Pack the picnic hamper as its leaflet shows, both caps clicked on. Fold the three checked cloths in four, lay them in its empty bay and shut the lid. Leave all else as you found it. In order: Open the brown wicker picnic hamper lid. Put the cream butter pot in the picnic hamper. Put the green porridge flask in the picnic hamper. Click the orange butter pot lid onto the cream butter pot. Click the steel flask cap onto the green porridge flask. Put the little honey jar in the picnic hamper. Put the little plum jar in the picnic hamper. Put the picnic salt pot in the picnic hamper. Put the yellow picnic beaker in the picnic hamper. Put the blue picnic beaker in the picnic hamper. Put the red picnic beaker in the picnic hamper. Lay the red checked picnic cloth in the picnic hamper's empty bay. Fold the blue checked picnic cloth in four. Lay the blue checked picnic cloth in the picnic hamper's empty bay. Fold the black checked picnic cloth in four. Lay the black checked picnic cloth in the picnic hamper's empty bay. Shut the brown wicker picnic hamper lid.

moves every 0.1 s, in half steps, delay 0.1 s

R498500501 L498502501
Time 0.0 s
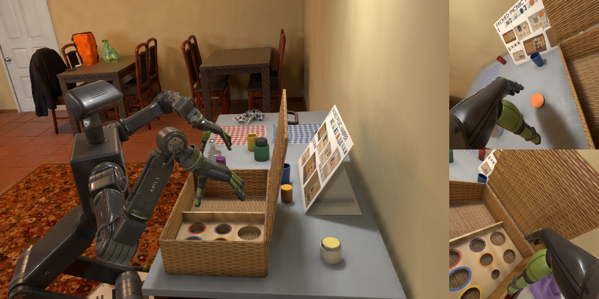C524 R484632467499600500596501530096t515488623i521606624m504606625r487607622l472604602e420642437 L478648585499600499404499470096t515512623i521394624m504394625r487393622l472396602e427614650

E509498
E533491
E567483
E599474
E622468
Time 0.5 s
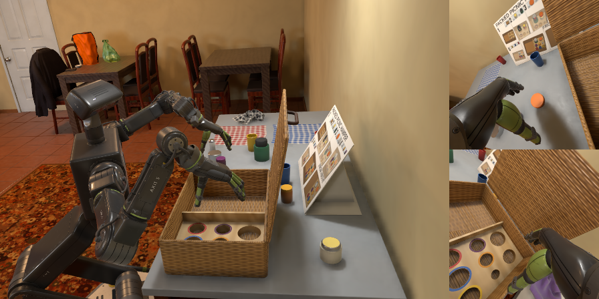C524 R484632466499600500596501530096t515488623i521606624m504606625r487607622l472604602e420642437 L478648585499600500404499470096t515512623i521394624m504394625r487393622l472396602e427614650

E631466
E625468
R498502502 E603474
E569482
hold
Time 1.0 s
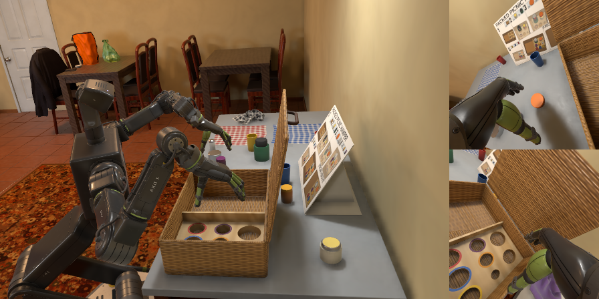C524 R484632466499600500596501530096t515488623i521606624m504606625r487607622l472604602e420642437 L478648585499600500404499470096t515512623i521394624m504394625r487393622l472396602e427614650

hold
hold
hold
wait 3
E493500
E473499
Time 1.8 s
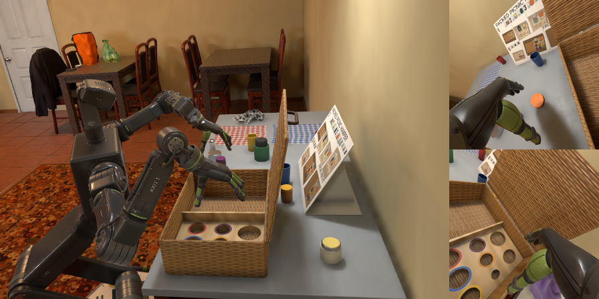C524 R484632466499600500596501530096t515488623i521606624m504606625r487607622l472604602e420642437 L478648585499600500404499470096t515512623i521394624m504394625r487393622l472396602e427614650

E444497
E413495
E385493
E363492
E349491
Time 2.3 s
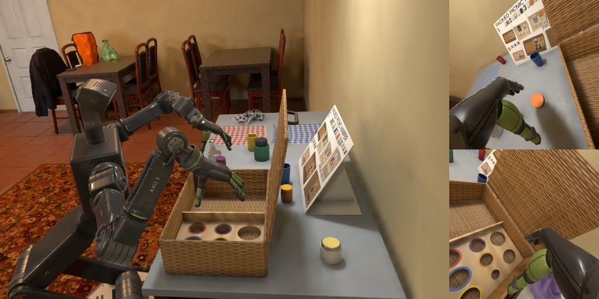C524 R484632466499600500596501530096t515488623i521606624m504606625r487607622l472604602e420642437 L478648585499600500404499470096t515512623i521394624m504394625r487393622l472396602e427614650

E344491
E348491
E361492
E382493
E411495
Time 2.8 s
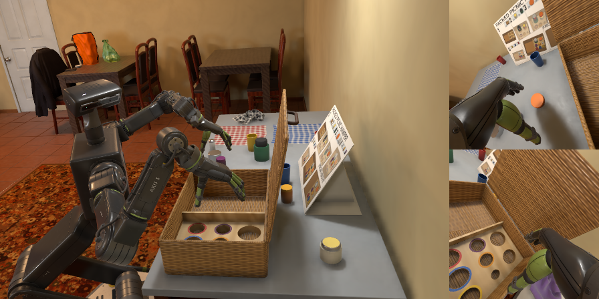C524 R484632466499600500596501530096t515488623i521606624m504606625r487607622l472604602e420642437 L478648585499600500404499470096t515512623i521394624m504394625r487393622l472396602e427614650

E444496
hold
hold
hold
hold
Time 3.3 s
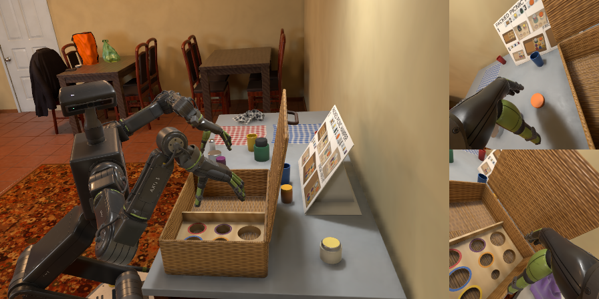C524 R484632466499600500596501530096t515488623i521606624m504606625r487607622l472604602e420642437 L478648585499600500404499470096t515512623i521394624m504394625r487393622l472396602e427614650

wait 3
E507501
E523501
E546502
E572503
E597504
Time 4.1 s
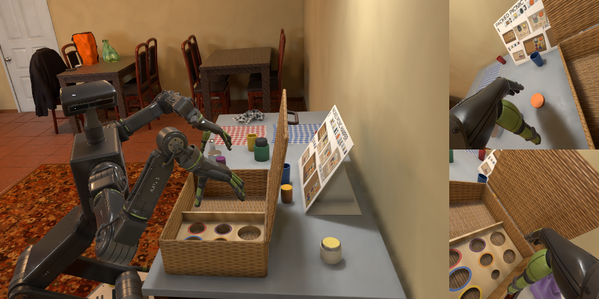C524 R484632466499600500596501530096t515488623i521606624m504606625r487607622l472604602e420642437 L478648585499600500404499470096t515512623i521394624m504394625r487393622l472396602e427614650

E619504
E639505
E655506
E666506
E673506
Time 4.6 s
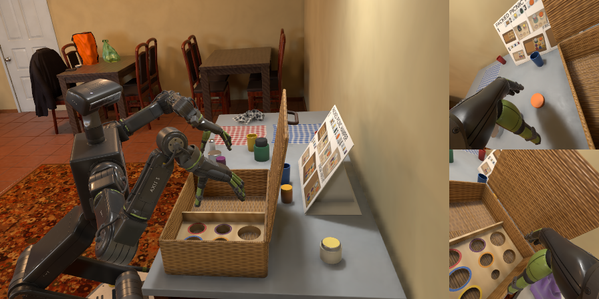C524 R484632466499600500596501530096t515488623i521606624m504606625r487607622l472604602e420642437 L478648585499600500404499470096t515512623i521394624m504394625r487393622l472396602e427614650

E675506
E672507
E663506
E651506
E634505
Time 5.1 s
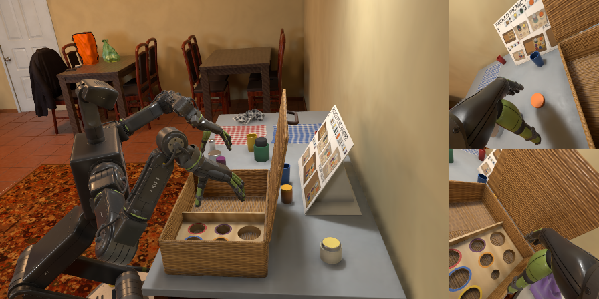C524 R484632466499600500596501530096t515488623i521606624m504606625r487607622l472604602e420642437 L478648585499600500404499470096t515512623i521394624m504394625r487393622l472396602e427614650

E613504
E590503
E563502
E537502
hold
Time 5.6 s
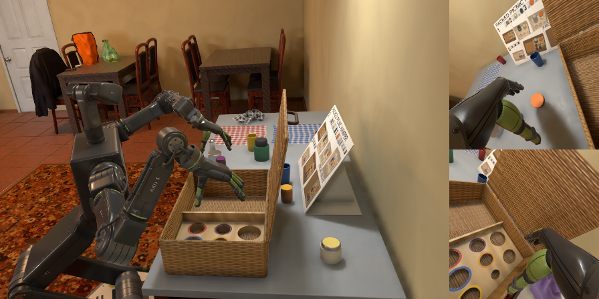C524 R484632466499600500596501530096t515488623i521606624m504606625r487607622l472604602e420642437 L478648585499600500404499470096t515512623i521394624m504394625r487393622l472396602e427614650

hold
hold
hold
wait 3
R498496501 L499496503
R499486503e500480500 L499486503e499482498
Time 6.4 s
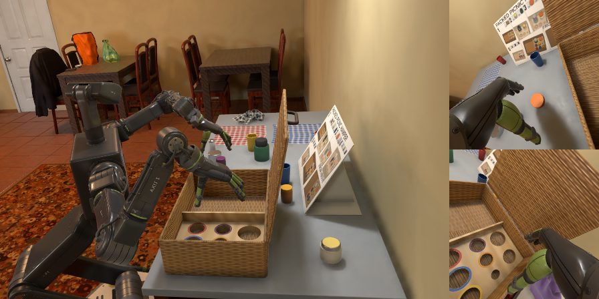C524 R484632466499600500596501530096t515488623i521606624m504606625r487607622l472604602e420642437 L478648585499600500404499470096t515512623i521394624m504394625r487393622l472396602e427614650

R497476503e500470500 L498476501e499470498
R497468503e498464501 L498470501e501462497
R498462501e497456499 L497464503e501456497
R498454501e497446499 L499452503e499450496
R499452503e497444499 L499452503e498452494
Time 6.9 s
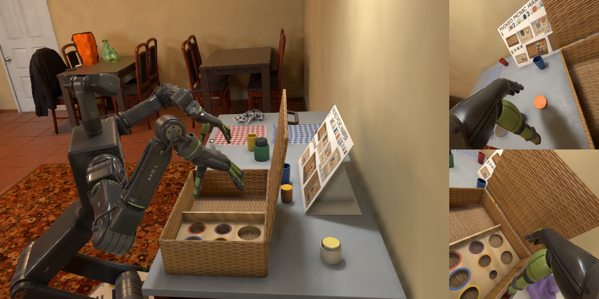C524 R484623466499600500596501530096t515488623i521606624m504606625r487607622l472604602e420634437 L478639585499600500404499470096t515512623i521394624m504394625r487393622l472396602e427606650

R497456503e497450499 L498458501e501458496
R496460501e497454499 L496462501e501458496
R498462501e497456499 L498462501e499456496
R498468501e500462500 L498468501e501460497
R496462501e500456500 L496462501e501458497
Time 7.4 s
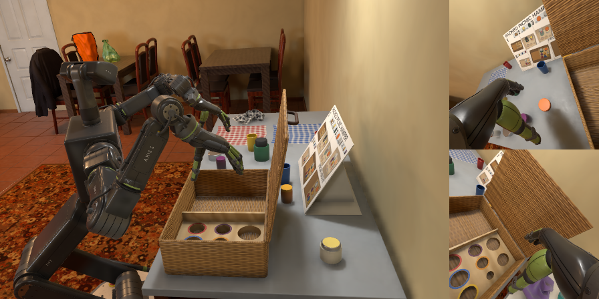C524 R485611466499600500596501530096t515488623i521606624m504606625r487607622l472604602e420621437 L478627585499600500404499470096t515512623i521394624m504394625r487393622l472396602e426594650

R497460503e500454500 L497460503e499456498
R497462503e498456501 L499464503e499456498
R498462501e497456499 L498464501e501456496
R498460501e497452499 L498458501e501456496
R496460501e500456500 L496460501e501456497
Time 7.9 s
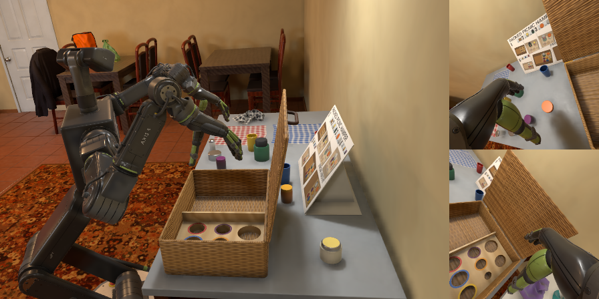C524 R485600466499600500596501530096t515488623i521606624m504606625r487607622l472604602e420610437 L478616585499600500404499470096t515512623i521394624m504394625r487393622l472396602e426583650

R497458503e500452500 L496460501e499454498
R497458503e497452499 L497460503e499454496
R496464501e497456499 L497462503e501458496
R496462501e498456501 L496462501e501458496
R496462501e500456500 L498464501e501458496
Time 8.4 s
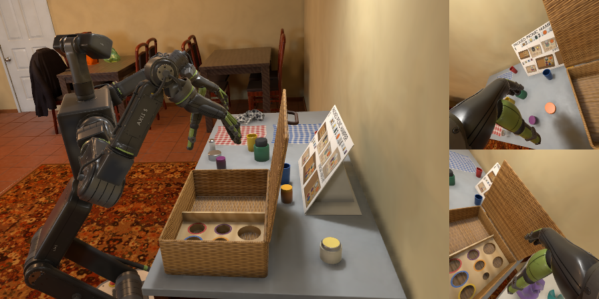C524 R485588467499600500596501530096t515488623i521606624m504606625r487607622l472604602e419599437 L478604585499600500404499470096t515512623i521394624m504394625r487393622l472396602e426572650

R496462501e500458500 L498464501e501458496
R496464501e500458500 L496464501e501458497
R496462501e498456501 L496462501e501456497
R496466501e500460500 L497466503e501458497
R497474503e503468501 L497474503e501462497
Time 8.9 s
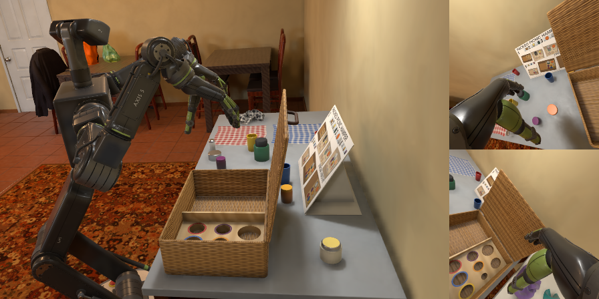C524 R485578466499600500596501529096t515488623i521606624m504606625r487607622l472604602e420588437 L478594585499600500404499470096t515512623i521394624m504394625r487393622l472396602e427561650

R497482503e500476500 L496484501e501474497
L498492501
hold
hold
hold
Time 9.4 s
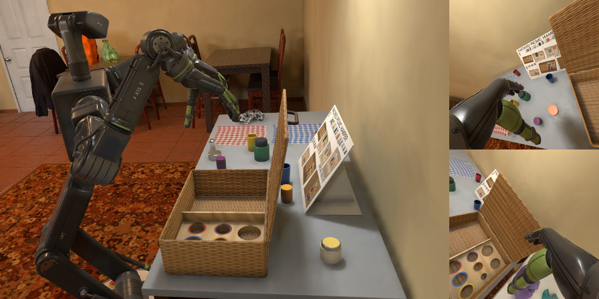C524 R485575467499600500596501530096t515488623i521606624m504606625r487607622l472604602e420585437 L478591585499600500404499470096t515512623i521394624m504394625r487393622l472396602e427556650

R496498501
hold
B502504497
B505512490
B509523482
L496502512 B513532474
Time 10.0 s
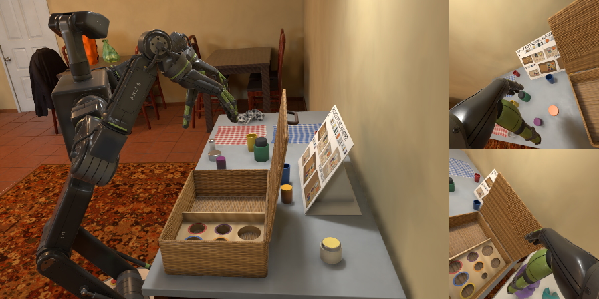C524 R483575467499600501596501528096t515488623i521606624m504606625r487607622l472604602e419584439 L479590585499600500404499472096t515512623i521394624m504394625r487393622l472396602e428556652

B517541468
B520548462
B523553457
B525557454
B526559452
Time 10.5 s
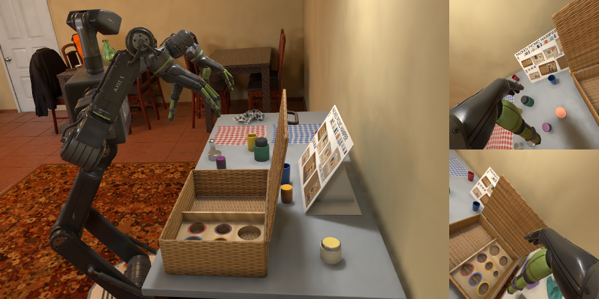C524 R472574480499600500599501514096t515488623i521606624m504606625r487607622l472604602e405584458 L484590598499600500401499486096t515512623i521394624m504394625r487393622l472396602e442556669

R500502500 B526559451
B525558452
B524556455
B522551459
B519545464
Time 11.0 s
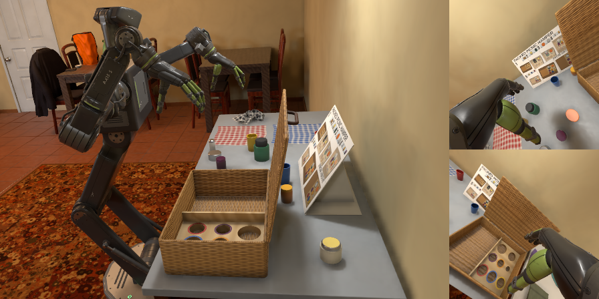C524 R461574497499600501600501496096t515488623i521606624m504606625r487607622l472604602e391584487 L495591611499600500400499504096t515512623i521394624m504394625r487393622l472396602e466556687

B515538470
B512529476
B508519484
B504509493
hold
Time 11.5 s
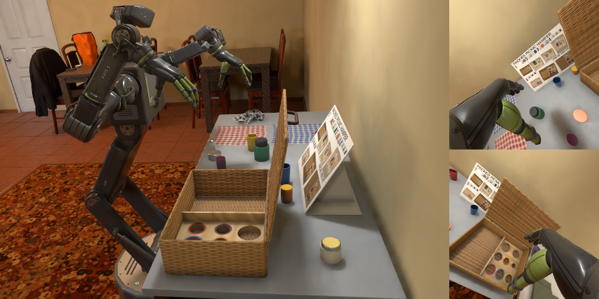C524 R457574506499600500599501486096t515488623i521606624m504606625r487607622l472604602e386585506 L501591617499600500401499514096t515512623i521394624m504394625r487393622l472396602e482556696

hold
hold
hold
hold
hold
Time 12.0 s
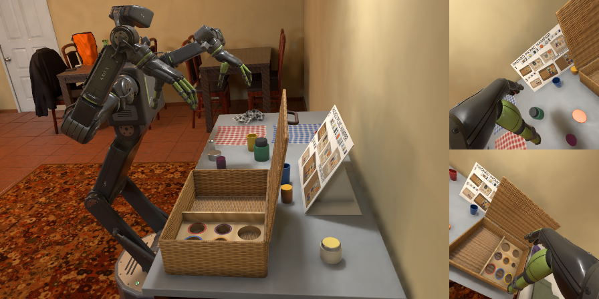C524 R457574505499600501599501486096t515488623i521606624m504606625r487607622l472604602e386584506 L501590616499600500401499514096t515512623i521394624m504394625r487393622l472396602e482556696

hold
hold
hold
hold
L497502503499502501500
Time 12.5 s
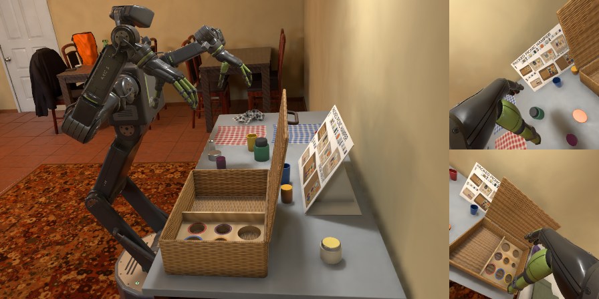C524 R457574505499600501599501486096t515488623i521606624m504606625r487607622l472604602e386584506 L501591616499600500401499514096t515512623i521394624m504394625r487393622l472396602e482556696

L494504503497504503500
L492506500496506504500e506516500
L489508497494508505500
L486508494493508510500e509530498
L483508494491510511500e510536499
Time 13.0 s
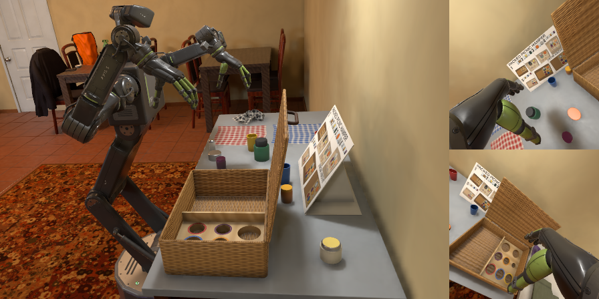C524 R457574506499600501599501486096t515488623i521606624m504606625r487607622l472604602e386584506 L499592615495600496402496519096t515512623i521394624m504394625r487393622l472396602e483559697

L485508495488512511500e510542505
L485506498485514511500e508544506
L486508499485514511500e508552506
L486506499484514512500e507556505
L487506504481514515500e504562507
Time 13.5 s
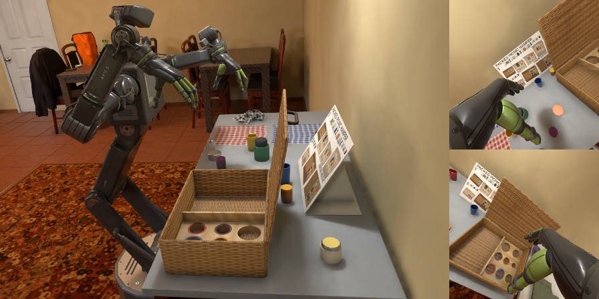C524 R457574506499600501599501486096t515488623i521606624m504606625r487607622l472604602e386584506 L495593613483597486406488532096t515512623i521394624m504394625r487393622l472396602e486572699

Re499492501 L493506510480514513500e501570510
L497504514477512513500e498576513
L501504521475510512500e492576512
L507508529474508510500e487582515
L514510536473506509500e481580518
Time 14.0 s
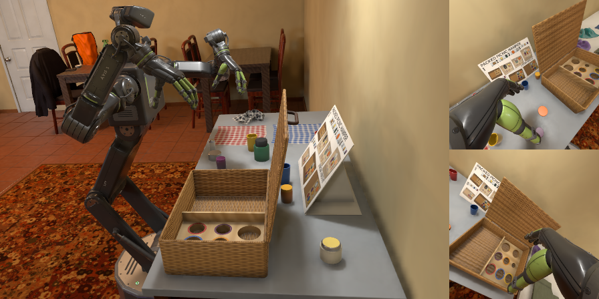C524 R457574506499600501599501486096t515488623i521606624m504606625r487607622l472604602e386584506 L494594615469589468412485545096t515512623i521394624m504394625r487393622l472396602e485593703

L518516546473502509500e474586519
L521520555474498507500e467584520
L526526563476494506500e461582523
L528532572477492505500e454580524
L528542583479488503500e445580523
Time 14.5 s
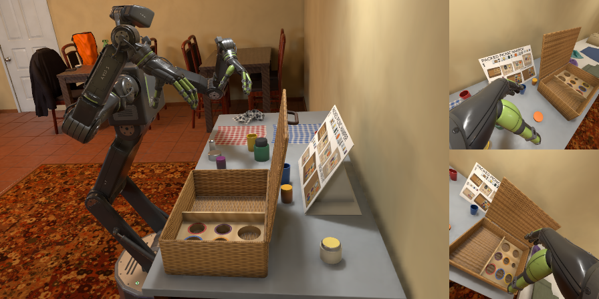C524 R457574506499600501599501486096t515488623i521606624m504606625r487607622l472604602e386584506 L500598629464576446412491547096t515512623i521394624m504394625r487393622l472396602e477617710

L528548592483484502500e439574529
L524556600486480502500e432568530
L517562607489478500500e427562530
L510568614494476500500e422556531
L501570619499476499500e419548534
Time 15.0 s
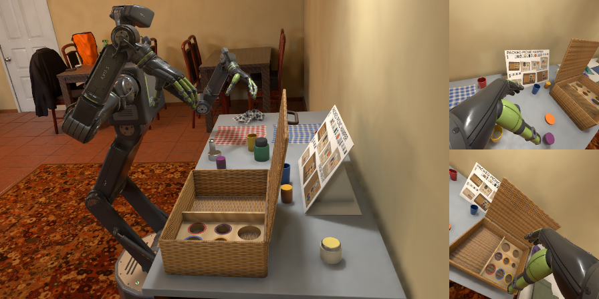C524 R457574506499600501599501486096t515488623i521606624m504606625r487607622l472604602e386585506 L508613655475567430405496531096t515512623i521394624m504394625r487393622l472396602e457639718

L494570623504474499500e417538534
L484570627510474499500e414530533
L472568626514474498500e412522535
L464564626516474499500e412516535
L457558624520476501500e415508535
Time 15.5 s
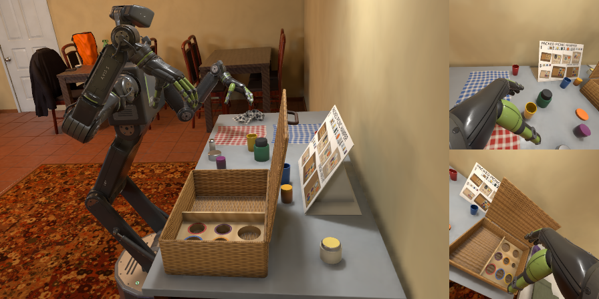C524 R457574506499600501599501486096t515488623i521606624m504606625r487607622l472604602e386585506 L504632690494572431400497505096t515512623i521394624m504394625r487393622l472396602e432650727

L449550621525478501500e418498535
L443540615527482502500e419492534
L441532610527484502500e424486532
L439524605530484503500e427482530
L438518598531486504500e431478528
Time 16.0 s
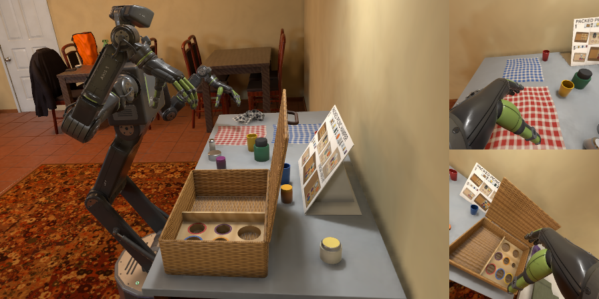C524 R457574506499600501599501486096t515488623i521606624m504606625r487607622l472604602e386584506 L489643723505586450401497485096t515512623i521394624m504394625r487393622l472396602e407650735

L440508588530490505500e438474527
L443502580528490504500e445472526
L448498573527492505500e448470523
L451494565527494505500e455470522
L455490555525496507500e461470520
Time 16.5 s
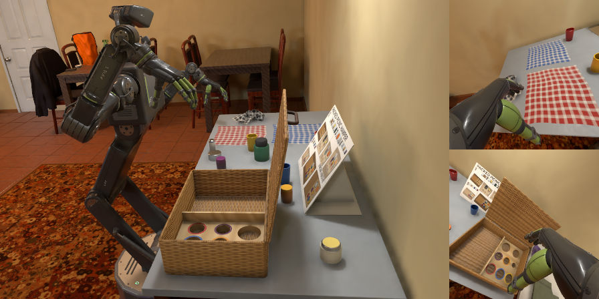C524 R457574506499600501599501486096t515488623i521606624m504606625r487607622l472604602e386584506 L473644747505597476403499474096t515512623i521394624m504394625r487393622l472396602e389644741

L460488548522496507500e468472519
R501502501 L466488543520496504500e471474516
L472490534517498503500e477478513
L478490526513500505500e484480512
L484492521510500505500e488482511
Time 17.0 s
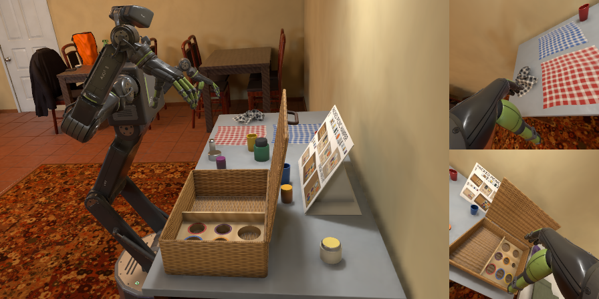C524 R457574506500600501599501486096t515488623i521606624m504606625r487607622l472604602e386584506 L463640760502600495404500471096t515512623i521394624m504394625r487393622l472396602e380637744

L490496515508498503500e491488508
L494500508e495492507
L498502504
hold
hold
hold
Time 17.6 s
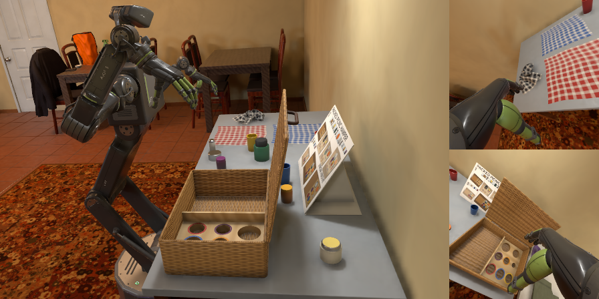C524 R457574506499600501599501486096t515488623i521606624m504606625r487607622l472604602e386584506 L460639763500600500404500470096t515512623i521394624m504394625r487393622l472396602e377635746

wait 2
L501504501
hold
L503504500
hold
L501504501
E493503
E470512
E439526
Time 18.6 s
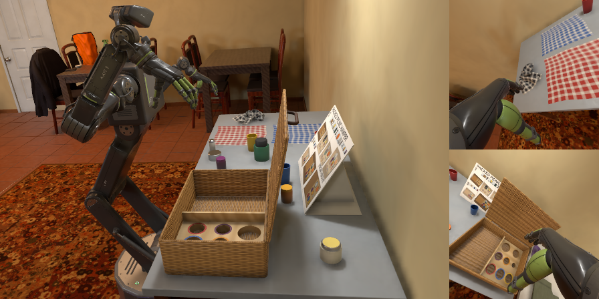C524 R457574506499600501599501486096t515488623i521606624m504606625r487607622l472604602e386584506 L460639763500600500404500470096t515512623i521394624m504394625r487393622l472396602e377635746

E412538
E402542
E413537
E443525
hold
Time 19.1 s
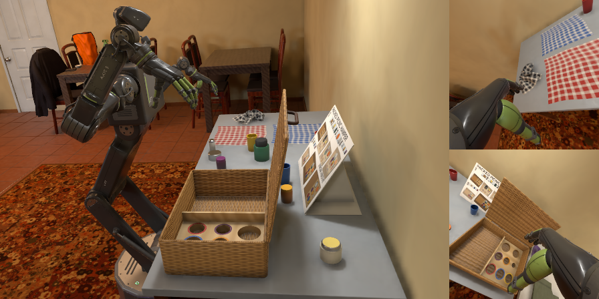C524 R457574506499600501599501486096t515488623i521606624m504606625r487607622l472604602e386584506 L460639763500600500404500470096t515512623i521394624m504394625r487393622l472396602e377635746

hold
hold
hold
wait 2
E498500
E484507
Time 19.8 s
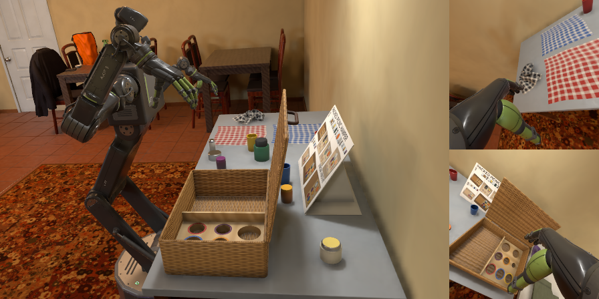C524 R457574506499600501599501486096t515488623i521606624m504606625r487607622l472604602e386584506 L460639763500600500404500470096t515512623i521394624m504394625r487393622l472396602e377635746

E456520
E423535
E397546
E385551
E393548
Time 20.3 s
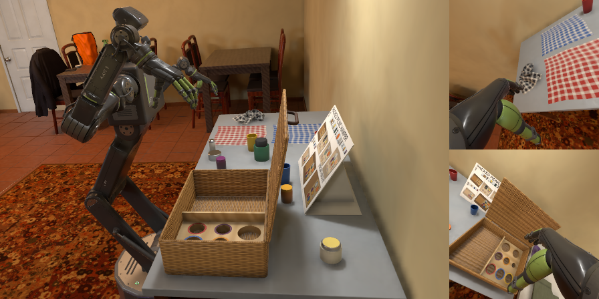C524 R457574506499600501599501486096t515488623i521606624m504606625r487607622l472604602e386584506 L460639763500600500404500470096t515512623i521394624m504394625r487393622l472396602e377635746

E417537
E451522
hold
hold
hold
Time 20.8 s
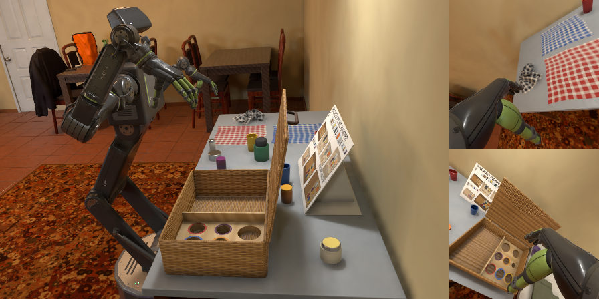C524 R457574506499600501599501486096t515488623i521606624m504606625r487607622l472604602e386584506 L460639763500600500404500470096t515512623i521394624m504394625r487393622l472396602e377635746

hold
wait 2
B500499500
B501494500
B503486500
B506478500
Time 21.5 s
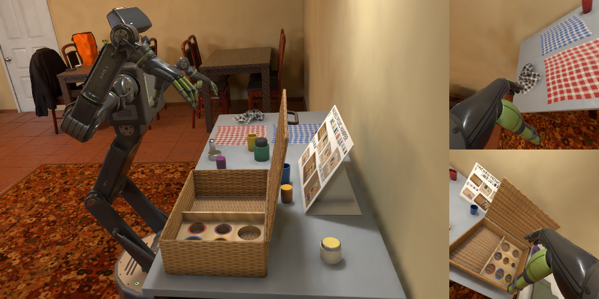C524 R457574505500600500599501486096t515488623i521606624m504606625r487607622l472604602e386584505 L460640762500600499404500470096t515512623i521394624m504394625r487393622l472396602e377635745

B507470500
B509462500
B510455500
B512450500
B513446500
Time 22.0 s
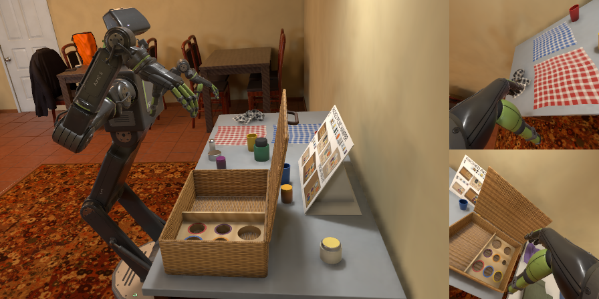C524 R459574484499600501599501486096t515488623i521606624m504606625r487607622l472604602e388585487 L462639741500600500404500471096t515512623i521394624m504394625r487393622l472396602e379635726

B513443500
B513441500
B514440500
B514440499
B513442499
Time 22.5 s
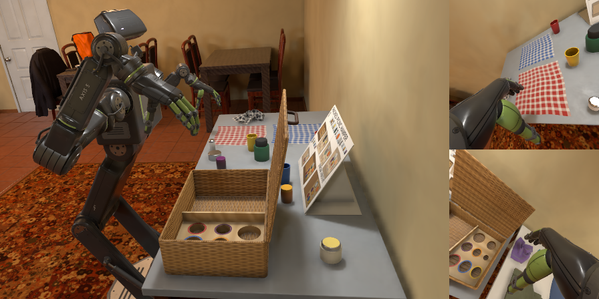C524 R462574451500600501599501486096t515488623i521606624m504606625r487607622l472604602e391584454 L466639707500600500404500471096t515512623i521394624m504394625r487393622l472396602e382635694

B513445500
B512450500
B510455500
B509461500
B507468500
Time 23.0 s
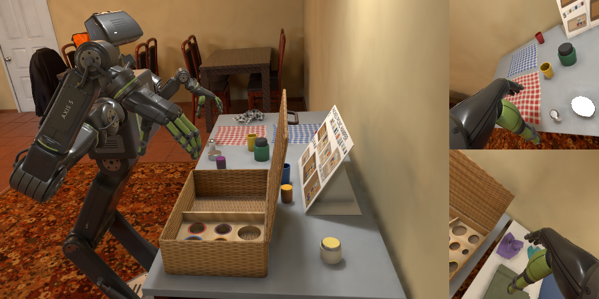C524 R465574421499600501599501486096t515488623i521606624m504606625r487607622l472604602e393584424 L469639678500600500404500471096t515512623i521394624m504394625r487393622l472396602e385635664

B505476500
B504485500
L500504504 B502493500
hold
hold
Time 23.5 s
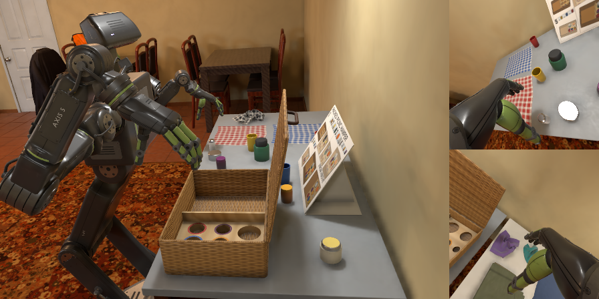C524 R465574412499600501599501486096t515488623i521606624m504606625r487607622l472604602e394584412 L469639668500600500404500471096t515512623i521394624m504394625r487393622l472396602e386635652

hold
hold
hold
hold
hold
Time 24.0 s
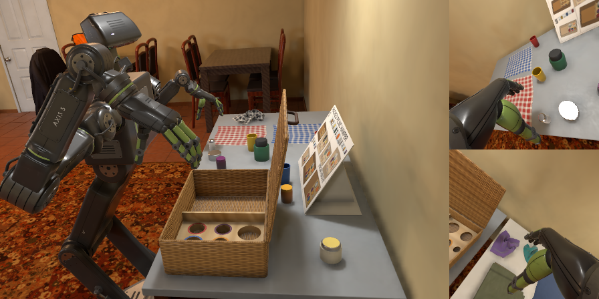C524 R465574412499600501599501486096t515488623i521606624m504606625r487607622l472604602e394584412 L469639669500600500404500471096t515512623i521394624m504394625r487393622l472396602e386635652

hold
E501499
E509486
E526460
E543431
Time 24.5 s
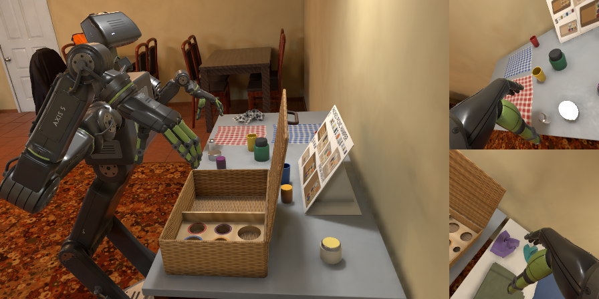C524 R465574412500600501599501486096t515488623i521606624m504606625r487607622l472604602e394584412 L469639669500600500404500471096t515512623i521394624m504394625r487393622l472396602e386635652

E553416
E548423
E532449
hold
hold
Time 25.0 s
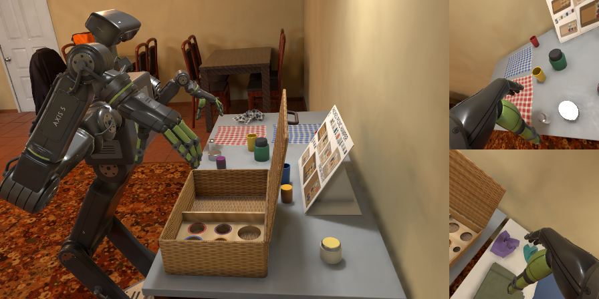C524 R465574412499600501599501486096t515488623i521606624m504606625r487607622l472604602e394584412 L469639669500600500404500471096t515512623i521394624m504394625r487393622l472396602e386635652

hold
hold
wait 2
L522488471486504502500t500495501i500505501m500506500r500506500l500504502
L544474439472508504500t500489501i500512501m500512500r500512500l500509505
L553472430469510506500t500488501i500514501m500512500r500512500
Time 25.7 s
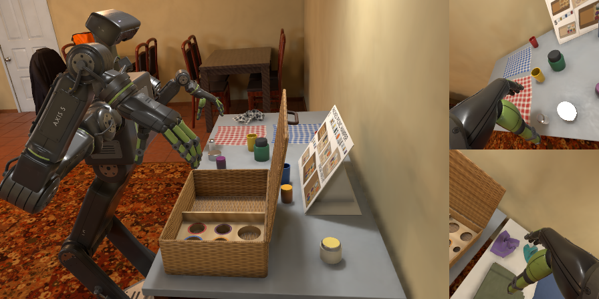C524 R465574412500600501599501486096t515488623i521606624m504606625r487607622l472604602e394584412 L471638666500600495404498472096t515511623i521396625m504395625r488394622l472397603e388634654

L553472432467508507500t500487500i500512500m500512500r500512500l500506503
L551472432467508507500t500488500i500511500m500512500r500512500l501509503
L549472431468510504500t500488500i500510500m500512500r500512500l501510502
L549472431468508504500t500494500i500502500m500501500r500506500l500509501
L551470430466508505500t501483499i500508500m500503500r500504500l500506500
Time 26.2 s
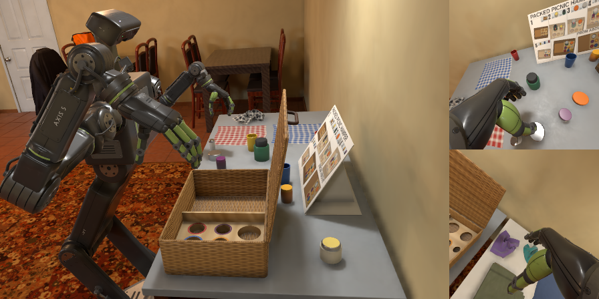C524 R465574412499600501599501486096t515488623i521606624m504606625r487607622l472604602e394584412 L485629645492594466403486483061t515491624i521416626m504415625r488415622l473411609e406628664

L551472430466508505500t500496500i500503500
L551472430466508505500t501485498i500510499m500508499
L551472430466508503500t499506500i500499500m500503500
L551474430468508502500
L551474430468508504500
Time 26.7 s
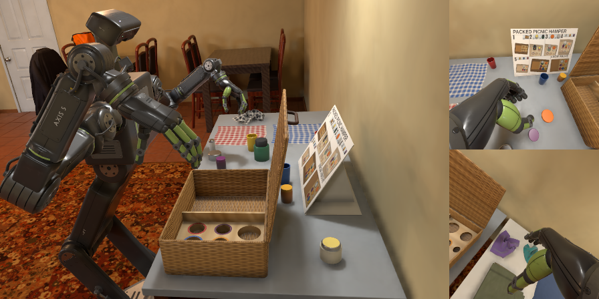C524 R465574412499600501599501486096t515488623i521606624m504606625r487607622l472604602e394584412 L499620625484578440403477497040t516478624i521424625m504421625r488419622l473417609e422620670

L551472428466508505500
L551474428466508503500
L551474430466508503500
L553472428466508503500
L552474426466506503500
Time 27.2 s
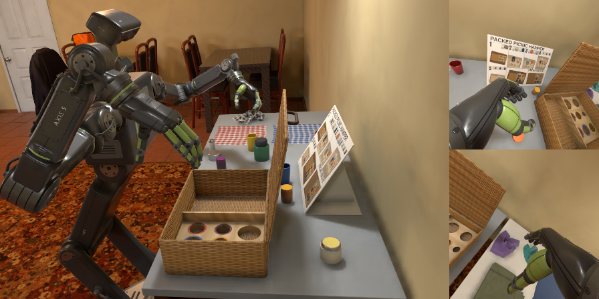C524 R466574412499600501599501486096t515488623i521606624m504606625r487607622l472604602e394584412 L513611604474556421404473513051t515486624i521420626m504420625r488419622l473417609e438613670

L550474426466506503500
L550474426466508505500
L550472426466508505500
L550474424466508503500
L548474425466508503500
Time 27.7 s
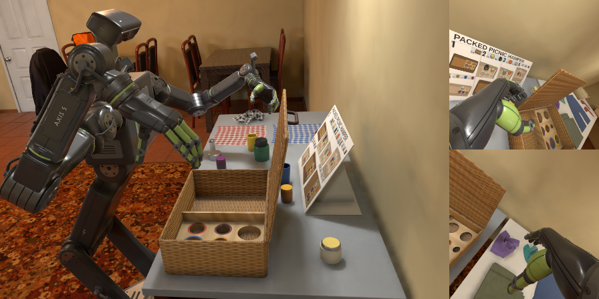C524 R466574412499600501599501486096t515488623i521606624m504606625r487607622l472604602e394584412 L527602583465527410407475529051t515486624i521420626m504420625r488419622l473417609e458622655

L548474427468508504500
L549474429468508504500
L543474433470506504500
L524484458482504502500
L506496487494500501500
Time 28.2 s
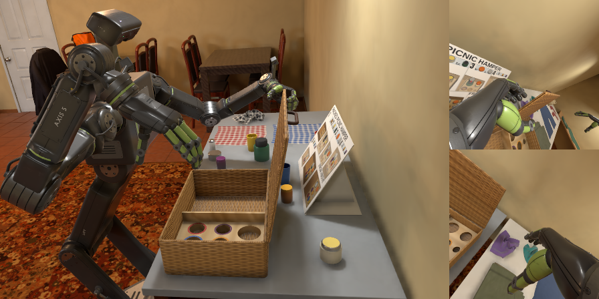C524 R466574412499600501599501486096t515488623i521606624m504606625r487607622l472604602e394584412 L541593562457497410411483543051t515486624i521420626m504420625r488419622l473417609e473626633

hold
hold
hold
hold
L498502502
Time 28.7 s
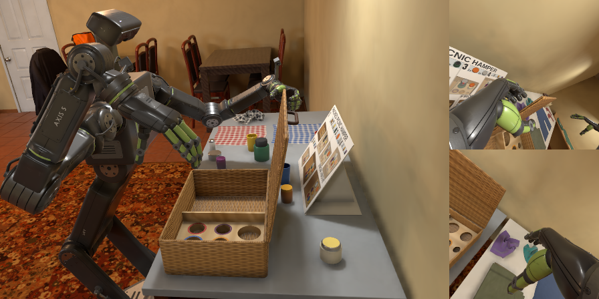C524 R466574412499600501599501486096t515488623i521606624m504606625r487607622l472604602e394585412 L542593561457495410411484543051t515486624i521420626m504420625r488419622l473417609e474626631

L497502505
hold
hold
hold
L498500502
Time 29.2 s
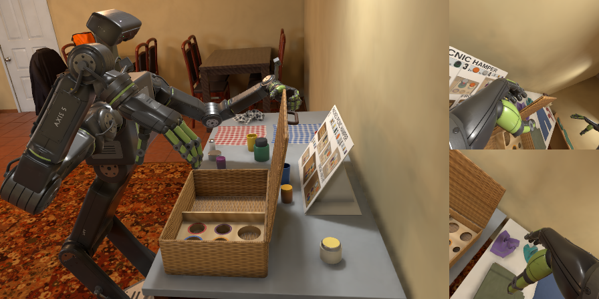C524 R466574412499600501599501486096t515488623i521606624m504606625r487607622l472604602e394585412 L542593561457495410411483543051t515486624i521420626m504420625r488419622l473417609e474627631

L497500492
L494500473
L492500461
L492500457498500500500
L490500457
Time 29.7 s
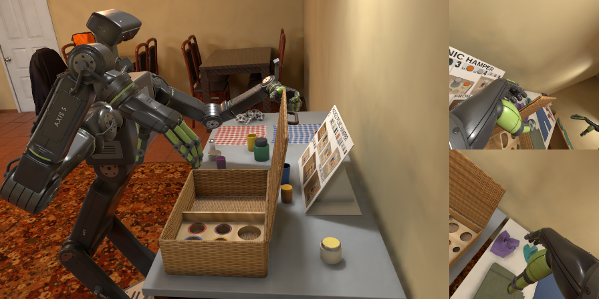C524 R466574412499600501599501486096t515488623i521606624m504606625r487607622l472604602e394585412 L541592554457495410411483544051t515486624i521420626m504420625r488419622l473417609e475627629

L490502459
L494500469
L496500486
hold
hold
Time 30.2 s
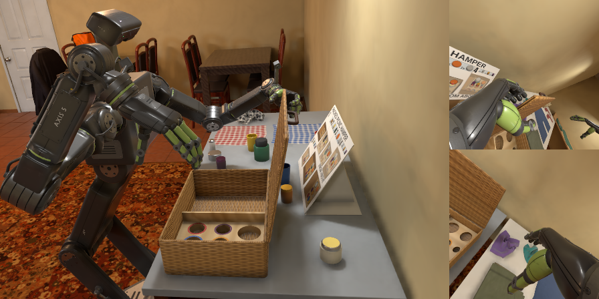C524 R466574412499600501599501486096t515488623i521606624m504606625r487607622l472604602e394584412 L540592546457494410412483544051t515486624i521420626m504420625r488419622l473417609e476628625

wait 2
Lt500495500i500505500m500505500r500505500l500506500
hold
Li500505500m500505500r500505500l500506500
Lt500496500i500506500m500505500r500505500l500506500
Lt500496500i500506500m500505500r500505500l500506500
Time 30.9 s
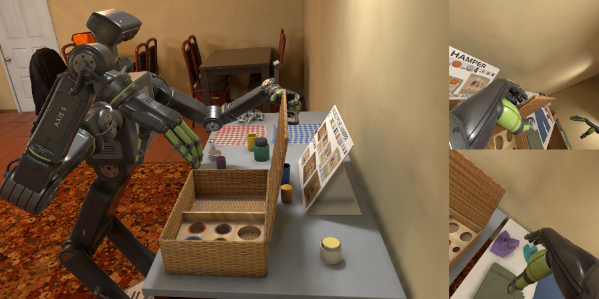C524 R466574412499600501599501486096t515488623i521606624m504606625r487607622l472604602e394584412 L540592546457494410412483544042t515482624i521425626m504425625r488424622l473424609e476628625

Li500506500m500505500r500505500l500505500
Lt500496500i500506500m500505500r500505500l500505500
Lt500496500i500506500m500505500r500505500l500505500
Lt500496500i500506500m500505500r500505500l500505500
Lt500496500i500506500m500505500r500505500l500505500
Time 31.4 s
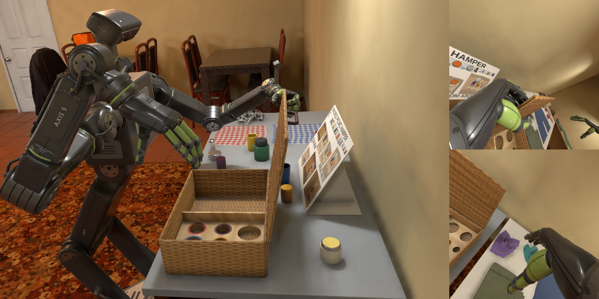C524 R466574412499600501599501486096t515488623i521606624m504606625r487607622l472604602e394584412 L540592546457494410412483544027t515476624i521435626m504433625r488432622l472432609e476628625

Lt500496500m500505500r500505500l500505500
Lt500496500i500501499m500505500r500505500l500505500
Lt500496500m500505500r500505500l500505500
Lt500495500m500505500r500505500l500505500
Lt500495500m500500499r500505500l500505500
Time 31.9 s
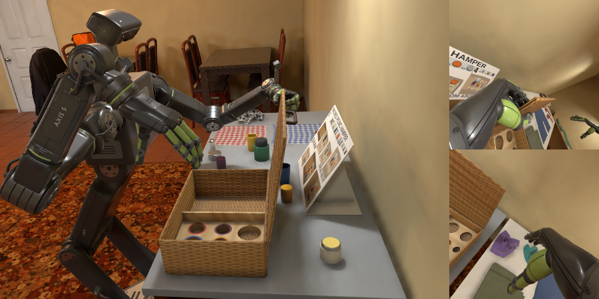C524 R466574412499600501599501486096t515488623i521606624m504606625r487607622l472604602e394584412 L540592546457494410412483544016t515471624i521438625m504440626r488440622l472440609e476628625

Lt500495500i500499500r500505500l500505500
Lt500495500m500498500r500505500l500505500
Lt500497500r500501500
Lt500496499i500501500m500501500r500500499l501496500
Lt501492497i500504499m500502499
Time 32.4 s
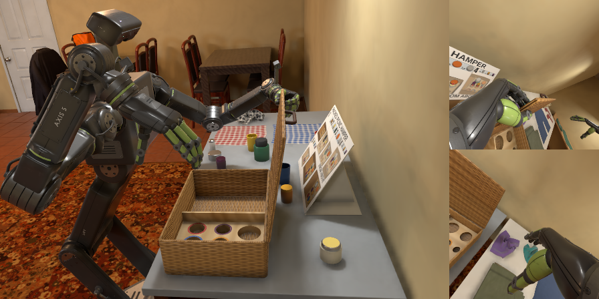C524 R466574412499600501599501486096t515488623i521606624m504606625r487607622l472604602e394584412 L540592546457494410411484543013t515466625i521437625m504440625r487443623l472447609e476628625

Lm500502499r500501499
Lt501493497i500504499m500503499r500503499l500499500
Lt500494498
Li500502500
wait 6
L478498505499500492500
L461496508498500484500
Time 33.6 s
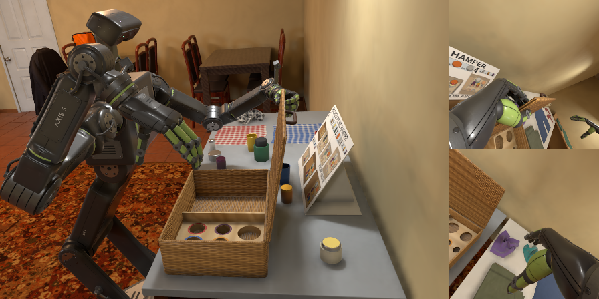C524 R466574412499600501599501486096t515488623i521606624m504606625r487607622l472604602e394584412 L540592546457494410411484543008t515464624i521441625m504441625r487442622l473442609e476628625

L455496508498502482500
L457496508498502482500
L457498508498500482500
L457500508498500482500
L457502508497502480500
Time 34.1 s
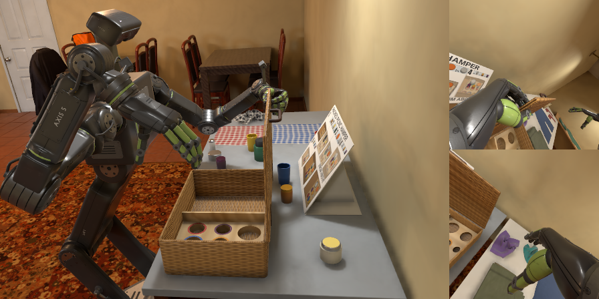C524 R466574412499600501599501486096t515488623i521606624m504606625r487607622l472604602e394585412 L529591547457500410410499543008t515464624i521441625m504441625r487442622l473442609e469634629

L457504508495502480500
L457506508496500482500
L457506508498500482500
L459508508498502482500
L459510508498502482500
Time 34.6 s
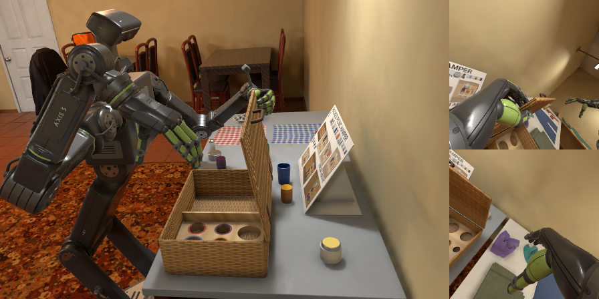C524 R466574412499600501599501486096t515488623i521606624m504606625r487607622l472604602e394584412 L517592549457506410411517543008t515464624i521441625m504441625r487443622l473442609e461640631

L459510508498502482500
L459512508498502482500
L459514508496502482500
L459514508496500482500
L461516508498500482500
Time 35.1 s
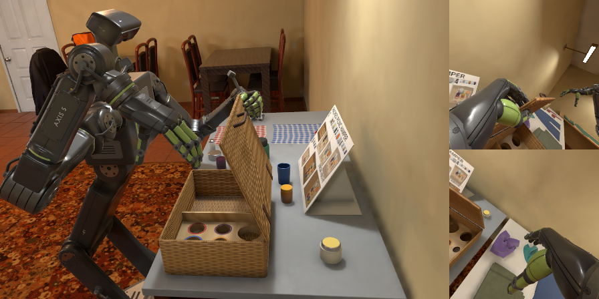C524 R466574412499600501599501486096t515488623i521606624m504606625r487607622l472604602e394584412 L506595550458511410416533543008t515464624i521441625m504441625r487443622l473442609e452645632

L461518508498502482500
L461520508498502482500
L463520507497502480500
L463522507497502480500
L463522507498500482500
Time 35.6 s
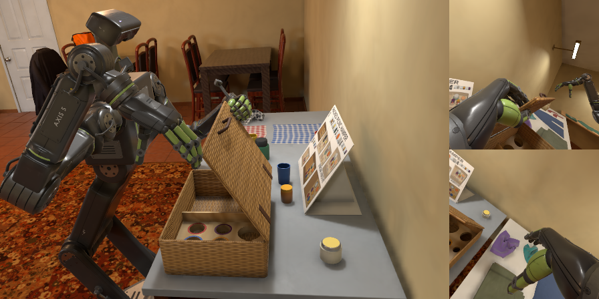C524 R466574412499600501599501486096t515488623i521606624m504606625r487607622l472604602e394584412 L496599552461516409424549542008t515464624i521441625m504441625r487443622l473442609e442650631

L465524507498500482500r501502499
L469524506498502482500
L478516505
hold
hold
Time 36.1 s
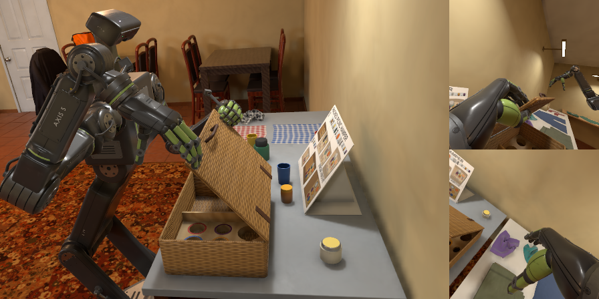C524 R465574412499600501599501486096t515488623i521606624m504606625r487607622l472604602e394584412 L487605553463520409432561541008t515465624i521441625m504441625r488443622l473442609e432654630

Lr500501500
hold
hold
L484514504499500490500i500502499r500502499
L471526506498500482500
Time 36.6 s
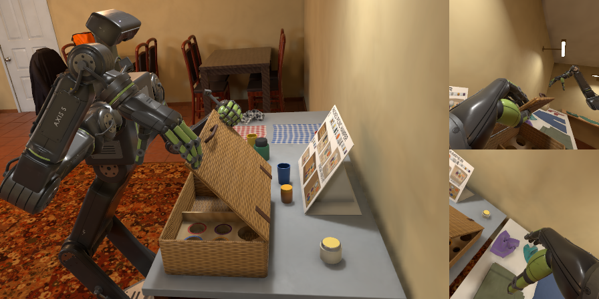C524 R466574412499600501599501486096t515488623i521606624m504606625r487607622l472604602e394584412 L487605553463520409433562541008t515464624i521441625m504441625r488443622l473442609e432654630

L465532507497500480500
L467534507495500480500
L469534506495502480500r500501500
L471534506497502480500
L473536506499502480500t501493499
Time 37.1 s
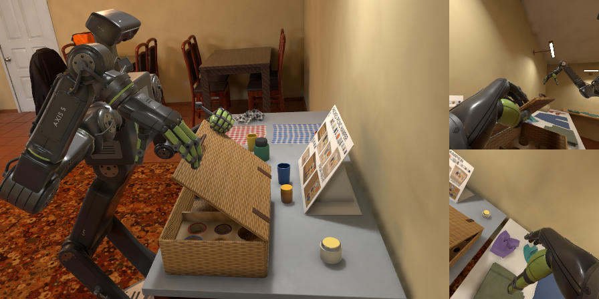C524 R465574412499600501599501486096t515488623i521606624m504606625r487607622l472604602e394584412 L478614554468524408446575538008t515465624i521441624m504441625r487443622l473442609e420657626

L475536506497500480500
L477538505497500480500r500502499
L477540505497502480500t501493498
L478542505497502480500
L480542505498500482500
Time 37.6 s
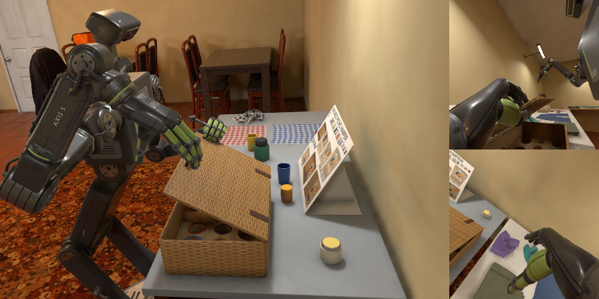C524 R465574412499600501599501486096t515488623i521606624m504606625r487607622l472604602e394584412 L471624555473527408461585536008t515464624i521441624m504441625r487443621l473442609e410659622

L482542504498500482500r501501500
L484542504497502480500t500493498
L486544504497502480500e489496506
L486544504499500480500e491494519
L488546504499500480500e491496511
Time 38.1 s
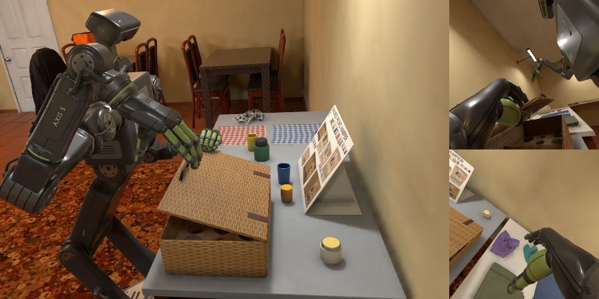C524 R465574412499600501599501486096t515488623i521606624m504606625r487607622l472604602e394584412 L466635556478529407478591534008t516464624i521441624m504442625r488443622l473442609e404658620

L490542503498502482500e496500499
L496526503499500490500
hold
L502504502
Lt499493498
hold
Rr500499500
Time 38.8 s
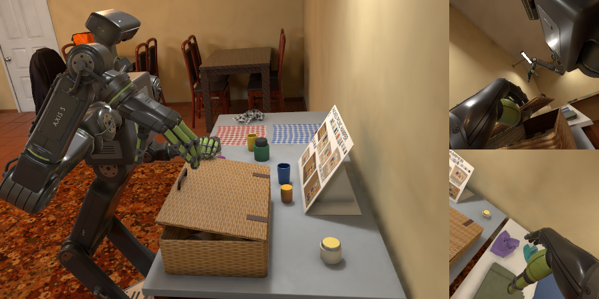C524 R465574412499600501599501486096t515488623i521606624m504606625r487607622l472604602e394584412 L465642556482530406488594533008t516464624i521441624m504442625r488443622l473442609e402658620

Ri501500500m501500500r500480501l501492504
Ri502500500m502500500r501448487l503463506
Rr502437457l507439486
Ri502500500r502457447l506446460
Rr502485460l505473455
Rr501499486l501496473 Lm500501500
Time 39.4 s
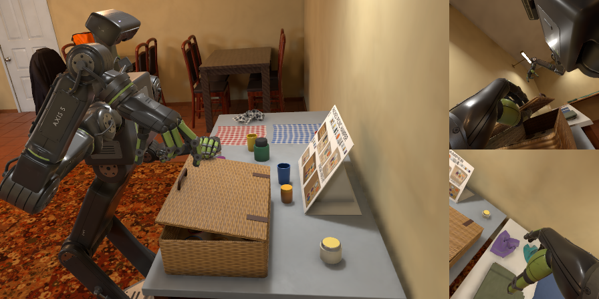C524 R465574412499600501599501486096t515488623i523605624m506606625r489541584l478543590e394584412 L465642556482530406488594533008t516465624i521441624m504442625r488443622l473442609e402658620

Rr500500498l500500491
Rr500500498
Rl500500498 Lt498493498
hold
R500502502r500500499l500500498e508502499
Rl500500498e514506498
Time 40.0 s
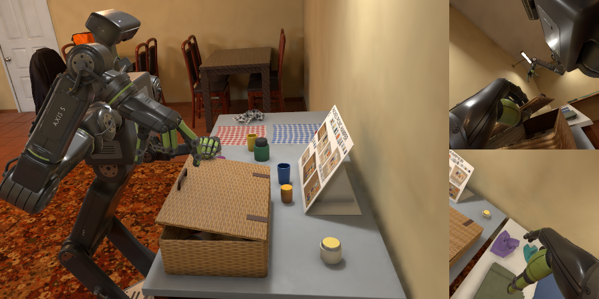C524 R465574412499600501599501486096t515488623i524605624m506606625r490540567l479539562e394584412 L465642556482530406488594533008t516465624i521441624m504441625r488443622l473442609e402658620

hold
Re512502498
Rt500502501i500497501m500498500
R522516515t500505501i500492501m500495500e510504499
R553538533500500498500t500504501 Lm500502499r499501500
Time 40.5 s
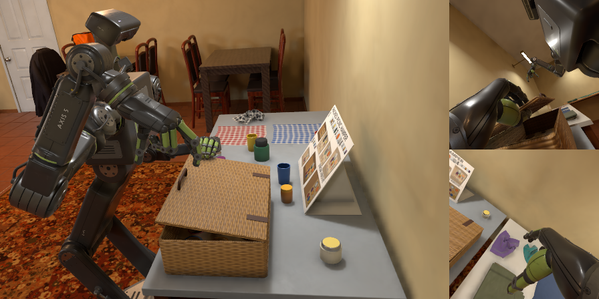C524 R465574412500600501599501486096t515488623i524605625m506606625r490540567l478539560e399587412 L465642556482530406488594533008t515465624i521441624m504441625r488443622l473442609e402658620

R573548542t500507501i500495500m500495500 Lt500493498
R575552544500500498500i500498500m500495500e504482497
R573552544499500496500t500503500i499500500m501500500e540522500
R577550546499500494500t500507501i500496500m500497500r500501498l501500499e572546506 Lr501502499
R575550546t500501500i500499500m500499500r500501499l501500500e572546510
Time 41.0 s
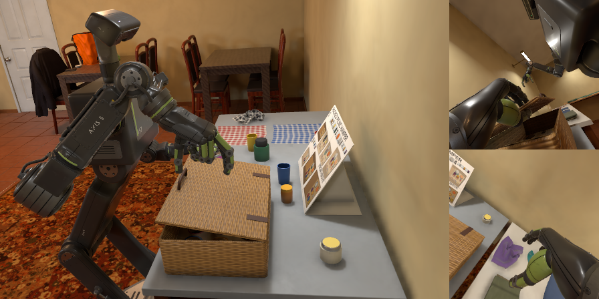C524 R483586422501600500599499487086t515497625i524597625m506599625r490540567l478539560e403588412 L465642556482530406488594533008t515465624i521441624m504442625r487443622l473442609e402658620

R573550544499500496500t500508501i500496501m500494500r500501498l500500499
R573550544499500496500t500498499i500502500m500499500r500500501l500500501 Lr500501500
R573550544499500496500
R573548544499500496500m500501500
R573548544499500496500
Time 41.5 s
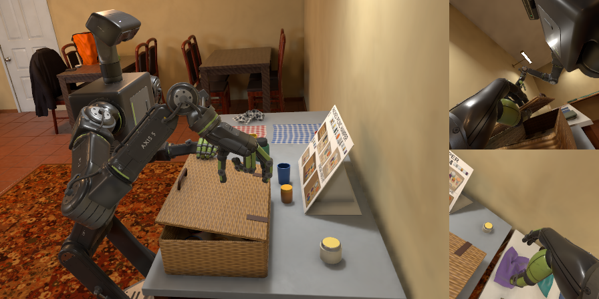C524 R504600434504600500599496486081t515499625i524595626m506596625r490540566l479539560e422599417 L465642556482530406488594533008t516465624i521441624m504442625r488443622l473442609e402658620

R573550544499500496500 Lt499493498
R573550544499500496500l500500499 Lr500502499
R573548544499500496500
R573548544499500496500e557530545
R571550543499502496500e553530547 Lr500501500
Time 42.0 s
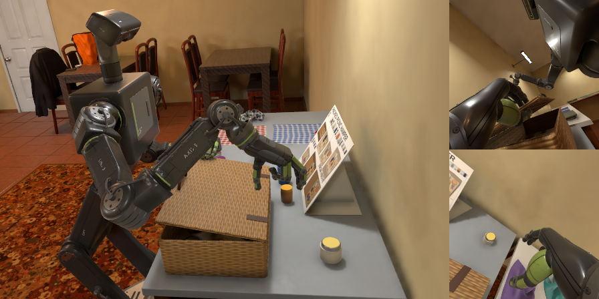C524 R525613446506600499599494487084t515498624i524596626m506596625r490540566l479539560e438608426 L465642556482530407488594533008t516465624i521441624m504442625r487443622l473442609e402658620

R571554543
R566560539499500496500
R562566536 Lt498492498r500502499
R559570532
R557572532
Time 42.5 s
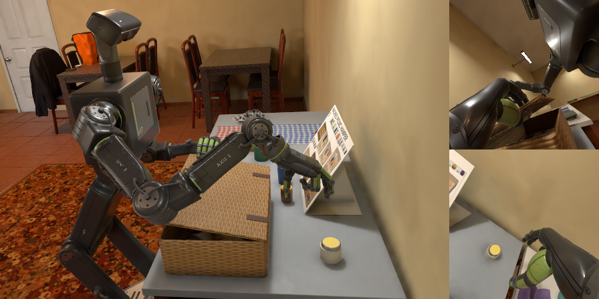C524 R544629457508600499599492486084t515498624i524596626m506596625r490540566l479539559e450615438 L465642556482530407488594533008t516465624i521441624m504442625r487443622l473442609e402658620

R557572532 Lt499492497
R557572532
R540550523
R515520508
hold
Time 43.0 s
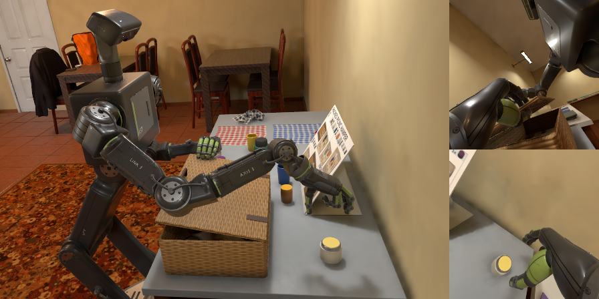C524 R559647465508600499599492487084t515498624i524596626m506596625r490540566l479539559e459619451 L465642556482530406488594533008t515464624i521441624m504442625r487443622l473442609e402658620

R496500499
hold
Re503484490
Re503472479
Re503466475
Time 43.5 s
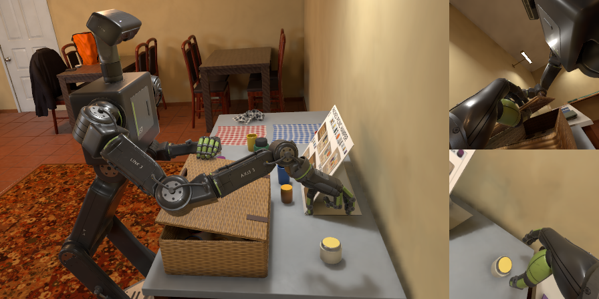C524 R559647465509600499599491486084t515498624i524596626m506596625r490540566l479539559e459618450 L465642556482530406487594533008t515465624i521441624m504442625r487443622l473442609e402658620

Re503464475
R498500502e503464479
Re504466483
Re504470487 Lm500501500
hold
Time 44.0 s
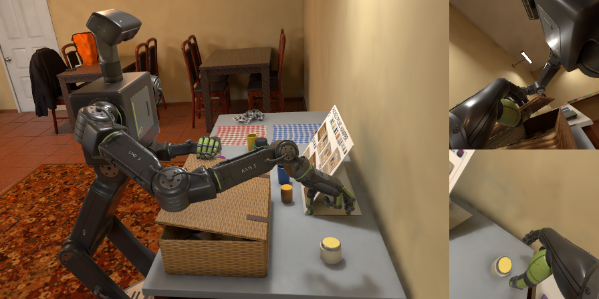C524 R560647465509600498599491486084t515498624i524596626m506596625r490540566l479539559e459609444 L465642556482530406487594533008t515464624i521441624m504442625r487443622l473442609e402658620

hold
hold
R500524500
R502548500500500502500
R502556502
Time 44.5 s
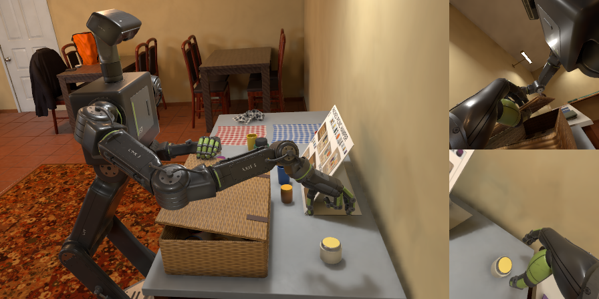C524 R560648465509600499599491486084t515498624i524596626m506596625r490540566l479539559e459608444 L465642556482530406487594533008t515464624i521441624m504441625r487443622l473442609e402658620

R502554502
R502554500
R504554499
R502554502e504512512
R500554502
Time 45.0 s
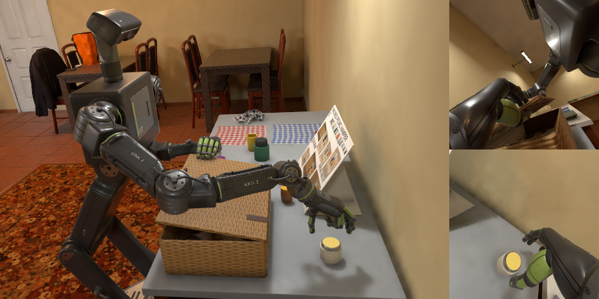C524 R561664465508600499599492486084t515498624i524596626m506596625r490540566l479539559e459614448 L465642556482530406487594533008t515464624i521441624m504441625r487443622l473442609e402658620

R498554500
R498552502
R500530500
R498510500 Li499501500
hold
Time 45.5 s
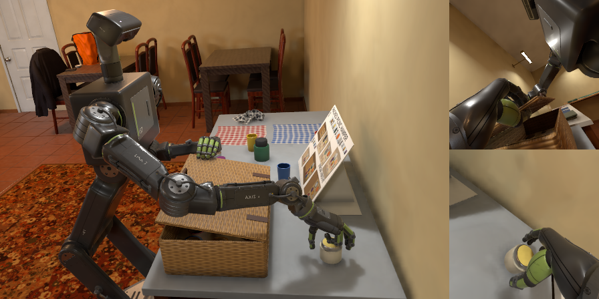C524 R561677465508600499599492486084t515498624i524596626m506596625r490540566l479539559e460618451 L465642556482530406487594533008t515464624i521441624m504441625r487443622l473442609e402658620

hold
Rt500507500i500496500m500495500
hold
Rt500506500i500496500m500495500
Rt500506500i500496500m500495500
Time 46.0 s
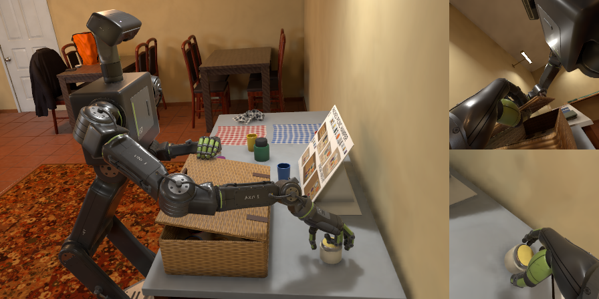C524 R561677465508600499599492486074t515503624i524593626m506592625r490540566l479539559e459618451 L465642556482530406487594533008t515464624i520441625m504441625r487443622l473442609e402658620

Rt500506500i500496500m500495500
Rt500506500i500496500m500495500
Rt500505500i500496500m500495500
Rt500505500i500495500m500495500 Lt499493498
Ri500495500m501500500 Lr501501500
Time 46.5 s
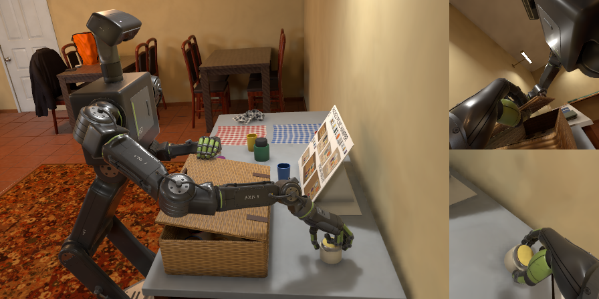C524 R561676465508600499599492486060t515511624i523587625m506586625r490540566l479539559e459618451 L465642556482530406487594533008t515464624i520441625m504441625r487443622l473442609e402658620

Rt500499500i500495500m500501500
Rt500503500i500499500m500498500
Rt500510500i500496500m500494500r500500498l500501499
Rt501517499i499494500m500491499r500500497l501500497
Rt501518498i499492500l501501497
Rt501518497i499491499m500490498r500500497
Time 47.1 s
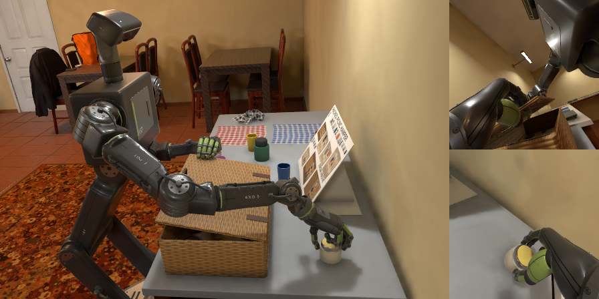C524 R561676465508600499599492486056t515513625i524584626m506584626r490540564l479539557e459618451 L465642556482530406487594533008t515465624i520441625m504441625r488443622l473442609e402658620

Rr500500497l501500498
Rr500500497l500500498
Rr500500497l500500498
hold
Rr500501497l500501498
hold
R500494500
R500458500r499501498l500501498
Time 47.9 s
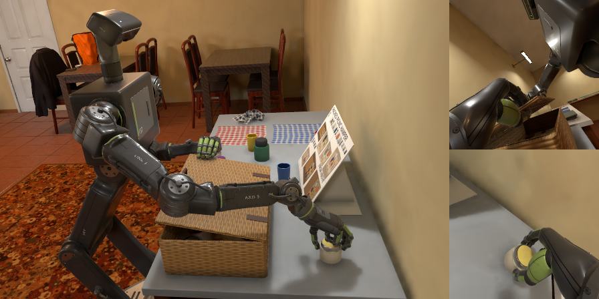C524 R561676465508600499599492486056t516513624i523583625m506584625r490541558l479541553e459618451 L465642556482530406487594533008t515465624i520441625m504441625r488443622l473442609e402658620

R500418500500502498500
R494402499
R487402496t501518498r500502499e493458467
R481404493e493456467
R479406491e492458469
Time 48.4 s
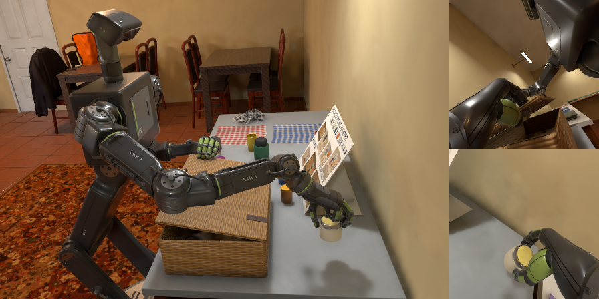C524 R560654464509600498598491485056t516513624i523583625m506584625r490543556l478542551e458611445 L465642556482530406487594533008t515465624i520441625m504441625r488443622l473442609e402658620

R479406491
R476408489
R463422483
R450438473
R436458460 Lm501502499
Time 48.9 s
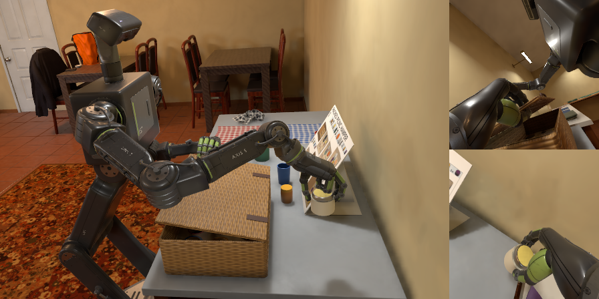C524 R552630460509600499598491485056t516513624i523583625m506584625r490543556l478542551e455602436 L465642556482530406487594533008t515465624i520441625m504441625r488443622l473442609e402658620

R425472452
R418480449
R418478449e422478448 Lr499502499
R418480451e421476455
R418478451e420472461
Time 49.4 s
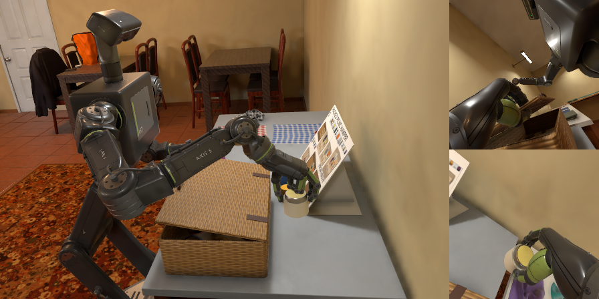C524 R531622446509600499598491485056t516513624i523583625m506584625r490543556l478542551e437598422 L465642556482530406487594533008t515465624i520441625m505442625r487443622l473442609e402658620

R418480451 Lr500501500
R418480451 Lt500493498
R418484451
R417488453
R415494455
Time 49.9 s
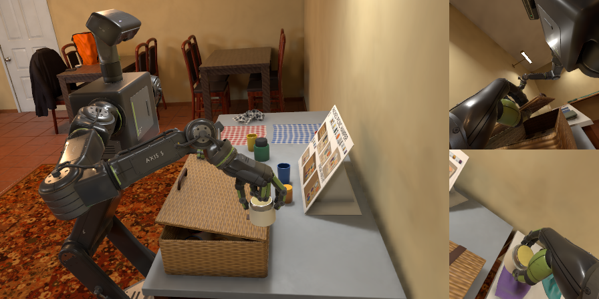C524 R509617432509600499598491485056t516513624i523583625m506584625r490543556l478542551e412590413 L465642556482530406487594533008t515465624i520441625m505442625r487443622l473442609e402658620

R415498455
R415500455
R415500455 Lm499501500
R415500457
R420500461e415460530
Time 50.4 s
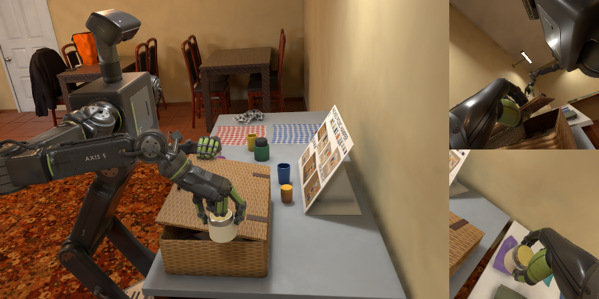C524 R485616419509600499598491485056t516513624i523583625m506584625r490543556l478542551e384575414 L465642556482530406487594533008t515465624i520441625m504441625r487443622l473442609e402658620

R450500475e452478521
Re483496506 Li501502499r501502499
Lt501493498
hold
Li500501500
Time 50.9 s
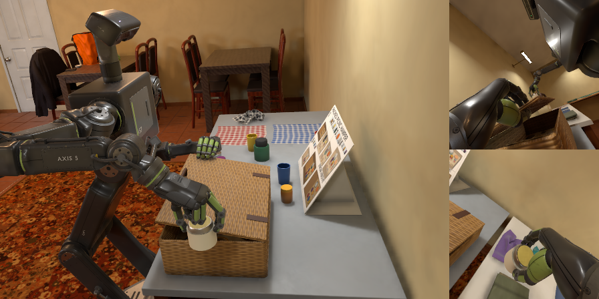C524 R476616414509600499598491485056t516513624i523583625m506584625r490543556l478542551e372569419 L465642556482530407488594533008t514465624i521442624m504441625r487443622l473442609e402658620

Lr500501500
hold
R501502504
Lr500502499
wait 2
L506482501501500510500
L510460501502500518500t501493498
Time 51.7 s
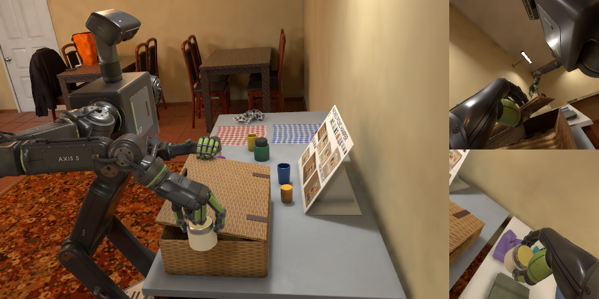C524 R476617414509600499598491485056t516513624i523583625m506584625r490543556l478542551e373569418 L465642556482530407488594533008t515465624i521441625m504441625r487443622l473442609e402658620

L514454500503500522500
L516456500503500522500
L518456499503500522500r500501500
L518456499503500524500
L520456499503500524500
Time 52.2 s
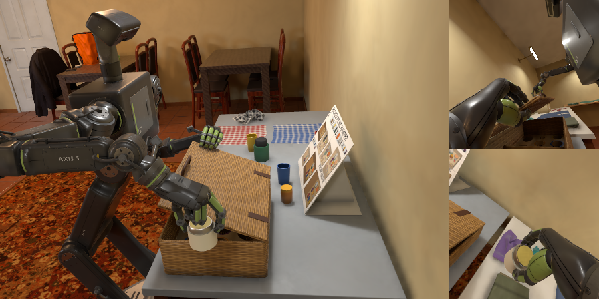C524 R477617415509600499598491485056t516513624i523583625m506584625r490543556l478542551e373569418 L469630556475529407470588536008t514465624i521441625m504441625r487443622l473442609e407658624

L522458497503500522500t502493498m501502499r500502499
L524460497503500522500
L524460499503500522500
R498500502 L526462498503498522500
L528462498503498522500
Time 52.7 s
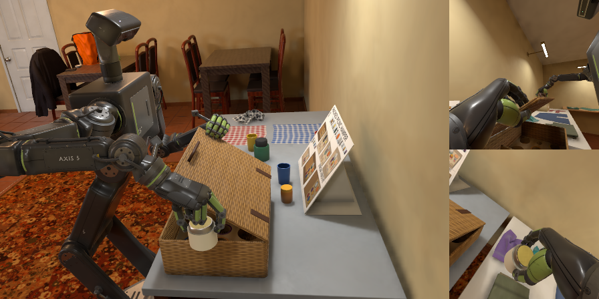C524 R477617415509600499598491485056t516513624i523583625m506584625r490543556l478542551e373569418 L476618555469526409452579539008t514465624i521441625m505442625r487443622l473442609e416657628

L530464498503500522500r501501500
L532466498503500522500t503492498
L534468497503500522500
L536468497503500522500r500502499
L538470497503498524500
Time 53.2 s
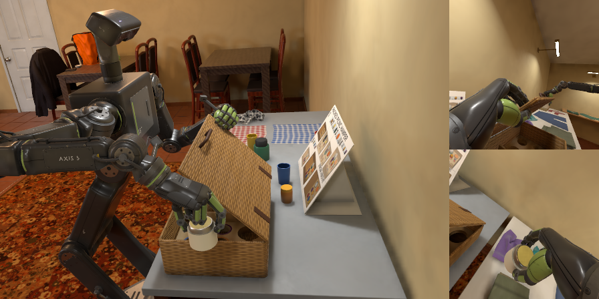C524 R477617415509600499598491485056t516513624i523583625m506584625r490543556l478542551e372569418 L484608553464522409437566541008t515465624i521441624m505442625r487443622l473442609e429653633

L538472497503498524500
L538474497503500522500
L540476496503500522500
L542478498503498522500
L542480498503498522500
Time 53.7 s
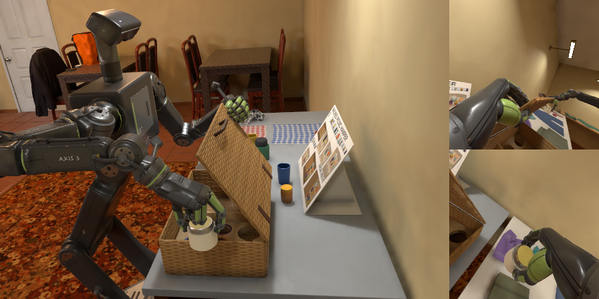C524 R477617415509600499598491485056t516513624i523583625m506584625r490543556l478542551e372569418 L496599552460516410424549542008t515465624i521441624m505442625r487443622l473442609e443648636

L542480496503500522500
L544482496503500522500
L544486498503498522500
L544488498503498522500
L544488496503500522500
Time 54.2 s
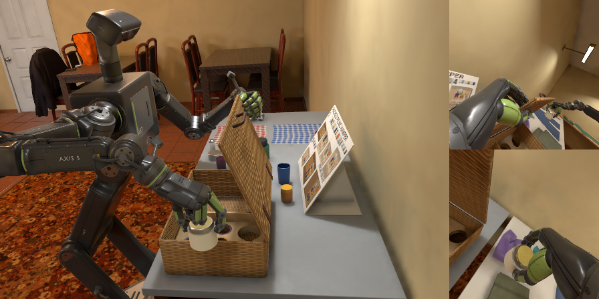C524 R477617415509600499598491485056t516513624i523583625m506584625r490543556l478542551e372569418 L508594550458510410415531543008t516465624i521441625m505442625r487443622l473442609e454641637

L546490498503500522500
L546494498503500522500
L546496496505500522500
L546498498505498523500
L546500498503498524500
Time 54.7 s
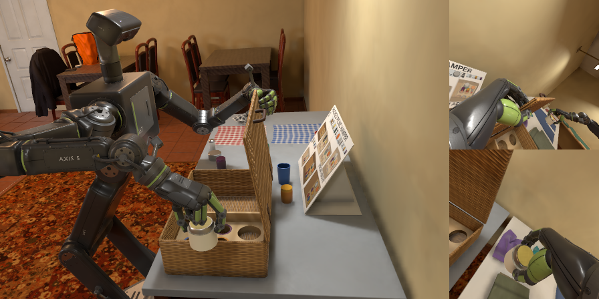C524 R477617414509600499598491485056t516513624i523583625m506584625r490543556l478542551e372569418 L521591548456504410411511544008t516464624i521441625m505441625r487443622l473442609e465635634

L546502498503500522500
L544502498503500520500e531472490
L526502500502500512500e520478497
hold
hold
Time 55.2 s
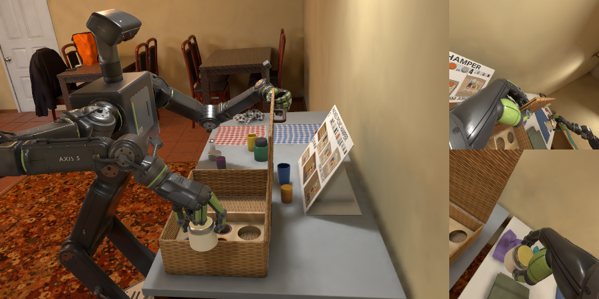C524 R477617414509600499598491485056t516513624i523583625m506584625r490543556l478542551e372569418 L533591547456498410411494544008t516464624i521441625m505441625r487442622l473442609e472629632

hold
L506502503501500504500
L516504502501500508500
L518504501501500510500
L518504501501500510500t500493498i500502499
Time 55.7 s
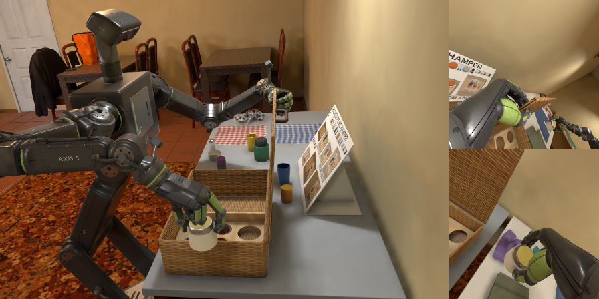C524 R477617414509600499598491485056t516513624i523583625m506584625r490543556l478542551e372569419 L535591546456497410411491544008t516464624i521441625m505441625r487442622l473442609e473628631

L518504501501500510500
L516504502501500508500
hold
L501502504500500502500
hold
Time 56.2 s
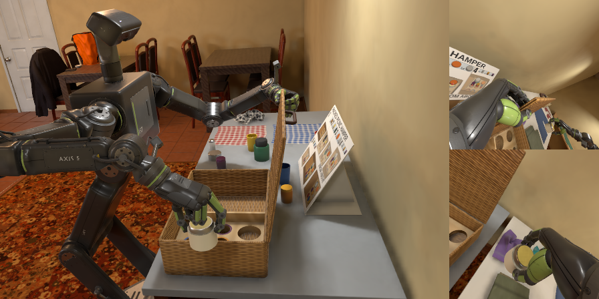C524 R477617414509600499598491485056t516513624i523583625m506584625r490543556l478542551e372569419 L539592546456495410412484544008t515464624i521441624m505441625r487442622l473442609e476626629

hold
Lt500497499i500501500m500501500r500501500
Lt500501500i500500501m500501500r500501500
Lt500502500i500498500m500498500r500498500l500498500
Lt500504500i500496500m500496500r500496500l500495500
Lt500511500i500489500m500491499r500488499l500487500
Lt500519500i500481501m500486500r501483499l500480500
Li500483501m500485500r501487500
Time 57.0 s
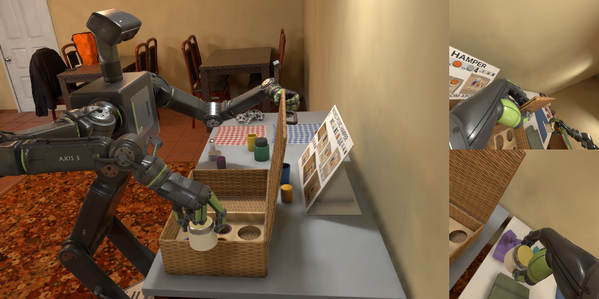C524 R477617415509600499598491485056t516513624i523583625m506584625r490543556l478542551e372569419 L540592546457494410412483544018t515469624i521436625m505437625r487437622l473437609e476626629

Li500491500m500489500r501489500l500489500
Lr500494500l500495500
hold
Lm499499500
hold
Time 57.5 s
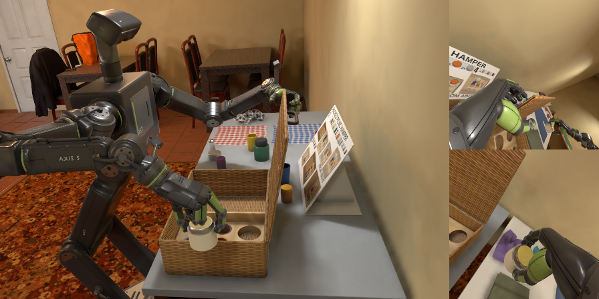C524 R477617415509600499598491485056t516513624i523583625m506584625r490543556l478542551e372569419 L540592546457494410412483544050t515486624i521421625m504421625r488420622l472418609e476625629

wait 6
L500502516
L504502542
L506502560
L507502564
L507502564500500500500
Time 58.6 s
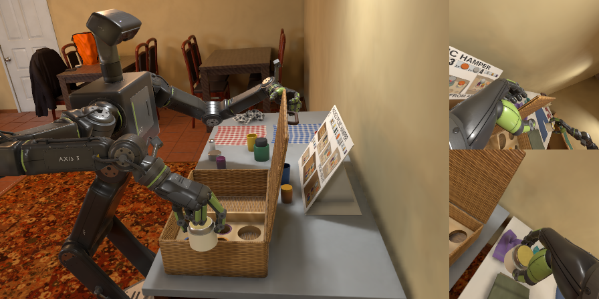C524 R477617414509600499598491485056t516513624i523583625m506584625r490543556l478542551e372569419 L541592553457494410412483544050t515486624i521421625m504421625r487420622l472418609e475625632

L507502564
L505502548
hold
L497500505
hold
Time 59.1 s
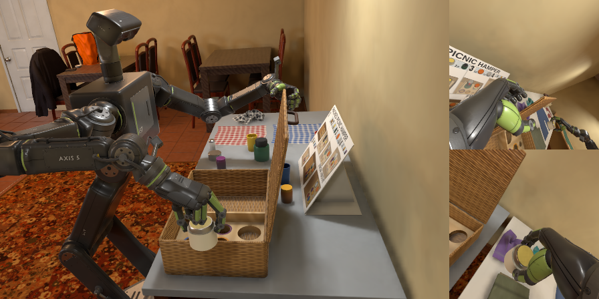C524 R477617415509600499598491485056t516513624i523583625m506584625r490543556l478542551e372569419 L543592566457495410411483543050t515486624i521421625m504421625r487420622l472418609e473623636

L498502502
Lt500501500i500498500
Lt500506501i500492502m501496501r500506498l500501500
Lt500516501i501482501m501487501r501523488l502517498
Lt500522499i502481500m502478501r502539465l506538483
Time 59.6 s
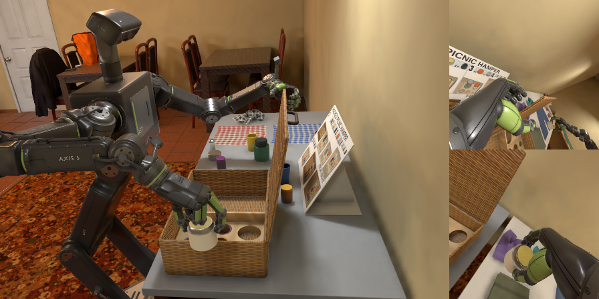C524 R477617415509600499598491485056t516513624i523583625m506584625r490543556l478542551e372569419 L542592566457495410412483544057t515489625i521415627m504419626r488424620l473419609e473623636

Lt500520498i502483498m502478500r502531454l507541461
Li501490498m502485499r502515459l504524454
Lr501502478
Lm500498499l500499490
Ll501500498
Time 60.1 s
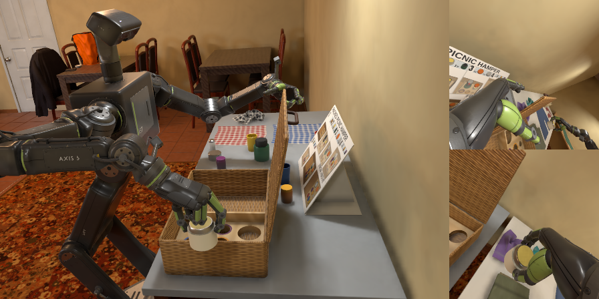C524 R477617415509600499598491485056t516513624i523583625m506584625r490543556l478542551e372569419 L542592566457495410412483544096t515512623i523395624m507394625r490460568l479462562e473623636

R500502514498502500500 L496510517508498497500t500491501i500511501m500512500r500500499l500499498
R503508534498510500500 L491524540521496493500
R503512548500516500500 L486534557531494490500t500492501i500506500m500505500
R503514552500518500500 L484538561533494489500t500498501m500501500
R505514552500518500500 L486538560533494489500t500494501i500502500m500503500r500500499l500500499
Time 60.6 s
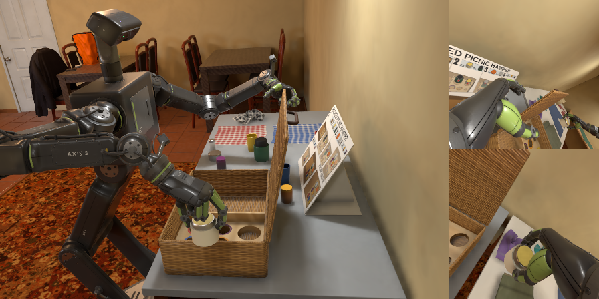C524 R478619422508600498597492477056t516513624i523583625m506584625r490543556l478542551e374569418 L541598574460513409409481537084t515503624i523405625m506403625r490460566l478461560e471621643

R507514550500516500500 L486536557535494487500t500498500i500502500m500503500r499500500l501500500
R505514550500516500500 L485536555535494487500t500497500m500501500r500500499
R505514550500518500500 L485536555533494489500t500501499m499500500r500500501
R505514550500518500500 L486536557533494489500m499500500
R505514550500516500500 L485538555535494487500m500501500
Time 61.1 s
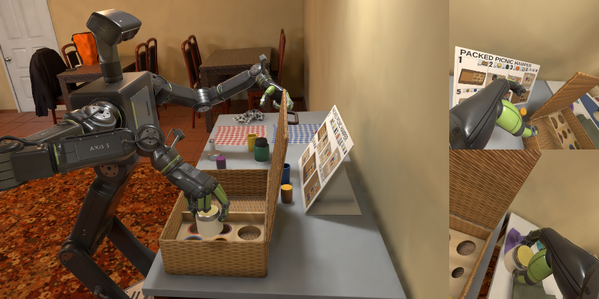C524 R480622435508600497592491461056t516513624i523583625m506584625r490543556l478542551e381573415 L538610590469545416405481525079t515500625i523406625m506405625r490460566l479461559e463616654

R505516550500516502500 L485538555535494489500m501500500e467472539
R505516548500518502500 L485536555533494489500
R508516545500518500500 L485538553533494489500
R514516542500518500500 L485538553535494487500
R520518540500518500500 L485538553535494487500
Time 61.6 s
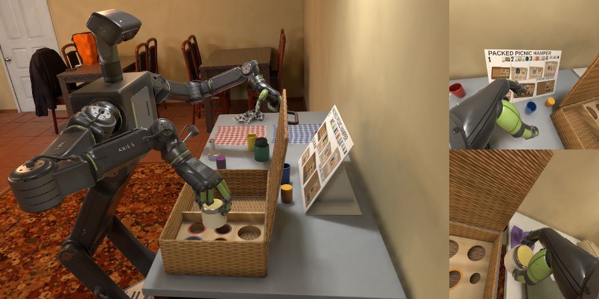C524 R482626448507600496584492446056t516513624i523583625m506584625r490543556l478542551e398584412 L535621606480572434402485514080t515501624i523406625m507406625r490460566l479461560e453610664

R525520537498516500500 L485538551533494489500
R527522537498516500500 L485538551533494489500
R527522537500518500500 L485538551535494489500
R525522535500518500500 L483540551535492487500
R525522535500518500500 L483540551533492487500
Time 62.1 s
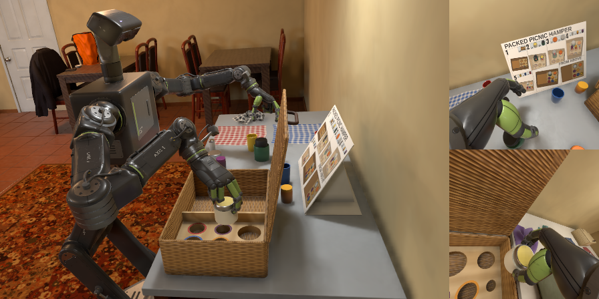C524 R490632459506600494574492433056t516513624i523583625m506583625r490543556l478542551e421599416 L532632621492592461400493504080t515501624i523406625m507406625r490460566l479461560e443602672

R527524533500516500500e565526533 L485540551533494489500
R528526526500514500500 L485540551533494489500
R527532516500510500500 L485540551535494489500
R525538505 L485542549535494489500
R518532498t500519497i500492500m499491499 L487532536525494490500
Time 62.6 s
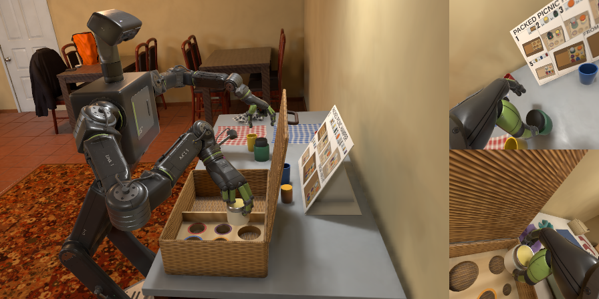C524 R497640466504600493565492424056t516513624i523583625m506583625r490543556l478542551e436608425 L528644637504600492400504498080t515501624i523406625m507406625r490460566l479461560e435592677

R508516497 L492514515511498494500
hold
hold
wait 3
R495500497 L497500496
hold
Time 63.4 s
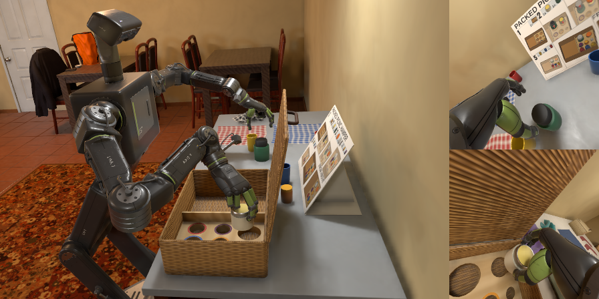C524 R500643466505600493565492424056t515513624i524583626m506584626r490543556l478542551e437609426 L528647641507600500400507497080t515501624i523406625m507406625r490460566l479461560e433589677

L497500496
hold
L498500498
R498502498
R498512498
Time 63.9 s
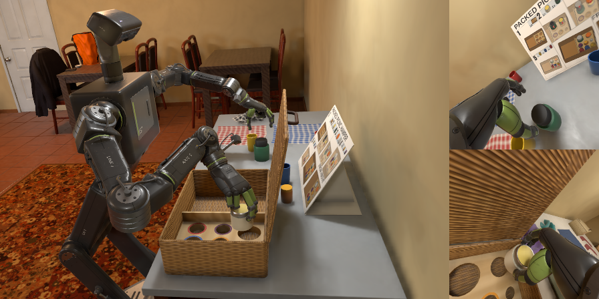C524 R499643465505600493565492424056t515513624i524583626m506584626r490543556l478542551e437609426 L528647640507600500400507497080t515501624i523406625m507406625r490460566l479461560e433590677

R498524498
R498532498t502518497
R500532498
R500530498502502498500
R498530500
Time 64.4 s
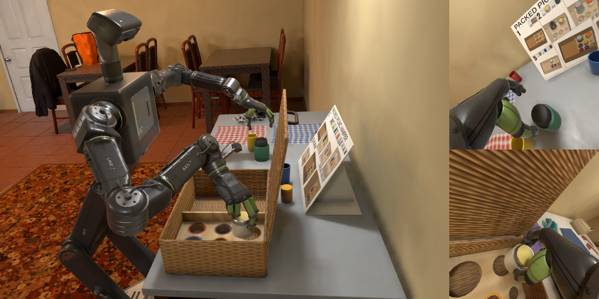C524 R499649465505600493565492424056t515513624i524584626m506584626r490543556l478542551e435612426 L528646640507600500400507497080t515501624i523406625m507406625r490460566l479461560e433590677

R498532500
R498530498
R498530498
R498530498e498502500
R500530500e500502500
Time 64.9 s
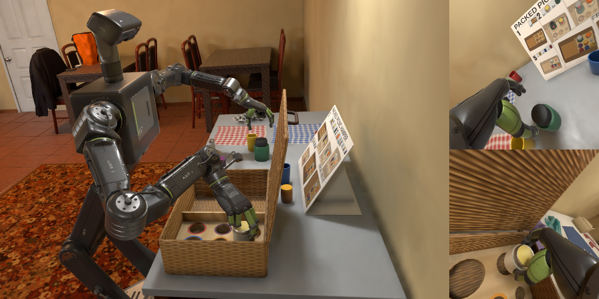C524 R499658465505600494564492424056t516513624i524584626m506584626r490543556l478542551e433615426 L528647640507600500400507497080t515501624i523406625m507406625r490460566l479461560e433590677

R500530498
R498520500
hold
hold
R498500498
R500504498
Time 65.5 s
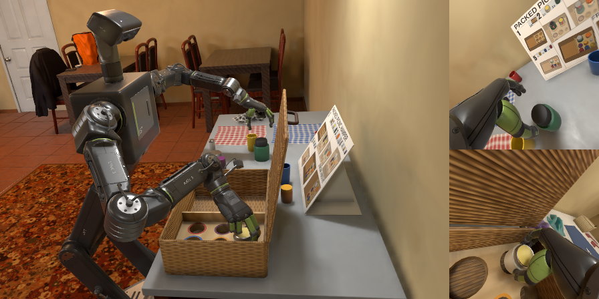C524 R500663465505600494564492424056t516513624i524584626m506584626r490543556l478542551e433616427 L528646640507600500400507497080t515501624i523406625m507406625r490460566l479461560e433590677

R500510498
R500512498
R500510500
R500510500
R500512498
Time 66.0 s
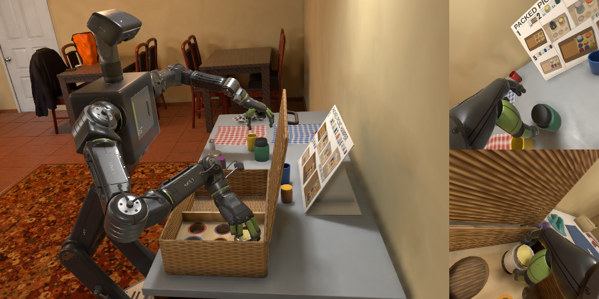C524 R500665465505600494564492424056t516513624i524584626m506584626r490543556l478542551e433617427 L528646640507600500400507497080t515501624i523406625m507406625r490460566l479461560e433590677

R498512498
R498512498
R498512498
R498512498
R498510500
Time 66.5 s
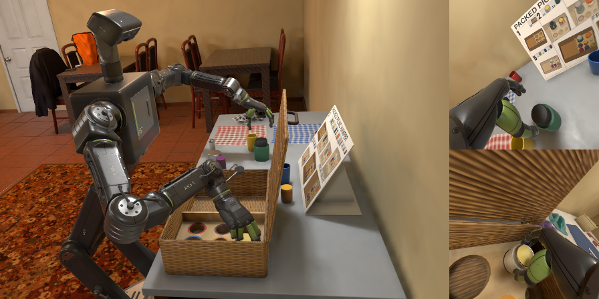C524 R500668465505600494564492424056t516513624i524584626m506584626r490543556l478542551e432618428 L528647640507600500400507497080t515501624i523406625m507406625r490460566l479461560e433590677

R498510500
R498512498
R498512498
R498512498
R498512500
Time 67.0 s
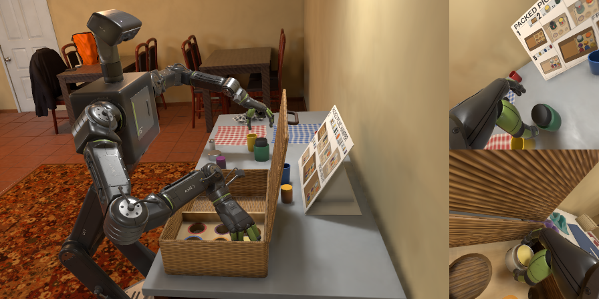C524 R500671465505600494564492424056t516513624i524584626m506584626r490543556l478542551e432619428 L528647640507600500400507497080t515501624i523406625m507406625r490460566l479461560e433590677

R498512500t500518497i498491499m501491498
R500510500
R500510498
R498512498
R498512498
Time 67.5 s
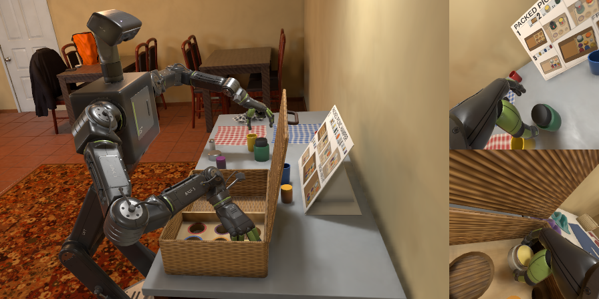C524 R500674465505600494564492424056t515513624i523583625m506584625r490543556l478542551e432620429 L528647640507600500400507497080t515501624i523406625m507406625r490460566l479461560e433590677

R498510500
R498500498
R498500498
hold
hold
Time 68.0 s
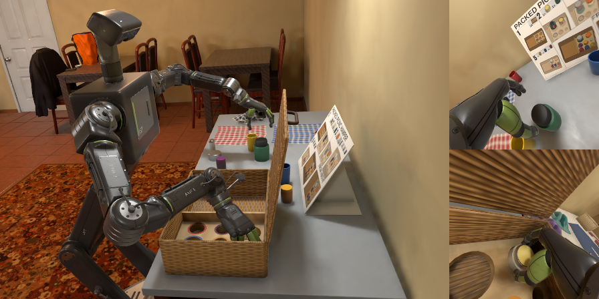C524 R500675465505600494564492424056t515513624i523583625m506584625r490543556l478542551e432621429 L528647640507600500400507497080t515501624i523406625m507406625r490460566l479461560e433590677

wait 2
Rt502514498i499494500m500493499
Rt501505500i500498500m500498500
Rt500499500i500501500m500501500
Rt500497500i500503500m500503500
Rt500495500i500505500m500505500
hold
Rt500496500i500501500m500501500r500499502l500499501
Rr500498503l500499504
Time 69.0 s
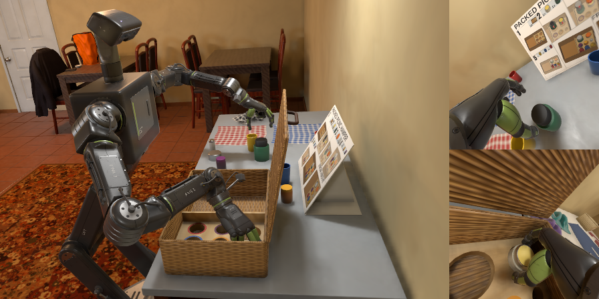C524 R500674465505600494564492424066t515508624i523589625m506589625r490543556l478542551e432621429 L528647640507600500400507497080t515501624i523406625m507406625r490460566l479461560e433590677

Rr500498507l500499503
Rr500500505l501499505
Rr500499503l500500503
Rr500500502l500500503
Rr500500502l500500502
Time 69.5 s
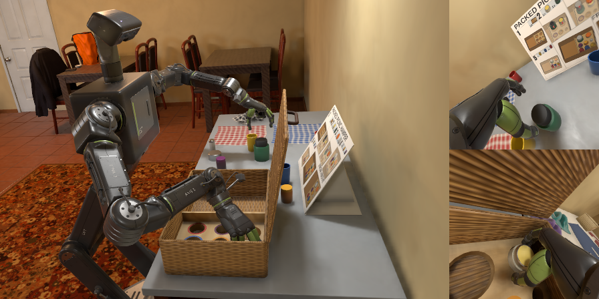C524 R500674465505600494564492424067t515506624i523588625m506588625r490541563l478540557e432621429 L528647640507600500400507497080t515501624i523406625m507406625r490460566l479461560e433590677

Rr500500502
Rr500500502
R498498500l501500501
R496472501r500499501
R496442501r500499501
R496428499l500499501
R494428501
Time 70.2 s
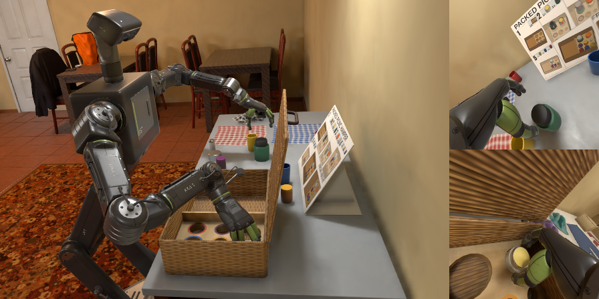C524 R500668465506600494564492424067t515506624i523588625m506588625r490540566l479540559e432619428 L528647640507600500400507497080t515501624i523406625m507406625r490460566l479461560e433590677

R492428501
R490430503e517470494
R490430503e520468495
R490434499500498500500
R481450478500488502500
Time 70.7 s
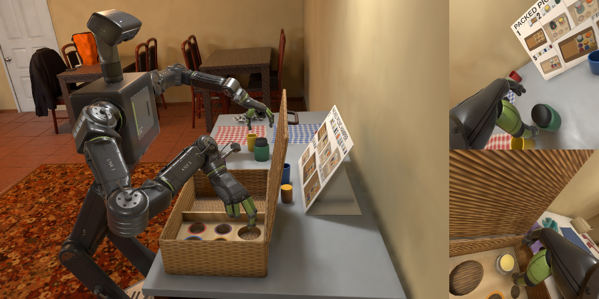C524 R498647466506600494564492424067t515506624i523588625m506588625r490540566l479539560e435612426 L528647640507600500400507497080t515501624i523406625m507406625r490460566l479461560e433590677

R470468456503478504500
R462478443503472504500
R459484439503468504500
R461486437503466504500
R461484439502466502500
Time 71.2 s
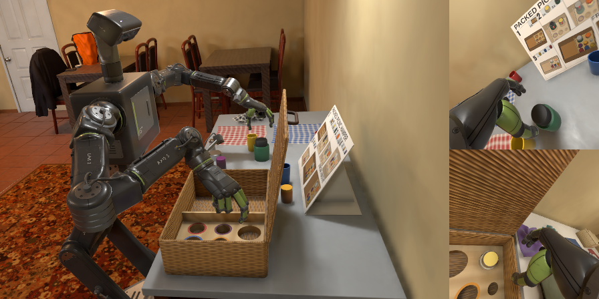C524 R491637455504600496579495439067t515506624i523588625m506588625r490540566l479539560e417599415 L527646640507600500400507497080t515501624i523406625m507406625r490460566l479461560e433590677

R461482441502468502500
R461484441503468504500
R463484439503468504500
R463484439502468502500
R461484439502468502500e425444525
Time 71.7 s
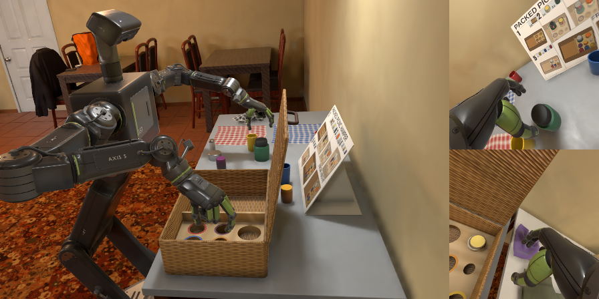C524 R480633438501600499594499466067t515506624i523588625m506588625r490540566l479539560e388576413 L527646640507600500400507497080t515501624i523406625m507406625r490460566l479461560e433590677

R464484442502470502500e443458524
R479490465502482500500
R494500489500494500500
R500502500
hold
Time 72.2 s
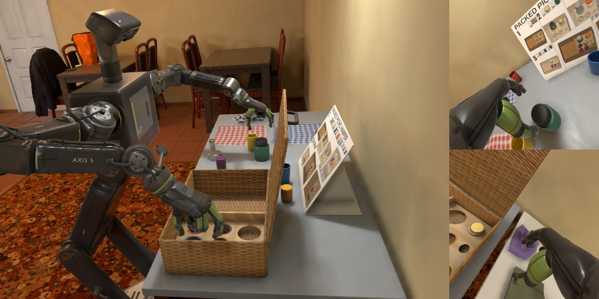C524 R473629427500600501599500486067t515506624i523588625m506588625r490540566l479539560e375567418 L527646640508600500400508497080t515501624i523406625m507406625r490460566l479461560e433590677

L500506500
L498524500
L498546502
L500554502
L500556502
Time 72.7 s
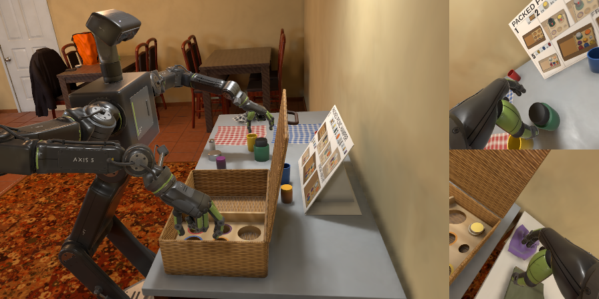C524 R473629427500600500599500486067t515506624i523588625m506588625r490540566l479539560e375567418 L527651640507600500400507497080t515501624i523406625m507406625r490460566l479461560e434592677

L500556500
L500552500
L500532500
hold
hold
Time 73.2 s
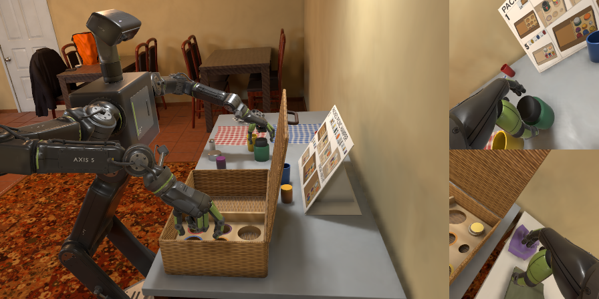C524 R473629427500600500599500486067t515506624i523588625m506588625r490540566l479539560e375567418 L528664640507600500400507497080t515501624i523406625m507406625r490460566l479461560e434600675

hold
hold
hold
L500502502
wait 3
Lt500494500i500505500m500505500
hold
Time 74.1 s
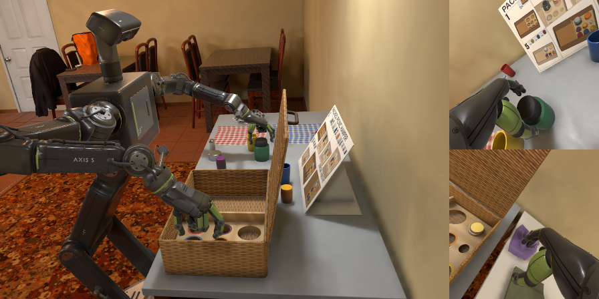C524 R473629427500600500599500486067t515506624i523588625m506588625r490540566l479539560e375567418 L528664640507600500400507496079t515500624i523406625m507406625r490460566l479461560e434600675

Lt500494500i500505500m500505500
Lt500494500i501505500m500505500
Lt500495500i501505500m500505500
Lt500495500i500505500m500505500
Lt500495500i500505500m500505500
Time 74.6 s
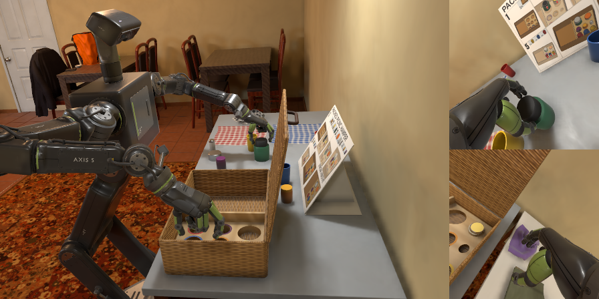C524 R473629427500600500599500486067t515506624i523588625m506588625r490540566l479539560e375567418 L528664640507600500400507496061t515491624i524415625m507414625r490460566l479461560e434600675

Lt500495500i500505500m500505500
Lt500501500i500505500m500505500
Lt500501500i500505500m500505500
L500502500i500505500m500505500
Li500499500m500505500
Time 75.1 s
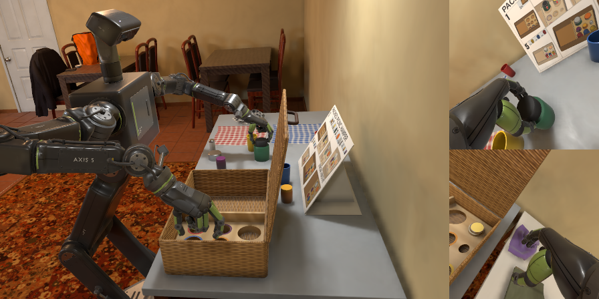C524 R473629427500600500599500486067t515506624i523588625m506588625r490540566l479539560e375567418 L528664640507600500400507496053t515490624i524421625m507422625r490460566l479461560e434600675

Li500499500m500502500
Lt500488500i499505500m500504499r500500498l500500499
Lt501477497i499512498m499509497r500500497l500500497
Lt502469494i499515497m499514495
Lr500500497l501500497
Lt502470494i498516497m500515496r500500497l501499498
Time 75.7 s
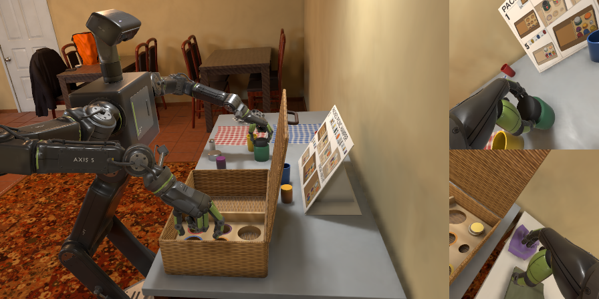C524 R473629427500600500599500486067t515506624i523588625m506588625r490540566l479539560e375567418 L528664640507600500400507496048t515487624i524423625m506424625r490460564l479461557e434600675

Ll501499498
Lr500500497l500500498
hold
Lr500499497l500500498
hold
L498480500500502500500
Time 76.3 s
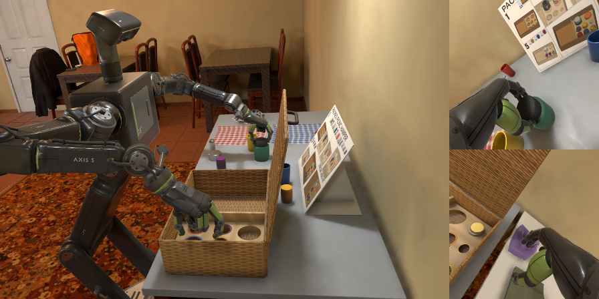C524 R473629427500600500599500486067t515506624i523588625m506588625r490540566l479539560e375567418 L528664640507600500400507496048t515487624i524423625m506425625r490460559l479460553e434600675

L498442500r500499498l500499498
L498414488502504500500
L489412467502510500500
L485416454500512500500r499499499l500499499
L483420450500514500500
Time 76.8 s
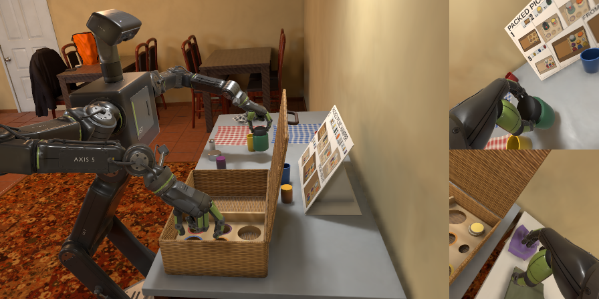C524 R474629427500600500599500486067t515506624i523588625m506588625r490540566l479539560e375567418 L527647636507600500400507502048t515487625i524423625m506425625r490459557l478459551e434593677

L485422450500514500500
L485424450500514500500
L484436442500516500500
L480458430500516500500
L479478420498516500500
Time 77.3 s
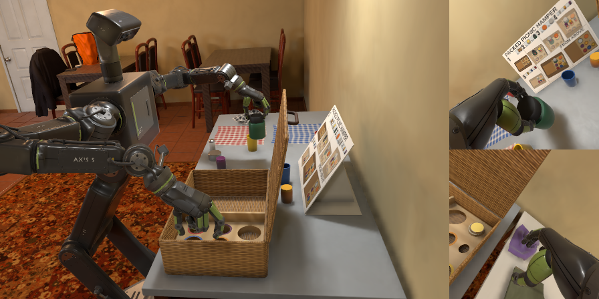C524 R473629427500600500599500486067t515506624i523588625m506588625r490540566l479539560e375567418 L523627621507600500402507516048t515487625i524423625m506425625r490458556l478458551e437594676

L478490414498516500500
L477492410500516500500
L477494410500518500500
L477494410500518500500
L477492410500518500500
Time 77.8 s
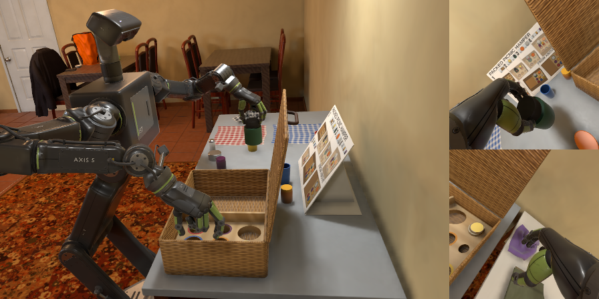C524 R474629427500600500599500486067t515506624i523588625m506588625r490540566l479539560e375567418 L517625596507600498405507532048t515487625i524423625m506425625r490458556l478458551e451607667

L475492411498518500500
L476494413498516500500
L476494413500516500500
L477492410500518500500
L477492410498518500500
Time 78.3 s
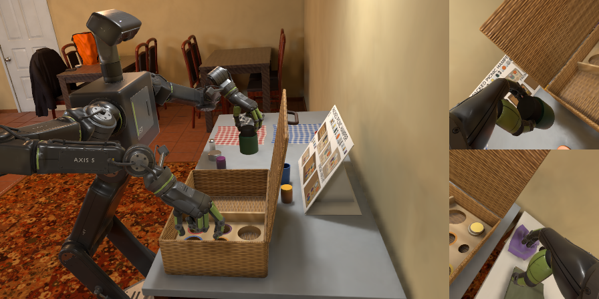C524 R474629427500600500599500486067t515506624i523588625m506588625r490540566l479539560e375567418 L511623571506600497412507547048t515487625i524423625m506425625r490458556l478458551e468615650

L480494412498516500500
L482498412500514500500
L488500413500514500500
L492502410498514498500
L492502410498512498500
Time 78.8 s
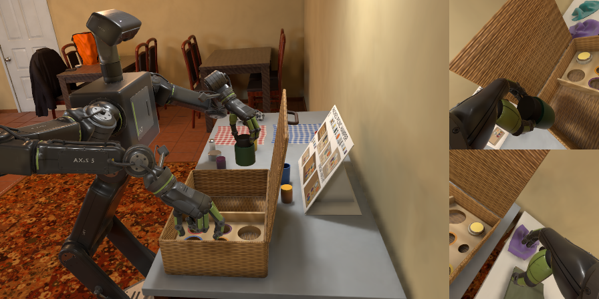C524 R474629426500600500599500486067t515506624i523588625m506588625r490540566l479539560e375567418 L507622545505600496420506559048t515487625i524423625m506425625r490458556l478458551e481617629

L492502410500512500500
L492502410500512500500
L490504411498512500500e518486425
L492502412498512498500e521468434
L492502412498512498500e519462437
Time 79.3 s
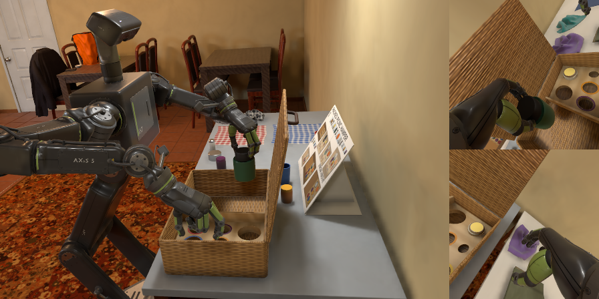C524 R474629426500600500599500486067t515506624i523588625m506588625r490540566l479539560e375566418 L505623519505600496427506568048t515487625i524423625m506425625r490458556l478458551e487616607

L492502412498512500500e512468430
L492502410498512500500
L492502410498512498500
L494522428498510498500
L500556458
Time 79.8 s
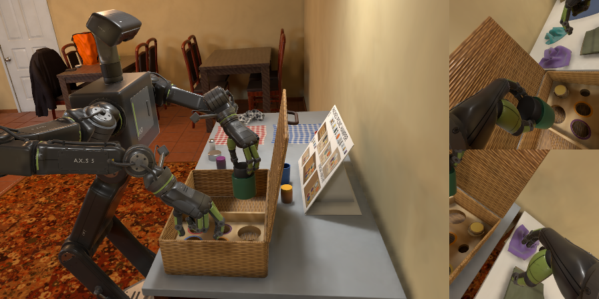C524 R474629426500600500599500486067t515506624i523588625m506588625r490540566l479539560e375567418 L503624494505600495436507576048t515487625i524423625m506425625r490458556l478458551e490610588

L502562484
L502532498
L501506504
L499500504t502469493m501513496r500499500
hold
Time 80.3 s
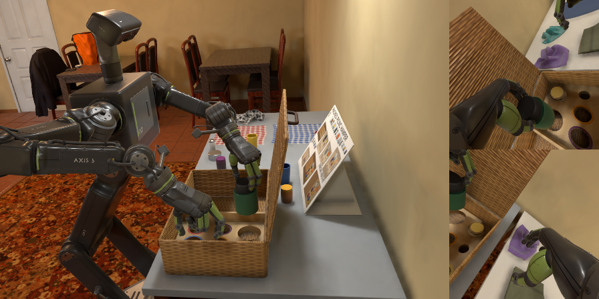C524 R474629427500600500599500486067t515506624i523588625m506588625r490540566l479539560e375567418 L503634490505600495436507577048t515487625i524423625m506425625r490458556l478458551e487614585

hold
hold
L499498504
hold
L497498505
hold
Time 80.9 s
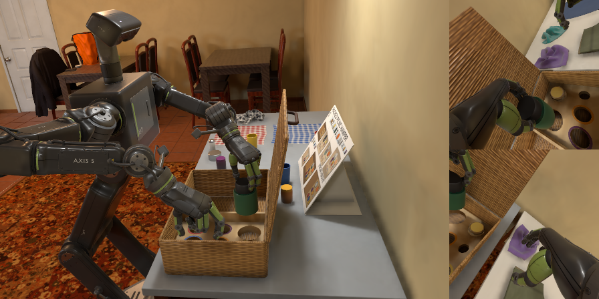C524 R474629426500600500599500486067t515506624i523588625m506588625r490540566l479539560e375567418 L503634490505600494436507577048t515487625i524423625m507425625r490457556l478458551e487614585

hold
L498516502
L498532502
L498538502502498500500
L498536502
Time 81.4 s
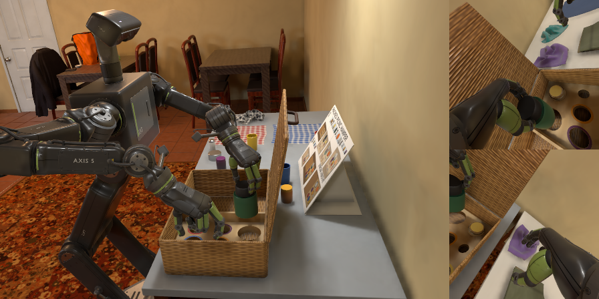C524 R474629426500600500599500486067t515506624i523588625m506588625r490540566l479539560e375567418 L503638490505600494436507577048t515487625i524423625m507425625r490457556l478458551e486616585

L498536502
L498536502
L498536502
L498532502
L498520502
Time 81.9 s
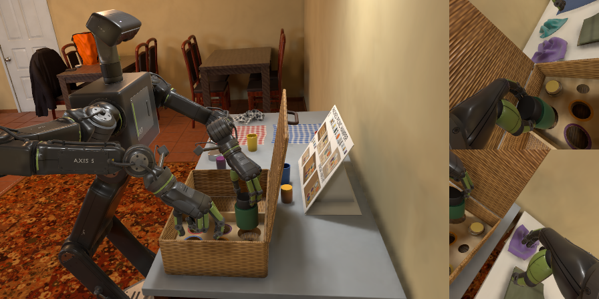C524 R474629427500600500599500486067t515506624i523588625m506588625r490540566l479539560e375567418 L503648490505600495436507576048t515487625i524423625m507425625r490457556l478458551e484621586

L498506502t503469493m499513497
hold
hold
hold
L500502502
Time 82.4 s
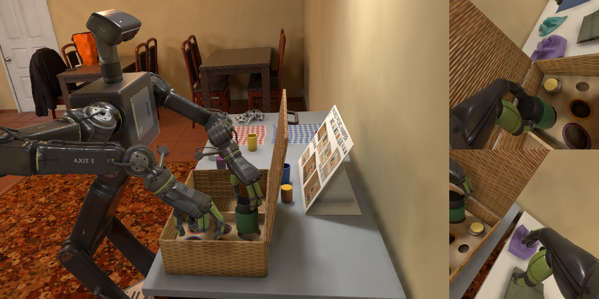C524 R474629427500600500599500486067t515506624i523588625m506588625r490540566l479539560e375567418 L503651490505600495436507576048t515487624i524423625m506425626r490457556l478458551e483623587

L500506500
L500508500
L500508498
L500508500
L500508500
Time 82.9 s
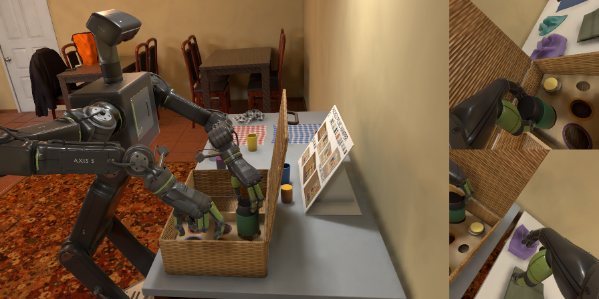C524 R474629427500600500599500486067t515506624i523588625m506588625r490540566l479539560e375567418 L504653489505600495436507576048t515487624i524423625m506425626r490457556l478458551e483623586

L500510502e502494498
L498510502e502496500
L498508502e502498498
L496510503
L498508502
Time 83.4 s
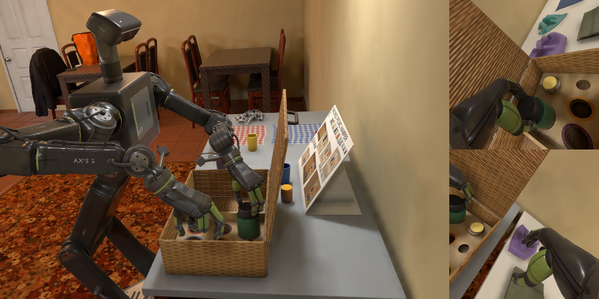C524 R474629427500600500599500486067t515506624i523588625m506588625r490540566l479539560e375567418 L504656489505600495436507576048t515487624i524423625m506425626r490457556l478458551e482624587

L498508502
L498508502
L498508502
L498508502
L498510502
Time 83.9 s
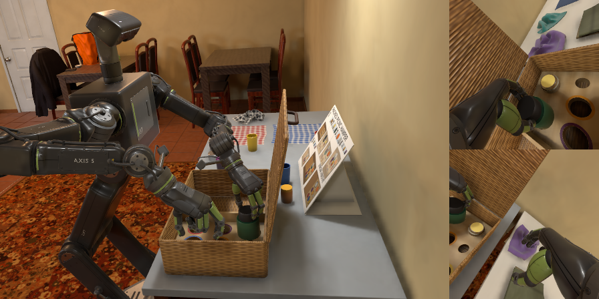C524 R474629427500600500599500486067t515506624i523588625m506588625r490540566l479539560e375567418 L504659489505600495436507576048t515487624i524423625m506425626r490457556l478458551e482625587

L498510502
L498508502
L498508502
L498510502
L498510502
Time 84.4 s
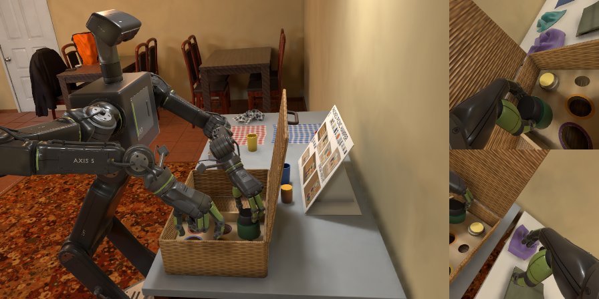C524 R474629427500600500599500486067t515506624i523588625m506588625r490540566l479539560e375567418 L504662489505600495436507576048t515487624i524423625m506425626r490457556l478458551e481626587

L499510504
L498498502
hold
hold
hold
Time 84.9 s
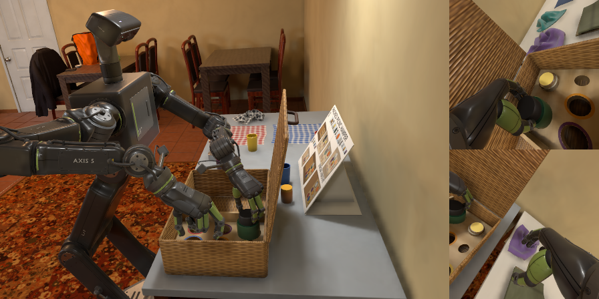C524 R474629426500600500599500486067t515506624i523588625m506588625r490540566l479539560e375567418 L504662489505600495436507576048t515487624i524423625m506425626r490457556l478458551e481626587

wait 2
L498502502t502476495i498513498m501511497
Lt501491499i499505499m500504499
Lt500501500i500499500m500499500
Lt500503500i500497500m500497500
Lt500504500i500495500m500495500
Lt500507500i500491500m500489500r500500503l500501501
Lt500504500i500494500m500492500r500501504l501502505
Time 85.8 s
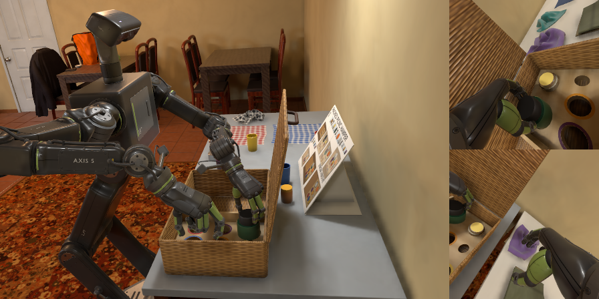C524 R474629427500600500599500486067t515506624i523588625m506588625r490540566l479539560e375567418 L504662489505600495436507576056t515491624i524418625m506420626r490457556l478458551e481627587

Lt500501500i500497500r500502507l500502504
Ll501501506
Lm500499499r500500503
Lt500499500r500500502l501500504
Lr500500502l500500502
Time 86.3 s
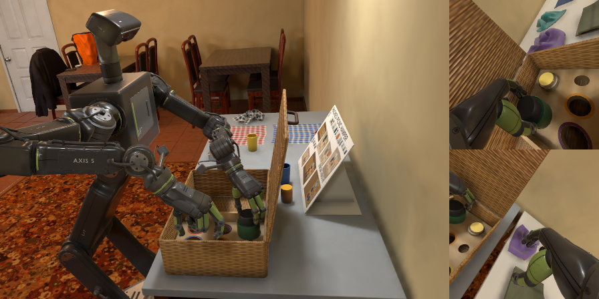C524 R474629427500600500599500486067t515506624i523588625m506588625r490540566l479539560e375567418 L504662489505600495436507576064t515493624i524414625m506415625r490459564l479461558e481627587

hold
Lr500501501
Lm501499500r500501501
L498498502
L499476504
L497448505m500499501
L495436507m499500500
L491436509
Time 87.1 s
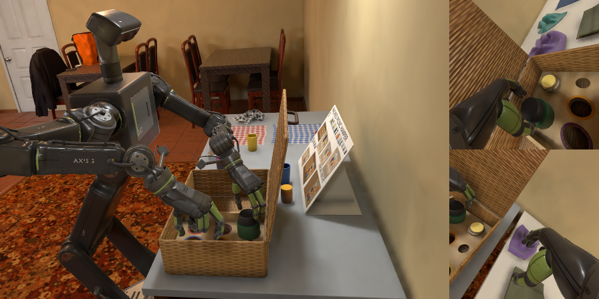C524 R474629427500600500599500486067t515506624i523588625m506588625r490540566l479539560e375567418 L504656489505600495436507576064t515493624i524414625m507414625r490460566l478461559e482624587

L488438516
L487444520
L490466514
L495488507
hold
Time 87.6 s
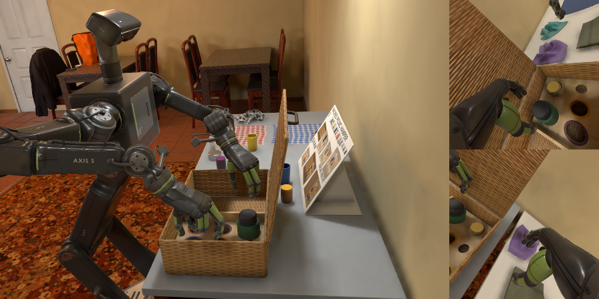C524 R473629427500600500599500486067t515506624i523588625m506588625r490540566l479539560e375567418 L502641493505600495436507576064t515493624i524414625m506414625r490460566l478461559e485619588

hold
L496498541500492502500t500505500i500495500m500495500e506496529
L491494582500486502500t500510500i500490500m500490500
L492494598500484502500
L491494596500484502500
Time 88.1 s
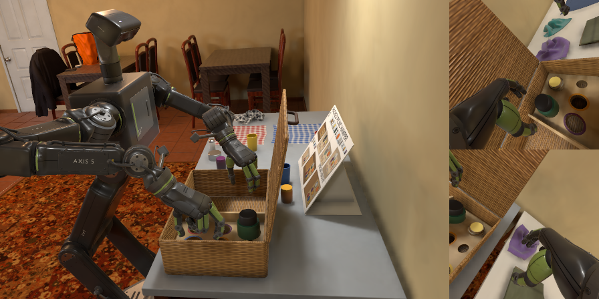C524 R474629426500600501599500486067t515506624i523588625m506588625r490540566l479539560e375567418 L501640501505600496432506573073t515497625i524409626m506409625r490460566l478461559e486619595

L491494594502484502500
L489494594502484502500
L489494594502484502500
L491496596502484502500
L491496596501484504500e484490575
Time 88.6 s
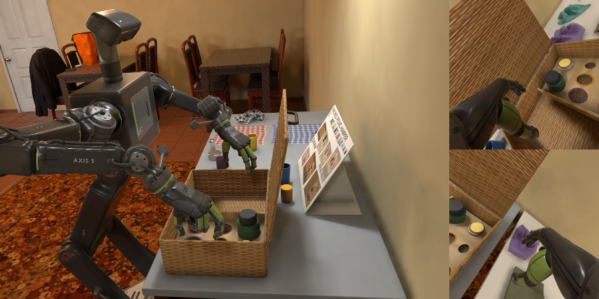C524 R474629427500600501599500486067t515506624i523588625m506588625r490540566l479539560e375567418 L499638527504600497421505561084t515503624i524404625m506404625r490460566l478461559e483622615

L491500596501484504500e479488578
L491506596502482502500e470490577
L489512594502482502500
L489516592502482502500
L491516592502482502500
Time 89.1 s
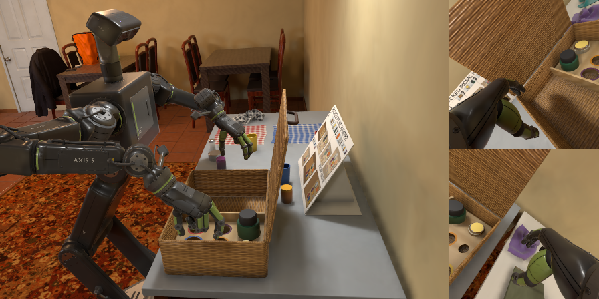C524 R474629427500600500599500486067t515506624i523588625m506588625r490540566l479539560e375567418 L496638553502600498412503548084t515503624i524404625m506404625r490460566l478461559e475620638

L491514594501482504500
L492514590501484504500
L496512559502490502500
hold
hold
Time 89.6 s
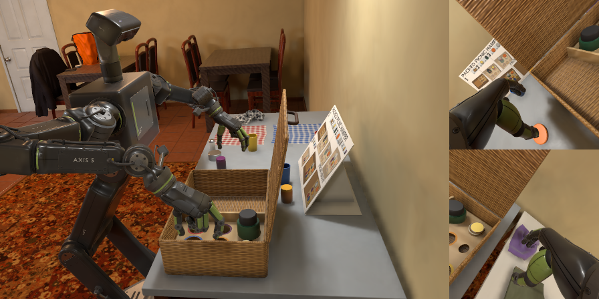C524 R473629427500600500599500486067t515506624i523588625m506588625r490540566l479539560e375567418 L494641576501600499406501534084t515503624i524404625m506404625r490460566l478461559e459615658

L500502500
hold
hold
L498512514500512500500
L498522529500526500500
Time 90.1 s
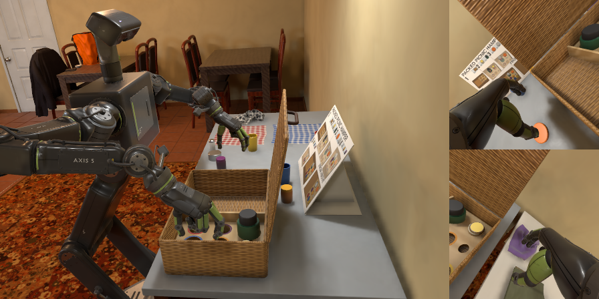C524 R473629427500600500599500486067t515506624i523588625m506588625r490540566l479539560e375567418 L495641576500600500406500534084t515503624i524404625m506404625r490460566l478461559e459615658

L499524535500530500500
L499524535500532500500
L499524535500532500500
L501524534498530500500
L500524532498530502500
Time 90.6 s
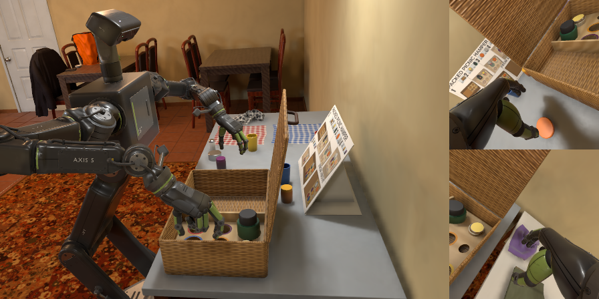C524 R473629427500600500599500486067t515506624i523588625m506588625r490540566l479539560e375567418 L494647584500600500419500559084t515503624i524404625m506404625r490460566l478461559e447605670

L498528533500530502500
L498540529500526500500
L495556525500520498500
L495564519500514500500
L496568513500508500500
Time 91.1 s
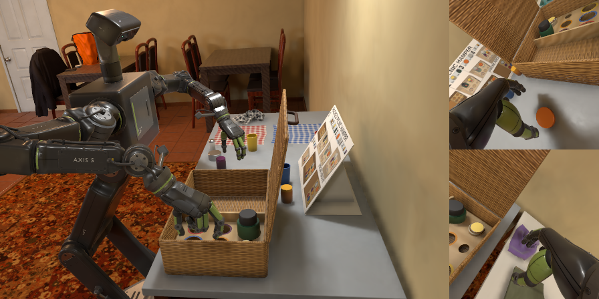C524 R473629427500600500599500486067t515506624i523588625m506588625r490540566l479539560e375567418 L494657592500600500437500577084t515503624i524404625m506404625r490460566l478461559e439597674

L497568506500504500500
L498564502
L500540500
hold
hold
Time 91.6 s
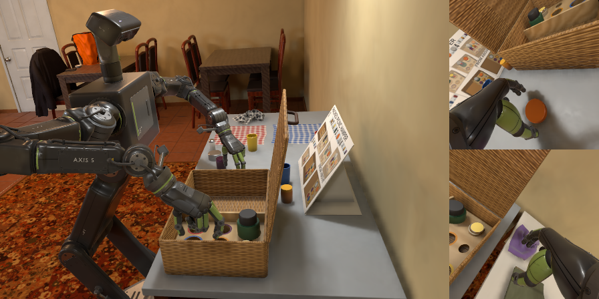C524 R473629427500600500599500486067t515506624i523588625m506588625r490540566l479539560e375567418 L493673593499600500440500580084t515503624i524404625m506404625r490460566l478461559e439603673

hold
hold
hold
L502502500
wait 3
L500518500
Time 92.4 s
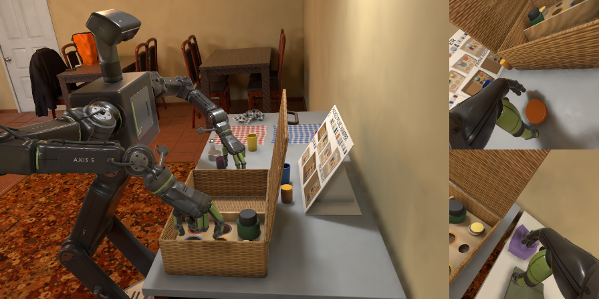C524 R473629427500600500599500486067t515506624i523588625m506588625r490540566l479539560e375567418 L494673593499600500440500580084t515503624i524404625m506404625r490460566l478461559e439603673

L502534498
L504540497
L504538499500502498500
L502524500
hold
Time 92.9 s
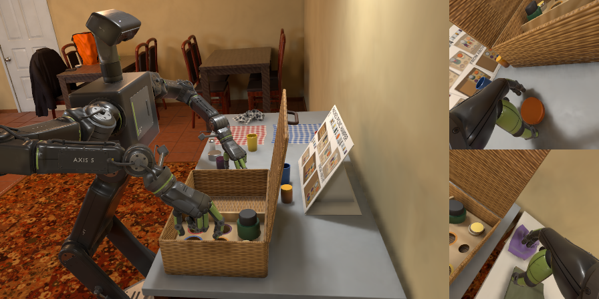C524 R473629427500600500599500486067t515506624i523588625m506588625r490540566l479539560e375567418 L495680593500600500440500580084t515503624i524404625m506404625r490460566l478461559e440608671

L498502502
hold
hold
hold
L500504500
L500506500
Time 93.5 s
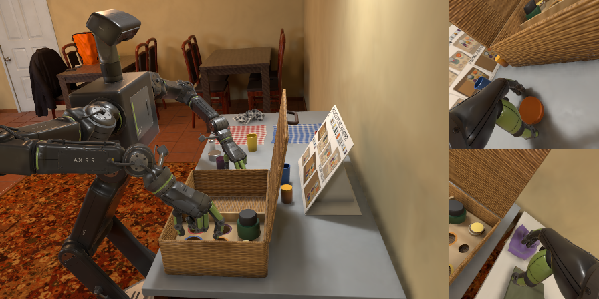C524 R473629427500600500599500486067t515506624i523588625m506588625r490540566l479539560e375567418 L495681593500600500440500580084t515503624i524404625m506404625r490460566l478461559e440608671

L498506502
L498506502
L500508500
L500508500
L500508500
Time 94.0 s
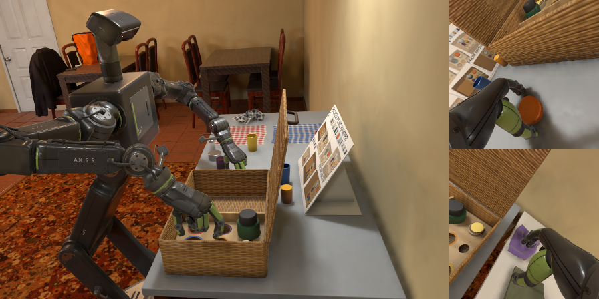C524 R473629427500600500599500486067t515506624i523588625m506588625r490540566l479539560e375567418 L495682593500600500440500580084t515503624i524404625m506404625r490460566l478461559e440609671

L500506500
L500506500
L500506500
L498508500
L498508502
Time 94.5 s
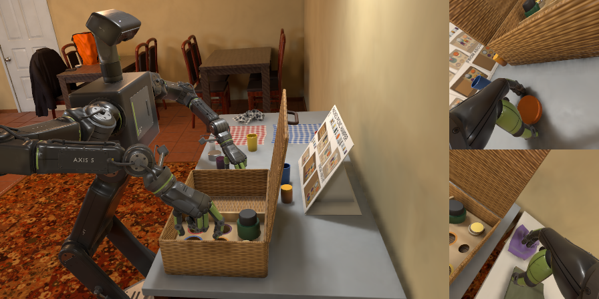C524 R473629427500600500599500486067t515506624i523588625m506588625r490540566l479539560e375567418 L495684593500600500440500580084t515503624i524404625m506404625r490460566l478461559e440610671

L500508502
L500508502m500499501
L498502502
hold
hold
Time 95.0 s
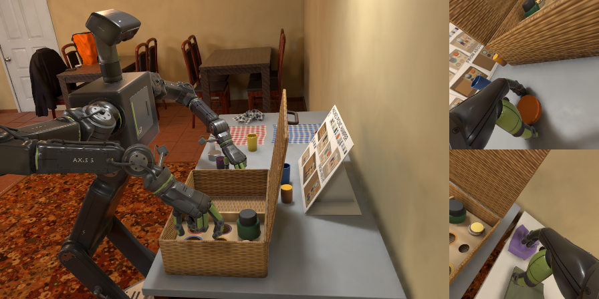C524 R473629427500600500599500486067t515506624i523588625m506588625r490540566l479539560e375567418 L494684593501600500440501580084t515503624i524404625m506404625r490460566l478461559e440610671

L500504500m500499500
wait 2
L500502500t500495500i500505500m500505500
L500500500
Lt500495500i500505500
Lt500495500i500505500m500505500
Lt500495500i500505500m500505500
Lt500495500i500505500m500505500
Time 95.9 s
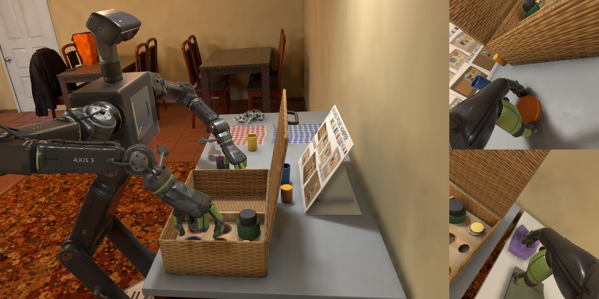C524 R473629427500600500599500486067t515506624i523588625m506588625r490540566l479539560e375567418 L494684593500600500440500580070t515496624i524411625m506411625r490460566l478461559e440610671

Lt500496500i500505500m500505500
Lt500496500i500505500m500505500
Lt500496500i500505500m500505500
Lt500501500i500501500m500505500
Lt500501500m500505500
Lt500496500i500502500m500502500
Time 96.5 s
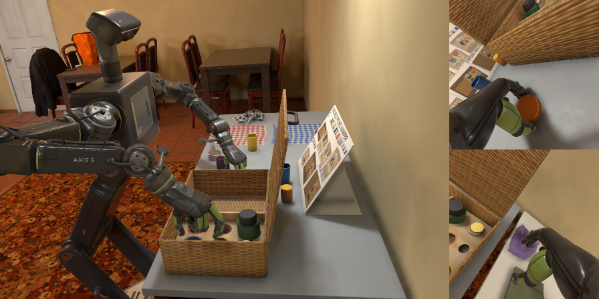C524 R473629427500600500599500486067t515506624i523588625m506588625r490540566l479539560e375567418 L494684593500600500440500580059t515493624i524417625m506419625r490460566l478461559e440610671

L500496502t501483499i499507500m500505499r500500498l500500499
L500462502t501473497i499512499m500509498r500500497l501500497
L500426500500498500500t501472496i499513499m500512497
L500410498t501472495i499515498m500514496r500500497
L502408498r500500497l501500498
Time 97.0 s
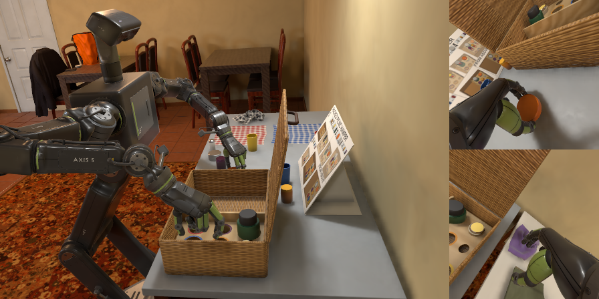C524 R473629427500600500599500486067t515506624i523588625m506588625r490540566l479539560e375567418 L495672592500600500440500580055t515489624i524418626m506420625r490460563l479461557e440605672

L502410498l500500498
L501412494r500500497l500500498
L502418486m500513497l500500498
L504430471t502473495r500499497l500499498
L504450445
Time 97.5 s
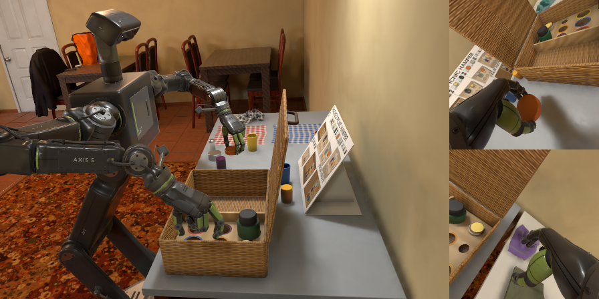C524 R473629427500600500599500486067t515506624i523588625m506588625r490540566l479539560e375567418 L496648590501600500440500580055t515489624i524419625m506420625r490460559l479460553e441597674

L505470421
L506478410r500499499l500499499
L506478410
L504478411e586532419
L502480411r499499499l500499499
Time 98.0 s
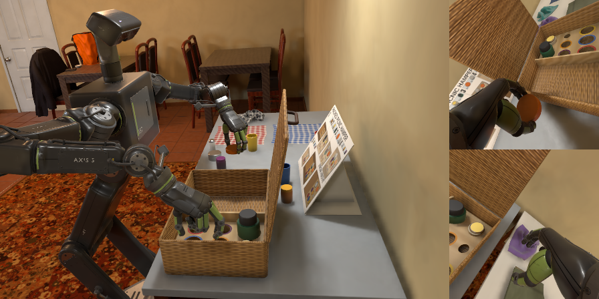C524 R474629427500600500599500486067t515506624i523588625m506588625r490540566l479539560e375567418 L497639567500600500440500580055t515489624i524419625m506420625r490459557l478459552e460611660

L502488411
L501498409500498500500
L501502409
L501502409500498498500
L501500409
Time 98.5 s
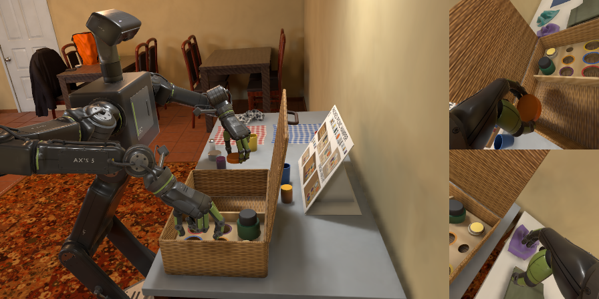C524 R474629426500600500599500486067t515506624i523588625m506588625r490540566l479539560e375567418 L498637541500600501439499579055t515489624i524419625m506420625r490458556l478458551e478617635

L501500409498498498500
L502502411
L502502411498498500500
L501500409
L501500409500498498500
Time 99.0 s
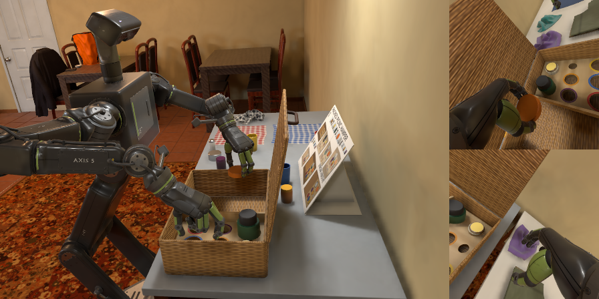C524 R474629427500600500599500486067t515506624i523588625m506588625r490540566l479539560e375567418 L499637515499600500438499578055t515489624i524419625m506420625r490458556l478458551e486618609

L502500411500498498500e508478410
L502502411498498498500e502478413
L499504409498498498500e501468417
L500506411e506444424
L500516413e504434429
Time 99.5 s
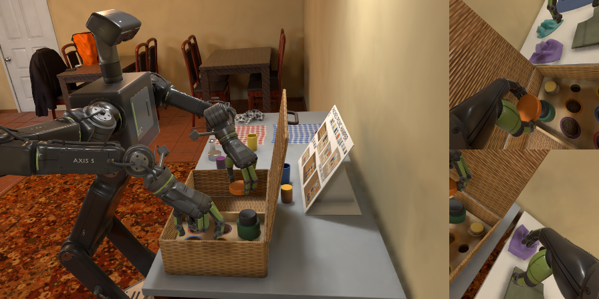C524 R474629426500600500599500486067t515506624i523588625m506588625r490540566l479539560e375567418 L499637489500600501436499577055t515489624i524419625m506420625r490458556l478458551e487613584

L500528415498498500500e496436428
L498532415e487438423
L499528421e477454424
L500516454
hold
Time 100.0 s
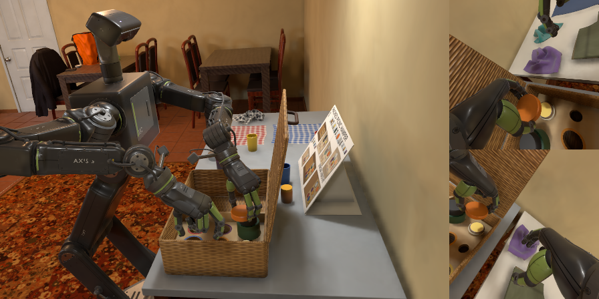C524 R474629426500600500599500486067t515506624i523588625m506588625r490540566l479539560e375567418 L499644466500600501436499577055t515489624i524419625m506420625r490458556l478458551e485598564

L501502504
hold
hold
hold
hold
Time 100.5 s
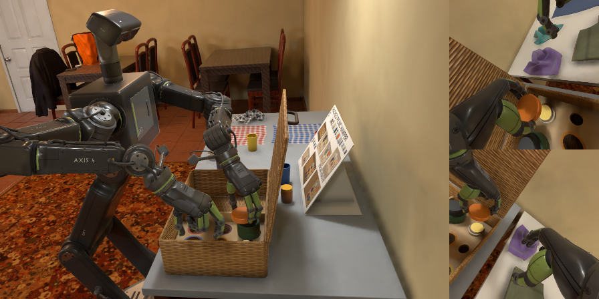C524 R474629427500600500599500486067t515506624i523588625m506588625r490540566l479539560e375567418 L500644466500600500436500577055t515489624i524419625m506420625r490458556l478458551e484598562

hold
L496500503
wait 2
L498516502
L498530502
L498534502
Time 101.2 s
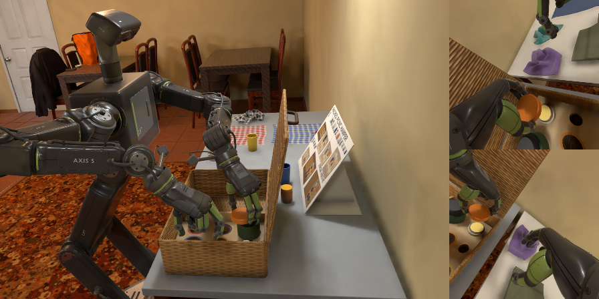C524 R474629427500600500599500486067t515506624i523588625m506588625r490540566l479539560e375567418 L499645465500600500436500577055t515489624i524419625m506420625r490458556l478458551e484598562

L500532500
L500532500
L498532502
L498534502498502498500
L500534500
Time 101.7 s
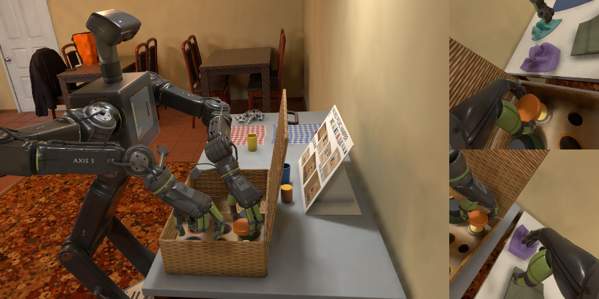C524 R474629427500600500599500486067t515506624i523588625m506588625r490540566l479539560e375567418 L500654465500600500436500577055t515489624i524419625m506420625r490458556l478458551e482603562

L500532500
L498530502
L498518502
hold
L498502502
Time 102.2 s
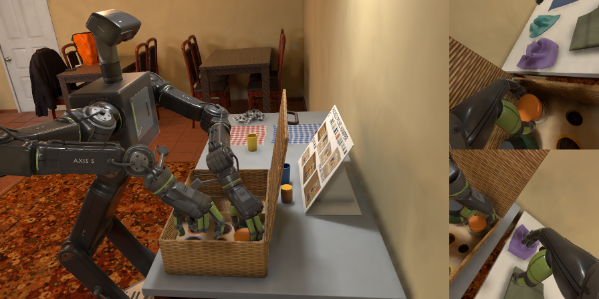C524 R474629427500600500599500486067t515506624i523588625m506588625r490540566l479539560e375567418 L500662465500600500436501577055t515489624i524419625m506420625r490458556l478458551e481607562

hold
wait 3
L498498502
hold
L499500504
hold
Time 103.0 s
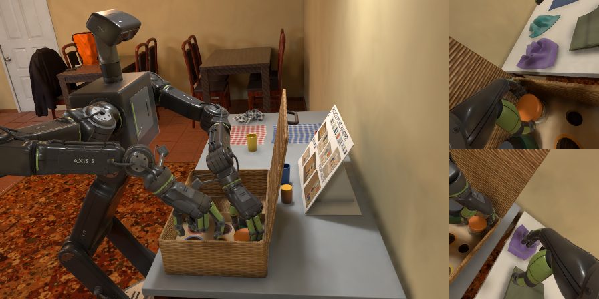C524 R474629427500600500599500486067t515506624i523588625m506588625r490540566l479539560e375567418 L500662465500600499436501577055t515489624i524419625m506420625r490458556l478458551e481607562

hold
L498502502
L498506500
L498508500e499492492
L498508502
L500506502500500500500
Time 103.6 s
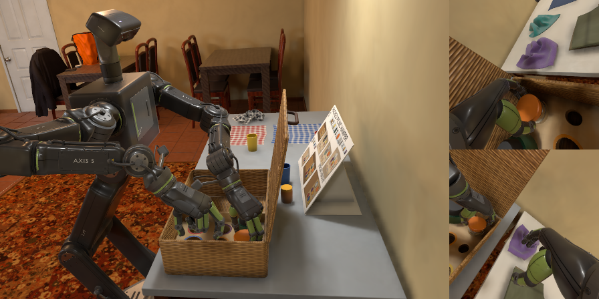C524 R474629427500600500599500486067t515506624i523588625m506588625r490540566l479539560e375567418 L500663465500600500436500577055t515489624i524419625m506420625r490458556l478458551e481607562

L500508502
L498508502
L500510502
L500510502
L500510502
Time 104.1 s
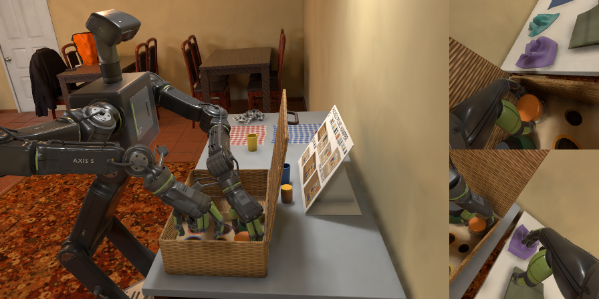C524 R473629427500600500599500486067t515506624i523588625m506588625r490540566l479539560e375567418 L500665465500600500436501577055t515489624i524419625m506420625r490458556l478458551e480608561

L501508504
L501508504t503473495i498515498r500499499
L500508502
L500510502
L500510502
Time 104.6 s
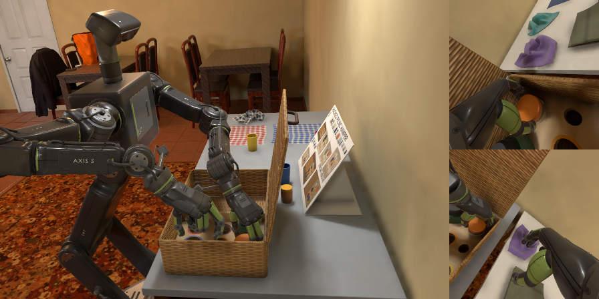C524 R473629427500600500599500486067t515506624i523588625m506588625r490540566l479539560e375567418 L500667465501600499437501577055t516489624i524419625m506421625r490457556l478458551e480609561

L501510504
L501510504
L501510504
L500508502
L500510502
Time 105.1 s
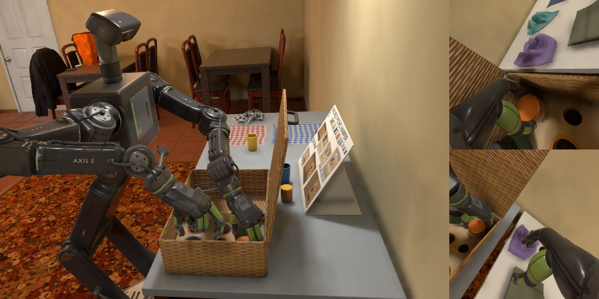C524 R473629427500600500599500486067t515506624i523588625m506588625r490540566l479539560e376567418 L500669465501600499437501577055t517489624i524419625m506421625r490457556l478458551e479610561

L501512504t500472496
L500510502
L500510502
L498500502500500500500
L501500504
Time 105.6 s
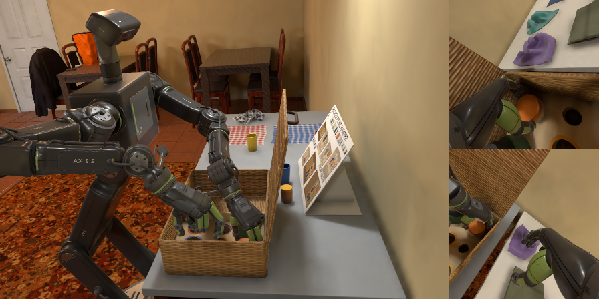C524 R473629427500600500599500486067t515506624i523588625m506588625r490540566l479539560e376567418 L500671464501600499437501577055t515490624i524419625m506421625r490457556l478458551e479611561

hold
hold
hold
hold
L500502502500502502500
L500502502500506502500
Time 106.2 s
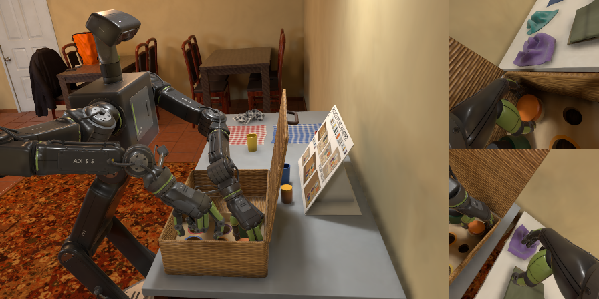C524 R473629427500600500599500486067t515506624i523588625m506588625r490540566l479539560e376567418 L500670465501600499437501578055t515490625i524419625m506421625r490457556l478458551e479611561

L501502504500508502500
L498502502500508500500
L498502502
L498500502500502500500
hold
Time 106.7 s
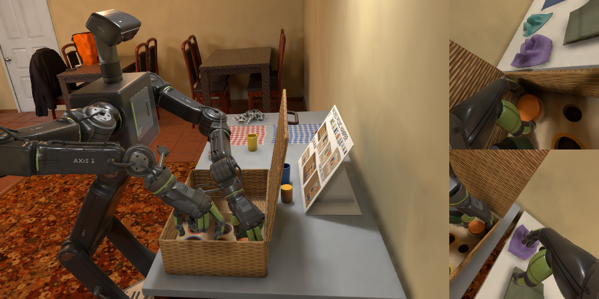C524 R474629426500600500599500486067t515506624i523588625m506588625r490540566l479539560e376567418 L500670465500600499442501581055t515489625i524419625m506421625r490457556l478458551e479611561

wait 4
L498502502t502464492i498519497m500516496
L498504502t503462491i498520497m500517496
Lt503461490
L496504503
L496506503
L498508502m500518495
hold
L498508502
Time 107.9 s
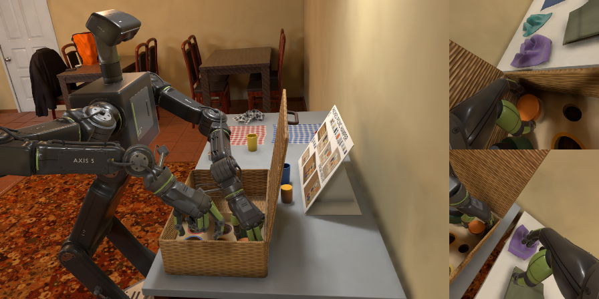C524 R473629427500600500599500486067t515506624i523588625m506588625r490540566l479539560e375567418 L500671465500600499442501581054t515489624i524419625m506420625r490457556l478458551e479611561

L498510502
L498512502
hold
L498512502
L498514502
hold
L498516502
L498516502
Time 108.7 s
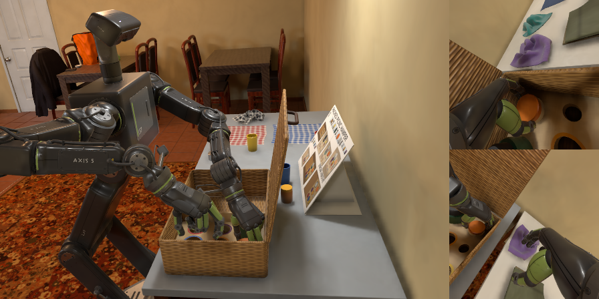C524 R473629427500600500599500486067t515506624i523588625m506588625r490540566l479539560e376567418 L500671465500600499442501581054t515489624i524419625m506421625r490457556l478458551e479611561

hold
L498518502
hold
L499520504
hold
L500502500500500500500
L498502502
L498504502500500500500
hold
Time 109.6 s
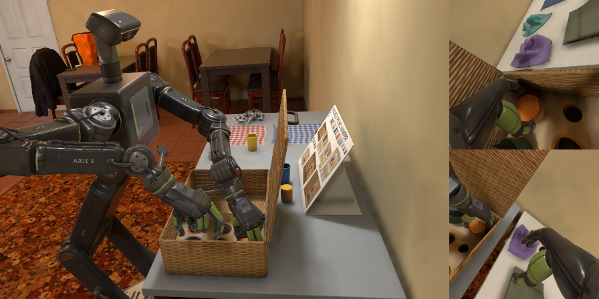C524 R473629426500600501599500486067t515506624i523588625m506588625r490540566l479539560e375567418 L500671464500600499442501581054t515489624i524419625m506421625r490457556l478458551e479611561

hold
hold
hold
L497502505
L497498505
L498496502
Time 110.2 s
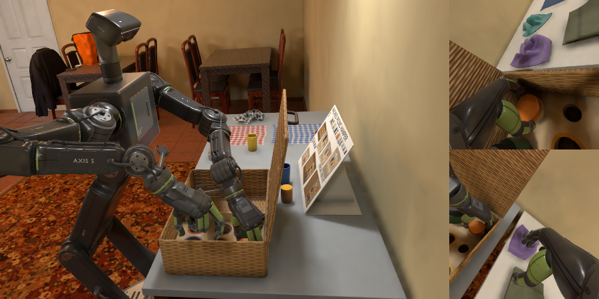C524 R474629426500600500599500486067t515506624i523588625m506588625r490540566l479539560e375567418 L500671465500600499442501581054t515489624i524419625m506421625r490457556l478458551e479611561

L498494502500500500500
L498492502
L498492502
hold
hold
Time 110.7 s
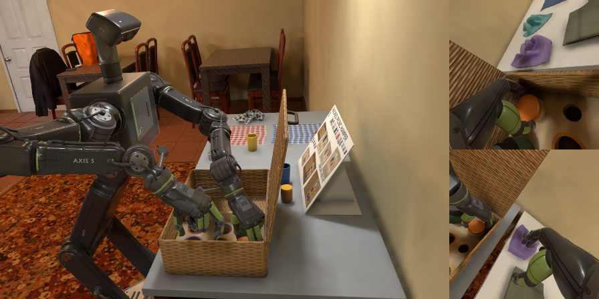C524 R474629427500600500599500486067t515506624i523588625m506588625r490540566l479539560e375567418 L500669465500600500442500581054t515489624i524419625m506421625r490457556l478458551e479611562

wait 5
L498502502
L498504502
L498506502
L498506502
hold
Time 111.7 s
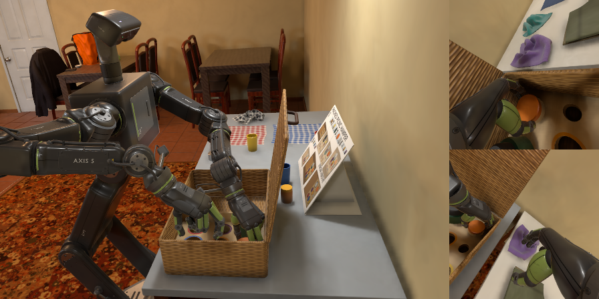C524 R474629427500600500599500486067t515506624i523588625m506588625r490540566l479539560e375567418 L500670465500600500442500581054t515489624i524419625m506421625r490457556l478458551e479611562

hold
L496498503
hold
hold
L498500502t501478497i499511499m500511498
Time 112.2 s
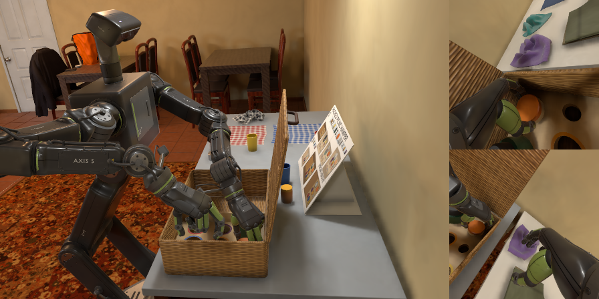C524 R474629427500600500599500486067t515506624i523588625m506588625r490540566l479539560e375567418 L500670465500600500442500581054t515489624i524419625m506421625r490457556l478458551e479611562

Lt500498500i500501500m500501500
Lt500502500i500498500m500498500
Lt500503500i500496500m500496500
Lt500507500i500493500m500493500r500501502l500501501
Lt500505500i500493500m500493500r500501504l501502503
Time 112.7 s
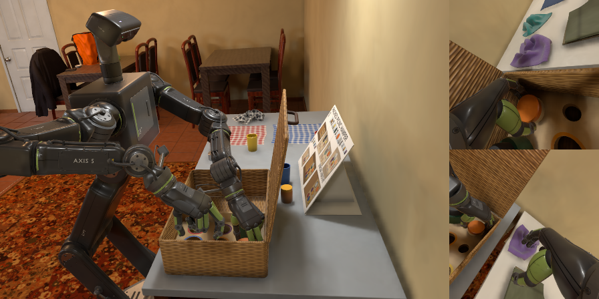C524 R474629427500600500599500486067t515506624i523588625m506588625r490540566l479539560e375567418 L500670465500600500442500581061t515492624i524416626m506417626r490457556l478458551e479611562

Lt500502500i500499500m500496500l501502506
Lt500498500m500497500r500501506l501501503
Lm500498499
Lt500498500r500500503l500500502
L499502504r500500502l500500503
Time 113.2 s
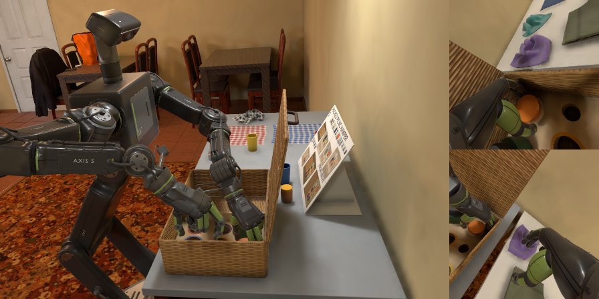C524 R473629427500600500599500486067t515506624i523588625m506588625r490540566l479539560e375567418 L500670465500600500442500581067t515495624i524413626m507413625r490459563l479460555e479611562

Lm499498500r500500502
Lt500499500
Lr500500502l500500501
Lm499500500r500501501
hold
Ll501501501
hold
Lm499501500
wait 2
L499478504
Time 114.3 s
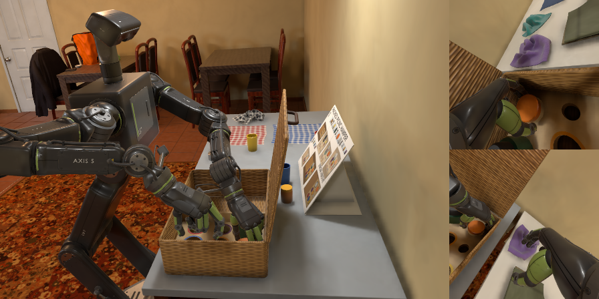C524 R473629427500600500599500486067t515506624i523588625m506588625r490540566l479539560e375567418 L500671465500600500442501582066t515494624i524413626m506413625r490460566l479461560e479611562

L497456505
L497446505
L495446507
L491448509m501500500
L491450509e513468506
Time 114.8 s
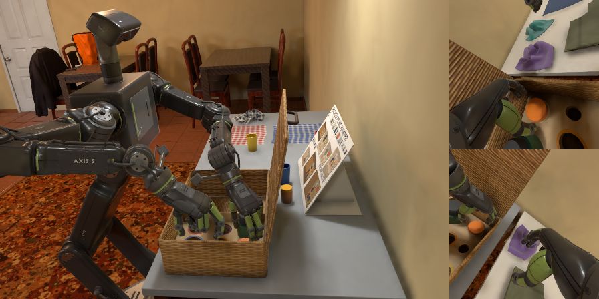C524 R474629427500600500599500486067t515506624i523588625m506588625r490540566l479539560e375567418 L500658466500600500442501581065t515494624i524413626m506413625r490460566l479461560e482607564

L491448509e513464504
L489450512
L490450514
L492454513e511464505
L495472509e508466499
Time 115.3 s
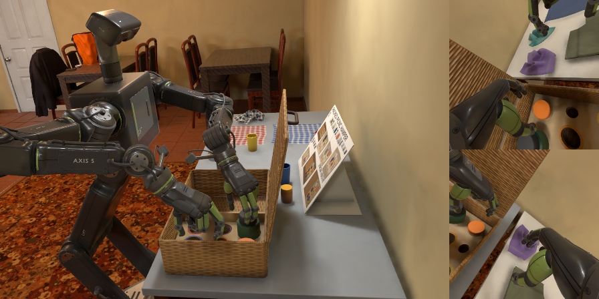C524 R474629426500600500599500486067t515506624i523588625m506588625r490540566l479539560e375567418 L497644469500600499442501581065t515493624i524413626m507413625r490460566l479461560e486600567

L497492505
hold
hold
L500498544t500506500i500494500m500494500
L500498587500498500500t500510500i500490500m500490500
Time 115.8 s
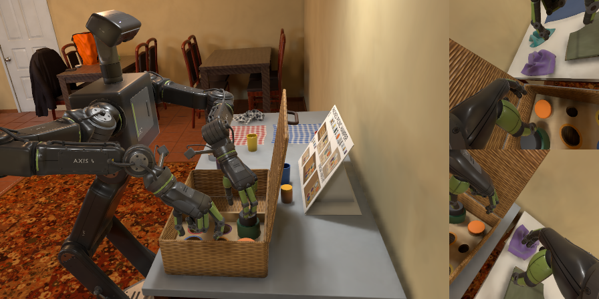C524 R473629426500600501599500486067t515506624i523588625m506588625r490540566l479539560e375567418 L497642470500600500442500582066t515494624i524413626m507413625r490460566l479461560e487596567

L501498607
L499496607
L498496603e517490593
L500498601
L500498601502498502500
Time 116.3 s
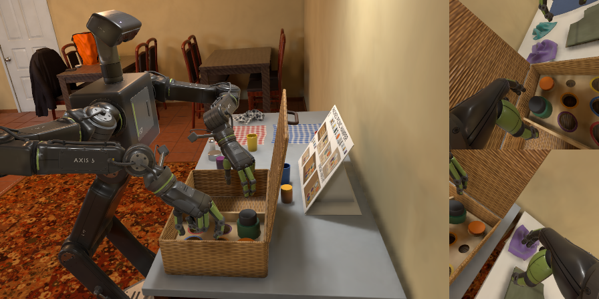C524 R474629427500600500599500486067t515506624i523588625m506588625r490540566l479539560e375567418 L498640498501600499441501581085t515504624i524403626m507403625r490460566l479461560e494597593

L500498603
L501498605
L499498605
L498500603e475486598
L498502601e467484599
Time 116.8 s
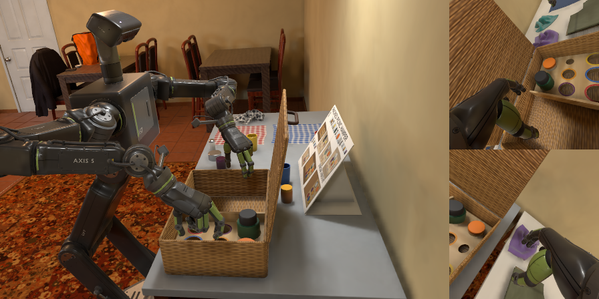C524 R474629427500600501599500486067t515506624i523588625m506588625r490540566l479539560e375567418 L498639526500600500440501580085t515504624i524403626m507403625r490460566l479461560e491597620

L498502601e459486595
L498504601e451486594
L498504601
L498504601
L498504601
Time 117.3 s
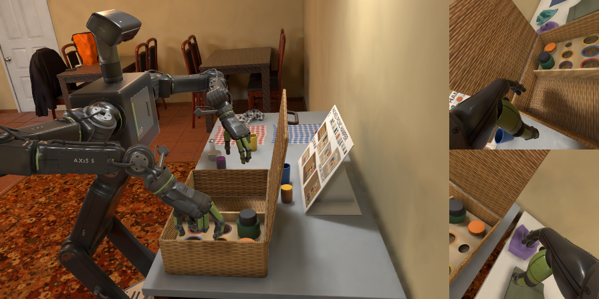C524 R474629427500600501599500486067t515506624i523588625m506588625r490540566l479539560e375567418 L498639554500600500440500580085t515504624i524403626m507403625r490460566l479461560e478594648

L498506601
L498504599
L496504600500498502500
L490512598500492502500
L481518598500488500500
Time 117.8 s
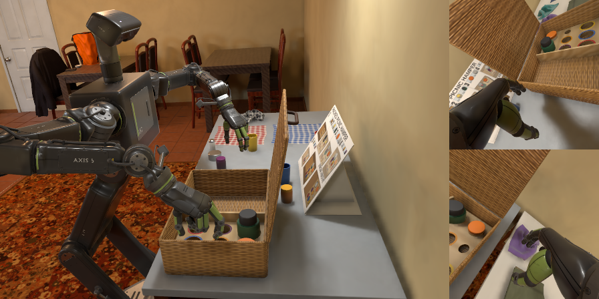C524 R474629427500600500599500486067t515506624i523588625m506588625r490540566l479539560e375567418 L498640581500600500439500579085t515504624i524403626m507403625r490460566l479461560e455589669

L477520596500486500500
L475520596500484500500
L477520596500484500500
L477520596500484502500
L477520596500484502500e412474504
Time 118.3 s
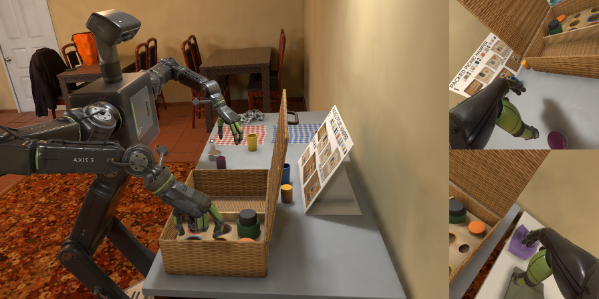C524 R473629427500600500599500486067t515506624i523588625m506588625r490540566l479539560e375567418 L492645608500600499429501570085t515504624i524403626m507403625r490460566l479461560e426582679

L477522594500484500500e417478497
L472524591500482500500e422478493
L464528588502480500500
L457532583502478500500
L453536579500474500500
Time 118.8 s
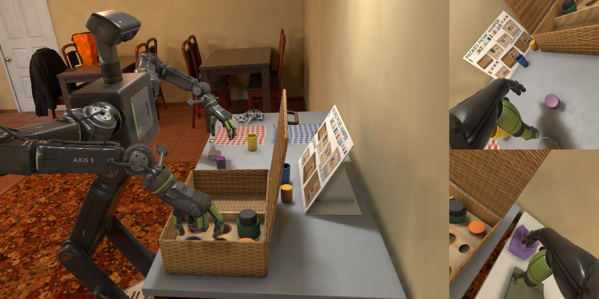C524 R473629427500600500599500486067t515506624i523588625m506588625r490540566l479539560e375567418 L483651634500600500417500556085t515504624i524403626m507403625r490460566l479461560e403575678

L450536578500474500500
L454540573500476502500
L470562549500484502500e490504497
L489578522500494500500e519520509
L499554506
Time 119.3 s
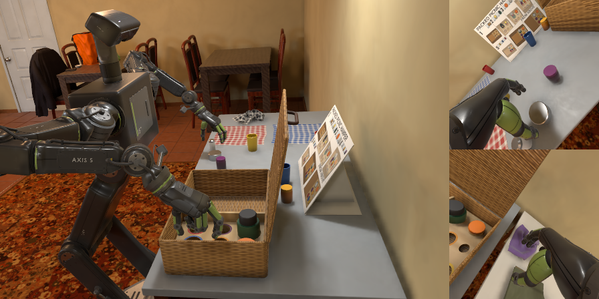C524 R473629427500600500599500486067t515506624i523588625m506588625r490540566l479539560e375567418 L472664651500600500408500539085t515504624i524403626m507403625r490460566l479461560e392571675

L502520500
L500504498
L500502498
hold
hold
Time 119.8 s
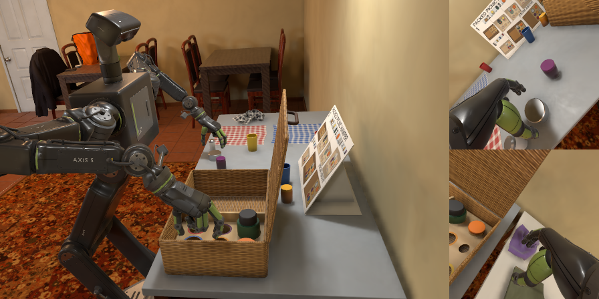C524 R473629427500600500599500486067t515506624i523588625m506588625r490540566l479539560e375567418 L472669651500600500408500539085t515504624i524403626m507403625r490460566l479461560e395573676

L504504499
L506504497
hold
hold
hold
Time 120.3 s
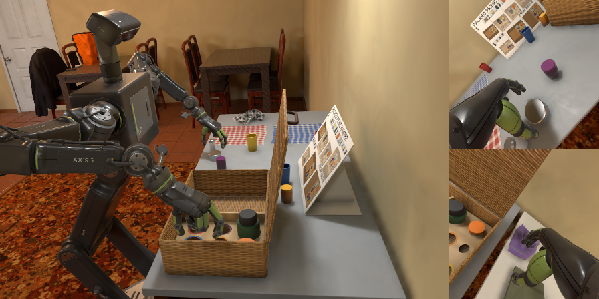C524 R473629427500600500599500486067t515506624i523588625m506588625r490540566l479539560e375567418 L472669651500600500408500539085t515504624i524403626m507403625r490460566l479461560e396573676

L504518499
L506534501
L506542501
L506540499
L504538499
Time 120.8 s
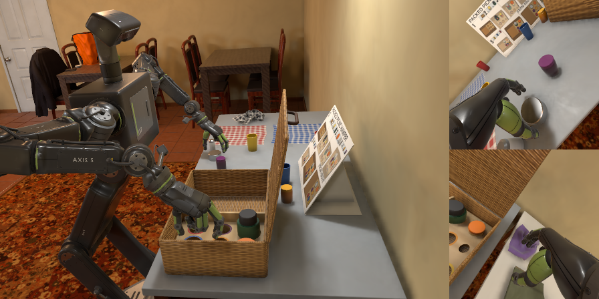C524 R473629427500600500599500486067t515506624i523588625m506588625r490540566l479539560e375567418 L473676651500600500408500539085t515504624i524403626m507403625r490460566l479461560e400575677

L500536500
L500524500
hold
hold
L500502498
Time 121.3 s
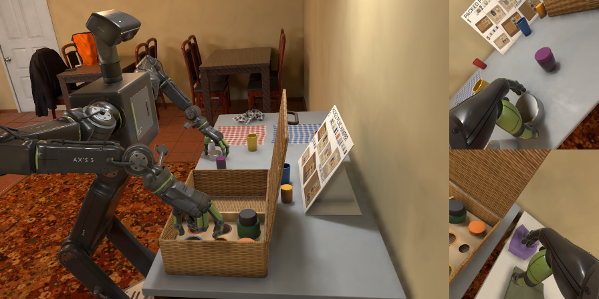C524 R473629427500600500599500486067t515506624i523588625m506588625r490540566l479539560e375567418 L473681651500600500408500539085t515504624i524403626m507403625r490460566l479461560e404578678

hold
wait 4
L500504498
hold
hold
Lt500495500i500504500m500505500
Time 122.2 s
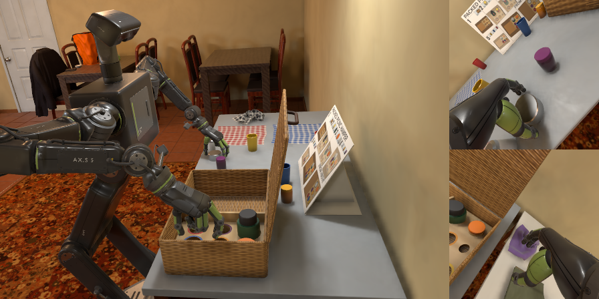C524 R473629427500600500599500486067t515506624i523588625m506588625r490540566l479539560e375567418 L473681651500600500408500539085t515504624i524403626m507403625r490460566l479461560e404579678

hold
Lt500495500i500504500m500505500
Lt500495500i500504500m500505500
Lt500495500i500504500m500505500
Lt500495500i500504500m500505500
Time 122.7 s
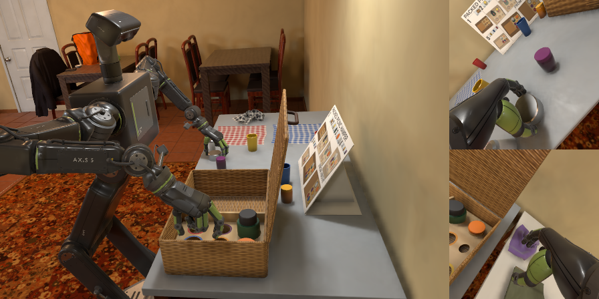C524 R473629427500600500599500486067t515506624i523588625m506588625r490540566l479539560e375567418 L473681651500600500408500539072t515497624i524409626m506410625r490460566l479461560e404579678

Lt500495500i500504500m500505500
Lt500495500i500504500m500505500
Li500504500m500505500
Lt500496500i500504500m500505500
Lt500501500i500504500m500500501
Li500504500m500499500
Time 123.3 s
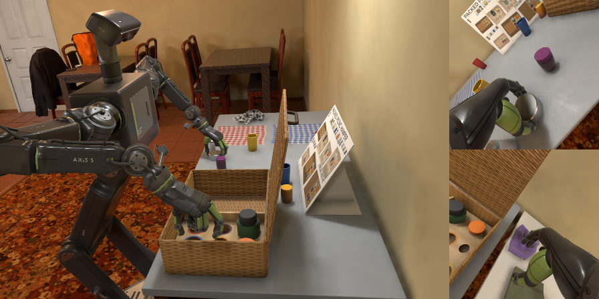C524 R473629427500600500599500486067t515506624i523588625m506588625r490540566l479539560e375567418 L473681651500600500408500539059t515491624i524416626m506417625r490460566l479461560e404579678

Lt500494500i500502500m500503500
Lt501481498i499506499m500509498r500499498l500500498
Lt502470496i499511499m500514497r500500497l501500497
Lt502470495i499514499m500514497
Lt502470494i499516498m499516496r500500497l501499497
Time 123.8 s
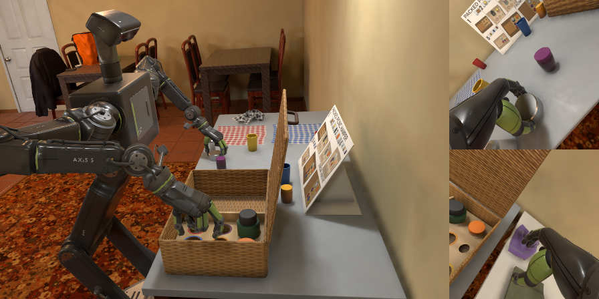C524 R473629427500600500599500486067t515506624i523588625m506588625r490540566l479539560e375567418 L473681651500600500408500539056t515489624i524417625m506419625r490460564l479461558e404579678

Lr500500497
Li498516498l500500498
Lt503470494r500500497l500500498
hold
Lr500499497l500499498
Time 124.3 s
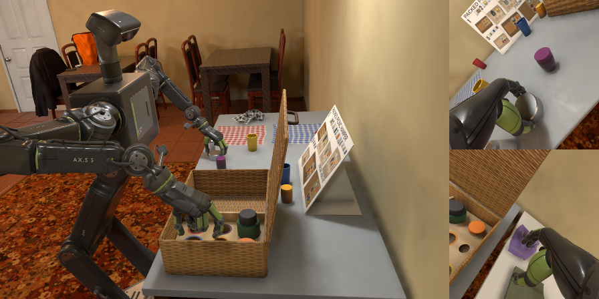C524 R473629427500600500599500486067t515506624i523588625m506588625r490540566l479539560e375567418 L473681651500600500408500539055t515488624i524417625m505419625r490460560l479460554e404579678

hold
hold
L500464498m501515497r500499498l500499498
L503426495500502502500
L514416488502510502500
L527422476500516500500t502470494r499498499
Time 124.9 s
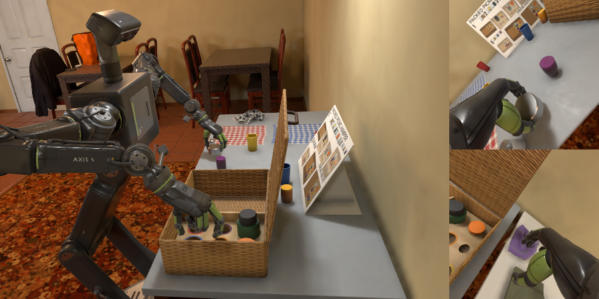C524 R473629427500600500599500486067t515506624i523588625m506588625r490540566l479539560e375567418 L474671651500600500408500540055t515488624i524417625m506419625r490459556l478459551e400573677

L534430467500520500500e486502498
L537438459500522500500e500508502
L539452446500522500500e523514505
L539468432500524502500e544518510
L540470426500524500500
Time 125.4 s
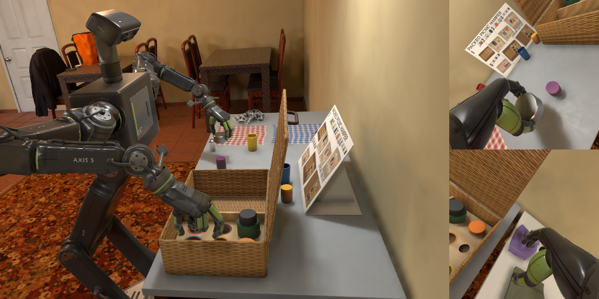C524 R473629427500600500599500486067t515506624i523588625m506588625r490540566l479539560e375567418 L483653639500600501419499558055t515488624i524417625m506419625r490457556l478459551e400573677

L540470424498524500500
L538474424498524500500
L536472422500524500500
L525478420500518500500
L516484415500512498500
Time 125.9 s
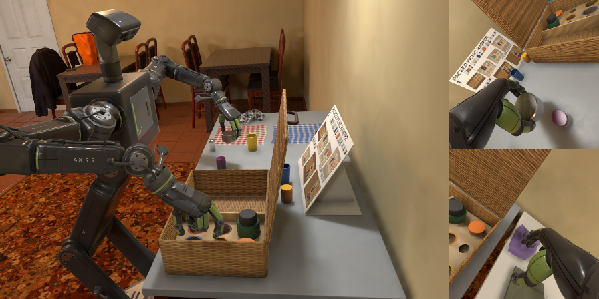C524 R473629427500600500599500486067t515506624i523588625m506588625r490540566l479539560e375567418 L494645617499600500434499575055t515488624i524417625m506419625r490457556l478459551e418579679

L512484412500510498500
L510484412500510500500
L510486414500508500500
L512486413498508500500
L510486414498510500500e586512466
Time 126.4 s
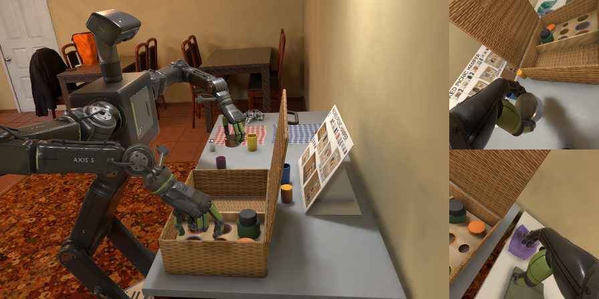C524 R473629427500600500599500486067t515506624i523588625m506588625r490540566l479539560e375567418 L497640593499600501441499581055t515488624i524417625m506419625r490457556l478459551e439586676

L510486414500510498500e587510458
L510486414500508498500e586514450
L506490412500506500500e583512446
L504494413e582508436
L502498413
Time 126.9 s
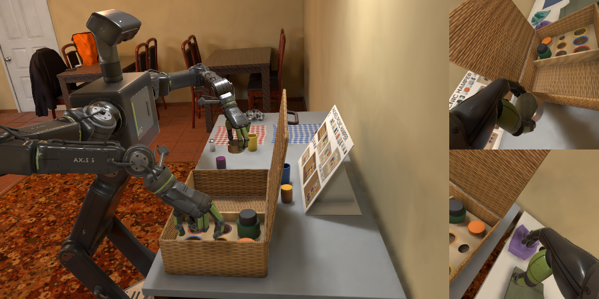C524 R474629427500600500599500486067t515506624i523588625m506588625r490540566l479539560e375567418 L500637568499600501447499585055t515488624i524417625m506419625r490457556l478459551e463590664

L500498413
L500498413
L500498413
L500500413
L500500413e547498415
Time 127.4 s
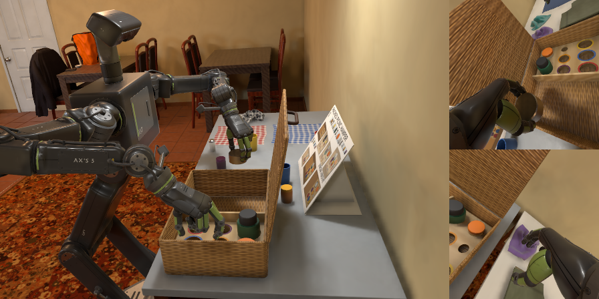C524 R474629427500600500599500486067t515506624i523588625m506588625r490540566l479539560e375567418 L500636543499600501447499585055t515488624i524417625m506419625r490457556l478459551e482593643

L500500413e540494414
L500500413e534496410
L500500413e528498409
L502500413e521496408
L502504413
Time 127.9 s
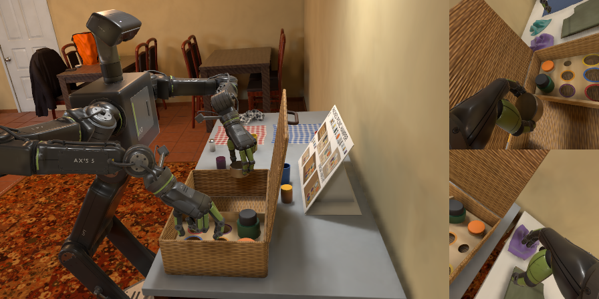C524 R474629427500600500599500486067t515506624i523588625m506588625r490540566l479539560e375567418 L501636518499600501447499585055t515488624i524417625m506419625r490457556l478459551e492594618

L504510415
L506518416
L509522418
L507520422498502498500
L504512453
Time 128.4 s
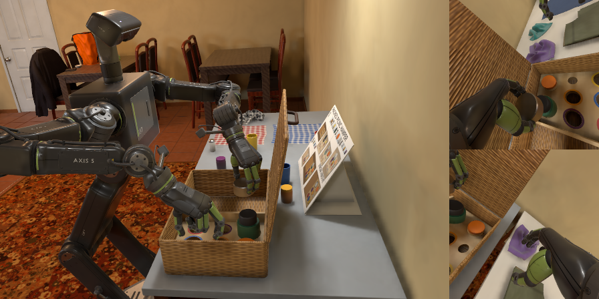C524 R474629426500600500599500486067t515506624i523588625m506588625r490540566l479539560e375567418 L503639494499600501447499585055t515488624i524417625m506419625r490457556l478459551e494595594

Lt503470494i497516498
hold
hold
hold
hold
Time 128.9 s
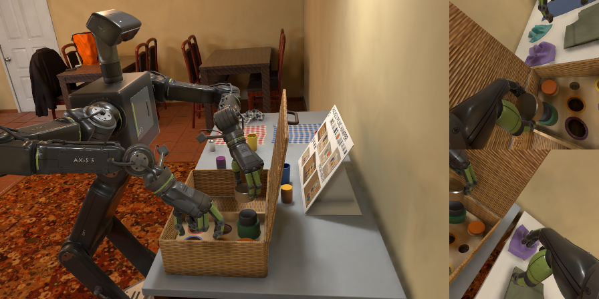C524 R474629427500600500599500486067t515506624i523588625m506588625r490540566l479539560e375567418 L503640490500600500448500585055t515488625i524417625m506419625r490457556l478459551e493596588

L496500503
hold
hold
hold
L498512502
L500524502500498500500
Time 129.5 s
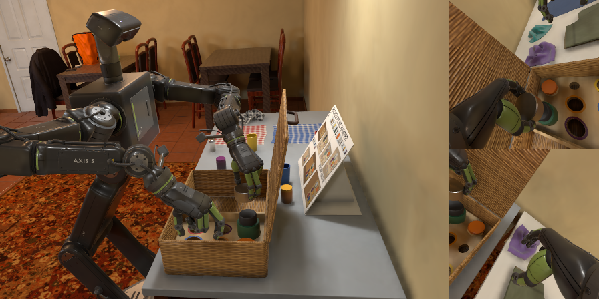C524 R474629427500600500599500486067t515506624i523588625m506588625r490540566l479539560e375567418 L503640490500600500448500585055t515488625i523417625m506419625r490457556l478459551e493596589

L500530500e499502492
L502528500e499500494
L502526500e497508496
L500526502
L498518502
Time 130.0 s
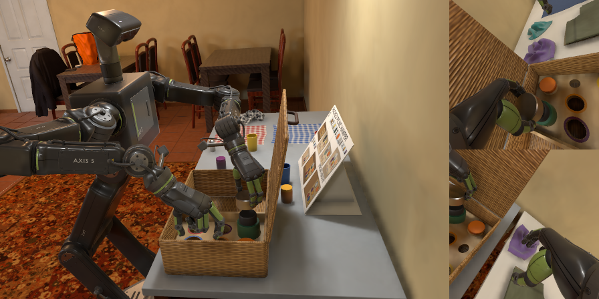C524 R474629426500600500599500486067t515506624i523588625m506588625r490540566l479539560e375567418 L504647490500600500447499585055t515488625i523417625m506419625r490457556l478459551e493599588

hold
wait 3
L498502502
L498506502
L498510500
L500510500t501470494
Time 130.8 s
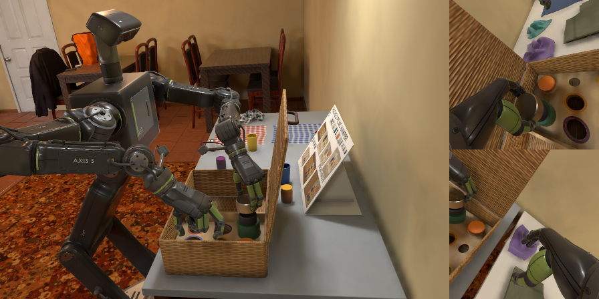C524 R474629427500600500599500486067t515506624i523588625m506588625r490540566l479539560e375567418 L504650489500600500447500585055t515488625i523417625m506419625r490457556l478459551e492601588

L500508502
L498508502
L498510502
L498510500
L498510500
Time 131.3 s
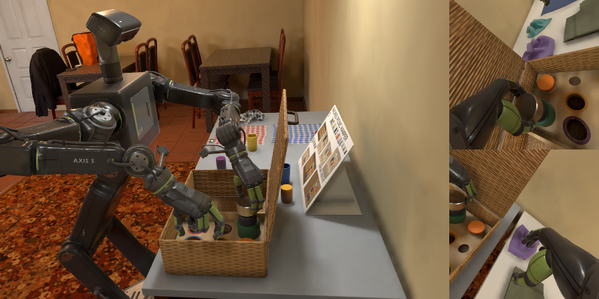C524 R474629427500600500599500486067t515506624i523588625m506588625r490540566l479539560e375567418 L504652489500600500447499585055t514488624i523417625m506419625r490457556l478459551e492602588

L498510502
L498508502
L498508502
L498510502
L498510502
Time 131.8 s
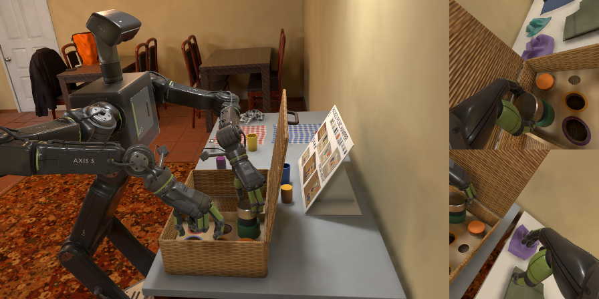C524 R474629427500600500599500486067t515506624i523588625m506588625r490540566l479539560e375567418 L504655489500600500447499585055t514488624i523417625m506419625r490457556l478459551e492603587

L498510502
L498510502
L498510502
L498510502
L498508502
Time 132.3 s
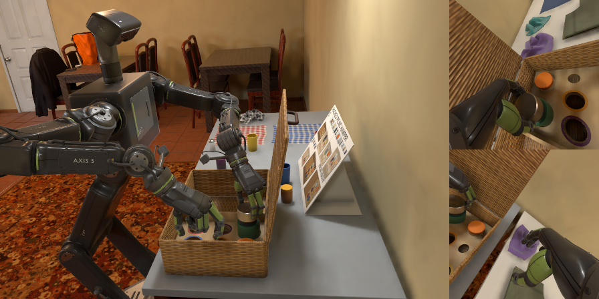C524 R474629427500600500599500486067t515506624i523588625m506588625r490540566l479539560e375567418 L504657489500600500447499585055t514488624i523417625m506419625r490457556l478459551e491605587

L498508502
L498508502
L498510502
L498510502
L498510502
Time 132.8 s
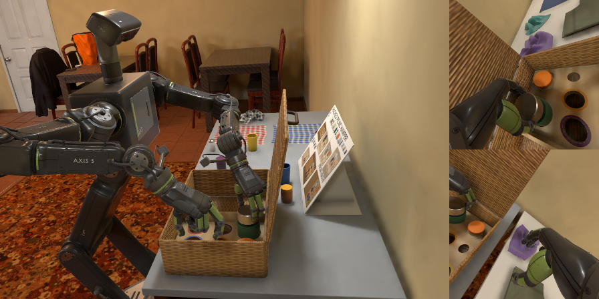C524 R474629427500600500599500486067t515506624i523588625m506588625r490540566l479539560e375567418 L504660489500600500447499585055t514488624i523417625m506419625r490457556l478459551e491606587

L498508502
L498508502
L498510502
L498512502
L498500502
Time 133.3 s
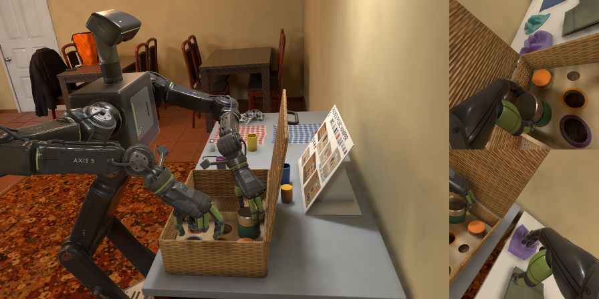C524 R473629427500600500599500486067t515506624i523588625m506588625r490540566l479539560e375567418 L504661489500600500447500585055t514488624i523418625m506419625r490457556l478459551e490607587

hold
hold
L498502502
hold
hold
Lt503466492i499518498m500517496
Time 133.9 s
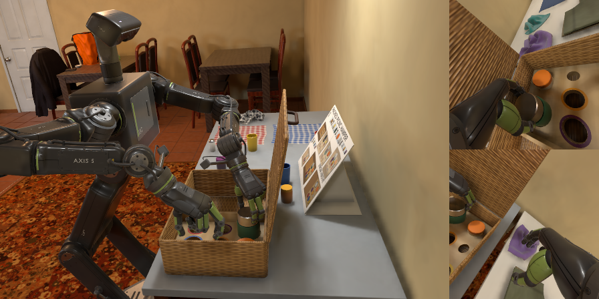C524 R473629427500600500599500486067t515506624i523588625m506588625r490540566l479539560e375567418 L504661489500600500447500585055t514488624i523418625m506419625r490457556l478459551e490607587

Lt504463490i498520497m500519495
L498504502t504462490
L498506502
hold
L498508502
L498510502
hold
L498512502
hold
L499514504
hold
L498516502
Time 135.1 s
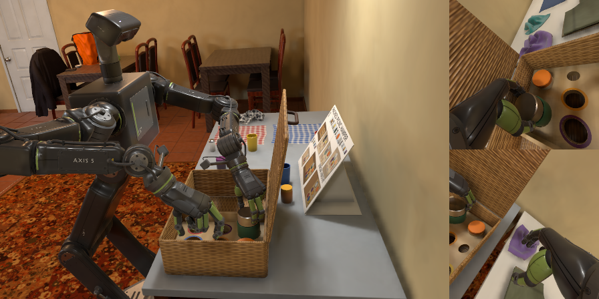C524 R473629427500600500599500486067t515506624i523588625m506588625r490540566l479539560e376567418 L504661489500600500447500585054t514488624i524418625m506420625r490457556l478459551e490608587

L498516502
hold
L499518504
L498520502
hold
L499522504
L499524504
L500502502500500500500
hold
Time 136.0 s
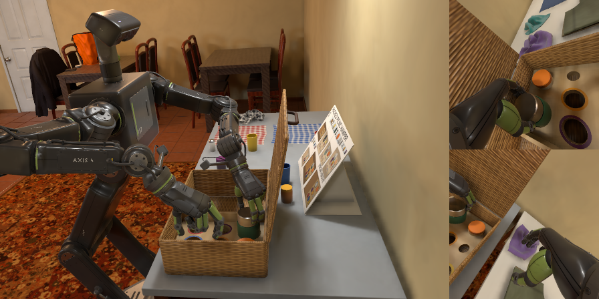C524 R473629427500600500599500486067t515506624i523588625m506588625r490540566l479539560e375567418 L504662489500600500447500585054t514488624i524418625m506420625r490457556l478459551e490608587

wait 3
L498504502
hold
L499502504
L499498504
L498496502
L498494502
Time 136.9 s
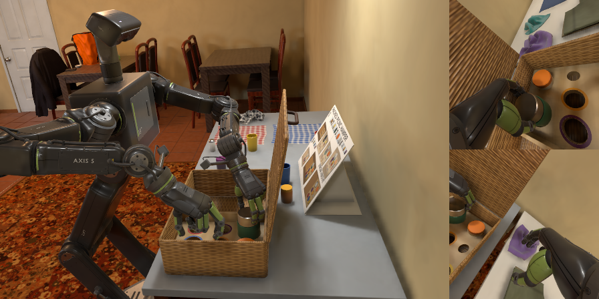C524 R474629426500600500599500486067t515506624i523588625m506588625r490540566l479539560e375567418 L504661489500600500447500585054t514488624i524418625m506420625r490457556l478459551e490608587

L498490502
L498488502
L496492501500500500500
hold
hold
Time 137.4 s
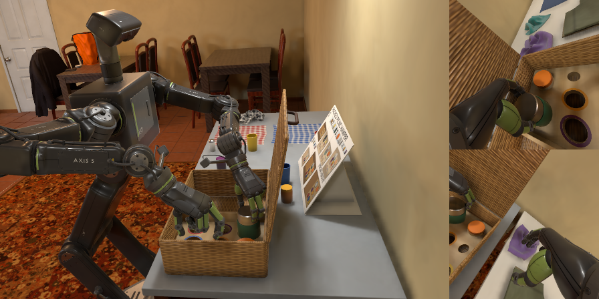C524 R474629427500600500599500486067t515506624i523588625m506588625r490540566l479539560e375567418 L504660489500600500447500585054t514488624i524418625m506420625r490457556l478459551e490607588

hold
hold
L498498502
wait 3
L498502502
hold
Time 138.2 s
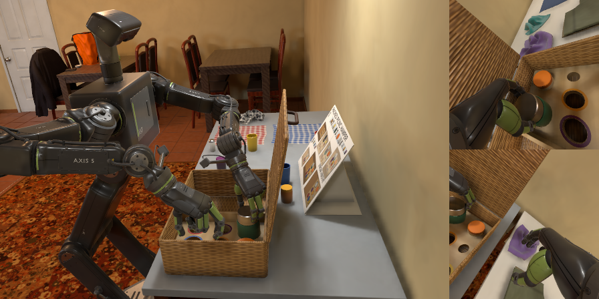C524 R474629427500600500599500486067t515506624i523588625m506588625r490540566l479539560e375567418 L504660489500600500447500585054t514488624i524418625m506420625r490457556l478459551e490607587

L498502502
L498502502
L498504502
hold
hold
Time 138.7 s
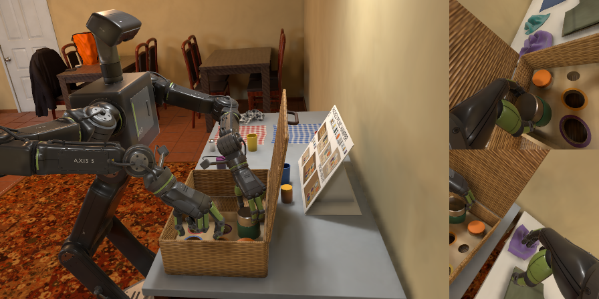C524 R474629427500600500599500486067t515506624i523588625m506588625r490540566l479539560e375567418 L504661489500600500447500585054t514488624i524418625m506420625r490457556l478459551e490608587

Lt502470494i499514498m500514496
Lt500490499i500505500m500505499
Lt500501500i500499500m500499500
Lt500503500i499497500m500497500
Lt500504500i499495500m500495500
Lt501509500i500490500m500491500r500502504l500501504
Lt501506500i500495500m500494500r500501504l500501503
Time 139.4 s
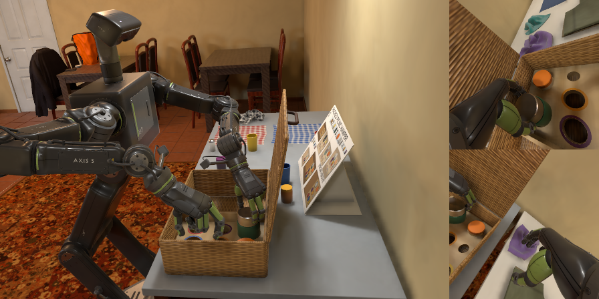C524 R474629427500600500599500486067t515506624i523588625m506588625r490540566l479539560e375567418 L504661489500600500447500585063t514493624i523414625m506416625r490457556l478459551e490608587

Lt501502500i500499500r500502507l501502506
Ll500500503
L499502504t500498500i500502500r500500504l500500503
L497504505r500500502l500500502
Lr500500502
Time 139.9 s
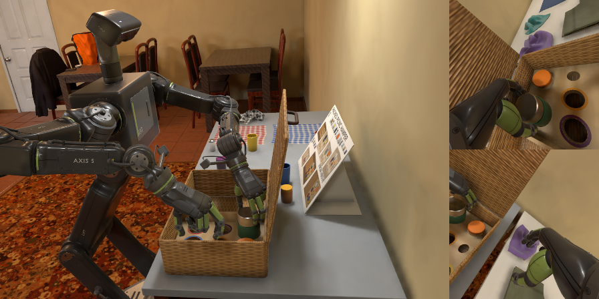C524 R474629427500600500599500486067t515506624i523588625m506588625r490540566l479539560e375567418 L504661489500600500447500585070t515496624i523411625m506411625r490459564l478460557e490608587

hold
Lr500500502l501500501
hold
hold
Ll500501501
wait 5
L498480502
L499458504
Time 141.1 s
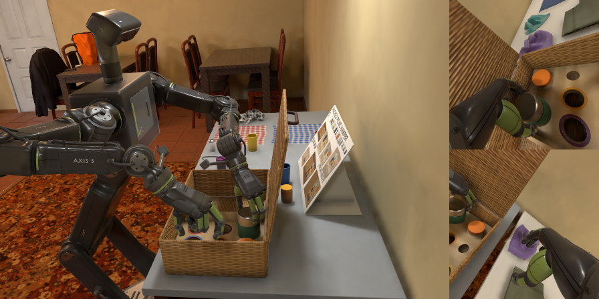C524 R474629427500600500599500486067t515506624i523588625m506588625r490540566l479539560e375567418 L504661489500600500447500585070t515496624i524411625m506411625r490459566l478461560e490608588

L497452506
L493454509
L491454511
L491454511e509466505
L493454511
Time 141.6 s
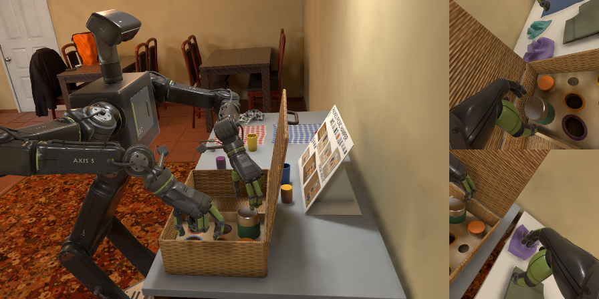C524 R474629427500600500599500486067t515506624i523588625m506588625r490540566l479539560e375567418 L503648491500600500447500585070t515496624i524411625m506411625r490459566l478461560e492602589

L491458511
L495474509
hold
hold
hold
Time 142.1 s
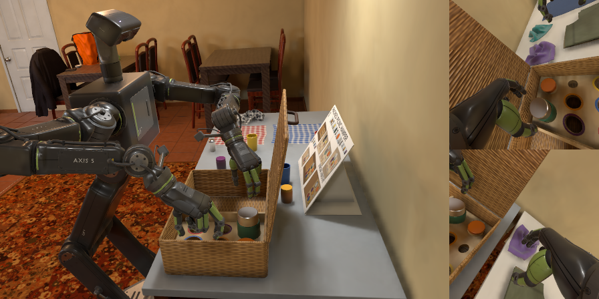C524 R473629427500600500599500486067t515506624i523588625m506588625r490540566l479539560e375567418 L502640492500600500447500585070t515496624i524411625m506411625r490459566l478461560e493597591

L500500544500504500500t500499500
L504498586500506500500t500493500i500503500m500503500r500500499l501500499
L506496604500506500500t500497500l501500500
L504496604500508500500t500492500i500504500m500504500l501499499e495486596
L504496600500508500500t500501500i500501500m500501500l500499500
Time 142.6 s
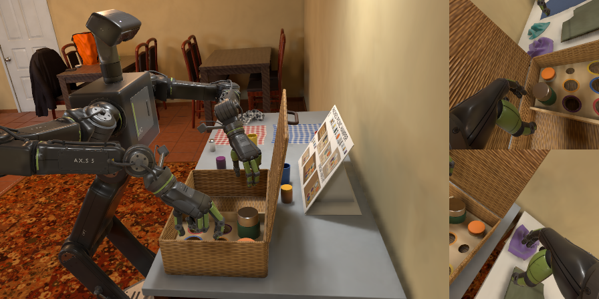C524 R474629427500600500599500486067t515506624i523588625m506588625r490540566l479539560e375567418 L503639510500600500451500587063t515492624i524414625m506413625r490459566l479461559e494597606

L506494598500508500500i500499500
L505496596500508502500i500499500r500500501l500500501
L506496598502508502500
L506496600502508500500
L506496600500508500500
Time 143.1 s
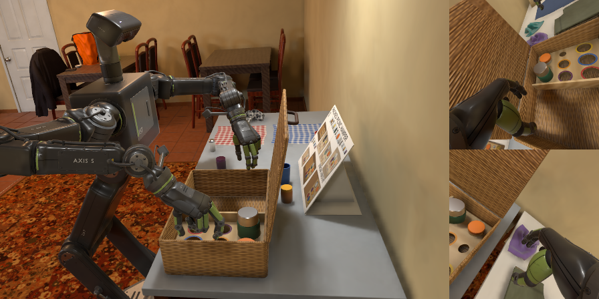C524 R474629427500600501599500486067t515506624i523588625m506588625r490540566l479539560e375567418 L505637537500600500458500591063t515492624i524414625m506414625r490459566l479461560e487595633

L508498600500508500500
L512500597500510502500e449484570
L527502591500516502500e454482559
L544506587500520500500
L550508584502522500500
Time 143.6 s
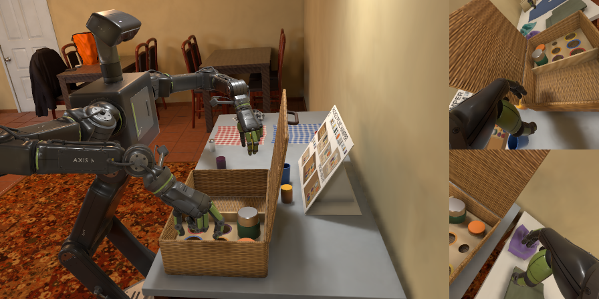C524 R473629427500600500599500486067t515506624i523588625m506588625r490540566l479539560e375567418 L511637563500600500468500595063t515492624i524414625m506414625r490459567l479461560e473592654

L550508584502524500500
L548508586500524500500
L550508582500524500500
L560512556502522500500
L572514526502522500500
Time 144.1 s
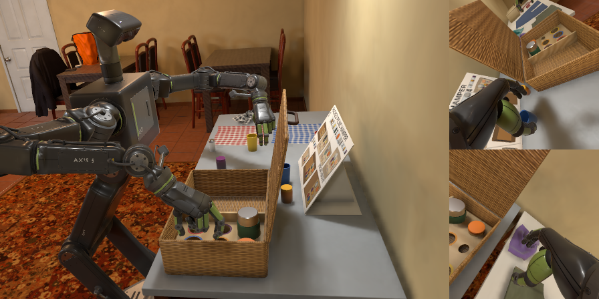C524 R474629427500600500599500486067t515506624i523588625m506588625r490540566l479539560e375567418 L525639585500600500489501599063t515492624i524414625m506414625r490459567l479461560e468593659

L583518499502520500500
L586520478502516498500e569502416
L570524454502512498500e557500415
L547530435e547506419
L530536423502502498500e538510424
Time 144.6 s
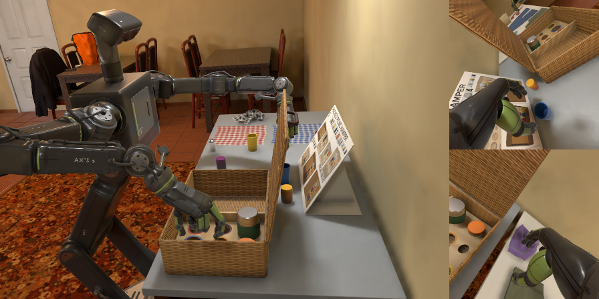C524 R474629427500600500599500486067t515506624i523588625m506588625r490540566l479539560e375567418 L546645580499600499505501600063t515492624i524414625m506414625r490459567l479461560e483596640

L519536423e530512429
L511524452e516508455
Le506500485
L498502502
hold
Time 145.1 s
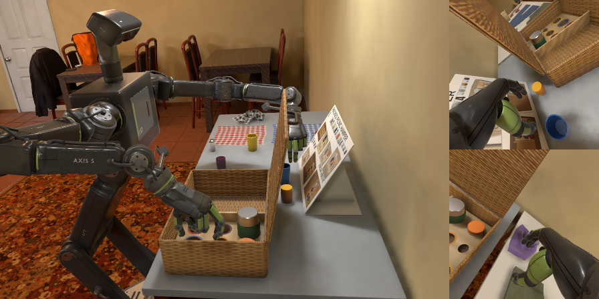C524 R474629426500600500599500486067t515506624i523588625m506588625r490540566l479539560e375566418 L550650567500600500505500600063t515492624i524414625m506414625r490459567l479461560e489599626

hold
hold
L496512486
L492522473
L492528469
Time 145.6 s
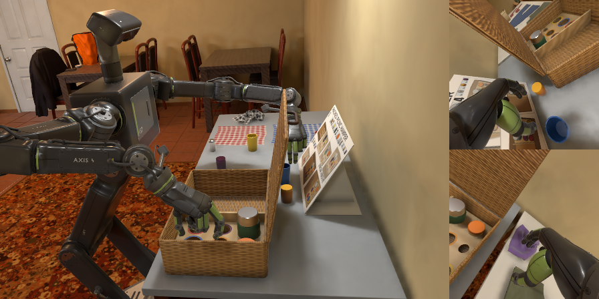C524 R474629427500600500599500486067t515506624i523588625m506588625r490540566l479539560e375567418 L550652564500600500505500600063t515492624i524414625m506414625r490459567l479461560e489599626

L492526469
L492526469
L492526469
L492526469
L490526469498502500500
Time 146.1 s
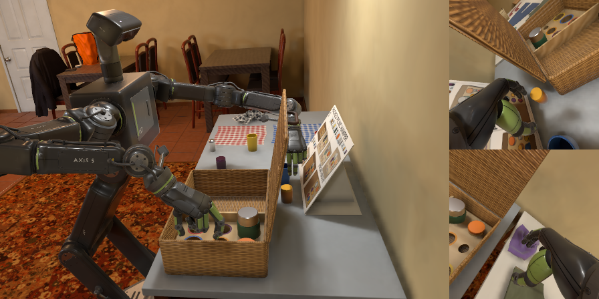C524 R474629427500600500599500486067t515506624i523588625m506588625r490540566l479539560e375567418 L548659555500600500505500600063t515492624i524414625m506414625r490459567l479461560e490603620

L485524468
L482520470500500500500e503500490
L479518469
L480514471
L486510484
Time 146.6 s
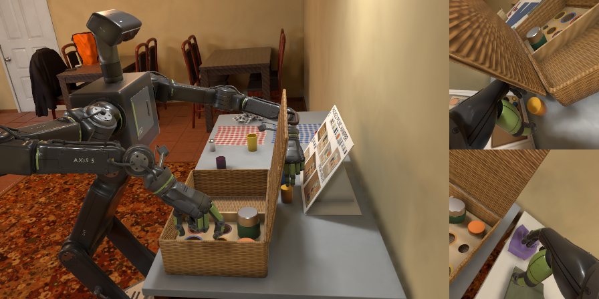C524 R474629427500600500599500486067t515506624i523588625m506588625r490540566l479539560e375567418 L543665546500600500506500600063t515492624i524414625m506414625r490459567l479461560e490605616

hold
L498502502
hold
L498504502
L498516500
L498528500
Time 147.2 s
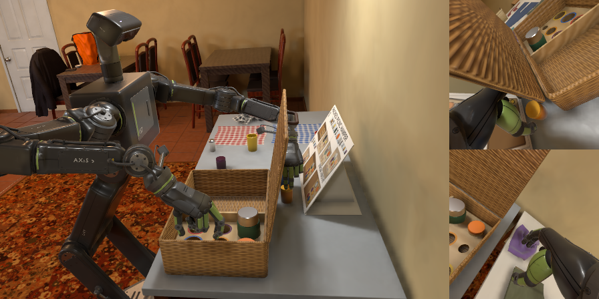C524 R474629427500600500599500486067t515506624i523588625m506588625r490540566l479539560e375567418 L542666544500600500506500600063t515492624i524414625m506414625r490459567l479461560e490606616

L496534501
L496532501
L496520501
L498508502
hold
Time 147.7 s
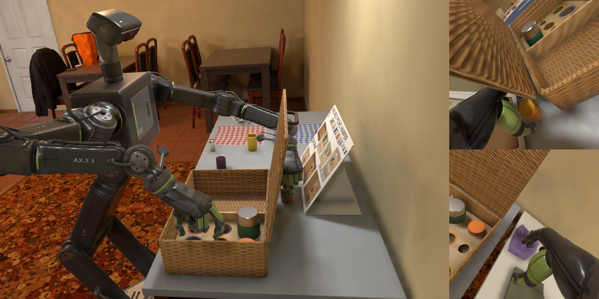C524 R474629427500600500599500486067t515506624i523588625m506588625r490540566l479539560e375567418 L542673544500600500506500600063t515492624i524414625m506414625r490459567l479461560e489610614

hold
Lt500495500i500505500m500505500
hold
Lt500495500i500505500m500505500
Lt500496500i500505500m501505500
Lt500496500i500505500m501505500
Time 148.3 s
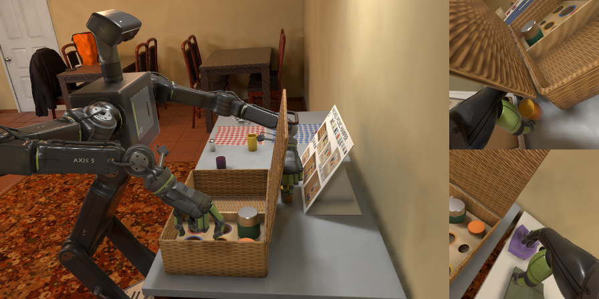C524 R474629427500600500599500486067t515506624i523588625m506588625r490540566l479539560e375567418 L542673544500600500506500600053t515488624i524419625m506419625r490459567l479461560e489610614

Lt500496500i500505500m500505500
Lt500496500i500505500m500505500
Lt500496500i500505500m500505500
Lt500496500i500505500m500505500
Lt500501500i500505500m500505500
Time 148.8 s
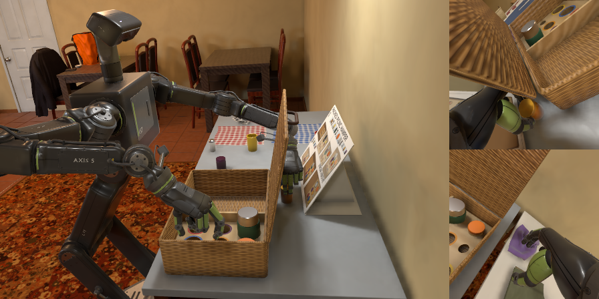C524 R474629427500600500599500486067t515506624i523588625m506588625r490540566l479539560e375567418 L542673544500600500506500600040t515482624i524427625m506427625r490459567l479461560e489610614

Li500501500m500505500
Lt500495499i500502499m500501499r500500499
Lt501486498i500503499m500502499r500500497l500500498
Lt501481497i499507499m500504498
Lt501487498i499506499r500500497l501500497
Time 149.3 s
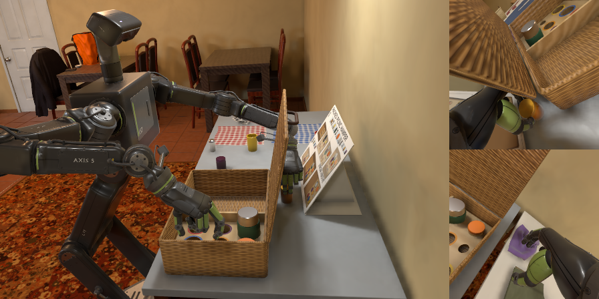C524 R474629427500600500599500486067t515506624i523588625m506588625r490540566l479539560e375567418 L542673544500600500506500600037t515481624i524428625m507429625r490459565l479461559e489610614

Li499508498m500506498r500500497
Ll501499497
Lr500500497
hold
Li499507499r500499497l500500498
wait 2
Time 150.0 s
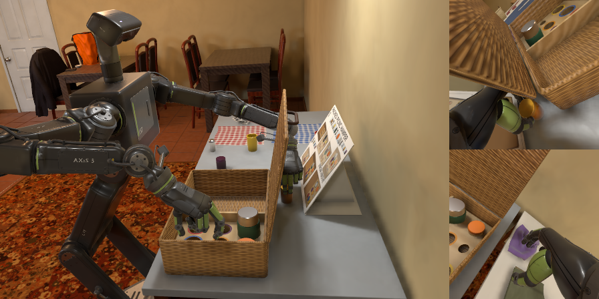C524 R474629427500600500599500486067t515506624i523588625m506588625r490540566l479539560e375567418 L542673544500600500506500600037t515481624i524429625m507430625r490459560l479460554e489610614

L503476504t501487498r500499497l500499498
L509452509
L515450522t501486498i499508499l500499498
L517460534t501485497m499507498r500499499l500499499
L520464542t502483497i499509498
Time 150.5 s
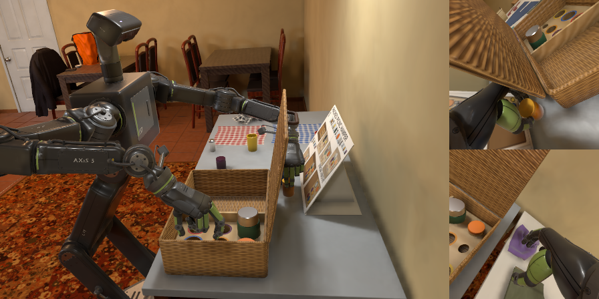C524 R474629426500600500599500486067t515506624i523588625m506588625r490540566l479539560e375567418 L544665546500600500506500600037t515481624i524429625m507430625r490458556l478459551e490607615

L520466544i499510498m499508498
L515460538e504468516
L509454533m500507498
L507452533
L505454534
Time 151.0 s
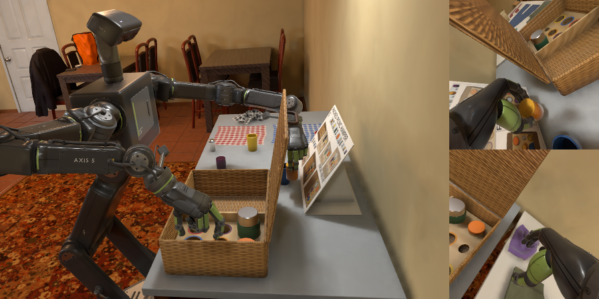C524 R474629427500600500599500486067t515506624i523588625m506588625r490540566l479539560e375567418 L549654557500600500506500600036t515481624i524429626m506430625r490457556l478458551e491600620

L501456538
L498456541
L496458541
L493462539
L495478525t501482497
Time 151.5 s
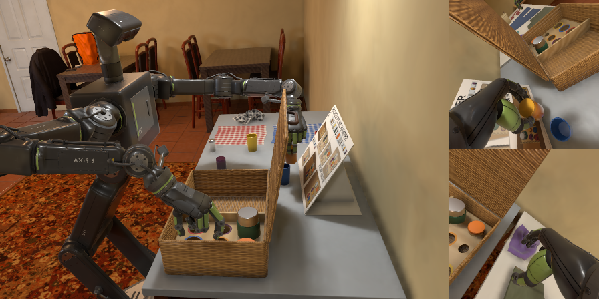C524 R474629427500600500599500486067t515506624i523588625m506588625r490540566l479539560e375567418 L550642567500600500506500600036t516481624i524429626m506430625r490457556l478458551e489595627

L497494508
hold
hold
L466496515500492500500
L429492530500486500500e456494589
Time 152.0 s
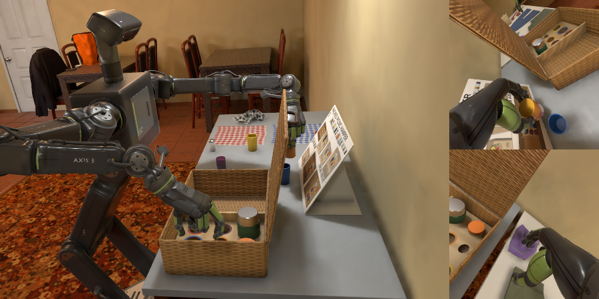C524 R474629427500600500599500486067t515506624i523588625m506588625r490540566l479539560e375567418 L549639569500600500506500600036t515480625i524429626m506430625r490457556l478458551e489594629

L414490536498484498500e447488596
L416490534498486500500
L420490531500486502500
L422492523500484502500
L432496487498486500500
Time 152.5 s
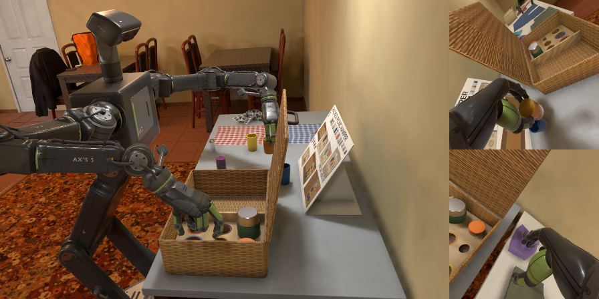C524 R473629427500600500599500486067t515506624i523588625m506588625r490540566l479539560e375567418 L529636578500600500492500600036t515480625i524429626m506430625r490457556l478458551e475592652

L441498452498488500500
L446500435500488502500
L448500433500488502500
L446500433500488500500e521490479
L446498433498488500500e525490474
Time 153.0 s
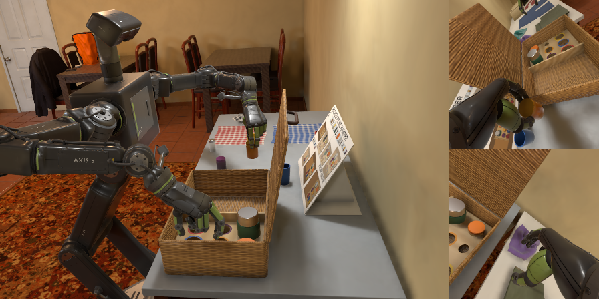C524 R474629427500600500599500486067t515506624i523588625m506588625r490540566l479539560e375567418 L512635566500600500479500598036t515480625i524429626m506430625r490457556l478458551e472592655

L446498435498488500500
L446500435500488500500
L448498435500488500500
L452500432498490500500
L463502426498494500500
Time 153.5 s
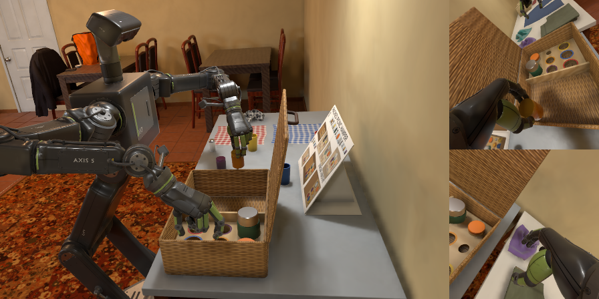C524 R473629427500600500599500486067t515506624i523588625m506588625r490540566l479539560e375567418 L498634547500600500468500595036t515480625i524429626m506430625r490457556l478458551e480591645

L475504423500496500500t500483496
L479502420e539496418
L478502418e534492412
L479502420
L479502420498498498500
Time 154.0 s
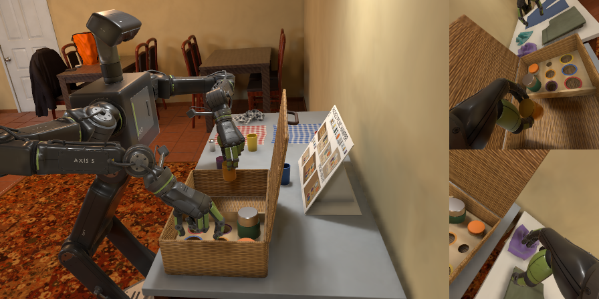C524 R474629427500600500599500486067t515506624i523588625m506588625r490540566l479539560e375567418 L491635524500600500465500594036t514480624i524429626m506430625r490457556l478458551e491592624

L481500420
L479502422500498500500
L479502420
L479502420
L479502420498498498500
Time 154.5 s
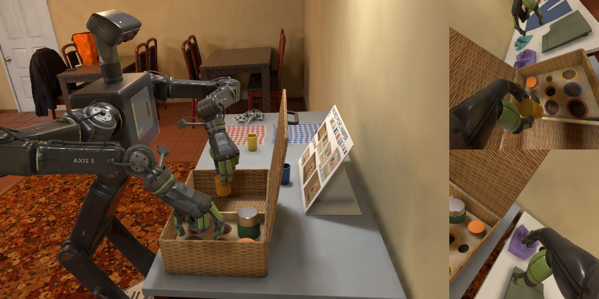C524 R474629426500600500599500486067t515506624i523588625m506588625r490540566l479539560e375567418 L485635501500600501464499593036t514480624i524429626m506430625r490457556l478458551e495593599

L479506422t502483496i498510497e488494415
L483524434e486500429
L489546449
L494566471
L496578488
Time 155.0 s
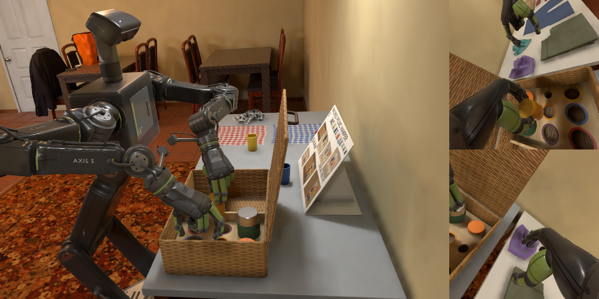C524 R473629426500600500599500486067t515506624i523588625m506588625r490540566l479539560e375567418 L481641481500600500463500593036t514481624i523429625m506430625r490457556l478458551e492596580

L498586500
L498580502e482562499
L498548502e486544498
L498516502e494516497
hold
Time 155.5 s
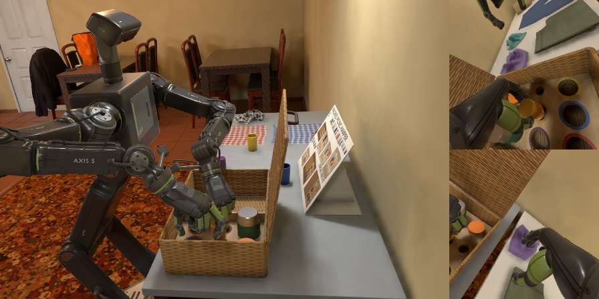C524 R474629427500600500599500486067t515506624i523588625m506588625r490540566l479539560e375567418 L481660479500600500463500593036t514481624i523429625m506430625r490457556l478458551e487610578

hold
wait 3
L499498504
hold
hold
hold
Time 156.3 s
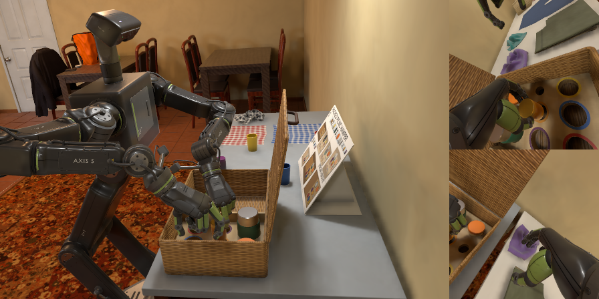C524 R474629427500600500599500486067t515506624i523588625m506588625r490540566l479539560e375567418 L481660480500600500463500593036t514481624i523429625m506430625r490457556l478458551e487610579

L498504500
L498508500
L498510500
L498510500
L496510501
L498512500
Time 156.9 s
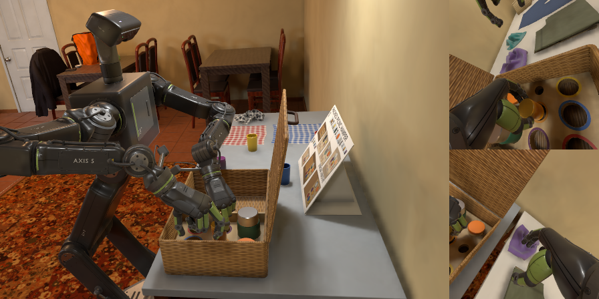C524 R474629427500600500599500486067t515506624i523588625m506588625r490540566l479539560e375567418 L481662479500600500463500593036t514481624i523429625m506430625r490457556l478458551e487611578

L498512500
L498512502
L498510502
L498510502e495508497
L498512502e492516497
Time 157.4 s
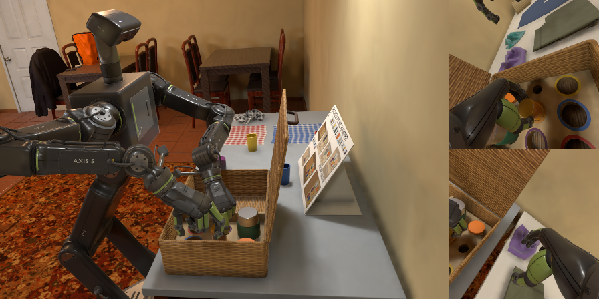C524 R474629427500600500599500486067t515506624i523588625m506588625r490540566l479539560e375567418 L481665479500600500463500593036t514481624i523429625m506430625r490457556l478458551e486613578

L498512502e490520497
L498510502e492516497
L498512502
L500512502
L498512502
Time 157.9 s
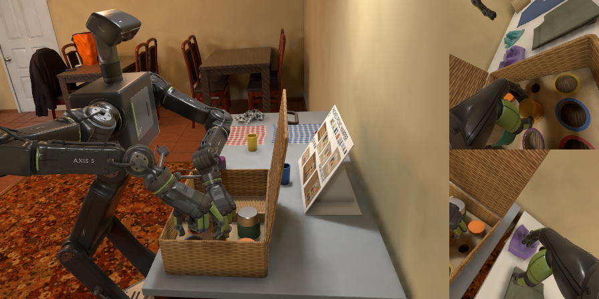C524 R474629427500600500599500486067t515506624i523588625m506588625r490540566l479539560e375567418 L480668479500600500463500593036t514481624i523429625m506430625r490457556l478458551e484618579

L498512502
L498510502
L498510502
L496512503
L498500502
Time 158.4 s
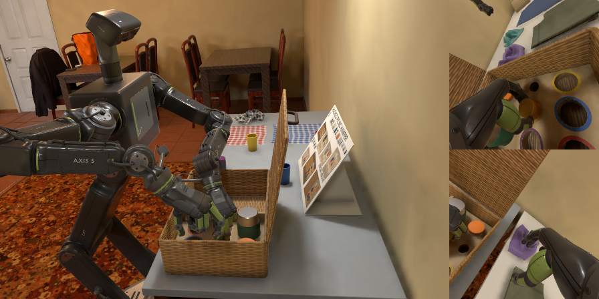C524 R474629427500600500599500486067t515506624i523588625m506588625r490540566l479539560e375567418 L481671479500600499463501593036t514481624i523429625m506430625r490457556l478458551e483619579

Lt503482497
hold
hold
hold
hold
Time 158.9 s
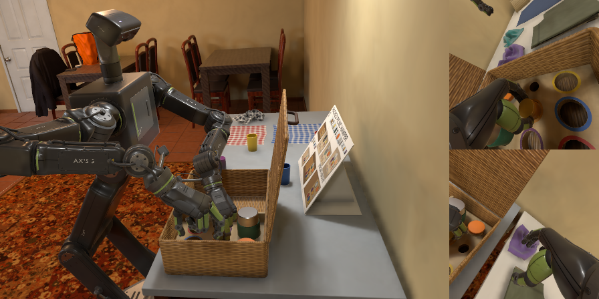C524 R474629427500600500599500486067t515506624i523588625m506588625r490540566l479539560e375567418 L481671479500600500463500593036t515481624i523429625m506430625r490457556l478458551e483619579

Lt502483496m501506498
L496502503t501492499i500505499m500503499
Lt500501500i500499500m499500500
Lt500502500i500497500m499498500
Lt500504500i500496500m500496500
Lt500507500i500492500m501490500r500501502l500501502
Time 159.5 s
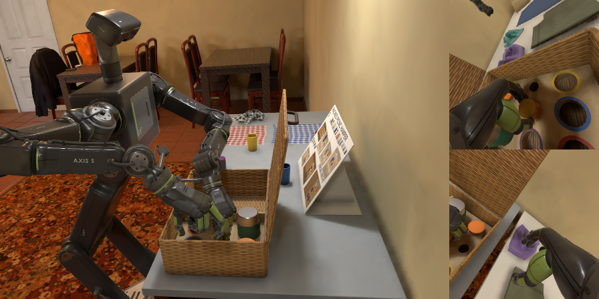C524 R474629427500600500599500486067t515506624i523588625m506588625r490540566l479539560e375567418 L480671479500600500463500593039t514483624i523427625m505429625r490457556l478458551e483619579

Lt500505500i500494500m501490500r500501504
Lt500502500m501494500r500503505l501502506
Lm500499500r500501506l500501503
Ll501503504
Lr500500504l501501503
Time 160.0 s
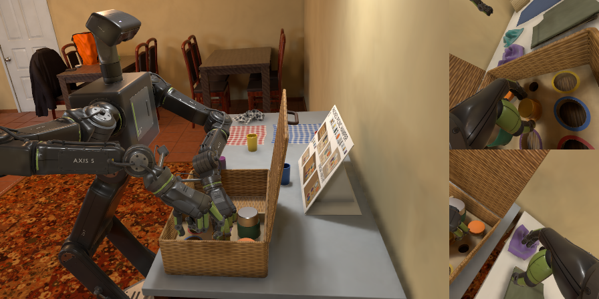C524 R474629427500600500599500486067t515506624i523588625m506588625r490540566l479539560e375567418 L480671479500600500463500593053t514488624i523420625m506419625r490460561l478460556e483619579

hold
Lr500500502
Ll500500501
hold
Ll500500501
L498484502
L498458502
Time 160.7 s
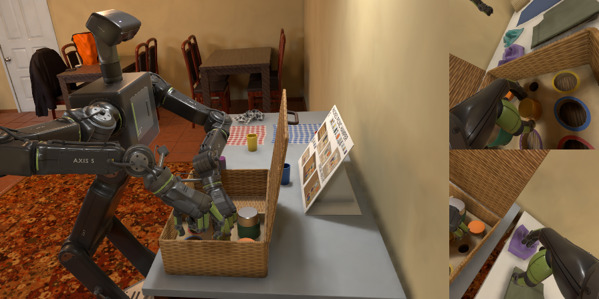C524 R474629427500600500599500486067t515506624i523588625m506588625r490540566l479539560e375567418 L480671479500600500463500593052t514487624i523420625m506420625r490460566l479461559e483619579

L499442504
L499440506
L499440510
L502438514e518456501
L502440516e525434503
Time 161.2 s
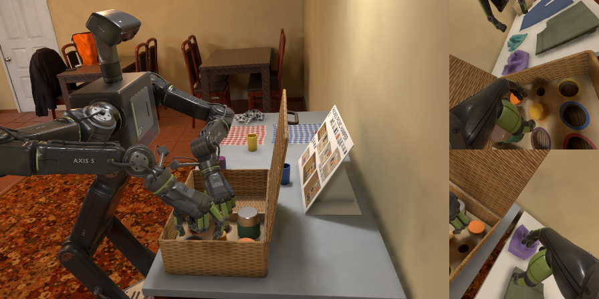C524 R474629427500600500599500486067t515506624i523588625m506588625r490540566l479539560e375567418 L480656480500600499463501593052t514487624i523420625m506420625r490460566l479461560e486613579

L500440516e520438501
L499456510e512460502
L499482506e503482495
hold
L498502502
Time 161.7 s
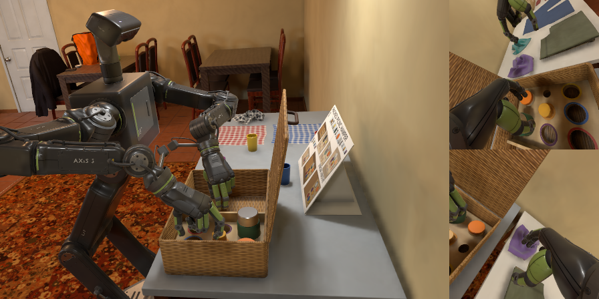C524 R473629427500600500599500486067t515506624i523588625m506588625r490540566l479539560e375567418 L481643483500600500463500593052t514487624i523420625m506420625r490460566l479461560e491601581

hold
hold
B499499500
B493493500
B482482500
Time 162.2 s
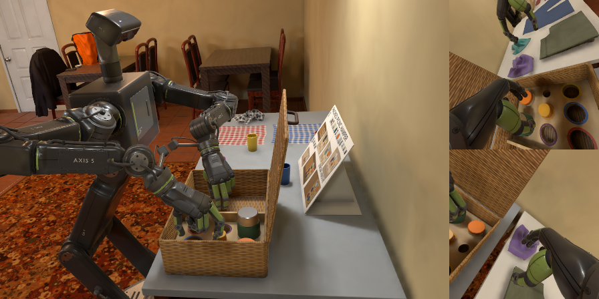C524 R473629426500600500599500486067t515506624i523588625m506588625r490540566l479539560e375566418 L481643483500600500463500593052t514487624i523420625m506420625r490460566l479461560e490602581

B472472500
L485500492502500498500 B465465500
L489500493 B463463499
B466466499
B473473500
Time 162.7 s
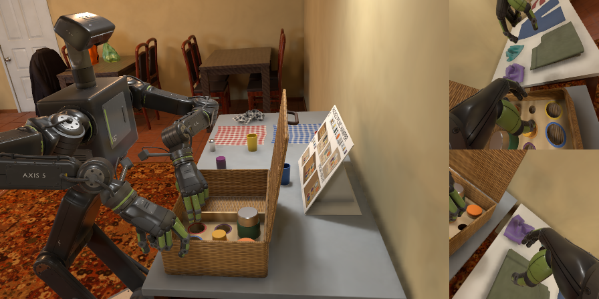C524 R452629411500600501599500485067t515506624i523588625m506588625r490540566l479539560e357566405 L460643467501600500463500593052t514487624i523420625m506420625r490460566l479461560e473601567

B483483500
hold
hold
hold
hold
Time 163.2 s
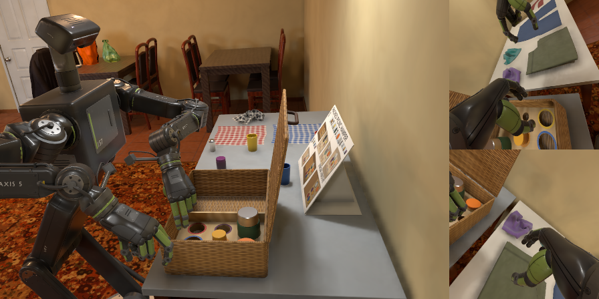C524 R448629407500600500599500486067t515506624i523588625m506588625r490540566l479539560e349567398 L455643463500600500463500593052t514487624i523420625m506420625r490460566l479461560e465601562

hold
hold
hold
hold
hold
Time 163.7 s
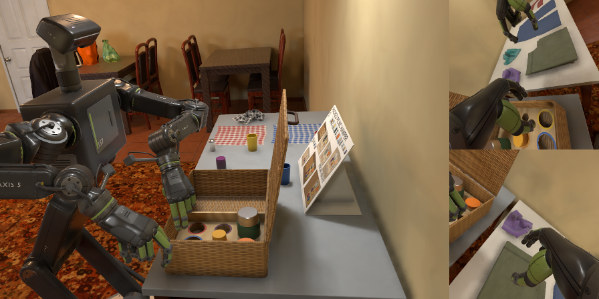C524 R447629406500600501599500485067t515506624i523588625m506588625r490540566l479539560e349566398 L454643462501600500463500593052t514487624i523420625m506420625r490460566l479461560e464601561

hold
L508498541500494500500t501506500i500492500m500493500
L519496580498486498500
L524496598496484499500
L524496598498484500500
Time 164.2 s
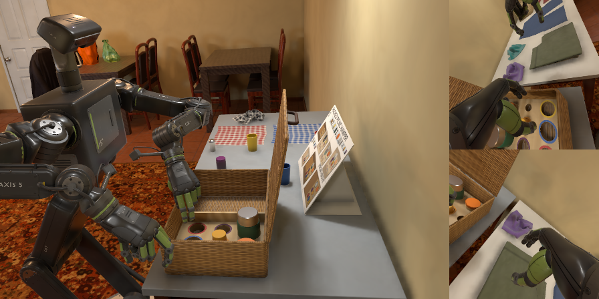C524 R447629406500600501599500486067t515506624i523588625m506588625r490540566l479539560e349566398 L458643474501600499457502590063t515492624i523413625m506414625r490460566l479461560e466602569

L526496595500484500500t500501500e502494585
L525498593498484498500e496492587
L525498593498484498500e491490590
L523498594500484500500e485492591
L523496594500484500500e480486588
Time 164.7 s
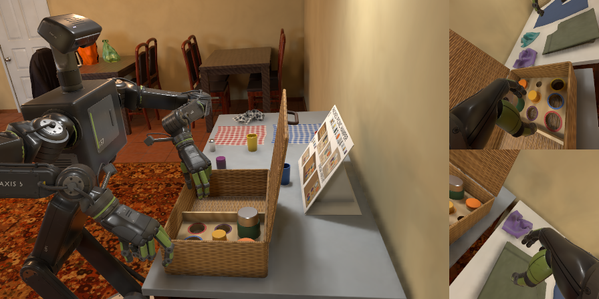C524 R447629407500600501599500486067t515506624i523588625m506588625r490540566l479539560e349566398 L466641500503600497443504582066t515494624i523413625m506413625r490460566l479461560e465602595

L523496594498484500500
L523498594498486498500
L519500594500486498500
L518500596500484498500
L514500597498484498500
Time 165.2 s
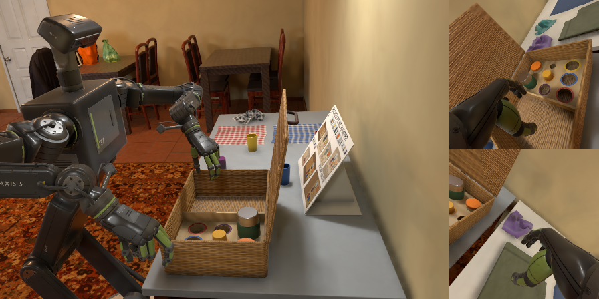C524 R447629407500600500599500486067t515506624i523588625m506588625r490540566l479539560e349567398 L472640526504600496432506573066t515494624i523413625m506413625r490460566l479461560e456600621

L512502597498484498500
L512502595498484498500
L512502595498486498500e425468569
L512502597500486498500
L512502597500484498500
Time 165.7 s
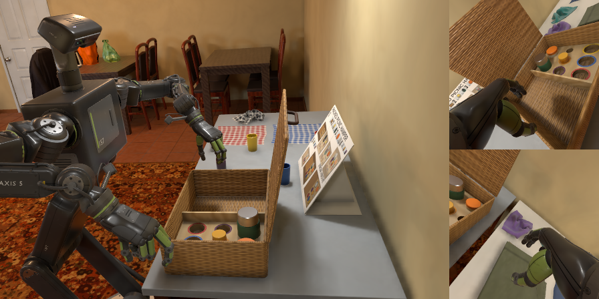C524 R447629407500600500599500486067t515506624i523588625m506588625r490540566l479539560e349566398 L476640552507600494422509562066t515494624i523413625m506413625r490460566l479461560e436595643

L512502595498484498500
L512502595498484498500
L512504597497484496500
L510508596500482498500
L505514594500480498500
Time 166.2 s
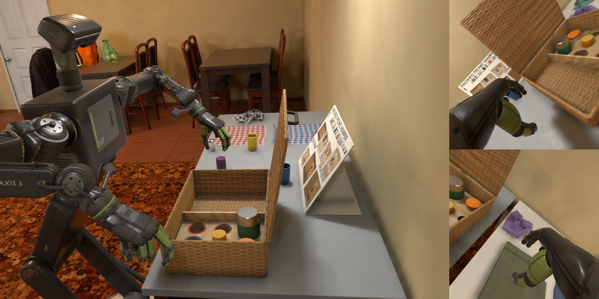C524 R447629407500600500599500486067t515506624i523588625m506588625r490540566l479539560e349566398 L480640579510599494414512549066t515494624i523413625m506413625r490460566l479461560e413587656

L503522592500476498500
L499528591500472500500
L499530591500472500500
L499530591500472500500e454484504
L498534585500474500500
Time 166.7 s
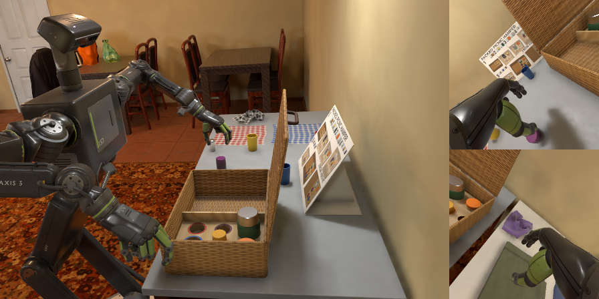C524 R447629407500600500599500486067t515506624i523588625m506588625r490540566l479539560e349566398 L480647605512599497404512527066t515494624i523413625m506413625r490460566l479461560e396579659

L500542575500478500500
L501568552
L502580528500496500500
L501556510
L500520502
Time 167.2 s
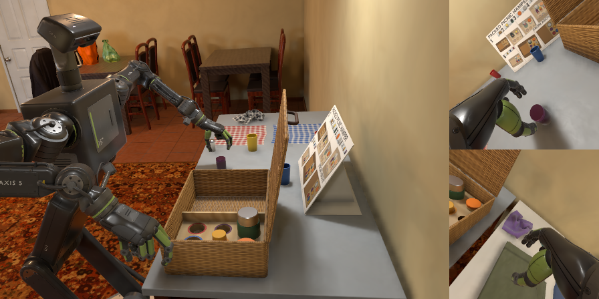C524 R447629407500600500599500485067t515506624i523588625m506588625r490540566l479539560e349566398 L480662620512599498402512514066t515494624i523413625m506413625r490460566l479461560e394579659

hold
hold
hold
hold
L502504498
hold
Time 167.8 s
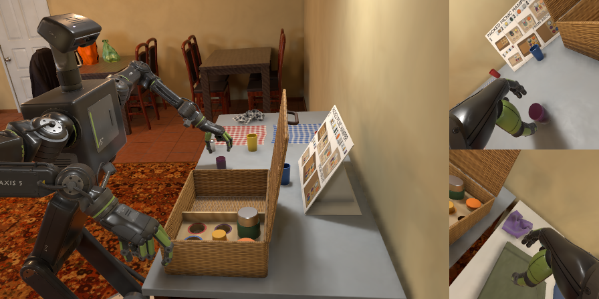C524 R447629407500600500599500486067t515506624i523588625m506588625r490540566l479539560e349566398 L480663620512599498402512514066t515494624i523412625m506413625r490460566l479461560e395580659

L500504498
hold
hold
L500516498
L502530498
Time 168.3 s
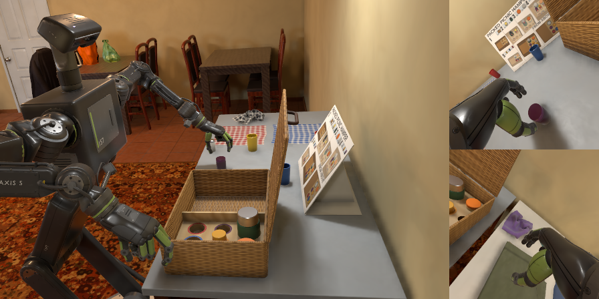C524 R447629407500600500599500486067t515506624i523588625m506588625r490540566l479539560e349566398 L480663619512599498402512514066t515494624i523412625m506413625r490460566l479461560e395580659

L502534500502502500500
L500534500
L500534500500500500500
L500530500
L498520500
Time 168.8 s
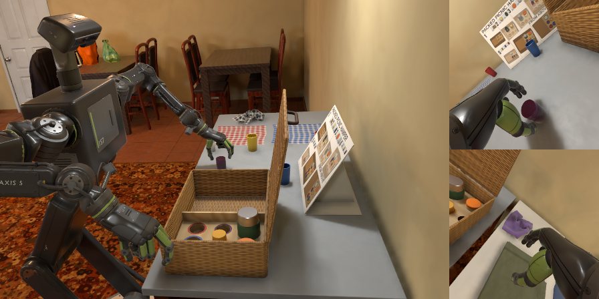C524 R447629407500600500599500486067t515506624i523588625m506588625r490540566l479539560e349566398 L481672619512599498402512514066t515494624i523412625m506413625r490460566l479461560e400583659

hold
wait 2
Lt500495500i500506500m500505500
hold
Lt500495500i500506500m500505500
Lt500495500i500505500m500505500
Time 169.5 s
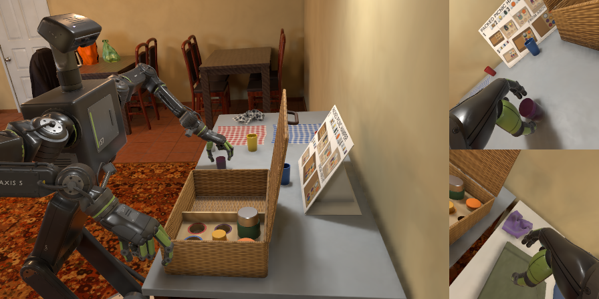C524 R447629407500600500599500485067t515506624i523588625m506588625r490540566l479539560e349566398 L481673619512599498402512514059t515490624i523417625m506416625r490460566l479461560e401583659

Li500505500m500505500
Lt500496500i500505500m500505500
Lt500496500i500505500m500505500
Lt500496500i501504500m500505500
Lt500496500i501504500m500505500
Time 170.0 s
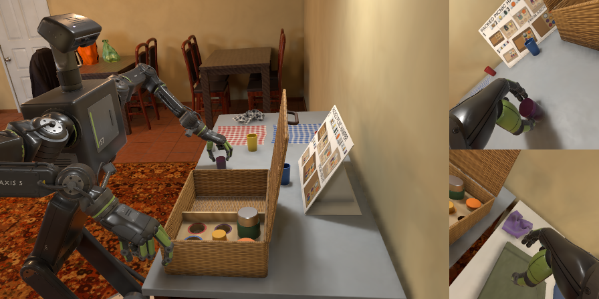C524 R447629407500600500599500485067t515506624i523588625m506588625r490540566l479539560e349566398 L481673619512599498402512514046t515484624i523424625m506424625r490460566l479461560e401583659

Lt500496500i500504500m500505500
Lt499500500i500504500m500505500
Lt500501500i500499500m500505500
Lt500495499i500501500m500501499
Lt501487498i499504499m500503498r500500498l500499498
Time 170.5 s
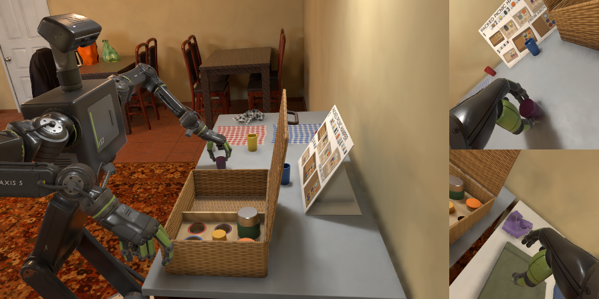C524 R447629407500600500599500485067t515506624i523588625m506588625r490540566l479539560e349566398 L481673619512599498402512514039t515483625i524428625m506430626r490460566l479461560e401583659

Lt501485497i499506499m500503498r500500497l501500497
Lt501489499i499505499l501500497
L500502498t501489498i499506499m500505499r500500497l501500497
Lr500500497
Lt501488498l500500498
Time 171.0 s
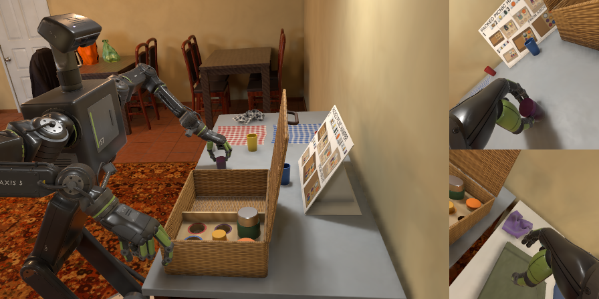C524 R447629407500600500599500486067t515506624i523588625m506588625r490540566l479539560e349566398 L481673619512599498402512514037t515480624i524428625m506429625r490460563l479461556e401583659

Lm500506498r500500497l500500498
Ll500500498
Lt501487498i500507499r499499497l500499498
Ll500499498
hold
Lr500499498l500499499
L500482498
L499444496t501486497r500499499l500499499
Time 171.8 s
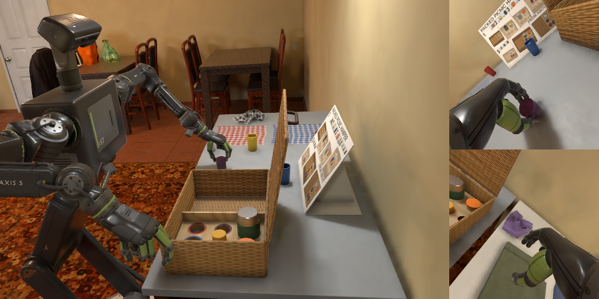C524 R447629407500600500599500485067t515506624i523588625m506588625r490540566l479539560e349566398 L481673619512599498402512514036t515480624i524428625m506430625r490459557l479459552e401583659

L502420484500504500500m500506498r500498499
L503418463500510500500t501485497i499508498m500507498
L505424451500512500500t501484497
L509426446500514500500
L508432444500514500500
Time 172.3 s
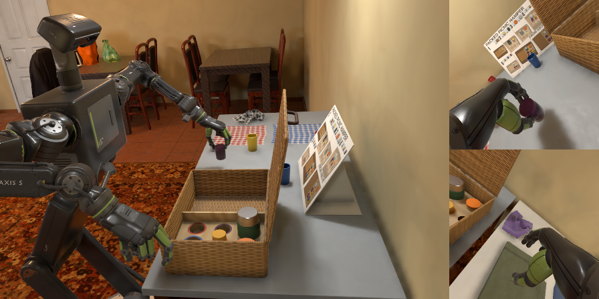C524 R447629407500600500599500485067t515506624i523588625m506588625r490540566l479539560e349566398 L482653612512599498403512520036t515480624i524428625m506430625r490457556l478458551e395579659

L507440438500512500500
L504456429500512500500
L503474419500510500500
L501486411498510500500
L501488407498510500500
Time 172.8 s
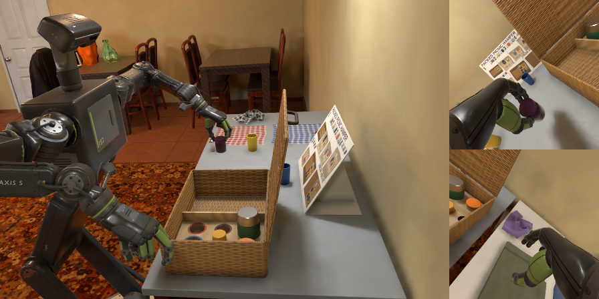C524 R447629407500600500599500485067t515506624i523588625m506588625r490540566l479539560e349566398 L483639593512599497406512531036t515480624i524428625m506430625r490457556l478458551e403582658

L501488407500510500500
L501488409500510500500e584522468
L499492409500508500500
L497498409
L497500408500504498500
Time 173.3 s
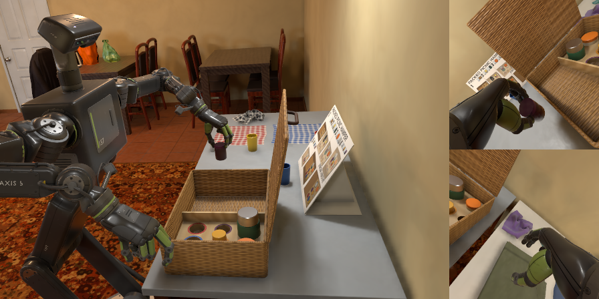C524 R447629407500600500599500486067t515506624i523588625m506588625r490540566l479539560e349567398 L484635568511599495409512540036t515480624i524428625m506430625r490457556l478458551e425590651

L497502408
L497502409500504500500e581516430
L495502410e576510425
L495500410500504500500
L495502408
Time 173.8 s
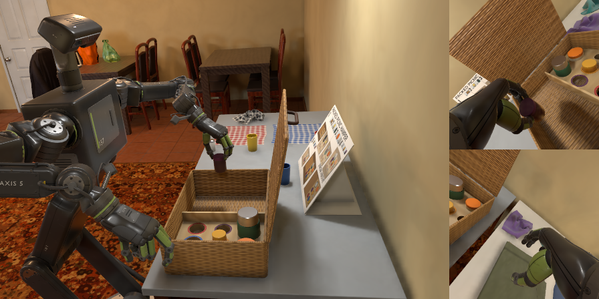C524 R447629407500600500599500485067t515506624i523588625m506588625r490540566l479539560e349567398 L483636542511599495410512542036t515480624i524428625m506430625r490457556l478458551e448596632

L497502409498504498500
L495502410
L495502410500504500500e541500405
L495500410e535494406
L498510415e524504414
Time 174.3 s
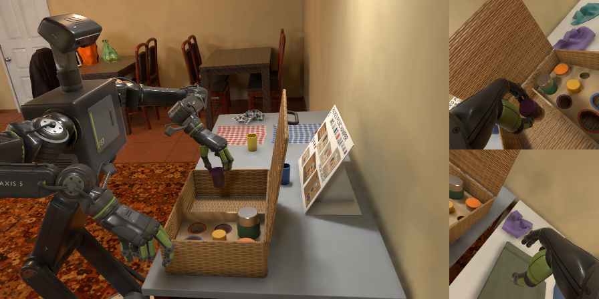C524 R447629407500600500599500485067t515506624i523588625m506588625r490540566l479539560e349566398 L482636515510599495412512546036t515480624i524428625m506430625r490457556l478458551e463600607

L499526423498502498500e513512423
L500550441
L501570467
L500586488
L500592498e487540496
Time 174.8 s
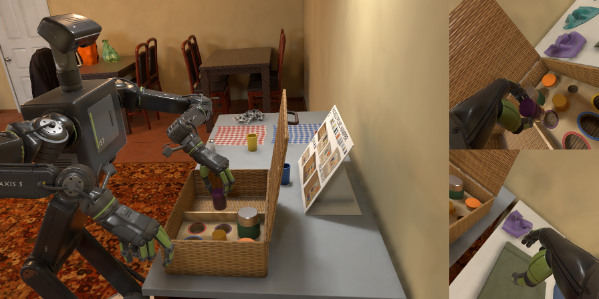C524 R447629406500600500599500485067t515506624i523588625m506588625r490540566l479539560e349566398 L483646497511599494412512547036t515480624i524428625m506430625r490457556l478458551e465606589

L498572502
L498534502
hold
hold
hold
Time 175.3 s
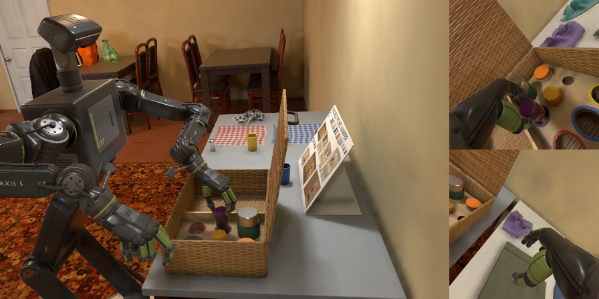C524 R447629407500600500599500486067t515506624i523588625m506588625r490540566l479539560e349567398 L483660496511599494412512547036t515480624i524428625m506430625r490457556l478458551e463613588

L499500504
hold
L499504504
L499510504
L499512504
L498512502
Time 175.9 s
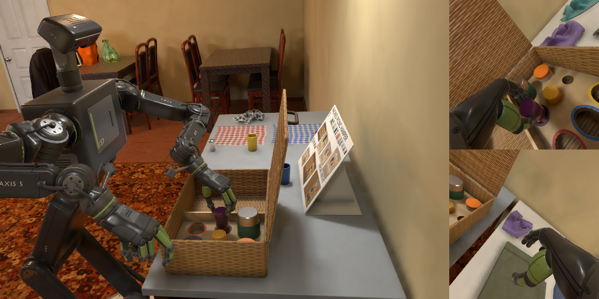C524 R447629407500600500599500485067t515506624i523588625m506588625r490540566l479539560e349567398 L483661496511599494412512547036t515480624i524428625m506430625r490457556l478458551e462613589

L498512502
L498510502
L498510502
L498512502
L498512502
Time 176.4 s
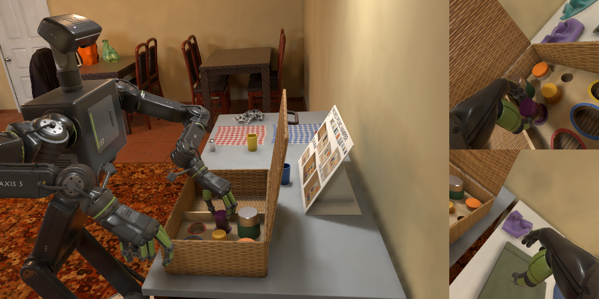C524 R447629407500600500599500486067t515506624i523588625m506588625r490540566l479539560e349567398 L483664496511599494412512547036t515480624i524428625m506430625r490457556l478458551e462615589

L498512502
L498512502
L498510502
L498510502
L498512502
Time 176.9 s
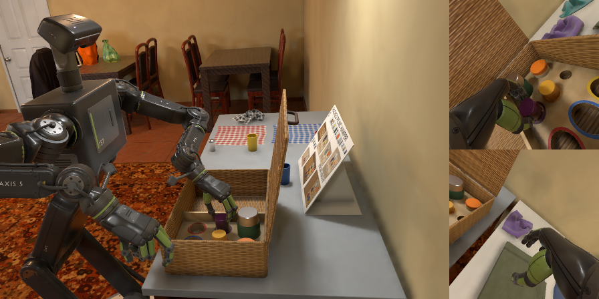C524 R447629407500600500599500486067t515506624i523588625m506588625r490540566l479539560e349567398 L483667496511599494412512547036t515480624i524428625m506430625r490457556l478458551e461617589

L498512502
L498512502t502484496i498509498
L498512502
L498510502
L498510500
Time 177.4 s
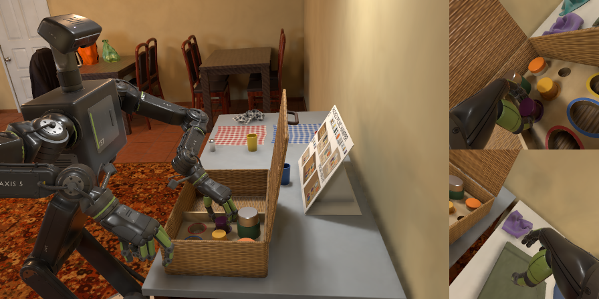C524 R447629407500600500599500486067t515506624i523588625m506588625r490540566l479539560e349567398 L483671497511599494412512547036t516480624i524428625m506430625r490457556l478458551e460618589

L498512500
L498500502
hold
hold
hold
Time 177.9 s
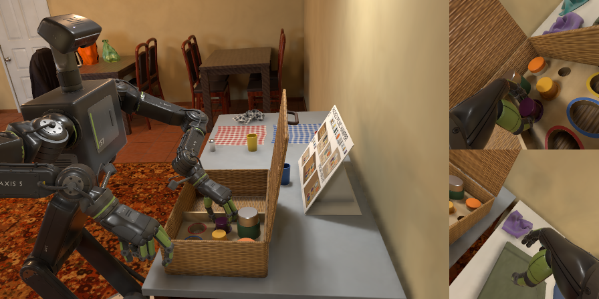C524 R447629407500600500599500486067t515506624i523588625m506588625r490540566l479539560e349567398 L483671497511599494412512547036t516480624i523428625m506430625r490457556l478458551e460619589

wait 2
Lt501485497i499508498
L498502500t500493499i500504499m500503499
Lt500501500i500499500m500499500
Lt500502500i500498500m500498500
Lt500504500i500496500m500496500
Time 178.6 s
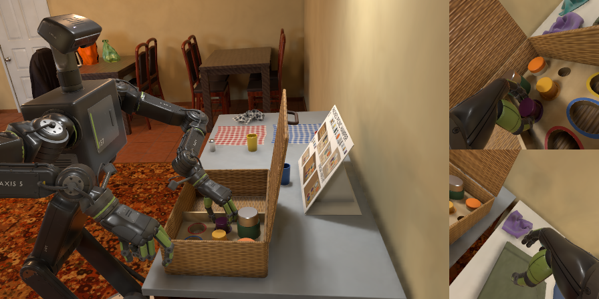C524 R447629407500600500599500486067t515506624i523588625m506588625r490540566l479539560e349567398 L483671496511599494412512547038t516482624i524427625m506429625r490457556l478458551e460619589

Lt500505500i500494500m500492500r500502502l500501502
L498502502m500492500r500501504l500501503
Lt500501500m500495500r500502507l501503504
Lm500497500l501501505
Lr500500504
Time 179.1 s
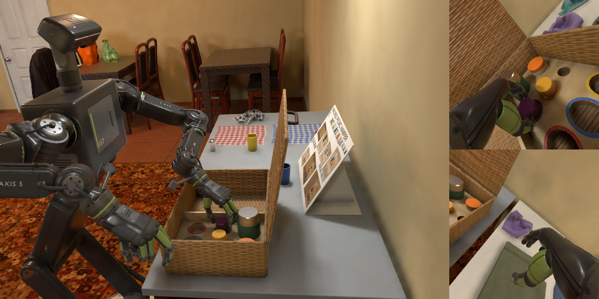C524 R447629407500600500599500485067t515506624i523588625m506588625r490540566l479539560e349567398 L483671496511599494412512547050t515486624i524421625m506421625r490459561l479461554e460619589

Lr500500502l500500503
Lr500500502
Ll500500502
Lr500500502
Lm500499501r500501501
Lr500501501
hold
L498500502
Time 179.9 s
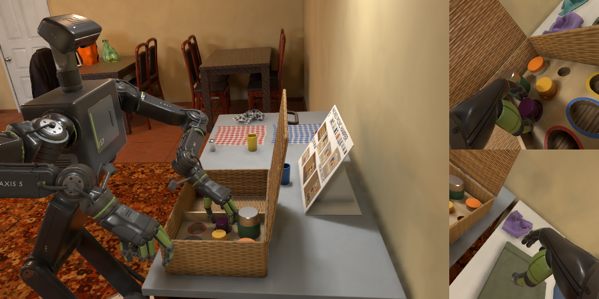C524 R447629407500600500599500486067t515506624i523588625m506588625r490540566l479539560e349567398 L483671496511599494412512547050t515485624i524421625m506420626r490460566l478461559e460619589

L499500504
L499500504m500499499
hold
hold
hold
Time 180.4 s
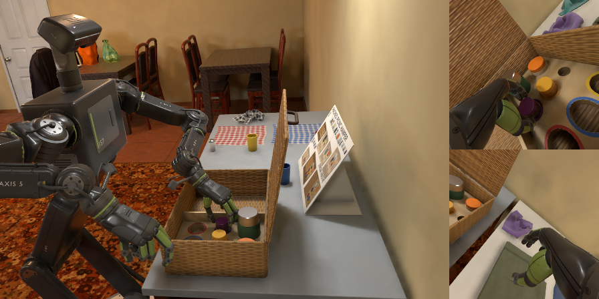C524 R447629407500600500599500486067t515506624i523588625m506588625r490540566l479539560e349567398 L483671497511599494412513547050t515485624i524421625m506421625r490460566l478461559e460619589

L496474503
L496448503
L497438505
L493440507m500501500e516462500
L491438509
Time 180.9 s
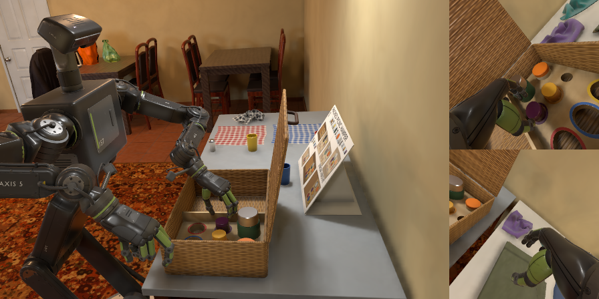C524 R447629407500600500599500486067t515506624i523588625m506588625r490540566l479539560e349567398 L482662497511599494412513547050t515485624i524421625m506419625r490460566l478461559e461615590

L490440512
L490440514
L492444515
L495468511
L497492505
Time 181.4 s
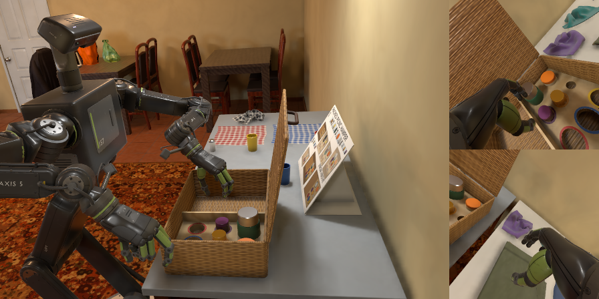C524 R447629407500600500599500485067t515506624i523588625m506588625r490540566l479539560e349566398 L480645500511599494412513547050t515485624i524421625m506420625r490460566l478461559e464607592

hold
hold
L500498542502496502500t500501500i500499500m500499500e499486533
L500494585503492504500e490484572
L498494603501490504500e482482583
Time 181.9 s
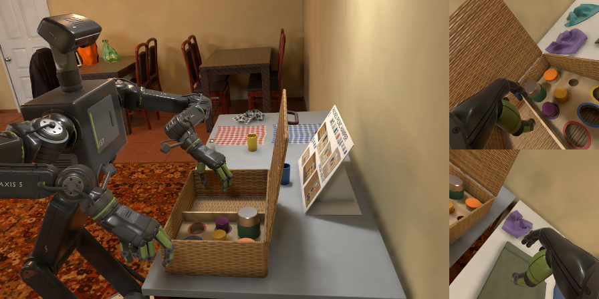C524 R447629406500600501599500486067t515506624i523588625m506588625r490540566l479539560e349566398 L480643506510599495411511545050t515486624i524420625m506420625r490460566l478461559e464606595

L498494601501488506500
L500492599503488506500
L500494597503490504500
L500496597503490504500
L498496597503490506500
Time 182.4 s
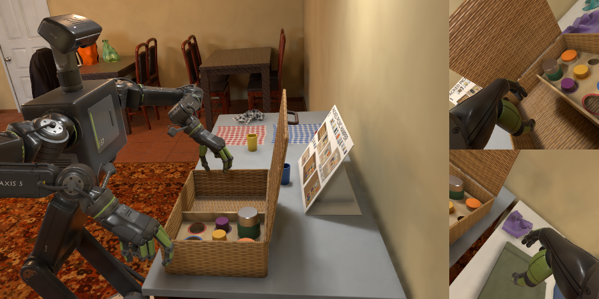C524 R447629407500600500599500485067t515506624i523588625m506588625r490540566l479539560e349567398 L480641534507600497407507536051t515486624i524420625m506420625r490460566l478461559e456602619

L498500599503488504500e444472577
L500504599500486502500e436470576
L502506599500486502500
L502508599500486502500
L502508599500484502500
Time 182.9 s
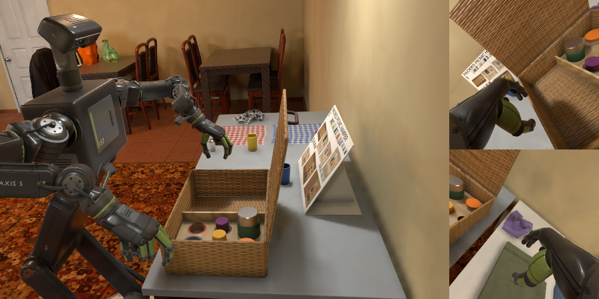C524 R447629407500600500599500485067t515506624i523588625m506588625r490540566l479539560e349567398 L481641561504600499403504524051t515486624i524420625m506420625r490460566l478461559e439596641

L500508599500484502500
L500508599500486502500
L502508599500486502500
L502508599500484502500
L502508599500484502500
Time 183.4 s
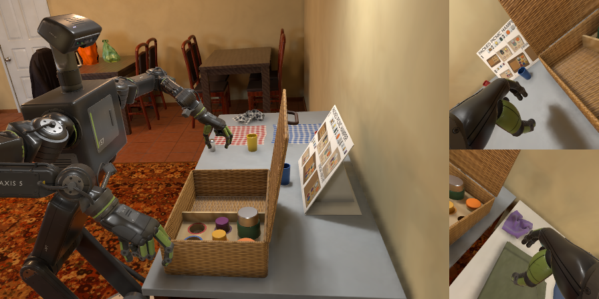C524 R447629407500600500599500486067t515506624i523588625m506588625r490540566l479539560e349567398 L481643588502600500401502510051t515486624i524420625m506420625r490460566l478461559e416588655

L502508597500486502500
L502508597500486502500
L502508597500484502500
L502508599500484502500
L500508597500486502500e456484502
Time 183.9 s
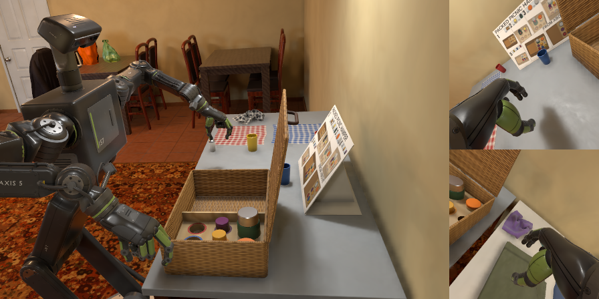C524 R447629407500600500599500486067t515506624i523588625m506588625r490540566l479539560e349567398 L482644615500600500400500495051t515486624i524420625m506420625r490460566l478461559e398580659

L495510596502486500500e458488500
L485512595502488500500e457484498
L475516592500488500500
L470518591500488500500
L470520591500490500500
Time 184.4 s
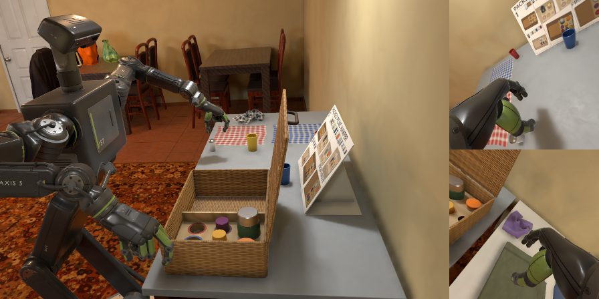C524 R447629407500600500599500486067t515506624i523588625m506588625r490540566l479539560e349567398 L478647642500600500401500483051t515486624i524420625m506420625r490460566l478461559e386575659

L470518591500490500500
L472518591500488500500
L472518591500488500500e481492497
L474522587502490500500e486498498
L484550559502494500500
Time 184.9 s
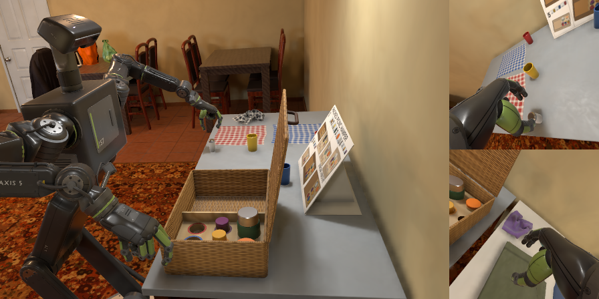C524 R447629407500600500599500485067t515506624i523588625m506588625r490540566l479539560e349567398 L470652667500600500404500473051t515486624i524420625m506420625r490460566l478461559e379570658

L496574529
L501552510
L502520502
hold
hold
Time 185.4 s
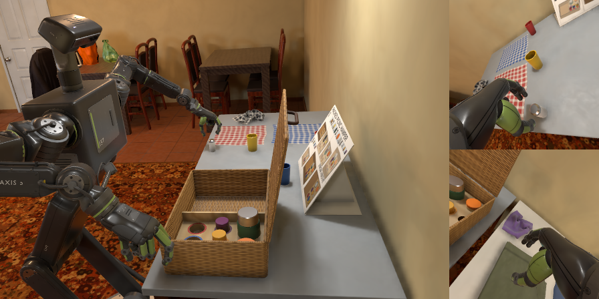C524 R447629407500600500599500486067t515506624i523588625m506588625r490540566l479539560e349567398 L469663674500600500404500471051t515486624i524420625m506420625r490460566l478461559e383573659

hold
hold
L502502498
L501502496
hold
hold
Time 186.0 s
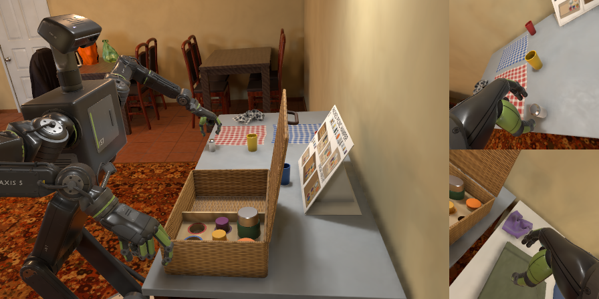C524 R447629407500600500599500486067t515506624i523588625m506588625r490540566l479539560e349567398 L469663674500600500404500471051t515486624i524420625m506420625r490460566l478461559e383573659

hold
L502514500
L504528499498500500500
L504534499
L504532499500498498500
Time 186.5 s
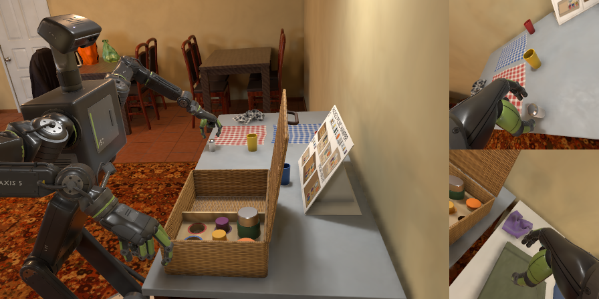C524 R447629407500600500599500485067t515506624i523588625m506588625r490540566l479539560e349567398 L469666673499600500404499471051t515486624i524420625m506420625r490460566l478461559e385574659

L502530500
L500528498
L500518498
hold
hold
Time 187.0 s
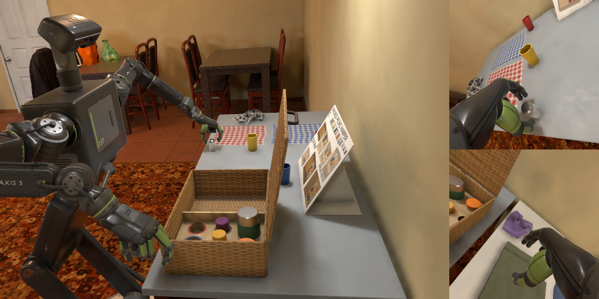C524 R447629407500600500599500485067t515506624i523588625m506588625r490540566l479539560e349567398 L469672673500600500404500471051t515486624i524420625m506420625r490460566l478461559e388577659

hold
Lt500495500i500505500m500505500
hold
L500504498
Lt499497500i500504500m500505500
L500502498t499497500i500504500
Lm500504500
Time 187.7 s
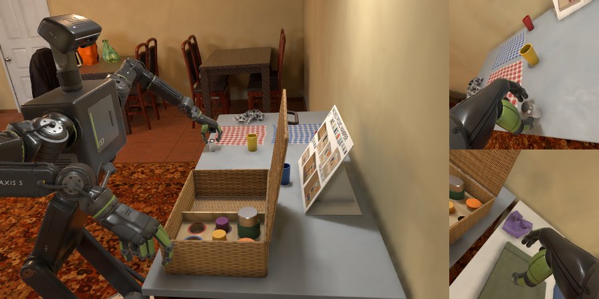C524 R447629407500600500599500485067t515506624i523588625m506588625r490540566l479539560e349567398 L469673673500600500404500471041t515481624i524425625m506425625r490460566l478461559e388577659

Lt500497500i500504500m500504500
Lt500497500i500504500m500504500
Lt500497500m500504500
Lt500497500i500504500m500504500
Lt500497500m500504500
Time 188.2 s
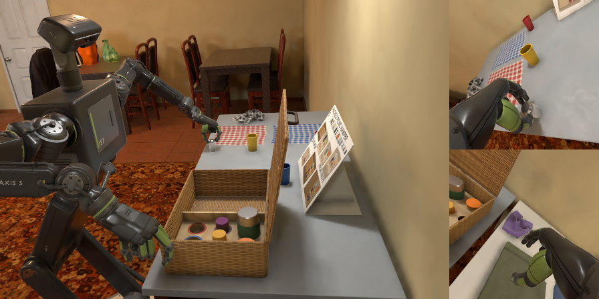C524 R447629407500600500599500485067t515506624i523588625m506588625r490540566l479539560e349567398 L469673673500600500404500471031t515477624i524431625m506432625r490460566l478461559e388577659

Lt500497500i500504500m500504500
Lt500501500i500504500m500504500
Li500499500m500505500
Lt500497500i499500500m500501500
Lt501489498i499502499m500501499r500500498l500500499
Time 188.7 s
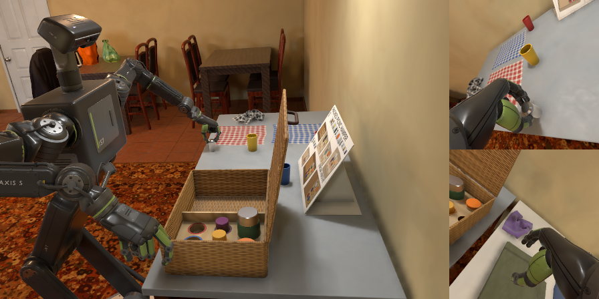C524 R447629407500600500599500485067t515506624i523588625m506588625r490540566l479539560e349567398 L469672673500600500404500471026t515477624i524435625m506437625r490460566l478461559e388577659

Lt501487497i499505499m500502498r500500497l501500497
Lt501491498i500504499
Lt500492498i500505499m500504498r500500497
Lr500500497l500500498
Ll500500498
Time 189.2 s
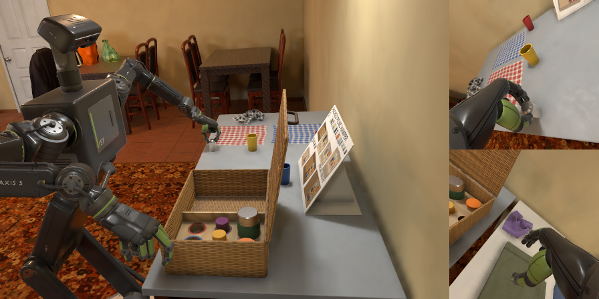C524 R447629407500600500599500485067t515506624i523588625m506588625r490540566l479539560e349567398 L469673673500600500404500471024t515474624i524434625m506436625r490460563l479461556e388577659

Lr500500497l500499498
hold
Lr500499497l500499498
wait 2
L503462493500502500500t501492499r499499498l500499498
L506424483500504500500
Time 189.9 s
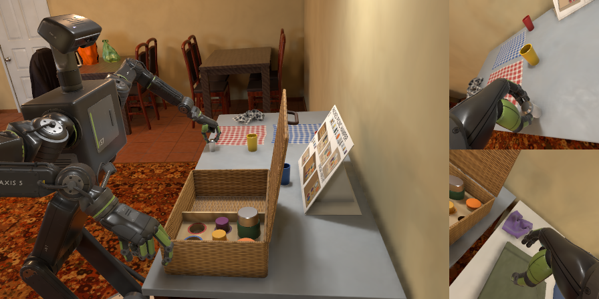C524 R447629407500600500599500485067t515506624i523588625m506588625r490540566l479539560e349567398 L469673673500600500404500471023t515474624i524435625m506437625r491459558l479459553e388577659

L511416464500506502500t501490498i499505499m500504499e461478495
L518424445500508502500r500498499
L526426438500508500500t502488497i499506498m500505498
L526430438500508500500i499507498
L523438434500508500500t502488497m500506498
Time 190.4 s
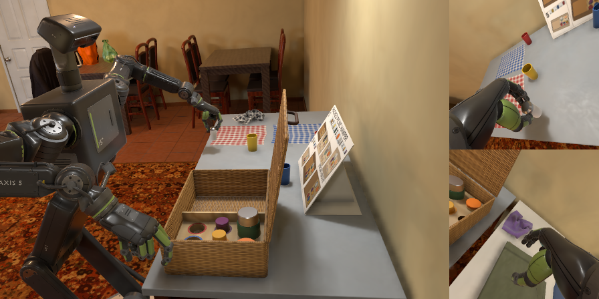C524 R447629407500600500599500485067t515506624i523588625m506588625r490540566l479539560e349567398 L473651663500600500403500476023t515474624i524434625m506437625r490457556l478458551e381572658

L520450426500508500500
L514470415500510500500
L511488406500510500500
L508496402498510500500
L508496402498510500500
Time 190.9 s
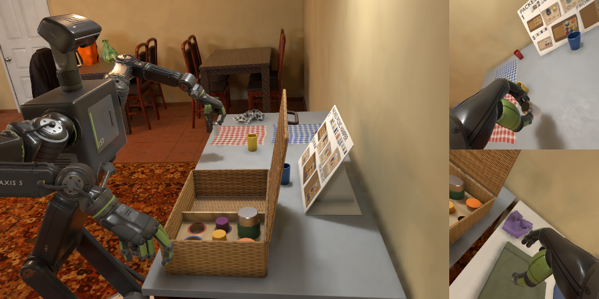C524 R447629407500600500599500485067t515506624i523588625m506588625r490540566l479539560e349567398 L478639641500600501401500484023t516474624i524435625m507437625r490457556l478458551e383572659

L508496402500510500500
L508496402500510500500
L508496402498510500500
L508496402498510500500
L508496402500510500500
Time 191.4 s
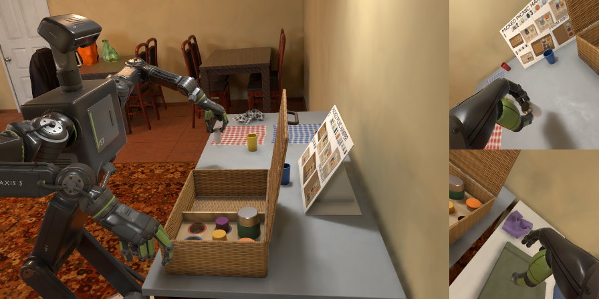C524 R447629407500600500599500486067t515506624i523588625m506588625r490540566l479539560e349567398 L480637614500600500400500494023t516474624i524435625m507437625r490457556l478458551e396578659

L506496402500510500500
L507496404500510500500
L509496404500510500500e591534469
L508494402500510500500e595528460
L506494402500510500500e594526452
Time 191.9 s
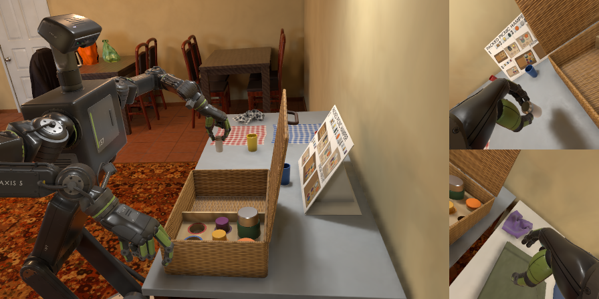C524 R447629407500600500599500485067t515506624i523588625m506588625r490540566l479539560e349566398 L482636587500600500400500503023t516474624i524435625m507437625r490457556l478458551e418588654

L502498403500510500500e593526440
L498500403500508500500e589522433
L496502404
L494502404500502500500t500487497m499505498
L492502404500504498500
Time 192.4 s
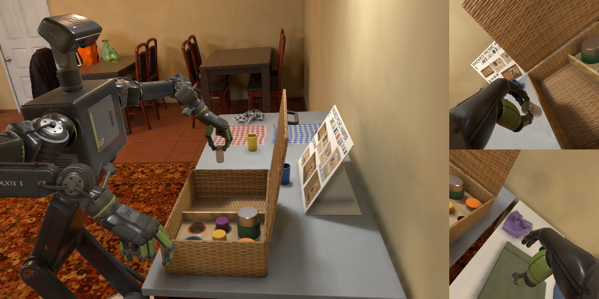C524 R447629407500600500599500485067t515506624i523588625m506588625r490540566l479539560e349567398 L483635559499600500401499511023t516474624i524435625m507437625r490457556l478458551e443596637

L492502404
L492502404500504500500
L492502404e551504404
L492502404498502500500e543496403
L492500404498502498500
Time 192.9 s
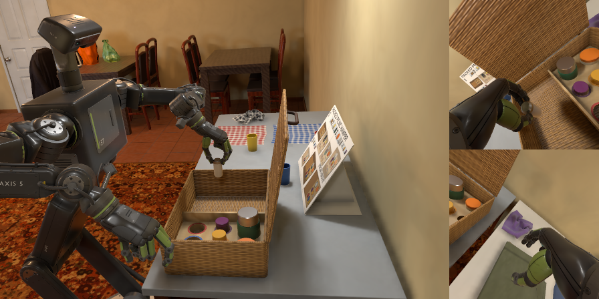C524 R447629407500600500599500485067t515506624i523588625m506588625r490540566l479539560e349567398 L482635532499600501401499514023t515473624i524435625m506437625r490457556l478458551e461600611

L493502406500504498500
L493502406
L492500404498504500500
L492502404e507490404
L493502406500502498500e501486405
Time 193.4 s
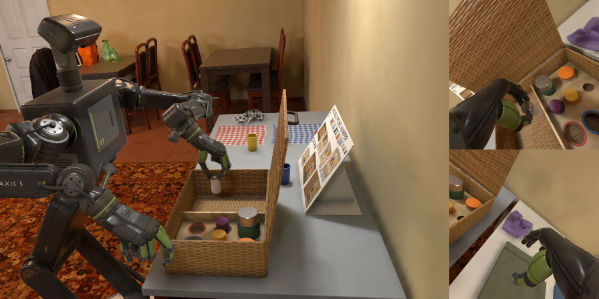C524 R447629406500600500599500485067t515506624i523588625m506588625r490540566l479539560e349567398 L480635504499600500401499516022t515473624i524435625m506437625r490457556l478458551e467601584

L493502406500504498500e492490404
L492500404e491470408
L493504406498502498500
L495514410498502500500
L497530420498502500500
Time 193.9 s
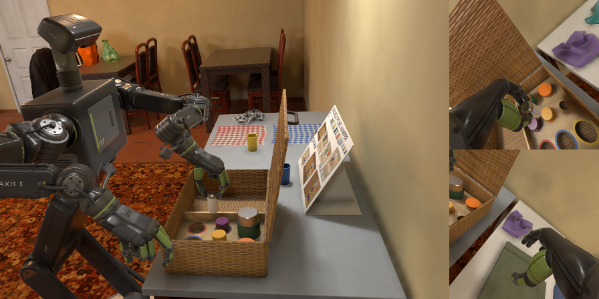C524 R447629406500600500599500485067t515506624i523588625m506588625r490540566l479539560e349567398 L479636477500600501402500519022t515473624i524435625m506437625r490457556l478458551e465596558

L498556444498502498500
L502580469
L503594490e484536486
L500592500
L498558502
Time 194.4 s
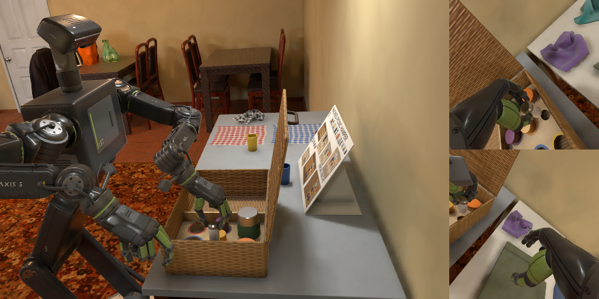C524 R447629406500600500599500485067t515506624i523588625m506588625r490540566l479539560e349567398 L479652463500600501402500520022t515473624i524435625m506437625r490457556l478458551e458603546

L496520503
hold
hold
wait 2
L499500504
L499500506
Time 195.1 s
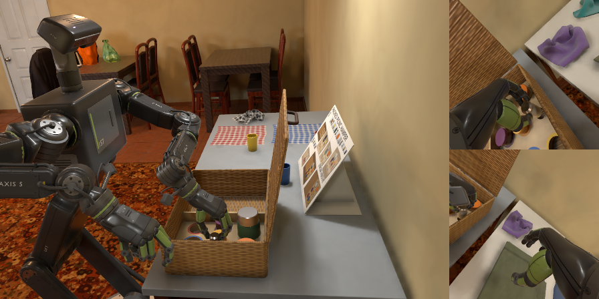C524 R447629407500600500599500485067t515506624i523588625m506588625r490540566l479539560e349567398 L478660463500600500402500520022t515473624i524435625m506437625r490457556l478458551e457607546

hold
Lt502488497i498508498
hold
hold
L496502503
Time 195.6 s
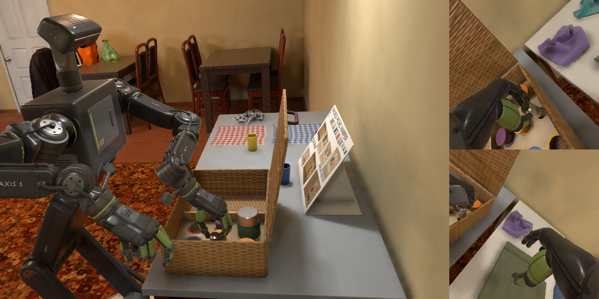C524 R447629407500600500599500486067t515506624i523588625m506588625r490540566l479539560e349567398 L478660463500600500402500520023t515474624i523435625m506437625r490457556l478458551e457607547

L496506501
L496510501
L496512501
L498512500
L498510500
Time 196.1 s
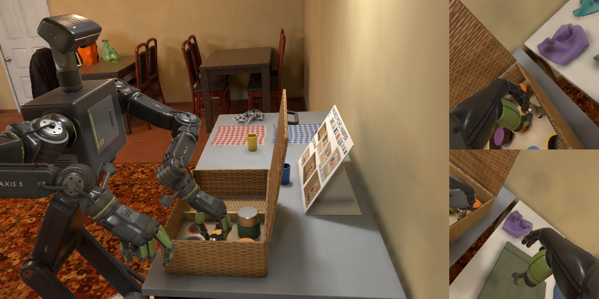C524 R447629407500600500599500486067t515506624i523588625m506588625r490540566l479539560e349567398 L478661463500600500402500520023t515474624i523435625m506437625r490457556l478458551e457608546

L498510502t501488497m501504499
L498510502
L498510502
L498510502
L498512502
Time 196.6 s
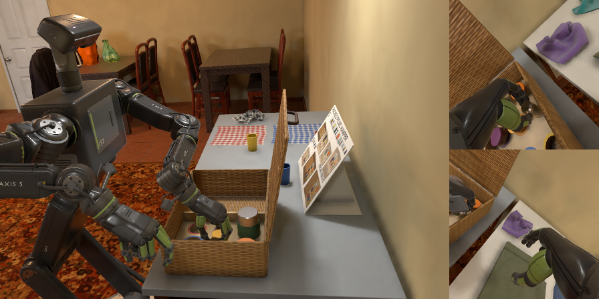C524 R447629407500600500599500485067t515506624i523588625m506588625r490540566l479539560e349567398 L478664463500600500402500520023t515474624i523435625m507437625r490457556l478458551e456609546

L498512502
L498510502
L498510502
L498512502
L498512502
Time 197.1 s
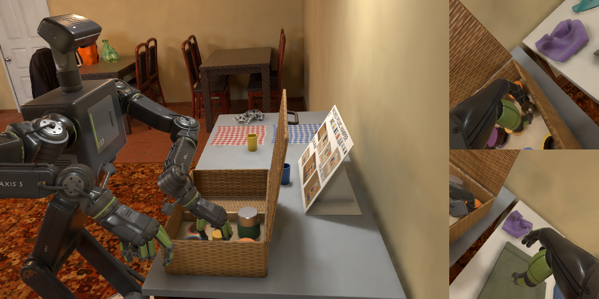C524 R447629407500600500599500486067t515506624i523588625m506588625r490540566l479539560e349567398 L478667463500600500402500520023t515474624i523435625m507437625r490457556l478458551e456611546

L498510502e493510497
L498510502e492516497
L498512502e492514497
L498510502
L498510502
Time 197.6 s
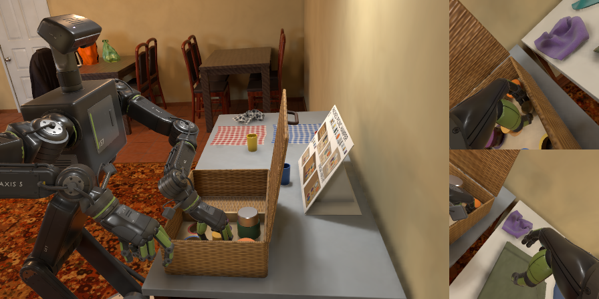C524 R447629407500600500599500485067t515506624i523588625m506588625r490540566l479539560e349567398 L478670463500600500402500520023t515474624i523435625m507437625r490457556l478458551e454615546

L498512502
L498500502
hold
hold
hold
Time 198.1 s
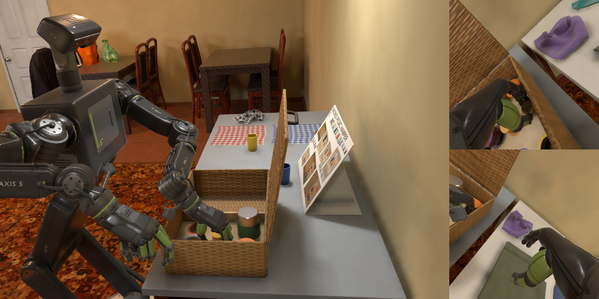C524 R447629407500600500599500486067t515506624i523588625m506588625r490540566l479539560e349567398 L478670463500600500402500520023t515474624i523435625m507437625r490457556l478458551e454615546

hold
hold
Lt500490498i500506499m500503499
Lt500496499i500502499m500501499
Lt500501500i500499500m500499500
Lt500503500i499497500m500497500
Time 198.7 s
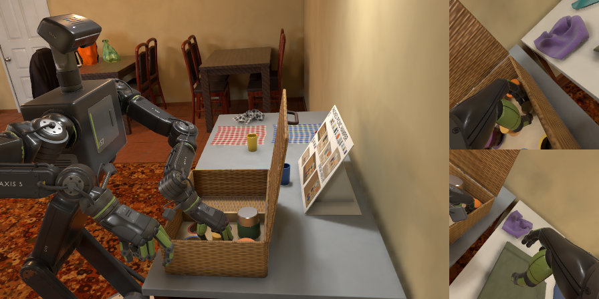C524 R447629407500600500599500485067t515506624i523588625m506588625r490540566l479539560e349567398 L478670463500600500402500520023t515474624i524435625m507437625r490457556l478458551e454615546

Lt500505500i499495500m500495500
Lt500508500i500492500m500489500r500501502l500501501
Lt500505500i501494500m500491500r500502506l501502505
Lt500502500r500501505l500501504
Lm500499500r500503505l500501503
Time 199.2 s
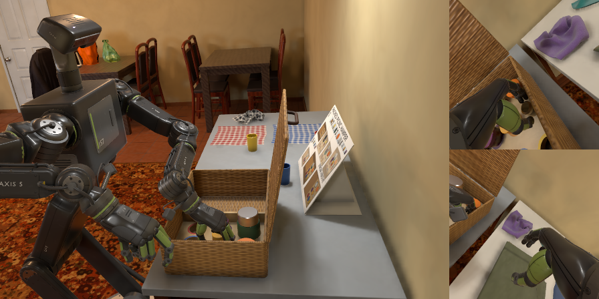C524 R447629407500600500599500485067t515506624i523588625m506588625r490540566l479539560e349567398 L478670463500600500402500520040t515482624i523426625m507427625r490458558l478459552e454615546

Lr500502504l501502503
Ll501502503
Lr500500502
Lr500499502
Ll500499501
hold
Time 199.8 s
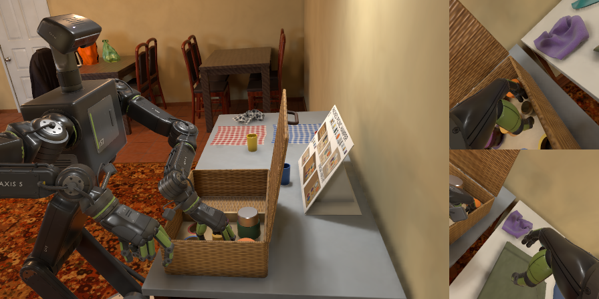C524 R447629407500600500599500486067t515506624i523588625m506588625r490540566l479539560e349567398 L478670463500600500402500520041t515481624i524426625m507426625r490460565l479462558e454615546

L498498502l500499501
L498478502
L499452504
L499440504
L499438506
L497438508
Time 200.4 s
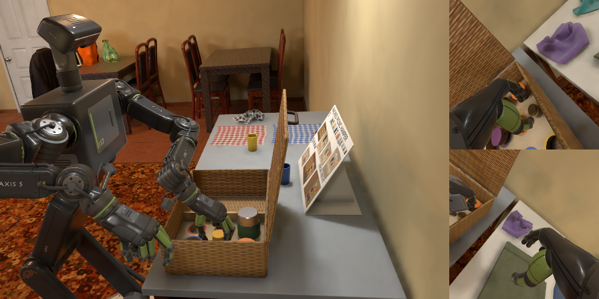C524 R447629407500600500599500486067t515506624i523588625m506588625r490540566l479539560e349567398 L478662463500600500402500520041t515481624i524426625m507426625r490460566l479461559e456612547

L499438510e518452499
L499440510e520440499
L499444510e518438501
L499464508e510460499
Le501486496
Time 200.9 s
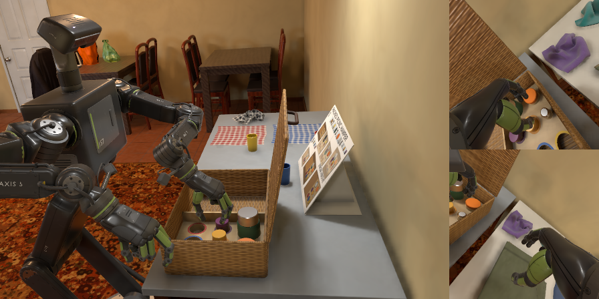C524 R447629407500600500599500486067t515506624i523588625m506588625r490540566l479539560e349567398 L478645465500600500402500520041t515481624i524426625m507426625r490460566l479461559e461599548

L498500502
hold
hold
hold
L504500544500498502500t500511500i500489500m500489500
L510498585t500517500i500482500m500482500
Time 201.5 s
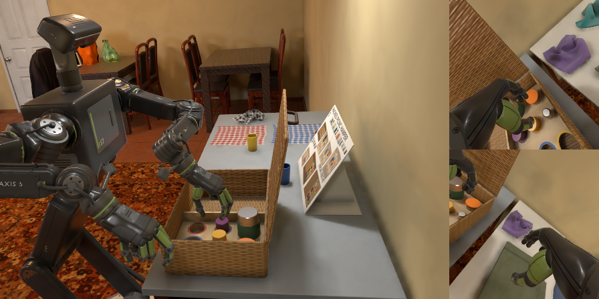C524 R447629406500600500599500485067t515506624i523588625m506588625r490540566l479539560e349566398 L478643465500600500402500520041t515481624i524426625m507426625r490460566l479461559e461598548

L514498601e529496589
L512498601500498502500
L512498599
L512498597500498502500
L512498597e504490588
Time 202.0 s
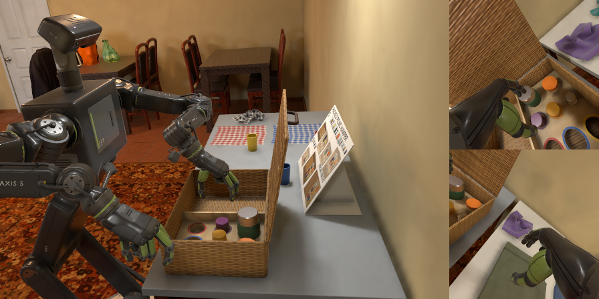C524 R447629407500600500599500486067t515506624i523588625m506588625r490540566l479539560e349567398 L482642490499600500402499518075t515498624i524408625m507408625r490460566l479461559e467599572

L512498597502498502500
L514498597
L514498597500498502500
L512498597500496502500
L512498597e473486593
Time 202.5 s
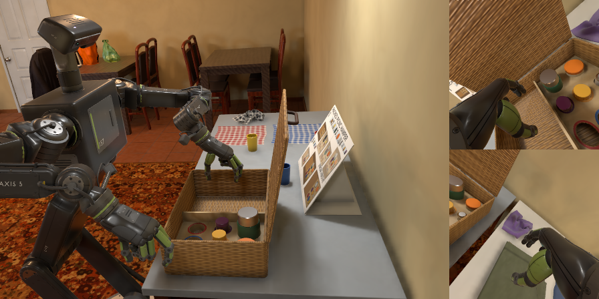C524 R447629407500600501599500486067t515506624i523588625m506588625r490540566l479539560e349567398 L486641517498600500401498517075t515498624i524408625m507408625r490460566l479461559e465599599

L512498597500498502500e466482590
L514498597e460484587
L516500597500496502500e455488581
L518502596500492502500e454486571
L520504596500488502500e451486568
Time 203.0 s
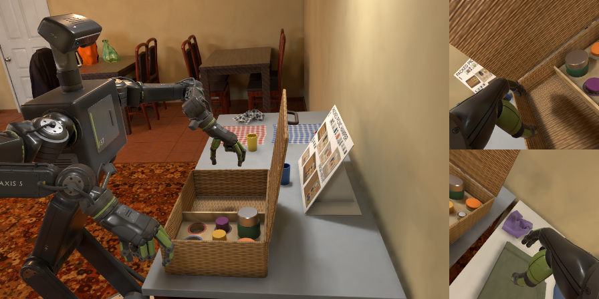C524 R447629407500600500599500486067t515506624i523588625m506588625r490540566l479539560e349566398 L490640543496600500401496514075t515498624i524408625m507408625r490460566l479461559e455596624

L520506596500488502500e450484560
L520506596500488502500
L522506596500486500500
L522506596500486500500
L522504596500488502500
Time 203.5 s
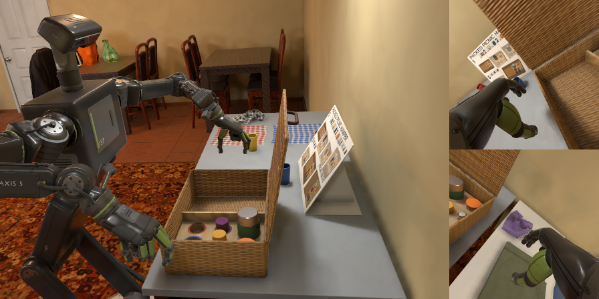C524 R447629407500600500599500485067t515506624i523588625m506588625r490540566l479539560e349567398 L496641570495600500400495502075t515498624i524408625m507408625r490460566l479461559e440593641

L521504594500488502500
L521506594500486502500
L521506594500486500500
L522504596500488500500
L520506596500488502500
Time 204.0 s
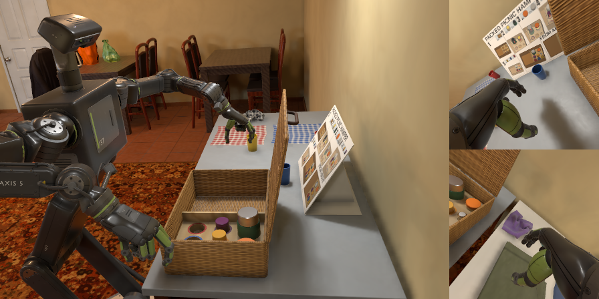C524 R447629407500600500599500485067t515506624i523588625m506588625r490540566l479539560e349567398 L503642596493600499401493490075t515498624i524408625m507408625r490460566l479461559e427590650

L519506594500486502500
L521504594500486500500
L521504594500488500500
L521506594500488500500
L521506594500488500500
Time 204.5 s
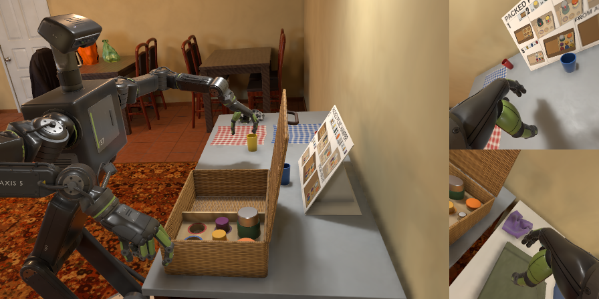C524 R447629407500600500599500486067t515506624i523588625m506588625r490540566l479539560e349567398 L509643622492600498403492478075t515498624i524408625m507408625r490460566l479461559e420588653

L519510594500488500500e498492502
L519514592502490500500
L519516592502490500500
L517520593500492500500
L517520593500492500500
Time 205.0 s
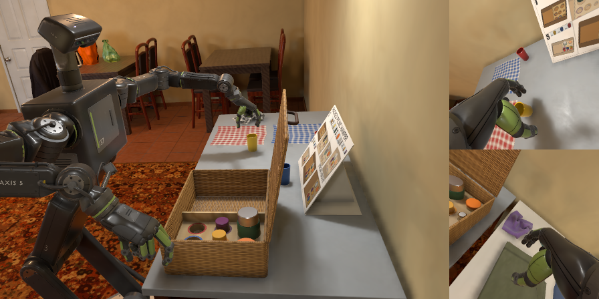C524 R447629407500600500599500485067t515506624i523588625m506588625r490540566l479539560e349566398 L515646648491600497406491468075t515498624i524408625m507408625r490460566l479461559e420588653

L516524587502492500500
L511548561502494498500
L504566532
L502546512
L500516502
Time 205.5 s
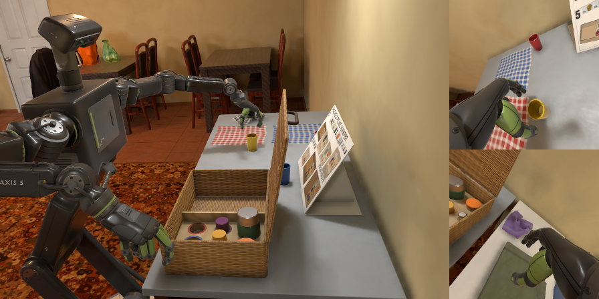C524 R447629407500600500599500485067t515506624i523588625m506588625r490540566l479539560e349566398 L518657667492600496408491463075t515498624i524408625m507408625r490460566l479461559e426592650

hold
hold
hold
hold
L497500496
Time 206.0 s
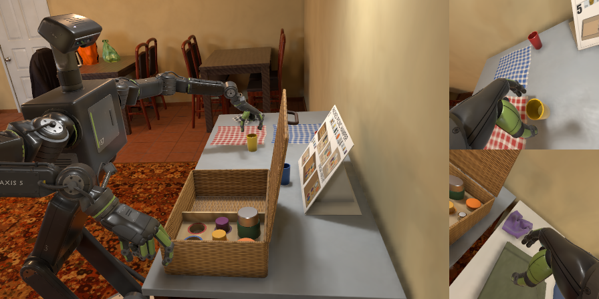C524 R447629407500600500599500485067t515506624i523588625m506588625r490540566l479539560e349566398 L519659668492600496408491463075t515498624i524408625m507408625r490460566l479461559e426593650

hold
hold
hold
L500512498
L502526498
L501532496
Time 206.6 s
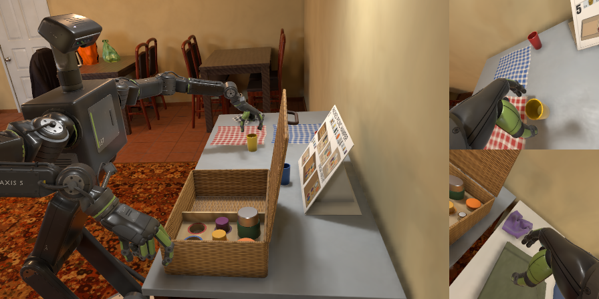C524 R447629407500600500599500485067t515506624i523588625m506588625r490540566l479539560e349566398 L519660667492600497408491463075t515498624i524408625m507408625r490460566l479461559e426593650

L499530496
L498528500
L498526500
L500516498
hold
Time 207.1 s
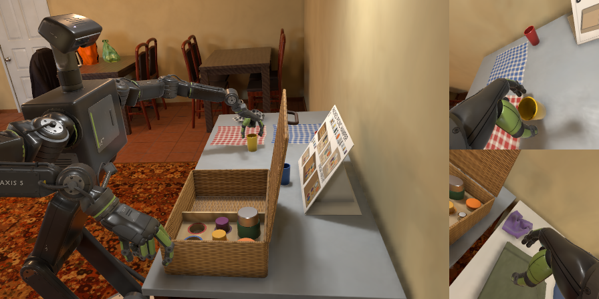C524 R447629407500600500599500486067t515506624i523588625m506588625r490540566l479539560e349566398 L519668667492600496408491463075t515498624i524408625m507408625r490460566l479461559e428596648

L498502500
hold
Lt500494500i500505500m500505500
hold
Lt500494500i500505500m500505500
L498500500t500495500i500505500m500505500
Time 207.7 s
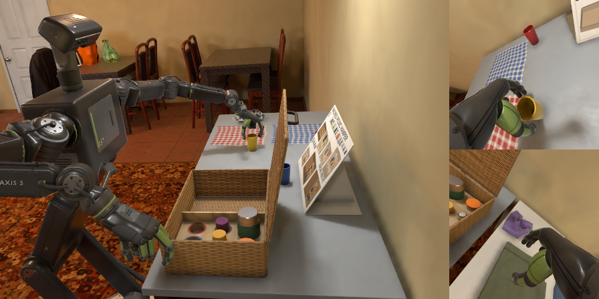C524 R447629407500600500599500485067t515506624i523588625m506588625r490540566l479539560e349566398 L519669667492600496408491463066t515493624i524412625m507412625r490460566l479461559e428597648

Lt500495500i500505500m500505500
Lt500495500i500505500m500505500
Lt500496500i500505500m500505500
Lt500496500i500505500m500505500
Lt500496500i500505500m500505500
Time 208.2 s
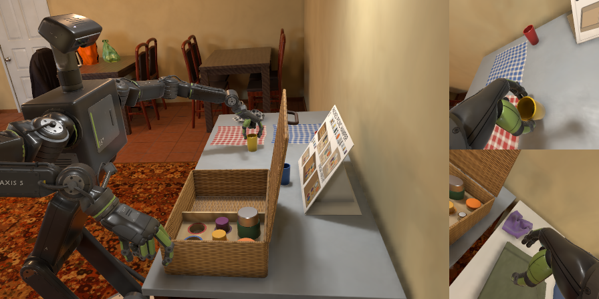C524 R447629407500600500599500485067t515506624i523588625m506588625r490540566l479539560e349566398 L519669667492600496408491463053t515487624i524420625m507419625r490460566l479461559e428597648

Lt500496500i500505500m500505500
Lt500501500i500501500m500505500
Lt501499500i500501500m500501500
Lt501493499i500503499m500502499r500500499l500500499
Lt501486499i499506499m500503499r500500497l501500497
Lt501486498m500505498
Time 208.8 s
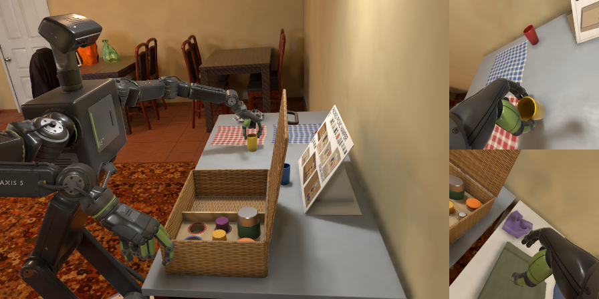C524 R447629407500600500599500485067t515506624i523588625m506588625r490540566l479539560e349566398 L519669667492600496408491463048t515486624i524423625m507424625r490460566l479461559e428597648

Lt500486498i499507499m500506498r500500497
Li499508499r500500497l500500498
Ll500500498
Lr500500497l500499498
hold
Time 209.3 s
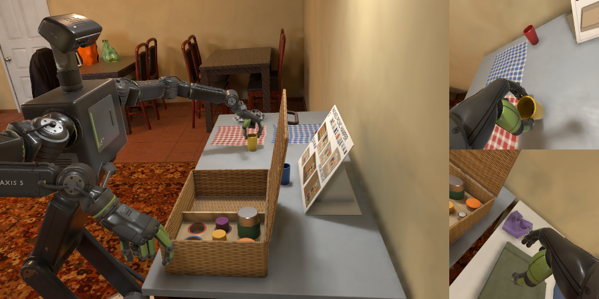C524 R447629407500600500599500486067t515506624i523588625m506588625r490540566l479539560e349566398 L519669667492600496408491463046t514484624i524423625m507424625r490460561l479461555e428597648

Lm499506499r500499497l500499498
hold
hold
L495460495500502500500i500508499r499499498l500499498e490474512
L492420487502506502500
L484410470502510500500
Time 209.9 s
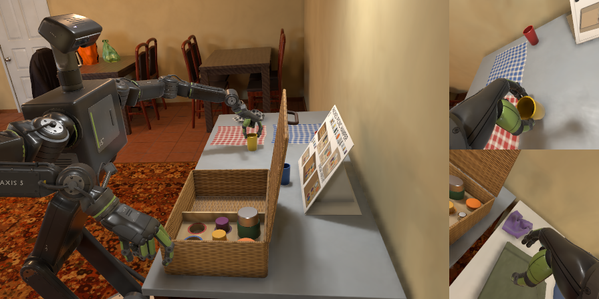C524 R447629407500600500599500485067t515506624i523588625m506588625r490540566l479539560e349567398 L519665666492600497407491463046t514484624i524423625m506424625r490459557l479459552e427595649

L477416453500512500500r500498499
L475420449498512500500
L476424447498514500500
L473440437500514502500
L471456425500512502500
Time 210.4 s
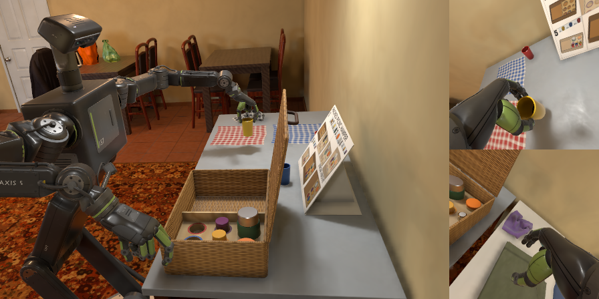C524 R447629407500600500599500485067t515506624i523588625m506588625r490540566l479539560e349567398 L514642655492600498404492474045t514484624i524423625m506424625r490457556l478459551e418587654

L470474415498512500500
L469488409498512500500
L468496406498512500500
L468496406500510500500
L469494407500510502500
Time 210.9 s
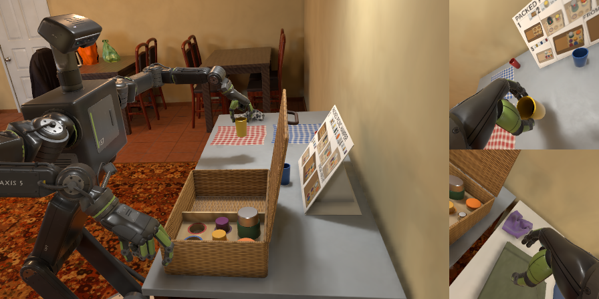C524 R447629407500600500599500485067t515506624i523588625m506588625r490540566l479539560e349567398 L505635632492600499402492485045t514484624i524423625m506424625r490457556l478459551e413585656

L469494407498512502500
L468494406498512500500
L468496406500510500500e527498492
L469496407500510500500
L471494407498512500500
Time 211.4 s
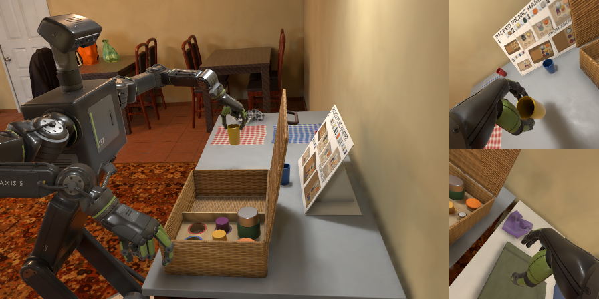C524 R447629407500600500599500485067t515506624i523588625m506588625r490540566l479539560e349567398 L497633606491600500401491495045t514484624i524423625m506424625r490457556l478459551e417585654

L469496407498512502500
L469494407500510502500
L469494407500510500500
L469494407500512500500e559504463
L469496407500510500500e565500457
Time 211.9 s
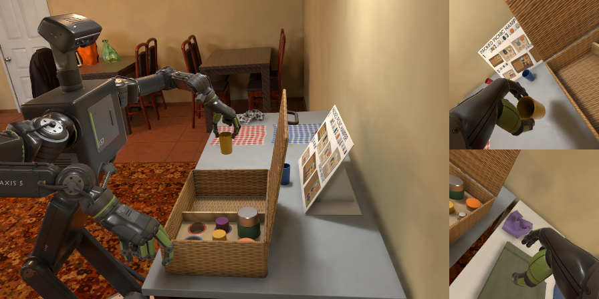C524 R447629407500600500599500485067t515506624i523588625m506588625r490540566l479539560e349566398 L489631580491600501401491505045t514484624i524423625m506424625r490457556l478459551e430588648

L471500407498508500500e567504448
L473502407498506500500e570506438
L473500407500504500500e572502427
L475502407500504500500
L475504407500506500500
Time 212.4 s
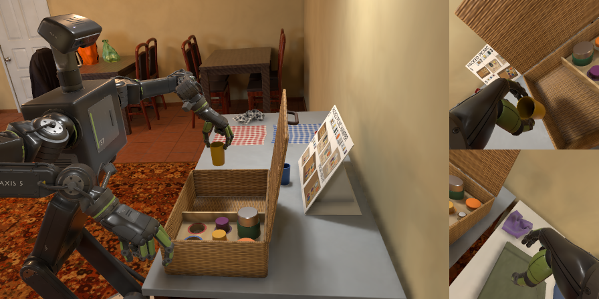C524 R447629407500600500599500485067t515506624i523588625m506588625r490540566l479539560e349567398 L481630554492600501401491512045t514484624i524423625m506424625r490457556l478459551e449589632

L475502409
L473502409500504500500
L473502407500506500500
L473502409498506500500e532496400
L473502409498504500500e526490401
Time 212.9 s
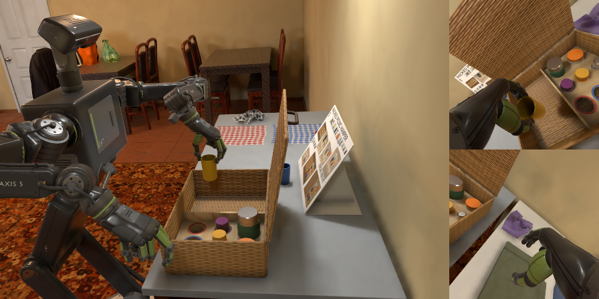C524 R447629407500600500599500485067t515506624i523588625m506588625r490540566l479539560e349567398 L474630527491600502402491517045t514484624i524423625m506424625r490457556l478459551e464591606

L475502409500504500500e520488396
L473504407500504500500e514472397
L473500407498504498500t502487498i498508499m501506499e506466400
L473502409498506498500e499484407
L473500409498506500500e490492402
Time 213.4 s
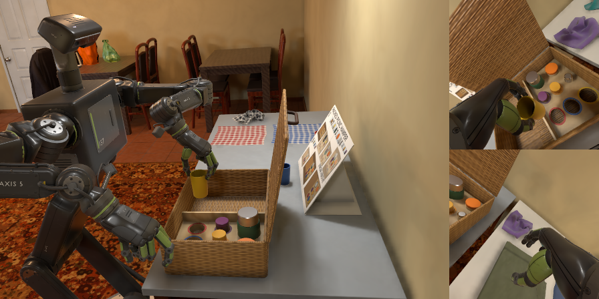C524 R447629406500600500599500485067t515506624i523588625m506588625r490540566l479539560e349566398 L467631500491600503402491520045t514484624i524423625m506424625r490457556l478459551e469587579

L473502409500504500500e487476407
L475504411500504500500e479466406
L475516413e476484415
L477534422498502498500
L483562448
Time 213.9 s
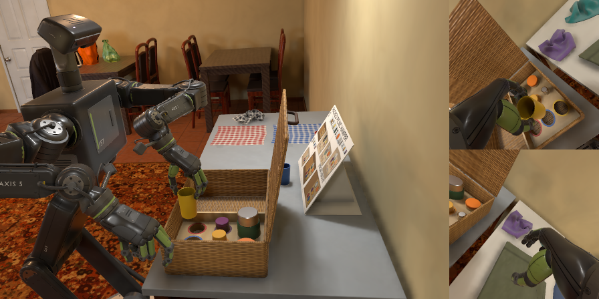C524 R447629406500600500599500485067t515506624i523588625m506588625r490540566l479539560e349567398 L460632475491600504403490524046t515484624i523423625m507424625r490457556l478459551e465582553

L490582473e484556474
L495594491e484586490
L496592499e480600499
L496558503e484564498
L496520503
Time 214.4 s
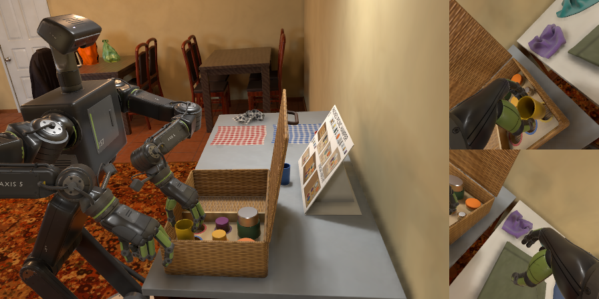C524 R447629407500600500599500486067t515506624i523588625m506588625r490540566l479539560e349567398 L457653466491600503404491525046t515484624i523423625m507424625r490457556l478459551e459601546

hold
hold
hold
hold
L499500504
L499500506
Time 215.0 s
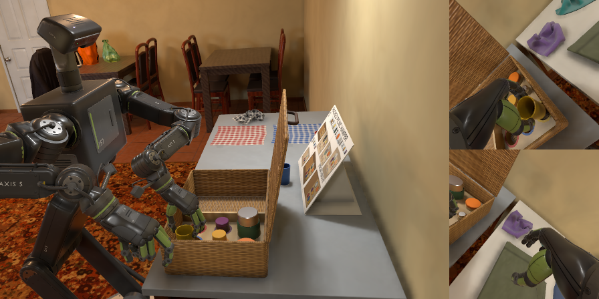C524 R447629407500600500599500485067t515506624i523588625m506588625r490540566l479539560e349567398 L457656466492600503404491525046t515484624i523423625m507424625r490457556l478459551e458604546

Lt500487498
hold
hold
L498504502
L498508500
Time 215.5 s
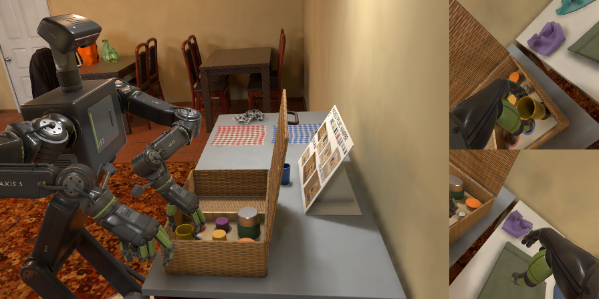C524 R447629407500600500599500486067t515506624i523588625m506588625r490540566l479539560e349567398 L457656466492600503403491525046t514484624i523423625m507424625r490457556l478459551e459604547

L498510500
L496510501
L496510501
L498510500e495508497
L498512500e493514497
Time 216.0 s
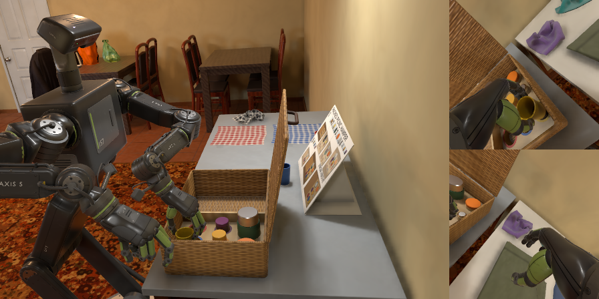C524 R447629407500600500599500485067t515506624i523588625m506588625r490540566l479539560e349567398 L457658466492600503403491525046t514484624i523423625m507424625r490457556l478459551e458605546

L498512500e492520497
L498510502e494514499
L498512502e496508499
L498512502
L498512502
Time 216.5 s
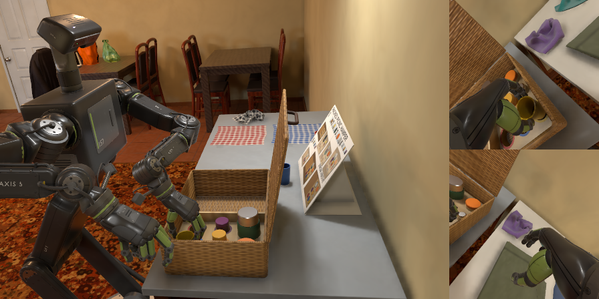C524 R447629407500600500599500486067t515506624i523588625m506588625r490540566l479539560e349567398 L457661466492600503404491525046t514484624i523423625m507424625r490457556l478459551e456610546

L498512502
L498512502
L498510502
L498510502e494512499
L498512502e492516499
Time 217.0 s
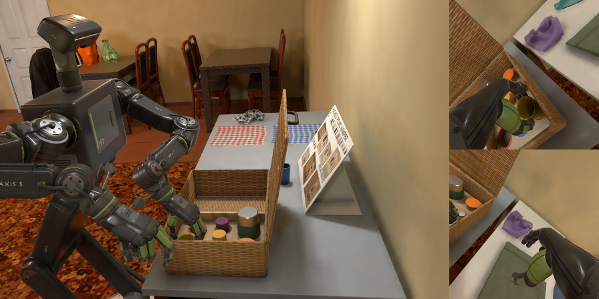C524 R447629407500600500599500485067t515506624i523588625m506588625r490540566l479539560e349567398 L457664466492600503403491525046t514484624i523423625m507424625r490457556l478459551e456611547

L498512502e492514499
L498510502e494512499
L498512502
L498512502
L498500502
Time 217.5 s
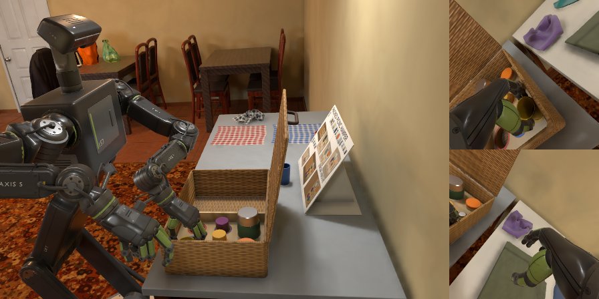C524 R447629407500600500599500486067t515506624i523588625m506588625r490540566l479539560e349567398 L457666466492600503403491525045t514485624i523424625m507424625r490457556l478459551e454616547

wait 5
Lt501492499i500504499m500503499
Lt500499500i500501500m500501500
Lt500502500i500498500m500498500
Lt500504500i500496500m500496500
Lt500505500i500494500m500492500r500501501l500501501
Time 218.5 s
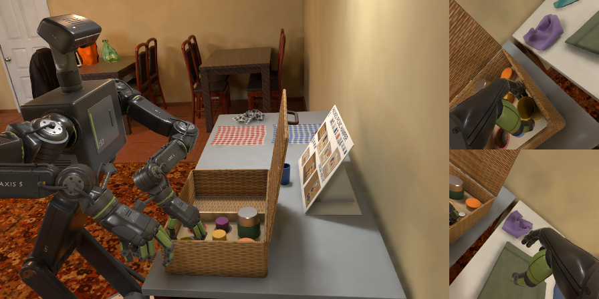C524 R447629407500600500599500486067t515506624i523588625m506588625r490540566l479539560e349567398 L457666466492600503403491525048t514486624i523423625m507423625r490457556l478459551e454616547

Lt501505500i500495500r500501502l501503503
Lt501502500m500496500r500502506l501502505
Lr500501504
Lr500503504
Lr500501505l500500502
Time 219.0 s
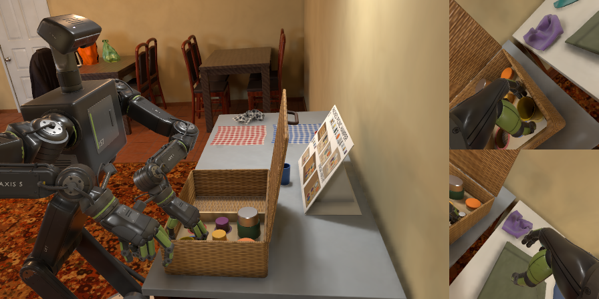C524 R447629407500600500599500485067t515506624i523588625m506588625r490540566l479539560e349567398 L457666466492600503403491525059t515491624i523417625m507416625r490459561l479461555e454616547

hold
Ll500500502
Ll500500502
Lr500500501
Ll501500502
L500492502
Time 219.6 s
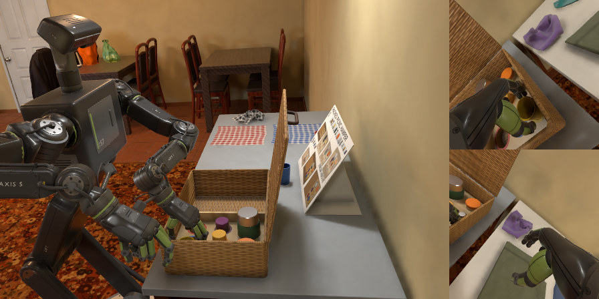C524 R447629407500600500599500485067t515506624i523588625m506588625r490540566l479539560e349567398 L457666466492600503403491525059t515491624i523417625m507416625r490460566l478461559e454616547

L500468502
L501446504
L503440506e514464496
L507442507e520446497
L510442511e522440501
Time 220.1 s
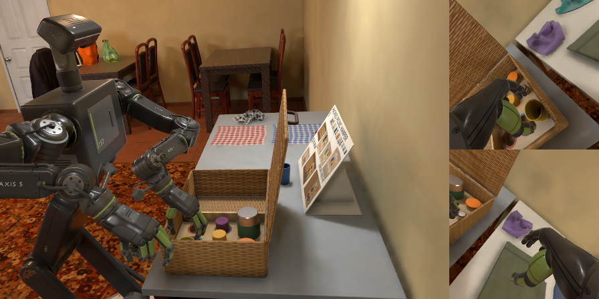C524 R447629407500600500599500486067t515506624i523588625m506588625r490540566l479539560e349567398 L457656466492600503403491525059t515491624i523417625m507416625r490460566l479461560e456611547

L512442512e521438503
L512444514e521426507
L510452513e517430506
L505476507e506462499
hold
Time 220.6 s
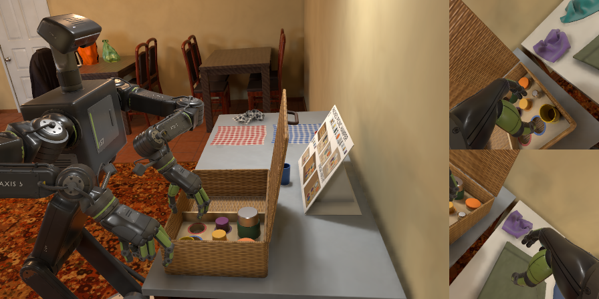C524 R447629407500600500599500486067t515506624i523588625m506588625r490540566l479539560e349567398 L461641469492600503404492525059t515491624i523417625m507416625r490460566l479461560e462594549

R498502502
hold
hold
L512500543t500503500i500497500m500497500
L526500583t500507500i500492500m500493500
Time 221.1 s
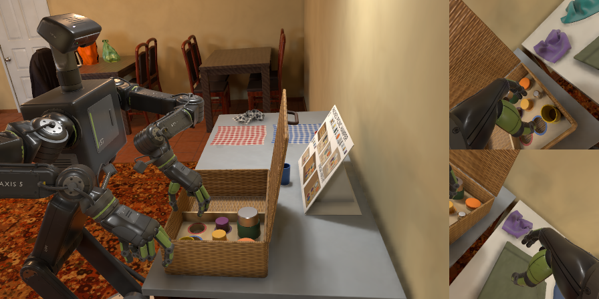C524 R447629406500600501599500485067t515506624i523588625m506588625r490540566l479539560e349566398 L461640469492600503404491525059t515491624i523417625m507416625r490460566l479461560e462593549

L532500598498500498500
L530502599e521494592
L528502597500498498500e515490591
L529502593e507494590
L529500591500500498500e501490595
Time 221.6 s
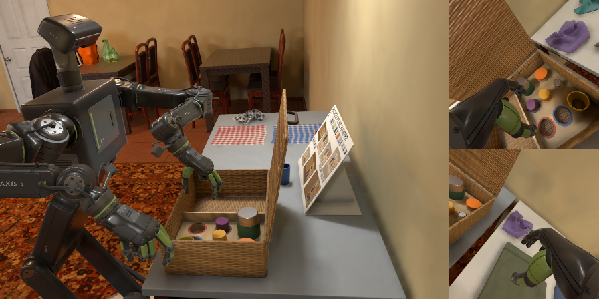C524 R447629407500600500599500486067t515506624i523588625m506588625r490540566l479539560e349567398 L470640494493600501403493524073t515497624i523409625m507409625r490460566l479461560e468593574

L530502595500500498500
L530502597500498498500
L532500594500498498500
L532502594
L531502593500500498500e467488592
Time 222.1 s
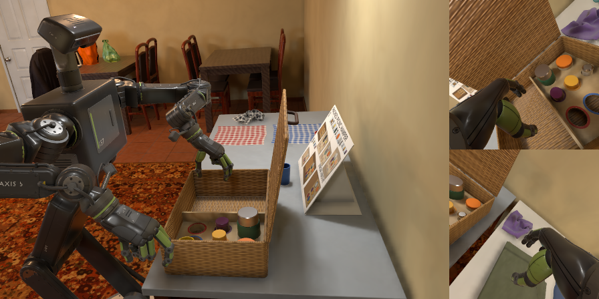C524 R447629407500600500599500486067t515506624i523588625m506588625r490540566l479539560e349567398 L479640519495600501403495523073t515497624i523409625m507409625r490460566l479461560e465592602

L535504590500498498500e462486588
L539506589500496498500e457488583
L545506589500496498500
L547506588500496498500
L547506588500496498500
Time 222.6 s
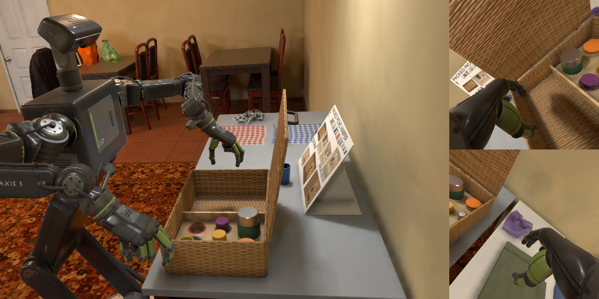C524 R447629407500600500599500485067t515506624i523588625m506588625r490540566l479539560e349567398 L490641544497600500402497521073t515497624i523409625m507409625r490460566l479461560e454590626

L545506587500494498500
L545506587500494498500
L545504587500496498500
L545504587500496498500e462488534
L548506584500496498500e469486527
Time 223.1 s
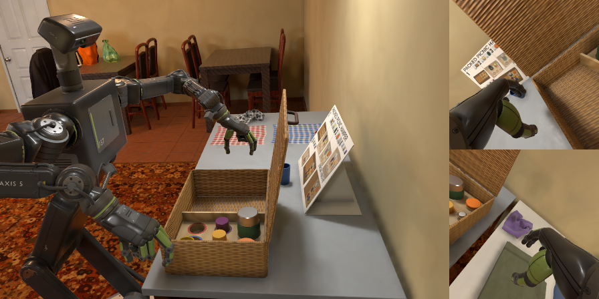C524 R447629407500600500599500485067t515506624i523588625m506588625r490540566l479539560e349567398 L503642568498600500402498517073t515497624i523409625m507409625r490460566l479461560e442590640

L561512562500496498500
L575518534
L587522514
L591524503
L593524499500498498500
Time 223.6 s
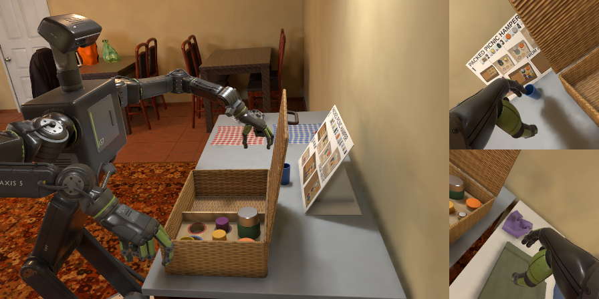C524 R447629407500600500599500485067t515506624i523588625m506588625r490540566l479539560e349566398 L522645582499600500401499515073t515497624i523409625m507409625r490460566l479461560e443590639

L591528499e548510443
L572548496e542516443
L549564491e533526449
L523548493
L506518497
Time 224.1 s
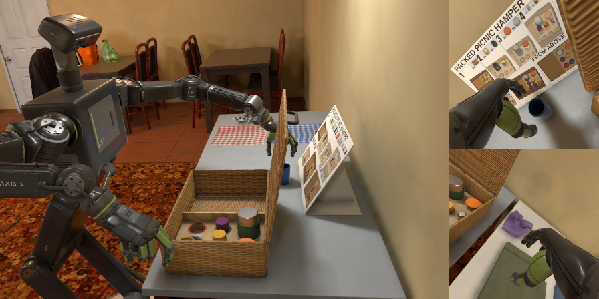C524 R447629407500600500599500485067t515506624i523588625m506588625r490540566l479539560e349566398 L544657581499600499401499514073t515497624i523409625m507409625r490460566l479461560e455595624

hold
hold
hold
hold
L500504498
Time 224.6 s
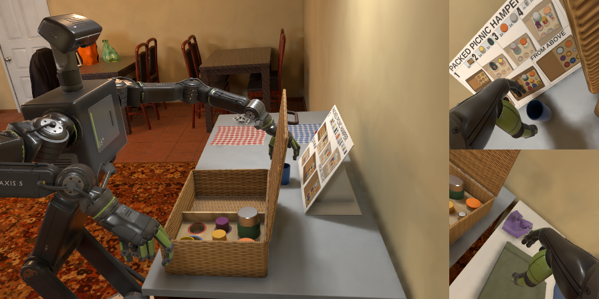C524 R447629407500600500599500485067t515506624i523588625m506588625r490540566l479539560e349566398 L544659580500600499401500514073t515497624i523409625m507409625r490460566l479461560e455596623

hold
hold
hold
L498514498
L497526496502500500500
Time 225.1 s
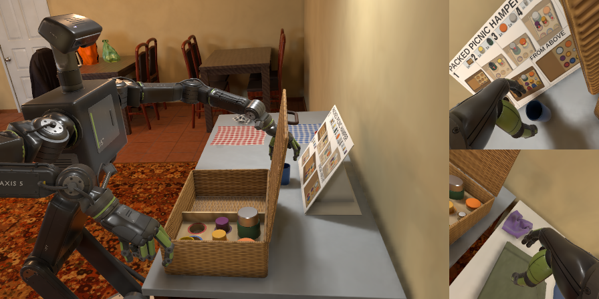C524 R447629407500600500599500486067t515506624i523588625m506588625r490540566l479539560e349566398 L545659580500600500401500514073t515497624i523409625m507409625r490460566l479461560e456596622

L497530496
L500530500
L500530502500502498500
L498528500
L498518500
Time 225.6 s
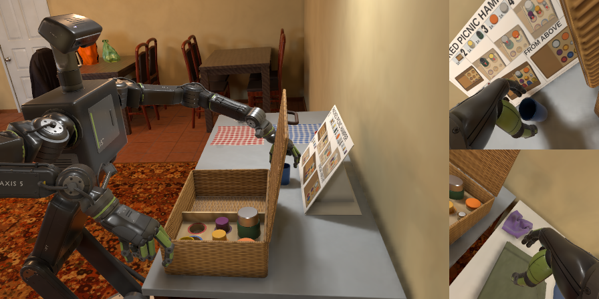C524 R447629407500600500599500485067t515506624i523588625m506588625r490540566l479539560e349566398 L545667579500600500401500515073t515497624i523409625m507409625r490460566l479461560e456600620

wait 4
L498500502
hold
L498500502
hold
hold
Lt500493500i500506500m500505500
hold
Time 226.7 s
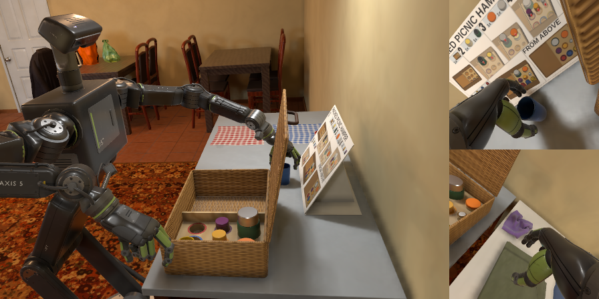C524 R447629407500600500599500485067t515506624i523588625m506588625r490540566l479539560e349566398 L545669579500600500401500515073t515497624i523409625m507409625r490460566l479461560e456601620

Lt500493500i500506500m500505500
Lt500494500i500506500m500505500
Lt500495500i500505500m500505500
Lt500496500i500505500m500505500
Lt500496500i500505500m500505500
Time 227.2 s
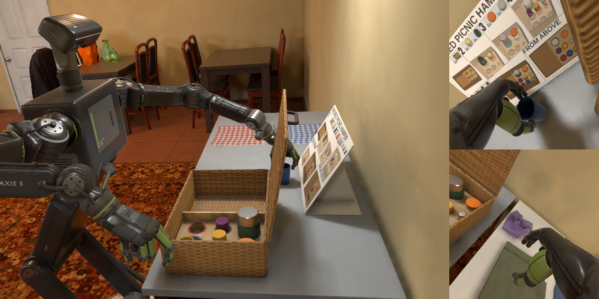C524 R447629407500600500599500485067t515506624i523588625m506588625r490540566l479539560e349566398 L545669579500600500401500515054t515487624i523419625m507418625r490460566l479461560e456601620

Lt500496500i500505500m500505500
Lt500496500i500505500m500505500
Lt500501500i500499500m500505500
Lt500497500i500501500m500501500
Lt501491499i500503499m500502499r500499498l500500498
Lt501485498i500506499m500504498r500500497l500500497
Lm499505498
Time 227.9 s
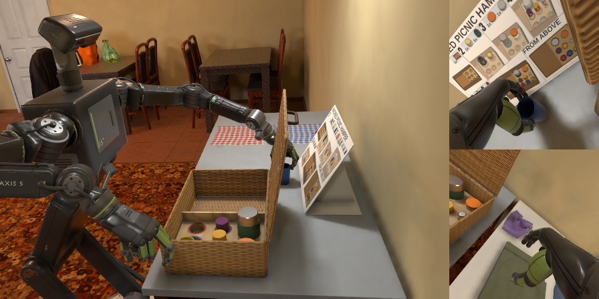C524 R447629407500600500599500486067t515506624i523588625m506588625r490540566l479539560e349566398 L545669579500600500401500515048t515485624i524423625m507423625r490460566l479461560e456601620

Li499507500m499507499r500500497l501500497
Lr500500497
Lr500500497l501499498
Lr500500497l500500498
hold
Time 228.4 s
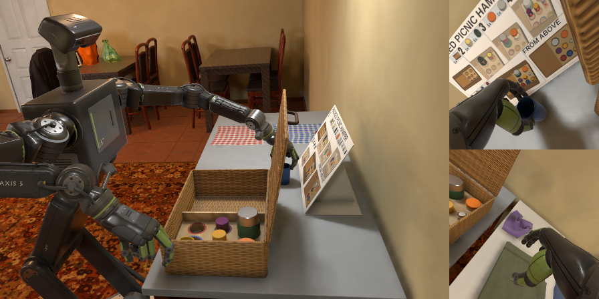C524 R447629407500600500599500486067t515506624i523588625m506588625r490540566l479539560e349566398 L545669579500600500401500515046t515484624i524423626m506423625r490460561l479461555e456601620

Li499507499r500499497l500500498
hold
hold
L491462507r499499498l500499499
L481422511
L466408515498504500500e478452547
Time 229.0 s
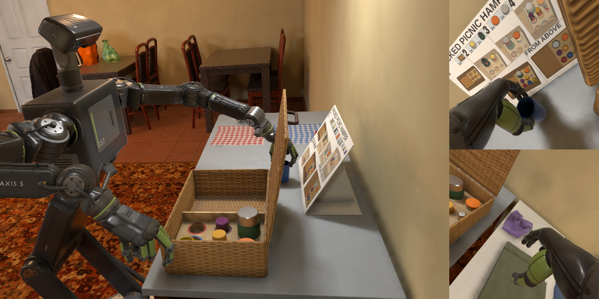C524 R447629407500600500599500486067t515506624i523588625m506588625r490540566l479539560e349566398 L544663580501600500401500515046t515484624i523423626m506423625r490459557l479460552e455600622

L450416519498510502500m501506499r500498499l500499499e471450553
L447420522500510502500
L442426516500512502500
L431444496500516502500
L418464475500520500500
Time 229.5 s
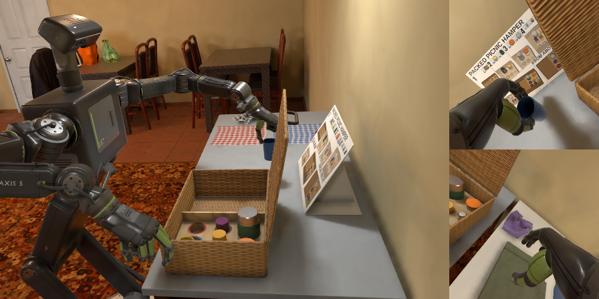C524 R447629407500600500599500486067t515506624i523588625m506588625r490540566l479539560e349567398 L530640584500600500403500524046t515484624i524423626m506423626r490457556l478459551e446588636

L412474464500522500500
L410474464500524502500
L410474464498524502500
L413476460498522502500
L429488441500516502500e502488500
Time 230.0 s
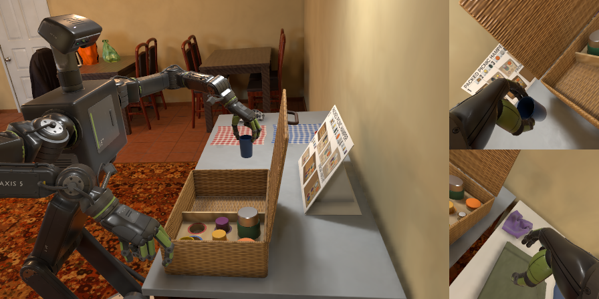C524 R447629407500600500599500486067t515506624i523588625m506588625r490540566l479539560e349567398 L506632574500600500410500543046t515484624i524423626m506423626r490457556l478459551e436586644

L445498423500510502500
L455502411500508500500
L457502411498508500500
L455502411498506502500
L455502413500506502500e555496444
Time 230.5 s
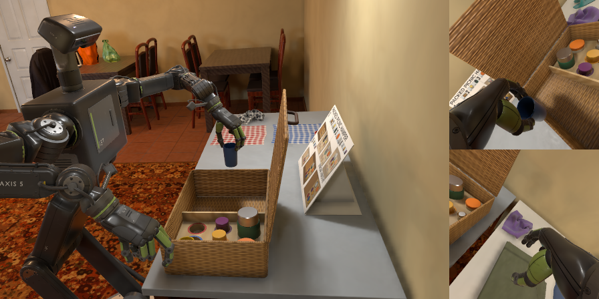C524 R447629407500600500599500485067t515506624i523588625m506588625r490540566l479539560e349567398 L492631552500600500414500552046t515484624i524423626m506423626r490457556l478459551e443585639

L455502413500508500500e554492438
L455502413
L455502413498506500500
L458502415500508500500
L456502415500508500500
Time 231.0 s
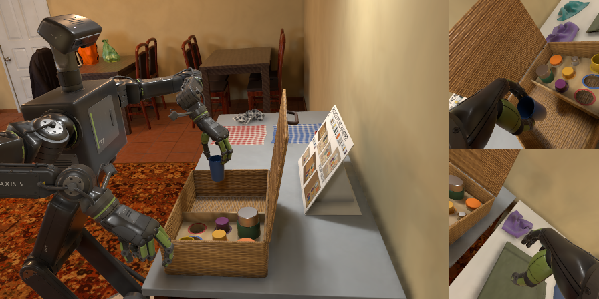C524 R447629407500600500599500486067t515506624i523588625m506588625r490540566l479539560e349567398 L480631528499600500418500557046t515484624i524423626m506423626r490457556l478459551e457586622

L455502413498506500500e538496414
L455502413498506498500e533490404
L456502415500506498500
L456502415500506500500
L458502415500506500500
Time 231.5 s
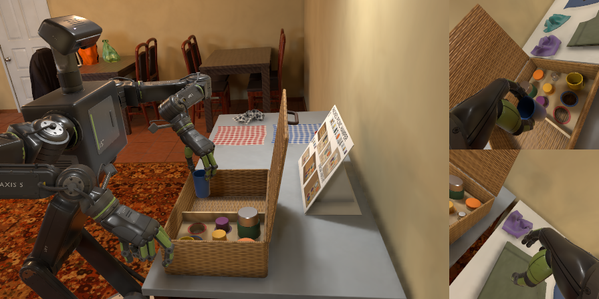C524 R447629407500600500599500485067t515506624i523588625m506588625r490540566l479539560e349567398 L468632503500600500421500562046t515484624i524423626m506423626r490457556l478459551e467586597

L460516421500506500500
L464534428t500487499m500506498
L473560449498502500500e496524442
L484580472
L492592489
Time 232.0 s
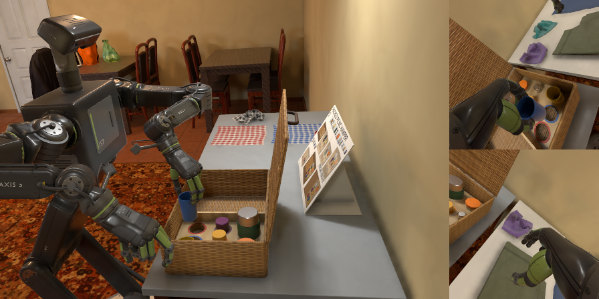C524 R447629406500600500599500485067t515506624i523588625m506588625r490540566l479539560e349567398 L459641484499600501424499565046t514484624i524423626m506423625r490457556l478459551e469590574

L498590500
L498556502
hold
hold
hold
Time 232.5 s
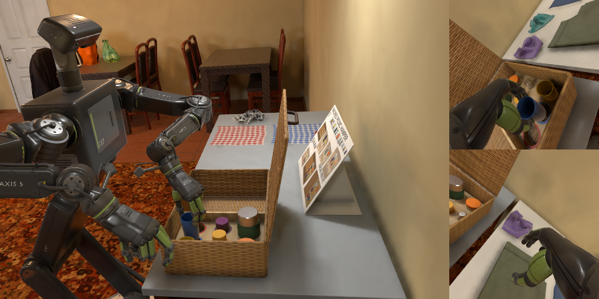C524 R447629407500600500599500486067t515506624i523588625m506588625r490540566l479539560e349567398 L459656483499600500424500565046t514484625i524423626m506423625r490457556l478459551e467601572

L498502502
L498506502
L500510500
L500510498
L500510498
L498512500
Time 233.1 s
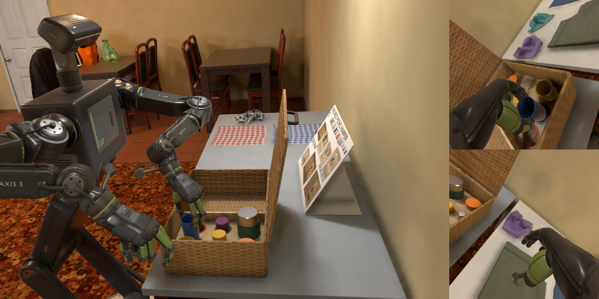C524 R447629407500600500599500485067t515506624i523588625m506588625r490540566l479539560e349567398 L459657482499600500424500565046t514484625i524423626m506423625r490457556l478459551e466602572

L498512500
L498510500
L498510502
L498512502
L500512502
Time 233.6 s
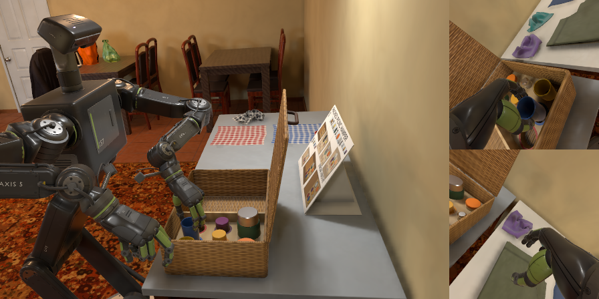C524 R447629407500600500599500486067t515506624i523588625m506588625r490540566l479539560e349567398 L459660482499600500424500565046t514484625i524423626m506423625r490457556l478459551e466603571

L500510502e501492494
L498510502e501492494
L498512502e499500496
L498512502e497506496
L498510502
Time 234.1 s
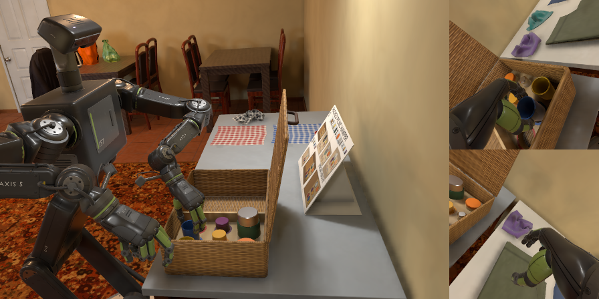C524 R447629407500600500599500485067t515506624i523588625m506588625r490540566l479539560e349567398 L459663482499600500424500565046t514484625i524423626m506423625r490457556l478459551e466604571

L498510502
L498512502
L498512502
L498512502
L498512502t502487498
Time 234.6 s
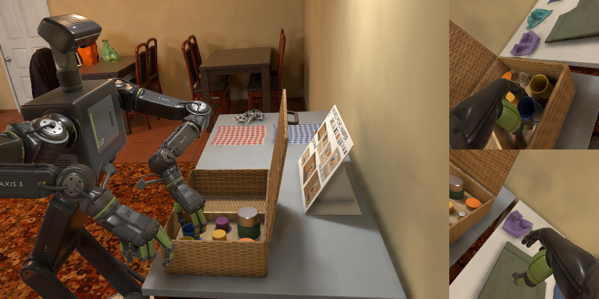C524 R447629407500600500599500485067t515506624i523588625m506588625r490540566l479539560e349567398 L459666482499600500424500565046t514484625i524423625m506423625r490457556l478459551e465606571

L498500502
hold
hold
hold
hold
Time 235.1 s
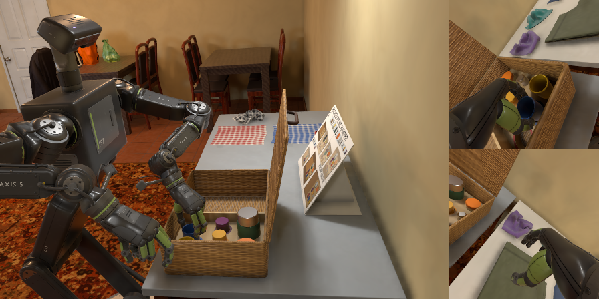C524 R447629406500600501599500486067t515506624i523588625m506588625r490540566l479539560e349567398 L459666482499600500424500565046t515484624i524423625m506424625r490457556l478459551e465606571

hold
Lt501490498i499505499m500504499
Lt500497500i500502500m500501500
Lt500501500i500499500m500499500
Lt500503500i500497500m500497500
Lt500505500i500495500m500495500
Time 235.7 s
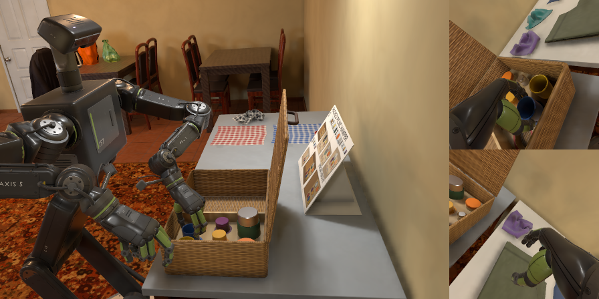C524 R447629407500600500599500485067t515506624i523588625m506588625r490540566l479539560e349567398 L459666482499600500424500565048t515486624i524422626m506422625r490457556l478459551e465606571

Lt500505500i500494500m500493500r500502503l500500503
Lm500496500r500503504l500501503
Lt500501500i500498500r500501505l501502506
Lr500501503l500501503
Ll500500503
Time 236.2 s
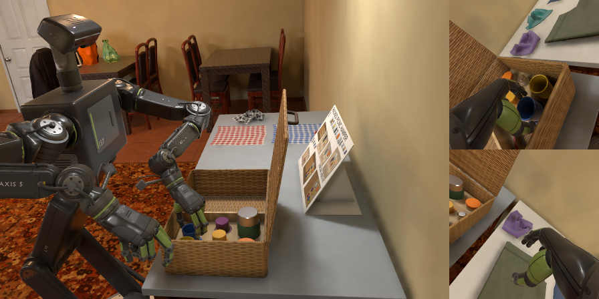C524 R447629407500600500599500485067t515506624i523588625m506588625r490540566l479539560e349567398 L459666482499600500424500565059t515491624i524416625m506416625r490459561l478460556e465606571

Lr500500502l500500502
Lr500500502
Lr500500502
Lr500500502l501500501
Lr500500502
L498498502r500500502
L500476502l500501501
L500452502
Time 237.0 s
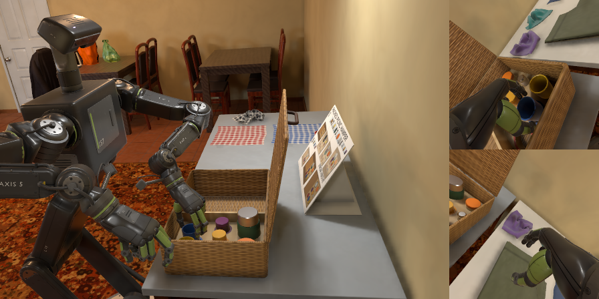C524 R447629407500600500599500486067t515506624i523588625m506588625r490540566l479539560e349567398 L459665482499600500424499564059t515490624i524416625m506416625r490460565l479460559e465606571

L500442502
L503442504
L505442505e510454503
L509442509
L510442511
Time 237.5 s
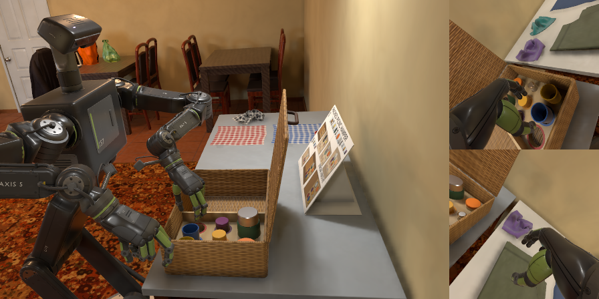C524 R447629407500600500599500486067t515506624i523588625m506588625r490540566l479539560e349567398 L460649482500600500424500564059t515490624i524416625m506416625r490460566l479461560e467597572

L510448511
L505468509
hold
hold
hold
B500501500
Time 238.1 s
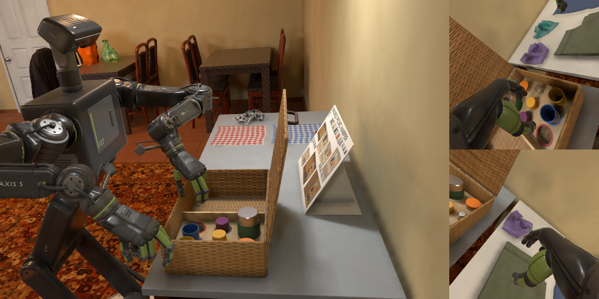C524 R447629407500600500599500486067t515506624i523588625m506588625r490540566l479539560e349567398 L462640484499600500424500565059t515490624i524416625m506416625r490460566l479461560e469591574

B501505500
B502512500
B503518500
B503524500
B504529500
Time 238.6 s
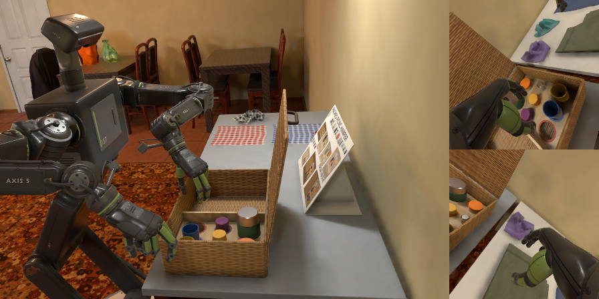C524 R449629412500600501599500485067t515506624i523588625m506588625r490540566l479539560e350567402 L464640489499600500424500565059t515490624i524416625m506416625r490460566l479461560e470591579

B505535500
B506540500
B507544499
B508549499
B508554500
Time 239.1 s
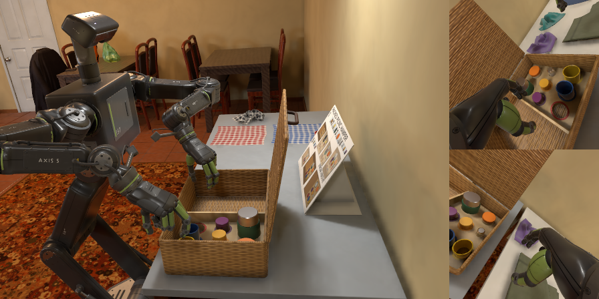C524 R455629433500600501599500485067t515506624i523588625m506588625r490540566l479539560e356567422 L470640510499600500424500565059t515490624i524416625m506416625r490460566l479461560e476591598

B509557500
B510560500
B510564500
B510566500
B510568499
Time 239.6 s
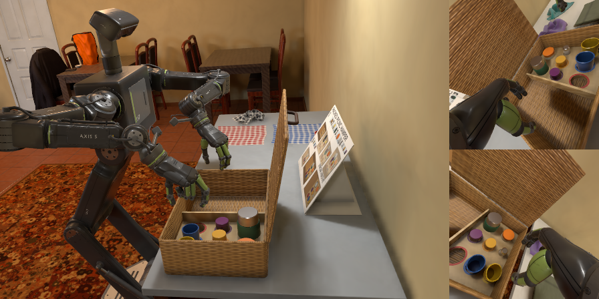C524 R465629465500600501599500485067t515506624i523588625m506588625r490540566l479539560e366567453 L480640543499600500424499565059t515490624i524416625m506416625r490460566l479461560e485591630

B510570499
B511571500
B511571500
B511571500
B511570500
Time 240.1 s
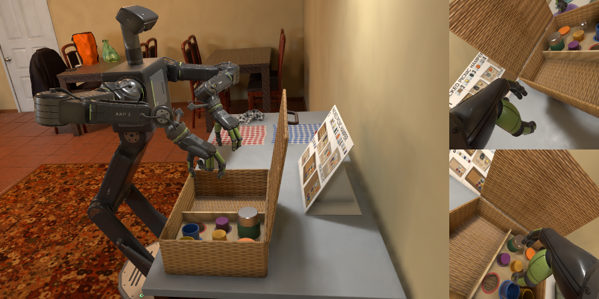C524 R476629503500600500599500485067t515506624i523588625m506588625r490540566l479539560e376567491 L491640581499600500424500565059t515490624i524416625m506416625r490460566l479461560e497591667

B511569500
B510568499
B510566499
B510564500
B509561500
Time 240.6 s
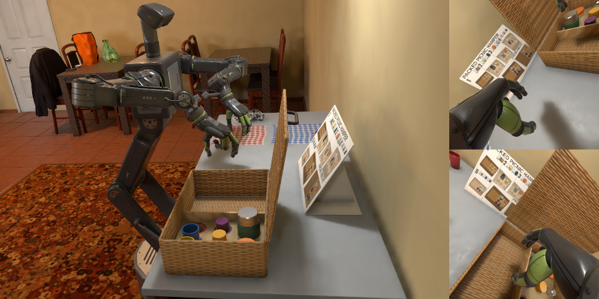C524 R487629540500600500599500485067t515506624i523588625m506588625r490540566l479539560e387567528 L502640617499600500424500565059t515490624i524416625m506416625r490460566l479461560e508591703

L500502500 B508557500
B508553500
B508548500
B507544499
B506539499
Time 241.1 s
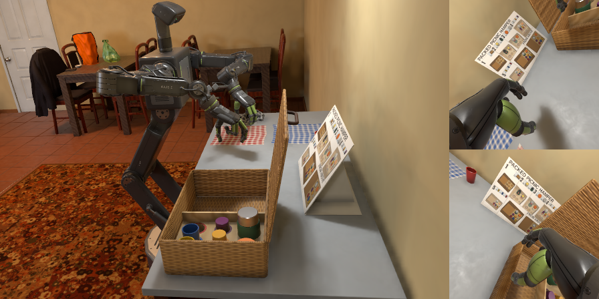C524 R495629569500600500599500485067t515506624i523588625m506588625r490540566l479539560e396567558 L511640646499600500424500565059t515490624i524416625m506416625r490460566l479461560e517591733

B505534500
B504529500
B503523500
B503517500
B502511500
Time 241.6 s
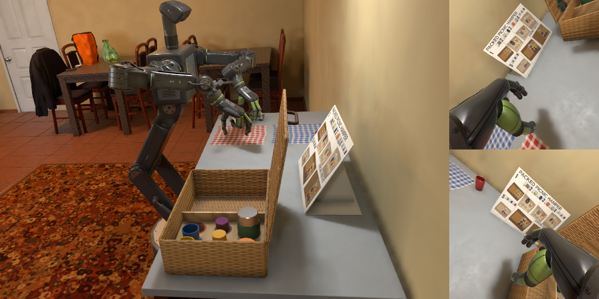C524 R500629585500600500599500485067t515506624i523588625m506588625r490540566l479539560e401567576 L516640662499600500424500565059t515490624i524416625m506416625r490460566l479461560e522591750

B501506500
hold
hold
hold
hold
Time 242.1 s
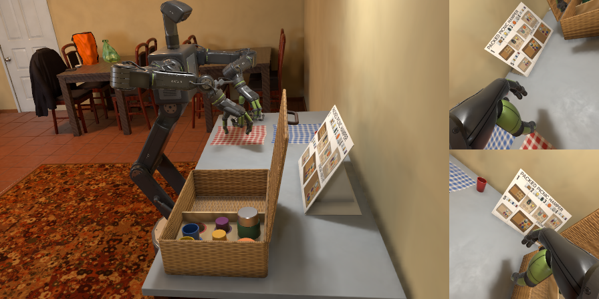C524 R501629586500600501599500485067t515506624i523588625m506588625r490540566l479539560e403567579 L516640663499600500424500565059t515490624i524416625m506416625r490460566l479461560e523591753

hold
R533502530500498498500t500496500i500504500m500503500 L518502538500496500500
R566504553499496496500 L537502571500490500500
R582506563499496496500 L545502584500488500500
R582504563497496496500 L545502584500490500500e494492584
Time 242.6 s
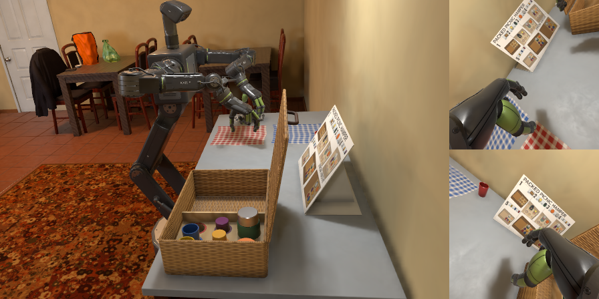C524 R510630593502600501599498487073t515503624i523591625m506591625r490540566l479539560e410573575 L522640673500600500421500561059t515490624i524416625m506416625r490460566l479461560e523591762

R578504561497496496500 L543502583500490500500e490490580
R576502562499496496500 L540500581500490500500e485488579
R576504562499494496500 L540500581500490500500e481488576
R578502561499494494500 L543500583500488498500
R578504561499496494500 L543502583500488500500
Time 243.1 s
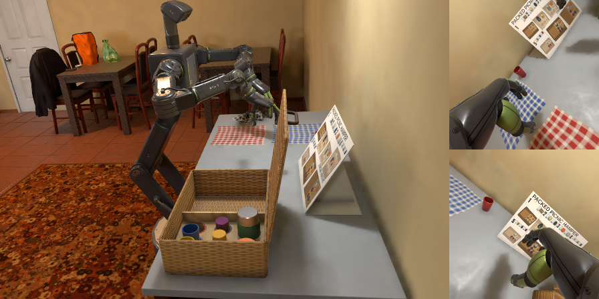C524 R533631610504600500600496492074t515502624i523592625m506591625r490540566l479539560e438593574 L534640696500600500415500553059t515490624i524416625m506416625r490460566l479461560e520590785

R578506561499496496500 L543502583500490500500
R578510561499496496500 L533504584500488500500
R576514562499496496500e585522544 L523506588500488500500e462490570
R574514562499496496500 L517508590500488500500e455490565
R574514564499496494500 L516506593500486500500e451490564
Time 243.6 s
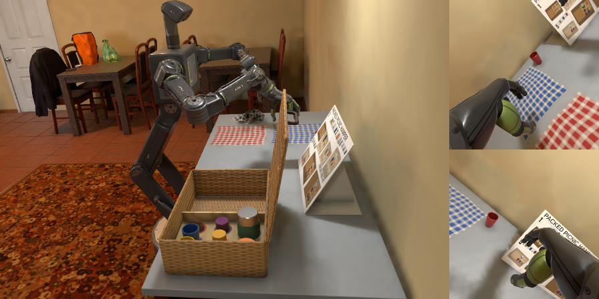C524 R555633627507600500600493495074t515502624i523592625m506591625r490540566l479539560e463605584 L544641719500600500410500543059t515490624i524416625m506416625r490460566l479461560e510589805

R574516564499496494500 L515506591500486500500
R574518562499494496500 L517506590500488500500
R576516562499494496500 L517508590500488500500
R576518560499496496500 L515508591502486500500
R576516560499496496500 L509508590502486500500
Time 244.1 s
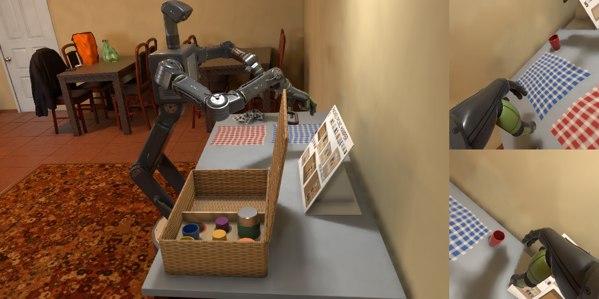C524 R577637645510600500600490500074t515502624i523592625m506591625r490540566l479539560e483609600 L549642745500600500405500532059t515490624i524416625m506416625r490460566l479461560e495588822

R573522558501496496500 L503510589500488500500
R564544549 L497512589500488500500
R552568539499498496500 L495514590500486500500
R547580531 L495514590500486500500
R543578528 L494512582500488500500
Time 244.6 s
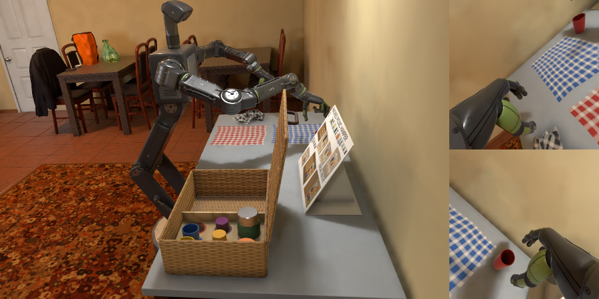C524 R595649659511599500599489504074t515502624i523592625m506591625r490540566l479539560e496610621 L550645770500600500402500519059t515490624i524416625m506416625r490460566l479461560e478587832

R526550514 L495508549
R506518501 L498504514502498500500
L497500496502498500500
hold
hold
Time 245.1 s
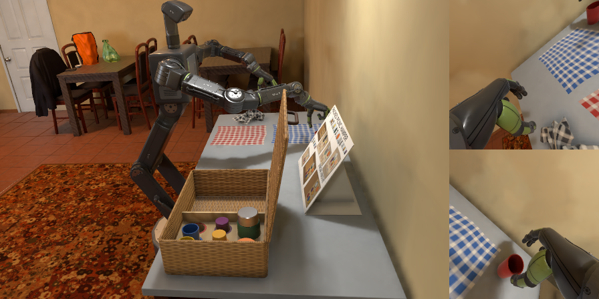C524 R600657662512599500599488503074t515502624i523592625m506591625r490540566l479539560e499612630 L550646779500600500401500515059t515490624i524416625m506416625r490460566l479461560e470586835

L498502500
hold
R497510496
R497522492
R496532488502502500500
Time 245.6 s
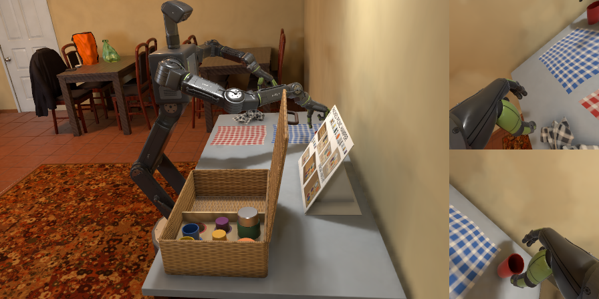C524 R600659662512599500599488503074t515502624i523592625m506591625r490540566l479539560e499613630 L550647779500600500401500514059t515490624i524416625m506416625r490460566l479461560e470586835

R497534490
R497536492
R498534498
R498528498
hold
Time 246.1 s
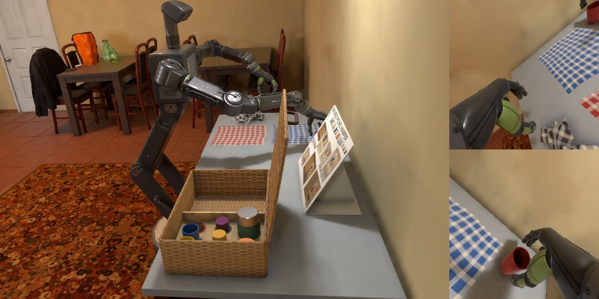C524 R600668660512599501599488503074t515502624i523592625m506591625r490540566l479539560e498616632 L550647779500600500401500515059t515490624i524416625m506416625r490460566l479461560e470586835

hold
hold
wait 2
Rt500507500i500495500m500495500
hold
Ri500495500m500495500
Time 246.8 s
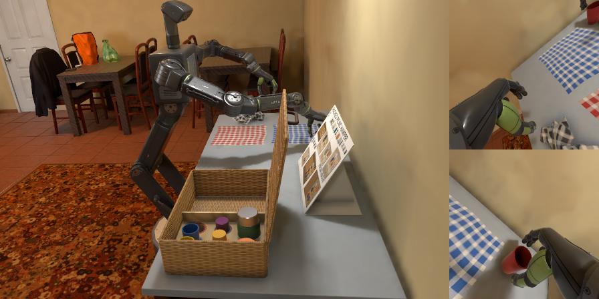C524 R600669660512599500599488502069t515505624i523589625m506589625r490540566l479539560e498616632 L550647779500600500401500515059t515490624i524416625m506416625r490460566l479461560e470586835

Rt500505500i500495500m500495500
Rt500505500i500495500m500495500
Rt500505500i500495500m500495500
Rt500504500i500495500m500495500
Rt500504500i500495500m500495500
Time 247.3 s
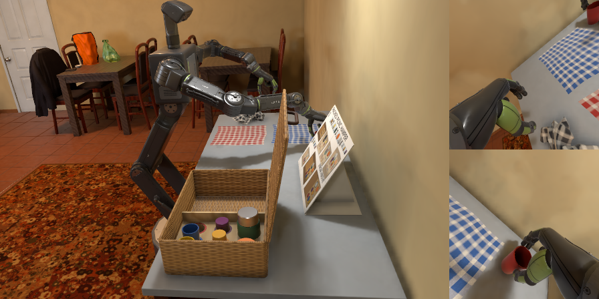C524 R600669660512599501599488502053t515513624i523582625m506581625r490540566l479539560e498616632 L550647779500600500401500514059t515490624i524416625m506416625r490460566l479461560e470586835

Rt500504500i500495500m500495500
Rt500499500i500495500m500498500
Rt500501500i501500500
Rt500506500i500499500m500498499r500500499l500500499
Rt501513499i500497500m500495499r500500497l501500497
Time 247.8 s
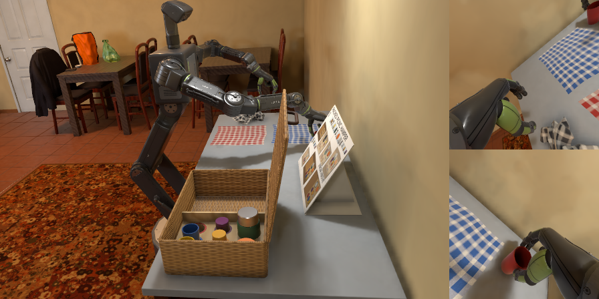C524 R600669660512599501599488502049t515514624i524577625m506578626r490540566l479539560e498616632 L550647779500600500401500514059t515490624i524416625m506416625r490460566l479461560e470586835

Rt501514498i499495499m500494498
Ri499494499r500500497l501501497
Rt501513498i499492499m500492498r500500497l501501497
Rr500500497
Ri500493499r500500497l500500498
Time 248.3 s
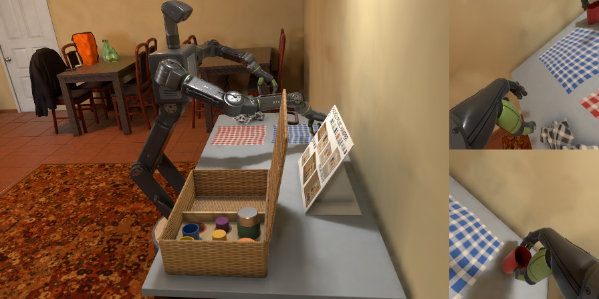C524 R600669660512599501599488502046t515516624i523577625m506577625r490540562l479540555e498616632 L550647779500600500401500515059t515490624i524416625m506416625r490460566l479461560e470586835

Rr500500497l500500498
hold
Rr500501498l500501498
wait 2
R487460496r499501499l500501499e500482472
R476422491
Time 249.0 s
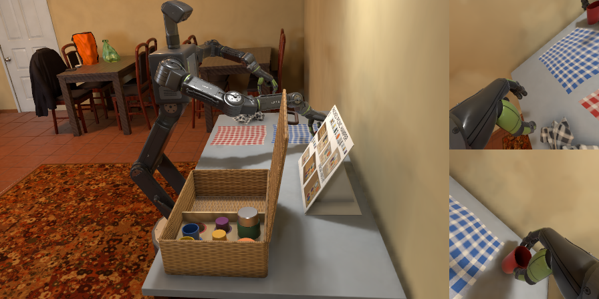C524 R600669660512599501599488502046t515516624i524576625m506577625r490541558l479541552e498616632 L550647779500600500401500515059t515490624i524416625m506416625r490460566l479461560e470586835

R457412484500502500500
R440422477500504502500m500493499r500501499
R433428472500504502500
R431434468500504500500
R423452459500508500500
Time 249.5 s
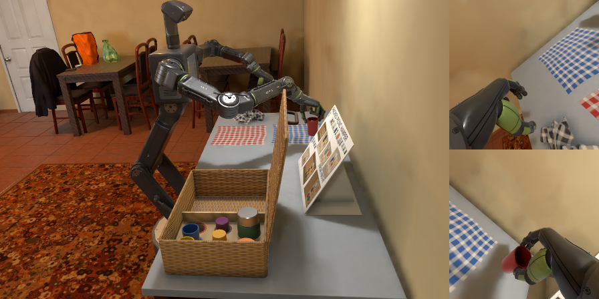C524 R588648656512599500599488500046t515516624i524576625m506577625r490542556l478542551e492613615 L550646779500600500401500515059t515490624i524416625m506416625r490460566l479461560e470586835

R417472448500510502500e451490430
R415482442500510502500
R414482440500512502500
R417482442500512502500
R417484442500512502500
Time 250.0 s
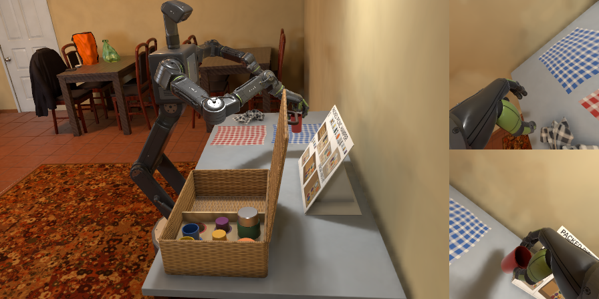C524 R566638642513599499599487491046t515516624i524576625m506577625r490542556l478542551e478611596 L550647779500600500401500515059t515490624i524416625m506416625r490460566l479461560e470586835

R415482442500512502500
R415482442500510502500
R417482442500510500500
R416484440500512500500e416460454
R424488435500512502500e415448458
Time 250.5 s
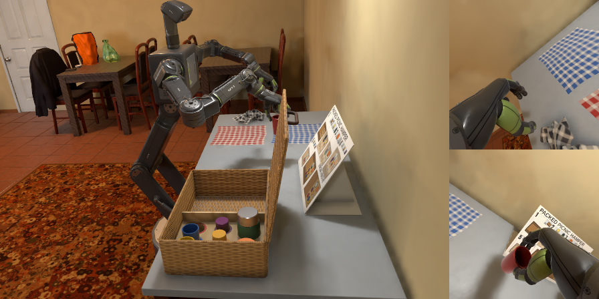C524 R544633627513599498597487481046t515516624i524576625m506577625r490542556l478542551e457606582 L550647779500600500401500515059t515490624i524416625m506416625r490460566l479461560e470586835

R431494427500512502500
R436498421500514502500
R439500418500514502500
R439500418500512500500
R440500420500512500500
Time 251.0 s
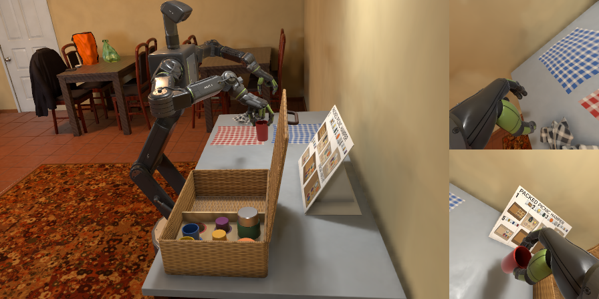C524 R525631606512599496594488469046t515516624i524576625m506577625r490542556l478542551e432591573 L550646779500600500401500515059t515490624i524416625m506416625r490460566l479461560e470586835

R440500420500514502500
R440498420500514500500
R440500420500514500500
R440500420500514500500
R440500420500514500500
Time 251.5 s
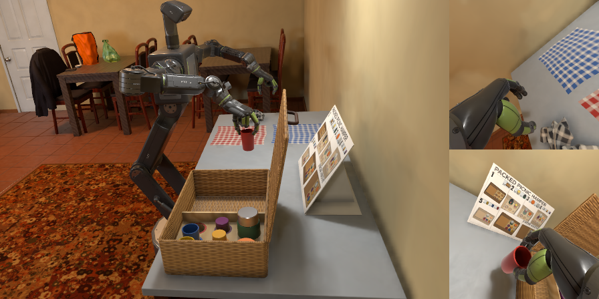C524 R509631583511599495589488457046t515516624i524576625m506577625r490542556l478542551e409569576 L550646779500600500401500515059t515490624i524416625m506416625r490460566l479461560e471586835

R440500420500514500500
R442500420500512500500
R444500419498512500500e465468525
R447502417498510500500e477472522
R451504412500508500500e490470518
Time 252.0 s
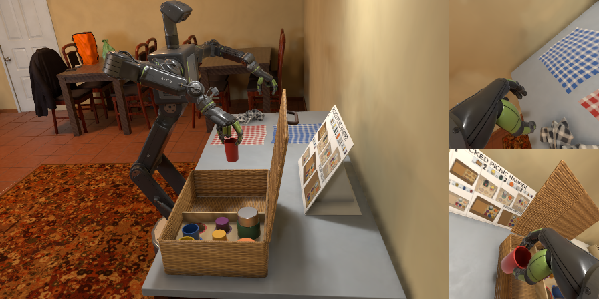C524 R492630561511599493583488446046t515516624i524576625m506577625r490542556l478542551e397557584 L550646779500600500401500515059t515490624i524416625m506416625r490460566l479461560e470586835

R453504412500506502500e500472512
R453502412500506500500
R455502412500506500500
R453504412498506500500
R455504412498506500500
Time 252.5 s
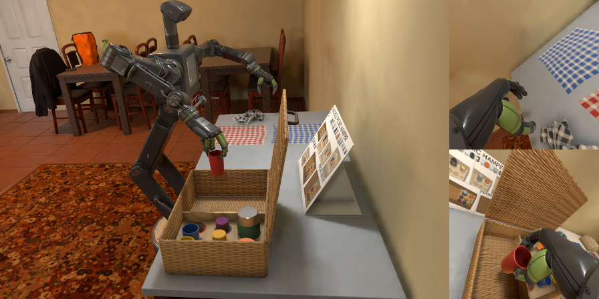C524 R479631536510599493580488441046t515516624i524576625m506577625r490542556l478542551e396552586 L550646779500600500401500515059t515490624i524416625m506416625r490460566l479461560e471586835

R453502412500506500500
R453504412500506500500
R453506414498506500500
R456514420498506500500
R463522429
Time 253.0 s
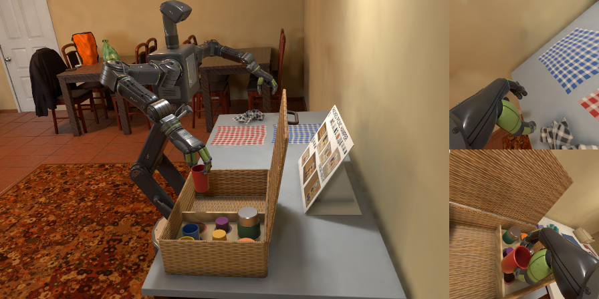C524 R466632511510599493576488436046t515516624i524576625m506577625r490542556l478542551e394566582 L549646779500600500401500515059t515490624i524416625m506416625r490460566l479461560e471586835

R480516459
R492506487
hold
R499498504498502500500
hold
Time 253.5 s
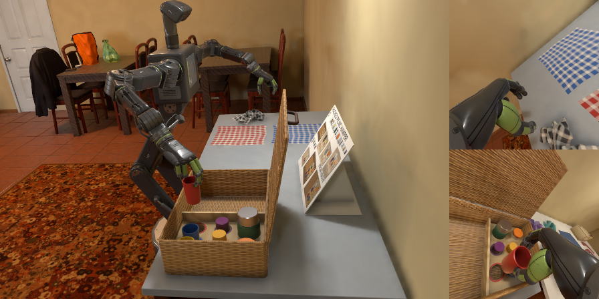C524 R461635501509599492575488435046t515516624i524576625m506577625r490542556l478542551e397573580 L550646779500600500401500515059t515490624i524416625m506416625r490460566l479461560e470586835

hold
hold
hold
hold
R501500504
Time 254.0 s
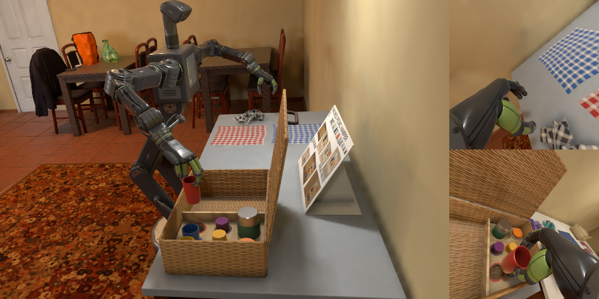C524 R461635501509599492575488435046t515516624i524576625m506577625r490542556l478542551e397573580 L550646779500600500401500514059t515490624i524416625m506416625r490460566l479461560e471586835

hold
R500500502
hold
hold
R500518498
R497534496
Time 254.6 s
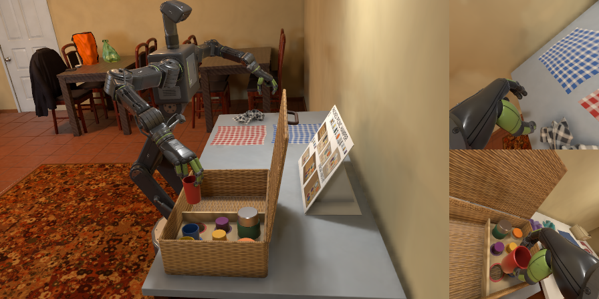C524 R461635501509599492575488435046t515516624i524576625m506577625r490542556l478542551e397572580 L550646779500600500401500515059t515490624i524416625m506416625r490460566l479461560e471586835

R499540496
R499540496
R498540498t502514498i498493499r500501499
R498538500
R500538502
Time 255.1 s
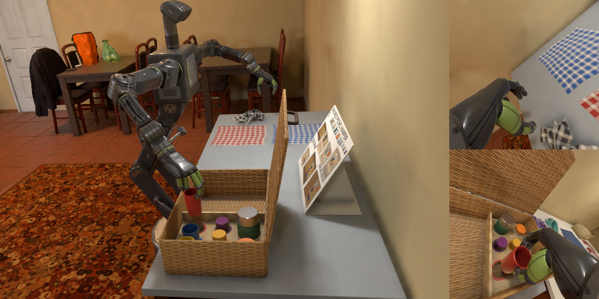C524 R461646500509599492575488435046t516516624i524577625m506577625r490543556l478542551e399577578 L550646779500600500401500515059t515490624i524416625m506416625r490460566l479461560e471586835

R500540502
R498540502
R498536502
R500522500
R500508500t499514498
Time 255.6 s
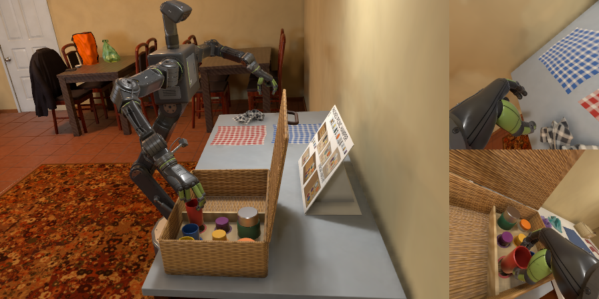C524 R461656500509599492575488435046t516516624i523577625m506577625r490543556l478542551e402581577 L550646779500600500401500514059t515490624i524416625m506416625r490460566l479461560e471586835

hold
hold
hold
hold
R498506500
R498510500
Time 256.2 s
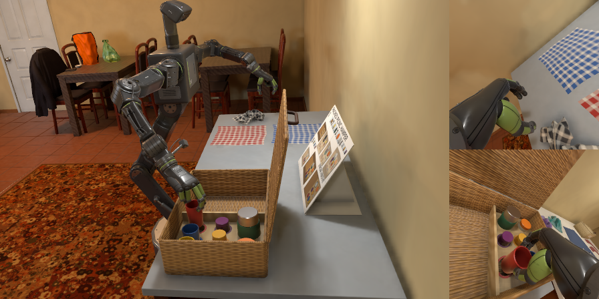C524 R461656500509599492575488435046t515516624i523576625m506577625r490543556l478542551e402581577 L550646779500600500401500514059t515490624i524416625m506416625r490460566l479461560e471586835

R500512500
R500512500
R498514500
R498512500
R498512502
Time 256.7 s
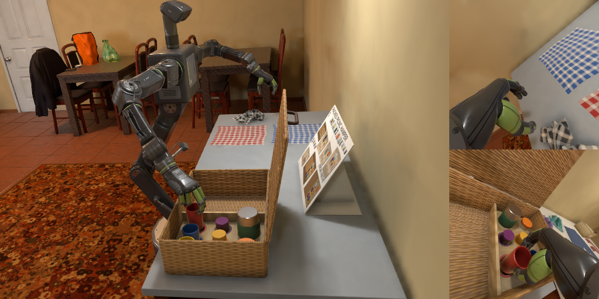C524 R461659499509599492575488435046t515516624i523576625m506577625r490543556l478542551e403583577 L550646779500600500401500515059t515490624i524416625m506416625r490460566l479461560e471586835

R498512502
R500512500
R500512500
R500512502
R500514502
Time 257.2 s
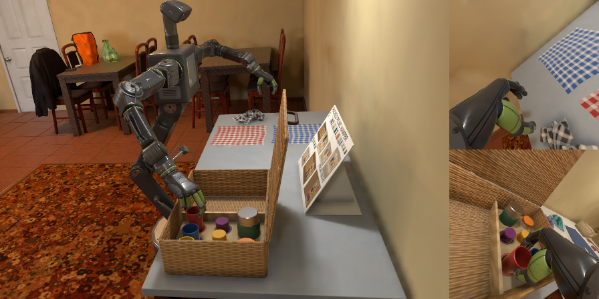C524 R461662499509599492575488435046t515516624i523576625m506577625r490543556l478542551e404584576 L550646779500600500401500515059t515490624i524416625m506416625r490460566l479461560e471586835

R500514500
R500512500
R498512500
R498514500
R500512500502500500500
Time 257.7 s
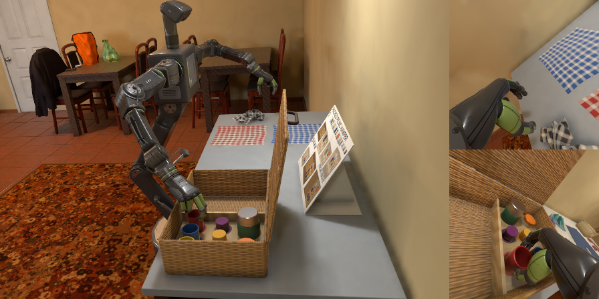C524 R461665500509599492575488435046t515516624i523576625m506577625r490543556l478542551e406586576 L550646779500600500401500515059t515490624i524416625m506416625r490460566l479461560e471586835

R500512500
R500514500
R500502500
R498500500
hold
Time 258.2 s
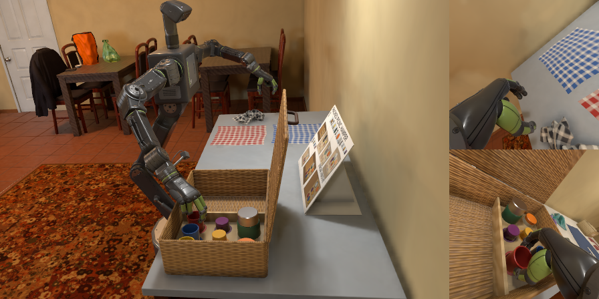C524 R461666500509599493575488435046t515516624i523577625m506577625r490543556l478542551e407587576 L550646779500600500401500514059t515490624i524416625m506416625r490460566l479461560e471586835

hold
hold
hold
Rt500512498i500494499m500494499
Rt500506500i500497500m500497500
Rt500499500i500501500m500501500
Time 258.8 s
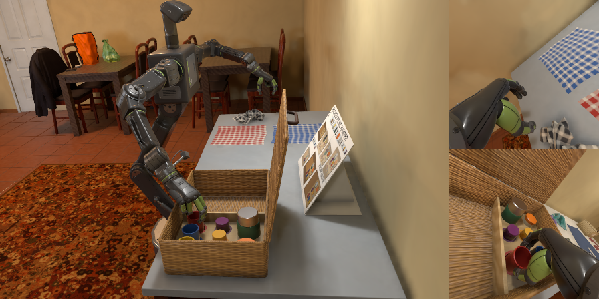C524 R461666499509599493575488435046t515516624i523577625m506577625r490543556l478542551e407587576 L550646779500600500401500515059t515490624i524416625m506416625r490460566l479461560e471586835

R498502502t500497500i500503500m500503500
Rt500496500i499505500m500505500
Rt500494500i500506500m500506500r500499502l500499501
Rt500496500r500498506l500498505
R500502500t500498500m500502500r500499505l500499504
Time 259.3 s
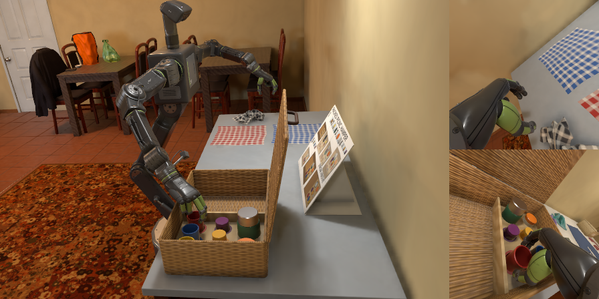C524 R461666500509599493575488435056t515511624i523582625m506582626r490543556l478541551e406586576 L550646779500600500401500515059t515490624i524416625m506416625r490460566l479461560e471586835

Rr500499503l500499503
Rr500500502l501498503
Rr500500502
Rr500500502l501499503
Rr500500502
Rr500500502
Rr500500502l500501501
hold
R500482500r500499501
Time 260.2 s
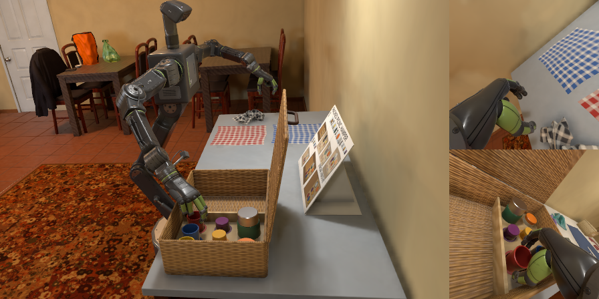C524 R461666500509599493575488435060t515509624i523584625m506584626r490541565l479538559e406586576 L550646779500600500401500514059t515490624i524416625m506416625r490460566l479461560e471586835

R502456500
R502440500
R504434501
R507436507
R512440514
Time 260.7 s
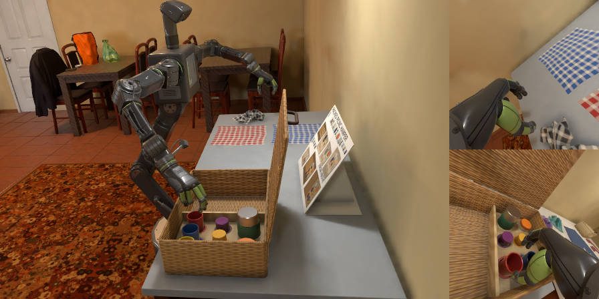C524 R461654499509599492575488435060t515509624i523584625m506584626r490540566l479539559e402581577 L550646779500600500401500514059t515490624i524416625m506416625r490460566l479461560e471586835

R515442520
R517444522
R511460517
R503484510
hold
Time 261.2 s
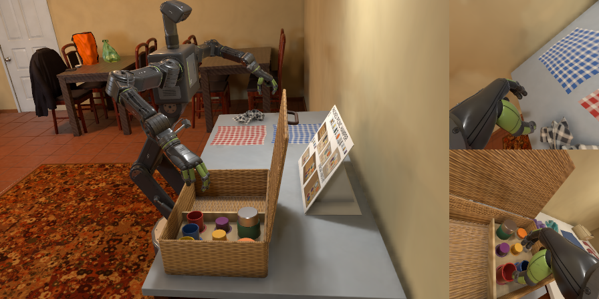C524 R465639504509599493575488435060t515509624i523584625m506584626r490540566l479539559e398573579 L550646779500600500401500514059t515490624i524416625m506416625r490460566l479461560e471586835

hold
R500502500498500500500
E511511
E532533
E552555
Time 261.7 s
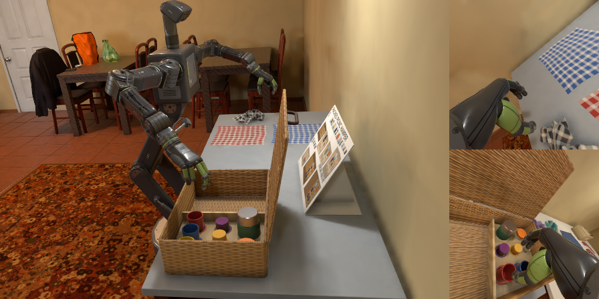C524 R465639504509599492575488435060t515509624i523584625m506584626r490540566l479539559e398573579 L550646779500600500401500515059t515490624i524416625m506416625r490460566l479461560e471586835

E558562
E544547
hold
hold
hold
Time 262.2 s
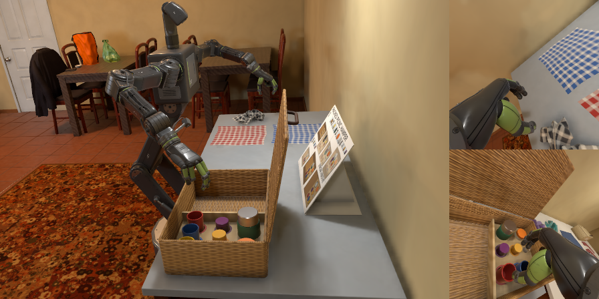C524 R465639504509599492575488435060t515509624i523584625m506584626r490540566l479539559e398573579 L550646779500600500401500514059t515490624i524416625m506416625r490460566l479461560e471586835

hold
hold
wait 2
B495503500
B484511500
B472519499
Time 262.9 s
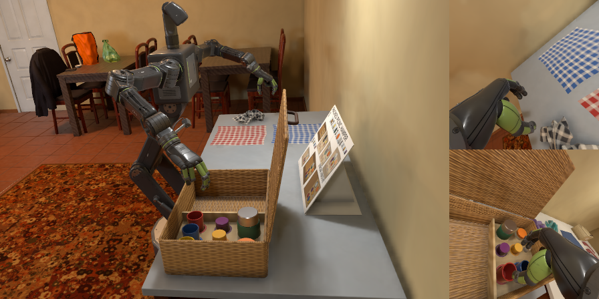C524 R465640504509599492575488435060t515509624i523584625m506584626r490540566l479539559e397573580 L549647779499600500401499515059t515490624i524416625m506416625r490460566l479461560e470586836

B463526499
B456530499
B454532499
B456530499
B462526499
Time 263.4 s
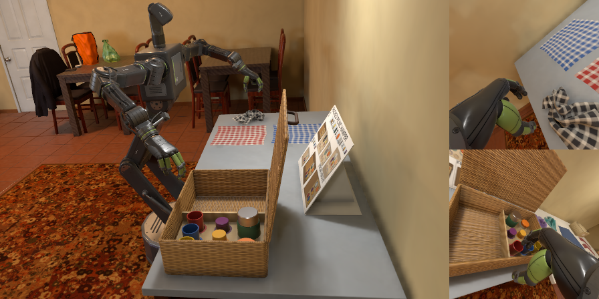C524 R442638524509599491574487434060t515509624i523584625m506584626r490540566l479539559e378573597 L528646799500600500401500515059t515490624i524416625m506416625r490460566l479461560e451586853

B471519499
B484511500
hold
hold
hold
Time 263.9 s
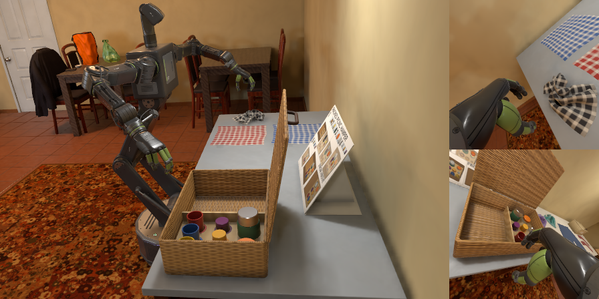C524 R433639532509599491574487434060t515509624i523584625m506584626r490540566l479539559e367573608 L519646807500600500401500515059t515490624i524416625m506416625r490460566l479461560e441586863

hold
hold
hold
hold
hold
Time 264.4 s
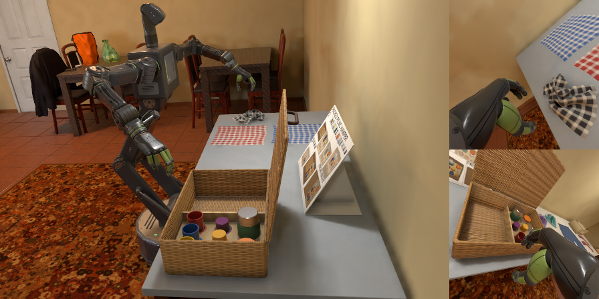C524 R433639532509599492574488434060t515509624i523584625m506584626r490540566l479539559e367573608 L519646806500600500401500515059t515490624i524416625m506416625r490460566l479461560e441586863

hold
E495498
E476491
E453481
E440476
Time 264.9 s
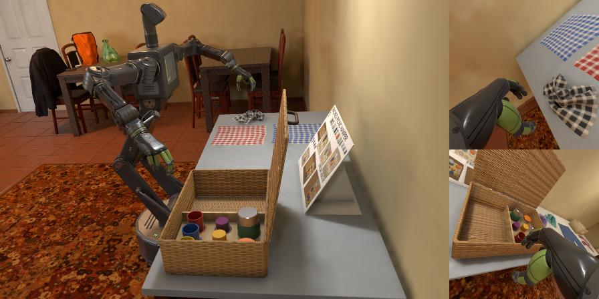C524 R434639532509599492574488434060t515509624i523584625m506584626r490540566l479539559e367573608 L520646806500600500401500515059t515490624i524416625m506416625r490460566l479461560e441586863

E449480
hold
hold
hold
R498500502
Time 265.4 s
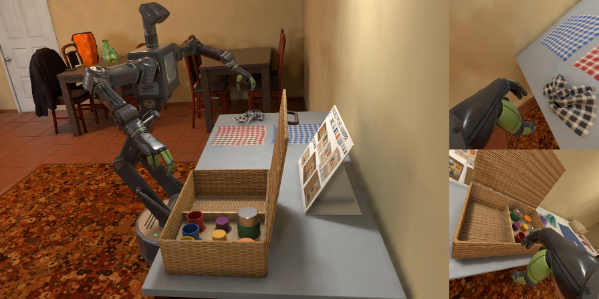C524 R434639532509599492574488434060t515509624i523584625m506584626r490540566l479539559e367573608 L520646806500600500401500515059t515490624i524416625m506416625r490460566l479461560e441586863

hold
hold
R503500508t500501500i500499500m500498500 L498504500t500499500i500501500m500501500
R522502539500496500500t500505500i500495500m500495500 L496506488t500495500i500505500m500505500
R540502573500492502500m500495500 L494510477
R548502588500490502500t500505500i500495500m500495500 L495512470500502500500t500495500i500505500m500505500
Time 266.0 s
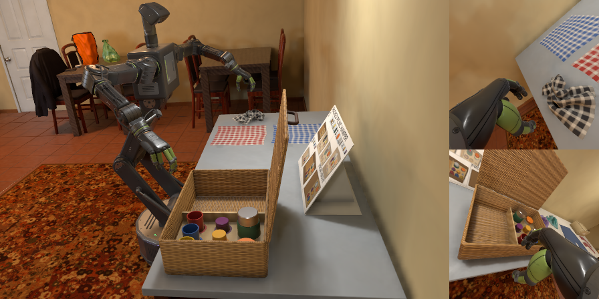C524 R437639537509599492576488436055t515512624i523581625m506581626r490540566l479539559e366572608 L519647804500600500401500515054t515488624i524419626m506419625r490460566l479461560e441586863

R551502591502488502500t500501500i500499500m500499499 L495512468t500498500i500501500m500501500
R552502589502488502500t500505500i500497500m500497499r500500499l500500499 L495510466500502498500t500494500i500503500m500503500r500500499l500500499
R552504587502490502500t500502500i500499500m500499500r500500501l500500501 L493510467t500499500i500502500m500501500r500500501l501500500
R550504589502490502500t500504500i500498500m500497500r500501500l501500500 L493512469500502500500t500494499i500505499m500504499r500500499l500500499
R551502591502490502500t500499500i501500500m500501500r500500501l500500501 L493512469500502500500t500501500i500499500m500499500r500500501l500500501
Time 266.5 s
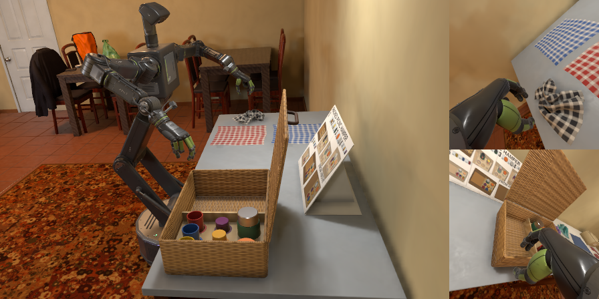C524 R451640562507600494582490444046t515517624i523577625m506577625r490540566l479539559e367561610 L517649795501600500401501517044t515483624i524423626m506423625r490460566l479461559e447588861

R548502590502490502500t500499500m500501500 L493510469i500499500
R548504590502490502500 L493510469500502498500m500498501
R546506590502490502500e508528489 L493510469
R544510590502490502500 L493510467498502500500
R538514591502488502500 L493510469
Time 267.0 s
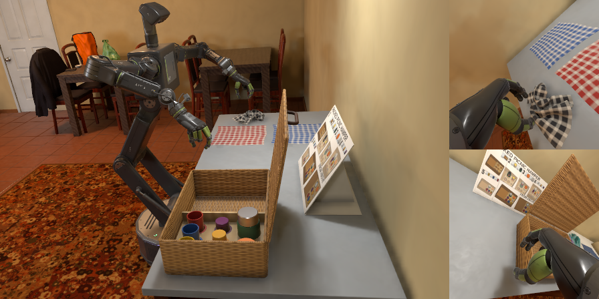C524 R465640586506600496587493452046t515516624i524577625m506577625r490540566l478539560e370563608 L516652786501600500402501518045t515483624i524423625m506422625r490460566l478461560e453591857

R535516594500488502500 L493512469500502498500
R533516594500488502500 L493510467
R533518594500488502500 L491512469500502500500
R533518594500488502500 L493512469
R535518594502488500500 L491516471500502500500e524504482
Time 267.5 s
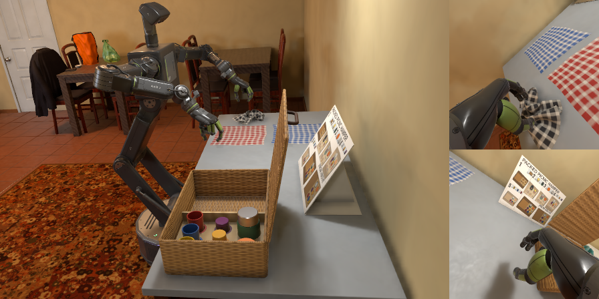C524 R475645612504600497592495462046t515516624i524577625m506577625r490540566l478539560e378572604 L514654777502600500402502520045t515483624i524423625m506422625r490460566l478461560e459594853

R533518594502488500500 L492518473
R533518594500488502500 L491518471
R532518592500488502500 L491520471500502500500
R532518592500488502500 L492520473
R533516594500488502500 L492518473
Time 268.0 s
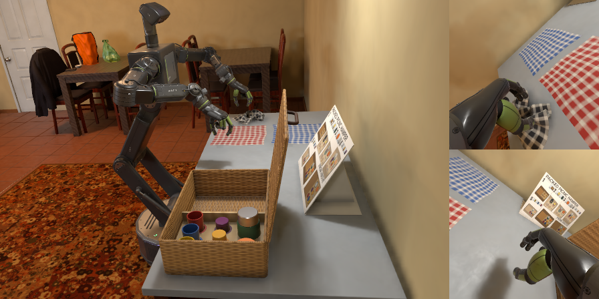C524 R484649638503600499596496473046t515516624i524577625m506577625r490540566l478539560e395587601 L512659768502600500402502521045t515483624i524423625m506422625r490460566l478461560e465597848

R533516594500488502500 L491518471
R533518594500488500500e585556523 L491518471
R532520592502488500500 L492520473500502500500
R528526591502490502500 L492518473
R520538590500490500500 L491518471
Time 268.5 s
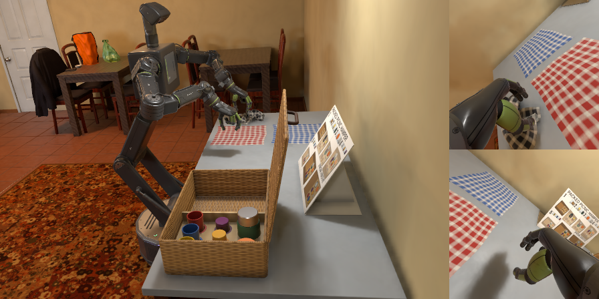C524 R494654663502600500599498484046t515516624i524577625m506577625r490540566l478539560e417605606 L511664760501600500402501522045t515483624i524423625m506422625r490460566l478461560e470602841

R516546589500490500500 L491518471
R513550587500492500500 L489520471500502500500
R513550587500492500500e555546556 L491518471
R513546581500492498500e549538553 L492516473
R508526549 L494512485
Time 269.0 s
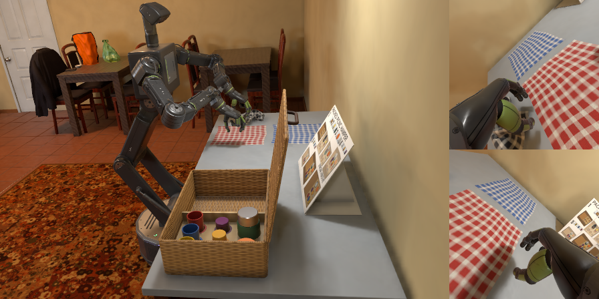C524 R499667688501600500600499493046t515516624i524577625m506577625r490540566l478539560e434620621 L509668752501600500403501523045t515483624i524423625m506422625r490460566l478461560e474607835

R500510516
L498500498
hold
hold
hold
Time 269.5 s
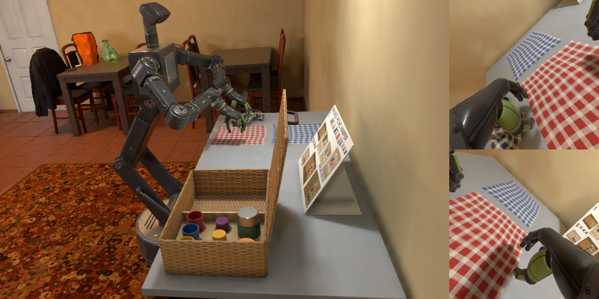C524 R499669692502600500600498494046t515516624i524577625m506577625r490540566l478539560e438624625 L508669751501600500403501523045t515483624i524423625m506422625r490460566l478461560e475608833

R498500498
L500502498
R498502498 Le504492499
hold
hold
hold
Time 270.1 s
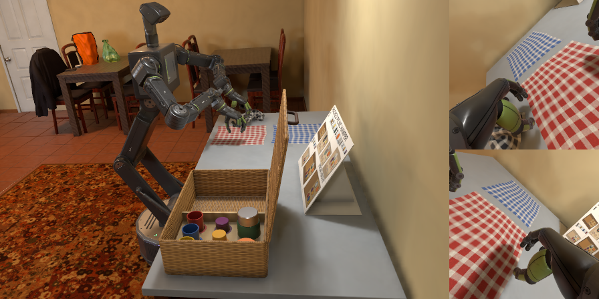C524 R499669692502600500600498494046t515516624i524577625m506577625r490540566l478539560e438623625 L508669750501600500403501523045t515483624i524423625m506422625r490460566l478461560e476608832

R498518500 L498518500
R498536502 L500534500500502498500
R498542502 L500540500
R498540500 L500540500
R498542500 L500540500
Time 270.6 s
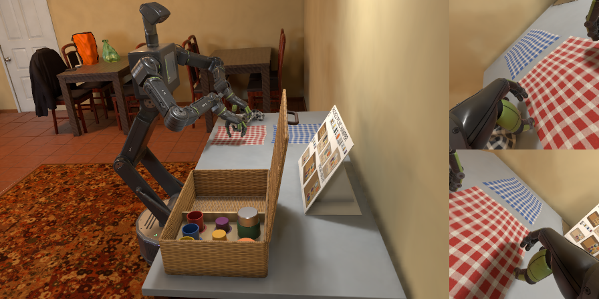C524 R500676692502600500600498494046t515516624i524577625m506577625r490540566l478539560e436626626 L509676750502600500403502524045t515483624i524423625m506422625r490460566l478461560e475611832

R498540500500500502500 L500538500e501508494
R498524500 L500524500
hold
hold
hold
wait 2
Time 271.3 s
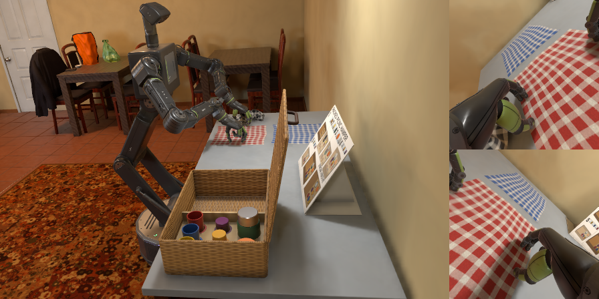C524 R499682692501600500600499494046t515516624i524577625m506577625r490540566l478539560e435629627 L509682750502600499403502524045t515483624i524423625m506422625r490460566l478461560e474613830

R500504500 L498504500
R500508500 L498506500
R498508500 L498506500
R498508500 L498508500
R498508500 L498508500
R498506500 L498506500
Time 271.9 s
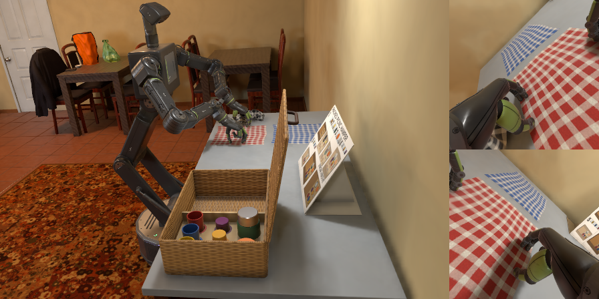C524 R499684692501600500600499494046t515516624i524577625m506577625r490540566l478539560e435629627 L509684750502600500403502524045t515483624i524423625m506422625r490460566l478461560e474614830

R498508500 L498506500
L498508500
hold
Rt501500500 Lt501501500
hold
hold
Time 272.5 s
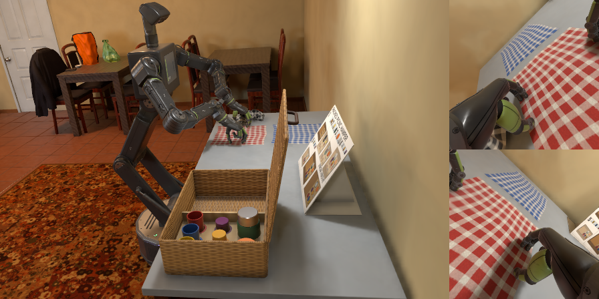C524 R500684692501600500600499494047t514516624i524577625m506577625r490540566l478539560e435629627 L509684750502600500403502524046t514483624i524423625m506422625r490460566l478461560e474614830

R498508500500500498500
Rt501501500
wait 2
R498508498500500500500 L498508500500500500500
R498508498500500502500t502501501 L498508500500500502500t502501501
R498508500501500504500t502501501 L498506500501500504500
L498506500501500504500
R498506500500500502500i499500500
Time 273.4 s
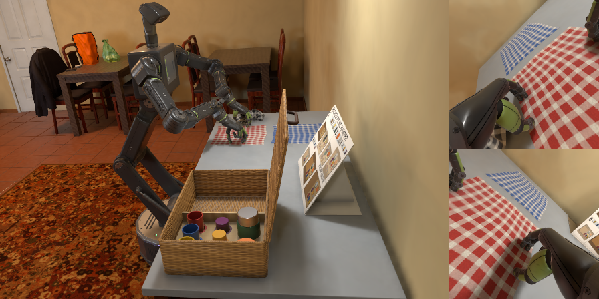C524 R500684692499600500600501494046t515516625i524577625m506577625r490540566l478539560e435629627 L509684750500600500403500524046t515483625i524423625m506422625r490460566l478461560e475614830

L498508500
R498508500 Lt501501500i500499500
hold
Rt500501499m500500501 Lt501500499
hold
Rt500500499
R496508499t499499500m500501501 Lt501500500
L496506503500500502500
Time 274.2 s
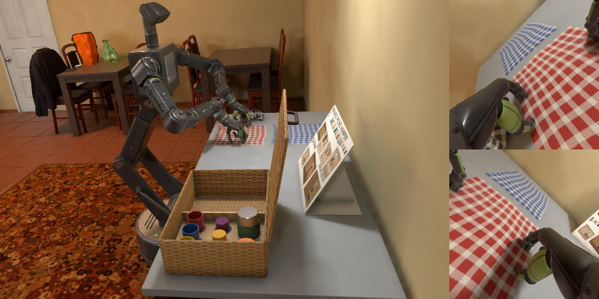C524 R500684692499600500600501494045t516517624i523577625m506577625r490540566l478539560e435629627 L509684750500600500403500524046t516484624i524423625m506423625r490460566l478461560e475614830

hold
Ri501501500 Lt499500500
Rm500502501
hold
Rt500505500i500495500m500496500 L496508501t499495500i500504500m500505500
Rm500495500 L496508501500500500500i500505500
R496510499500502500500t500505500
Rt500504500i500495500m500496500 Lt500496500i500505500m500504500
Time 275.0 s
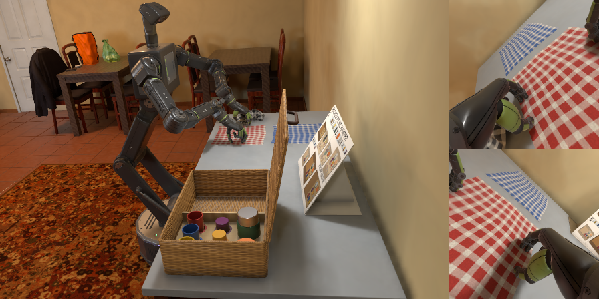C524 R500684692499600500600501494039t515520624i524574625m506573625r490540566l478539560e435629627 L509684750500600499403500524039t514481624i524426625m506427625r490460566l478461560e474614830

Rt500504500i500495500m500496500 Li500504500m500504500
R498508498t500504500i500495500m500496500 Lt501496500i500504500m500504500
Rt500504500i500495500m500496500 Lt501496500i500504500m500504500
Rt500504500i500495500m500496500 Li500504500m500504500
Rt500504500i499495500m500496500 Lt500496500i500504500m500504500
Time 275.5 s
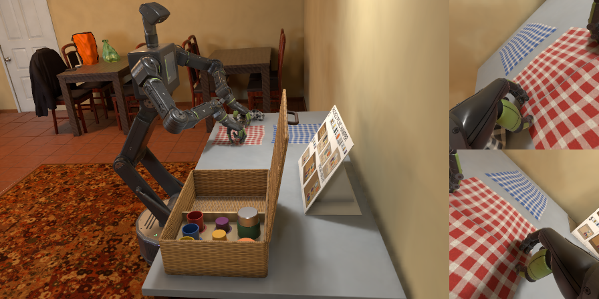C524 R500684692499600501600501493029t515524624i524567625m506567625r490540566l478539560e435629627 L509684750499600499403500524030t515477624i524432625m506432625r490460566l478461560e474614830

Rt500505500i499495500m500496500 Lt500496500i500504500m500504500
Rt500505500i500495500m500496500 Lt500496500i500504500m500504500
R498508498t500505500i500495500m500496500 Lt500496500i500504500m500504500
Rt500505500i500495500m500496500 Lt500495500i500505500m500504500
Rt500505500i500494500m500496500 Li500504500m500504500
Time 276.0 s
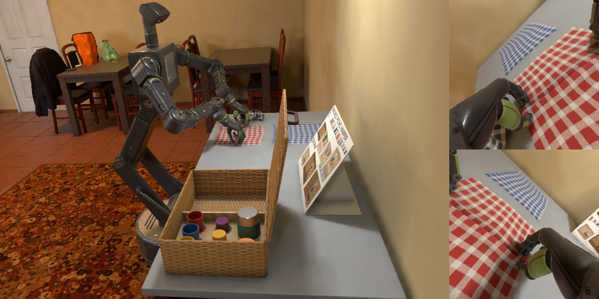C524 R500684692499600501600501493017t515529625i524560626m506561625r490540566l478539560e435629627 L509684750499600499403499524020t514473624i524438625m506438625r490460566l478461560e474614830

Rt500505500i500494500m500496500 Lt501495500i500505500m500504500
Rt500505500i500494500m500496501 Lt501495500i500505500m500505500
Rt500505500i499494500m500496501 Lt501495500i500505500m500505500
Rt500506500i499494499m500495500 Lt500494500i500505500m500505500
Rt500506500i500493499m500494500 Lt500494500i499505500m500505500
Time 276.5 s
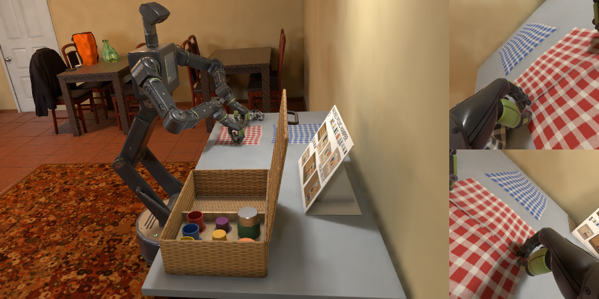C524 R500684692500600501600500493003t515536625i524553626m506555626r490540566l478539560e435629627 L509684750499600499403499524008t515468625i524444626m506445625r490460566l478461560e475614830

Rt500507499m500494499 L498508502t500493500i499506500m500505500
Rt500502499m500493499 Lt500492499i499506499m500506500
Rt501510497i498496499m500496498 L498508502t500496499i500507498m500507499
R496508499t502521493i496492497m499492495r500500498l501500498 Lt501484495i498508497m499507496r500500499l501500498
R496508499t503531487i495488494m498488492r500500497 Lt502474490i496512495m498512493r500500497l501500497
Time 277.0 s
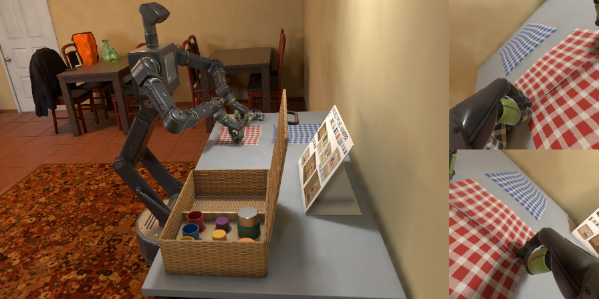C524 R500684692499600500600501493000t515536625i524549625m507551626r490540566l478539560e435629627 L509683750499600499403500524001t515466626i525450626m507449627r490460566l478461560e475614830

Rt504534485i495485493m498486491l501500497 L496508503t504466485i495514493m498515490
Rt504533485m497486492r500500497l501500497 Lr500500497l501500497
Rr500500497 Lt504469486i497515493m500513492r500500497
Rr500500497l500500497 Lr500500497l501500497
Rr500500497 Lr500500497
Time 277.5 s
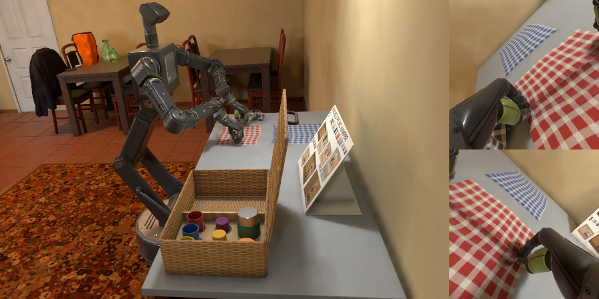C524 R499684692499600501600501494000t515538625i523550626m509551626r491540562l479539556e435629627 L509683749500600499403500524000t514462625i519449625m505452625r490460562l479461556e475614830

Rr500500497l500500498 Lr500500497l500500498
Rr500501497l500501498 Ll500500498
R497502496 L499502506502498500500r500499497l500499498
R497488496498500500500l500501498 L497488507
R499474496r499501499l500501499 L499476504l500499499
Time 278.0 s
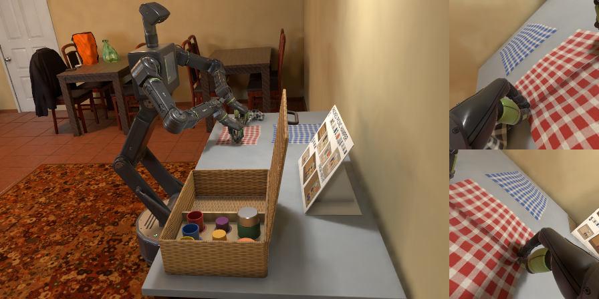C524 R499683692499600501600501494000t515538625i523551626m509551626r491541558l479540552e435629627 L509683750500600500403500524000t514462625i519449626m505452625r491460558l479460552e475614830

R498468498498500498500l500501499 L498470502502498498500r499499499l500499499
R497468496497500496500r499501499l500501499 L498468502
R497466496499500496500r500501499 L498468502501500496500r499499499l500499499
R499468496r500502499 L500468502499500496500r500498499
R500468498500500498500 L500468502
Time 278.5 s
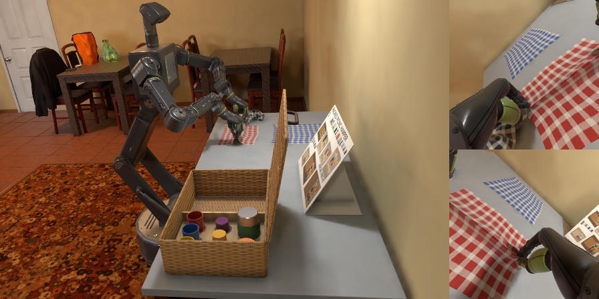C524 R500674692501600500600499494000t515538625i523551626m509551626r490542556l478541551e436627626 L509674750502600500403502523000t514462625i519449626m505452625r490458556l478459551e475611831

R500468498499500496500 L500468502500500498500l500499500
R499468496499500496500 L501470504499500496500e505478505
R499468496499500496500 L498470502499500496500
R500468498 L498468502
R498476498498500498500e512482496 L498476502502500498500i500517493
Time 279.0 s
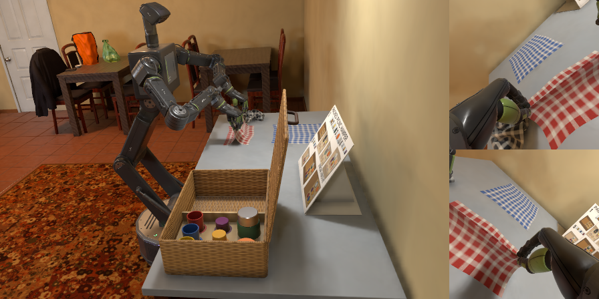C524 R500665692504600500600496494000t515538625i523551626m509551626r490543556l478541551e437624625 L509665750504600499403504523000t514462625i519449626m505452625r490457556l478458551e476607833

L500490502
R500498498 Lm500512493
Li496516493
Lm500504497
hold
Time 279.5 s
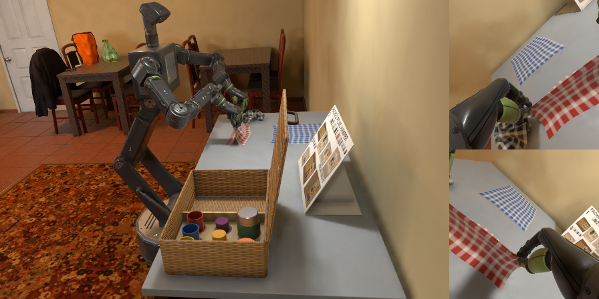C524 R500662692505600499600495494000t515538625i523551626m509551626r490543556l478541551e439622624 L509663750505600500403505523000t516460624i523449626m505459621r490457556l478458551e476605833

hold
hold
hold
R502484500502500498500 L500484500499500496500
R504466499501500494500 L504466499497500494500
R506460499499500494500 L506458499497500494500
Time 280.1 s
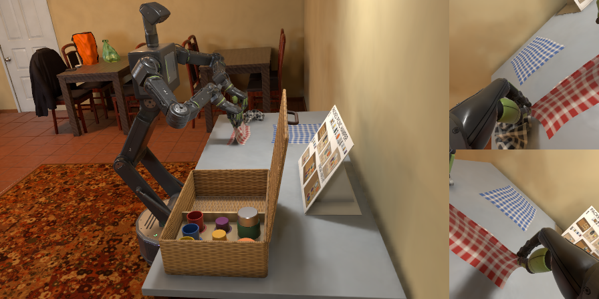C524 R501661692505600499600494494000t515538625i523551626m509551626r490543556l478541551e439622624 L510661750506600499403506523000t516460624i523449626m505459621r490457556l478458551e476605833

R508460499499500494500 L506460499499500494500
R506460499501498494500 L506460499499500494500
R508462499501498494500 L506460499497502494500
R516468498499500494500 L514468496497502494500e506476501
R526474496 L523474494499500496500
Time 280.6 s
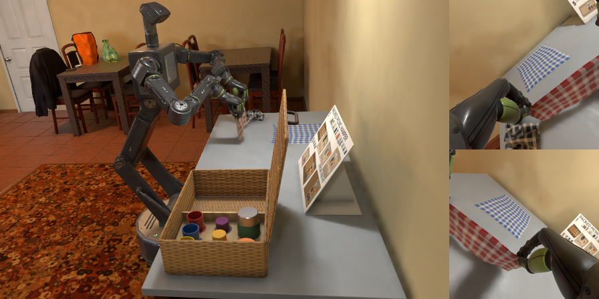C524 R503650691511599500599489494000t515538625i523551626m509551626r490543556l478541551e441618624 L512649750511599497403512523000t516460624i523449626m505459621r490457556l478458551e477601834

R532480495499500496500 L532480495499500496500
R534484495501500496500 L536482495499500496500
R536486495501500496500e514482502 L536486495499500496500
R535490493499500496500 L536490495499500496500
R538496494499500496500 L538496494499500496500
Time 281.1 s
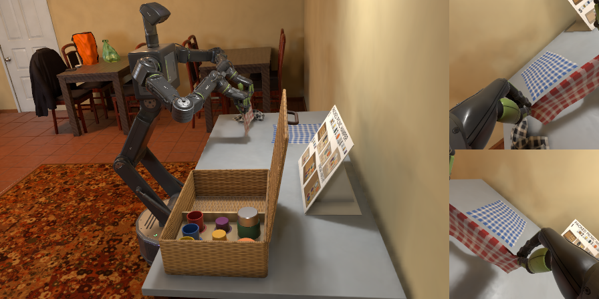C524 R513644690515599500599485494000t515538625i523551626m509551626r490543556l478541551e445615625 L521644748515599496404515523000t516460624i523449626m505459621r490457556l478458551e479597833

R538502494 L540502494
R540502494500500498500 L540504496500500498500
R537502492 L536504496
R521502495500500498500 L520502497500500498500
R504502499
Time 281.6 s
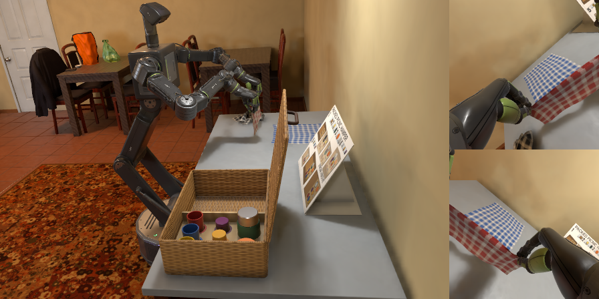C524 R524643688516599499598484494000t515538625i523551626m509551626r490543556l478541551e448614627 L532643746516599496404517523000t516460624i523449626m505459621r490457556l478458551e481597830

L498500500
hold
hold
hold
hold
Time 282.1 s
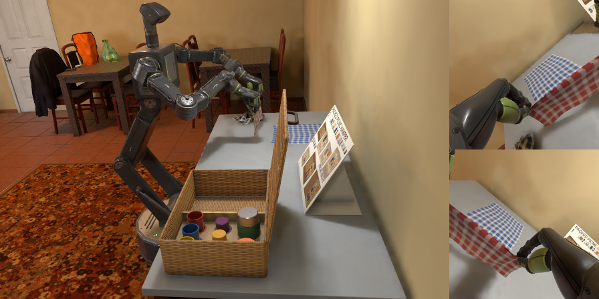C524 R524643688517599499598483494000t515538625i523551626m509551626r490543556l478541551e448614627 L533643746517598496404517523000t516460624i523449626m505459621r490457556l478458551e481597829

hold
hold
hold
hold
hold
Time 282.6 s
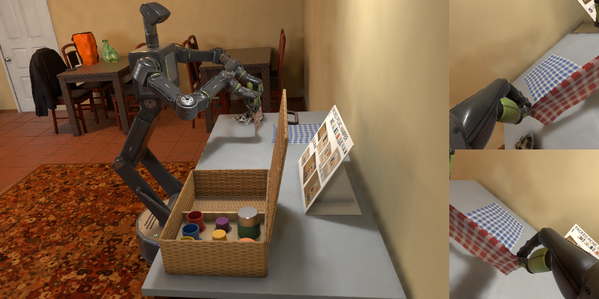C524 R525644688517599499598483494000t515538625i523551626m509551626r490543556l478541551e448614627 L533643746517598496404517523000t516460624i523449626m505459621r490457556l478458551e481597829

hold
hold
hold
hold
R494512501 L494514501
R490526502500500498500 L490526502
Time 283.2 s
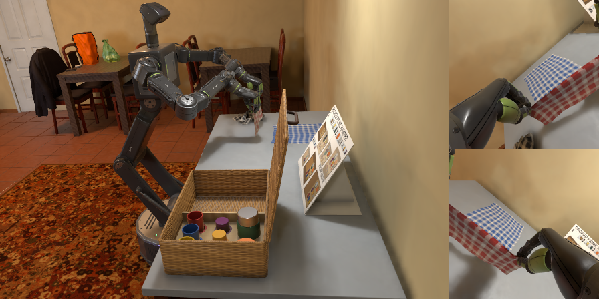C524 R525644688517599499598483494000t515538625i523551626m509551626r490543556l478541551e448614627 L533643746517598496404517523000t516460624i523449626m505459621r490457556l478458551e481597829

R488530502 L488530502e498506500
R486530500 L486528502e498502502
R484528502 L484526502
R480524503 L480526503
R478522503 L478524503
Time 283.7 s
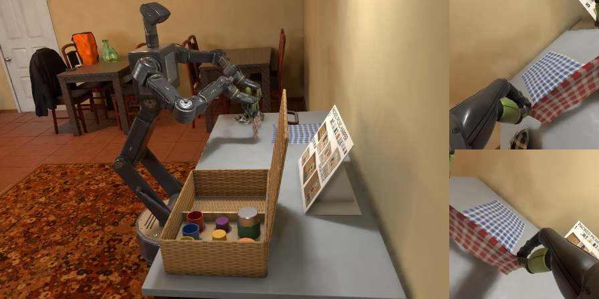C524 R522651689518598499598482494000t515538625i523551626m509551626r490543556l478541551e445618627 L530651747517598496404517523000t516460624i523449626m505459621r490457556l478458551e480600830

R476522502 L478524503
R476524502 L478522503
R478522503 L476522504
R478522503e493502497 L476524504
R478522503 L478522503
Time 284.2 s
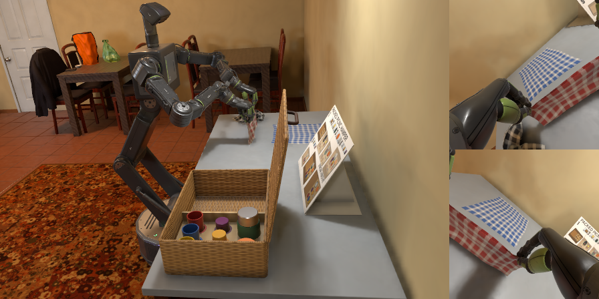C524 R516657690518598499598482494000t515538625i523551626m509551626r490543556l478541551e442621626 L525657748517598496404517523000t516460624i523449626m505459621r490457556l478458551e478604831

R478522503 L478522503
R476524504 L478522503
R476522502 L476524504
R476522502 L476524504
R478522503 L476522504
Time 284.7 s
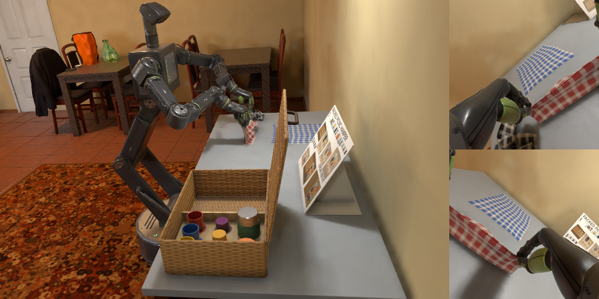C524 R510662691518598499598482494000t515538625i523551626m509551626r490543556l478541551e438624625 L519663748517598496404517523000t516460624i523449626m505459621r490457556l478458551e476607832

R478524503 L478522503
R478522503 L478522503
R478522503 L476524504
R478522503 L476524504e496504503
R476522504 L478522503
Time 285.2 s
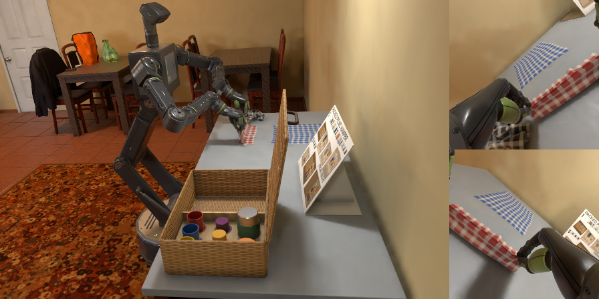C524 R504668691518598499598482494000t515538625i523551626m509551626r490543556l478541551e434627625 L513668749517598496404518523000t516460624i523449626m505459621r490457556l478458551e473611833

R476524504 L480520503
R478524503 L476524504
R478522503 L476524504
R478522503e493502497 L478522503
R476522502 L476522504
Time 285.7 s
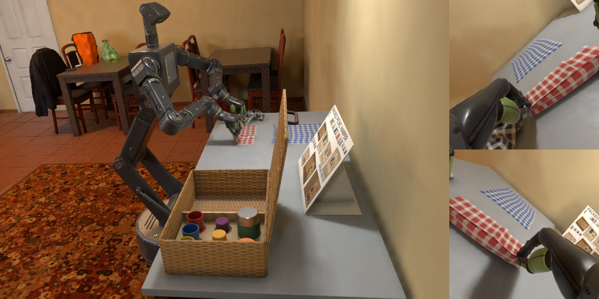C524 R498674692518598499598482494000t515538625i523551626m509551626r490543556l478541551e431630625 L507674750517598496404518523000t516460624i523449626m505459621r490457556l478458551e471614834

R476518502 L474520504
R474518504 L474518504
R472518504 L474516504
R472514504 L472514504
R472512504 L470512505
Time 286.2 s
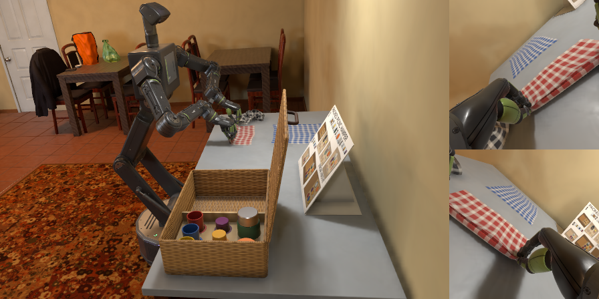C524 R492679693518598499598482494000t515538625i523551626m509551626r490543556l478541551e427632625 L501679751517598496404518523000t516460624i523449626m505459621r490457556l478458551e469618834

R470508505 L470510505e494502503
R470506505 L472508504e496500503
R482504503 L482504503e498500502
hold
L498502500
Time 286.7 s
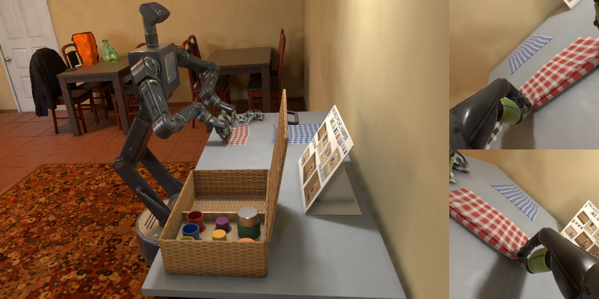C524 R485681694518598499598482494000t515538625i523551626m508551626r490543556l478541551e424633624 L494681752517598496404518523000t516460624i523449626m505459621r490457556l478458551e467620835

hold
Rt504531486 Li497516493
Rt503521491i499491496m497494495r500499502l500499501 Lt501482492i499508496m501497500r500501502l500501501
Rt501500498i501508500m499508499r500499504l501498505 Lt500503499i502493500m501483504r500501504l501502505
Rt500486499i501518500m499517499r500497507l501497506 Lt500518501i503484500m501476504r500503507l501503506
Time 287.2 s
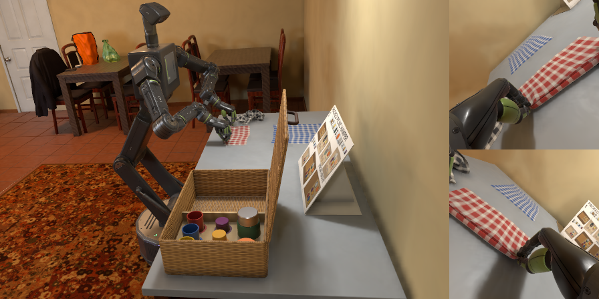C524 R485681694518598499598482494000t515539625i524551626m507552625r490542557l478541551e424633624 L494681752517598496404518523000t516459624i522447626m505456621r490458557l478458551e467620835

Rt500481500i501520500m499520501r500498508l501499507 Lt498521501i501482499m501473504r500502508l501502506
Rt500483501i500515500m499515501r500499505 Lt499517501r500501505l500501504
Rt500493500m499506500r500500502 Lt500506499i500494499m500493500r500500502
Ri499501500r500500501l500500501 Lt500501500r500500501l500500502
Rm500499500r500500501 Lr500500501
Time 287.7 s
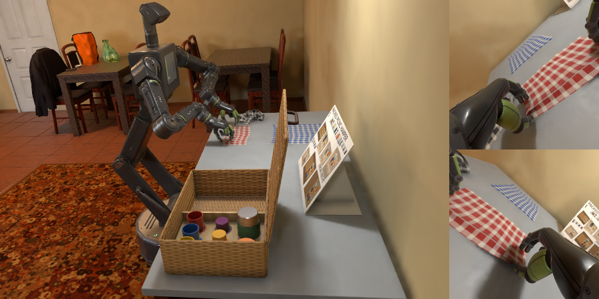C524 R485681694518598499598482494035t515522624i524572626m506572625r490540565l479539559e424633624 L494681752517598496404518523034t515478624i524428625m506428625r490460565l478461559e467620835

hold
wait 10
R495490497 L496486503
R493476495 L497470507
R493472493 L500466510
R495472493500500502500 L500468512500500502500
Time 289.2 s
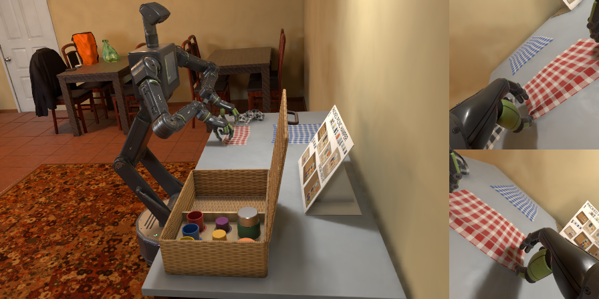C524 R485678694518598499598482494035t515522624i523571626m506571625r490540566l479539560e424632624 L494678753517598496404518523034t515478625i524429625m506428625r490460566l479461560e467618836

R498474490501494504500 L503470518501502504500
R500476484499488504500 L506474523501506504500
R499478480499484504500e499456468 L506476525501506504500
R501478480499482506500 L506474525501506506500
R501478480501482506500 L506474525501506506500
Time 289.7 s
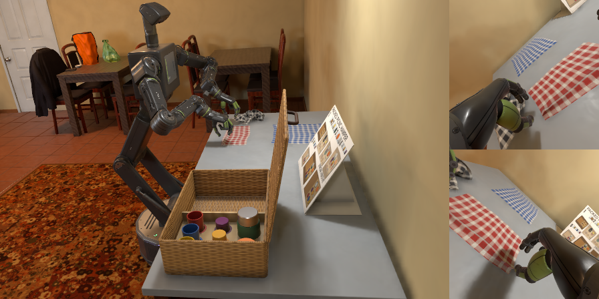C524 R484671690515599500599485502035t515522624i523571626m506571625r490540566l479539560e423625618 L495669758514599496405515526034t515478625i524428625m506428625r490460566l479461560e465611843

R501478480501484506500 L508474525501504506500
R499478480499484506500 L508476525501504506500e490458524
R499480480499484504500 L506478523503504504500
R500488488500490502500 L502486514
L499496504500502500500
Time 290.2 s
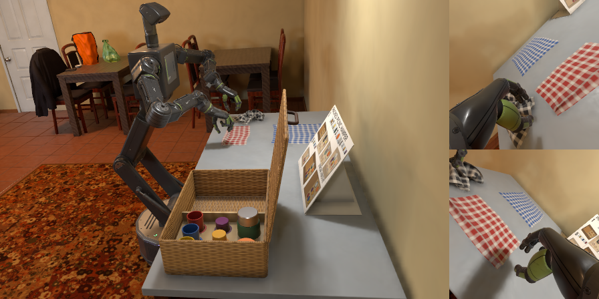C524 R485665684509600501598491518035t515522624i523571626m506571625r490540566l479539560e421614611 L497662765509600497405509531034t515478625i524428625m506428625r490460566l479461560e461601850

R498502500
hold
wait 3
L498504500
R498504500
L498502500
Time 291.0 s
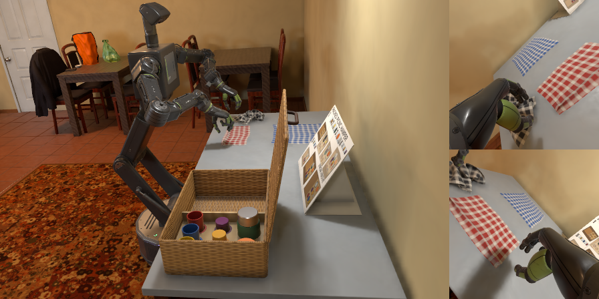C524 R485664684508600502598491519035t515522624i523571626m506571625r490540566l479539560e420613610 L497662766509600497406509532034t515478625i524428625m506428625r490460566l479461560e461600850

R498502500
hold
R497502507500492500500t500497500i500503499m500503500 L503502493500508502500t500503500i500497500m500497500
R498502516498480502500 L513504480503520504500
R501504522498474502500i500503500 L521506468503530504500
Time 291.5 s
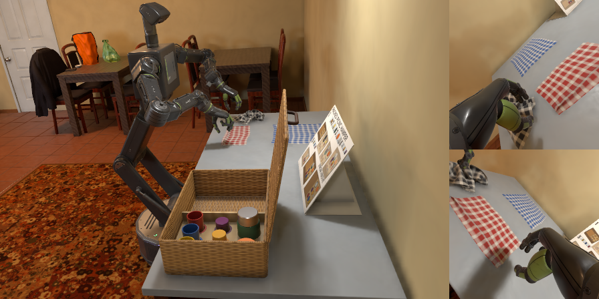C524 R484664685508600502597492524037t515521624i523572625m506573625r490540566l479539560e420613610 L498662765507600497407508536037t515479625i524427625m506427625r490460566l479461560e461600850

R502506526498470502500 L525508466502534502500
R500504526498470502500 L523506466502534502500
R498504525498470502500 L523506468502532502500
R498504525499470504500 L523506468503532504500
R500504526499472504500 L523506468503532504500
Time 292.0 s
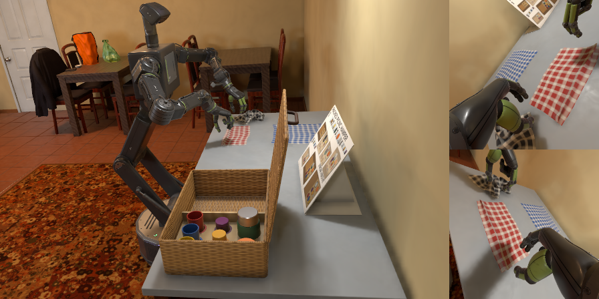C524 R485665692504600502586495550040t515519624i524574625m506574625r490540566l479539560e425612611 L505664755504600498423504563040t515481625i524426625m506425625r490460566l479461560e467598846

R500504526498472502500e530486508 L523504468502534502500e532476473
R500504526498470502500 L523506466500534502500e534474469
R500504524498470502500 L523506466502532502500
R500504526498472502500 L521506468503532504500
R500506528498472502500 L517508465502532502500
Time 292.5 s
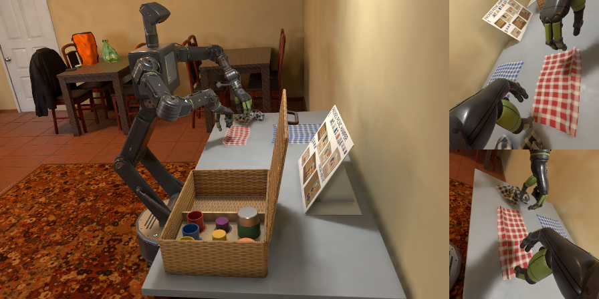C524 R485666699501600500569499572040t515519624i523574625m506574625r490540566l479539560e432610614 L512665746500600500447500584040t515481625i524426625m506425625r490460566l479461560e476593837

R501510534500470502500 L510510462500532500500
R502514538500470500500 L502514459500534500500
R502516540500472500500 L498516458500534500500
R502516540500472500500 L495520456500534500500
R504516540500470500500 L495520456500534500500
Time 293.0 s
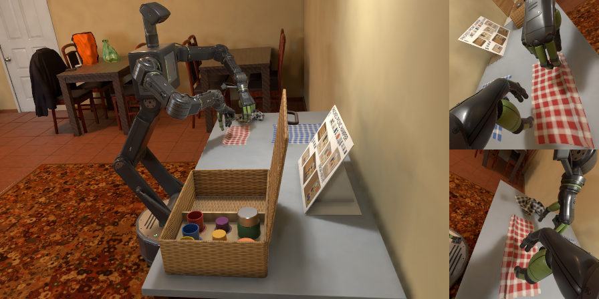C524 R486669709500600500546500589040t515519624i523574625m506574625r490540566l479539560e442610620 L514668735499600500476499597040t515481625i524426625m506425625r490460566l479461560e484592825

R504516540500470500500 L495518456500532498500
R502514540502470500500 L495516456500532498500
R502518538502472500500 L498518458500532500500e514524447
R504522536500476498500 L496520460500532500500e512522448
R502530526500482500500 L497530468500524498500
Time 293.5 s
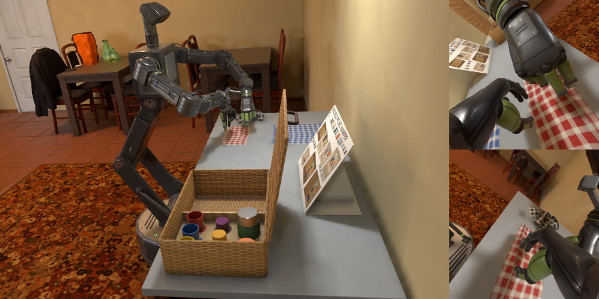C524 R488674720500600500520500598040t515519624i523574625m506574625r490540566l479539560e451612629 L513673722499600500507500600040t515481625i524426625m506425625r490460566l479461560e488599812

R500544510500492500500 L498548486500512498500
R498542502 L498546498
R496522501 L498524502
hold
hold
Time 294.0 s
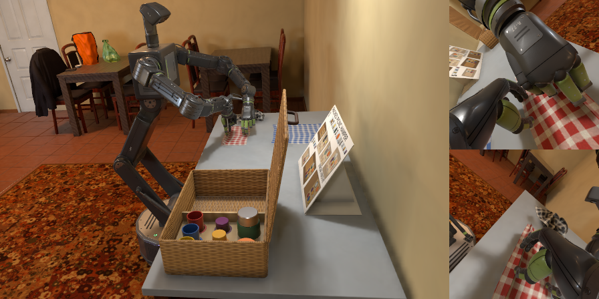C524 R488681722500600500514500599040t515519624i523574625m506574625r490540566l479539560e453616633 L513681719500600500515500599040t515481625i524426625m506425625r490460566l479461560e488606806

hold
R498504500 L494502501
L490504502
R496504501 L490504502
R496504501500502500500 L490504502
hold
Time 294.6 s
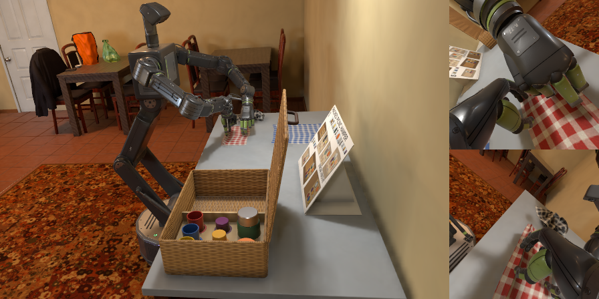C524 R488682722500600500514500599040t515519624i523574625m506574625r490540566l479539560e453616633 L512682720500600500515500599040t515481625i524426625m506425625r490460566l479461560e488606806

hold
L498502500
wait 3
R498502500 L498502500
R498506500 L498504500
R498508500 L498508500
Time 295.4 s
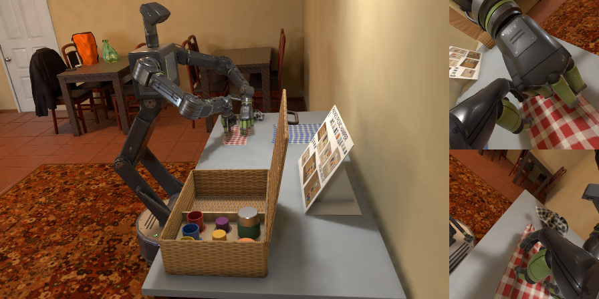C524 R488682722500600500515500599040t515519624i523574625m506574625r490540566l479539560e453617633 L511682720500600500515500599040t515481625i524426625m506425625r490460566l479461560e488606806

R498508502 L498508500
R498510500 L500508500
R498510500 L500508500
R498508500 L498508502
R498508500 L498508502
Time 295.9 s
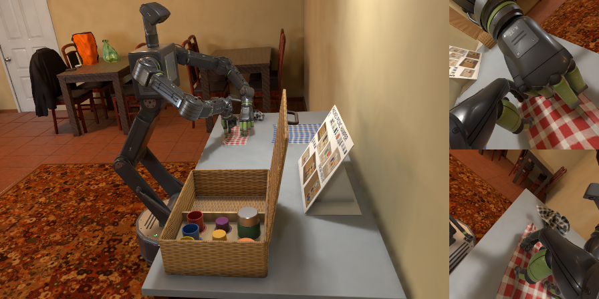C524 R487684722500600500515500599041t515519624i523574625m506574625r490540566l479539560e452618634 L511684720500600500515500599040t515481625i524426625m506426625r490460566l479461560e488607806

R500510500 L498510502i500500501
Lm500500501
Rt500501501 Li500499501
R498508498
Rt500502501
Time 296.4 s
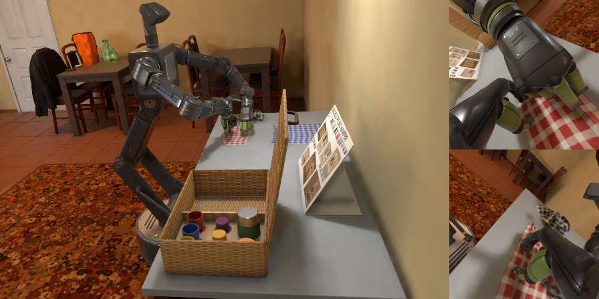C524 R488684723500600500515500599041t515518624i523574625m506574625r490540566l479539560e452618634 L511684719500600500515500599040t515481625i524427626m506426625r490460566l479461560e488608806

Lt501499499m500499500
Li500498500
hold
Rt500501499 Li500497500
Lt500500501
hold
R498508500500500500500t500502500
R498508500498500500500 Lm500499500
R498508500496500501500 L498508502500500500500t499501500
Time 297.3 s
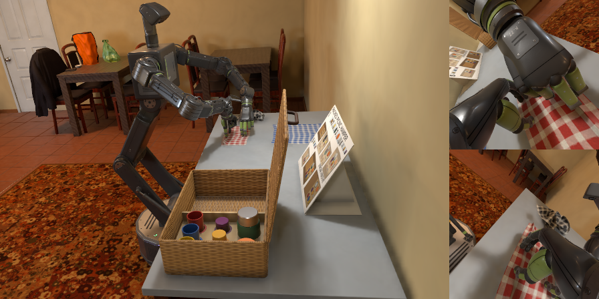C524 R488684723500600500515500599040t515519624i523574625m506574625r490540566l479539560e453618634 L511684720500600500515500599039t515480624i524426625m506426625r490460566l479461560e488608806

R498510498 Lm500499501
Li500498501
R498508498m500501501 L498510502500500500500t499501500
Rt499500500
Lm500499500
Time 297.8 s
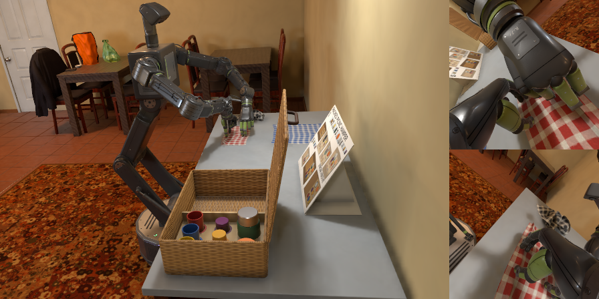C524 R488684723500600499515501599038t515520624i523574625m506574625r490540566l479539560e453618634 L511684719500600499515501599040t515481624i524426626m506426626r490460566l479461560e488608806

R498510498t500499500i501501500m501502501
Ri501502500 Li500498500
hold
Rm500503501
Rt500499500
Rt500505500i500496500m500496500 Lt500496500i500504500m500505500
L499508504i500505500
R497508496500500500500m500495500 Lt500495500i500505500m500505500
Rt500504500i499496500m500496500 Lt500496500i500506500m500505500
R496510499t500504500i499496500m500496500 L496510503t500496500i500506500m500505500
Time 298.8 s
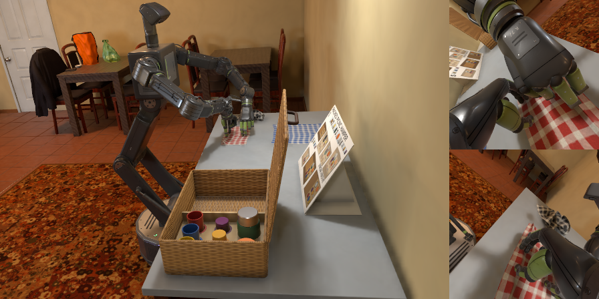C524 R488684723500600499515501599032t515523624i524571625m507570625r490540566l479539560e453618634 L511684720500600499515501599033t515478624i524429626m506430625r490460566l479461560e488608806

Rt500504500i500496500m500495500 Lt500496500i500506500m500505500
Rt500504500i500496500m500496500 Lt500496500i500506500m500505500
R498508500t500505500i500496500m500496500 Lt500495500i500506500m500505500
Rt500505500i500496500m500496500 Lt500495500i500506500m500505500
Rt500505500i500496500m500496500 Lt500495500i500506500m500505500
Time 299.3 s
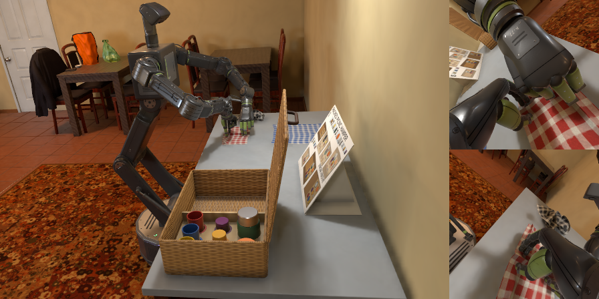C524 R488684722500600499515501599022t515527624i524565625m507564625r490540566l479539560e453618634 L511684719500600499515501599020t515473624i524438626m506437625r490460566l479461560e488608806

Rt500505500i500496500m500496500 Lt500495500i500506500m500505500
Rt500505500i500496500m500495500 Lt500495500i500506500m500505500
Rt500505500i500496500m500495500 Lt500495500i500506500m500505500
Rt500505500i500496500m500495500 Lt500494500i500506500m500505500
Rt500506500i500496500m500495500 Lt500494500i500507499m500505500
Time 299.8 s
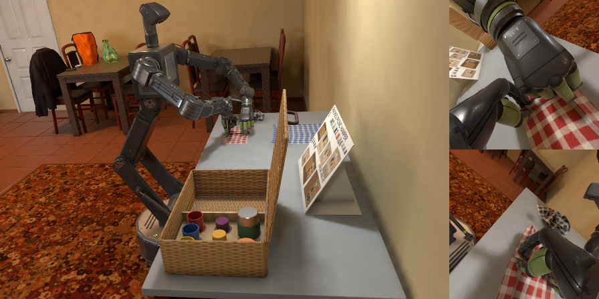C524 R488684722500600499515501599010t515533625i524559625m507557625r490540566l479539560e453618634 L511683719500600498515502599006t515466625i524446626m506445625r490460566l479461560e488608806

Rt501507499i500496500m500495500 Lt500496499m500506499
Rt501503499i500495500m500494500 L499510504t500497499i499504499m500507499
Ri500495500m500499500 Lt500489497i498506498m500504498l500500499
Ri500494500 Lt501478493i496511496m499507496r500500498l500500498
Ri500494499 Lt503468487i495515493m498511492r500500497l501500497
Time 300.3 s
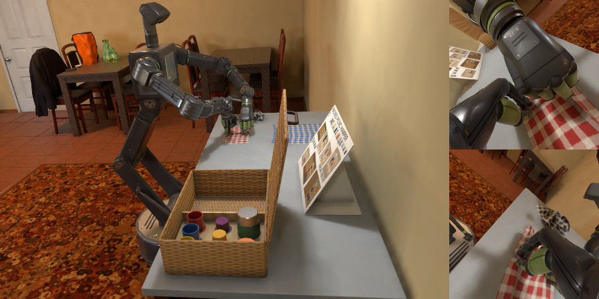C524 R488684723500600499515501599004t515534625i524553626m507552626r490540566l479539560e453618634 L511683719500600499515501599002t516466625i525449626m507450626r490460566l479461560e488608806

Rt500504499i499498499m499498499 Lt503467485i494516493m498513492
Rt501514496i498495498m499493497r500500499l500500499 L498510502t503467485r500500497l501499497
Rt503524491i497491495m499488494r500500497l501500497 L496508503r500500497
Rt504530487i496487494m499486493 Ll501500498
Rr500500497 L498510502r500500497l500500498
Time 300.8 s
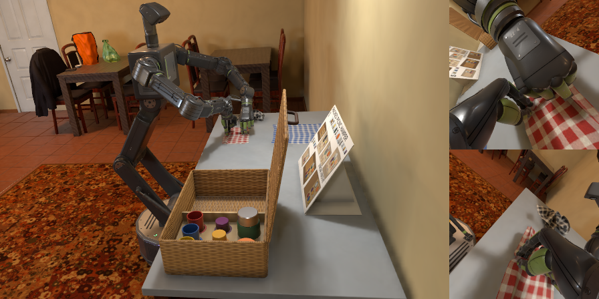C524 R488684723500600499515501599000t515536624i524550625m507551625r490540565l479539558e453618634 L511683720500600499515501599000t516464625i527451625m506450625r490460562l479460556e488608806

R495510497m498487493r500500497l501500497 Ll500500498
Lr500499497l500500498
Ri497486494r500500497 Ll500499498
Rt504529487r500500497l500500498
R498508498m498487493 L498508502r499499499
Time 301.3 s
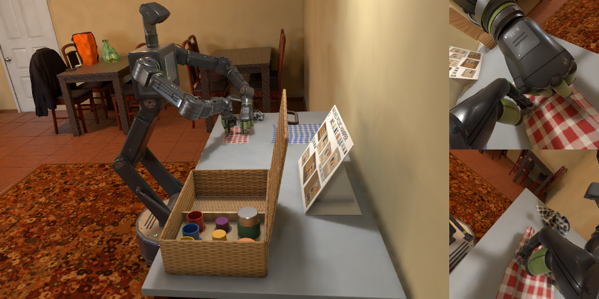C524 R488684723500600499515501599000t514537624i523550625m507550625r490540560l480539554e453618634 L511683720500600499515501599000t516464625i527451625m506450625r491459558l479460553e488608806

R496496499t504530487r500501498l500501498 L498496502r499499499l500499499
R495482497 L498484502
R498472498500498500500r500501499l500501499 L498474502r500499499l500499499
R498470500m498486492r499501499l500501499 L496468501
R496470501i495486494 L496470501r500499499
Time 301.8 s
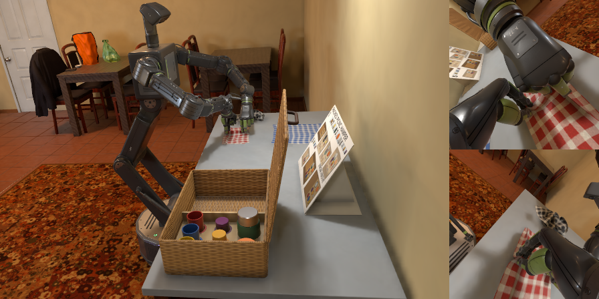C524 R488680722500600499515501599000t515537624i524549625m507550625r491541558l479540552e453616633 L511680720500600499515501599000t515464625i526451625m506450625r490458556l478458551e488606808

R498470500r499501499l500501499 L498470500
R498470500r500501499 L500470500
R498472500 L498470500500500502500
R498470500t504530486r500502499 L498470500e505476503
R498470500 L498472500e505474503
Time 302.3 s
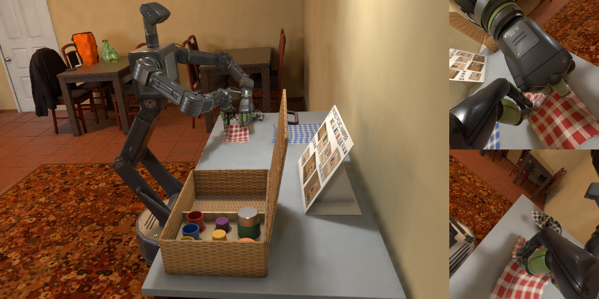C524 R488672722500600499515501599000t514537624i524549625m505550625r490542556l478541551e454612632 L511671720500600499515501599000t515464625i526451625m506450625r490457556l478458551e489601810

R498472500 L498472500
R498474500t504530487 L498474500
R498484500 L498482500
hold
hold
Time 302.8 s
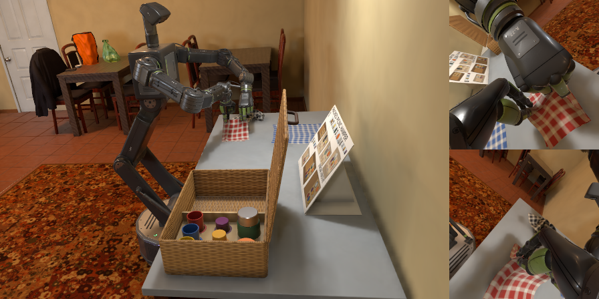C524 R488664722500600499515501599000t514537625i524549625m505550625r490543556l478541551e455609631 L511664720499600499515501599000t515464625i526451625m506450625r490457556l478458551e489596811

hold
hold
R498484500 L498484500
R498464500 L498466498
R498458500 L498458498500500498500
R498460500 L496460501
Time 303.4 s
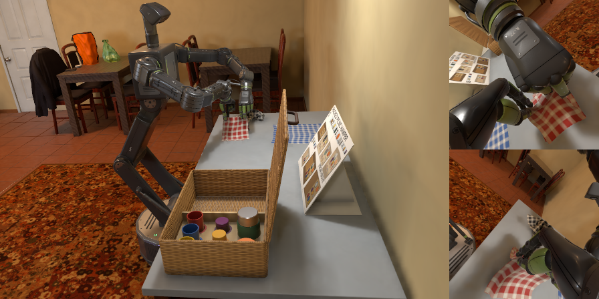C524 R488660722500600499515501599000t514538625i524549625m505550625r490543556l478541551e455607630 L511660720499600499515501599000t515464625i526451625m506450625r490457556l478458551e490594811

R498460502e508474497 L498460500
R498460502e507470495 L498458498502500500500
R500460500 L500460498
R504460499 L504460497
R508462499502500500500 L508462499e502476498
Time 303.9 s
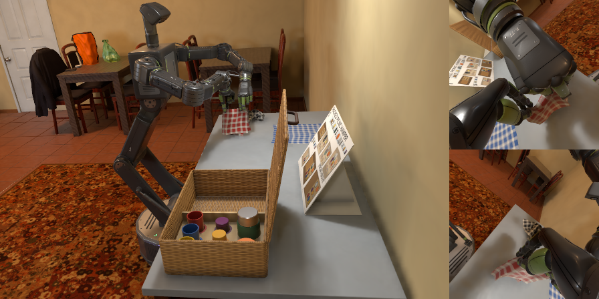C524 R488649722500600499515501599000t514538625i524549625m505550625r490543556l478541551e457601630 L511648720500600500515500599000t515464625i526452625m506450625r490457556l478458551e490588812

R512462498 L512462498e503474493
R516464498 L514464498
R514468498 L514466498
R508478499 L508480499
L500494500
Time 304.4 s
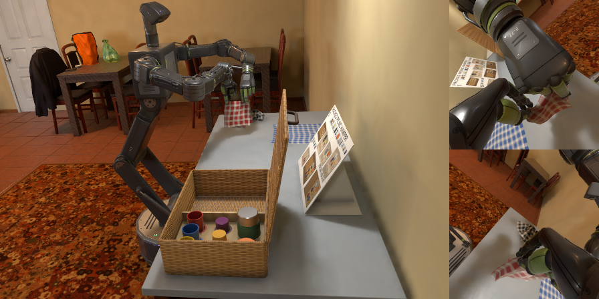C524 R492638722500600500515500599000t515538625i524549625m505550625r490543556l478541551e458595630 L515638719500600500515500599000t515464625i526452625m506449625r490457556l478458551e491583811

hold
hold
hold
hold
hold
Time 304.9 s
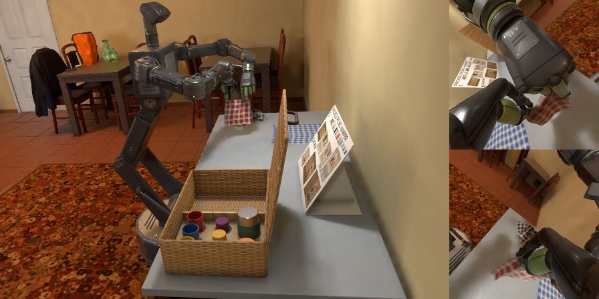C524 R492637722500600500515500599000t515538625i524549625m505550625r490543556l478541551e458595630 L515637719500600500515500599000t515464625i526452625m506449625r490457556l478458551e491583811

hold
hold
hold
hold
hold
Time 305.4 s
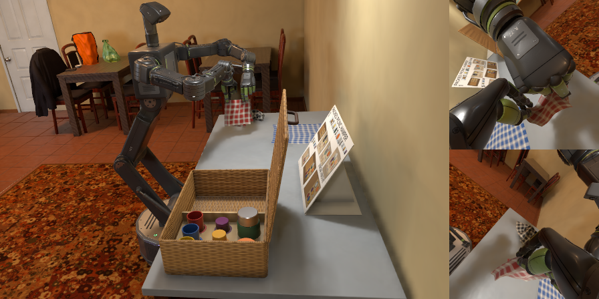C524 R492637722500600500515500599000t515538625i524549625m505550625r490543556l478541551e458595630 L515637719500600500515500599000t515464625i526452625m506449625r490457556l478458551e491583811

hold
hold
B500498500
B500493500
B501487500
B502481500
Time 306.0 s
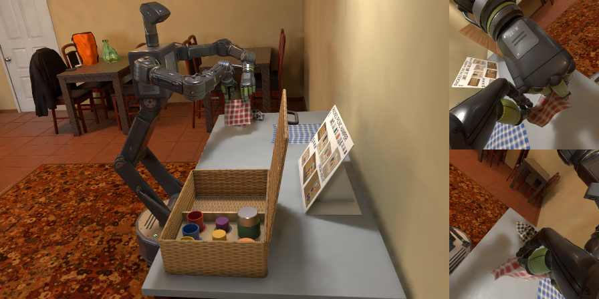C524 R492637721500600500515500599000t515538625i524549625m505550625r490543556l478541551e458595629 L515637718500600500515500599000t515464625i526452625m506449625r490457556l478458551e490583809

B502475500
B502469500
B502463500
B503458500
B503454500
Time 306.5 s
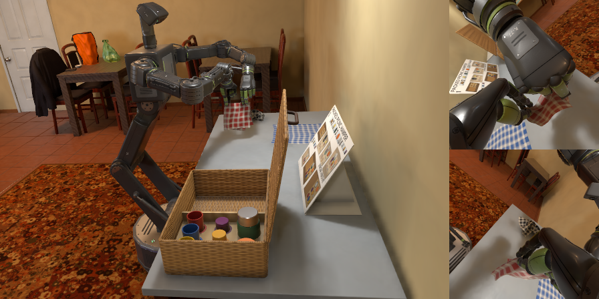C524 R491637706500600500515500599000t515538625i524549625m505550625r490543556l478541551e457595614 L514637703500600500515500599000t515464625i526452625m506449625r490457556l478458551e489583794

B504450500
B504446500
B504443500
B504440500
B504438500
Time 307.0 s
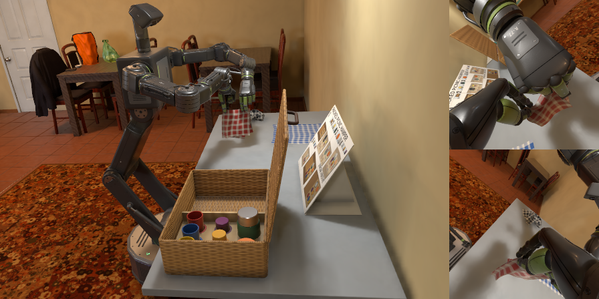C524 R489637677500600500515500599000t515538625i524549625m505550625r490543556l478541551e455595585 L512637675500600500515500599000t515464625i526452625m506449625r490457556l478458551e487583766

B504436500
B505435500
B505435500
B505436500
B504436500
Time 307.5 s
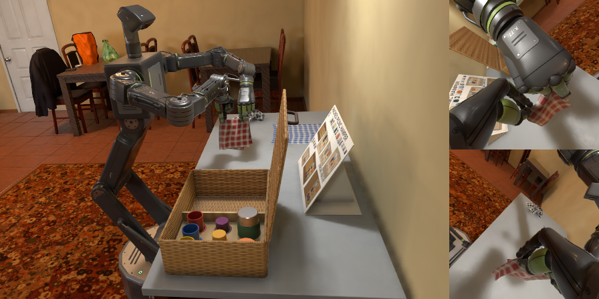C524 R486637642500600500515500599000t515538625i524549625m505550625r490543556l478541551e452595550 L509637639500600500515500599000t515464625i526452625m506449625r490457556l478458551e484583731

B504437500
B504439500
B504443500
B504446500
B504449500
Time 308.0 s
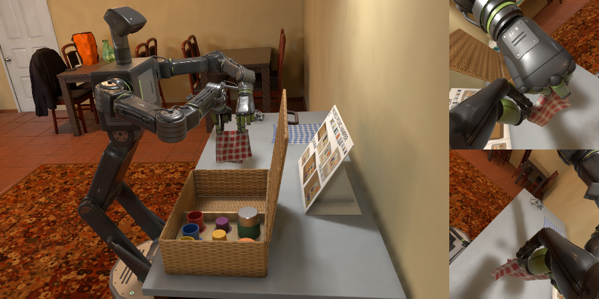C524 R483637607500600500515500599000t515538625i524549625m505550625r490543556l478541551e449595516 L506637604500600500515500599000t515464625i526452625m506449625r490457556l478458551e481583696

B503453500
B503457500
B503462500
B502468500
B502474500
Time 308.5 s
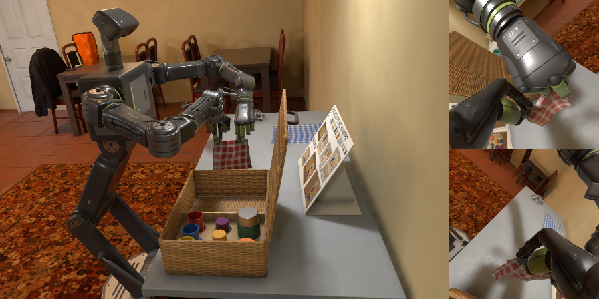C524 R481637582500600500515500599000t515538625i524549625m505550625r490543556l478541551e447595490 L504637579500600500515500599000t515464625i526452625m506449625r490457556l478458551e480583671

B502479500
B501485500
B500491500
hold
hold
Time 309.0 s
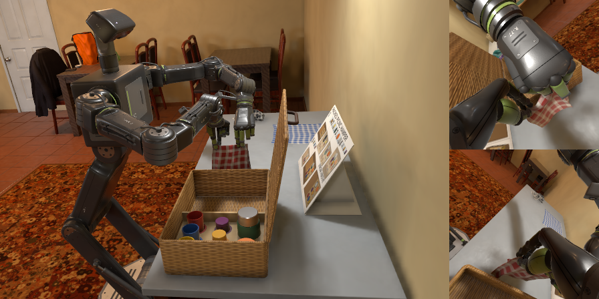C524 R480637571500600500515500599000t515538625i524549625m505550625r490543556l478541551e447595480 L503637568500600500515500599000t515464625i526452625m506449625r490457556l478458551e479583661

hold
hold
hold
hold
hold
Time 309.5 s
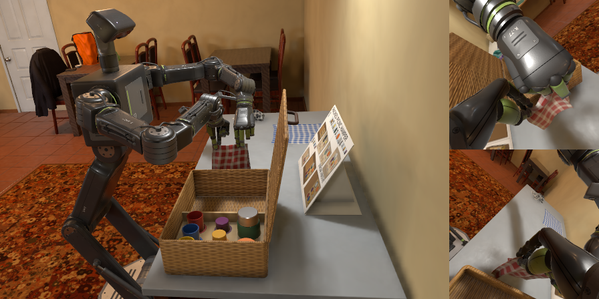C524 R480637572500600500515500599000t515538625i524549625m505550625r490543556l478541551e446595480 L503637569500600500515500599000t515464625i526452625m506449625r490457556l478458551e479583661

hold
hold
hold
hold
hold
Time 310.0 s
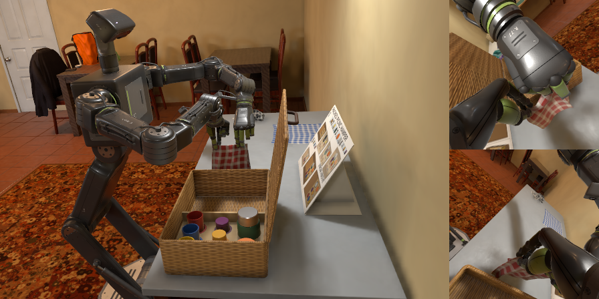C524 R480637572500600500515500599000t515538625i524549625m505550625r490543556l478541551e446595480 L503637569500600500515500599000t515464625i526452625m506449625r490457556l478458551e479583661

hold
hold
hold
hold
hold
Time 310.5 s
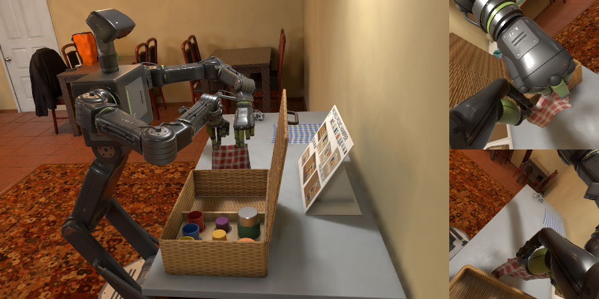C524 R480637572500600500515500599000t515538625i524549625m505550625r490543556l478541551e446595480 L503637569500600500515500599000t515464625i526452625m506449625r490457556l478458551e479583661

hold
hold
hold
hold
R496504486 L496504486
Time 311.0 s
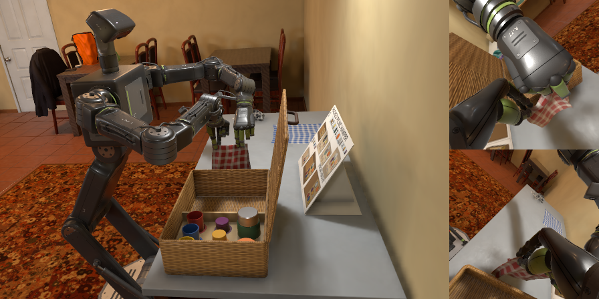C524 R480637572500600500515500599000t515538625i524549625m505550625r490543556l478541551e446595480 L503637569500600500515500599000t515464625i526452625m506449625r490457556l478458551e479583661

R494506473498500500500 L494506473498500500500
R491506465496500501500 L491506465
R491506467496500501500 L491504465498500498500
R493506467496502501500 L493506467
R493506469 L493506469496500501500
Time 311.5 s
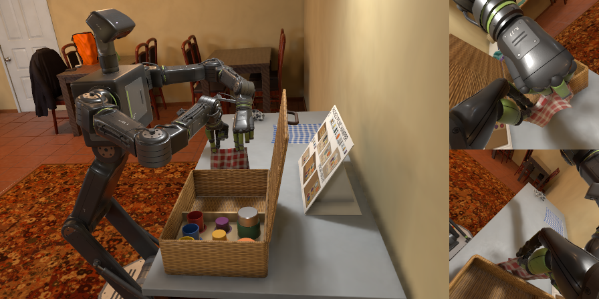C524 R479638565500600498515502599000t515538625i524549625m505550625r490543556l478541551e443595476 L502638562500600499515501599000t515464625i526452625m506449625r490457556l478458551e480584656

R493506469496500501500 L493506469
R493506469496500501500 L491506469
R493508469496500501500 L491508469496502501500e504496473
R493510469494500501500 L493510471e502504475
R493512471494500501500 L493512471496500499500e502508475
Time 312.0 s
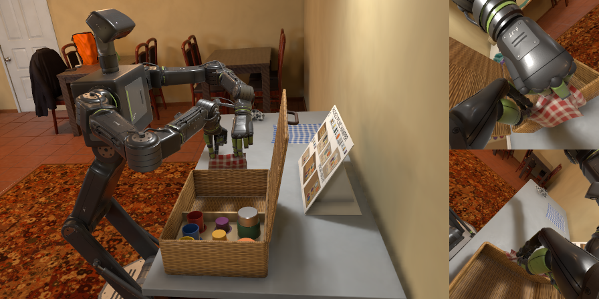C524 R477639555499600495515505599000t515538625i524549625m505550625r490543556l478541551e437595470 L501639553499600496516504599000t515464625i526452625m506449625r490457556l478458551e481585648

R494514473494500501500 L493512471496500499500
R492514473494500501500 L493514471496500501500
R493512471494500499500 L493512471494500501500
R493514471492500499500 L494514473
R494516473492500501500 L494516473496500499500
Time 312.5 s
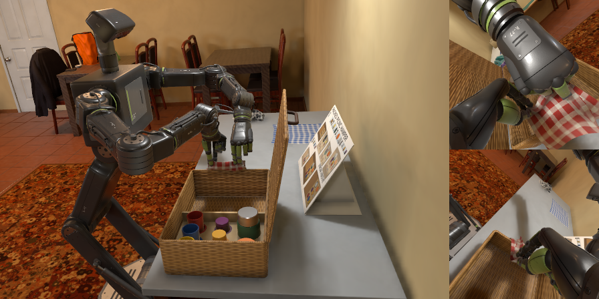C524 R476643547499599490515511598000t515538625i524549625m505550625r490543556l478541551e432594467 L499642544499600493516508598000t515464625i526452625m506450625r490457556l478458551e482588642

R494520477494500501500 L492520475496500501500
R495524479494500501500 L495522479496500501500
R495526481494500501500 L495524481496498501500
R495522481494500501500 L493524481496500501500
R496514488 L496514488496500499500
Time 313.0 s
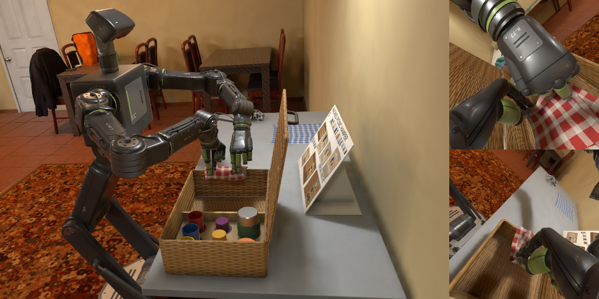C524 R475648539498599484515517597000t515538625i524549625m505550625r490543556l478541551e429595464 L498648536498599489515511598000t515464625i526452625m506450625r490457556l478458551e481593636

hold
hold
hold
hold
L498502502
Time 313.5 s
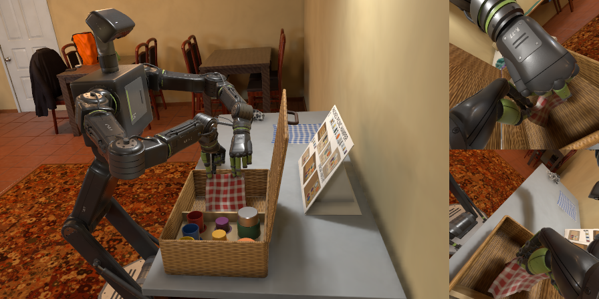C524 R475650537497598482515518597000t515538625i524549625m505550625r490543556l478541551e428596464 L498649534498599488515512598000t515464625i526452625m506450625r490457556l478458551e481595635

R498500502
R499500504 L499502504
hold
hold
R498500502 L496500503
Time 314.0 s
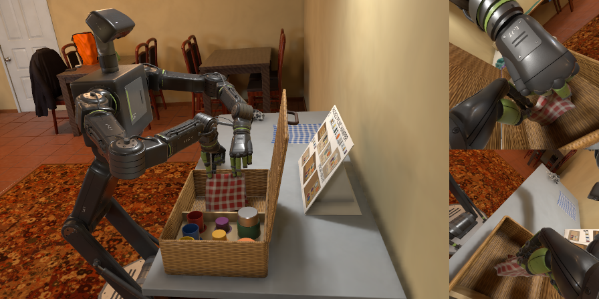C524 R475650538497598482515518597000t515538625i524549625m505550625r490543556l478541551e428596464 L498650535498599488515512598000t515464625i526452625m506450625r490457556l478458551e481595635

hold
L498500502
hold
hold
hold
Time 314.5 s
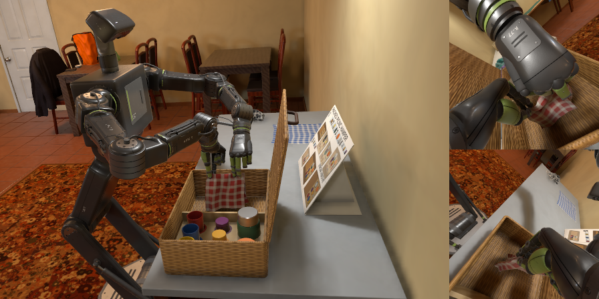C524 R475649538497598482515518597000t515538625i524549625m505550625r490543556l478541551e428596464 L498649535498599488515512598000t515464625i526452625m506450625r490457556l478458551e481595635

hold
hold
hold
hold
hold
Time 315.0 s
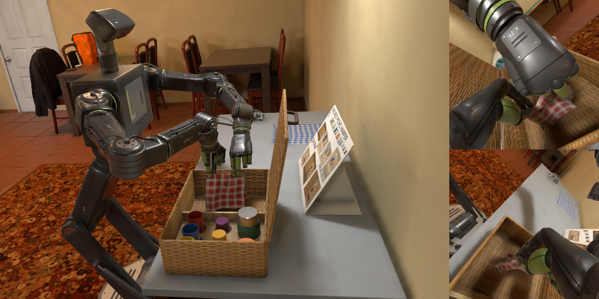C524 R475649538497598482515518597000t515538625i524549625m505550625r490543556l478541551e428596464 L498649535498599488515512598000t515464625i526452625m506450625r490457556l478458551e481595635

hold
hold
R497492492 L497490492
R493482483 L495482483498500502500
R492484475 L492484475496500503500
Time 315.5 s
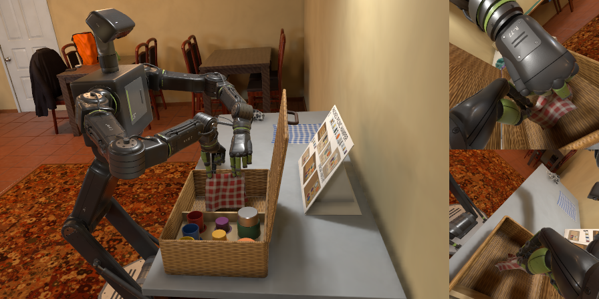C524 R475649537497598482515518597000t515538625i524549625m505550625r490543556l478541551e428595464 L498649534498599488515512598000t515464625i526452625m506450625r490457556l478458551e481594634

R494492473e482484487 L494492473496500501500e499492478
R494496473498500500500 L494496473
R493498471 L494498473498500500500
R493500471498500500500 L493500471496500499500
R493500471496502501500 L493500471496500499500
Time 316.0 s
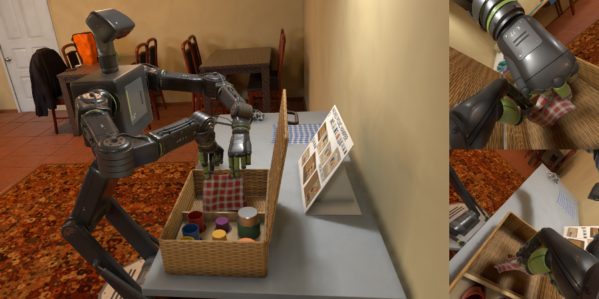C524 R473646529497598482515519597000t515538625i524549625m505550625r490543556l478541551e422592460 L496646526497599485515515598000t515464625i526452625m506450625r490457556l478458551e480593627

R493500471 L493500471
R493500471498500500500 L493500471498500500500
R493504471 L493504471
R493506471 L491506471
R493508471 L493506471
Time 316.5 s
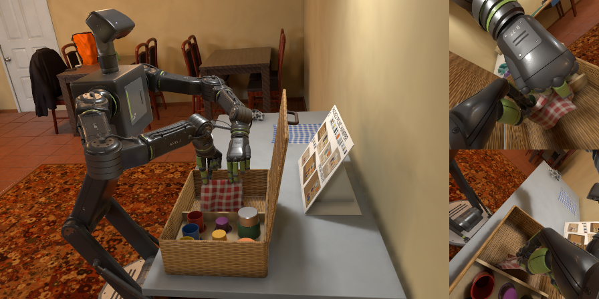C524 R472646520497598480516520597000t515538625i524549625m505550625r490543556l478541551e416591457 L495646517497599483515517597000t515464625i526452625m506450625r490457556l478458551e478595619

R494508475 L494506473
R496504484 L494504485
hold
hold
hold
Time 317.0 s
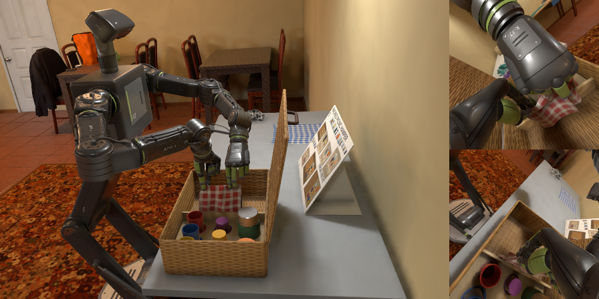C524 R471647514497598480516520597000t515538625i524549625m505550625r490543556l478541551e412591455 L494647511497599483515517597000t515464625i526452625m506450625r490457556l478458551e476596613

hold
hold
hold
L498500502
hold
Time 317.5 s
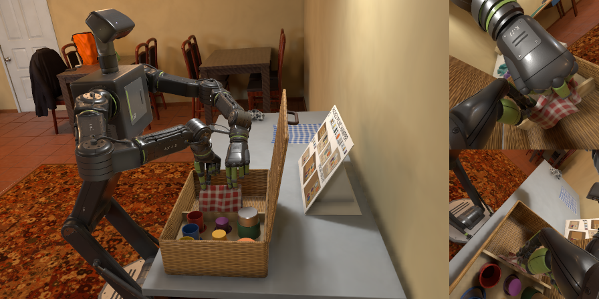C524 R471647514497598480516520597000t515538625i524549625m505550625r490543556l478541551e412591455 L494647511497599483515517597000t515464625i526452625m506450625r490457556l478458551e476596613

hold
hold
hold
hold
hold
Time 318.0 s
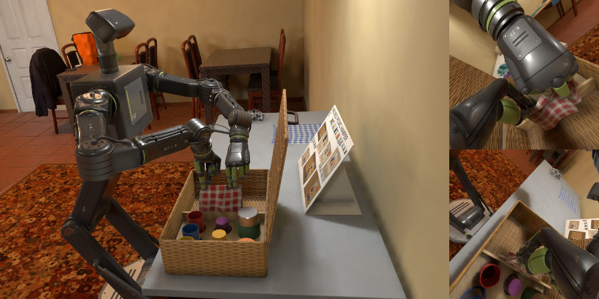C524 R471647514497598480516520597000t515538625i524549625m505550625r490543556l478541551e412591455 L494647511497599483515517597000t515464625i526452625m506450625r490457556l478458551e476596613

R498504502 L498502502
R499512506 L499510504
R499520508 L499520508
R500522514 L500522514e503498504
R501518518502498498500 L501518520504500497500e505492505
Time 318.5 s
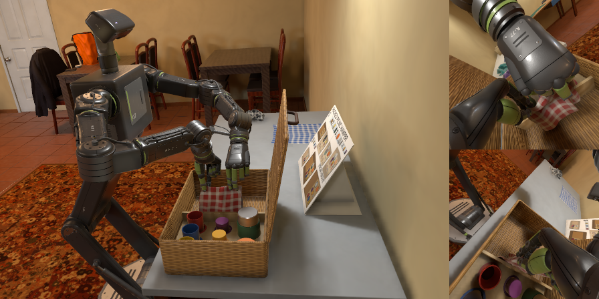C524 R471649515497598480516520597000t515538625i524549625m505550625r490543556l478541551e413592456 L494649511497599483515517597000t515464625i526452625m506450625r490457556l478458551e476598613

R501512522504498497500 L504512524508500497500
R502510524506500499500 L500510524508500499500
R502510524508500499500 L500508524508500499500
R502510526508500499500 L502510524510500498500
R502508526506500499500 L502510524510500498500
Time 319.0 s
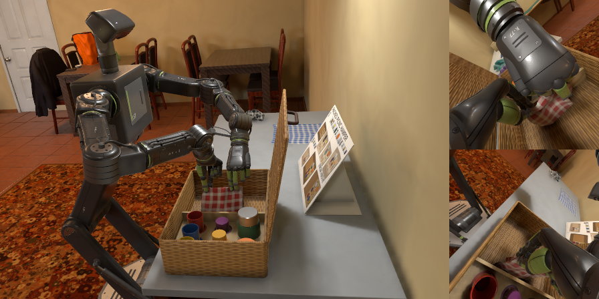C524 R472653520498599484515516598000t515538625i524549625m505550625r490543556l478541551e415594457 L495653517499599489516511598000t515464625i526452625m506450625r490457556l478458551e477596616

R502510524506500499500 L502510524510500498500
R502512524508500499500 L502510524510500498500e501502504
R501514522508500497500e507502503 L501512522512500498500e498506500
R501516520508500497500 L501516522512500498500e498506498
R501516520508500499500 L501516520514500498500e497502492
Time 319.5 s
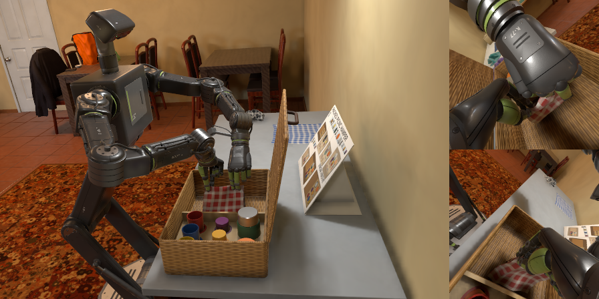C524 R473656527499600491515509598000t515538625i524549625m505550625r490543556l478541551e417597458 L496656524500600499516501599000t515464625i526452625m506450625r490457556l478458551e478596618

R501518520508502499500 L501518520514500498500e497500492
R501518520508500499500 L501518518514500498500e495504493
R501516522508500499500 L501516520514500498500e497498492
R501516522508500499500 L501516520514500498500
R501518520508500497500 L501516520514500496500i493513494
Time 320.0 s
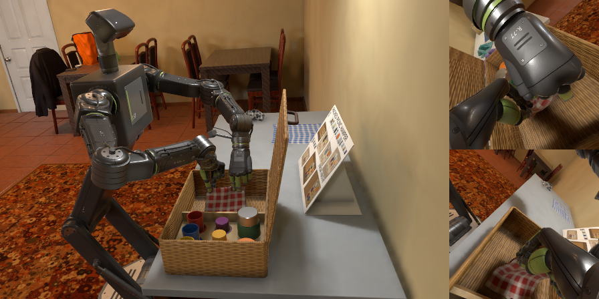C524 R474660532500600498515502599000t515538625i524549625m505550625r490543556l478541551e418599459 L497660529502599512516488598000t515464625i526452625m506450625r490457556l478458551e477597617

R501518520508500497500 L501518520514500496500e496504490
R501518520508500499500 L501518518514500498500e493512491
R501518520506500499500 L501520518512500498500
R500520516506500499500 L500520516512500498500
R500522516508500499500 L500522516512500498500e492510489
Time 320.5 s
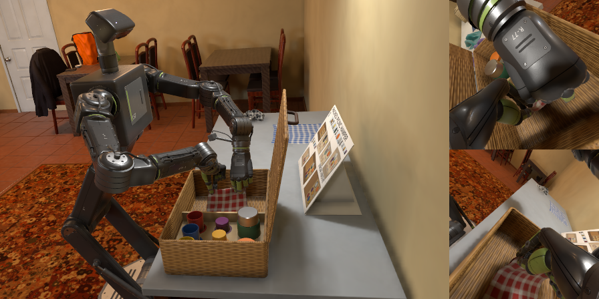C524 R474665537501600505515495599000t515538625i524549625m505550625r490543556l478541551e419603461 L498665534504597525515475596000t515464625i526451625m506450625r490457556l478458551e476599615

R502522516508500497500 L498522514510500498500e492516489
R500522516506500499500 L500522516510500498500e493514491
R500522514506500499500 L500522516510500496500e496506488
R500524514508502499500 L500524514510500498500
R500522514 L502522512510500498500
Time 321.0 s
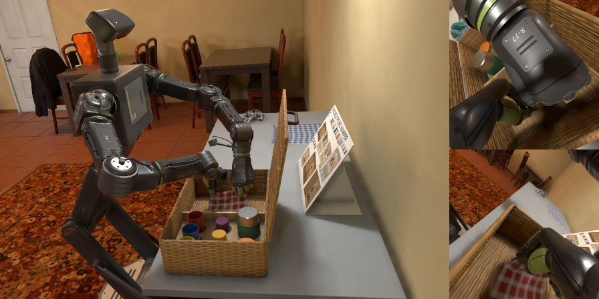C524 R475671541502599512515488598000t515538625i524549625m505550625r490543556l478541551e420608463 L498671538505594534515465593000t515464625i526451625m506450625r490457556l478458551e475602612

R500524512504500497500 L500524512508500499500
R500526512504500497500 L500526512506500497500e493518491
R500524510504500499500 L498524510506500497500e491520491
R499514506 L497514507
hold
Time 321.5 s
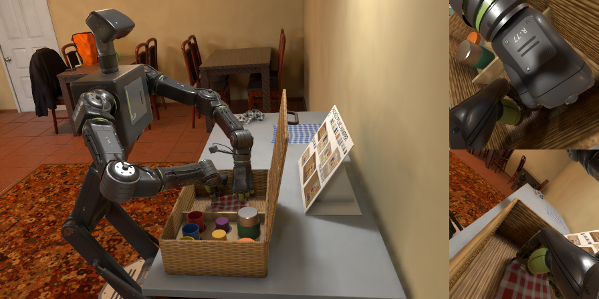C524 R476677544503599517516483597000t515538625i524549625m505550625r490543556l478541551e420612465 L499677541507591541514458590000t515464625i526451625m506450625r490457556l478458551e473606610

L498502502
hold
R498502502 Lt503468486
Rt503520491i498494497m500494495r500499502l500499501 Lt502477491i496507497m499506495r500501502l500501501
Rt501503497i500509501m501507499r500497506l501499505 Lt501495497i498493500m500493499r500502506l501501503
Rt500490499i500516500m501516500r500497508l501497506 Lt500508499i499484500m500484500r500503507l501502507
Rt500487501i500517501m501517501r500498507l501499507 Lt500512500i499487499m500484501r500501507l500501505
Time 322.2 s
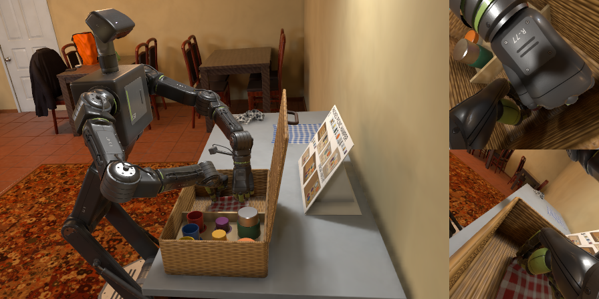C524 R476678545503599517515483597000t515539624i524551626m506552624r490542558l478540552e420613465 L499678541507591542514458590000t515463625i525449626m506447625r490459558l478459552e472606610

Rt500486502i499513499m500513501 Lt500513501i499486500m500488501l500501502
Rt500494501i499505500m500505501r500500502 Lt500506500i499493500m500496500r500499503l500500502
Rm500501500r500500502l500500501 Lt500501500i500497500r500500502
Ri500499500m500499500r500500501 Lm500501500
Ll500500501
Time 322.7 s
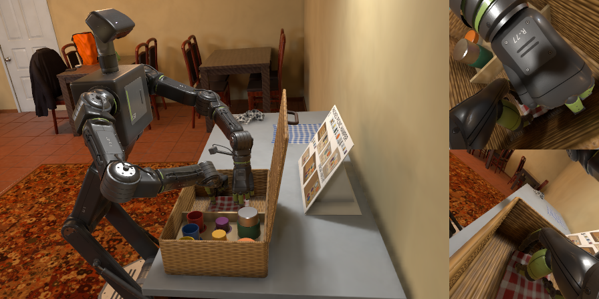C524 R476678545503599517515483597028t515526625i523568626m506569626r490540565l479539559e420613465 L499678541507591542514458590027t515474624i523432625m506432625r490460566l478460558e472606610

Rt500501500
hold
hold
Ll501501501
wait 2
R498474500 L498472500500500502500
R498446498 L500444498
R498436500498498500500 L500434500498500500500
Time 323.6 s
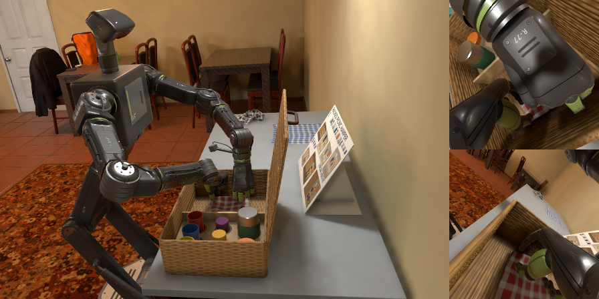C524 R476674544503599517516483597026t515527624i523567625m506568625r490540566l479539560e420612465 L499674541506591542514458590026t515474624i524433625m506432625r490460566l479461560e473605610

R498438500 L496436503494500501500
R500438502496500501500 L499436504488500502500
R498438502492500501500e511462492 L499436504486500502500
R498438502492500501500e513460494 L499434504486500502500e515468530
R498440500492500503500 L497436507484498504500e515468530
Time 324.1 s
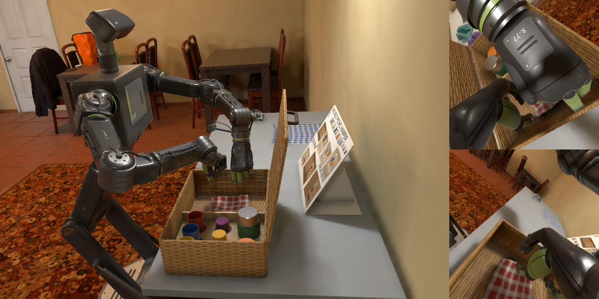C524 R476656544502599513515487598026t515527624i523567625m506568625r490540566l479539560e421603462 L499655541505594534515466593026t515474624i524433625m506432625r490460566l479461560e477598617

R497446494492504503500 L499446518484492502500e513480547
R498454488494512501500 L499460533486486500500
R501468478496522501500 L501472548488478500500
R501482467496530503500 L501482559488470498500
R500486462496532503500 L500488563488468498500
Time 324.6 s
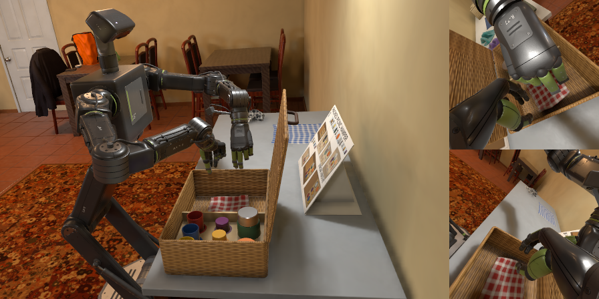C524 R476644539502600507528493596026t515527624i523567625m506568625r490540566l479539560e419595459 L500643548502598521502479598026t515474624i524433625m506432625r490460566l479461560e481593632

R500486462496532503500 L500488565488468498500
R502488461496534503500 L502488564488468498500
R502488461494534503500 L502488564488468498500
R502486461494534501500 L500488565488468500500e482492580
R502486461496534501500 L500486565488468500500
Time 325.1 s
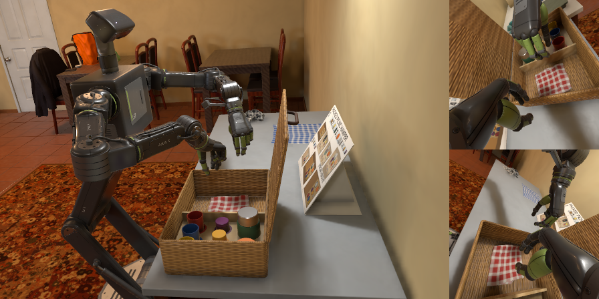C524 R477640528501600503557497582026t515527624i523567625m506568625r490540566l479539560e410591455 L500639565499600509471491595026t515474624i524433625m506432625r490460566l479461560e479594657

R500488462496534503500 L502486564488468498500
R500488464496530503500 L501488559490470498500
R501492478496518501500 L500494536494482499500
R499500494498506500500 L498500514498494500500
hold
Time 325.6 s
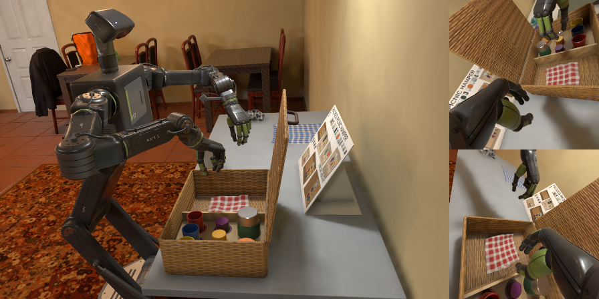C524 R477636519500600500575500566026t515527624i523567625m506568625r490540566l479539560e403588452 L500636578500600499449500586026t515474624i524433625m506432625r490460566l479461560e472594674

hold
hold
R496500503
hold
R496500503
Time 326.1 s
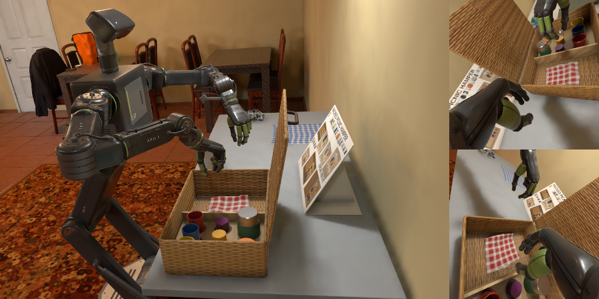C524 R477637519500600500575500566026t515527624i523567625m506568625r490540566l479539560e403588452 L501636578499600500449500586026t515474624i524433625m506432625r490460566l479461560e472594674

hold
hold
hold
B500503500
B501509500
L499502504 B502516500
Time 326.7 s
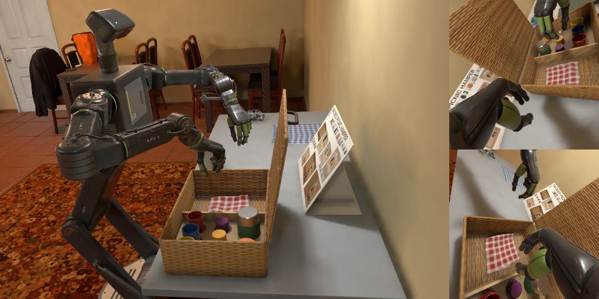C524 R477637519500600500575500566026t515527624i523567625m506568625r490540566l479539560e403588453 L501636579499600500449500586026t515474624i524433625m506432625r490460566l479461560e472594675

B503522500
B504528500
B504534499
B505540499
B506545499
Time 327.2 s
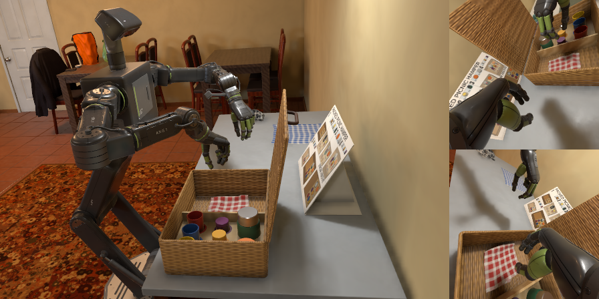C524 R481637534500600500575500566026t515527624i523567625m506568625r490540566l479539560e407588466 L505636594499600500449500586026t515474624i524433625m506432625r490460566l479461560e476594688

B506549500
B506553500
B507557499
B508561499
B508563499
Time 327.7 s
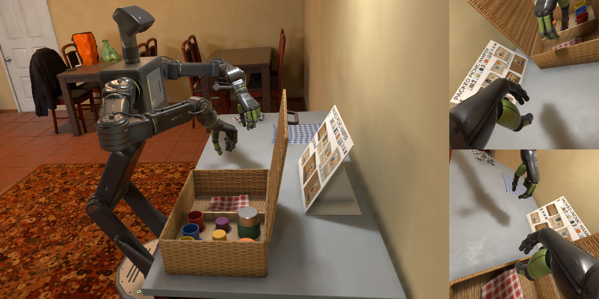C524 R489636562500600500576500566026t515527624i523567625m506568625r490540566l479539560e414588493 L513636621499600500449500586026t515474624i524433625m506432625r490460566l479461560e484594715

B508565499
B508567499
B509568499
B509567499
B508567499
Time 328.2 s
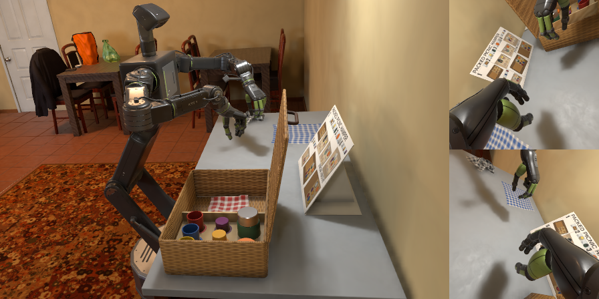C524 R499636597500600500576500565026t515527624i523567625m506568625r490540566l479539560e423588528 L523636657499600500450500586026t515474624i524433625m506432625r490460566l479461560e494594750

B508566499
B508564499
B508562500
B507560500
B507556499
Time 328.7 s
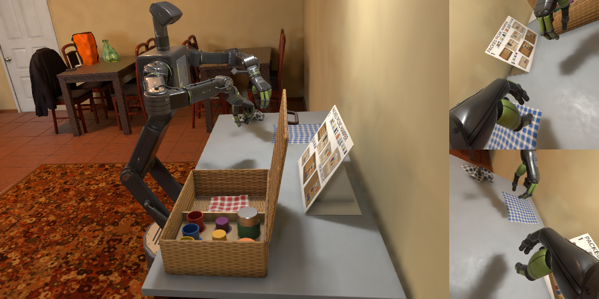C524 R509636632500600500576500565026t515527624i523567625m506568625r490540566l479539560e433588563 L533636691499600500450500586026t515474624i524433625m506432625r490460566l479461560e505594784

B507552499
B506547499
B505543499
B505538500
B504532500
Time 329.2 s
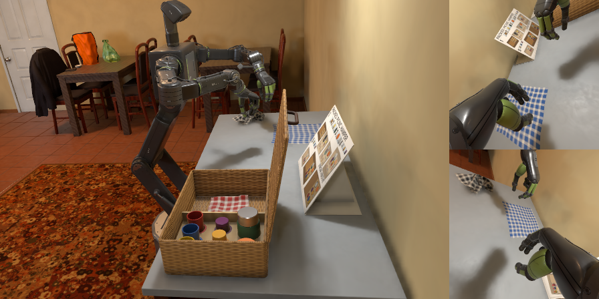C524 R516636658500600500576500565026t515527624i523567625m506568625r490540566l479539560e440588590 L541636717499600500450500587026t515474624i524433625m506432625r490460566l479461560e513594811

B503525500
B502519499
B502514500
B501507500
hold
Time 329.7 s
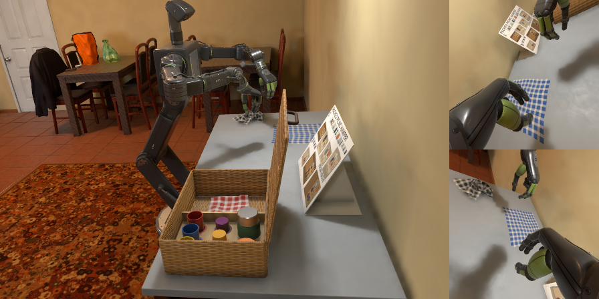C524 R520636669500600500576500565026t515527624i523567625m506568625r490540566l479539560e444588603 L544636728499600500450500587026t515474624i524433625m506432625r490460566l479461560e517594824

hold
hold
hold
hold
hold
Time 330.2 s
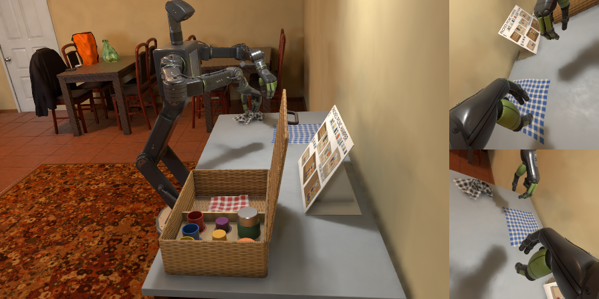C524 R519636668500600500576500565026t515527624i523567625m506568625r490540566l479539560e444588603 L544636728499600500450500587026t515474624i524433625m506432625r490460566l479461560e517594824

R526516510500510500500t500496500i500504500m500503500 L518516509500490500500t500503500i500497500m500497500
R551530514500520500500 L539532516500478500500
R562536518500524500500i500503500 L548540518500474500500t500503500
R562536518500524498500 L546538519500474498500
R560534516500524498500 L543536517500476498500
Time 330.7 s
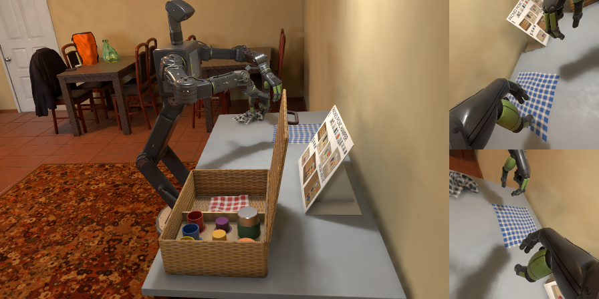C524 R531643671499600500585501553033t515523625i523571625m506571625r490540566l479539560e453591606 L553643731499600500437499578032t515477624i524430625m506430625r490460566l479461560e517597824

R558532517500524498500 L543536517500476500500
R558534517500524498500 L543536517500474500500
R560536516500524500500 L543536515500474498500
R562534516500524500500 L545536517500476498500
R560534516500524498500e553514538 L545536517500476498500
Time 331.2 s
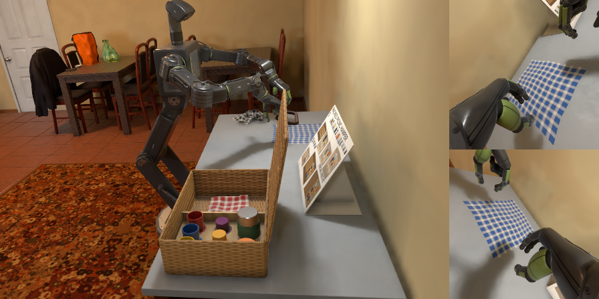C524 R548652675499600500595501532033t515523624i523571625m506571625r490540566l479539560e467598614 L565653735499600500420499561032t515477624i524430625m506430625r490460566l479461560e516602822

R560534516500524498500e549516540 L543534517500474498500
R560534516500522498500e548520545 L543536517500474498500
R557536515498522498500 L545536517500476498500
R559536514498524498500 L543538515500476500500
R555540513500522500500 L538542508500478500500
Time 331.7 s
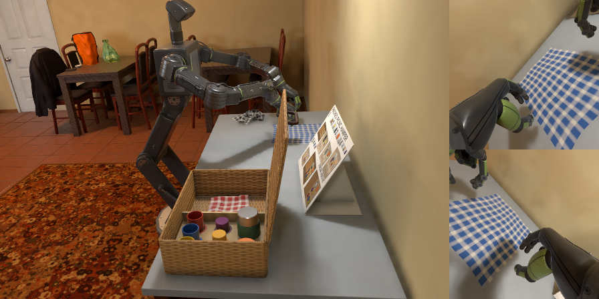C524 R565662679499600500599501511033t515523624i523571625m506571625r490540566l479539560e481604625 L579663740500600500408500540032t515477624i524430625m506430625r490460566l479461560e517606817

R550548510500520500500 L535548500500482498500e508514464
R548552506500518498500 L532550497500486498500
R541556505500516498500 L528550497500486498500
R525562502500510498500 L516554497
R510562500500504498500 L504554499
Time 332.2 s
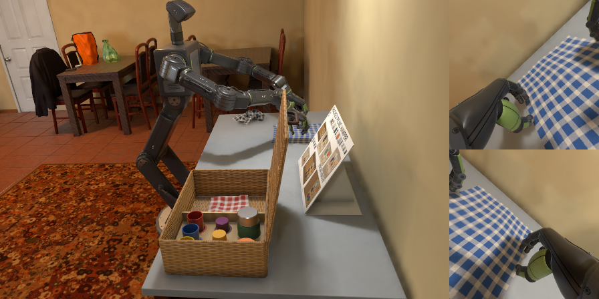C524 R578676682499600500600501494033t515523624i523571625m506571625r490540566l479539560e490612640 L588676739500600500403500525032t515477624i524430625m506430625r490460566l479461560e518612807

R500540500e505510517 L498536500
L496512501
hold
hold
R498502500
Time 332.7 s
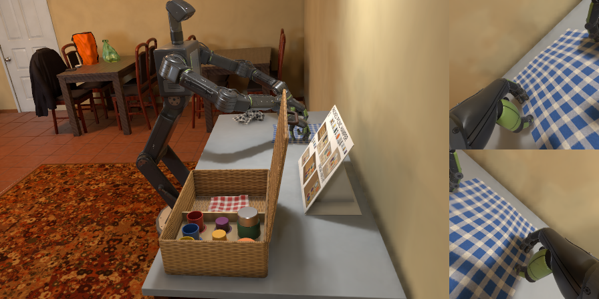C524 R579682682500600500600500493033t515523624i523571625m506571625r490540566l479539560e491615644 L588682739500600500403500525032t515477624i524430625m506430625r490460566l479461560e517615805

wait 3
R498500498 L498500498
R500502498
hold
L500500500
R498500500
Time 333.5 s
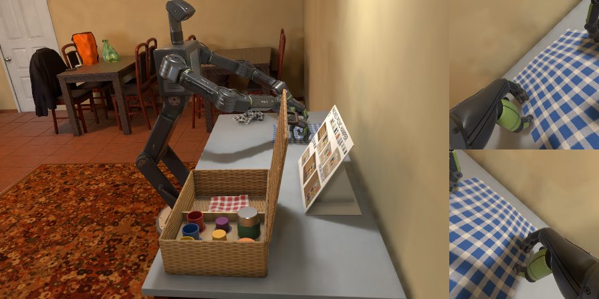C524 R579683681500600500600500493033t515523624i523571625m506571625r490540566l479539560e491615644 L588682739500600500403500525032t515477624i524430625m506430625r490460566l479461560e517615804

hold
L496502501
R498504500 L496504501
R498508500 L498508500
R498508500 L498508500
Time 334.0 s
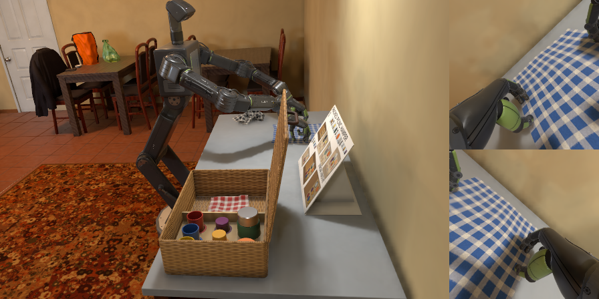C524 R579683681500600500600500493033t515523624i523571625m506571625r490540566l479539560e491615644 L588683739500600500403500525032t515477624i524430625m506430625r490460566l479461560e517615804

R498506500 L498506500
R498506500 L498506500
R496508501
R496510501 L498504500
L500506500
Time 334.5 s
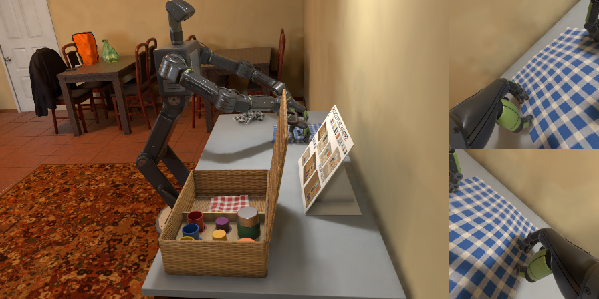C524 R579684681500600500600500493033t515523624i523571625m506571625r490540566l479539560e491616645 L588684739500600500403500525032t515477624i524430625m506430625r490460566l479461560e517616804

L500508500
hold
Rt501500500m500501500 Lm500499500
hold
Ri501500500
hold
Lm501499500
Rt502500500 Lt501499500
Rt501505500i500495500m500496500 Lt500495500i500504500m500504500
R498508500 L498508500500500500500
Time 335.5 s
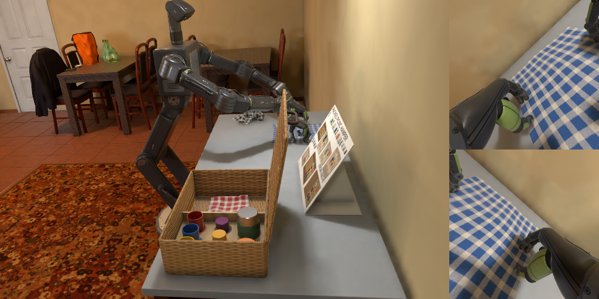C524 R579684681500600500600500493033t514523624i524571625m506571625r490540566l479539560e491616645 L588684739500600500403500525033t515478624i524430625m507429625r490460566l479461560e517616803

Ri500495500m500496500 Li500504500m500505500
Rt500504500i500495500m500496500 L498508502t501495500i500504500m500505500
Rt500504500i500495500m500496500 Lt501495500i500504500m500505500
Ri500495500m500496500 Lt501495500i500504500m500505500
R496510499t500504500i500494500m500496500 Lt500495500i500504500m500505500
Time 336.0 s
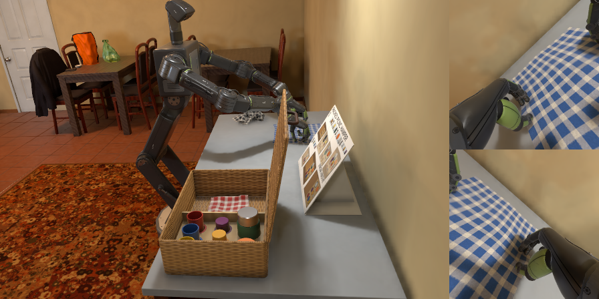C524 R579684681500600500600500493022t515528624i524563626m506565625r490540566l479539560e491616645 L588684739500600500403500525022t515473624i524436625m506436625r490460566l479461560e517616803

Rt500504500i500494500m500496500 Lt500495500i500504500m500505500
Rt500505500i500494500m500496500 Lt500495500i500504500m500505500
Rt500505500i499493499m500495500 L498506502t500494500i500504500m500505500
Rt500505500i499493499m500495500 L498508502t500494499i500504500m500505500
Rt500505500i499493500m500495501 Lt500493499i500505500m500505500
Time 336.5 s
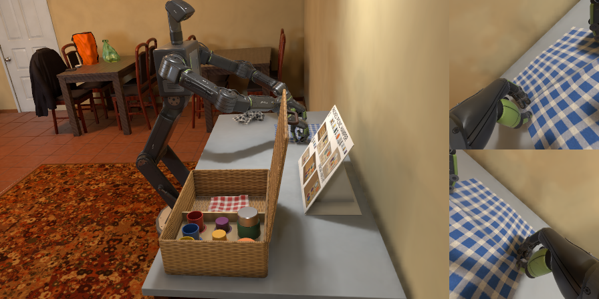C524 R579684681500600500600500493010t515532625i524556626m506559625r490540566l479539560e491616645 L588684739500600500403500525010t515468625i524442625m507444625r490460566l479461560e517616803

Rt500506500i500495500m500495500 Lt500494500i500505500m500505500
R497508496t500506500i500495499m500495500 Li500505500m500505500
Rt500506500m500494500 Lt500495500i500505500m500505500
Lt501493499i500506499
Rt500505499i499500500m500498499 Lt500495499i499503499m499502499
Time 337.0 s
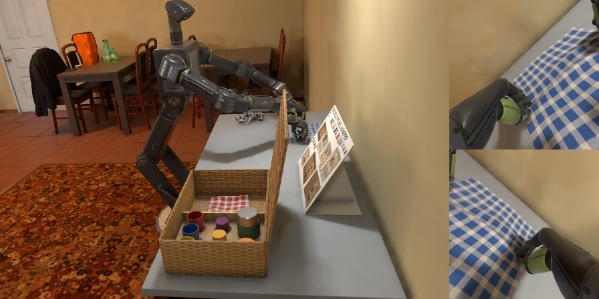C524 R579684681500600500600500493000t516537626i524548625m506552626r490540566l479539560e491616645 L588684739500600500403500525000t515463625i524448626m507450626r490460566l479461560e517616803

Rt501516494i498495498m499494496r500500499l500500499 Lt501483494i497507497m499507496r500500498l500499499
Rt502527489i497490496m499489493r500500497l500500497 Lt502473489i496511495m498512493r500500497l500500497
Rt503533485i496486494m498485492l501500497 Lt504467485i495515493m498516491l501500497
Rr500500497 Lr500500497l501500497
Rr500500497l501501498 Lr500500497l501499497
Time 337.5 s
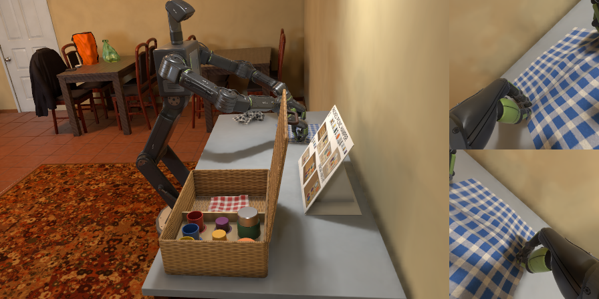C524 R579684681500600500600500493000t516539625i523545624m509552626r490540564l479539557e491616645 L588684739500600500403500525000t515462625i523450625m508450626r490460564l479461557e517616803

Rl501500498 L498508502502500502500
Ri498488494r500500497l500500498 Lr500500497l500500498
Rr500500497l500500498 Ll500500498
Rl500500498 Lr500499497l500500498
Rr500501498l500501498 Ll500499498
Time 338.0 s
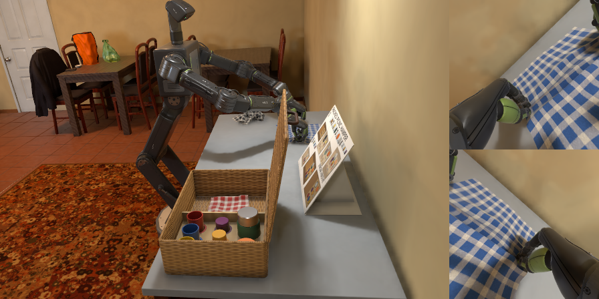C524 R579684682500600500600500493000t515539625i522545624m507551626r490540560l479540554e491616645 L588684739499600500403499525000t515462625i521449625m506451626r490460560l479460554e517616803

Ri496489495r500501498l500501498 Lr500499498
Lr500499498l500499499
Rr500501499l500501499 Ll500499499
Ri495490495 Lr499499499
Rr499501499l500501499 Lr499498499
Rr499501499
Ri495492496r499502499
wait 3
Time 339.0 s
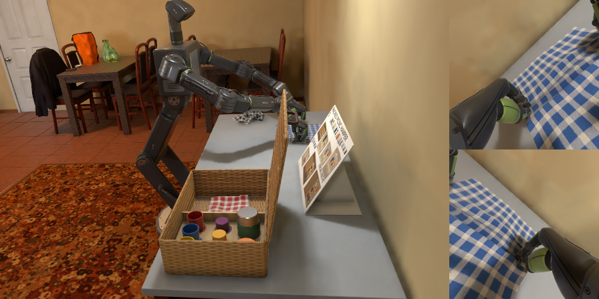C524 R579684682500600500600500493000t515540625i524543623m507552626r490543556l478542551e491616645 L588684739499600500403499525000t515462625i521449625m506451626r490457556l478458551e517616803

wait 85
R497496496500502502500 L496494503
R495484497 L496482503500498500500
R497474496 L498472502500498498500
R496470499 L496470503
R496468501500500498500 L494470503500500498500
R496470499499502496500m497484491 L496470501500500498500
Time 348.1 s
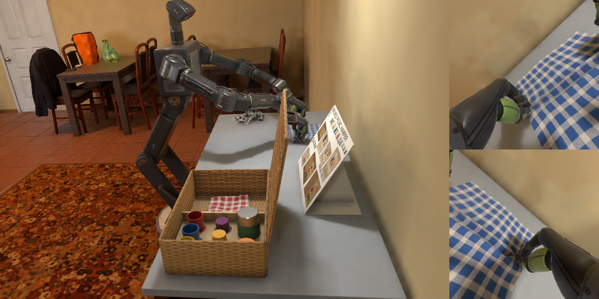C524 R579679681499600500600501492000t515541625i524544624m507552626r490543556l478542551e491614643 L588679739500600500403500524000t515461625i521449625m506451626r490457556l478458551e518614805

R496472499 L498472500500500498500
R496472501500500498500 L496472501499500496500
R496472501 L496472501
R496474501499500496500 L496474501500500498500
R498484500 L496486501
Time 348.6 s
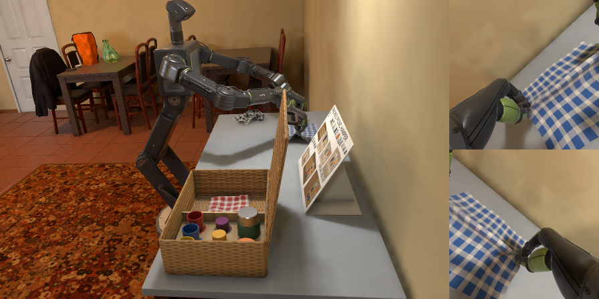C524 R578671681502600500600498492000t516541625i525544624m507552626r490543556l478542551e490611640 L588671739503600500403503524000t515461625i521449625m506451626r490457556l478458551e518611808

hold
L498500500
hold
hold
hold
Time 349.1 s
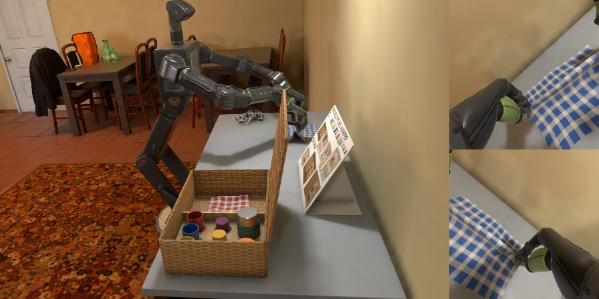C524 R579669681503600500600497491000t516541625i525544624m507552626r490543556l478542551e490610639 L587669739503600500403503524000t515461625i521449625m506451626r490457556l478458551e518611809

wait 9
R496498501 L498498500
R494484501500500498500 L496482501500500498500
R494466501499500496500 L494466501499500494500
R492458501499498494500e500476486 L494460501497500494500e505478515
R492458501499498494500 L492460501497502494500
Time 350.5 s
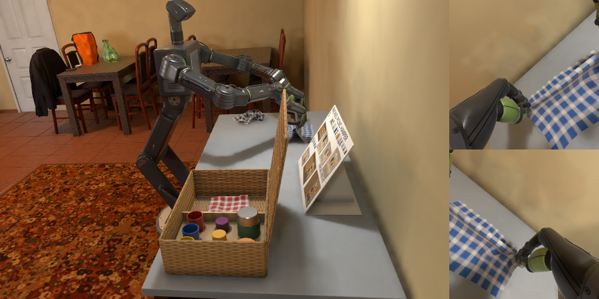C524 R578663681505600500600495492000t516541625i525544624m507552626r490543556l478542551e489609637 L587663739506600499403506524000t515461625i521449625m506451626r490457556l478458551e518609810

R492460501499500494500 L492458501499502494500
R492460499499500494500 L494460501499500494500
R494458501 L494460501499500494500
R492460501499500496500 L492460501499500496500
R482468503499500494500 L482466503499500496500
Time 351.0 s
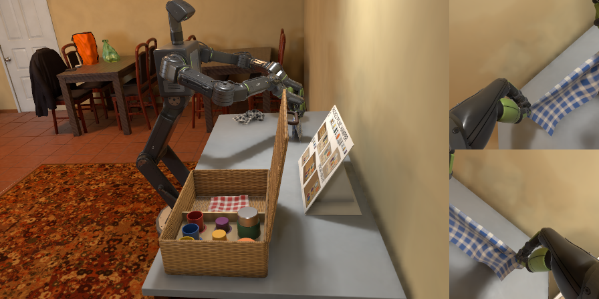C524 R577652682510599499599490492000t516541625i525544624m507552626r490543556l478542551e488604634 L586652739511599497404511525000t515461625i521449625m506451626r490457556l478458551e518605814

R470472505 L472472505497500496500
R465474506501500496500 L466474506497500496500
R465476506499500496500 L465478506499500496500
R463484506500500498500e489488484 L463484506
R461488507500498498500 L461490507500500498500e495490517
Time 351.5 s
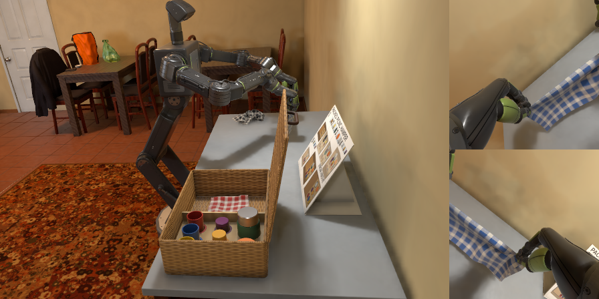C524 R569644683515599499599485492000t516541625i525544624m507552626r490543556l478542551e485603629 L578644741515599496404515524000t515461625i521449625m506451626r490457556l478458551e517603820

R459496507500500498500 L459496507500500498500e493492519
R457504507500500498500 L457502507500500498500
R456506505 L457504507
R461504507500500498500 L461504507500500498500
R474504504 L474504504
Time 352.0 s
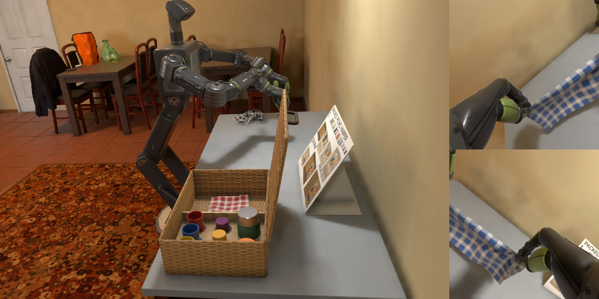C524 R558643685517599498598483493000t516541625i525544624m507552626r490543556l478542551e480602624 L567643742517598496405517524000t515461625i521449625m506451626r490457556l478458551e514603825

hold
hold
hold
hold
hold
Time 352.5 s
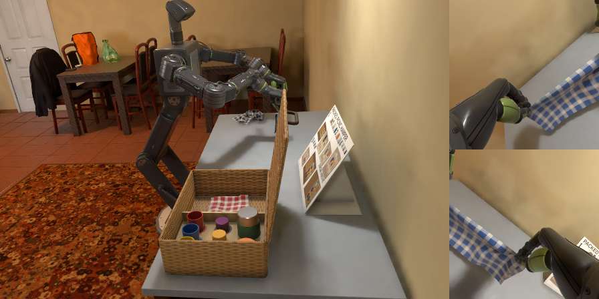C524 R556644685517599498598483493000t516541625i525544624m507552626r490543556l478542551e479603623 L566643743517598496405518524000t515461625i521449625m506451626r490457556l478458551e514604826

hold
R498500500 L498500500
hold
hold
hold
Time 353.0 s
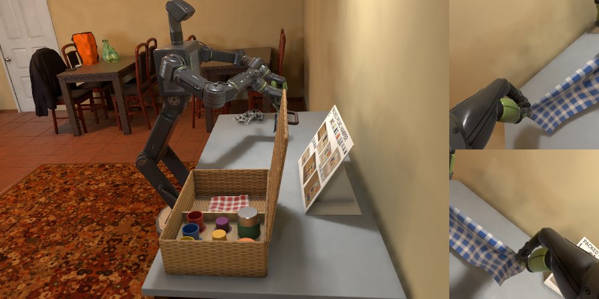C524 R556644685517599498598483493000t516541625i525544624m507552626r490543556l478542551e479603623 L566643743517598496405518524000t515461625i521449625m506451626r490457556l478458551e514604826

hold
hold
hold
hold
R496504501 L498504500
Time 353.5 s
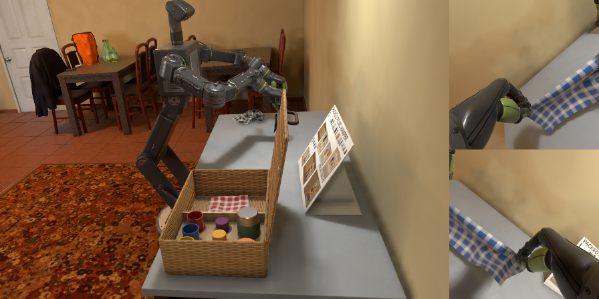C524 R556644685517599498598483493000t516541625i525544624m507552626r490543556l478542551e479603623 L566643743517598496405518524000t515461625i521449625m506451626r490457556l478458551e514604826

R492512501 L494514501
R488524502 L488524502
R486530502 L486528502
R486530500 L486528502
R484526501 L482528503
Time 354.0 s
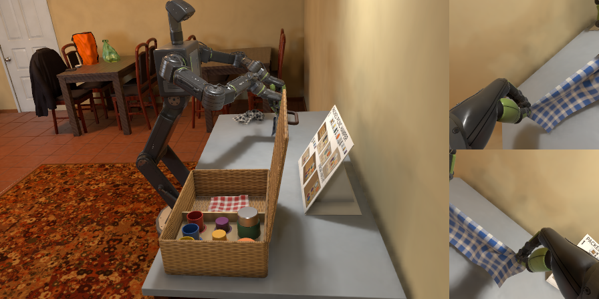C524 R554648685517599498598483493000t516541625i525544624m507552626r490543556l478542551e478605623 L564648743517598496405518524000t515461625i521449625m506451626r490457556l478458551e513606827

R480524503 L480526503
R478522504 L479522506
R476522504 L479522506
R476522504e493502495 L476522504500502502500e497502505
R478522504 L476524504e497502505
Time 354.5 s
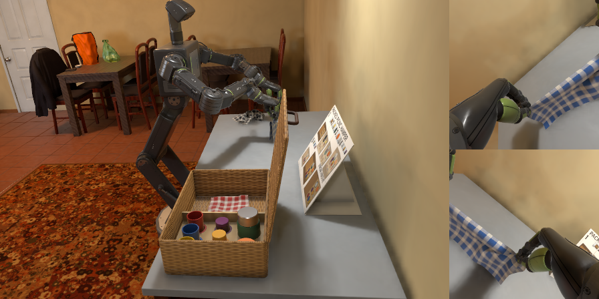C524 R549655686517598498598483493000t516541625i525544624m507552626r490543556l478542551e475609623 L558655744517598496405517524000t515461625i521449625m506451626r490457556l478458551e510610828

R478522504 L478522504500500500500e495506505
R476524504 L478522504e492510503
R478522504 L478522504e492510503
R478522504 L476524504e493508505
R478522504 L476524504e493508505
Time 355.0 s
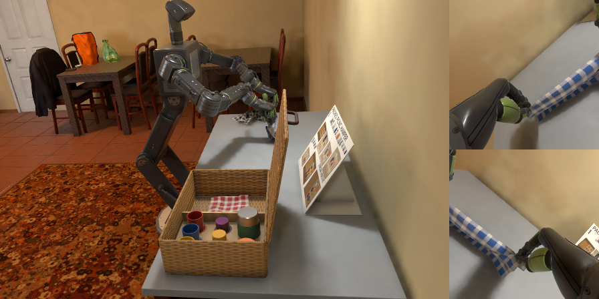C524 R543661687517599498598483493000t516541625i525544624m507552626r490543556l478542551e473611622 L553660745517599496405517525000t515461625i521449625m506451626r490457556l478458551e508612830

R476522504 L476522504e492510503
R476524504 L478522504e494508503
R478524502 L478524504
R478522502 L476524504
R478522504 L476522504
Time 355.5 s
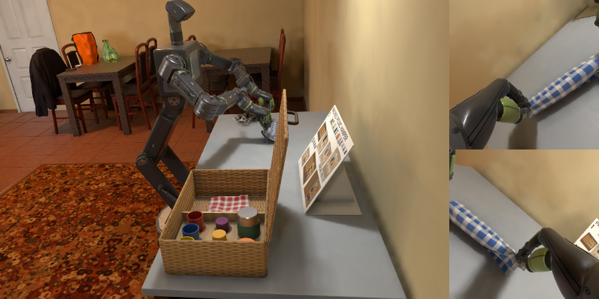C524 R537667688517599498598483493000t516541625i525544624m507552626r490543556l478542551e470615622 L547667746517599496405517525000t515461625i521449625m506451626r490457556l478458551e506615831

R476522504 L478522504
R476522504 L478522504
R478522504 L476524504
R478524504 L476524504
R478522504 L478522504
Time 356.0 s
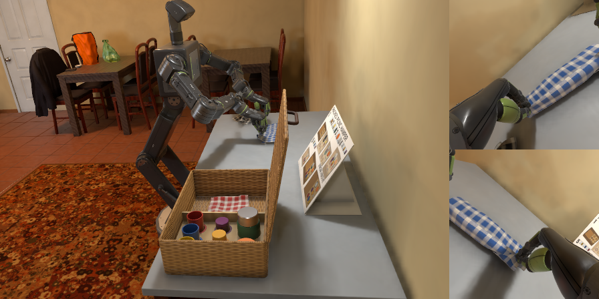C524 R531672689517598498598483493000t516541625i525544624m507552626r490543556l478542551e467618622 L541672747517599496405517525000t515461625i521449625m506451626r490457556l478458551e503619832

R478522504 L478522504
R476522504502500500500 L476522504
R474520504 L476520504
R474518504 L474518504e494504503
R474518504 L472518505e494502503
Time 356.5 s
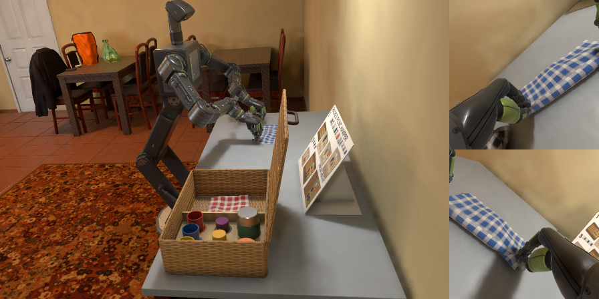C524 R525678690517598499598483493000t516541625i525544624m507552626r490543556l478542551e464621622 L535678748516599496405517525000t515461625i521449625m506451626r490457556l478458551e500622832

R474514504 L472516505
R470512505e496502499 L472512505
R470510505 L470510505
R472506505 L472506505
R482504503 L480504503
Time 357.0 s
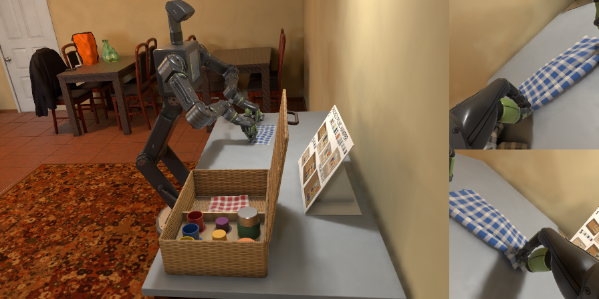C524 R518681691517598499598482493000t516541625i525544624m507552626r490543556l478542551e461623621 L527681749517599496405517525000t515461625i521449625m506451626r490457556l478458551e497625834

hold
hold
R500502500
R498502500
hold
Rt502526488i495493496m498487492r500500501l500500501 Lt503472488i499513495m499512493r500500501
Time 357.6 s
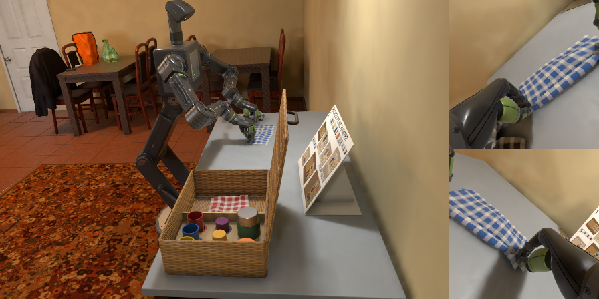C524 R516681691517598499598483493000t516541625i525544624m507552626r490543556l478542551e460624621 L526681749516599496405517525000t515461625i521449625m506451626r490457556l478458551e496625834

Rt501508495i499504500m499500496r501498503l500500503 Lt502489495i502500499m500498497r500502503l501502502
Rt500487500i501519502m500514499r500499505l501498506 Lt500510499i503485500m501484499r500503506l501502506
Rt501479501i501522502m502518500r500498505l501498507 Lt500518500i501481501m501478501r500502508l500501505
Rt501477501i500521501m501519501r500499504 Lt499521501i500482500m501479501r500501507l500501503
Rt500488500m500509500r500500502l501499503 Lt500512500i500490499m500490500l500500502
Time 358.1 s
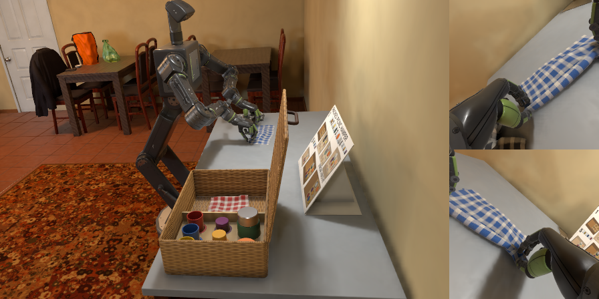C524 R516681691517598499598483493022t515528625i524564626m506567625r490541561l479540557e460624621 L526681749516599496405517525022t515471624i524434626m506434625r490460563l478460556e496625834

Rt500497499m500502500r500500502l500500501 Lt500503500i500497499
Rt500501500r500500502l500500501 Ll500500502
Rr500500502l500500501
Rr500500502 Ll500500502
Ll501500501
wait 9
R498486498 L499484504
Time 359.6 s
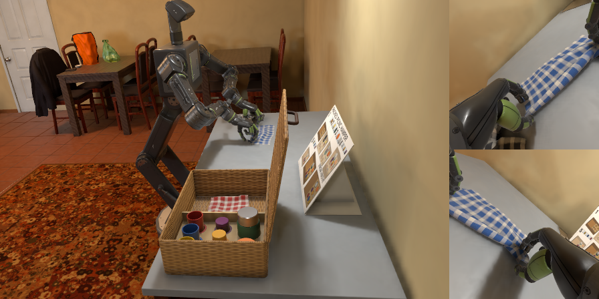C524 R516681691517598499598483493034t515522624i524571625m506571625r490541566l479539560e460624621 L526681749517599496405517525034t515478625i523428625m506428625r490460566l479461559e496625834

R495470495 L499466508
R494464491498498500500 L504462510500506500500
R494468489498492502500 L510466512500512502500
R495474483499484504500 L521470517501518504500e505448532
R496478478499476506500 L527476518503524506500e506440534
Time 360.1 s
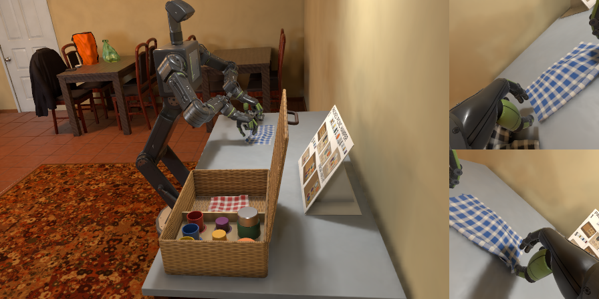C524 R516673689516599499599484497034t515522624i524571625m506571625r490541566l479539560e459620618 L528672752515599495406516531034t515478625i523429625m506428625r490460566l479461559e497620838

R498478476499472506500 L531478517503526506500
R496478476499472506500 L529476517503524506500
R496476476499472506500 L530474519503524506500
R496478478501476506500 L527476518501524506500
R498488486501486504500 L516486511501516504500
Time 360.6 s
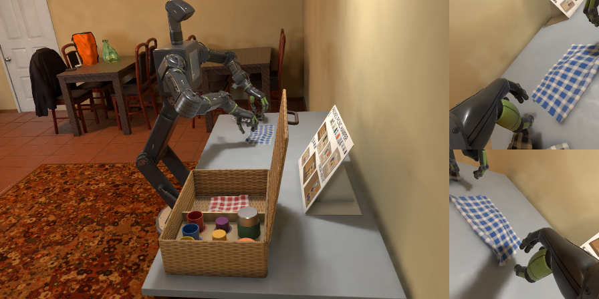C524 R515666683510599501597490523034t515522624i524571625m506571625r490541566l479539560e453606609 L536665757509600495415510553034t515478625i523429625m506428625r490460566l479461559e497606846

hold
hold
hold
R499508516500506502500 L484508490500492502500
R499516533501514506500e542522521 L469518485501486504500
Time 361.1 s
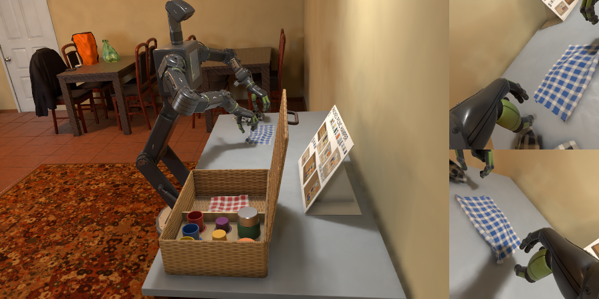C524 R515665682508600502596492526034t515522624i524571625m506571625r490541566l479539560e451603608 L537664757507600495417509556034t515478625i523429625m506428625r490460566l479461559e496603848

R500520538499518506500e551528528 L465522484503484504500
R500518536499518506500 L464522482503484506500
R500518536499516506500 L464522482503484506500
R500520536499516506500 L467524483503484504500
R500524535499514504500 L466524481503486504500
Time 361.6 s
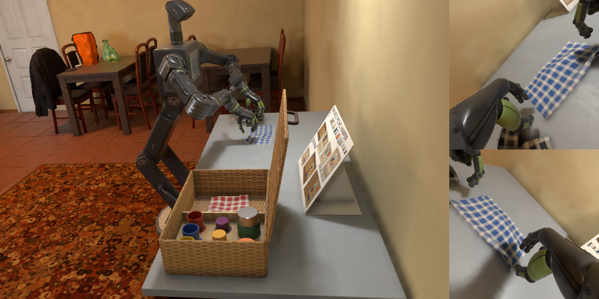C524 R515670692502600501599498510034t515522624i524571625m506571625r490541566l479539560e463611615 L528670752503600498410503543034t515478625i523429625m506428625r490460566l479461559e499610841

R499526529499510504500 L469526483503488506500
R499532520 L477532484e510520474
R498538514 L486538486502498500500
R499540508 L493542493
R498538502 L498542498
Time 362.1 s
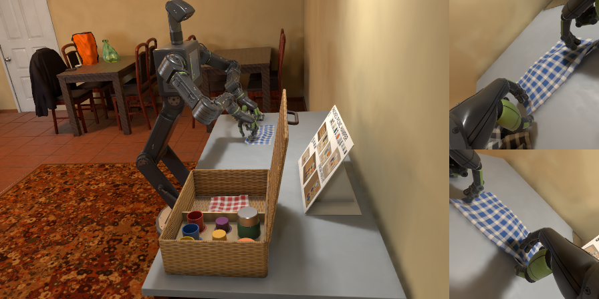C524 R515679698500600500600500504034t515522624i524571625m506571625r490541566l479539560e468619623 L522678748500600500407500536034t515478625i523429625m506428625r490460566l479461559e501618834

R498524500 L498526500
L498510500
hold
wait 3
R500504500t500505500i500495500m500495500 L498504500t500494500i500505500m500504501
R500506500 L498506500
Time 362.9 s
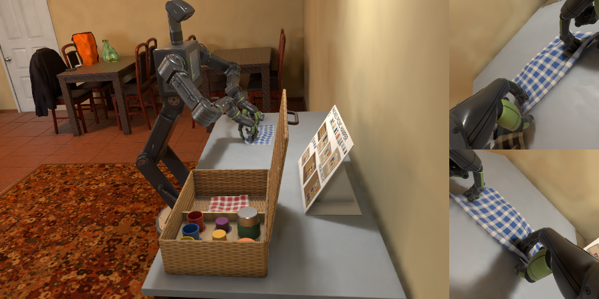C524 R515683698500600500600500505034t515522624i524571625m506571625r490541566l479539560e467622624 L522683748500600500407500536034t515478625i523429625m506428625r490460566l479461559e500621834

R498506500i500495500m500495500 Lt500494500i500505500m500505500
Rt500504500i500495500m500495500 Lt500495500i500505500m500506500
Rt499504500i500495500m500495500 Lt500495500i500505500m500506500
Ri500495500m500495500 Lt500495500i500505500m500505500
Rt500504500i500494500m500495500 Lt500495500i500505500m500506500
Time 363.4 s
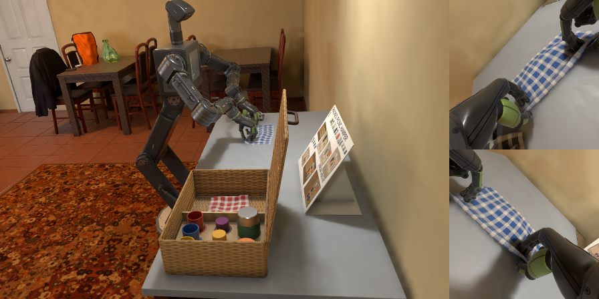C524 R515683698500600500600500505018t515530624i524563626m506563625r490541566l479539560e467622624 L522683748500600500407500536016t515469625i523437625m506437626r490460566l479461559e500621833

Rt500504500i500494500m500495500 Lt500495500i500505500m500506500
Rt500504500i500494500m500495500 Lt500495500i500505500m500506500
Rt500504500i500494500m500495500 Lt500495500i500505500m500506500
Rt500504500i500494500m500495500 Lt500495500i500505500m500506500
Rt500504500i500493499m500495500 Lt500494500i500506500m500506500
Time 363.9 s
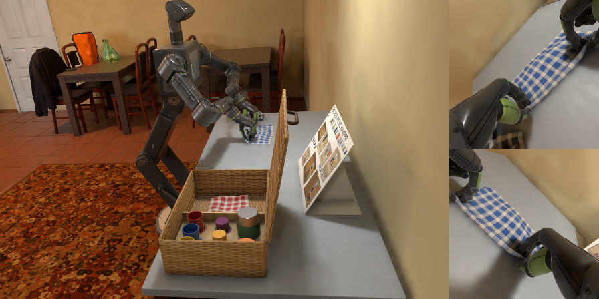C524 R515683698500600500600500505005t515535624i524555626m506555625r490541566l479539560e467622624 L522683748500600500407500536002t515462625i524444626m506445626r490460566l479461559e500621833

Rt500505500i500493499m500495500 Lt499493499i500506499m500506499
Rt500505500m500494500 Lt499493499i500507499m500506499
Rt500507500i499496499 Lt500490497i499505498m499506497
Rt501509498i498496499m499495498 Lt501479492i497510496m499511494r500499498l500500498
Rt502521492i497492496m499490494r500500498l500500498 Lt503468486i495515494m498516491r500500497
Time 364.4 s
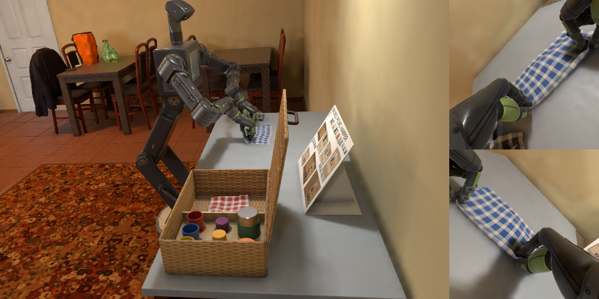C524 R515683698500600500600500505000t514536626i524548625m507551627r490541566l479539560e467622624 L522683748500600500407500536000t516461626i525448626m506448627r490460566l479461559e500621833

Rt504531486i495487494m498485491r500500497l501500497 Lt503467484i495516493m498517490l501500497
Rt505534484i495486493m498483490 Lr500500497
Rt505534485i495488495m497484491r500500497l501501497 Lr500500497l501499498
Rr500500497 Lm499513492l500500498
Rl500500498 Lr500500497l500500498
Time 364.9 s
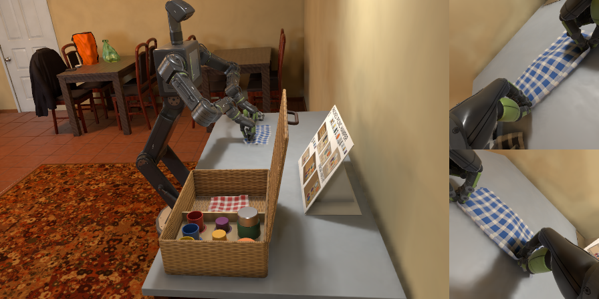C524 R515683698500600500600500505000t513537625i523546624m506550626r490541562l479540556e467622624 L522683748500600500407500536000t516458625i524449626m505452625r490460561l479460555e500621833

Rr500500497l500500498 Ll500500498
Rl500500498 Lr500499497l500499498
R498496498r500501497l500501498e508488497 L500496500l500499498
R500482498l500501498 L500484500r500499498l500499498
R500474498l500501498 L502474502500500500500r500499498
R500472500r500501499 L502470502500500502500l500499499
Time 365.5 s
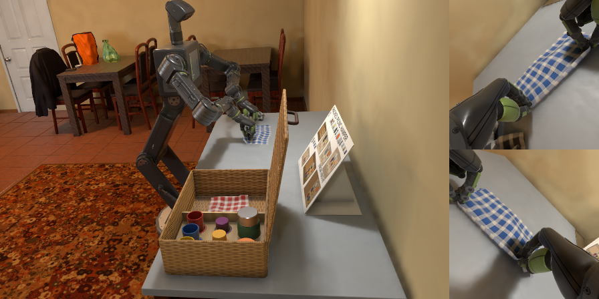C524 R515681698500600500600500504000t513537625i523546624m506550626r490541557l478541553e468620624 L522682748500600500407500536000t516458625i524448626m506453625r490459558l478459552e500620834

R500470500500500502500l500501499 L502470500501500504500t502470486r500499499
R500470500499500506500r499501499 L502472500501500506500r499498499e516476499
R502472500499500506500r499501499 L502472500503500506500
R502472500499500506500 L502472500503500506500
R500470500499498506500 L502470500503500506500
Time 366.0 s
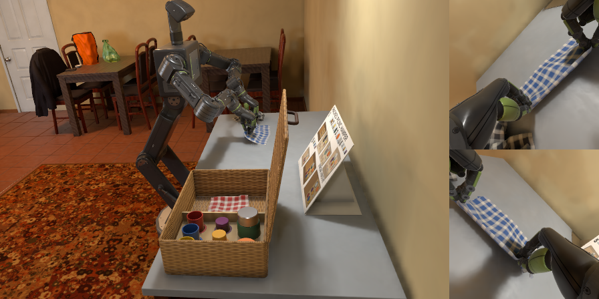C524 R516673698497600500600503504000t513537625i523546624m506550626r490542556l478542551e470617623 L523673748497600501407496536000t517457625i525447626m506454624r490457556l478458551e503616834

R500472500501498508500 L502470500503500508500
R502478500501500506500 L500478500
hold
hold
hold
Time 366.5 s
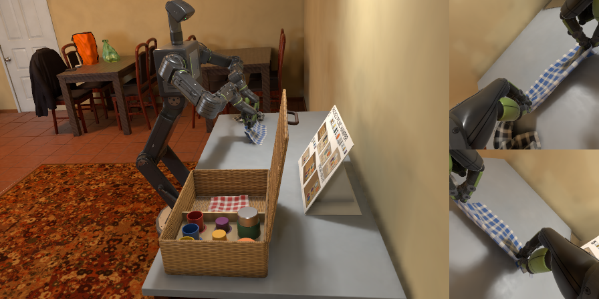C524 R516667698491600500600509505000t513537625i523546624m506550626r490543556l478542551e473613623 L523667748492600503407492536000t517456625i525447626m506454624r490457556l478458551e505612833

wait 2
R498502498
L500502500
hold
L498502500
hold
R500500500 L498500500
R500484500498500502500 L498484500501500504500
R500466500499500506500e518472499 L500466500503500506500
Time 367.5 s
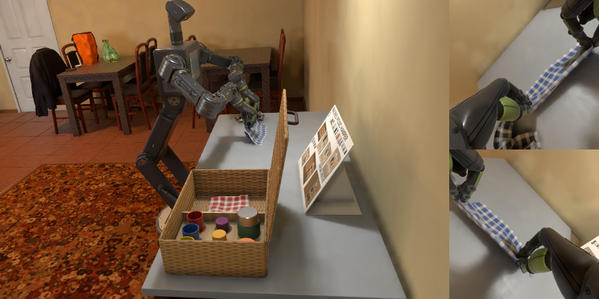C524 R516667698491600500600509505000t513537625i523546624m506550626r490543556l478542551e473613623 L524667748492600503407491536000t517456625i525447626m506454624r490457556l478458551e506612833

R498458500499500508500 L500458502503500506500
R498458500499500506500 L500458500503500508500
R500458502499498506500 L500458500503500508500e517466495
R500460500499498508500 L498458500503502508500
R498460500499500508500 L496458501503502506500
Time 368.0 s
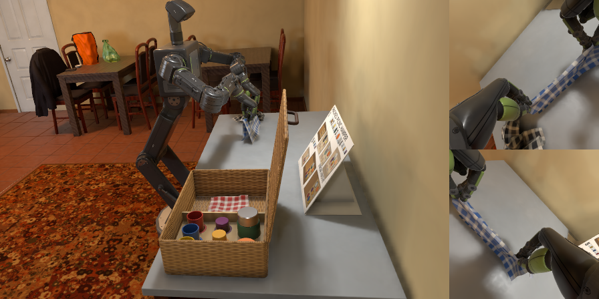C524 R517655698485599499599515505000t513538625i523547624m506550626r490543556l478542551e477607623 L524656748486599505408485536000t517456625i525447626m506454624r490457556l478458551e509606832

R494460501499500506500 L494460501503500504500
R492458501499500504500 L492460501501500506500
R492462501499500504500 L490462502501500506500
R494478501 L494476501
hold
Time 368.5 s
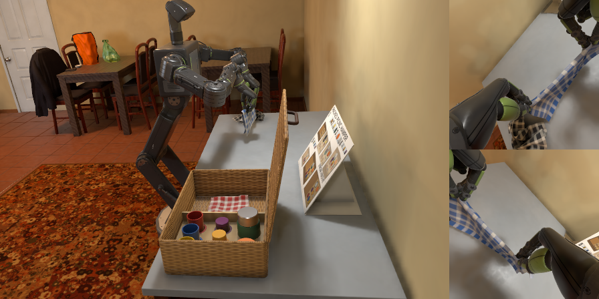C524 R516644698480598499598520504000t513538625i523547624m506550626r490543556l478542551e480601624 L522644748481598507409479536000t517456625i525446627m506454624r490457556l478458551e512600831

hold
hold
hold
hold
L498502500
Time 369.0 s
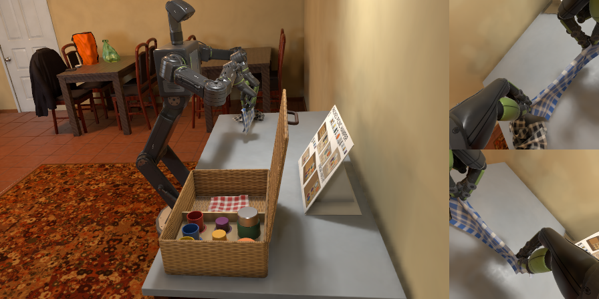C524 R515643698479598499598521504000t513538625i523547624m506550626r490543556l478542551e481601624 L522643748480598507409479536000t517456625i525446627m506454624r490457556l478458551e512600831

hold
hold
hold
hold
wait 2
R506510499 L508512499
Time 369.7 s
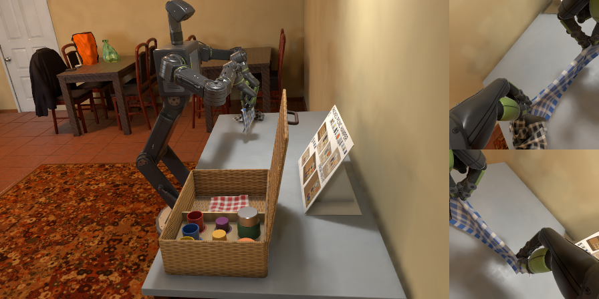C524 R515643698479598499598521505000t513538625i523547624m506550626r490543556l478542551e481601624 L522643748480598507409479536000t517456625i525446627m506454624r490457556l478458551e512600831

R516520497 L516520497
R520524497 L518524497
R518522497502500500500 L518524497
R520520497 L520520497
R523516494 L523514494
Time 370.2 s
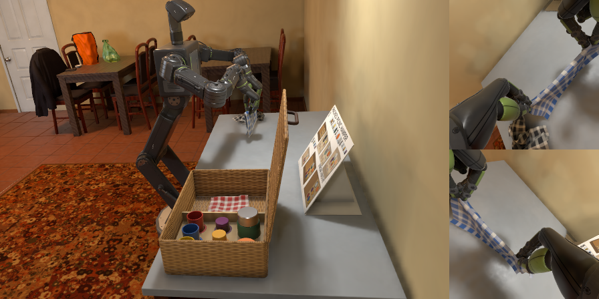C524 R520647698479598499598521505000t513538625i523547624m506550626r490543556l478542551e480603624 L526647748480598507409479536000t517456625i525446627m506454624r490457556l478458551e512602830

R526512496 L526512496
R526510496 L526512496
R526510496 L526512496
R526510496e509492507 L526510496
R526510496 L526510496
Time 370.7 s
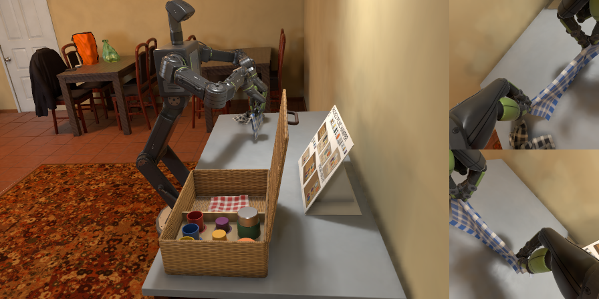C524 R527651696479598499598521505000t513538625i523547624m506550626r490543556l478542551e481604625 L534651746480598508409479536000t517456625i525446627m506454624r490457556l478458551e512603829

R526510496 L526510496502500498500
R526510496 L526510496e509490490
R526512496 L526512496e507492493
R524514496 L526514498
R520518497 L522518496
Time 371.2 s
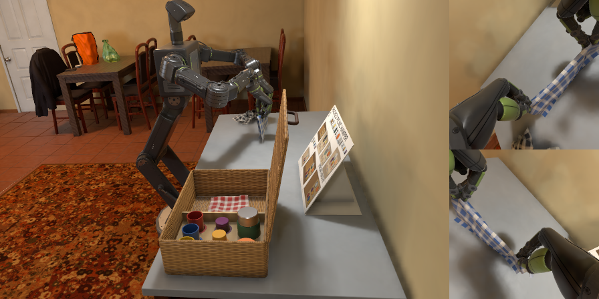C524 R535653695479598499598521505000t513538625i523546624m506550626r490543556l478542551e483604627 L542653745481598508409479536000t517456625i525446627m506454624r490457556l478458551e514602826

R518520497 L518520497
R518524497 L516524497
R515524495 L516524497
R515524495 L516524497
R516526497 L516526497
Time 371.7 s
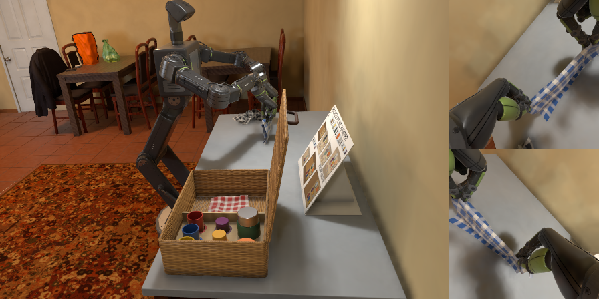C524 R541659694479598499598521505000t513538625i523546624m506550626r490543556l478542551e483606629 L547659744481598508409479536000t517456625i525446627m506454624r490457556l478458551e514605824

R516526497 L516526497
R516524497 L518524497
R516524497 L516524499
R516526497 L516524499
R516524497 L516524497
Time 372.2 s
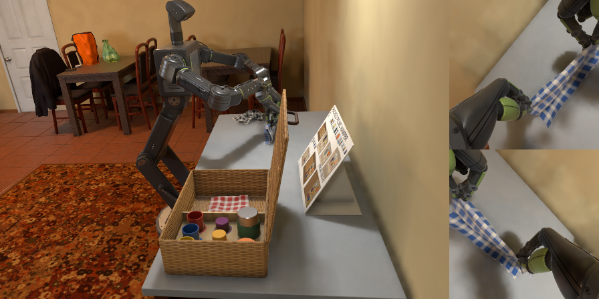C524 R546666693479598499598521505000t513538625i523546624m506550626r490543556l478542551e484609631 L552666743481598508409479536000t517456625i525446627m506454624r490457556l478458551e514608822

R516524497 L515524495
R515524495 L516526497
R516524497 L516526499
R516524497 L516524497
R518524497 L518524497
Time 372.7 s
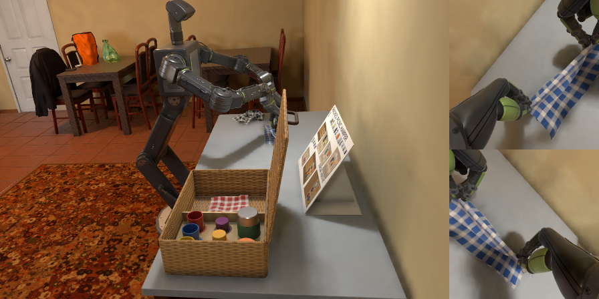C524 R551672692479598499598521505000t513538625i523546624m506550626r490543556l478542551e485611634 L557672742481598508409479536000t518456625i525446627m506454624r490457556l478458551e515611819

R518524497 L518524497
R518524497 L518522497
R520522497e513498514 L520520497
R520520497 L520520497
R518518497 L518520497
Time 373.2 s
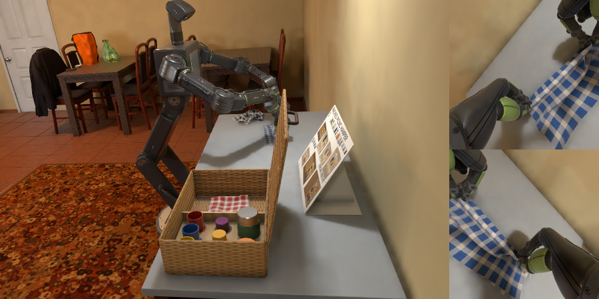C524 R556679692479598499598521505000t513538625i523546624m506550626r490543556l478542551e487613637 L563679741481598508409479536000t518456625i525446627m506454624r490457556l478458551e515613815

R510512498 L510512500
L502504500
hold
hold
hold
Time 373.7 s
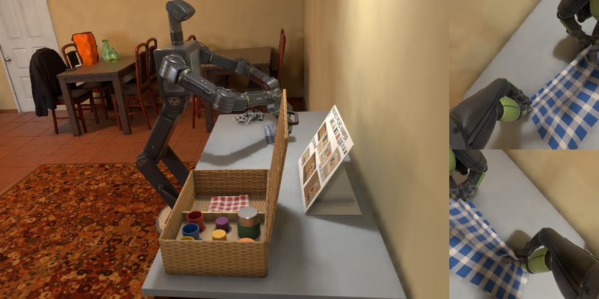C524 R559681691479598499598521505000t513538625i523546624m506550626r490543556l478542551e488614639 L566681741481598508409479536000t518456625i525446627m506454624r490457556l478458551e516614813

hold
R502480500 L502478500e508480501
R504456499 L506456499
R504446497 L506448499
R500450498 L502450500
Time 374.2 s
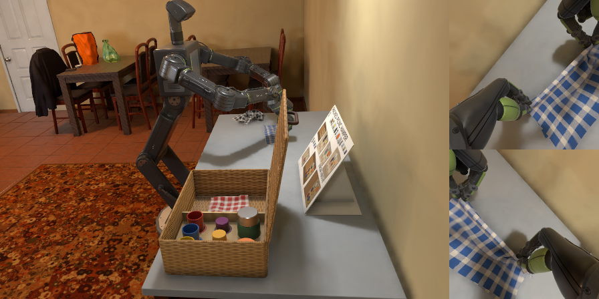C524 R560675691480598499598520505000t513538625i523546624m506550626r490543556l478542551e489612639 L567675741481598508409479536000t517456625i525446627m506454624r490457556l478458551e517611813

R498450500 L500448502498500500500
R494450501 L496450503
R488450502 L490450502
R484452503 L484452503
R482452503 L480452503
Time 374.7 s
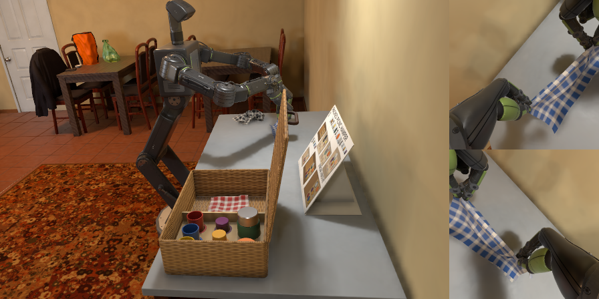C524 R558661691480598499598520505000t513538625i523546624m506550626r490543556l478542551e489606636 L566661741481598507409480536000t517456625i525446627m506454624r490457556l478458551e518605815

R480452501e503470491 L480452503e506470509
R480454501498500502500 L480454503
R476458504 L476458504
R465472506 L466472506
R453486508 L453486508
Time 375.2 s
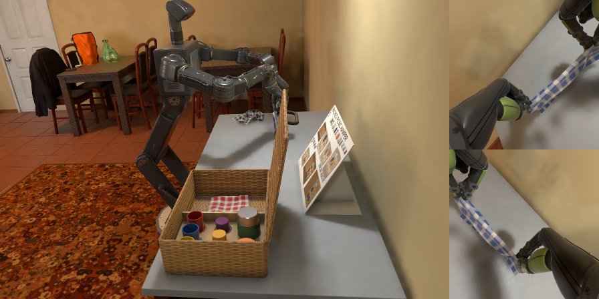C524 R553648692479598499598521504000t513538625i523547624m506550626r490543556l478542551e489600633 L561648742481598507409480536000t517456625i525446627m506454624r490457556l478458551e518599819

R447494509 L447492509
R446496507 L447494509
R446496507 L447496509
R449496509 L446498507
R449500509e489494486 L449500509
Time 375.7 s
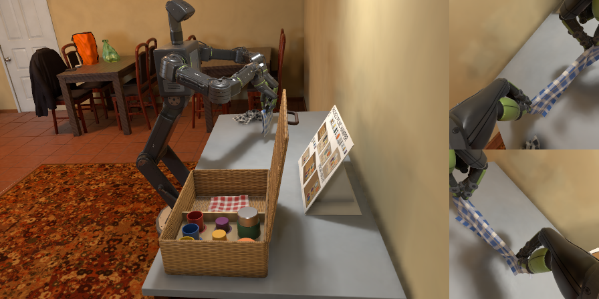C524 R539646694479598499598521504000t513538625i523547624m506550626r490543556l478542551e485600628 L546646744481598507409480536000t517456625i525446627m506454624r490457556l478458551e516599825

R446502507 L447502509e494494513
R447502509 L447502509e494492513
R447504509 L447502509
R447504509 L447504509
R447504509 L447504509
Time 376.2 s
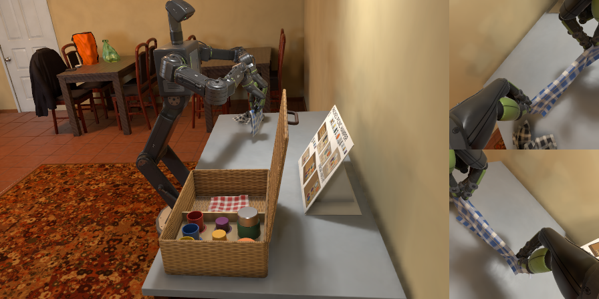C524 R525646697479598499598521504000t513538625i523547624m506550626r490543556l478542551e482600625 L532645747481598507409480536000t517456625i525446627m506454624r490457556l478458551e513599829

R446504507 L446504507
R450504506 L451504508
R468502505 L470502505
R488502502500500500500 L488502502
hold
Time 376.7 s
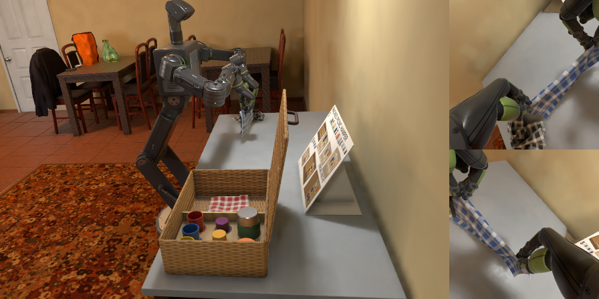C524 R513646699479598499598521504000t513538625i523547624m506550626r490543556l478542551e480602623 L521646748481598507409480536000t517456625i525446627m506454624r490457556l478458551e511601831

hold
hold
L498502500
hold
hold
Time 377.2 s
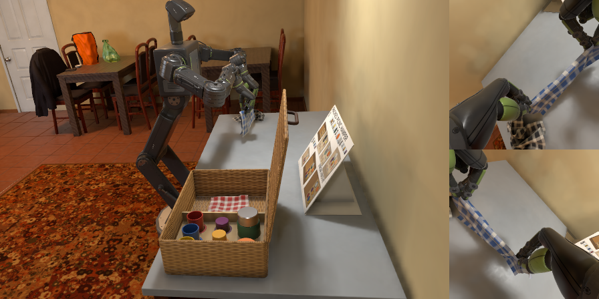C524 R514646698479598499598521504000t513538625i523547624m506550626r490543556l478542551e480602623 L521646748481598507409479536000t517456625i525446627m506454624r490457556l478458551e512601831

hold
hold
hold
hold
hold
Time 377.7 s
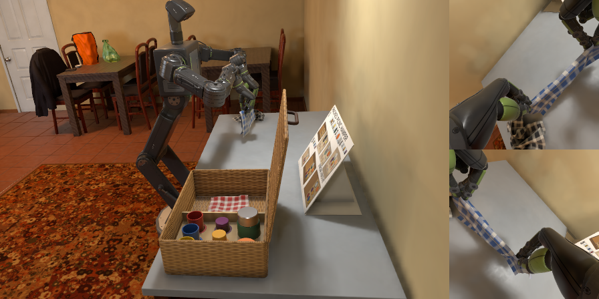C524 R514646698479598499598521504000t513538625i523547624m506550626r490543556l478542551e480602623 L521646748481598507409479536000t517456625i525446627m506454624r490457556l478458551e512601831

hold
hold
hold
hold
R498504500 L500504500
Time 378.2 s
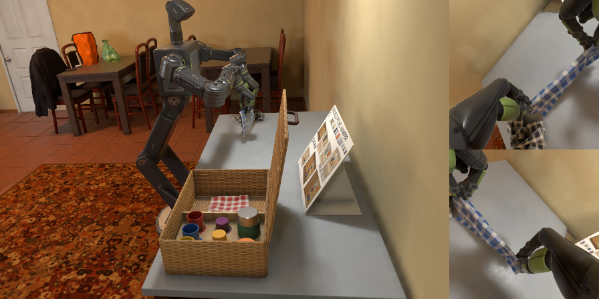C524 R514646698479598499598521504000t513538625i523547624m506550626r490543556l478542551e480602623 L521646748481598507409479536000t517456625i525446627m506454624r490457556l478458551e512601831

R502514500 L502514500
R506524499 L506524499
R508528499 L508530499
R510530498 L508530499500498500500
R512528498 L510528498
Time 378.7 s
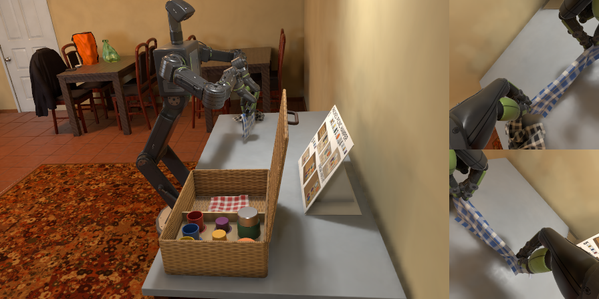C524 R515651698479598499598521504000t513538625i523547624m506550626r490543556l478542551e479604624 L523651748480598507409479536000t517456625i525446627m506454624r490457556l478458551e511603831

R514524500 L514526498500500500500
R518520497 L518520497
R522516496 L522516498e505494495
R526514496e506494501 L524514496
R526514496 L526514496
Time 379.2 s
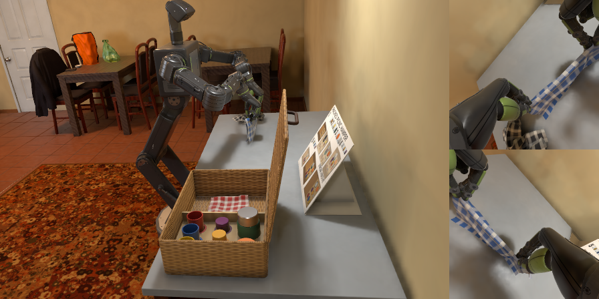C524 R521657698479598499598521504000t513538625i523547624m506550626r490543556l478542551e479607624 L528657747480598508409479535000t517456625i525446627m506454624r490457556l478458551e511605830

R525514494 L526514496
R524514496 L526514496
R524514496 L526514496
R526514496 L524514496
R526514496 L524514496
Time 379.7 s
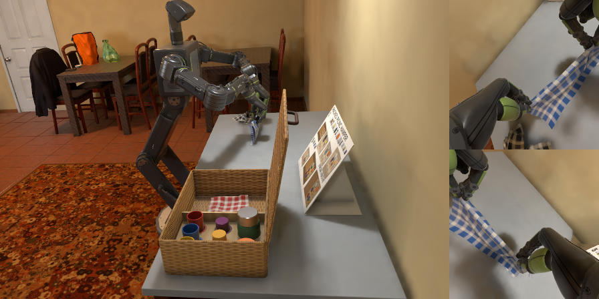C524 R528660696479598499598521504000t513538625i523547624m506550626r490543556l478542551e480607626 L536660746480598508409479535000t517456625i525446627m506454624r490457556l478458551e512606828

R524514496 L524514496
R524516496 L524516496
R524516496 L524516496
R524514496 L524514496
R524514496 L526514496
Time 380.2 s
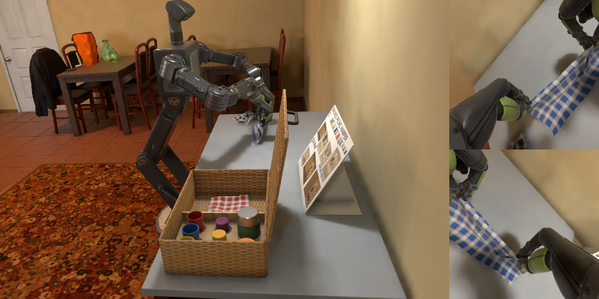C524 R536664695479598499598521504000t513538625i523546624m506550626r490543556l478542551e482608628 L543664745480598508409479535000t517456625i525446627m506454624r490457556l478458551e513607826

R524516496 L526516496
R524516496 L524516496
R524514496 L524514496
R524514496 L524514496
R522518496 L522518496
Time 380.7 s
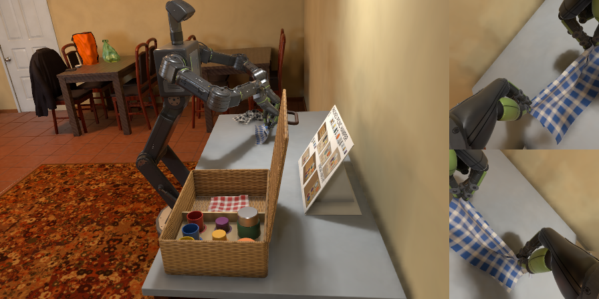C524 R543668694479598499598521505000t513538625i523546624m506550626r490543556l478542551e484609630 L550668743480598507409479535000t517456625i525446627m506454624r490457556l478458551e514608823

R520522497e508500509 L520522497
R520522497e508498509 L520522497
R522520496 L520520497
R520522497 L520522499
R518522497 L520522497
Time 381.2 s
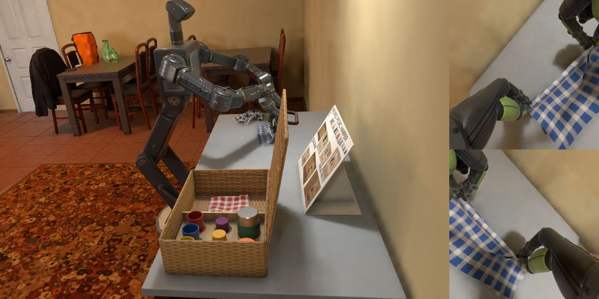C524 R549674693479598499598521504000t513538625i523546624m506550626r490543556l478542551e486610633 L557674742480598507409479535000t517456625i525446627m506454624r490457556l478458551e515610819

R519522495 L520522497
R520522497 L520520497
R520518497 L522518496
R524516496 L524518496e509496482
R524516496 L524516498
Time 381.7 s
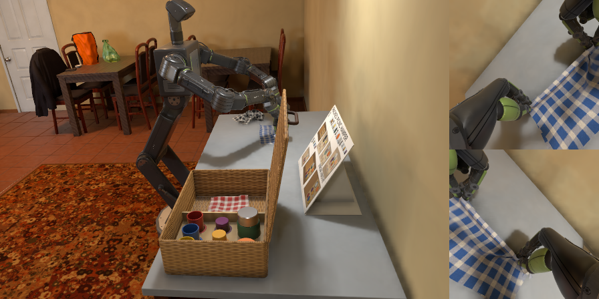C524 R555679692479598499598521504000t513538625i523547624m506550626r490543556l478542551e487613637 L563679741480598507409479535000t518456625i525446627m506454624r490457556l478458551e515612815

R522514496 L522512496
R514508498 L514508498
hold
hold
R498500498
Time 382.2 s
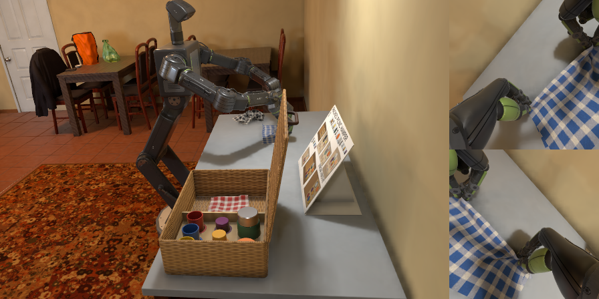C524 R559681691479598499598521505000t513538625i523547624m506550626r490543556l478542551e489614640 L567681741480598507409479535000t518456625i525446627m506454624r490457556l478458551e517612812

Rt506532486 Lt501473486m499510493
Rt504522491i499495497m499492494r500499502l500499501 Lt500483492i497511496m500502497r500501502l500501501
Rt503502497i501510501m500508498r500499503l501499503 Lt498504498i499496498m501488500r500502506l500501503
Rt502488499i501520501m501517500r500498508l501498507 Lt497518500i500486499m501480501l501502507
Rt502484500i500519501m501519500r500499505l501498506 Lt497521501i499484500m500480502r500501508l501501504
Ri499516500m501513500 Lt498519501i499487500m500483502
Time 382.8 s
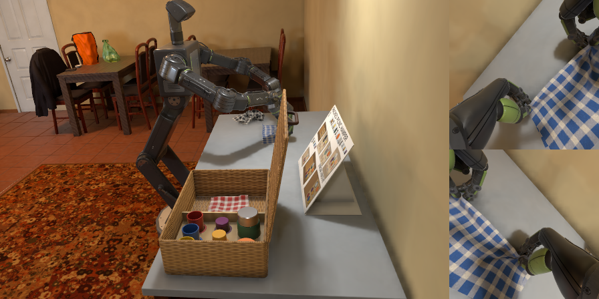C524 R560681691479598499598521504003t515538623i524555625m506557625r490541560l478541554e489614640 L567681741480598507409479535001t517460623i525442625m506445624r490459561l478460554e517612812

Rt500494501i500507500r500500502l500499502 Lt500508500i499495500m500493501r500501503l500500502
Rt500499500i500502500 L498500500t500501500i499500499m500498500r500500501
Rm500499500r500500502 Lt500499500
Rr500500502l501500501 Ll501500501
hold
hold
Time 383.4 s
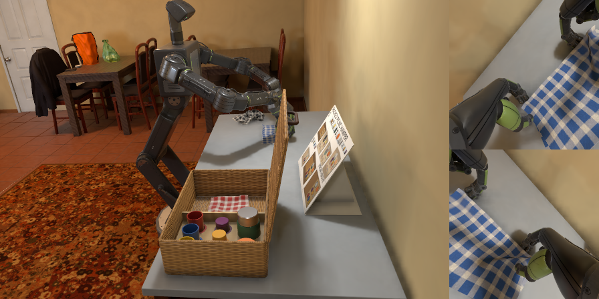C524 R559681691479598499598521504030t515525624i524569626m507569625r490540566l479539560e489614640 L567681741480598507409479535030t515476625i523431625m506430625r490460566l479460559e516612812

Ll500501501
R500500500 L500500500
R502500500 L502500500
R504500499 L504502499
R504502499 L504502499
R504502499 L504500499
R504500499 L504500499
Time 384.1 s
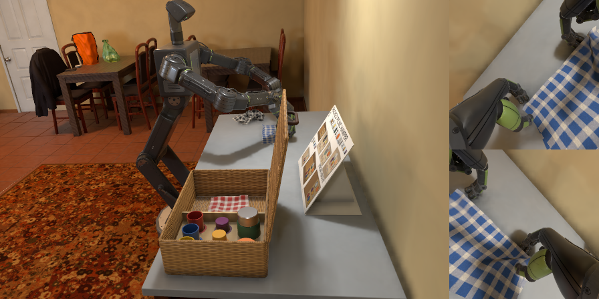C524 R561681691479598499598521504030t515525624i524569626m507569625r490540566l479539560e489614641 L568681741480598507409479535030t515476624i523431625m506430625r490460566l478461560e517612811

R502500500
hold
hold
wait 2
R500482498501500496500 L498486502500500498500
R499462492503500493500 L501470504499500496500
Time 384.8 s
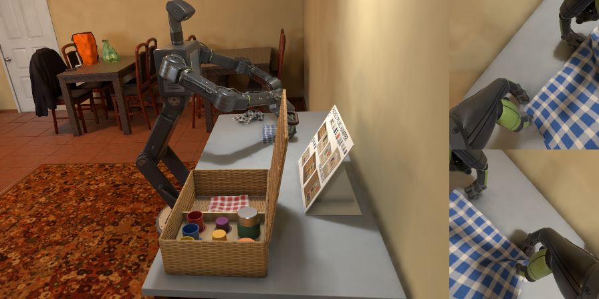C524 R561681691479598499598521504030t515525624i524569626m507569625r490540566l479539560e490614641 L569681741480598507409479535030t515476624i523431625m506430625r490460566l478461560e517612811

R491458485503494491500e489478469 L501464506499502494500
R481468481501488492500e482478463 L499468508499506492500
R473476474501484492500e472482456 L499472516497514492500
R469480471503480491500e466484453 L498476523495522493500
R466482469502478489500 L496480527494524491500
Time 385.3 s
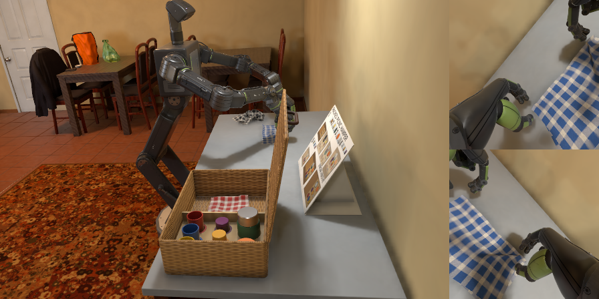C524 R559672686487599499598513512030t515525624i524569626m507569625r490540566l479539560e485609632 L570673743486599506410485541030t515476624i523431625m506430625r490460566l478461560e516609816

R466482469502476489500 L496480527494524491500
R466482469503476491500 L496480527494526491500
R468482469503478491500 L498478527492526491500
R468482469503478491500 L496480527492524491500
R469484473503480491500 L498482525495522493500
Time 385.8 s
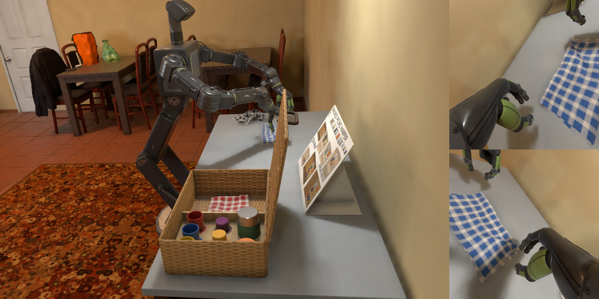C524 R550666678496600499594504534030t515525624i524569626m507569625r490540566l479539560e473605619 L570667750496600503421495562030t515476624i523431625m506430625r490460566l478461560e512605828

R481490483503488493500 L498490514497514496500
hold
R498502500 L498502500
hold
hold
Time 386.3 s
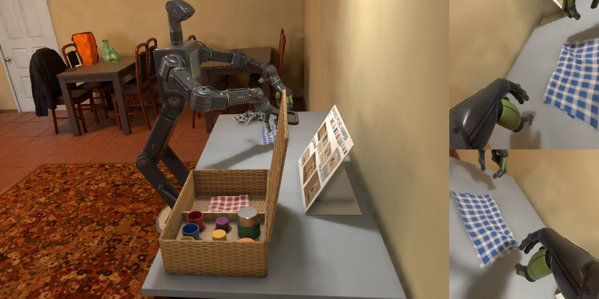C524 R547664674501600501590499543030t515525624i524569626m507569625r490540566l479539560e466603614 L570664753500600500428500570030t515476624i523431625m506430625r490460566l478461560e510604833

hold
hold
R496500501 L496502501
hold
hold
hold
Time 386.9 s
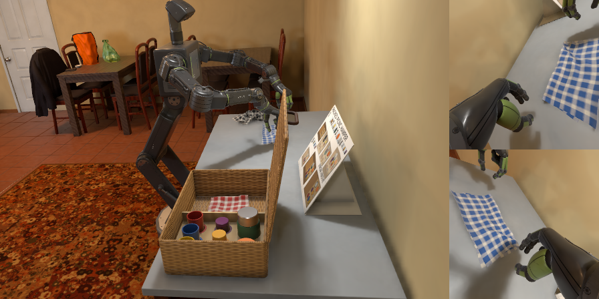C524 R546664674501600501590499543030t515525624i524569626m507569625r490540566l479539560e466603614 L569664753500600500428500570030t515476624i523431625m506430625r490460566l478461560e509604833

R491504520500486500500t500494500i500506500m500506500 L495502483500514500500t500506500i500494500m500494500
R484506537498472500500 L492504463500528500500
R481506544498466500500 L492506455500532498500
R481506544500466500500 L492506455500532498500
R481504544500468500500t500499500 L492506455500532500500
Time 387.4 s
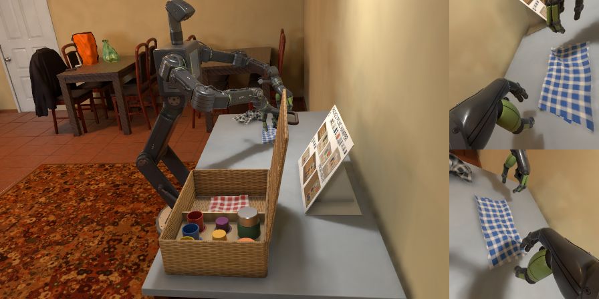C524 R543665681500600500580500560041t515519624i524575626m507575625r490540566l479539560e468603616 L568665746501600500443500582042t515481624i523425625m506425625r490460566l478461560e512604828

R481504544500468500500 L491504457500532500500
R481506542500466500500 L491504457498532500500e518500462
R481508544500466500500 L490506455498532500500
R486508547500468500500e530498521 L490508455500532500500
R490512548498470500500 L490512455500532500500
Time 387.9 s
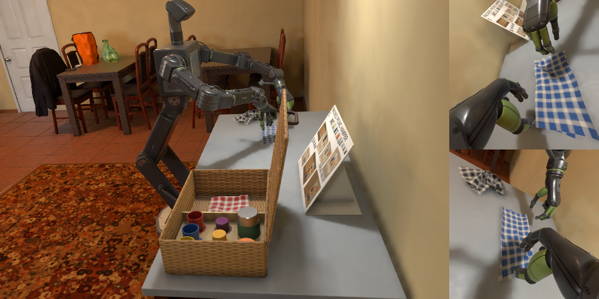C524 R539666693500600500557500582042t515519624i524575626m507575625r490540566l479539560e473604619 L566666733500600500471500596042t515482624i523425625m506424625r490460566l478461560e517606818

R496518551498470500500 L490518453500532500500
R501522557500470500500 L489522449500532500500
R504522558500470500500 L489522449500532498500
R506522558500470500500 L488522451500530498500
R505526554500472500500 L488526453498528500500
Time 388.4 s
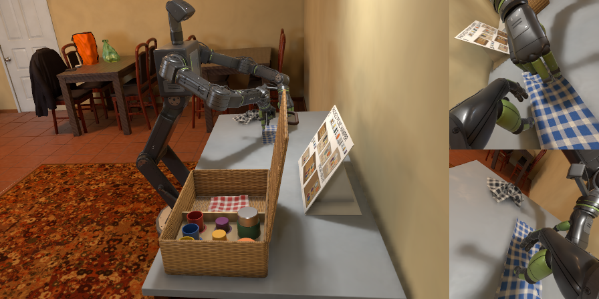C524 R539671708500600499530501595042t515519624i524575626m507575625r490540566l479539560e483608629 L564671719500600499502501600042t515482624i523425625m506424625r490460566l478461560e520610802

R504532546500476500500 L491530461498524500500
R500544526500486500500 L494544479500514498500
R499550508 L497550492
R498536500 L496534501500502500500
L498510502
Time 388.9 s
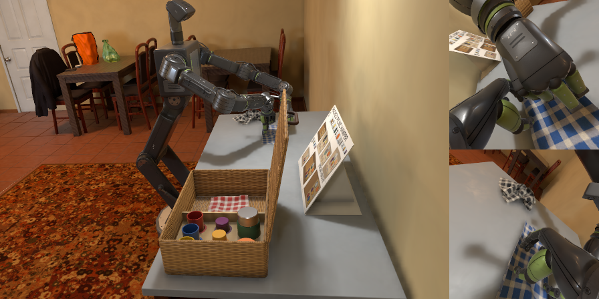C524 R540682716499600499516501599042t515519624i524575626m507575625r490540566l479539560e488615640 L562682712500600499516501599042t515482624i523425625m506424625r490460566l478461560e519616788

R498502500 L498502500
hold
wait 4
R500500500 L500500502
hold
hold
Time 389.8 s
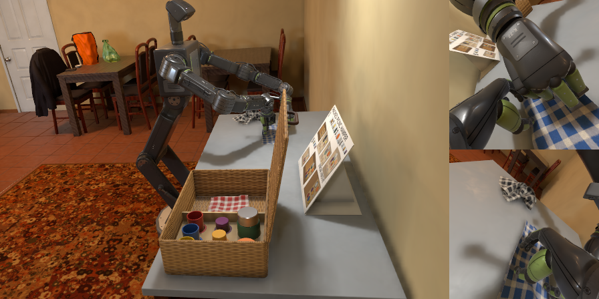C524 R540682716500600499516501599042t515519624i524575626m507575625r490540566l479539560e488615640 L563682712500600499517502599042t515482624i523425625m506424625r490460566l478461560e518616787

hold
R498502502
R498506502 L498504500
R498508500 L498508500
R498508500 L498508500
R498508500 L498508502
R498508500 L498508502
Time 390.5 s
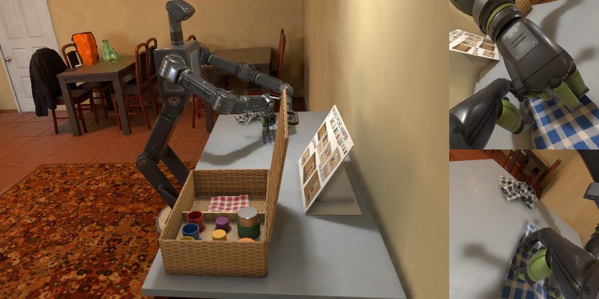C524 R540683716500600499516501599042t515519624i524575626m507575625r490540566l479539560e488616641 L563683712500600499517502599042t515482624i523425625m506424625r490460566l478461560e518617786

R498508500
R498510500 L498504500
R498510500498500500500 L498506500
hold
L498508500
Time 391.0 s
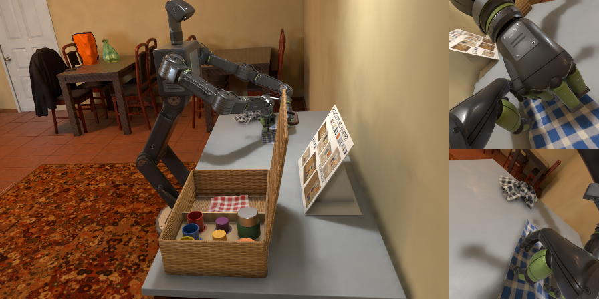C524 R540684716500600499516501599042t515518624i524575625m507575625r490540566l479539560e488617641 L563684712500600499517501599042t515482624i523425625m506424625r490460566l478461560e518617786

Ri500501500
hold
hold
L498508502500500500500t500499500
Ri500502500 L498508502502500500500
Rm499501500
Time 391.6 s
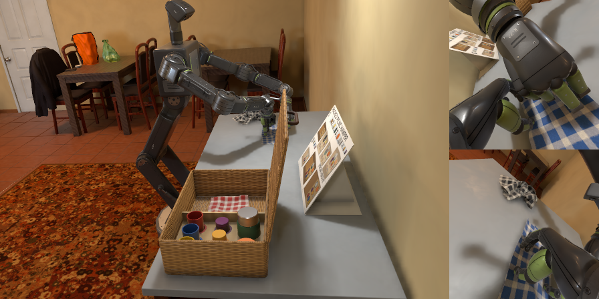C524 R540684716500600499516501599042t515518624i524575625m507575625r490540566l479539560e488617641 L563684712500600499517501599042t515482624i523425625m506424625r490460566l478461560e518617785

Ri500502501m499501501
hold
Rt500501501
Lt501498500
Rm500501500
Rt500501500 Li501499501
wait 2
Rt500507499i500495500m500495500 Lt500494500i500506500m500505500
Ri500494500 L496510503t500495500
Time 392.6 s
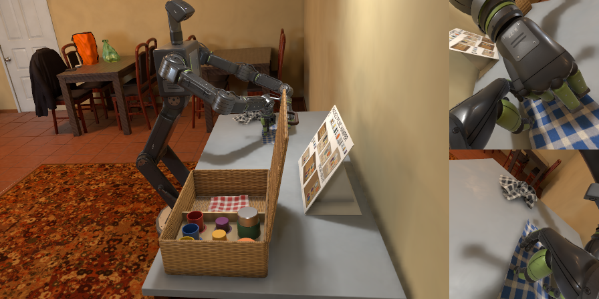C524 R540684716500600499516501599042t515518625i524575626m506575625r490540566l479539560e488616641 L563684712500600499517501599041t516481624i524425626m506424625r490460566l478461560e518617785

Ri500494500m500495500 Lt499495500i500506500m500505500
Rt500504500i500494500m500495500 Lt500496500i500506500m500505500
Rt500503500i500494500m500495500 Lt500496500i500506500m500505500
Rt500503500i500494500m500495500 Lt500495500i500507500m500505500
Rt500504500i500494500m500495500 Lt500495500i500507500m500505500
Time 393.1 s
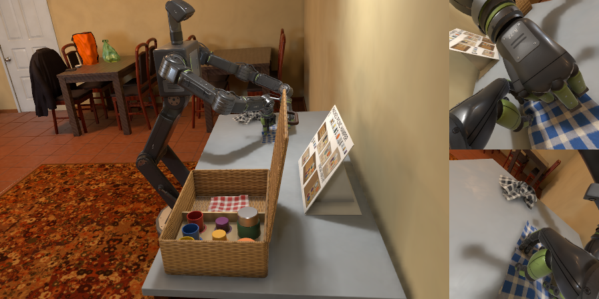C524 R540684716500600499516501599027t515526624i524568626m506568625r490540566l479539560e488617641 L563684712500600499517501599028t515475625i524433626m506432625r490460566l478461560e518617785

Rt500504500i500494500m500495500 Lt500495500i500507500m500505500
Rt500504500i500494500m500495500 L499508504t500495500i499507500m500505500
Rt500504500i500494500m500495500 Lt500495500i499507500m500505500
Rt500504500i500494500m500495500 Lt500495500i500507500m500505500
Rt500504500i500494500m500495500 L498510502t500494500i500507499m500505500
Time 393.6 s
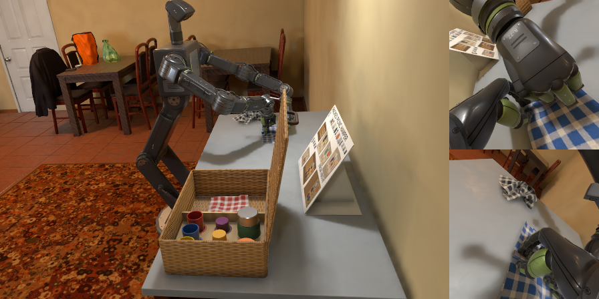C524 R540684716500600499516501599014t515531624i524559626m506560625r490540566l479539560e488617641 L563684712500600499517501599012t515469625i524443626m506440625r490460566l478461560e518617785

Rt500505500i500494500m500495500 Lt500494500i500507499m500506500
Rt500505500i500494500m500495500 Lt500497499i500507498m500506499
Rt500505500i500493499m500495500 L496510503m500507499
Rt500506499m500494499 L496508503t500490497i499503499m500504498
Rt500502499i499496499m500494499 Lt501480494i497506498m499507496r500500498l501499498
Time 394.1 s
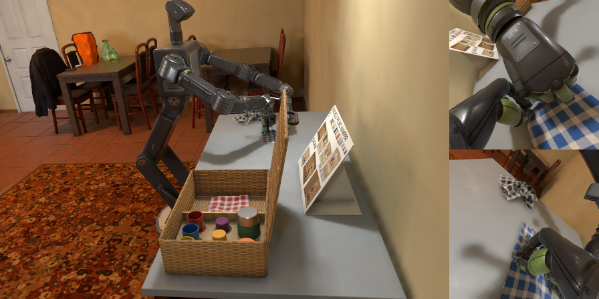C524 R540684716500600499516501599003t515535625i525551626m506553626r490540566l479539560e488617641 L563684712500600500517500599003t516467625i524452625m507446626r490460566l478461560e518617785

Rt500508498i498496498m500497498 L498508502t502470488i496511495m499510493r500500497
Rt502519494i497491497m499492496r500500498l500501498 Lt503470487i495514494m499512493l501499497
Rt503529489i495486494m499488493r500500497l500500497 Lt503470487r500500497
Rt504532486i495485493m499486492l501500497 L496510501t502470487r500500497l501500498
Rr500500497l501500497 Lt502469486l500500498
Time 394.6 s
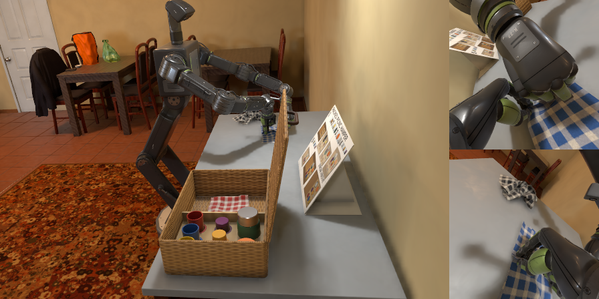C524 R540684716500600499516501599000t515536625i524549625m506551626r490540564l479539558e488616641 L563684712500600500517500599000t517464625i527452625m509448624r490460563l479460557e518617785

Ri496485493r500500497 L496508503r500500497l500500498
Rl500500498 Ll500500498
Rr500500497l500500498 Lr500499497l500499498
Rl500500498 Lr500499497l500499498
Rr500501497l500501498 Ll500499498
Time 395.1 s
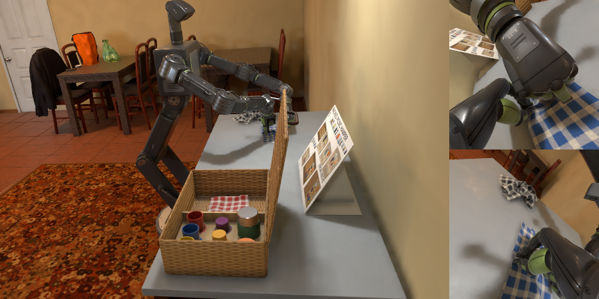C524 R540684716500600499516501599000t513536625i523549625m505551625r490540560l479539555e488616641 L563684712500600500517500599000t517464625i527452625m509448624r490460559l479460553e518617785

Rl500501498 Lr500499498
Rr500501498 Ll500499499
R495504497r500501498l500501499 L498504502r500499499
R495492497l500501499 L498492502r500498499
R495480497502500500500r500501499l500501499 L496478503m496512494
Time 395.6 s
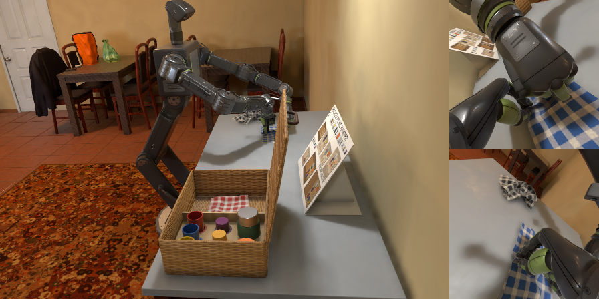C524 R540684716500600499516501599000t513536625i523549625m505551626r490541557l478541552e488616641 L563684712500600500517500599000t517464625i527452625m509448624r490458556l478458551e518617785

R494470499r500502499 L496470501502498500500
R494470501 L496470503
R494470501 L496468503
R496470501 L498468502
R496470501 L498470500
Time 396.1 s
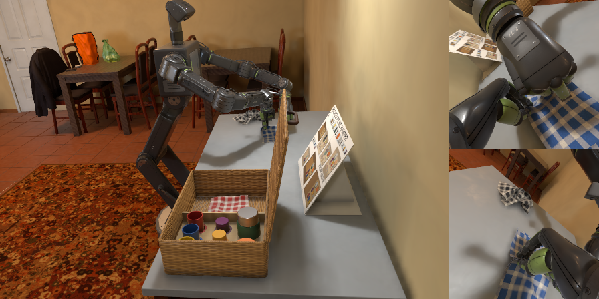C524 R539675716500600500516500599000t513536625i523549625m505551626r490543555l478542551e488613638 L562675712500600501516499599000t516463624i527452625m502451623r490457556l478458551e520614789

R496472501 L498472500
R496472503 L496470501
R496470503 L496470503
R494470501 L496470503
R496476501 L496474501
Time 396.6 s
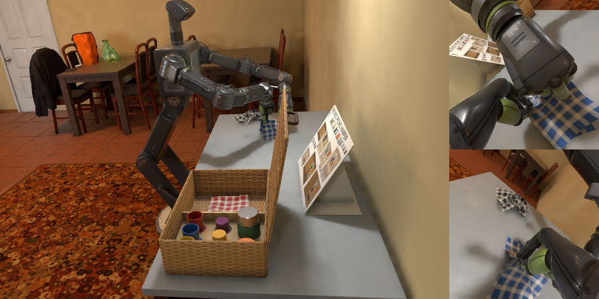C524 R539667716500600500516500599000t513536625i523549625m505551626r490543555l478542551e488609636 L562667712500600501516499599000t516463624i527452625m502451623r490457556l478458551e521610792

R496488501
hold
R498502500
hold
R496492503 L498492500
R496472501e505478495 L496472501e507478507
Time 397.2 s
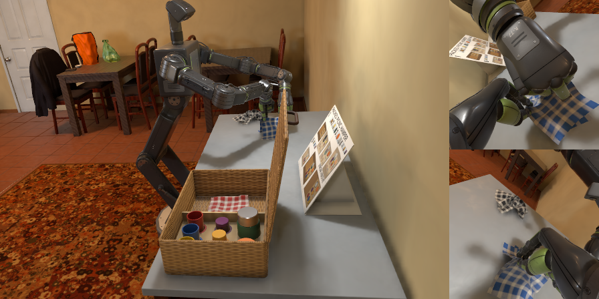C524 R539664716500600500516500599000t513536625i523549625m505551626r490543555l478542551e488608636 L562664712500600501516499599000t516463624i527452625m502451623r490457556l478458551e521609793

R494456501e507470493 L494454503498500498500
R492450501e505472493 L494448503
R494448503e505472495 L494448501
R494450501e505472495 L494450503
R492452501 L492450503
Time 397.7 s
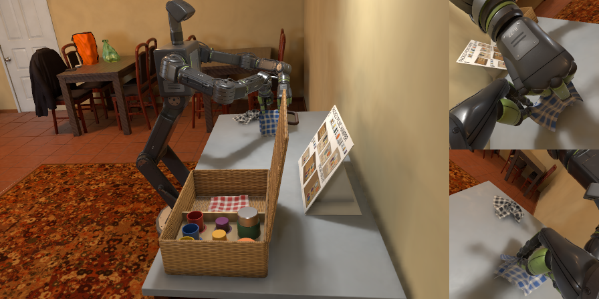C524 R538653716500600500516500599000t513536625i523549625m505551626r490543555l478542551e489602634 L561653712500600500516500599000t516463624i527452625m502451623r490457556l478458551e523603796

R484452503 L484452503
R479452506 L478452504
R476454504 L476454504
R476454504 L476454504
R476456504 L476456504
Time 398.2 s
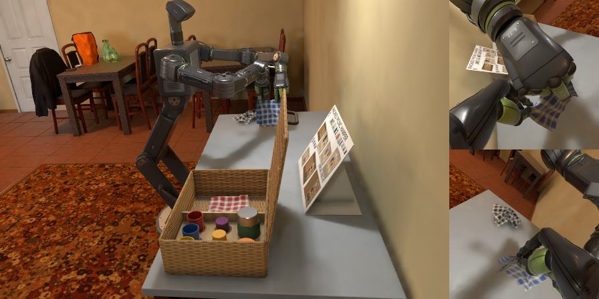C524 R534639717500600500516500599000t513536625i523549625m505551626r490543555l478542551e489595631 L557639713501600500516500599000t516463624i527452625m502451623r490457556l478458551e524597800

R476454504 L479454506
R476454504 L478454504
R476454504e501468496 L476454504e501470508
R477456506e501468496 L477454506e501468508
R475456506 L477454506e503472504
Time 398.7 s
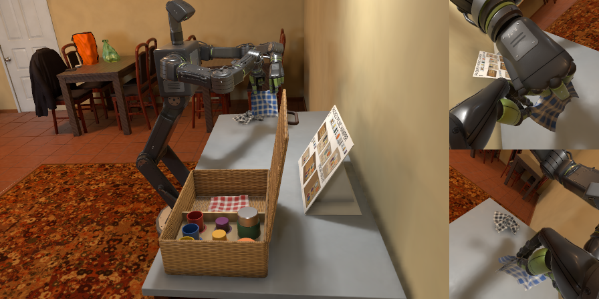C524 R528626717500600500516500599000t513536625i523549625m505551626r490543555l478542551e489589629 L551626714501600500516500599000t516463624i527452625m502451623r490457556l478458551e524591804

R474454504 L476456504e501478504
R480462501 L480462503e500480502
R488480502 L488480502e502484498
hold
hold
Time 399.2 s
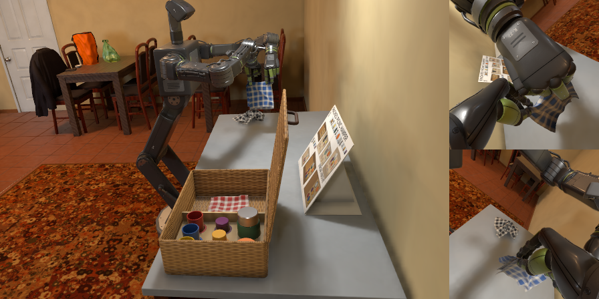C524 R524615718500600500516500599000t513536625i523549625m505551626r490543555l478542551e488583629 L546615715501600500516500599000t516463624i527452625m502451623r490457556l478458551e524585805

hold
hold
hold
hold
hold
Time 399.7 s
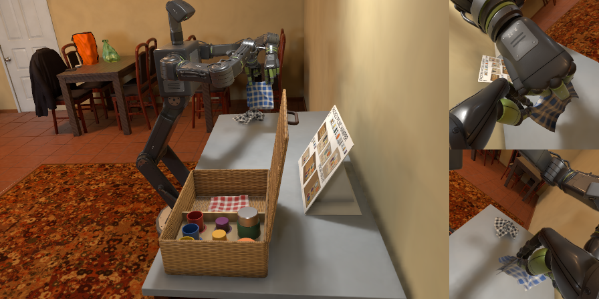C524 R524615718500600500516500599000t513536625i523549625m505551626r490543555l478542551e489583629 L546615715500600500516500599000t516463624i527452625m502451623r490457556l478458551e524585805

hold
R496502501
hold
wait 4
R498502502
B500496500
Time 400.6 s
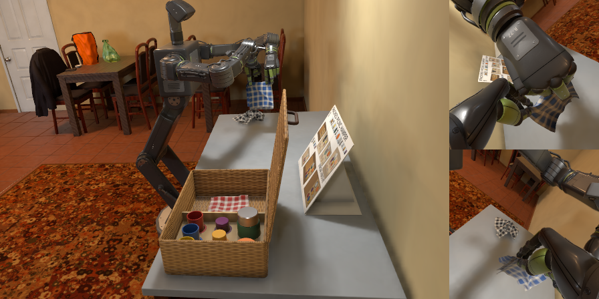C524 R523615718500600500516500599000t513536625i523549625m505551626r490543555l478542551e489583629 L546615715500600500516500599000t516463624i527452625m502451623r490457556l478458551e524585805

B499491500
B498486500
B498481500
B497476500
B497471500
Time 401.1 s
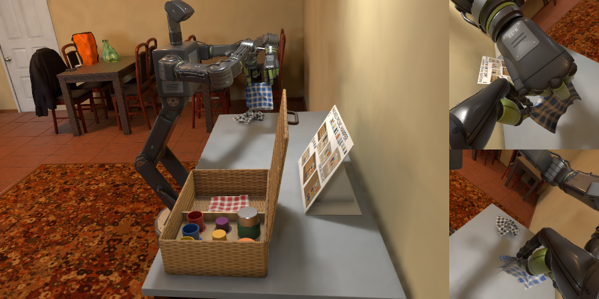C524 R522615713500600500516500599000t513536625i523549625m505551626r490543555l478542551e487583623 L545615710500600500516500599000t516463624i527452625m502451623r490457556l478458551e523585800

B496466499
B496462499
B495458500
B495454500
B494450500
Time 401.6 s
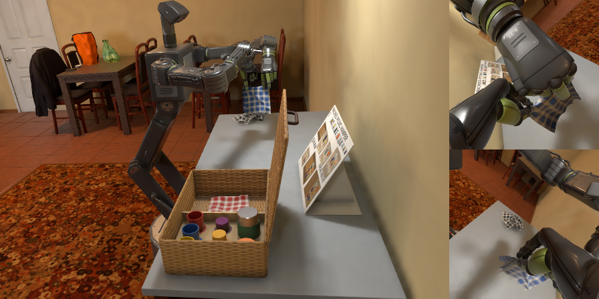C524 R517615694500600500517500599000t513536625i523549625m505551626r490543555l478542551e482583604 L540615690500600500516500599000t516463624i527452625m502451623r490457556l478458551e518585781

B494447499
B494444499
B494442500
B493440500
B493437499
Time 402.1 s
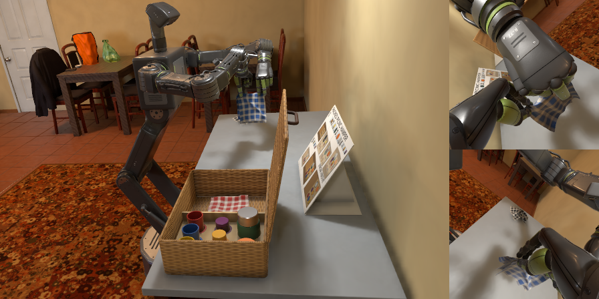C524 R508615665500600500517500599000t513536625i523549625m505551626r490543555l478542551e473583575 L531615661500600500516500599000t516463624i527452625m502451623r490457556l478458551e509585752

B493436499
B493436500
B493435500
B493434500
B493435499
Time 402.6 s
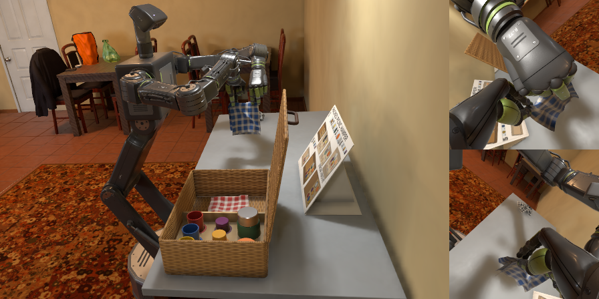C524 R499615630500600500517500599000t513536625i523549625m505551626r490543555l478542551e463583541 L521615626500600500517500599000t516463624i527452625m502451623r490457556l478458551e500585717

B493436499
B493438500
B493439500
B493441499
B493443499
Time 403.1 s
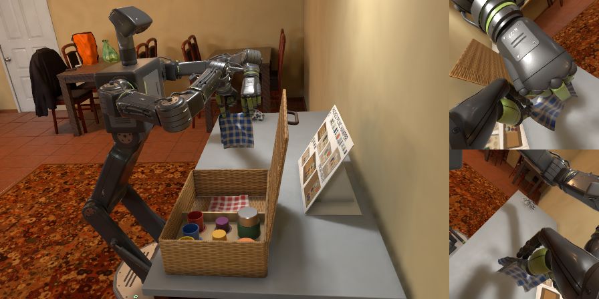C524 R489615596500600500517500599000t513536625i523549625m505551626r490543555l478542551e453583507 L512615592500600500517500599000t516463624i527452625m502451623r490457556l478458551e490585683

B494446500
B495450500
B495453500
R499502504 B495457500
B495461500
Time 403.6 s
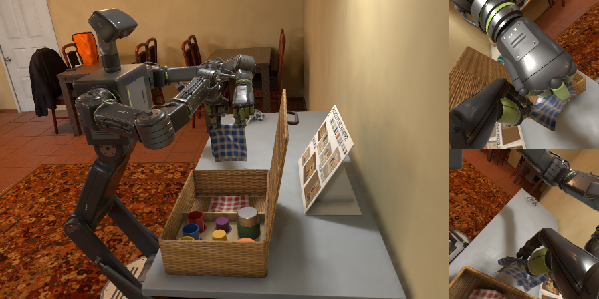C524 R481615567500600500517500599000t513536625i523549625m505551626r490543555l478542551e445583478 L503615563500600500517500599000t516463624i527452625m502451623r490457556l478458551e482585654

B496465499
B497470499
B497475500
B498480500
B499485500
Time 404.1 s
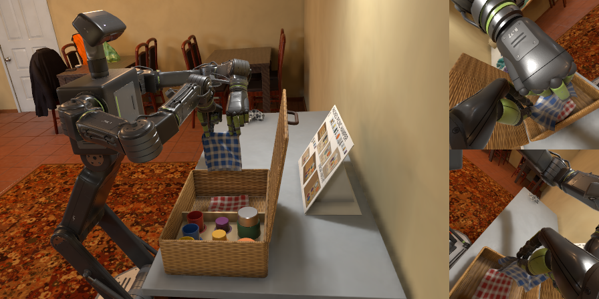C524 R475615549500600500517500598000t513536625i523549625m505551626r490543555l478542551e440583460 L498615545500600500517500599000t516463624i527452625m502451623r490457556l478458551e477585637

B499490500
hold
hold
hold
hold
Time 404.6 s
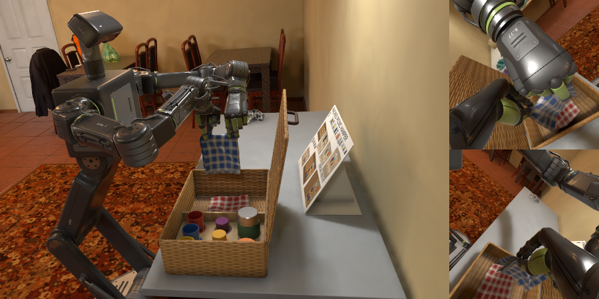C524 R474615545500600500517500598000t513536625i523549625m505551626r490543555l478542551e438583456 L497615541500600500517500599000t516463624i527452625m502451623r490457556l478458551e476585632

hold
hold
hold
hold
hold
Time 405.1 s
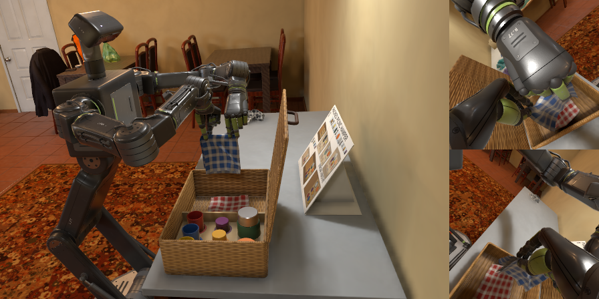C524 R474615545500600500517500598000t513536625i523549625m505551626r490543555l478542551e438583456 L497615541500600500517500599000t516463624i527452625m502451623r490457556l478458551e476585632

R498504500 L498504500
R499516494 L499516496
R500530488 L500530490
R501534486 L502536487
R501536486 L502538487
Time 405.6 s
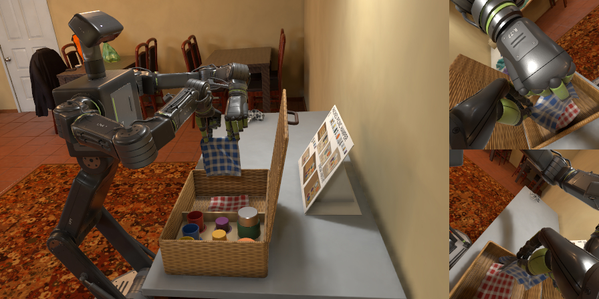C524 R474619544500600500517500598000t513536625i523549625m505551626r490543555l478542551e437585455 L497618540500600500517500599000t516463624i527452625m502451623r490457556l478458551e476587631

R500536488 L500538490
R499536492 L501536494500500500500
R497536496 L500538498
R498538500 L498538500
R498538502 L498538502
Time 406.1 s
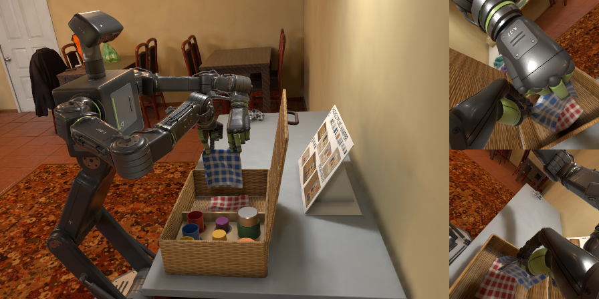C524 R475628541500600500517500599000t513536625i523549625m505551626r490543555l478542551e435590453 L498628537500600500517500599000t516463624i527452625m502451623r490457556l478458551e476592629

R496538503502500500500 L501536504502500500500
R500528510510500498500 L500530512510500498500
R501520518518500497500 L502518520518500497500
R500514524524500496500e489524494 L502512524524500496500e504470489
R501512526525500493500 L503512526524500496500
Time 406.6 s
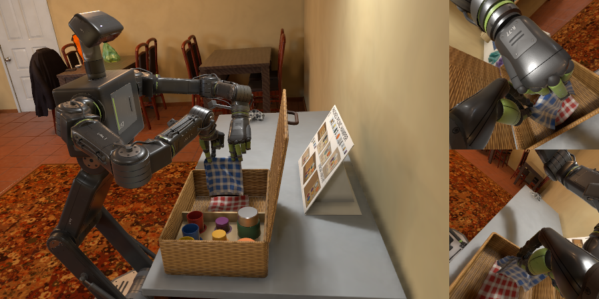C524 R475637543501600507517493598000t513536625i523549625m505551626r490543555l478542551e433597452 L498637540501600507517493598000t516463624i527452625m502451623r490457556l478458551e475595629

R503512528523500494500 L503512528523500494500
R503512530522500496500 L503512530522500496500
R504512534522500496500 L504512532522500496500
R504512532520500496500 L504512532520500496500
R500508520512500498500 L502506520512500498500
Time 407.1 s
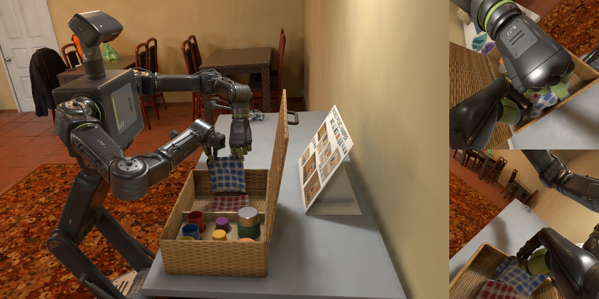C524 R477640552505596528516471594000t513536625i523549625m505552626r490543555l478542551e431605453 L500640548505596529516471594000t516463624i527452625m502451623r490457556l478458551e476589627

L499502508
hold
hold
R498502500
hold
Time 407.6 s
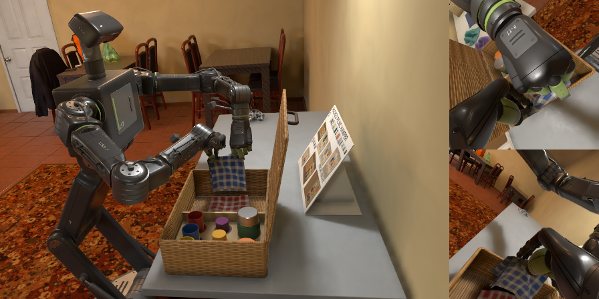C524 R477640554506594533516466593000t513536625i523549625m505552626r490543555l478542551e430608454 L500640551505594534516466593000t516463624i527452625m502451623r490457556l478458551e476589627

hold
hold
hold
hold
hold
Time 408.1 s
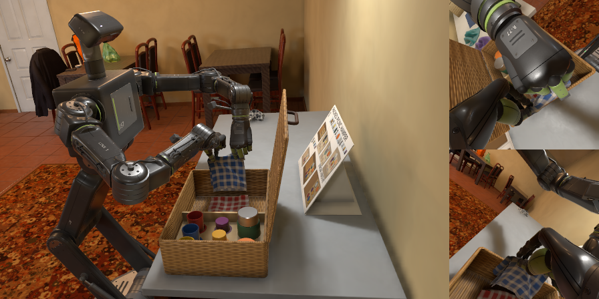C524 R477641554506594533516466593000t513536625i523549625m505552626r490543555l478542551e430608454 L500640551505594534516466593000t516463624i527452625m502451623r490457556l478458551e476589627

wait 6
R498512500 L498512502
R498524500 L498524502
R498528502502502500500 L498528502
R498526502 L500526500
R497522494500500500500 L499524494
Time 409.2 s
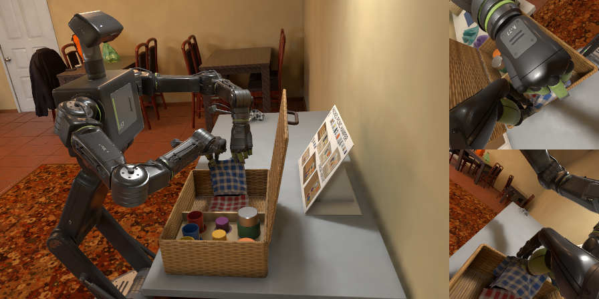C524 R477645554506594534516465592000t513536625i523549625m505552626r490543555l478542551e429610454 L500645551505594534516466593000t516463624i527452625m502451623r490457556l478458551e476591627

R494518489498500500500 L496518489498502498500
R495512483 L495512483
R494510479498500500500 L494508479498500500500
R494508477496500501500 L494508477496500501500
R492508477 L494508477
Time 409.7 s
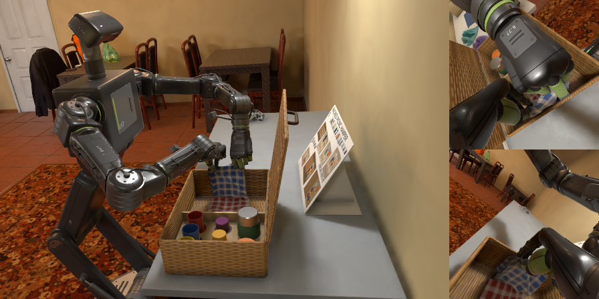C524 R477649550506594533516467593000t513536625i523549625m505552626r490543555l478542551e427612452 L500649547505594532516467593000t516463624i527452625m502451623r490457556l478458551e476593624

R494508477496500501500 L494508479496500499500
R494508479494500501500e494486489 L494508479
R494508479492500501500e498482490 L496508478494500501500
R494510479490500502500 L496510478490500502500
R495510481490500502500 L495510481490500502500
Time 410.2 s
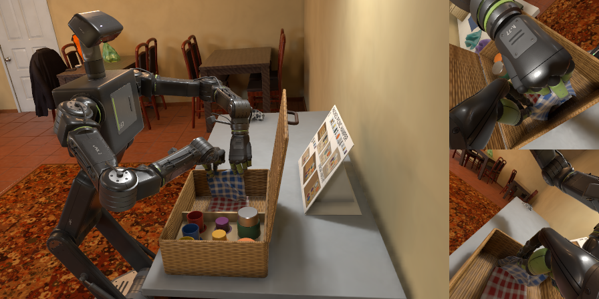C524 R475651543505596528517472595000t513536625i523549625m505552626r490543555l478542551e424610449 L498651540505596528516472594000t516463624i527452625m502451623r490457556l478458551e476595619

R493510481490500502500 L495510481492500501500e499502492
R492510479488500502500 L495510481492500499500
R494510479488500502500 L495510481490500500500
R495510481490500502500 L494510479490500502500
R495510481490500502500 L496510480490500502500
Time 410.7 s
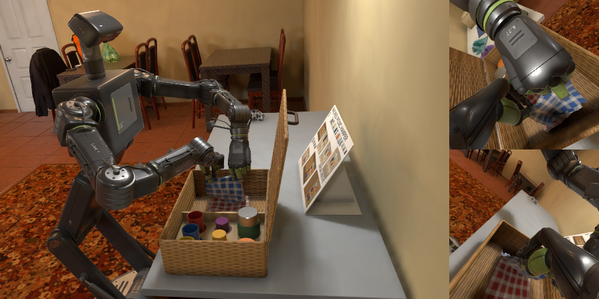C524 R474653536503598518517482597000t513536625i523549625m505552626r490543555l478542551e423607447 L497654533504598520516480597000t516463624i527452625m502451623r490457556l478458551e476598617

R494510479488500502500 L495510481490500502500
R495512481488500502500 L495512481490500502500
R494516487486500502500 L495516485490500500500
R496520489484500503500 L496520489488500500500
R496522491484500503500 L496522491486500502500
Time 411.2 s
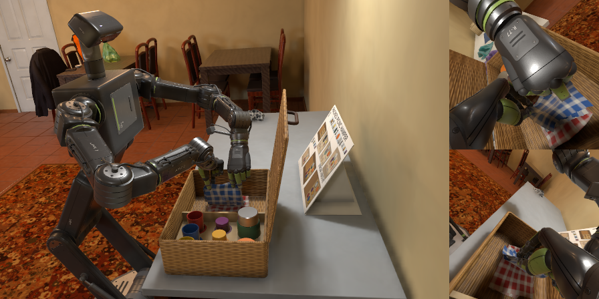C524 R473657531501600507517493598000t513536625i523549625m505552626r490543555l478542551e422605446 L496657527502599510517489598000t516463624i527452625m502451623r490457556l478458551e475602616

R496522491484500503500 L498522490486500502500
R496522489482500501500 L496522491486500502500
R494522489482500501500 L496520489486500502500
R494522491484500503500 L496522489486500500500
R496522491484500503500 L496522489488502500500
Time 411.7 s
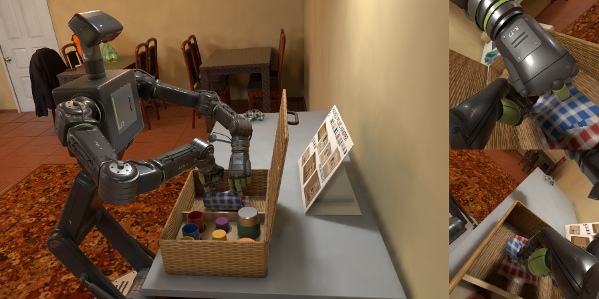C524 R472663526499600491517509598000t513536625i523549625m505552626r490543555l478542551e425604448 L495663523500600498516502599000t516463624i527452625m502451623r490457556l478458551e472609617

R496522491486500502500 L499524492488502502500
R497522494488500502500 L497524492488500502500
R495526497490500502500 L497526496490500502500
R497528496490500502500 L498526498492500501500
R497526496490500502500 L497526496492500499500
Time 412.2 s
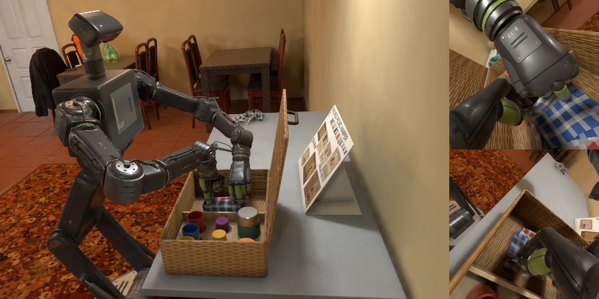C524 R472669523496598480517521596000t513536625i523549625m505552626r490543555l478542551e428605450 L495669520498599487517513598000t516463624i527452625m502451623r490457556l478458551e470616616

R495526497492500499500e512498510 L497526496490500500500
R495526497492500501500 L498526498490500502500
R498524498492500501500 L500524498492500501500
R498516500 L500516498
hold
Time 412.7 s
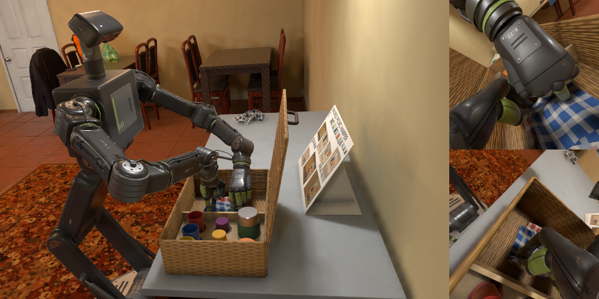C524 R472676522495596472516528595000t513536625i523549625m505552626r490543555l478542551e430606453 L495676519497598480517520596000t516463624i527452625m502451623r490457556l478458551e466622616

L498502502
hold
Lt503470487m503508496
Rt504522491i498493497m501493495r500499502l500499501 Lt502479492i495506497m503503498r500501502l500501501
Rt502505497i501507500m501506498r500498506l501498506 Lt500497498i497494500m503491501r500502506l500501502
Rt502492500i501515501m501514500r500499506l501498505 Lt499509500i498487500m502484502r500501506l501502507
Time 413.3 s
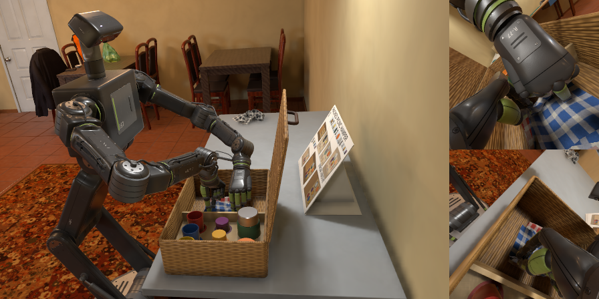C524 R472676522495596472516528595000t513537625i523550625m506552625r490543557l478541551e430606453 L495676519497598480517520596000t516462625i526451625m505450623r490457557l478459552e466623616

Rt502489500i501517500m500515500r500498508 Lt499512500i499483500m501484502r500502508l501501505
Rt501487501i500514499m500511501l500500502 Lt499513501i499484499m501488501
Rt500494500i500506499m500504500 Lt500506500i499492500m500496500l500500502
Rt500499500i500501500l500500502 Li500498500
Rm500499500 Lm500501500
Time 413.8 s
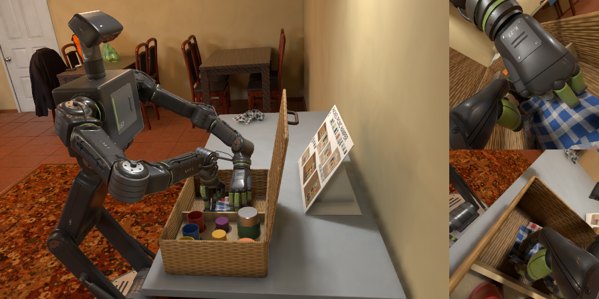C524 R472676522495596472516528595027t515526624i524568625m506568625r490540566l478539557e430606453 L495676519497598480517520596026t515474624i523432625m506432625r490460566l478460558e466623616

Rl500500502 Li500501500m500501500l500500501
Lt500499500i500501500
Ll501501501
Lt500495499i500502499m500502499r500500499l501500500
Lt500492498i500504499m500504499r500500497l501500497
Lt500494499m500503499
Li500501500r500500497
Lt500500501r500500497l500500498
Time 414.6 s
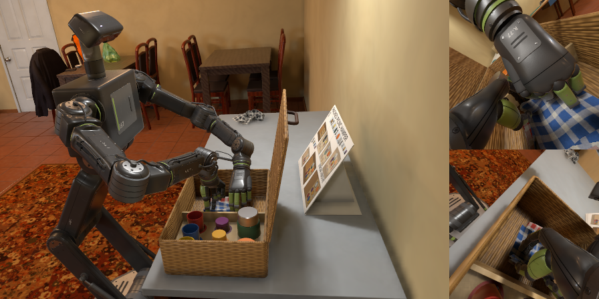C524 R472676522495596472516528595025t515527624i524567625m506567625r490540566l478539559e430606453 L495676519497598480517520596016t515467623i524436624m506436624r490460563l479460557e466623616

Lt500502501
Lm500500501r499499498l500499499
Lr499499500
Lt500502501i500500501r500499501l500500501
Lt500501500r500500502l500501502
R500502502 Lr500500502
Li500501500m500501500r500500502l500500502
hold
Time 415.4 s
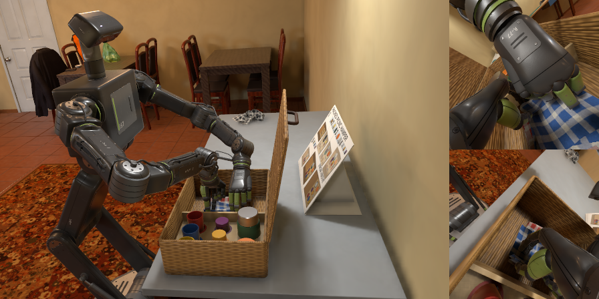C524 R472676522495596472516528595025t515527624i524567625m506567625r490540566l478539559e430606453 L495676519497598480517520596018t515469624i524436625m506436625r490459563l478461557e466623616

Lr500500501
Lr500500501
Ll501501501
R498486502498500500500 L498484502e509484506
R499460504 L499454504498500500500e517472513
R497442505 L499434508t500504500i500497500m500496500r500500502l500500501e519464517
R497438505502502498500 L500428510502500500500
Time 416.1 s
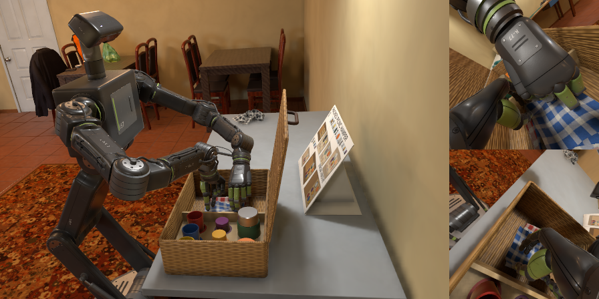C524 R472670522495596472516529594025t515527624i524567625m506567625r490540566l478539559e431605453 L495669519497598479517521596017t515469624i524437625m506437625r490459564l479461559e468620617

R498438502504500499500 L500430512504500499500i500497500
R498438500508500499500 L500432512506500499500
R498438500510500498500 L500430514506500501500
R498438498510500498500 L500430514506500501500t500500501
R497444496510504498500 L499444529506494499500
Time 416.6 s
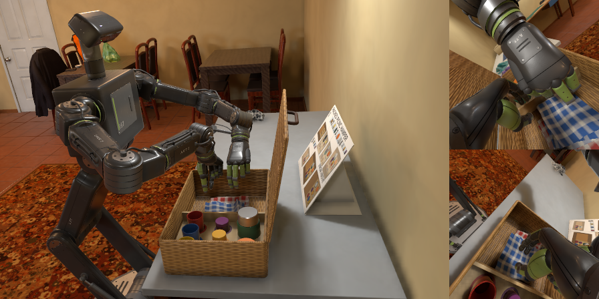C524 R472652523497597478517522596025t515527624i524567625m506567625r490540566l478539559e429598449 L495649522497599484517516597024t515473624i524433625m506433625r490459566l479461559e472609622

R495456493510510498500 L495468552506482501500e505466552
R495470485508518499500 L494486568506472501500
R494480479506526497500 L495490572504470501500
R492488475506530497500 L495490572504472501500
R491490473506532497500e463484476 L495490572504472501500
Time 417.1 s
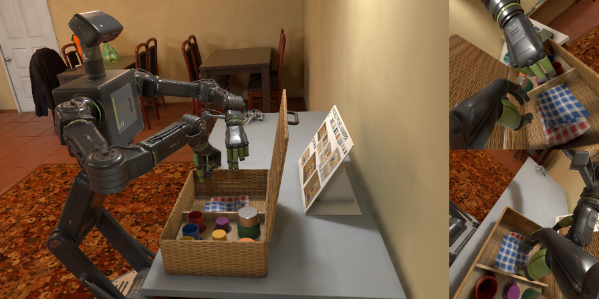C524 R471642518496599486533514593025t515527624i524567625m506567625r490540566l478539559e422594443 L495642538500599489496511599024t515473625i524433625m506433625r490459566l479461559e472602637

R493488473505532495500 L494490570504472501500
R491488473505530495500 L494488570507472503500
R491490473506530497500 L494488570507470503500
R491490473506532497500 L494490570506470501500
R492490475506532497500 L494490570504472501500
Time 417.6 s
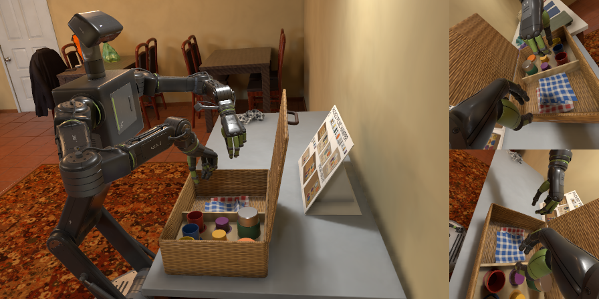C524 R469639511497600493560508580025t515527624i524567625m506567625r490540566l478539559e411591436 L494638558501600494468506595024t515473625i524433625m506433625r490459566l479461559e466598655

R492488475506530497500 L494490570504472501500
R491488473505530495500 L494492570506472501500e470476546
R491490473505530495500 L496490570506472501500
R493492481506524497500 L495492554504478501500
R496496491 L496498525502490502500
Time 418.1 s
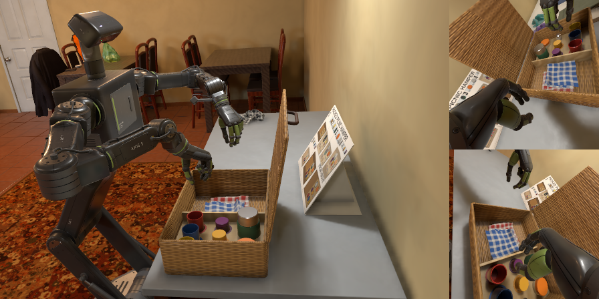C524 R467635504500600499580501559025t515527624i524567625m506567625r490540566l478539559e399589432 L493635577501600499444502583024t515473625i524433625m506433625r490459566l479461559e456593669

R500502498
hold
hold
hold
L496500501
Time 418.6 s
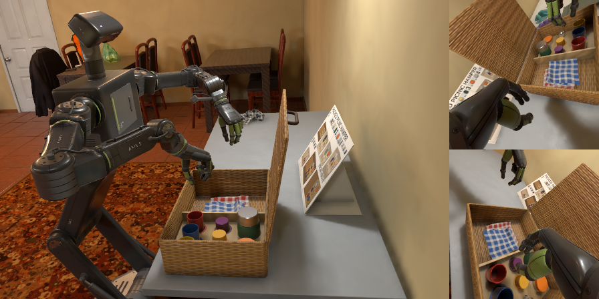C524 R467635503500600500582501557025t515527624i524567625m506567625r490540566l478539559e398589432 L493635578500600500442500582024t515473625i524433625m506433625r490459566l479461559e455592671

R496500501 L496500501
hold
R496502501
hold
R498502500
hold
B500503500
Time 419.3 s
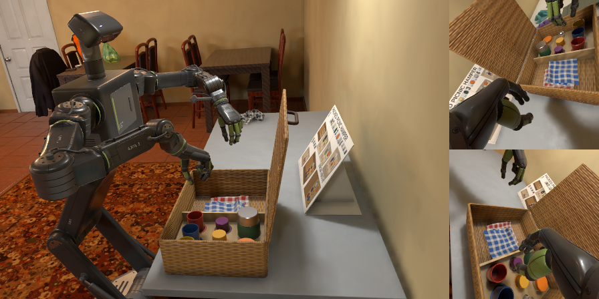C524 R467635503500600500582501557025t515527624i524567625m506567625r490540566l478539559e397589432 L493635578500600500442500582024t515473625i524433625m506433625r490459566l479461559e455592671

B500507500
B499512500
B499516500
B498521500
B498526500
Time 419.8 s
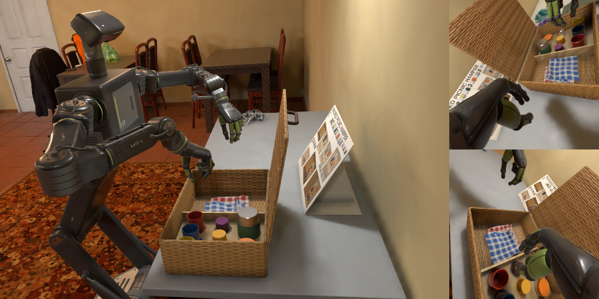C524 R468635509500600500582500557025t515527624i524567625m506567625r490540566l478539559e398589436 L493635584500600500443500582024t515473625i524433625m506433625r490459566l479461559e455592676

B498531500
B498534500
B497538500
B497542500
B497546500
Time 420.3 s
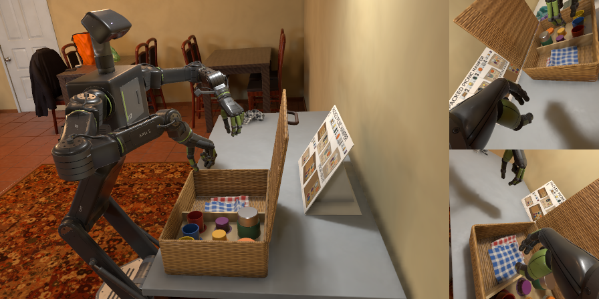C524 R470635527500600500582500557025t515527624i524567625m506567625r490540566l478539559e400589454 L495635603500600500442500582024t515473625i524433625m506433625r490459566l479461559e457592694

B497550500
L499502504 B497553500
B496556500
B496558499
B496561499
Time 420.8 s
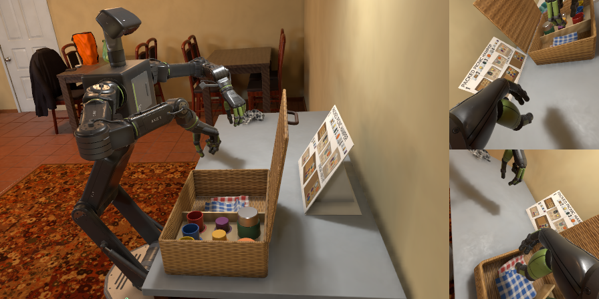C524 R473635556500600500582501557025t515527624i524567625m506567625r490540566l478539559e403589482 L498635632500600500443500582024t515473625i524433625m506433625r490459566l479461559e460592722

B496563500
B496564500
B496565500
B495567500
B495567500
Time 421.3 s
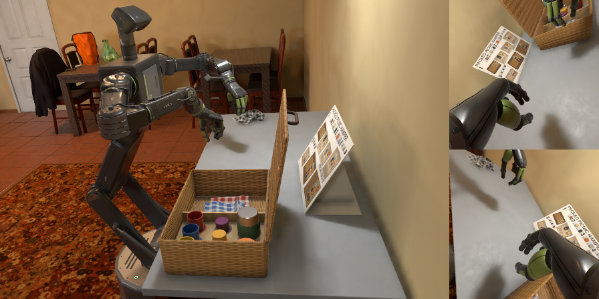C524 R477635592500600500582501557025t515527624i524567625m506567625r490540566l478539559e406589517 L502635667500600500443500582024t515473625i524433625m506433625r490459566l479461559e464592756

B496567500
B496568500
B495568500
B495566500
B496565500
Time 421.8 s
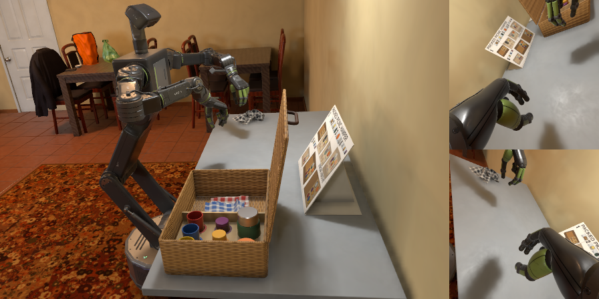C524 R481635629500600500582501557025t515527624i524567625m506567625r490540566l478539559e410589554 L506635705500600500443500582024t515473625i524433625m506433625r490459566l479461559e468592794

B496564499
B496562499
B496560500
B496558500
B496555500
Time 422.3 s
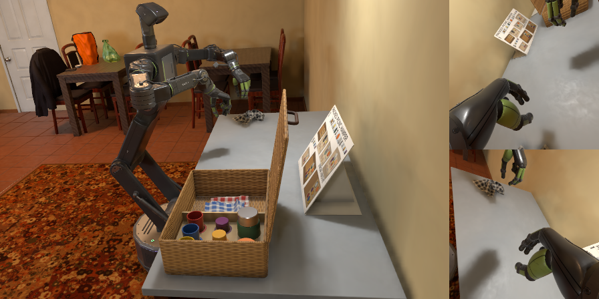C524 R484635664500600500582501557025t515527624i524567625m506567625r490540566l478539559e414589589 L510635739500600500443501582024t515473625i524433625m506433625r490459566l479461559e472592829

B496552500
B497549500
B497546500
B497542500
B498538500
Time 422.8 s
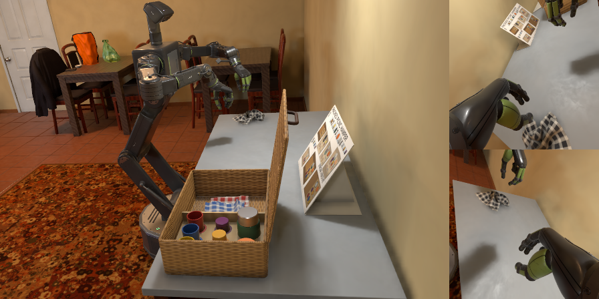C524 R487635692500600499582501557025t515527624i524567625m506567625r490540566l478539559e417589618 L513635767500600499443501582024t515473625i524433625m506433625r490459566l479461559e475592857

B498534500
B498529500
B498524500
B499520500
B499516500
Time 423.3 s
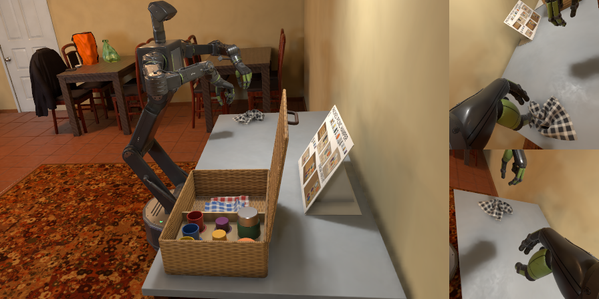C524 R489635708500600499582501557025t515527624i524567625m506567625r490540566l478539559e419589636 L515635784500600499443501582024t515473625i524433625m506433625r490459566l479461559e477592875

B499511500
B499506500
hold
hold
hold
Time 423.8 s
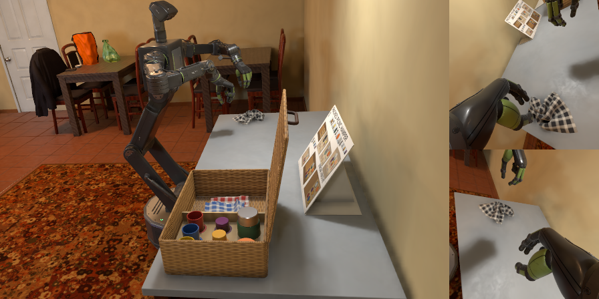C524 R489635712500600499582501557025t515527624i524567625m506567625r490540566l478539559e419589641 L515635788500600499443501582024t515473625i524433625m506433625r490459566l479461559e477592880

hold
hold
hold
L491516504500484500500t500503500i500497500m500498500
L482532503500470500500
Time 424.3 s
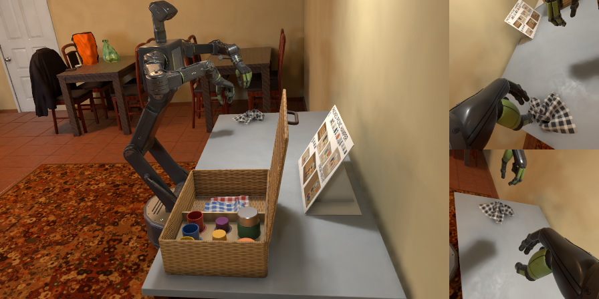C524 R489635712500600500582501557025t515527624i524567625m506567625r490540566l478539559e419589641 L515635787500600500441501581025t515473625i524433625m506433625r490459566l479461559e477592880

L480536504500466500500i500498500m500498500
L481534506500464500500
L483536505500464500500
L483536505500464500500
L480536504500464500500
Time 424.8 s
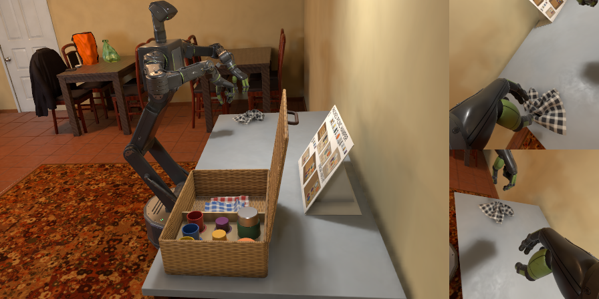C524 R489635712500600500582501557025t515527624i524567625m506567625r490540566l478539559e419589641 L510645788500600500418500557030t515476625i524431625m506431625r490459566l479461559e477598879

L480536504500464500500
L483536505500466500500
L483534505500466500500
L480534504500464498500e511524474
L481536506500464498500
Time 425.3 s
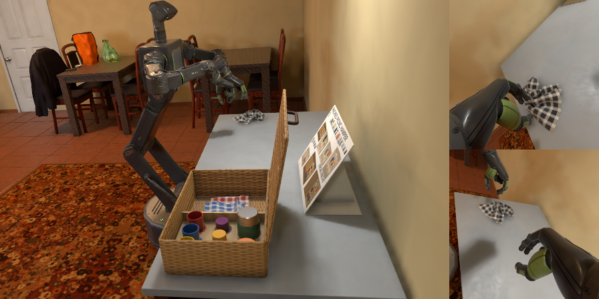C524 R489635712500600500582501557025t515527624i524567625m506567625r490540566l478539559e419589641 L506654790500600499403500526030t515476625i524431625m506431625r490459566l479461559e478606875

L481536506500464500500
L481538506502464502500
L483548505502466500500
L482556503500466500500
L482560503500466500500
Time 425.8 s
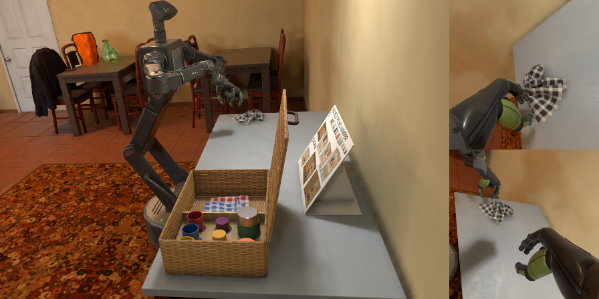C524 R489635712500600500582501557025t515527624i524567625m506567625r490540566l478539559e419589641 L501666791500600500400500492030t515476625i524431625m506431625r490459566l479461559e479616867

L485562505500470500500e493536473
L491564504500482500500e493526485
L496562501e491520494
L496540503
hold
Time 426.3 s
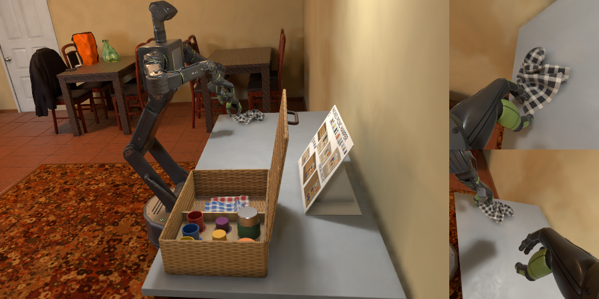C524 R489635712500600500582501557025t515527624i524567625m506567625r490540566l478539559e419589641 L498682791500600500403500474030t515476625i524431625m506431625r490459566l479461559e476626861

L498502502
hold
hold
hold
L500502500
hold
L500502500
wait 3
L498504502
hold
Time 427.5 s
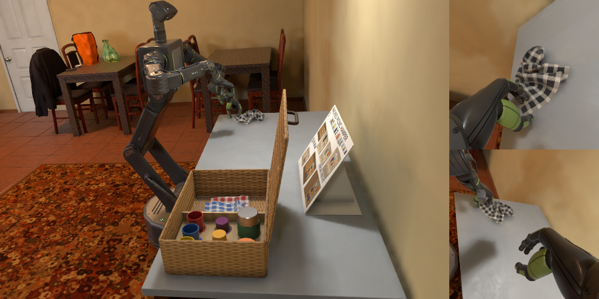C524 R489635712500600500582501557025t515527624i524567625m506567625r490540566l478539559e419589641 L499682791500600500403500474030t515476625i524431625m506431625r490459566l479461559e476626861

L498504502
L498506502
hold
hold
L500504500
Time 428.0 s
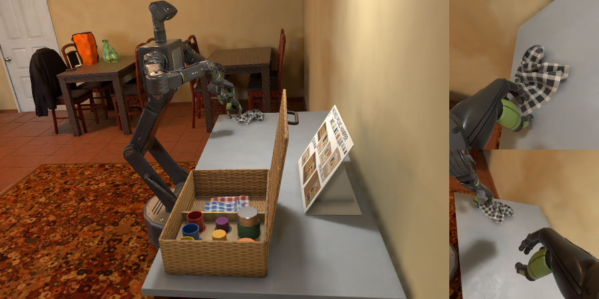C524 R489635712500600500582501557025t515527624i524567625m506567625r490540566l478539559e419589641 L498683791500600500403500474030t515476625i524431625m506431625r490459566l479461559e476627862

hold
L498504500
L498506502
L498506502
L498506502
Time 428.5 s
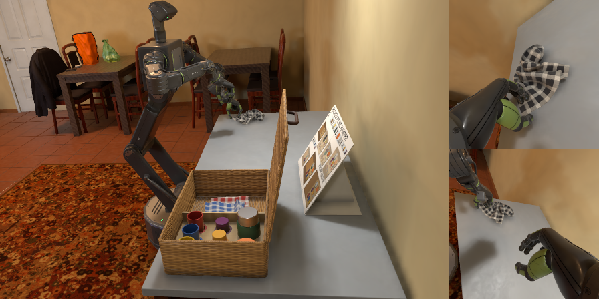C524 R489635712500600500582501557025t515527624i524567625m506567625r490540566l478539559e419589641 L499684791500600500403500474030t515476625i524431625m506431625r490459566l479461559e476627861

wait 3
L498506502500500502500t500500499
hold
L498504502500500502500
hold
L498506502
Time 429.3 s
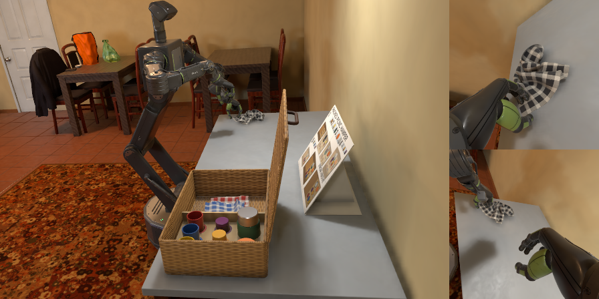C524 R489635712500600500582501557025t515527624i524567625m506567625r490540566l478539559e419589641 L499684791499600500403499474029t515476624i524431625m506431625r490459566l479461559e476627862

hold
Lt500500501
hold
Lm500499501
hold
Lt500494500i500504501m500504501
Li500504500m500505500
Lt500494500i500505500m500505500
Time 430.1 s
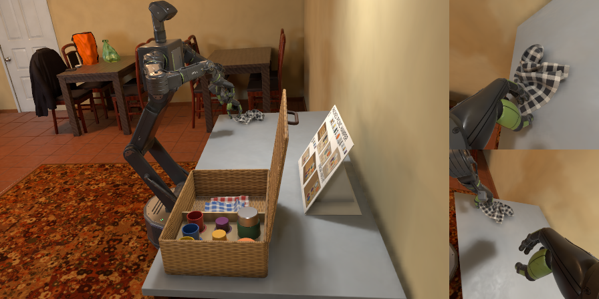C524 R489635712500600500582501557025t515527624i524567625m506567625r490540566l478539559e419589641 L499684791499600500403499474025t515473625i524433626m506433626r490459566l479461559e476627861

Lt500495500i500506500m500506500
Lt500495500i500505500m500505500
Lt500495500i500506500m500505500
Lt500495500i500506500m500505500
Lt500494500i500505500m500505500
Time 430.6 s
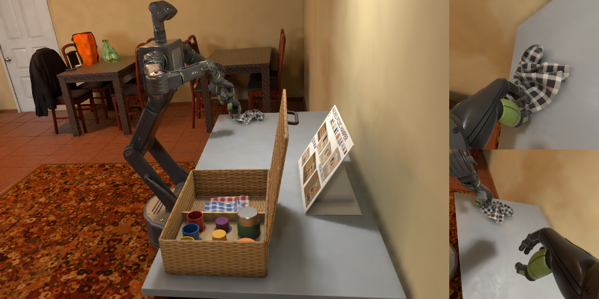C524 R489635712500600500582501557025t515527624i524567625m506567625r490540566l478539559e419589641 L499684791499600500403499474010t515466625i524441626m506441625r490459566l479461559e476627862

L496506503t500494500i500506500m500505500
Lt500493500i500506500m500505500
Lt500492500i500506500m500505500
Lt500493499i500507499m500506500
Lt500492498m500506499
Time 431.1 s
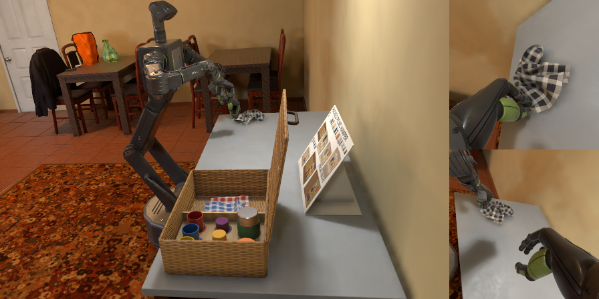C524 R489635712500600500582501557025t515527624i524567625m506567625r490540566l478539559e419589641 L499684791499600500403499474000t515460626i525447627m506448626r490459566l479461559e476627862

L496506503t501484495i497511497m499508497r500500499l500500499
Lt502472490i494515494m499511494r500500497l500500497
Lt503463484i493519492m498515491l501500497
Lr500500497
Li495519492r500500497l501499498
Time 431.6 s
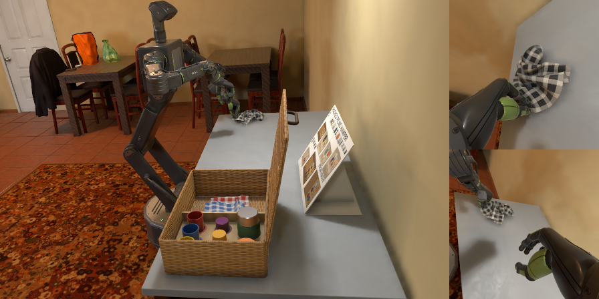C524 R489635712500600500582500557025t515527624i524567625m506567625r490540566l478539559e419589641 L499683791499600500403499474000t514461626i523448626m507450626r490459563l479461557e476627862

Ll501499498
L499506504r500500497l500500498
Li496513494r500500497l500500498
Ll500500498
L498504500r500499497l500499498
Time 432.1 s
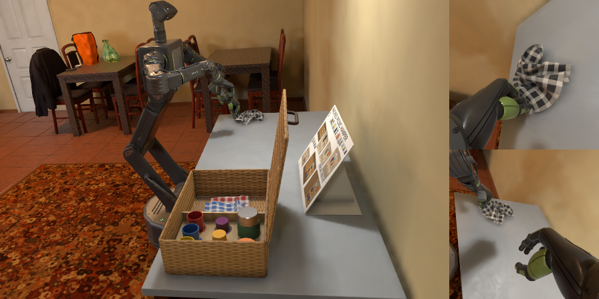C524 R489635712500600500582501557025t515527624i524567625m506567625r490540566l478539559e419589641 L499684791498600500403498474000t514455625i523453625m506452625r490460559l479460554e476627862

L498506500l500499498
Li496514493
Lr499499499l500499499
hold
Li495513494r499499499
Lr500499499
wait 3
L498488502500500498500
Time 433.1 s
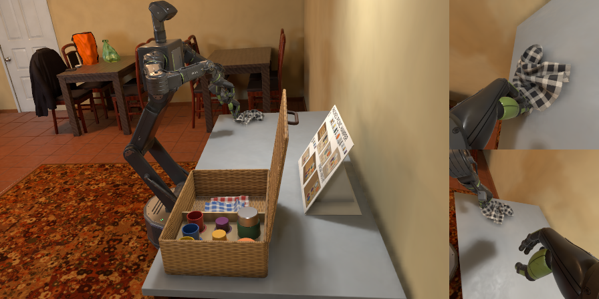C524 R489635712500600500582501557025t515527624i524567625m506567625r490540566l478539559e419589641 L499684791498600500403498474000t514453625i523452625m506452625r490457556l478458551e476627861

L500474502
L502468500500502498500i496515493
L504468497499502496500
L506468497501504496500
L508468497501506496500t501501500i501500500m500497500
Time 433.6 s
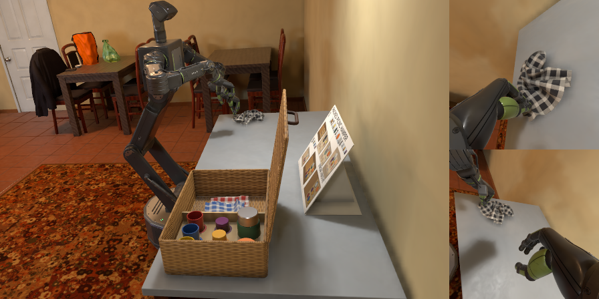C524 R489635712500600500582501557025t515527624i524567625m506567625r490540566l478539559e419589641 L499677791500600500403500475000t514453624i523452625m506452625r490457556l478458551e477625862

L509470496501506496500t501504500i501497501r500501504l501501503
L511470496501506496500r500502506l501502505e516478499
L509468494499508496500t501495498i499502499m500503499r500502507l501502506
L509470496499506496500t501489496i498506498m500505498r500499499l500499499
L504484499t501493497i499504498m500503499r500500497l500499498
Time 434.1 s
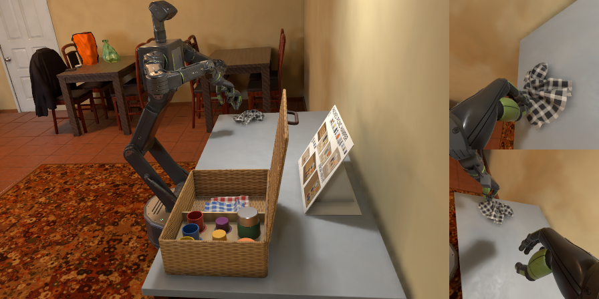C524 R489635712500600500582501557025t515527624i524567625m506567625r490540566l478539559e419589641 L503668789504600500402504482000t515456624i524449626m506450625r490459562l479460556e480621862

Lt500500499i500500499m500499500r500500497
Lt500501500m500499501r500500501l500500501
Lt501500499r500500503l500501503
Lt501498499m500499501r500500504
Lt500499499l501501503
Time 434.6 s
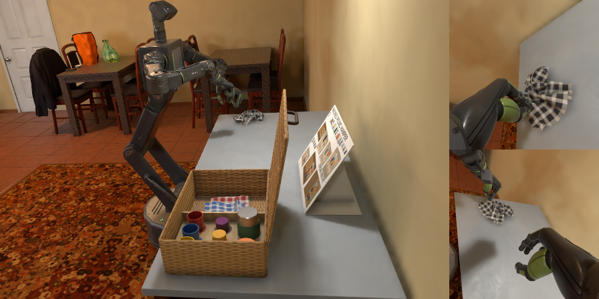C524 R489635712500600500582501557025t515527624i524567625m506567625r490540566l478539559e419589641 L503666789505600500402505483000t515458624i524451625m506450625r490459561l478460555e480620862

Lt500498499
hold
Lt501497499m499499500l500500499
Lr500500499
hold
Li502495501r500500498
L499510504500502502500t500505500i503490502m501494501r499500500
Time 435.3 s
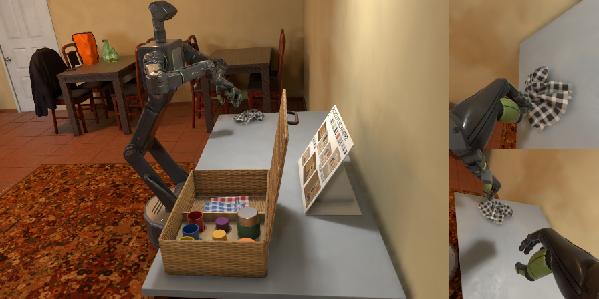C524 R489635712500600500582501557025t515527624i524567625m506567625r490540566l478539559e419589641 L503666789505600500402505483000t514458624i524452625m505450625r490459563l479461557e480620862

L497518507501502504500t500518501i503481502m500481502r500500502l500500502
L497522509501500504500t500527500i502474501m500477501
L497522509499500504500i501479500m500480500r500500502
L497522509499500504500i499486498m501489499r500500502l500500502
L497522507499500504500t500504500i498495499
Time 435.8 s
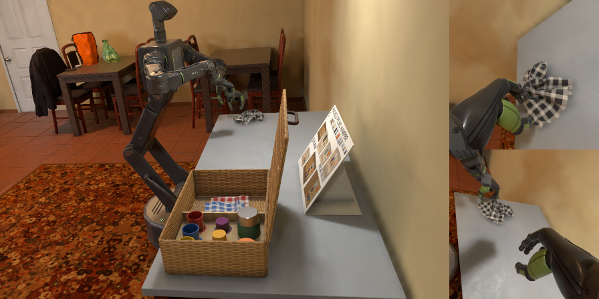C524 R489635712500600500582501557025t515527624i524567625m506567625r490540566l478539559e419589641 L503670790501600500401501483042t515482624i527425627m505426626r490459564l478461558e479621863

L497522507r500501501
L497522505500500502500t500499501l501500500
L497522505500500502500i499501500
L498524502
L498524502t500499500i499501499
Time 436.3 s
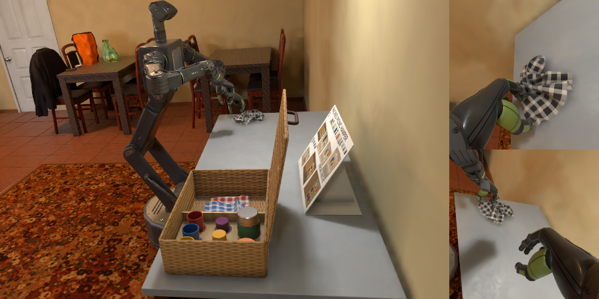C524 R489635712500600500582501557025t515527624i524567625m506567625r490540566l478539559e419589641 L502676792499600500401499483045t515484624i524423626m506423626r490460566l479461560e477622864

L498522500e502500498
L500522500
L500520500
L498514502
hold
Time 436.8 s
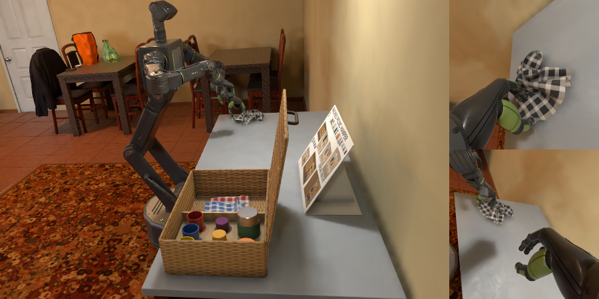C524 R489635712500600500582501557025t515527624i524567625m506567625r490540566l478539559e419589641 L503682791499600500401499483044t515483624i524424625m506423626r490460566l479461560e476624864

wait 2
L498502500
L498506500
L498508500
L498508500
L498508502
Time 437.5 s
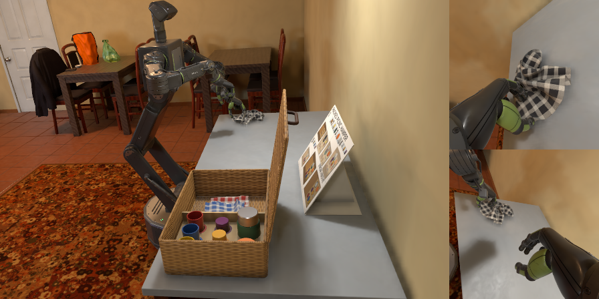C524 R489635712500600500582501557025t515527624i524567625m506567625r490540566l478539559e419589641 L502683791499600500401499483044t515483624i524424625m506423626r490460566l479461560e476624864

L498508502
L498508502
L498508500
hold
hold
Lt501500500m501500500
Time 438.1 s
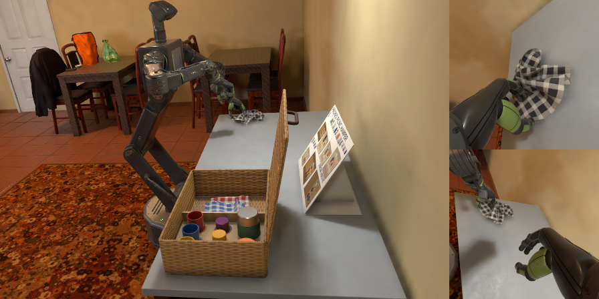C524 R489635712500600500582501557025t515527624i524567625m506567625r490540566l478539559e419589641 L502684791499600500401499483044t514483624i524424625m506423625r490460566l479461560e476625864

L498508502
hold
Lt501499500
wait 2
Lt501495500i500504500m499505500
hold
Li500504500
L498508502t500496500i500504500m500504500
Lt500496500m500504500
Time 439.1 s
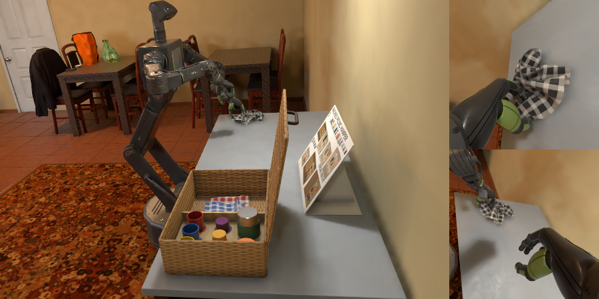C524 R489635712500600500582501557025t515527624i524567625m506567625r490540566l478539559e419589641 L502684791499600500401499483037t515480624i524428625m506428625r490460566l479461560e476625864

Lt500496500i500504500m500504500
Lt500495500i500504500m500504500
Lm500504500
L498508502500500500500t501495500i500504500m500504500
Lt501495500i500504500m500504500
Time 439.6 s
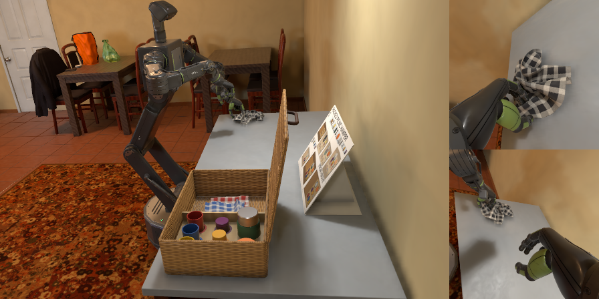C524 R489635712500600500582501557025t515527624i524567625m506567625r490540566l478539559e419589641 L503684791499600500401499483028t514477624i524433625m506435625r490460566l479461560e476625864

Lt501495500m500504500
Lt501494500i500504500m500504500
Li500504500m500504500
Lt501493499m500505500
Lt500493499i500504500m500505500
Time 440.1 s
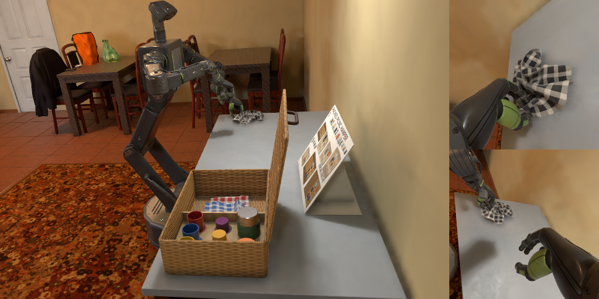C524 R489635712500600500582500557025t515527624i524567625m506567625r490540566l478539559e419589641 L502684791498600500401498483018t515473625i524439625m506441625r490460566l479461560e476625864

L501506504i500504500m500505500
Lt500495500m500505500
L498508502t500496500i500504500m500505500
L496508503t500495500i500504500m500505500
Lt500494500i500504500m500505500
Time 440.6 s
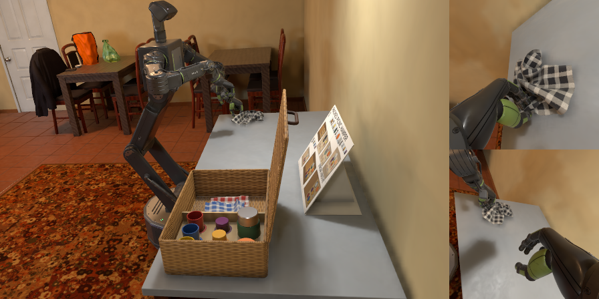C524 R489635712500600500582501557025t515527624i524567625m506567625r490540566l478539559e419589641 L503684791499600500401499483006t515467625i524445625m506448625r490460566l479461560e476625864

Lt500493500i500504501m500505500
Lt500492499i500504500
Lt500490499i500506499m500502499
L498508502t501488497i499506498m500505498
Lt502477492i498508497m499510495r500499498l500500498
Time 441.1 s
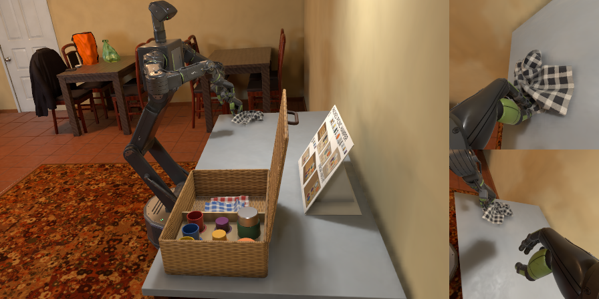C524 R489635712500600500582500557025t515527624i524567625m506567625r490540566l478539559e419589641 L503684791499600500401499483000t514466626i524451625m506450626r490460566l479461560e476625864

Lt504467486i496513494m498516491r500500497
Lt504466485i495514494m497516491l501500497
L496508503r500500497
Li494510495r500500497l501499497
hold
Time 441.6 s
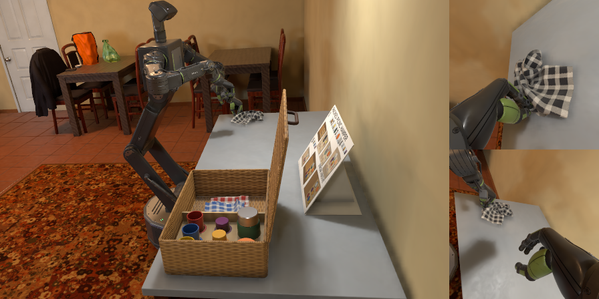C524 R489635712500600500582501557025t515527624i524567625m506567625r490540566l478539559e419589641 L503684791499600500401499483000t514462625i525454624m507451626r490460562l479461556e476625864

Li495511495r500500497l500500498
Ll500500498
Lr500499497l500500498
Li499514493m497515491l500499498
Lt506467485l500499498
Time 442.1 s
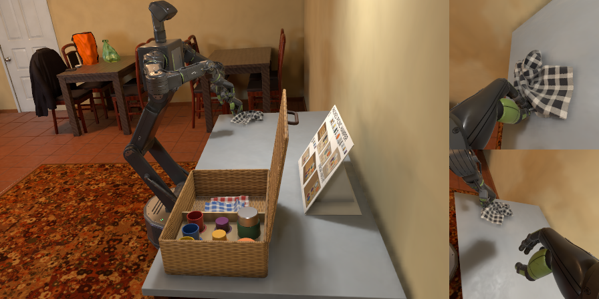C524 R489635712500600500582500557025t515527624i524567625m506567625r490540566l478539559e419589641 L503684791499600500401499483000t513463625i519452625m507452626r490459558l479460553e476625864

Lr499499499
Ll500499499
L498500502r500499499
L498492502r500499499
L498482502
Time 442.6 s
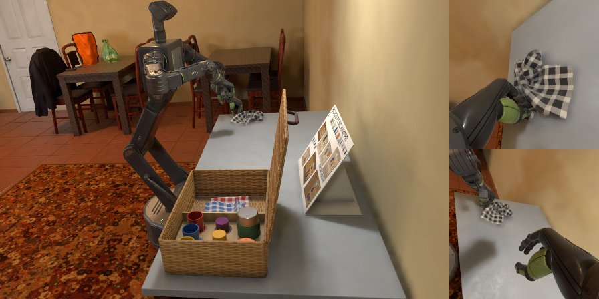C524 R489635712500600500582501557025t515527624i524567625m506567625r490540566l478539559e419589641 L502683791499600500401499483000t513462625i521452625m506452626r490458556l478458551e476625864

L500474500500500498500i498514494r500499499
L502470498
L504470497501502496500
L505470495501506496500
L507470495502506498500
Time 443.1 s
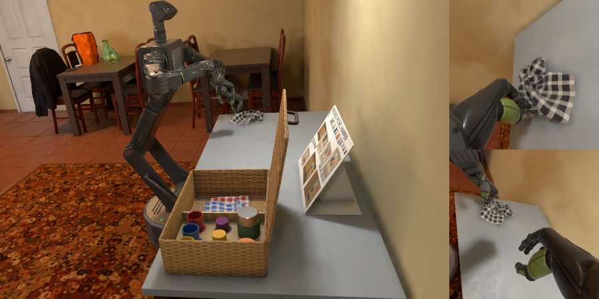C524 R489635712500600500582501557025t515527624i524567625m506567625r490540566l478539559e419589641 L503675791501600500401501485000t513462625i522453625m506452626r490457556l478458551e477623864

L508470497500504498500
L505470495499506496500
L507472495501506496500e514480497
L507472495501504496500e516478497
L505472495500504498500
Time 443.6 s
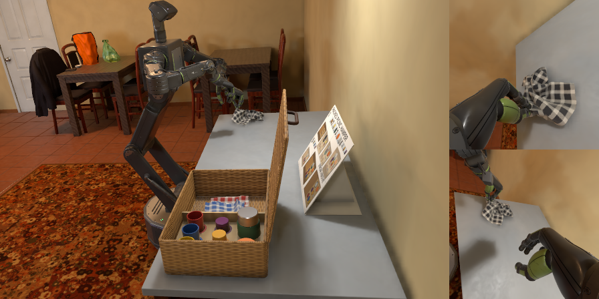C524 R489635712500600500582501557025t515527624i524567625m506567625r490540566l478539559e419589641 L506667789504600501401504490000t513462625i522453625m506452626r490457556l478458551e480619864

L502482498500504498500
hold
L498502502500500500500
hold
hold
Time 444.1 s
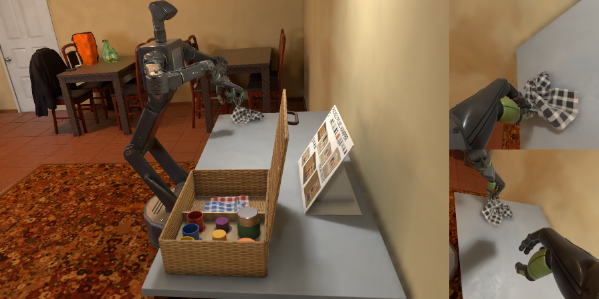C524 R489635712500600500582501557025t515527624i524567625m506567625r490540566l478539559e419589641 L507663788505600501400505492000t513462625i522453625m506452626r490457556l478458551e481617863

hold
hold
hold
L503480495499506496500
L508458490499510494500
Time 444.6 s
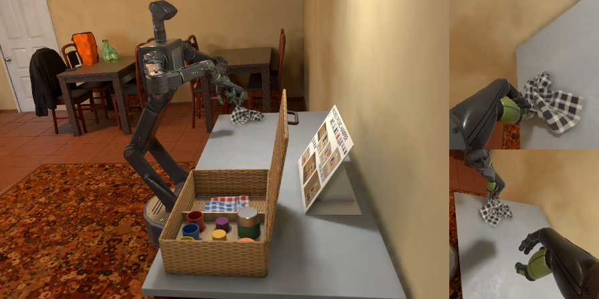C524 R489635712500600500582501557025t515527624i524567625m506567625r490540566l478539559e419589641 L507663788505600501400505492000t513462625i522453625m506452626r490457556l478458551e481617863

L510450488499512492500
L510450488499512492500
L510450488501512492500
L510450490501512492500e516470497
L510450490499512494500e516464499
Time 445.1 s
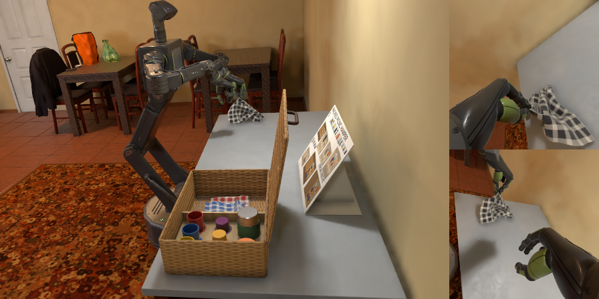C524 R489635712500600500582501557025t515527624i524567625m506567625r490540566l478539559e419589641 L510649785513599499401513504000t513462625i522453624m506452626r490457556l478458551e484612863

L510450490499512494500
L510450488499512492500
L508450488499512492500
L508450490499512492500
L508450490499512492500
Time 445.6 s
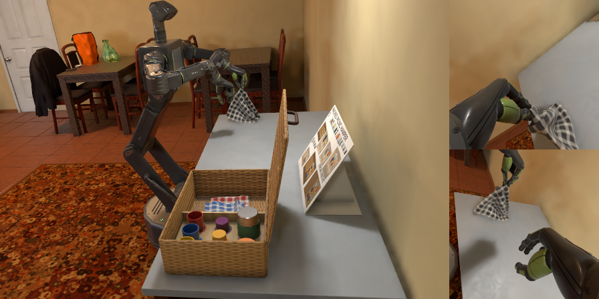C524 R489635712500600500582501557025t515527624i524567625m506567625r490540566l478539559e419589641 L514634781519598497403519515000t513462625i522453624m506452626r490457556l478458551e487604863

L508450490499512492500
L508450490496510491500
L507450493496510491500e505468505
L507450493496510491500
L507450493496510491500
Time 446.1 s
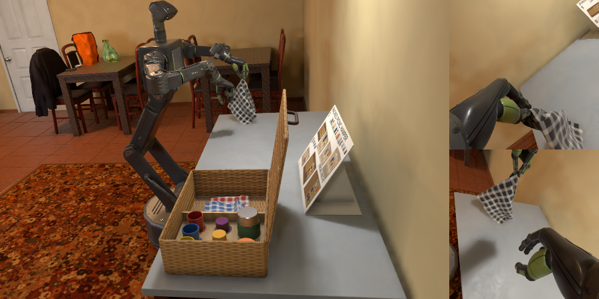C524 R489635712500600500582501557025t515527624i524567625m506567625r490540566l478539559e419589641 L517620778526596492407527524000t513463625i521454624m506452626r490457556l478458551e489597863

L509450492496510491500
L509450492499510492500
L507450493499510492500
L506450491496512491500
L507450493496512491500
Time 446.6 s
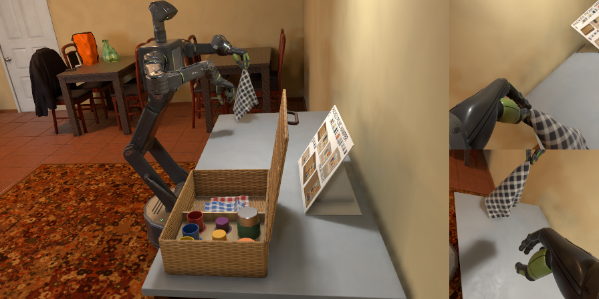C524 R489635712500600500582501557025t515527624i524567625m506567625r490540566l478539559e419589641 L520605775533593487412536533000t513463625i521454624m506452626r490457556l478458551e490591864

L507450493496510491500
L507454493497508492500e502474502
L503472495497506494500
L500492500
hold
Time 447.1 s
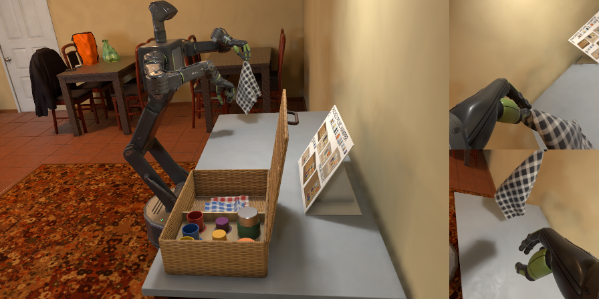C524 R489635712500600500582501557025t515527624i524567625m506567625r490540566l478539559e419589641 L522594773538591482418542538000t513463625i521454624m506452626r490457556l478458551e490586864

hold
hold
hold
L496502503
hold
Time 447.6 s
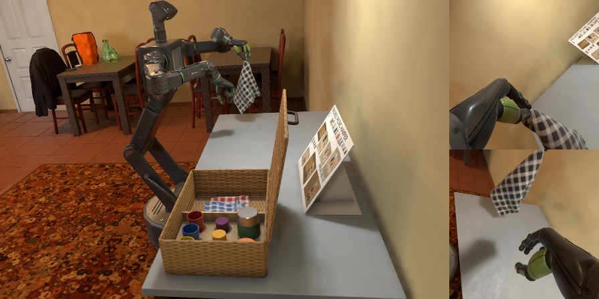C524 R489635712500600500582501557025t515527624i524567625m506567625r490540566l478539559e419589641 L522594773538591482418542538000t513463625i521454624m506452626r490457556l478458551e490586865

hold
L498502502
hold
hold
hold
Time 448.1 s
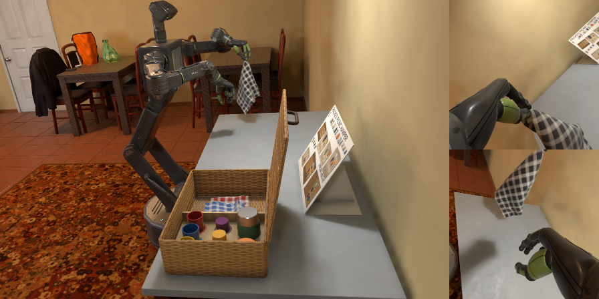C524 R489635712500600500582501557025t515527624i524567625m506567625r490540566l478539559e419589641 L522594773538591482418542538000t513463625i521454624m506452626r490457556l478458551e490586865

hold
hold
hold
hold
hold
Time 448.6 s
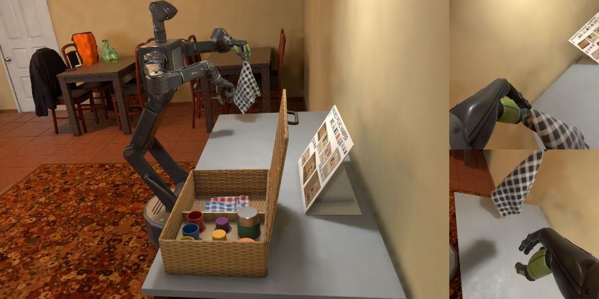C524 R489635712500600500582501557025t515527624i524567625m506567625r490540566l478539559e419589641 L522594773538591482418542538000t513463625i521454624m506452626r490457556l478458551e490586865

hold
hold
hold
hold
hold
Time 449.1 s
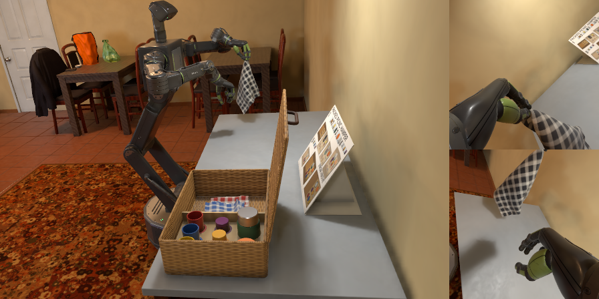C524 R489635712500600500582501557025t515527624i524567625m506567625r490540566l478539559e419589641 L522594773538591482418542538000t513463625i521454624m506452626r490457556l478458551e490586865

hold
hold
hold
hold
hold
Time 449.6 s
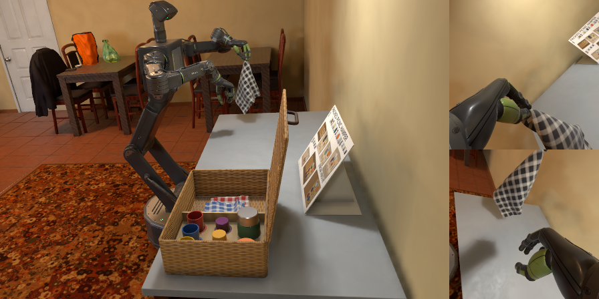C524 R489635712500600500582501557025t515527624i524567625m506567625r490540566l478539559e419589641 L522594773538591482418542538000t513463625i521454624m506452626r490457556l478458551e490586865

hold
hold
hold
hold
hold
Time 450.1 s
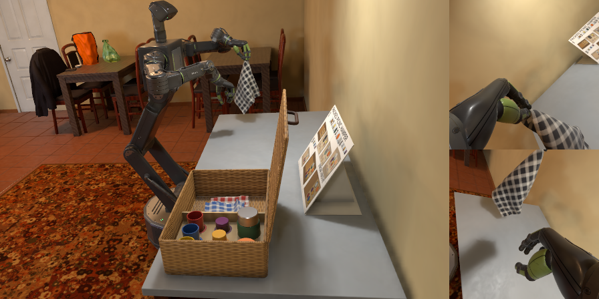C524 R489635712500600500582501557025t515527624i524567625m506567625r490540566l478539559e419589641 L522594773538591482418542538000t513463625i521454624m506452626r490457556l478458551e490586865

hold
hold
hold
hold
hold
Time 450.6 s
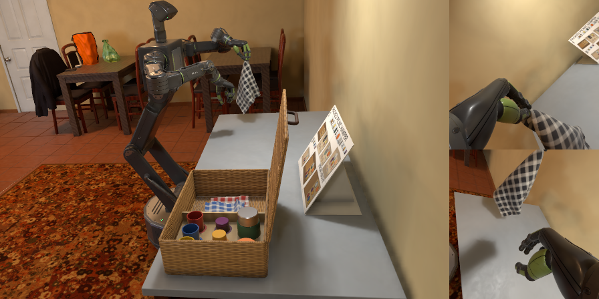C524 R489635712500600500582501557025t515527624i524567625m506567625r490540566l478539559e419589641 L522594773538591482418542538000t513463625i521454624m506452626r490457556l478458551e490586865

hold
hold
hold
hold
hold
hold
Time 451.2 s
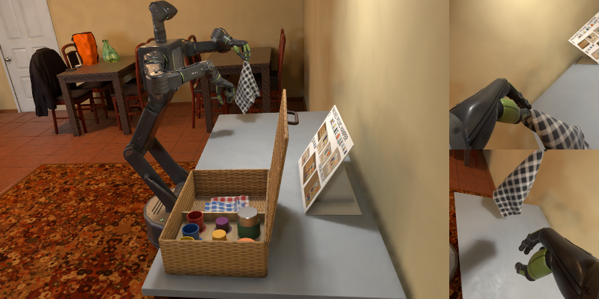C524 R489635712500600500582501557025t515527624i524567625m506567625r490540566l478539559e419589641 L522594773538591482418542538000t513463625i521454624m506452626r490457556l478458551e490586865

hold
hold
hold
R504506501507504503500t500487500i500513500m500513500 L496500501502512502500
R509512503513510506500 L496500499505526503500
R511516504516512507500i500510500m500510500 L496500499507530505500
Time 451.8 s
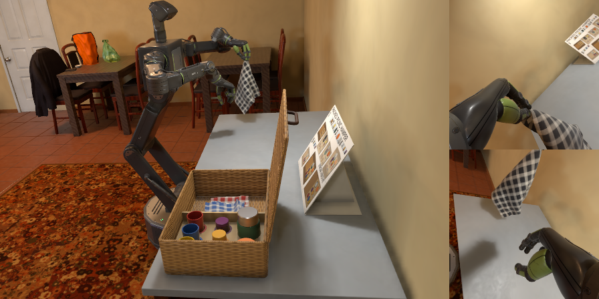C524 R490636712498600503583500555037t515521624i524573626m506573625r490540566l478539559e419589641 L522594773536591481420541544000t513463625i521454624m506452626r490457556l478458551e489586866

R511516504516512507500 L496500499505528505500
R511514504516512507500 L496500499505528503500
R511514504518512507500 L496500499505530503500
R511514502518512507500 L495498497505530505500
R511514502515512505500 L493498497505528505500
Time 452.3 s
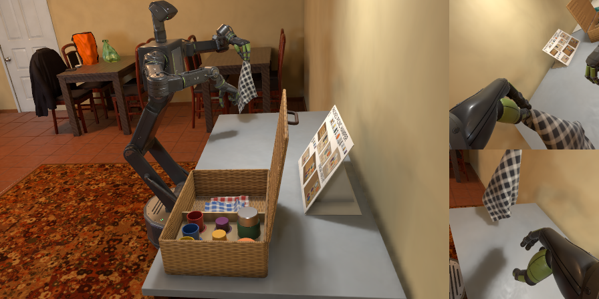C524 R493640713492598520589498545050t515514624i524579625m506579625r490540566l478539559e419591641 L521594772526594477434535567000t512463625i521454624m506452626r490457556l478458551e486586871

R511516504515512505500 L496498499505528503500
R511516502516510507500 L496500499505530503500
R509514503516510507500 L495500497503530506500
R511514504516512507500 L495498497503528506500
R511516504516512507500 L495500497505528503500
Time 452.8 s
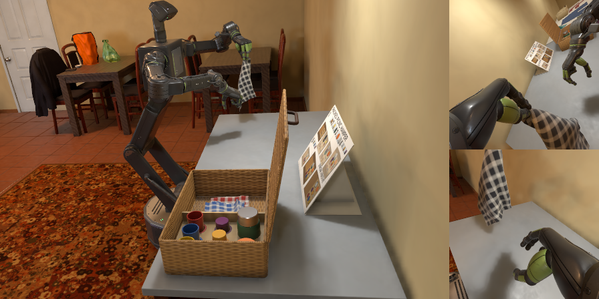C524 R496643714488593535594499535050t515514624i524579625m506579625r490540566l478539559e420594641 L520593770515596475454529584000t512462625i521455624m506452626r490457556l478458551e486586871

R509516503515512505500 L495500497505530503500
R509516503517512505500 L493500497507530503500
R509514504517512505500 L494500499506528501500
R509512504517510505500 L494500499506528499500e513490479
R507512505517510503500 L494500499508530501500
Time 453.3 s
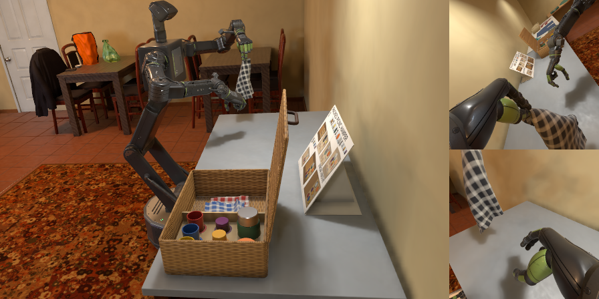C524 R500647716488585551597500524050t515514624i524579625m506579625r490540566l478539559e420597642 L518593769506597477479524595000t512462625i521455624m506452626r490457556l478458551e488587867

R505512507516512501500 L494500499508530501500
R505512507518512501500 L493500497506528499500
R505512505519510503500 L493500497506528499500
R505512505517510503500 L494500499508528499500
R507512507516510501500 L494500499508528499500
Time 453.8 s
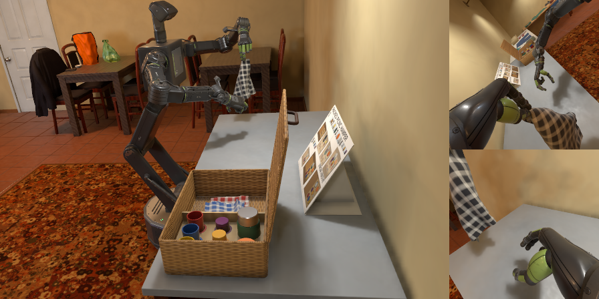C524 R502649718492575566599499514050t515514624i524579625m506579625r490540566l478539559e419600642 L517592769501599483506517598000t511462625i521455624m506451626r490457556l478458551e492586861

R507512507518510501500 L494500499506530501500
R505512507519512503500 L494500499506530501500
R505512507519512503500 L493500497508528499500
R505512507516510501500 L491500497508528499500
R505512507516510501500 L492500499506526499500
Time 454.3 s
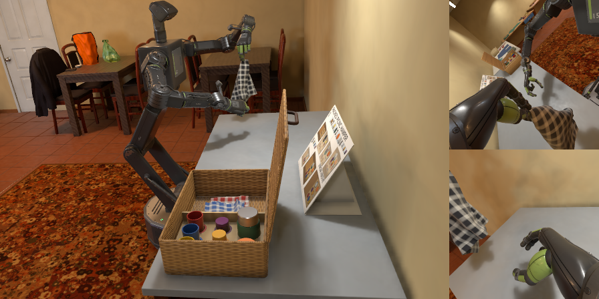C524 R504652720498562578600500503050t515514624i524579625m506579625r490540566l478539559e418604643 L516592768498599490533510594000t511462625i521455624m506451626r490457556l478458551e495584852

L496502501504516499500
hold
R498500502500500500500
L496500503500500500500
hold
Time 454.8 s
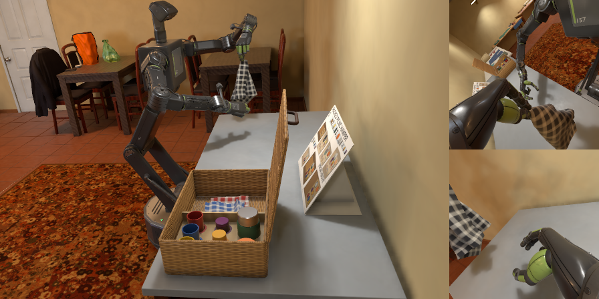C524 R505653721500558582600500500050t515514624i524579625m506579625r490540566l478539559e417607644 L515592768497600492543508590000t511462625i521455624m506451626r490457556l478458551e497583848

hold
L498502502
hold
hold
hold
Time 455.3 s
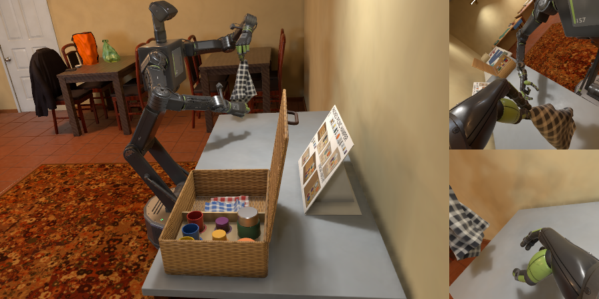C524 R505653721500558582600500500050t515514624i524579625m506579625r490540566l478539559e417607644 L515592768497600493543508590000t511462625i521455624m506451626r490457556l478458551e497583848

hold
R500500502
hold
hold
R498502502
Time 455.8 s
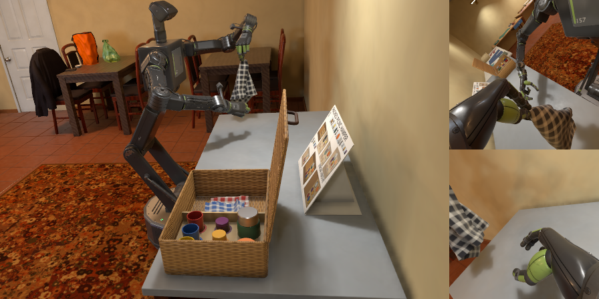C524 R505653721500558582600500500050t515514624i524579625m506579625r490540566l478539559e418607644 L515592768497600493543508590000t511462625i521455624m506451626r490457556l478458551e497583848

hold
hold
hold
hold
hold
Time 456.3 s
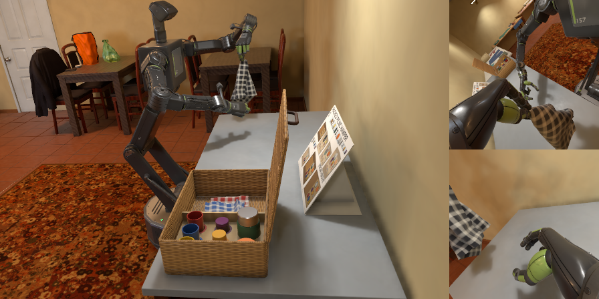C524 R505653721500558582600500500050t515514624i524579625m506579625r490540566l478539559e418607644 L515592768497600493543508590000t511462625i521455624m506451626r490457556l478458551e497583848

hold
hold
hold
hold
hold
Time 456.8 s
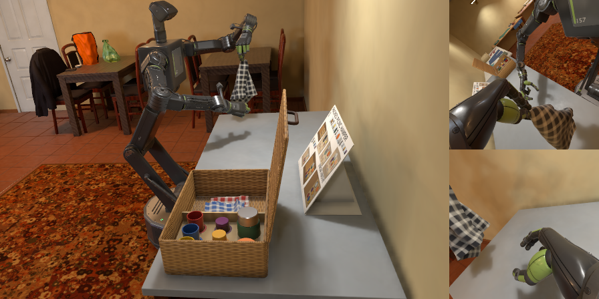C524 R505653721500558582600500500050t515514624i524579625m506579625r490540566l478539559e418607644 L515592768497600493543508590000t511462625i521455624m506451626r490457556l478458551e497583848

hold
hold
hold
hold
hold
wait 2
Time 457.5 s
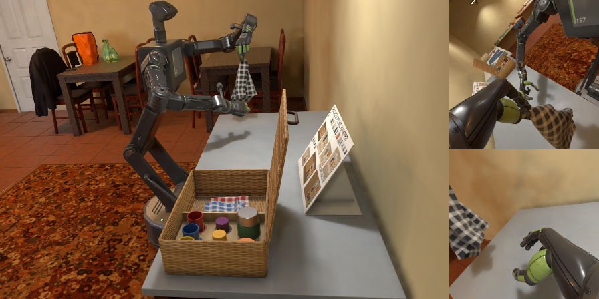C524 R505653721500558582600500500050t515514624i524579625m506579625r490540566l478539559e418607644 L515592768497600493543508590000t511462625i521455624m506451626r490457556l478458551e497583848

hold
hold
R505496507502490502500 L492502501500510500500
R512492512504478501500 L487502498500518500500
R517490513506474501500 L487502496500520500500e505490483
R517488513506474501500 L487502498500522500500
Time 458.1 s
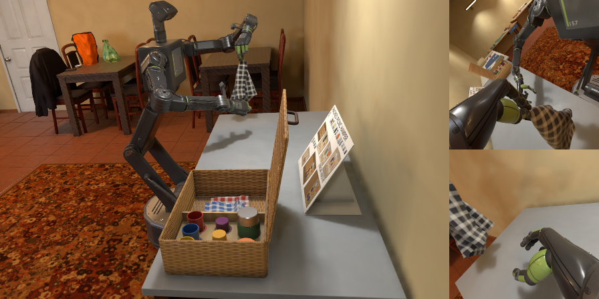C524 R507652722491556583599501510050t515514624i524579625m506579625r490540566l478539559e420610646 L513592767496600493550508586000t511462625i521455624m506451626r490457556l478458551e497583846

R515488514506474501500 L486500499500522500500
R515488514506474501500e545510522 L486500499500520500500
R515490516506474501500 L484502499500520500500
R515490516506474501500 L486502499500522500500
R515490516504474501500 L487502498502522500500
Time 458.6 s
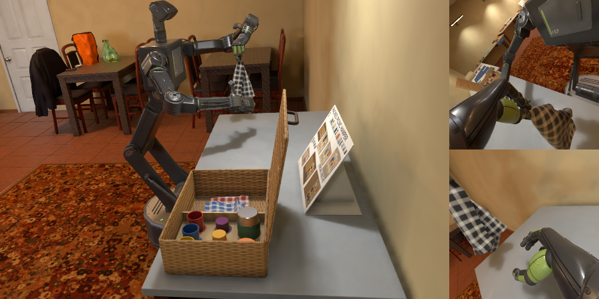C524 R511648726469550581594501535050t515514624i524579625m506579625r490540566l478539559e431615652 L510592766495600494567508574000t511462625i521456624m506451626r490457556l478458551e498582842

R513488516504474501500 L486500499502522500500
R509486527504474501500 L483500497500520500500
R504486536505476503500 L485500497500520500500
R502486542503474504500 L486502499500522500500e502486479
R500486547502474502500 L486502499500522500500e501474486
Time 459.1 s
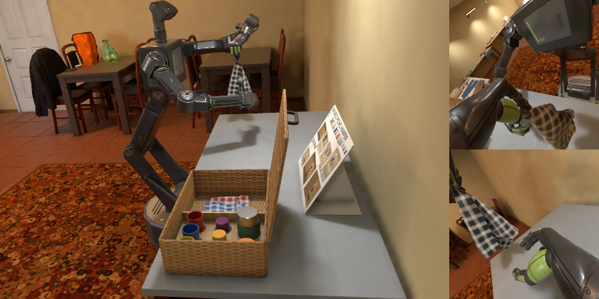C524 R513644732449545573582500557050t515514624i524579625m506579625r490540566l478539559e445617661 L507592765494600496580508559000t511462625i521456624m506451626r490457556l478458551e499582836

R501486549503474504500 L486502499500520500500e501476486
R498486547503474504500 L486502499500520500500e501480484
R500484547504474501500 L485502497500522500500e499480484
R500486543504476501500 L486500499500520498500e501482482
R497492527502486502500 L490500500500512500500e500490488
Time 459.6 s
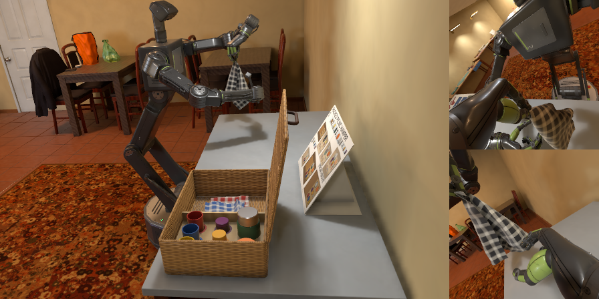C524 R513639744431541560565500576050t515514624i524579625m506579625r490540566l478539559e458616674 L503592764493600497591508541000t510462625i521456623m506451626r490457556l478458551e500577833

hold
hold
R498502500
hold
hold
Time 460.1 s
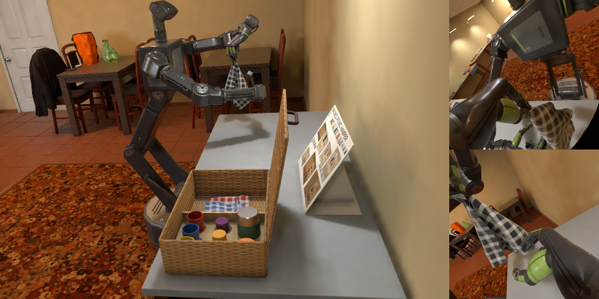C524 R513639746428540557562500578050t515514624i524579625m506579625r490540566l478539559e461615678 L503592764493600497592508538000t510462625i521456623m506451626r490457556l478458551e500576832

hold
hold
hold
hold
hold
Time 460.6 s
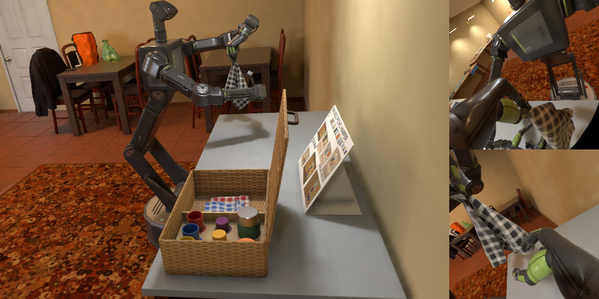C524 R513639746429540557562500578050t515514624i524579625m506579625r490540566l478539559e461615678 L503592764493600497592508538000t510462625i521456623m506451626r490457556l478458551e500576832

R498504500
hold
hold
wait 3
R489500506500502500500t500504500i500497500m500498500
R479500510500504502500t500506500i500495500m500495500
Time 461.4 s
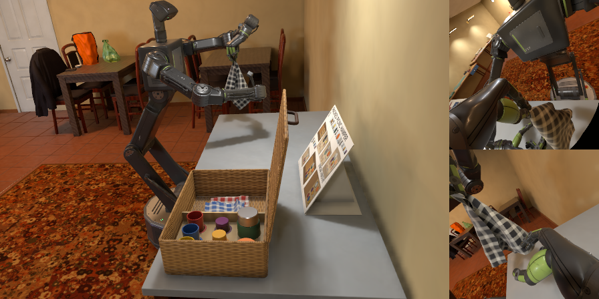C524 R513639746429540557562500578050t515514624i524579625m506579625r490540566l478539559e461616678 L503592764493600497592508538000t510462625i521456623m506451626r490457556l478458551e500576832

R475500511500504502500i500495500
R476498513500504500500t500504500i500495500m500495500 L496502501500500498500
R476500514500506500500t499500500i500499500m500499500
R478500512502506502500t500506499i500496499m500497499l501500500
R478500512502504502500t500502500i500499500m500498500e487500484
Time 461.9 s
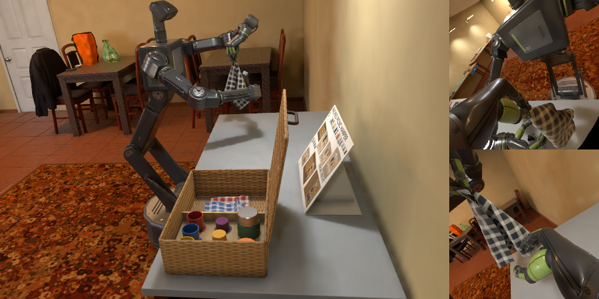C524 R507639750431540560566500575038t515520624i524573625m506573625r490540566l478539559e456618673 L503592764493600497592507538000t510462625i521456623m506451626r490457556l478458551e500576832

R478500512500504502500t500507499i500496499m500496499
R478498512500506502500t500498501i500501501m500501501
R477500510502506502500t500507499i500496499m500497499r500500499l500500499 L498500502
R485500507t500498501i500501501m500501501r500500501l500500501
Ri500501500l500500501
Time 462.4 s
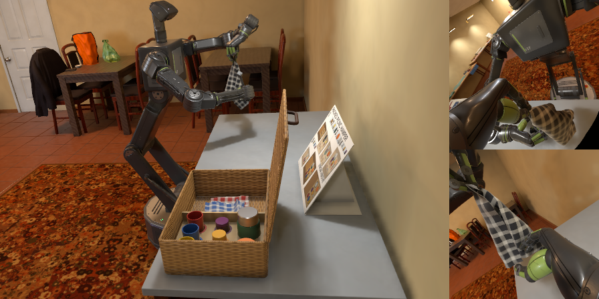C524 R502638753433538564569500572032t515524624i524570625m506571625r490540566l479539559e451619668 L503592764493600497592507539000t510462625i521456623m506451626r490457556l478458551e499576832

Rr500500501
R498502502
hold
hold
hold
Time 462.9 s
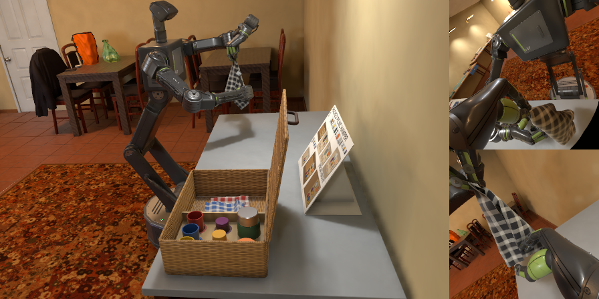C524 R501638753433537564569500572034t515523625i524571625m506571625r490540566l479539560e451619668 L503592764493600497592507539000t510462625i521456623m506451626r490457556l478458551e500576832

hold
hold
hold
hold
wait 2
R501504506
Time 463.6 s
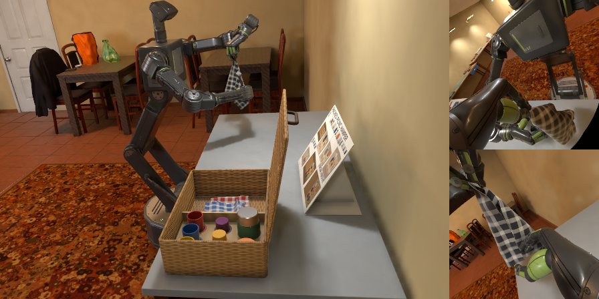C524 R501638753433537564569500572034t515523625i524571625m506571625r490540566l479539560e451619668 L503592764493600497592507539000t510462625i521456623m506451626r490457556l478458551e499576832

R502506512
R503506514
R502508512
R502508512
R503506514498502498500
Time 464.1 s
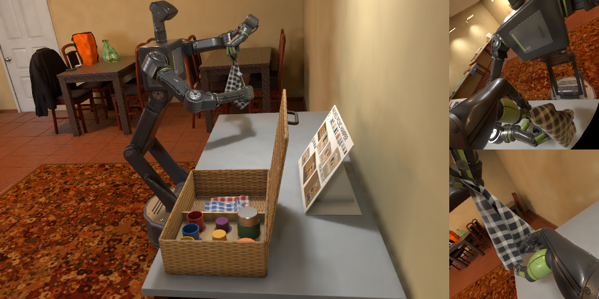C524 R502640755433537564569500572034t515523625i524571625m506571625r490540566l479539560e452620670 L503592764493600497592507539000t510462625i521456623m506451626r490457556l478458551e499576832

R500506512
R496504509500500500500
R491504508
R487504506
R485504507
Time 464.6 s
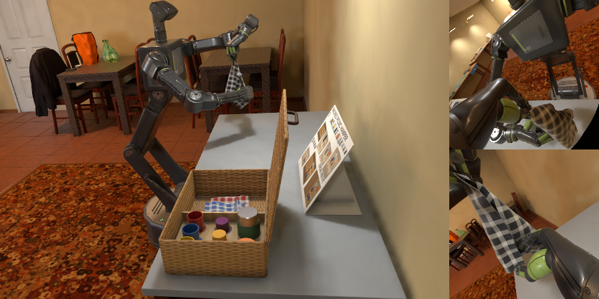C524 R502640758433538564570500572034t515523625i524571625m506571625r490540566l479539560e453621671 L503592764493600497592507539000t510462625i521456623m506451626r490457556l478458551e499576832

R485504507
R485504507
R487504506
hold
hold
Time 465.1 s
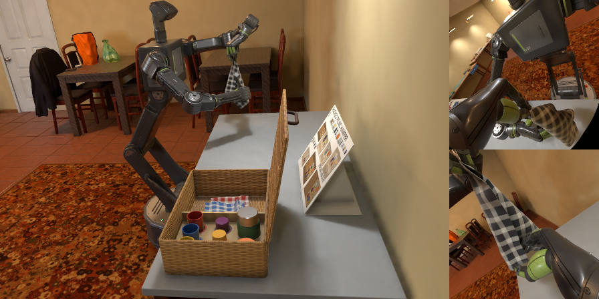C524 R498641760433538564570500572034t515523625i524571625m506571625r490540566l479539560e451622670 L503592764493600497592507539000t510462625i521456623m506451626r490457556l478458551e499576832

hold
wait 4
Rt500507500i500495500m500495500
hold
Ri500495500m500495500
Rt500505500i500495500m500495500
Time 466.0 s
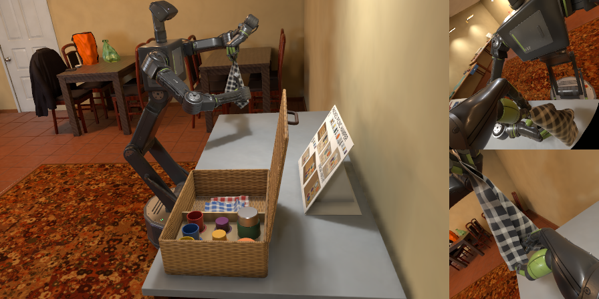C524 R498641760433538564570500572026t515527625i524568625m506568626r490540566l479539560e451622670 L503592764493600497592507539000t510462625i521456623m506451626r490457556l478458551e500576832

Rt500505500i500495500m500495500
Rt500505500i500495500m500494500
Rt500505500i500495500m500494500
Rt500505500i500495500m500494500
Rt500505500i500495500m500494500
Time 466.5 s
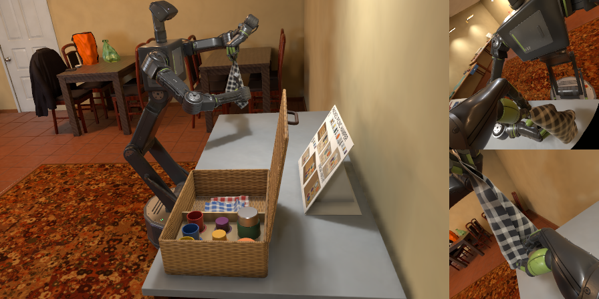C524 R498641760433538564570500572011t515535625i524561625m506560626r490540566l479539560e451622670 L503592764493600497592507539000t510462625i521456623m506451626r490457556l478458551e500576832

Rt500506500i500494500m500494500
Rt500506500i500494500m500494500
Rt500507500i500494500m500494500
Ri500493499m500493499
Ri499495499m500497499
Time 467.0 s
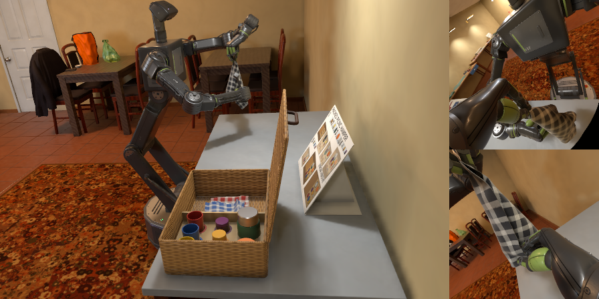C524 R498641760433538564570500572000t515540626i524554626m507552627r490540566l479539560e451622670 L503592764493600497592507539000t510462625i521456623m506451626r490457556l478458551e500576832

Rt501519494i497490497m499489495r500500498l500500498
Rt502530488i495486494m498484491r500500497
Rt504536484i494483493m497481490l501500497
Rr500500497
Rm498482489r500500497l501500497
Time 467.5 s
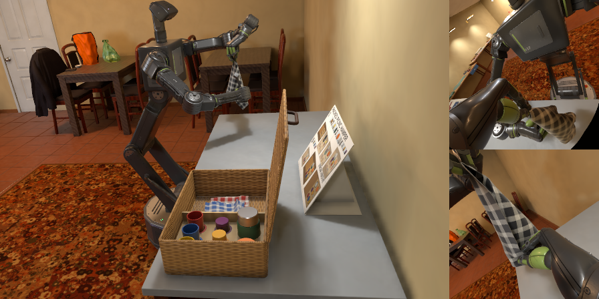C524 R498641760433538564570500572000t515541626i525550626m506551627r490540564l479539558e451622670 L503592764493600497592507539000t510462625i521456623m506451626r490457556l478458551e500576832

R496502501t504535484
Rr500500497l500500498
Rl500500498
Rr499500497l500500498
Rl500501498
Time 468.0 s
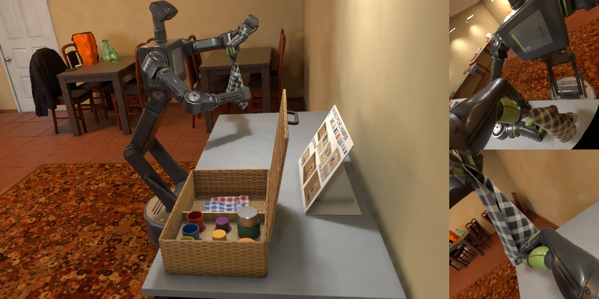C524 R498641760433538564570500572000t515542626i527548625m507550627r491540560l479540554e451622670 L503592764493600497592507538000t510462625i521456623m506451626r490457556l478458551e500576832

Rr500501498l500501498
hold
Rr500501499l500501499
Rr499501499l500501499
hold
Rr500501499
Rr500502499
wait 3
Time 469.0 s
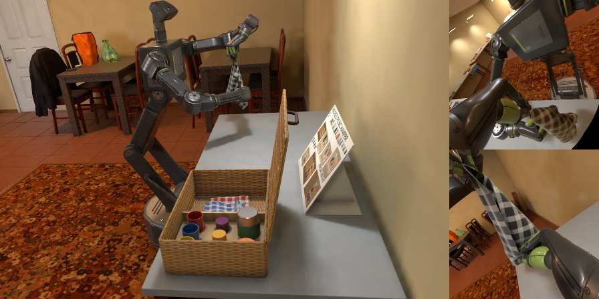C524 R498641759433538564570500572000t515542626i527548625m507550627r490543556l478542551e451622670 L503592764493600497592507539000t510462625i521456623m506451626r490457556l478458551e500576832

R501496492497506496500 L498502502500492500500
R501492482493510495500 L499504506500484500500
R500490478493512493500 L501504506500480500500
R500488480495512493500e484476470 L501504506500480500500
R502488477493512493500 L501506508500482500500
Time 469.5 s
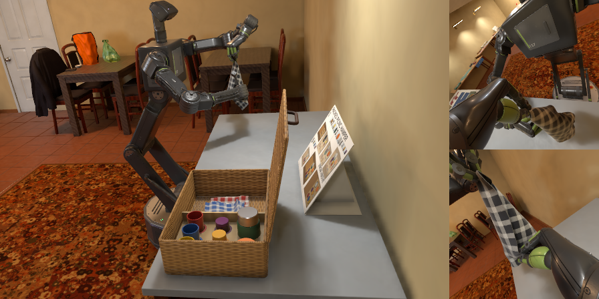C524 R499639756440543567575500566000t515542626i527548625m507550627r490543556l478542551e448620665 L503593764494600497587507549000t511462625i521456623m506451626r490457556l478458551e499577835

R502488477493512493500 L501506508498482500500
R502488479493514495500 L501506506498480500500
R503490481495512495500 L499506506500482500500
R500494488497506496500m497483490 L499504504500488500500
hold
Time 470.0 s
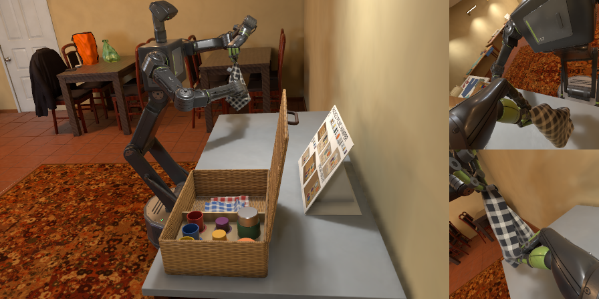C524 R501636750450550571582500558000t515542626i527548625m507550627r490543556l478542551e443614658 L504594766494600496577507563000t511462625i521456623m506451626r490457556l478458551e498578841

L498500502
hold
hold
hold
hold
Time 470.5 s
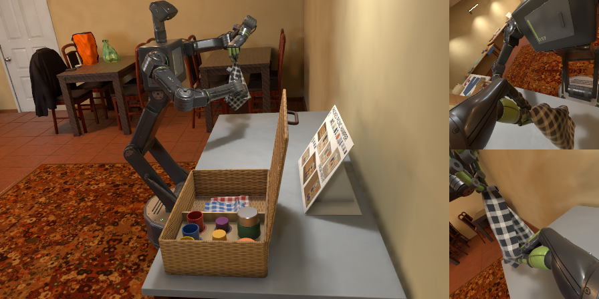C524 R501636749450550571582500557000t515542626i527548625m507550627r490543556l478542551e443614658 L504594766494600495576508564000t511462625i521456623m506451626r490457556l478458551e498578842

hold
hold
hold
hold
hold
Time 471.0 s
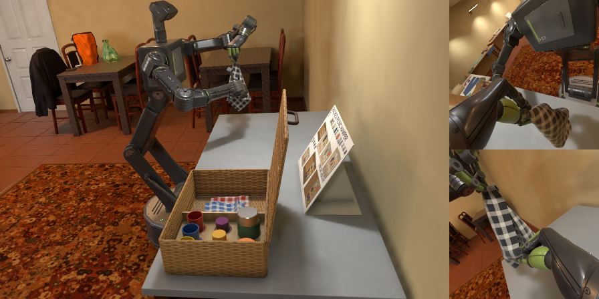C524 R501636750450550571582500557000t515542626i527548625m507550627r490543556l478542551e443614658 L504594766494600495576508564000t511462625i521456623m506451626r490457556l478458551e498578842

R500490490493508495500 L501504508500490498500
R504480477486516490500 L506508513500482498500
R505476471482516489500 L507508515500478500500
R505478473482516491500 L507508515500476500500
R505476473484516491500 L509508515500476500500
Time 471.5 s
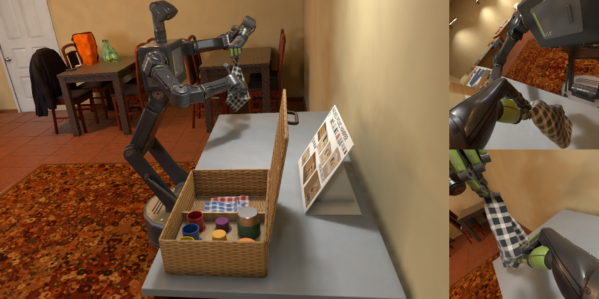C524 R502632744461560570587500549000t515542626i527548625m507550627r490543556l478542551e440608653 L506595768495600495567507574000t511462625i521456624m506451626r490457556l478458551e497579846

R506476475482516491500 L509508515500478500500e491492528
R504474479482516493500 L509508515500478498500e489492530
R505472485482516493500 L509506515500478498500
R506472487481516493500 L511512514500478500500
R506472487481516493500 L513516514502478500500
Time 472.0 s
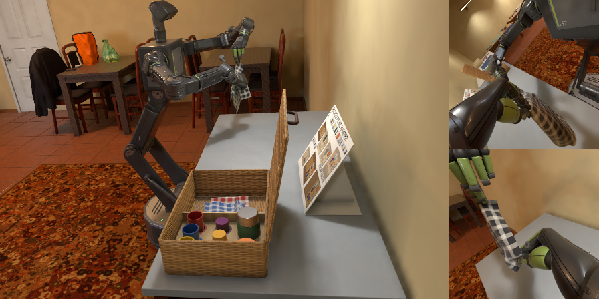C524 R505625738477574563594500534000t515542626i527548625m507549627r490543556l478542551e436598648 L509597771497600494550506587000t511462625i521455624m506451626r490457556l478458551e495579855

R504472487481516493500 L513518516502476498500
R504474487481516493500 L511516514502478498500
R504472489481514495500 L511516514502478500500
R503472491479514496500 L513516514502478500500
R503472493477514496500 L513516514502478498500
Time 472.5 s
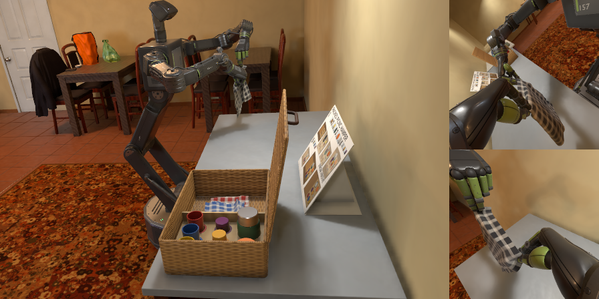C524 R507617733489585551598500520000t516542626i527548625m507549627r490543556l478542551e437590647 L513601775499600496530504595000t511462625i521455624m506451626r490457556l478458551e492581861

R503472495479512498500 L513516514504478497500
R501470496479512498500e524462510 L510516512504476499500
R501472494477514496500 L508516511504476499500
R501472494477512496500 L508514511504478499500
R501474494479510498500 L510514510504480499500
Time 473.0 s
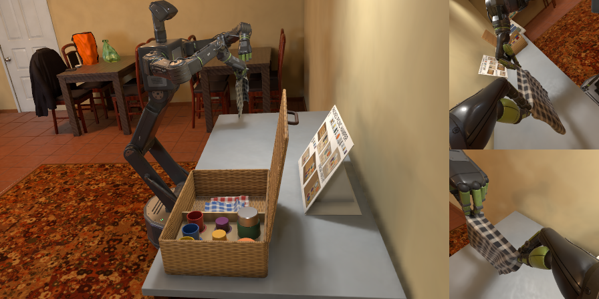C524 R509609732498594533600500507000t516543626i527549625m507549627r490543556l478542551e442581650 L517605777500600499509501600000t511462625i521455624m507450627r490457556l478458551e489581865

R499484494486508501500 L506510509504486499500
L501506508
hold
hold
hold
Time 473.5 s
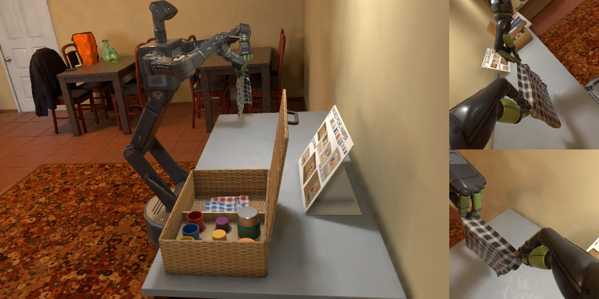C524 R509606731500597525600500502000t516544625i528550626m507549627r490543556l478542551e446577653 L518606778500600500501500600000t511461625i521455624m507448628r490457556l478458551e489581867

hold
hold
hold
hold
hold
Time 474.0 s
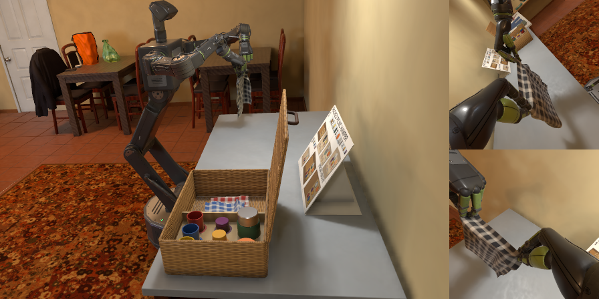C524 R509606731500597525600500502000t516544625i528550626m507549627r490543556l478542551e446577653 L518606778500600499501501600000t511461625i521455624m507448628r490457556l478458551e489581867

hold
hold
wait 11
R500504498498498500500 L503504504502502487500
R502504500496498501500 L504504499502504477500e497488505
R502502500496498501500 L502506502501504473500
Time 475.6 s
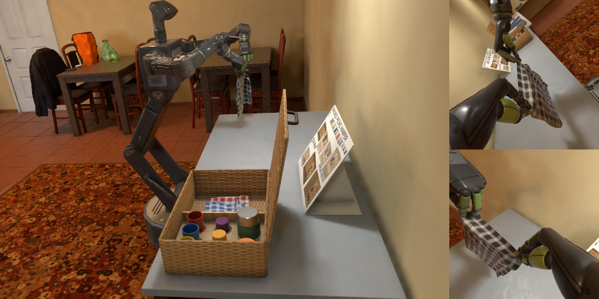C524 R510607731500597525600500503000t516544625i528550625m507549627r490543556l478542551e447577653 L518606778504600499502501600000t511460625i521455624m507448628r490457556l478458551e488581867

R502502498496498501500 L503504504499504472500
R504504497494500501500 L501506504499504472500
R506504497 L502506502499504472500
R506504497496500499500 L502506502499502472500
R506506497496500499500 L503506504499502472500
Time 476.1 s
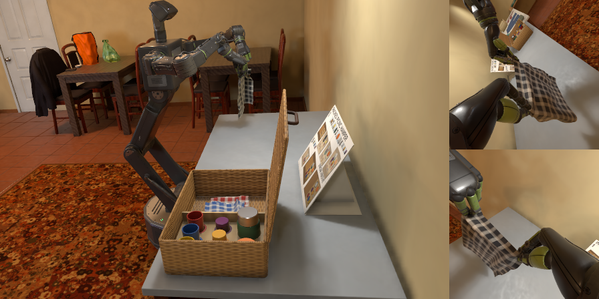C524 R511607731499598521600500502000t516544625i528549625m507549627r490543556l478542551e449576654 L520607777528596497506501600000t511460625i521455624m507448628r490457556l478458551e486581871

R504506497496502501500 L503506504499504472500
R503506495496502501500 L502506502499504472500
R505504495496500501500 L502508502497502474500
R506506497496500501500 L502508502497502474500
R506506497496502501500 L505508503499502472500
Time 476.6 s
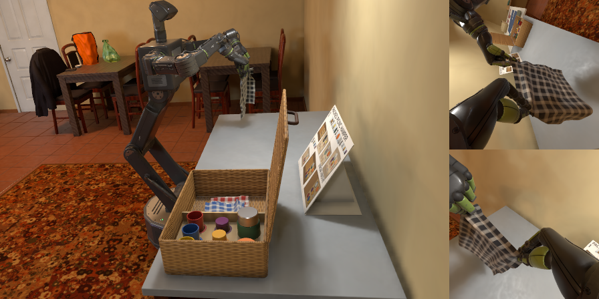C524 R513607731500599517600500501000t516544625i528549625m507549627r490543556l478542551e451575656 L522608776552585494509502600000t511460625i521455624m507449627r490457556l478458551e483583875

R504506497496502501500 L505508503499502472500
R503506495496500501500 L502506502499504472500
R505506495496500501500 L502508502499504472500
R506506497496502501500 L504508501497502472500
R506506497494502501500 L504508501497502472500e490510510
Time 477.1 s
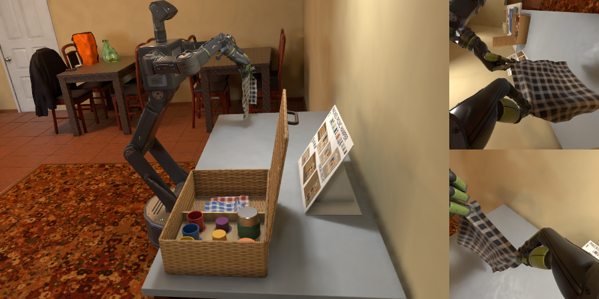C524 R516608730500599514600500499000t516544625i528549625m507549627r490543556l478542551e452575657 L523609776571569490513501599000t510460624i521455624m507449627r490457556l478458551e480587878

R504506497 L504508501499502472500
R504506497496500501500 L504508501499502472500
R505506495496502501500 L504508501497502472500
R503506495496502501500 L504506501497504474500
R502504498 L504506501499502484500
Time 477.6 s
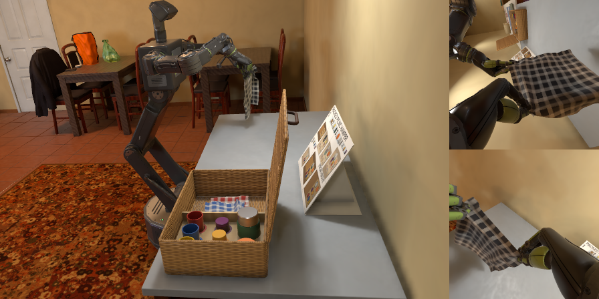C524 R518609730500599510600500497000t517544625i528549625m507549627r490543556l478542551e454574659 L525609775586549486516501599000t510460624i521455624m507449627r490457556l478458551e477592880

hold
L500502502
L498500502502498498500
hold
R496504499 L500502502
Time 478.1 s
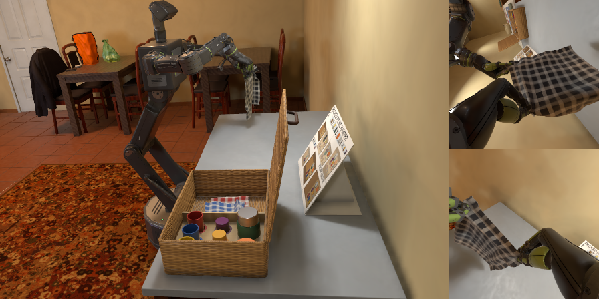C524 R519609729500600509600500496000t517544625i528549625m507549627r490543556l478542551e455574660 L526610775589542485517500599000t510460624i521455624m507449627r490457556l478458551e476594881

hold
hold
hold
hold
hold
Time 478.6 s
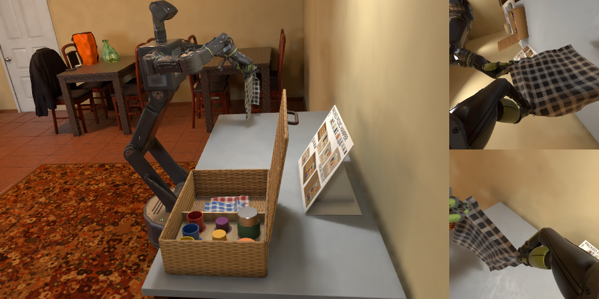C524 R518609730500600509600500496000t517544625i528549625m507549627r490543556l478542551e455574660 L526610775589542485517500599000t510460624i521455624m507449627r490457556l478458551e477594881

hold
hold
hold
hold
hold
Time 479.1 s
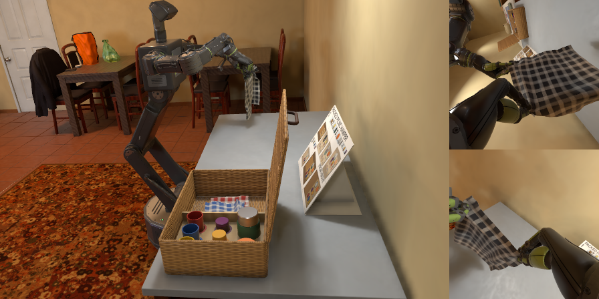C524 R518609730500600509600500496000t517544625i528549625m507549627r490543556l478542551e455574660 L526610775589542485517500599000t510460624i521455624m507449627r490457556l478458551e477594881

hold
hold
hold
R514504497497498496500 L517504503500500500500
R530506499496500491500 L535506502
R536506499496500491500 L541508501502500502500
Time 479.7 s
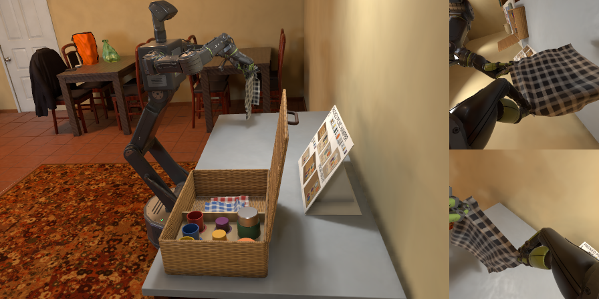C524 R521609729503600508600498497000t517544625i528549625m507549627r490543556l478542551e455574660 L528610775589542484517501599000t510460624i521455624m507449627r490457556l478458551e477594881

R536506499496500491500 L541508501
R535506500496500491500e513496514 L541508503500498502500
R535506500494500491500e513494514 L539506501
R535504500494500489500 L539506501502500502500
R535506500496498489500 L541506501
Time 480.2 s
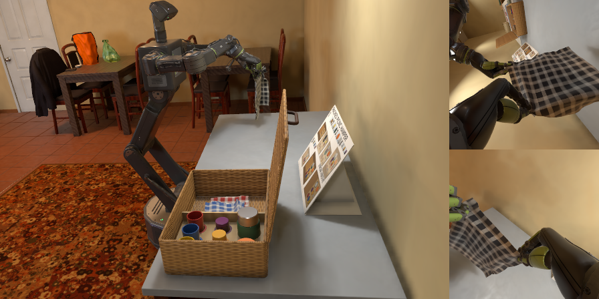C524 R532609730512599504599488496000t517544625i528549625m507549627r490543556l478542551e459574664 L539612775588544485517500599000t510460624i521455624m507449627r490457556l478458551e479593878

R536508499496498491500 L541508501
R536506499496500491500 L539508501500500502500
R536506499496500489500 L539508501
R537506501496500489500 L539506501
R536508499496500491500 L538506499500500502500
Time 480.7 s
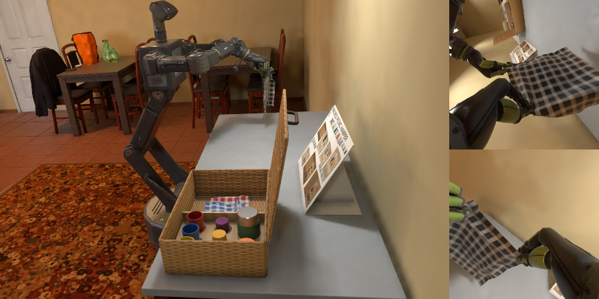C524 R543610730522598500598478497000t516544625i527549625m507549627r490543556l478542551e462576667 L550614775587546484518500598000t510460624i521455624m507449627r490457556l478458551e482591875

R534508498499500492500 L538506499
R536510496499500494500 L538506499
R536512498499500494500e513502518 L538508499
R536512498499500494500e511498516 L538508499502500502500
R536510498499498494500e511502516 L538508499
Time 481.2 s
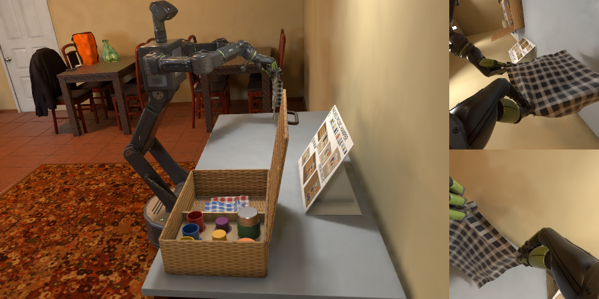C524 R554612730528596498596472496000t516544625i527549625m507549627r490543556l478542551e466578672 L562616775587547484518500598000t510460624i521455624m507449627r490457556l478458551e485589871

R536510496499498494500 L536508499e516482477
R536510496501500494500 L536506498500498500500e518478474
R536512496 L538506497e517484472
R536512496499500496500 L536508498500500502500e517494470
R538508497499498494500 L536504499
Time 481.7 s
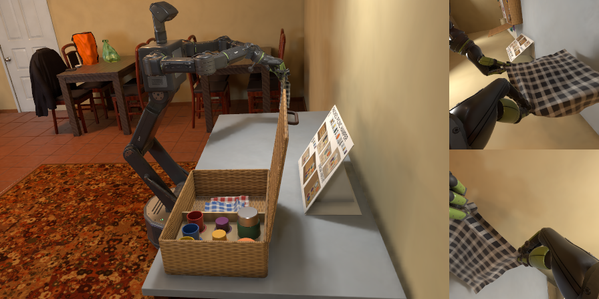C524 R565613729532595498595468496000t516544625i527549625m507549627r490543556l478542551e469580677 L573617774586549485517500598000t510460624i521455624m507449627r490457556l478458551e490585865

R536514496499498494500 L536510499
R534514496501500494500 L536508498
R530514495 L532510498
R511526494500500498500 L515518495
R492536491 L497528492500500500500
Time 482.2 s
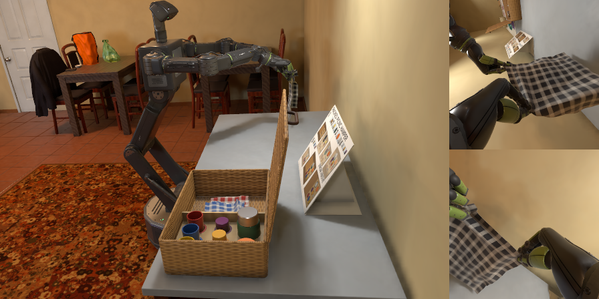C524 R575616729536593498593463496000t517544625i527549625m507549627r490543556l478542551e472582682 L583620774586549485518500598000t510460624i521455624m507449627r490457556l478458551e493588858

R484540489 L486534492
R481538487 L482536491
R478532482 L479530487e505494493
R475522474 L478522482e506484491
R474514468 L475514474500500502500e508488486
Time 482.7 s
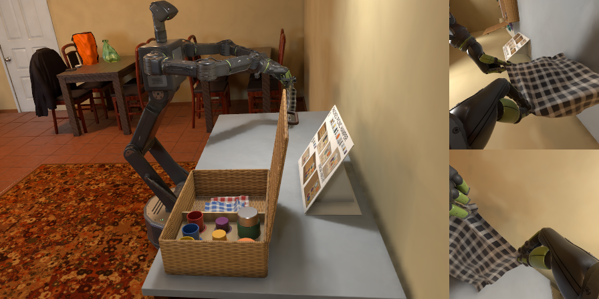C524 R571625726537593498593463497000t517544625i527549625m507549627r490543556l478542551e470587679 L580628771585549484518500598000t510460624i521455624m507449627r490457556l478458551e493590857

R471512465500500500500 L470510471e503496491
R469510465 L470508471502498502500
R470510467 L470510471
R472512467 L470510471500498502500
R472510467 L471508473
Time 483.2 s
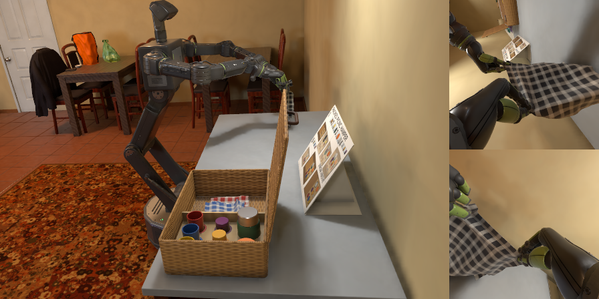C524 R564627717537593498593463497000t517544625i527549625m507549627r490543556l478542551e464589670 L572631763585551485518499598000t510460624i521455624m507449627r490457556l478458551e494591855

R472510467e477494472 L473508472500500502500
R472510467 L473508472
R470510469 L473508472
R469512473 L471510475500498502500
R466514480 L468512481
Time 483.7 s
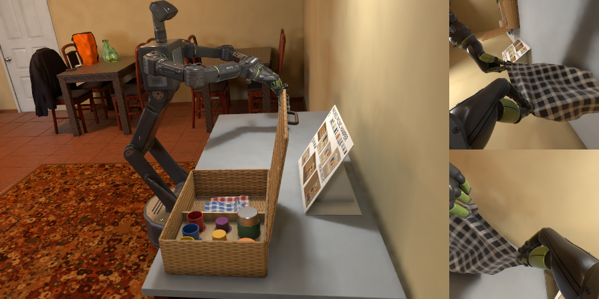C524 R556630709537593498593463497000t517544625i527549625m507549627r490543556l478542551e457589662 L565633754584552485518500598000t510460624i521455624m507449627r490457556l478458551e494598852

R463514488 L464514490500500502500
R460516493 L462514495500500502500
R460516493 L463514497500498502500
R460516493 L460514495501498504500
R462514495 L465512496501500504500
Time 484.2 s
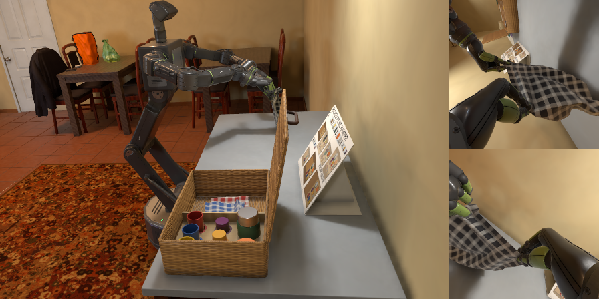C524 R546633706537593498593463497000t517544625i527549625m507549627r490543556l478542551e450591656 L555637751582555485517500598000t510460624i521455624m507449627r490457556l478458551e492604852

R477510496 L477510498
hold
hold
hold
R498500500
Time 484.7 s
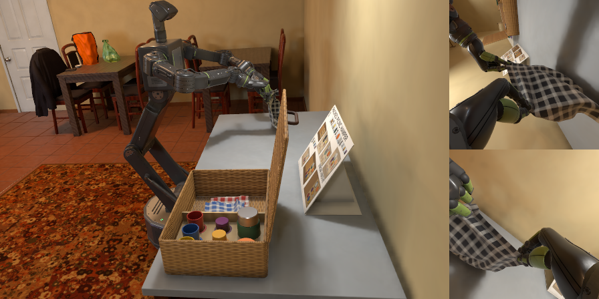C524 R543635706537593498593463497000t517544625i527549625m507549627r490543556l478542551e447593653 L552638751582556485518500598000t510460624i521455624m507449627r490457556l478458551e491606852

hold
hold
hold
hold
hold
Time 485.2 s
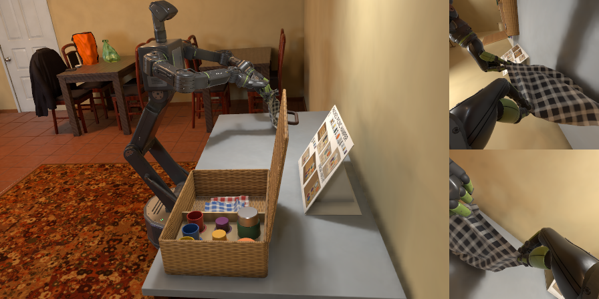C524 R543635706537593498593463497000t517544625i527549625m507549627r490543556l478542551e447593653 L552638751582556485518500598000t510460624i521455624m507449627r490457556l478458551e492606852

hold
hold
hold
R487508506 L487506508500500502500
R474514513e495500497 L476512513
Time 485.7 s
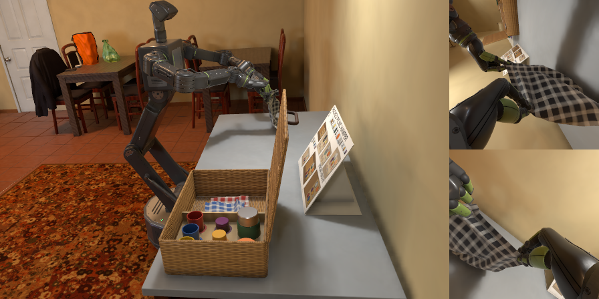C524 R542635706537593498593463497000t517544625i527549625m507549627r490543556l478542551e447593653 L552638751582556485518500598000t510460624i521455624m507449627r490457556l478458551e492606852

R470516516e495500497 L472516515501500504500
R471516518 L473516517
R471520518 L472516515501500504500
R470518516 L472516515501500506500
R470516516 L472516515
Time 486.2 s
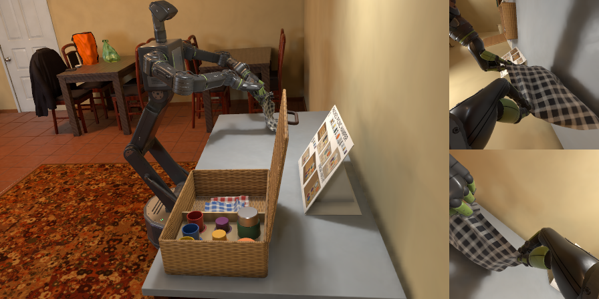C524 R535640710537593498593463497000t517544625i527549625m507549627r490543556l478542551e445595653 L544642754579559486518500598000t510460624i521455624m507449627r490457556l478458551e489608856

R470518516 L472516513501498504500
R470520514500500498500 L474518513501498504500
R472522511 L474518511501500504500
R474524511 L474522511501500504500
R474524511 L475522511501500504500
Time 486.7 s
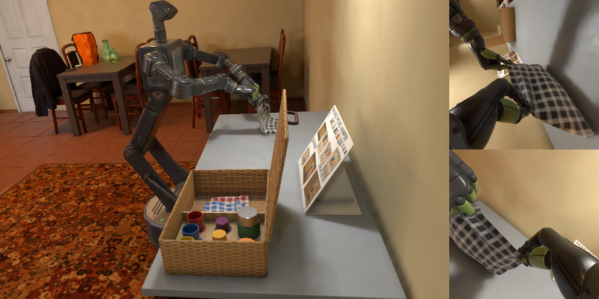C524 R527645714538593498592462497000t517544625i527549625m507549627r490543556l478542551e443599652 L537647758577562486518500598000t510460624i521455624m507449627r490457556l478458551e486611860

R473524509e496504499 L475524509501500506500
R471524509 L473524509
R473524509 L473522509501500504500
R471524509 L475522509501500504500
R473524509 L475522509501500504500
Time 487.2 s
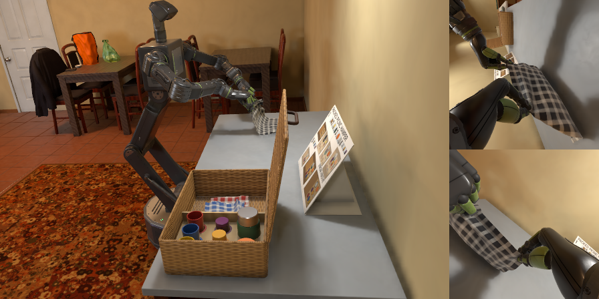C524 R520651716538593498592462497000t517544625i527549625m507549627r490543556l478542551e441602652 L530653760574566487518500598000t510460624i521455624m507449627r490457556l478458551e483614863

R473524509 L475524509501500504500
R473524509 L475522509501500504500
R473524507 L475522509501500504500
R471526507 L475522509501500504500
R473526509 L473524509501500506500
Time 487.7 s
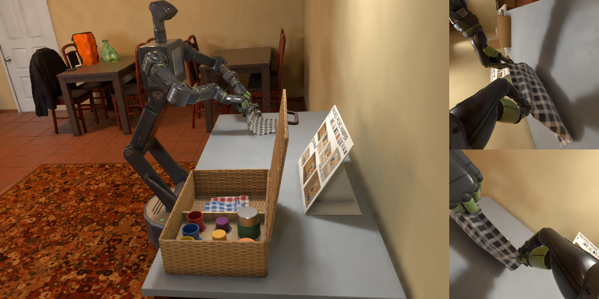C524 R513657718538593498592462497000t517544625i527549625m507549627r490543556l478542551e438606652 L524659762572568487518500598000t510460624i521455624m507449627r490457556l478458551e480617865

R475526507e498506500 L475524509
R473526507 L477524506501500504500e497502505
R472524505 L477524506501500506500
R472526505 L477522506
R474528505 L474524505501500504500
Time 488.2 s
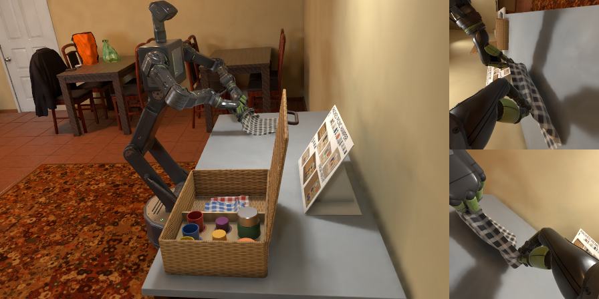C524 R506664720538593498592462497000t517544625i527549625m507549627r490543556l478542551e436610652 L517665764569572488518500598000t510460624i521456624m507449627r490457556l478458551e477620867

R474526505 L475524507501500506500
R474526505 L475524507
R475526507 L475524507501500504500
R473526507 L477524506501498504500
R472526505 L474524505501498504500
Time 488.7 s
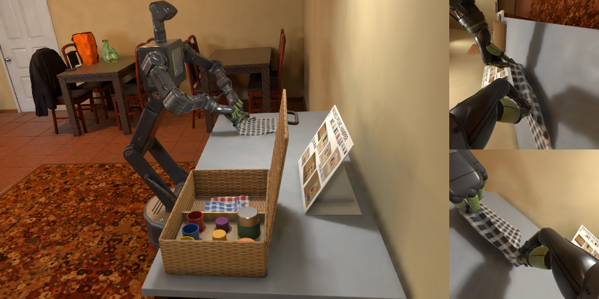C524 R499671721538593498593462497000t517544625i527549625m507549627r490543556l478542551e433615653 L510672765566575488518500598000t510460624i521456624m507449627r490457556l478458551e474623868

R474526505 L474524505501500504500
R474524505 L475522507501500506500
R470522505e494506501 L473520507
R467520506 L471518507501500504500
R467518506 L471516507501500504500
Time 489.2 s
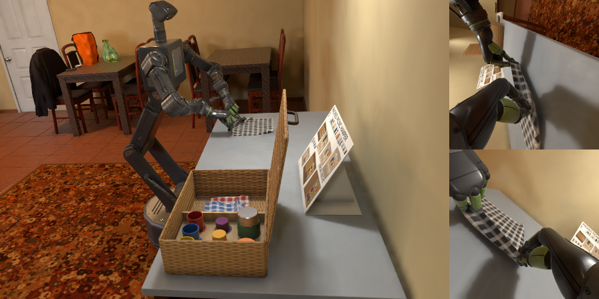C524 R492677723538593498592462497000t516544625i527549625m507549627r490543556l478542551e431619654 L503677767563577489517500598000t510460624i521456624m507449627r490457556l478458551e470626869

R470516505 L470516505501500504500
R480510504 L482510503
hold
hold
hold
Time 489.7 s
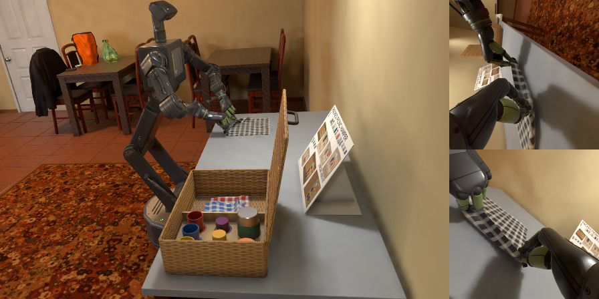C524 R486680724538593498592462497000t517544625i527549625m507549627r490543556l478542551e428621654 L498680767561579489518500598000t510460624i521456623m507449627r490457556l478458551e468628870

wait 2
Lt507479491i500502499m499510493r500501502l500501501
Lt505501498i503484503m500492498r500501504l501502503
Lt504518500i502475503m499479498r500502508l501502507
Lt504523500i502474501l500501505
Lt502521501i500483499m499483499
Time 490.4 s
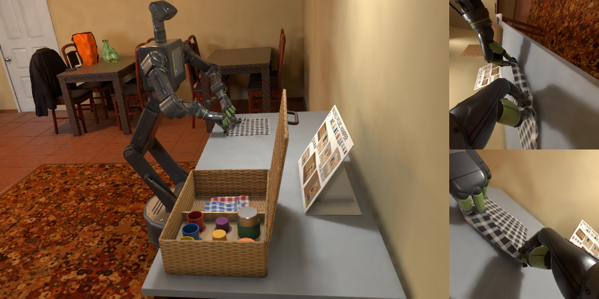C524 R487680724538593498593462497000t517544625i527549625m507549627r490543556l478542551e428621654 L499680767561579489518500598015t514468624i523439626m507436625r490459562l479461556e468628870

Lt501509500i500490499m500493500r500500502l500500502
Lt500502500i500496500r500500502
Lt500499500
Lm500501500l500500501
Lr500500501
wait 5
R496502503500502502500 L475486507
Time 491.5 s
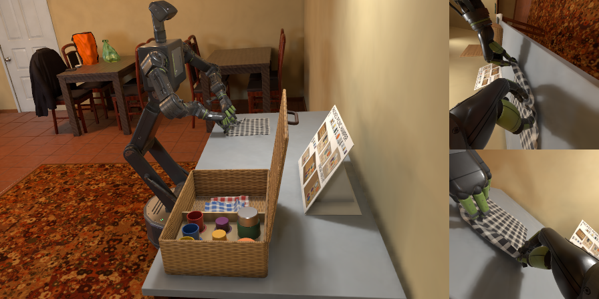C524 R487680724538593498593462497000t517544625i527549625m507549627r490543556l478542551e428621654 L498680767561579489518500598040t515481624i524426625m506426625r490460566l478461559e468628870

R494502501 L456472514500500502500
R492502501 L460468526501490508500
R492504499 L473468531501482516500
R492504499 L482470534502476520500
R492504499 L488470535502474522500
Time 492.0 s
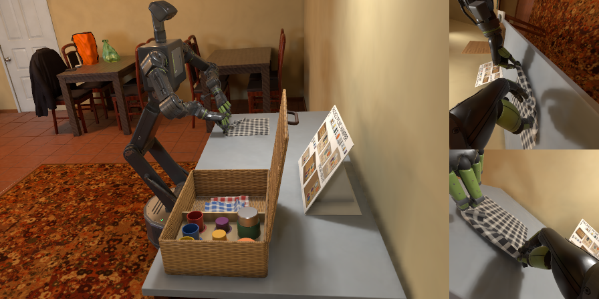C524 R485680724537593498593463496000t517544625i527549625m507549627r490543556l478542551e428621654 L490673772556583493511501599040t515481624i524426625m506426625r490460566l478461559e465626875

R492504499 L490472536500474522500
R492504499 L495474538500474522500
R492506499 L501478540498474521500
R492506499 L509480541496472521500
R492504499 L512484543496472521500
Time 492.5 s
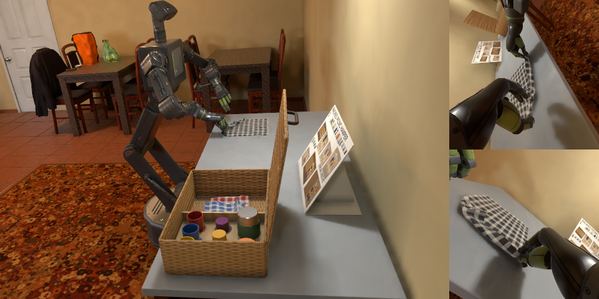C524 R483681724537593498593463496000t517544625i527549625m507549627r490543556l478542551e427622654 L488665783538593505486501599040t515481624i524426625m506426625r490460566l478461559e463620881

R492504499 L514484544495472519500
R492506499 L514484544495472519500
R492504499 L511484541495474519500
R494504499 L506490523496484511500
L501498508
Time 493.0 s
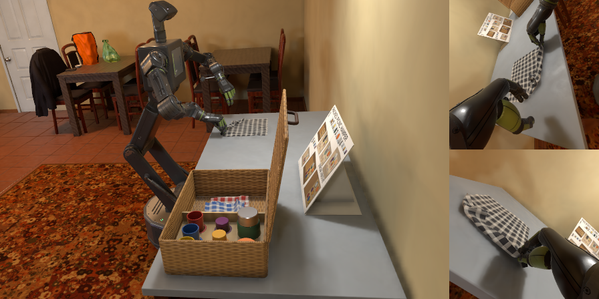C524 R482681723537593498593463496000t517544625i527549625m507549627r490543556l478542551e426622654 L491660795517598508460500592040t515481624i524426625m506426625r490460566l478461559e459611889

hold
hold
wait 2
L498502498
hold
hold
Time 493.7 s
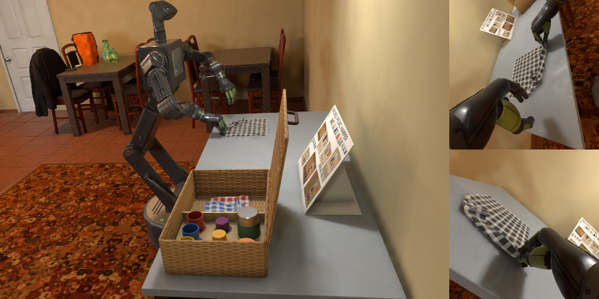C524 R481682723537593498593463496000t517544625i527549625m507549627r490543556l478542551e425622654 L492660796516598507458500591040t515481624i524426625m506426625r490460566l478461559e459611889

hold
L503508485501514504500t500497500i500502500m500502500
L507512470501528506500t500489498i500506499m500505498r500500498l501500499
L508510464499534506500t500496500i500503500m500502500r500500499l501500500e536498475
L508510464499534506500t501488498i499506499m500506499r500500498l501500498
L508510466499534506500t500504501i500499500m500499501r500500501l500500501
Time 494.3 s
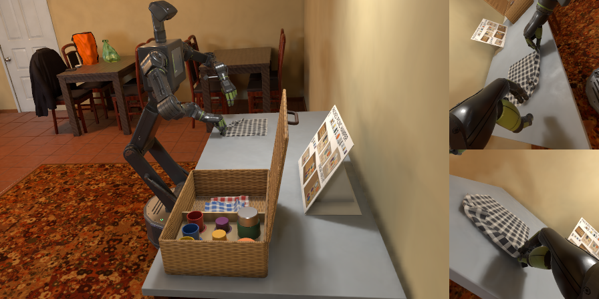C524 R481682723537593498593463496000t517544625i527549625m507549627r490543556l478542551e425622654 L493662791513599505475499597029t515474623i524430625m506429624r490460565l479461559e464612885

L506510466499534506500
L508510466499532506500
L508512466499532506500
L508514464499534506500
L509514462499534506500
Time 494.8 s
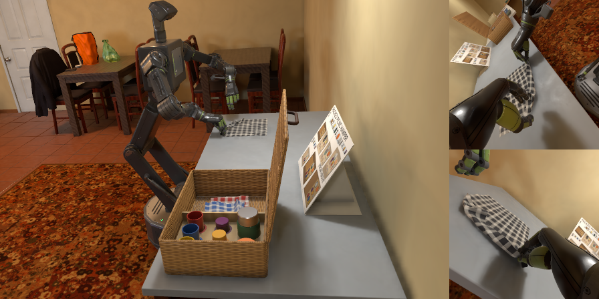C524 R481682723537593498593463496000t517544625i527549625m507549627r490543556l478542551e425622654 L495664781508600501506499600033t515477624i524429625m506429625r490460566l479461560e473614876

L509518460501532506500
L509522458501532504500
L508524456501534504500
L508522454503534504500
L510522455502534502500
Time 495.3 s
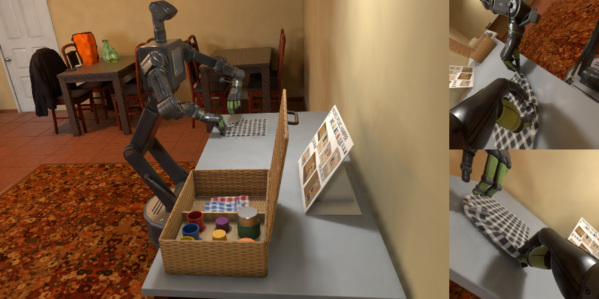C524 R481682723537593498593463496000t517544625i527549625m507549627r490543556l478542551e425622654 L498670769502600499538500592033t515477624i524429625m506428625r490460566l479461560e482618860

L509526458500532502500
L504544475500520502500
L501558492
R498500502 L498542500
L498514502500500498500
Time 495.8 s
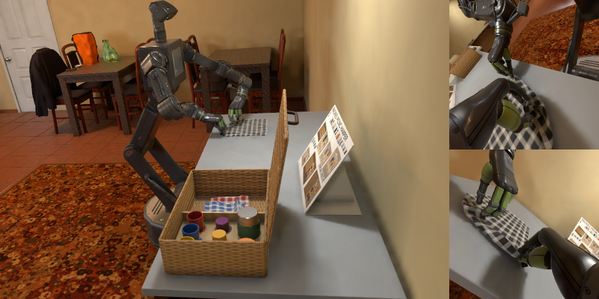C524 R481682723537593498593463496000t517544625i527549625m507549627r490543556l478542551e425622654 L500680760500600500558500582033t515477624i524429625m506428625r490460566l479461560e486623845

hold
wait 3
L500500502
hold
hold
hold
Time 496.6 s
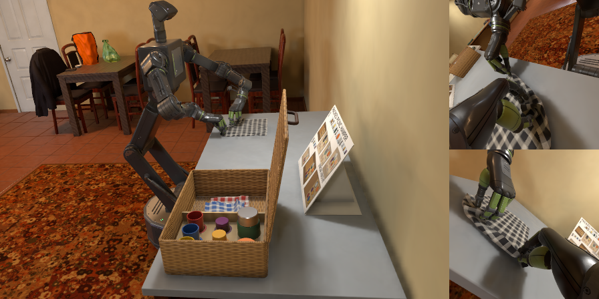C524 R481682723537593498593463496000t517544625i527549625m507549627r490543556l478542551e425622654 L500681760500600500558500582033t515477624i524429625m506428625r490460566l479461560e486623845

L493504505
L489506508
L491504506
hold
hold
hold
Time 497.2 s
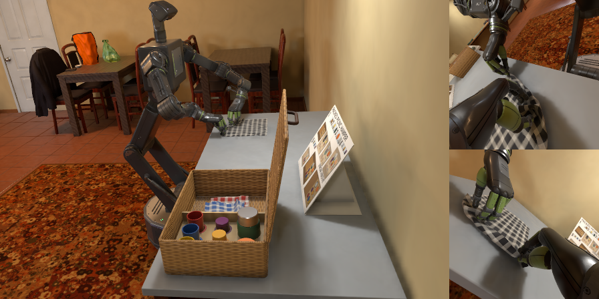C524 R481682723537593498593463496000t517544625i527549625m507549627r490543556l478542551e425622654 L499682761500600500558499582033t515477624i524429625m506428625r490460566l479461560e485623846

Lt500495500i500504500m500505500
hold
Lm500505500
Lt500496500i500504500m500505500
Lt500496500m500505500
Li500503500m500505500
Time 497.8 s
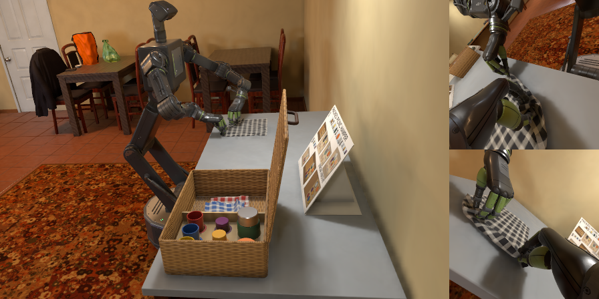C524 R481682723537593498593463496000t517544625i527549625m507549627r490543556l478542551e425622654 L499682761500600500558500582021t515472624i524434625m506435625r490460566l479461560e485624846

Lt500496500i500504500m500505500
Lt499496500m500505500
Li500504500m500505500
Lt500496500i500504500m500505500
Lt500496500i500504500m500505500
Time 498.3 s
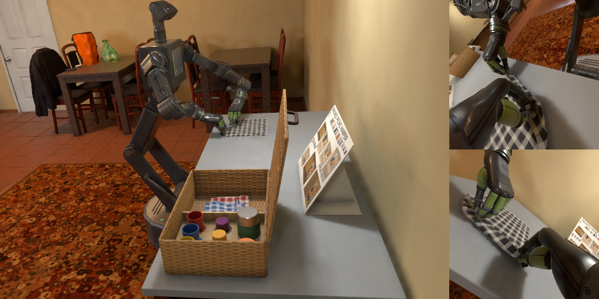C524 R481682723537593498593463496000t517544625i527549625m507549627r490543556l478542551e425622654 L499682761500600500558500582010t515466624i524440625m506443625r490460566l479461560e485624846

Lt500496500i500504500m500505500
Lt500496500i500504500m500505500
Lt500496500i500504500m500506500
L498502502t500495500i500505500m500506499
Lt500494500i500505500
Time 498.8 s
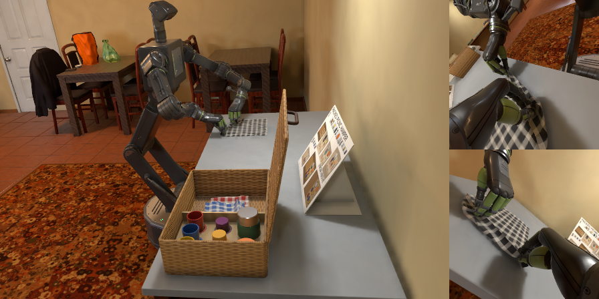C524 R481682723537593498593463496000t517544625i527549625m507549627r490543556l478542551e425622654 L499682761500600500558500582001t515463625i524445625m507448627r490460566l479461560e485624846

Li500506499m500504498
Lt500497499i499507499
Lt501489496i498505498m499508496
Lt502478492i497508497m498513494r500500497l500500498
Lt503468486i496511495m497517491
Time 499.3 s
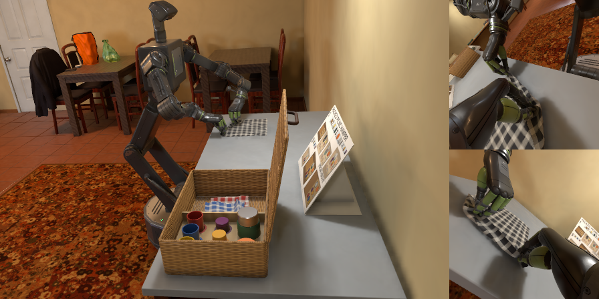C524 R481682723537593498593463496000t517544625i527549625m507549627r490543556l478542551e425622654 L499682761500600500558500582000t515463626i524450625m507449627r490460566l479461560e485624846

Lt504466485i496513494m496518490l501500497
Lr500500497
Ll501499498
Lr500500497l500500498
Lr500500497l500500498
Ll500500498
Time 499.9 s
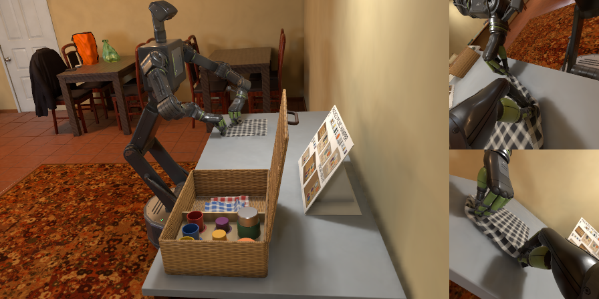C524 R481682723537593498593463496000t517544625i527549625m507549627r490543556l478542551e425622654 L499682761500600500558500582000t515462626i521450625m507449627r490460561l479460555e485624846

Lr500499497l500499498
Ll500499498
Ll500499498
Lr499499498
Ll500499499
Lr499499499l500499499
Lr500498499
hold
Lr500499500
hold
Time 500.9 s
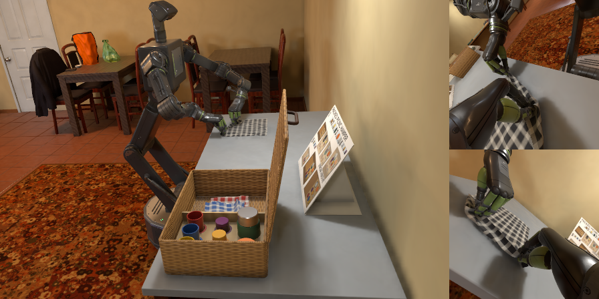C524 R481682723537593498593463496000t517544625i527549625m507549627r490543556l478542551e425622654 L499682761500600500558500582000t515462626i521450625m507449627r490457556l478458551e485624846

L496498503500496500500
L491490508500490500500e502488520
L488484512500486500500
L488482514498486500500
L488482514498486500500
L488482512500484500500
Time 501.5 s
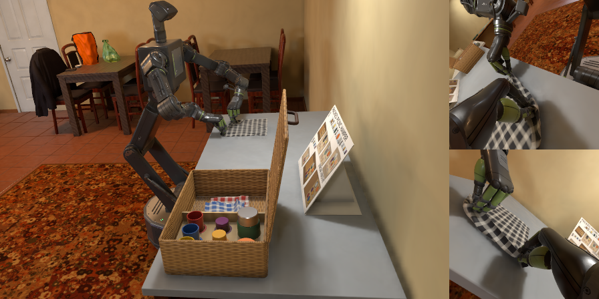C524 R481682723537593498593463496000t517544625i527549625m507549627r490543556l478542551e425622654 L497678763500600500550500586000t515462626i521450625m507449627r490457556l478458551e484622852

L490486510500488500500
L495494507500494500500
hold
hold
hold
R509484496501502504500e511482494 L504486501500496500500
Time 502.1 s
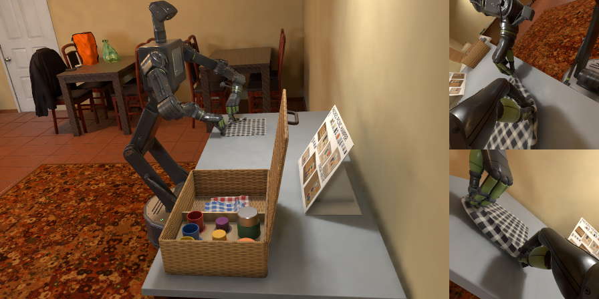C524 R482681724537593498593463496000t517544625i527549625m507549627r490543556l478542551e426622654 L495675765500600500543500590000t515462626i521450625m508449627r490457556l478458551e483621856

R520464496502502510500e521470490 L510470500500492500500
R524456498500502512500e523466490 L512464500502490500500
R524456498500502512500e523468494 L512466500502490500500
R526458497500502510500 L514466501500492500500
R526460497502502510500 L516468501500492500500
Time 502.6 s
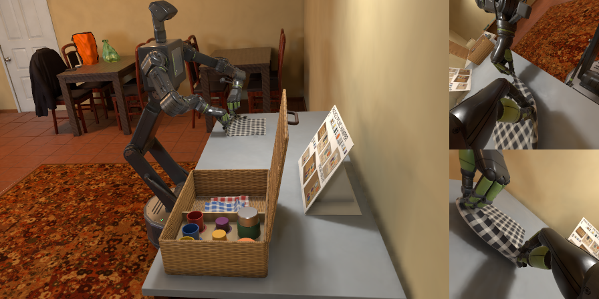C524 R487673723529596498595471494000t517544625i527549625m507549627r490543556l478542551e430616652 L497668764500600500536500593000t515462626i521450625m508449627r490457556l478458551e485617857

R530460497502502512500 L518468499500490500500
R532460496500502512500 L520470498500490500500
R532462498500502512500 L522472500500490500500
R534464498501502514500 L524476500500490500500
R538470495501502516500 L528480499500490498500
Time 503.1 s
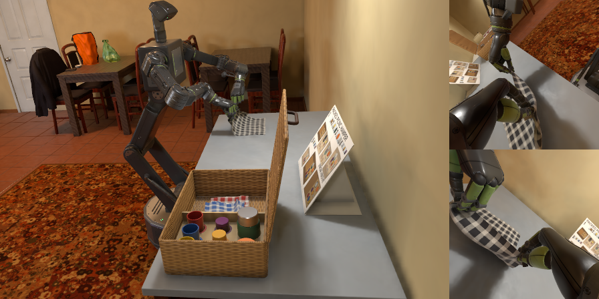C524 R495662722518598499598482492000t517544625i527549625m507549627r490543556l478542551e437609652 L503659764499600500528500596000t514462626i521450625m508449627r490457556l478458551e487614857

R542476494501502516500e532466506 L532486498500490500500
R546480496501502518500e534468510 L534490498500490500500
R544482496503502518500e531474513 L532490498500490498500
R526488499502502510500e520484509 L520494498
Re509490503 L504500501500498500500
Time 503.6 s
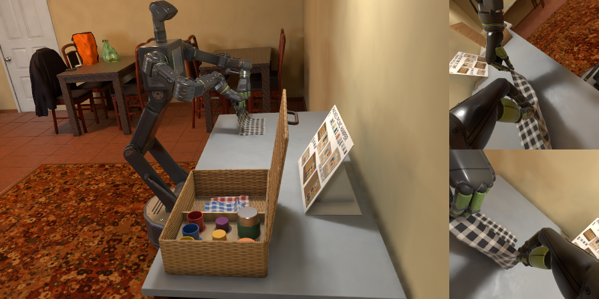C524 R507655720502600500599498489000t517544625i527549625m507549627r490543556l478542551e445601655 L512654763500600500519500598000t514462626i521450625m508449627r490457556l478458551e488611855

R498502500500500500500
L496500501
hold
hold
hold
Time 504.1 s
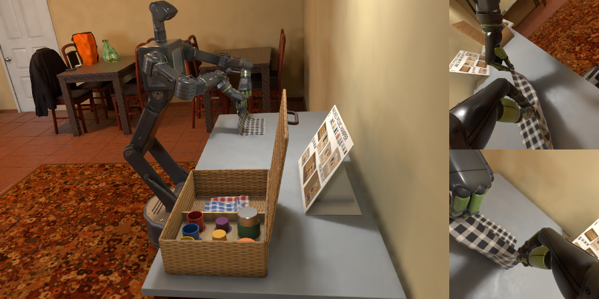C524 R508654720500600500599500489000t517544625i527549625m507549627r490543556l478542551e446600655 L513654763500600500518500598000t514462626i521450625m508449627r490457556l478458551e489611854

R514508501500500502500 L515510503
R533516504501500506500 L529520505500498498500
R542520505501500508500 L534524506
R542520505501500508500 L534524506500496500500
R537520503501500506500 L534524506
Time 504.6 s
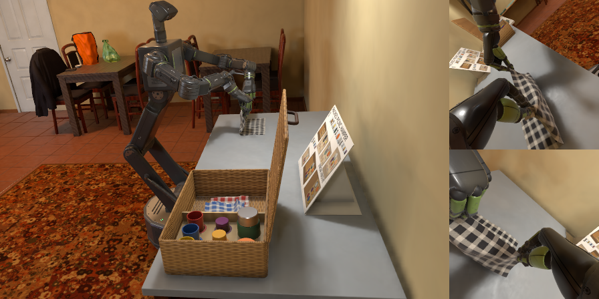C524 R515658721495600501599505489000t517544625i527549625m507549627r490543556l478542551e450601658 L519658764500600500517500599000t514462626i521450625m508449628r490457556l478458551e489612853

R535522502501500506500 L531524504
R533526504501500506500 L529526503502498498500
R533528504501500506500 L527528503
R533530502501500504500 L527530505
R533530502501500504500 L527530505500498500500
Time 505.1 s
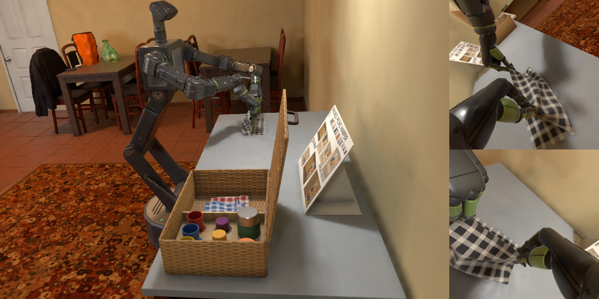C524 R525664722489599502599511489000t518544625i528549625m507548626r490543556l478542551e456604664 L528665765500600501515499599000t514462626i521450625m508449628r490457556l478458551e490614848

R531532503501500506500 L527530503e505500481
R529534501501500508500e523502528 L525532502500498498500e504500479
R525536502501500508500 L523534502500498498500
R525536502499500508500 L521534502500496500500
R520540500499500506500 L518536501
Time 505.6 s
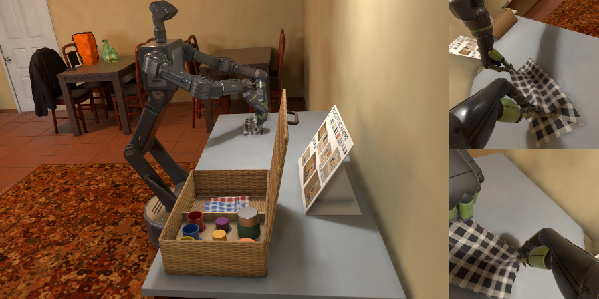C524 R533674722481598502598519490000t518544625i528549625m507548626r490543556l478542551e461606672 L536674765500600500513500599000t514462626i521450625m508449628r490457556l478458551e490616843

R518536501500500502500 L516534501
R510522500 L508520501
L500506500
hold
hold
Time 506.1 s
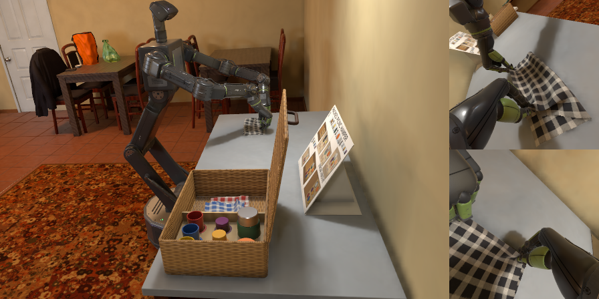C524 R537680722479598502597521490000t518544625i528549625m507548626r490543556l478542551e464609677 L539679765500600500513500599000t514462626i521450625m508449628r490457556l478458551e490618838

hold
R498502500
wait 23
R498504498 L500506502
R498506498 L500510502
R500506498 L498510500
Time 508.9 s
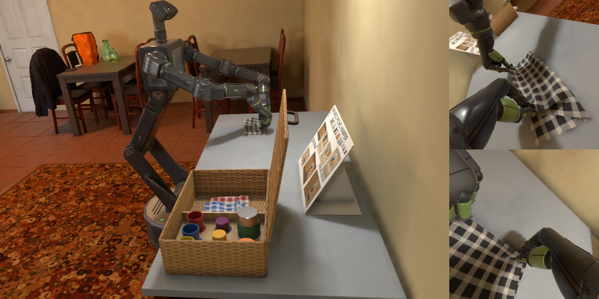C524 R537680722479598502597521490000t518544625i528549625m507548626r490543556l478542551e464609677 L539680765500600500512500599000t514462626i521450625m508449628r490457556l478458551e490618838

R500506498 L498510500
hold
hold
hold
L498502502
hold
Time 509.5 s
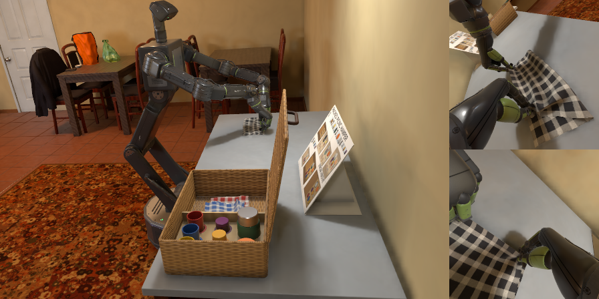C524 R537681722479598502597521490000t518544625i528549625m507548626r490543556l478542551e464610677 L539682765500600500513500599000t514462626i521450625m508449628r490457556l478458551e490619837

hold
hold
L498504500
hold
hold
hold
L498502502
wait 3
L498504502498500500500
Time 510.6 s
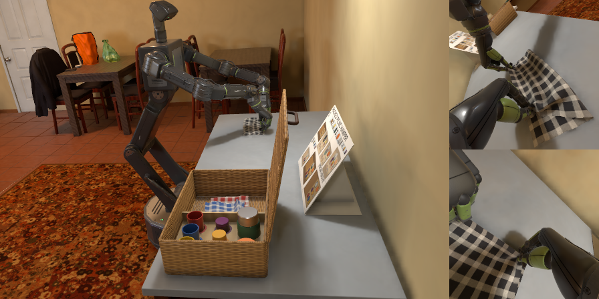C524 R537681722479598502597521490000t518544625i528550625m507548626r490543556l478542551e464610677 L539682765500600500512500599000t514462626i521450625m508449628r490457556l478458551e490619837

L498504502496500501500
L498504500496500499500
L498506502
hold
hold
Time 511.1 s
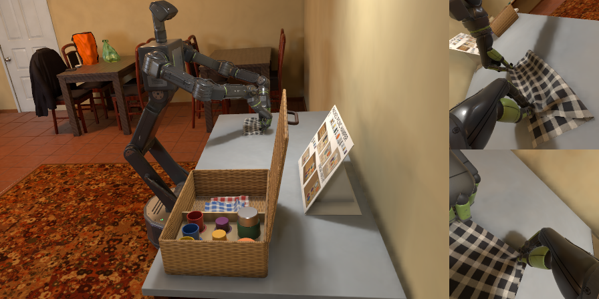C524 R537681722479598502597521490000t518544625i528550625m507548626r490543556l478542551e464610677 L539683765500600498513502599000t514462626i521450625m508449628r490457556l478458551e489620837

L498506500
hold
hold
L498504502
L498506502
hold
hold
L498506500
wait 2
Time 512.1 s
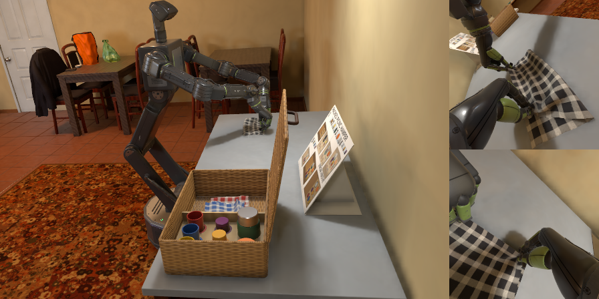C524 R537681722479598502597521490000t518544625i528550625m507548626r490543556l478542551e464610677 L539683765500600498513502599000t514462626i521450625m508449628r490457556l478458551e489621837

hold
Lt504468486i499513494m497517490
Lt502484493i501501499m498504495r500502502l501501502
Lt501509498i502485501m499485498r500501504l501501503
Lt500523499i501476501m500478499r500502509l501502507
Lt500528500i500474499m500474499l501502506
Lt500519500i499478498m500478498r500501505
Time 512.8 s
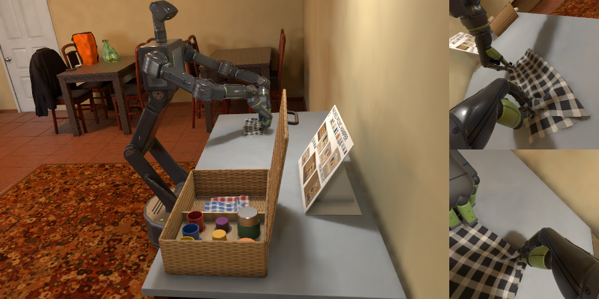C524 R537681722479598502597521489000t518544625i528549625m507548626r490543556l478542551e464610677 L539684765500600498512502599025t515473624i524434626m506433626r490459562l479460556e489621837

Lt500509500i499487498m499485498r500500502l500500502
Lt500504500i500498500m500496500l500500501
L498502500i501503501m500504501r500500501
Lt500495500i500501501m500500501
L498504502t501487499i500502500m500501500r500500499l500500499
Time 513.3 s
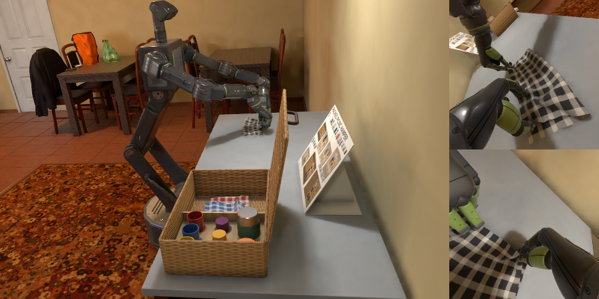C524 R537681722479598502597521490000t518544625i528549625m507548626r490543556l478542551e463610677 L539684765500600498512502599053t515487624i524420625m506418625r490459566l479461559e489621837

L499504504t501480498i499505500m500503500r500500497l500500497
L497504507t501480497i499507500m500506499
L497504507t501488498i500506500m500506499r500500497
L499504508t500497500i500504500m500504500r500500497l501499498
L500504510t500502501l501499498
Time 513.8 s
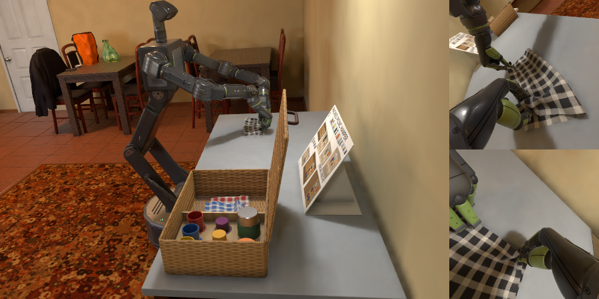C524 R537681722479598502597521490000t518544625i528549625m507548626r490543556l478542551e463610677 L539684766500600498513502599025t516465622i523426625m506423624r490459562l479461556e489621838

L500506510t499504502r500500497l501499498
L499506508t499504501l500500498
L498504511r500499499
L498506511t500503501r500499501l500500501
L500506510t500503501i501500500m500499500r500500502l500500502
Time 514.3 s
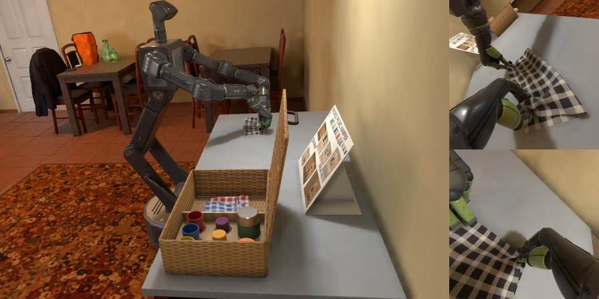C524 R537681722479598502597521490000t518544625i528549625m507548626r490543556l478542551e463610677 L539684768500600497513502599028t515469623i523427625m506425625r490459559l479460553e488621839

L500506510r500500503l500500503
L500506510m500499501
L500504510t500503501r500500502l500501502
L500504510
L498506511t500503501r500501501
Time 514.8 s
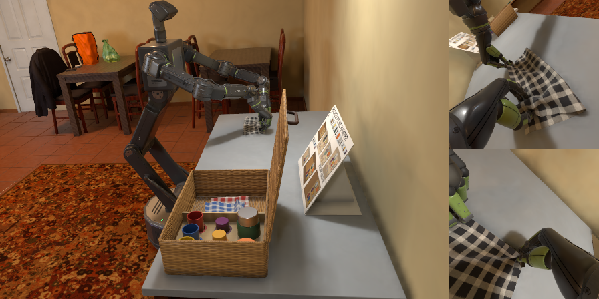C524 R537681722479598502597521490000t518544625i528549625m507548626r490543556l478542551e464610677 L539684770500600498513502599030t515470624i524426625m506423625r490459563l478461557e488621840

L497506509r500500501l501500501
L499504506
R498502500
Lr500500501
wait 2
Rt501531486i492486494m498487491
Rt499515494i495496498m499499496r500499502l500499501
Rt497489500i497513501m500515499r500499504l500499503
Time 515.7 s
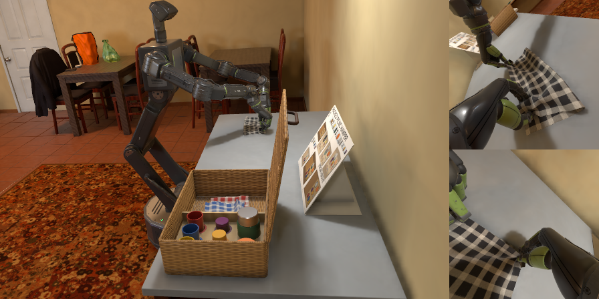C524 R537681722479598502597521490000t518544625i528550625m506548626r490543556l478542551e464610677 L540684771500600498513502599030t515470624i524427625m506423625r490459565l479461558e488621841

Rt497475500i498522501m500529502r500498509l500499505
Rt498474499i499523499m500526501l501499505
Rt499480499i499517498r500499505l500499503 Ll500500501
Rt500493499i499507499m500504499r500500502l500500502
Rl500500502
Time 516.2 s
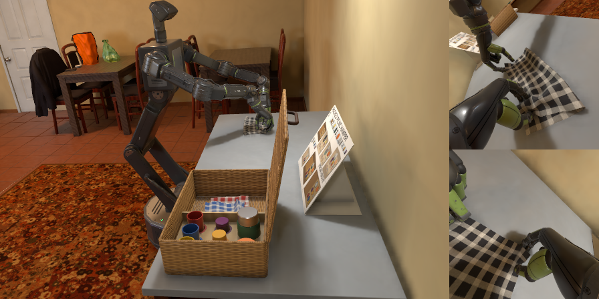C524 R537681722479598502597521490040t515520625i525574626m506575626r490541565l478540557e463610677 L540684771500600498513502599030t515470624i524427625m506423625r490459565l479461558e488621841

Rm500499500r500500501
hold
Rl501500501
hold
hold
Rl500499501
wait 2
R502484498499500496500 L499490506502500502500
R506466497499500494500 L502474510504500501500
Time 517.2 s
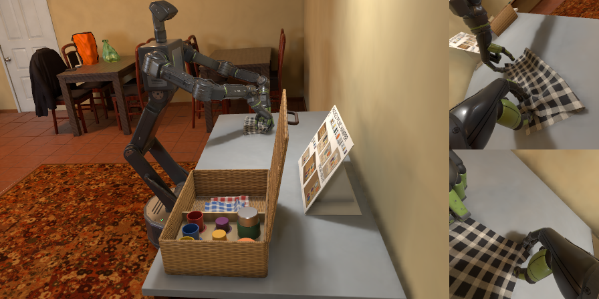C524 R537681722480598502597521490043t515518625i524576626m506575625r490540566l479539560e463610677 L539684771500600498513502599031t515471624i524427625m506423625r490459565l479461559e488621841

R499460496499492492500 L505462503
R487464498500482490500 L503460495502500500500t500513500i500495500m500498500r500501501l500500501
R482466501502476487500 L503460491
R480466500502470487500e481478465 L504462489
R480468502502468487500e479476465 L504462489500502500500
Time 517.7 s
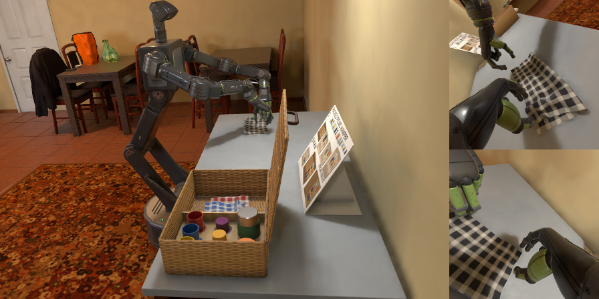C524 R535670721489599500599511504043t515518625i524576626m506575625r490540566l479539560e460606670 L541674771500600500513500599045t515483625i524422625m506422626r491460566l479461560e490617842

R478470502502468487500 L504462487
R478470502502468487500 L504464489
R480472502502470489500 L504466489
R488482502501482494500 L501480494
R496496501500494498500 L500494498
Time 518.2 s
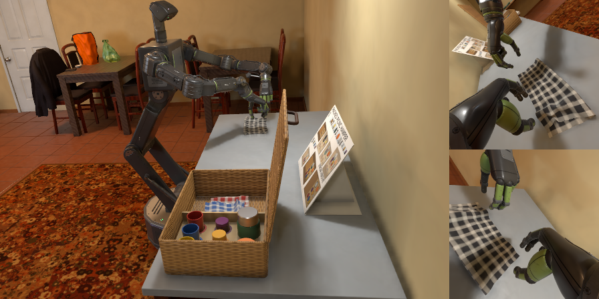C524 R531662722500600500595500532043t515518625i524576626m506575625r490540566l479539560e454601661 L543663768500600500514500599048t515485624i524422625m506422626r491460566l479461560e492612841

L498502502
hold
hold
R496500501
hold
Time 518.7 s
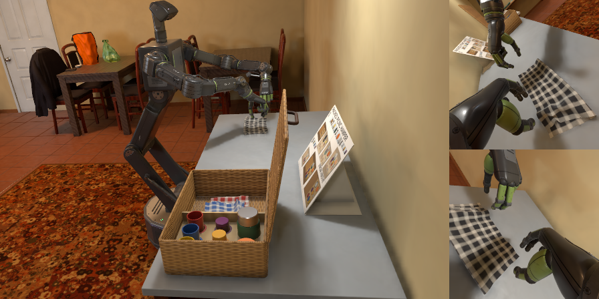C524 R531662722500600500594500533043t515518625i524576626m506575625r490540566l479539560e453601661 L543663768500600500514500599048t515485624i524422625m506422626r491460566l479461560e493612840

L496502501
hold
hold
hold
R488502510500486500500 L496502491t500496499i499501500m500502499
R475504521500470500500 L494504481t501490499i499505500m500505499r500499498l500500498
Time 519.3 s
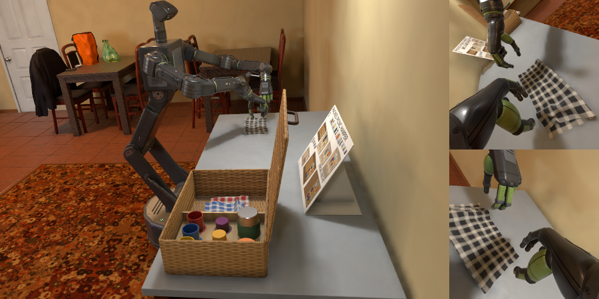C524 R531661722500600500594500533043t515518625i524576626m506575625r490540566l479539560e453601661 L543663768500600500514500599048t515485624i524422625m506422626r491460566l479461560e493612840

R472504525500466500500 L495504474t500496500i500502500m500502500r499500500l500500499
R474502525500466500500 L495506474t501490499i500505500m500505499r500499498l500500498
R474502525500466500500 L493506475t499504500i501500500m500500501r500500501l500500501
R472502523502466500500 L494506477
R472504525502466500500e504492501 L494508479t499506501i500498500m500498501
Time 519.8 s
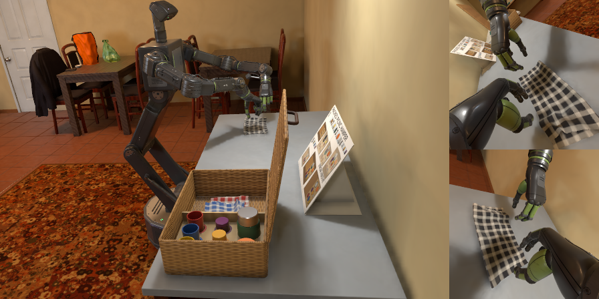C524 R524662728500600500580500560043t515518625i524576626m506575625r490540566l479539560e452600660 L542665761500600500514500599034t516475623i524426625m506427625r490460565l478461558e493613836

R472504525500466500500 L494512481500498498500
R472502525500466500500 L495518483
R472504525500466500500 L493520485
R474504525500466500500 L494520487
R474506527500466500500 L494522487500498500500e501500486
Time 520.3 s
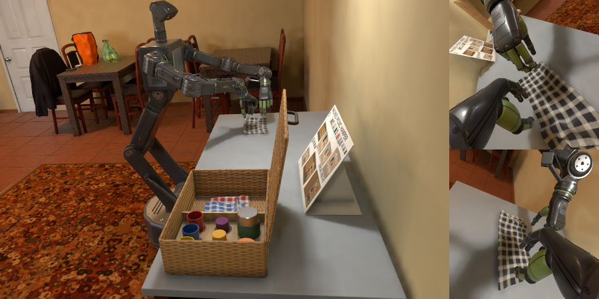C524 R517663734500600500556500583043t515518625i524576626m506575625r490540566l479539560e453600660 L541668756500600500513500599042t515481624i524425625m506425626r490460566l478461560e493614831

R484516537500468500500 L494522487
R494528548500470500500 L494522489
R497536553500470500500 L495524493
R498538555500470500500 L493524495
R499538551500472500500 L494526499
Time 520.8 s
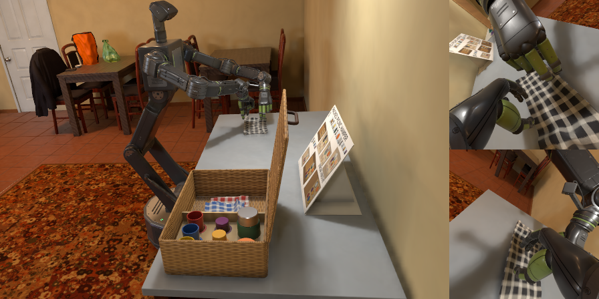C524 R514668745500600500528500596043t515518625i524576626m506575625r490540566l479539560e459605668 L539674752500600500512500599042t515481624i524425625m506425626r490460566l478461560e492616828

R500540543500476500500e527520548 L496526501
R505550526500486498500e517520540 L496526501
R508554511 L496524501
R505536503 L496516499
R500514500500500500500
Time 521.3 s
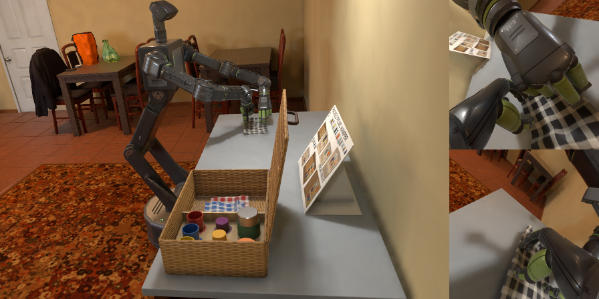C524 R515680754500600500511500599043t515518625i524576626m506575625r490540566l479539560e464612679 L539681752500600500512500599042t515481624i524425625m506425626r490460566l478461560e491619826

hold
R498500500
L498500502
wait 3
L500500500
hold
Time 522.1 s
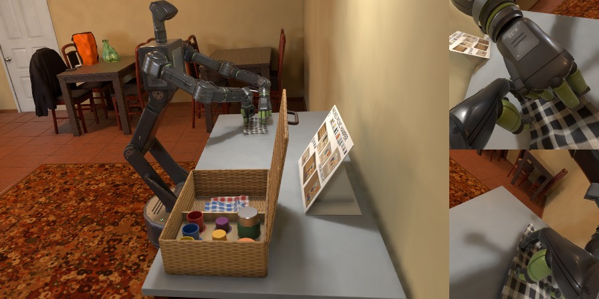C524 R515682754500600500511500599043t515518625i524576626m506575625r490540566l479539560e464613680 L539682752500600500512500599042t515481624i524425625m506425626r490460566l478461560e491619826

hold
hold
R498502500 L498502500498500500500
R498506500 L498504500
R498508500502500500500 L498508500
R498508500 L498508500
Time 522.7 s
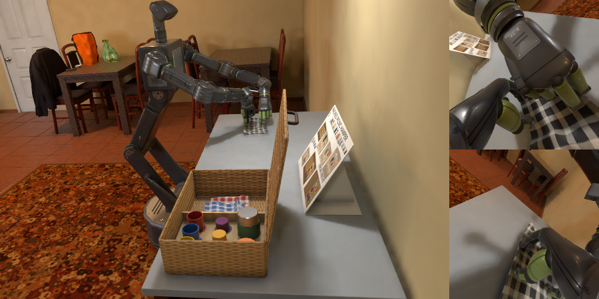C524 R515683754500600500510500599043t515518625i524576626m506575625r490540566l479539560e464613680 L539682752500600499512501599042t515481624i524425625m506425626r490460566l478461560e491619825

R498508500 L496508501
R498508500 L496508501
R498508500 L498508500
R498508500 L498508500
R498510500 L498510500
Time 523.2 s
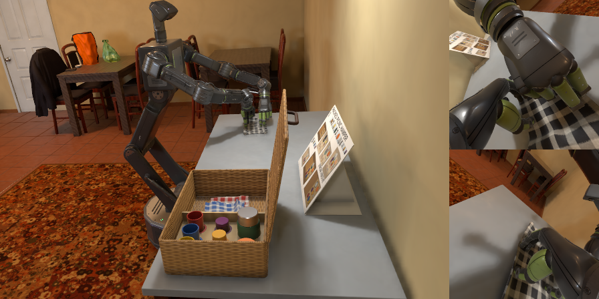C524 R515684754500600501511499599043t515518624i524576626m506575625r490540566l479539560e463615681 L539684752500600499512501599042t515481624i524425625m506425625r490460566l478461560e490620824

L498510502
hold
R500508500 Lt501500500
Rt500501500
hold
Lm501499500
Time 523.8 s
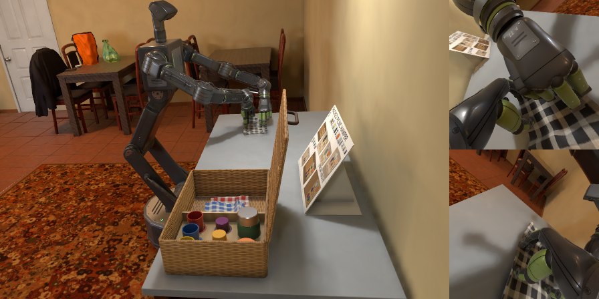C524 R516684755500600501511499599043t516518624i524576626m506575625r490540566l479539560e464615681 L539684752500600499512501599042t515482624i524425625m507425625r490460566l478461560e490620824

Rt500502500
hold
Lt500499500
Rt499502500
R498508500500500500500
R498510500498500500500 Lm499499500
R496508501 Li500500501m499499501
R496508501498500500500t499502500
hold
R498508498m501500500
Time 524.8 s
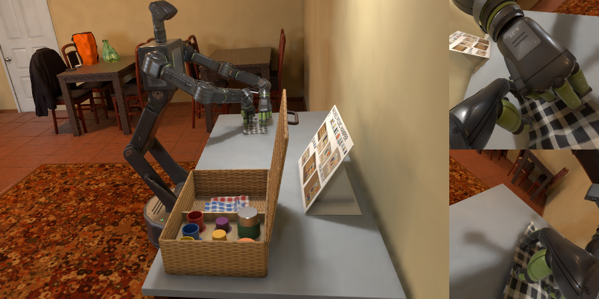C524 R516684755500600499511501599042t515519624i524575625m506575625r490540566l479539560e464614681 L539684752500600499512501599042t515482624i524425626m506425625r490460566l478461560e490620824

hold
R498510498
Ri499500500 Lm500498500
hold
Li500500499
Rt499500500m500501501
hold
Rt500499500i500499500 Lm500500501
Rt500504500i500496500m500497500 Lt500497500i500502500m500503500
Rt500505500i500495500m500495500 Lt500495500i500504500m500505500
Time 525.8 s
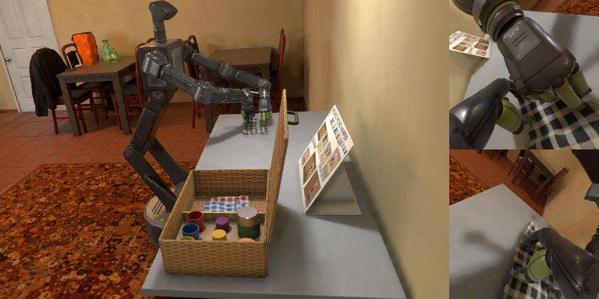C524 R516684755500600499511501599041t515519624i523575625m507575625r490540566l479539560e464614682 L539684752500600499512501599042t515481624i524425625m506424625r490460566l478461560e490620824

Ri500495500
Rt500505500i500495500m500495500 Li500504500m500505500
Rt500505500i500495500m500495500 Lt500496500i500504500m500504500
Ri500495500m500495500 Lt500496500m500504500
Rt500505500i500495500m500495500 Lt500501500i500504500m500504500
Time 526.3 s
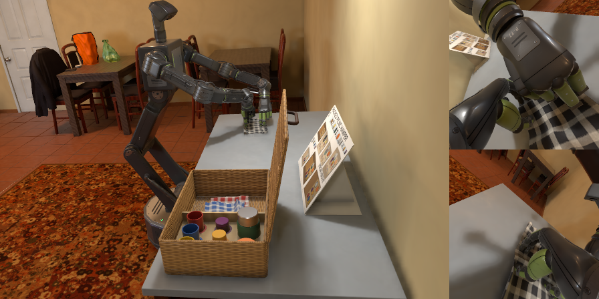C524 R516684755500600499511501599030t515524625i523568625m507568625r490540566l479539560e464614682 L539684752500600500512500599033t515478624i524430625m506430625r490460566l478461560e490620824

R496508501t500505500i500495500m500495500 Li500504500m500504500
Rt500505500i500495500m500495500 L496508501m500504500
Rt500505500i500495500m500495500 Li500504500m500504500
R496510499t500505500i500495500m500495500 Li500504500m500504500
Rt500506500i500495500m500495500 L499510504m500504500
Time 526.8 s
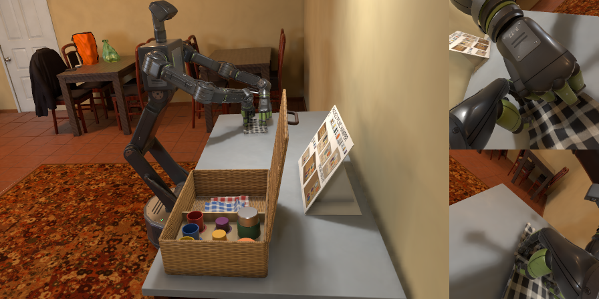C524 R516684755500600499511501599017t515529625i523561625m507561625r490540566l479539560e464614682 L539684751500600500512500599028t515479624i524436625m506436625r490460566l478461560e490620824

Rt500506500i500495500m500495500 Li500504500m500504500
Rt501506500i500494500m500495500 Li500504500m500504500
Rt501507500i500494500m500495500 Lm500504500
Rt501508499i500493499m500494499 Li500504500m500504500
R496510499t501503499i500492498m500494499 Li500504500m500504500
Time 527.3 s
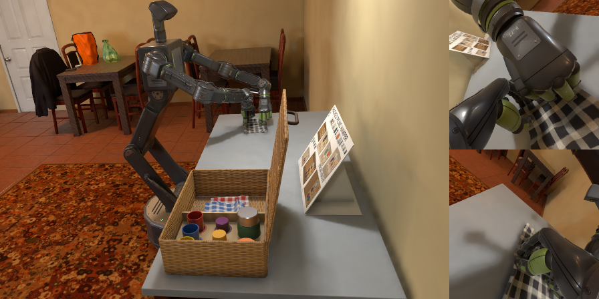C524 R516684755500600499511501599006t514534626i524555626m507554626r490540566l479539560e464614681 L539684751500600499512501599021t515479624i524442625m506442625r490460566l478461560e490620823

Rt501504498 Li500504500m500504500
Rt502515496i498495498m499494497r500500499l500501499 Li500504500m500504500
Rt503527491i496491496m498491494r500500497l501500497 Li500504500m500504500
Rt504535485i495487494m498487492 Li500504500m500504500
Rr500500497l501500497 Li500504500m500504500
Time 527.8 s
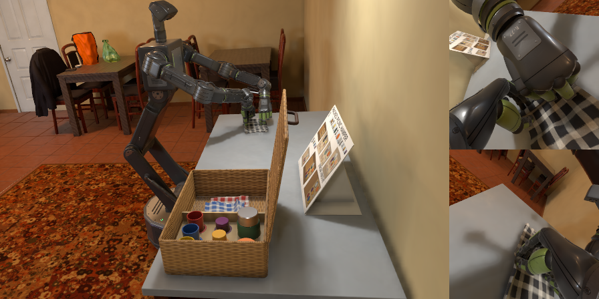C524 R516684755500600499511501599000t514536625i524549625m507552626r490540565l479539559e464614681 L539684751500600499512501599015t515478624i524448625m506448625r490460566l478461560e490620823

Rt505533485r500500497l501500497 Li500504499m500504500
Lt500493500i500501500m500501500
Rr500500497l500500498 Lt501482497i498505498m499505497r500500498l501500498
Rr500500497l500500498 Lt503472492i497509496m499509494r500500497
Rl500500498 Lt503470490i496513494m499513493l501500497
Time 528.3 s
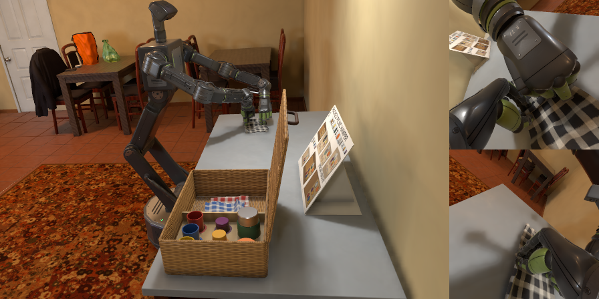C524 R515684755500600499511501599000t513537625i521550625m504551625r490540561l479539555e464614681 L539684752500600500512500599007t515474624i523452625m506453625r490460565l479461559e490620823

Rr500501497l500501498 L496508501r500500497
Lr500500497l501500497
Rl500501499 Lt503475490i497514493m499512493
Rr499501499l500501499 L498510502t503474490r500500497l500500498
Ll500500498
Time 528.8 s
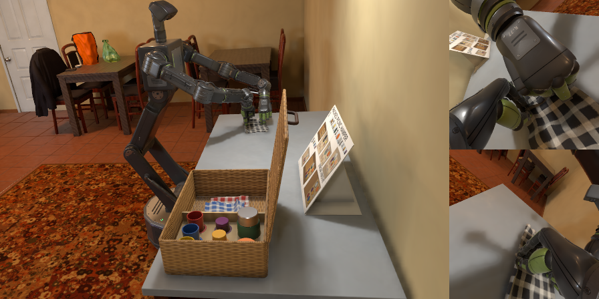C524 R515684755500600499511501599000t513537625i521550625m504551625r490541557l479540552e464614681 L539684752500600499512501599000t516468623i521453625m505455624r491460561l480461555e490620824

Rr500501499l500501499 Li495513494r500499497l500500498
Rr500502499 Lt502473490i495513494l500499498
Lr499499498
Lr499499499
Lr499499499l500499499
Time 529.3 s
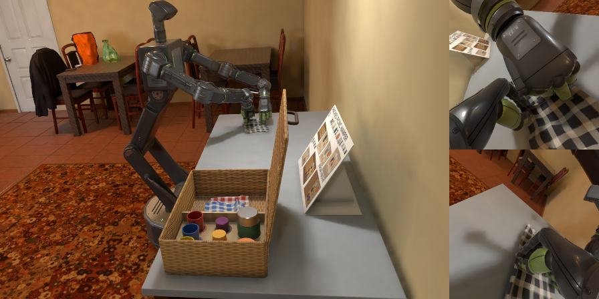C524 R515684755500600499511501599000t513537625i521550625m504551625r490543556l478541551e464614681 L539684751500600499512501599000t516468623i523454624m506455624r490459557l479460552e490620823

Lr500499499
L498508502r500499499l500499499
Lr500498499
hold
L496510503
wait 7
R498492498 L498492502
R498476498 L496476503500498500500
R498466500 L498462502500498500500
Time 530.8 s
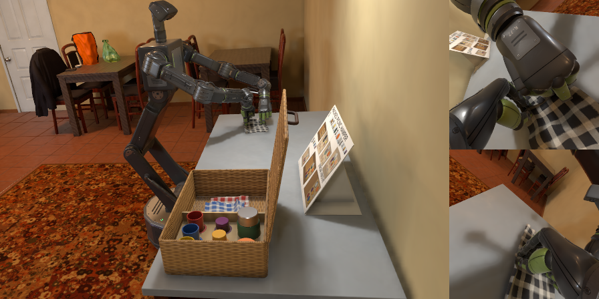C524 R515683754500600499511501599000t513537625i521551626m504551625r490543556l478541551e464614681 L539683752500600500512500599000t516468624i523454624m506455625r490457556l478459551e490620824

R498462500 L496460503
R498460500 L496460501
R498462500502500500500 L498460500
R498462500 L498462500
R498464498 L498466500
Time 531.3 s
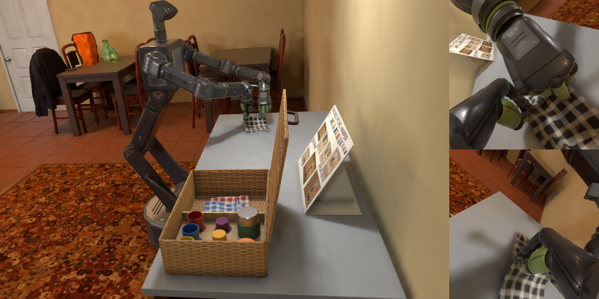C524 R516673754500600500511500599000t513537625i521551626m504551625r490543556l478541551e464609678 L539672752500600500511500599000t516468624i523454624m506455625r490457556l478459551e492616829

R498480498 L498478500
R498494500
hold
hold
R498470502e508476497 L496470501
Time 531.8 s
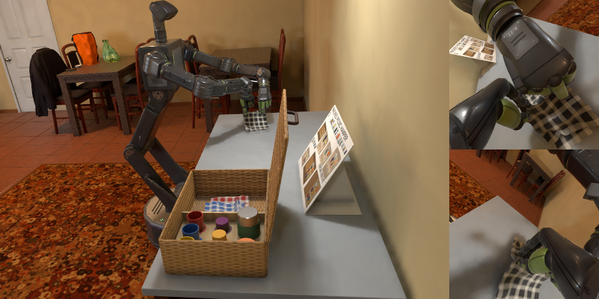C524 R516667754500600500511500599000t513537625i521551626m504551625r490543556l478541551e465607677 L539667752500600500511500599000t516468624i523454624m506455625r490457556l478459551e493614830

R496438503e508460490 L496436501
R494426501500502500500e506458489 L496424501
R494426501e504460491 L494426499502502500500
R490428502500502500500 L490428500
R484430503500502500500 L486430499500502500500
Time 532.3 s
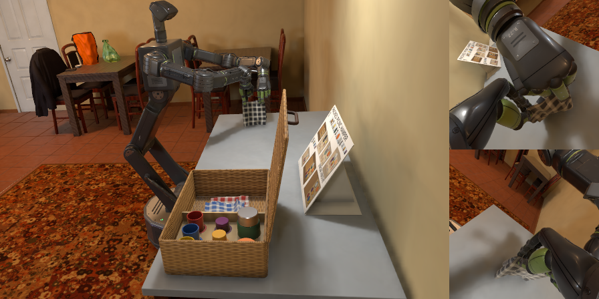C524 R515650755500600500512500599000t513537625i521551626m504551625r490543556l478541551e466598674 L538650752500600500512500599000t516468624i523454624m506455625r490457556l478459551e495608832

R478432502500502500500 L477432498500504500500e510464508
R472432501500504500500 L471432499e510460510
R470432501 L467432500500502500500
R468434502500502500500 L465434498500504502500
R462440503500502500500e491460485 L461440499
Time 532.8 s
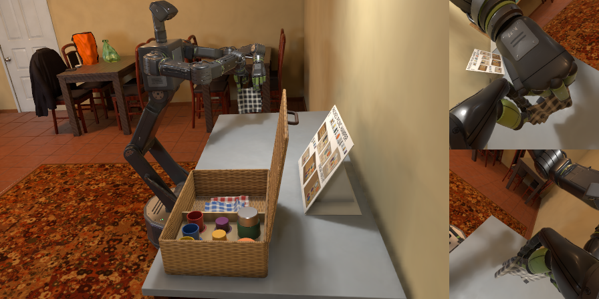C524 R509631755500600500515500599000t513537625i521551626m504551625r490543556l478541551e464589670 L531631751501600500514500599000t516468624i523454624m506455625r490457556l478459551e497599836

R453444500498504500500 L455444500500502500500
R449446501 L449446501500502500500
R452452503500502502500 L449452499500504500500
R468472502 L469470499
R488492500
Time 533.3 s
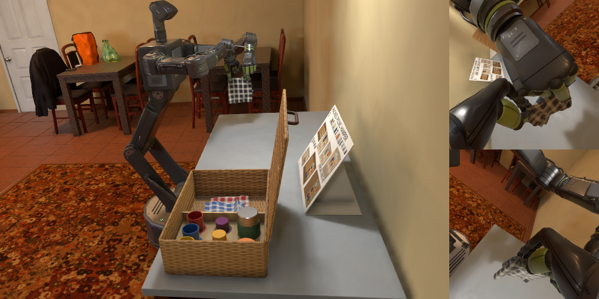C524 R497615755500600500518500598000t513537625i521551626m504551625r490543556l478541551e461579665 L520616751501600500518499598000t516468624i523454624m506455625r490457556l478459551e498593839

L498502500
hold
hold
hold
hold
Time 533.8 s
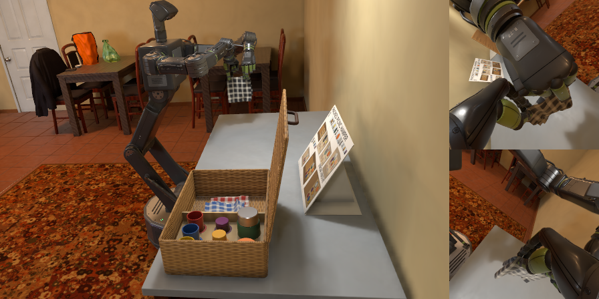C524 R497615755500600500517500598000t513537625i521551626m504551625r490543556l478541551e460579665 L519615751500600501517499598000t516468624i523454624m506455625r490457556l478459551e498592839

hold
hold
hold
hold
hold
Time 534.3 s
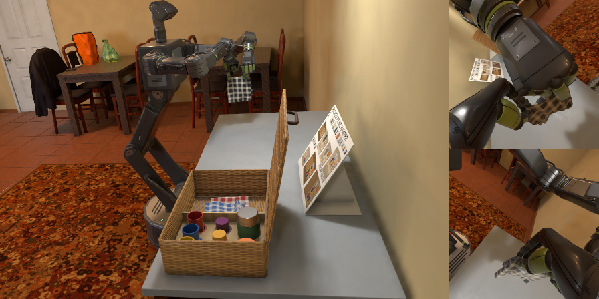C524 R496615755500600500517500598000t513537625i521551626m504551625r490543556l478541551e460579665 L519615751500600501517499598000t516468624i523454624m506455625r490457556l478459551e498593839

hold
hold
hold
B500499500
B500496500
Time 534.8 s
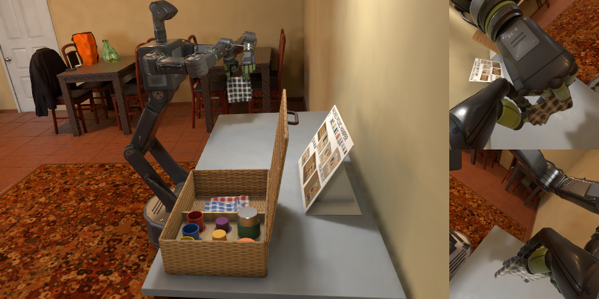C524 R496615755500600500517500598000t513537625i521551626m504551625r490543556l478541551e460579665 L519615751500600500517499598000t516468624i523454624m506455625r490457556l478459551e498593839

B501492500
B501487500
B501482500
B502478500
B503474500
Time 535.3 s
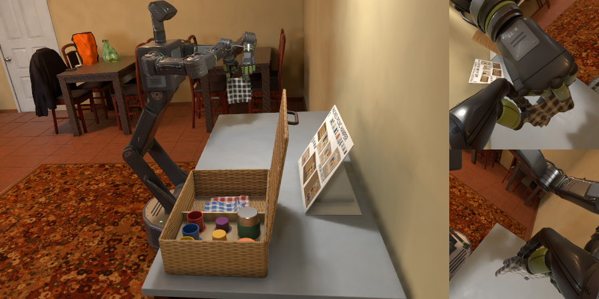C524 R496615749500600500517500598000t513537625i521551626m504551625r490543556l478541551e460579659 L519615745500600500517500598000t516468624i523454624m506455625r490457556l478459551e497593833

B503470500
B502466500
R498502498 B503462500
L496500499 B503458500
B504455500
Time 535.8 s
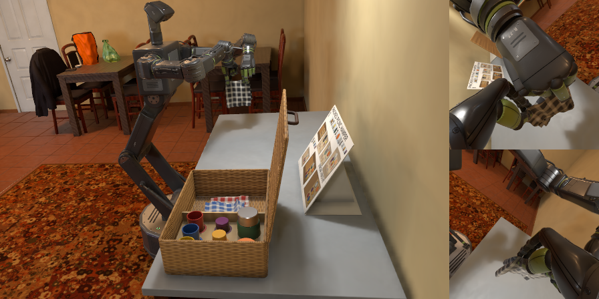C524 R494615730500600500517500598000t513537625i521551626m504551625r490543556l478541551e458579642 L517615726500600500517500598000t516468624i523454624m506455625r490457556l478459551e496593816

B504452500
B504449500
B504445500
B505443499
B505441499
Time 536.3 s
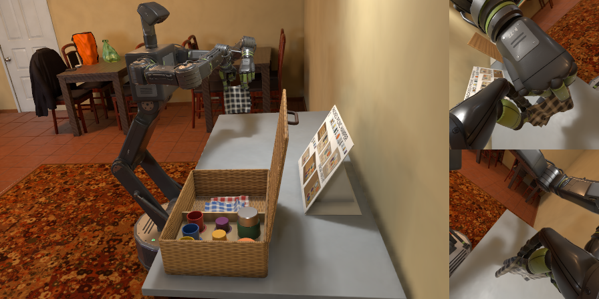C524 R491615702500600500517500598000t513537625i521551626m504551625r490543556l478541551e456579615 L514615698500600500517500598000t516468624i523454624m506455625r490457556l478459551e493593789

B505439500
B505438500
B505437500
B505435500
B505434500
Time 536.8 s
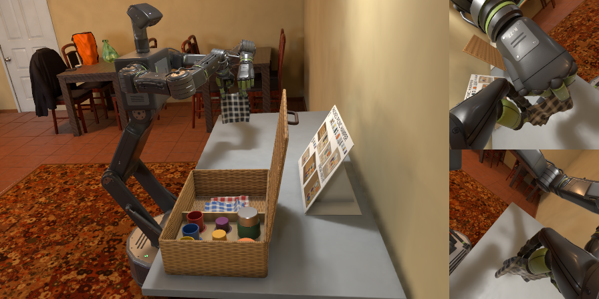C524 R488615667500600500518500598000t513537625i521551626m504551625r490543556l478541551e452579581 L511615663500600500518500598000t516468624i523454624m506455625r490457556l478459551e490592755

B505434500
B506434500
B506434500
B505435500
B505436500
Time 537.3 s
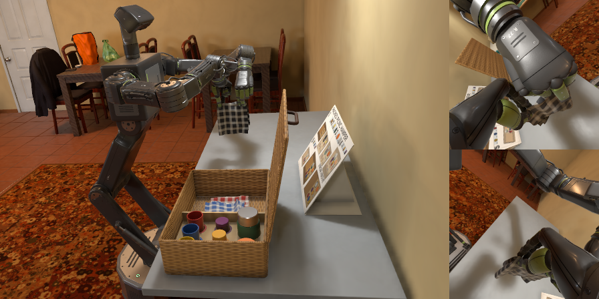C524 R485615630500600500518500598000t513537625i521551626m504551625r490543556l478541551e449579544 L507615626500600501518499598000t516468624i523454624m506455625r490457556l478459551e487592718

B505437500
B505439500
B505440500
B505442499
B504445500
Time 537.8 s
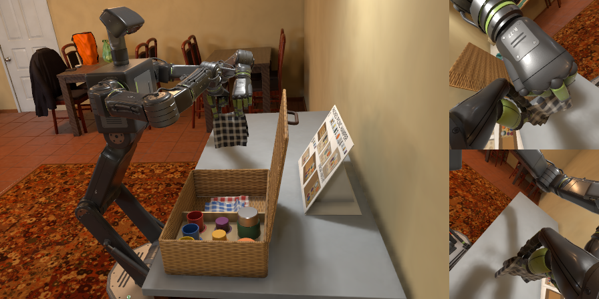C524 R481615596500600500518500598000t513537625i521551626m504551625r490543556l478541551e446579509 L504615592500600501518499598000t516468624i523454624m506455625r490457556l478459551e483592683

B504448500
B504450500
B504453500
B504457500
B503460500
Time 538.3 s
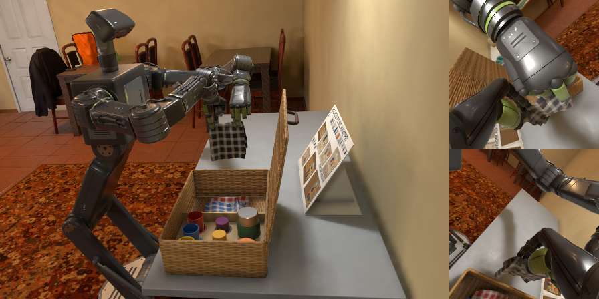C524 R478615568500600500518500598000t513537625i521551626m504551625r490543556l478541551e443579480 L501615564500600501518499598000t516468624i523454624m506455625r490457556l478459551e481592654

B503464500
B503468500
B502472500
B502476500
B502481500
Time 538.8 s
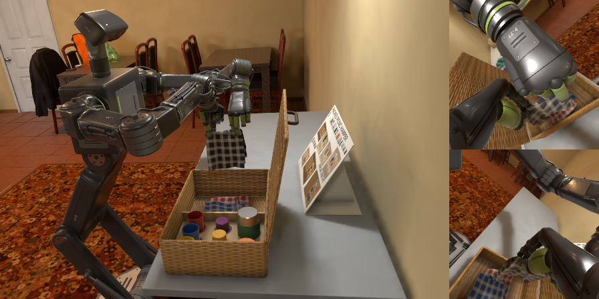C524 R477615550500600500518500598000t513537625i521551626m504551625r490543556l478541551e441579461 L500615545500600501518499598000t516468624i523454624m506455625r490457556l478459551e479592635

B501485500
B500490500
B500494500
hold
hold
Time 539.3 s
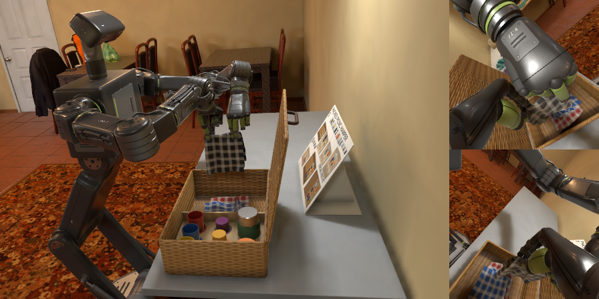C524 R476615543500600500518500598000t513537625i521551626m504551625r490543556l478541551e440579454 L499615539500600501518499598000t516468624i523454624m506455625r490457556l478459551e478593628

hold
hold
hold
hold
hold
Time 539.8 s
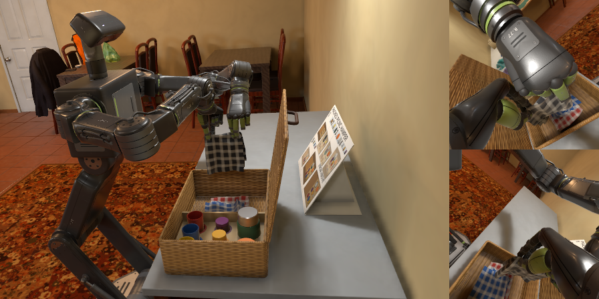C524 R476615544500600500518500598000t513537625i521551626m504551625r490543556l478541551e440579454 L499615540500600501518499598000t516468624i523454624m506455625r490457556l478459551e478592628

R494504481496498501500 L494506481498498500500
R491508461494496501500 L491510463494496501500
R489510453494496499500 L489510453494496501500
R489512453492496499500 L489510453494496501500
R488516455492498501500 L490518457494498501500
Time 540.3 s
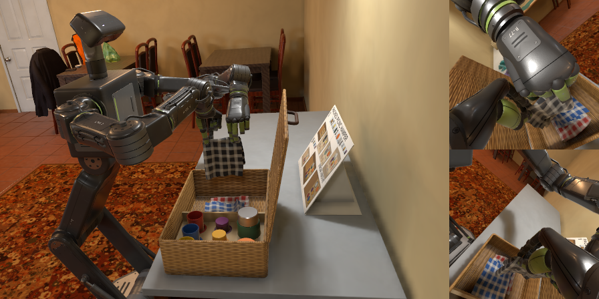C524 R475617535500600496515504599000t513537625i521551626m504551625r490543556l478541551e436580450 L498617531499600497515503599000t516468624i523454624m506455625r490457556l478459551e478594623

R491522461494498501500 L491526463494498499500
R493528465494498501500 L492530467
R492534469 L493534471496500501500
R493538473496500501500 L495536472494500501500
R496540476494500501500e488504490 L496540478
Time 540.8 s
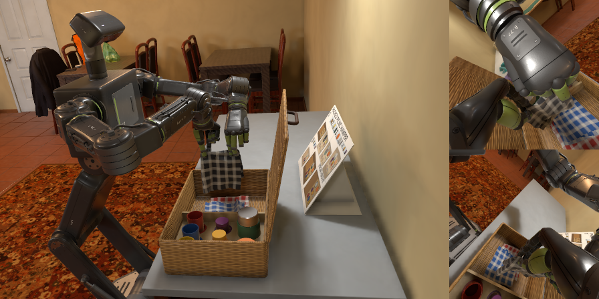C524 R473624524499600491514509599000t513537625i521551626m504551625r490543556l478541551e430582444 L496624521499600493514507599000t516468624i523454624m506455625r490457556l478459551e478598616

R495544485494500501500 L496544487496500499500e497516492
R497546492494500499500 L497546492
R496546491492500499500 L496544491494500501500
R495544485490500502500 L495542485490500502500
R496540480490500502500 L496538480490500500500
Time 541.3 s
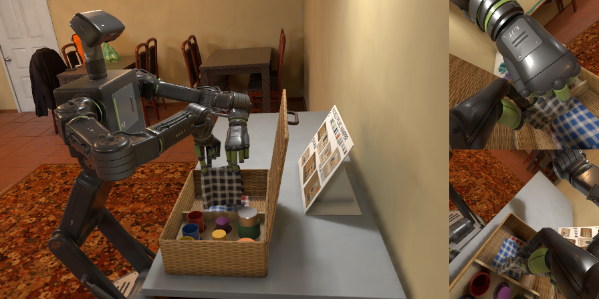C524 R472636519498599485513516598000t513537625i521551626m504551625r490543556l478541551e428585443 L495636516498599488514512598000t516468624i523454624m506455625r490457556l478459551e476605614

R497536482490500500500 L495536483492500499500
R496522491 L495522493494500501500
L498508500
hold
hold
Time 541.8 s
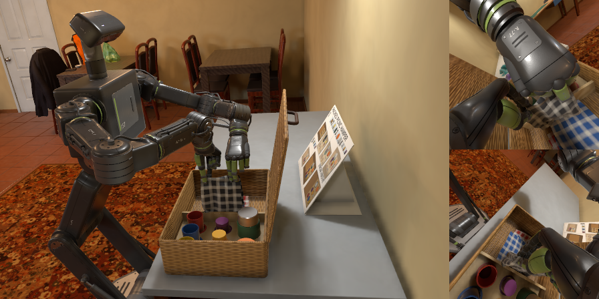C524 R472642516497598479513521597000t513537625i521551626m504551625r490543556l478541551e427587442 L495642512497599483514517598000t516468624i523454624m506455625r490457556l478459551e474611613

hold
hold
hold
hold
R499500504 L499500504
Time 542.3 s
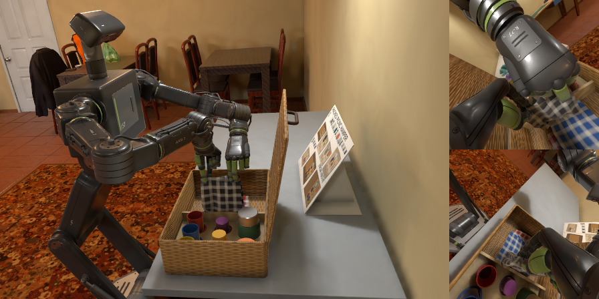C524 R472642516497598479513521597000t513537625i521551626m504551625r490543556l478541551e427587442 L495642512497599483514517598000t516468624i523454624m506455625r490457556l478459551e474611613

hold
hold
hold
hold
hold
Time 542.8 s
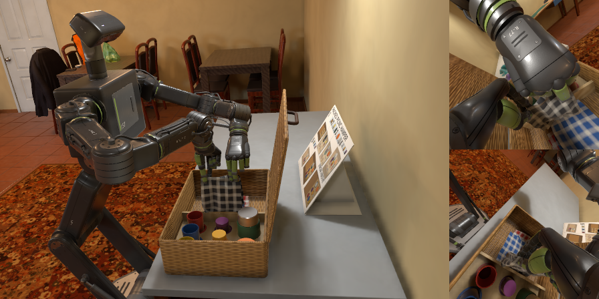C524 R472642516497598479513521597000t513537625i521551626m504551625r490543556l478541551e427587442 L495642513497599483514517598000t516468624i523454624m506455625r490457556l478459551e474611613

hold
hold
hold
hold
hold
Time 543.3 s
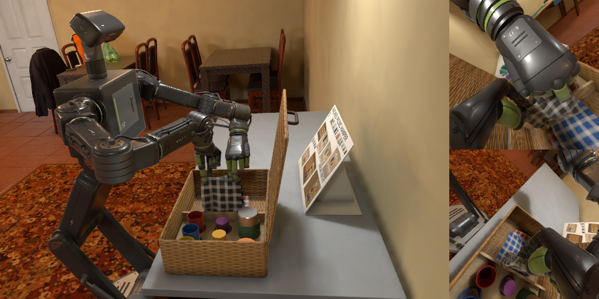C524 R472642516497598479513521597000t513537625i521551626m504551625r490543556l478541551e427587442 L495642513497599483514517598000t516468624i523454624m506455625r490457556l478459551e474611613

hold
R500500510502500500500 L498500511502500500500
R499500518504502499500 L499498518504500499500
R500498520506502499500 L502498522506500497500
R502498522506500499500 L500498520506500497500
R502498522506500501500 L502496520506500499500
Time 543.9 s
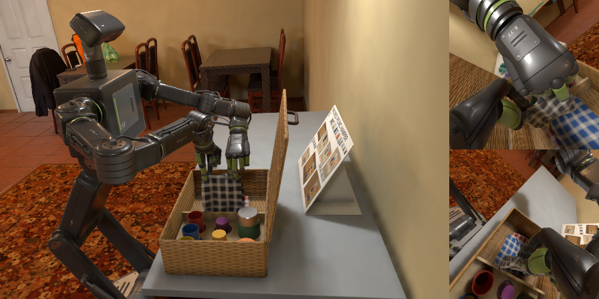C524 R472641519498598483514517597000t513537625i521551626m504551625r490543556l478541551e428588443 L495642516499599486514514598000t516468624i523454624m506455625r490457556l478459551e475610615

R499498518506500501500 L502496520506500499500
R498500511
hold
R498502502 L498502502
hold
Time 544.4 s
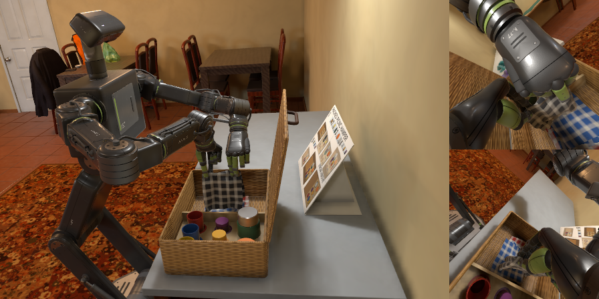C524 R472641522497599486514514598000t513537625i521551626m504551625r490543556l478541551e429589444 L496641519499599489514511598000t516468624i523454624m506455625r490457556l478459551e475608617

hold
hold
hold
hold
hold
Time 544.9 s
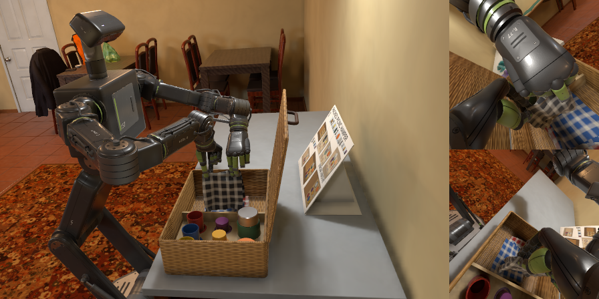C524 R473641522497599486514514598000t513537625i521551626m504551625r490543556l478541551e429589444 L496641519499599489514511598000t516468624i523454624m506455625r490457556l478459551e475608617

hold
hold
hold
hold
hold
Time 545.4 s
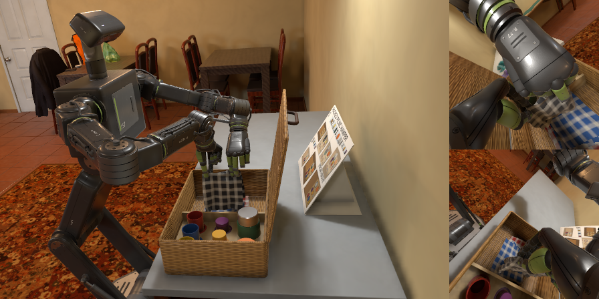C524 R473641522497599486514514598000t513537625i521551626m504551625r490543556l478541551e429589444 L496641519499599489514511598000t516468624i523454624m506455625r490457556l478459551e475608617

hold
hold
R497506494496500499500 L497506492496500501500
R495512485492500499500 L495512485492500501500
R494514481490500500500 L494514481491500504500
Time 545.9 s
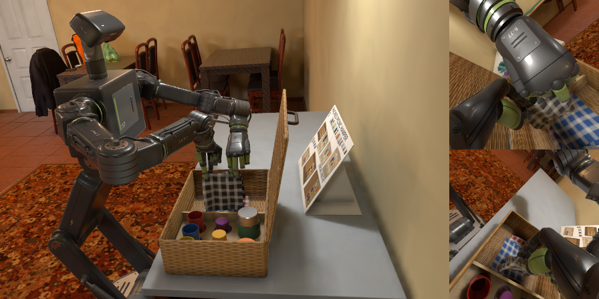C524 R472642521498599484514516598000t513537625i521551626m504551625r490543556l478541551e429589444 L495642518499599487514513598000t516468624i523454624m506455625r490457556l478459551e475609617

R496514480492500499500 L496514480492500503500
R496514480 L496514480496500501500
R494516481498500500500 L494512481
R494518491 L496518491
R499520504 L496522503
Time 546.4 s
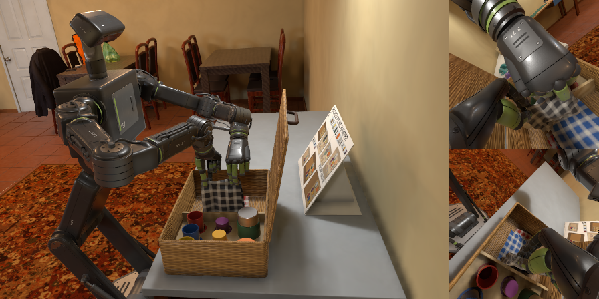C524 R471646515497598480514521597000t513537625i521551626m504551625r490543556l478541551e427589442 L495645512497599483514517598000t516468624i523454624m506455625r490457556l478459551e474612612

R501518516502500500500 L499518514502500500500
R502512522506500499500 L502512524506500499500
R502510524506500499500 L503510526510500498500
R501508526506500499500 L502508524510500498500
R500510524508500499500 L500508524508500499500
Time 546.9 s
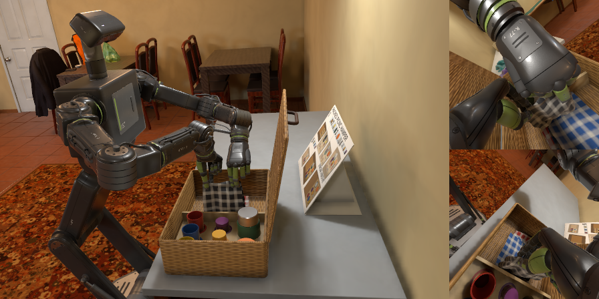C524 R472649520498599483514517598000t513537625i521551626m504551625r490543556l478541551e428592443 L495649516498599489514512598000t516468624i523454624m506455625r490457556l478459551e473613614

R502510524508500499500 L500508524508500499500
R502510524506500499500e509500506 L502510524510500498500
R500510524508500499500 L502510524510500498500
R500512522508500499500 L500512522512500498500
R502516520508500499500 L500516520512500498500e506484501
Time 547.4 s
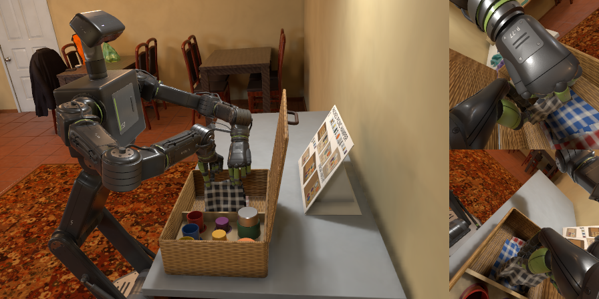C524 R473652526499600490514510599000t513537625i521551626m504551625r490543556l478541551e430594445 L496652523499600497514503599000t516468624i523454624m506455625r490457556l478459551e474612617

R502518520508500499500 L501516518512500498500
R501516518508500497500 L501516518512500498500
R500510512506500497500 L500510512508500499500
hold
hold
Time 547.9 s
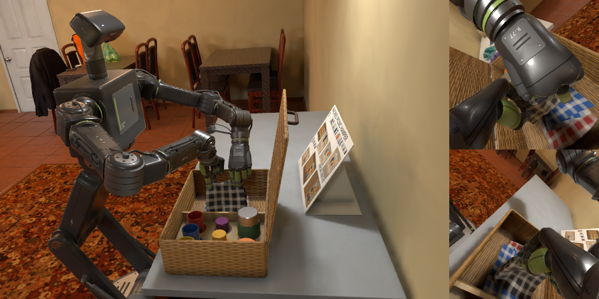C524 R474655530500600496514503599000t513537625i521551626m504551625r490543556l478541551e430598447 L497655527501600507514493599000t516468624i523454624m506455625r490457556l478459551e475610617

hold
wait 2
R498510511504500501500 L500510510508500499500
R500518520508500501500 L499520518516500497500
R500522524508500499500 L500522520518498497500
R502522522508500499500 L502522522518498499500
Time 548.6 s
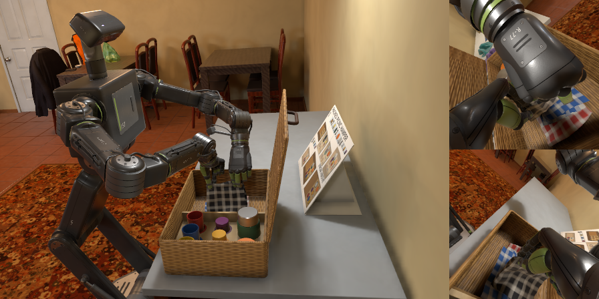C524 R474658533500600501514499599000t513537625i521551626m504551625r490543556l478541551e430600447 L497658529502599514514485598000t516468624i523454624m506455625r490457556l478459551e475609616

R502524522508500499500 L502524520516500497500
R502522522510500498500 L500524520516500497500
R499524518510500498500 L499524518516500497500
R501526516508500499500 L501526518514500497500
R501526518508500499500 L501526516512500498500
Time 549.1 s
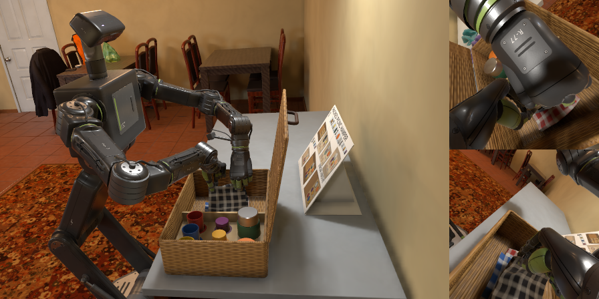C524 R475664538501600509514491599000t513537625i521551626m504551625r490543556l478541551e431606450 L498664535504595530513470595000t516468624i523454624m506455625r490457556l478459551e475608614

R499526518508500499500 L501526516512500498500
R499528516508502499500 L501528516512500498500
R501528514508502499500 L501528516512500498500
R500528512506500499500 L498528513510500498500
R500528510 L500528510506500499500
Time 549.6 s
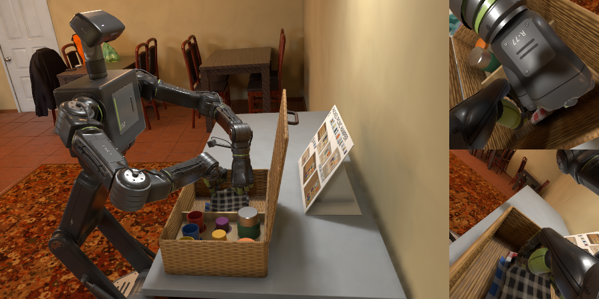C524 R475671543502599516514484598000t513537625i521551626m504551625r490543556l478541551e430612452 L498671540506591540512460591000t516468624i523454624m506455625r490457556l478459551e475609612

R499518508502500500500 L499518506
hold
L498502502500500500500
hold
L498500500
R498502500 L498500500
hold
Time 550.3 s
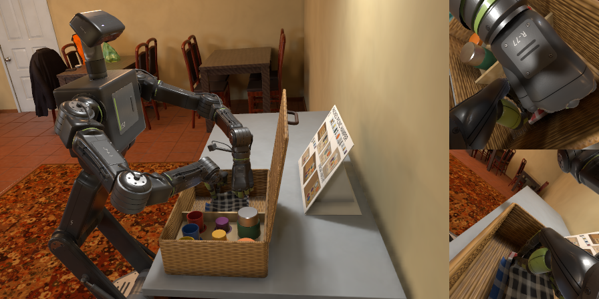C524 R475674544502598517514482597000t513537625i521551626m504551625r490543556l478541551e430615453 L498674540506591542512458590000t516468624i523454624m506455625r490457556l478459551e474610611

hold
Rt505528487i499488494m501489493r500500501l500500501 Lt502475491i497510495m498509494r500501501l500500501
Rt504514494i501499498m502499497r500499502l501499503 Lt500487496i500498500m500497498r500502503l501501503
Rt502496499i502510500m502512500r500499505l501498507 Lt499500500i501486501m500483501r500501505l501502507
Rt502489500i501515501m502515501r500498505l500499504 Lt498505501i500485501m500481501r500502506l500501505
Rt501486501i501515500m501515501 Lt498509502i499481500m499481501r500501504l500501503
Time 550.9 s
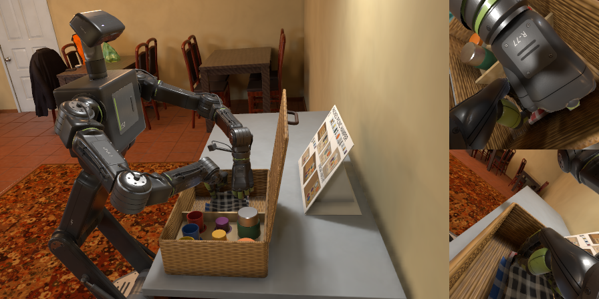C524 R475674544502598517514482597004t515538623i523556625m506557624r490542560l479540555e430615453 L498674540506591542512458590004t516465623i524447625m507445625r490458560l479460555e474610611

Rt500490501i500509500m501507501r500500502l500500502 Lt499507501i499488500m499491500r500500502l500500502
Rt500497500i500502500m500502500r500500502 Lt500502500i499494500m499497500r500500502
Rm500499500r500500502 Lm500501500r500500502l500500502
Ri500499500r500500502l500500502 Li500501500r500500502
Rr500500502 Lr500500502
Rl501500501 Ll501500501
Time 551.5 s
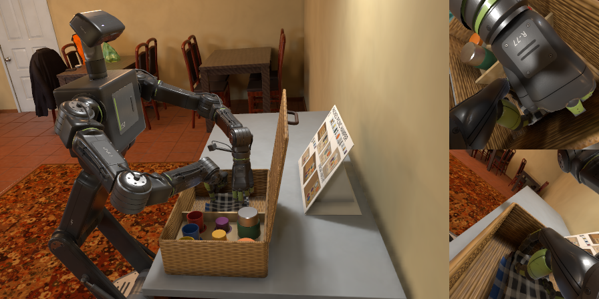C524 R475674544502598517514482597026t515526624i523567626m506567626r490541564l478540559e430615453 L498674540506591542512458590025t515473624i523433625m506433625r490459565l478461559e474610611

Rr500499501 Lr500501501
Rr500499501
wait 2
R498474502e509478494 L498482502
R500448502 L498462502
R500438500 L498456502
R496438503 L498456502e510470500
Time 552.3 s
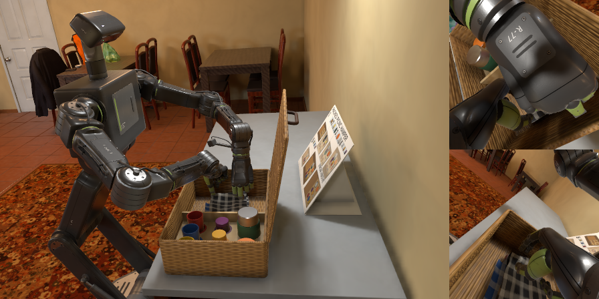C524 R476667544502598517514482597026t515526624i523567626m506567625r490540566l479540559e431611452 L498669540506591542512458590025t515473624i523433625m506433625r490460566l479461560e475609612

R498438502498498498500 L498456502
R498438502 L498456502498500500500
R498440502500500500500 L498458502496500501500
R498442498 L498456502494500501500
R493452485498504500500 L498456502494500501500
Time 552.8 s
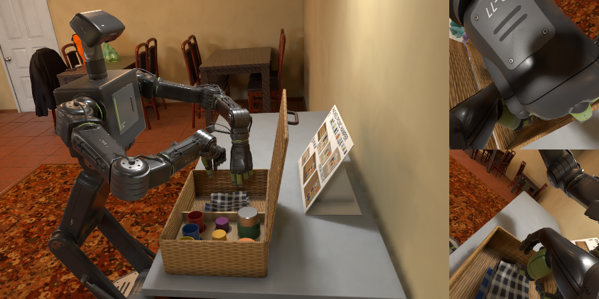C524 R476649544503599517514483598026t515526624i523567626m506567625r490540566l479540559e432603450 L499656541506592540513460591025t515473624i523433625m506433625r490460566l479461560e477603614

R486462470494506503500 L498458502494500501500
R482470459494510503500e477468474 L498456502494500501500
R481476451492512501500e468466467 L499458504492500501500
R480478449492512501500e464470468 L499464514486498503500
R480478449492512503500 L501472530482496501500
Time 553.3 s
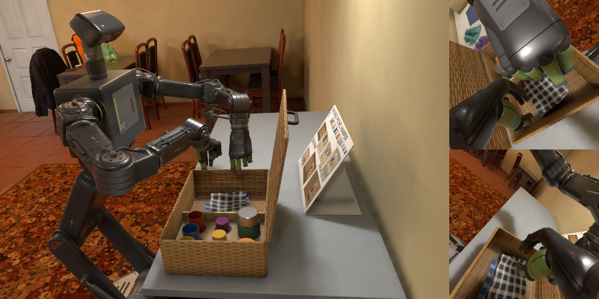C524 R472639533503599511522488597026t515526624i523567626m506567625r490540566l479540559e426595443 L499644541505594533513467593025t515473624i523433625m506433625r490460566l479461560e478598617

R481478451492512503500 L503478536478494502500
R481478451490510502500 L503478538478494502500
R482478448490510502500 L503478538478494502500
R482478448492512503500 L503478538476496502500e485502560
R480478449492512503500 L503480538476496502500
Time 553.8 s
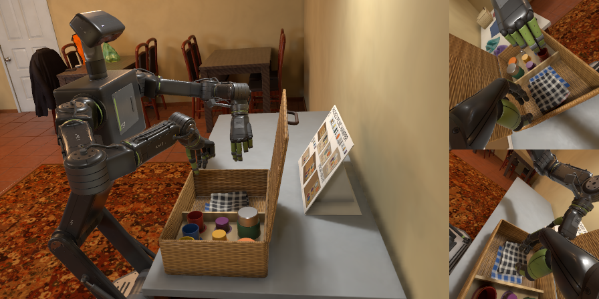C524 R467633518501600504533496594026t515526624i523567626m506567625r490540566l479540559e414589435 L500637550502599513508487599025t515473624i523433625m506433625r490460566l479461560e475600633

R481480453492510501500 L504480534478494502500
R489490472494506501500 L502490522488496502500
R497498492
hold
hold
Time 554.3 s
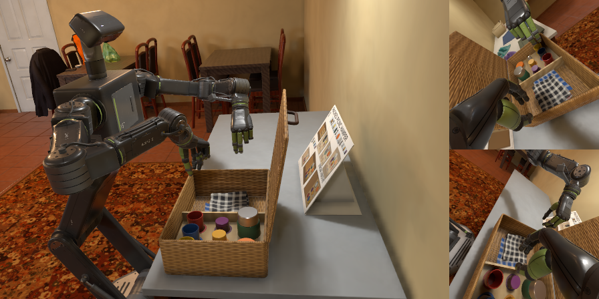C524 R464629509500600500539500592026t515526624i523567626m506567625r490540566l479540559e406586431 L501634555500600500505500600025t515473624i523433625m506433625r490460566l479461560e471602644

hold
hold
hold
hold
R492496479499510504500t500490500i500510500m500510500 L508492511494492511500t500512500i500488500m500488500
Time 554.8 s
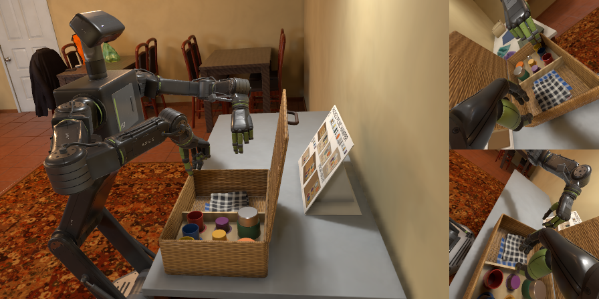C524 R464629509500600499539500592026t515526624i523567626m506567625r490540566l479540559e406586431 L501634555500600501505499600025t515473624i523433625m506433625r490460566l479461560e471602644

R488490457497520507500 L518482519488486523500t500513500
R487488452497522507500 L520478523487482527500m500490500
R485488452497522507500i500503500 L520478523487482527500
R485488452498522509500m500501500 L520478523487482527500
R487490454498522509500 L520478523487482527500
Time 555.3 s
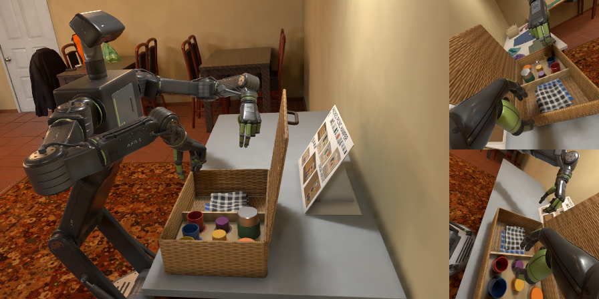C524 R461626497494600498555505584045t515517624i523577626m506577626r490540566l479540559e397584429 L505628559480597488490510599049t515486624i523421625m506421625r490460566l479461560e470602646

R487490454495522507500 L520480523487482527500
R487488452495522507500 L520480523487482527500
R487488452498522509500 L518480523487482527500
R485490452498522509500 L518480523487484527500
R488490455498522509500 L518482523487484527500
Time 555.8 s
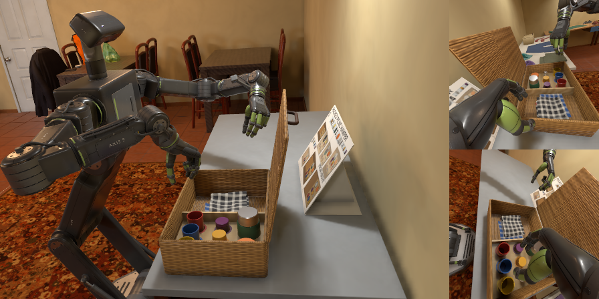C524 R458622484486599498571512570046t515516624i523577626m506577626r490540566l479540559e386582427 L510622564459586471470517594050t515486624i523421625m506421625r490460566l479461560e469604648

R490492459498522509500 L518480523486482525500
R491494461499520508500 L519480525487482527500
R489494463499520508500 L518482523487482527500
R489494463499522508500 L519482517489482526500
R491494463499522508500 L523480514487482527500
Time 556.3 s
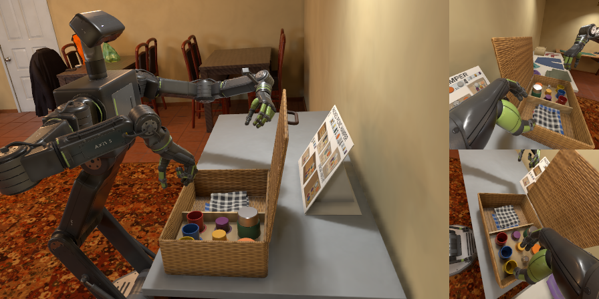C524 R455620472478597501582518554046t515516624i523577626m506577626r490540566l479540559e379581427 L516615569445569453450518585050t515486624i523421625m506421625r490460566l479461560e468605649

R491494463501522508500 L526478507487482527500
R491494463501522508500 L525478504487482527500e507492493
R489494463499522508500 L525476502486484525500
R489494463499522508500 L527478501486482525500
R489496463499522508500 L527480501487482527500
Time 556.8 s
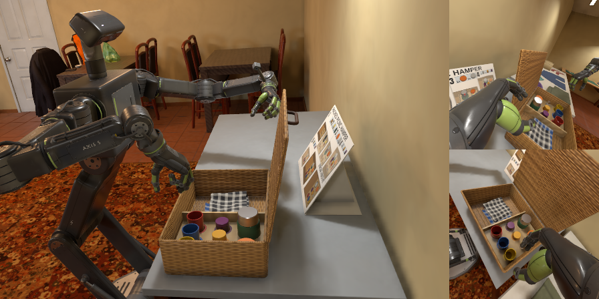C524 R452618461471595507590525535046t515516624i523577626m506577626r490540566l479540559e374581427 L523608570439547436433513573050t515486624i523421625m506421625r490460566l479461560e469604648

R491494463499522508500 L525480504487482527500
R491494463501520508500 L525478502487482527500
R489494463501520508500 L525480502487482527500
R489494463501522508500 L525478502486482525500
R489494463501522508500 L525478502487482527500
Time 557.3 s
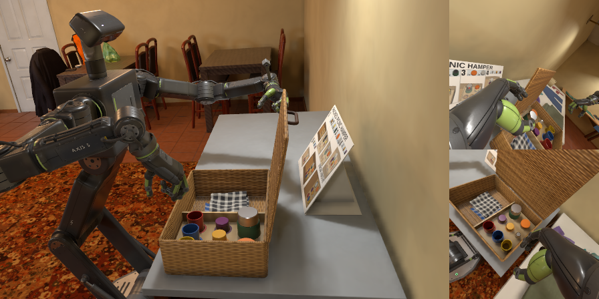C524 R450616451466593515593532517046t515516624i523577626m506577626r490540566l479540559e371580428 L531601569443522421419502559050t515486624i523421625m506421625r490460566l479461560e469606647

R491496461501522508500 L524478496487482527500
R491498461503522506500 L526480487487482527500
R491498461505522503500 L528480466487482527500
R491496463505520503500 L529480450488484525500
R494498477503512504500 L517488462492490514500
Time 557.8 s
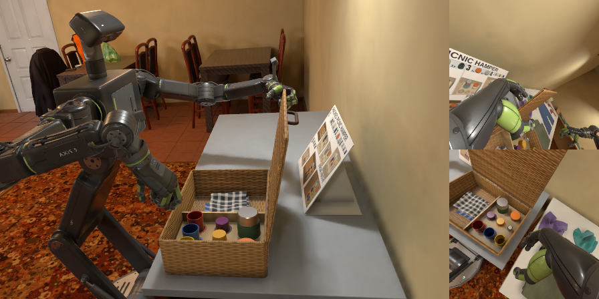C524 R448614440465590526593537498046t515516624i523577626m506577626r490540566l479540559e368580428 L540594563454498411412486546050t515486624i523421625m506421625r490460566l479461560e469607645

R497500494
hold
L497500507
Le503490504
hold
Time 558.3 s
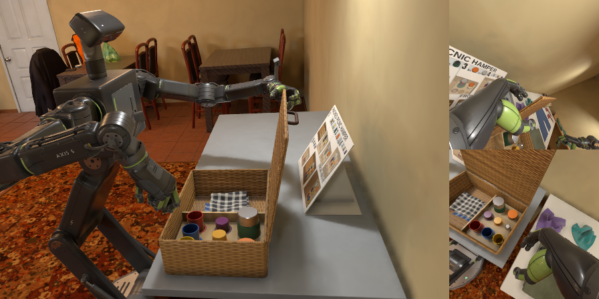C524 R447614438465589528592538495046t515516624i523577626m506577626r490540566l479540559e368580428 L542592560457494410411483543050t515486624i523421625m506421625r490460566l479461560e470607642

hold
L497500484
L494502467
L493502461
L495502462
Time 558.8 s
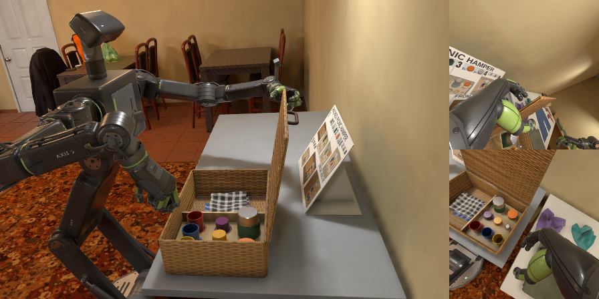C524 R447614438465589528592538495046t515516624i523577626m506577626r490540566l479540559e368580428 L541592555457495410411484543050t515486624i523421625m506421625r490460566l479461560e471606641

L495500460
L493500465500500500500
L494500481
L497502496
hold
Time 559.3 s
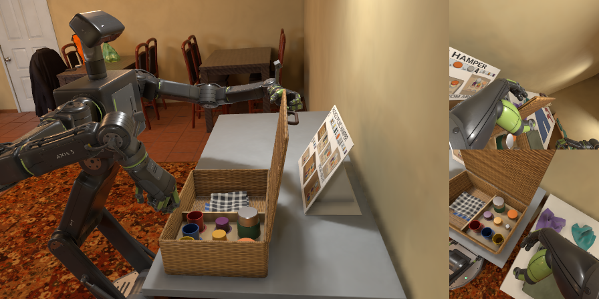C524 R447614438465589528592538495046t515516624i523577626m506577626r490540566l479540559e368580428 L540592546457495410412483544050t515486624i523421625m506421625r490460566l479461560e473607636

hold
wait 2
Lt500494500i500505500m500505500
hold
Lt500494500i500505500m500505500
Lt500495500i500505500m500505500
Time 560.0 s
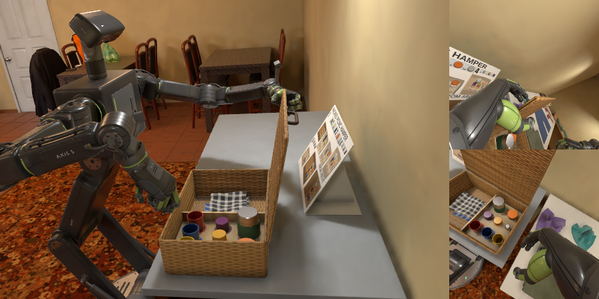C524 R447614438465589528592538495046t515516624i523577626m506577626r490540566l479540559e368580428 L540592546457495410411483543041t515481624i523425625m506425625r490460566l479461560e473607636

Lt500496500i500505500m500505500
L498500502t500496500i500504500m500505500
Lt500496500i500505500m500505500
Lt500496500i500504500m500505500
Lt500496500i500505500m500505500
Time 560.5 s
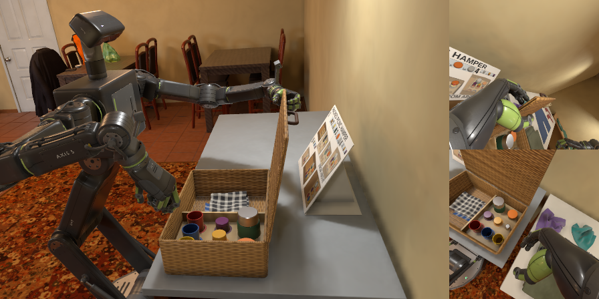C524 R447614438465589528592538495046t515516624i523577626m506577626r490540566l479540559e368580428 L540592546457495410411483543028t515475624i523432625m506433625r490460566l479461560e473607635

Lt500495500i500505500m500505500
Lt500495500i500505500m500505500
Lt500495500i500505500m500505500
Lt500495500i500505500m500505500
Lt500495500i500505500m500501500
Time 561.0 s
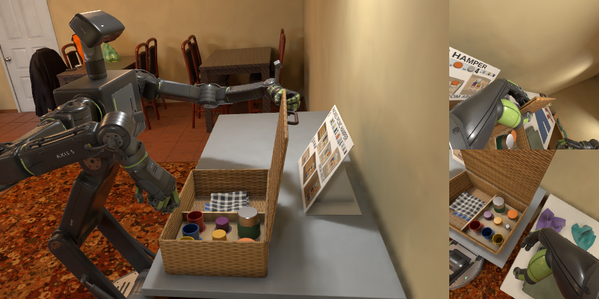C524 R447614438465589528592538495046t515516624i523577626m506577626r490540566l479540559e368580428 L540592546457495410411483543014t515468625i523440625m506440626r490460566l479461560e473607635

Lt500495500i500505500m500499500
Lt500499500i500501500m500501500
Lt500495498i500503499m500504499r500500499l500500499
Lt501491497i499504498m500506498r500500497l500500497
hold
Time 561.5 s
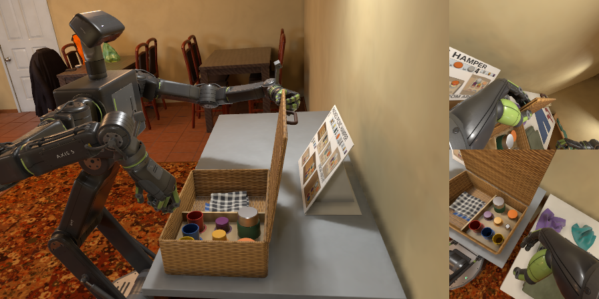C524 R448614438465589528592538495046t515516624i523577626m506577626r490540566l479540559e368580428 L540592546457495410411483543008t515466625i524442626m506442626r490460566l479461559e473607635

Lt501491497i499505498m500505498r500500497l501500497
Lr500500497l501499498
Lr500500497l501499498
Lr500500497l500500498
hold
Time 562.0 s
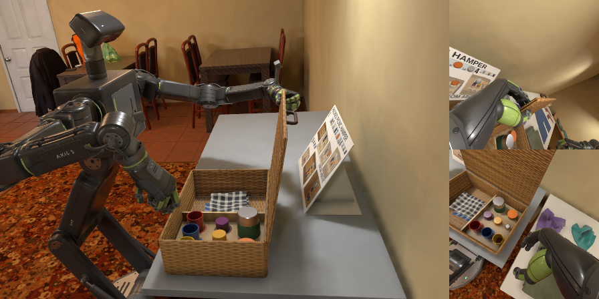C524 R447614438465589528592538495046t515516624i523577626m506577626r490540566l479540559e368580428 L540592546457495410411483543007t515465624i524443625m507443625r490460561l479460555e473607635

Lr500499497l500500498
hold
hold
L497500505r499499498l500499498
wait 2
L479498508499502492500r500498499l500499499
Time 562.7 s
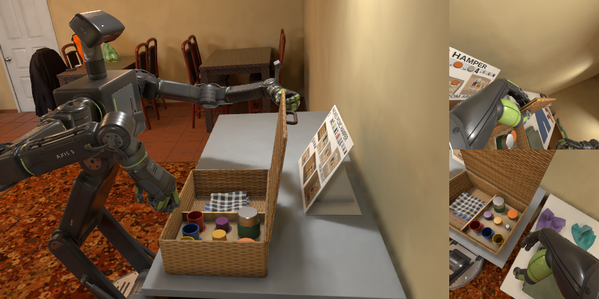C524 R447614438465589528592538495046t515516624i523577626m506577626r490540566l479540559e368580428 L540592546457495410411483543007t515465624i524443625m507443625r490459557l478459552e473607636

L459494510497502482500
L453494511496500480500
L453496511496500480500e482512534
L455498510496500480500
L455500510496502480500
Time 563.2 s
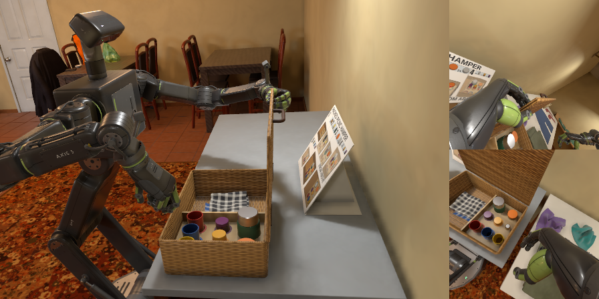C524 R447614438465589528592538495046t515516624i523577626m506577626r490540566l479540559e368580428 L531591547457499410410497543007t516465624i524443625m507443625r490457556l478458551e468611643

L455502510496502480500
L455504510496500480500
L455504510498500480500
L455506510498502480500
L455508510496502480500
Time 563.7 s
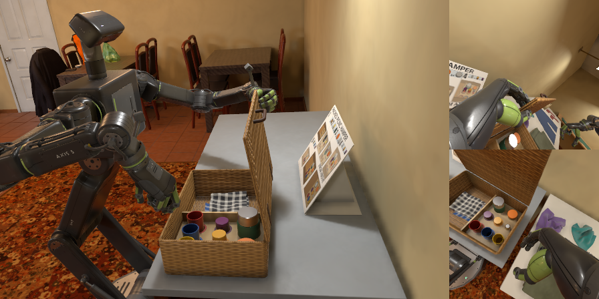C524 R447614438465589528592538495046t515516624i523577626m506577626r490540566l479540559e368580428 L519591549457505410411515543007t516465624i524443625m507443625r490457556l478458551e462616650

L455510510496502480500
L455512510496502480500
L457514510496502480500e478518514
L459514510496500480500e478518512
L459516510496500480500e475520509
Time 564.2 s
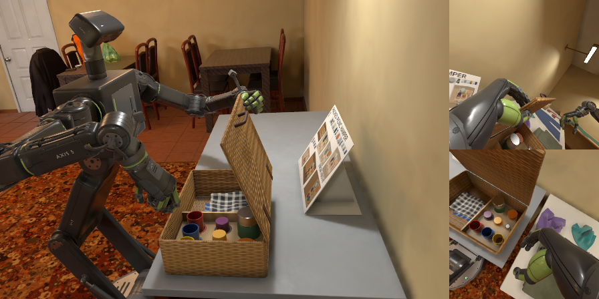C524 R447614438465589528592538495046t515516624i523577626m506577626r490540566l479540559e368580428 L507594551458511410416532543007t516465624i524443625m507443625r490457556l478458551e455623655

L459518510496502480500e475522507
L459520510496502480500
L459522510496502480500
L459522510496502480500
L461524509496502480500
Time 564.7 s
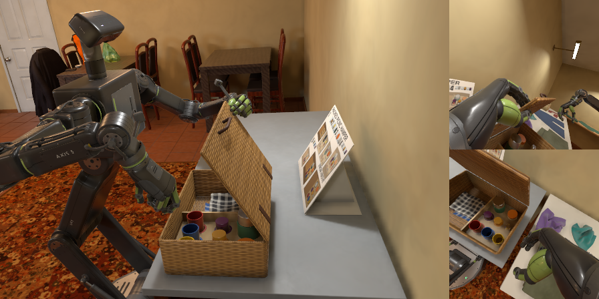C524 R447614438465589528592538495046t515516624i523577626m506577626r490540566l479540559e368580428 L496599552461516409424549542007t516465624i524443625m507443625r490457556l478458551e447630657

L463526509496502480500
L463526509496502480500
L465528508498500480500
L467530508498500480500
L467532508496502480500
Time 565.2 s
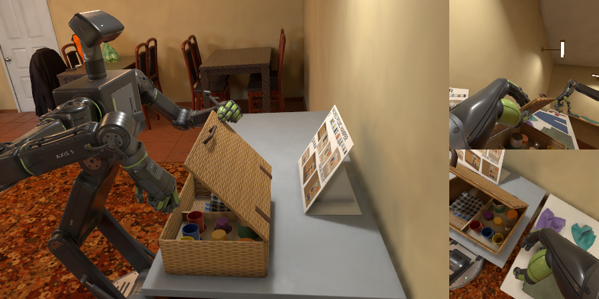C524 R447614438465589528592538495046t515516624i523577626m506577626r490540566l479540559e368580428 L486606554465521409434564540007t516465624i524443625m507443625r490457556l478458551e437638656

L467532508496502480500
L469534508496502480500e471518497
L471534507496502480500
L473536507496502480500
L473538507498500480500
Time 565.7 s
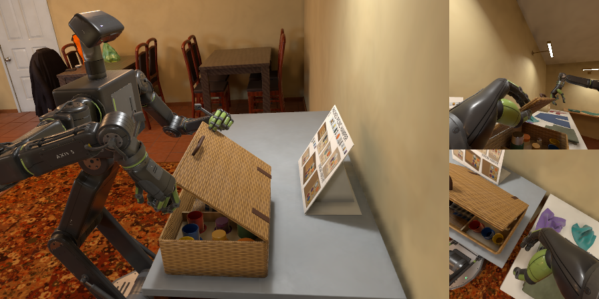C524 R447614438465589528592538495046t515516624i523577626m506577626r490540566l479540559e369580428 L478615555469524408448576538007t516466624i524443625m507443625r490457556l478458551e427645654

R499500508 L475538507498500480500
R503496538500502500500 L477538506498502480500
R509490572500506500500 L479540506496502480500
R512488585500506500500 L481542506496502480500
R510488588500504502500 L483542505496500480500
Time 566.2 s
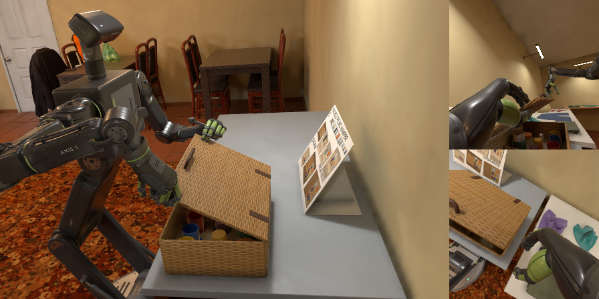C524 R448613446465589529592538493046t515516624i523577626m506577626r490540566l479540559e370580428 L471625556474528408464586536007t516466624i524443625m507443625r490457556l478458551e418650651

R510490586500504502500 L485542505498500480500
R512494585500504502500 L487540506499502482500
R514498585500504500500e542492498 L493526505e497502494
R514502587 L499510504499500496500e503496504
R512504587502502502500 L501502504
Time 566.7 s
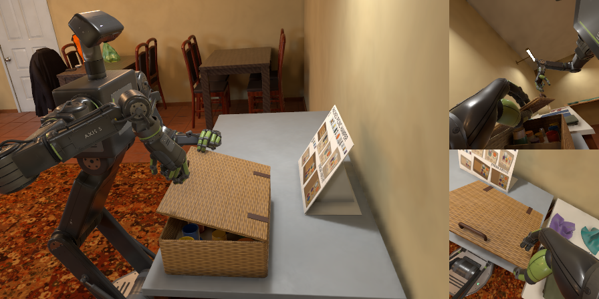C524 R452610469466589530592539489046t515516624i523577626m506577626r490540566l479540559e379580427 L467635557478529407478591534007t516466624i524443625m507443625r490457556l478458551e412653647

R512506587502502502500
R512504585500502500500
R512504585500502502500
R512504587500502502500
R511504581500502500500e573488519
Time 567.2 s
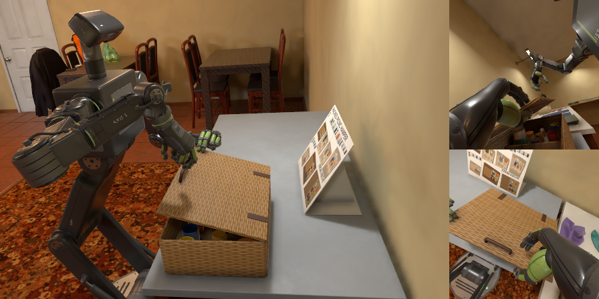C524 R455611493465589531591540488046t515516624i523577626m506577626r490540566l479540559e396578429 L467635557479529407479592534007t516466624i524443625m507443625r490457556l478458551e412653647

R507504550e541486513
R501502518e513494504
Lt498491498m499503499
hold
R498502500
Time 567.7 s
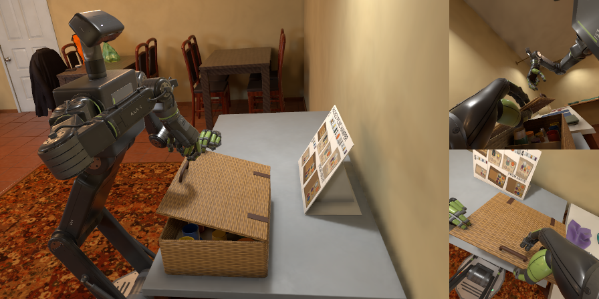C524 R457611504465589531591540487046t515516624i523577626m506577626r490540566l479540559e407577432 L467635557479529407479592534007t516466624i524443625m507443625r490457556l478458551e412653647

hold
R503508504t500505500i500495500m500495500
R505520507498500502500
R508526509496498503500t500502500i500498500m500498500
R510528508496498501500t500507499i500496499m500497499r500500499
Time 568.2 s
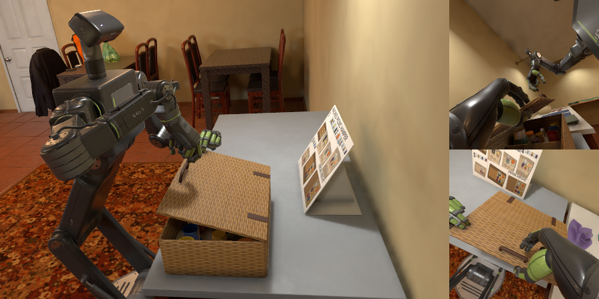C524 R458614505464588530590541487038t515520624i523573626m506573626r490540566l479540559e408577432 L467635557479529407479592534008t516466625i524443625m506443625r490457556l478458551e412653647

R510530510496498501500t500502500i500499500m500499500r500500501
R508530509496498501500t500506499i500496499m500496499r500500499
R502528510t500499500i500501500m500500501r500500501
R494528509m500500501
R488528510m500501500
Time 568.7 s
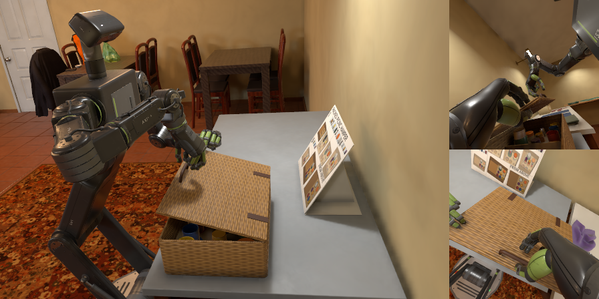C524 R460622507463589527590541487032t515524624i523570625m506571625r490540566l479540559e412580434 L467635557479529407479592534007t516466625i524443625m506443625r490457556l478458551e412653647

R486528511
R491522508
R494512503
hold
hold
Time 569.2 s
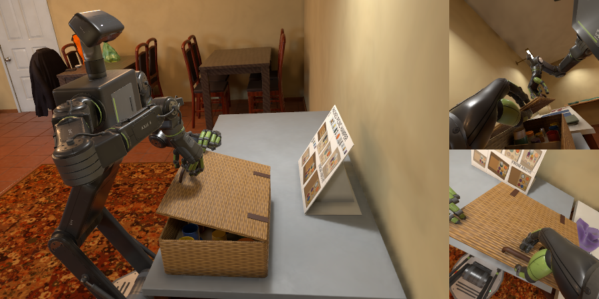C524 R458627508463589527590541487034t515523624i523572625m506571625r490540566l479540559e412582433 L467635557479529407479592534008t516466625i524443625m506443625r490457556l478458551e412653647

hold
Rt500504500i500496500m500496500 Lt498490497
hold
Ri500496500m500495500
Rt500503500i500496500m500495500
Rt500503500i500496500m500495500
Ri500496500m500495500
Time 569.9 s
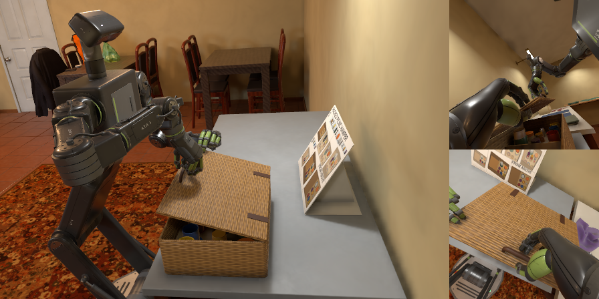C524 R458627508463589527590541487025t515527624i523567625m506566625r490540566l479540559e412582433 L467635557479529407479592534007t516466625i524443625m506443625r490457556l478458551e412653647

Rt500503500i500496500m500495500
Rt500503500i500496500m500495500
Rt500503500i500496500m500495500
Rt500503500i500496500m500495500
Rt500503500i500496500m500495500
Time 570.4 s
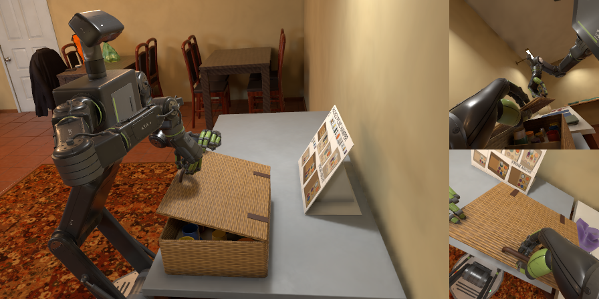C524 R458627508463589527590541487013t515531624i524561625m506558625r490540566l479540559e412582433 L467635557479529407479592534007t516466625i524443625m506443625r490457556l478458551e412653647

Rt500503500i500496500m500495500
Rt500498500i500495500m500495500
Ri500495500
Rt500499500i500498500m500499499
Rt500506499i499498499m500498498r500500499
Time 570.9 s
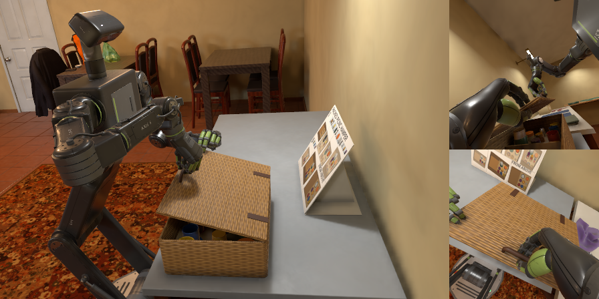C524 R458627508463589527590541487007t515532624i524555626m506552626r490540566l479540559e412582433 L467635557479529407478592534007t516466625i524443625m506443625r490457556l478458551e412653647

Rt500511498i499496498m499496498r500500497l500500498
Rt501514496i499494497m499494497
Rm499494497r500500497l501500497
Rt501510496i498493497m500494497r500500497
Rt501509497r500500497l501500498
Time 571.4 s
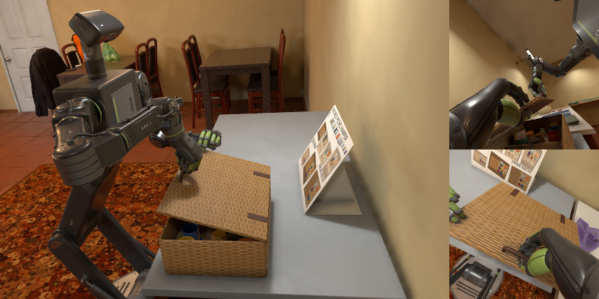C524 R458627508463589527590541487000t515539623i524554625m506549624r490540563l479540557e412582433 L467635557479529407478592534007t516465625i524443625m506443625r490457556l478458551e412653647

Rm500496498r500500497l500500498
Ri499494498r500500497l500500498
Rl500500498
Rr500501497l500501498
hold
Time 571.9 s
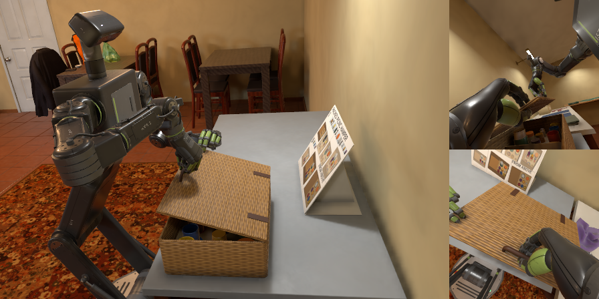C524 R458627508463589527590541487000t516539623i523553625m506548624r491540559l479540554e412582433 L467635557479529407478592534007t515465625i524442625m506443626r490457556l478458551e412653647

hold
Rt500509497r499501499l500501498 Lt499495498i500503499m500502499
Lt500501500i500501500m500501500
Lt500502500i500498500m500498500
Rr500502499 Lt500504500i500496500m500496500
Lt500510500i500490500m500489500r500501502l500501501
Lt500510500i500487499m500486499r500503503l501503503
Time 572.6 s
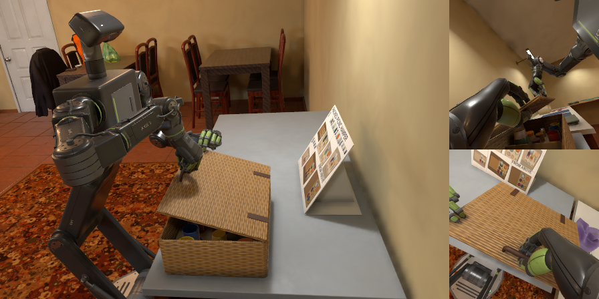C524 R458627508463589527590541487000t515539623i523553625m506548624r490542556l478542551e411582433 L467635557479529407478592534012t515467624i524440626m506440626r490457556l478458551e412653647

Rm500496498 Li499490500m500491500r500502506l500501504
L498500500i499497500m500497500r500501504l500501503
Rt500509497 Lm500501500r500500503l501501506
Li500502500r500500502
Lr500500502
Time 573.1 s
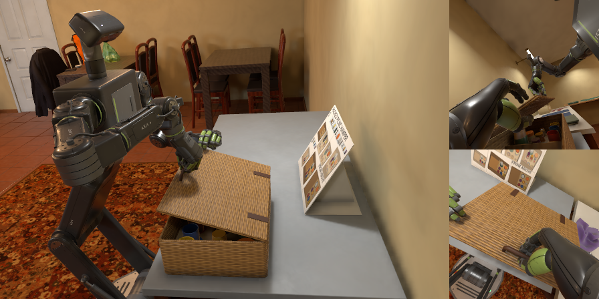C524 R458627508463589527590541487000t516540623i523552624m507547624r490543556l478542551e411582433 L467635557479530407478592534033t515477624i523429625m506429626r490460561l478461556e412653647

Lr500500502
Lr500500502
Rm499496498 Lr500500502
Lr500500502
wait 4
L500504500
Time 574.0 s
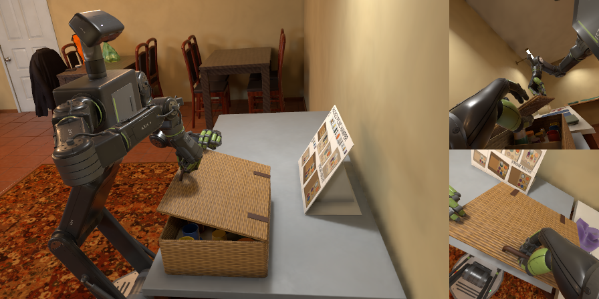C524 R458627508463589527590541487000t516540623i523552624m506547624r490543556l478542551e411582433 L467635557479530407478592534032t515477624i524430625m506429625r490460566l479461559e412653647

hold
hold
hold
L502500524
L505500550
Rt499509497 L507502560
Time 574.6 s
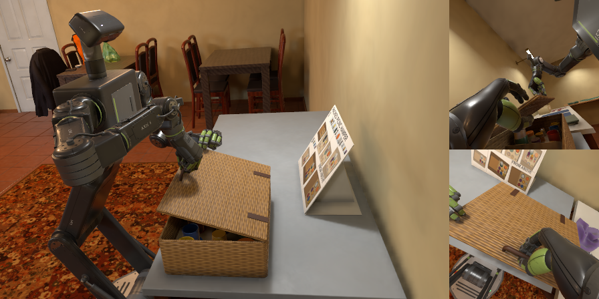C524 R458627508463589527590541487000t516540623i523552624m506547624r490543556l478542551e411582433 L468635558479529407478592534032t515477624i524430625m506429625r490460566l479461559e412653648

Ri499496499 L507502560
L507500558
L506498556
R494508501500500498500i499495498m499496498 L506492554e502482532
R492518501499500496500 L506488554
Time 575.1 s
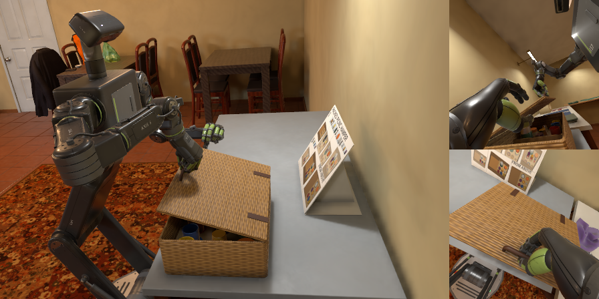C524 R458627508463589527590541487000t515540623i523552625m506547624r490543556l478542551e411582433 L470635575479529407478592534032t515477624i524430625m506429625r490460566l479461559e410649655

R490524502499500496500 L506486556
R490524502499500496500 L506484554
R490526502499500494500 L506484554
R490526502499500494500t500510497e491500498 L507486550e501494506
R490528502499500496500 L503492530e501502496
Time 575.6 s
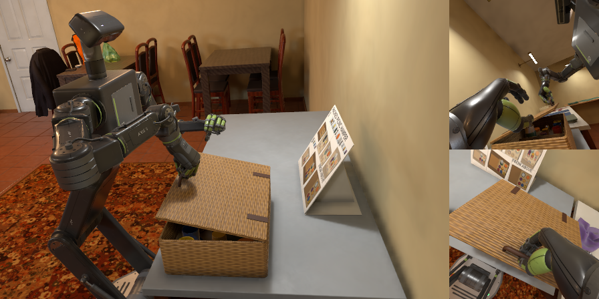C524 R456633508467591526592537487000t515540623i523551624m506547623r490543556l478542551e409585433 L472630590479529407479592534032t515477624i524430625m506429625r490460566l479461559e409644662

R492526501499500496500 Le502502498
R494524501499500496500m500496498 L500502500
R494522501499500496500t500511496
R496518501499500496500
R498512500
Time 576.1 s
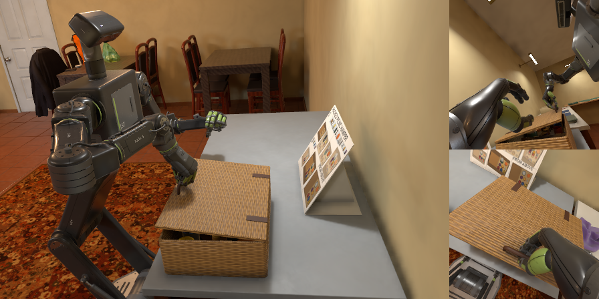C524 R453640509470592525593534487000t515540623i523551624m506547624r490543556l478542551e407587432 L472629594479529407479592534032t515477624i524430625m506429625r490460566l479461559e409645662

R500506500
hold
hold
R500502500i500497499
R500504500
R500506500
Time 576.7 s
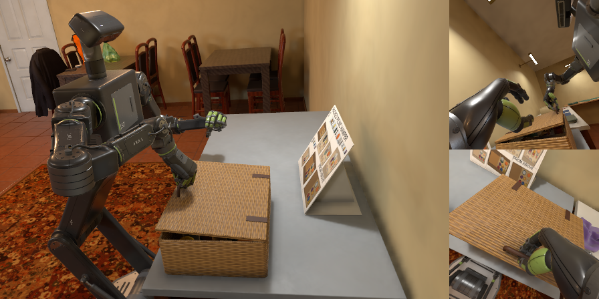C524 R453641509471592525594533487000t515540623i523551624m506547624r490543556l478542551e407588432 L472629594479529407479592534032t515477624i524430625m506429625r490460566l479461559e409645662

R498508500i499496499 L498502500
R498508500
R498508500
R498508500m499495498
R498508500t500512496
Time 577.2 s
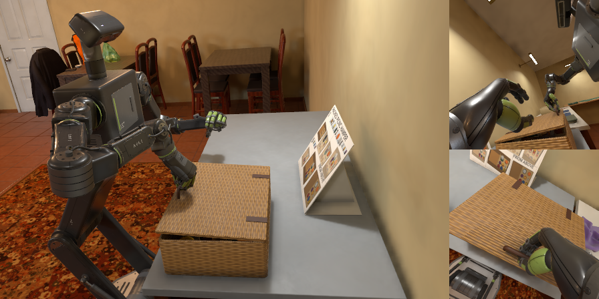C524 R453643509471592525593533487000t515540623i523551625m506547624r490543556l478542551e407589432 L472629594479529407479592534032t515477624i524430625m506429625r490460566l479461559e409645662

R498508500
R498508500
R498508500
R500510500i499495498
R500510500
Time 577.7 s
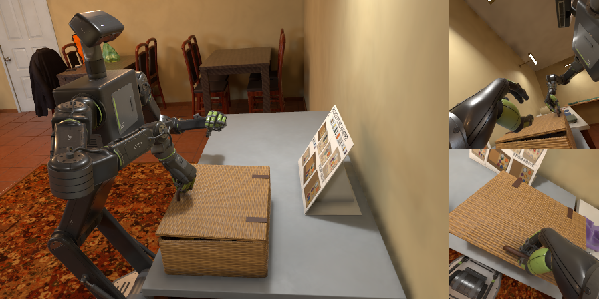C524 R452645509471592525593533487000t515540623i523551625m505546624r490543556l478542551e406589432 L472629594479529407479592534032t515477624i524430625m506429625r490460566l479461559e409645662

R500508500
R500508500
R500508500
R500508500
R500508500
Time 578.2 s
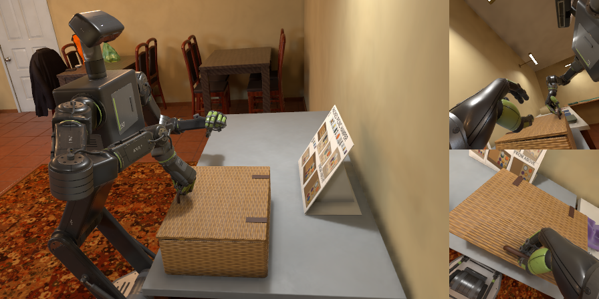C524 R452647509471592525593533487000t515540623i524551625m505546624r490543556l478542551e406590432 L472629594479529407479592534032t515477624i524430625m506429625r490460566l479461559e409645662

R500508500
R500508502
R500510500i499496499
Ri499495498
Rt501511496
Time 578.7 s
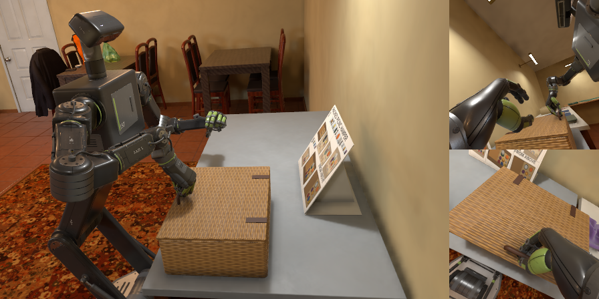C524 R452649509471592525594533487000t515540623i523549624m505546624r490543556l478542551e406591432 L472629594479529407479592534032t515477624i524430625m506429625r490460566l479461559e409645662

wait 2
Rt501508496i499499499m500498498r500500501l500500501
Rt500497499i500508501m501509501r500498503l501498502
Rt500485501i501519502m501524503r500499505l501498505
R500502500t500480502i501519502m501526502r500498505l501498507
Rt500483502i500517501m501521501r500499504l500499506
R498504500500500500500i500512500m501517501r500500502
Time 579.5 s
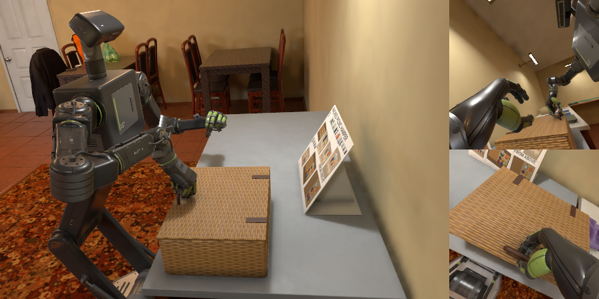C524 R452649509471592525594533487018t515529624i524563625m506560624r490541561l479539555e406591432 L472629594479529407479592534032t515477624i524430625m506429625r490460566l479461559e409645662

Rt500497500i500511500m501515502r500500502
Ri500509500m500513502r500500502l500500501
Ri500508500m500513503r500500502
Rr500500502
R500510498m500512503
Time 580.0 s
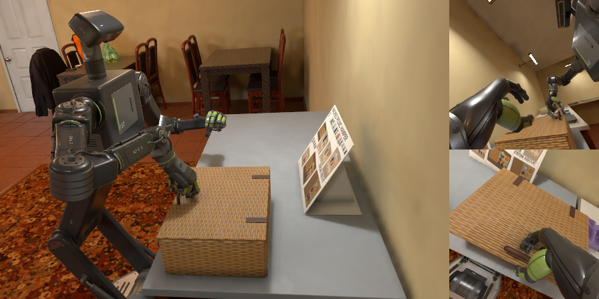C524 R452649509472593525594532487037t515520625i523573625m506571623r490541564l478539559e406591432 L472629594479529407479592534032t515477624i524430625m506429625r490460566l479461559e409645662

hold
Rm500513504
R500508498i500504501
R500506498
Rm501513504
R500506498i501501501m501513504
Ri501500501
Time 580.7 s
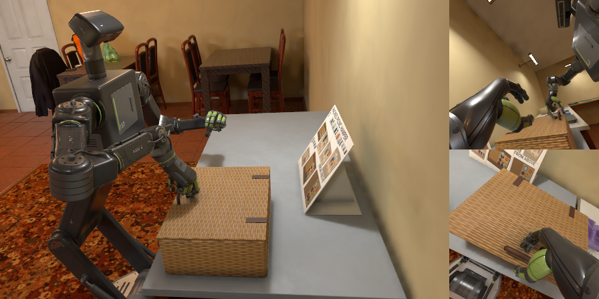C524 R452648509472593525594532487040t515520625i523576625m506573624r490541566l478539559e406591432 L472629594479529407479592534032t515477624i524430625m506429625r490460566l479461559e409645662

R500504498i500498500
Ri500497500
Ri500497499m500512503
R498506500
Rm500511503
hold
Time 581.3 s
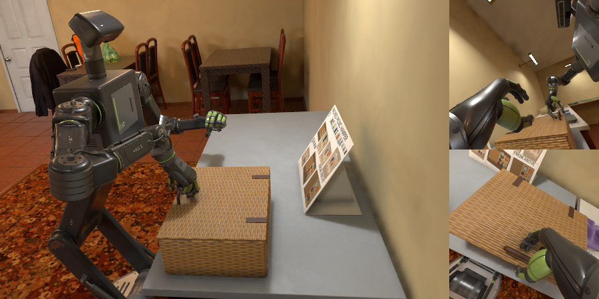C524 R452647509472593525594532486040t515520625i524574625m506575626r490541566l478539559e406591432 L472629594479529407479592534032t515477624i524430625m506429625r490460566l479461559e409645662

hold
R502492498m500510502
R504478497
R504472497501500504500m500501500
R502470498m500492498
R502468500m500490498
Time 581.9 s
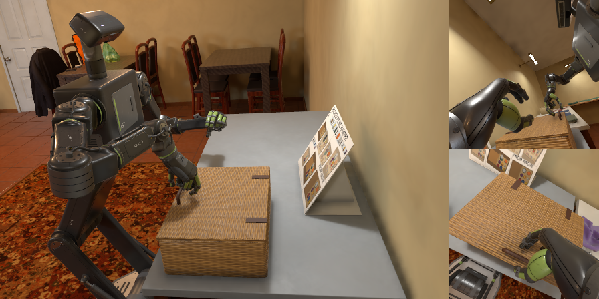C524 R453642508470592525593534486044t515520625i524574625m506583628r490541566l478539560e406589432 L473629594479529407478592534032t515477624i524430625m506429625r490460566l479461559e409645662

R500472498500498502500m500492498
R500484500
hold
hold
hold
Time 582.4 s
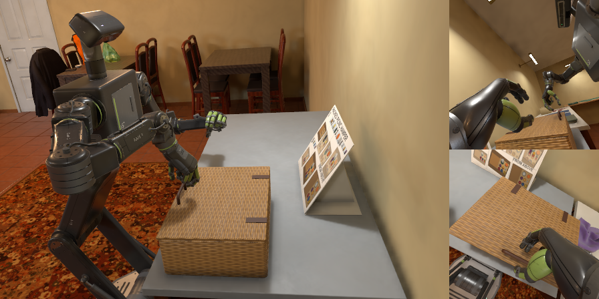C524 R454637508469592525593535487039t515520625i524574625m506573626r490541566l478539560e407587432 L473629594479529407478592534032t515477624i524430625m506429625r490460566l479461559e409645662

hold
hold
R498502498
hold
R498502498
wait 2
R497478486502502502500t500494500i500506500m500506500 L497500505t500506500i500494500m500494500
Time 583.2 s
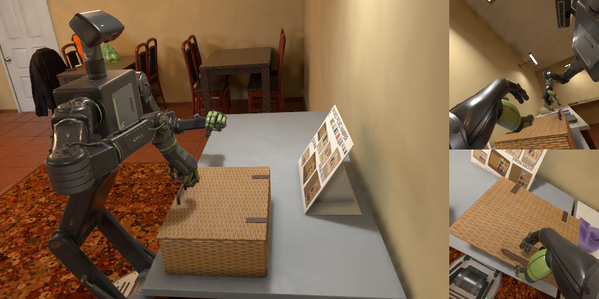C524 R453637508469592525593535487039t515520625i524574625m506573626r490541566l478539560e406587432 L473629594479529407479592534032t515477624i524430625m506429625r490460566l479461559e409645662

R499454472t500482500i500518500m500518500 L496496509t500518500i500482500m500482500
R498444466502502502500t500474500i500528500m500529500e466468490 L496494509t500529500i500471500m500472500e501496504
R496446466504502501500t500476499i499523500m500526500 L496496509t500529499i500471499m500471500
R497450464t500484498m500516499 L496498511t500519498
R496456458503500504500i500505499 L496496511
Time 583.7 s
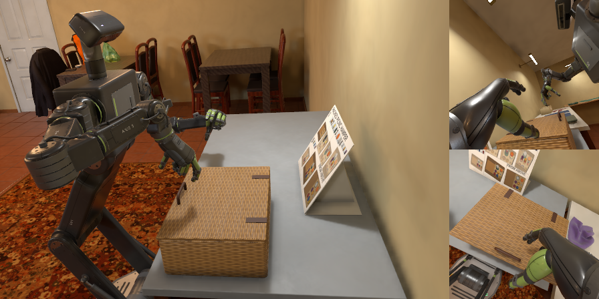C524 R453624500469591529592536487095t515493624i524602625m507603626r490541566l478539560e399581429 L472628596479529407478592534094t515507624i524398625m506398626r490460566l479461559e409644663

R493466450502498502500t500497499 L496496511
R490476443500496500500 L496496509
R487478439500496500500 L496496509
R489478441502496500500 L496496511
R489478441 L496496511
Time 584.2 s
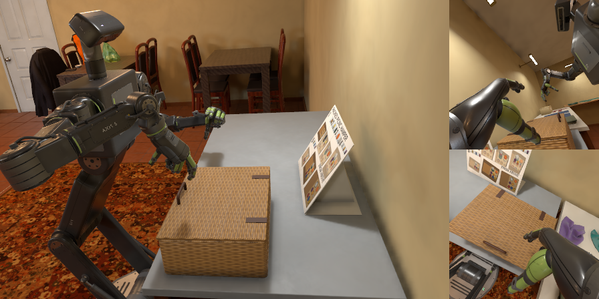C524 R451615485467590529592537489096t515488623i524605625m507606625r490541566l478539560e386580427 L471626599479529407479592534096t515512623i524394624m506394626r490460566l479461559e408644664

R490480445500496502500 L498496509e500502498
R494488467 L497498507e501504496
L498502502
hold
hold
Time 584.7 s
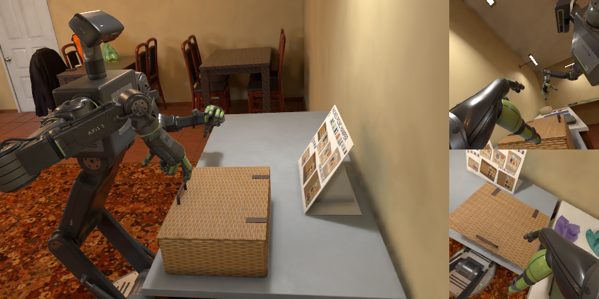C524 R450612476466589529592538492096t515488623i524605625m507606625r490541566l478539560e378580427 L471625600479530407479592534096t515512623i524394624m506394626r490460566l479461559e407644664

hold
hold
hold
hold
hold
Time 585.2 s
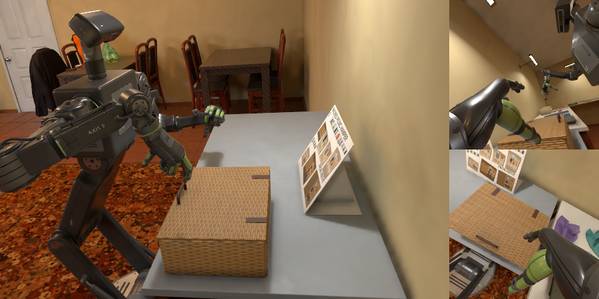C524 R450612476466589529592538492096t515488623i524605625m507606625r490541566l478539560e379580427 L471625600479529407479592534096t515512623i524394624m506394626r490460566l479461559e407644664

hold
hold
hold
hold
hold
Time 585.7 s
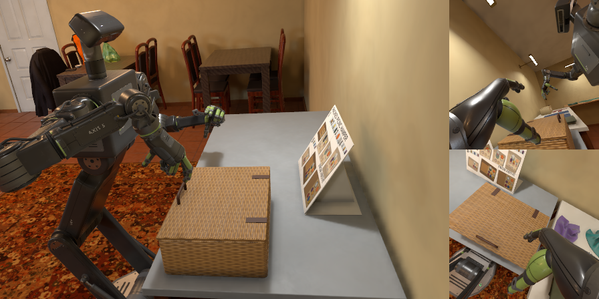C524 R450612476466589529592538492096t515488623i524605625m507606625r490541566l478539560e379580427 L471625600479529407479592534096t515512623i524394624m506394626r490460566l479461559e407644664

done
